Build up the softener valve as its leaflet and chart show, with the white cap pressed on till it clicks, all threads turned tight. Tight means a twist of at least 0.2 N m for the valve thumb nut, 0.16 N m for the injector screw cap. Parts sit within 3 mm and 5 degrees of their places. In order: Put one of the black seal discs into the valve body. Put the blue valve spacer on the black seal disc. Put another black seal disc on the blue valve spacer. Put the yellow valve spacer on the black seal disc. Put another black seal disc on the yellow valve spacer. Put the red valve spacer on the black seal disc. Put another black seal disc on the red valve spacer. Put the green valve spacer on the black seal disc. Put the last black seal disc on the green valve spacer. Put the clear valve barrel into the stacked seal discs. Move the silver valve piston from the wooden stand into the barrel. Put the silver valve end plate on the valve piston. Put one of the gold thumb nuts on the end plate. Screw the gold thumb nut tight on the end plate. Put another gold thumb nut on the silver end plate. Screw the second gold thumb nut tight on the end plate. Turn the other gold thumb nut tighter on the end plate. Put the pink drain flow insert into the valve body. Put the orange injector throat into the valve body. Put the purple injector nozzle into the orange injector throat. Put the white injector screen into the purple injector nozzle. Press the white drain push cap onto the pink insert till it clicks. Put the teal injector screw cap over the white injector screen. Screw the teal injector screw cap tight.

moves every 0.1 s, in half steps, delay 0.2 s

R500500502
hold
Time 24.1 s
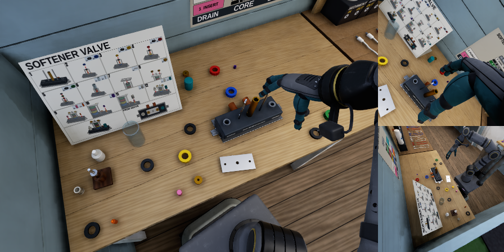C562 R547595311500600500446500584080t513490603i520589604m505590605e538570220

Ri501500500
Rm501500500
Ri502500500m502500500
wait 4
R498498504i500499500
R489490507t500506501i500491501m500494500
R477484516t500511501i500486501m500488500
R451492530t500512501m500488500
R426512544500498500500t500505500i500495500m500494500
R407536557t500504500i500498500m500495500
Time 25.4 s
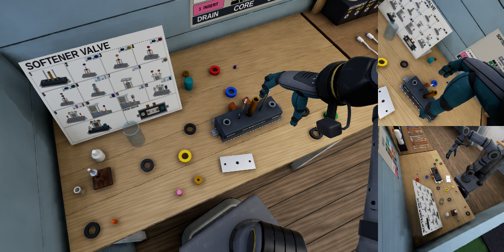C562 R544593313500600500446500584066t513499605i520576605m505579605e539570221

R397558562t500504500i500498500m500498500
R397572562500498500500t500514500i500493500m500493499
R399584560500496500500t500503500i500499500m500499500
R403592556t500499500i500501500
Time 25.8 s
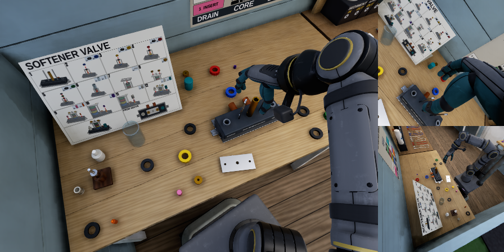C562 R530600321500600500446501584055t513506605i520573605m505575605e539568225

R407600553t500495500i500503500
R412606551502498502500
R416610547502496502500
R424618544
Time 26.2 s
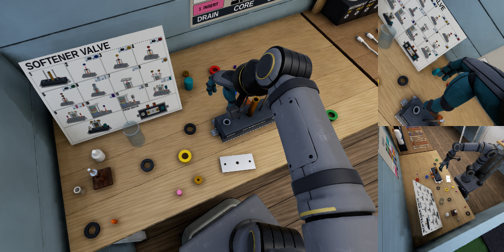C562 R515614329500600499444501583056t513505605i520573605m505575605e540567232

R431622541
R441630535502498500500
R450632528
R462634521502496500500
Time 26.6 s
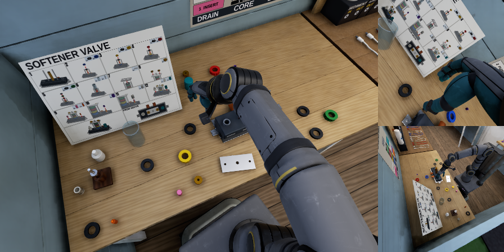C562 R504633336500600499443500582056t513505605i520574605m505575605e541566243

R473628516
R483608509
R492582505
R498550502
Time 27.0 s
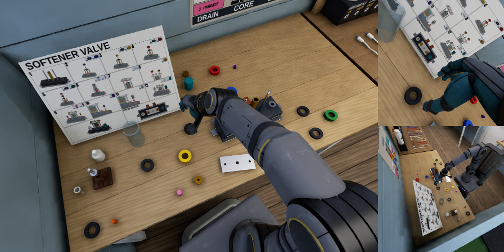C562 R499652339500600500442500581056t513505605i520574605m505575605e542567256

hold
hold
hold
hold
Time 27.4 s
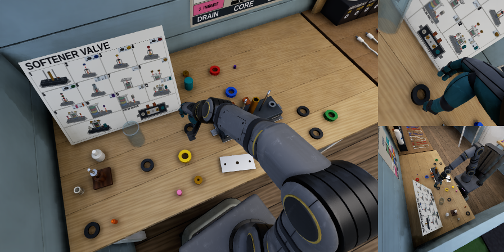C562 R498658339500600500441500581056t513505605i520574605m505575605e542567260

R500514500
R500530498
R500548498
R502558498
R502556498
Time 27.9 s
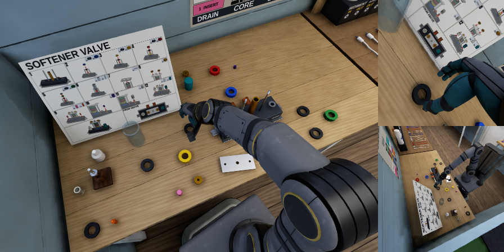C562 R498661339500600500441500581056t513505605i520574605m505575605e542568262

R502548498
R500532500
hold
hold
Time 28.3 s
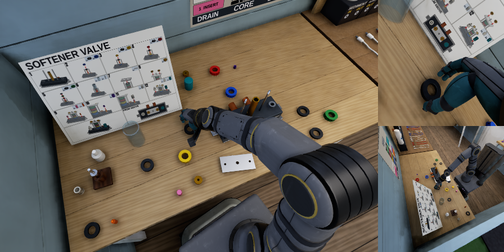C562 R499669338500600500441500581056t513505605i520574605m505575605e544570268

R500502500
R500502500498500500500
hold
hold
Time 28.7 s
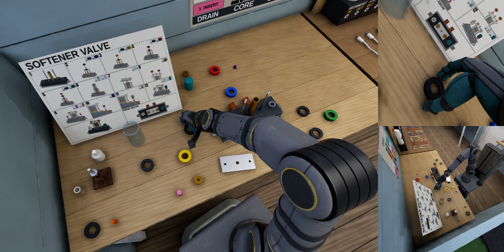C562 R498670338500600500442500581056t513505605i520574605m505574605e544570269

Rm500499500
Rt500502500i500498500m500497500
Rt500504500i500496500m500495500
Ri500496500
Rt500504500i500495500m500495500
Rt500504500i500495500m500495500
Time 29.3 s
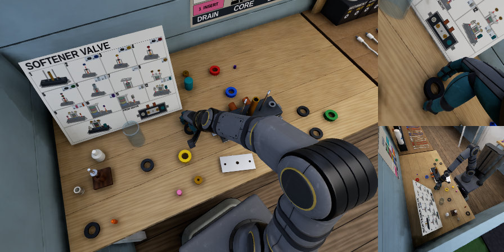C562 R498670338500600500442500581052t513507605i520571605m505572605e544570269

Ri500495500m500495500
Rt500504500i500495500m500495500
Rt500504500i500495500m500495500
Rt500504500i500495500m500495500
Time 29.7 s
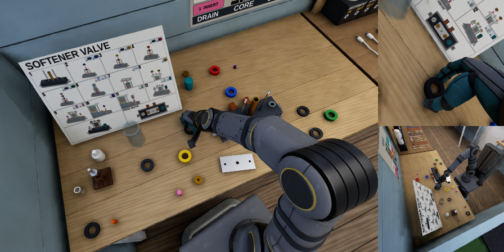C562 R498670338500600500442500581045t513510605i520567605m505566605e543570269

Rt500504500i500494500m500495500
Rt500499500i500494500m500501500
Ri500494500
Rt500504499i500498499m500498499
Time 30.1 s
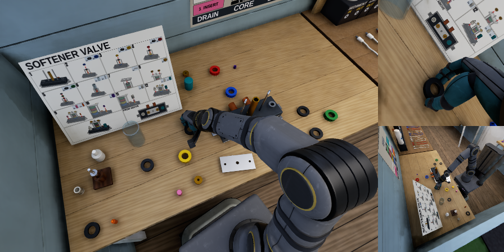C562 R498670338500600500442500581039t513511605i520563606m505563605e543570269

R502502498t500510499i499497499m500495499
Rt501511499i499497499
Ri499495499
Rm500495499
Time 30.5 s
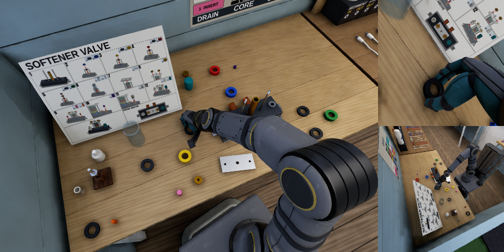C562 R498670338500600500442500581038t513512604i520563605m505563605e544570268

hold
hold
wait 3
R500482500
R502460500500502500500
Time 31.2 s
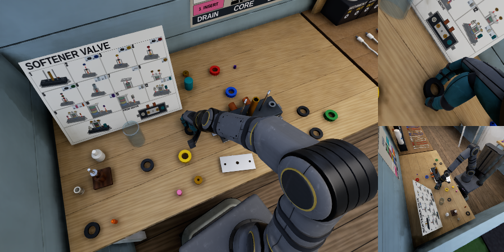C562 R499670338500600500441500581038t513512605i520563605m505562605e544570268

R510426503500506500500
R522402506500510500500
R539384509500512500500
R557378513500514500500
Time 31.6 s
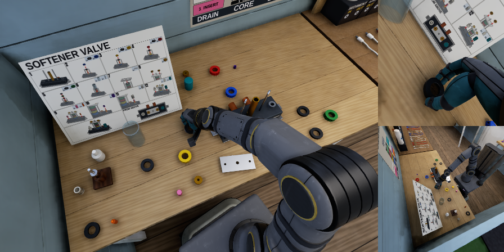C562 R499664338500600500443500582038t513512605i520562605m505562605e542568261

R575382516500516500500
R587390519500516500500
R599398520500516498500
R607406523500516498500t499509499
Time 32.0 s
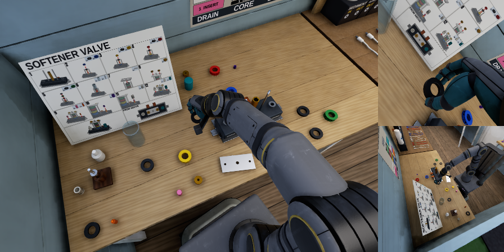C562 R508646340500600500449500586038t513512605i520562605m505562605e542566250

R614416523498516500500
R620426526498516500500
R626436526500516500500
R628448526500516500500
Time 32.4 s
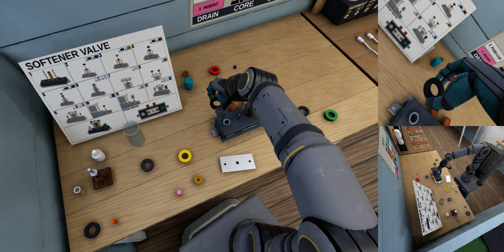C562 R524632344500600500457500590038t512512605i520562605m505562605e543565246

R624466524500514500500
R611486523500512500500
R581508517
R549522510500506498500
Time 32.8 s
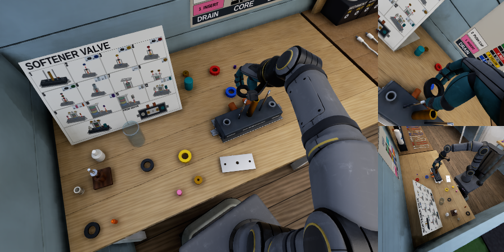C562 R543624348499600500464500593038t512512605i520562605m505562605e545566248

R524522506
hold
hold
hold
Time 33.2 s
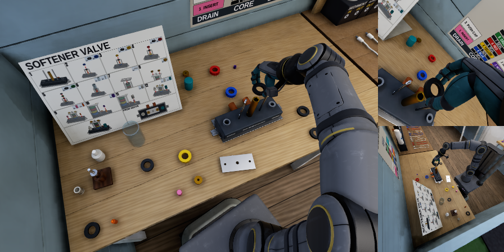C562 R551626349500600500467500594038t512512605i520562605m505562605e546566251

hold
hold
R498518498
R496534494t501509499i500496500
R496546494
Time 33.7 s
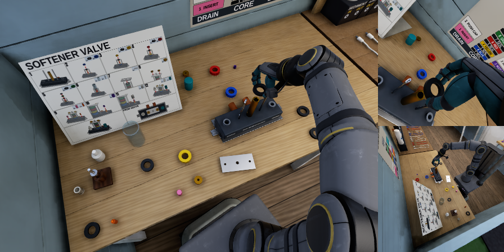C562 R552627349500600500467500594038t512512605i520562605m505562605e546566251

R498546496
R498534498
hold
hold
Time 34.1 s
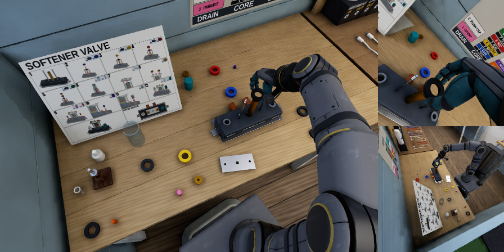C562 R551633348500600500467500594038t513512605i520562606m505562605e546566251

R500502500
hold
hold
R502506502
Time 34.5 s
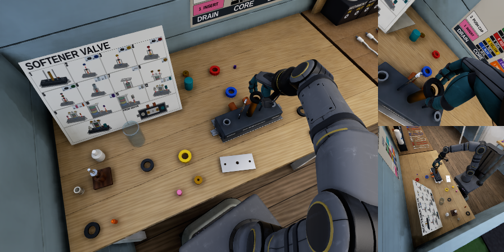C562 R551635348500600500467500594038t513512605i520562606m505562605e546566251

R502512502
R502516502
R500518502
R500524502
R500532500
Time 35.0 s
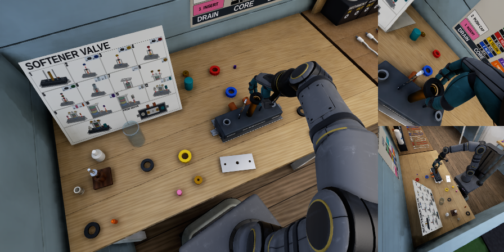C562 R552637348500600500467500594038t513512605i520562606m505562605e546566252

R500544500
R500554500
R500562500
R500564502
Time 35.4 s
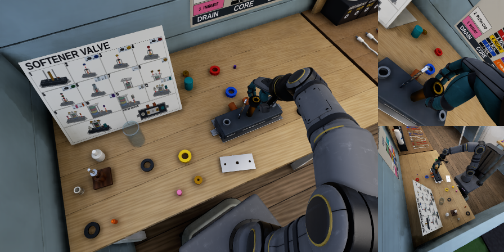C562 R552643348500600500467500594038t513512605i520562606m505562605e547566254

R500560502
R500552502
R500536500
hold
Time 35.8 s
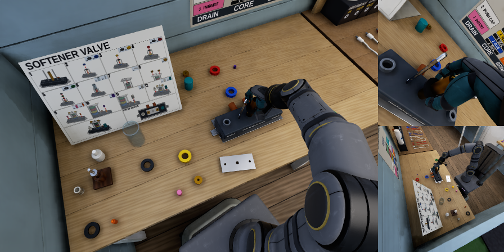C562 R552652348500600500467500594038t513512605i520562606m505562605e548567258

hold
hold
hold
hold
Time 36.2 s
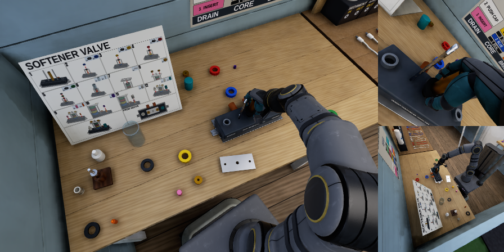C562 R552655348500600500467500594038t513512605i520562606m505562605e548567259

Rt501504500i500498500m500497500
Rt499500500i500499500m500499500
Rt500499500i500501500m500501500
Rt500499500i500502500m500502500
Rt500498500i500503500m500503500
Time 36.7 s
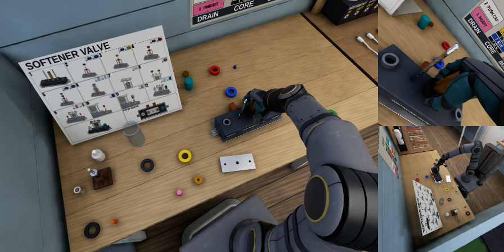C562 R552655348500600500467500594040t513510605i521563606m505563605e548567259

Rt500497500i500503500m500503500
Rt500492500i500510500m500509500
Rt500495500
hold
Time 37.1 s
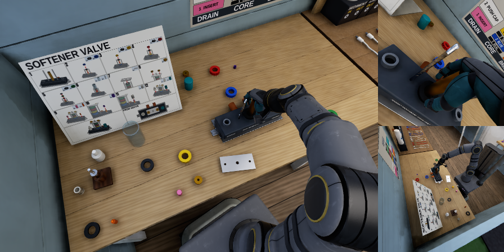C562 R552655348500600500467500594048t513507605i521568606m505568606e548567259

Rm500503500
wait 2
R500490500
R500472500
R500452502
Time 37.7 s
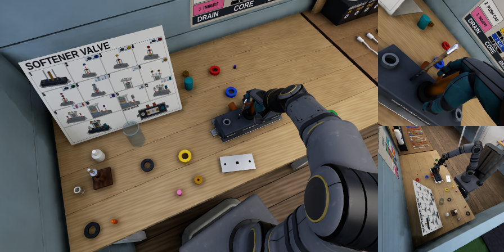C562 R552655348500600500467500594057t513504605i521574606m505574606e548567259

R500432502
R500420502
R500414500
R497416508
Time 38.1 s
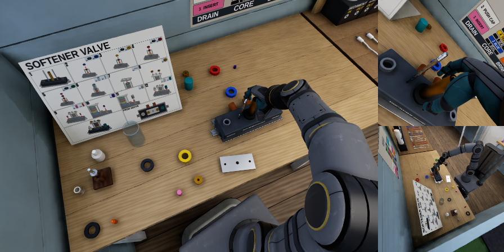C562 R552647348500600500467500594058t513504605i521574606m505574606e547566255

R492424521498502500500
R482442547498504500500
R469462580500506500500
R460490603500508500500
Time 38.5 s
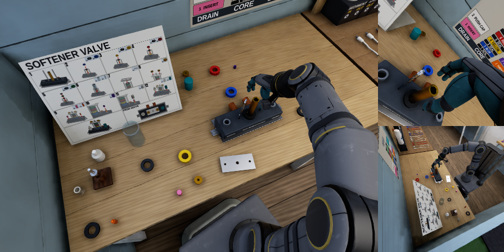C562 R551635350500600500467500595058t513504605i521574606m505574606e546566253

R456516619500510500500
R457546615500512500500
R461574605502512500500
R467598586502512500500
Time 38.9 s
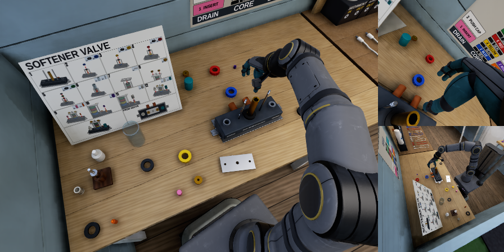C562 R546633365500600499471501596058t513504605i521574606m505574606e547570267

R477610562502510500500
R485606539502508500500
R492590519502506500500
R495562508
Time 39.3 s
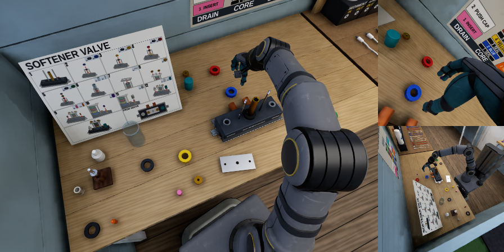C562 R541647378500600499477501597058t513504605i521574606m505574606e546576280

R498536502
hold
hold
hold
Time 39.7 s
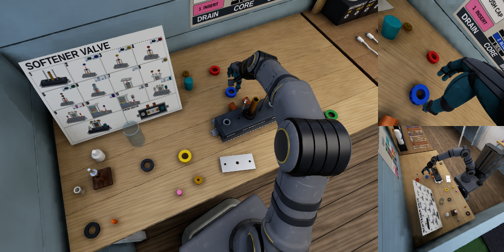C562 R540657379500600499479501598058t513504605i521574606m505574606e547578283

hold
R500514500
R498532498
R498550498
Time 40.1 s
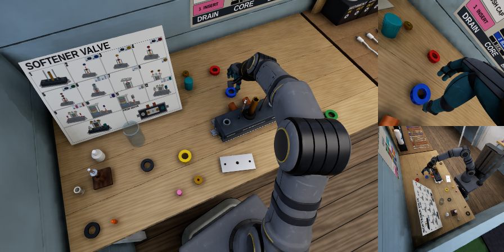C562 R540657379500600500479500598058t513504605i521574606m505574606e547578283

R496560496
R498558498
R500548498
R500532500
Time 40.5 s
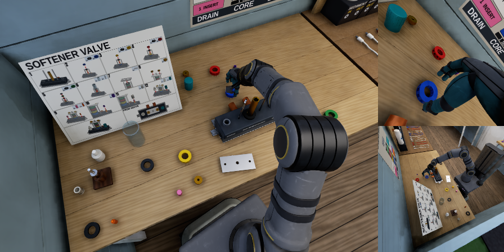C562 R539666379500600499479501598058t513504605i521574606m505574606e547580286

hold
hold
hold
hold
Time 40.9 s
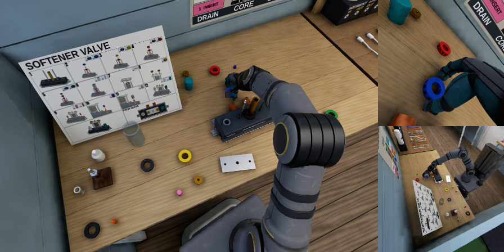C562 R539670379500600500479500598058t513504605i521574606m505574606e548582287

Rt500502500i499499500m500497500
Rt500504500i499497500m500495500
Rt500504500
R500500498t500504500i500497500m500495500
Rt500504500i500497500m500495500
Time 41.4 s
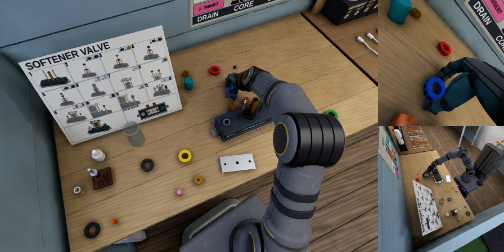C562 R539670379500600500479500598052t513507605i520572606m505570606e548582287

Rt500504500i500497500m500495500
Rt500504500i500497500m500494500
Rt500504500i500496500m500494500
Rt500504500i500496500m500497500
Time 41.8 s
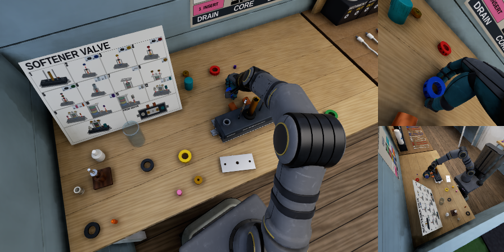C562 R539670378500600500479500598043t513511605i520569606m505564606e548582287

Rt500499500i500495500m500500499
Ri500495499
Ri500494500
Ri500494500
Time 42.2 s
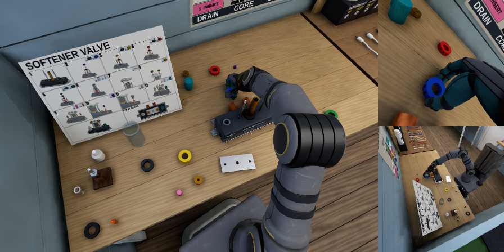C562 R539670378500600500479500598041t513510605i520564606m505564605e548582287

Rt500505500i500499500m500498500
Rt501510499i500498499m500497499
Rt501511499m500496499
Rt501510499i499495499m500496499
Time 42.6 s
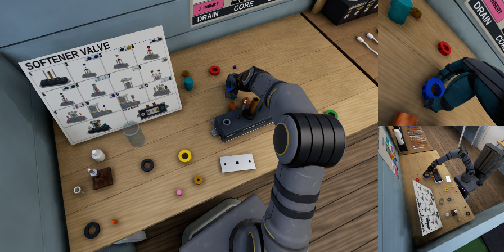C562 R539670378500600500479500598039t513511605i520562606m505563605e548582287

Rt500508499
Rt500507499
Ri500496499
hold
hold
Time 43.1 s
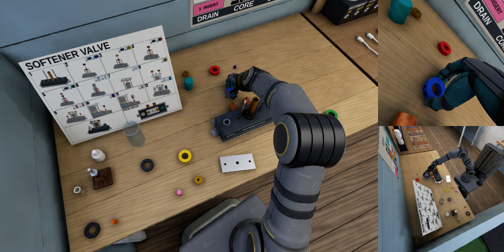C562 R539670378500600500479500598038t513511604i520562605m505562605e548582287

hold
hold
R500480502
R500456500
R500422498
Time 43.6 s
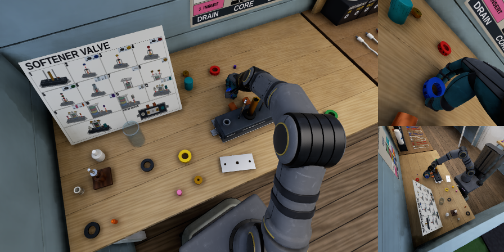C562 R539670378500600500479500598038t513511604i520562605m505562605e548581287

R503396492500502500500
R508380477
R517374459
R523378438
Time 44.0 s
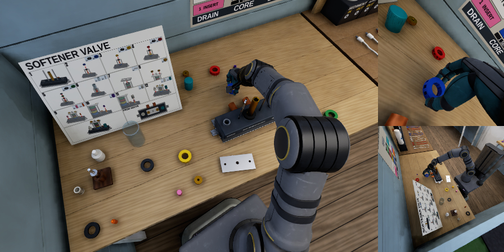C562 R540658378500600500480500598038t513511604i520562605m505562605e546577281

R533388420t500509499
R538402403500502500500t501510499i499495499m500496499
R543420393t501511499m500495499
R543446391
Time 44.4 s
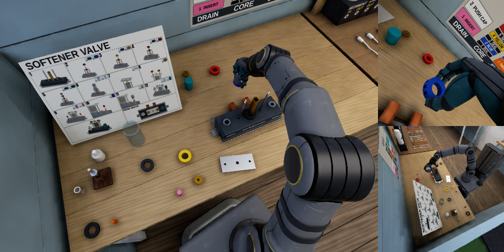C562 R543640369500600500480500598038t513512604i520562605m505562605e546569266

R538470399
R530498426
R518518453
R510522479
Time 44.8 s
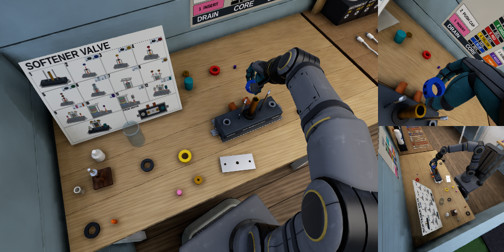C562 R550631353500600501481499598037t513512604i520562605m505562605e546566251

Rt500507500i500496500m500497500
hold
hold
Rt500508499m500496499
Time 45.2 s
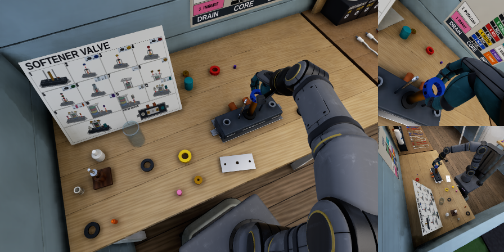C562 R551634348500600500481500598038t513511605i520562605m505562605e546566249

hold
hold
R500506502
R500512502
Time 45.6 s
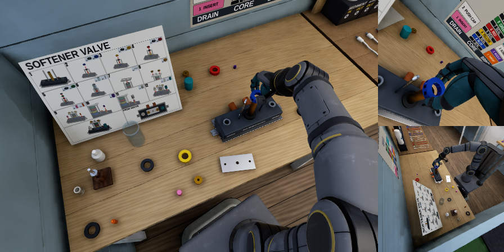C562 R552634348500600500481500598038t513511605i520562606m505562605e546566249

R500518502
R500520500
R498526500
R500532500
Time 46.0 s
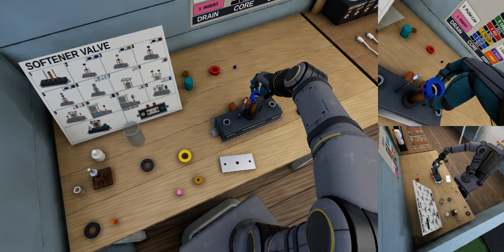C562 R552636348500600500481500598038t513511605i520562606m505562605e546566250

R500546502
R500556502
R500566502
R500566500
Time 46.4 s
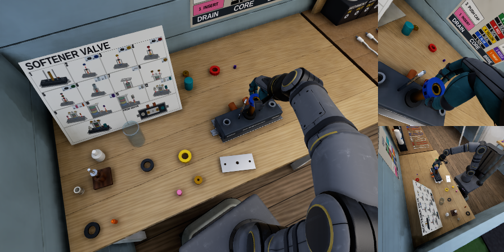C562 R552641348500600500481500598038t513511605i520562606m505562605e546566252

R500562500
R500554500
R500538500
hold
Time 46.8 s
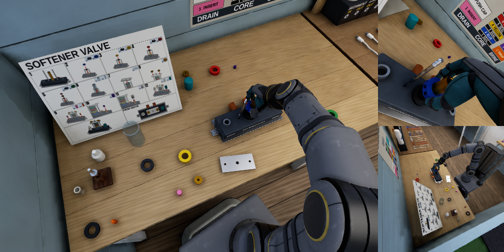C562 R552651348500600500481500598038t513511605i520562606m505562605e547567256

hold
hold
hold
hold
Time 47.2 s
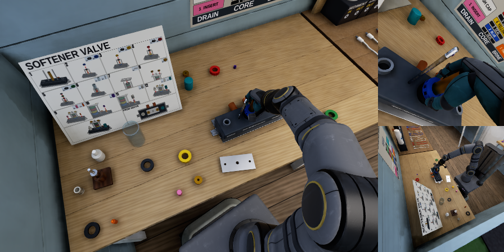C562 R552655348500600500481500598038t513511605i520562606m505562605e547567258

Rt500504500i499498500m500498500
Rt500499500i500499500m500499500
Ri500501500m500501500
Rt500499500i500502500m500502500
Rt500498500i500503500m500503500
Rt500497500i500503500m500503500
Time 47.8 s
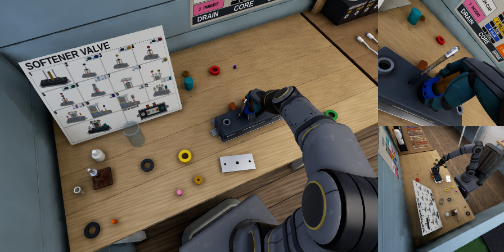C562 R552655348500600500481500598040t513510605i520563606m505563606e547567258

Rt500492500i500510500m500510500
Rt500495500
Rt500498500
hold
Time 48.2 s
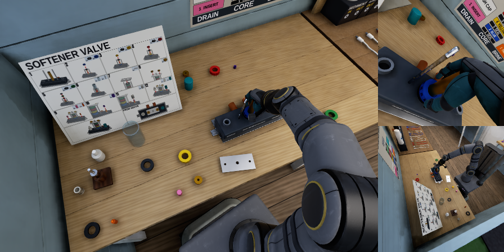C562 R552655348500600500481500598052t513505605i520570606m505570606e547567258

hold
hold
R500488502
R500470502
R500448502
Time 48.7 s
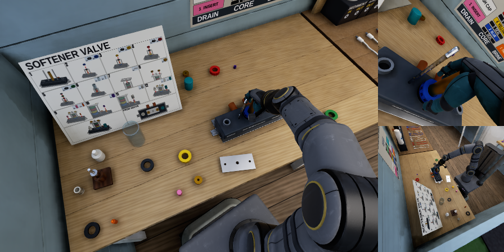C562 R552655348500600500481500598057t513504605i520574606m505574606e547567258

R500430500
R500418500
R500414500
R490418497498498500500
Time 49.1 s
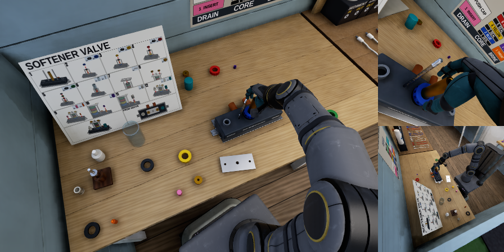C562 R552645348500600500481500598057t513505605i520574606m505574606e546566253

R475428490498494500500
R448442476500486500500
R419458461500478500500
R394476449500472500500
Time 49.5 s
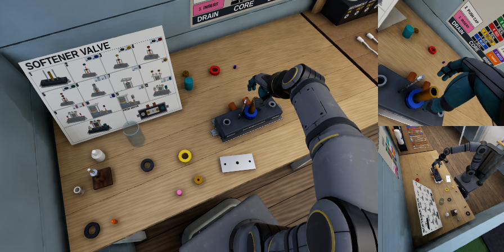C562 R548634347500600500478500598057t513505605i520574606m505574606e545566248

R378488442500468500500
R370498439500466500500
R369506437498464500500
R369512437498462502500e493504465
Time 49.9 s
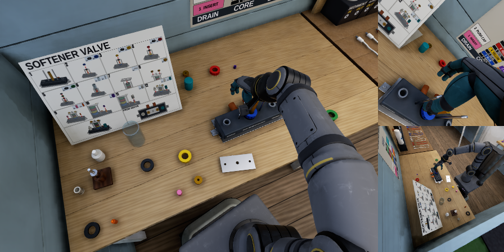C562 R531631339500600501463500593057t513505605i520574606m505574606e544566239

R369516437498462502500
R371520437500460502500
R371524437500460500500
R371528437500460500500
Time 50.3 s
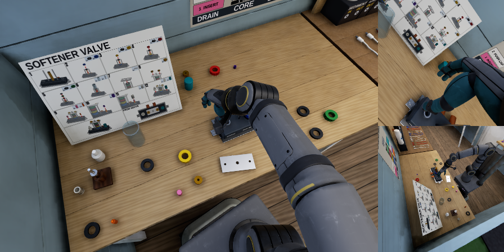C562 R511633329500600500446500584057t513505605i520574606m505574606e543566234

R371530437498460500500
R373534438498460502500
R373540438498462502500
R374546440500462502500
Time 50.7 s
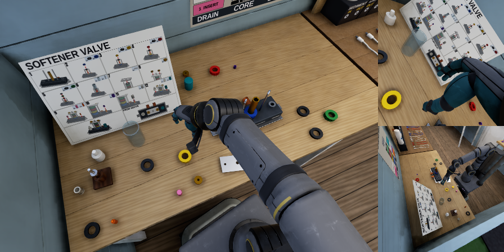C562 R491637319501600500429501570057t513505605i520574606m505574606e543566235

R378554440500464502500
R386564445500466502500
R400574452500468502500
R423576464500474502500
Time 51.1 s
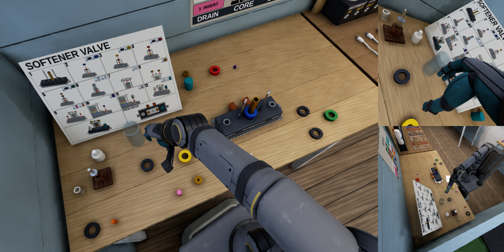C562 R475644310501600500418501557057t513505605i520574606m505574606e542566240

R452570478500482502500
R475554488
hold
R498516500500498500500
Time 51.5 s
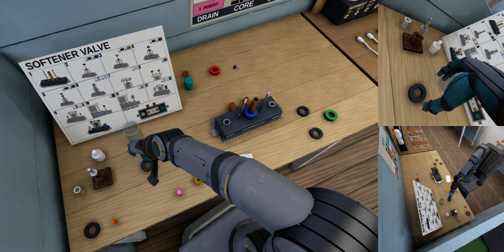C562 R463656305500600500411500545057t513505605i520574606m505574606e537566252

hold
hold
hold
hold
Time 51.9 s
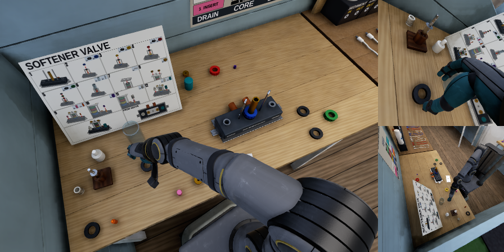C562 R462658304500600500410500544057t513505605i520574606m505574606e536567254

hold
hold
R500498502
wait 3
R500514502
R500532502
R500550502
R500560502
R502558502
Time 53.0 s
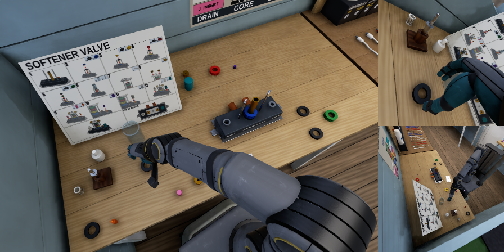C562 R462661305500600500410500544057t513505605i520574606m505574606e535567257

R502548502
R502530500
R500516500
hold
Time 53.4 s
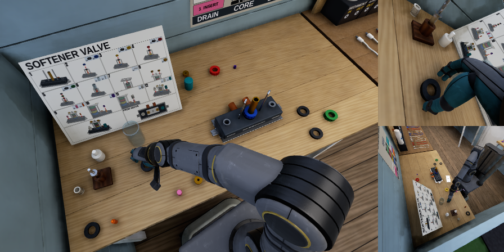C562 R462669305500600500410500544057t513505605i520574606m505574606e534569263

hold
hold
Rt500502500i500499500m500497500
R500502498t500504500i500497500m500495500
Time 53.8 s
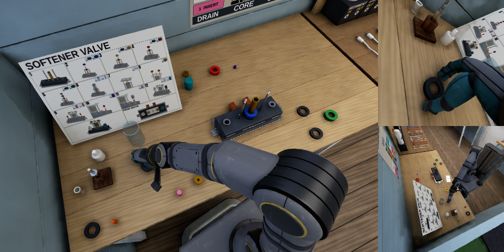C562 R462670305500600500410500544055t513505605i520573606m505573605e534569264

hold
Rt500503500i500497500m500495500
Rt500503500i500496500m500495500
Rt500503500m500495500
Rt500504500i500496500m500495500
Rt500504500i500495500m501495500
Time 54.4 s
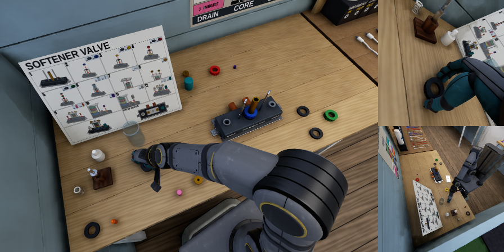C562 R462670304500600500410500544047t513509605i520569606m505569605e534569264

Rt500504500i500495500m501495500
Rt500504500i500494500m500495500
Rt499500500i500498500m500499500
Rt500505499i500497499m500498499
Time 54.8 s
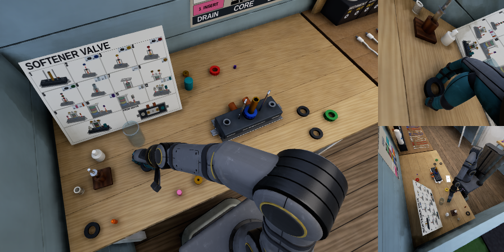C562 R462670304500600500410500544039t513512605i520564606m506564605e534569264

Rt500509499i499496499m500497499
hold
R502498502t501509499i499495500m500496500
R504480502500502500500i500495499m500496499
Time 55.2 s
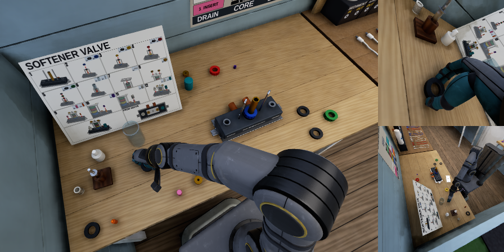C562 R462670304500600500410500544038t513513605i520563605m506564605e534569264

R508456505500504500500t501509499
R521424512500510500500t500506499i500496499m500497499
R540400521500516500500
R566388533500520500500
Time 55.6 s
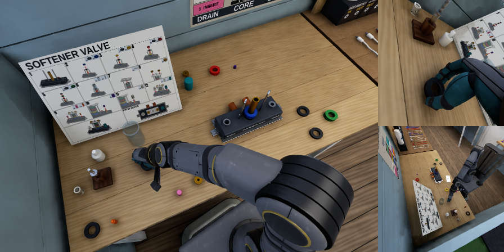C562 R463665305500600500411500546038t513513605i520563605m506564605e535568259

R583388541500522500500t501508499
R598396548500524500500t501509499m500496499
R608404553500526500500i499496500
R616412555500528500500
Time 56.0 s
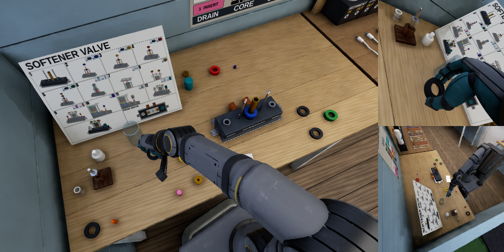C562 R474649310500600500417500555038t513513604i520563605m506564605e541566244

R620420558500528498500
R624426560498528498500i499495499
R627434562498528498500
R629440565498528500500
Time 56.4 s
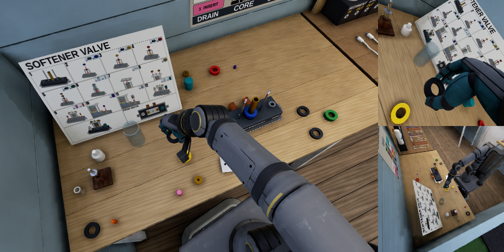C562 R491636319500600500426500567038t513513604i520563606m506564605e544566236

R631446565500528500500
R633452565500528498500e493498509
R635458565500528498500
R637466565500528498500
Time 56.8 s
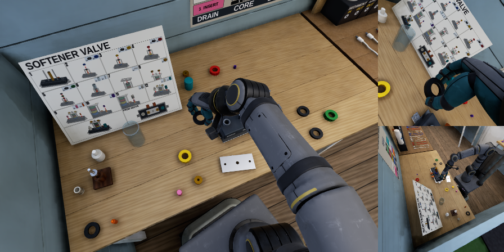C562 R511627329499600500436500577038t513513604i520563605m506564605e545566235

R637474565500528500500
R639490567500526500500
R635506567500526498500
R622534560500524498500
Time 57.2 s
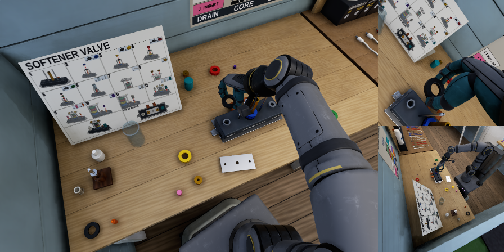C562 R532622339499600500448500586038t513513604i520563605m506563605e545566241

R602558550500522498500
R570568534500516498500
R541564519
R517546507
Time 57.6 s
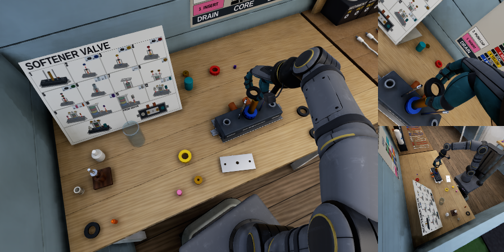C562 R549629347500600499459501591038t513513604i520563605m506563605e546566250

Rt500507500i500497500m500497500
R502510502502502500500
Rt500507499
hold
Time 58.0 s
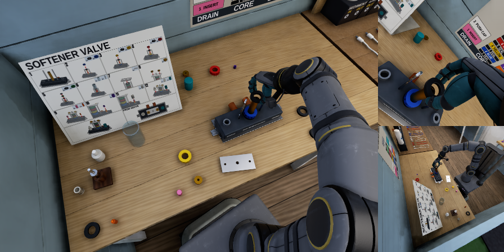C562 R551635348500600500461500592038t513513605i520563606m506564605e546566252

hold
R498506500
R498512498
R498516498
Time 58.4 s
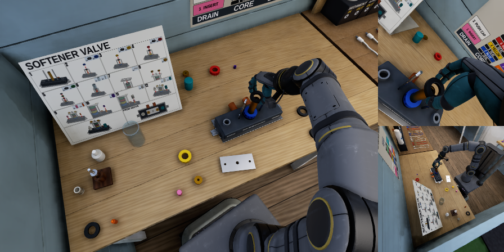C562 R551635348500600500461500592038t513513604i520563606m506564606e546566252

R500518500
R500524502
R500532502
R500544500
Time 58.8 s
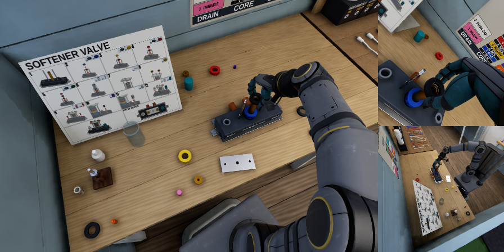C562 R551637348500600500461500592038t513513604i520563606m506564606e546566252

R500556500
R500564500
R500566500
R500560500
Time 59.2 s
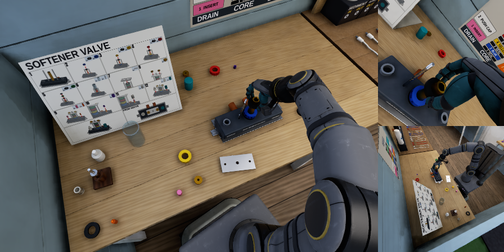C562 R551645348500600500461500592038t513513604i520563606m506564606e547567256

R500552500
R500536500
hold
hold
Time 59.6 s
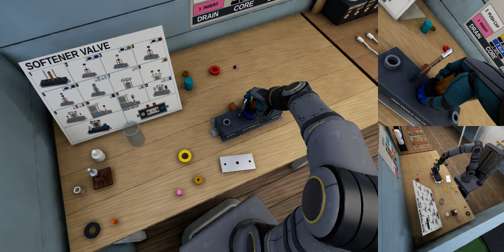C562 R551654348500600500461500592038t513513604i520563606m506564606e547567259

hold
hold
Rt501505500m500497499
Rt500502500i500499500m500499500
Rt500499500i500501500m500501500
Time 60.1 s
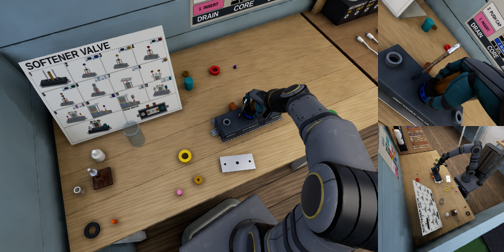C562 R551655348500600500461500592038t513513604i520563606m506564606e547567260

Rt500499500i500502500
Rt500498500i500502500m500502500
Rt500497500i500503500m500503500
Rt500494500i500507500m500506500
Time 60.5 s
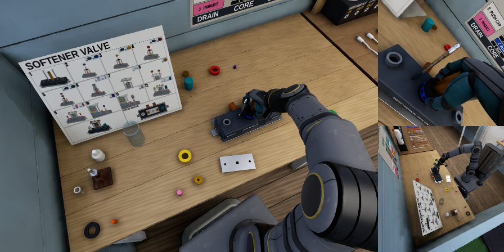C562 R551655348500600500461500592041t513511605i520565606m506566606e547567260

Rt500493500i500509500m500508500
Rt500495500
Rt500498500i500503500
hold
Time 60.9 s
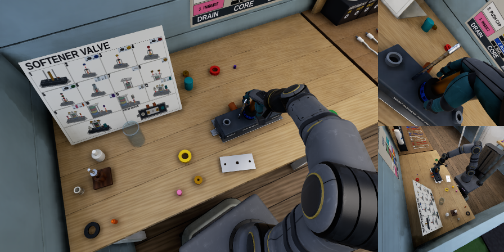C562 R551655348500600500461500592056t513505605i520574606m506573606e547567260

hold
R500496502
R500480502
R500458502
R500434502
R500418500
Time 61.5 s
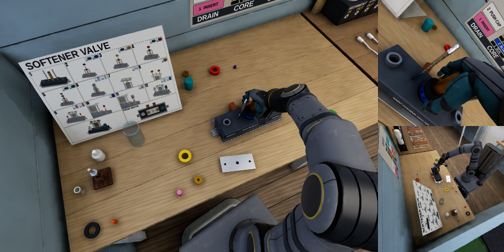C562 R551653348500600500461500592057t513505605i520574606m506574606e547567259

R498410500
R494408498498498500500
R475420486498490500500
R452434470498480500500
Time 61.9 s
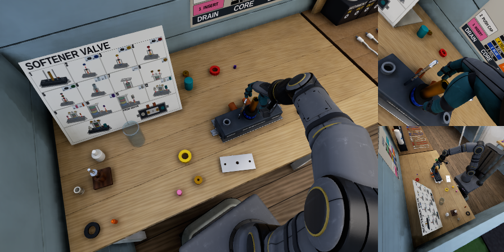C562 R551641348500600500461500592057t513505605i520574606m506574606e547566253

R420456451500466500500
R397476435500458500500
R381496428500450500500
R380510426500448500500
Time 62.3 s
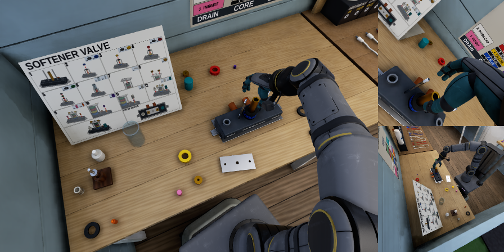C562 R543631343500600500451500587057t513505605i520574606m506574606e546565246

R380520426498446500500
R384528426498446502500
R385536429498446502500
R387544429500446502500
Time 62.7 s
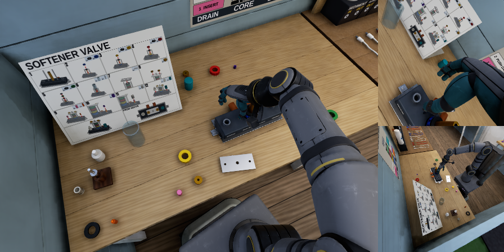C562 R527632333501600501432500573057t513505605i520574606m506574606e545566240

R387554431500446502500
R389564431500448500500
R401578438498450500500
R416588449498456500500
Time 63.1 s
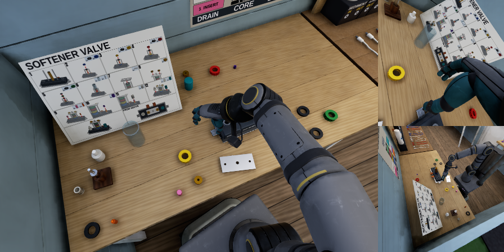C562 R508639320500600500412500548057t513505605i520574606m506574606e545566239

R443586465498466502500
R468574479500478502500
R487548491
hold
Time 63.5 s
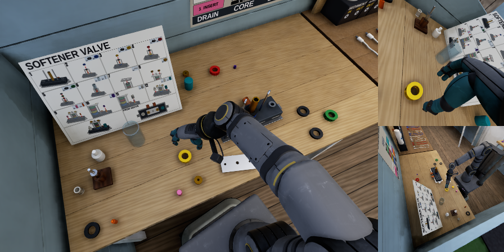C562 R495652312500600500404501527057t513505605i520574606m506574606e543566246

R500510500500498500500
hold
hold
hold
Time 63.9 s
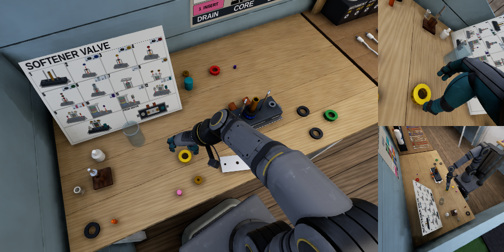C562 R494657312500600500403500523057t513505605i520574606m506574606e543566248

R500516502
R500532502
R500550502
R500558502
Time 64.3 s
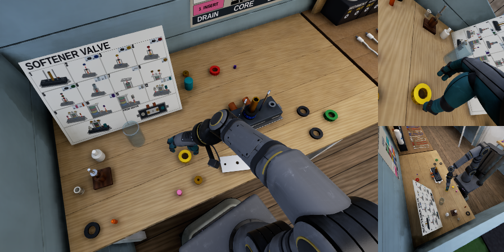C562 R494659312500600500403500523057t513505605i520574606m506574606e542566250

R502558500
R502548500
R502532500
hold
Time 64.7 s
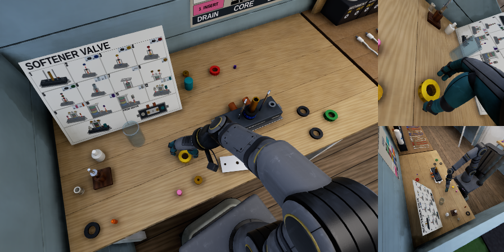C562 R494667312500600500403500523057t513505605i520574606m506574606e540567256

hold
hold
hold
Rt500503500m500497500
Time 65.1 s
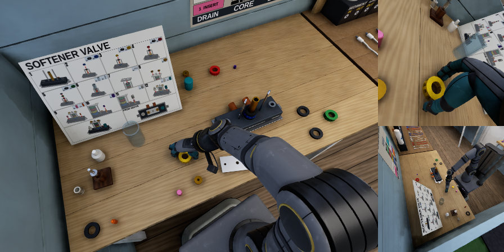C562 R494669312500600500403500523057t513505605i520574606m506574606e540567257

Rt500505500i500498500m500495500
R498500500t500505500
Rt500505500i500498500m500495500
Rt500504500i500497500m500495500
Rt500504500m500494500
Rt500504500i500497500m500494500
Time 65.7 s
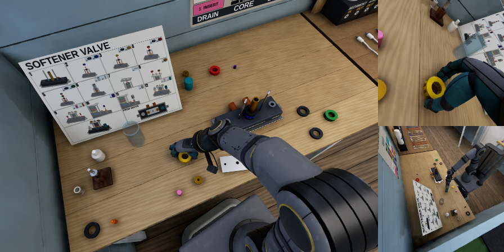C562 R494669312500600500403500523048t513510605i520572606m506568606e540567257

Rt500504500i500497500m500494500
Rt500499500i500497499m500499499
Ri500496499
Ri500495500
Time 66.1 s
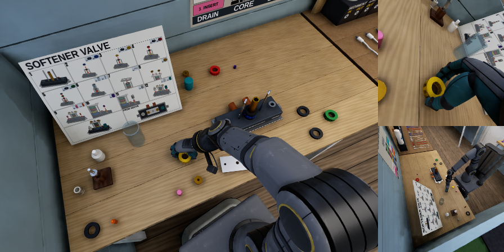C562 R494669311500600500403500523041t513512605i520568606m506564606e540567257

Ri500495500
Ri500495500
Ri500495500
Rt500504500i499499500m500499500
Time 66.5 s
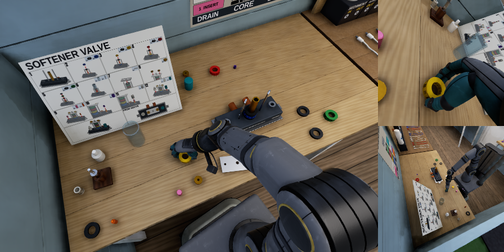C562 R494669311500600500403500523040t513510605i520563605m506564605e540567257

Rt500509499i499498499m500497499
Rt501510499i499498499m500496499
Rt501510499i500495499m500496499
Rt501507500
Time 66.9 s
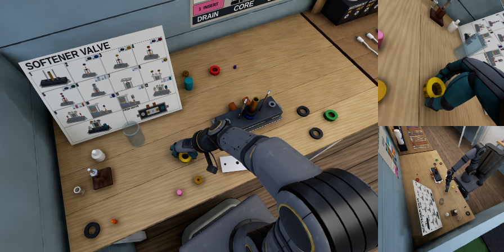C562 R494670311500600500403500523038t513512604i520563605m506563605e540567257

Ri500496500
Rt500507499
hold
hold
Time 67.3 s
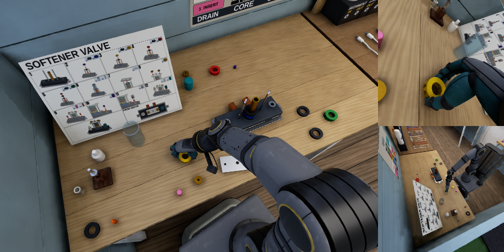C562 R494669311500600500403500523038t513512605i520562605m506563605e540567257

hold
R502480502500504500500
R504456504500508500500
R515422511500516500500
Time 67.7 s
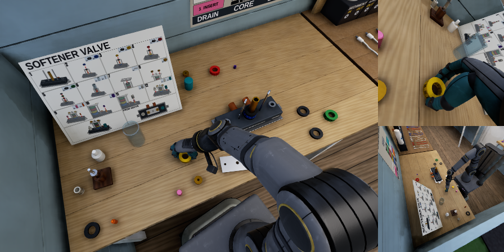C562 R494669312500600500403500524038t513512604i520562605m506563605e540567257

R529396518500524500500
R548382530500532500500
R563380539500538500500
R576384548500542500500t501508499i499495499e509502435
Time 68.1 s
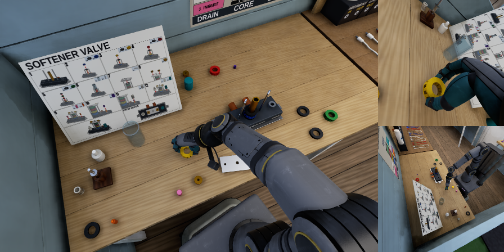C562 R497655314500600500406500534038t513512604i520562605m506563605e544565246

R586390555500544500500t501510499m499496499
R595398560498546498500
R599408562498546498500
R607416567498546498500
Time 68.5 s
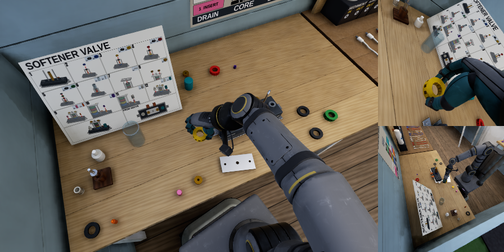C562 R509638322499600500416499554037t513512604i520562605m505563605e545566237

R611424569500546500500
R616436574500546500500
R620448576500546500500
R624468578500544498500
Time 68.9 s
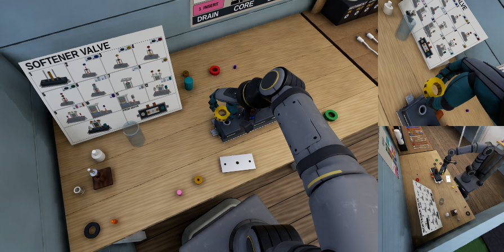C562 R526626332499600500432500573037t513513604i520562605m505563605e545566238

R620490576500542498500
R605526567500538498500
R586556553502534498500
R555568535502526498500
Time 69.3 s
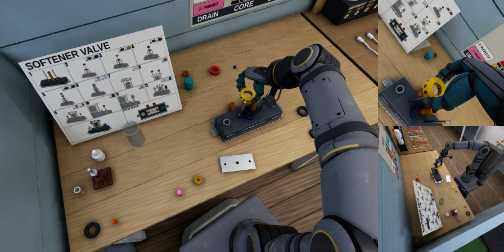C562 R544623344500600499450501587037t513513604i520562605m505563605e546565247

R531564519502518500500
R511544507
R504526502t500508499
R500510502500502500500t500506500i500496500m501497500
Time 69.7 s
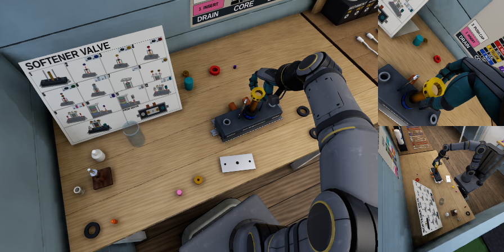C562 R551632348500600500460500592037t513513604i520562605m505563605e546566252

hold
Rt500507499
hold
hold
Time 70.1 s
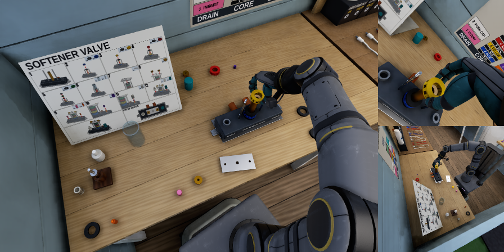C562 R551634348500600500461500592038t512512605i520562606m506563605e546566252

R500506502
R500514502
R498520502
R498522502
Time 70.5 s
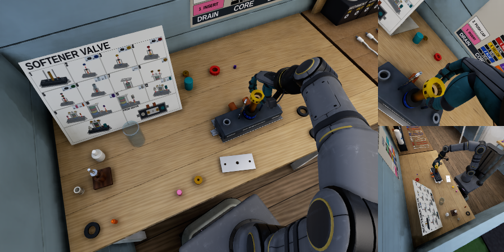C562 R551634348500600500461500592038t512512604i520562606m506563605e546566252

R498532502
R500544502
R500558502
R500566500
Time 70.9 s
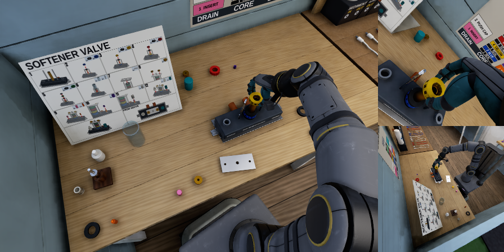C562 R551639348500600500461500592038t512512604i520562606m506563605e547566254

R500566500
R500560500
R500542500
Rt502507500i499496499m499497499
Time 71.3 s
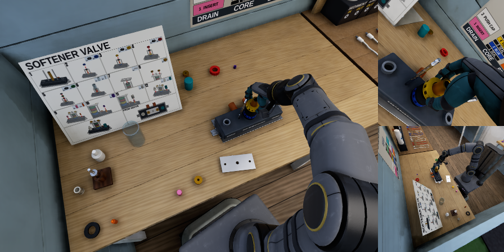C562 R551649348500600500461500592038t512512604i520562606m506563605e547567258

hold
hold
hold
hold
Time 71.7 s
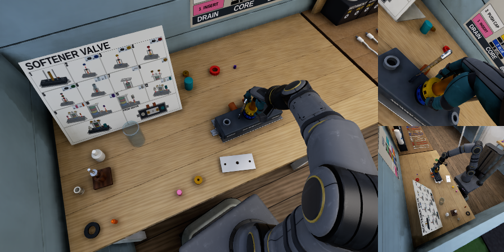C562 R551652348500600500461500592038t513512605i520562605m505563605e547567259

Rt500504500i500498500m500499500
R500500502t499500500i500499500m501500500
Rt500499500i500501500m500501500
Rt500498500i500502500m500502500
Rt500498500i500503500m500503500
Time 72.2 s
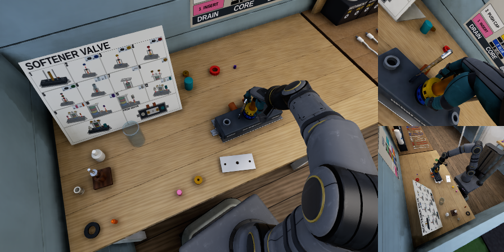C562 R551652348500600500461500592040t513510605i520563606m505563605e547567259

Rt500497500i500503500m500503500
Rt500493500i500510500m500509500
Rt500495500
hold
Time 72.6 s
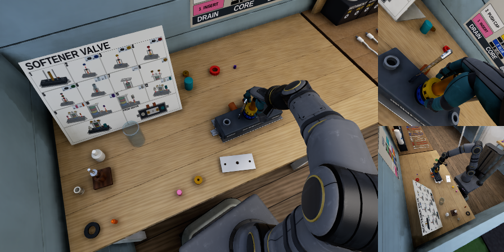C562 R551652348500600500461500592045t513508605i520566606m505567605e547567259

hold
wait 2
R500488500
R500470500t500501500
R500446500
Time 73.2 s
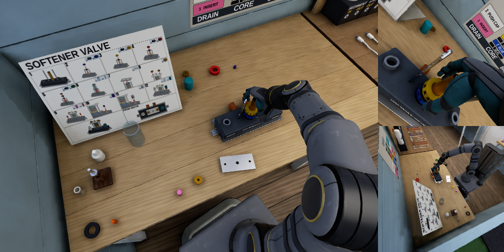C562 R551652348500600500461500592057t513504605i520574606m505574605e547567259

R500426502
R504414502500502500500
R510408503500504500500
R534412505500510500500
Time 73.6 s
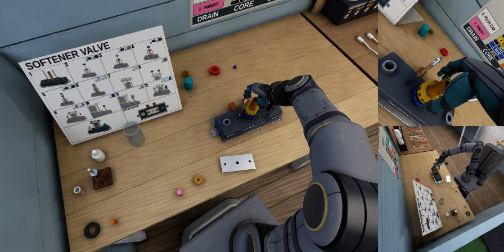C562 R551644348500600500461500592057t513505605i520574606m505574605e547566255

R567420511500516500500
R603438516500524500500
R629458520500528500500
R643480522498532500500
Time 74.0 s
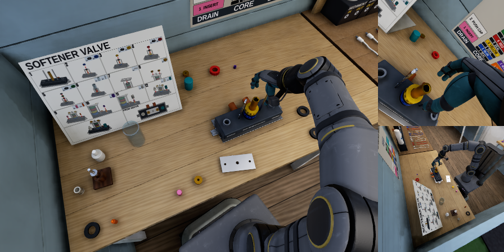C562 R557631349500600500466500594057t513505605i520574606m505574605e547566253

R649500522500534498500
R647522522500536498500
R643542520500536498500
R633566519500536498500
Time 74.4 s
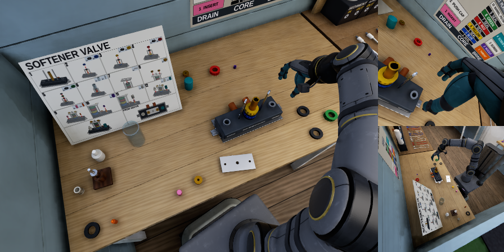C562 R578627353499600500482500598057t513505605i520574606m505574605e551568261

R619590518500534498500
R595610514500532498500
R569624510500530498500
R544618506500526500500
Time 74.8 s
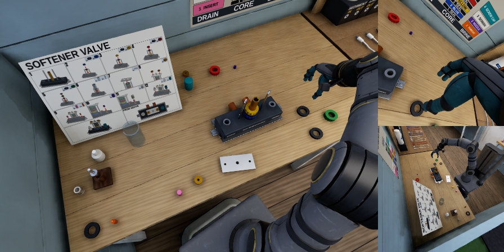C562 R599637356500600500501500600057t513505605i520574606m505574605e556572270

R522600502500518500500
R508570501
R502540500500506498500
R500518500
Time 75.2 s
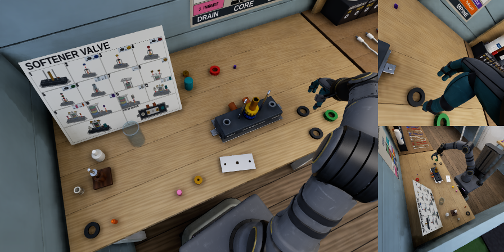C562 R606655357499600499513501599057t513505605i520574606m505574605e560576276

hold
hold
hold
hold
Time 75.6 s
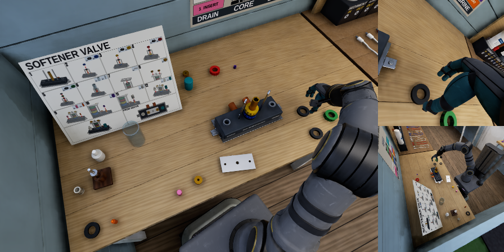C562 R606658356500600500515500599057t513505605i520574606m505574605e560576277

hold
R498514500
R498532498
R496550498
R496558498
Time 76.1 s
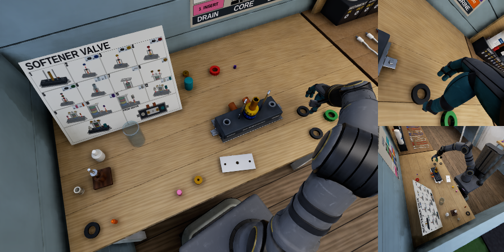C562 R606660356500600500515500599057t513505605i520574606m505574605e560577277

R496556498
R498548498
R498532500
hold
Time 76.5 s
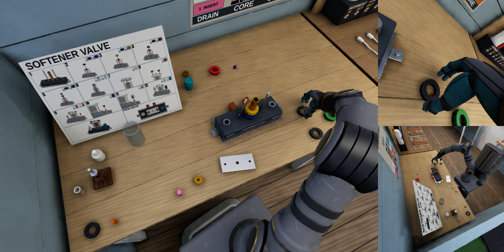C562 R606668356500600499515500599057t513505605i520574606m505574605e562578279

hold
R500502500
hold
Rm500501500
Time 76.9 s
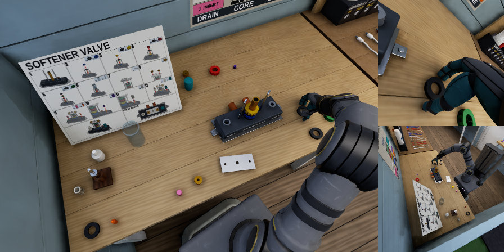C562 R606670356500600500515500599057t513505605i520574606m505574605e564579279

Ri500498500m500497501
Rt500503500i500496500m500495501
Rm500495500
Rt500503500i500496500m500495500
Rt500503500i500496500m500495500
Rt499503500i500496500m500495500
Rt499503500i500496500m500495500
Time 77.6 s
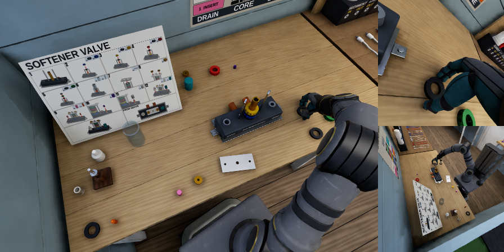C562 R606670356500600500515500599050t513507605i520570606m505570605e564579279

Rt500503500i500495500m500495500
Rt500504500i500495500m500495500
Ri500495500m500495500
Rt500504500i500494500m500495500
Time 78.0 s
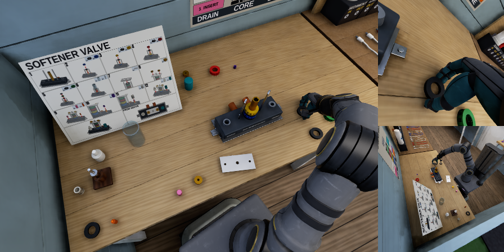C562 R606670356500600500515500599043t513510605i520566606m505565605e564579279

Rt500499500i500494500m500500499
Rt500500499i500498500m500499500
R498502500t500505499i499497499m500497499
Rt501511499i499496499m500495499
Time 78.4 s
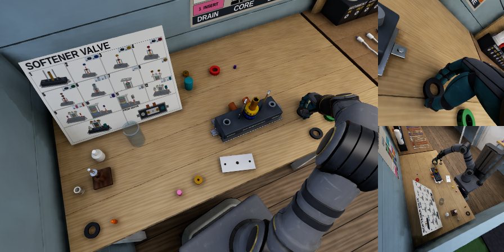C562 R606670356500600500515500599040t513510605i521563606m505563605e564579279

Rt500510499i499495499
Ri500494499m500495499
hold
hold
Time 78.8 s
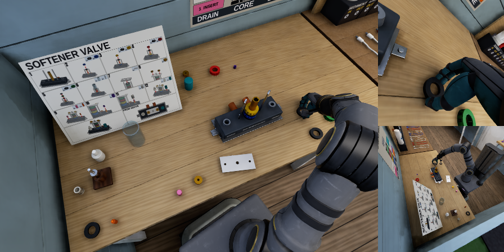C562 R606670356500600500515500599038t513512604i520563605m505562605e564579279

hold
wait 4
R498480500500498500500
R496456500500496500500
R486420499500492500500
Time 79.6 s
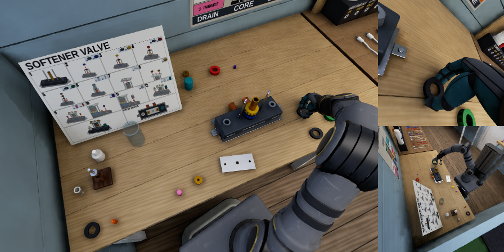C562 R606670356500600500515500599038t513512604i521562605m505562605e563579279

R470394498500490500500
R452376496500486500500
R434370493500484500500
R419374489500482500500
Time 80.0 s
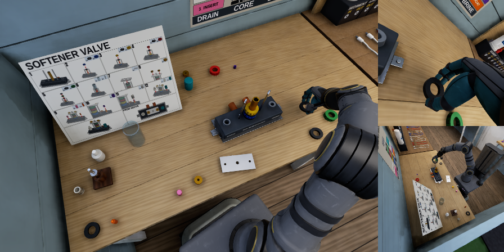C562 R602656356500600500510500599038t513511604i521562605m505562605e559575274

R407380486498482500500
R397388486498482502500
R389398485498482502500
R379408484500480502500
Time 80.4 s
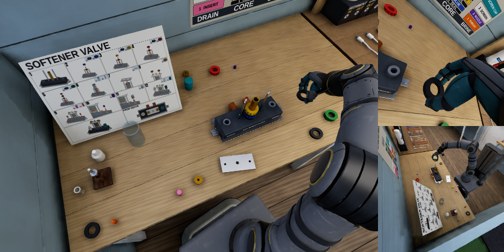C562 R589637354500600500501500600038t513511604i521562605m505562605e552569264

R371422484500480500500t502509499
R363444483500480500500
R363472481498482500500
R381514484500484500500
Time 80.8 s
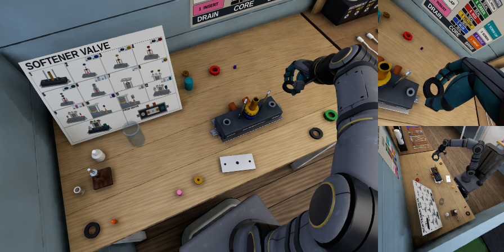C562 R570625351500600500491500600037t513511604i521562605m505561605e548566253

R407550486500486502500
R440568493500490502500
R468566497
R486546499500496500500t499509499
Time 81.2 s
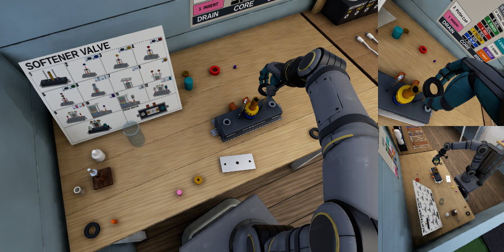C562 R554629349500600500483500599037t514511604i521562605m505561605e546566248

hold
hold
hold
hold
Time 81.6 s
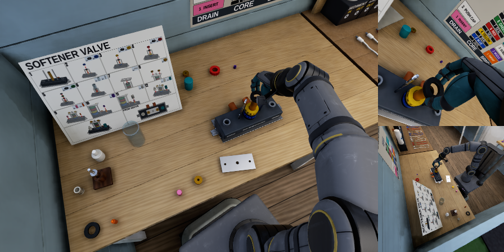C562 R552634348500600500481500598037t513511604i521562605m505561605e546566249

hold
R500506502
R500512502
R500518502
R500520500
R500524500
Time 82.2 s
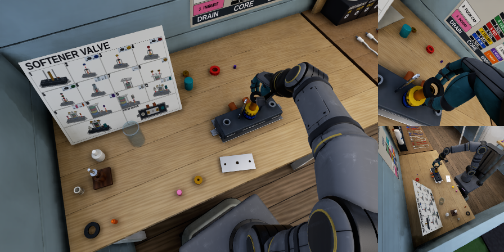C562 R552636348500600500481500598037t513511604i521562605m505561605e546566250

R500530500
R500542502
R500552502
R500556502
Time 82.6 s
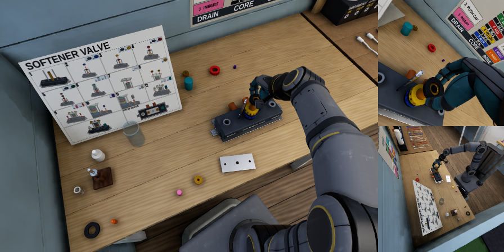C562 R552640348500600500481500598037t513512604i521562605m505561605e546566251

R500550500
R500536500
hold
hold
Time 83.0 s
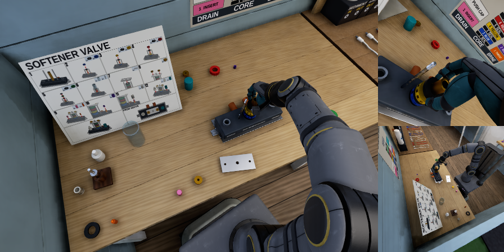C562 R552648348500600500481500598037t513511604i521562605m505561605e546566255

hold
hold
hold
Rt500504500i499498500m500498499
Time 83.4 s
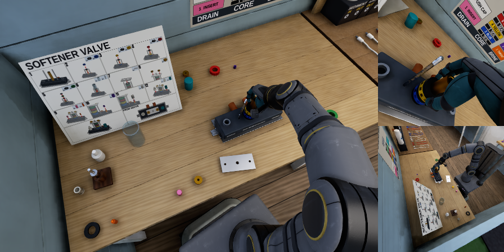C562 R552649348500600500481500598037t513511604i521562605m505561605e546566255

Rt499500500i500499500m500499500
Rt500499500i500501500m500501500
Rt500499500i500502500m500502500
Rt500498500i500503500m500503500
Rt500497500i500503500m500503500
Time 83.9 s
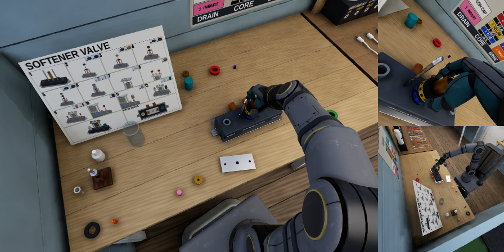C562 R552649348500600500481500598041t513510604i521563606m505563605e546566255

Rt500492500i500510500m500510500
Rt500495500
Rt500498500m500507500
hold
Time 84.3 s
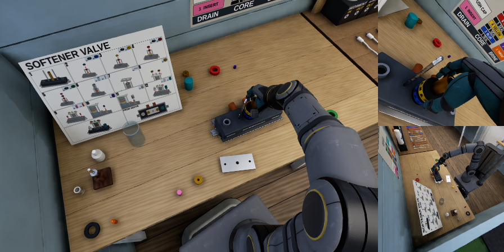C562 R552649348500600500481500598055t513504605i521572606m506571605e546566255

hold
hold
R500488500
R500470500
R500448502
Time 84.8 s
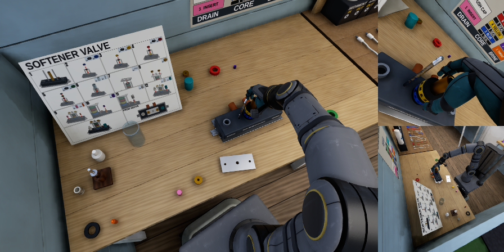C562 R552649348500600500481500598057t513504605i521574606m506574605e546566255

R500428502
R495420508
R490420519
R480436547
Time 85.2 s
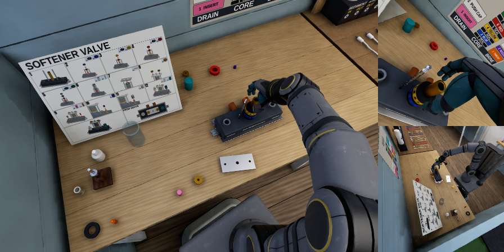C562 R552640349500600500481500598057t513504605i521574606m506574605e546566251

R465456579498502500500
R453480609498504500500
R444500626500504500500
R439518634502504500500
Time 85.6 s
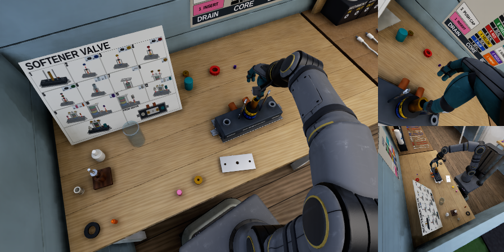C562 R548631358500600499482501598057t513504605i521574606m506574605e545567258

R437530635502504500500
R437542633502504500500
R439550632502504500500
R442562628502504500500
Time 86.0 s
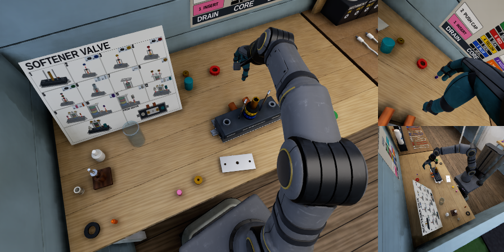C562 R538635378500600499484501599057t513504605i521574606m506574605e542574276

R444572624502504500500
R449584614502504500500
R454594599502504500500
R464594575
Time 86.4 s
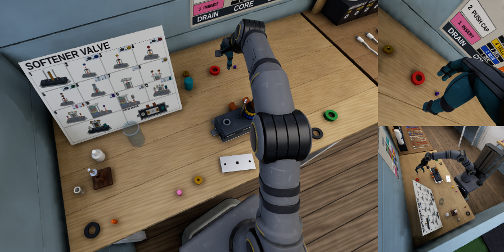C562 R531643395500600499486501599057t513504605i521574606m506574605e539585290

R476584548
R488562527504502500500
hold
R500518506
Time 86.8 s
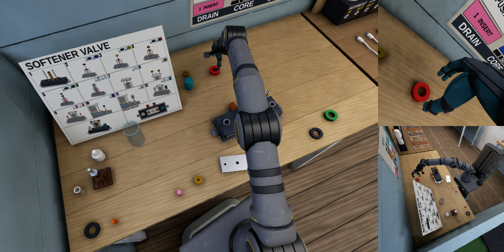C562 R525658407500600499488501599057t513504605i521574606m506574605e536605304

hold
hold
R500500500
hold
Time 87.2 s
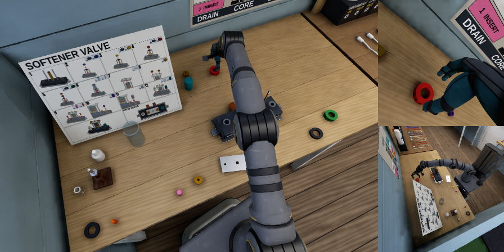C562 R525660408500600500488500599057t513504605i521574606m506574605e536606304

hold
hold
R500498498
hold
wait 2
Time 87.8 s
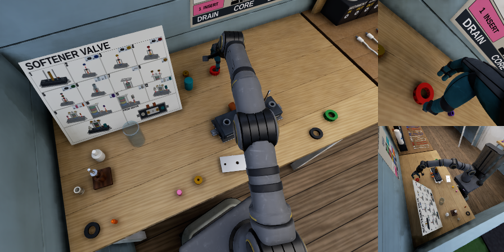C562 R525660407500600500488500599057t513504605i521574606m506574605e536606304

hold
R500494500
R500482500e506484500
R500462500e506468500
R500444500e504454500
R500438500e502450500
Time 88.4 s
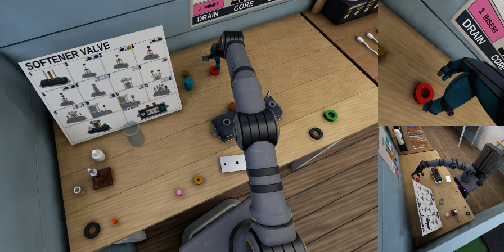C562 R525659407500600500488500599057t513504605i521574606m506574605e536604304

R500444500e500450500
R500450500e500450502
R500460500e500450502
Re500464502
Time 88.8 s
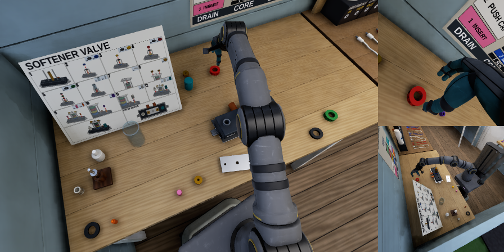C562 R525650407500600500488500599057t513504605i521574606m506574605e536596304

hold
hold
hold
hold
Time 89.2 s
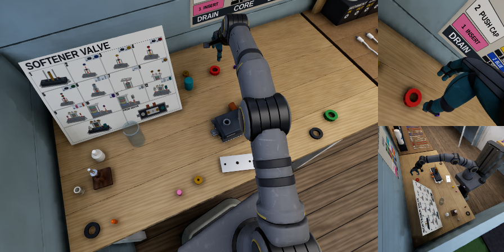C562 R525646407500600500488500599057t513504605i521574606m506574605e536591304

R500518498
R500540498
R500566498
R498584500498500502500
R498590500
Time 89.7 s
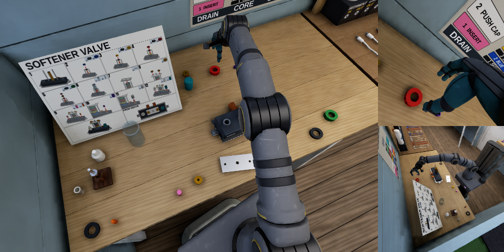C562 R525649407500600500488500599057t513504605i521574606m506574605e536592304

R500590500
R500578498
R500564498
R500542498
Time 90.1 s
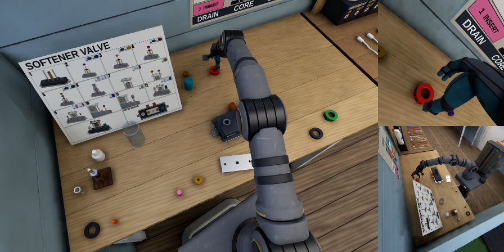C562 R524663407499600499488501599057t513504605i521574606m506574605e536598306

hold
hold
hold
hold
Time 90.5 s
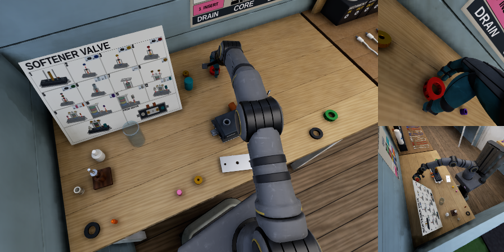C562 R524669407499600499488501599057t513504605i521574606m506574605e536600307

hold
R502498502t500505500i499496500m500495500
hold
Rt500505500i500496500m500495500
Rt500504500i500496500m500495500
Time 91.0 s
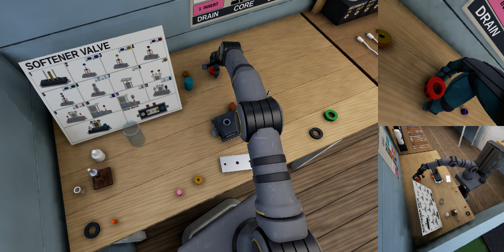C562 R525669407499600499488501599051t513507605i520571606m506570605e536600307

Rt500504500i500495500m500495500
Rt500504500m500495500
Rt500504500i500495500m500495500
Rt500499500i500495500m500499500
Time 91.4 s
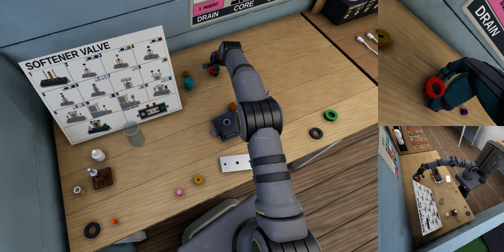C562 R525669407499600499488501599041t513512605i520566606m505565606e536600307

Ri500495500
Rt500502500i500499500m500498500
Rt500509499i500499499m500496499
Rt501510499i500499499m500496499
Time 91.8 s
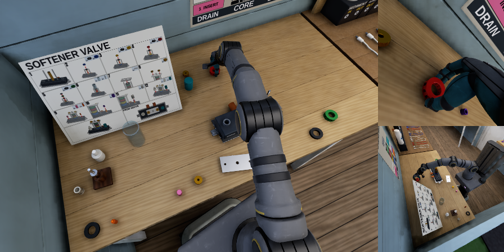C562 R525669407499600499488501599040t513510605i520563606m505564606e536600307

Rt500507499m500497499
Rt500507499i500497500m500496499
R500496500
R500480500
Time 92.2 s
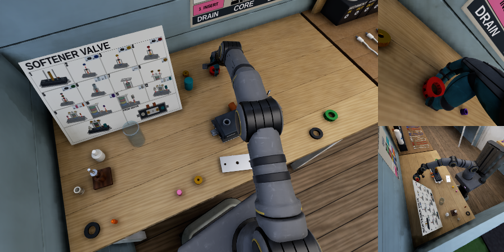C562 R525669407499600499488501599038t513513604i520564605m505563605e536600307

R502456496
R507424485
R515400467
R527388444t501508499i499496499
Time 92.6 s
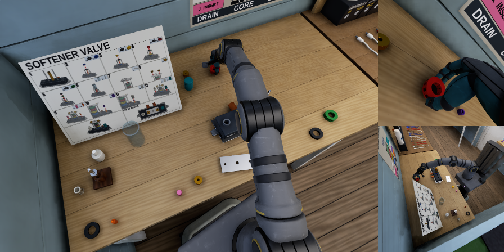C562 R525664407499600499488500599038t513513604i520564605m506563605e536597306

R534388425m500495498
R542396405t501509499
R547404393
R552416384m500495499
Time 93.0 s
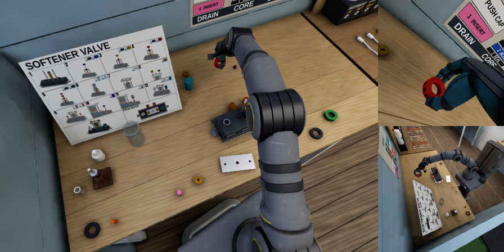C562 R529648397499600500488500599038t513513604i520563605m506563605e539578296

R554426378
R556438374
R557446370
R559456368
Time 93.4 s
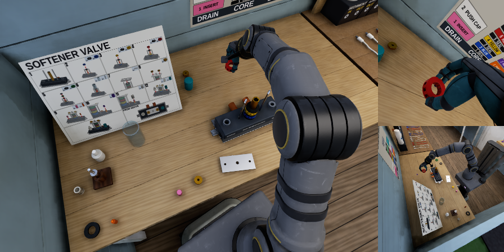C562 R538635379499600500488500599038t513513604i520563605m506563605e543562280

R559466366
R556482372
R552498384
R539516415498500500500
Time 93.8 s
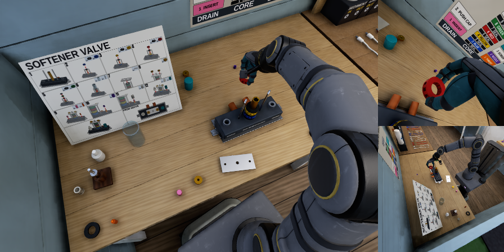C562 R547629359499600500488500599038t513513604i520563605m506563605e546554261

R524528448
R512526475
hold
hold
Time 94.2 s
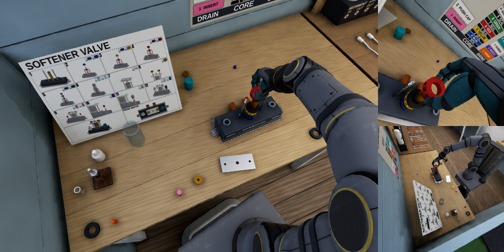C562 R551632349499600500488500599038t513513604i520563605m506563605e546552253

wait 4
R500502502
R500502504
hold
Rt499510499
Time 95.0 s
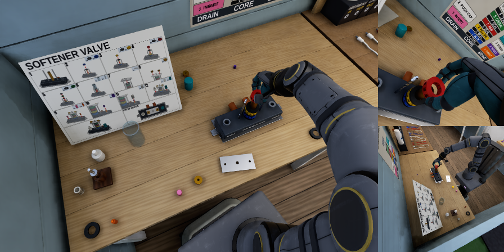C562 R552633348500600500488500599038t513513604i520563605m506563605e546552253

hold
hold
R500506500
R498512500
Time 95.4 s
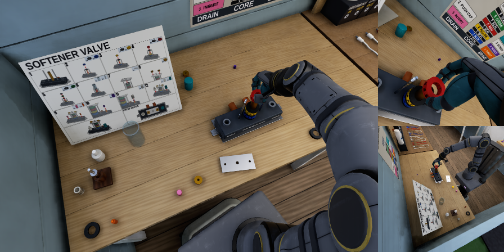C562 R552634348500600500488500599038t512513604i520563605m506563605e546552253

R498516500
R498516502
R500518502
R500524500
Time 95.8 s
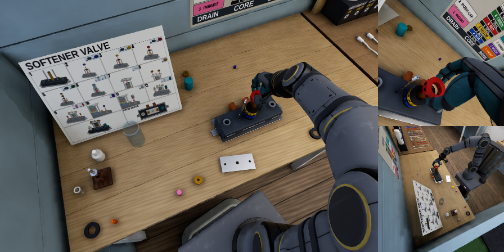C562 R552635348500600500488500599038t512513604i520563605m506563605e546552254

R500534500
R500546500
R500550500
R500544502t501509499
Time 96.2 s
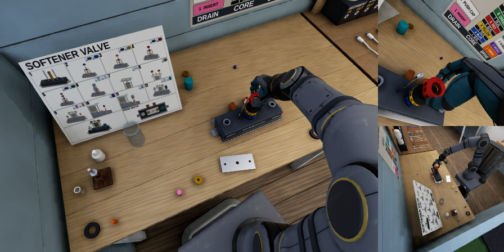C562 R552639348500600500488500599038t512513604i520563605m506563605e546553257

R498532500
hold
hold
R500502502
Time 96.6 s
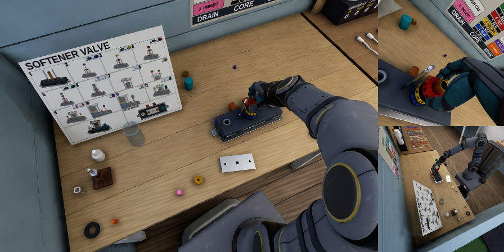C562 R552646348500600500488500599038t513513604i520563605m506563605e547553260

hold
hold
Rt501507499i500497500m500496499
Rt500502500i500499500m500499500
Rt500499500i500501500m500501500
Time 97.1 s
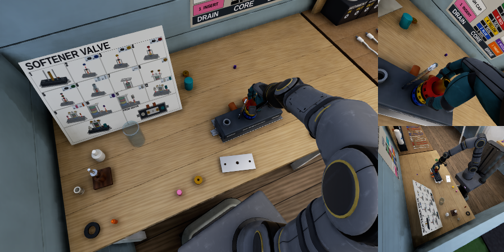C562 R552646348500600500488500599038t513513604i520563605m506563605e547554260

Rt500499500i500501500m500501500
Rt500498500i500502500m500502500
Rt500498500i500503500m500503500
Rt500495500i500506500m500507500
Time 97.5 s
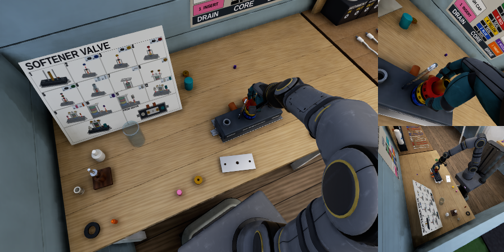C562 R552646348500600500488500599041t513511604i520565605m506564605e547554260

Rt500494500i500508500m500509500
hold
hold
Rt500499500
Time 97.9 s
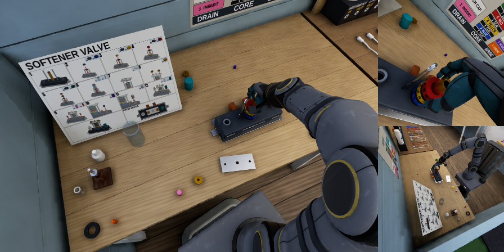C562 R552646348500600500488500599053t513506605i520572605m506572605e547554260

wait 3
R500496500
R500480500
R500460500
R500436500
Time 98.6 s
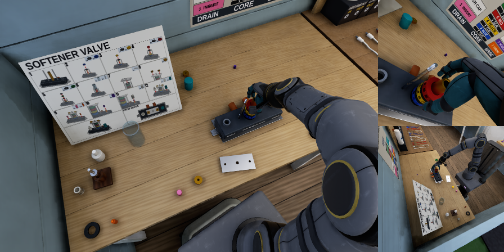C562 R552646348500600500488500599057t513504604i520574605m506574605e547553260

R500418500
R500402500
R502394502
R500410500
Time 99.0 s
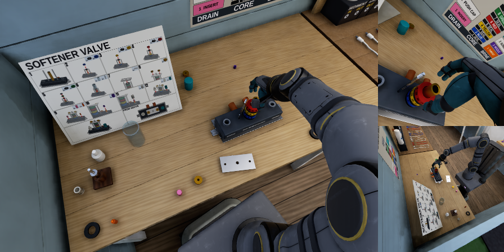C562 R552634348499600500488500599057t513504604i520574605m506574605e546552254

R502432500
R500460500
R500480502
hold
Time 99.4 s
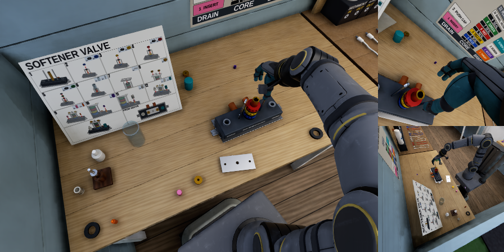C562 R552623348500600500488500599057t513504604i520574605m506574605e546552249

hold
hold
B499500499
B491497493
B477493483
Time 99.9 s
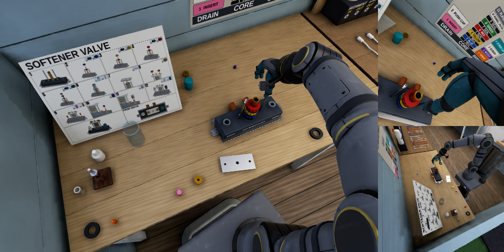C562 R552622348500600500488500599057t513504604i520574605m506574605e546552249

B462488472
B452486464
B448485461
B451486463
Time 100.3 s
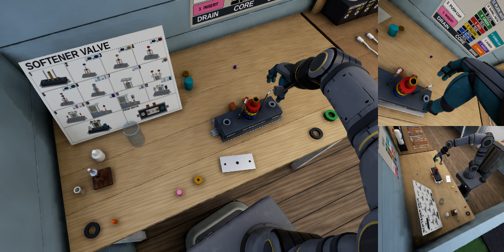C562 R567622340500600499494501600057t513504604i520574605m506574605e558552240

B460488469
B474492480
hold
hold
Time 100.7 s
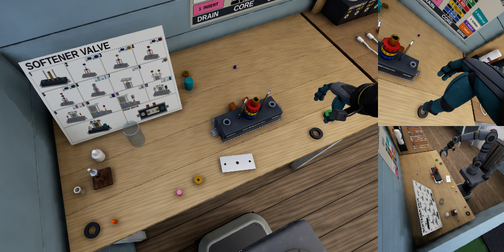C562 R593621324499600500504500600057t513504604i520574605m506574605e572552227

hold
hold
hold
hold
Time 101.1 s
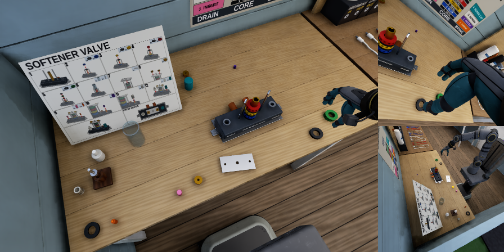C562 R594622324500600500504500600057t513504604i520574605m506574605e572552227

hold
R486490495500494500500
R467480491500488500500
R432476482500480500500
R402480474500472500500
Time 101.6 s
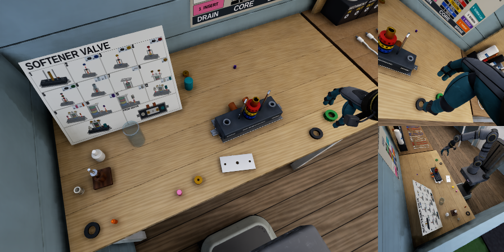C562 R593621324499600500503500600057t513504604i520574605m506574605e571552226

R377488470500464500500
R365492469500458500500
R359498470500454500500
R355502470498452500500
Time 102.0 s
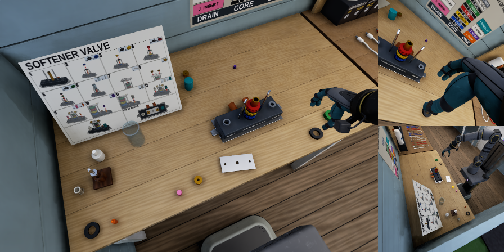C562 R578618320500600500488500599057t513504604i520574605m506574605e569552219

R355504470498452502500
R355506468498450502500
R357508468500450502500
R359510468500450502500
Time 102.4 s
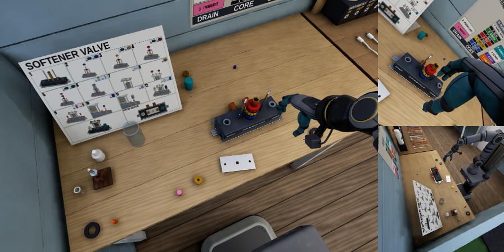C562 R556618315500600500464500593057t513504604i520574605m506574605e569552216

R361512467500448500500
R365514467500448500500
R367514465500448502500
R368514463500448502500
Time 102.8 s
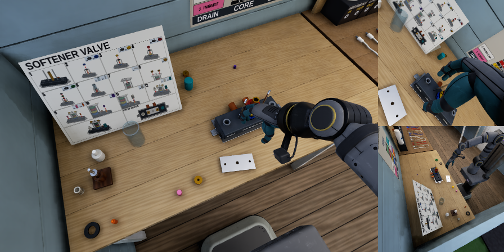C562 R535620310500600500440500580057t513504604i520574605m506574605e569552218

R370516459500448502500
R372518456500448502500
R374518454500450502500
R376518452498450502500
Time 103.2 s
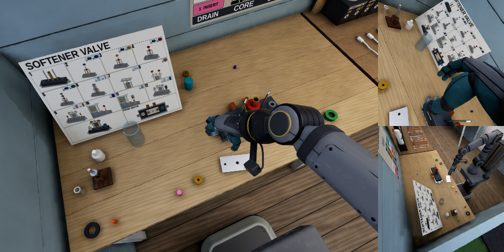C562 R514622304500600500421500561057t513504604i520574605m506574605e568552223

R375520448500448500500
R377522446500448500500
R379524442500448502500
R381524440500448502500
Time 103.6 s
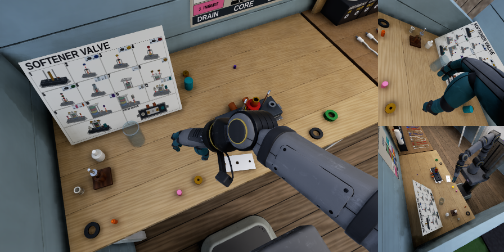C562 R495625296500600500407500537057t513504604i520574605m506574605e564552231

R382526438500450502500
R382528434500450502500
R382530430500450502500
R382532428500448502500
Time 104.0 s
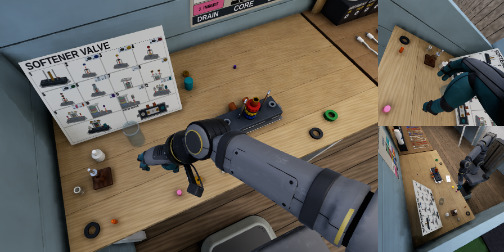C562 R476629286501600500401501510057t513504604i520574605m506574605e557555240

R381536426500448502500
R383540423498450500500
R383544423498452500500
R385548423500452502500
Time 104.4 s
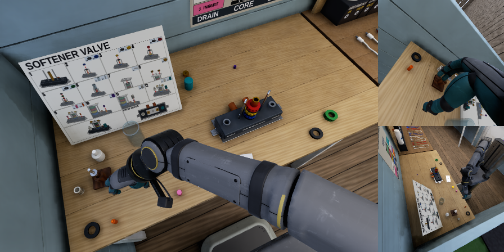C562 R458634275500600500402500483057t513504604i520574605m506574605e546562249

R385556425500454502500
R390564429500456502500
R399574440500458502500
R414582451500462502500
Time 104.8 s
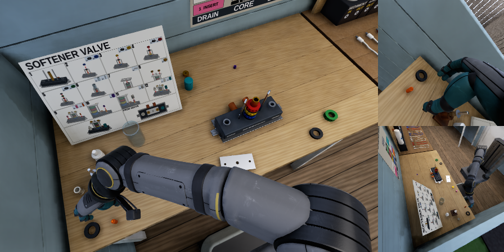C562 R440642263501600500409501458057t513504604i520574605m506574605e531574254

R441578469500472502500
R468568483500482502500
R488544495
hold
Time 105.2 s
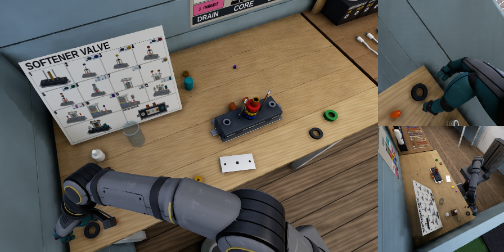C562 R427654256501600500419500442057t513504604i520574605m506574605e519589254

hold
hold
R502500500
hold
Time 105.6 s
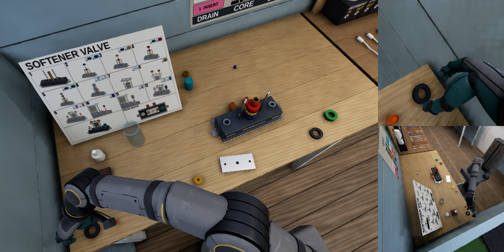C562 R426658255500600500420500440057t513504604i520574605m506574605e519592254

R502502500
R500514502
R498530502
R498546502
R498556502
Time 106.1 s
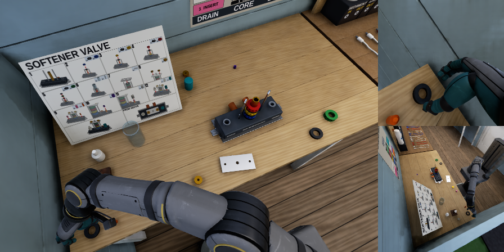C562 R426659255500600500420500440057t513504604i520574605m506574605e518593255

R500556502
R500548502
hold
R502516500
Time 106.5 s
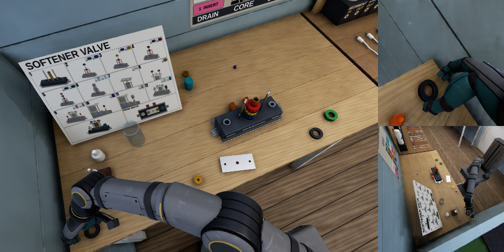C562 R425668255500600500420500440057t513504604i520574605m506574605e517597255

hold
hold
hold
Rt500505500i500494500m500495500
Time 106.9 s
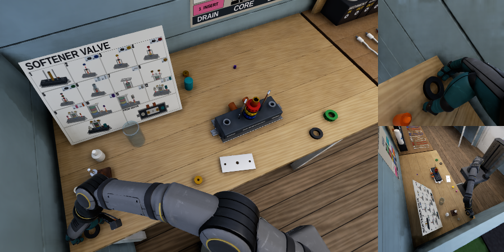C562 R425670255500600500420500440057t513504604i520574605m505574605e516598256

hold
Rt500505500
Rt500505500i500495500m500495500
Rt500505500i500495500m500495500
Rt500505500i500495500m500495500
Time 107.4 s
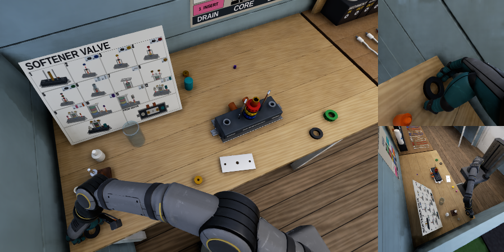C562 R425670255500600500420500440049t513507604i520568605m505571605e516598256

Rt500505500i500495500m500495500
Rt500505500i500495500m500495500
Rt501500500i499500500m500495500
Rt500499500m500495500
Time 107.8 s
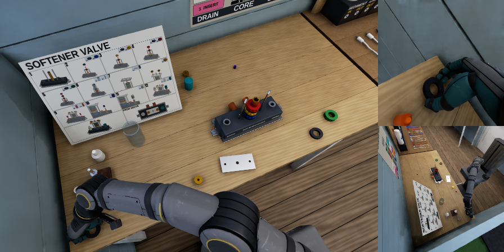C562 R425670255500600500420500440041t512510605i520563605m505565605e516598256

Rm500495500
Rt500505500i500498500m500499500
Rt501510499i500496499m500499499
Rt501511499i500495499
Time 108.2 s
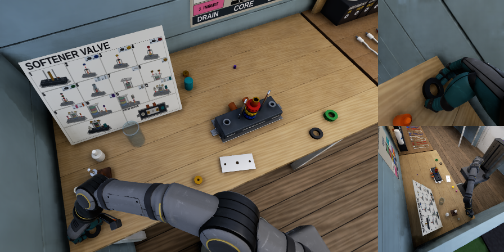C562 R425670255500600500420500440039t512510605i520563605m505561605e516598256

Rm500497499
R502500500t500509499
hold
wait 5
R504480502500502500500
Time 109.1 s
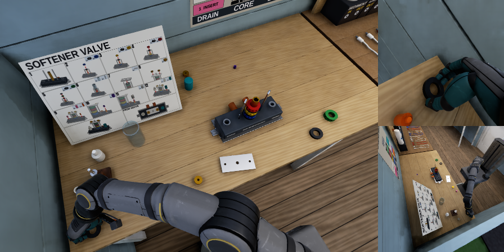C562 R426670255500600500420500440038t512511604i520562605m505561605e516598256

R508458505500506500500
R524430518500516500500
R543410533500524500500i500496500
R566404549500532500500t500507500m500498500
R583406561500536500500m500497500
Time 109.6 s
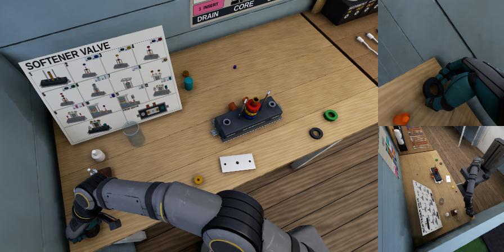C562 R427664256500600500418500443037t512512604i520562605m505561605e520590256

R598416570500538500500t500508499
R605426576500540500500t501509499i500495499m500496499
R611436579500542498500
R613442581500544498500
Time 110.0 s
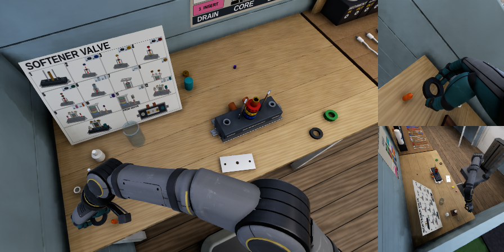C562 R439650266499600500408500460037t512512605i520562605m506562605e534574256

R615446583498544498500
R615450585500546498500
R617456585500546498500
R617458585500548498500
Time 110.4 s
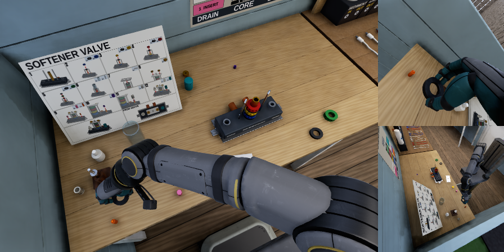C562 R456641278500600500402500482037t512512605i521562605m506561605e548563252

R617462585500548500500
R617464585500548500500
R618466587500548500500
R618468587500548500500t501507499i499496499m499497499
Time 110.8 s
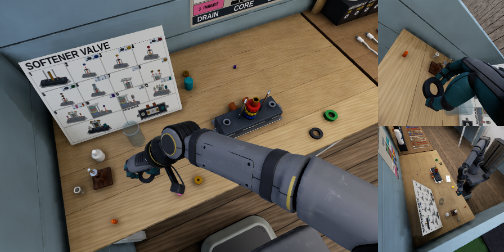C562 R472636289500600500400500504037t512512605i521562605m506561605e555558247

R620470586500550498500
R620472586498550498500t501506499m500498499
R620472586500548498500i499497500
R620474586500548500500
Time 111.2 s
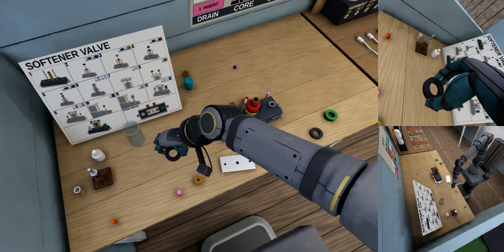C562 R492630304500600500405500533037t512511604i520562605m505561605e562554240

R620476588500548500500
R622480588500548500500
R620482588500546500500
R622484588500546500500
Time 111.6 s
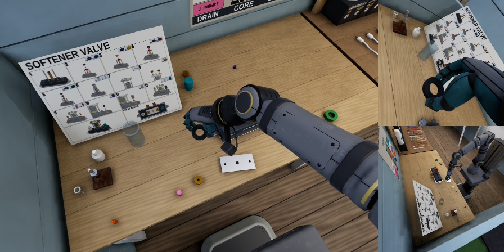C562 R510626318500600500417500556038t513512604i520563605m505562605e565554239

R620486588500544500500
R622488588500544498500
R622492588500542498500
R617498585500540498500
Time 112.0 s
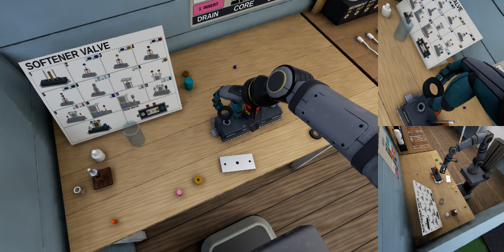C562 R528624331499600500433500574038t513512604i520563606m505562605e567555242

R605506576502536500500
R588516563502530500500t500507499i500495499m500497499
R560534543502524500500t500508499m500496499
R534550525500520500500t500506500i500496500m500497500
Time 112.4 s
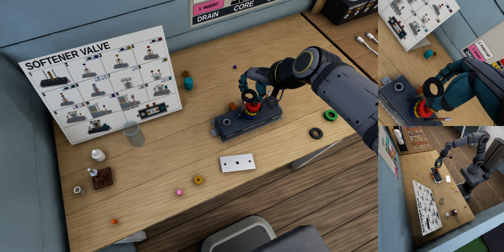C562 R546623344500600500450500586038t513512604i520563606m505562605e569557249

R515558511500516500500
R504554504
R502540500
R500522500502504500500
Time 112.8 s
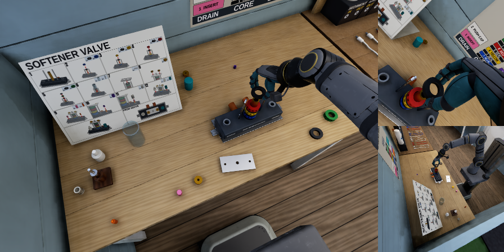C562 R551631348500600500459500591038t512511604i520562606m506561605e569559252

hold
hold
R500500500500500498500
hold
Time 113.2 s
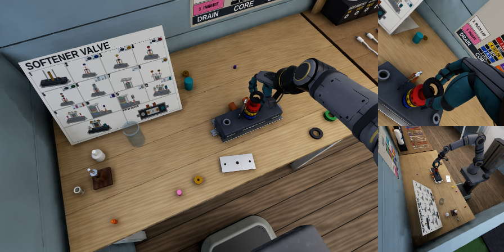C562 R551634348500600500461500592038t512511604i520562606m506561605e569559253

hold
hold
R502506502
R502512504
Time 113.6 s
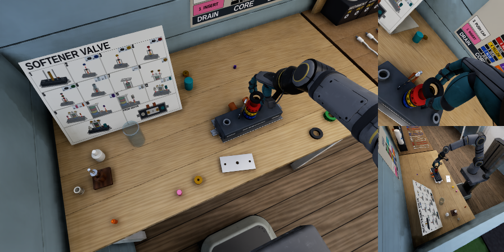C562 R551635348500600500461500592038t512511604i520562606m506561605e569559253

R502518504
R502518502
R500522500
R500528500
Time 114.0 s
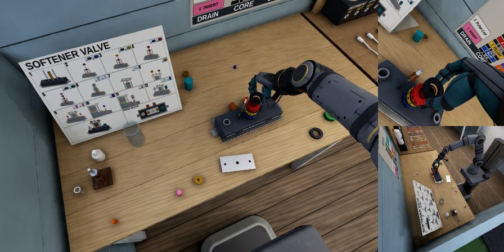C562 R552637349500600500461500592038t512511604i520562606m506561605e569559254

R500536500
R500538500
R502530500
hold
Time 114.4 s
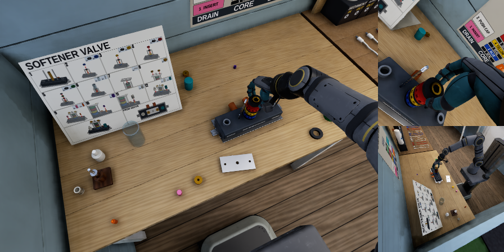C562 R552641349500600500461500592038t512511604i520562606m506561605e569560255

hold
hold
hold
Rt501505500i500497499m500498499
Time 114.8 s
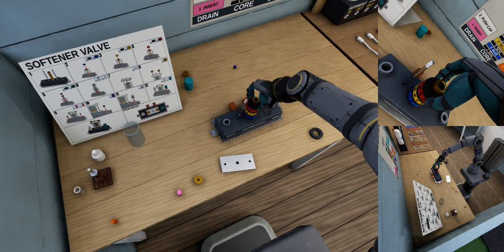C562 R552644349500600500461500592038t512511604i520562606m506561605e570561256

Rt500502500i500499500m500499500
Rt500499500i500501500m500501500
Rt500499500i500502500m500502500
Rt500498500i500502500m500502500
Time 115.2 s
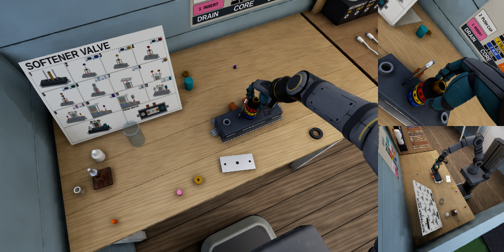C562 R552644349500600500461500592039t512511605i520562606m506561605e570561256

Rt500498500i500503500m500503500
Rt500495500i500507500m500507500
Rt500493500i500510500m500511500
Rt500496500
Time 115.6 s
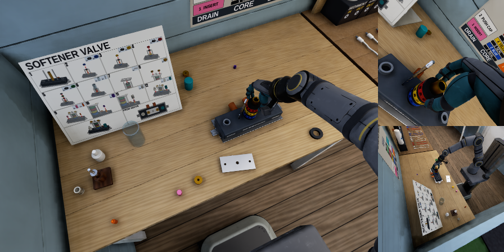C562 R552644349500600500461500592046t512508605i520567606m506566606e570561256

Rm500505500
hold
Rt500501500
R500496502
R500480502
R500462502
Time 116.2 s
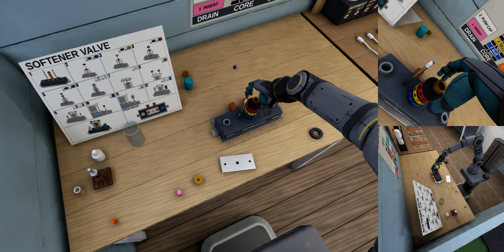C562 R552644349500600500461500592057t512504605i521574606m506574606e570561256

R504442502
R514434503500504500500
R543440512500508502500
R574452526500512500500
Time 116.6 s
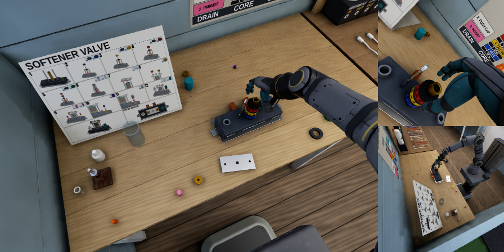C562 R552638349500600500461500592057t512505605i521574606m506574606e569559254

R604470540500516500500
R621484550500518500500
R631498553500522500500
R637506551500522500500
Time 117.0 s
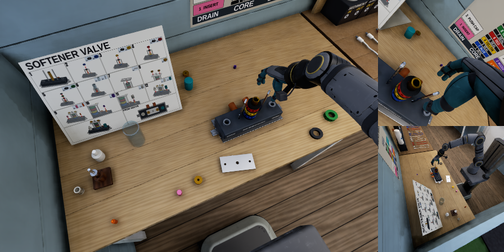C562 R561631352500600500466500594057t512505605i521574606m506574606e571559254

R640514541500524500500
R641520528500524500500
R642526512500526500500
R640532494500526500500
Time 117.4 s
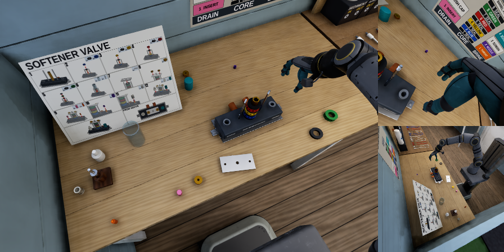C562 R583632360500600500478500598057t512505605i521574606m506574606e578565262

R637538477500524500500
R633544463502524500500
R628554451500524500500
R620562448500522498500
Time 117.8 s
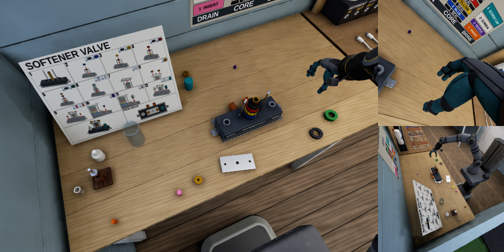C562 R602636360500600500490500600057t512505605i521574606m506574606e583568264

R605574455500520500500
R587584465500518500500
R560580479500514500500
R535566489500510498500
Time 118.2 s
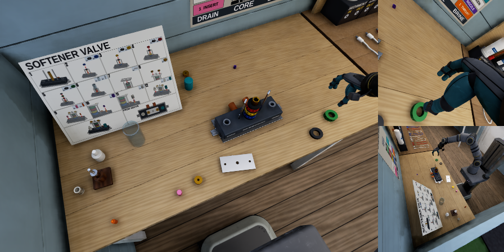C562 R623647353499600500503500600057t512505605i521574606m506574606e591570263

R516544497
hold
hold
hold
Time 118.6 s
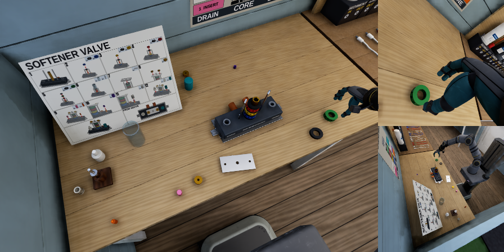C562 R629656351500600500508500600057t512505605i521574606m506574606e595573265

hold
hold
R498514500
R498530500
R498550500
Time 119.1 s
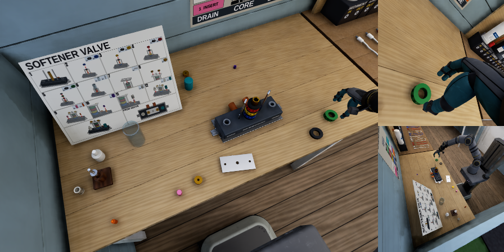C562 R629657351500600500509500600057t512505605i521574606m506574606e595574265

R498558500
R496558500
R498548500
R498532500
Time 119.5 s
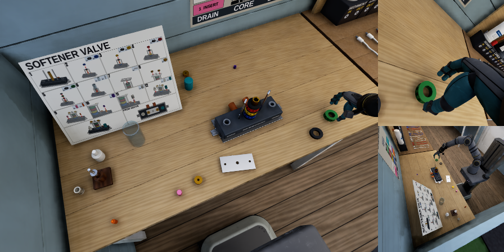C562 R629664351500600500509500600057t512505605i521574606m506574606e597577267

hold
hold
hold
hold
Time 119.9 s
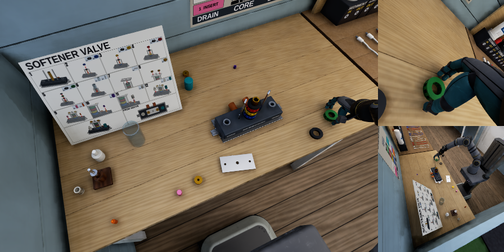C562 R629669351500600500509500600057t512505605i521574606m506574606e599579267

Rt501502500i499499500m500497500
Rt501504500i499497500m500495500
Rm500495500
Rt500504500m500495500
Rt500504500i500497500m500495500
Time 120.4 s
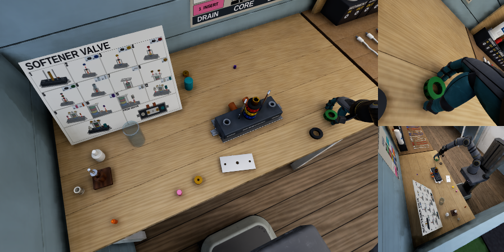C562 R629670351500600500509500600051t513507605i520572606m506570606e599579267

Rt500504500m500495500
Rt500504500i500497500m500494500
Rt500504500i500496500m500494500
Rt500499500m500499500
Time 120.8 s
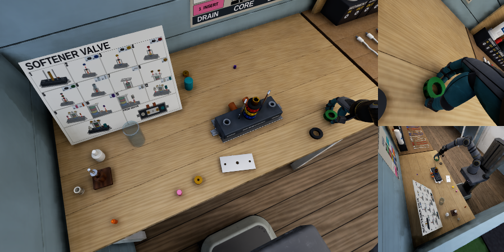C562 R629670351500600500509500600043t513511605i520569606m506564606e599579267

Ri500495500
Ri500495499
Ri500494500
Ri500494500
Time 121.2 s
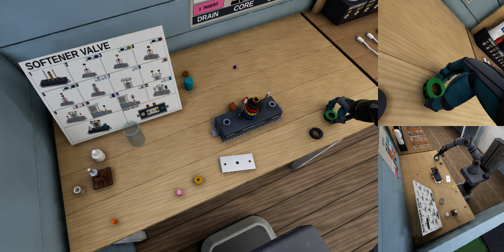C562 R629669351500600500509500600041t513510605i520564606m506564606e599579267

Rt500502500i501500500m500498499
Rt500507499i500499499m500496499
Rt500509499i500499499
Ri499496499m500496499
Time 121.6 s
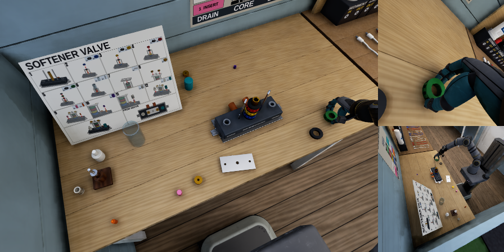C562 R629669351500600500509500600039t513510605i520562605m506563605e599579267

hold
Rm500495499
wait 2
R498480500
R496458500500498500500
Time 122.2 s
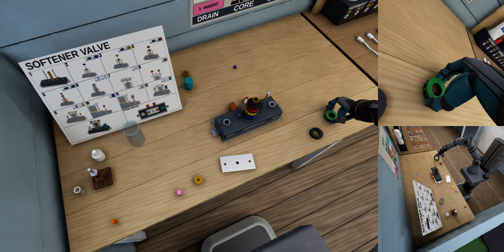C562 R629670351500600500509500600038t513511604i520562605m506562605e599579267

R482426501500494500500
R466404499500492500500
R444388499500490500500
R426386498500488500500
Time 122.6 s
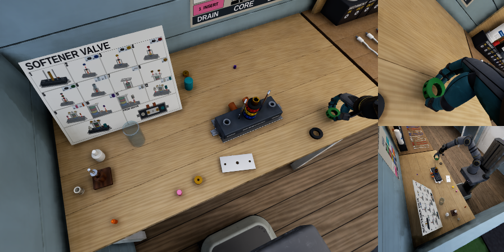C562 R627661351500600500506500600038t513511604i520562605m506562605e596574265

R409390498500486500500t501508500
R398396499498486502500t501509500
R389404497498486502500t501510499i500496500m499495499
R383412498498484500500t501511499
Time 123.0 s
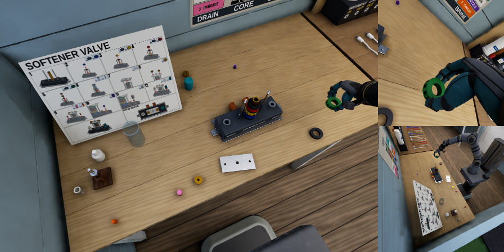C562 R615644350500600501500499600038t513511605i520562605m506562605e587565259

R377420496500484500500t501509499
R373426497500484500500t501509499i499495499
R367434497500484500500t500508499
R365440497500484500500t500509499
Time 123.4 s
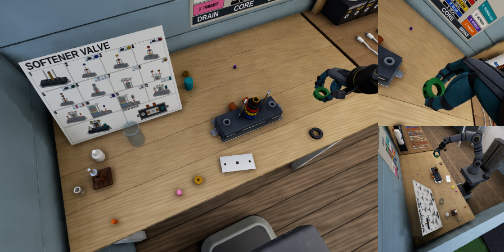C562 R596631350500600500492500600037t513512605i520562606m505562605e579560253

R361452498498484500500t500510499
R359462496498486502500
R357480498500486500500t500509499i500496499
R359500498500486502500t500508499i500497499m501496499
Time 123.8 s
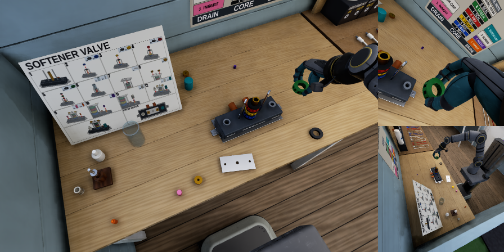C562 R575623349500600500483500599037t513511605i519561605m505562605e573557249

R377532498500486500500
R404558498500488500500
R438570497
R466564499500494502500t500508499
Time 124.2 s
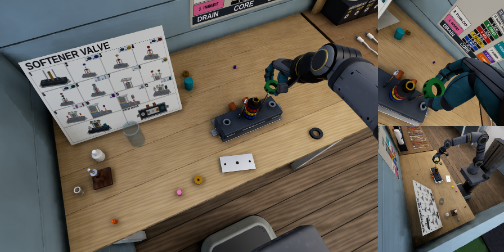C562 R556625349500600500477500597038t513511605i520561605m506562605e568557249

R486542499
hold
hold
R500504500
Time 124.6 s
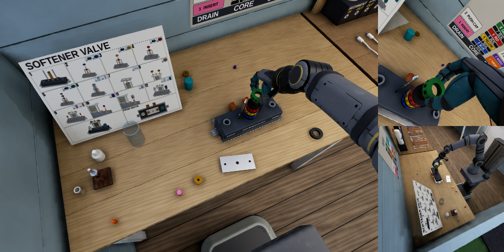C562 R551633348500600500474500597038t513511604i520561605m506562605e568558251

hold
hold
hold
hold
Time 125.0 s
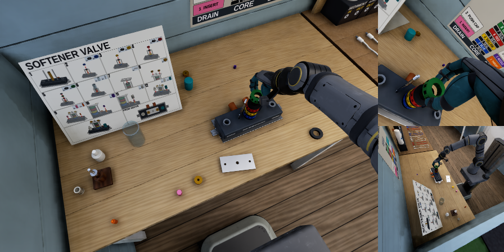C562 R551634348499600500474500597038t513511604i520561605m506562605e568558251

R500504500
R502510500
R502514500
R502516502
R500518502
R500520502
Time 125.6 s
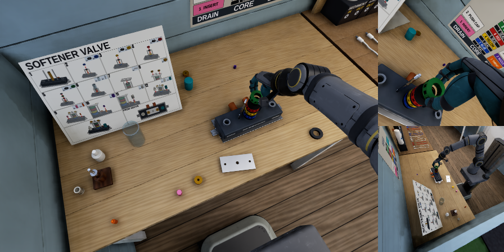C562 R551635348499600500474500597038t513511604i520561605m506562605e568558252

R500524500
R500526500
R500522500
hold
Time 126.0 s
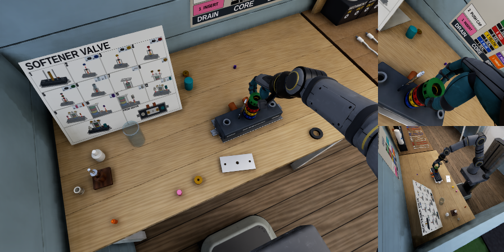C562 R551638348499600500474500597038t513511604i520561605m506562605e568559253

hold
hold
hold
Rt500506500i500498500m500497499
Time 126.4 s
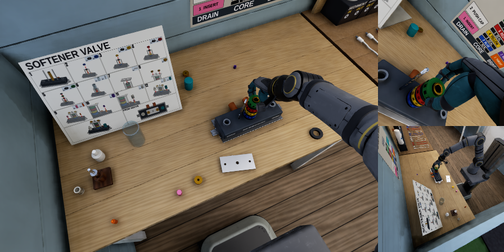C562 R551641348499600500474500597038t513511604i520561605m506562605e568559254

Rt500502500i500499500m500499500
Rt500499500i500501500m500501500
Rt500499500i500501500m500501500
Rt500498500i500502500m500502500
Rt500498500i500503500m500503500
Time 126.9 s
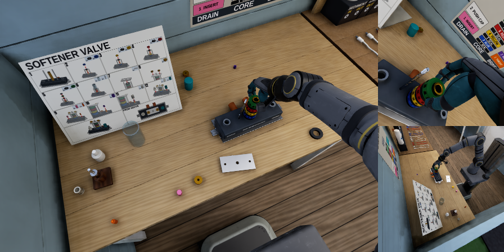C562 R551641348499600500474500597039t513510605i520562605m506562606e568559254

Rt500495500i500507500m500507500
Rt500494500i500510500m500510500
Rt500497500
hold
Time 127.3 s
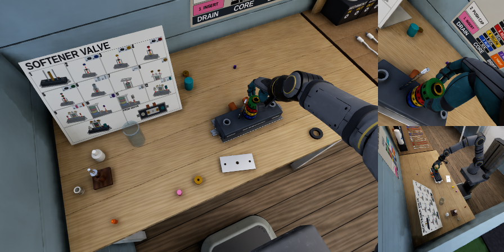C562 R551641348499600500474500597048t513506605i520567605m506568606e568559254

hold
hold
R500496500m499500500
R500478500
R504456500500502498500
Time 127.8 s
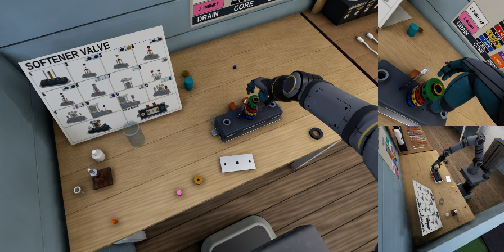C562 R551641348499600500474500597057t513504605i520574605m506574606e568559254

R514426497500508498500
R532406493500514500500
R565410485500522500500
R598430474500528500500
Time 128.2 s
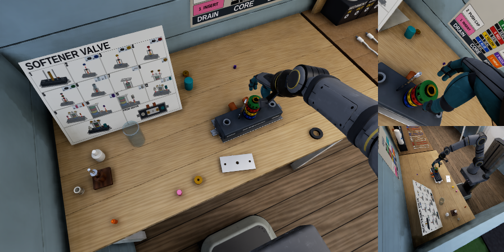C562 R553632348500600500477500597057t513504605i520574605m505574606e567557250

R626466467498532500500
R639498462498534500500
R643526462500536500500
R641546462500538500500
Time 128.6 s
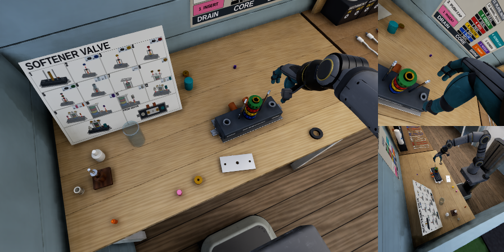C562 R569624344500600500492500600057t513504605i520574605m505574606e570555243

R635562463500538500500
R632572465500536500500
R626584467500536498500
R616596470500534498500
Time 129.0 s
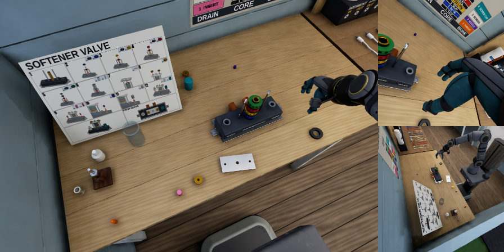C562 R591632338499600500512500599057t513504605i520574605m505574606e573554242

R600606474500532498500
R582612477498530500500
R557600483500522500500
R531580489500514500500
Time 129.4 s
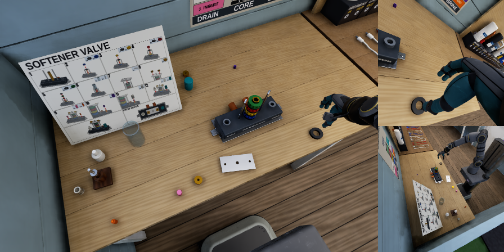C562 R606645334500600500527500596057t513504605i520574605m505574606e576556246

R514550495500508498500
hold
R502510500
hold
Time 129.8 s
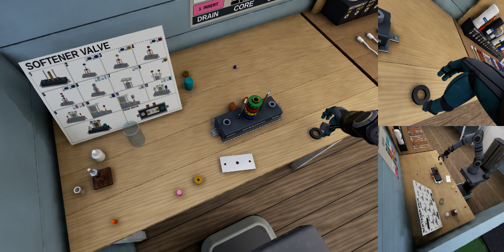C562 R611658333500600500535500594057t513504605i520574605m505574606e580560253

hold
hold
R500516502
R500532502
R500550500
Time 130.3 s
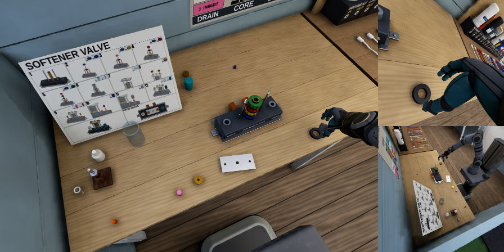C562 R611658333500600500535500594057t513504605i520574605m505574606e580560253

R498560500
R498558500
R498548500
R500530500
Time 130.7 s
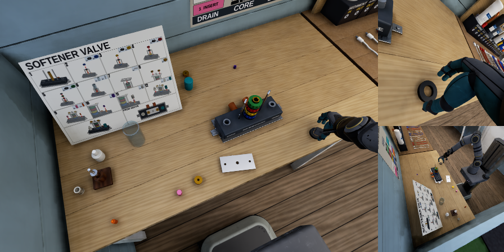C562 R611667333500600500535500594057t513504605i520574605m505574606e585563257

R500516500
hold
hold
hold
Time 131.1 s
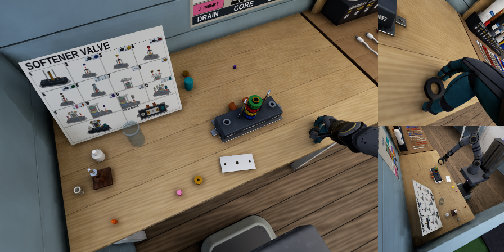C562 R611670333500600500535500594057t513504605i520574605m505574605e587565258

hold
hold
R500502500m501500500
hold
hold
R500502500m500501500
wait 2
Rt500502500i500497500m500497500
Rt500505500i500494500m500495500
R498502502
Rt500504500i500495500m500495500
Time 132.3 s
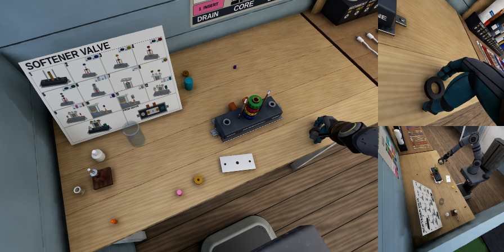C562 R611670333500600500535500594053t513506605i520571605m506573605e587565258

Rt500504500i500495500m500495500
Rt500504500i500495500m500495500
Rt500504500i500495500m500495500
Rt500505500i500495500m500495500
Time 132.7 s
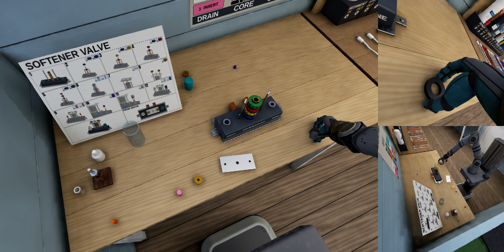C562 R611670333500600500535500594044t513509605i520565605m506568605e587565258

R500502500i500495500m500495500
Rt500500499i499500500m500495500
Rt500501500i500499500m499500500
Rt500506500i499497500m500499500
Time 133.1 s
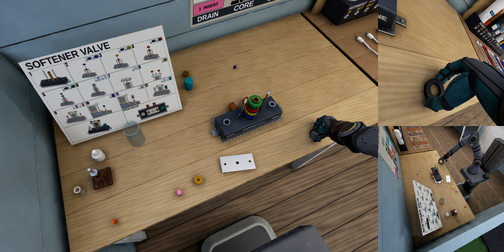C562 R611670333500600500535500594040t513510605i520562605m506563605e587565258

Rt500510499i500496499m500498499
Rm500497499
Rt500509499i499494499m500495499
hold
hold
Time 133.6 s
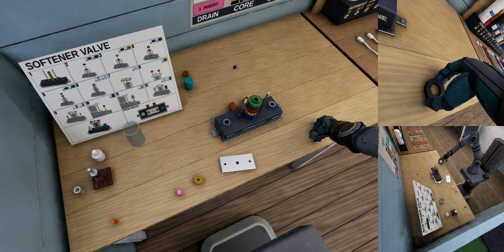C562 R611670333500600500535500594038t513512604i520562605m505563605e587565258

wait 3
R498482500500498500500
R496460500500496500500
R486426505500490500500
R475400508500484500500
R455384514500478500500
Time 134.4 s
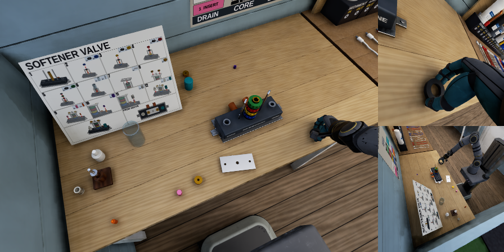C562 R611667333500600500534500594038t513511604i520561605m505562605e585563256

R439380517500474500500
R423382520500472500500
R412388523500470500500
R402396526498470500500
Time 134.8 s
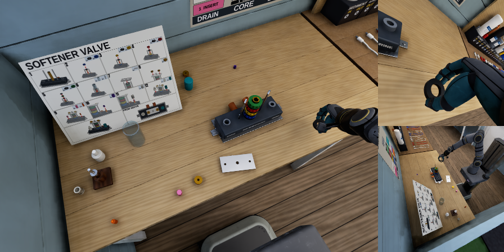C562 R604650335500600500523500597038t512511604i520561605m505562605e578557248

R396404527498470500500
R388412529498470500500
R382420532500468502500
R376430532500468502500
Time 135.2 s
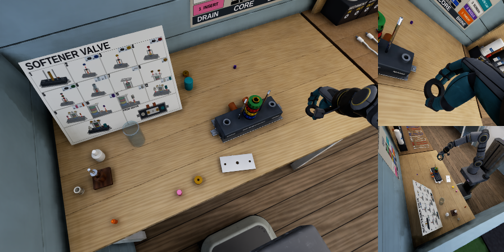C562 R589634338500600500508500600038t512511604i520561605m505562605e573555242

R372444535500470502500
R368466535500470500500
R370492535500472500500
R388526529500474500500
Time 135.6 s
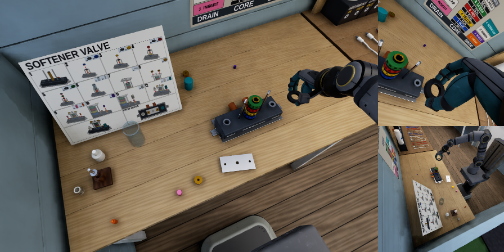C562 R570624343500600500491500600038t512511604i520561605m505562605e570555243

R412556523500478500500
R445568515500484502500
R471562508500490502500
R488542503
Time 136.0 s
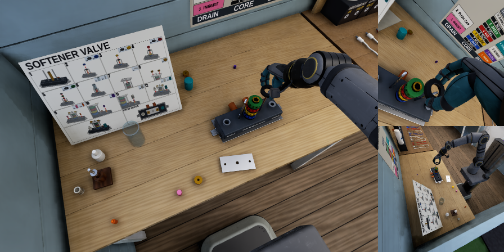C562 R554628348501600500478500597038t512511604i520561605m505562605e568557249

hold
R500510500
hold
hold
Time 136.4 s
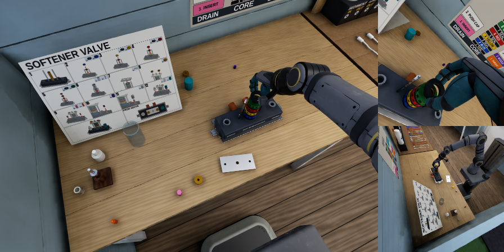C562 R551634348500600500475500597038t512511604i520561605m505562605e568558251

hold
hold
hold
R500498502
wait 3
R502504502
R502510502
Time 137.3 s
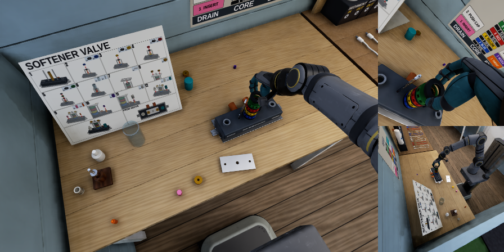C562 R551634348500600500475500597038t512511604i520561605m505562605e568558252

R502514502
R500516500
R500514500
R500512500
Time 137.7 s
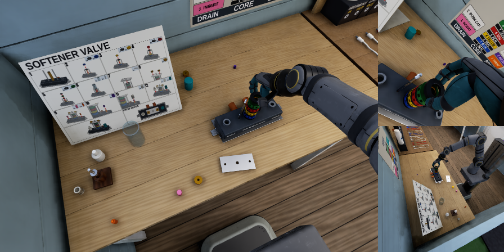C562 R551636348500600500475500597038t512511604i520561605m505562605e568559252

hold
hold
R500502500
hold
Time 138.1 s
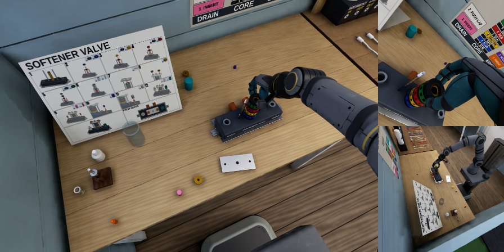C562 R551638348500600500475500597038t512511604i520561605m505562605e568559253

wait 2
Rt500507499i500497499m500497499
Rt500502500i500499500m500499500
Rt500499500i500501500m500501500
Rt500499500i500501500m500501500
Rt500498500i500502500m500502500
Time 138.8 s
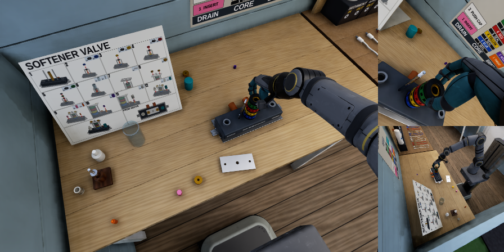C562 R551638348500600500475500597039t512511604i520562605m505563605e568559253

Rt500498500i500503500m500503500
Rt500495500i500507500m500507500
Rt500490500i500513500m500512500
Rt500489500i500515500m500514500
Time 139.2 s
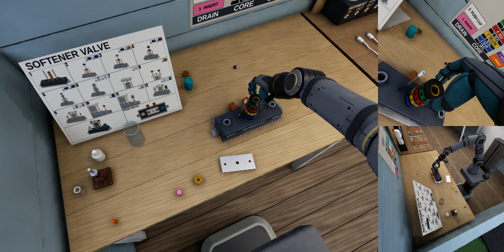C562 R551638348500600500475500597044t512508604i520565605m505566605e568559253

Rt500493500
hold
hold
hold
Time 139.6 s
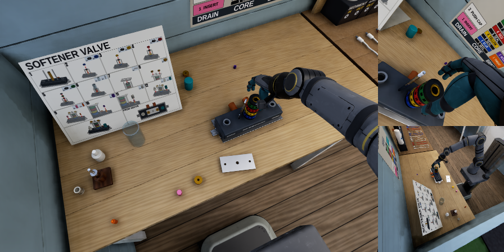C562 R551638348500600500475500597069t512498604i520580605m505580605e568559253

hold
R500496502
R498482500500498500500
R490466499
R463454493502494500500
R429452486500492500500
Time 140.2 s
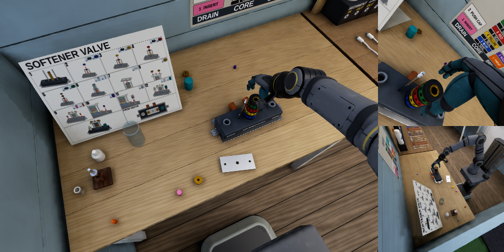C562 R551636348500600500474500597070t512498604i520581605m505581605e568559252

R394458479500488500500
R371466475500486500500
R359476472500484500500
R353484470500484500500
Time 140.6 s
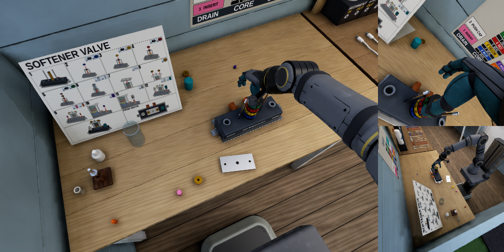C562 R538629346500600500469500595070t512498604i520581605m505581605e565557249

R349490468500482500500
R349494468500482500500
R349498468500480500500
R349502468500480500500
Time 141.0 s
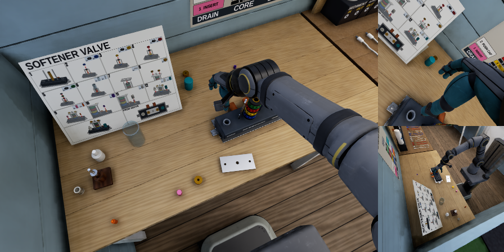C562 R515627341500600500460500592070t512498604i520581605m505581605e559558249

R349504470500480502500
R349506470500482502500
R349510470500482502500
R349512468500482500500
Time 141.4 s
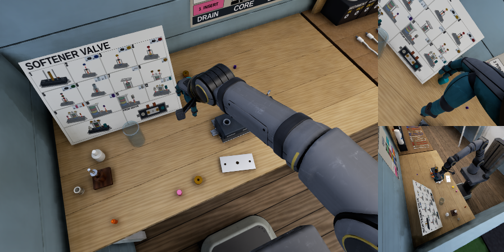C562 R491628336500600500451500587070t512498604i520581605m505581605e551562252

R351518468500482500500
R353522470500482500500
R363530471500484502500
R379538474502486502500
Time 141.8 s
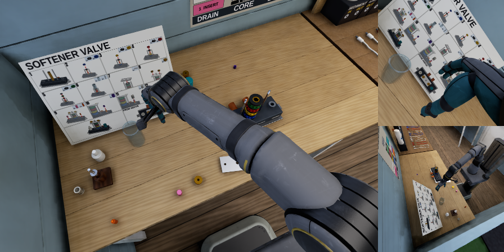C562 R471630332501600500444501583070t512498604i520581605m505581605e542567255

R414544481
R447544488502494502500
R476532496
hold
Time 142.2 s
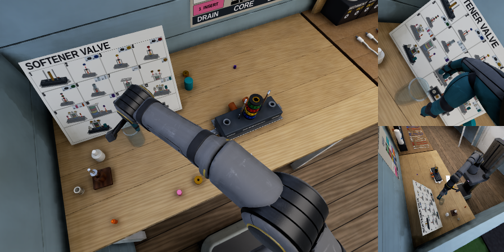C562 R452636328501600500438500579070t512498604i520581605m505581605e530579259

hold
hold
hold
hold
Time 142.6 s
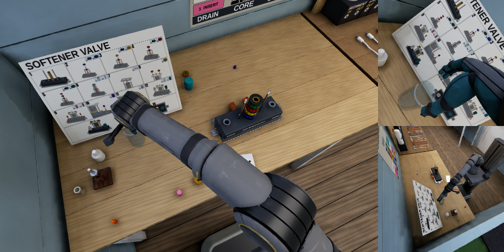C562 R451639328500600500438500578070t512498604i520581605m505581605e529580259

hold
hold
hold
R504498500
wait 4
R502516502
R502532502
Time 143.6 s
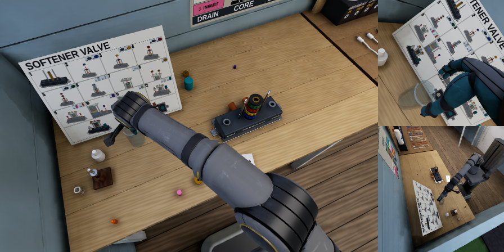C562 R451639327500600500438500578070t512498604i520581605m505581605e529580259

R502550502
R502554500
R502554500
R502548500
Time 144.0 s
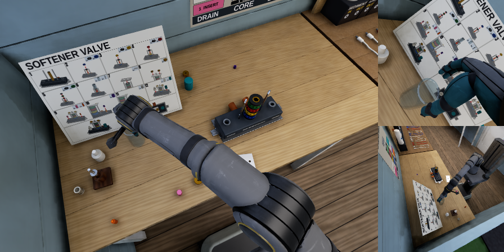C562 R451645328500600500438500578070t512498604i520581605m505581605e529581259

R502532500
R502518500
hold
hold
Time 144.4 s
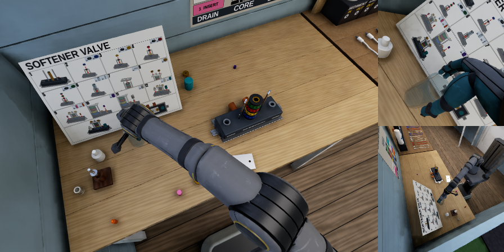C562 R451651327500600500438500578070t512498604i520581605m505581605e528583260

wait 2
Rt501505500i500495500m500495500
R500498502
Rt500505500i500495500m500495500
Rt500505500i500495500m500495500
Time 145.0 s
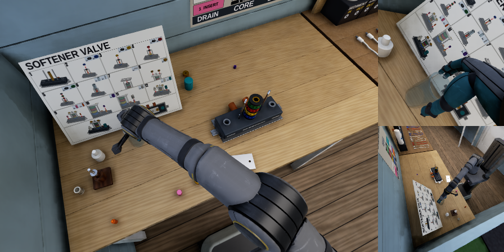C562 R451651327500600500438500578065t513500605i520578605m505578605e528583260

Rt500505500i500495500m500495500
Rt500505500i500495500m500495500
Rt500504500i500495500m500495500
Rt500504500i500495500m500495500
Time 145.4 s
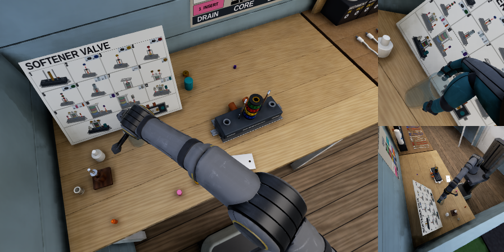C562 R451651328500600500438500578053t513506605i520572605m505572605e528583260

Rt500502500i500499500m500499500
Rt500507500i499498500m500498499
Rt501513499i499496500m500495499
Rt501515499i499494500m500494499
Ri500492500m500493499
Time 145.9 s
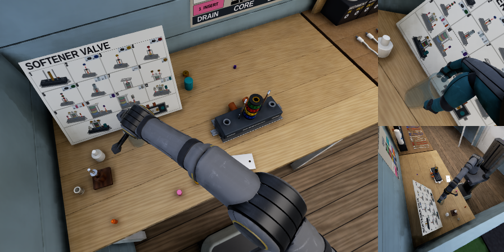C562 R451651328500600500438500578049t513508605i520570605m505570605e528583260

Rt500514499m500492499
Ri499492499
hold
hold
hold
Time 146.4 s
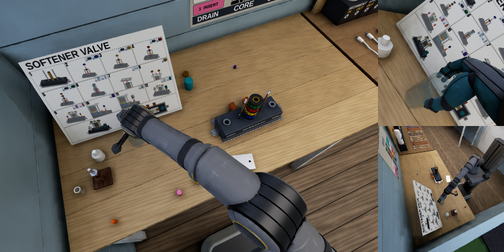C562 R451651328500600500438500578048t513509605i520569606m505569605e528583260

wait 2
R502480502
R508458503500502500500
R523426506500504500500
R541404509500506500500
R563394513500508500500
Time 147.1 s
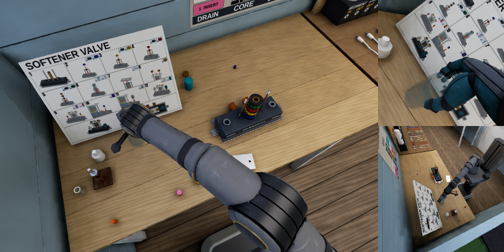C562 R451648328500600500438500579048t513508605i520569605m505569605e529582259

R584392515500510500500
R598398518500510500500
R608404519498512500500
R616412522498512500500
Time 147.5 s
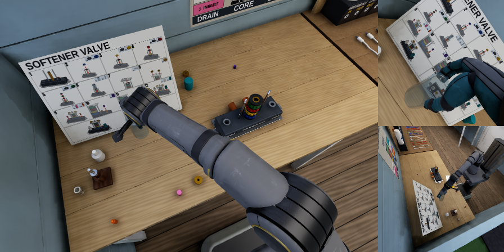C562 R461633330500600501442499581048t513508605i520569605m505569605e537572256

R622420524500512500500
R626426524500512500500
R628432523500512498500
R631438525500512498500
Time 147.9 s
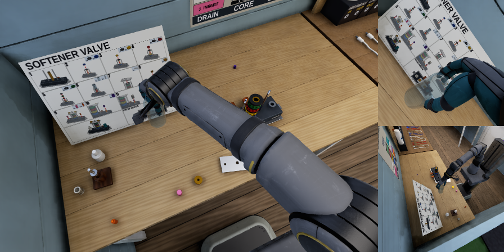C562 R478619333499600501447499585048t513508605i520569605m505569605e547563253

R633444525500512498500
R635448527500512500500
R637452527500512500500
R639458527500512500500
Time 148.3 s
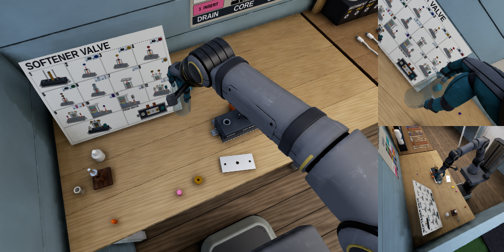C562 R498610337500600501452499588048t513508605i520569605m505569605e556558248

R639464527500512500500
R641472526500512500500
R641480528500512500500
R643494528500512500500
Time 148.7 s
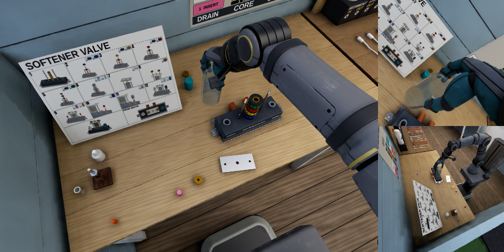C562 R519604341500600501458499591048t512508605i520569605m505569605e562556245

R639512527498512500500
R622536524500510500500
R600558520500510498500
R567566512
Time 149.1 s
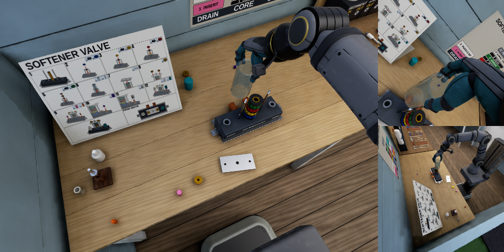C562 R541603346499600501464499593048t512508605i520569605m505569605e566555245

R539560507
R516540503500502500500
R506522501500502500500
hold
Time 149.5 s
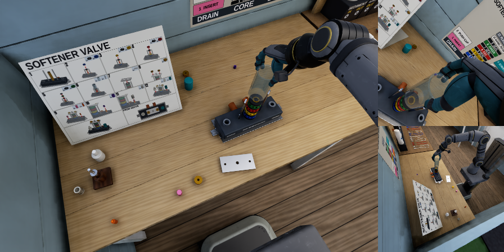C562 R551612348500600501467499594048t512508605i520569605m505569605e568556246

hold
hold
hold
hold
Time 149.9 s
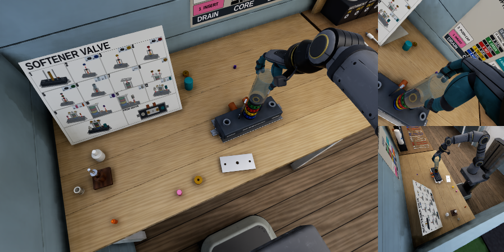C562 R552614348500600501467499595048t512508605i520569605m505569605e568556246

hold
R500500502
hold
hold
R498500500
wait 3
R502506502
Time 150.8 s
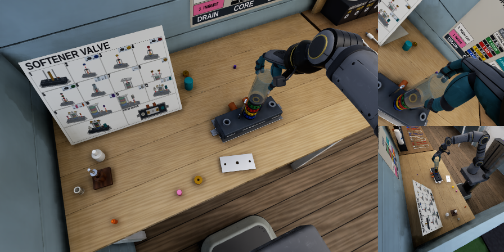C562 R551614348500600501467499595048t512508605i520569605m505569605e568556246

R504514502
R504522502
R502528500
R502538500t502515498
R500548500
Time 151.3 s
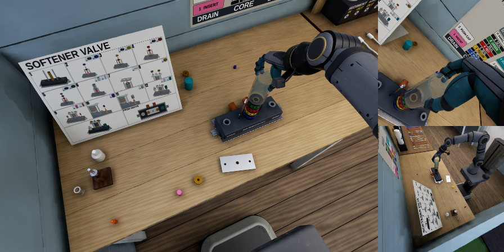C562 R552617348500600501468499595048t512508605i520569605m505569605e568556247

R500556500
R500560500
R500562500
R500562500
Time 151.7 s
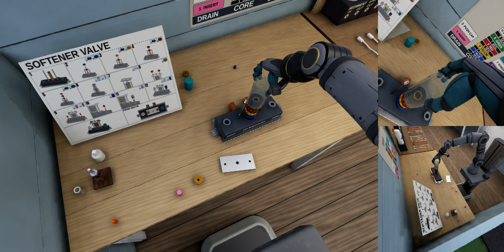C562 R552624348500600501468499595048t514509605i520569605m505569605e568557249

R500562500
R502562500
R502556500t500515499
R500546500
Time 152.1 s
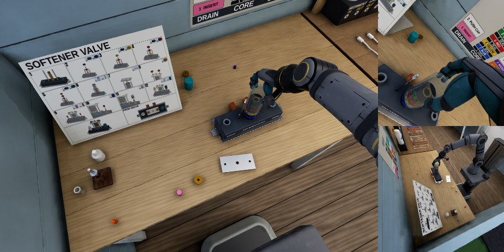C562 R552634348500600501467499595048t514509604i520569605m505569605e568558252

R500530500
hold
hold
hold
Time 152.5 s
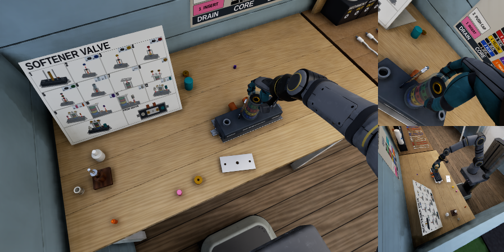C562 R552641348500600501467499595048t513508605i520569605m505569605e568559254

hold
Rt500511499i500495500m500495499
Rt500504500i500498500m500498500
Rt500499500i500501500m500501500
Rt500499500i500501500m500501500
Rt500498500i500502500m500502500
Rt500498500i500502500m500502500
Rt500495500i500506500m500506500
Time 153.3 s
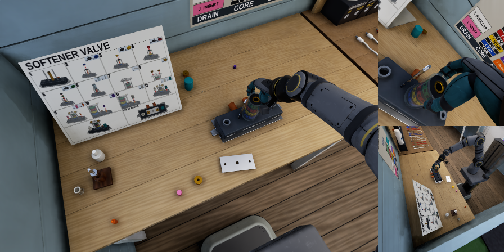C562 R552641348500600501467499595052t513506605i520571605m505571605e568559254

Rt500493500i500508500m500508500
hold
hold
hold
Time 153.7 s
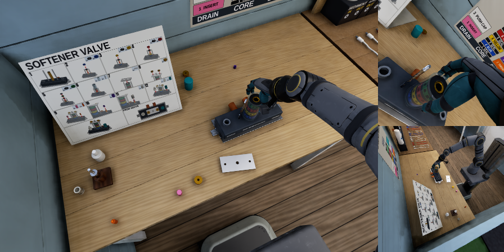C562 R552641348500600501467499595066t513500605i520578605m505579606e568559254

hold
R500498502
R500482502
R500462502
R500440500
R498428498
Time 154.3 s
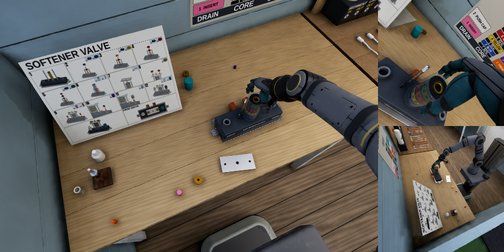C562 R552639348500600501467499595068t513499605i520579605m505580605e568559253

R483430491500498500500
R462440483500494500500
R431454470500490500500
R402464460500488500500
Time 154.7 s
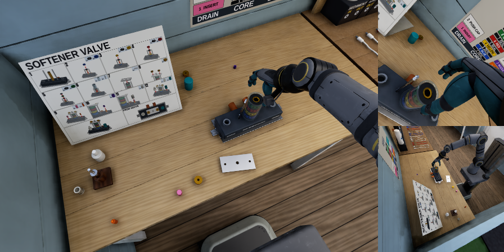C562 R550629347500600501467499594068t513499605i520579605m505580605e568557249

R381476450498486500500
R371484447498484500500
R367492443500482500500
R367496443500482500500
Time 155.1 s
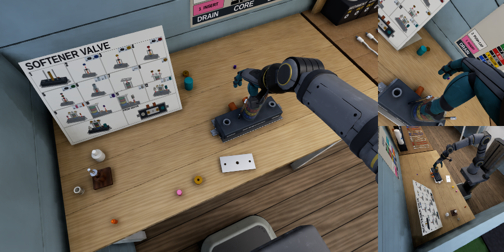C562 R534624340500600501460499592068t513499605i520579605m505580605e565555244

R365500441500482500500
R365502443498482500500
R365504443500480502500
R365506443500480502500
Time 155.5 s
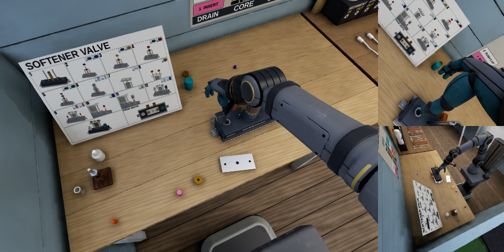C562 R513624331500600501452500588068t513499605i520579605m505580605e561555242

R367508441500480502500
R367508443500480500500
R367512443498480500500
R365512443500480500500
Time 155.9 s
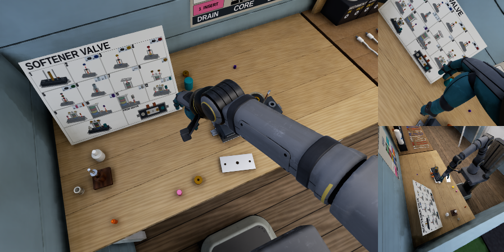C562 R492625322500600501443499582068t513499605i520579605m505580605e556556243

R367516443500480500500
R367516443500480500500
R369520443500480502500
R369522443500480502500
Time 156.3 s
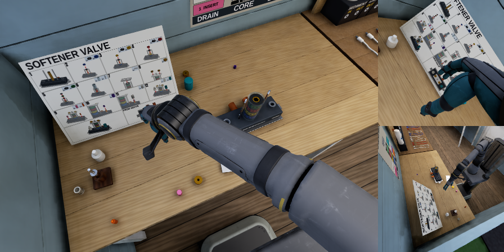C562 R471627313501600500434500575068t513499605i520579605m505580605e548560245

R369524443500480502500
R369526443500482502500
R369532443500482500500
R371538445500482502500
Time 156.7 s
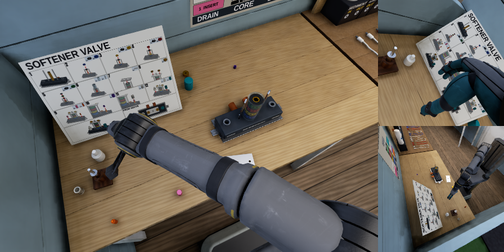C562 R451631304500600500427500568068t513499605i520579605m505580605e537566248

R381548448500484502500
R396556455500486502500
R427558468500490502500
R456554482
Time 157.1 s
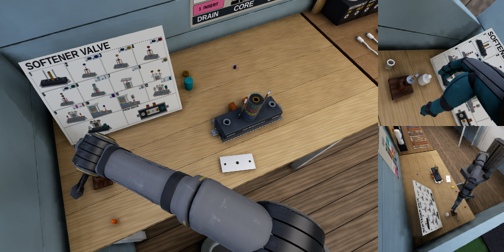C562 R432637296500600500421500562068t513499605i520579605m505580605e524578249

R481536492
R494520497
hold
hold
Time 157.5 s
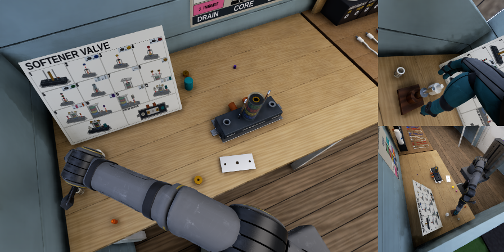C562 R426644293500600500420500559068t513499605i520579605m505580605e520584249

hold
R502498502
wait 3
R504496502
hold
hold
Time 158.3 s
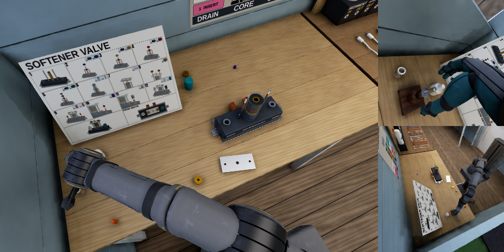C562 R426645293500600500420500559068t513499605i520579605m505580605e520584249

hold
hold
R502516500t500505500i500495500m500495500
R500532500t500510500i500489500m500489500
R500548498t500511500i500488500m500488500
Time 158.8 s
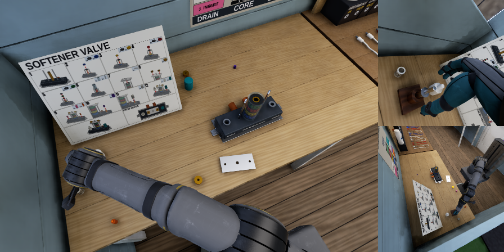C562 R426645293500600500420500559066t513500605i520578605m505579605e520583249

R500554500t500510500i500489500m500488500
R502554500t500509500i500495500m500495500
R502550502t499503500i500496500m500495500
R502534502t499503500
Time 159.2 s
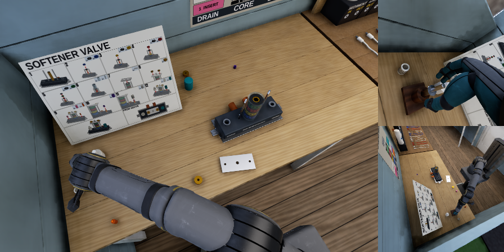C562 R426653293500600500420500559040t513512605i520565606m505565606e519586249

Rt500500499m500499500
Rt500506499i499496499m500497499
Rt500501500i500499500m500499500
Rt500501500m501500500
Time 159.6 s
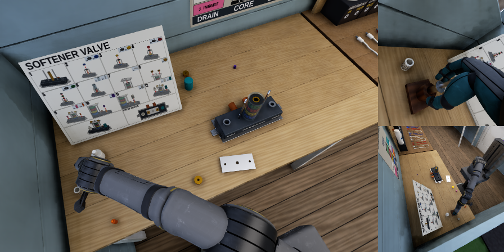C562 R426657293500600500420500559035t513515604i520562605m505563605e518587249

Rm500501500
R502498500t500502500i500497500m500497500
Rt500505500i500494500m500495500
Rm500495500
Rt500504500i500494500m500495500
Rt500504500i500494500m500495500
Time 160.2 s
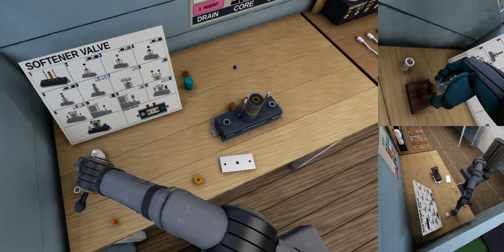C562 R426657293500600500420500559027t513519604i520558605m505559605e518587249

Rt500504500i500494500m500495500
Rt500504500i500494500m500495500
Rt500504500i500494500m500495500
Rt500504500i500494500m500495500
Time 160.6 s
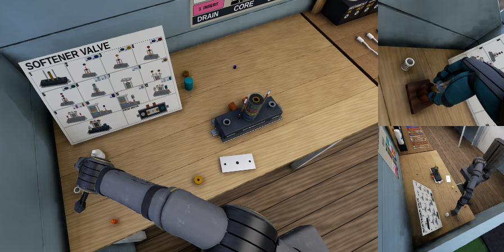C562 R426657293500600500420500559016t513523604i520551606m505553605e518587249

Rt500504500i500494500m500495500
Rt500505500i499494500m500495500
Rt500503499i499497499m500499499
Rt501507498i498496498m500498498
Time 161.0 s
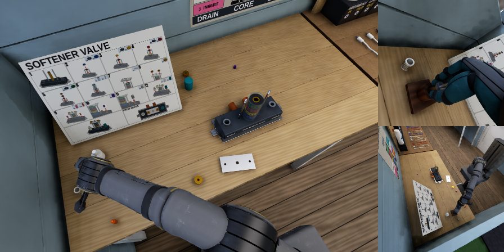C562 R426657293500600500420500559008t513526605i521546606m506548606e518587249

Ri499497498
Rt501507498i500500499
Rt501506498i500501499
Ri500501499
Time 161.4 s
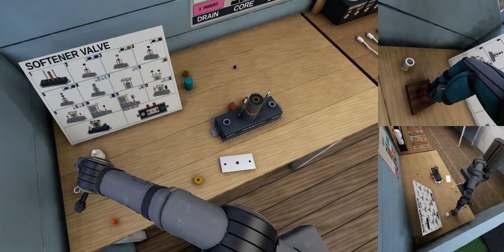C562 R426657293500600500420500559006t513526605i520543606m506547605e518587249

Ri500501499
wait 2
R502484500
R502470500
R502458502
R502452502
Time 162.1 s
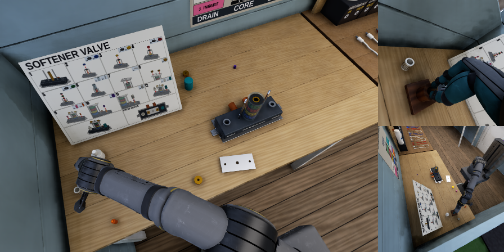C562 R426656293500600500420500559007t513526604i520543606m506547605e518587249

R504442504
R512434505500502500500t501508498i500501499
R533420515500506500500t501509498i500501499
R558410525500510500500i500501499
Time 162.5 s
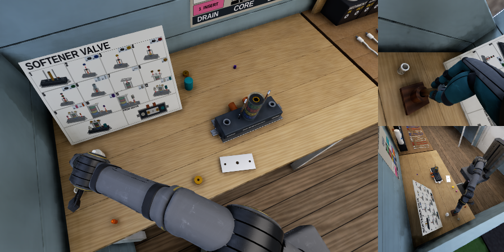C562 R426649293500600500420500559006t513526604i520543606m506547605e519585249

R585410535500512500500i500500499
R604414544500514500500t501507498i500500499
R616422548500516498500i500500499m499497499
R623430552498516498500
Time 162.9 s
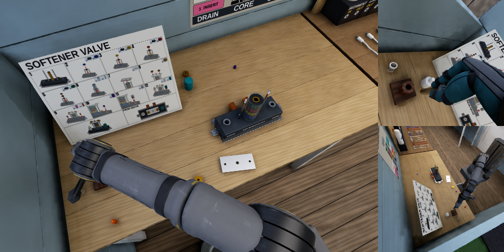C562 R437635298499600501423499564006t513527604i520543606m506548605e528573248

R627436554498516498500
R629442555498518498500
R631448555500518500500
R631452555500518500500t500507498i501502500
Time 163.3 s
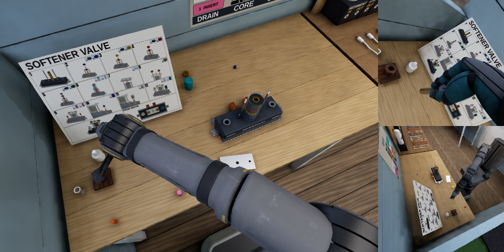C562 R456624306500600500429500570005t513527604i519542605m505548605e540563246

R633456557500518500500
R633458557500518498500
R635462559500520498500
R635466557500520498500
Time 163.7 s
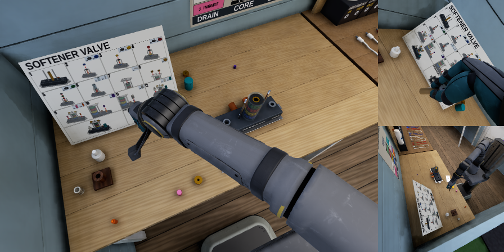C562 R476617315499600500436499577004t513528604i520542605m505548605e551558243

R635468557500520500500
R635472557500518500500
R637476559500518500500
R637478559500518500500
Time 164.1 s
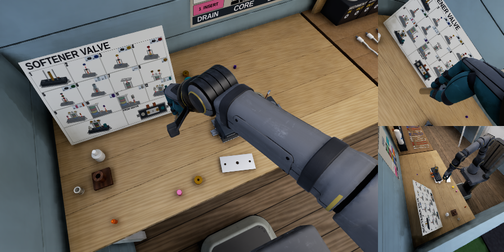C562 R496613324500600500444499583004t513528604i520542605m505548605e558555240

R637484559500518500500
R637488559500518500500
R637494559500518498500
R638500561500518498500
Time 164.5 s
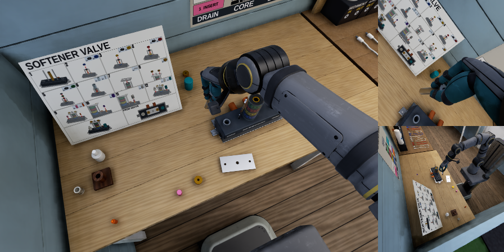C562 R517610333499600500453499588004t513528604i520542605m505548605e563554239

R635510559500518500500
R633522557500516500500
R621544552500516500500
R602562544500514500500
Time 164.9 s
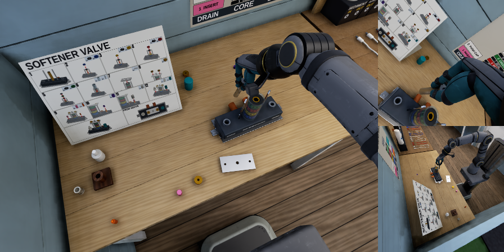C562 R538611342500600500461500592004t513528604i520542605m505548605e565555242

R571568530
R542560517500508500500
R519540508t499506498i500502500m500496498
hold
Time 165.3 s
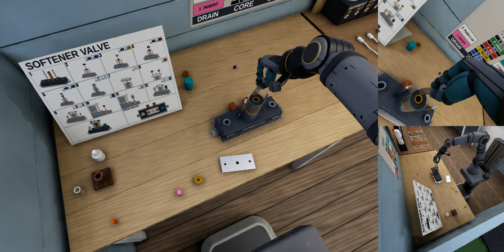C562 R551620348500600500466500594004t513528604i520542605m505548605e567556248

hold
R502502500
hold
R500500500
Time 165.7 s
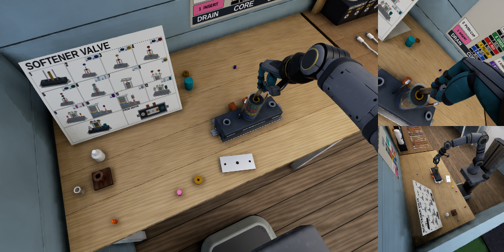C562 R552623348500600500468500595004t512528604i519542605m505548605e567557248

hold
R500498506506500498500
R503498512512500495500
hold
hold
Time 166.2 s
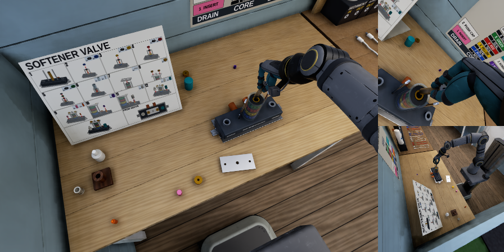C562 R552623349501600502468498595004t512528604i519542605m505548605e567557248

hold
hold
hold
hold
hold
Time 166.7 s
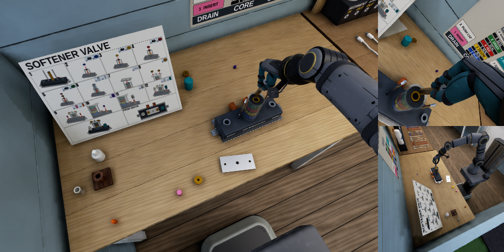C562 R552623349502600505468496595004t512528604i519542605m505548605e567557248

R498502500
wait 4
R496500498501500488500
R492500495500500478500
R487498491499500468500
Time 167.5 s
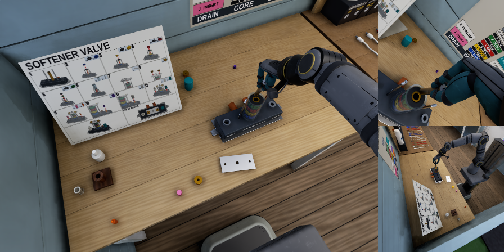C562 R552623349502600505468496595004t512528604i519542605m505548605e567557248

R485498491499500464500
R489498493500500472500
hold
R498498500501500492500
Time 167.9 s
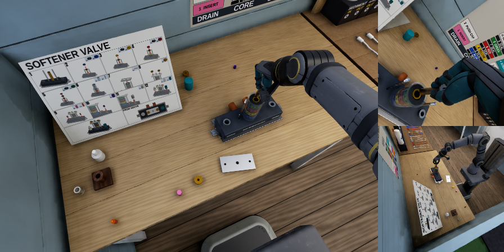C562 R551624348515599505467500594004t512528604i520542605m505548605e564556247

hold
hold
hold
R502500500
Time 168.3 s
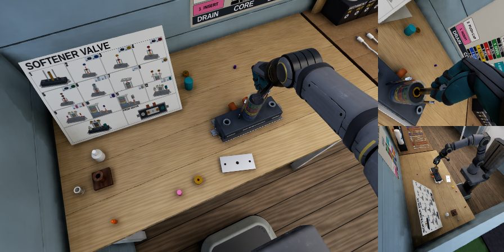C562 R550623348523597506467502594004t512528604i520542606m505548605e562556247

R502504500
R502508500
R502512500
R500514500
R500516500
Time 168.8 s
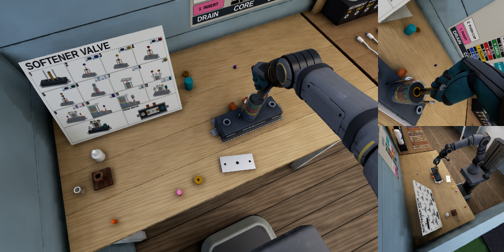C562 R550624348523597506467502594005t512528604i520542606m505548605e562557247

R500516500
R500516500
R500516500
R500514500t499505499i500501499m500495497
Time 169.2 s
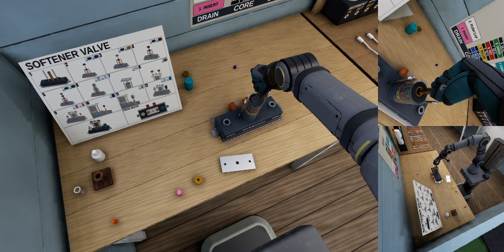C562 R550627348523597506467502594005t512528604i520542606m505548605e562557247

R502514500
R502514500
R502516500
R500516502
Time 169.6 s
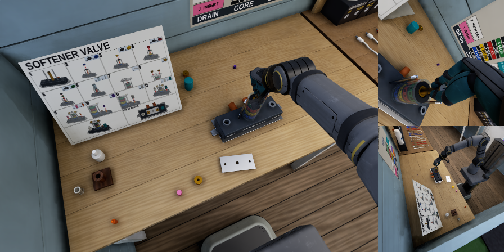C562 R550629348523597506467502594005t512527604i519541605m505548605e562557248

R500516502
R500516502
R500516500
R500514500
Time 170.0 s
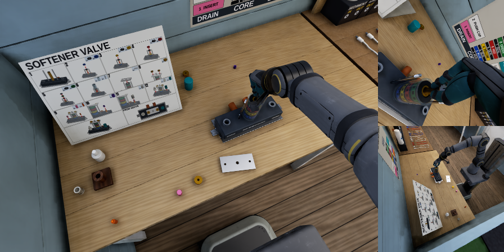C562 R550632348523597506467502594005t512527604i519541605m505548605e561557249

R500514500
R500514500
Rt501507498i501503500m500496498
R502506500
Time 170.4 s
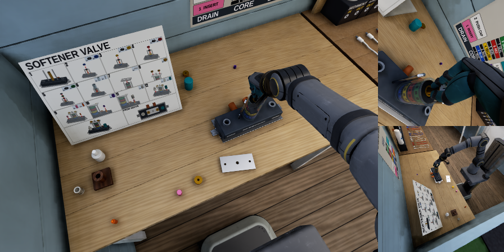C562 R550634348523597506467502594005t512527604i519541605m505548605e561558249

hold
hold
hold
R500500502t500505499i501504501m500496499
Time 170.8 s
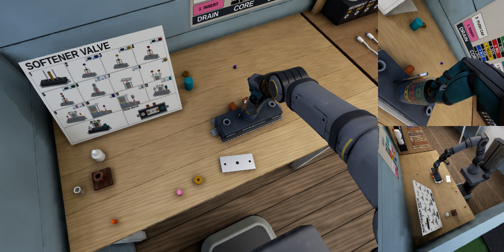C562 R550635348523597506467502594004t512528604i520541605m505548605e561558250

Rt500502499i500501500m500499499
Rt500499500m500501500
Rt500499500
Rt500498500i500503501m500502500
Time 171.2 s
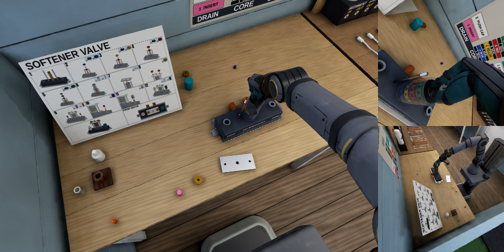C562 R550635348523597506467502594006t512526604i519541605m505549605e561558250

Rt500498500i501505501m500502500
Rt500495500i501509501m500505500
Rt501490500i500521499m500510500
Rt501486500i500527497m500515500
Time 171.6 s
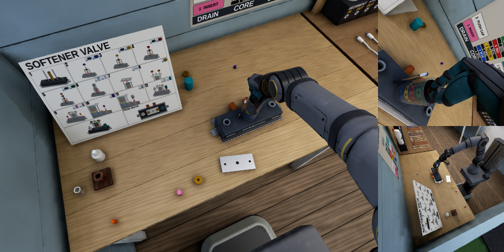C562 R550635348523597506467502594010t512524604i519543606m505552605e561558250

Rt501482500i500533495m500518500
Rt500481500i500522498m500518500
Rt500485500i500511501m500514500
Rt500492500i500503502
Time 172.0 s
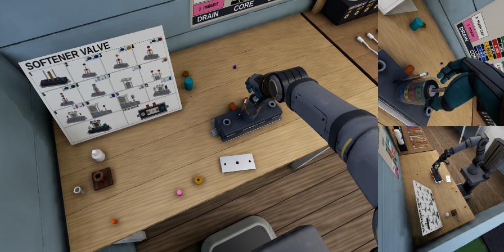C562 R550635348523597506467502594056t513505605i520576603m506571605e561558250

Rt500499500
hold
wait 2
R500498500
R500496500
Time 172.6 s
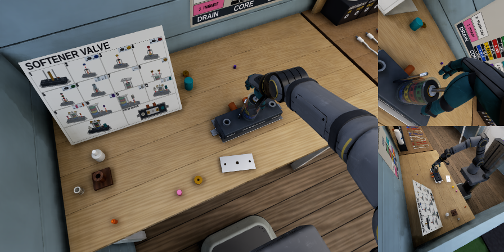C562 R550635348523597506467502594068t513499605i519579605m506579605e561558250

R500482500
R500462500
R500440500
R500424498
R497426486500502502500
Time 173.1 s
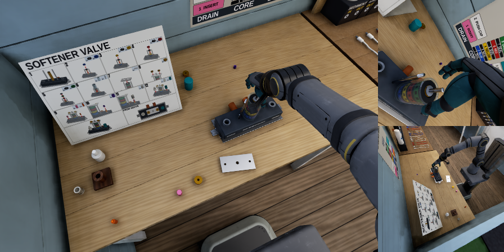C562 R550631348523597506467502594068t513499605i519579605m506579605e562557248

R491438469498504504500
R483468437499506508500
R474498408499510512500
R468528386497512514500
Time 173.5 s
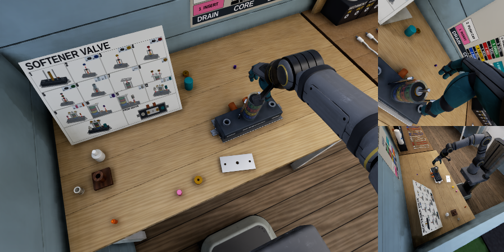C562 R549621344521598505469502595068t513499605i519579605m506579605e563555242

R466550378497514516500
R466570380495516516500
R468584386495516516500
R471596396495516516500
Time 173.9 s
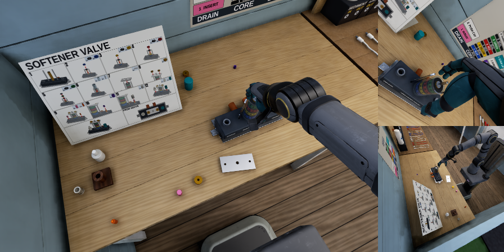C562 R544627326514599504475500597068t513499605i519579605m506579605e568552230

R474606408497516516500
R480608427497514516500
R485606445497514514500
R491598463497510512500
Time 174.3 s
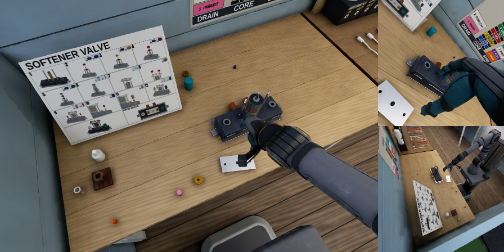C562 R540640312507600502483499599068t513499605i519579605m506579605e570552225

R494584476
R495562488499504506500
R496538494498502504500
hold
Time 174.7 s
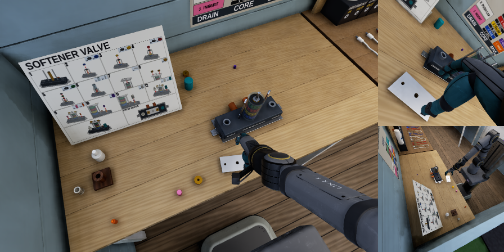C562 R539656306501600501488500599068t513499605i519579605m506579605e566552231

hold
hold
hold
hold
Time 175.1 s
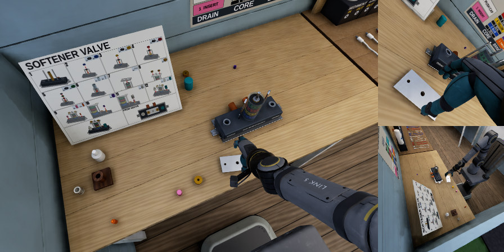C562 R538658306500600500489500599068t513499605i519579605m506579605e565552233

R502516502
R502532500
R500550500
R498558500
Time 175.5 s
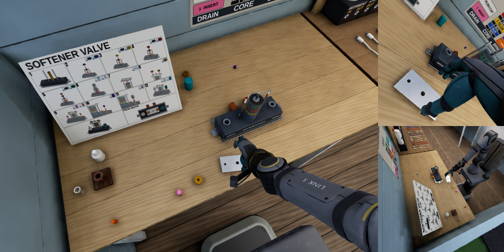C562 R538660306500600500489500599068t513499605i519579605m506579605e565553235

R498556500
R498548500
R498532500
hold
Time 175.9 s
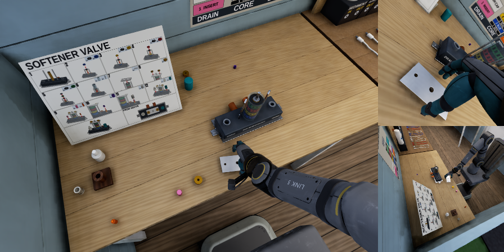C562 R538669306501600500489500599068t513499605i519579605m506579605e562555243

hold
hold
hold
hold
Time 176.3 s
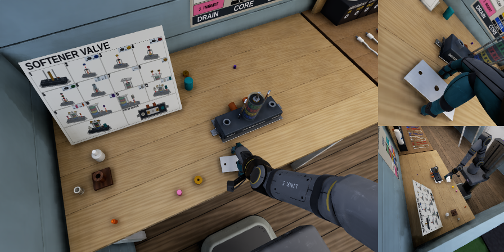C562 R538670306500600500489500599068t513499605i519579605m505579605e562556245

Rt500505500i501495500m500495500
hold
Ri500495500
R502500498t500504500i500495500m500495500
Rt500505500i500495500m500495500
Ri500495500m500495500
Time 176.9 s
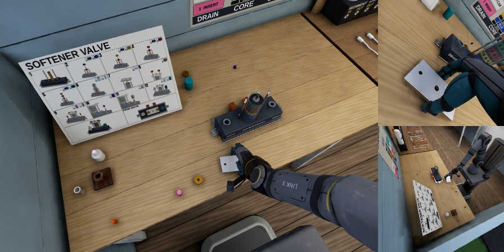C562 R538670306500600500489500599058t513503605i520573605m505576605e562556245

Rt500505500i500501500m500495500
Rm500495500
Rt500499500m500498500
Rt500504500i500497500
Rt500508500i499494500m500497500
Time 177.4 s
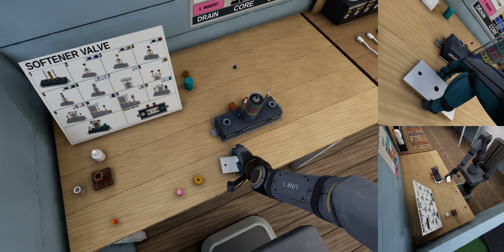C562 R538670305500600500489500599053t513506605i520573605m505571605e562556245

Rt500512500i499493500m500495500
hold
R500502502t501511499i500494500m500494499
hold
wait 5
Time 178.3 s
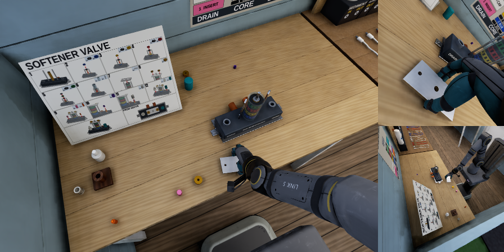C562 R538670305500600500489500599050t513508604i520570605m505570605e562556245

R500482502500498500500
R500464502
R502444504500496500500
R502434506500494500500
R503428508
R501426510500492500500
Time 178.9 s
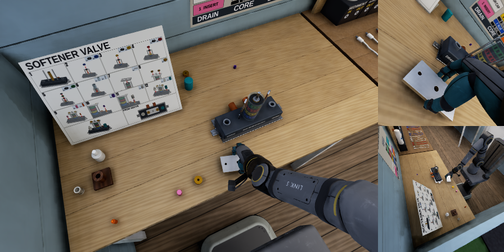C562 R538665305500600500488500599049t513508604i520570606m505570605e564554238

R501426512
R501428516500492502500
R503430518498492502500
R506422526498490500500
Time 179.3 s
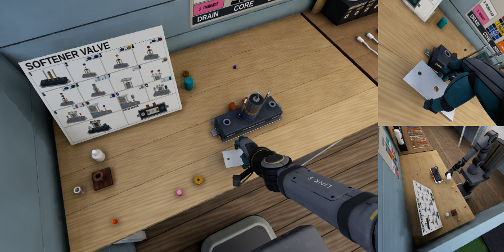C562 R539654307501600501485500599049t513508604i520570606m505570605e567552229

R509406535498486500500
R514394551498484500500
R520388567498482502500
R525396582500482502500
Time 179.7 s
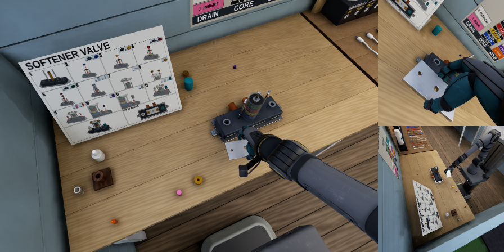C562 R540642311501600500480500598049t513508604i520570606m506570605e571552224

R530406598500482502500
R533424610500484500500
R538440619500484500500
R538466621502484500500
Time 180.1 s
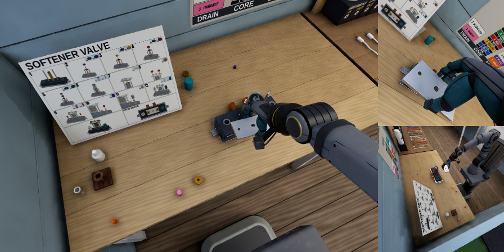C562 R544626324500600499472501596049t513508604i520570606m506570605e569552230

R538492617502486500500e449532605
R530516598502488500500
R522532566
R511534535
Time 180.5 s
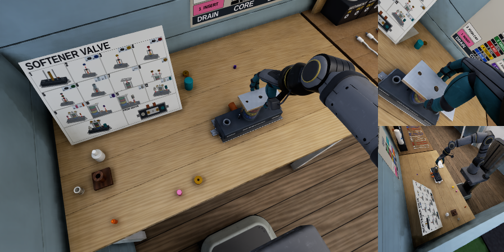C562 R550621342500600499464501593049t513508604i520570606m506570605e561556245

R505524514
hold
hold
hold
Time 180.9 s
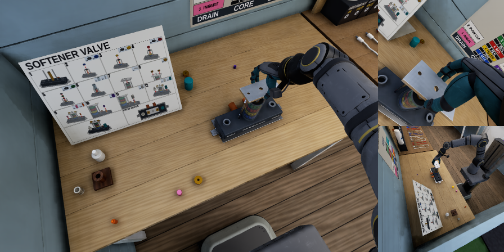C562 R551625348500600499462501592049t513508604i520570606m506570605e560558250

hold
hold
R502504500
R502508500
R502512500
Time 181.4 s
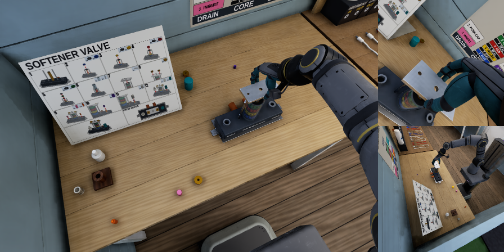C562 R551626348500600500462500592049t513508604i520570606m506570605e560558250

R500514500
R500516500
R500516502
R500516502t499511499
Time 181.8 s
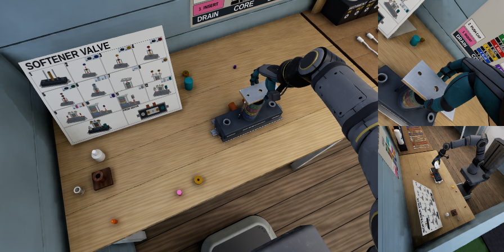C562 R552628348500600500462500592049t513508604i520570606m506570605e560558250

R500514502
R500514500
R502514500
R502512500
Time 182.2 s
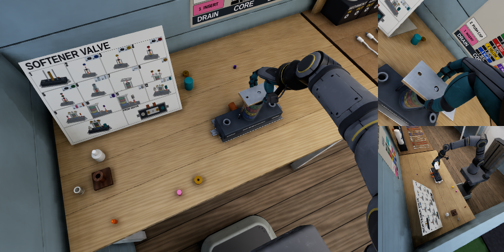C562 R551631348500600500462500592049t512508604i520570606m506570605e560559251

hold
Rt501511499
hold
hold
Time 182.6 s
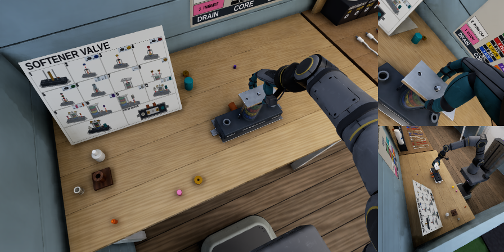C562 R552632348500600500462500592049t512508604i520570606m506570605e560559252

R500508500
R500516500
R500522500
R500524500
hold
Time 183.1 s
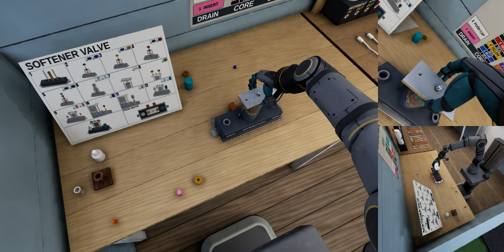C562 R552634348500600500462501592049t512508604i520570606m506570605e560559252

R500510500
hold
hold
Rt502511500
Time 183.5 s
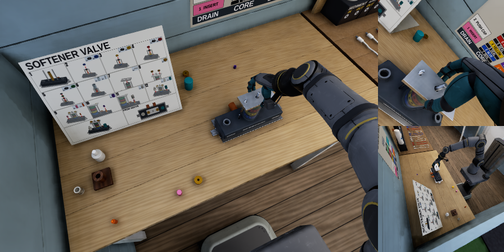C562 R551636348500600500462500592049t512508604i520570606m506570605e560560253

hold
Rt501509500i500496500m499496500
Rt500503500i500499500m500499500
Rt499500500i500501500m500501500
Rt500499500i500501500m500501500
Rt500498500i500502500m500502500
Rt500497500i500502500m500502500
Rt500494500i500506500m500506500
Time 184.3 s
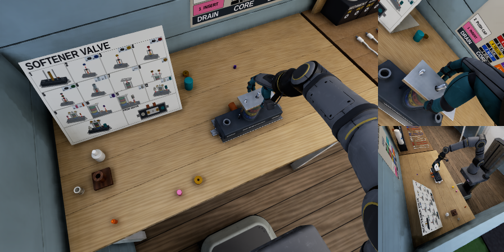C562 R551636348500600500462500592054t512506605i520572606m505572605e560560253

Rt500493500i500507500m500507500
Rt500495500
hold
hold
hold
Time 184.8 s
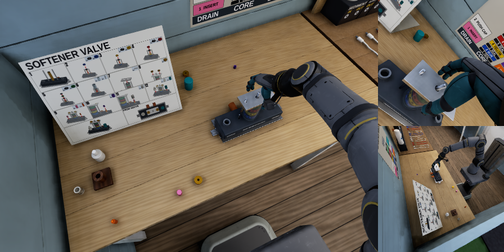C562 R551636348500600500462500592068t512499605i520579606m505579605e560560253

R500496502
R500480502
R500462500
R500442500
R496430496500498500500
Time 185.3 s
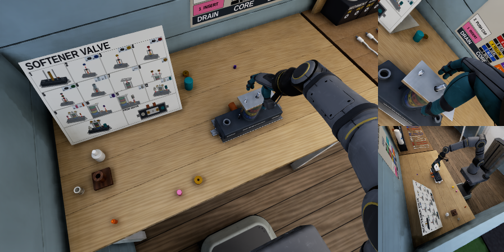C562 R551634348500600500462500592068t512498605i520579606m505579605e560559252

R482434477500492500500
R464446455500486500500
R442468429500478500500
R426486410500474500500
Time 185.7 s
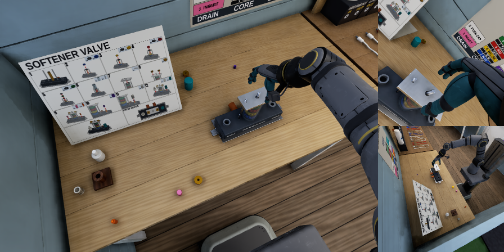C562 R549625345500600500459500591068t512498605i520579606m505579605e561557247

R415504399500468500500
R411516393500466500500
R411528391498464500500
R413534393498464500500
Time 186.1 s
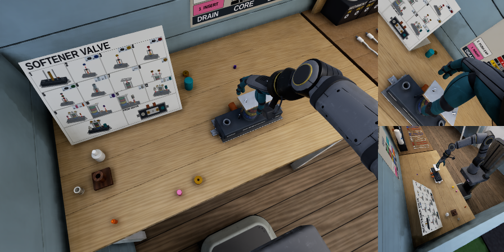C562 R537624331500600501446500584068t512498605i520579606m505579605e565553236

R413542395498462500500
R413548397498462500500
R415556399498462500500
R419562400498462500500
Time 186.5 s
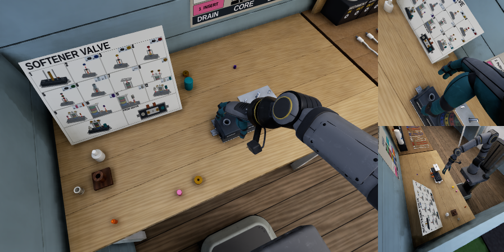C562 R524630314500600500430500572068t512498605i520579606m505579605e568552230

R424572404498464502500
R428582412500466502500
R440592427500468500500
R453598442500472500500
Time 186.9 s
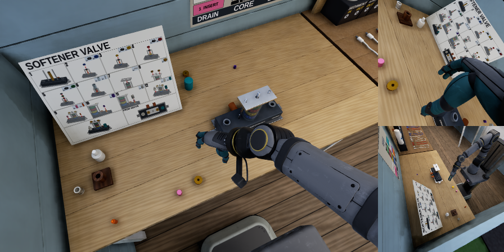C562 R513638301500600500419500559068t512498605i520579606m505579605e568552228

R471588462500480500500
R486572481500488500500
R495544492
R500524498
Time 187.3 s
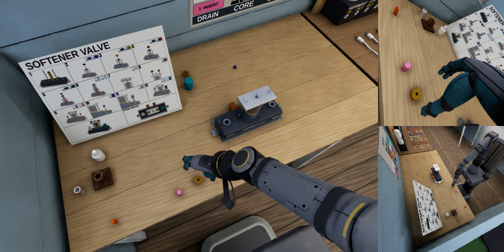C562 R505654292500600500411500546068t512498605i520579606m505579605e560553234

hold
hold
hold
hold
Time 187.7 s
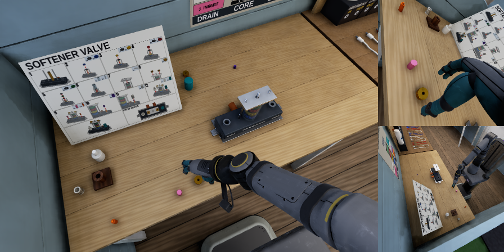C562 R505657291500600500411500545068t512498605i520579606m505579605e559554236

R500514502t500502500i500498500m500497500
R500532502t500508500i500493500m500491500
R500550502t500511500i500489500m500488500
R502558502t500511500i500489500m500489500
R502556500t500509500i500496500m500495500
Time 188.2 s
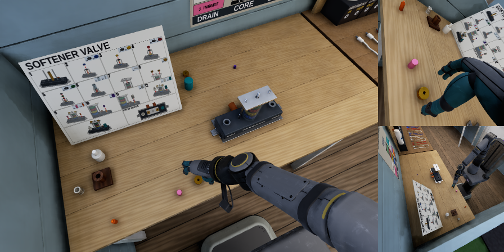C562 R505660291500600500411500545059t512503605i520575606m505574605e556555238

R502548500t500503500i500496500m500497500
R500532500t500503500
Ri499497500m500498500
Rt500501500i500499500m500499500
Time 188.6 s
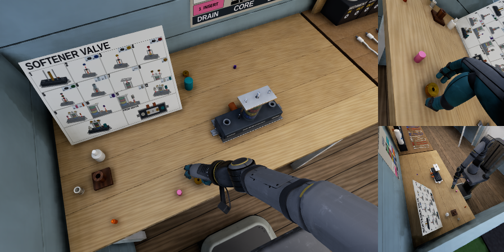C562 R505668291500600500411500545042t512512605i520567606m505566605e552557243

hold
hold
hold
Rt500503500i500496500m500497500
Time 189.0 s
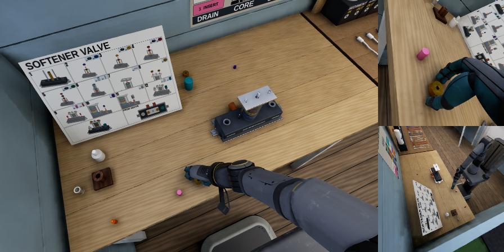C562 R505670291500600500411500545039t512513605i520565606m505565605e551558244

Rt500505500i500494500m500495500
Rt500505500i500494500
Rt500505500i500494500m500495500
Rt500505500i500493500m500495500
Rt500505500i500493500m500495500
Rt500505500i500493500m500495500
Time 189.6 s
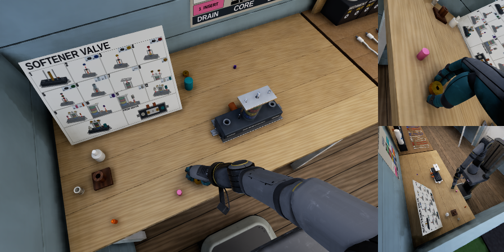C562 R505670291500600500411500545028t513518605i520558606m505560605e551558244

Rt500501499i499498499m500495500
Ri499499499m500497500
Rt501507498i499495498m500499499
Rt501512498i499493499m500498499
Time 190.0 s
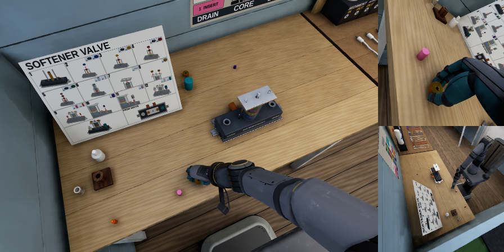C562 R505670291500600500411500545021t512520605i520553606m505554606e551558244

Rt501511498
Rm500497499
Rt501509498
hold
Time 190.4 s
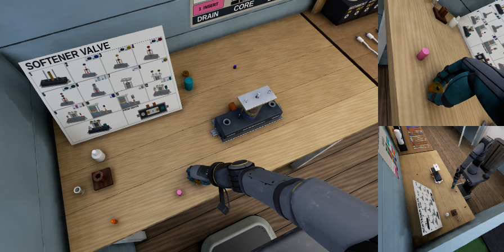C562 R505670291500600500411500545019t512522604i520553606m505554605e551558244

hold
R502480502500502500500
R504456504500504500500t501510498i499493498
R509420509500510500500
R515392517500516500500
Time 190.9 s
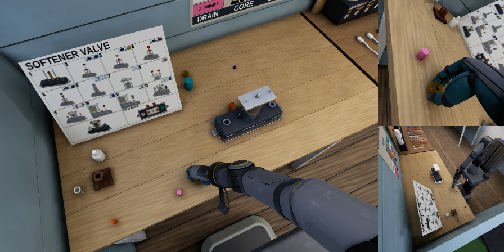C562 R505668291500600500411500546019t512522604i520553606m505554605e553557242

R527376530500522500500m500496498
R540372543500526500500
R555378558500530500500t501512497i498492497
R568386571500532500500m500496498
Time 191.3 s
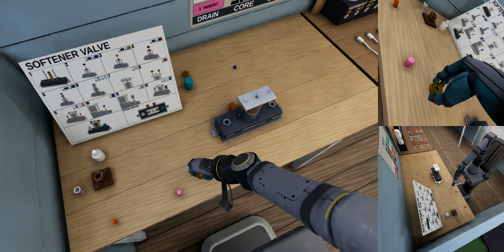C562 R507653294500600500415500552019t512522605i521553606m505554605e563552232

R579400584500534498500
R586412589498534498500
R590426597498534498500
R595436600500534500500
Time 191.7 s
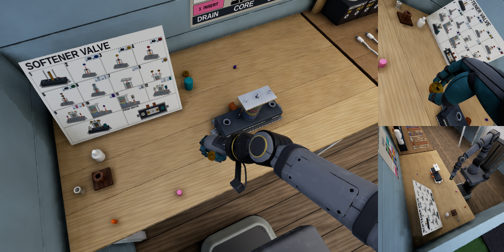C562 R517635304499600500424499566019t512522605i520552606m505554605e569552227

R599448604500534500500
R599458606500534500500
R601468608500532498500
R601476610502532498500
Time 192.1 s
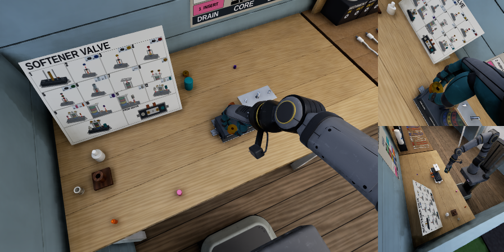C562 R531625320499600500438500578019t512522605i520552606m505554605e568552231

R604486612502530500500
R603496610502530500500e471526581
R599510604500526500500
R588522595502524500500
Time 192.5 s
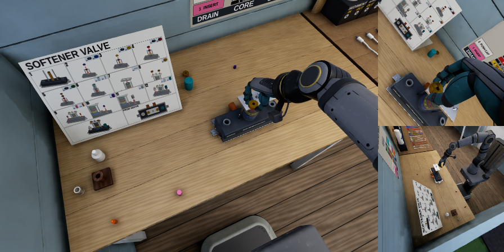C562 R547622337500600499451500587019t512522605i520552606m505554605e564555242

R564532571502518498500
R542536545502512500500
R520528522
hold
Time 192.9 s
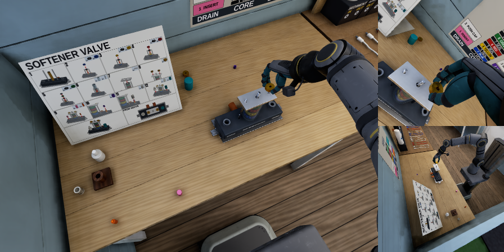C562 R559625350500600499463500593019t512522605i520552606m505554605e561560253

hold
hold
hold
R500502500
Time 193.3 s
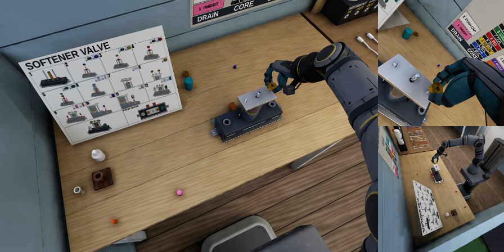C562 R561628352500600500464500593019t512522605i520552606m505554605e561560254

R500504500
R500510500
R502514500
R500516500
R500516500
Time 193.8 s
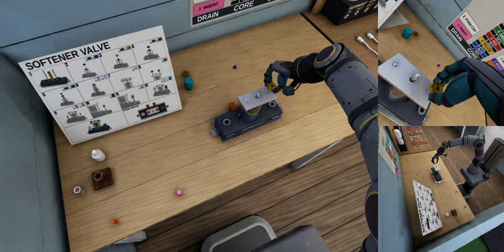C562 R561629352500600500464500593019t512522605i520552606m505554605e561560255

R500514502
R500514502
hold
R502506500t503512497i499493498
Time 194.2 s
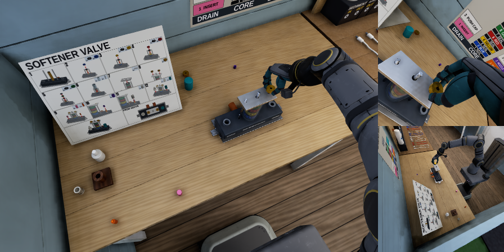C562 R561631352500600500464500593019t512522605i520552606m505554605e561561255

hold
hold
hold
R500502500500536500500t502514496i499492497m499495498
R502504500498572498500t502517495i498490497m499494498
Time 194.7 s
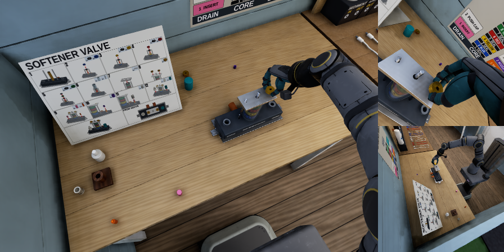C562 R561632352500600500464500593019t513522605i521552606m506554604e561561255

R502504500498602498500
R502502502500614500500t502517495e386528483
R502502502502618500500
R502500502504614498500
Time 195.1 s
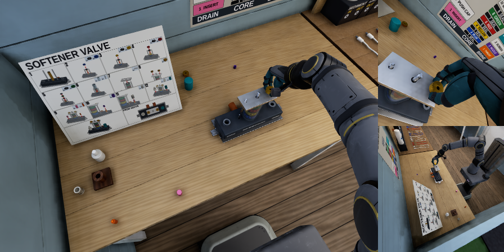C562 R561633352500600498498502600018t513523604i521553606m505554604e552562253

R500498500504586496500
hold
hold
hold
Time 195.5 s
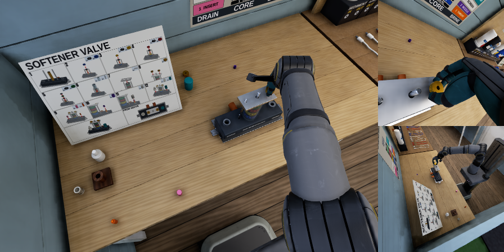C562 R561633352499600500551501586018t513523604i521553606m505554605e536570253

hold
R502500502
hold
hold
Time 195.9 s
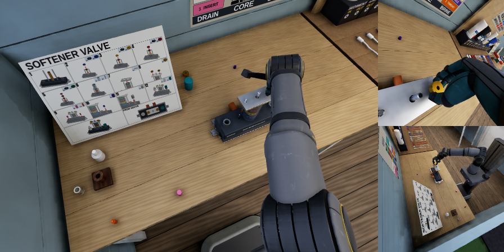C562 R561632352500600500556500583018t512523604i521553606m505554605e534571253

R500500500500488500500t501512497i498492497m500495498
R498500498500472500500t500504499i499497499m500498499
R500504498498440502500t500499500i500501500m500501500
R500504498498408502500t500499500i500501500m500501500
R502502498498384502500t500498500i500501500m500502500
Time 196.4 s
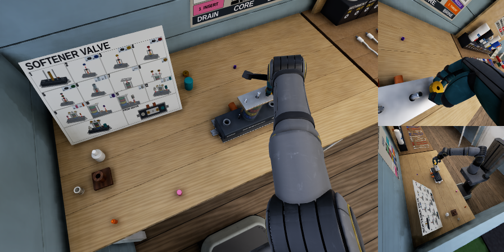C562 R561633352500600500545500589020t513522604i521554606m504555605e538568252

R500494498502372500500t500497500i500502500m500502500
R500488500504366500500t500497500m500503500
R498488502506364501500t500497500i500501500m500502500e588508541
R500490504504364504500t500501500
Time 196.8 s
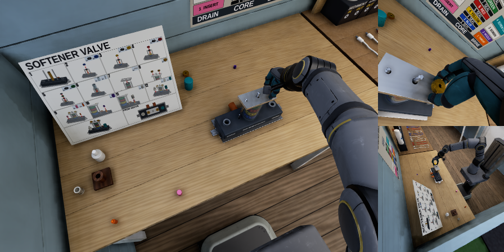C562 R561634351500600497493503600024t513520604i521557606m504557605e554561253

R500492504504362506500t500501500i500500499
R500494504502362506500i500501499m500499500
R502498504502364504500i500502499
R502498502500372504500m501500500
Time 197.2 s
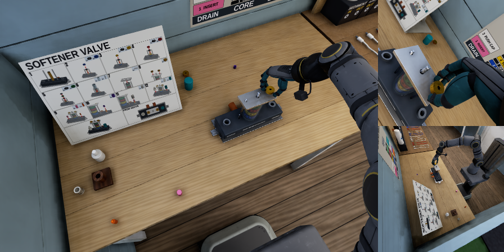C562 R561633352502600499423502564026t513520604i521557606m504559605e567566264

R504500500500386504500
R504500498498420502500t500501500
R504502498498454502500
Ri499500500
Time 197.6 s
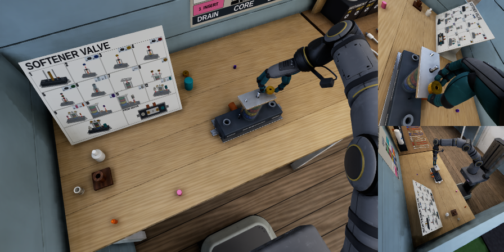C562 R561632352500600500400500507027t513519604i521559605m505558605e573580277

hold
hold
Ri500499500
Rt500502500i500498500m500498500
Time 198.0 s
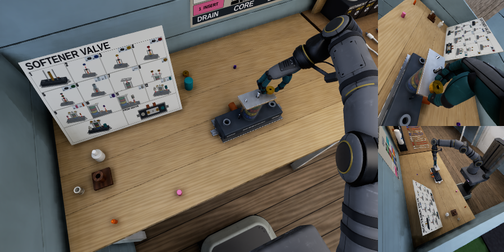C562 R561633352500600500400500498026t513520604i520559605m505558605e574584279

Rt500505500i500496500m500496500
Ri500496500m500496500
Rt500502500i500496500m500495500
Rt500503499i500499499m500499499
Rt501509497i499497499m500497498
Rt501516495i499494498m500494497
Ri499493498
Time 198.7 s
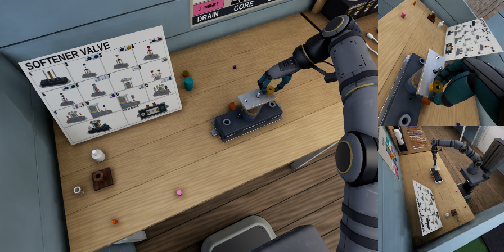C562 R561633352500600500400500499020t513523604i520556605m505556605e574584279

R500498500500506500500i499492498m499493498
R498498500502540500500
R498498500502578500500
R498498498502612500500t502515496
R498498498500628500500
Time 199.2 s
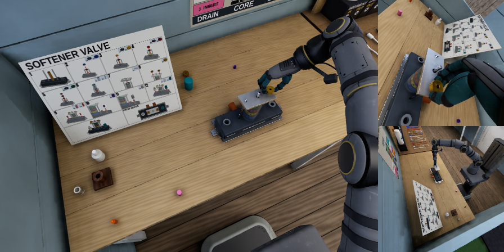C562 R561633352500600500401500514018t513524604i520556605m505554605e573578275

R498498498500634500500e450416406
R500498498500636500500
R500500498500638500500
R500500498500638500500
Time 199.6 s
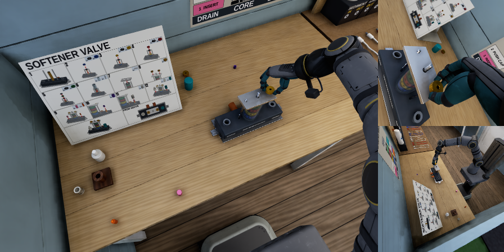C562 R561633352501600499432501573018t513523604i520555605m505554605e567564261

R498500498502638500500
R498502500502636500500e383512468
R498500500504636500500
R496498502504630498500
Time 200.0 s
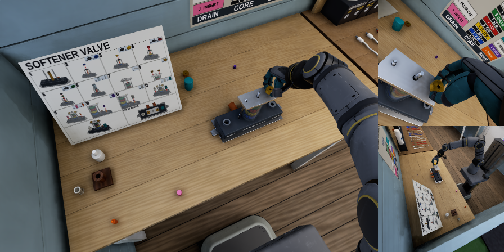C562 R561633352500600498499502600018t513525604i520556605m504555605e555561253

R496494502506596496500
R496496502506558496500
hold
R498498502
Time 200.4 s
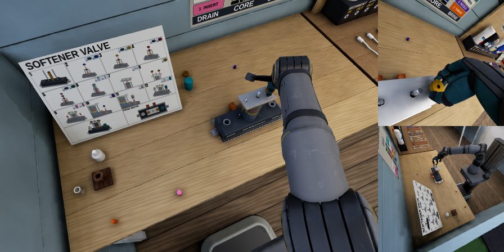C562 R561633352499600499550501587018t513525604i520556605m504555605e539567253

hold
hold
hold
R498498502498488500500t501511497i499494499m501494498
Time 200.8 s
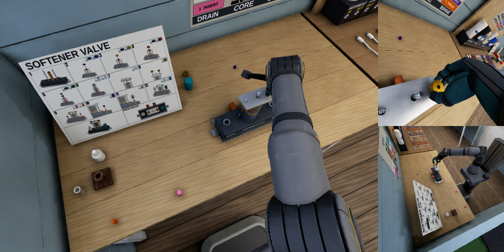C562 R561633352500600501556499583018t512525604i520556605m504555605e535570252

R500498502498472500500t501504499i500498499m500498499
R500502502498438500500t500499500i500501500m500501500
R500502500498406500500t500499500
R500500500500384500500t500499500i500502500m500502500
R502494502502372500500t500499500i500502500
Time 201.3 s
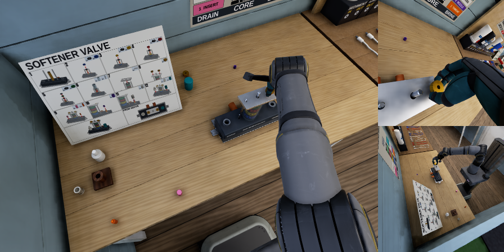C562 R561633352500600499540501592021t512523604i520557605m505557605e544565252

R502488502504368502500t500499500m500501500e610488525
R502488504504366502500
R500490504504364504500i500499500
R500494504504364504500
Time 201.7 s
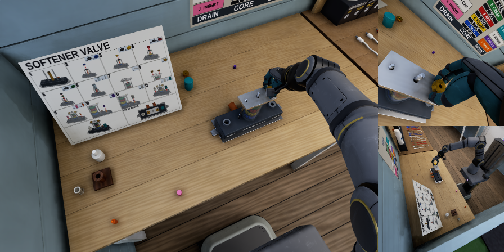C562 R561634351501600498475503597024t512522604i520559605m505558605e562561255

R500496504502364506500
R502498504500364506500i500499500
R502500502500372504500
R504502500498384502500t499502499
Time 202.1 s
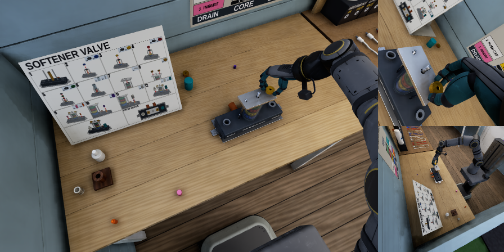C562 R561632352502600500418501557025t513520605i520558605m505559605e570569267

R504502498498418502500t499503499
hold
hold
hold
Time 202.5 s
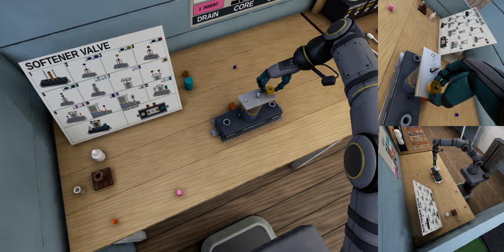C562 R561632353500600501400500503024t512521604i520557605m505559605e575582278

hold
hold
Rt500499500i500501500m501497500
Rt501498501m501495500
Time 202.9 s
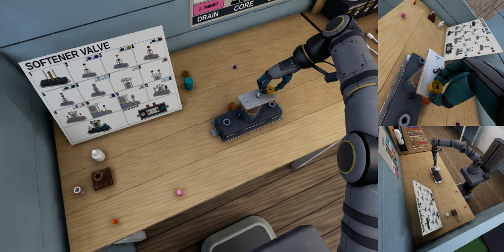C562 R561632352500600500400500498023t512522604i520557605m505558605e575584279

Rm501495500
Rm500497500
R500500500t501506499i499498500m500498499
Rt501512497i499495499m499495497
Rt501516495i499493498m499493496
Rt501509498i500496499m500495498
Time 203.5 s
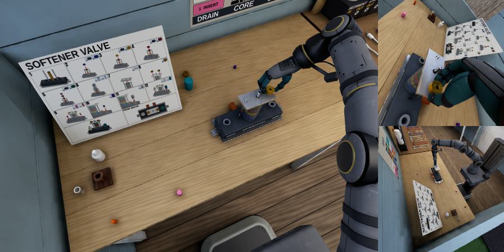C562 R561633352500600500400500498021t513522604i520557605m505555605e575584279

R500498500500506500500t501509497i500495499m500494498
R498498500500540500500t501509498
R498498500500580500500
R500498498500612500500
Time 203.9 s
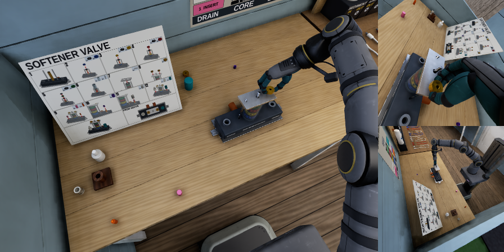C562 R561633352500600500400500503019t513523604i520556605m505554605e575582278

R500498496500628500500
R500500496500634500500t501512497i499497499m500496499e450414404
R500500496500636500500t502514496i499496499
R500500496500636500500t502516496m500494498
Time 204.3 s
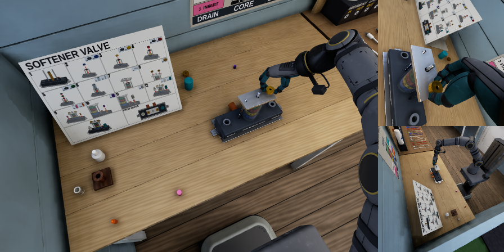C562 R561633352500600499420501560019t512522604i520555605m505553605e570567265

R500500496502636500500i499495499
R498502498502636500500t504515496m500492497
R496502498502636500500i499493498
R496500500502636500500e356542486
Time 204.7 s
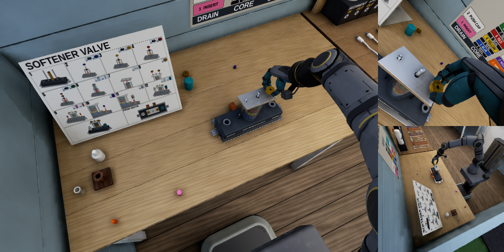C562 R562633352500600498481502598018t512525604i520556605m505555605e560560254

R494498502502630498500
R492496503504596496500
R492496503503558494500
hold
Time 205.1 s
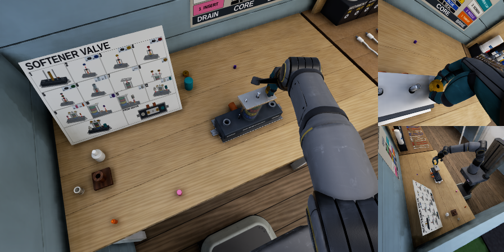C562 R561633352498600499546502589018t513524604i520556605m506554605e540567253

hold
R496498502
hold
R500500500500500500500
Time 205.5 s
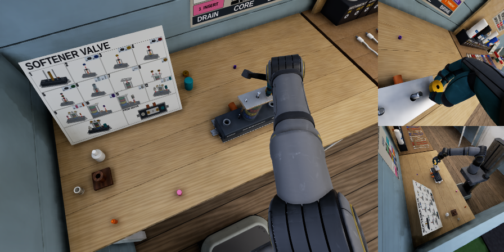C562 R561633352500600500556500583018t512524604i520556605m506555605e536570253

hold
hold
hold
R500500500500500500500
hold
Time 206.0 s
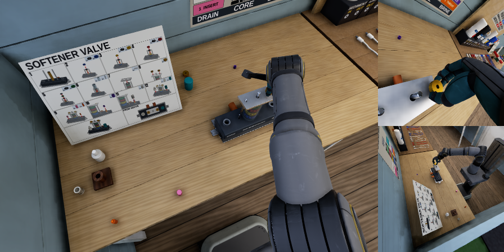C562 R561633352500600501556500583018t513524604i520556605m506554605e536570252

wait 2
R500500502500498500500t503513496m499492497
R498498502500488500500t501506499i499497500m500496499
R496500502498470500500t499500500i500501500m501500500
R496502502498438500500t500499500m500501500
R498502502498406500500t500499500i500502500m500502500
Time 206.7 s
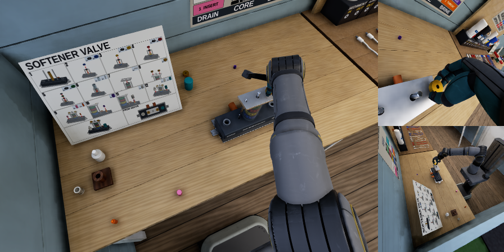C562 R561633352500600500554500584019t513523604i520557605m505555605e537568252

R500500500500384500500t500499500
R500494502502372500500t500499500
R502488502504368500500
R500488504504366502500i500499500
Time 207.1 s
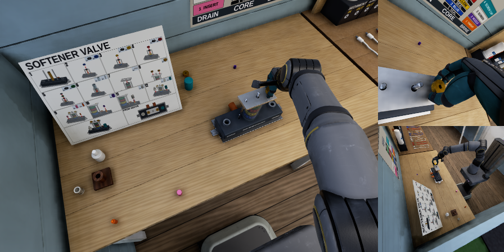C562 R561634352500600498509502600023t513522604i520558605m505557606e555561253

R500490504504364504500m500500499e569528556
R500494504504364506500i500498500e556548574
R502496504502364506500
R502498502500366504500
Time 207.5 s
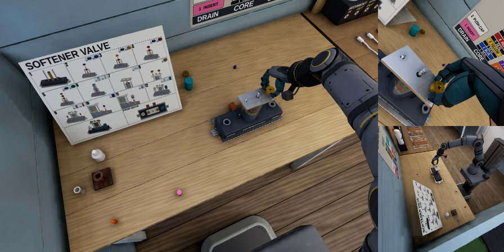C562 R561633352502600499443502582024t513521604i520558605m505557605e567563260

R504500502500372504500
R504502500498386502500t499502499
R504504498498418502500
Rt499503499
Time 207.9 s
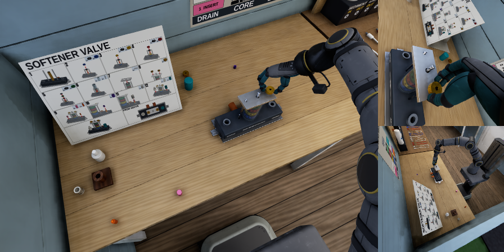C562 R561632352501600501403501526025t513519605i520557605m505557605e573577274

hold
hold
hold
R500500500i500500499
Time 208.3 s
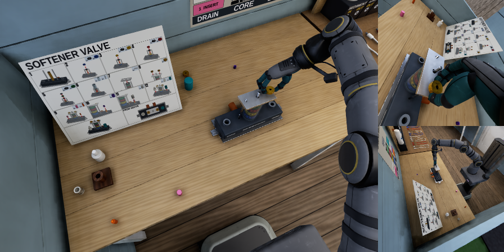C562 R561633352500600500400500499023t512521604i520557605m505558605e575583279

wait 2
Rt500499501i500499501m500498501
Rt500498501i500498501m500496501
Rm500495500
Ri500495500m500494500
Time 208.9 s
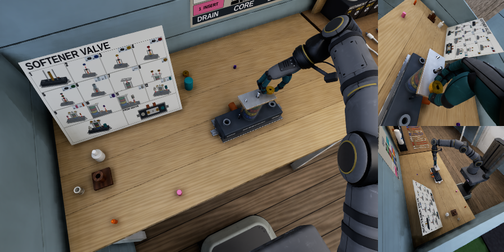C562 R561633352500600500400500498023t512520604i520557605m505556606e575584279

Rt501505499i500498499m500498499
Rt501511498i499496499m500496498
Rt502517496i499494498m500493497
Rt502516496i499492498m499492497
R500500500500506500500t502516495i499491497m499491496
R500500500500540500500
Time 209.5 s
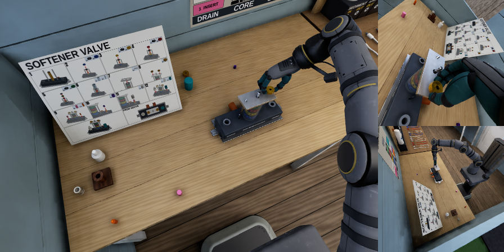C562 R561633352500600500400500498019t512523604i520555605m505554606e575584279

R500498500500580500500
R500498500500612500500t501513496i499493498m500493497
R500498498500628500500t500511497i499495499m500495498
R500500498500634500500t500512497i499494499
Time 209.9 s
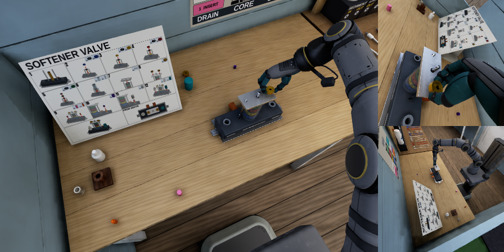C562 R561633352500600500404500529018t513522604i520554605m505553605e573574272

R502500496500636500500t501515496m500494498
R502500498502636500500t502516496i499493498m500493498
R500500498502636500500t503517495m500492497e426466434
R500502498502636500500
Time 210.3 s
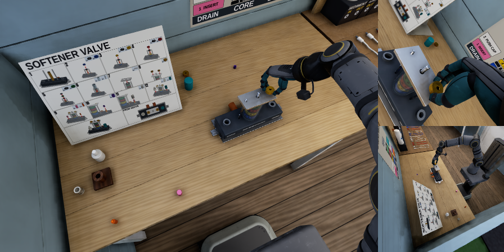C562 R561633352500600499447501585018t511523604i521554605m505554605e566562258

R498502498502636500500i498492497m500491496
R498500500502636500500
R496498500502630498500t504514496m500490496
R496496500504596496500
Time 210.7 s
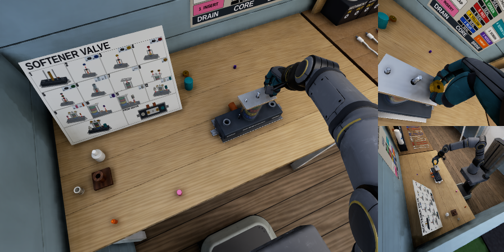C562 R561633352498600498516502599018t511524604i521555605m506554605e551562252

R494496500503558494500
hold
hold
hold
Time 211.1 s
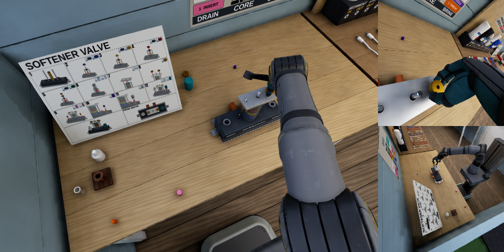C562 R561633352499600501555500584018t512524604i521555605m506554605e538568253

hold
hold
R496498500498488500500t502511497i499493498m499493497
R496500500498470500500t501504499i499498499m500497499
R498502500498438500500t500499500i500501500m500501500
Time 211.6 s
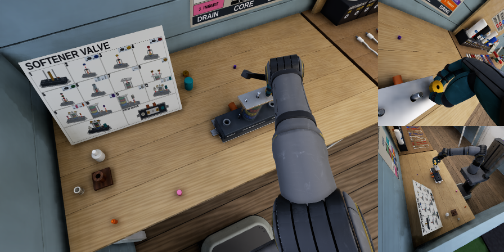C562 R561633352500600501556499583018t512524604i521555605m506554605e537569252

R498502500498406500500t500499500i500501500
R498500500498382500500t500498500i500501500m500502500
R498494502502370500500t500498500i500501500
R500490502504366500500i500501500
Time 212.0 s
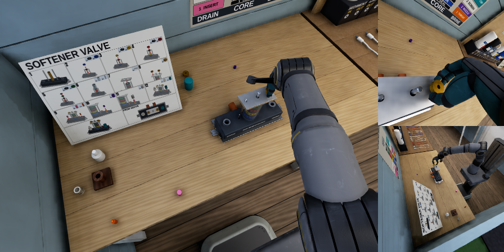C562 R561634352499600498527502596022t512522604i521557605m506557606e551562252

R500490504506364501500t499498500i500501500e586510541
R500490504504362504500t500499500m501500499
R498492504504362504500
R500494504502362504500i500499500
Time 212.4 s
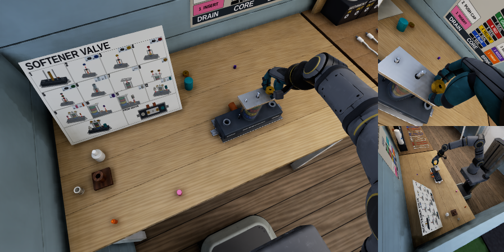C562 R561634351501600498459502591025t512520604i521558605m506558606e565562257

R502496504502364504500
R504498502500372504500t500501500
R504502500498384504500
R504502498498418502500t499502500
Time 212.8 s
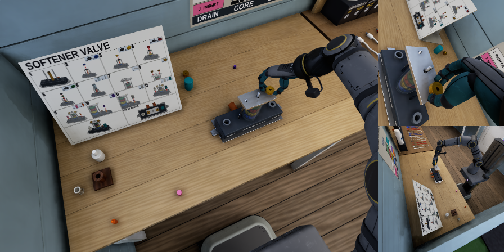C562 R561632352501600500409501542026t513519604i521557605m507558605e573572270

R504502498498452502500
R502502498
hold
hold
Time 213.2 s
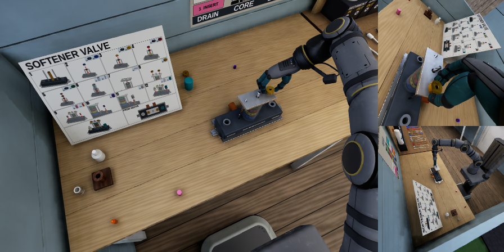C562 R561633352500600500400500500024t512521604i521557605m507558605e576583278

hold
Rt501502500i499498500m499498500
Rt501504500i499496500m499496500
hold
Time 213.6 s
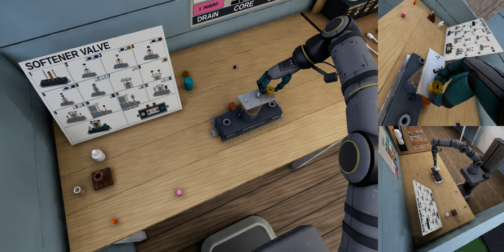C562 R561633352500600500400500498023t512521604i520557605m506557605e576584279

Rt501499500i500501500m499496500
Rt501503500i500498500m499500500
Rt501510498i499495499m500497499
Rt502515496i499492498m500495498
hold
R500500500500502500500t502515496i499492498m500494498
R500498500500514500500m500493498
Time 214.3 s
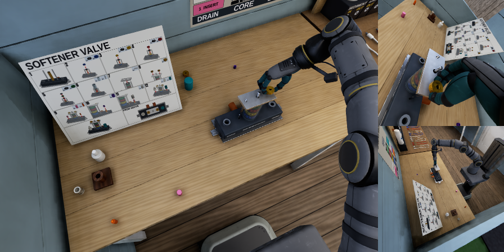C562 R561633352500600500400500498019t512523604i520555605m505554605e576584279

R500498500500530500500i499491498
R500500498500552500500
R500500498500570498500t502516495
R500500498500594498500
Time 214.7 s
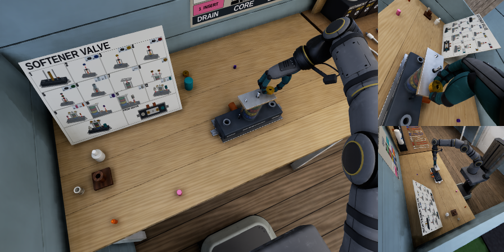C562 R561633352500600500400500507018t512523604i520555606m506554605e575581278

R500500498500612498500m499493497
R500500498500626500500
R500500498502634500500
R500500498502636500500
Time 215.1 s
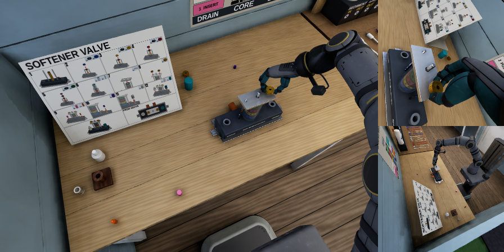C562 R561633352500600499420501560018t511523604i521554606m505554605e571567265

R500500496502636500500e426468434
R498502498502636500500
R498502498502636500500
R496500500502636500500
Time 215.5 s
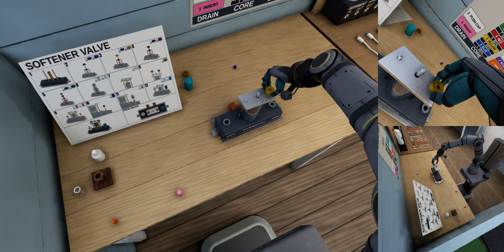C562 R561633352500600498480502598018t511524604i521555606m505555605e561560254

R496498500504630498500t504515496i498490497
R496496500504598496500
hold
R496496500
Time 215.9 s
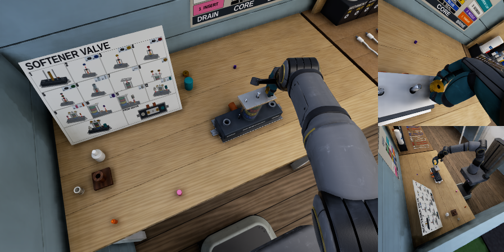C562 R561633352498600499546501589018t512524604i521555606m505555605e542566252

hold
hold
hold
R496498502500488500500t503511497i498493498m500494498
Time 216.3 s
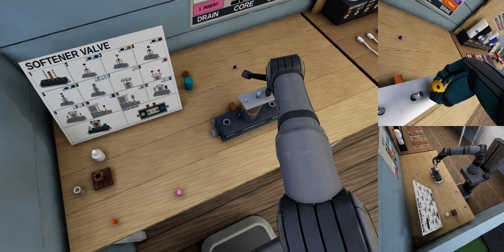C562 R561633352500600500556500583018t512524604i521555606m505555605e538568252

R498500500500472500500t501504499i499497499m500498499
R498502500498438500500t500499500i500501500m500501500
R498502500498406500500t500499500m500501500
R498500500498382500500t500498500i500501500m500502500
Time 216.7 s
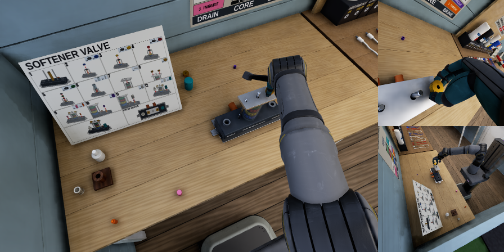C562 R561633352500600500545500589020t512523604i520556606m505556605e542566252

R500494502502372500500t500497500i500502500m500502500
R500492502504368500500
R500490504504364502500t499497500i500502500
R500492504504364504500t499499500e569530558
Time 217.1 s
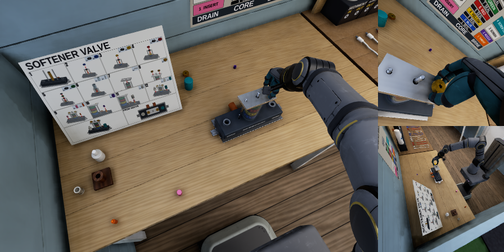C562 R561634351501600498484503599025t512521604i520559606m505559605e561560254

R500492504504362504500
R502496504502364506500t501500500
R502498504500364504500i500499500
R502500502500372504500
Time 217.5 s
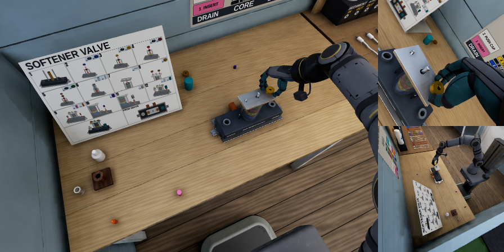C562 R561633352502600500423502564027t512520604i520560606m505559605e570566263

R504502500500384502500t500501500
R504502498498418502500
hold
hold
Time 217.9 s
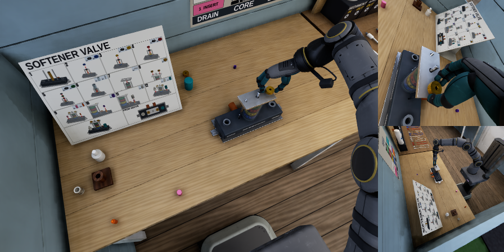C562 R561633352501600501400500507027t513519604i520559606m505559605e575580276

hold
Rm501500500
hold
Rt500502500i500495499m500497500
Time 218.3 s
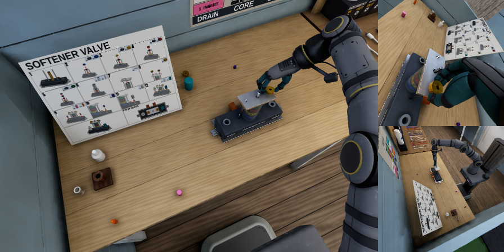C562 R561633352500600500400500498026t513520604i520559606m505559605e576583278

Rt500505500i500493499m500495500
Rm500495500
Rt500499500i499500500m500495500
Rt500503499i499498499m500499499
Rt501510497i499495498m500497498
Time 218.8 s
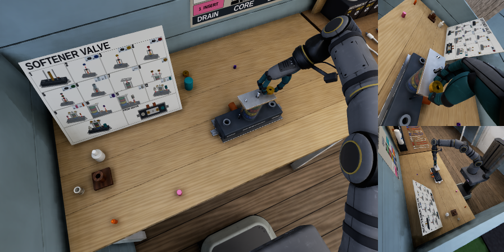C562 R561633352500600500400500498021t513522604i520555605m505555605e576583279

Rt501513497i499494499m500496498
Ri499494499
R500498500500506500500m500495498
R498498502500540500500
R498498500500578500500
R500498500502612500500
R500500498502628500500t501512497
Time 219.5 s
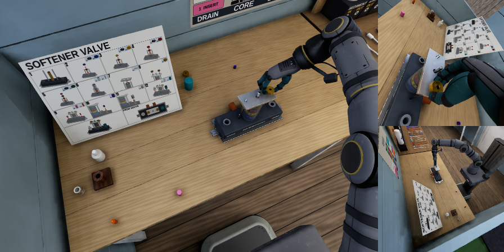C562 R561633352500600499400500508019t513523604i520555605m506555605e575578275

R500500498500634500500t501514496i499493498
R500500498500636500500t502516495m499495498
R500500498500636500500t502517495i499493498m499494498
R500500498502638500500t503516495e426466436
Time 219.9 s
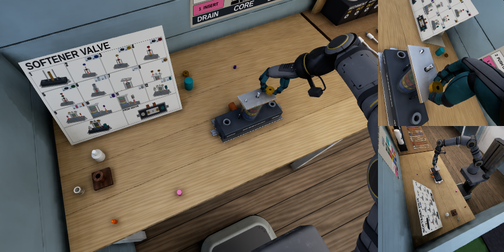C562 R561633352500600499426501567019t512523604i520554605m506554605e570564261

R498502498502636500500
R498502500502636500500
R498500500502636500500
R496498502504630498500t503514496i498491497m500492497
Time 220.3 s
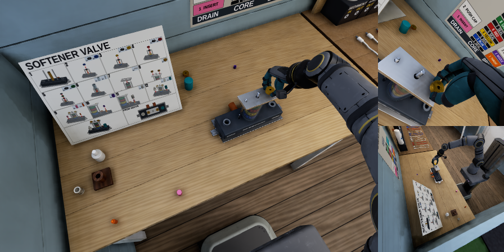C562 R561633352500600498489502599018t511524604i521555605m505555605e558560253

R496496502504598496500
hold
R496496500504526496500
hold
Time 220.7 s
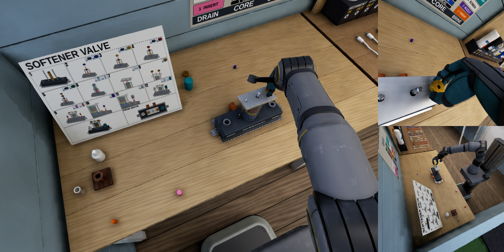C562 R561633352498600499550501587018t512524604i520555605m505555605e541567253

hold
hold
hold
R498498500498488500500t503511497i499493498m500494498
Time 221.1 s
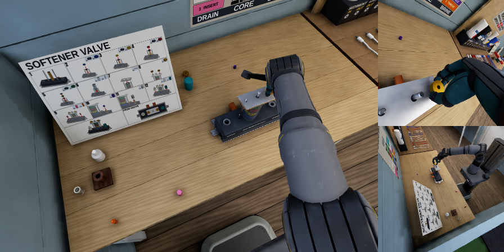C562 R561633352500600501556500583018t512524604i520555605m505555605e539567252

R498498500498472500500t501504499i500498499m500498499
R500500500498438500500t500499500i500501500m500501500
R498502500498406500500i500501500m500501500
R500500500500382500500t500498500i500502500m500502500
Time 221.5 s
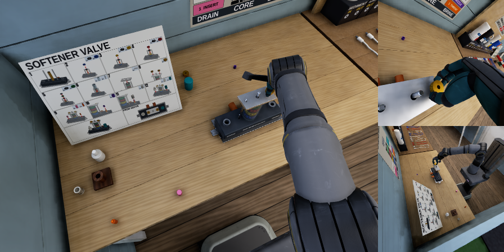C562 R561633352499600500545501589020t512523604i521556605m505556605e543565252

R500496502502372500500
R502492502504368500500e604494523
R500490504504366502500t499498500e584512541
R500492504504364504500t499499500e567530559
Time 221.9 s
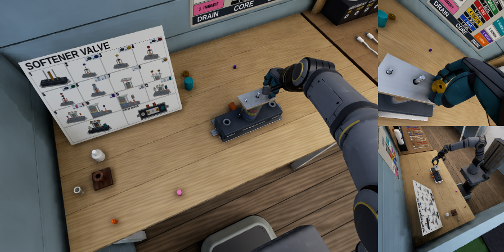C562 R561634351501600498484502599023t512522604i521558605m505559605e561560254

R500494504504362504500
R502496504502362504500
R502498504502364504500
R502500502500372504500t500501500
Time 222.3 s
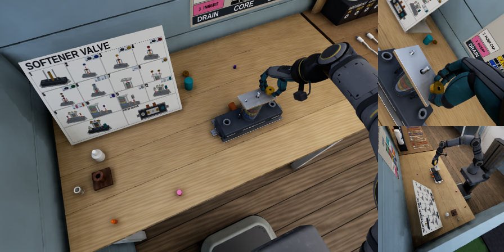C562 R561633352502600500423502564025t512520604i521558605m505558605e571565263

R502502500498386504500
R504502498498418502500
Rt500503500
hold
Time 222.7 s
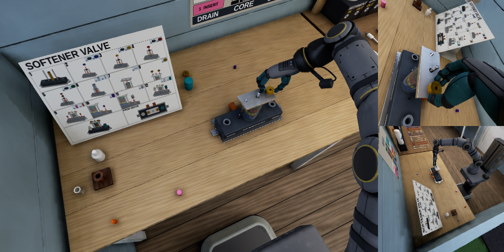C562 R561633352500600501400500507026t512520604i521558605m505558605e576580276

Rt500501500
hold
hold
Rt501500500i499498500m501498500
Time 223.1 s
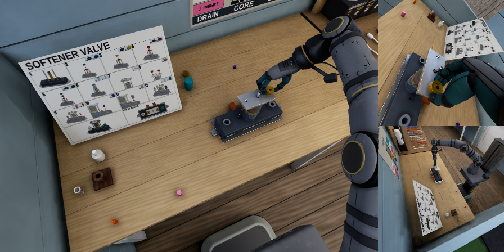C562 R561633352500600500400500498024t512521604i521558605m505558605e577583278

Ri499495500m501496500
Rm500496500
Ri500501500m500495500
Ri500501500m500495500
Rt501504499i500497499m500499499
Rt501510498i499494499m500497498
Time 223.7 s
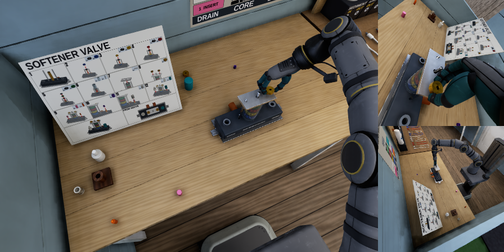C562 R561633352500600500400500498021t513521604i520555605m505554605e576583278

Rt501508498m500498498
R500500500500506500500t501509498m500496498
R500498502500540500500t501510498i499494499
R500498500500578500500i499494498m500495498
R500498500500610500500
R500500498500628500500
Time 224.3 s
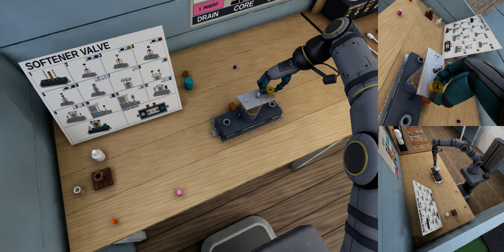C562 R561633352500600500401500514019t512522604i520555606m506554604e576578275

R500500498500634500500t502512497m499496499
R500500498500636500500t502514496i499494499
R500500498500636500500t503516495i499493498m499495498
R500500498502636500500m500494498
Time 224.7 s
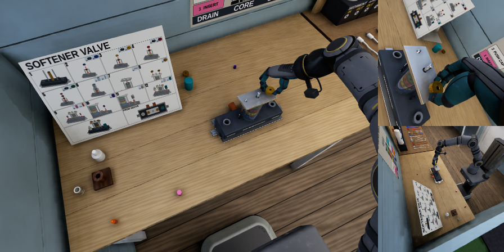C562 R561633352500600499432501573019t511522604i520554605m505554605e570564261

R498502498502636500500e408484452
R498502498502636500500t503514496
R496500500502636500500
R496498500504630498500
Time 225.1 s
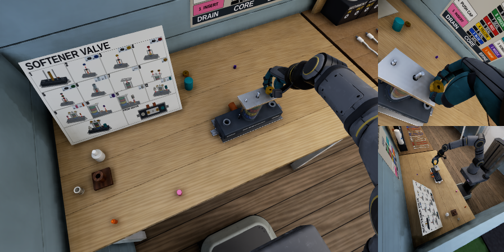C562 R561634352499600498498502600018t512524604i520555605m505555605e558560253

R496496502504596496500
R496496502503558494500
R496496502
hold
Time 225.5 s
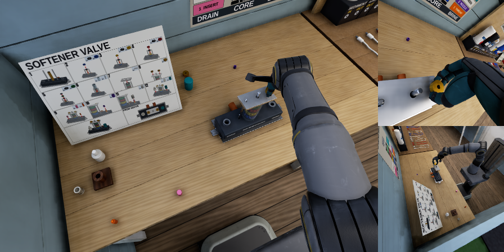C562 R561633352499600500552501585018t512524604i520555605m505555605e542566253

hold
hold
hold
R498498500500488500500t502510498i499493499m500494498
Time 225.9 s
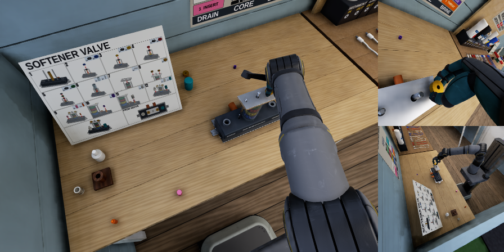C562 R561633352500600500556500583018t512524604i520555605m505555605e540567253

R498500500498470500500t501503499i500498499m500498499
R498502500498438500500t500499500i500501500m500501500
R498502500498406500500t500499500i500501500
R500500500500384500500t500498500i500502500m500502500
R500494502502372500500
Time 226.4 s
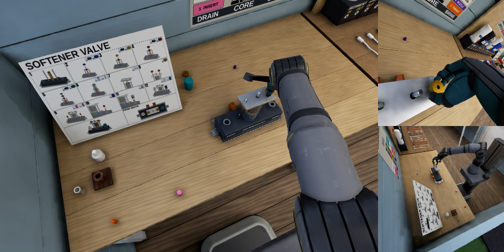C562 R561634352500600499540501592021t512523604i520556605m505556605e548563252

R500492502504366500500
R500492504504364502500t499499500
R500492504504364504500e569532556
R500494504502364504500
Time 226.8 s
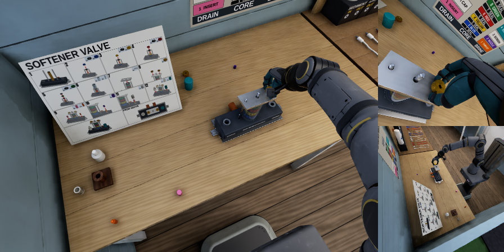C562 R561634351501600498475502597024t512521604i520558605m505558605e565560255

R500496504502362506500
R500498504500364504500m500501500
R502500502500372504500t500501500
R504500500500386504500
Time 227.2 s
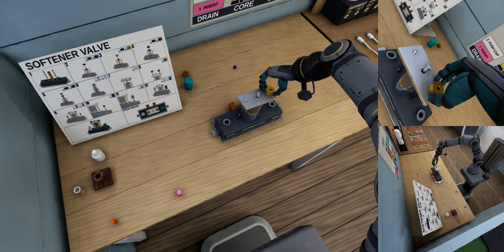C562 R561633352501600500418501557026t512520604i520558605m505558605e573569267

R504502498498418502500
hold
Rt500502500
Rt500501500
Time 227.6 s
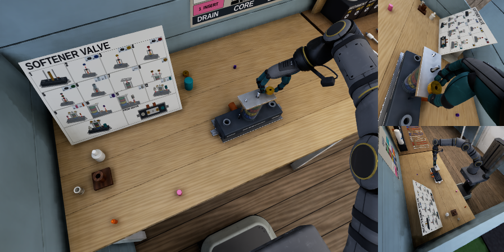C562 R561633352500600500400500503026t512520604i520558605m505559605e577582278

Rt500499500
Rt500499500
Rt500502500i500497500m500497500
Rt500504500i500495500m500495500
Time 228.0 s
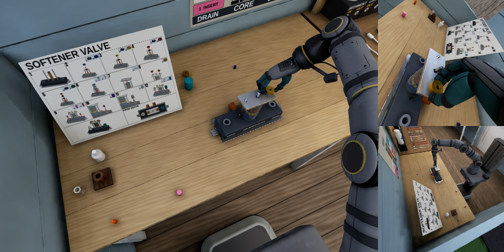C562 R561633352500600500400500498025t512520604i520558605m505559605e577584279

hold
Rt500499500i499500500m500495500
Rt501503499i499497499m500499499
Rt501510497i499494498m500497498
Rt501513497i499493498m500496498
Rt501511497
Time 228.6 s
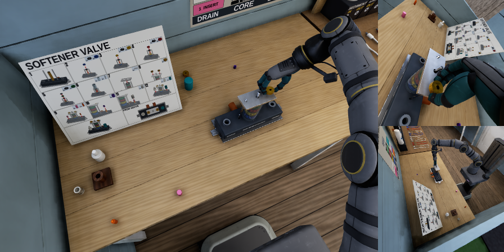C562 R561633352500600500400500498019t512523604i520555605m505555605e577584279

R500498500500506500500
R498498500500540500500m500495498
R498498500500578500500
R500498500500612500500
R500500498500628500500
R500500498502634500500t502513497
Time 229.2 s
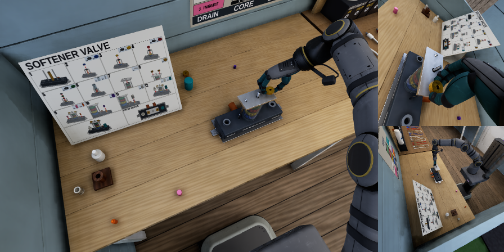C562 R561633352500600499402500521019t512522604i520555605m506554604e576574272

R500500496502636500500t502515496i499494498
R500500496502636500500t503517495i499493498m499495498
R500500498500636500500t503516496
R498500498500636500500t504515496m500494498
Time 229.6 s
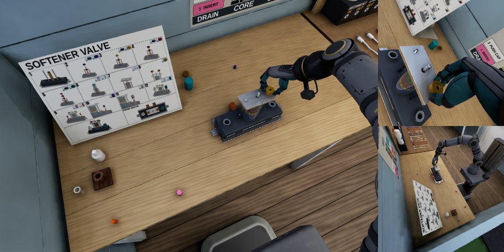C562 R561633352500600499439501579019t511523604i520554605m505554604e569562258

R498500500502636500500m500493498e385506471
R496500500502636500500
R496498502504630498500
R496496502504596496500
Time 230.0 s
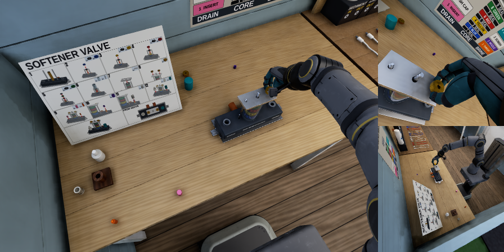C562 R561634352499600498507502600018t512524604i521555605m505555605e554561253

R496496502503558494500
hold
hold
hold
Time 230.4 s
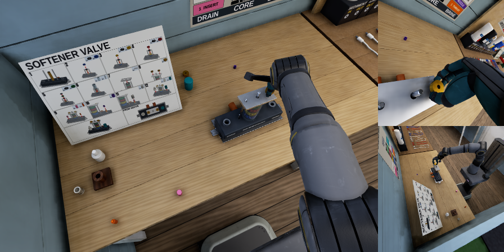C562 R561633352498600500552501585018t512524604i521555605m505555605e543566253

hold
hold
R498498502500488500500t502510497i499493498m500494498
R498500502498470500500t501504499i500498499m500498499
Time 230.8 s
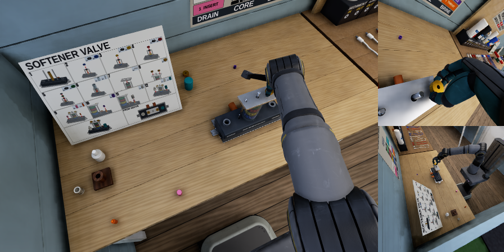C562 R561633352500600500556500583018t512524604i521555605m505555605e541567253

R498502500498438500500t500499500i500501500m500501500
R498502500498406500500t500499500i500502500
R500500500500384500500t500498500i500502500m500502500
R502494502502372500500
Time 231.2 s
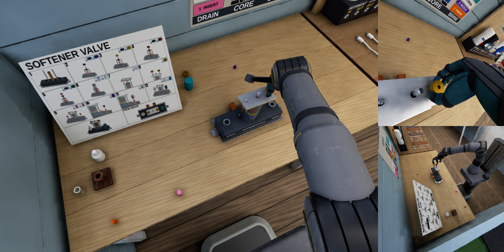C562 R561634352499600499533502594021t512523604i521557605m505557605e549563252

R502492502504368500500i500501500
R502492504504364502500
R500492504504364504500
R500494504504364504500e558548571
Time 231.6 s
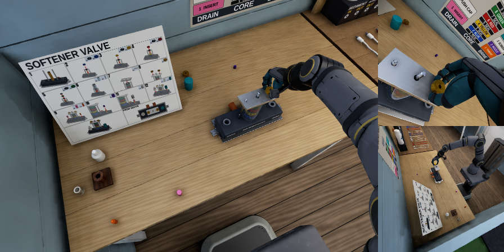C562 R561634352501600498467502594024t512521604i521558605m505558605e566561255

R500496504502364506500
R500498502500364504500
R502500502500372504500
R504502500500384502500t499502500
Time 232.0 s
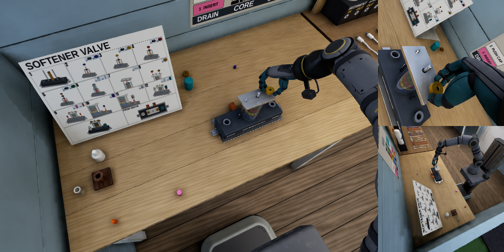C562 R561633352501600500413501549025t512520604i521558605m505558605e574569267

R504502498498418502500
Rt499503499
hold
Rt500501500
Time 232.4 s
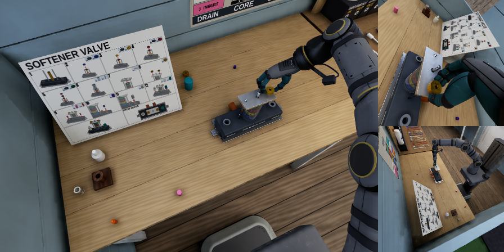C562 R561633352500600501400500501024t512521604i521558605m505558605e578582278

hold
hold
Rt501501500i499498500m501498500
Rt501504500i499496500m501496500
Rt501499500m501496500
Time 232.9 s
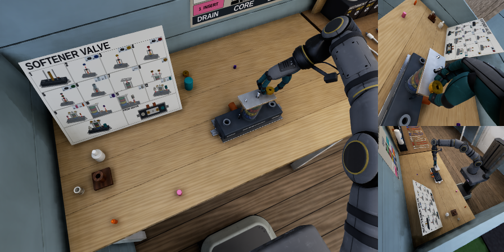C562 R561633352500600500400500498023t512521604i520558605m505557605e578584278

Ri500501500m500495500
Rt501504499i500499499m500499499
Rt502511498i499496499m499497498
R502500500500506500500t502512498i499494499m499496498
R500500500500540500500t501509498i499496499
R498500500500580500500t501509498i499495499m500495498
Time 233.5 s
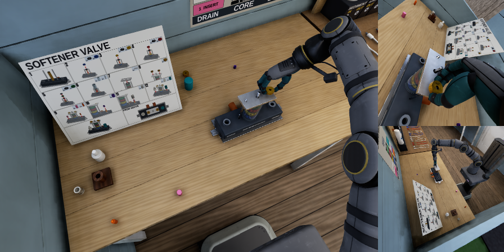C562 R561633352500600500400500498020t512523604i520556605m505555605e578584278

R500500500500612500500
R500500498500628500500t501510498
R500500498500634500500t501513497i500495499
R500500498500636500500t502515496i500494499m500495499
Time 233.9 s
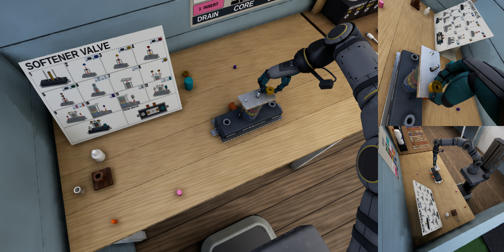C562 R561633352500600500407500537019t512522604i519555605m505554604e575570268

R500500498500636500500t502516495i499494498m500495498
R500502498500636498500t503515496m500494498
R498502498502636498500
R496502498502636500500i499493498e385502469
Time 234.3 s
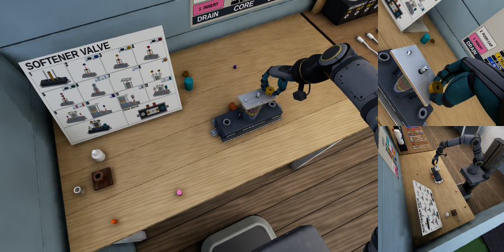C562 R561633352500600498455501589018t510524604i520555605m505554605e567561256

R496502500504636500500
R496498500504630498500
R496496502504598496500
hold
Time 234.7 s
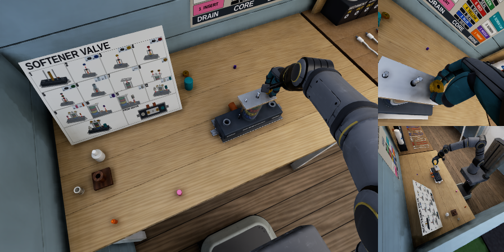C562 R561634352498600498525503597018t511524604i520556605m505555605e550562253

hold
hold
Rt505513496i499492498
hold
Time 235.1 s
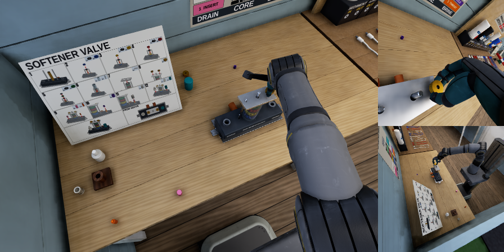C562 R561633352499600500555500584018t510524604i520556605m505555605e542566253

R496500502500498498500t504510497i499494498m500494498
R496500500500488498500t501504499i500498499m500498499
R496500500500472498500t499500500i500501500m500501500
R498502500498440500500t499499500i500501500m500502500
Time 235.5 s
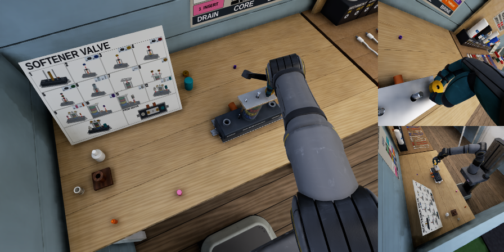C562 R561633352499600500555500583019t511523604i520555605m505555605e542566253

R498502500498406500500t499498500i500502500m500502500
R502500500498384500500
R502494502502372500500t500499500
R502494502504368500500
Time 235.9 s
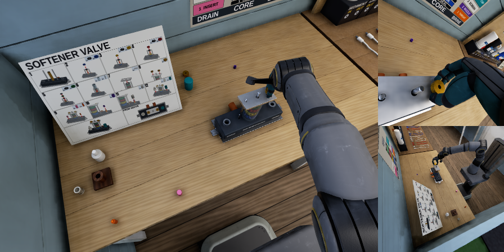C562 R561634352499600498526502597023t511522604i520558605m505558605e554561253

R500492504504364502500t500499500
R500492504504364504500
R500494506504362506500
R500496504502362506500i500499500
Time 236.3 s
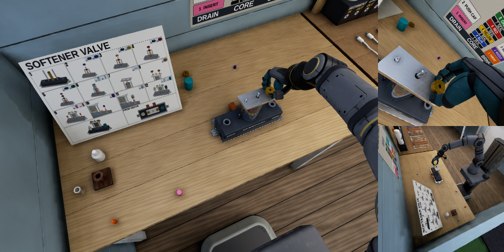C562 R561634351502600498459503591024t510521604i520559605m505558605e569561257

R502498504500364506500
R502498502500372504500
R504500500500386502500t500501500
R504502498500418502500
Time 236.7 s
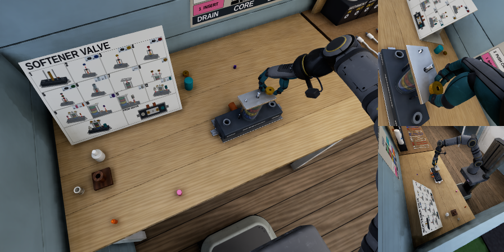C562 R561633352501600500409501541025t511520604i520558605m505558605e577572270

hold
R502502498
Rt501500500m500501500
Ri500501500
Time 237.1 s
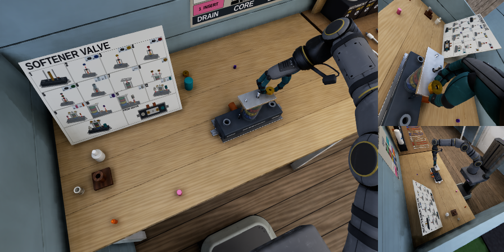C562 R561633352500600501400500500024t511521604i520558605m505558605e579583278

hold
Rt501502500i500499500m500497500
Rt501504500i500496500m500495500
hold
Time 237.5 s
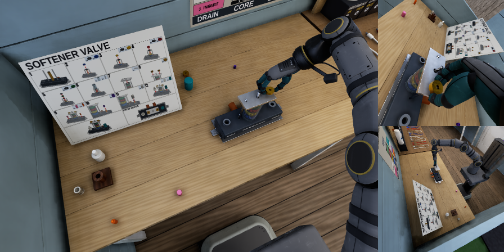C562 R561633352500600500400500498025t512521604i520558605m505558605e579583278

Rt501499500i500499500m500495500
Rt501503499m500499499
Rt501510498i499497499m500497498
Rt501515496i499494498m500495497
Rt501511497i499495499m500496498
R500498500500502500500m500495498
R500498500500514500500
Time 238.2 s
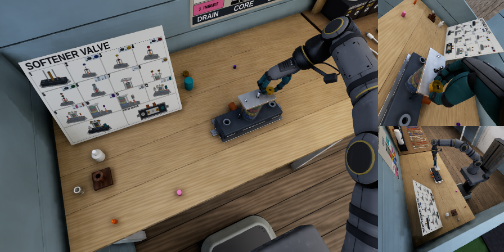C562 R561633352500600500400500498019t512524604i520556605m506555605e579583278

R500498500498530500500
R500498500500552500500m499495499e487442461
R500498500500570500500
R498498498500594498500
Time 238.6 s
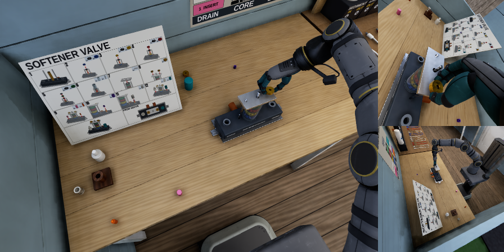C562 R561633352500600500401500511019t512523604i520556605m506555605e578579276

R500500498500614498500
R500500498500628498500t502513497i499495499
R500500498500634500500t502515497m500495498
R500500498502636500500t503516496i499494499m500494498
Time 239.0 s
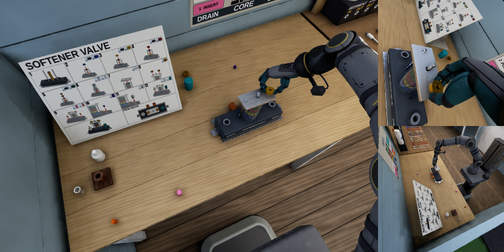C562 R561633352501600499420501561019t511523604i520555605m505554605e574567264

R498500498502636500500i499494498
R498502498502636500500i499493498m500493497
R496502500502636500500
R496500500502636500500
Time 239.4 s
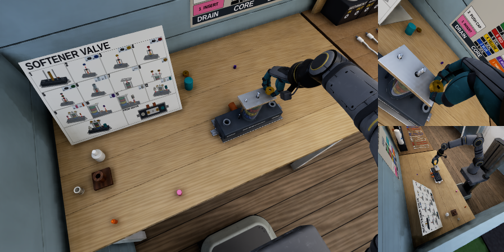C562 R562634352500600498481502598018t511524604i520556605m505555605e564560254

R496498502504630498500e363546499
R496496502504596496500
R494496502503558494500
hold
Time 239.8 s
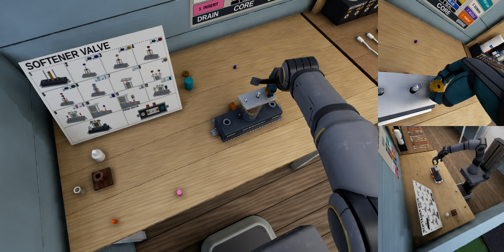C562 R561634352498600499546502589018t511524604i520556605m505555605e546564253

R496498502
hold
hold
R498498502500488498500t503511497i499494498m500494498
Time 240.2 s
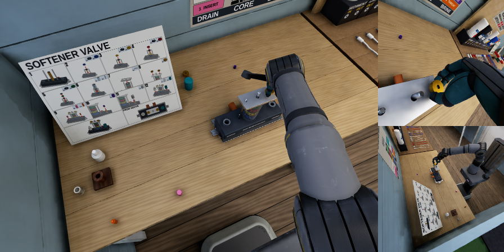C562 R561633352500600500556500583018t511524604i520556605m505555605e542566253

R498500502500470500500t501504499i500498499m500498499
R498502502498436500500t500499500i500501500m500501500
R498502502498406500500t500499500i500501500
R500500500500384500500t500498500i500502500m500502500
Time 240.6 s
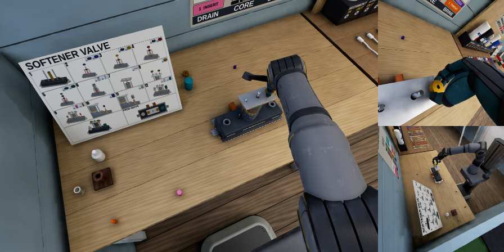C562 R561634352500600499545501589020t511523604i520557605m505556605e546564253

R502496500502372500500
R502494502504368500500
R500494504504364502500t499499500
R500494504504364504500t499499500
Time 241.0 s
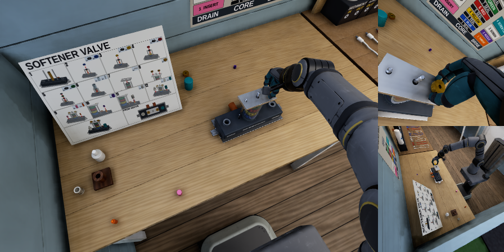C562 R561634351501600498484503599024t512522604i520559605m505558605e563560254

R500494504502362506500
R500494504502364506500
R502496504500364504500i500499500
R502498502500372504500t500501500
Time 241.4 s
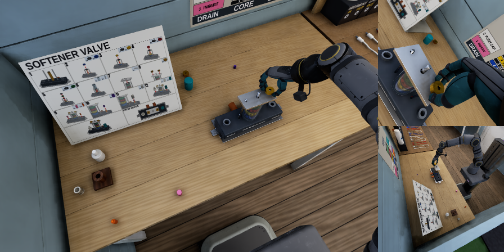C562 R561633352502600499423502564025t511520604i520559605m505558605e574566263

R504502500498386504500t500502500
R504504498498418502500
R504504498t500503499
hold
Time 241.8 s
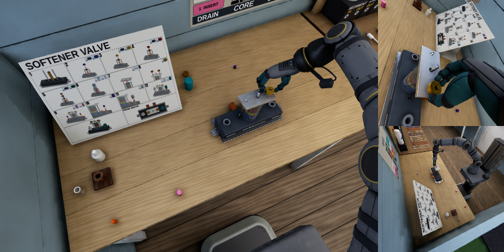C562 R561633353500600501400500507025t511520604i520558605m505558605e579580276

Rt500501500
hold
hold
Rt501501500i500499500m500498500
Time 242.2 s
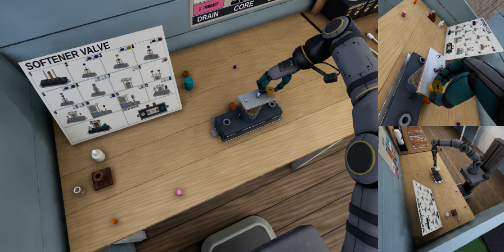C562 R561633352500600500400500498023t511522604i520558605m505558605e579584278

Rt501504500i500497500m500496500
Rm500496500
Rt501499500i500501500m500495500
Rt501503499i500499500m500499499
Rt502510497i499496499m500497498
Rt502515496i499494499m500495498
Rt501511497i499496499m500496498
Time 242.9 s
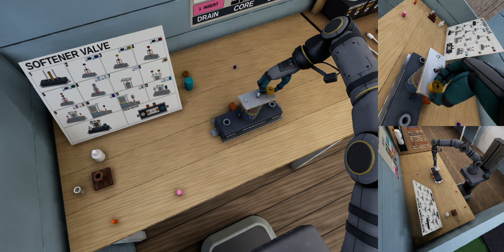C562 R561633352500600500400500498019t512524604i520557605m505555605e579584278

R500498500500502500500i500495499m500495499
R498498500500514500500
R498498498500530500500t502511497m500495498
R498498498500552500500i499495499
R500498498500570500500t502512497
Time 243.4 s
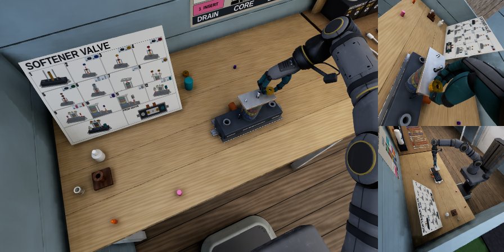C562 R561633352500600500400500504019t512524604i520556605m505555605e579582277

R498498498500594500500t502514496i499495499m500494498e474414428
R498500498500614500500t503516496i499494499
R498500498500628500500
R500500498500634500500i499495498
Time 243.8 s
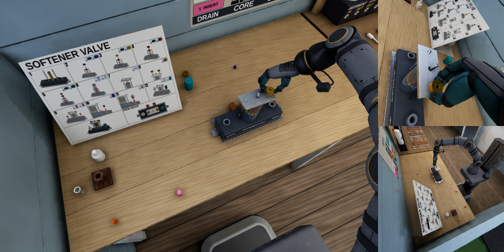C562 R561633352500600499411501545019t511523604i520555605m506554605e576570268

R500500498500636500500m499494498
R498500496502638500500
R496500498502636500500
R496500498502634500500
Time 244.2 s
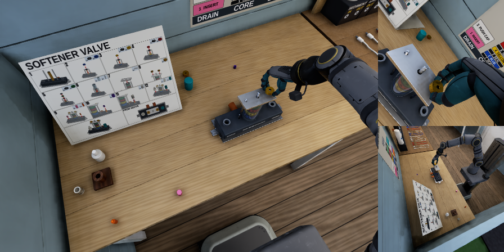C562 R562634352500600498463502593018t511524604i520556605m505555605e568561256

R494500500504632500500
R494498502504630498500e365542499
R494496502506600496500
hold
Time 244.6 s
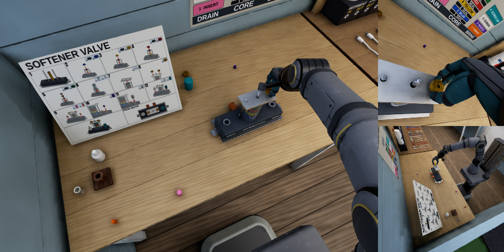C562 R561634351498600498531503595018t511525604i520557605m505555605e552562253

R496496504504528496500
hold
Rt505513496i499492499m500492497
hold
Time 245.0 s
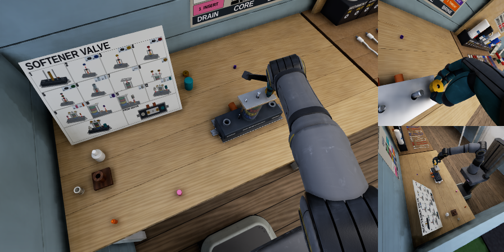C562 R561633351500600500555500583018t510525604i520557605m505555605e543566253

R500500502500500500500
hold
hold
hold
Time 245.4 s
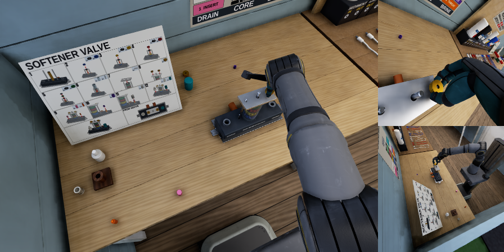C562 R561633351500600500556500583018t511525604i520556605m505555605e543566253

R500500502
hold
hold
hold
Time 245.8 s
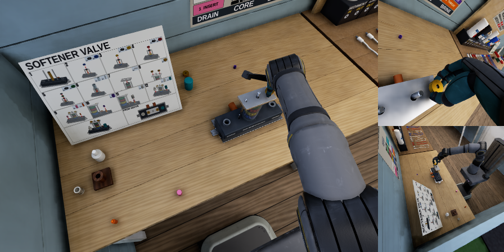C562 R561633351499600500556500583018t511525604i520556605m505554605e543566253

Rt505515495
R498500502500494500500t503508498i499497499m500497499
R496500502500482498500t499500500i500500501m500500501
R496500502500456500500t500499500i500501500m500501500
R496502502498422500500t500498500i500501500m500501500
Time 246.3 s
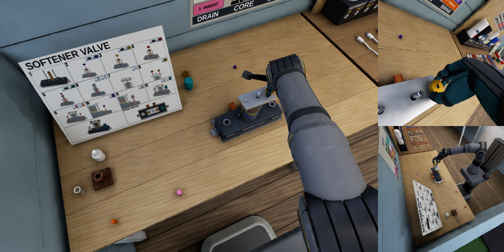C562 R561634352500600500553500585019t511524604i520557606m505555606e544565253

R498502502498394500500t500498500i500502499m500502499
R502498502500378500500t500498500i500503500
R502496502502370500500m500501499
R502494502504366502500t499498500
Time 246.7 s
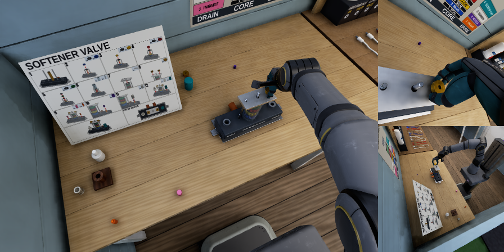C562 R561634352500600498509502600024t512522604i520559605m505558605e557560253

R500494504504364504500
R500494504504364506500
R500496504502364506500
R502496504502364506500
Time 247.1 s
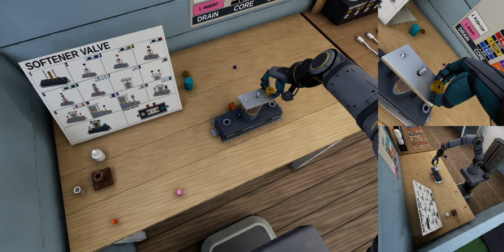C562 R561634352502600498443502582026t511520604i520560606m505558605e571562259

R502498502500368504500i500499500
R502500502500376504500t500501500
R504502500498400502500
R504502498498436502500
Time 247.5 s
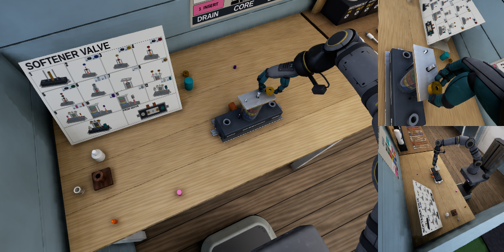C562 R561633352501600500406501533027t511519604i520560606m505558605e577571268

hold
Rt501500500i500499500
hold
Rm501500501
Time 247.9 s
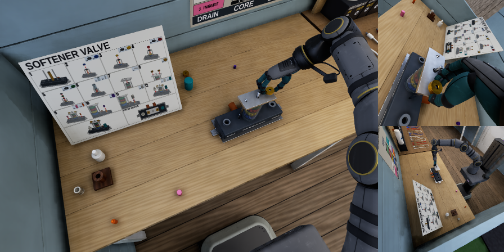C562 R561633352500600500400500498026t511520604i520559606m505558605e579584278

Rt501500500
Rt501505500i500493499m501496500
Ri500493500m500495500
Rt500505500i500494500m500494500
Rt500501500i499498500m500499500
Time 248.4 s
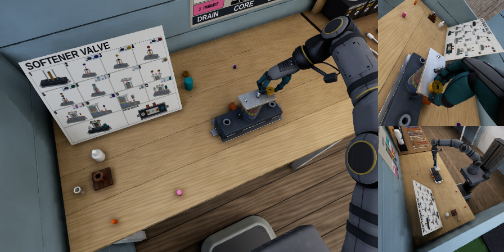C562 R561633352500600500400500498021t512522605i521556606m506556605e579584278

Rt501507498i499496498m500498498
Rt502514496i498493497m500495497
Rt502518495i498490497m499493497
hold
R500498500500522500500
R500498500500560500500t502516495
R500500500500598498500e480398423
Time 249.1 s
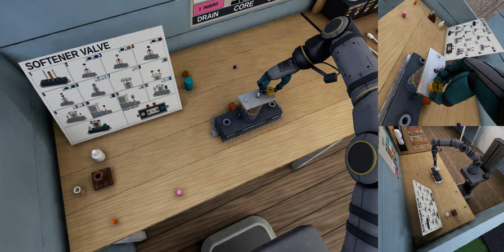C562 R561633352500600500400500498018t512523604i520555606m505554605e580583278

R500500498500622498500
R500500498500632500500t502512497i499493498m500496499
R500500498500636500500t502514496i499493498
R500500498502638500500t503516495m500495498
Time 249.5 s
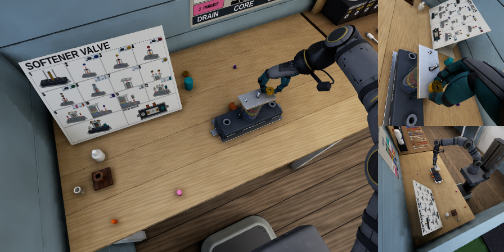C562 R561633352501600499411501545018t511523605i520554606m505553605e576568266

R500500498502638498500t504518495i499492498m500494498
R500500498502636500500t504517495i499491497
R498502498502632500500
R496502498502632500500m500493497
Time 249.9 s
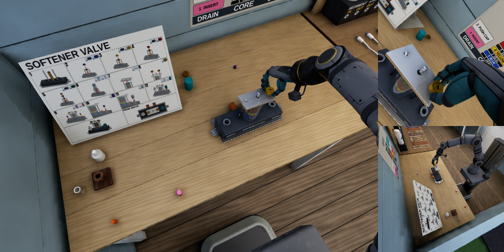C562 R561634352501600498464502593018t511524604i520555606m505554605e567560255

R496500500502632498500
R496496500504616496500e378544502
R496496502504580496500
R496496502504544496500
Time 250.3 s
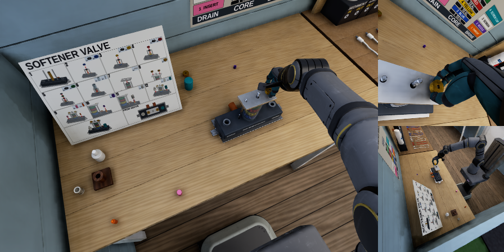C562 R561634352498600498532503595017t510525604i521555605m505554605e550562253

hold
Rt505515496i498489497
hold
R496498502500500498500
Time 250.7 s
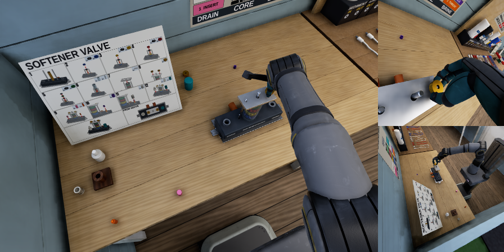C562 R561634352499600500555501583018t510524604i521555605m505554605e544565253

hold
Rt506516495
R496498500500494498500t504509498i499495499m500496499
R496498500500484498500t500501500i500499500m500499500
R498500500498462500500t500499500i500501500m500501500
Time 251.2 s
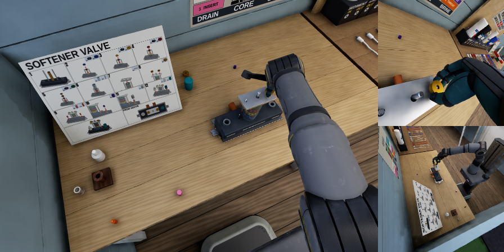C562 R561633352500600500556500583018t510524604i521555606m505554605e544565253

R498502500498430500500t500498500i500501500m500501500
R500502500498402500500t500498500i500502500m500502500
R500500500500384500500t500497500i500502500
R502496502502378500500i500502499m500502499
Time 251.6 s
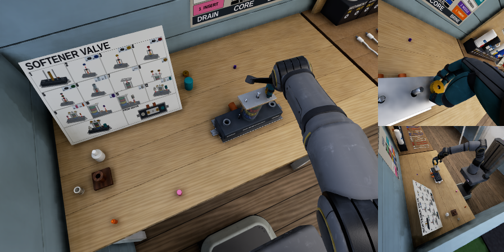C562 R561634352499600499530501595022t510522604i521557606m505557606e552562252

R500496502502374500500i500502499
R500494504504376502500t500498500
R500494504504382504500m500499500
R502494504504402504500
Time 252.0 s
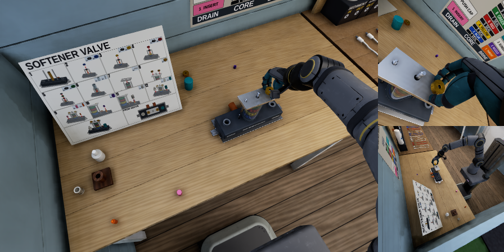C562 R561634351501600498466502594027t510520604i521559605m505559605e568560255

R502496504502436504500t501500500
Rt501501500i499499500
R500498500500486502500t502501500m501500500
R500500500
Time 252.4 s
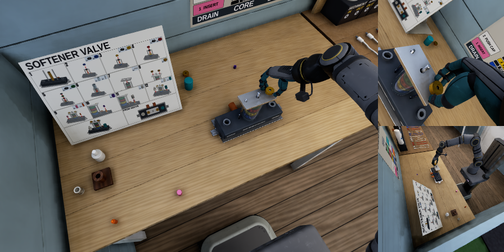C562 R561633352501600500431500572027t511519604i521559605m505558605e574564260

Rm501501500
hold
hold
Rt500505500i500496500m500496500
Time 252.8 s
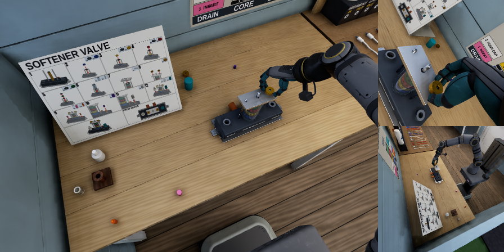C562 R561633352500600500429500571026t512520604i520559605m506559605e575564261

hold
Ri500496500m500496500
Rt500501500i500501500m500501500
Rt501507498i499498499m500498499
Rt501513496i499495498m499495498
Rt502516495i499493498m499493497
hold
R498498500500512500500i499493499m500493498
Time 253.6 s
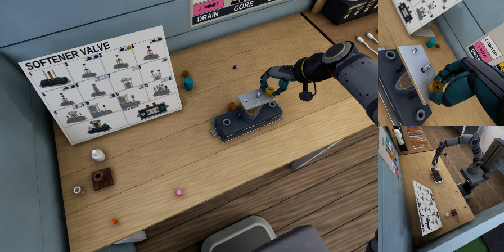C562 R561633352500600500429500571019t513524604i520556605m505555604e575564261

R498498500500534500500
R498500500500556500500m500494498
R498500500500572500500i499493498
R498500500500568500500
hold
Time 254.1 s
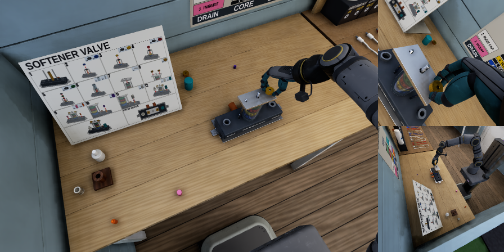C562 R561633352500600500443500582018t512524604i520555605m505555605e572562257

R500498500500524500500
R500498500500510500500
hold
hold
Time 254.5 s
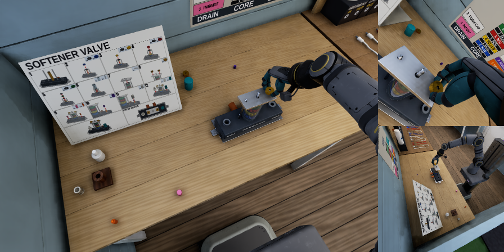C562 R561633352500600500465500594018t512524604i520555605m505555605e569560255

hold
Rt501509498i499497499m500496499
Rt500501500i500499500m500499500
Rt500499500i500501500m500501500
Rt500499500i500501500m500502500
R500500500t501498500i500502500m500502500
Rt501498500i500503500m500503500
Rt501492500i500508500m500507500
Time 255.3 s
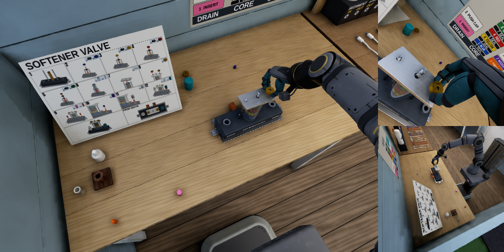C562 R561633352500600500466500594023t511521604i520557605m505557605e569560255

Rm500507500
hold
hold
Rt501499500
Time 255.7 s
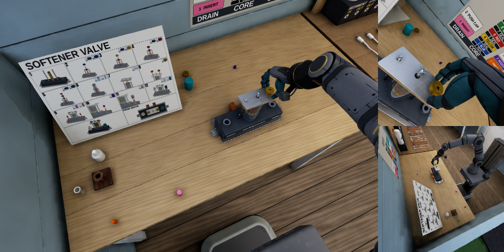C562 R561633352500600500466500594037t512514604i520564605m505564605e569560255

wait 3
R500490500
R500472500
R500454502
R500444502
R500450502
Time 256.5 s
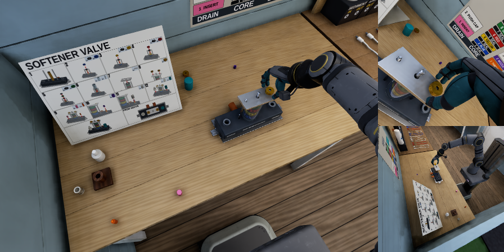C562 R561632352500600500466500594038t513514604i520564605m505565605e569560254

R500468500
hold
hold
hold
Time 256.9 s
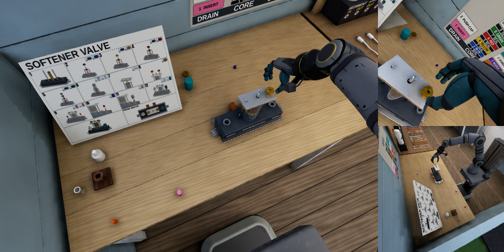C562 R561624352500600500466500594038t513514604i520565605m505565605e568559252

hold
B503499500
B513495500
B527490500
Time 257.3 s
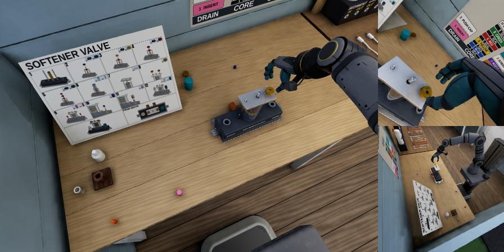C562 R561624352500600500466500594038t513514604i520565605m505565605e568559253

B541486500
B550483500
B553481499
B551481499
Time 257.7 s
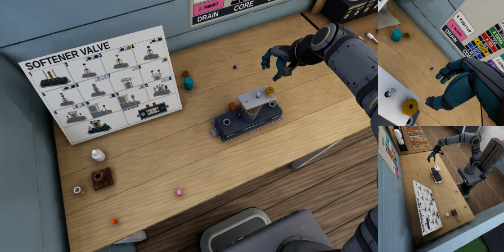C562 R560624368500600500466500594038t513514604i520565605m505565605e567559269

B543484500
B531489500
B516494500
hold
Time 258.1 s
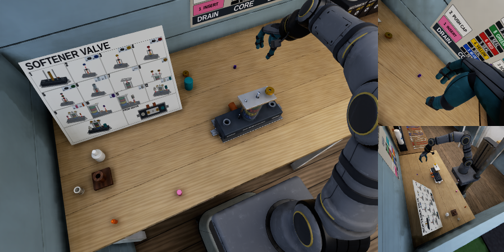C562 R559624388500600499466501594038t513514604i520565605m505565605e566559288

hold
hold
R500500502
hold
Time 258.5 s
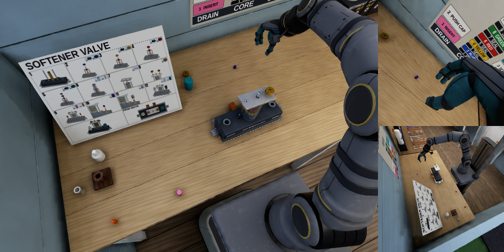C562 R559624389500600500466500594038t513514604i520565605m505565605e566559289

hold
R488486503500496500500
R472476506500492500500
R439474513500486500500
R409482520500480500500
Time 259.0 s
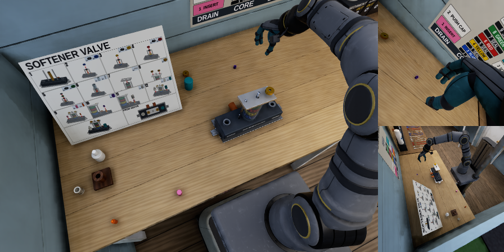C562 R559623389500600500465500594038t513514604i520565605m505565605e566559289

R382498526500474500500
R370514529500470500500
R364528532500466500500
R364538532500464500500
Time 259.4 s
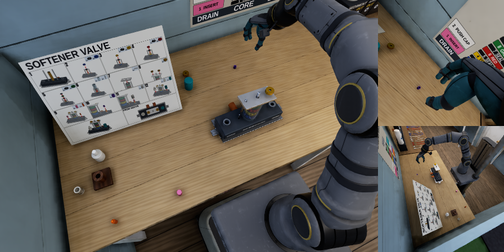C562 R545621392500600500456500590038t513514604i520565605m505565605e563562294

R366546529500464502500
R368554529500464502500
R374562529502464502500
R378570526502464502500
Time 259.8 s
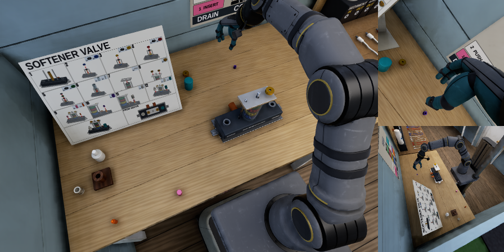C562 R524626396501600499440501580038t513514604i520565605m505565605e557570303

R386580526502466502500
R394590523502468502500
R411602520500470500500
R431606516500472500500
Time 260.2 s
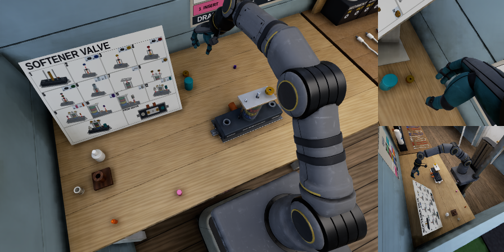C562 R505637401500600500426500567038t513514604i520565605m505565605e551583313

R459594510500480500500
R478574506502488502500
R492546501502494502500
hold
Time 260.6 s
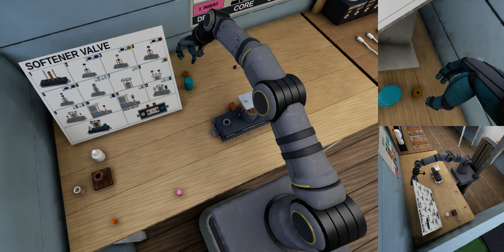C562 R495653403501600499417501556038t513514604i520565605m505565605e547598319

hold
hold
hold
hold
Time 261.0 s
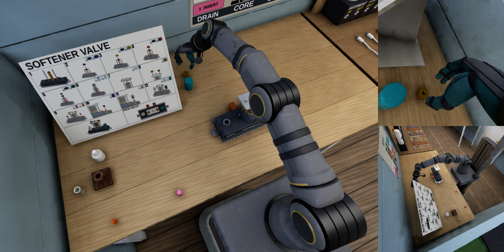C562 R494657403500600500416500554038t513514604i520565605m505565605e547600319

hold
hold
hold
R502496500
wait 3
R500500500
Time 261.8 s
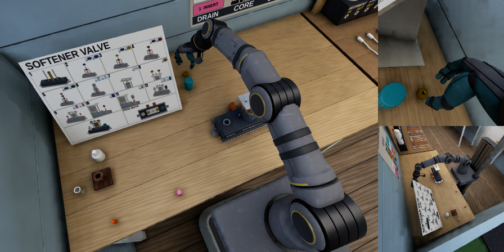C562 R494657403500600500416500554038t513514604i520565605m505565605e547599319

hold
R500502500
R500514500
R500530502
R500548502
R500558502
R500558500
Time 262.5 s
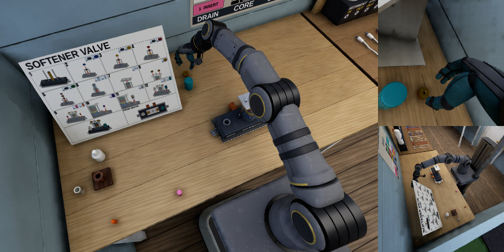C562 R494659403500600500416500554038t513514604i520565605m505565605e547601319

R500548500
R502532500
hold
R502506500
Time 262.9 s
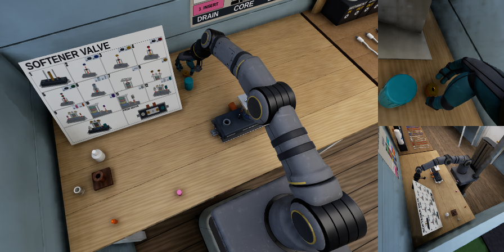C562 R494668403500600500416500554038t513514604i520565605m505565605e546605320

hold
hold
hold
Rt500505500i500495500m500495500
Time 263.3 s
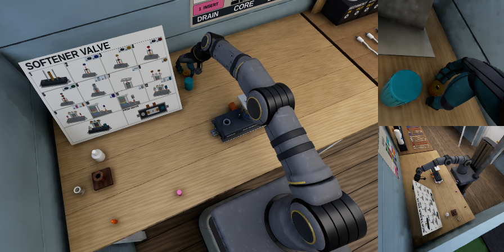C562 R494669403500600500416500554038t513514604i520565605m505565605e546605320

hold
Rt500505500i500495500m500495500
Rt500504500i500495500m500495500
Rt500504500i500495500m500495500
Rt500504500i500495500m500495500
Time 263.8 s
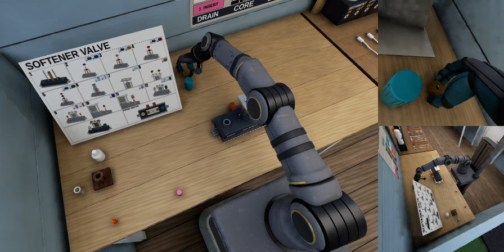C562 R494669403500600500416500554027t513519604i520559605m505559605e546605320

Rt500504500i500495500m500495500
Rt500502500i500499500m500495500
R500500500t500503499i499499499m500499499
Rt500507498i499497499m500498499
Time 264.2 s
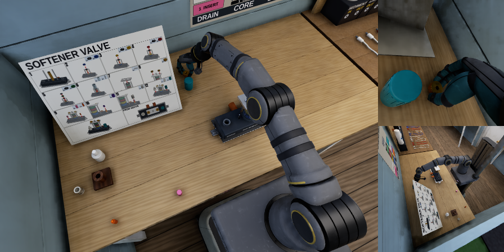C562 R494669403500600500416500554021t513521605i521555606m505554606e546605320

Rt501511497i499495499m500497498
Rt501511497m500496498
Ri499494499m500495498
hold
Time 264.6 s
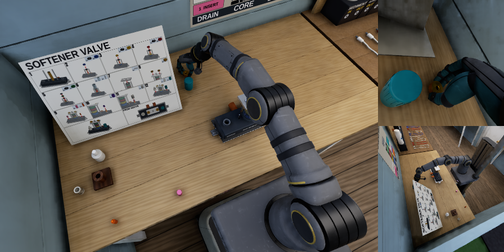C562 R494670403500600500416500554019t513523604i520554605m505554605e546605320

Ri499494498
hold
hold
hold
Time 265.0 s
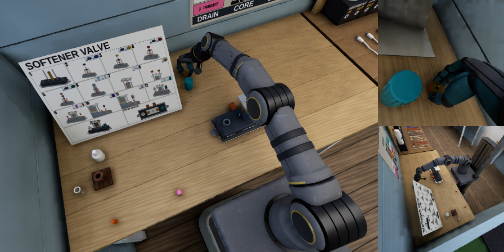C562 R494670403500600500416500554019t513522604i520554605m505554605e546605320

hold
hold
R502480498
R502458496498502500500
R507426489500504500500
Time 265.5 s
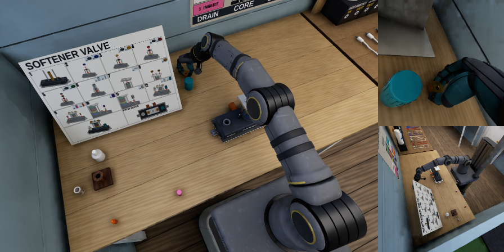C562 R494669403500600500416500554019t513522604i520554605m505554605e546605320

R516404479500506500500
R527388464500508500500
R540384446500510500500
R548390430498510500500
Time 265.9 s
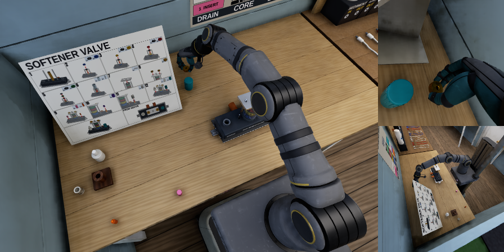C562 R496657401500600500418500557019t513522604i520554605m505554605e548593317

R555398417498510500500
R562410406498512500500
R566416402498512500500
R568424398498512498500
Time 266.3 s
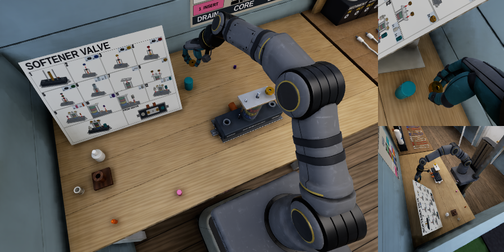C562 R503641389499600500421499561019t513522604i520554605m505554605e554573306

R569428396498512498500
R571430396498512498500
R574432397498512500500
R576432399498512500500
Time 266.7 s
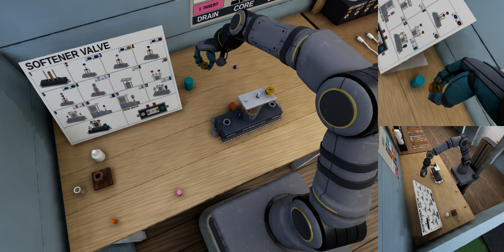C562 R514629374500600500425500566019t513522604i520554605m505554605e561559288

R578432401498512500500
R580430405498512498500
R585430413498510498500
R588434422498510498500
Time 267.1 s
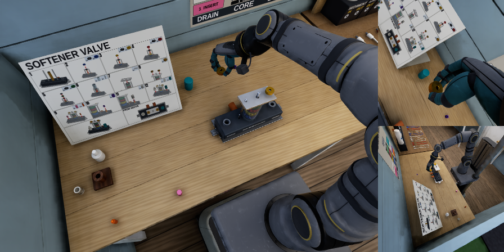C562 R526619358499600500430499571019t513522604i520554605m505554605e566552268

R587444432498508500500
R572468446498508500500
R551492462
R530506477
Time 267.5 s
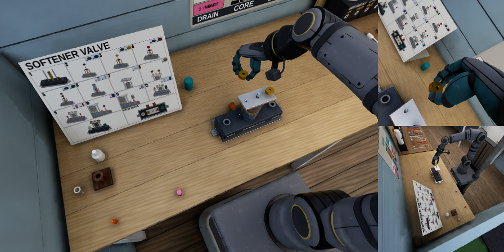C562 R539610347500600500433499575019t513522604i520554605m505554605e568552253

hold
hold
hold
hold
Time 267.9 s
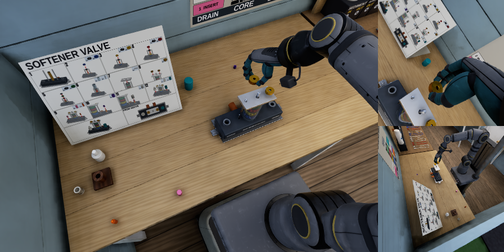C562 R542610344500600500434500575019t513522604i520554605m505554605e569553249

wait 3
R500500502
hold
hold
R500506502
R500518502e506518501
R500536502e506536501
R500554502e504552502
R500562502e502558500
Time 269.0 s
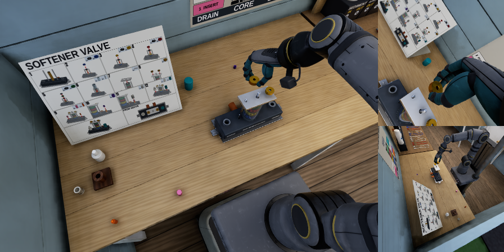C562 R542612344500600500434500575019t513522604i520554605m505554605e569554250

R500562502e500560500
R500552502e500558498
Re500542498
hold
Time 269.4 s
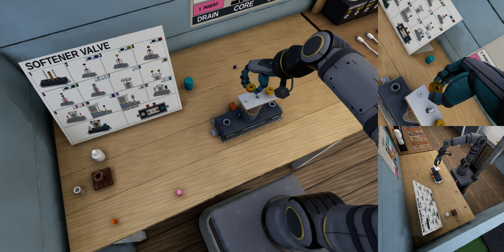C562 R542621344500600500434500575019t513522604i520554605m505554605e569563250

hold
hold
hold
R500510502t500510498
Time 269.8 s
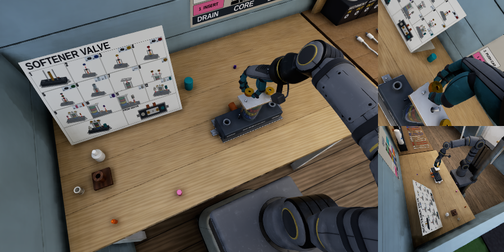C562 R542624344500600500434500575019t513522604i520554605m505554605e569566250

R500518502
R500524500
R500522500
R500516500
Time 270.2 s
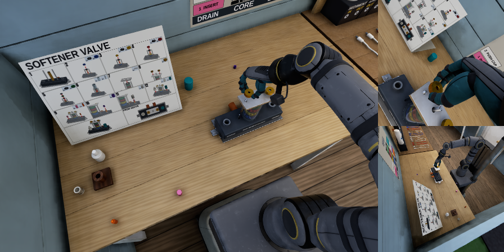C562 R542626344500600500434500575019t512522604i520554605m505554605e569566250

hold
R500504502
hold
hold
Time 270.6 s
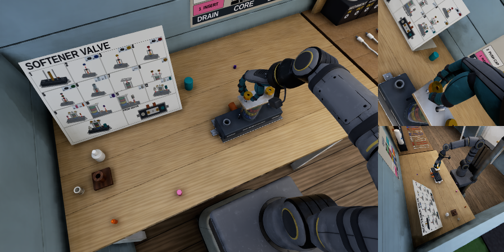C562 R542628344500600500434500575019t512522604i520554605m505554605e570566250

hold
R500504502
R498510502
R498514502
R498516500
R500516500
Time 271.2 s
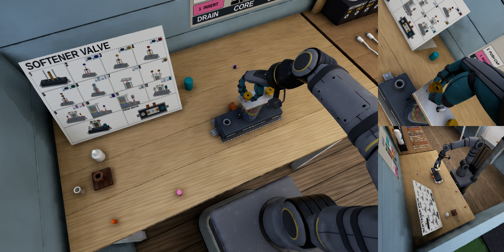C562 R542629344500600500434500575019t512522604i520554605m505554605e569566251

R500516502
R500514502
R500510502
hold
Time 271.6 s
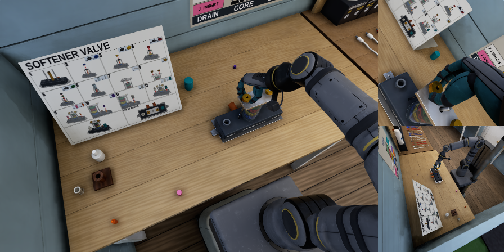C562 R542632344500600500434500575019t512522604i520554605m505554605e570566251

hold
R500502502500514500500
R500502502502532500500t502515496i499493498m500494498
R502502502500554500500t502516495
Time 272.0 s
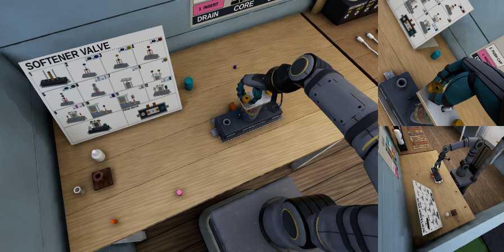C562 R542632344500600500435500576019t512522604i520554605m505553605e569566251

R502502502500574500500t502517495i499492498m499493498
R502502502500596500500
R502500502500616500500
R502500502502628500500e403516474
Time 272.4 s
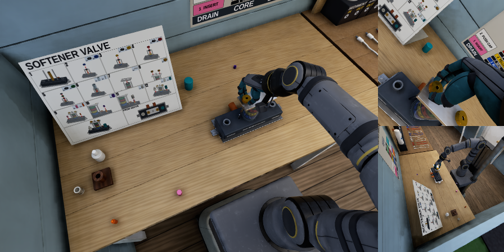C562 R542632344500600499465501593018t513523604i521554605m505553605e566567246

R502502502502636500500
R502502502502640498500
R504502502502634498500e405520536
R504502502502600498500
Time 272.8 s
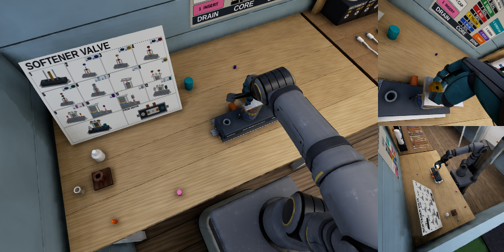C562 R542632344500600499532501595018t513523604i521554605m504553605e552569243

R504502502502560500500
hold
hold
R502502502
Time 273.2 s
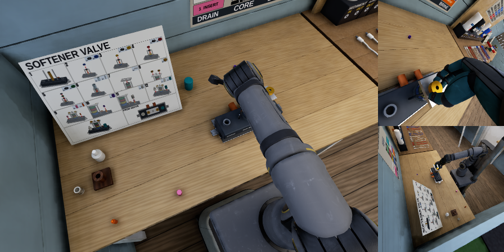C562 R542632344500600500569499573018t513523604i521553605m504553605e543571247

hold
hold
R500502502500486500500t501512497i499494498m500496498
R496502500500468500500t500504499i500498499m500499499
R496502500498432500500t500499500i500501500m500501500
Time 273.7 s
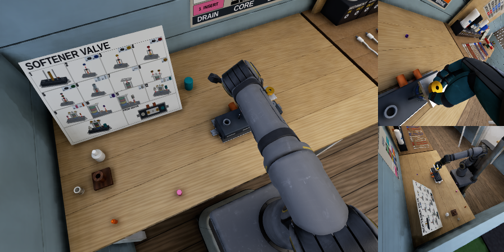C562 R542632344500600500570499572018t513522604i521553605m504553605e543571248

R496502500498398502500t500499500i500501500m500501500
R498502500498372502500t500498500i500502500m500501500
R500502500500360502500t500497500i500502500m500502500
R502502502502358500500t500498500
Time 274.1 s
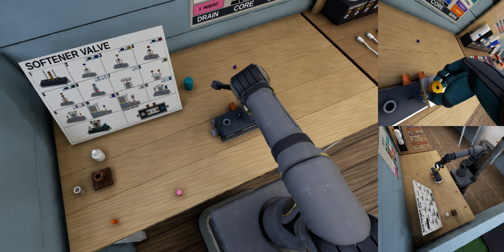C562 R542632344500600499540500592021t513521604i521556605m504555605e553569243

R502502502502356500500t500499500
R504504504502356500500
R504502506502354500500
R502502506502354502500
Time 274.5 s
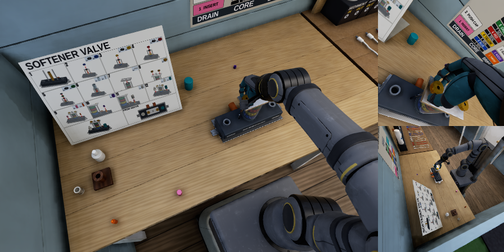C562 R542632343500600499466501594025t513519604i521557605m504558605e569567247

R501500506502352502500
R501498506504352504500
R501498506502352504500m500499499
R502498504502354504500i500501500m500500499
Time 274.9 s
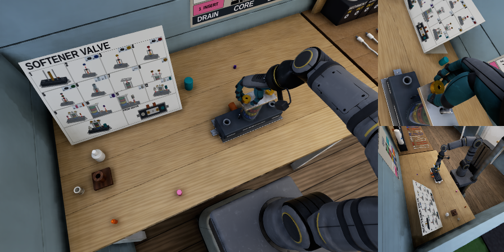C562 R542633343501600499410502544025t513519604i521557605m504557605e570566263

R502500504500356502500i499501500m501501500
R502500502500362502500t500501500m501502501
R500500502498376500500
R500500502498412500500
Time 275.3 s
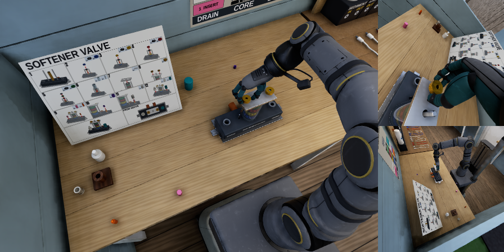C562 R542632344501600501405501468026t513519604i521558605m504557605e564569281

R500500502498450500500
hold
hold
hold
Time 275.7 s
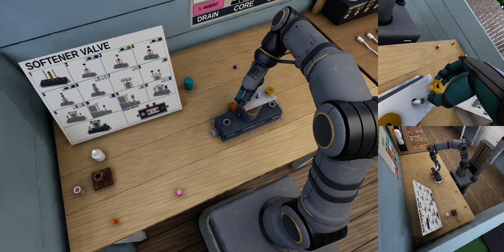C562 R542633344500600500429500429026t513520604i520559605m505558605e561573288

hold
Rt500502500i500497500m500497500
Rt500505500i500495500m500495500
Ri500499500m500495500
Rt500504500m500500499
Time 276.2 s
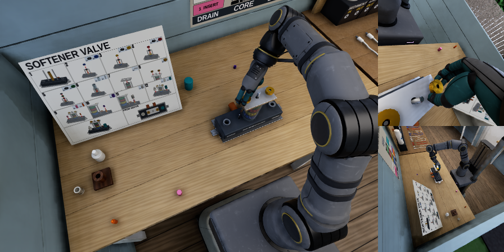C562 R542633344500600500431500428022t513522604i520558606m505556606e561573289

Ri499496499m500497499
Rt500508498i499492499m500494498
Rt501514496i499489498m500491497
Rt501515495i499490497
R502500502500502500500t502516495i498489497m500490497
R502500500500514500500
R502500500500532500500
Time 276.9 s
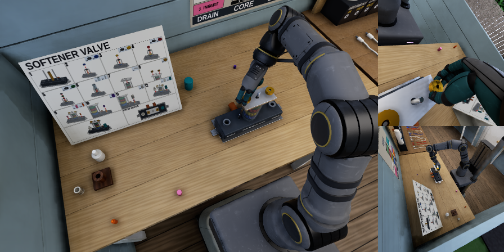C562 R542633344500600500431500428018t513524604i521556606m505555605e561573289

R502500500500556500500
R502500500500578500500
R502500500500604500500
R502500500500624500500
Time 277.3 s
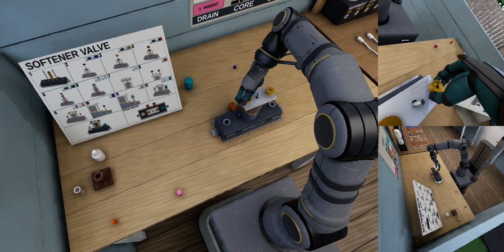C562 R542633344500600500419500441018t512524604i520556606m506554606e563571284

R502500500500638500500
R502500498500646502500
R502500498500648502500
R500500498500648502500
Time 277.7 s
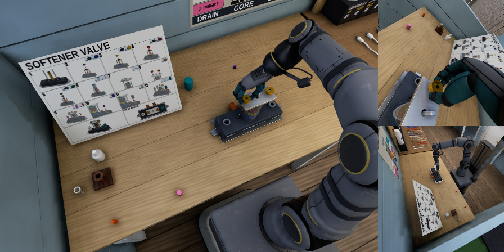C562 R542633344501600500400501501018t512524604i520555606m506554606e568566269

R500500498500648502500e510506383
R500500498502648502500
R498500498504646500500
R498500498504644500500
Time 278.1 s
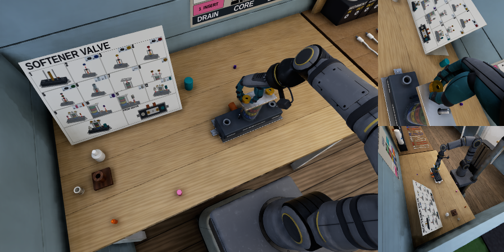C562 R542633344501600498430502571018t512524604i520555606m506554606e571566251

R496500498504644500500
R496500500504646500500t504516495m499490496e397516487
R496502500504648498500
R498502502504644498500
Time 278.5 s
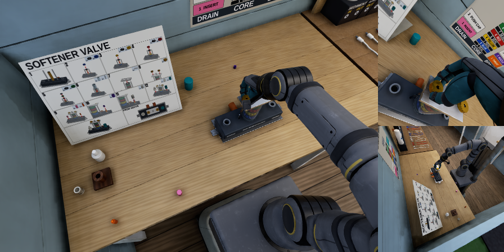C562 R542633344500600498499502600018t511524604i520555606m506555606e559568243

R498502502504610498500
R498500502504568498500
R498500502502532500500
hold
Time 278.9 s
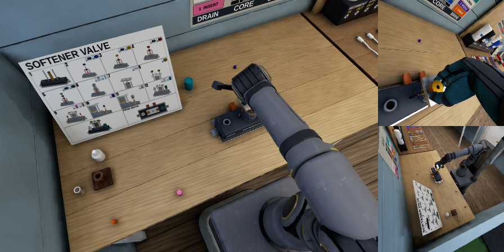C562 R542633344500600500563500578018t512524604i520555606m505554606e549569249

hold
hold
R498500502500488500500t504513496i499492498m500493497
R498500502500470500500t501505499i500497499m500497499
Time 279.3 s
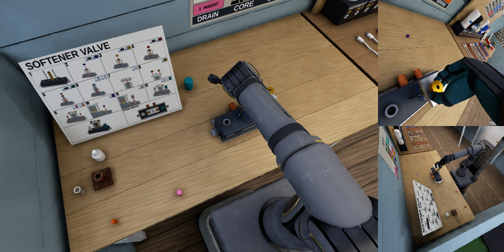C562 R542633344500600500569500572018t512524604i520555606m505554606e549569250

R498500500498434500500t500499500i500501500m500501500
R498500500498398500500
R500500500500372500500t499498500i500502500m500502500
R502500502500360502500t499498500i500502500m500502500
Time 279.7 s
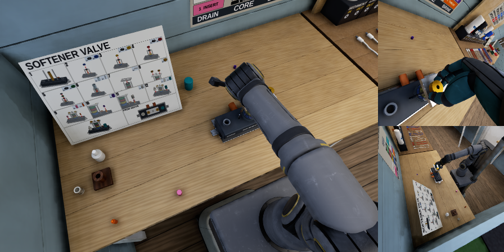C562 R542633343500600500554500584021t513523605i520557606m504555606e552569246

R502500502502360502500t500497500i500503500m500502500
R502502504502360500500t500498500m500501499
R504502506502360500500t500499500i500501500
R504502506502356500500
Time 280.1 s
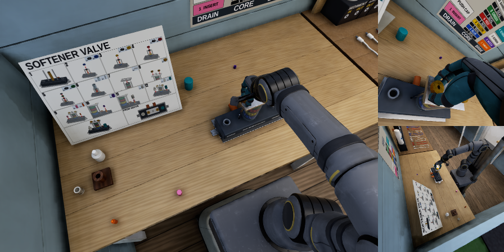C562 R541632343500600499485501599026t512520604i520560606m504559606e566567245

R502500506502354502500
R502500506502352502500m501500500
R501498506502352504500i500499499
R501498506502352504500
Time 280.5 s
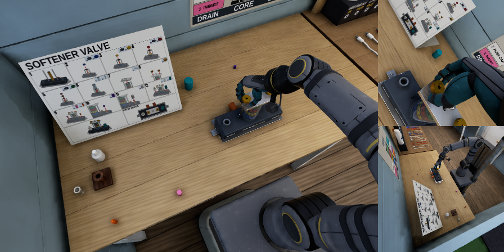C562 R542633343501600498421502562027t512520604i520560606m504559605e571566257

R500498504500354504500
R500500504500354502500i500499500
R502500502498362502500
R502500502498374502500
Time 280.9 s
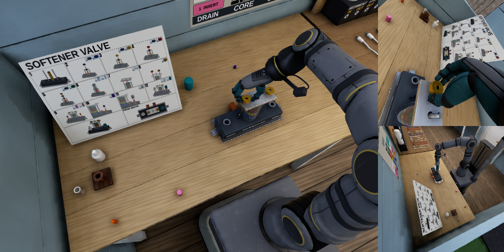C562 R542633344501600500401501489026t512520604i520559605m505559605e565568276

R502500502498408502500
hold
R500500500
hold
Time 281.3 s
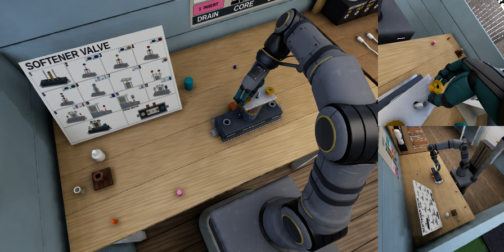C562 R542633344500600500426500432026t512520604i520558605m505559605e560572288

hold
hold
Rt501502500i500498500m500498500
Rt501505500i500495500m500495500
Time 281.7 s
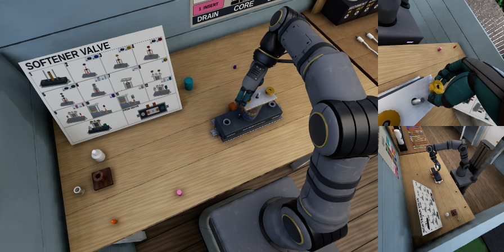C562 R542633344500600500430500428025t512520604i520558605m505559605e560573288

Rm500495500
Rt500505500i500501500m500495500
Rt500503499i499498499m500499499
Rt501509497i499495498m500496498
R500500502500504500500t501511496i499493498m500495497
R500500502500538498500t501511497
R500500500500582498500m500495498
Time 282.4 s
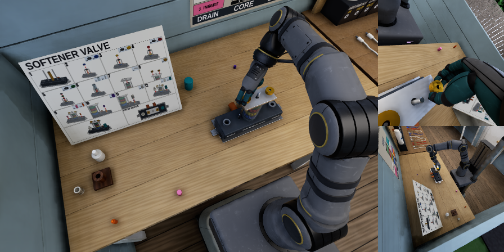C562 R542633344500600500430500428020t513523604i520556605m505555605e560573288

R500498500500618500500
R502498500500638500500t501511497
R500498500500644502500t501512497i499493499
R500500500500646502500t501514496m500494498
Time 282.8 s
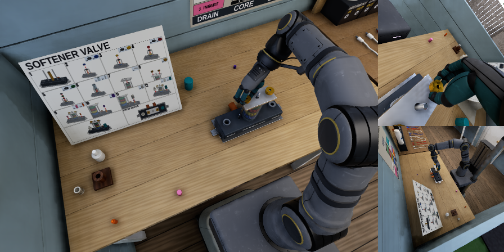C562 R542633344501600500408501462019t513523604i520556605m505555605e564568279

R500500498500646502500t502516496i499492498
R500500498500648502500m499493498
R500500500502646500500
R500498500502644500500e492508400
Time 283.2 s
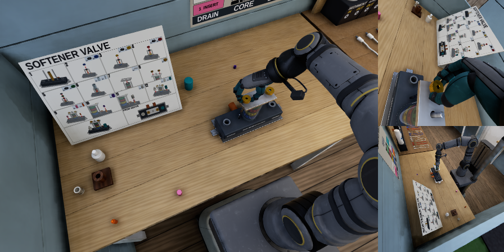C562 R542633344501600499407501538018t511524604i520555605m506555605e571566259

R498498500504640500500
R498498502504640500500
R498500502504642500500
R498500502504644498500
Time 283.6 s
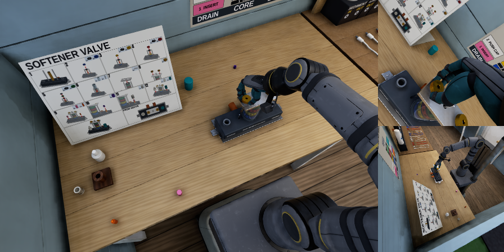C562 R542633343501600498460502591018t511525604i521555605m505555605e568567246

R498502502502646498500
R498500502502646498500t505514496m500492497
R498500504504618498500e459498558
R498498504504576498500
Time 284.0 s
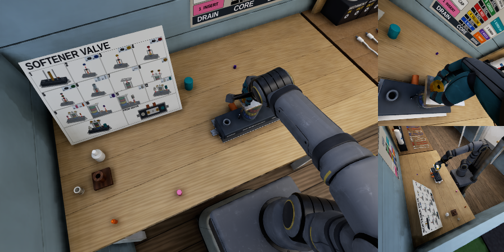C562 R542633343500600498533502594018t511525604i521556605m505556605e556568246

hold
hold
hold
hold
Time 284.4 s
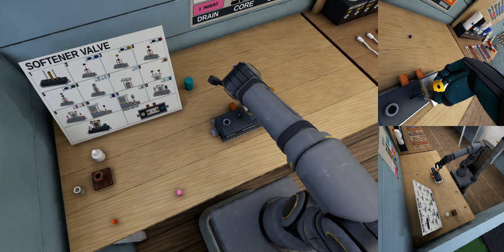C562 R542633343500600501569500573018t512525604i521555605m505555605e553568251

R500500502498488500500t503513496m500493497
R500500502498470500500t502506498i499497499m500497499
R500500502498432500500t500499500i500501500m500501500
R500500502498398500500i500501500
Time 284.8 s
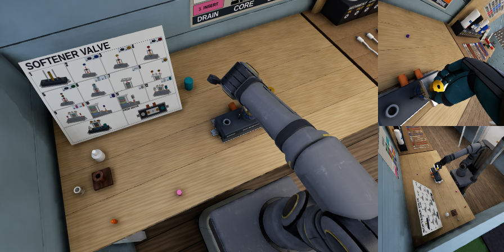C562 R542633343500600501568500574018t512524604i520555605m505555605e553568250

R500498502500372500500t500499500i500502500m500502500
R502498502500362500500t500498500i500502500m500502500
R502498504502360500500m500502500
R504500504502360500500
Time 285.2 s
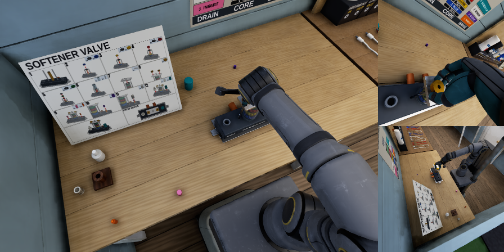C562 R542633343500600499522501597023t512523604i520558605m504558605e560568244

R504502506502358500500i500499500
R504502506502356500500t500499500i500499500
R502500506502354502500m501499500
R502498506502354504500
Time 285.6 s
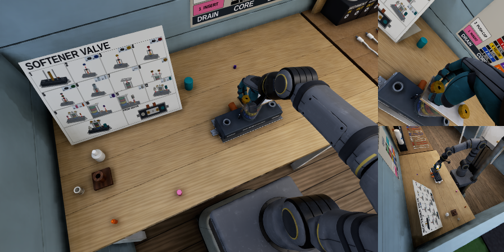C562 R542633343501600498459502591025t512521604i520559605m504559605e570567247

R501496506502352504500
R501496506502352504500i500501500
R500498504500352502500
R500500504498354502500
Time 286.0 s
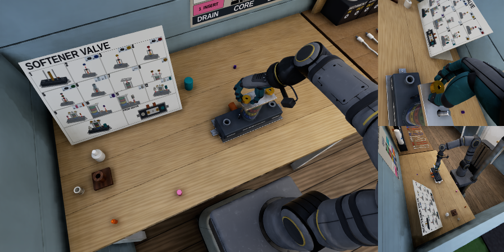C562 R542633344501600500404501528025t512521604i520558605m505558605e568566267

R500500502498360502500
R502500502496374502500
R502500500496408500500
hold
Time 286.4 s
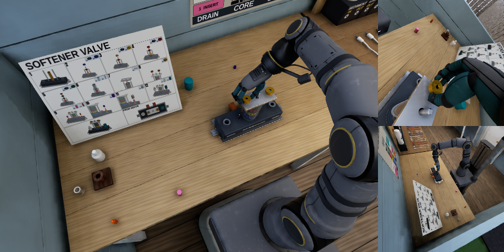C562 R542633344501600501412501453025t512520604i520559605m505558605e561571284

R502500500498476500500
hold
hold
R500500502
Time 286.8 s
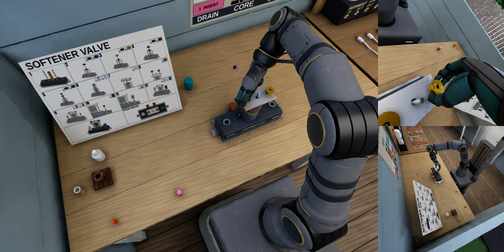C562 R542633344500600500430500428025t512520604i520559605m505558605e559573289

hold
Rt500502500i500498500m500497500
Rt500505500i500495500m500495500
Rm500495500
Rt500502500i499499500m500499500
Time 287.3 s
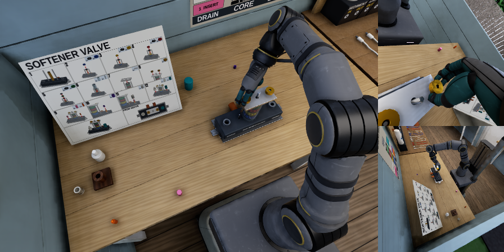C562 R542633344500600500431500428022t512522604i521557605m505556606e559573289

Rt501505498i499497499m500497498
Rt502512496i499494498m500494497
R500500500500506500500t502516495i499492498m500492497
R502500500502540500500i499492498
R502498500502582500500
R502498498502618500500
R502498498500636500500
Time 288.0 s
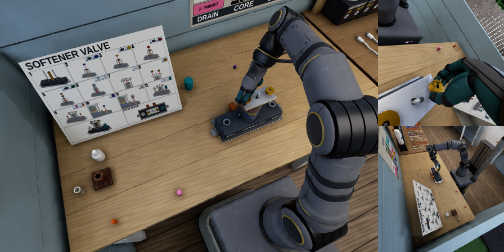C562 R542633344500600500424500435018t512524604i520556605m506554605e560571286

R502498498500644502500
R500500498500648502500
R500500498500648502500
R500500498500648502500
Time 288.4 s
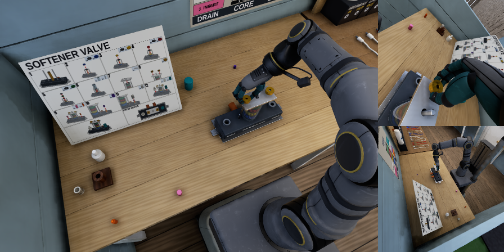C562 R542633344501600500400501499018t511524604i520555605m506554605e567566269

R498500498502646502500
R498498498502644502500t505515496
R498498498504642502500
R496498500504640500500
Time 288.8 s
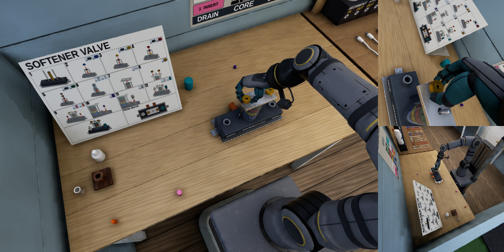C562 R542633344501600498429502570018t510524604i520555605m505555605e573566252

R496498500504642500500e412510461
R494500501504644498500
R494500503504648498500
R494500503504648498500
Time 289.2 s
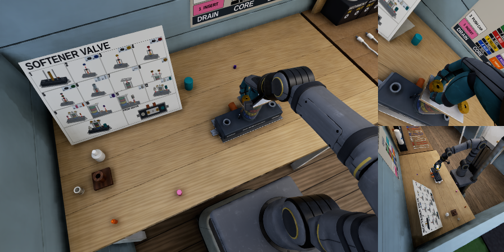C562 R542633343500600498495502600018t511525604i521556605m505555605e563568244

R496500504504618498500
R496498504504576498500t506514496i498491498m499491497
hold
R498498504502514500500
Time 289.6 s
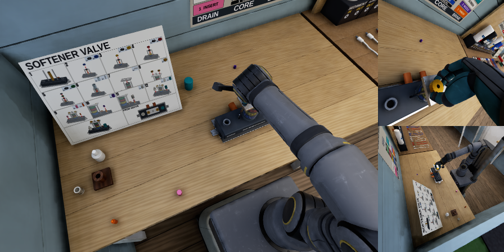C562 R542633343500600499562501578018t511525604i521556605m505555605e556567252

hold
Rm500493497
R500500502
hold
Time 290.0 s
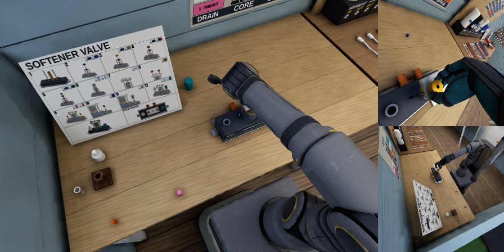C562 R542633343500600500570500572018t512524604i520556606m504554605e556567253

hold
hold
Rt503515495i499491497m501494498
R500500502
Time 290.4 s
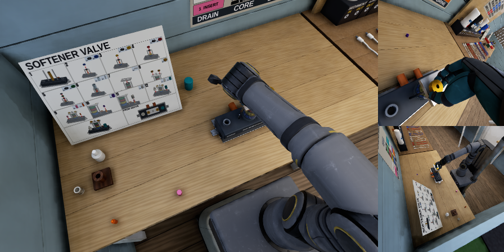C562 R542633343500600500570500572018t513524604i520556606m504554605e555567252

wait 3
R496500504500486500500t501509498i499495499m500496499
R496500504500468500500t500502500i500499500m500499500
R496500504498432500500t500499500i500501500m500501500
R496500504498398500500t500499500i500502500m500501500
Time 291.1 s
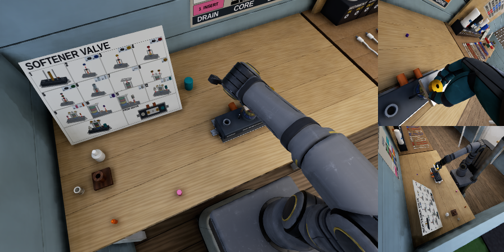C562 R542633343500600500568500573019t513523604i520556605m505554605e555567251

R496500504500372500500t500498500i500502500m500502500
R500498502502360500500
R502496504502358500500m500500499
R504498504502360500500
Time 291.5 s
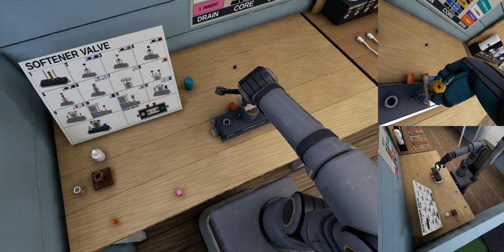C562 R542633343500600498523502597024t513522604i520558606m505558606e561568244

R504500506502360500500
R504502506502358502500
R502500506502354502500
R502498506502352504500
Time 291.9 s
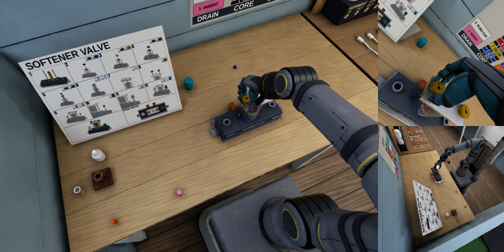C562 R542633343501600498451502587025t513521604i520559606m505558605e573566250

R501498506504352504500
R501498506502352504500
R500498504502354504500
R500500504500354502500m500501500
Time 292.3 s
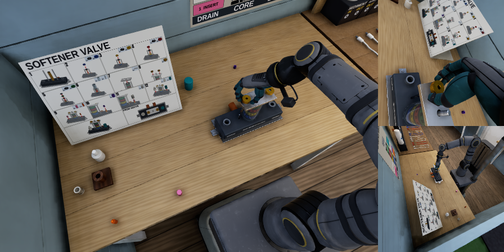C562 R542633344501600499404502528024t513521604i520559606m505557605e568566267

R500500502498362502500
R500500502498374500500
R500500502498408500500
hold
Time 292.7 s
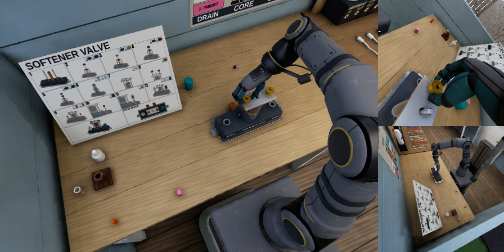C562 R542633344501600501411501454025t513521605i520559606m505558605e560571284

hold
hold
hold
hold
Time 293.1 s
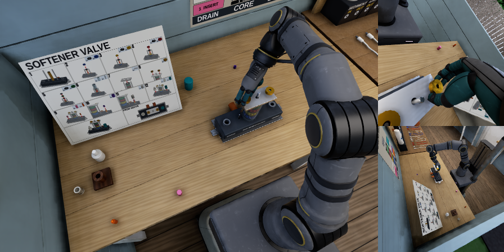C562 R542633344500600500430501429025t513521605i520559606m505558605e558573288

hold
hold
R500500500
R500500498
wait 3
Rt500503500i500497500m500498500
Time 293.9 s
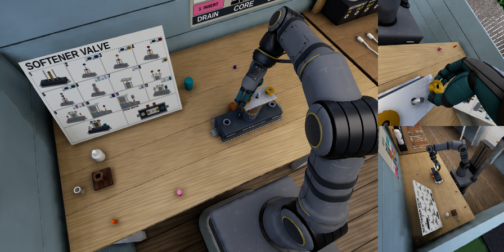C562 R542633344501600500430501428025t513521605i520559606m505558605e558573288

Rt500505500i500494500m500496500
Rt500505500i500494500m500496500
Rt500499500i500499500m500495500
Rt500504499i499497499m500499500
Rt501511497i499494498m500497498
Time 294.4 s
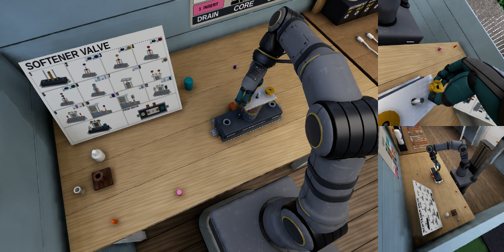C562 R542633344501600500430501428021t513521605i520556606m505555606e558573288

R502500502500504500500t501514496i499492498m500496498
R502500502500538500500i499493498
R502500500500582502500i499492498
R502500500500618502500t501512497m500495498
R502500500500636502500
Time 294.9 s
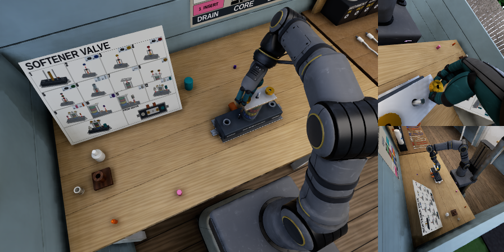C562 R542633344501600500420501440019t512524604i521555606m505555605e560571286

R500500500500644502500t503513497
R500500500500646502500t503515496i498491498m500494498
R500500500500646502500t503517495i498491497m500493498
R500500500500646502500
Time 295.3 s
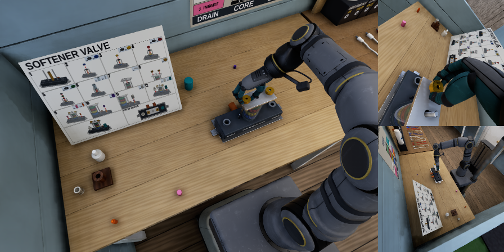C562 R542633344501600500400501510018t512523604i521554606m505555605e567566269

R500500500500646502500t504517495
R500498500502644502500
R498498500502642500500
R498498500504640500500
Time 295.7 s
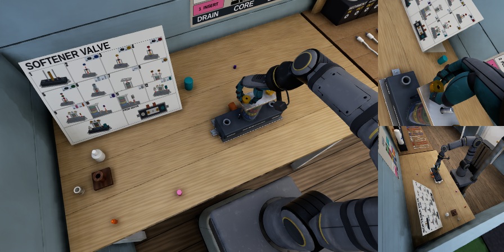C562 R542633344500600498436502577018t511524604i521555605m506555605e574566252

R498500500504640500500
R498500500502644498500
R498500502502646498500e420502523
R498500502502646498500t505515495i498490497m499491496
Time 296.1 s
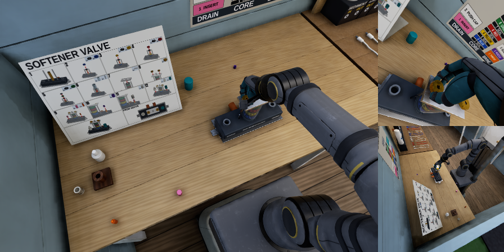C562 R542633343499600499505501600018t511525604i521555605m506556605e564567244

R498500502504618498500
R498498502504576498500
hold
hold
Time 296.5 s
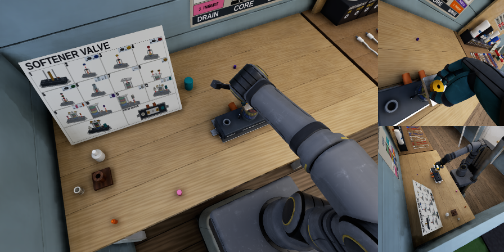C562 R542633343499600500565500576018t512524604i521555605m505555605e557567252

hold
hold
hold
R498500502498486500500t504514496m500493498
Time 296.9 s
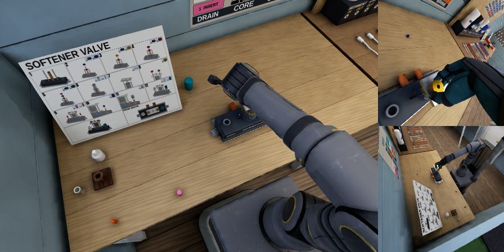C562 R542633343500600501570499572018t512524604i521555605m505555605e557567253

R498500502498468500500t502506499i499496499m500497499
R500500502498432500500t500499500i500501500m500501500
R500500502498398500500i500501500
R500498502500372500500t500498500i500501500m500502500
R500498502502362500500t500498500i500502500m500502500
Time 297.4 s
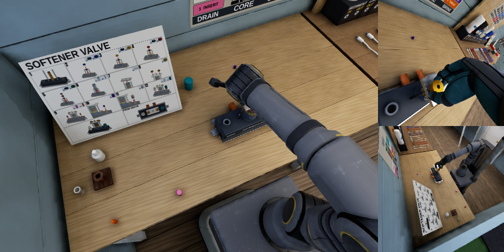C562 R542633343499600500554500584020t513523604i521557606m505556605e558567248

R502496504502360500500
R502498504504360500500
R504500506502358500500
R504502506502356500500
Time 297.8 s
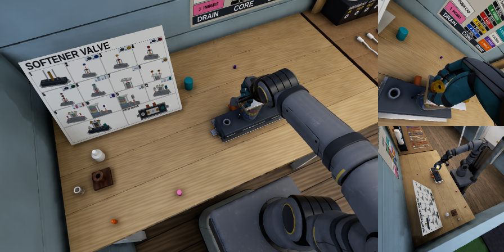C562 R541633343500600499485501599025t512521604i521559606m504559605e569567245

R502500506502354502500
R502498506502354504500
R501496506504352504500
R501496506502352504500t500499500m500499500
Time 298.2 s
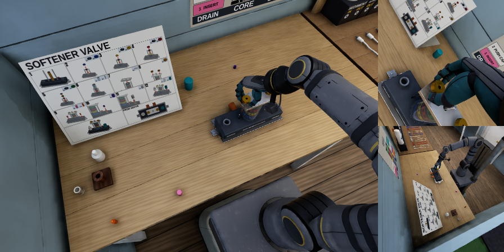C562 R542634343501600498428502569025t512521604i521559606m505559605e574566254

R501498506502352504500
R500500504500354502500m501500500
R500500504498362502500
R500502502498374502500i499500500
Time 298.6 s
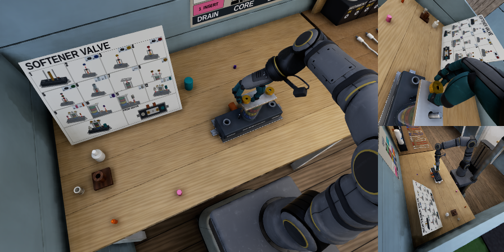C562 R542633344501600501401501489025t512520604i521559606m505558605e563568276

R502500502498408502500
hold
R502500500498476500500
hold
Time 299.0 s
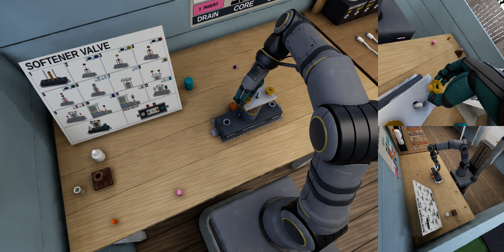C562 R542633344500600501426500432026t512520604i520559606m506558605e558573288

hold
hold
Rt500502500i500497500m500498500
Rt500505500i500494500m500495500
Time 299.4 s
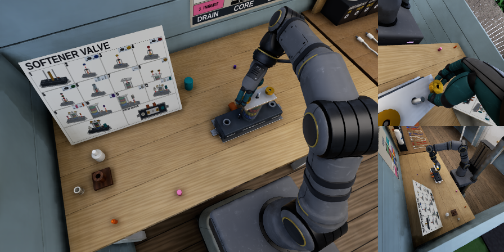C562 R542633344500600500431500428026t512520604i520559606m506558605e558573289

Ri500494500
Rt500502500i500499499m499500500
Rt501505499i500496499m500498499
Rt501512497i499493498m500495498
R500500500500506500500t502516495i499490497m500492497
R500500500500540500500t501515495
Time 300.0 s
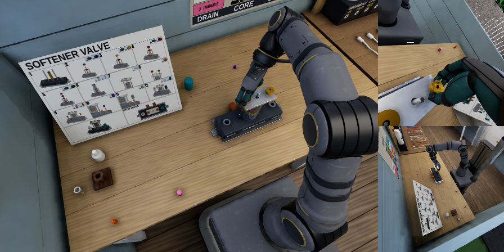C562 R542633344500600500431500428020t513523605i520556606m505556605e558573289

R500500500500582500500t501516495i498490497m500492497
R502498500500618500500
R500498500500636500500t502516495
R500498500500644500500m499493498
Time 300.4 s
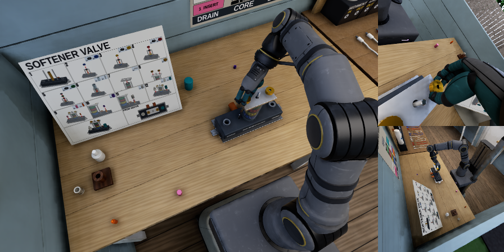C562 R542633344500600500416500446018t512524604i520555605m506555605e560570283

R500500500500646500500
R500500500500648502500
R500500500500648502500
R500500500502646502500
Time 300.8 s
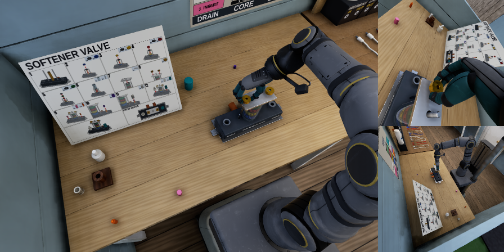C562 R542633344501600500402501519018t512524604i520555605m505554605e570566264

R500498500502644500500
R498498500504640500500
R498498500504636500500
R498500500504636500500t505515496m500492497
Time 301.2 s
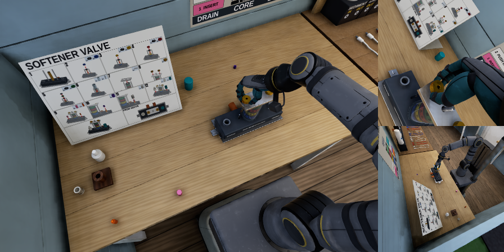C562 R542633343501600498443502582018t511524604i520555605m505555605e573567249

R498500502504640500500
R498500502502646498500e424500523
R498500502502648498500
R498500502504622498500
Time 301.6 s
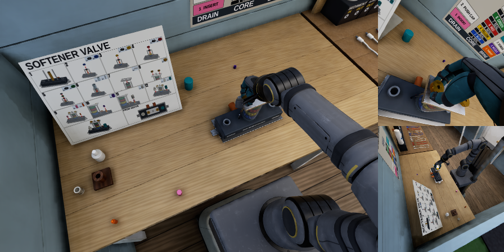C562 R542633343499600499512501599018t511525604i520555605m505555605e562567245

R498498502504580498500
hold
hold
hold
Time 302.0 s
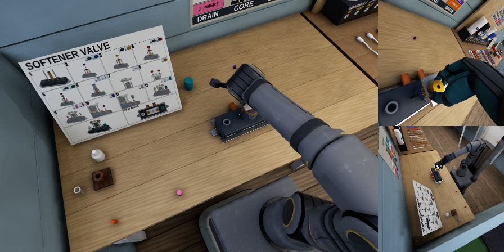C562 R542633343500600500564500577018t512524604i520555605m505555605e559567252

hold
R500498502498498500500
R500500502498488500500t502507498i499495499m500496499
R500500502498470500500t500499500i500501500m500501500
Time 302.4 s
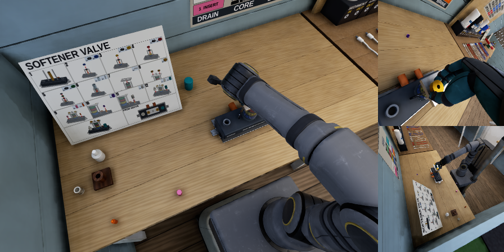C562 R542633343500600501569499572018t512524604i520555605m505555605e559566254

R500500502498434500500
R498500502498398500500t500499500i500502500m500502500
R500498502500374500500t500498500i500502500m500502500
R500498502502362500500m500502500
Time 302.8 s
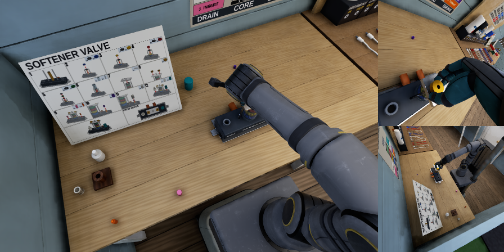C562 R542633343500600499554501584021t512523604i520557606m505557605e559567248

R504498504502360500500
R504498504504358500500
R506500505502358500500m500499499
R504500506502356502500
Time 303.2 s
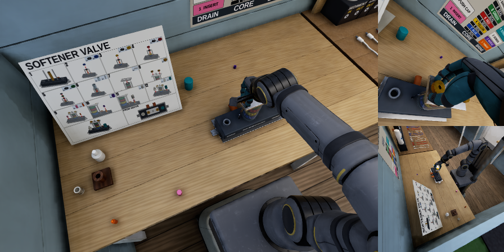C562 R541633343500600498485502599025t512521604i520559606m505560606e569567246

R502500506502354502500t500499500m500499500
R502500506502354504500
R501498506502352504500
R501498506502352504500m501500500
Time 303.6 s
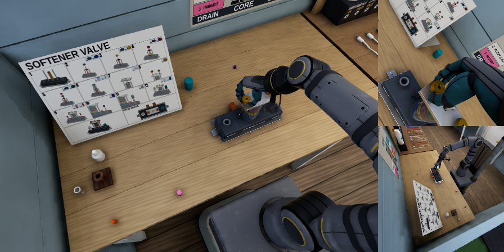C562 R542634343501600498421502562025t512521604i520559606m505559605e573566258

R501498506502352504500t501500500
R500498504500354502500
R500500502498362502500
R500500502498374500500
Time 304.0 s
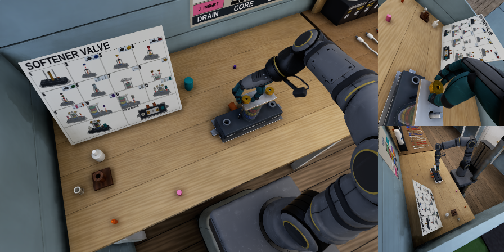C562 R542633344501600501401501489026t512520604i520559606m505558605e563568276

R500502500496408500500
hold
R502500500498476500500
hold
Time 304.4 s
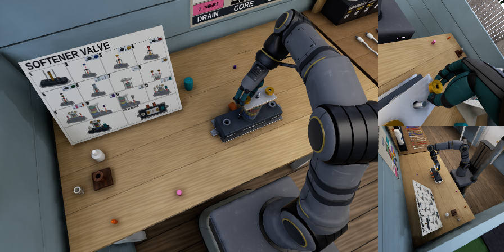C562 R542633344500600500426501433026t513520604i520559606m505558605e557573288

hold
hold
Rt500502500i500497500m500498500
Rt500505500i500494500m500495500
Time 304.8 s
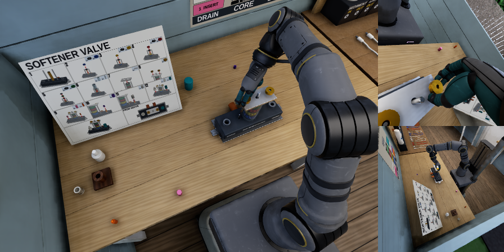C562 R542633344500600500431500428026t513520604i520559606m505558605e557573288

Ri500494500
Rt500502500i500499499m500495500
Rt500503499i499496499m500499499
Rt501510497i499493498m500496498
Rt501516496i499490498m499494497
Rt502516495i499490497m499493497
R500500502500506500500i498489497m500492497
R500500500500540500500
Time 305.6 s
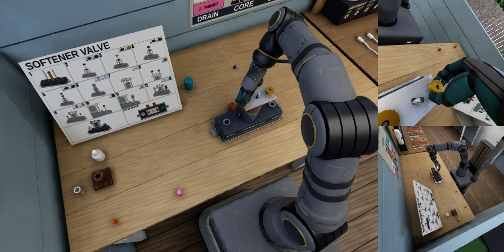C562 R542633344500600500431500428018t512524604i521556606m505555605e557573288

R502500500500582500500
R502500500500618500500t502516495
R502500500500636500500
R502500500500644502500
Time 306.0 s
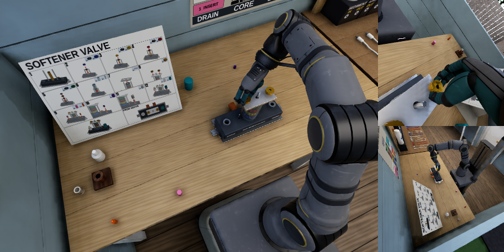C562 R542633344501600500412501453018t512524604i520555606m506554605e560570283

R502500498500648502500
R502500498500648502500
R500500498500648502500
R500500498502646502500
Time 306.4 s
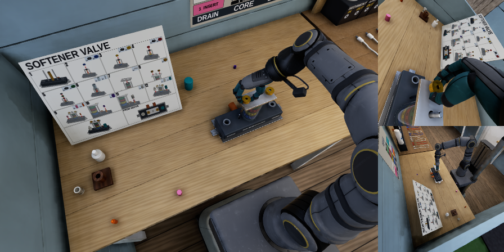C562 R542633344501600499404501528018t511524604i520555606m506554605e570566264

R500500498502644502500
R498498498504640500500t505516495m499492497
R498498500504638500500
R498500500504638500500
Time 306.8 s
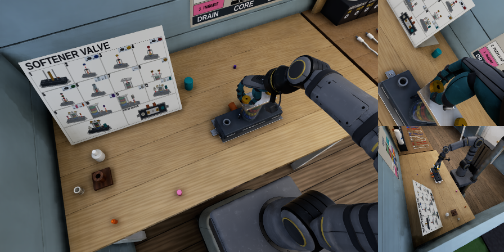C562 R542633344500600498451502587018t511524604i520555606m506555605e574567249

R498500500504640498500
R498502500502644498500
R498502502502648498500
R498500502504622498500t505515496
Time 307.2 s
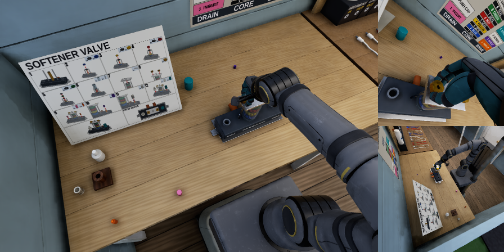C562 R542633343499600498522502598018t511524604i520556606m505555605e563567246

R498498502504580498500
R498498502504540498500
hold
hold
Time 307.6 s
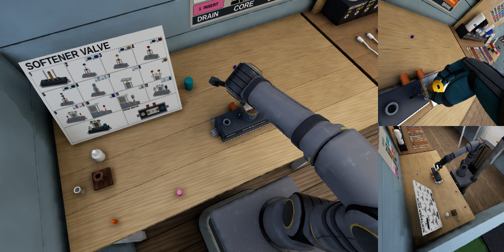C562 R542633343500600500568500573018t512524604i520555606m505554605e560566254

hold
hold
R498500502500498500500i499490497m500493498
R498500502500486500500t502507498i499495499m500497499
R498500502498470500500t500499500i500501500m500500499
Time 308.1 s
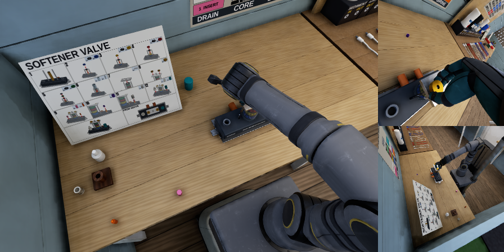C562 R542633343500600501570500572018t512524604i520555606m505554605e560566255

R498500502498434500500m500501500
R498500502498398500500t500498500i500502500m500502500
R500500500500372500500t500498500i500502500m500502500
R500498502502360500500t500498500i500502500
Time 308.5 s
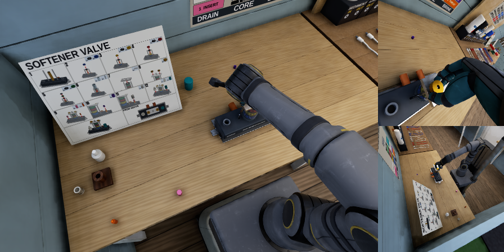C562 R542634344500600499554501584021t513522604i520557606m505556605e560567249

R502498502504360500500
R504498504504360500500
R504500506502360500500
R504500506502356502500
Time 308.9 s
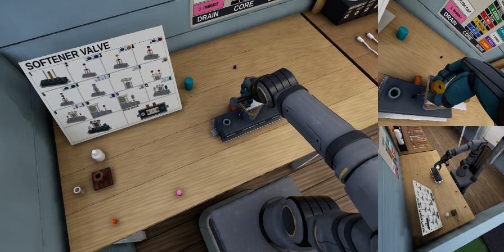C562 R541633343500600499485501599026t512521604i520559606m505559605e570567246

R502500506502354502500
R502498506502352504500
R501498506504352504500
R501498506502352504500
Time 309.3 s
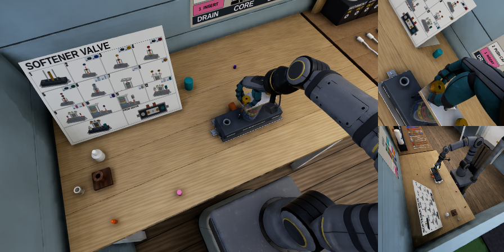C562 R542634343501600498422502562026t512520604i520559606m505558605e574566258

R499498506502354504500
R500498504500354504500
R500500504500362502500
R500502502498374502500
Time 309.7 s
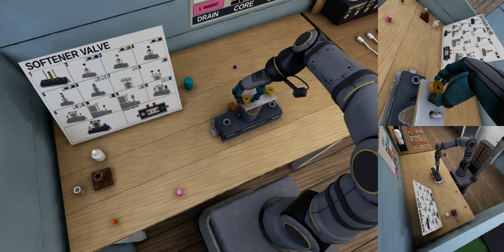C562 R542633344501600500401501489025t512520604i520559606m505558605e562568277

R500502502498408500500m500501500
Ri500500499
R500500500498476500500
R502500500
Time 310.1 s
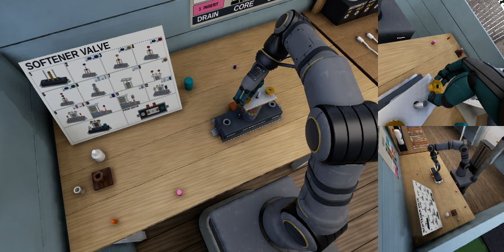C562 R542633344500600501426500433026t512520604i520559606m505558605e556573288

hold
hold
Rt500502500i500499500m500499500
Rt500505500i500496500m500496500
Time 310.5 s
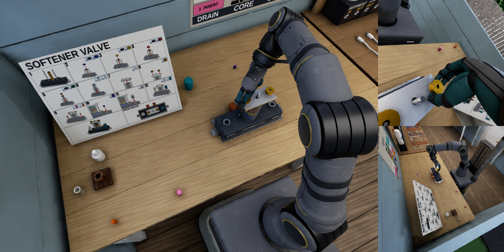C562 R542633344500600500431500428026t512520604i520559605m505559605e556574289

hold
Rt500504500i500496500m500496500
Rt500501500i500499500m501500500
Rt501508498i499497499m500497499
Rt502514496i499494498m500495498
Rt502516495i499492498m499493497
R500500500500502500500t502516495i499492498m500492497
R502500500500514500500
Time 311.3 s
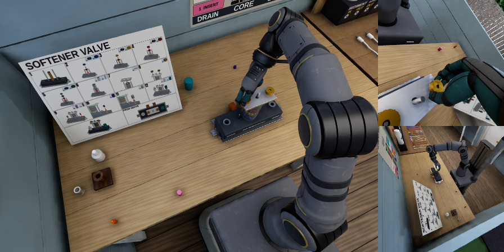C562 R542634344500600500430500428019t513524604i520556605m505555605e556574289

R502498500500528500500i499492498m500493498
R502498498500552500500t501511497i499494499m500496499
R502500498500574500500
R502500498500600500500t503511497m500495498
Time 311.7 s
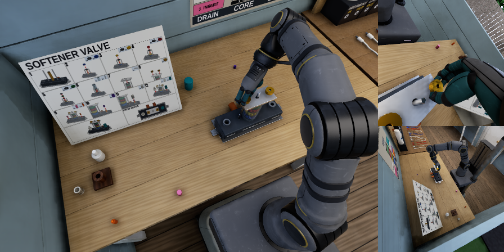C562 R542634344500600500422500437018t512524604i520556605m505555605e557572287

R502500498500622500500t503513496i499493498m500494498
R500500498500638500500t504515496m499493498
R500500498500644502500t504516495i499492498m499493497
R500500498500648502500
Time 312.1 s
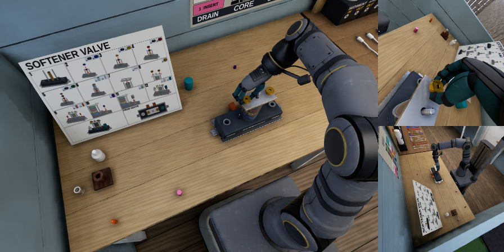C562 R542634344501600500401501490018t511524604i520556605m505555605e564567274

R500500498500648502500
R498500498502646502500
R498498498504644502500
R498498498504640500500
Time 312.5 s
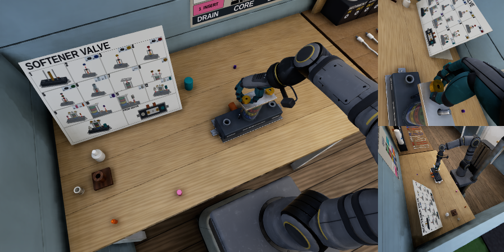C562 R542634344501600498423502563018t511525604i521556605m504555604e575566256

R496498500504636500500
R496500500504636500500
R496500500504640500500
R496500502504646498500
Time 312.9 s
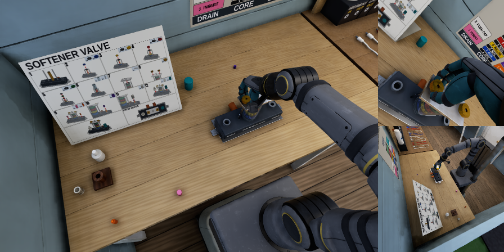C562 R542634343500600498485502599018t511525604i521556605m504555604e570567246

R496500502502648498500t506515496
R496498504504622498500
R496498504504580498500i498491497
hold
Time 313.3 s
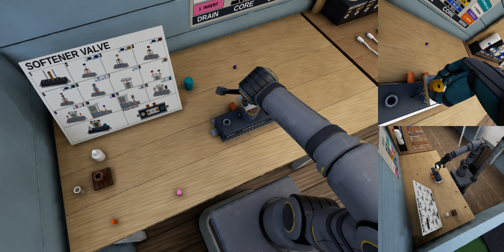C562 R542634343499600498556502583018t512525604i521556605m504555604e561566252

hold
hold
hold
hold
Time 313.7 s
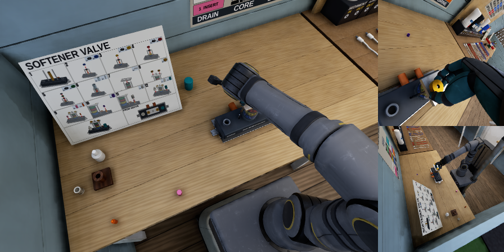C562 R542634343500600500570500572018t512525604i520556605m504555604e561566256

R500500502500500500500
hold
hold
hold
Rt504516495m501495499
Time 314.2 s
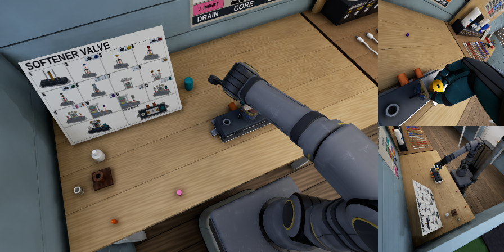C562 R542634343500600500570500571018t512525604i520556605m504554604e561566255

R500500502
hold
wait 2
R498500504500486500500t503510497i499494498m500496498
R496500504500468500500t501502500i500499500m500499500
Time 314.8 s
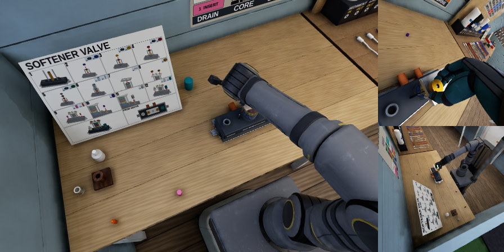C562 R542634343500600500570500572018t513524604i520556605m505555605e561566255

R496500504500432500500t500499500i500501500m500501500
R496500504500398500500t500499500i500502500m500502500
R498500502500376500500t500498500i500502500m500502500
R502498502502366500500i500502500
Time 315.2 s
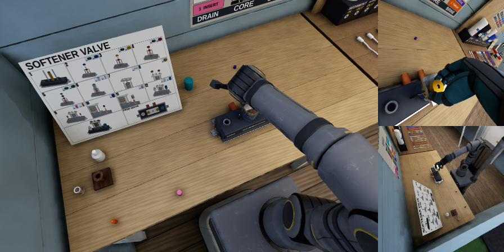C562 R542634343500600499548501588022t513523605i520558605m505557605e561567250

R502496504502362502500m500501500
R502498504504362500500
R504498506504360502500i500498500
R504500506502358502500i500498500
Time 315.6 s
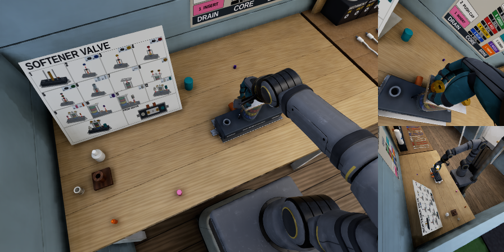C562 R541634343500600498478502597025t513521605i520559605m505559605e570567246

R504500506502354502500
R502498506502352502500
R501498506504352504500
R501496506504352504500
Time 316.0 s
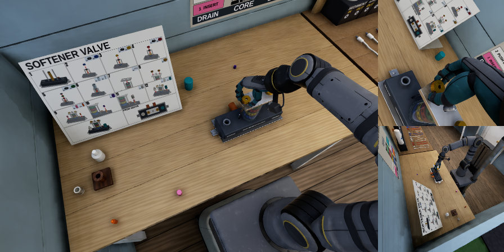C562 R542634343501600498417502556024t513521605i520558605m505559605e575566258

R499496506502354504500t500499500
R498498504500354502500i500501500
R500500502498360502500
R500502502498370502500
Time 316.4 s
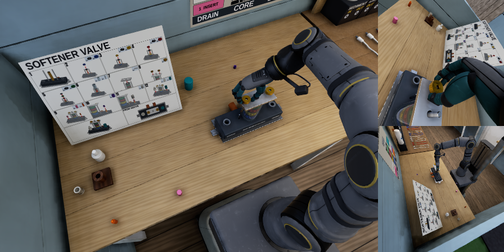C562 R542633344501600501402501482025t513521605i520558605m505559605e562568276

R502502502498404502500
hold
R502500500498474500500
hold
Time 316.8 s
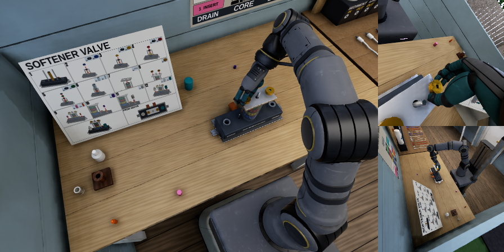C562 R542633344500600501428500431025t513520605i520559605m505559605e555573288

hold
hold
Rt500503500i499499500m500499500
Rt500506500i499495500m500495500
hold
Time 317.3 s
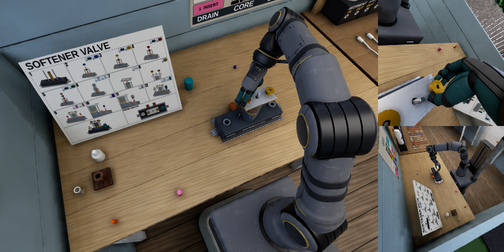C562 R542633344500600500431500428025t513521605i520559605m505558605e555574289

Rt500501500i501500500m500495500
Rt500505498i500498499m500499499
Rt501515495i499494498m500495497
Rt502520494i498491498m500493497
Rt502518494
R500500500500502500500i499491498
R500500500500526500500m500492497
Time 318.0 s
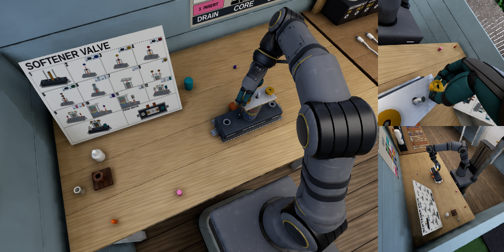C562 R542633344500600500430500428018t513525604i520556605m505555605e555574289

R500500500500556500500t501518494
R500500500500584500500
R500500500500598500500t502519494i498490497m499491497
R500500500500606500500
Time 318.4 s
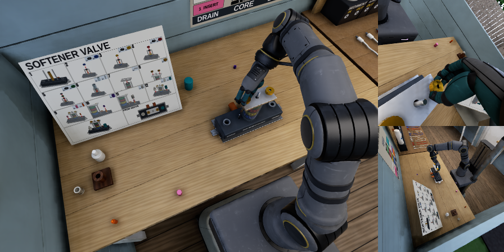C562 R542634344500600500417500445018t512525604i520556605m506555605e557572285

R500498500500606500500t503520493
R500498500500608500500
R500500500500606500500t503521492
R498500500500606502500t503522492i498490497m500491496
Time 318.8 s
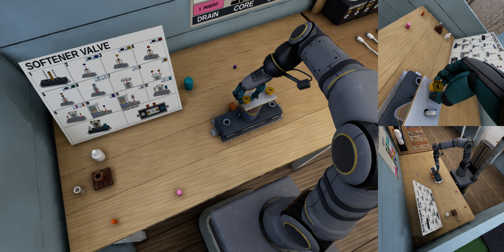C562 R542633344501600500400501498018t512525604i520556605m505554605e565567272

R498500500500606502500t503523492i498489497
R498500500502608502500t503524491m500490496
R498498500502608500500
R498498500502608500500
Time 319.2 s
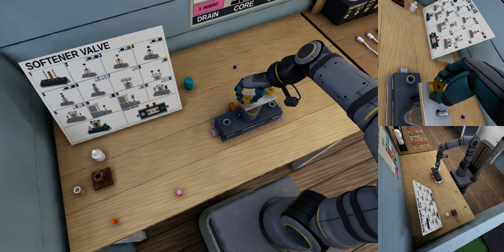C562 R542634344500600499415501552017t512525604i519555605m505554605e575566258

R498498502502606500500
R498498502502606500500
R498500502502606500500
R498500502502608500500
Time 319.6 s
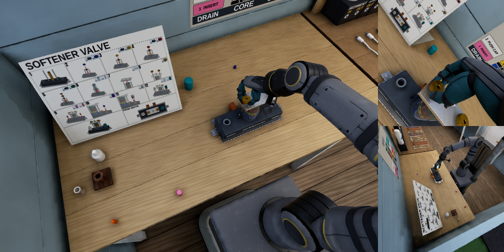C562 R542633343500600499456501590017t512525604i520556605m504555605e575567248

R498500502502608500500
R498500502502608500500
R498500504500608498500t505523491i499488496m500489495
R498500504500608498500
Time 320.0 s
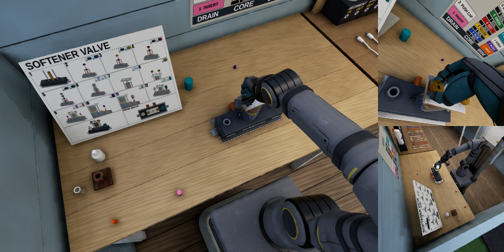C562 R542634343500600500511500599017t511525604i520556605m504555605e566567245

R498500504500606498500
R500498504502584498500
hold
hold
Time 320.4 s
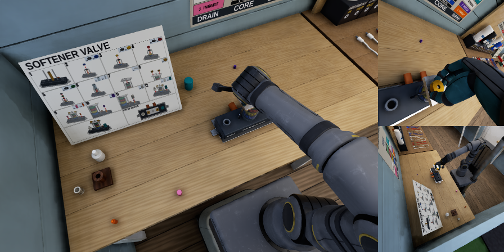C562 R542634343500600500561500579017t511525604i520555605m504555605e561566253

R500498502500510500500
hold
Rt506523491
hold
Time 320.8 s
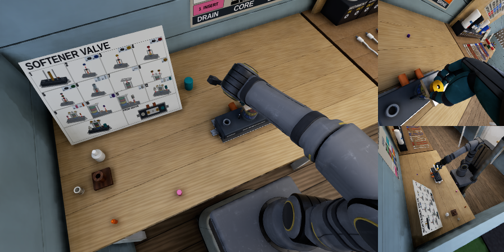C562 R542634343500600501569499572017t511525604i520555605m504555605e561566256

Rt505520493i498490497m500491496
R500498504498490500500t502509498i499496499m500496499
R500498504498474500500t499500500i500501500m500501500
R500500502498440500500t499499500m500501500
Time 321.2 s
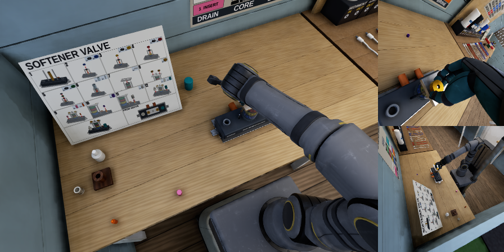C562 R542634343500600501569500572018t512525604i520556605m504555605e561566256

R500500502498406500500t500499500i500501500m500502500
R502500502500380500500t500498500i500502500m500502500
R502498502502368500500i500502500m500502500
R502496504502362500500i500502500
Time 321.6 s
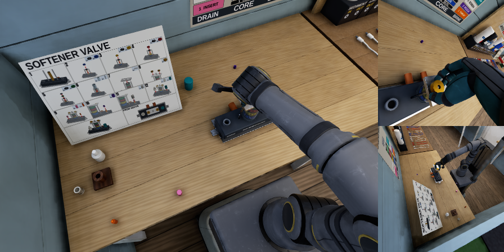C562 R541634343500600498535502594023t512523605i520558605m504558605e563567248

R504498504504362500500i500501500
R504498506502360500500i500499500
R504502506502358502500t500498500
R504500506502356502500t501498500m501499500
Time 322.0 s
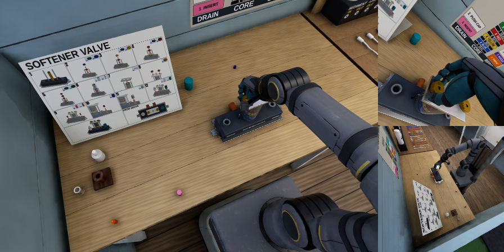C562 R542633343500600499464501593025t512522605i520559605m504559605e573567247

R502500506502354502500
R501498506502352504500
R501496506502352504500
R499496506502352504500
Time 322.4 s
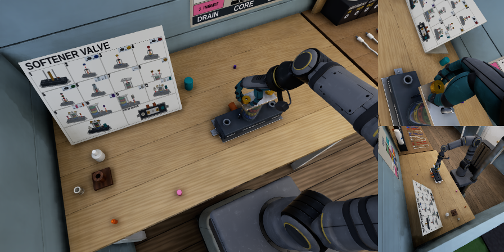C562 R542634343501600499410502543026t512520605i520558605m505559605e573566261

R498498504500352502500
R498500502498358502500
R500502502498366502500
R502502500496396502500
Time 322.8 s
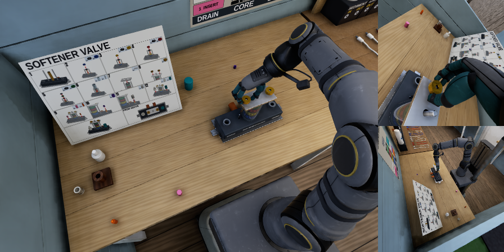C562 R542633344501600501406501467026t512520605i520558605m505559605e559569279

R502502500498436500500
R502500500498470500500
hold
hold
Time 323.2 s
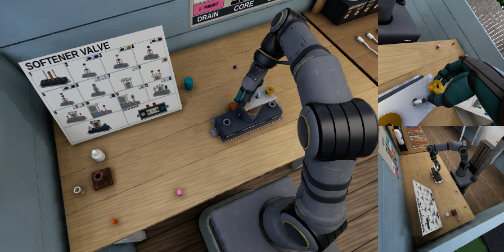C562 R542633344500600500429500429026t512520605i520558605m505559605e555573288

hold
Rt500502500
Rt500506500i500495500m500495500
hold
Rt500506500i499499500m500495500
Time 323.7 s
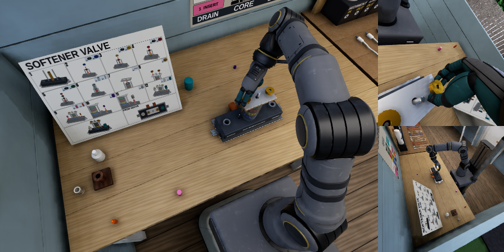C562 R542633344500600500430500428023t512522605i521558605m505558605e555574288

Rt501506498i499497499m500498499
Rt502515495i498492497m500494497
Rt502522491i498488496m500490495
R500500500500518500500t502517494i499490497m500492496
R500500500500550500500m500493497
R500498500500578500500
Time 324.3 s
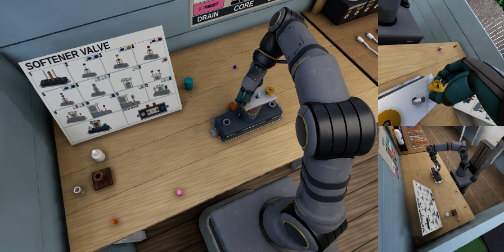C562 R542634344500600500430500429018t512525604i520556605m505555605e555574288

R502498500500596500500
R500498500500604500500
R500498500500606500500
R500498500500608502500
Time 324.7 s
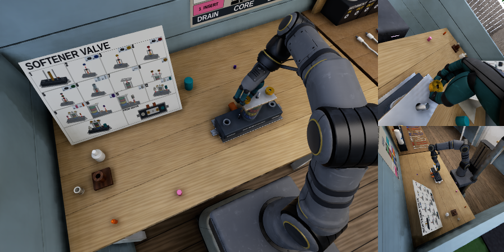C562 R542634344501600500408501460018t512524604i521556605m506555605e560569280

R500498498500606502500
R500498498500606502500t503518494m499492497
R500498498500606502500t504517495m499493498
R500498500500608500500t504520494i498490498m499492497
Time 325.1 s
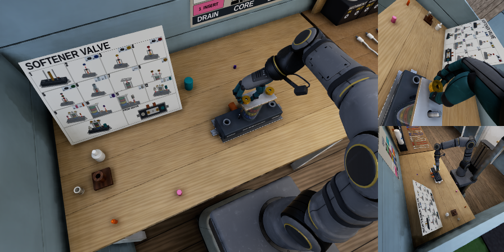C562 R542634344501600500401501516018t511524604i521555605m506555605e570566266

R498498500502608500500t505522492i498489497m500490496
R498498500502606500500t505524491i498488496m500489496
R498498500502606500500
R498498500502606500500
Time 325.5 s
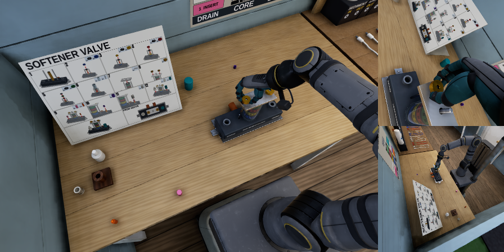C562 R542634344501600499426501567018t512525604i521555605m505555605e577566253

R496498500502606500500
R496498502502606500500
R496500502502608498500
R496500502502608498500
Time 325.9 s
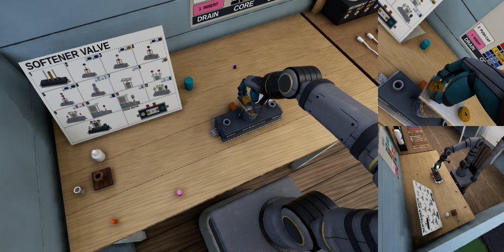C562 R542634343500600499473501596017t511525604i521555605m505555605e571567246

R498498502502608498500
R498498502502608498500
R498498502502608498500
R498498504502588498500
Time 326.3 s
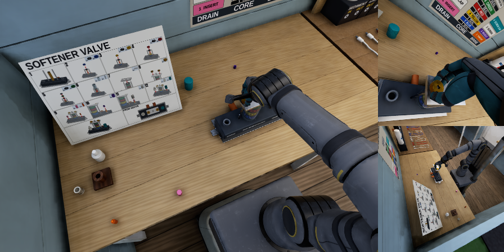C562 R542634343500600499529501596017t511525604i521555605m505555605e563567248

R498498504502558498500t507523491m499488495
hold
hold
hold
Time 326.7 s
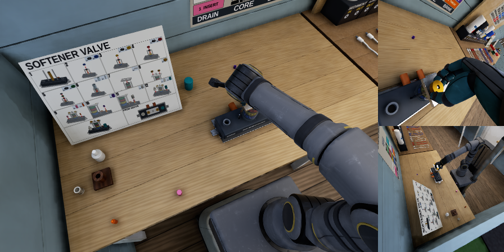C562 R542634343500600500567500574017t511525604i521555605m505555605e562566256

hold
R500500502500500500500
hold
hold
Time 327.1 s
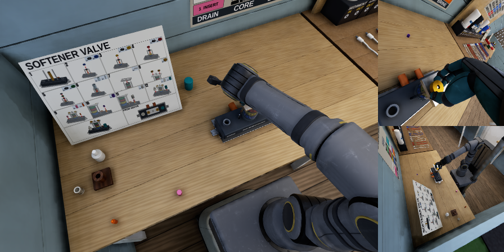C562 R542634343500600501569499572017t511525604i521555605m504555605e562566256

hold
Rt508523491i497488496
R500500502498496500500t505513496i498493498m500493497
R500498504498484500500t500501500i500499500m500499500
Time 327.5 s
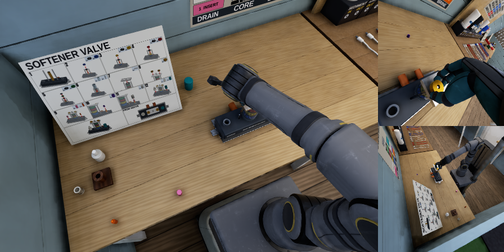C562 R542634343500600501569499572017t511525604i521555605m504555605e562566256

R500498504496460500500t499499500i501501500m500501500
R500498502498426498500t499499500i501501500m500502500
R500500502498398498500t500499500i500502500m500502500
R502498502500378500500t500498500i500503500m500502500
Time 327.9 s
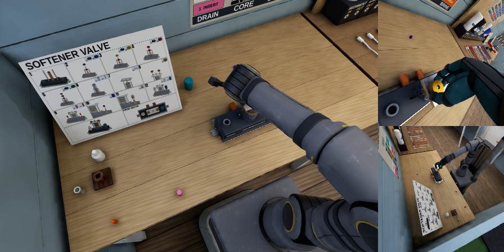C562 R542634344500600500560500580021t511523605i521556605m504556605e562566252

R502498502500370500500i500502500m500502500
R504496504502368502500
R504496504502368502500i500499500
R504498506502366502500
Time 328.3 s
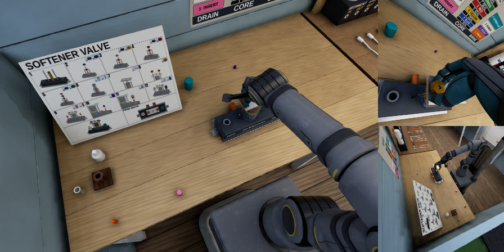C562 R541634343500600498502502600025t511521604i521559605m504559605e568567246

R504500506502366502500t501499500i499499500m501499500
R502500506502364502500i499500500
R502500506502368502500t501499500
R501498506504376502500
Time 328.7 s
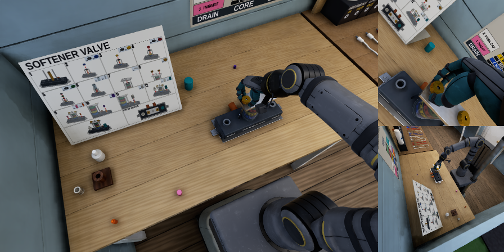C562 R542634343501600498437502578025t511521604i521558605m504559605e576566253

R501496506504398504500t501500500
R500496504502432504500
R500498502
hold
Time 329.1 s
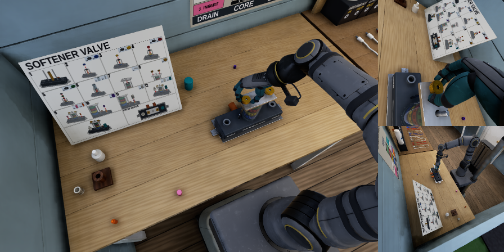C562 R542633344501600500403501526025t512520604i520558605m505559605e570566266

hold
hold
hold
Rt500505500i500495500m500495500
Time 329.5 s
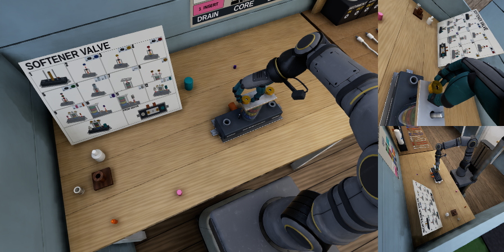C562 R542633344500600500401500516025t513520604i520558605m505559605e568566268

hold
Rt500505500i500495500m500495500
Rt500501500i499499500m500499500
Rt501509497i499495498m500496498
Rt502519494i498491497m500492496
Rt503525491i498487496m500489495
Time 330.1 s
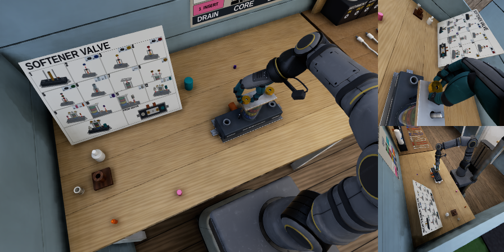C562 R542633344500600500401500516018t512524604i520555605m505554605e568566268

hold
R500500502500506500500m500489495
R500500500500520500500
R500500500500534500500
R500500500500546498500
R500500500500560498500
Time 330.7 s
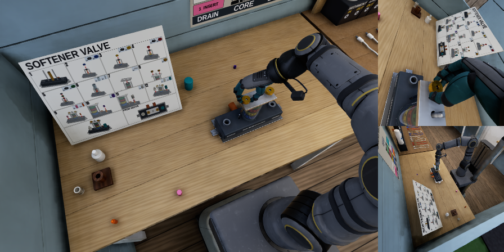C562 R542633344500600500403500524018t512524604i521554605m506554605e570566266

R500500500500576500500
R500500500502590500500
R500498500502600500500t508524491
R500498500502604500500
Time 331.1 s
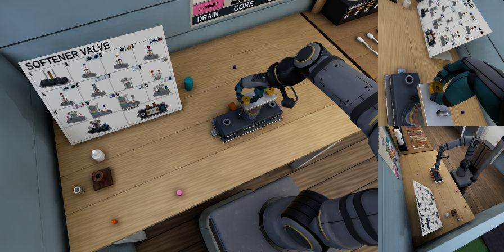C562 R542633344501600499418501557017t509524604i521554605m506555605e576566257

R500498500502606500500
R498498500502606500500
R498498500502606500500t511523492i497488496m499487495
R498500500502606500500
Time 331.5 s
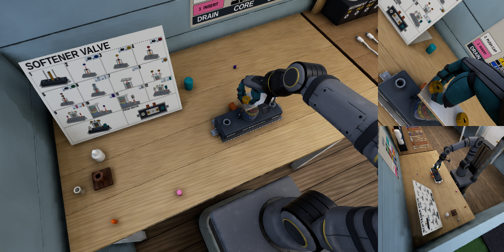C562 R542633344500600499460501591016t507525604i521554605m506555605e575567248

R498500500502608500500
R498498500502594500500t514523491
R500500502500484500500
R502500502
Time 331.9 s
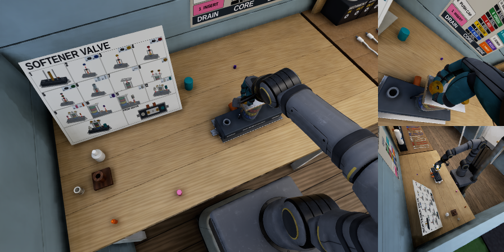C562 R542633343500600499513501599017t508525604i521554605m506556606e566567246

Rt512523491m498485493
hold
hold
Rt505517494i498491497m500491497
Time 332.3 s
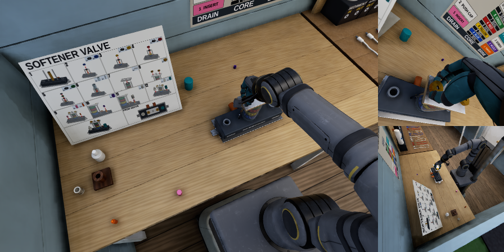C562 R542633343500600499494501600017t514525604i520554605m504554605e569567245

Rt501505499i500497500m501498500
Rt499500500i500501500m501501500
Rt500499500i500501500m500502500
Rt500499500i500502500
Rt500498500i500502500m500502500
Rt500496500i500504500m500504500
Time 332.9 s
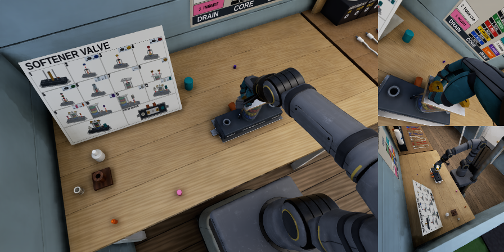C562 R542633343500600499493501600023t513522605i521557606m504557605e569567245

hold
Rm500501500
Rt500499500m501500500
R500500502500498500500i499500500m501499500
R500500500502490500500
R500500500502476500500
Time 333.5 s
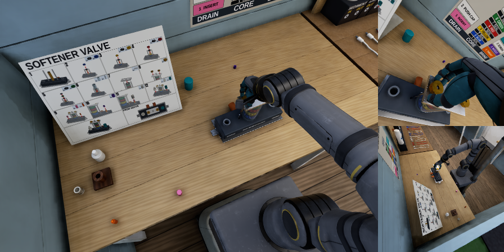C562 R542633343500600499493501600029t513519605i521560606m505560605e569567245

R500500500502448500500
R502500502500424500500
R502500504500406500500
R502500504500398500500
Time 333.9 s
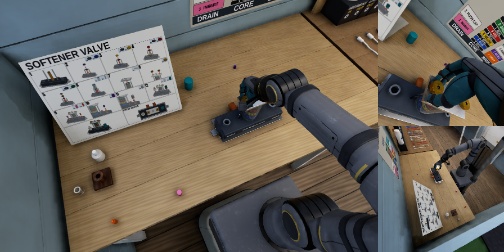C562 R542633343500600500477500597029t513518605i520560606m505559605e573567246

R502500504502400500500
R500498504502410502500
R500498504502438502500
hold
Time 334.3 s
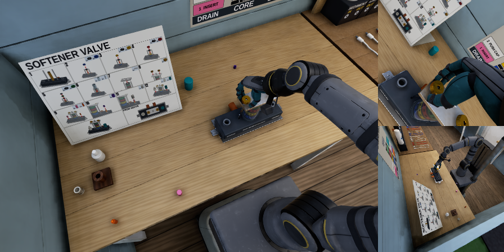C562 R542634343501600499432501573029t513518605i520560606m505559605e578567253

hold
hold
R500500502500498500500
hold
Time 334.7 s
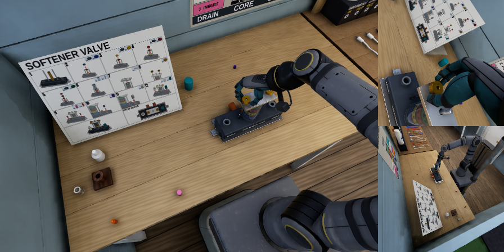C562 R542633344500600500419500558029t513518605i520560606m505559605e577566256

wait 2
Rt500504500i500495500m500496500
Rt500506500i500494500m500495500
Ri500494500m500495500
Rt499500500i500493500m500494500
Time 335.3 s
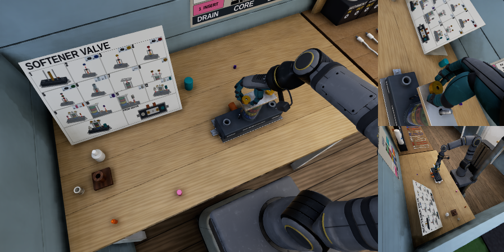C562 R542633344500600500418500558025t513520605i520558606m505558606e577566256

Rt500507498i500495498m500497498
Rt501519494i499491496m500492496
Rt503529489i498487495m499488494
Rt504529488i498486495m499487494
R500498500500502500500t504529488i497485495m499486494
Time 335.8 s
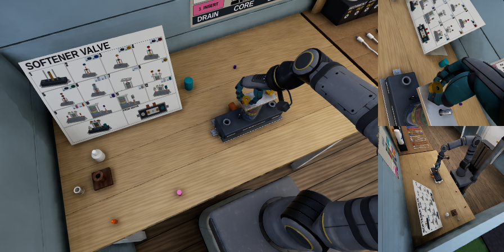C562 R542633344500600500418500557018t512524604i521554605m505554605e577566256

R500498502500514500500
R500500502500528500500
R500500502500538500500t505528488
R500498502500542500500
R502500502500544500500
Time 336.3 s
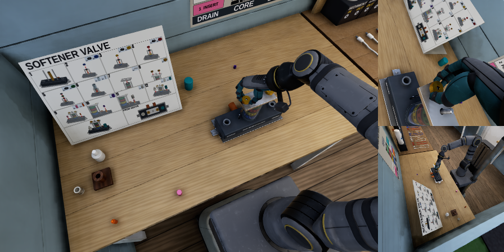C562 R542633343500600500423500564017t511524604i520554605m505555605e578567254

R502498502500544500500
R500500500500546500500t509528488
R500498500500546500500
R500500502500546500500
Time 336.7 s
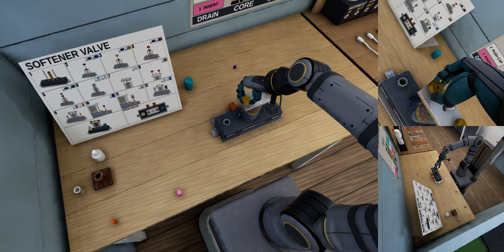C562 R542633343500600500439500580017t508525604i520554605m504554605e578567250

R500500502500542500500
R502500502500530500500
R502500502500518500500t511528488i497485494m500485493
hold
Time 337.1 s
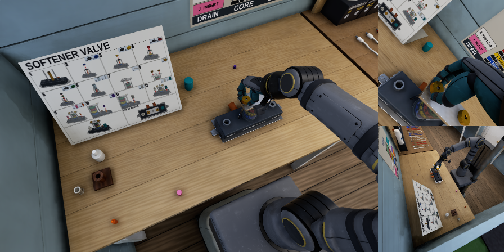C562 R542633343500600500459500591016t508525604i520553605m505555605e575567247

Rt513528488
hold
hold
R502500502500514500500t514528488
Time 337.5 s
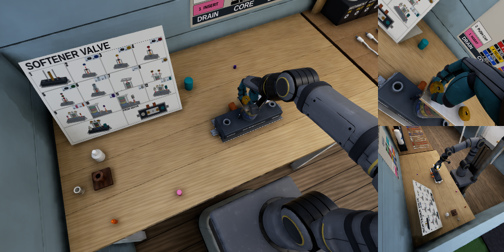C562 R542633343500600500464500593016t508525604i520553605m505555605e575567247

R502500502500528500500
R502500502500540500500
R502500502498546500500
R502500500498548500500
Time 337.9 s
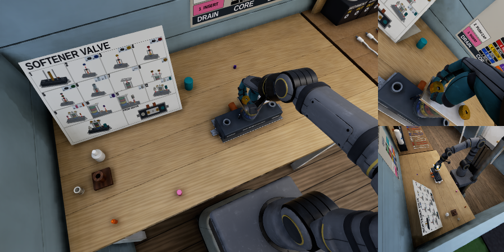C562 R542633343500600501471499596017t510524604i521553605m505555605e573567246

R502500502500548500500t514529487
R502500502500536500500
hold
hold
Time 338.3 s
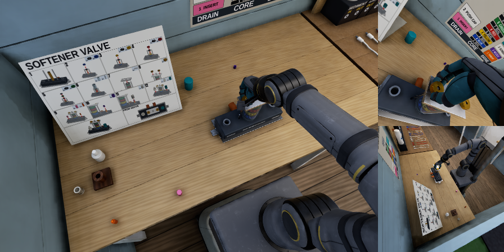C562 R541633343500600500494500600017t510524604i521552605m506555605e569567245

Rt494520491i498489496m499485494
R507498493t492504498
Rt492506498i499489496m499487494
Rt494505498i498488496m500486494
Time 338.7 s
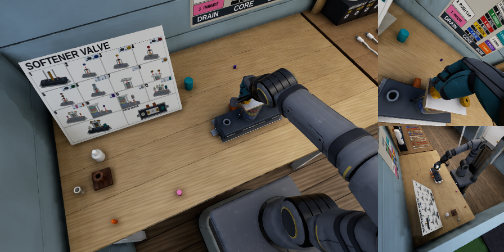C562 R541634345500600501501499600000t525545596i519549604m505552604e568567246

R507494493t493498502i499494498m500492497
R507488491t493481507i500507501m501504500
R507480491t491471507i501513501m500512500
R507472491t490469507i501514501m500513500
R508472495t486467504i500511500m500511500
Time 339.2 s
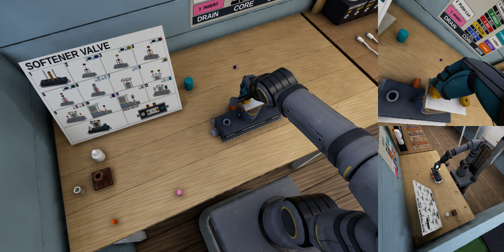C562 R541633344500600500501500600000t525542598i519552605m505555605e568567245

R500472502t491484501m500504500
R498480502t497496500
Rt500503500m500499500
hold
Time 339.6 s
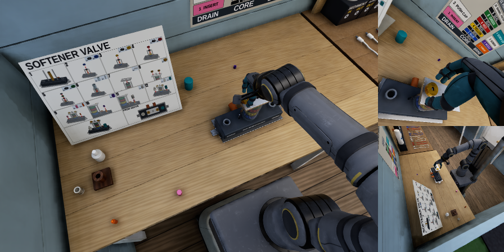C562 R542628343500600500501500600044t511509604i520565605m505566605e568567244

R500498502
hold
hold
hold
hold
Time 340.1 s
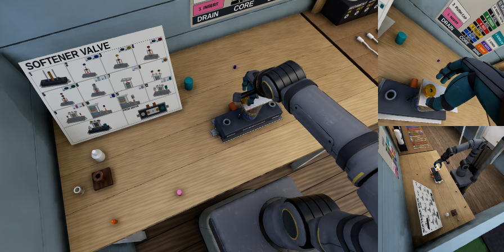C562 R542627343500600500501500600040t512513604i520565605m505566605e568567244

R500500504
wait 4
R502500502500486500500
R502500502500472500500
R502502502500460500500
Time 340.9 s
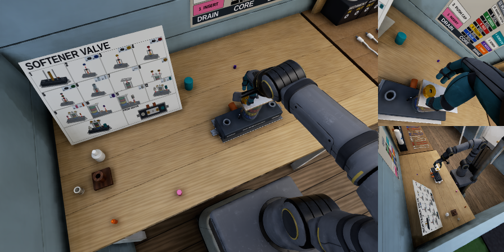C562 R542627344500600500501500600040t512513604i520565605m505566605e569567244

R502502502500454500500
R500500502500452500500
R500500502500452500500
R500500502500452500500
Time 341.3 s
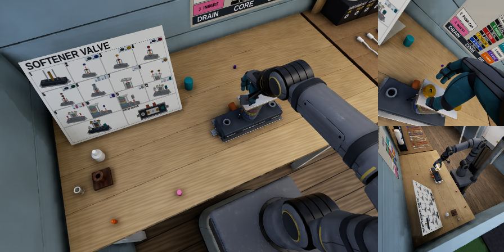C562 R542628344500600500481500598040t512513604i520565605m505565605e572567245

R502502502500452500500
R502502502500452500500
R502502502500452500500
R500500502500452500500
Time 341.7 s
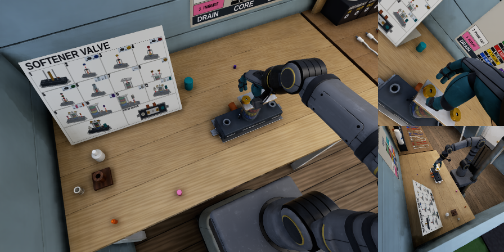C562 R542628343500600500457500590040t512513604i520565605m505565605e576567247

R500500504500452500500
R500500504500452500500
R500504502500452500500
R502510502500460500500
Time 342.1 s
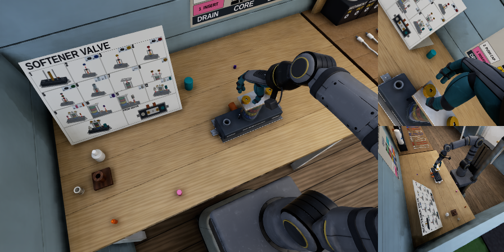C562 R542628344500600500435500576040t512513604i520565605m505565605e578567251

R500520502500470500500
R502528502500482500500
R500532500
R500524500
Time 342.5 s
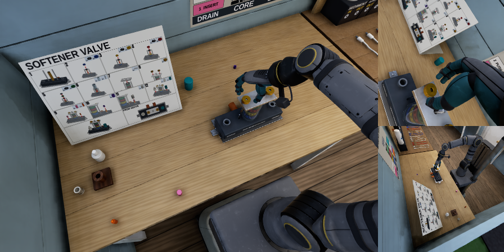C562 R542630344500600500421500561040t512513604i520565605m505565605e577566255

hold
hold
hold
R500502502
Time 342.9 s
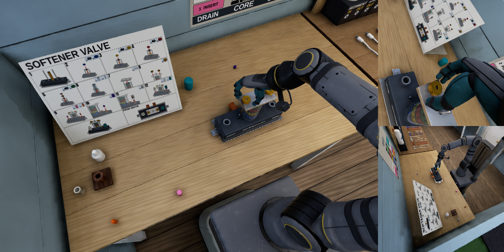C562 R542633344501600500419500559040t512513604i520565605m505565605e577566256

hold
Rt501503500i500497500m500497500
Rt501505500i500495500m500495500
hold
Rt500504500i500495500m500495500
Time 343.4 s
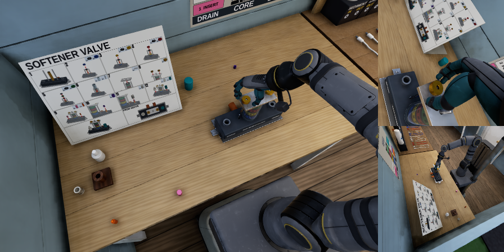C562 R542633344501600500419500559035t513515604i520563605m505563605e577566256

Rt500504500i500495500m500495500
Ri500495500m500495500
Rt500504500i500495500m500495500
Rt500504500i500495500m500495500
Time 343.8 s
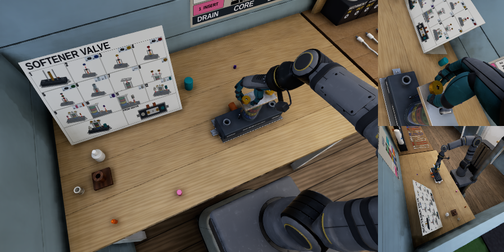C562 R542633344501600500419500559025t513520604i520557605m505557605e577566256

Rt500504500i501500500m500501500
Rt500501500i500498500m500499500
R502500500t501511497i499493498m500494497
Rt502521493i498487496m499488495
R500500500498502500500t503528488i498484494m499485493
R500498502498512502500t502526489m499486494
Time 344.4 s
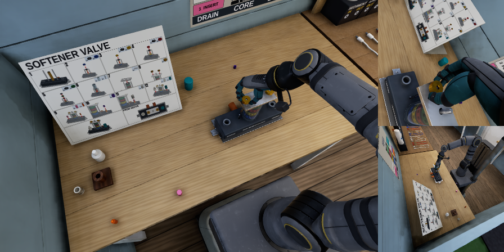C562 R542633344501600500419500559018t513523604i520555606m505555605e577566256

R500498502500526502500t502527489i497484494m500486494
R498498502500536500500
R500498500500542500500t503527489
R500500500500544500500
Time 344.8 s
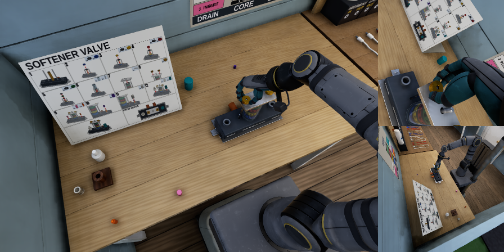C562 R542633344500600500426500567017t512524604i520553605m506554605e577566254

R500498502500544500500
R500500502500544500500
R502498502500544500500t509527489i498486495m498484493
R502498502500544500500
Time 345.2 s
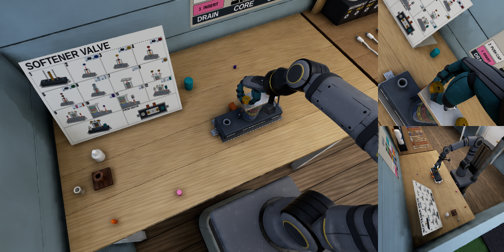C562 R542634343500600499443500582017t508524604i520553605m506555605e577567250

R502498502500544500500t512527489
R502500502500532500500
R502500502500520500500t514527488
hold
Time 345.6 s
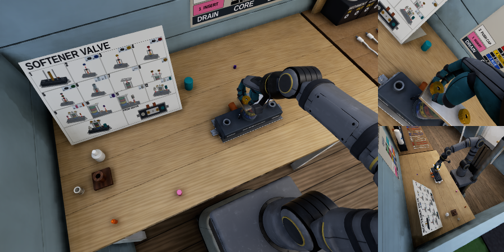C562 R542634343500600500462500593015t506525603i522552605m504555605e574567248

Rt515527489i495486495
hold
Rt515527488i496484493
R498498500500504500500
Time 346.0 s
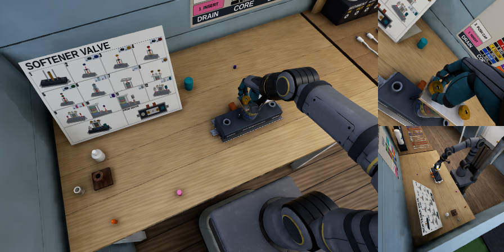C562 R542634344500600500466500594016t508525604i521553606m504553605e574567247

R498498500500516500500
R498498500500530500500
R496498498500540498500t516528487i495483493m500487494
R496498498500546498500
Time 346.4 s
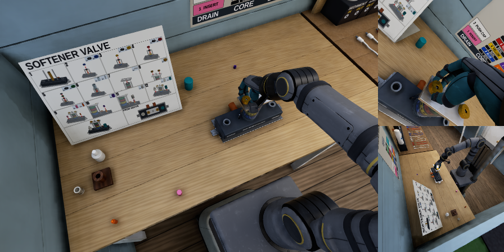C562 R542634344500600500471500596015t508525604i522553605m504552605e573567247

R496498498500550500500
R496498500500550500500
R500500500500496500500t519528487
hold
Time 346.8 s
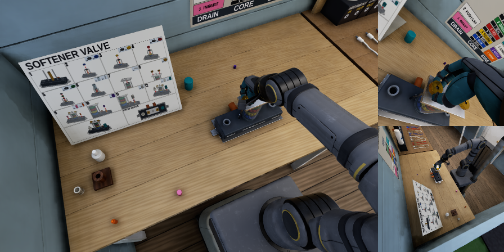C562 R542633344500600500495500600016t508524604i521553605m504553605e569567245

hold
Rt499520492m500485493
Rt489506499i499489496m501489495
Rt490499502i499490496
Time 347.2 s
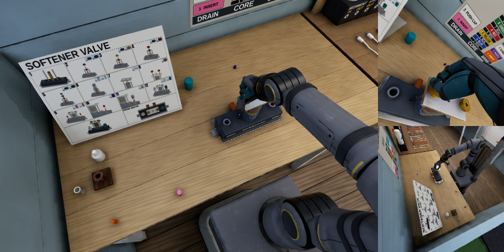C562 R541634345500600500487500599000t526548594i519549604m504549604e570567246

Rt492499501m500491495
R503494494t491493504i499495498m500495497
R503488494t490479508i500506500m500506500
R505480494t491469509i501514501m501514501
R505472494t490467509i501515501m501515501
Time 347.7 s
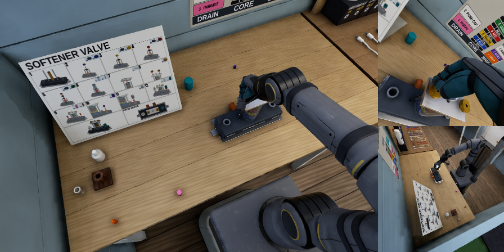C562 R541634345500600500487500599000t526547595i519550604m505550604e570567246

R508474495t487466506
R500476500t489476501m500504500
R500478502t496493500i500501500
Rt500503500
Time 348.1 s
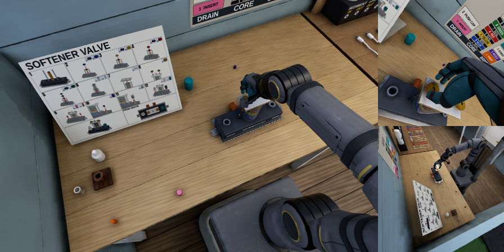C562 R542630344500600500487500599034t516517604i520564605m506565605e570567245

R500494502
hold
Rt501502500
hold
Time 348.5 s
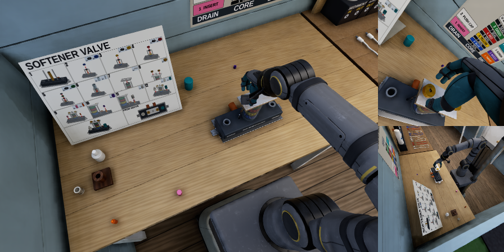C562 R542627344500600500487500599041t512512604i520565605m505565605e571567244

R500500502500498500500
R500500502500486500500
R500500502500474500500
R502500502500462500500
R502500502500456500500
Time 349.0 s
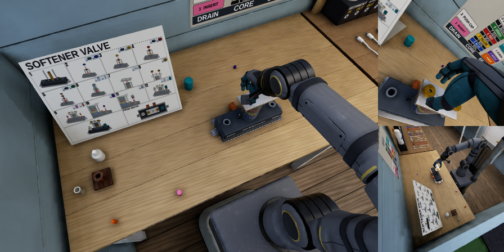C562 R542627344500600500485500599039t512513604i520565605m505565605e571567244

R502500502500454500500
R500502502500452500500
R500502502500452500500
R500502502500452500500
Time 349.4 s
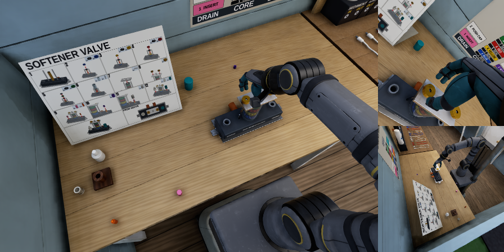C562 R542627344500600500462500592039t512513604i520565605m505565605e575567247

R500500502500452500500
R500500502500452500500
R500502502500454500500
R500502502500454502500
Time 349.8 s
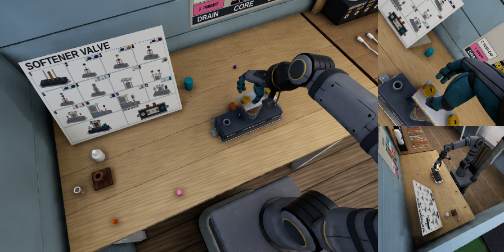C562 R542628344501600500439500580039t512513604i520565605m505565605e577567250

R500510502500462502500
R500518502500472500500
R500528502500482500500
R500532502
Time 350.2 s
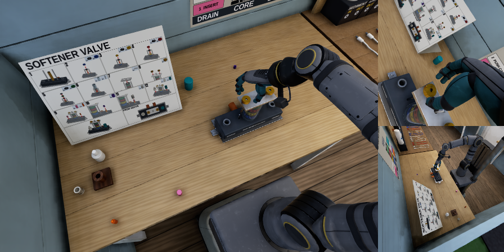C562 R542629344500600500423500564039t512513604i520565605m505565605e577566254

R502526500
hold
hold
R500502502
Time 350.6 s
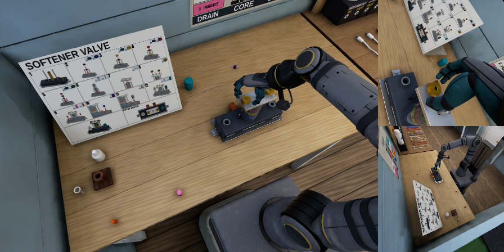C562 R542633344500600500419500559039t512513604i520565605m505565605e576566256

hold
hold
Rt500502500i500498500m500498500
Rt500505500i500495500m500495500
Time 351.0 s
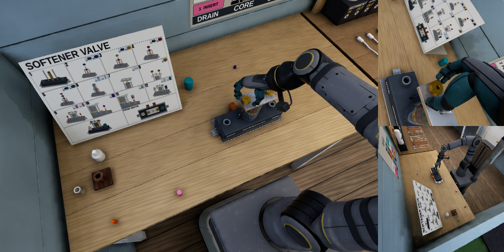C562 R542633344500600500419500559039t512513604i520565605m505565605e576566256

hold
Rt500504500i500495500m500495500
Rt500504500i500495500m500496500
Ri500495500m500496500
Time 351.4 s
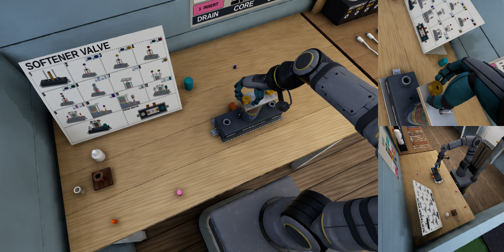C562 R542633344500600500419500559030t513517604i520560605m505560605e576566256

Rt500504500i500495500m500496500
Rt500504500i500495500m500496500
Rt500504500i499500500m500495500
Ri499497499m500499499
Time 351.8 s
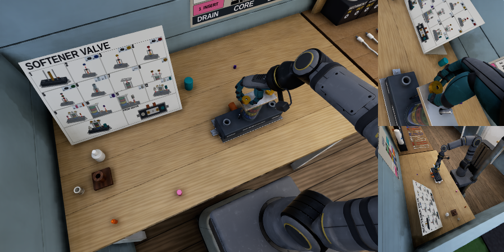C562 R542633344500600500419500559021t513521604i521555606m505556605e576566256

Rt501514496i499492497m500494497
Rt502524491i498487496m499489495
R500500500500502500500t502524491i498487496
R500500502500512500500t502524491i498486496m499488496
R500500502500526500500i498485495m500488495
R500500502500536500500t502524490
R500500502500542500500t503525490
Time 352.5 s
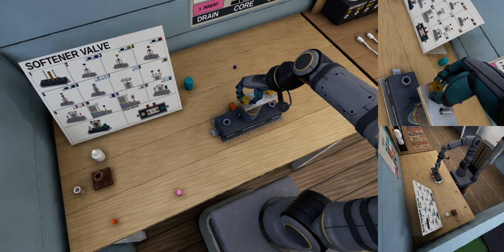C562 R542633344500600500421500561017t513524604i520554605m504554605e577566255

R500500502500544500500t503526490m500488495
R500500502500544500500t505526490
R500500502500544500500t506527489i497486495m500487494
R500500502500544500500
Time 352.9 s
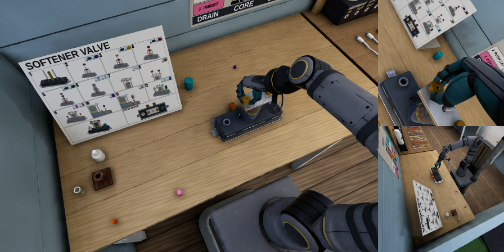C562 R542633343500600500436500577017t509524604i520553605m505554605e577567251

R502500502500544500500
R502500504500544500500t510527489m499486494
R502500504500534500500
Rt513527489m498485493
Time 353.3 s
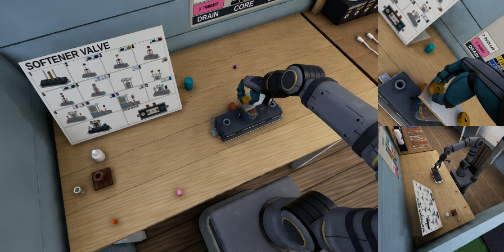C562 R541633343500600500455500589016t506525603i520552605m506555605e575567248

hold
Rt516527488
R502500502500500500500
hold
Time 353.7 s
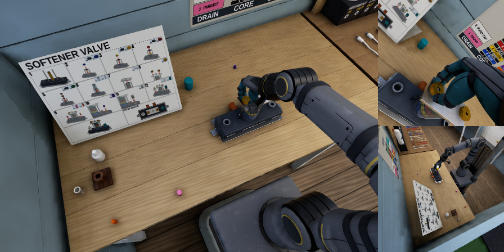C562 R541633343500600500466500594016t505525603i520551605m505555605e573567247

Rt517527488
hold
hold
Rt512523492i498489496m500488495
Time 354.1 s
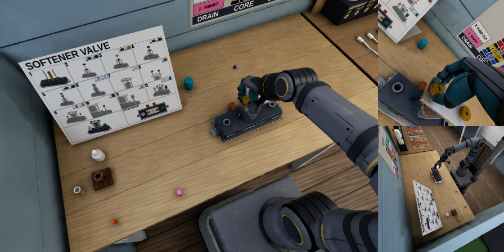C562 R541633343500600500465500594016t506524603i520552605m505555605e574567247

Rt505509498i499496499m500495499
Rt499500500i500501500m500501500
Rt500499500
Rt501499500i499502500m500502500
Rt501498500i499502500m500502500
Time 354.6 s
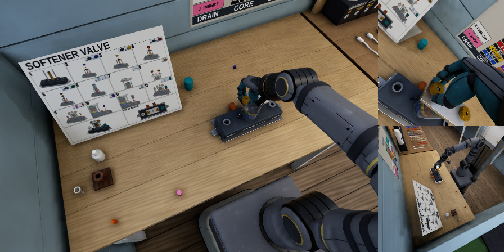C562 R541633343500600500465500594019t505523603i521553605m505556605e574567247

Rt502495500i500506500m500505500
Rt505493501i500508500m500505500
Rt505495501m500503500
Rt504498501
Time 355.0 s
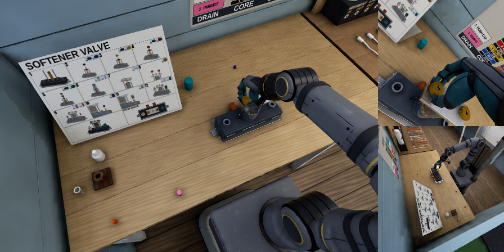C562 R542633344500600500465500594027t507519604i520557605m505560605e574567247

Rt503500500i500501500
hold
R500496502
R500482502
R500464502
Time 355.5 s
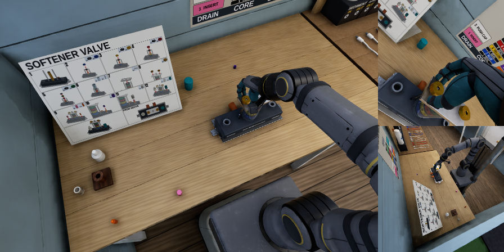C562 R541633344500600500465500594033t512516604i520563605m505562605e574567247

R506450505500502500500
R519448508500504500500
R548458522500512500500
R577472534498520500500
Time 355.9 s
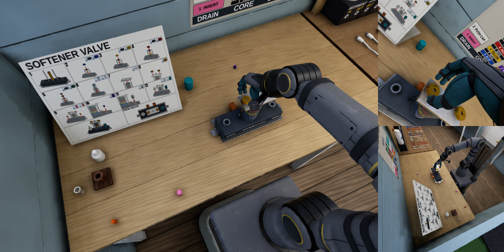C562 R542628344500600500466500594033t512516604i520563605m505562605e574567246

R598488542498524500500
R602504542498524498500
R581518533500520498500
R554526522
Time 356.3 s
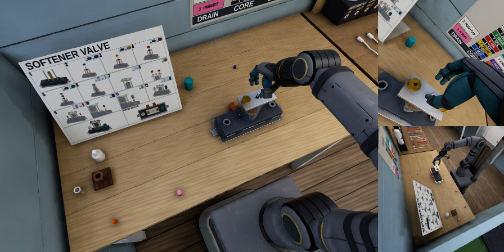C562 R553624348500600499475500597033t512516604i520563605m505562605e573567248

R527522512
hold
R504508504500502500500
hold
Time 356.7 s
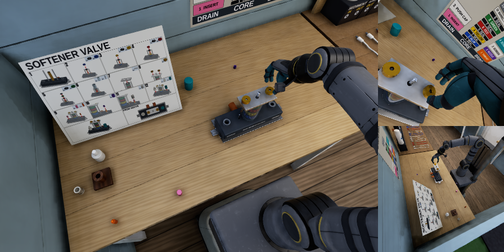C562 R561627352500600499481501598033t512516604i520563605m505562605e573566250

hold
R500500502
Rt500502500i500498500m500498500
R498510502t501504500
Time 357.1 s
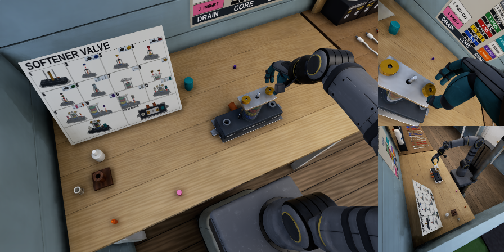C562 R562628352500600499482501598033t512517604i520562605m505562605e573566250

R498520500t500501500
R498530500t500504499i499497499m500498499
R498532500t500499500i500499500m501500500
R500524500t500499500
Rm500501501
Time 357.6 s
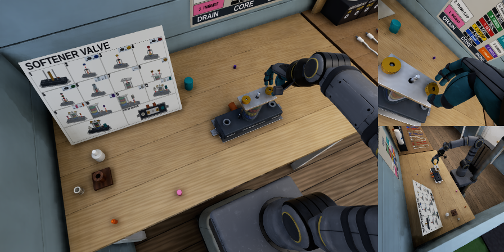C562 R561631352500600499482501598027t513520604i520559605m505559605e573566251

hold
R500502502
hold
hold
Rt500504500i500495500m500494499
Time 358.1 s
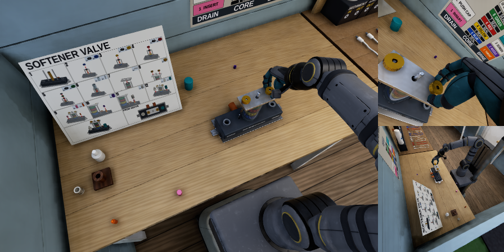C562 R561633352500600499482501598029t513518604i520560605m505560606e572566251

hold
Ri500495500m500494500
Rt500503500i500499500m501500500
Ri499498499m500499499
Rt501511497i499494498m500494497
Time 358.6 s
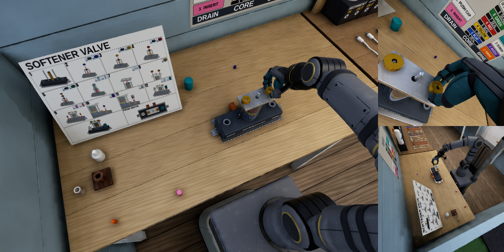C562 R561633352500600499482501598021t513522604i520556605m506556605e572566251

Rt502519494i498489497m499489496
Rt502522492i498488496m499489495
R500500500500514500500t503522492i498487496m499488495
R500500500500546500500
R500500500500578500500m500489496
R500500500500598500500
R500500502502608500500
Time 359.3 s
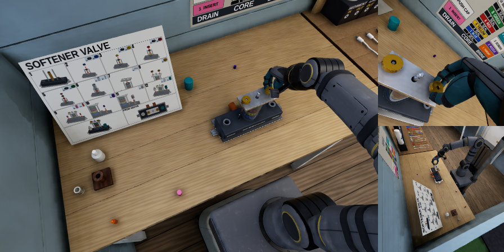C562 R561633352500600499494501600018t511524604i520555605m505555605e570566251

R502500502502612498500
R502498502502614498500t507520493m499487495
R502498502502614498500
R502498502502606498500
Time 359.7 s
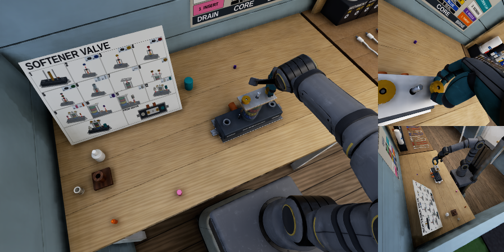C562 R561633352499600499547501588017t509525603i521554605m506556605e565566255

R502498500502584498500
R502498500502562498500t508521493
R502500500500548498500
R502500500500542498500
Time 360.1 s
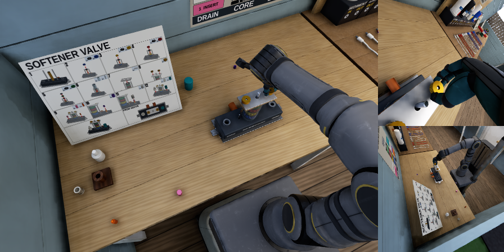C562 R561633352500600500585500553017t510524604i521553605m505555605e565566265

R502500500500540500500
R502498500500538500500
R502498500500538500500t508522492
R502500500500500500500
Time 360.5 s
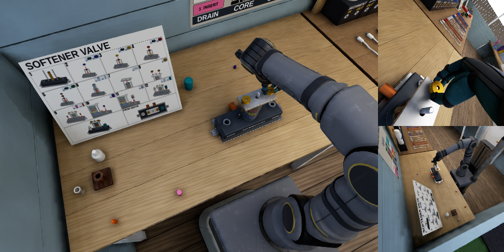C562 R561633352500600500595500532017t510524604i521553605m505554605e565567271

hold
hold
hold
hold
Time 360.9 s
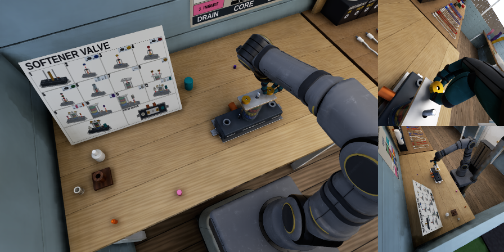C562 R561633352500600500596500529017t512523604i521553605m505554605e565567271

Rt507522492i498490497m500489495
Rt503511497i499495499m500495498
Rt499500500i500500499m499500500
R500498502t500499500i500501500m500501500
Rt500499500i500502500m500501500
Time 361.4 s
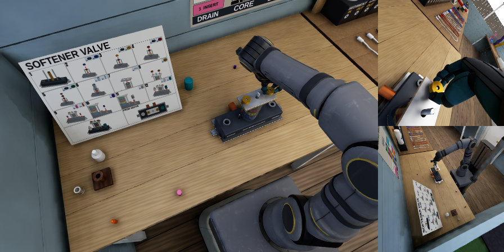C562 R561633352500600500595500530018t512523604i521554605m505554605e565567271

Rt501499500i500502500m500502500
Rt501497500i500503500m500503500
hold
hold
R500500500500494500500t501500500i499502500m500501500
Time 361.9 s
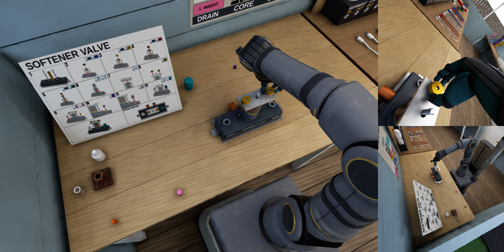C562 R561633352500600500595500530026t512519604i521557605m505558605e565567271

R500500498500484500500m500501500
R500500498500460500500
R500500498498430500500
R500500500500410500500
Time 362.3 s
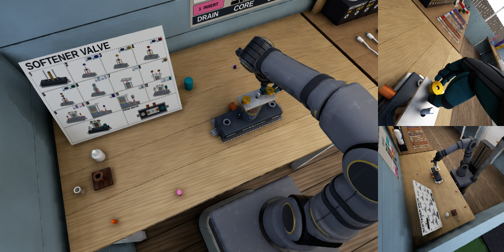C562 R561633352500600500593500537027t512519604i520559605m505559605e565566269

R502500500500404500500
R502498502502422500500
R502498502502450500500
hold
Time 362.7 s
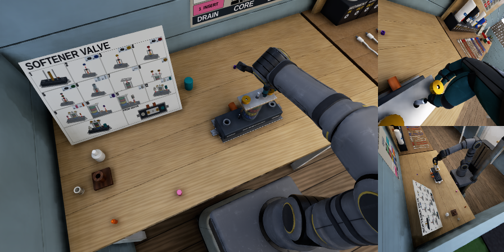C562 R561633352500600500566500575027t512519604i520559605m505559605e565566257

hold
hold
hold
hold
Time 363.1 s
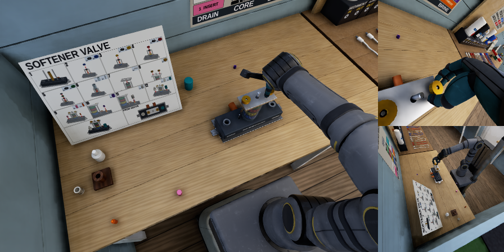C562 R561633352500600500558500581027t512519604i520559605m505559605e565566255

hold
R498500500498500500500
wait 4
Rt500505500i500496500m500495500
hold
Ri500496500m500497500
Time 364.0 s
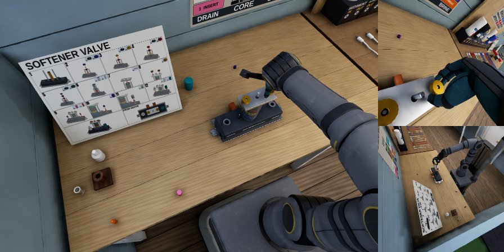C562 R561633352500600500558500582026t513520604i520559605m505559605e565566255

Rt500504500i500501500m500501499
Rt500504499i499498499m500496498
Rt501515496i499492498m500490497
Rt503524490i498486496m500485494
Rt503526489i498486496m499485494
R500500502500508500500t503526489i498486496m499485494
R500500502500520500500t501519493i499489497m500488496
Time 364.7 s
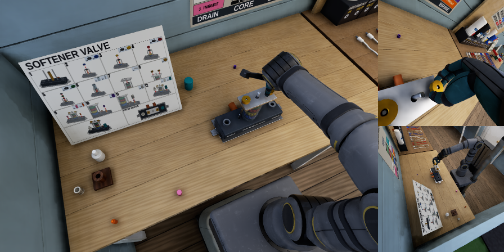C562 R561633352500600500558500581018t513525604i520555605m505556605e565566255

R500500502500532500500t501517494i499490497m501489496
R500500502500540500500
R500500502500542500500
R500500500500544500500t504520493i498490497m499488495
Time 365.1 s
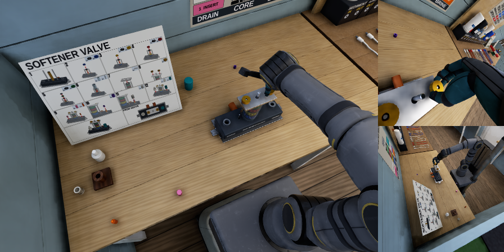C562 R561633352500600500564500577018t512525604i521555605m506556605e565566257

R500500500500544500500t505523491i498489497m499487495
R500500500500544500500t507525490i497488496m498485494
R500500500500546500500t508526489i497488496m498484493
R502500500500546500500
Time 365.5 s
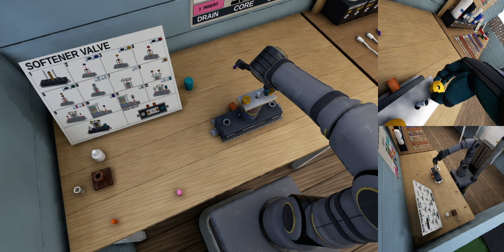C562 R561633352500600500581500558017t509525604i521554605m506556605e565566263

R502500500500538500500t509526489m500484493
R502500498500526500500
hold
hold
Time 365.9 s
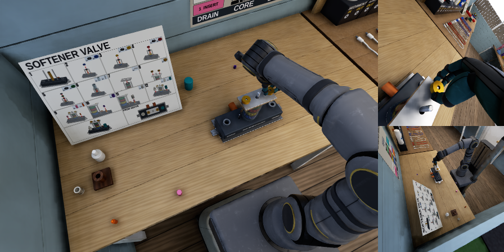C562 R561633352500600500592500539017t509526604i521554605m505556605e565566269

Rt510527488i497487495
hold
hold
R500500500498516500500
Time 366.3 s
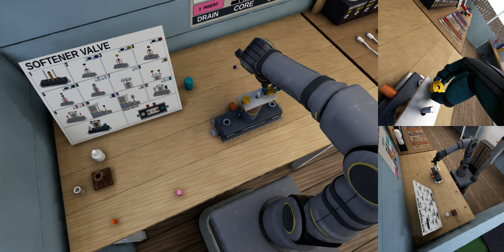C562 R561633352500600500594500535017t509526604i521554605m505556605e565566269

R500500500498530500500t511527488
R500500500498542500500
R500500500500546500500
R500500500500548500500
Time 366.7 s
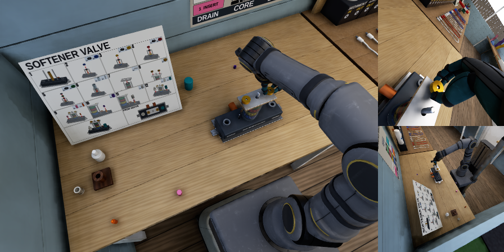C562 R561633352500600500596500527017t511525604i521554605m505556605e565567273

R500500500500550500500
R500500500500550500500
R500500500500548500500
R500500500500536500500
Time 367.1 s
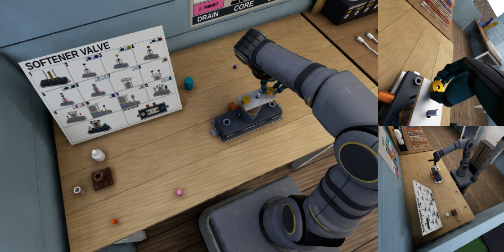C562 R561633352500600500600500503017t511525604i521555605m505556605e565569279

hold
hold
hold
Rt511527488i497486495
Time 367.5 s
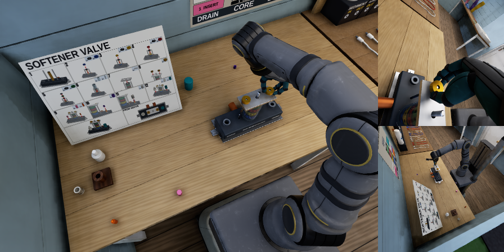C562 R561633352500600500599500485017t511525604i521555605m506556605e565570283

hold
Rt509521492i498489496m499488495
Rt503507498i499496499m500496499
Rt500499500i500501500m500501500
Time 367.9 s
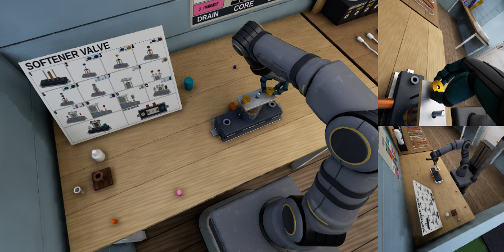C562 R561633352500600500599500484017t511525604i521555605m505556605e565570283

Rt500499500i499501500m500501500
Rt501498500i499502500m500502500
Rt501498500i499502500m500502500
Rt501493500i500505500m500505500
Rt501493500i500508500m500505499
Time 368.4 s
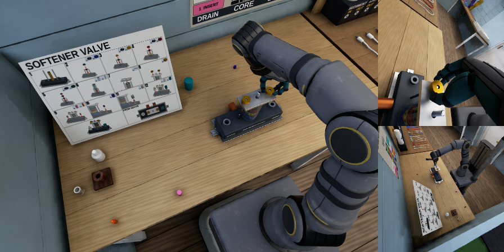C562 R561633352500600500599500484022t510523604i521557605m505558606e565570283

Ri499506500
Ri499502500m500501500
Rt501499500
hold
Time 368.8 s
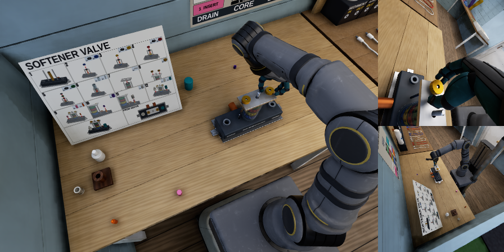C562 R561633352500600500599500484035t512516604i520565605m506563605e565570283

R500494500i500499500
R500478500
R500458500
R492446495500494500500
R477442484498488500500
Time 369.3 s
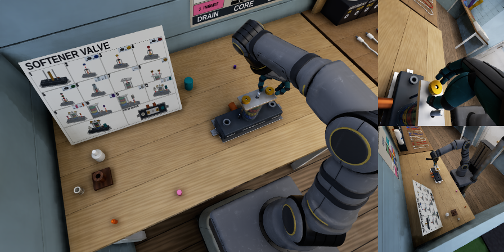C562 R561631352500600500599500484035t512516604i520563605m506563605e565570283

R443452469500476500500
R412464453500466500500
R387480445500456500500
R375494440500452500500
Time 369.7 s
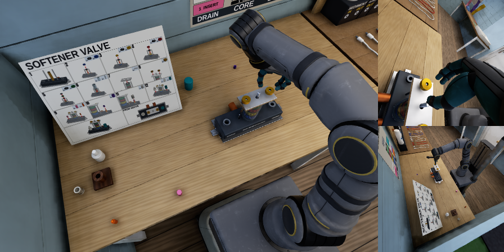C562 R554623348500600500600500494035t512516604i520563605m506563605e563568278

R372504439498448500500
R376510436498448500500
R384514432498446500500
R391518427500446502500
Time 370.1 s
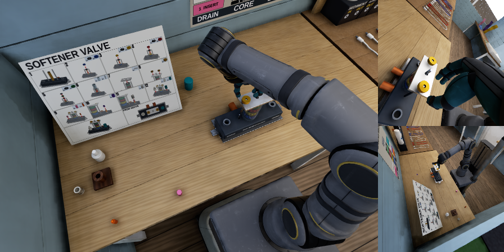C562 R535623339500600500598500520035t512516604i520563605m506563605e561567272

R399520420500446502500
R407524416500448502500
R414526409500448500500
R422530404498448500500
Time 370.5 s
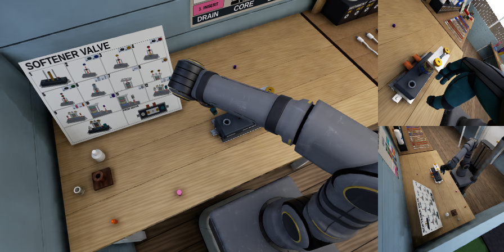C562 R520625328500600500590500544035t512516604i520563605m506563605e560567269

R429532398498446500500
R435534395498446502500
R439538391500446502500
R440544389500446502500
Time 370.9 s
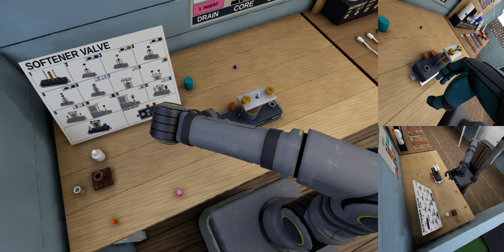C562 R506631311500600500571500570035t512516604i520563605m506563605e560566262

R442552384500446500500
R442560386498448500500
R445574396498450500500
R450584412498454500500
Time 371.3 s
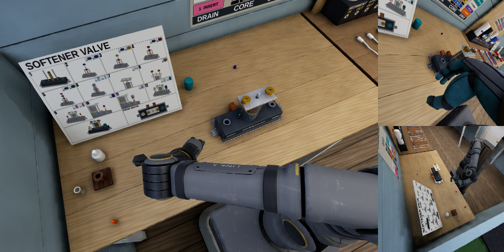C562 R497638293500600501548499587035t512516604i520563605m506563605e560566259

R465584439498466500500e458510552
R479570464498476502500e464510547
R491546485e477508534
Re489504517
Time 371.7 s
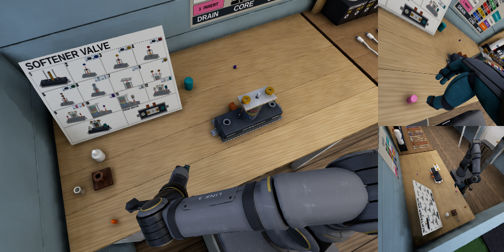C562 R491651282501600500529500596035t512516604i520563605m506563605e554567266

R500510500
hold
hold
hold
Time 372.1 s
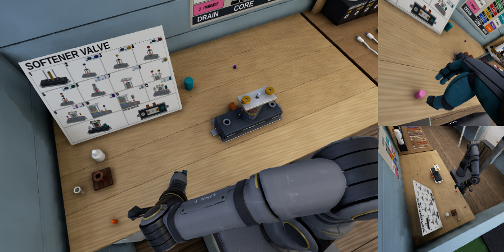C562 R490654281500600500527500596035t512516604i520563605m506563605e553568268

R500516502t500502501i500498500m500497500
R498532500t501504500m500498499
R498550500t501513498i499494499m500494498
R498560500t500502500i500499500m500499500
R500558500t500508498i500496499m500495499
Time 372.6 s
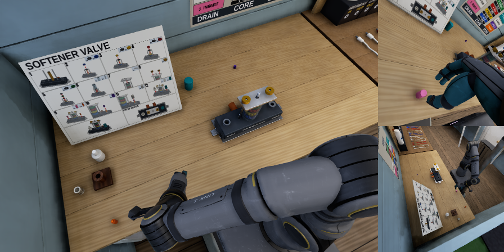C562 R490657281500600500527500596030t513518604i520562605m505561605e550569271

R502550500500500500500t500495501i501501501m500502501
R502534502
R502518502
hold
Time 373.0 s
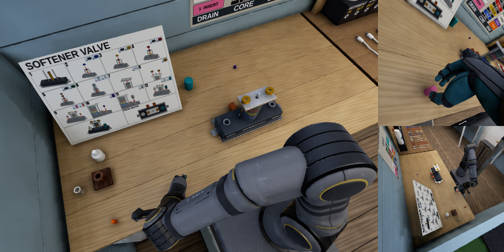C562 R490665281500600500527500596023t513523604i520559605m506558605e545572275

hold
hold
Rt500503500i500496500m500497500
Rt500505500i500493500m500495500
Rm500495500
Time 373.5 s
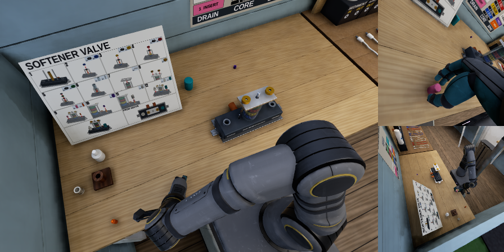C562 R490667281500600500527500596028t513519604i520560606m506560605e544572276

Rt500504500i500493499m500495500
Rt500504500i500493499m500495500
Ri500494500m500495500
Rt499504500i500495500m500495500
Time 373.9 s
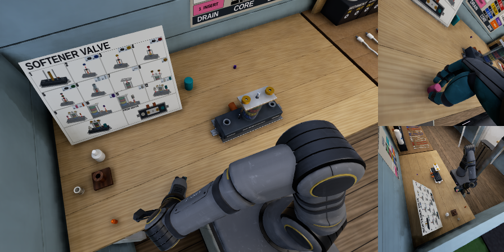C562 R490667281500600500527500596016t513524604i520552605m505554605e544572276

Rt499499500i499500500m500495500
Rt500501500i499498500m500499500
Rt501506498i499497499m500498499
Rt501508498
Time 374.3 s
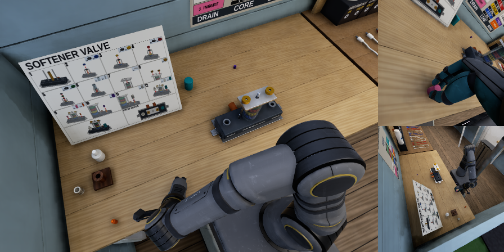C562 R490667281500600500527500596011t513525605i520548606m506550606e544572276

Rt501508498i499496499m500497499
hold
hold
R502480504500498500500m499497498
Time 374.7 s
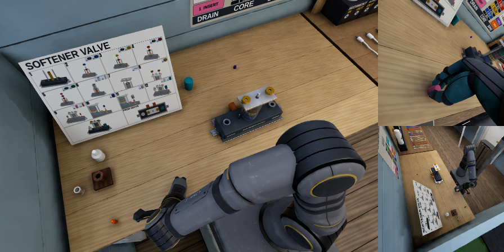C562 R490667281500600500527500596009t513526604i520547606m506550606e544572276

R505458512
R511434537500494500500
R520422567500490500500t501508498i500496498m500497499
R522424596500486500500
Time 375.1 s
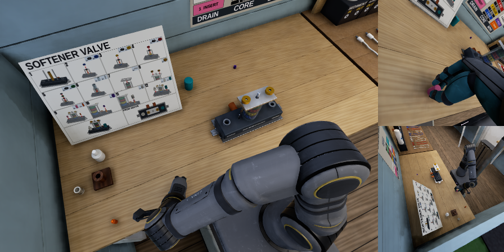C562 R490664282500600500526500596009t513526604i520547606m505550605e548570273

R526434618500486500500
R529446632502484500500i499496499
R536454639502482500500
R548462638502482500500t501508498m500496498
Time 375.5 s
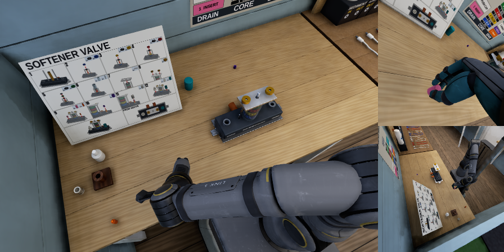C562 R493653296500600499520501598009t513527604i521547605m505550605e559566262

R563468633502482500500i499495498
R583476621502482500500
R602482610502482500500
R616490595502482500500
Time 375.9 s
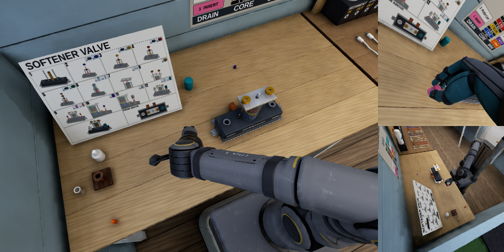C562 R499647314500600499512501599008t513527604i520547606m505550605e562566257

R623496582502482500500
R623508574500484500500
R612520565500486500500
R582532549500490500500
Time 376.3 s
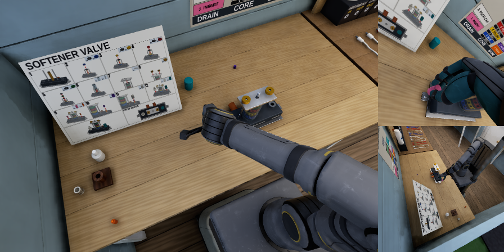C562 R517645331500600500501500600008t513527604i521546605m505550605e566566250

R551536532
R526528518
hold
R504508504
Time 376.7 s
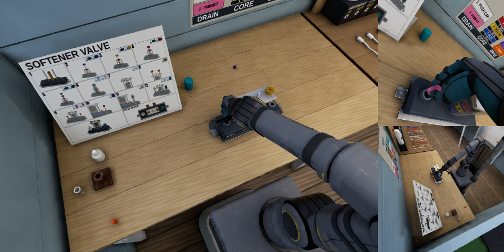C562 R529650339500600500496500600008t513527604i521546605m505550605e566566253

hold
hold
hold
hold
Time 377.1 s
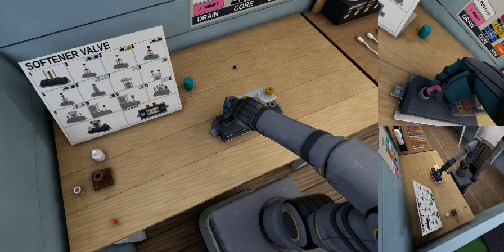C562 R530652339500600500495500600008t513527604i521546605m505550605e566566253

R500504500
R498508498
R498512498
R498514498
R498516500
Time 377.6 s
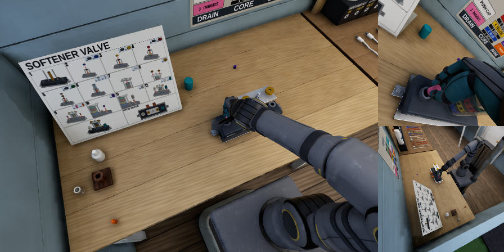C562 R530652339500600500495500600008t513527604i521546605m505550605e566566253

R500516500
R500516500
R500516500t502509498i498496499
R500514500
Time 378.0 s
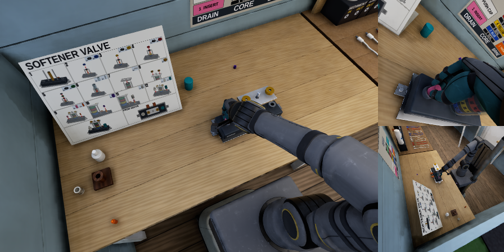C562 R530655339500600500495500600008t513527604i521546605m505550605e565566255

R500510502
hold
hold
hold
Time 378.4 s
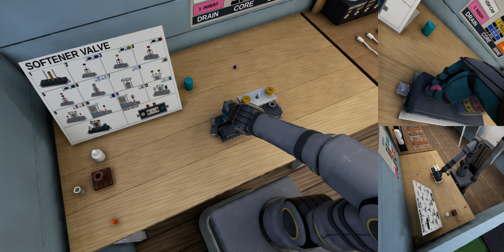C562 R530657339500600500495500600008t514527605i520547606m505550605e565566256

Rt501508498
Rt500504499i500497499m500498499
Rt500499500i500501500m500501500
hold
Rt500499500i500502500m500502500
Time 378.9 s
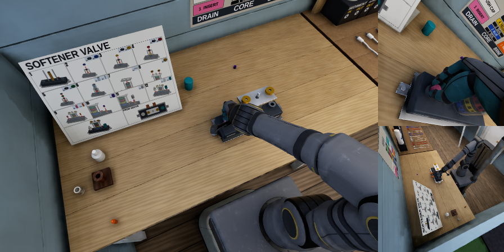C562 R530657339500600500495500600009t513527605i520547606m505550605e565566256

Rt500498500i500502500m500502500
Rt500497500i500504500m500504500
Rt500493500i499511500m500508500
Rt500495500m500506500
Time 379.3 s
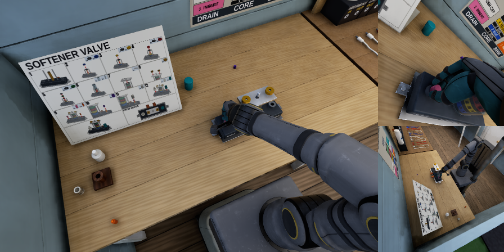C562 R530657339500600500495500600014t513525605i520550606m505552605e565566256

Ri500506500
hold
hold
hold
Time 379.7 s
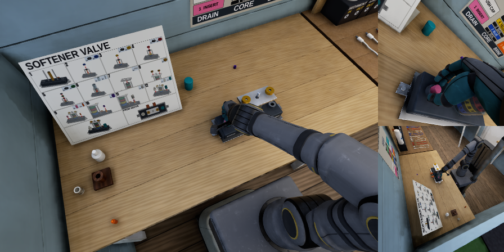C562 R530657339500600500495500600027t513519605i520559606m505559605e565566256

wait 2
R502488502
R502472502
R491458493500494500500
R474450478500484500500
R450452456500472500500
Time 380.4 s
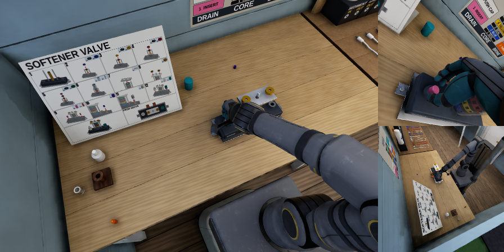C562 R530654339500600500495500600027t513519605i520559606m505559605e566566254

R427458438500462500500
R413468423500456500500
R405476418500452500500
R405482416498450500500
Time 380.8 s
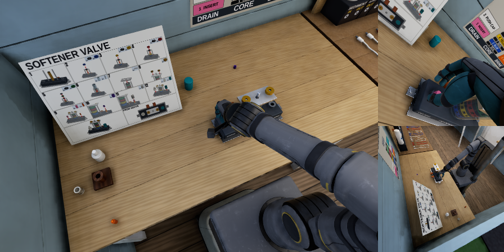C562 R520647331500600501478500598027t513519605i520559606m505559605e569567247

R407488418498450500500
R409490421498448500500
R409494423498448502500
R411496425498448502500
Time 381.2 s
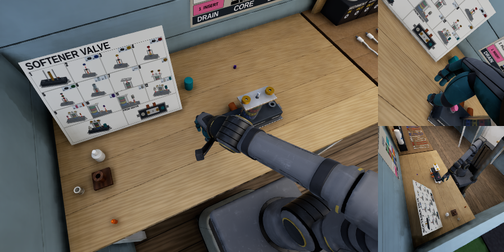C562 R506645318501600500453500589027t513519605i520559606m505559605e573567246

R413498425498450502500
R415498425498450500500
R414498427500450500500
R416500427500448500500
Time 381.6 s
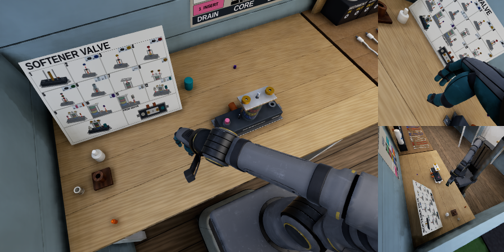C562 R493644306500600500431500573027t513519605i520559606m505559605e573567249

R416502427500448502500
R415504425498448502500
R413504425498450502500
R413504425498450500500
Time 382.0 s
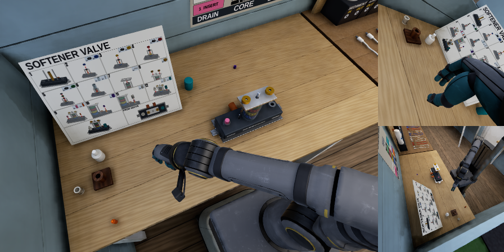C562 R479644294501600501414500551027t513519605i520559606m505559605e569566254

R411506425498450500500
R411508423498448500500
R409510419498448502500
R407514418498448502500
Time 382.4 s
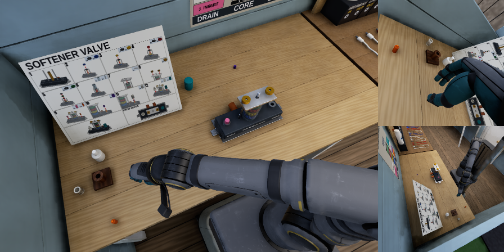C562 R466645282501600500404501527027t513519605i520559606m505559605e561566261

R402518414500450502500
R405524418500452502500
R411530423500458502500
R433534439498466502500
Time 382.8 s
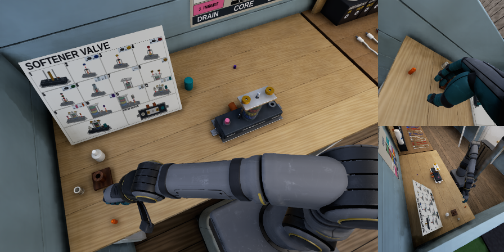C562 R451648269501600501400501500027t513519605i520559606m505559605e549569267

R457538462498478502500
R478532482
hold
R498508500500498500500
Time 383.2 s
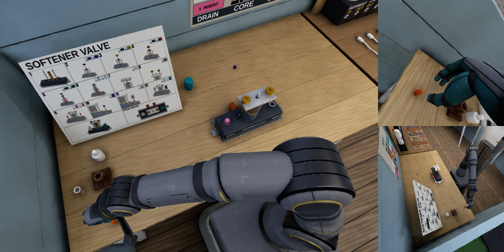C562 R442653261500600500401500485027t513519605i520559606m505559605e539573270

hold
hold
hold
hold
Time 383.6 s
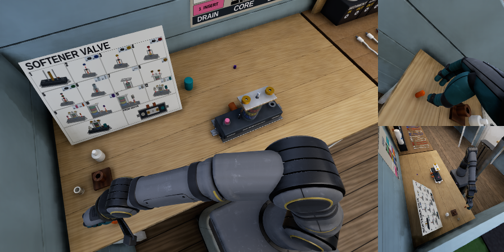C562 R442654261500600500401500484027t513519605i520559606m505559605e538574271

hold
hold
R502498502
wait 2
R502514500t500501500
R504532500
R504550500
R504558502
R502554502
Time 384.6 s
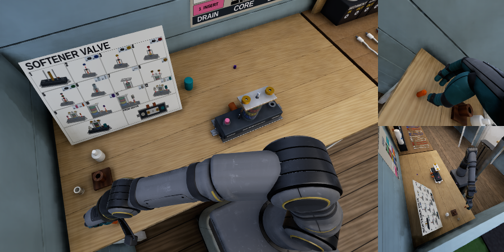C562 R442658261500600500401501484026t513520605i520559606m505559605e537574271

R502546502
R502530502
hold
hold
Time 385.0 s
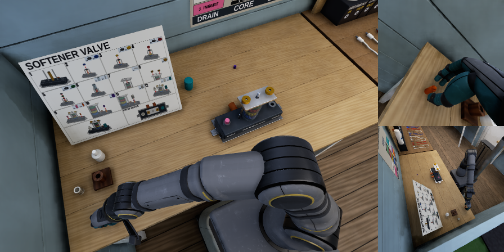C562 R442666261501600500401501484026t513520605i520559606m505559605e534577272

hold
hold
Rt500504500i500495500m500497500
R500498500t500506500i500493500m500495500
Ri500493500m500495500
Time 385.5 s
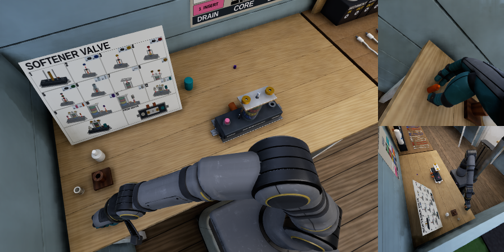C562 R442667261500600500401500484025t513521605i520558606m505559605e533577272

Rt499506500i500492499m500495500
Rt499505500i500493499m500495500
Rt500505500i500493500m500495500
Ri500495500m500495500
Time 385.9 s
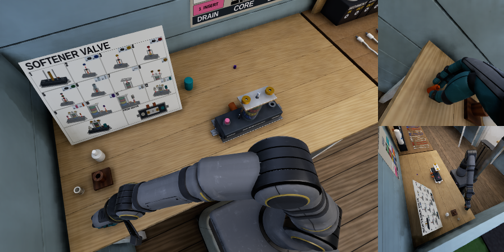C562 R442667261500600500401500484010t513528605i520549605m505552605e533577272

Rt500501500i500500499m500495500
Rt500500499i499501499m500495500
Rt500503499i499500499m500499500
Rt501508498i499494499m500499499
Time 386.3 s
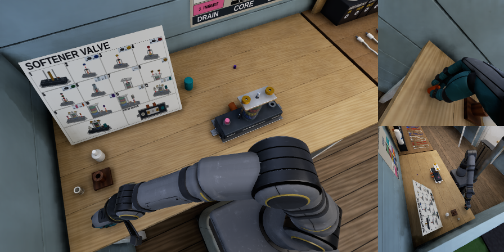C562 R442667261500600500401500484007t512528605i520547605m505547606e533577272

Rt501510498
Rm500498498
Rm500497498
hold
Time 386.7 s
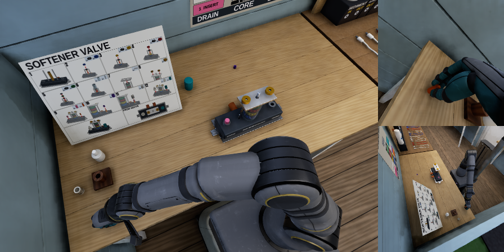C562 R442667261500600500401500484004t512530605i521546606m506548605e533577272

hold
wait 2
Ri498495498
hold
Rt501509497
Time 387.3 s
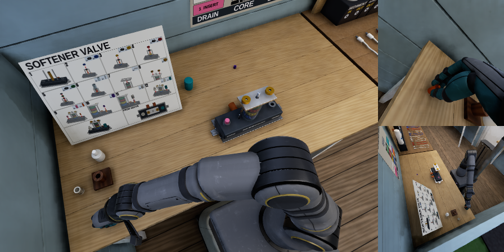C562 R442667261500600500401500484004t512530605i521546606m506548605e533577272

hold
Rt502509497m499496498
Ri499494498
hold
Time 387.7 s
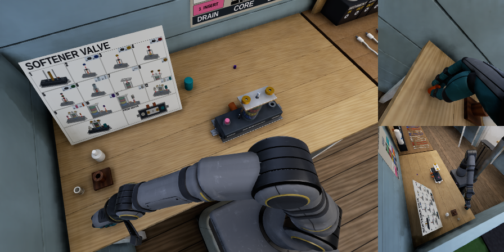C562 R442667261500600500401500484004t512530605i520546606m506548605e533577272

R502496502
R502478502t502509497
R509456507498502500500
R524426522498506502500
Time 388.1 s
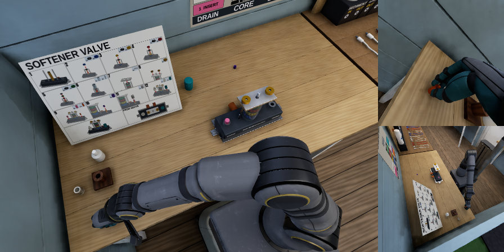C562 R442667261500600500401501484004t512530605i521546606m505547605e533577272

R543408538500510500500
R561400559500514500500
R577404576500514500500
R584414591500516500500
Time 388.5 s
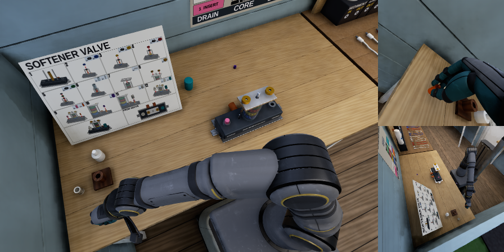C562 R446656264500600500401500487004t512530605i521546606m505547605e543571271

R591424601500516500500
R593432605500518498500
R595438608500518498500
R597444608500518498500
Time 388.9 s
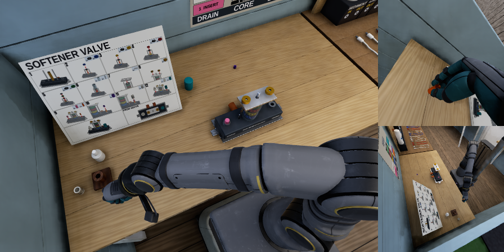C562 R456644276499600500400499494004t512530605i521546606m505547605e554567267

R602448610500518500500
R605452607500518500500
R609454607498520500500
R611458605498520500500
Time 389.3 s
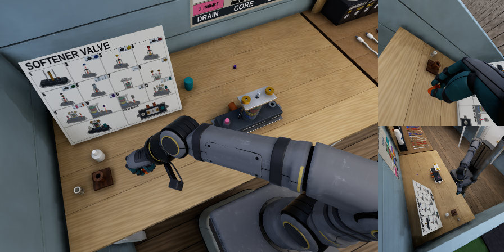C562 R473634294500600500400500505003t512530605i521546606m505547605e565566257

R615460603500520498500
R619464598500520498500
R622466594500520498500
R626470590500520500500
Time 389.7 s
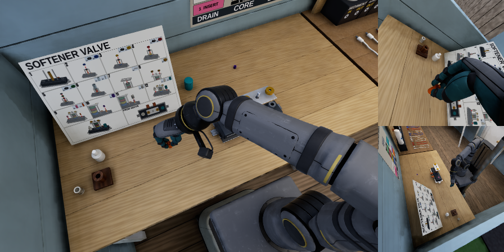C562 R489628310499600500401499516003t512530605i521546606m505547605e569566253

R630472585500520500500
R633474581500520498500
R635476577500520498500
R637478575500520498500
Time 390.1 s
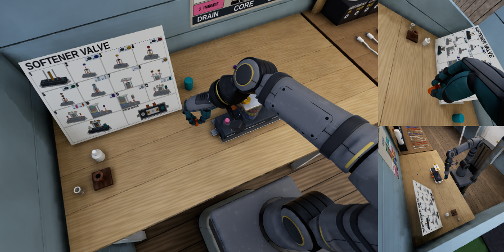C562 R508623324499600500403499526003t512530604i521546606m505547605e571566251

R639480573500520498500
R640482568500520498500i498493498
R640484566500520500500
R642486564500520500500
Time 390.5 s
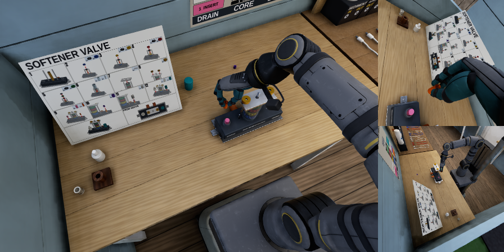C562 R529620335500600500407500536003t512530604i521546606m505547605e571566253

R642490564500520500500
R642494564500520498500
R638498565500520498500
R624506562500516498500
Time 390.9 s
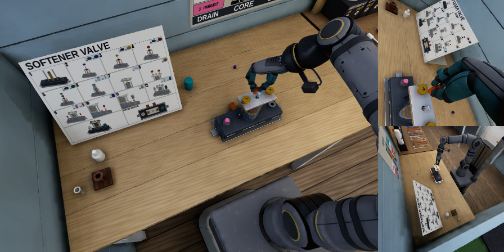C562 R551617345499600500411499546003t512530605i521546606m505547605e570566260

R603516554500514498500
R569534538500512498500
R540554523500510500500
R515586511500512500500
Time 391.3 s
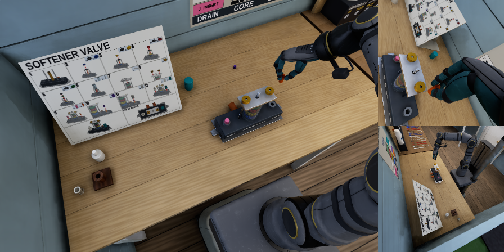C562 R569619354500600499415500553003t512530605i521546606m505547605e570566270

R506614505502512500500
R502632502502514500500
R500634500500514498500
R500616498
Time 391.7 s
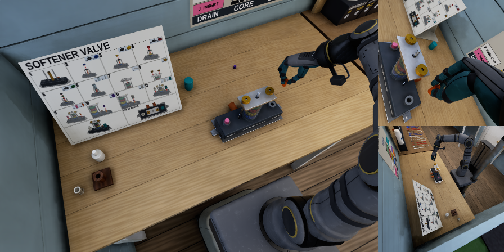C562 R573632356499600500419500558003t512530605i521546606m505547605e570567273

R500588498500508498500
R500554500
hold
hold
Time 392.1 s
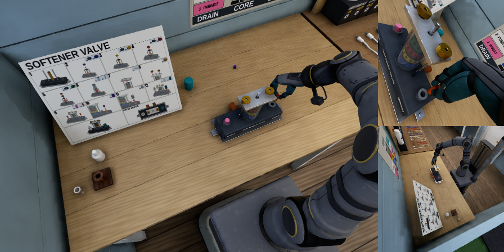C562 R573649356500600500422500563003t512530605i521546606m505547605e570568277

hold
R500500500
R500500500
hold
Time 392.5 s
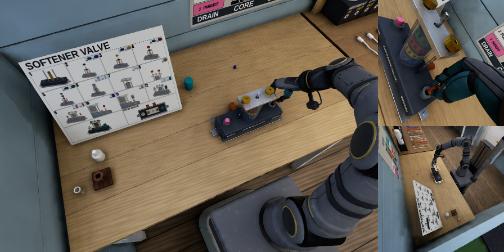C562 R573651356500600500422500563003t512530605i521546606m505547605e570568278

Ri498493497m500497499
hold
R498500500
hold
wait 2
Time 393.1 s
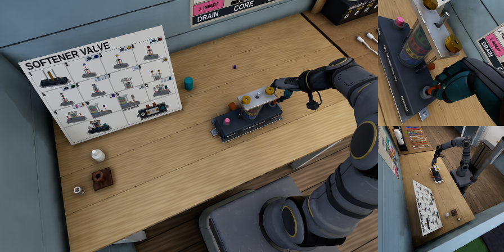C562 R573651356500600500422500563003t512530605i520545606m505547605e570568277

hold
R500504502
R500508502
R500512504
R500514504
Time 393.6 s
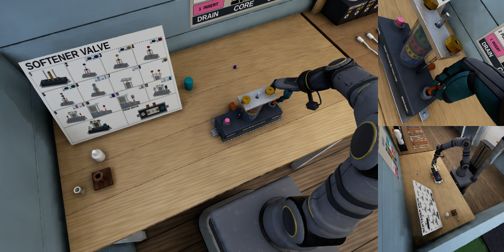C562 R573652356500600500422500563003t512530605i520545606m505547605e570568278

R500514504
R500516502
R500516500
R500516500
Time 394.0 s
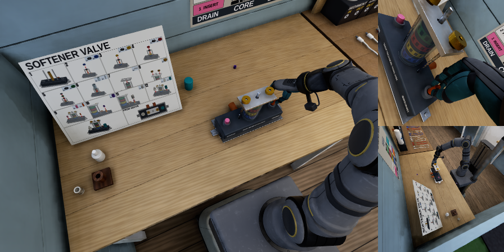C562 R572654357500600500422500563003t512530605i520545606m505547605e570569279

R500516500
hold
hold
hold
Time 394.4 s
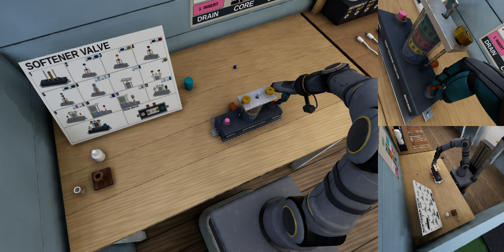C562 R572656356500600500422500563003t512530605i520545606m505547605e570569280

R500502500
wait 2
Rt502508498
Rt501504499i499497499m500499500
Rt500499500i500501500m500501500
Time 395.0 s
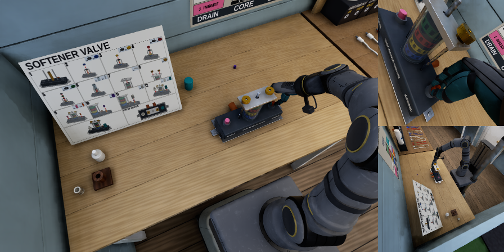C562 R572657356500600500422500563003t511530604i520545606m505547605e570569280

R500500502
Rt500499500i500502500m500502500
Rt500498500i500502500m500503500
Rt501496500i500504500m500504500
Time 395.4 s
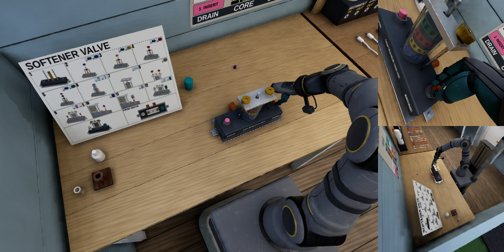C562 R572657356500600500422500563006t511528605i521546606m505548605e570569281

Rt501491500i500512500m500509500
Rt501493500
hold
Ri499502500
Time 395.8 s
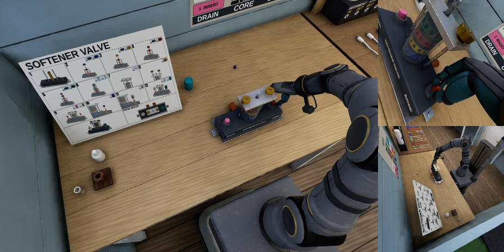C562 R572657357500600500422500563019t512523605i521554606m505555605e570569281

hold
Rt501500500
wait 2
R500486500
R500466500
R493446513500504500500
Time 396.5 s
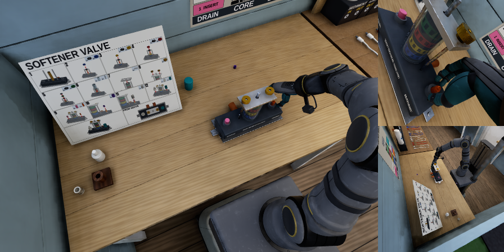C562 R573657357500600500422500563026t513520605i520558606m505559605e570569280

R485434531500510500500
R471440565500518500500
R458452596500526500500
R448470621500534500500
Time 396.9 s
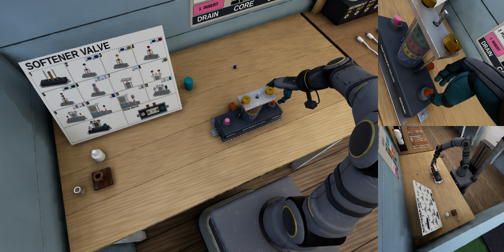C562 R571649359500600500424500565026t513520605i520558606m505559605e570568278

R439484634500538500500
R436496640502540502500
R434506642502542502500
R436518640502542500500
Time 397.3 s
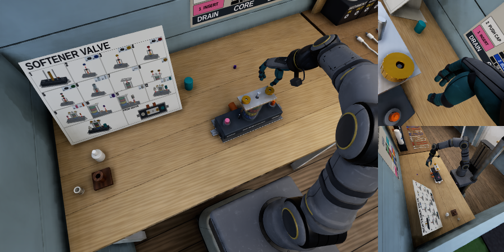C562 R564644376501600499436501577026t513520605i520558606m505559605e566572288

R436526640502542500500
R439540632502538500500
R442554623504536500500
R456562594504528500500
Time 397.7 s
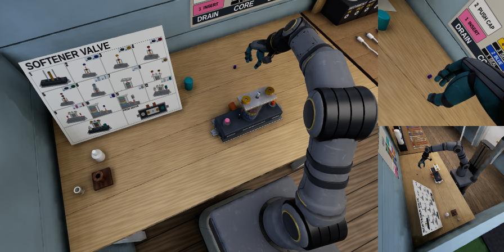C562 R554646398500600498455502589026t513520605i520558606m505559605e559583303

R471562561504520500500
R486548529
hold
hold
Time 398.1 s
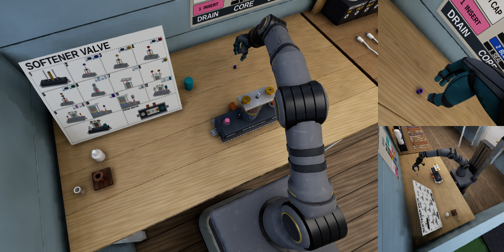C562 R547655412500600499468501595026t513520605i520558606m505559605e555594312

R500504502
hold
hold
R500516500
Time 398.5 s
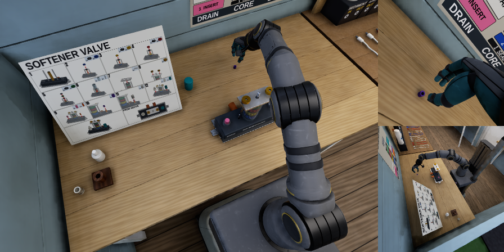C562 R547658413500600500469500595026t513520605i520558606m505559605e554594312

R500532498e492510505
R498550496
R498558496
R498556498
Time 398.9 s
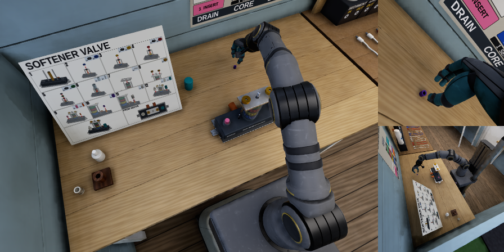C562 R547662413500600500469500595026t513520605i520558606m505559605e554595313

R500548498
R500532500
hold
R502506500
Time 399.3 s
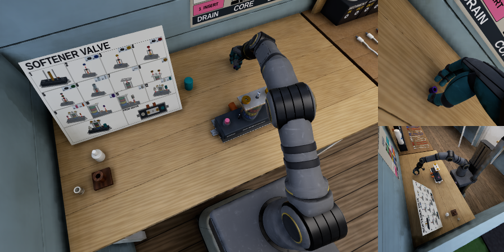C562 R546669412500600500469500595026t513520605i520558606m505559605e553597314

hold
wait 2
R500500500t500504500i500496500m500497500
Rt500506500i500493500m500495500
hold
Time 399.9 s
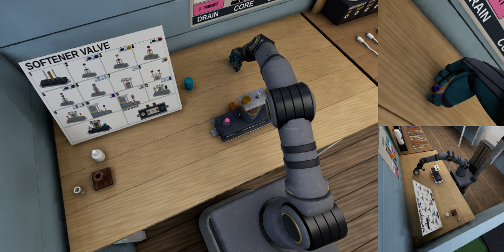C562 R547670412500600500469500595025t513520605i520558606m505559605e554598314

Rt500505500i500493499m500495500
Rt500505500i500493499m500495500
Rt500505500i500494500m501495500
Rt500506500i500495500m501495500
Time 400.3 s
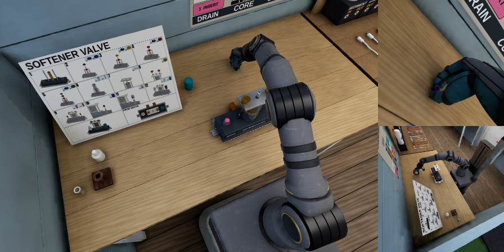C562 R546670412500600500469500595014t513526605i520552606m505553605e554598314

Rt500506500i500495500m500495500
Rt500504499i500498499m500499499
Rt500508497i499497498m499497498
Rt501510496i499497498
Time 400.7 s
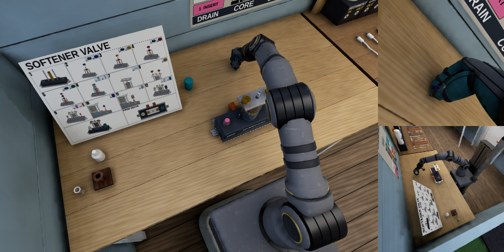C562 R546670412500600500469500595005t513529606i520545606m506548606e554598314

Rm500496498
Rt501509497i499496499m500495498
Rm500494498
Ri499495499
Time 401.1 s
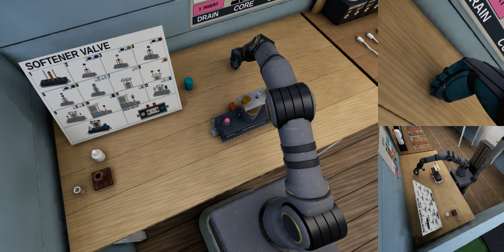C562 R546670412500600500469500595003t513531604i520545605m505549605e554598314

hold
hold
R502480498
R503458494500498500500
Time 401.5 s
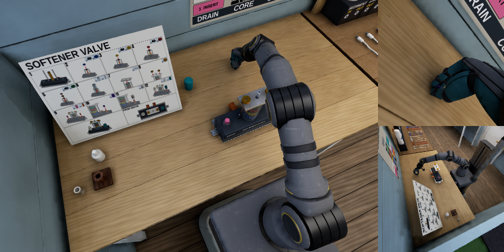C562 R546670412500600500469500595003t513531604i520544606m505549606e554598314

R512428475500494500500
R524412452498492500500
R538406423498488500500
R546414402498488500500
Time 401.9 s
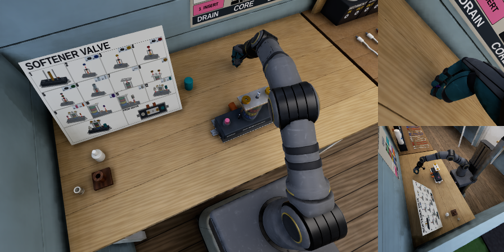C562 R548662409500600500467500595003t513531604i520544606m505549606e555592311

R552426385500486500500
R556440377500484500500
R559452371498484500500
R561462366498484500500
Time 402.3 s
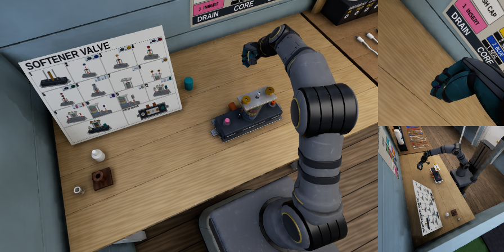C562 R555650394500600501461499592003t513531604i520544606m505549606e560578297

R561474364498484500500
R561484364498486500500
R559500371498486500500
R554514383496488500500
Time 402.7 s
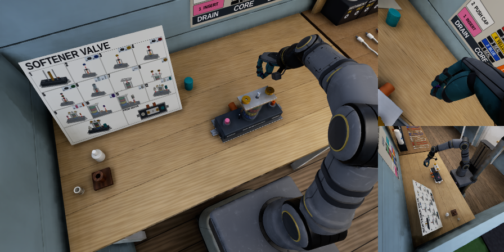C562 R565645373500600501454499589003t513531604i520544606m505549606e567569280

R539530412
R523536444498494500500
R512530473
hold
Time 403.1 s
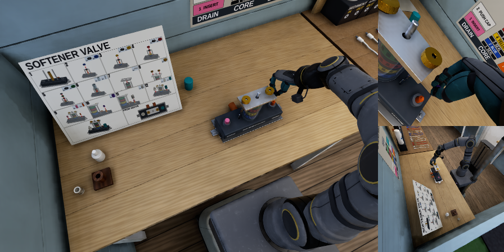C562 R572648358500600500449500586003t513531604i520544606m505549606e570566269

hold
R502504500498500500500
hold
Rt500508498m500493497
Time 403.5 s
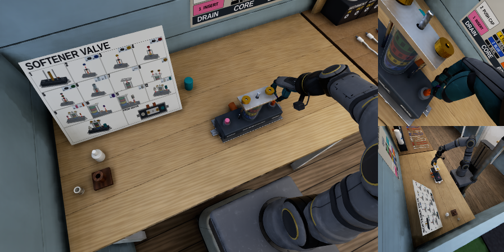C562 R573650357500600500449500586003t513531604i520544606m505549606e570566269

hold
R500504500
R498510500
R498512500
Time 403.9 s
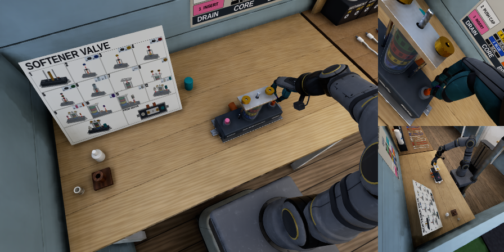C562 R573650356500600500449500586003t513530605i520544606m506548606e570566269

R498512502
R500510502
R500510502
R500510500
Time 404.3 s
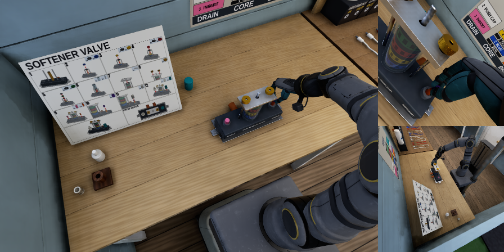C562 R572652356500600500449500586003t513530605i520544605m506548605e570567270

R500510500
R500508500
hold
hold
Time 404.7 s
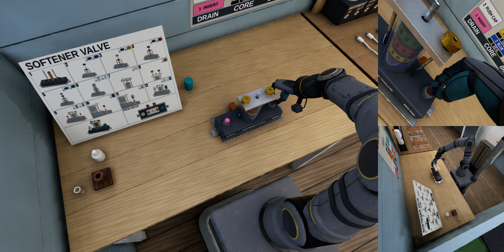C562 R572653356500600500449500586003t513530605i520544605m506548605e570567271

hold
hold
Ri499498499m499495497
Rt500504499i500499500m500498499
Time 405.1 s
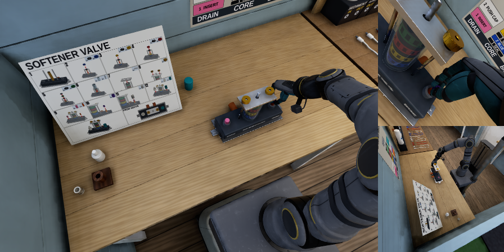C562 R572654356500600500449500586003t513530605i520544605m506548605e570567271

Rt500499500i500501500m500501500
hold
Rt500498500i500502500m500502500
Rt500498500i500502500m500502500
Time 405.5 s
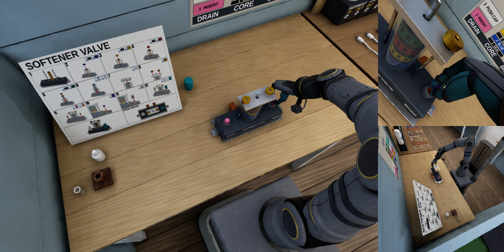C562 R572654356500600500449500586006t513528605i520545606m506549606e570567271

Rt500496500i500504500m500504500
Rt500492500i500512500m500509500
Rt500489500i500515500m500512500
Rm500508500
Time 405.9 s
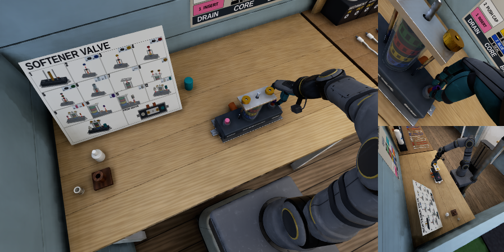C562 R572654356500600500449500586015t513524605i520550606m506554606e570567271

Rt500495500
Rt500499500
Rt500500499
hold
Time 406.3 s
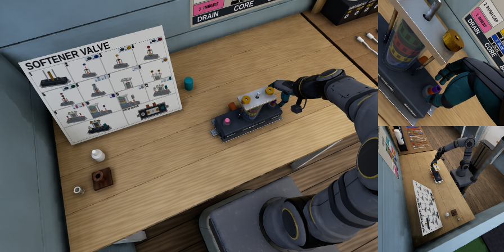C562 R572654356500600500449500586032t513517605i520562606m506562606e570567271

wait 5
R500486502
R500466502
R500432502500496500500
R500400502500492500500
R498378500500488500500
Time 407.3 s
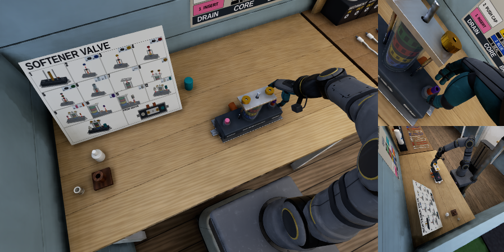C562 R572651356500600500449500586033t513517604i520562606m506562606e570566269

R492372497500488500500
R467384487500486500500
R434402478500486500500
R401424468500484500500
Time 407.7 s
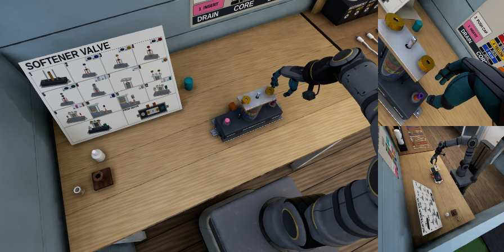C562 R572633356500600500444500583033t513517604i520562606m506562606e571566262

R379446464498484500500
R364464461498482500500
R358478462498482500500
R354486462500480500500
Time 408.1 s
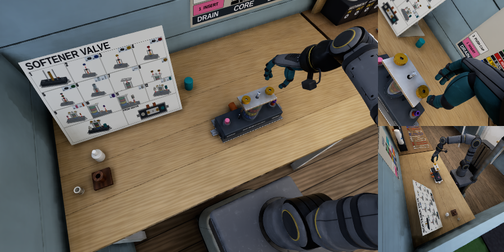C562 R557622352500600500437500578033t513517604i520562606m506562606e571566255

R354492462500480502500
R354498462500480502500
R354502462500480502500
R354504460500480502500
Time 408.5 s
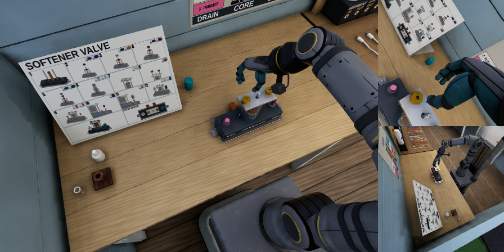C562 R535619345501600500430500571033t513517604i520562606m506562606e571566253

R354506458500480500500
R356508456500480500500
R358512454500480502500
R357514452500478502500
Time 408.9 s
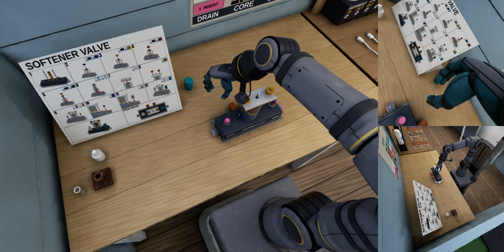C562 R512620339501600500423500563033t513517604i520562606m506562606e569566256

R359516448500478502500
R361518444500478502500
R363520441500480502500
R364522437500480502500
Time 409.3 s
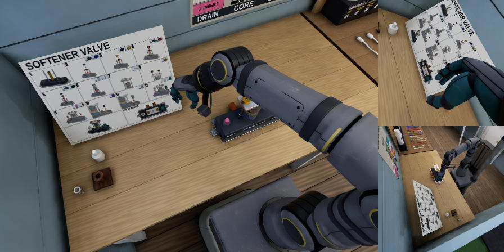C562 R490622331501600500416501554033t513517604i520562606m506562606e564566262

R366524435498480502500
R368526431500480502500
R369528427500480502500
R373530424500480502500
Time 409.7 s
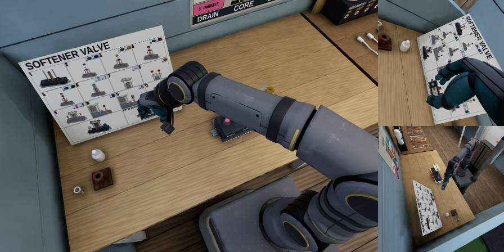C562 R469626322501600500411501545033t513517604i520562606m506562606e557567270

R375532422500480502500
R379536420500480502500
R381538418500482502500
R383542418500482502500
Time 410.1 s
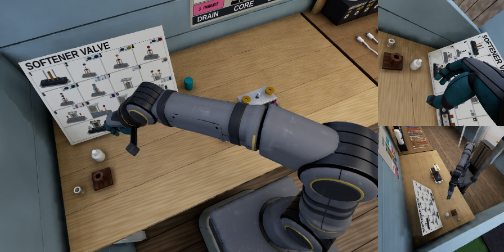C562 R450630310501600500406500535033t513517604i520562606m506562606e546572276

R385546417500482502500
R385552419500482502500
R387556421500484500500
R392564429500484500500
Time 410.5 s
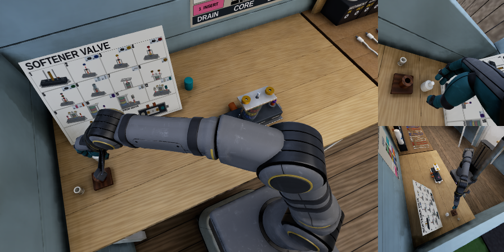C562 R431637297500600500403500526033t513517604i520562606m506562606e532580278

R400574438500486502500
R424574454500488502500
R454568474
R477548488
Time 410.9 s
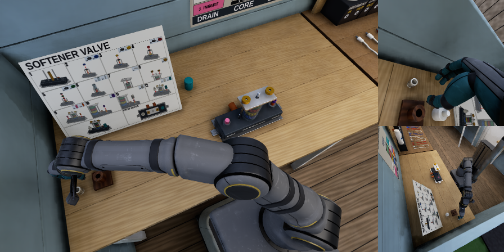C562 R415647286501600500402501518033t513517604i520562606m506562606e517593276

hold
hold
hold
hold
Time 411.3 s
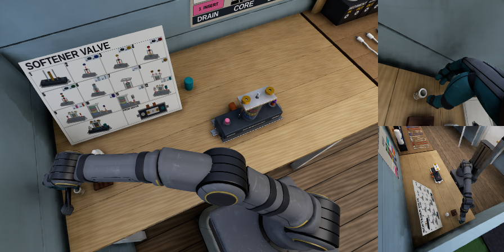C562 R410654283500600500401500515033t513517604i520562606m506562606e514597276

R502500502
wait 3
R504498502
hold
hold
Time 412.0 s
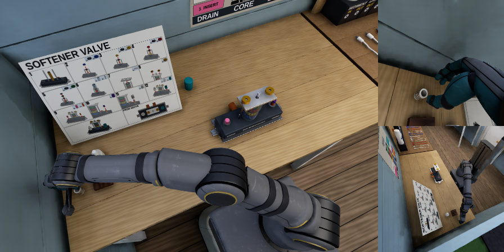C562 R410655283500600500401500515033t513517604i520562606m506562606e514597276

hold
R502514502
R502532502
R502550500
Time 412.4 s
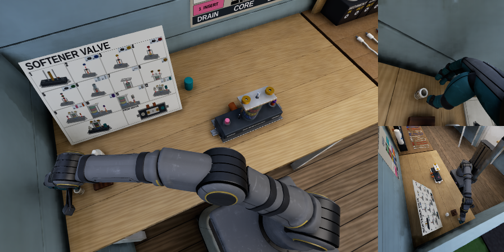C562 R410655283500600500401500515033t513517604i520562606m506562606e514597276

R502556500
R502554500
R502546500
R502532500
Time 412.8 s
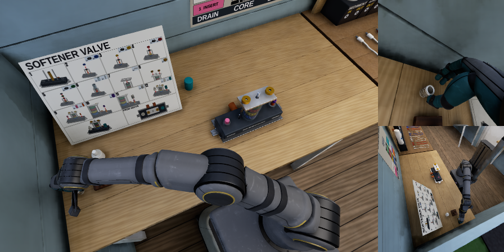C562 R410663283500600500401500515033t513517604i520562606m506562606e513599276

hold
hold
hold
hold
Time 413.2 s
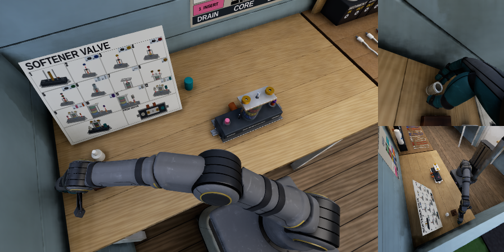C562 R410667283500600500401500515033t513517604i520562606m506562606e513600276

Rt500502500i500496500m500496500
R500498502t500505500i500494500m500494500
Ri500494500
Rt500504500i500493499m500494499
Rt500504500i500493499m500494499
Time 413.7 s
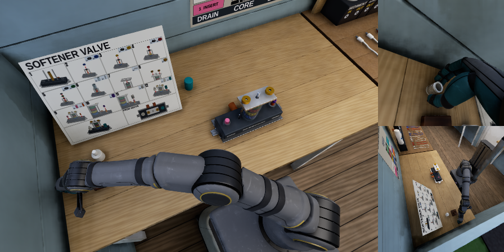C562 R410667283500600500401500515024t513520604i520557606m506557606e513600276

Rt500504500i500494500m500494500
Rt500504500i500496500m500495500
Rt500499500i500499500m500495500
Rt500503499i499499499m499499499
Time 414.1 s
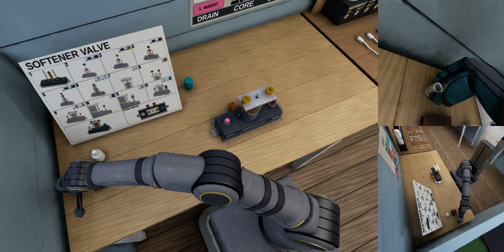C562 R410667283500600500401500515015t513523605i521551606m506551605e512600276

Rt501508498i499497499m499498499
hold
Rm500498499
Ri499496499m500497499
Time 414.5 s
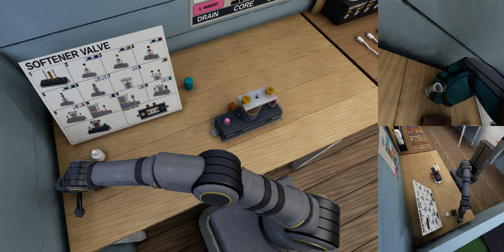C562 R410667283500600500401500515013t513524604i520550605m505550605e512600276

Rt500507499
hold
hold
Rt500507498
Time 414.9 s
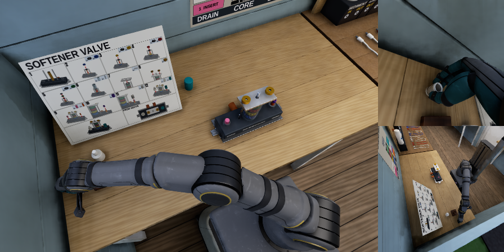C562 R410667283500600500401500515013t513524605i520550605m505550605e512600276

hold
Rt501508498i499495499
hold
hold
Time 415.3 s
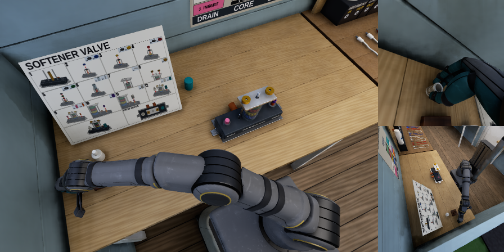C562 R410667283500600500401500515013t512524604i520550606m505550605e512600276

R504480504
R510456505
R531428515500504500500
R554408526500506500500
R581404537500508500500
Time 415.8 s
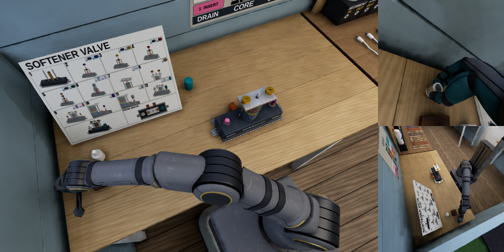C562 R411664283500600500401500515013t512524604i520550606m505550605e514597276

R600406544500508500500
R615416550500508500500
R623424554500510498500
R627430555498510498500
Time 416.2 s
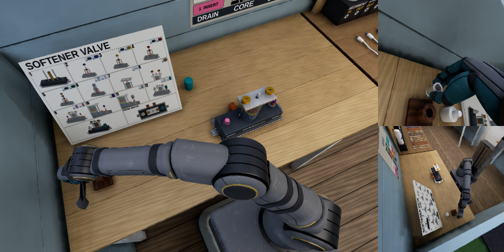C562 R423650289499600500402499519013t512524604i520550606m505550605e527583277

R629436557498510498500
R631442559500510498500
R633446559500512498500
R633450559500512498500
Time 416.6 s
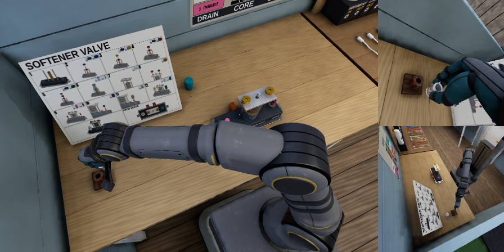C562 R441639297499600500403499524013t512524604i520550606m505550605e544572275

R635452559500512498500
R636454561500512498500
R636456563500512498500
R636458563500512498500
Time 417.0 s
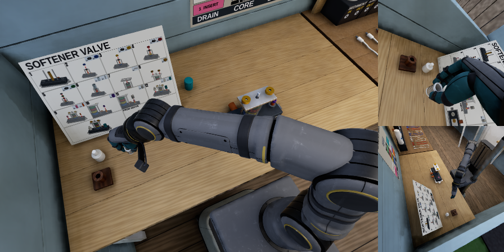C562 R462631307499600500405499530013t512524604i520550606m505550605e558567267

R638462563498512500500
R638464561498512500500
R638466563498512500500
R638468563500512498500
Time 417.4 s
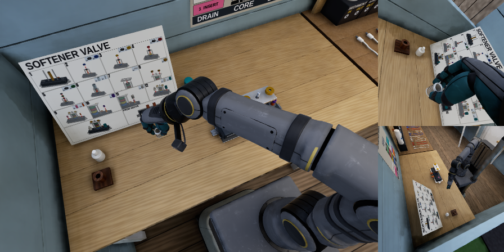C562 R482625316500600500407500537013t512524604i520550606m505550605e566566257

R640468562500512498500
R640472562500512498500
R640474564500512500500
R640478564500512500500
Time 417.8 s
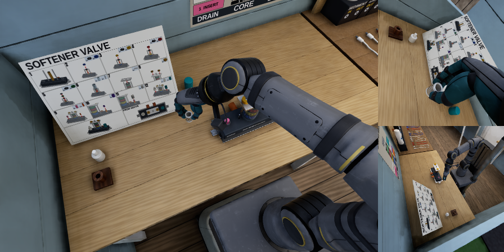C562 R503620325500600500410500543013t512524604i520550606m505550605e571566251

R640480564500512500500
R642484564500512498500
R642488562500512498500
R642492562500512498500
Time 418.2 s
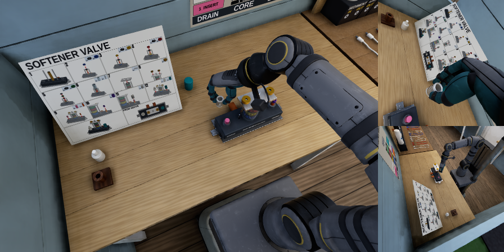C562 R524617335499600500412499548013t512524604i520550606m505550605e572566251

R640496562500512498500
R640502562500510498500
R638512563500510500500
R636528561500510500500t500507498m500496498
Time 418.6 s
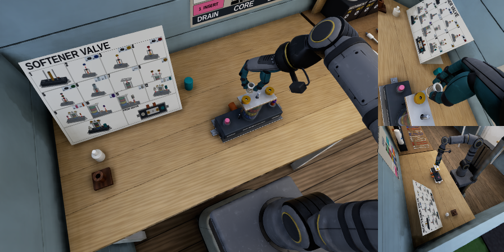C562 R546615345500600500416500554013t512524604i520550606m505550605e571566257

R625544558500510500500
R598570544500510498500
R567592530500510498500
R536614517500510498500
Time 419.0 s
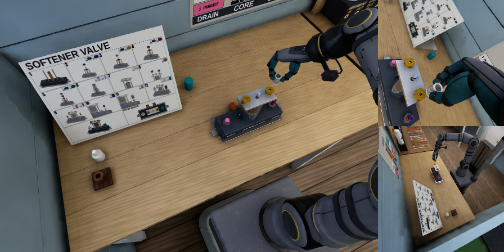C562 R566620354499600500418499558013t512524604i520549606m505550605e570566268

R517622507
R506608501500506498500
R502584500
R500552500
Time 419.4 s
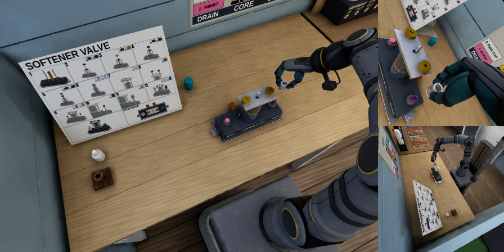C562 R572637357500600499421500561013t512524604i520549606m505550605e570567274

R500528500500502500500
hold
hold
hold
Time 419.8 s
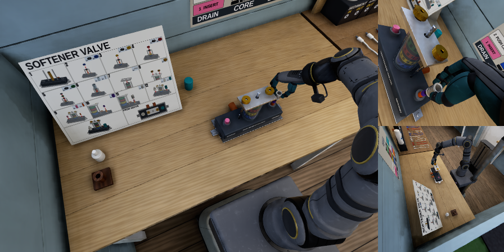C562 R573645357500600499422500563013t512524604i520549606m505550605e570568276

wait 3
R498500502
Rt502508498m500497499
hold
R498500500
hold
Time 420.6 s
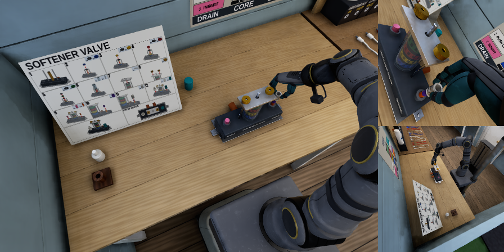C562 R572645357500600499422500563013t512524604i520549606m505550605e570568276

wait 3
R500504502
R500508502
R498512502
R498514502
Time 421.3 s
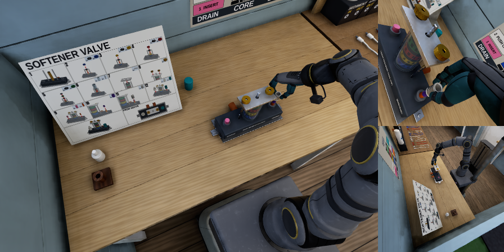C562 R572646357500600499422500563013t512524604i520549606m505550605e570568276

R500516500
R500516500
R500516500
R500516500
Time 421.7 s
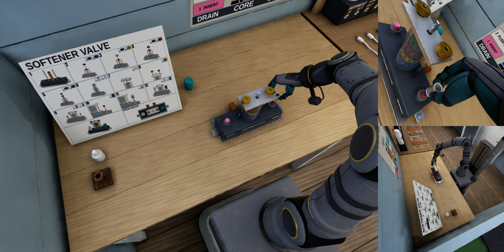C562 R572648357500600499422500563013t512524604i520549606m505550605e570568277

R500516502
R500516502
R500516502
R500516500
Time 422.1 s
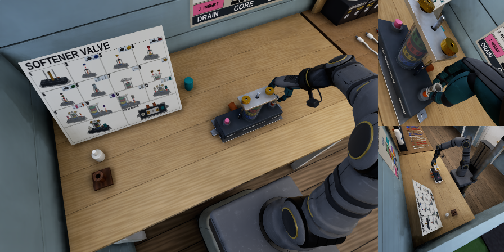C562 R572650357500600499422500563013t512524604i520549606m505550605e569568278

R500516500
R500516500
hold
hold
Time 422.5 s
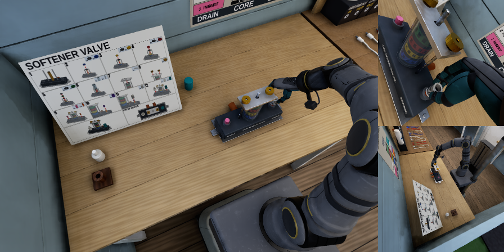C562 R572653357500600499422500563013t512524604i520549606m505550605e569569279

hold
hold
Rt501506499m500498499
Rt500502500i500499500m500499500
Rt500499500i500501500m500501500
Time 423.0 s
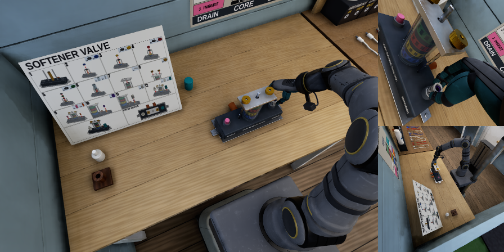C562 R572654357500600499422500563013t512524604i520549606m505550605e569569280

Rt500499500i500501500
Rt500498500i500502500m500502500
Rt500498500i500503500m500503500
Rt500495500i500506500m500506500
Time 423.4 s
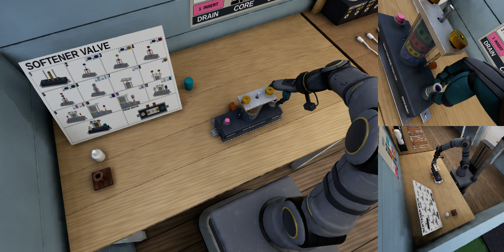C562 R572654357500600499422500563016t512522605i520551606m505551605e569569280

Rt501491500i500513500m500512500
Rt501487500i500516500m500515500
Rt501491500
Rt500496500
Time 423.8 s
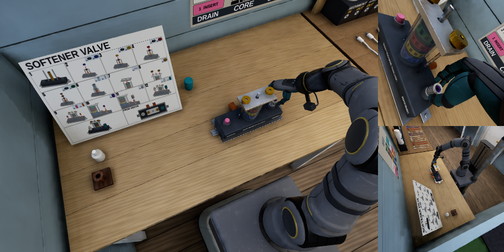C562 R572654357500600499422500563031t512516605i520560606m506560605e569569280

hold
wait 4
R500498502
R500482502
R500460502
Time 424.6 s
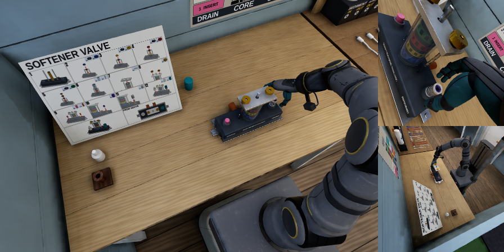C562 R572654357500600499422500563047t513510605i520569606m506569605e569569280

R500426500500498500500
R500396500500494500500
R498374500500492500500
R490368497500492500500
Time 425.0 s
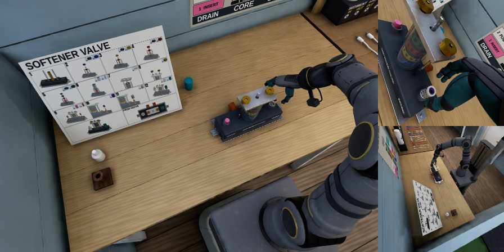C562 R572645357500600500422500562047t513510605i520569606m506569605e570568276

R461380489500490500500
R428398480500490500500
R395424471500490500500
R373446465500488500500
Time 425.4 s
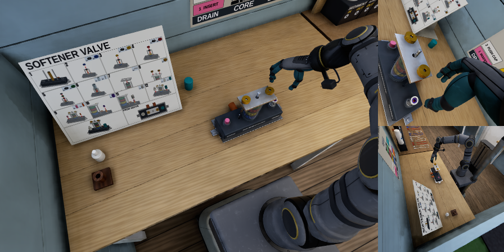C562 R568626356500600500419500558047t513510605i520569606m506569605e570566269

R362466459500488500500
R356480458500488500500
R354490458500488502500
R352498458500486502500
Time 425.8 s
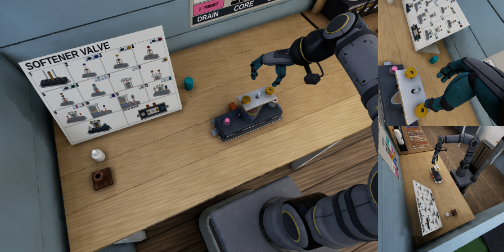C562 R548619350501600500415500553047t513510605i520569606m506569605e570566261

R352504458498486502500
R352508458498486500500
R352512458500486500500
R352514458500486502500
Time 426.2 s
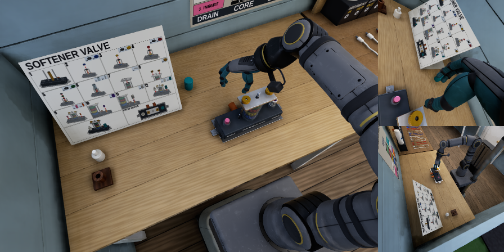C562 R525619343501600500412501547047t513510605i520569606m506569605e569566259

R354516458500486502500
R354518458500486502500
R354522458500486502500
R354526458500488502500
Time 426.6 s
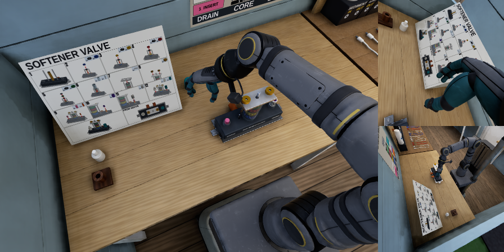C562 R502622337501600500409501540047t513510605i520569606m506569605e566566262

R354528458500488502500
R354528458500488502500
R356530458500486502500
R356534458500486502500
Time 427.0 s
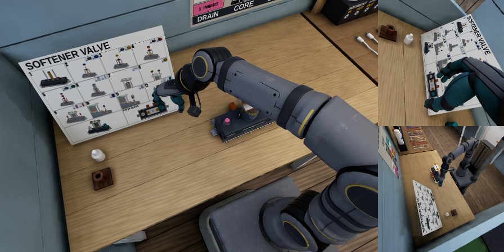C562 R480626330501600500406501534047t513510605i520569606m506569605e559567269

R358538460500486502500
R358540460500488502500
R358544460500488502500
R358548460500488502500
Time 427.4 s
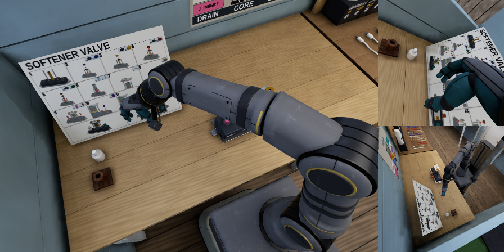C562 R457631323501600499404501527047t513510605i520569606m506569605e548571277

R362554461500488502500
R364558463502490502500
R375568466502490502500
R389576469502492502500
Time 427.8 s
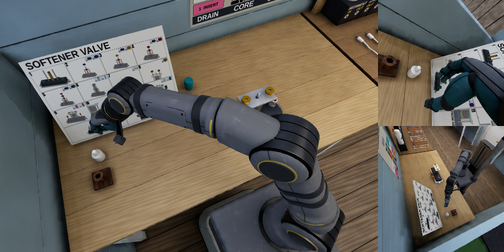C562 R436639317501600499402501521047t513510605i520569606m506569605e533581283

R420576479500492502500
R453568488
R478546496
hold
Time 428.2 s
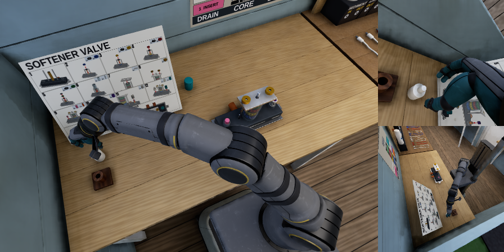C562 R421650313500600499401500517047t513510605i520569606m506569605e520593284

R498510500
hold
hold
hold
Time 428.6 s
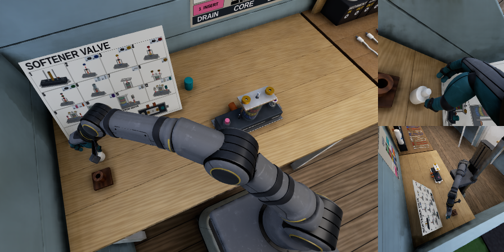C562 R420654312500600500401500517047t513510605i520569606m506569605e519595285

hold
hold
R502498502
R504498502
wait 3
R502514500
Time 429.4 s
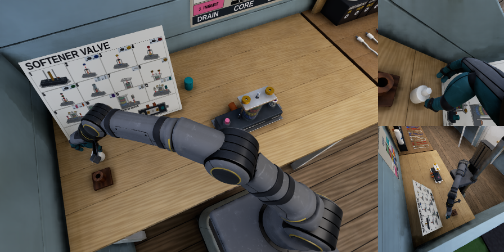C562 R420654312500600500401500517047t513510605i520569606m506569605e519595285

R502530498
R502546498
R502554500
R502554500
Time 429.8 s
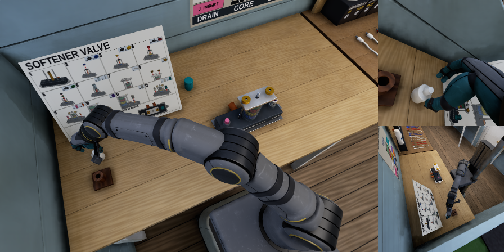C562 R420657312500600500401500517047t513510605i520569606m506569605e519595285

R502550500
R502534500
hold
hold
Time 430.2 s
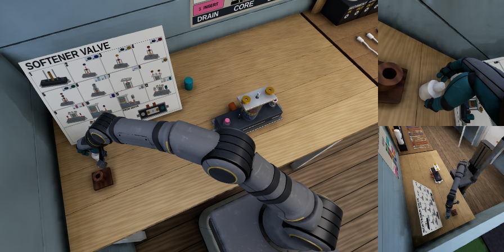C562 R420665312500600500401500517047t513510605i520569606m506569605e518597286

R502502502
hold
hold
Rt500505500i500498500m500497500
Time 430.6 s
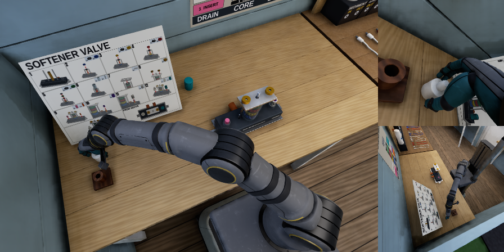C562 R420666312500600500401500517047t513510605i520569606m506569605e518598286

Rt500507500i500496500m500495500
Rm500495500
Rt500505500i500495500m500495500
Rt500504500i500494500m500495500
Rt500504500i500494500m500495500
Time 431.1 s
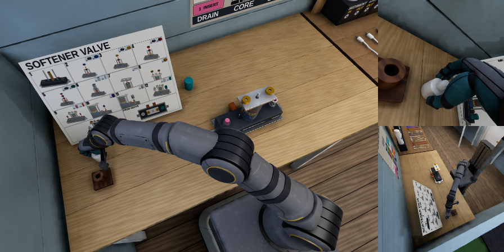C562 R420666312500600500401500517035t513516605i520565606m506564605e518598286

Rt500504500i500493500m500495500
Rt500500499m500499500
Rt500507499i500496499m500497499
Rt501514497i499495498m500495498
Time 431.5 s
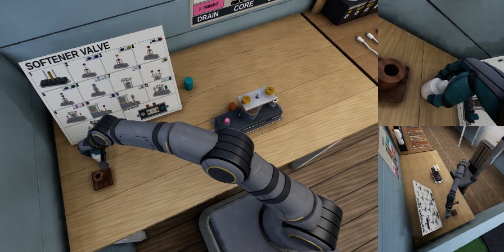C562 R420666312500600500401500517029t513517605i520559606m505559606e518598286

Rt501517496i499494498m500494498
Rt501512497i499494498m500496498
Rm500495498
hold
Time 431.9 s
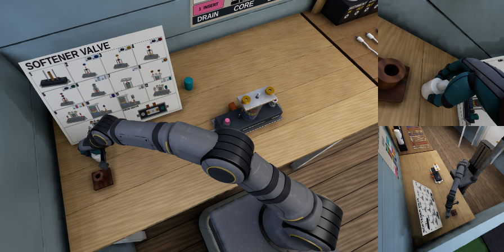C562 R420666312500600500401500517027t513520604i520560605m506559605e518598286

Rt501512498
Rt502513497
Ri499493499
R502494500
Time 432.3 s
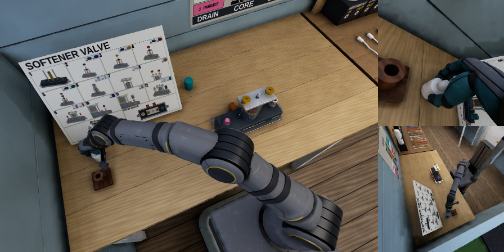C562 R420666312500600500401500517027t513519604i520559605m506559605e518598286

R506478501500502500500t501514497
R514458503500506500500i499492498m500494498
R543438510500512500500
R574424518500516500500t501514496
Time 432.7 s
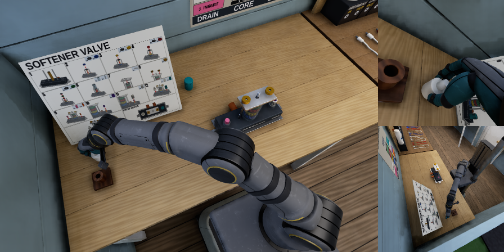C562 R421664312500600500402500518027t513520604i520560606m506559605e519596285

R605424525500522500500
R625432532500524498500t502516496i499492498m499493498
R637444533500528498500
R643454534500530498500
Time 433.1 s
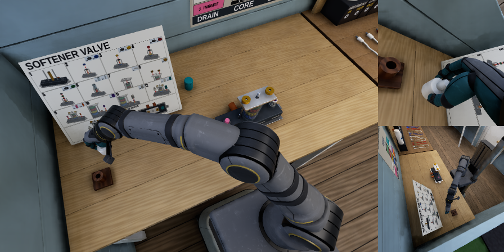C562 R433653315499600500404499527027t513520604i520559605m505559605e529583282

R648462536500530498500
R650466536500530498500
R652472537500532498500
R652476535498532498500
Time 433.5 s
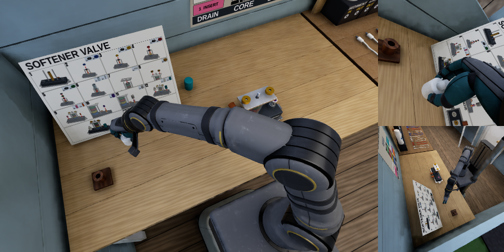C562 R455646321500600500409499542026t513520604i520559605m505559605e545572276

R652480537498534498500
R652482535498532498500
R652486537500532498500
R652488537500532500500
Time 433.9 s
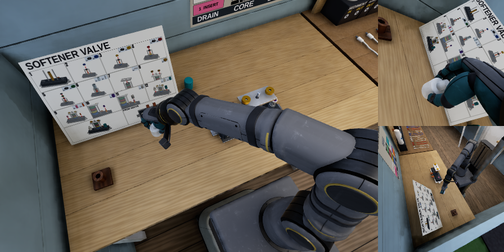C562 R478643326500600500418500557026t513520604i520559605m505559605e558567268

R652492537500532500500
R652494537500530498500
R652500535498530498500
R652504535500528498500e549504462
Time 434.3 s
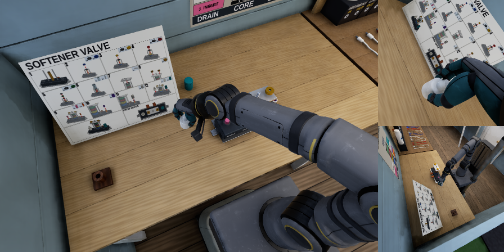C562 R501641332499600500428499569026t513520604i520559605m505559605e568566259

R643512534500526498500
R627520531500522498500
R594530524500516498500
R559534515500512498500
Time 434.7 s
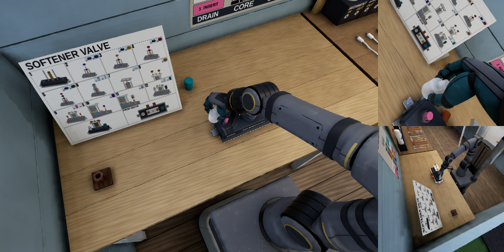C562 R523643337500600500439500579026t513520604i520559605m505559605e575566254

R531526509
R514516505t500516496i499491498m501494498
hold
hold
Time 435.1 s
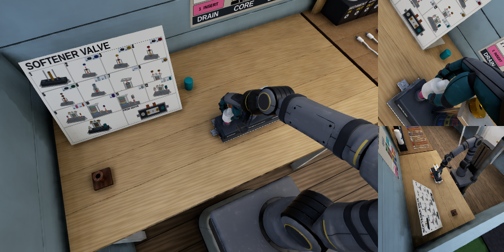C562 R531647339500600500443500582026t513520604i520559605m505559605e576566254

hold
hold
hold
hold
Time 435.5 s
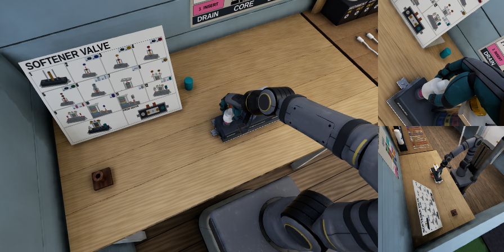C562 R531647339501600500443500582026t512520604i521559605m506559605e576566254

R498500502t503516496i498491498
hold
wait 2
R500502500
R500506500
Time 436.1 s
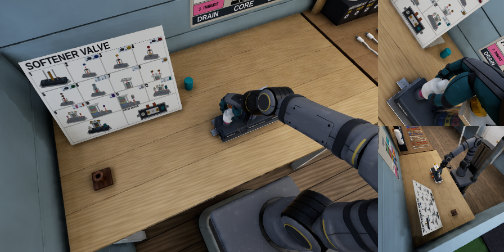C562 R531647339501600500443500582027t513520604i520559605m506559605e576566254

R500510500
R500514500
R500516500
R500516500
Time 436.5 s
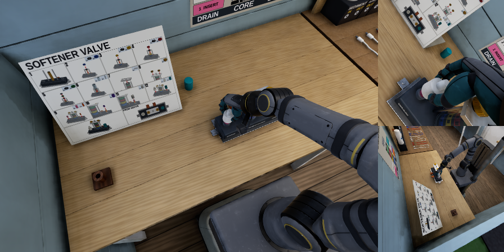C562 R530648339501600500443500582027t513520604i520559605m506559605e575566255

R500516502
R500516502
R500516502
R500516502
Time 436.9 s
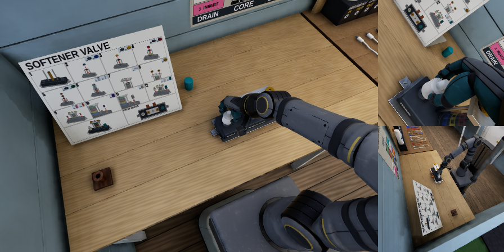C562 R530651339501600500443500582027t513520604i520559605m506559605e575566256

R500514502
R500516502
R500516500
R500516500
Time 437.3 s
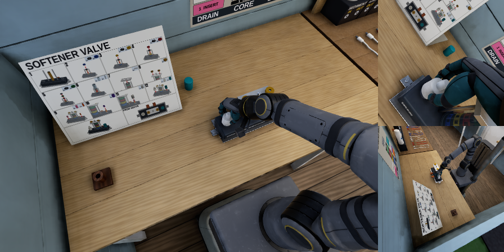C562 R530653339500600500443500582027t513520604i520559605m506559605e574566258

R502514500
hold
R500504502
hold
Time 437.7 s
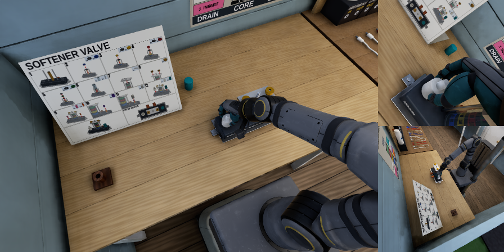C562 R531656339501600500443500582027t513520604i520559605m506559605e574566259

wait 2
R500506502
R500510500
R500514500t502517495m499493498
R500516500
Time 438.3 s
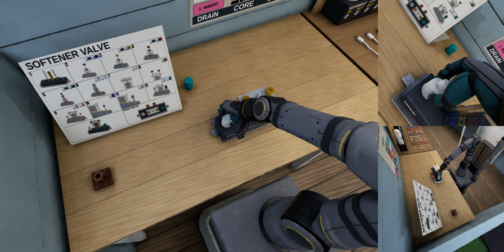C562 R530656339501600500443500582027t513520604i520559605m506559605e573566259

R500516500498500500500
Rt503517496
R500506500
R500500500
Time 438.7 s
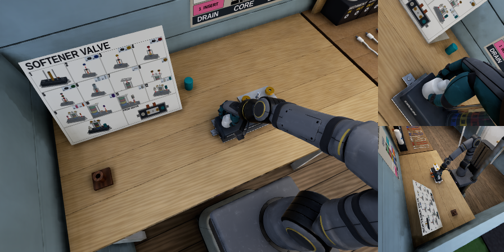C562 R530657339500600501443499582026t512519604i520559605m505558604e573566260

R500496500
R500492500
hold
hold
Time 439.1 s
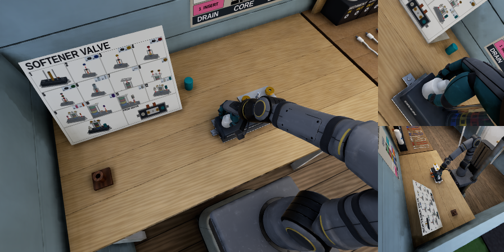C562 R531656339500600500443500582026t513520604i520559605m505559605e573566259

hold
hold
R500500500
hold
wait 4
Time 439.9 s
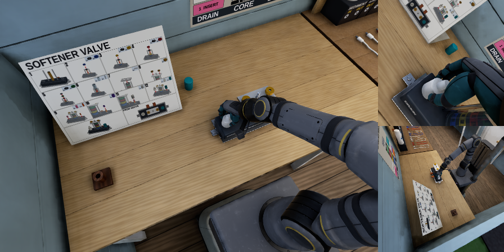C562 R531656339500600500443500582027t513520604i520559605m505559605e574566259

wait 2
Rt503516496
R500498500t501508498i499495499m500497499
R500496500t500499500i500501500m500501500
hold
R500496502t500498500i500502500m500501500
Rt500498500i500502500m500502500
Rt500497500i500503500m500503500
Rt501492500i500507500m500508500
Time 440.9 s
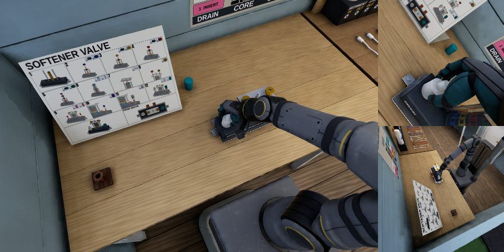C562 R530656339500600500443500582032t512517604i520562606m505561605e574566259

hold
hold
R500500500t500498500
hold
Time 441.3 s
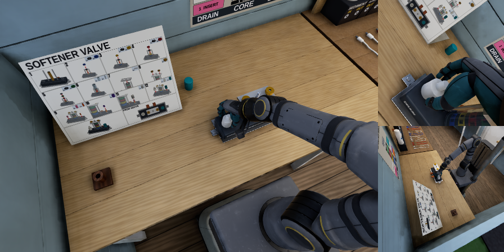C562 R530656339500600500443500582046t513510604i520568606m505569605e574566259

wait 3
R500488502
R500468502
R500444502
R500424502
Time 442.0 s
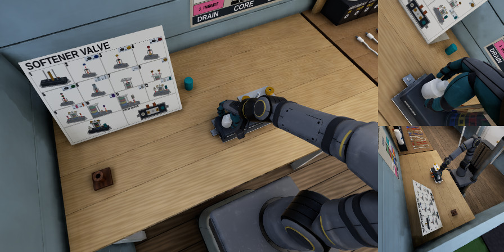C562 R530655339500600500443500582047t513510604i520569606m505569605e574566258

R491408515500498500500
R479398534
R459406562500496500500
R441428587
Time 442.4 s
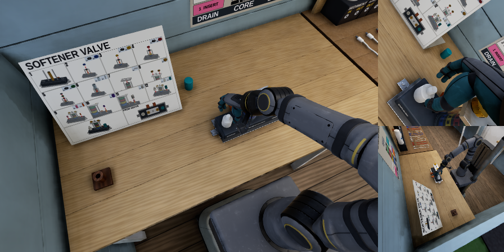C562 R530645339500600500443500582047t513510604i520569606m505569605e576566254

R427458607500496500500
R420486617500496500500
R418508621500494500500
R418526621
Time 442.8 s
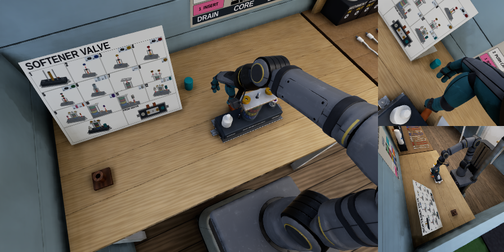C562 R521632352500600499441501581047t513510604i520569606m505569605e566566266

R420540619502494502500
R422552617
R427564609502496502500
R434576598502496502500
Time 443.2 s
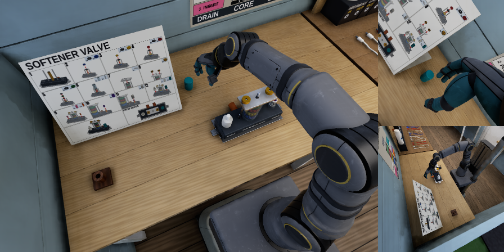C562 R508636370501600499439501579047t513510604i520569606m505569605e552572283

R448578575
R468572549
R486552525
R495530510
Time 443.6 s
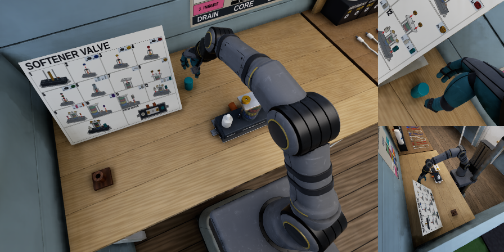C562 R498647385501600499437501578047t513510604i520569606m505569605e545582297

R500514504
hold
hold
hold
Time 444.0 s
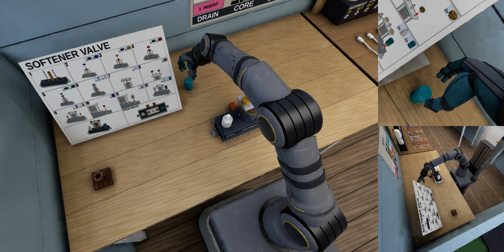C562 R497652387500600500437500578047t513510604i520569606m505569605e544584298

hold
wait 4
R502516500
R502534500
R502550500
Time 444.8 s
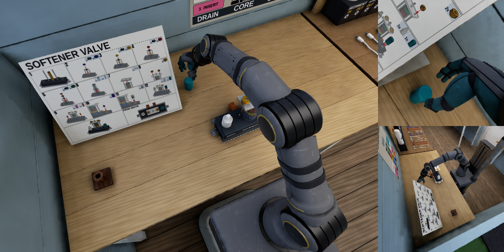C562 R497652387500600500437500578047t513510604i520569606m505569605e544584298

R500556500
R500554500
R502546500
R502532500
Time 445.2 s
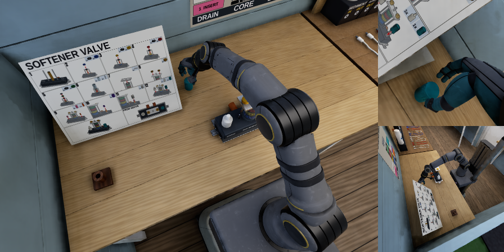C562 R497660387500600500437500578047t513510604i520569606m505569605e544586300

hold
hold
hold
hold
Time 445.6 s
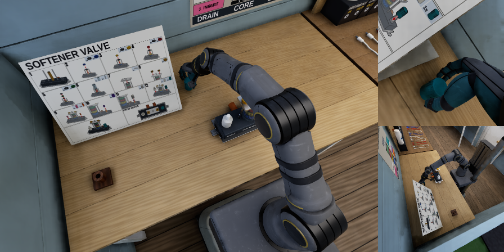C562 R497664387500600500437500578047t513510604i520569606m505569605e544587302

Rt500503500i500497500m500497500
Rt500506500i500495500m500495500
hold
Rt500505500i500495500m501495500
Rt500504500i500495500m501495500
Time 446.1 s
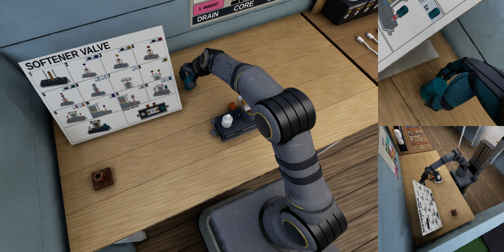C562 R497664387500600500437500578038t513514605i520565606m505565605e544587302

Rt500504500i500494500m500495500
Rt500504500i500494500m500495500
Rt500501500i500494500m500495500
Rt500502499i500498499m500499499
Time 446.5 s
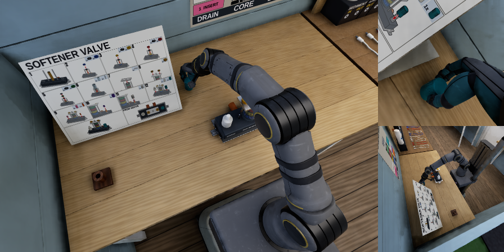C562 R497664387500600500437500578030t513517605i520559606m505560605e544587302

Rt500509498i499496499m500497499
Rt501517496i499494498m500495498
Rt501518496i499493498m499493498
Ri499491498m499492497
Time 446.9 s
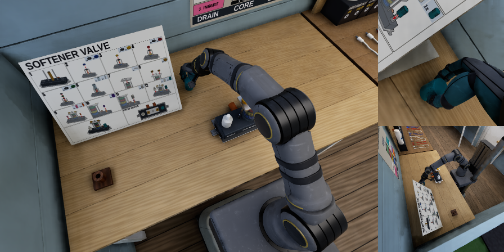C562 R497664387500600500437500578027t513518604i520558605m506559605e544587302

hold
hold
R502480500500498500500m500492498
R506456499
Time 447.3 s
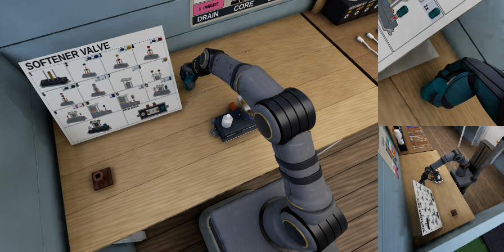C562 R497664387500600500437500578026t513519604i520558605m505559605e544587302

R518424498500494500500
R534398497500492500500
R558386497500488500500
R578384499500488500500
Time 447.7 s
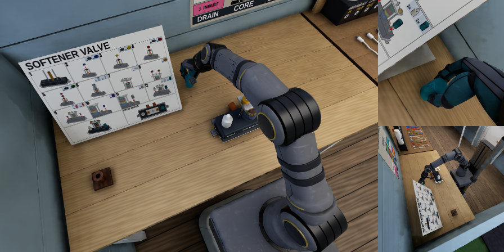C562 R499656386500600500435500576026t513519604i520557605m505559605e546584299

R597390502500486500500
R609400503500486500500
R618410496498484500500
R625422485498484500500
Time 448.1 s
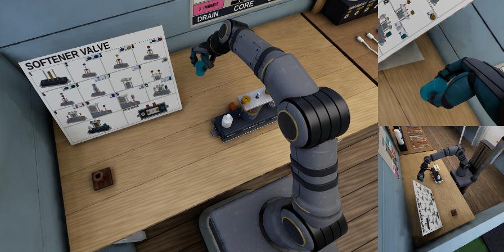C562 R512638387500600501430500572026t513519604i520557605m505559605e553578296

R628434471498484500500
R629444457500484500500
R628454443500484500500
R627462431500482500500
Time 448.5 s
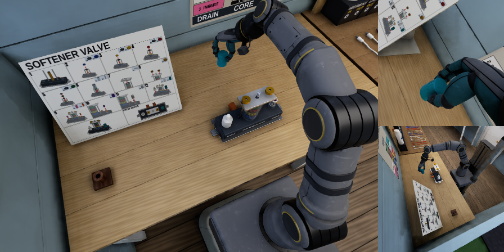C562 R529628384500600500425500566026t513519604i520557605m505559605e560575293

R624468423498482500500
R621474417498484500500
R619482414498484498500
R617488412498484498500
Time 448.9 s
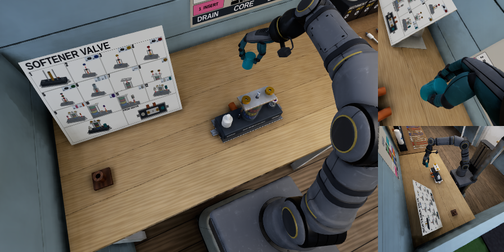C562 R551622372500600501419499558026t513519604i520557605m505559605e568569282

R608500421498486500500
R595514434498488500500
R567536456498490500500
R538558475498492500500
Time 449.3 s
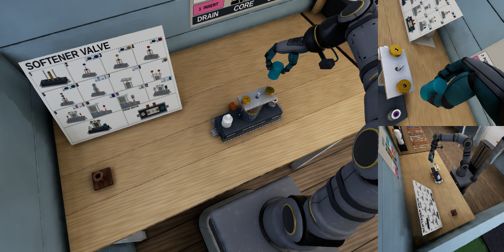C562 R568621360500600501414499552026t513519604i520557605m505559605e571567274

R517584491498492500500
R506600498498490498500
R502596500
R500578500500494498500
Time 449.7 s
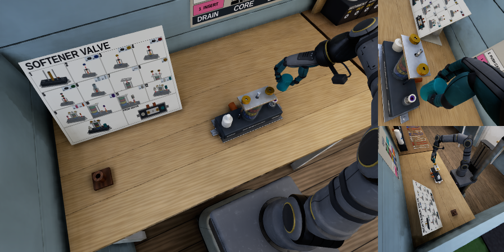C562 R573632357500600500412500548026t513519604i520557605m505559605e571568276

R500550500
hold
R500510500
hold
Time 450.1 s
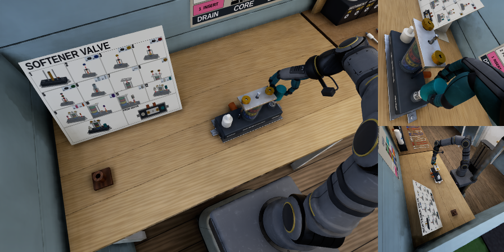C562 R573642357500600500411500545026t513519604i520557605m505559605e572568279

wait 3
R500504502
R498510502
R498514502
R498516502
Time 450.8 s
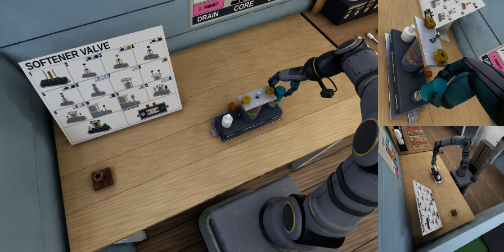C562 R573642357500600500411500545026t513519604i520557605m505559605e572569279

R500516500
R500516500
R500514500
R500514500
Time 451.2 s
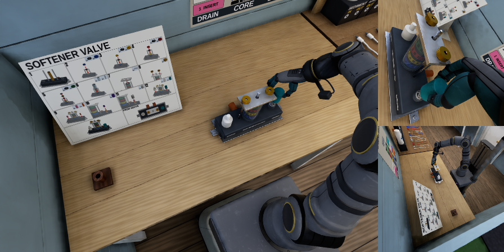C562 R572644357500600500411500545026t513519604i520557605m505559605e572569280

R500514502
R500516502
R500516502
R500516500
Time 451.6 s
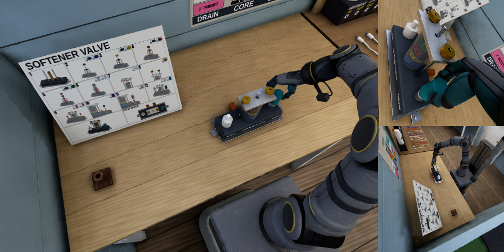C562 R572647357500600500411500545026t513519604i520557605m505559605e572569281

R500516500
R500516500
R500516500
R500516500
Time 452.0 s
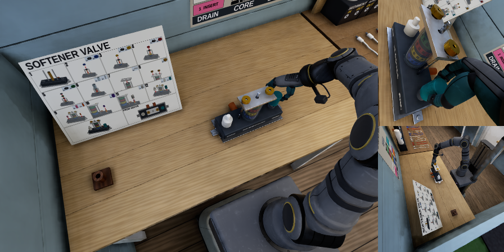C562 R572650357500600500411500545026t513519604i520557605m505559605e572570282

R500516500
R500514502
R500510502
hold
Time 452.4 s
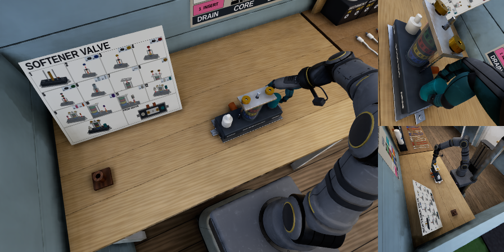C562 R572652357500600500411500545026t513519604i520557605m505559605e572570283

hold
R500502502500536500500
R500502502500574500500
R500502502500604500500
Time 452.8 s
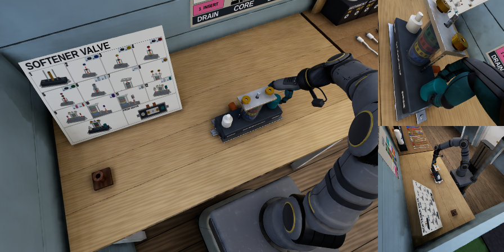C562 R572653357500600500411500546026t513518604i520557605m505558605e572570282

R500502502500616500500
R500502502500614500500t503516496
R502502502500606500500
R502502502502596500500
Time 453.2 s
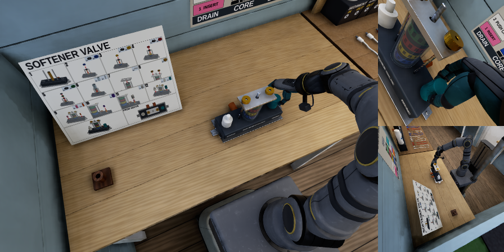C562 R572653357500600499445501584026t512519604i520557605m505558605e570567271

R500502502502584500500
R500502502502574500500
R500502502502568500500
R500500504502556500500
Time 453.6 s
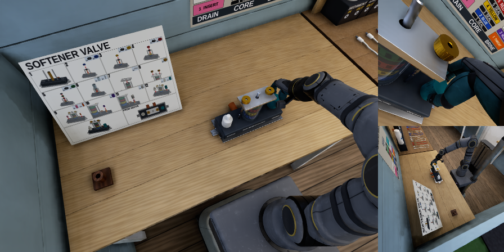C562 R573653357500600499493501600026t514519604i520558606m505558605e569566265

hold
hold
hold
hold
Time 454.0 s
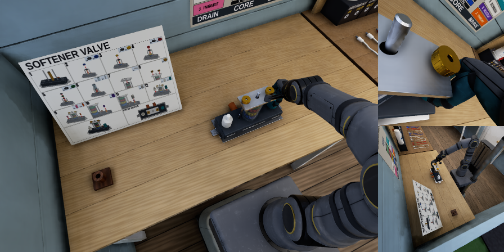C562 R573653357499600500520500598026t513519604i520557605m505558605e568566264

hold
hold
hold
R500502500500488500500t501508499i499496499m500496499
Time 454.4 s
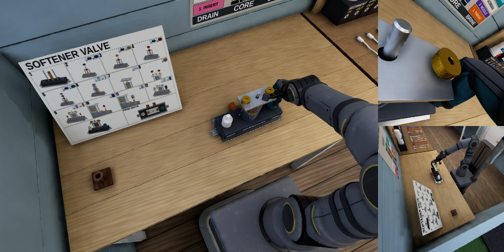C562 R573653357500600500522500598026t513518604i520557605m505558605e568566264

R502502498500474500500t500501500i500500501m500499500
R502502498500458500500t500499500i500501500m500501500
R502502498500446500500t500499500i500501500m500502500
R502502500500438500500t499498500i500501499m500502500
R500500502500434500500t499497500i500501500m500502500
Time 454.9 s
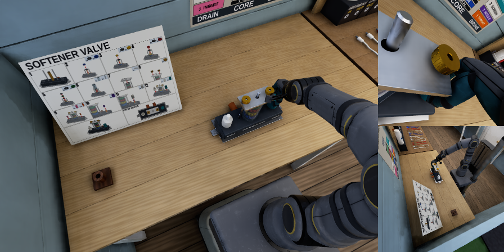C562 R573653357500600500512500599029t514517604i520559606m505559606e568566264

R498498502500418500500t500499500
R498496502502394500500i500499500
R498494504504372502500i500499499
R498494504504358504500i500499499
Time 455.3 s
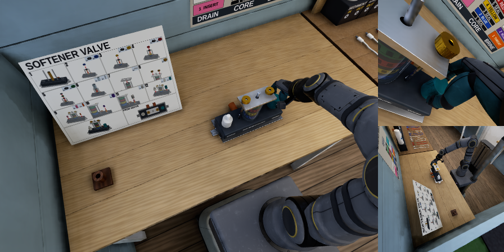C562 R573654356500600498472502596034t513515604i520562606m505562606e570566268

R500496504504360504500i500499499e505532610
R502498502502366502500i500501500
R502500502500396502500t499500500i500502500
R502500500500434500500
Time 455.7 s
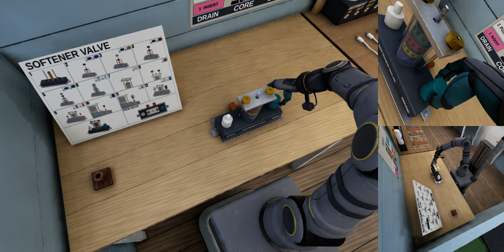C562 R573653357500600500421501561033t513516604i520561605m505562606e571569279

hold
hold
hold
hold
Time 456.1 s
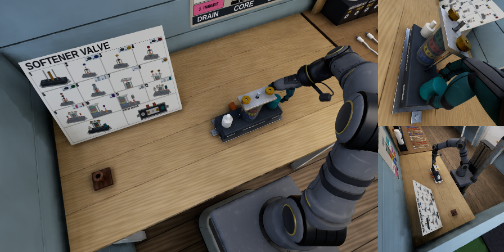C562 R573653357500600500402500520034t513516604i520563605m505562606e571573290

hold
Rm501500500
Rt500503500i500497500m501496500
Rt500505500i500496500m500495500
Rt500505500i500496500m500494500
Rt500502500i500496500m500500499
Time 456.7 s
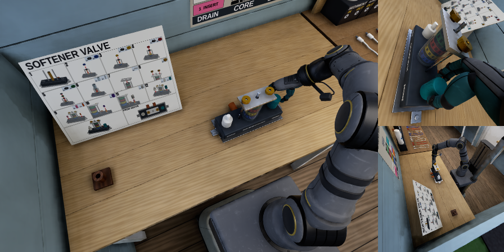C562 R573653357500600500402500519030t513518604i520561605m506561606e571573290

Rt500504500i499499500m500497499
Rt501510498i499496499m500494498
Rt501514496i499494498m500491497
Rt501511497i499495499m500493498
R500500500500510500500t501511497i499494499m500492498
R500500500500548500500
R498500500500592500500
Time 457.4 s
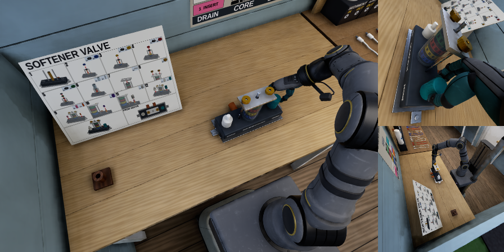C562 R573653357500600500402500520027t513519604i520559605m506560605e571573290

R500500500500626500500
R500500500500640502500
R500500500500634502500t501514497
R502500498500624500500t501516497i499494499m499492498
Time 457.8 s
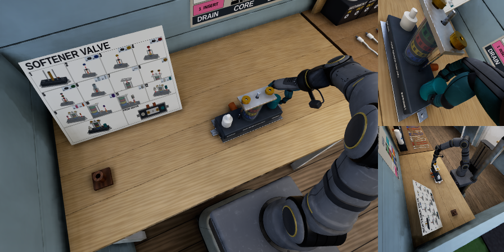C562 R573653357501600500427501568027t513519604i520558605m506559605e570568278

R502500498500610500500t502517496i499493499m499491497
R500500500502594500500m499490497
R500500500502580500500i499491498
R498500502502572500500t501515496
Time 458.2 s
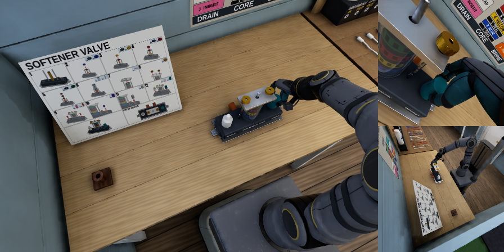C562 R573653356500600498480502598026t513521604i520560606m505560606e570566266

R498500502502566500500
R498500502502550500500
R500500502
R500500502500514498500
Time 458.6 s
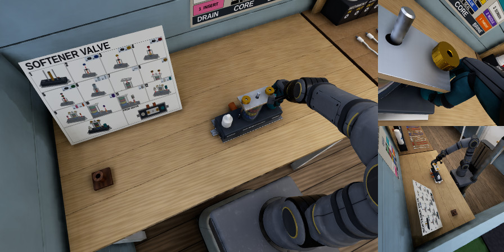C562 R573653357499600500516500599026t512521604i520559605m505560606e569565264

hold
hold
hold
hold
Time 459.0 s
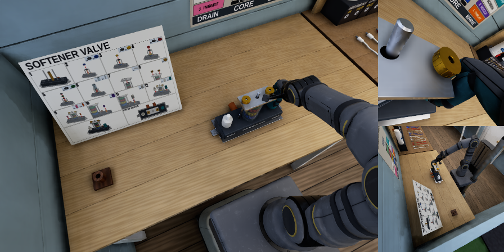C562 R573653357500600500522500598026t511520604i520559605m505559606e568565264

R500500500500488500500t503513497i499493498m500491497
R500500500500474500500t501506499i499497499m500496499
R502500500498456500500t500499500i500501500m500501500
R502500500498444500500t499499500i500501500
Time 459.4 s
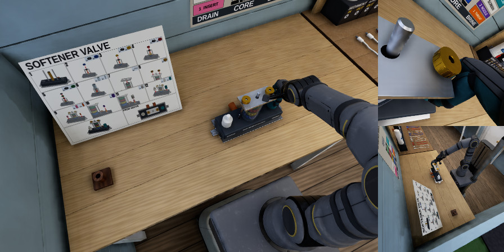C562 R573653357500600500517500598027t512520604i520559605m505560606e568565264

R502500500500436500500t499498500i500501500m500501500
R500500502502432500500t499498500i500501500m500502500
R498500502502414502500t500498500i500501500
R498498504502392502500t500498500m500502500
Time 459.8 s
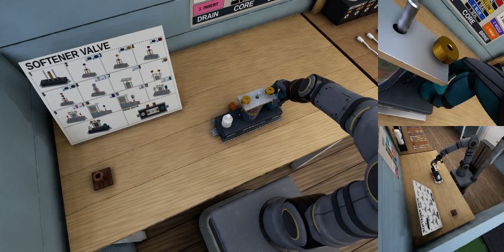C562 R573653356500600498492502600031t512518604i520562605m505562606e569566264

R499496506504370502500
R501494508504358504500
R501496506504360504500
R500498504502368504500t501500500m501499499
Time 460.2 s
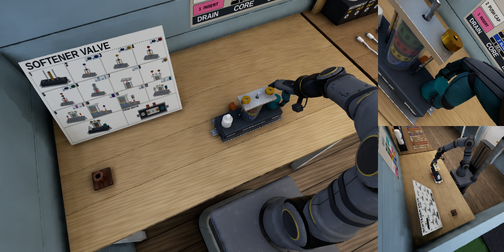C562 R573653356501600499432502574035t511516604i520563605m504564606e569567276

R500500500500400502500
R500500500500438502500
hold
hold
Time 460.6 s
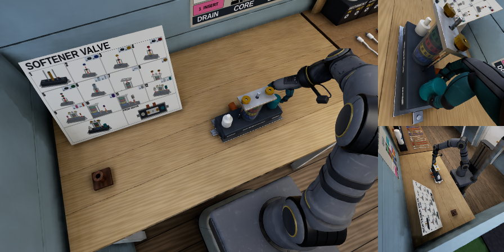C562 R573653357500600500403500524034t512516604i520563605m505563605e570573289

hold
R502500500
Rt500501500i500498500m500499500
Rt500505500i500494500m500495500
R500500500
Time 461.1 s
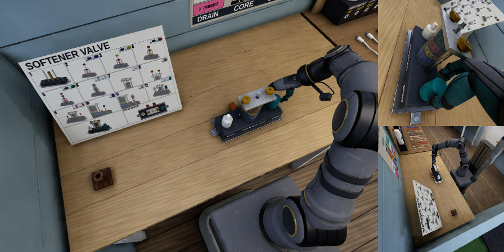C562 R573653357500600500402500519034t512516604i520563605m505563605e570573291

Rt500505500i500494500m500495500
Rt501503499i499497499m500499499
Rt501510498i499495499m500496499
Rt502516496i498493498m500494498
R500500500500532500500t502517496i499492498m500493498
R500500500500576498500t502517496i499491498m500492498
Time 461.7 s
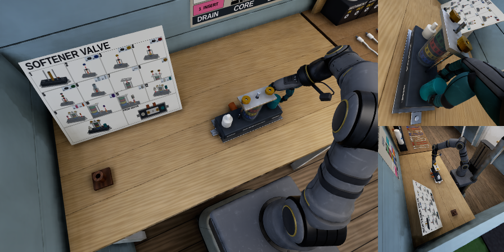C562 R573653357500600500402500519028t512519604i520559606m505559605e570573291

R500500500500616498500
R500500500500636500500i498491498
R500500500500636500500
R502500498500628500500
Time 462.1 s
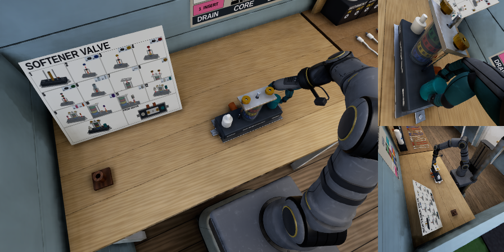C562 R573653357501600500416501555026t512519604i521558605m506559605e569568280

R502500498500616500500
R502500498502600500500
R500500500502586500500
R498500500502574500500
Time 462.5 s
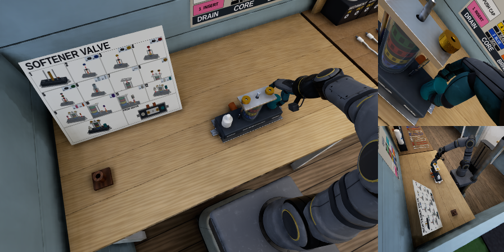C562 R573653357500600498469502595026t512521604i520559606m506560605e570566267

R498500502502568500500
R500500502502558500500
R500500502502540498500
hold
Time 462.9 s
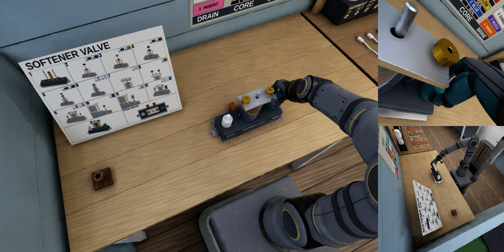C562 R573653356499600499509501600026t512521604i520560606m506560606e569565264

hold
hold
hold
hold
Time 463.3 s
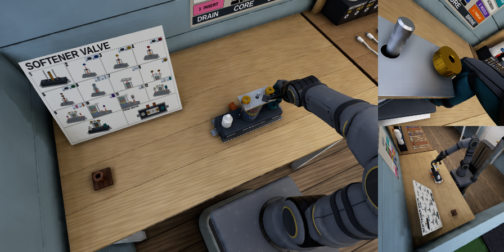C562 R573653357500600500522500597026t512521604i520559606m506560606e568565264

hold
R500500500500488500500t501509498i499494499m500494498
R500500500500474500500t500502500i500499500m500499500
R502500500498456500500t500499500i500501500m500501500
R500500500498444500500t500499500i500501500m500502500
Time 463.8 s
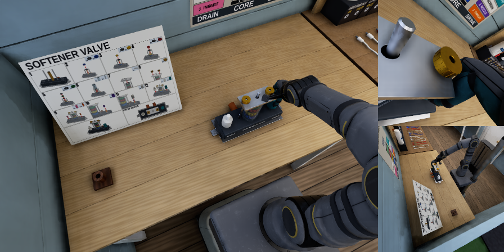C562 R573653357500600500520500598027t512520604i520560606m506560606e569565263

R500502502500438500500t500498500i500502500m500502500
R500500502502434502500t500497500i500502500m500502500
R500498504502420502500m500502500
R500496504502398502500
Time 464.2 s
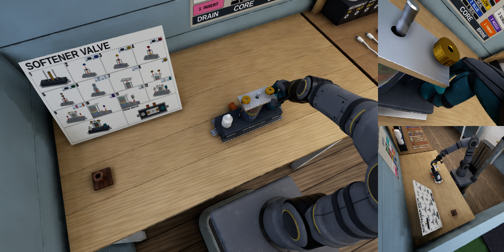C562 R573654356500600498492502600032t512518605i521563606m505563606e570566265

R499496506502376502500
R501496506504362502500
R501496506504360504500m500499500
R500498504502366504500m500498500
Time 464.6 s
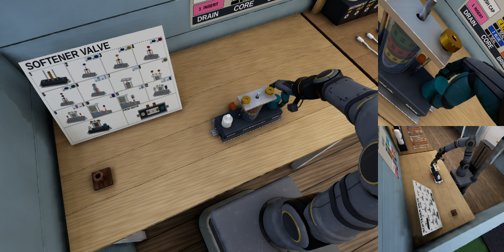C562 R573653356501600498443502582035t512516605i521564606m505565606e569567275

R500500502500392502500i499499500
R500502500500430502500
hold
hold
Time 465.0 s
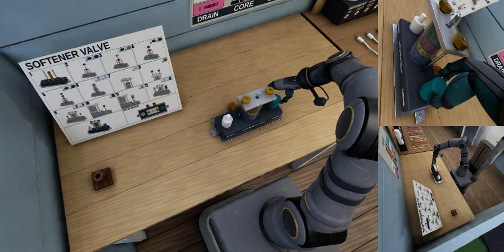C562 R573653357501600500404501529034t512516605i520564606m505563606e569573290

hold
hold
hold
Rt500505500i500493499m500494499
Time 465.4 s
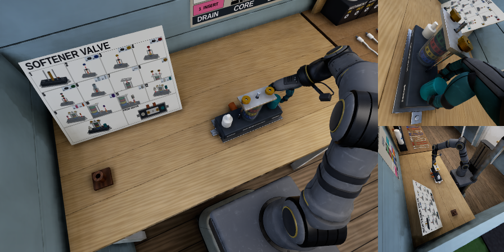C562 R573653357500600500402500519034t512516605i520563606m505563606e569573291

hold
Rt500505500i500493500m500494500
Ri500498499m500499499
Rt501510498i499495499m500497499
R502500500t502516496i499492498m500494498
R502498500500524500500t502517495i499491498m500493497
R500498500500566500500t502518495i499489497m500491497
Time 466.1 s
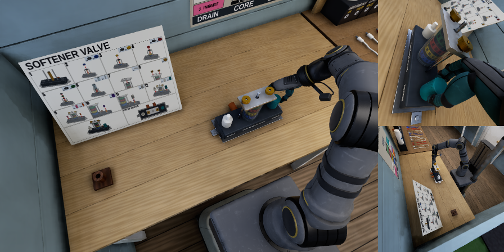C562 R573653357500600500402500519028t513519605i520559606m505559605e569573291

R500498500500608500500
R500498500500634500500
R500498500500638500500i498490498
R500500498500628500500
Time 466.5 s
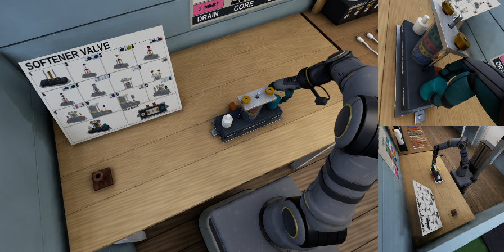C562 R573653357500600500414500551026t513520604i521559605m506559605e569569281

R502500498500616500500
R500500498502602500500
R500498500502588500500
R500498500502576500500
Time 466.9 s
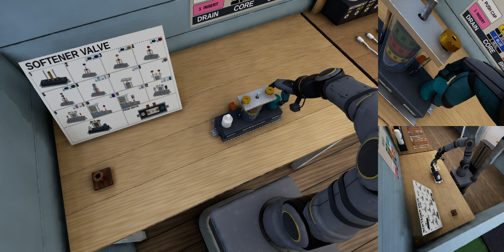C562 R573653357500600498466502594026t512520604i520559606m506559605e570566267

R500498500502568500500
R500498502502562500500
R500498502502544498500
R500498502502526498500
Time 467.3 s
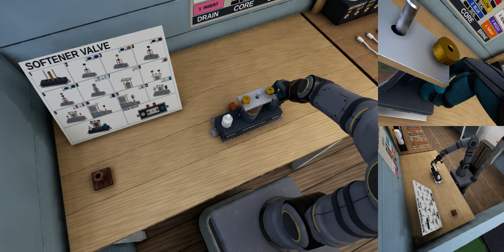C562 R573653357499600499507501600026t512521604i520560606m506560605e569565264

hold
hold
hold
hold
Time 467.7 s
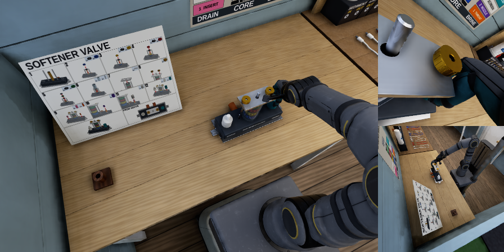C562 R573653357500600500522500598026t512520604i520559606m506559605e569565264

hold
R500500500498488500500t502512497i499492498m499493498
R500500500498474500500t501503500i500498500m500498500
R500500500498456500500t500499500i500501500m500501500
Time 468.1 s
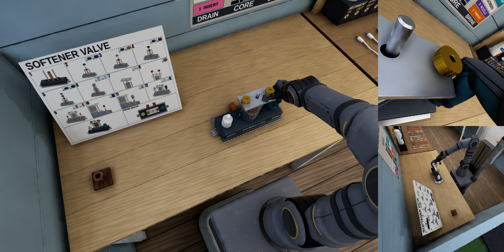C562 R573653357500600500521500598026t512520604i520559606m506559605e569565264

R502500500500446500500t500499500i500502500m501501500
R502500500500438500500t499498500i500502500m500502500
R500498502502434500500t499497500i500502500m500502500
R498498502502418500500m500502500
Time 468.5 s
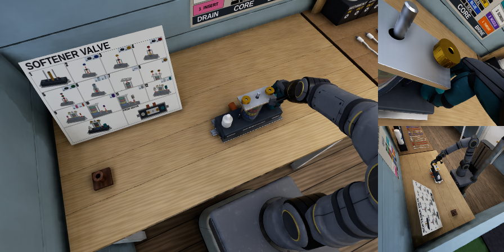C562 R573653356500600499501501600030t513519605i521562606m506561606e569565264

R498496504502398502500i499501500m501502500
R501496506502376502500
R501494508504362502500m501500499
R501496506504360504500m500500499e503534610
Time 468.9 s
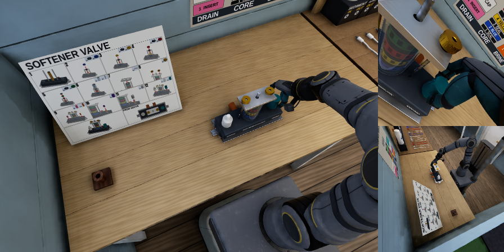C562 R573654356501600498450502587036t512516605i520564606m506565606e569566271

R500498504502366504500m499499500
R500500500500392504500t501500500i500499499m499499500
R500500500500430502500
R500500498m500499500
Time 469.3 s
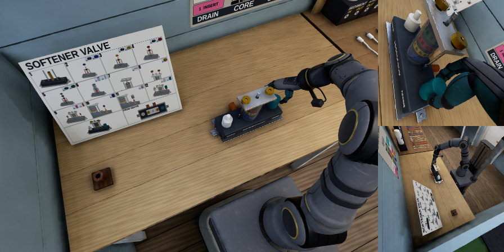C562 R573653357501600500406501534035t512516605i520564606m506564605e569572287

hold
hold
hold
hold
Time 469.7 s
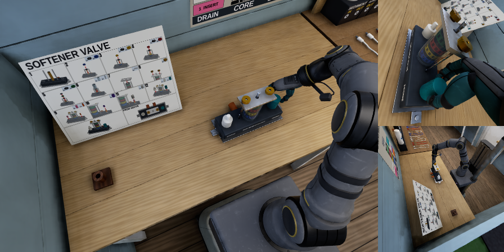C562 R573653357500600500402500519034t513516605i520563605m505563605e570573290

Rt500505500i500496500m500495500
hold
Rt500505500i500496500m500495500
Rt500502500i500501500m500499500
Rt500508498i500498499m500497498
Rt501514497i499494499m500494498
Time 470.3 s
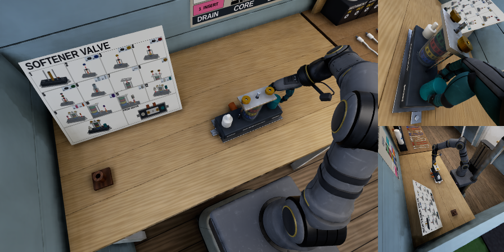C562 R573653357500600500402500519027t513520605i520560605m506560605e570573290

Rt501517495i499492498m500492497
hold
R500500502500524500500t502517496i499492499m499491498
R500500502498566500500t502516496
R500500500500608500500
R500500500500634500500
R500500500500640500500
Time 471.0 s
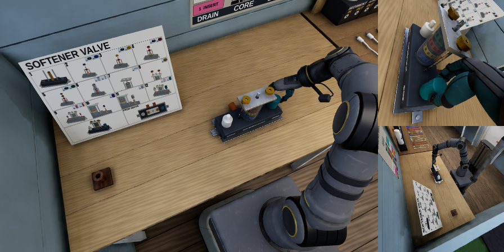C562 R573653357500600500407500536027t513520604i520559605m505559605e569571285

R500500500500630500500
R500500498500620500500
R500500500500604500500
R500500500502588500500
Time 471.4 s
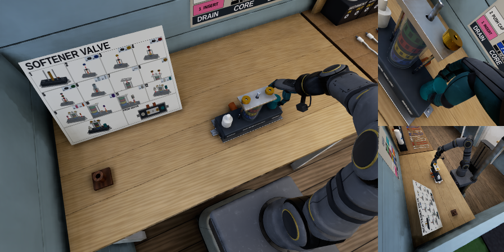C562 R573653357500600499453501588027t513520604i520560605m505559605e570566269

R500500502502574500500
R498500502502568500500
R500500502502560498500
R500500502502544498500
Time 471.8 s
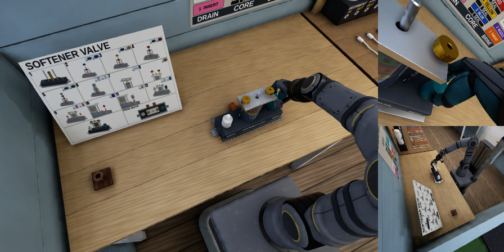C562 R573653357500600499499501600027t513520604i520560606m505559606e569566264

hold
hold
hold
hold
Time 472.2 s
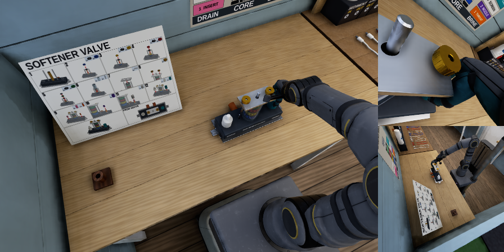C562 R573653357500600500521500598027t512520604i520560606m505559606e569566264

hold
hold
R500500502498488500500t501511498i500494499m500494498
R500500502498474500500t500503500i500498500m500498500
R500500500498458500500t500499500i500501500m500501500
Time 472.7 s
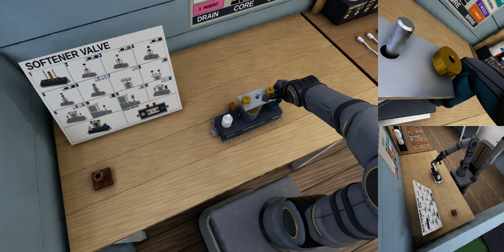C562 R573653357500600500522500598027t513520604i520560606m505559606e569566264

R500500500500446500500i500502500m500502500
R502500500500438500500t500498500i500502500m500502500
R500500502502434500500t500497500i500502500m500502500
R500498504502418502500m500502500
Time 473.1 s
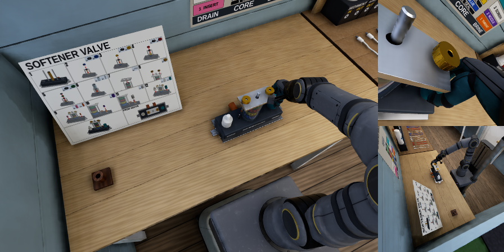C562 R573653356500600498501502600030t513519605i520563606m505561606e570566264

R498498504502396502500
R499496506502376502500
R499494508504362504500
R501496506504360504500i500499500
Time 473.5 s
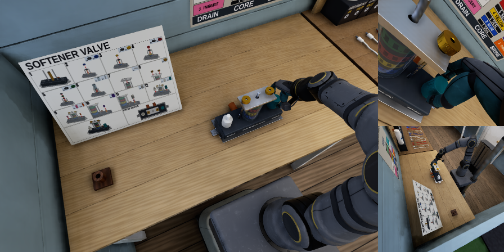C562 R573654356501600497458503591035t513516605i520564606m505564606e569567271

R500498504502366504500m500499500
R502500500500392502500
R502500500500430502500m501499500
Ri500499500
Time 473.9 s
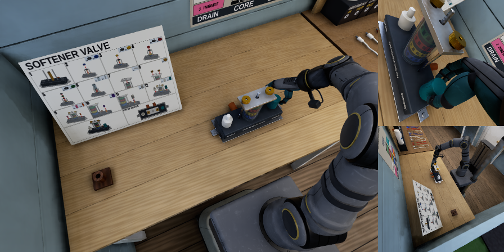C562 R573653357501600500408501540035t513516605i520564606m505563606e569572288

R500500500
hold
hold
hold
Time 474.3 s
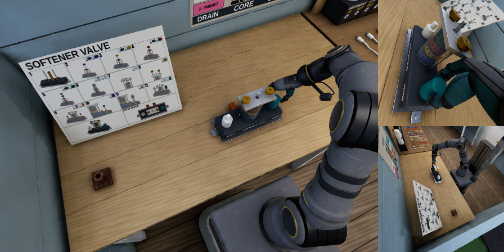C562 R573653357500600500402500519034t513516605i520563606m505563606e569573291

Rt500506500i500493500m500494500
hold
Ri500493500m500494500
Rt500504499i500496499m500498499
Rt501511498i499493498m500495498
Rt501517495i499491497m499493496
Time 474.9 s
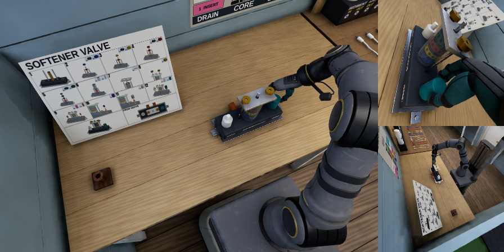C562 R573653357500600500402500519027t513519605i520559606m506559606e569573291

R500500500500524500500t501518495i499490497m499492497
R500500500500566500500t502517495
R500498500500608500500
R500498500500634500500
R500498498500638500500
R500500498500628500500
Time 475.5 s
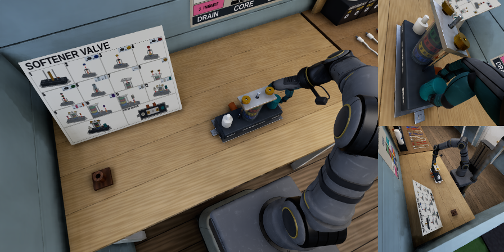C562 R573653357501600500414501551026t512519604i521558605m505558605e569569281

R500500498500618500500
R500500498502602500500
R500498500502588500500
R498498500504576500500
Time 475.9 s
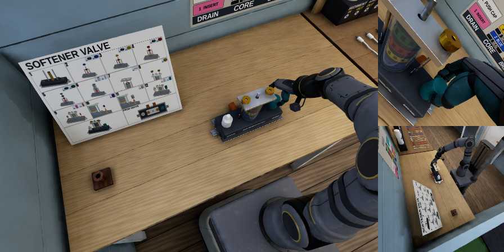C562 R573653357500600498466502594026t512520604i521559605m505559605e570566267

R498498500502570500500
R498498502502562500500t503515496i498489497m500491497
R500498502502544498500
R500498502502526498500
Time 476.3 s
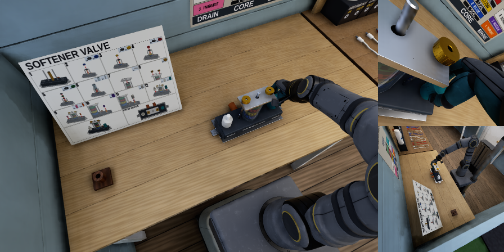C562 R573653357499600499508501600026t512520604i521559606m505559605e569566264

hold
hold
Rt505516496
hold
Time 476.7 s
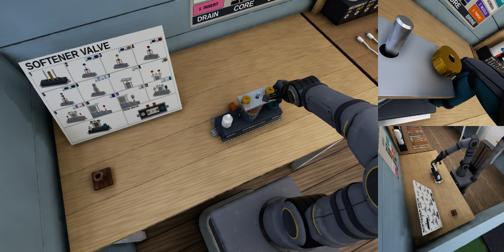C562 R573653357499600500523500597026t512520604i521559605m505559605e569566264

hold
R500498500498486500500t503512497i498492498m500494498
R500498500498472500500t500503500i500498500m500498500
R500500500498456500500t499499500i500501500m500501500
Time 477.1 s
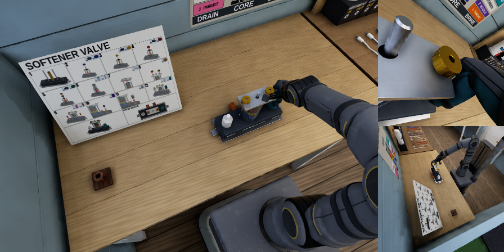C562 R573653357500600500523500597027t513519604i521559605m505559605e569566264

R500500500500446500500t499499500i501501500m500502500
R500500500500438500500t499498500i500501500m500502500
R500498502502434500500i500501500m500502500
R500498502502420500500
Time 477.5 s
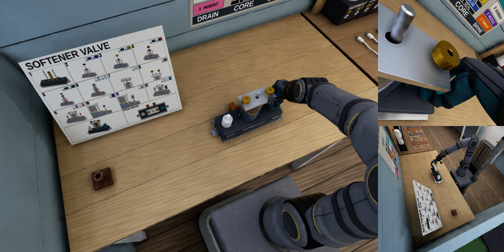C562 R573653356500600499501501600030t513518604i521562606m505561606e570566264

R498498504502400502500
R499496506502380502500i500500499
R499496506504366504500m500499499
R501496506504362504500
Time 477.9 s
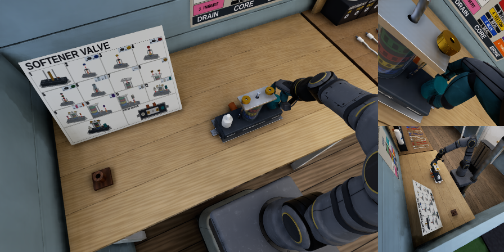C562 R573654356501600498459502591034t512517604i521563606m505563606e569567271

R500498504502366504500
R502500502500388502500
R502500500500426502500
hold
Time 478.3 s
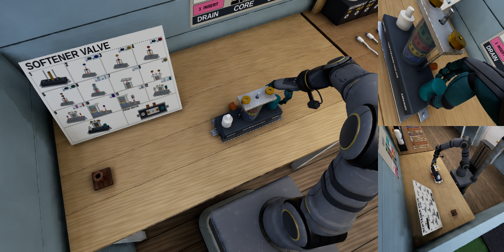C562 R573653357501600500409501542033t512516605i521563605m505562605e568572287

R500500498
hold
Rt501500500i499500501
hold
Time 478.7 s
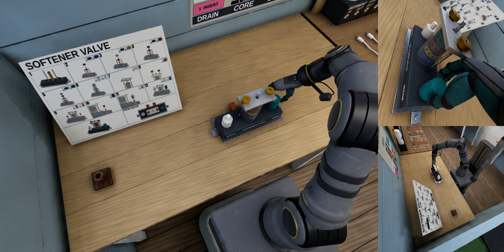C562 R573653357500600500402500519033t512516604i521563605m505562605e569574291

Rt501505500i499496500m501496500
Rt500505500i500494500
Rt500502500i500494500m500496501
Rt500502500i500499500m500499500
Rt500509498i500497499m500497499
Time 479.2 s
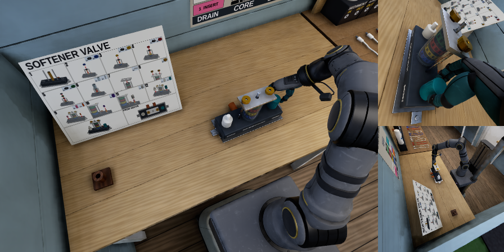C562 R573653357500600500402500519029t513518605i520560606m505560605e569574291

Rt501516496i499494498m500494497
R500500502500520500500t501518495i499493498m500493497
R500500502500562500500i499492498m499492497
R500498500500604498500
R500498500500632498500
R500498500500638500500t501517496m500492498
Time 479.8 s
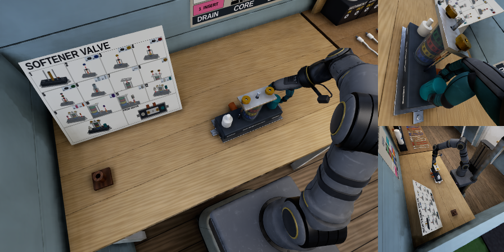C562 R573653357500600500409500542027t513520604i520559605m505559605e568571286

R500500500500628500500
R500500500500616500500
R500500500502602500500
R500500500504590500500
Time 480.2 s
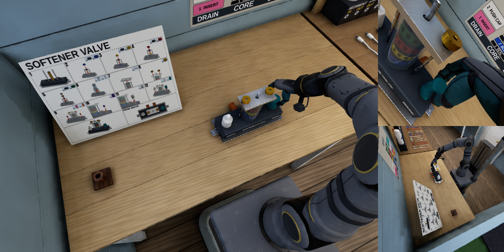C562 R573653357501600498457502590027t512520604i520559605m505560605e569566270

R500500502504578500500
R500498502502572500500
R500498502502566500500
R500498504502548500500
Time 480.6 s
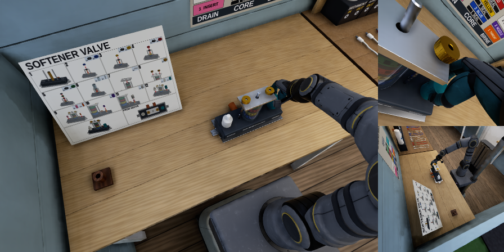C562 R573653356500600499502501600027t512521604i520560605m506560605e570566264

hold
hold
Rt503516496i499491498
R502500502500502498500
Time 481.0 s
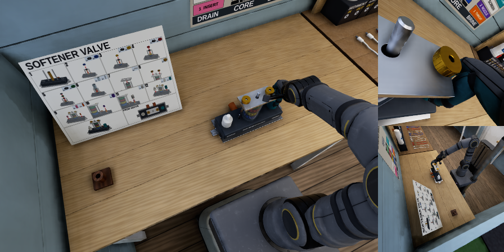C562 R572653357499600500522500598027t512520604i520559605m505560605e569566264

hold
hold
hold
hold
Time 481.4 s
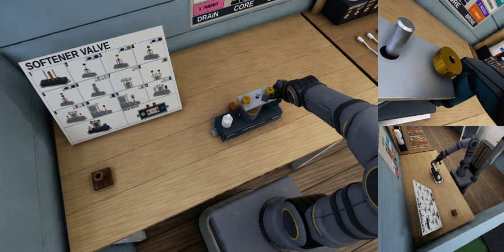C562 R573653357500600500523500597027t513520605i521559605m505560605e569566264

R500500500498488500500t502513497i499494499m500493498
R500500500498474500500t501504499i499498499m500498499
R500500500498456500500t500499500i500501500m500501500
R502500500500444500500t499499500i500501500m500501500
R502500502500438500500t499498500i500501500m500502500
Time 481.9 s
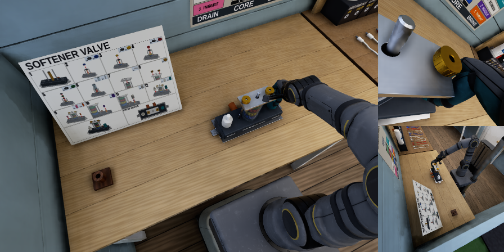C562 R573653357500600499515501599028t514519605i520560605m506560605e569566264

R500500502502434500500t499497500i500501500m500502500
R498498502502420502500i500501500m500502500
R498498504502398502500
R499494506502376502500
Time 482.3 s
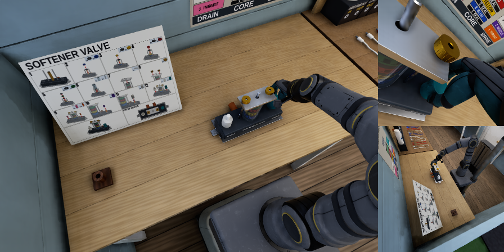C562 R573654356501600498484502599033t513517605i521563605m505563605e570566266

R501494508504362504500
R501496506504360504500i500499500m500499500
R500498504502366504500
R500500500500392504500m500499500
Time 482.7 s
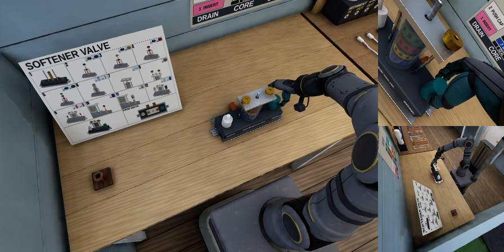C562 R573653357501600499429502570035t512516605i521563605m505564605e568569280

R502500500500430502500
hold
hold
R500500500
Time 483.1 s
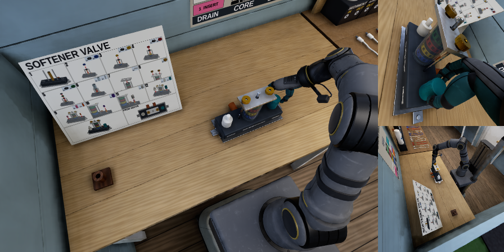C562 R573653357500600500403500523034t512516605i521562605m505563605e568573291

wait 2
R500500500
Rt500503500i499497500m500497500
Rt500506500i499494500m500495500
Rm500495500
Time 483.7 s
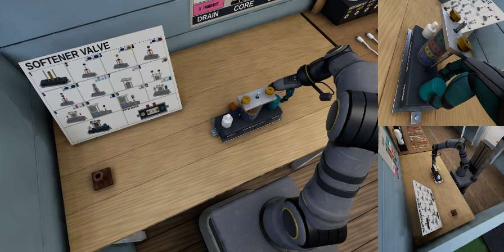C562 R573653357500600500402500519033t512516605i520562605m505562605e568574291

Rt500501500i500499500m500499500
Rt501507498i500497499m500497499
Rt501513497i499494498m500494498
R500500500500508500500t501517495i499492498m500492497
R500500500500544500500t501516496i499492498
R500500500500588500500t501516496i499491498m499492497
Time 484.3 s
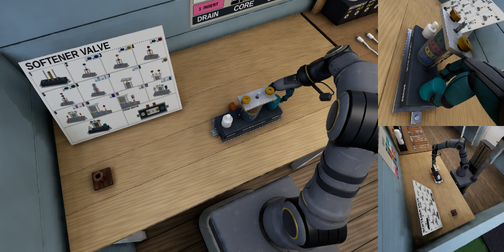C562 R573653357500600500402500520027t513520604i520559605m506560605e568573291

R500498500500622500500
R500500500500638500500
R500498500500634502500
R500500500500624500500
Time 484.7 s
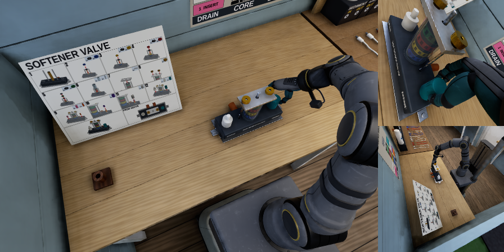C562 R573653357501600499425501567026t512520604i520559605m505559605e568568279

R500500500500610500500
R500500500502596500500
R500498500504582500500
R500498502504574500500
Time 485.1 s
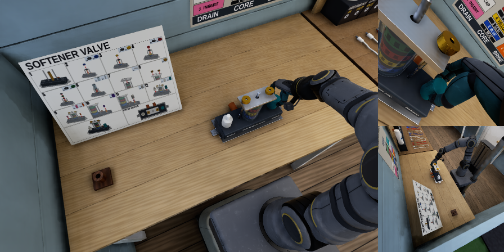C562 R573653356500600498479502598026t511521604i520559605m505560605e570566266

R500498502502568500500
R500498502502554500500
Rt504515496i498490498
hold
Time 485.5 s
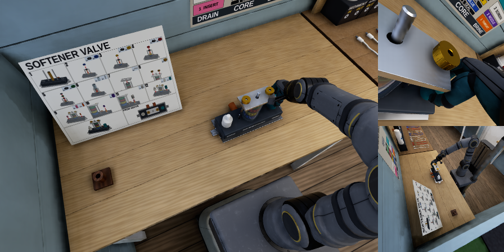C562 R573653356499600499516501599026t511521604i520559605m505560605e569566264

R502498502500506498500
Rt503513497i499491498m501492498
hold
hold
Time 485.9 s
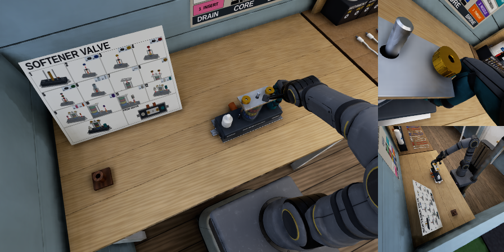C562 R573653357499600500522500597026t512520604i520559606m505560605e569566263

R500500500500488500500t502512497i499493498m500494498
R500500500498474500500t501506499i499497499m500497499
R500500500498456500500t499500500i500501500m499500500
R500500500500446500500t499499500i500501500m500501500
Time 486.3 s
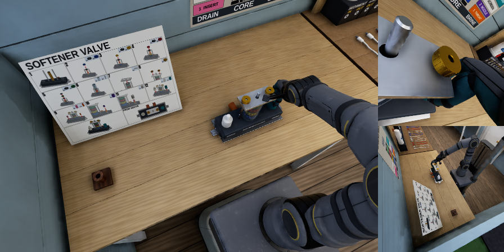C562 R573653357500600500518500598027t513520604i520560605m506560605e569566264

R500500500500438500500t499498500i500501500m500501500
R500500502502434500500t500497500i500501500m500502500
R500498502502420500500i500501500
R498498504502400502500
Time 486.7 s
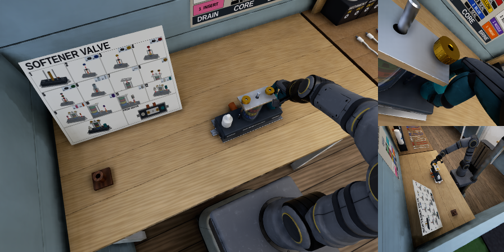C562 R573653356500600498488502599032t513518605i520563606m505563605e570566265

R499496506504380502500
R499494506504366504500
R501496506504362504500
R500498504502366504500m500499500
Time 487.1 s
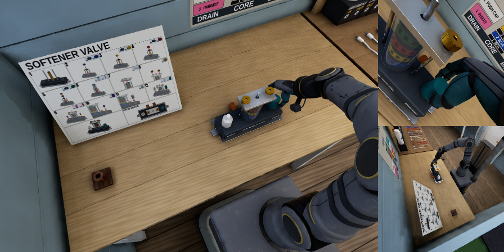C562 R573653356501600498437502577034t513516605i520563606m505564605e568567275

R500500502500388502500
R502500500500426502500e495530563
hold
hold
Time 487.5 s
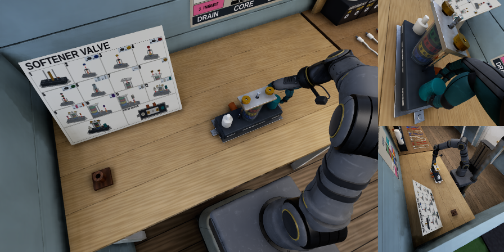C562 R573653357500600500405501530034t513516605i520563606m505563605e567572288

hold
hold
hold
Rt500505500i500494500m500495500
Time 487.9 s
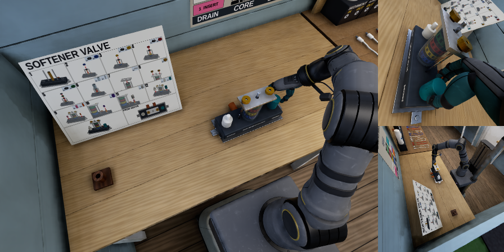C562 R573653357500600500402500519034t513516605i520563606m505563605e567574292

hold
Rt500505500i500494500m500495500
Rt500503499i499498499m500499499
Rt500509498i499495499m500496498
Rt501515496i499493498m500493497
R500500500500520500500t501517496i499491498m500492498
R500500502500562500500i499491498m500492498
R500498500500604500500
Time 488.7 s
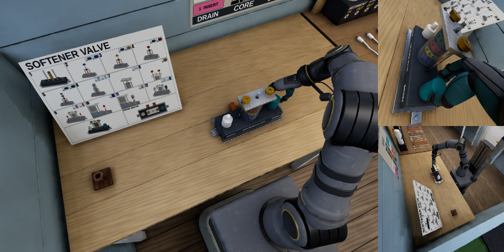C562 R573653357500600500402500520027t513520604i520559605m505559605e567574292

R500498500500632500500
R500500500500638500500
R500500500500628500500
R500500498500616500500
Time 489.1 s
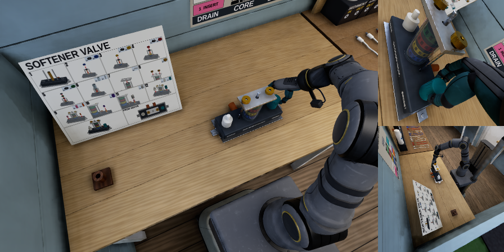C562 R573653357501600499424501565026t513520604i521559605m505559605e567568277

R500500500502602500500
R500500500502588500500
R500500502504578500500
R500500502502572500500
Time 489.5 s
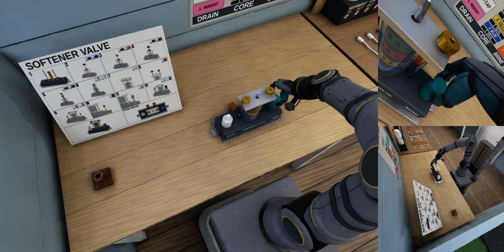C562 R573653356500600498477502597026t512521604i521559606m505560605e570566266

R500500502502566500500
R500498502502548498500t503515496i498490497m500491497
hold
hold
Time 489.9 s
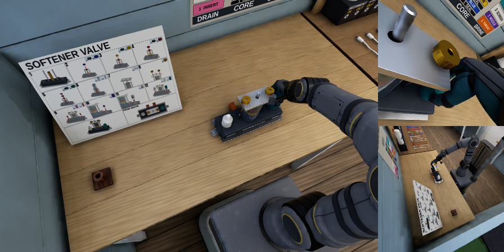C562 R573653356499600499514501599026t512521604i521559606m505560605e569566263

hold
hold
hold
hold
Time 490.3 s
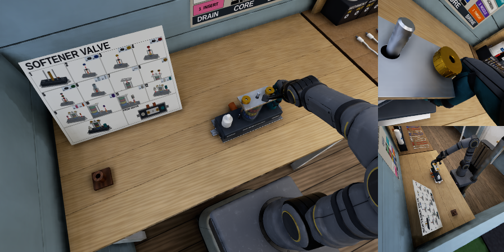C562 R573653357500600500522500597026t512520604i521559605m505560605e569566264

R500500502500488500500t503512497i498493499m500493498
R500500500500474500500t501504499i499498499m500498499
R500500500498456500500t500499500i500501500m500501500
R502500500498446500500t499499500m500501500
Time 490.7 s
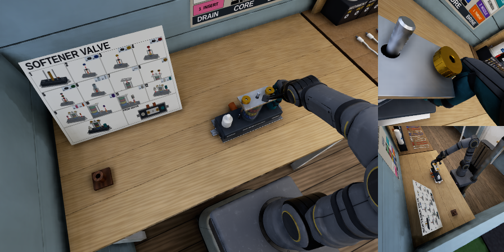C562 R573653357500600500518500598027t513520604i520559605m505560605e569566264

R500500502500438500500t499498500i500501500m500502500
R500500502502434500500t499497500i500502500m500502500
R500498502502420502500
R500496504502400502500m500501500
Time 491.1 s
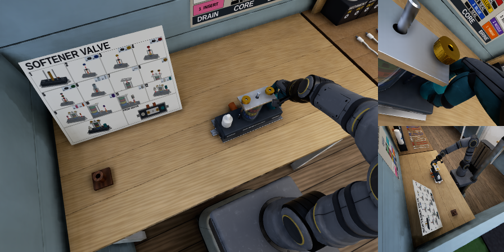C562 R573654356500600498488502599032t512518604i521562605m505563605e570566265

R501494506502380502500e485514582
R499494508504366504500
R499496506504362504500i500499500
R500500504502366504500i500499500m500499500
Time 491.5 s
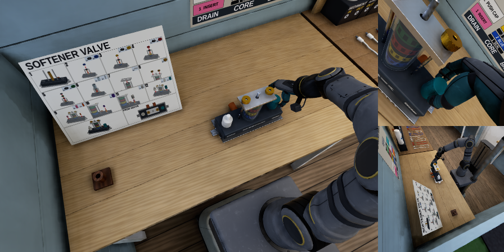C562 R573653356501600498437502577035t512516604i521563605m505564605e568567275

R500500502500388504500
R500500500500426502500
hold
R500500498m501500500
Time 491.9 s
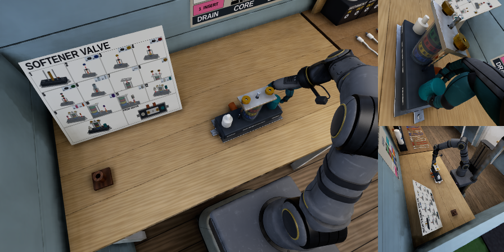C562 R573653357500600500403500525034t512516604i521563605m505563605e568573290

Ri499500500
Rt501500500
hold
Rt500505500i500495500m500495500
Rt500505500
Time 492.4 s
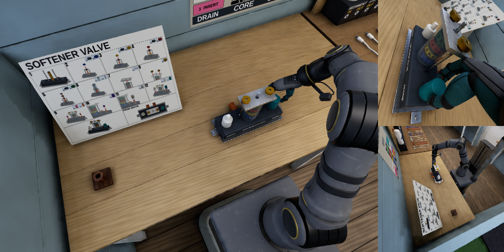C562 R573653357500600500402500519034t513516604i520563605m506563605e568573291

Rt500505500i500495500m500495500
Rt500502500i500498500m500499500
Rt501509498i499496499m500496498
Rt501515496i499493498m499494497
R500500502500520500500t501517495i499492498m499492497
R500500502500562500500t501517496i499491498
R500500500500604500500m500492498
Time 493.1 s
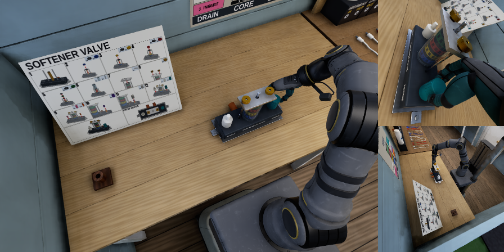C562 R573653357500600500402500520027t513519604i520559605m505559605e568573291

R500500500500632500500
R500500500500638500500
R500500500500630502500
R502500498500618500500
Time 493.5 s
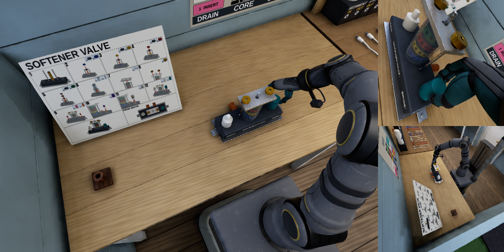C562 R573653357501600499424501565027t512519604i520559605m505559605e568568277

R502500500502604500500
R500500500502590500500
R500500502504578500500
R498500502502570500500
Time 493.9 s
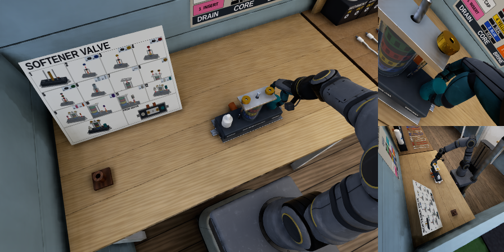C562 R573653356500600498477502597026t512521604i520560605m505560605e570566266

R498500502502564500500t503515496i499489498
R500500502502546500500
hold
hold
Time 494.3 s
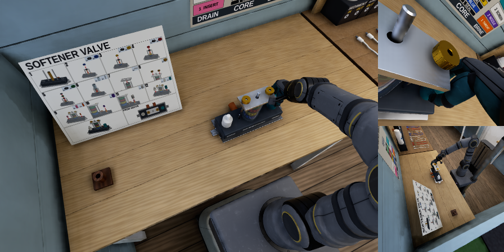C562 R573653357499600499515501599026t511521604i520560606m505560605e569566264

hold
R500500502
hold
Rt504516495
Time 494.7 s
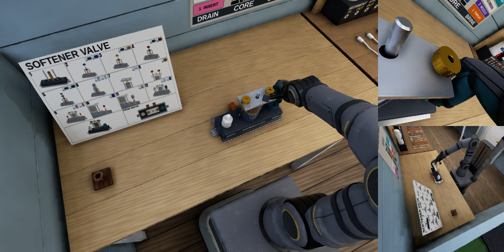C562 R573653357499600500522500597026t512520604i521559606m505559605e569566264

R500500500498498498500t503512497i499493498m500494498
R500500500498486498500t501504500i500498500m500498500
R500500500498472500500t500499500i500501500m500501500
R500500500500456500500i500501500m500502500
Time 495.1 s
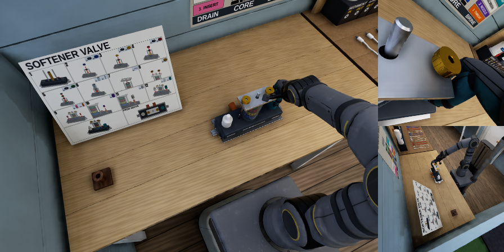C562 R573653357500600500521500598027t512519604i521559606m506559605e569566264

R502500500500444500500t499498500i500502500m500502500
R502500502500438500500t499497500i500502500m500502500
R500498502502434500500i500502500m500502500
R498498504502418502500t500498500
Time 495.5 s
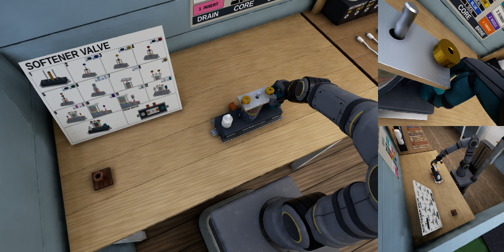C562 R573653356500600498496502600032t511517605i521563606m505562606e570566264

R498498504502396502500
R501496506504374502500
R501496508504360504500e493526605
R501496506504360504500
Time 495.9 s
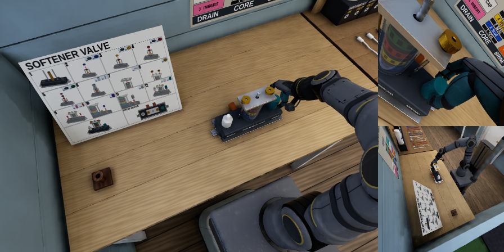C562 R573654356501600498449503586036t511516605i521564606m505564606e569567272

R500498504502368504500m500499500
R500500500500396504500t501500500i499499500
R500502498500434502500
hold
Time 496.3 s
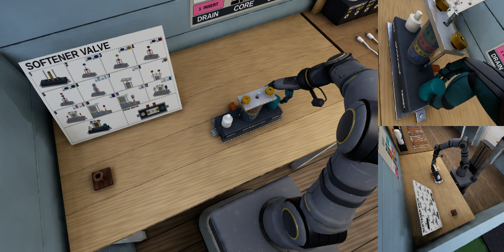C562 R573653357501600500406501533035t512516605i521564606m505563606e569572288

R500500500
hold
hold
Rt500501500i500497500m500499500
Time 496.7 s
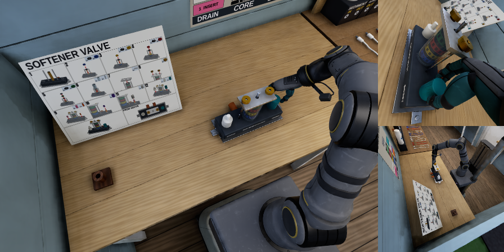C562 R573653357500600500402500519035t512516605i520563606m505563606e569573291

Rt500505500i500493500m500494500
Ri500493500
Rt500505500i500497500m500494500
Rt501502500i500496499m500499499
R502500500t501509498i499493498m500496498
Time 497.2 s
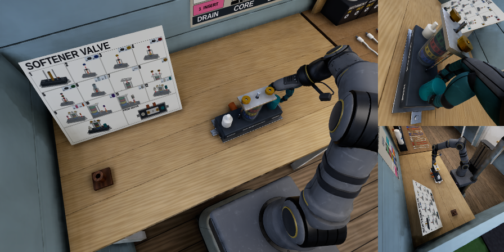C562 R573653357500600500402500519028t512518605i520559606m505559605e569573291

Rt502515496i499490497m500493497
Rt502518495i499489497m500492497
hold
R500498500500528500500t502516496i498489497
R500498500500570500500
R500498500500612500500
R500500500500636500500
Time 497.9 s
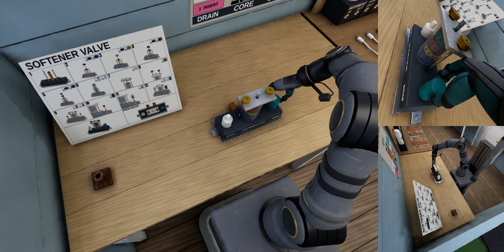C562 R573653357500600500405500531026t512519604i521558606m506558605e569572288

R500500498500638500500
R502500498500626500500
R502500498500614500500
R502500498502600500500
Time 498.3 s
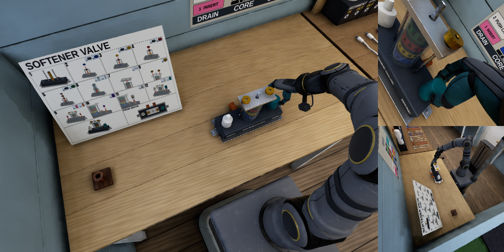C562 R573653357501600499441501580026t512519604i520558606m506558605e569568276

R500498498502586500500
R498498500502574500500
R498498500502568500500
R498498502502562500500
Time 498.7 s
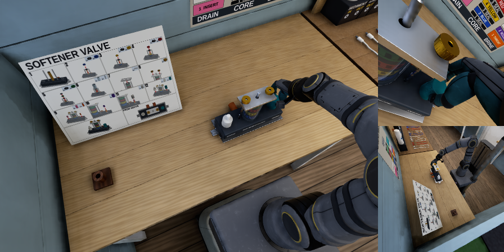C562 R573653357500600499494501600026t512520604i520559606m506559605e570566265

R500498502502544498500
hold
hold
hold
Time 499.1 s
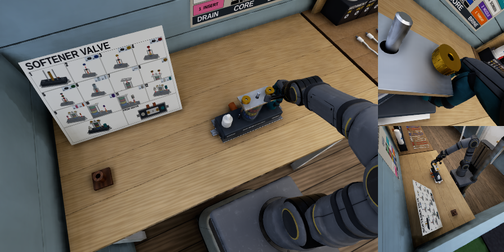C562 R573653357499600500521500598026t511520604i520559606m506559605e569566264

hold
hold
Rt504516496
R500500500500498500500t503511497i499492498m499494498
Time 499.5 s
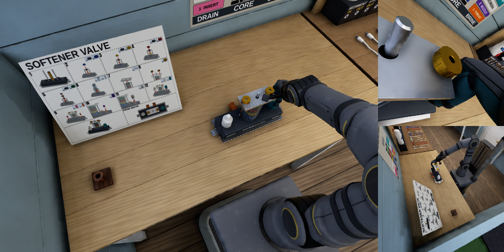C562 R573653357500600500522500597026t511520604i520559606m506559605e569566264

R500500500500486500500t501503500i500498500m500498500
R500500500500472500500t499500500i500501500m500501500
R500500500500456500500t499499500i500501500m500502500
R500500500500444500500t499498500i500502500m500502500
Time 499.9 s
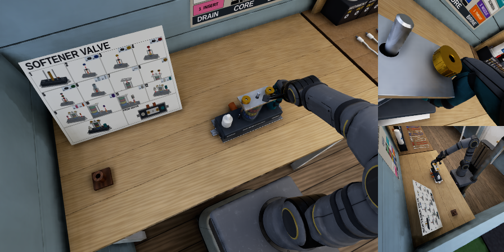C562 R573653357500600500517500599029t512518605i521560606m505560605e569566264

R500500500500438500500t500497500i500502500m500502500
R500498502500434500500t500498500m501502500
R500498504500418502500
R498498504502396502500
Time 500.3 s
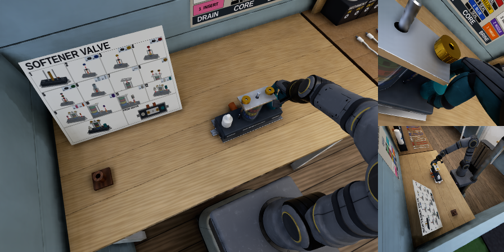C562 R573654356500600498487502599034t511516604i521563606m505563605e570566265

R499496506504374504500
R499494506504360504500m500500499
R501496506504360504500
R502498504502366502500m499499500
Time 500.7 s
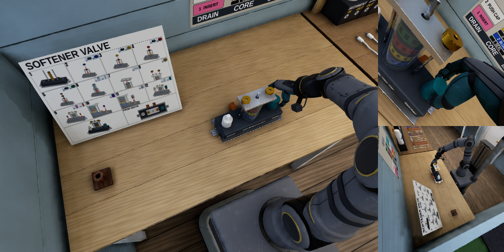C562 R573653357501600498434502575034t511516604i521563606m506563605e568568276

R502500502500396502500t501500500
R500500500500434502500
hold
hold
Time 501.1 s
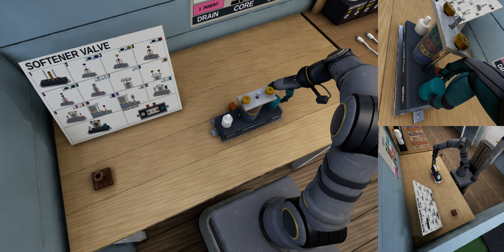C562 R573653357500600500403501524034t512516604i521563606m505563605e568573290

hold
R500500500
Ri499497499
Rt501505500i499492499m500495500
Ri500493500
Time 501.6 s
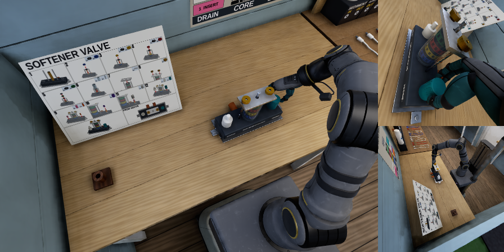C562 R573653357500600500402500519034t512516604i520562606m505562605e568574291

Ri501500500m500495500
Ri500498499m500499499
Rt501510498i499494498m500496498
Rt501516496i498491498m500493497
R500500500500528500500t501513497i499493499m500495499
R500500500500570500500i499492498m500494498
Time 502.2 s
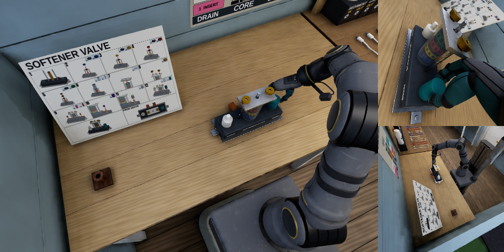C562 R573653357500600500402500519028t512519605i520559605m505559605e568574291

R500498500500612500500
R500500500500636500500
R500500498500638500500t502513497i499493499m500495499
R500500498500626500500t503515497i499492499m500494499
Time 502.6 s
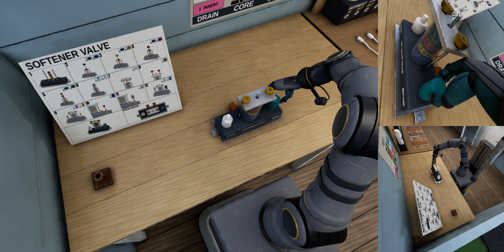C562 R573653357501600500415501553027t512519604i520559605m506559605e568569281

R500500498500616500500t503517496i499491498m499493498
R500500498502600500500t503517495i498490497m499491497
R500500500502586500500i498489497
R498500500504576500500
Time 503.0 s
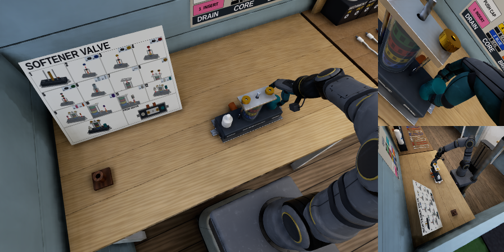C562 R573653357500600498468502595026t512520604i521559606m505560605e570566267

R498498502502570500500t503515496
R498498502502562500500
R500498502502542498500
hold
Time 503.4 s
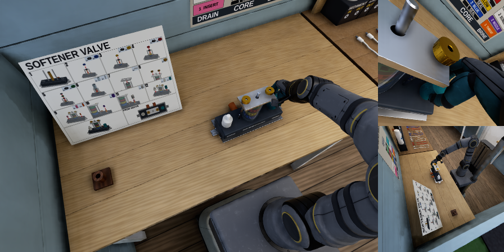C562 R573653356499600499509501600026t512521604i520560605m505559605e569566264

hold
hold
hold
Rt503512497i499491498m500493498
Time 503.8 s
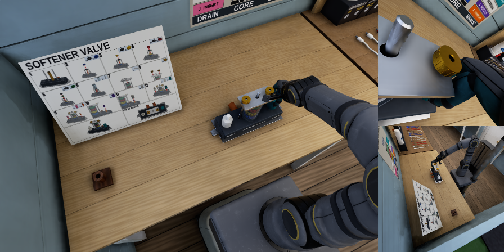C562 R573653357500600500522500597026t512520604i520559605m505559605e569566263

Ri499492498m500494498
R500500500498496500500t502507499i499495499m500496499
R500500500498484500500t500502500i500499500m500499500
R500500500498468500500t500499500i500501500m500501500
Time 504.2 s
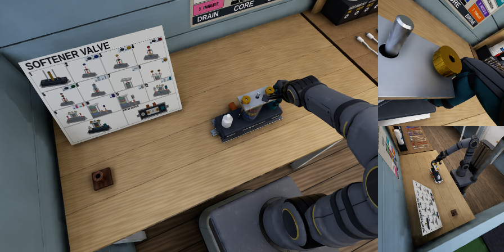C562 R573653357500600500522500598027t512519604i520559605m505559605e569566264

R500500500500454500500t500499500i500501500m500502500
R500500500500442500500t500498500i500502500m500502500
R500500502500436500500m500502500
R500498502502432500500
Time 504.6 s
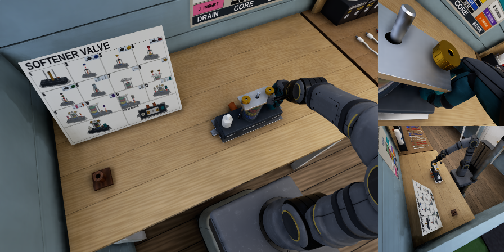C562 R573653356500600499502501600031t512518604i520562606m505562605e570566264

R500498504502414502500
R498496504502394502500
R499496506502376504500
R499494506504364504500m500499499
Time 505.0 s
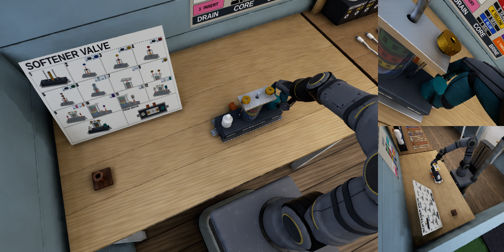C562 R573654356501600497461503592034t512517604i520564606m505563606e569566269

R501496506504362504500
R500498502502368504500t500499500m500499500e491544611
R500500500500400504500
R500500500500438502500
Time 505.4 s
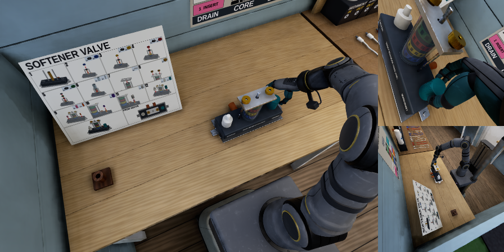C562 R573653357501600500411501545033t512517604i520563606m505562605e567571285

Rm501500500
R500500500
hold
hold
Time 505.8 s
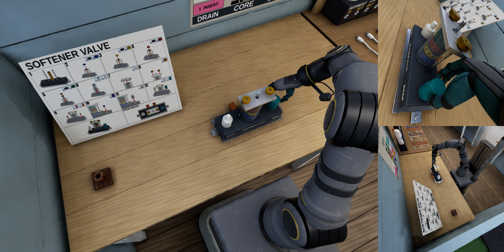C562 R573653357500600500402500519034t512516604i520563606m505562605e567574292

Rt500501500i500498500m500499500
Rt500505500i500494500m500495500
Ri500494500
Rt500502500i500494500m500495500
Rt501505499i499497499m500498499
Rt501512497i499494498m499496498
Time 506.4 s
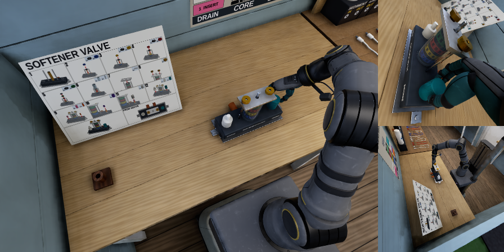C562 R573653357500600500402500519028t512518605i520559606m506559605e567574292

R502500500500502500500t502519495i498491497m499493497
R500500500500532500500
R500500500500576500500t502518495i499490497m500492497
R500500500500614500500i499490498
R500498500500636500500
R500498498500636500500
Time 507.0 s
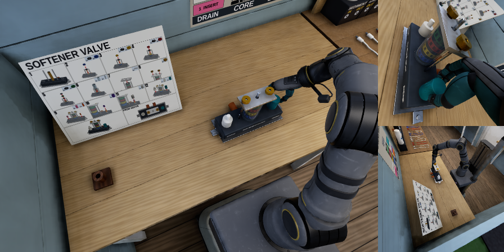C562 R573653357500600500408500539026t512519604i520559605m505559605e567571285

R500500498500624500500
R500500498500612500500
R500500500502598500500
R500500502502586500500t507516496m499490497
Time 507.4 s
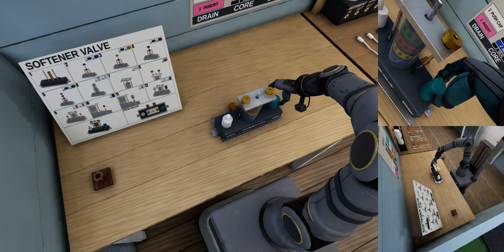C562 R573653357501600499455502589026t510520604i521559606m505560605e569566269

R502498502504576500500
R502500500500498500500
hold
R502500502t510515496i497490497m500488496
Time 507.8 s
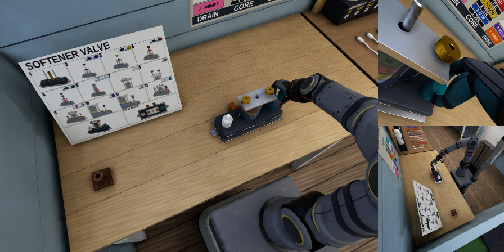C562 R572653356500600499498501600025t508521604i522558605m505561605e570566264

hold
hold
Rt506514497i498491498m500490498
Rt502507499i499496499m500496499
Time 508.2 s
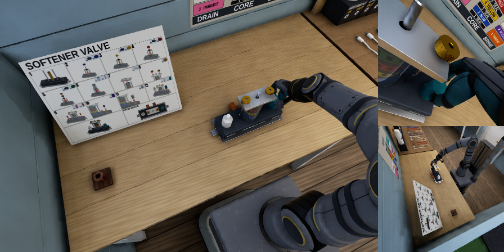C562 R573653356500600499485501599026t512521604i521559605m505560605e570566265

Rt499500500i500501500m500501500
Rt500499500
Rt501499500i500502500m500502500
Rt501498500i500502500m500502500
Rt501497500i500503500m500503500
Rt500498500
Rt500498500i500502500m500500499
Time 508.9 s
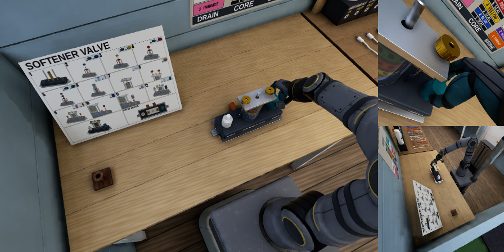C562 R573653356500600498484502599034t511517604i521563605m505565605e570566265

R502500502500490500500t501498500i499501500m500498500
R502500502502476500500
R502500502502446500500m500499500
R500500502502414500500
R500498504502384502500
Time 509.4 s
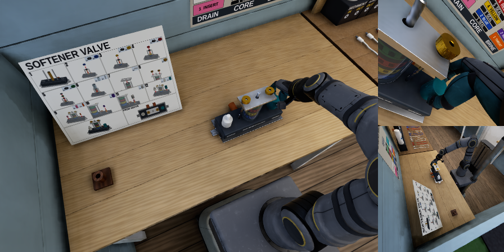C562 R573654356500600498477502597035t512515604i520564605m505563605e570566267

R501496506502366502500
R501496506502360504500
R500498504502364504500
R500500500500390504500
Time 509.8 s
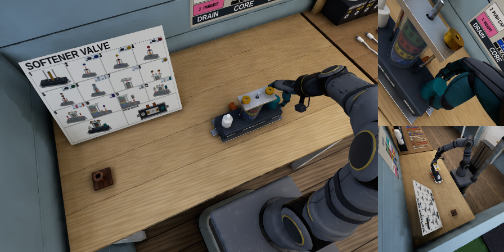C562 R573653357502600499427502569036t512515604i520564605m505563605e566569281

R500500500500430502500
hold
R500500500
hold
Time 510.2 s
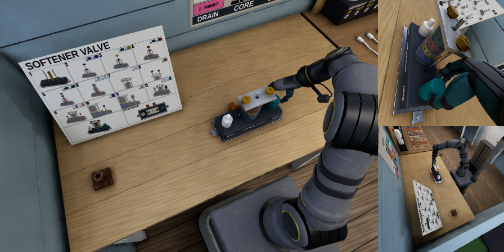C562 R573653357501600500402501520036t512515604i520564605m505563605e566574292

R500500500498498500500
hold
hold
hold
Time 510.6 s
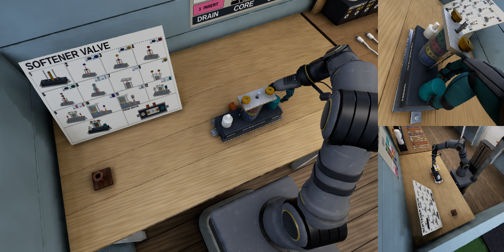C562 R573653357501600500401501517036t512515604i520564605m505563605e566574293

Rt500505500i500494500m500496500
hold
Ri500494500m500496500
Rt500499500i500499500m500496500
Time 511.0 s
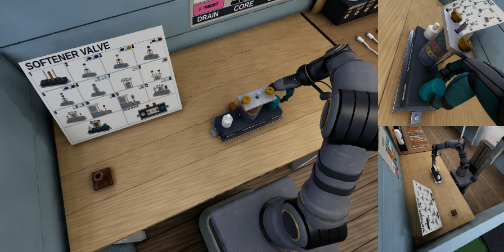C562 R573653357501600499401501517030t512518604i520560606m505561605e566574293

Rt501509498i499495498m500497499
Rt502520495i498490497m500493497
Rt503528491i498486496m500489496
Rt503526491
R500500500500508500500t502526491i498485496m500488496
R498500500502520502500
R498500500502532502500
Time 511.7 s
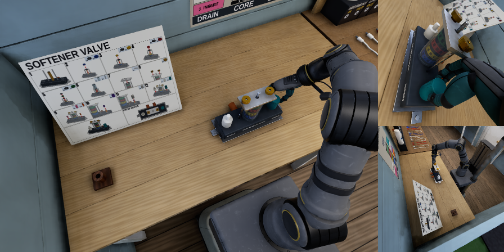C562 R573653357501600499402501517026t513520604i520559605m505559605e566574292

R498500502502540500500
R500500502500544500500
R500500504500546500500
R500498504500540500500t507526491i498488497
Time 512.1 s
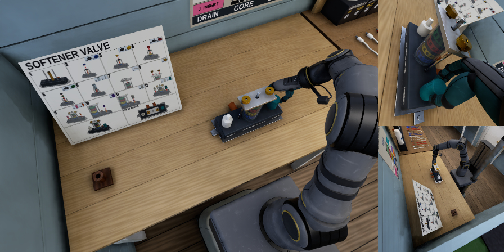C562 R573653356500600500405500532026t510520604i520557605m506559605e566573289

hold
Rt511526491m498487495
R500500502500498500500
R500500502500496500500
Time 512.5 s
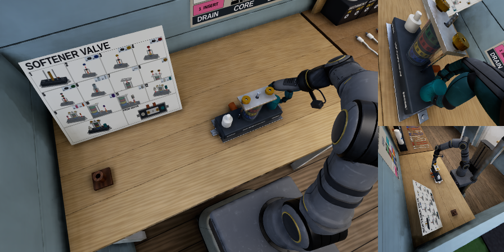C562 R573653356500600500413500549025t507520604i521556605m506560605e566570284

hold
Rt513526491i497488496
hold
Rt511523493i498490497m500489496
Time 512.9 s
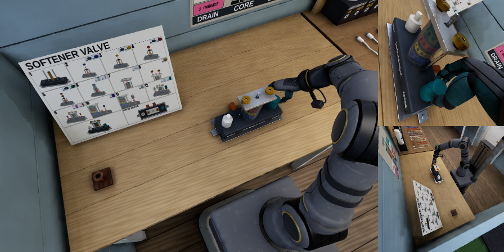C562 R573653356500600500412500547025t508520604i521556605m505559605e566570285

Rt505510498i499496499m500495499
Rt499500500i500501500m500501500
Rt500499500m500501500
Rt500499500i500502500m500502500
Rt501498500i500502500m500502500
Rt501496500i500505500m500504500
Rt504490500i499511500m500510500
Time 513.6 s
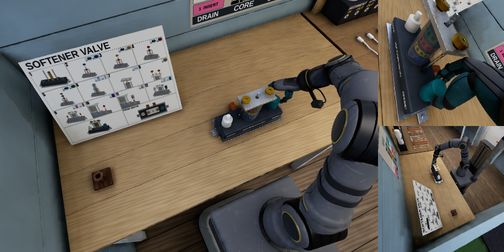C562 R573653356500600500412500548030t507517604i521559605m505562605e566570285

Rt504491500i499511500m500510500
Rt504494500i499507500m500506500
Rm500501500
hold
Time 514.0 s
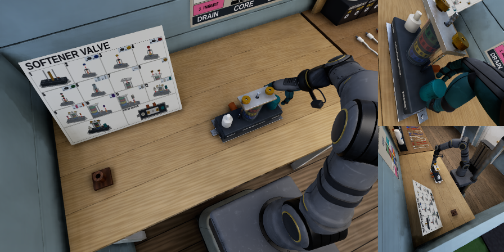C562 R573653356500600500412500548049t511509604i521570605m505572605e566570285

Rt501500500
hold
R500498500
R500486500
R500468500
R502444500500506500500
R508422497500514500500
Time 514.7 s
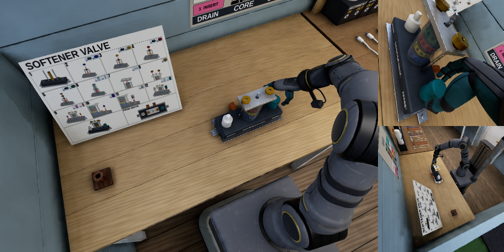C562 R573652356500600500412500548050t512508604i520570605m505571605e567570284

R519406490500526500500
R535400481500536500500
R552406474500542500500
R564416469500546500500
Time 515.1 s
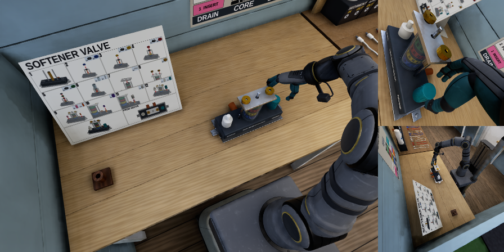C562 R574641356500600500416500555050t512508604i520570605m505571605e569567275

R575432464500546500500
R581444459500544500500
R573468464500536500500
R558488471500526500500
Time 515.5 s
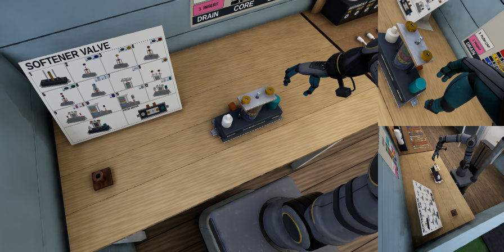C562 R584628351500600500432500573050t512508604i520570605m505571605e573566263

R537500483498516500500
hold
hold
hold
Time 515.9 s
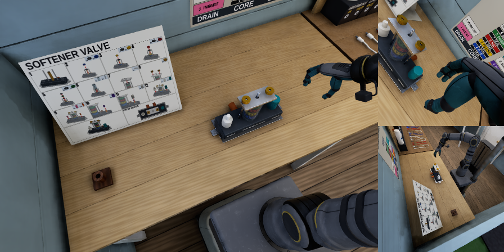C562 R592626346500600500442500582050t512508604i520570605m505571605e574566259

hold
hold
hold
R498502502
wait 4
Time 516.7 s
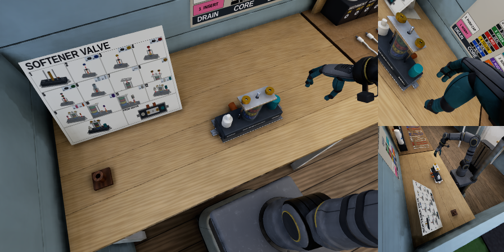C562 R593626346500600500444500583050t512508604i520570605m505571605e574566259

hold
hold
hold
hold
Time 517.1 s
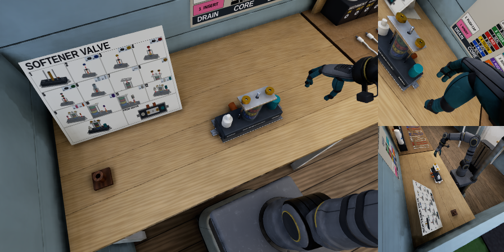C562 R593626346500600500444500583050t512508604i520570605m505571605e574566259

hold
hold
hold
hold
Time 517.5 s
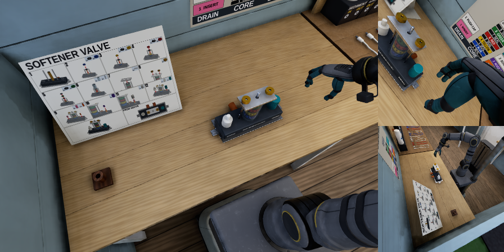C562 R593626346500600500444500583050t512508604i520570605m505571605e574566259

done
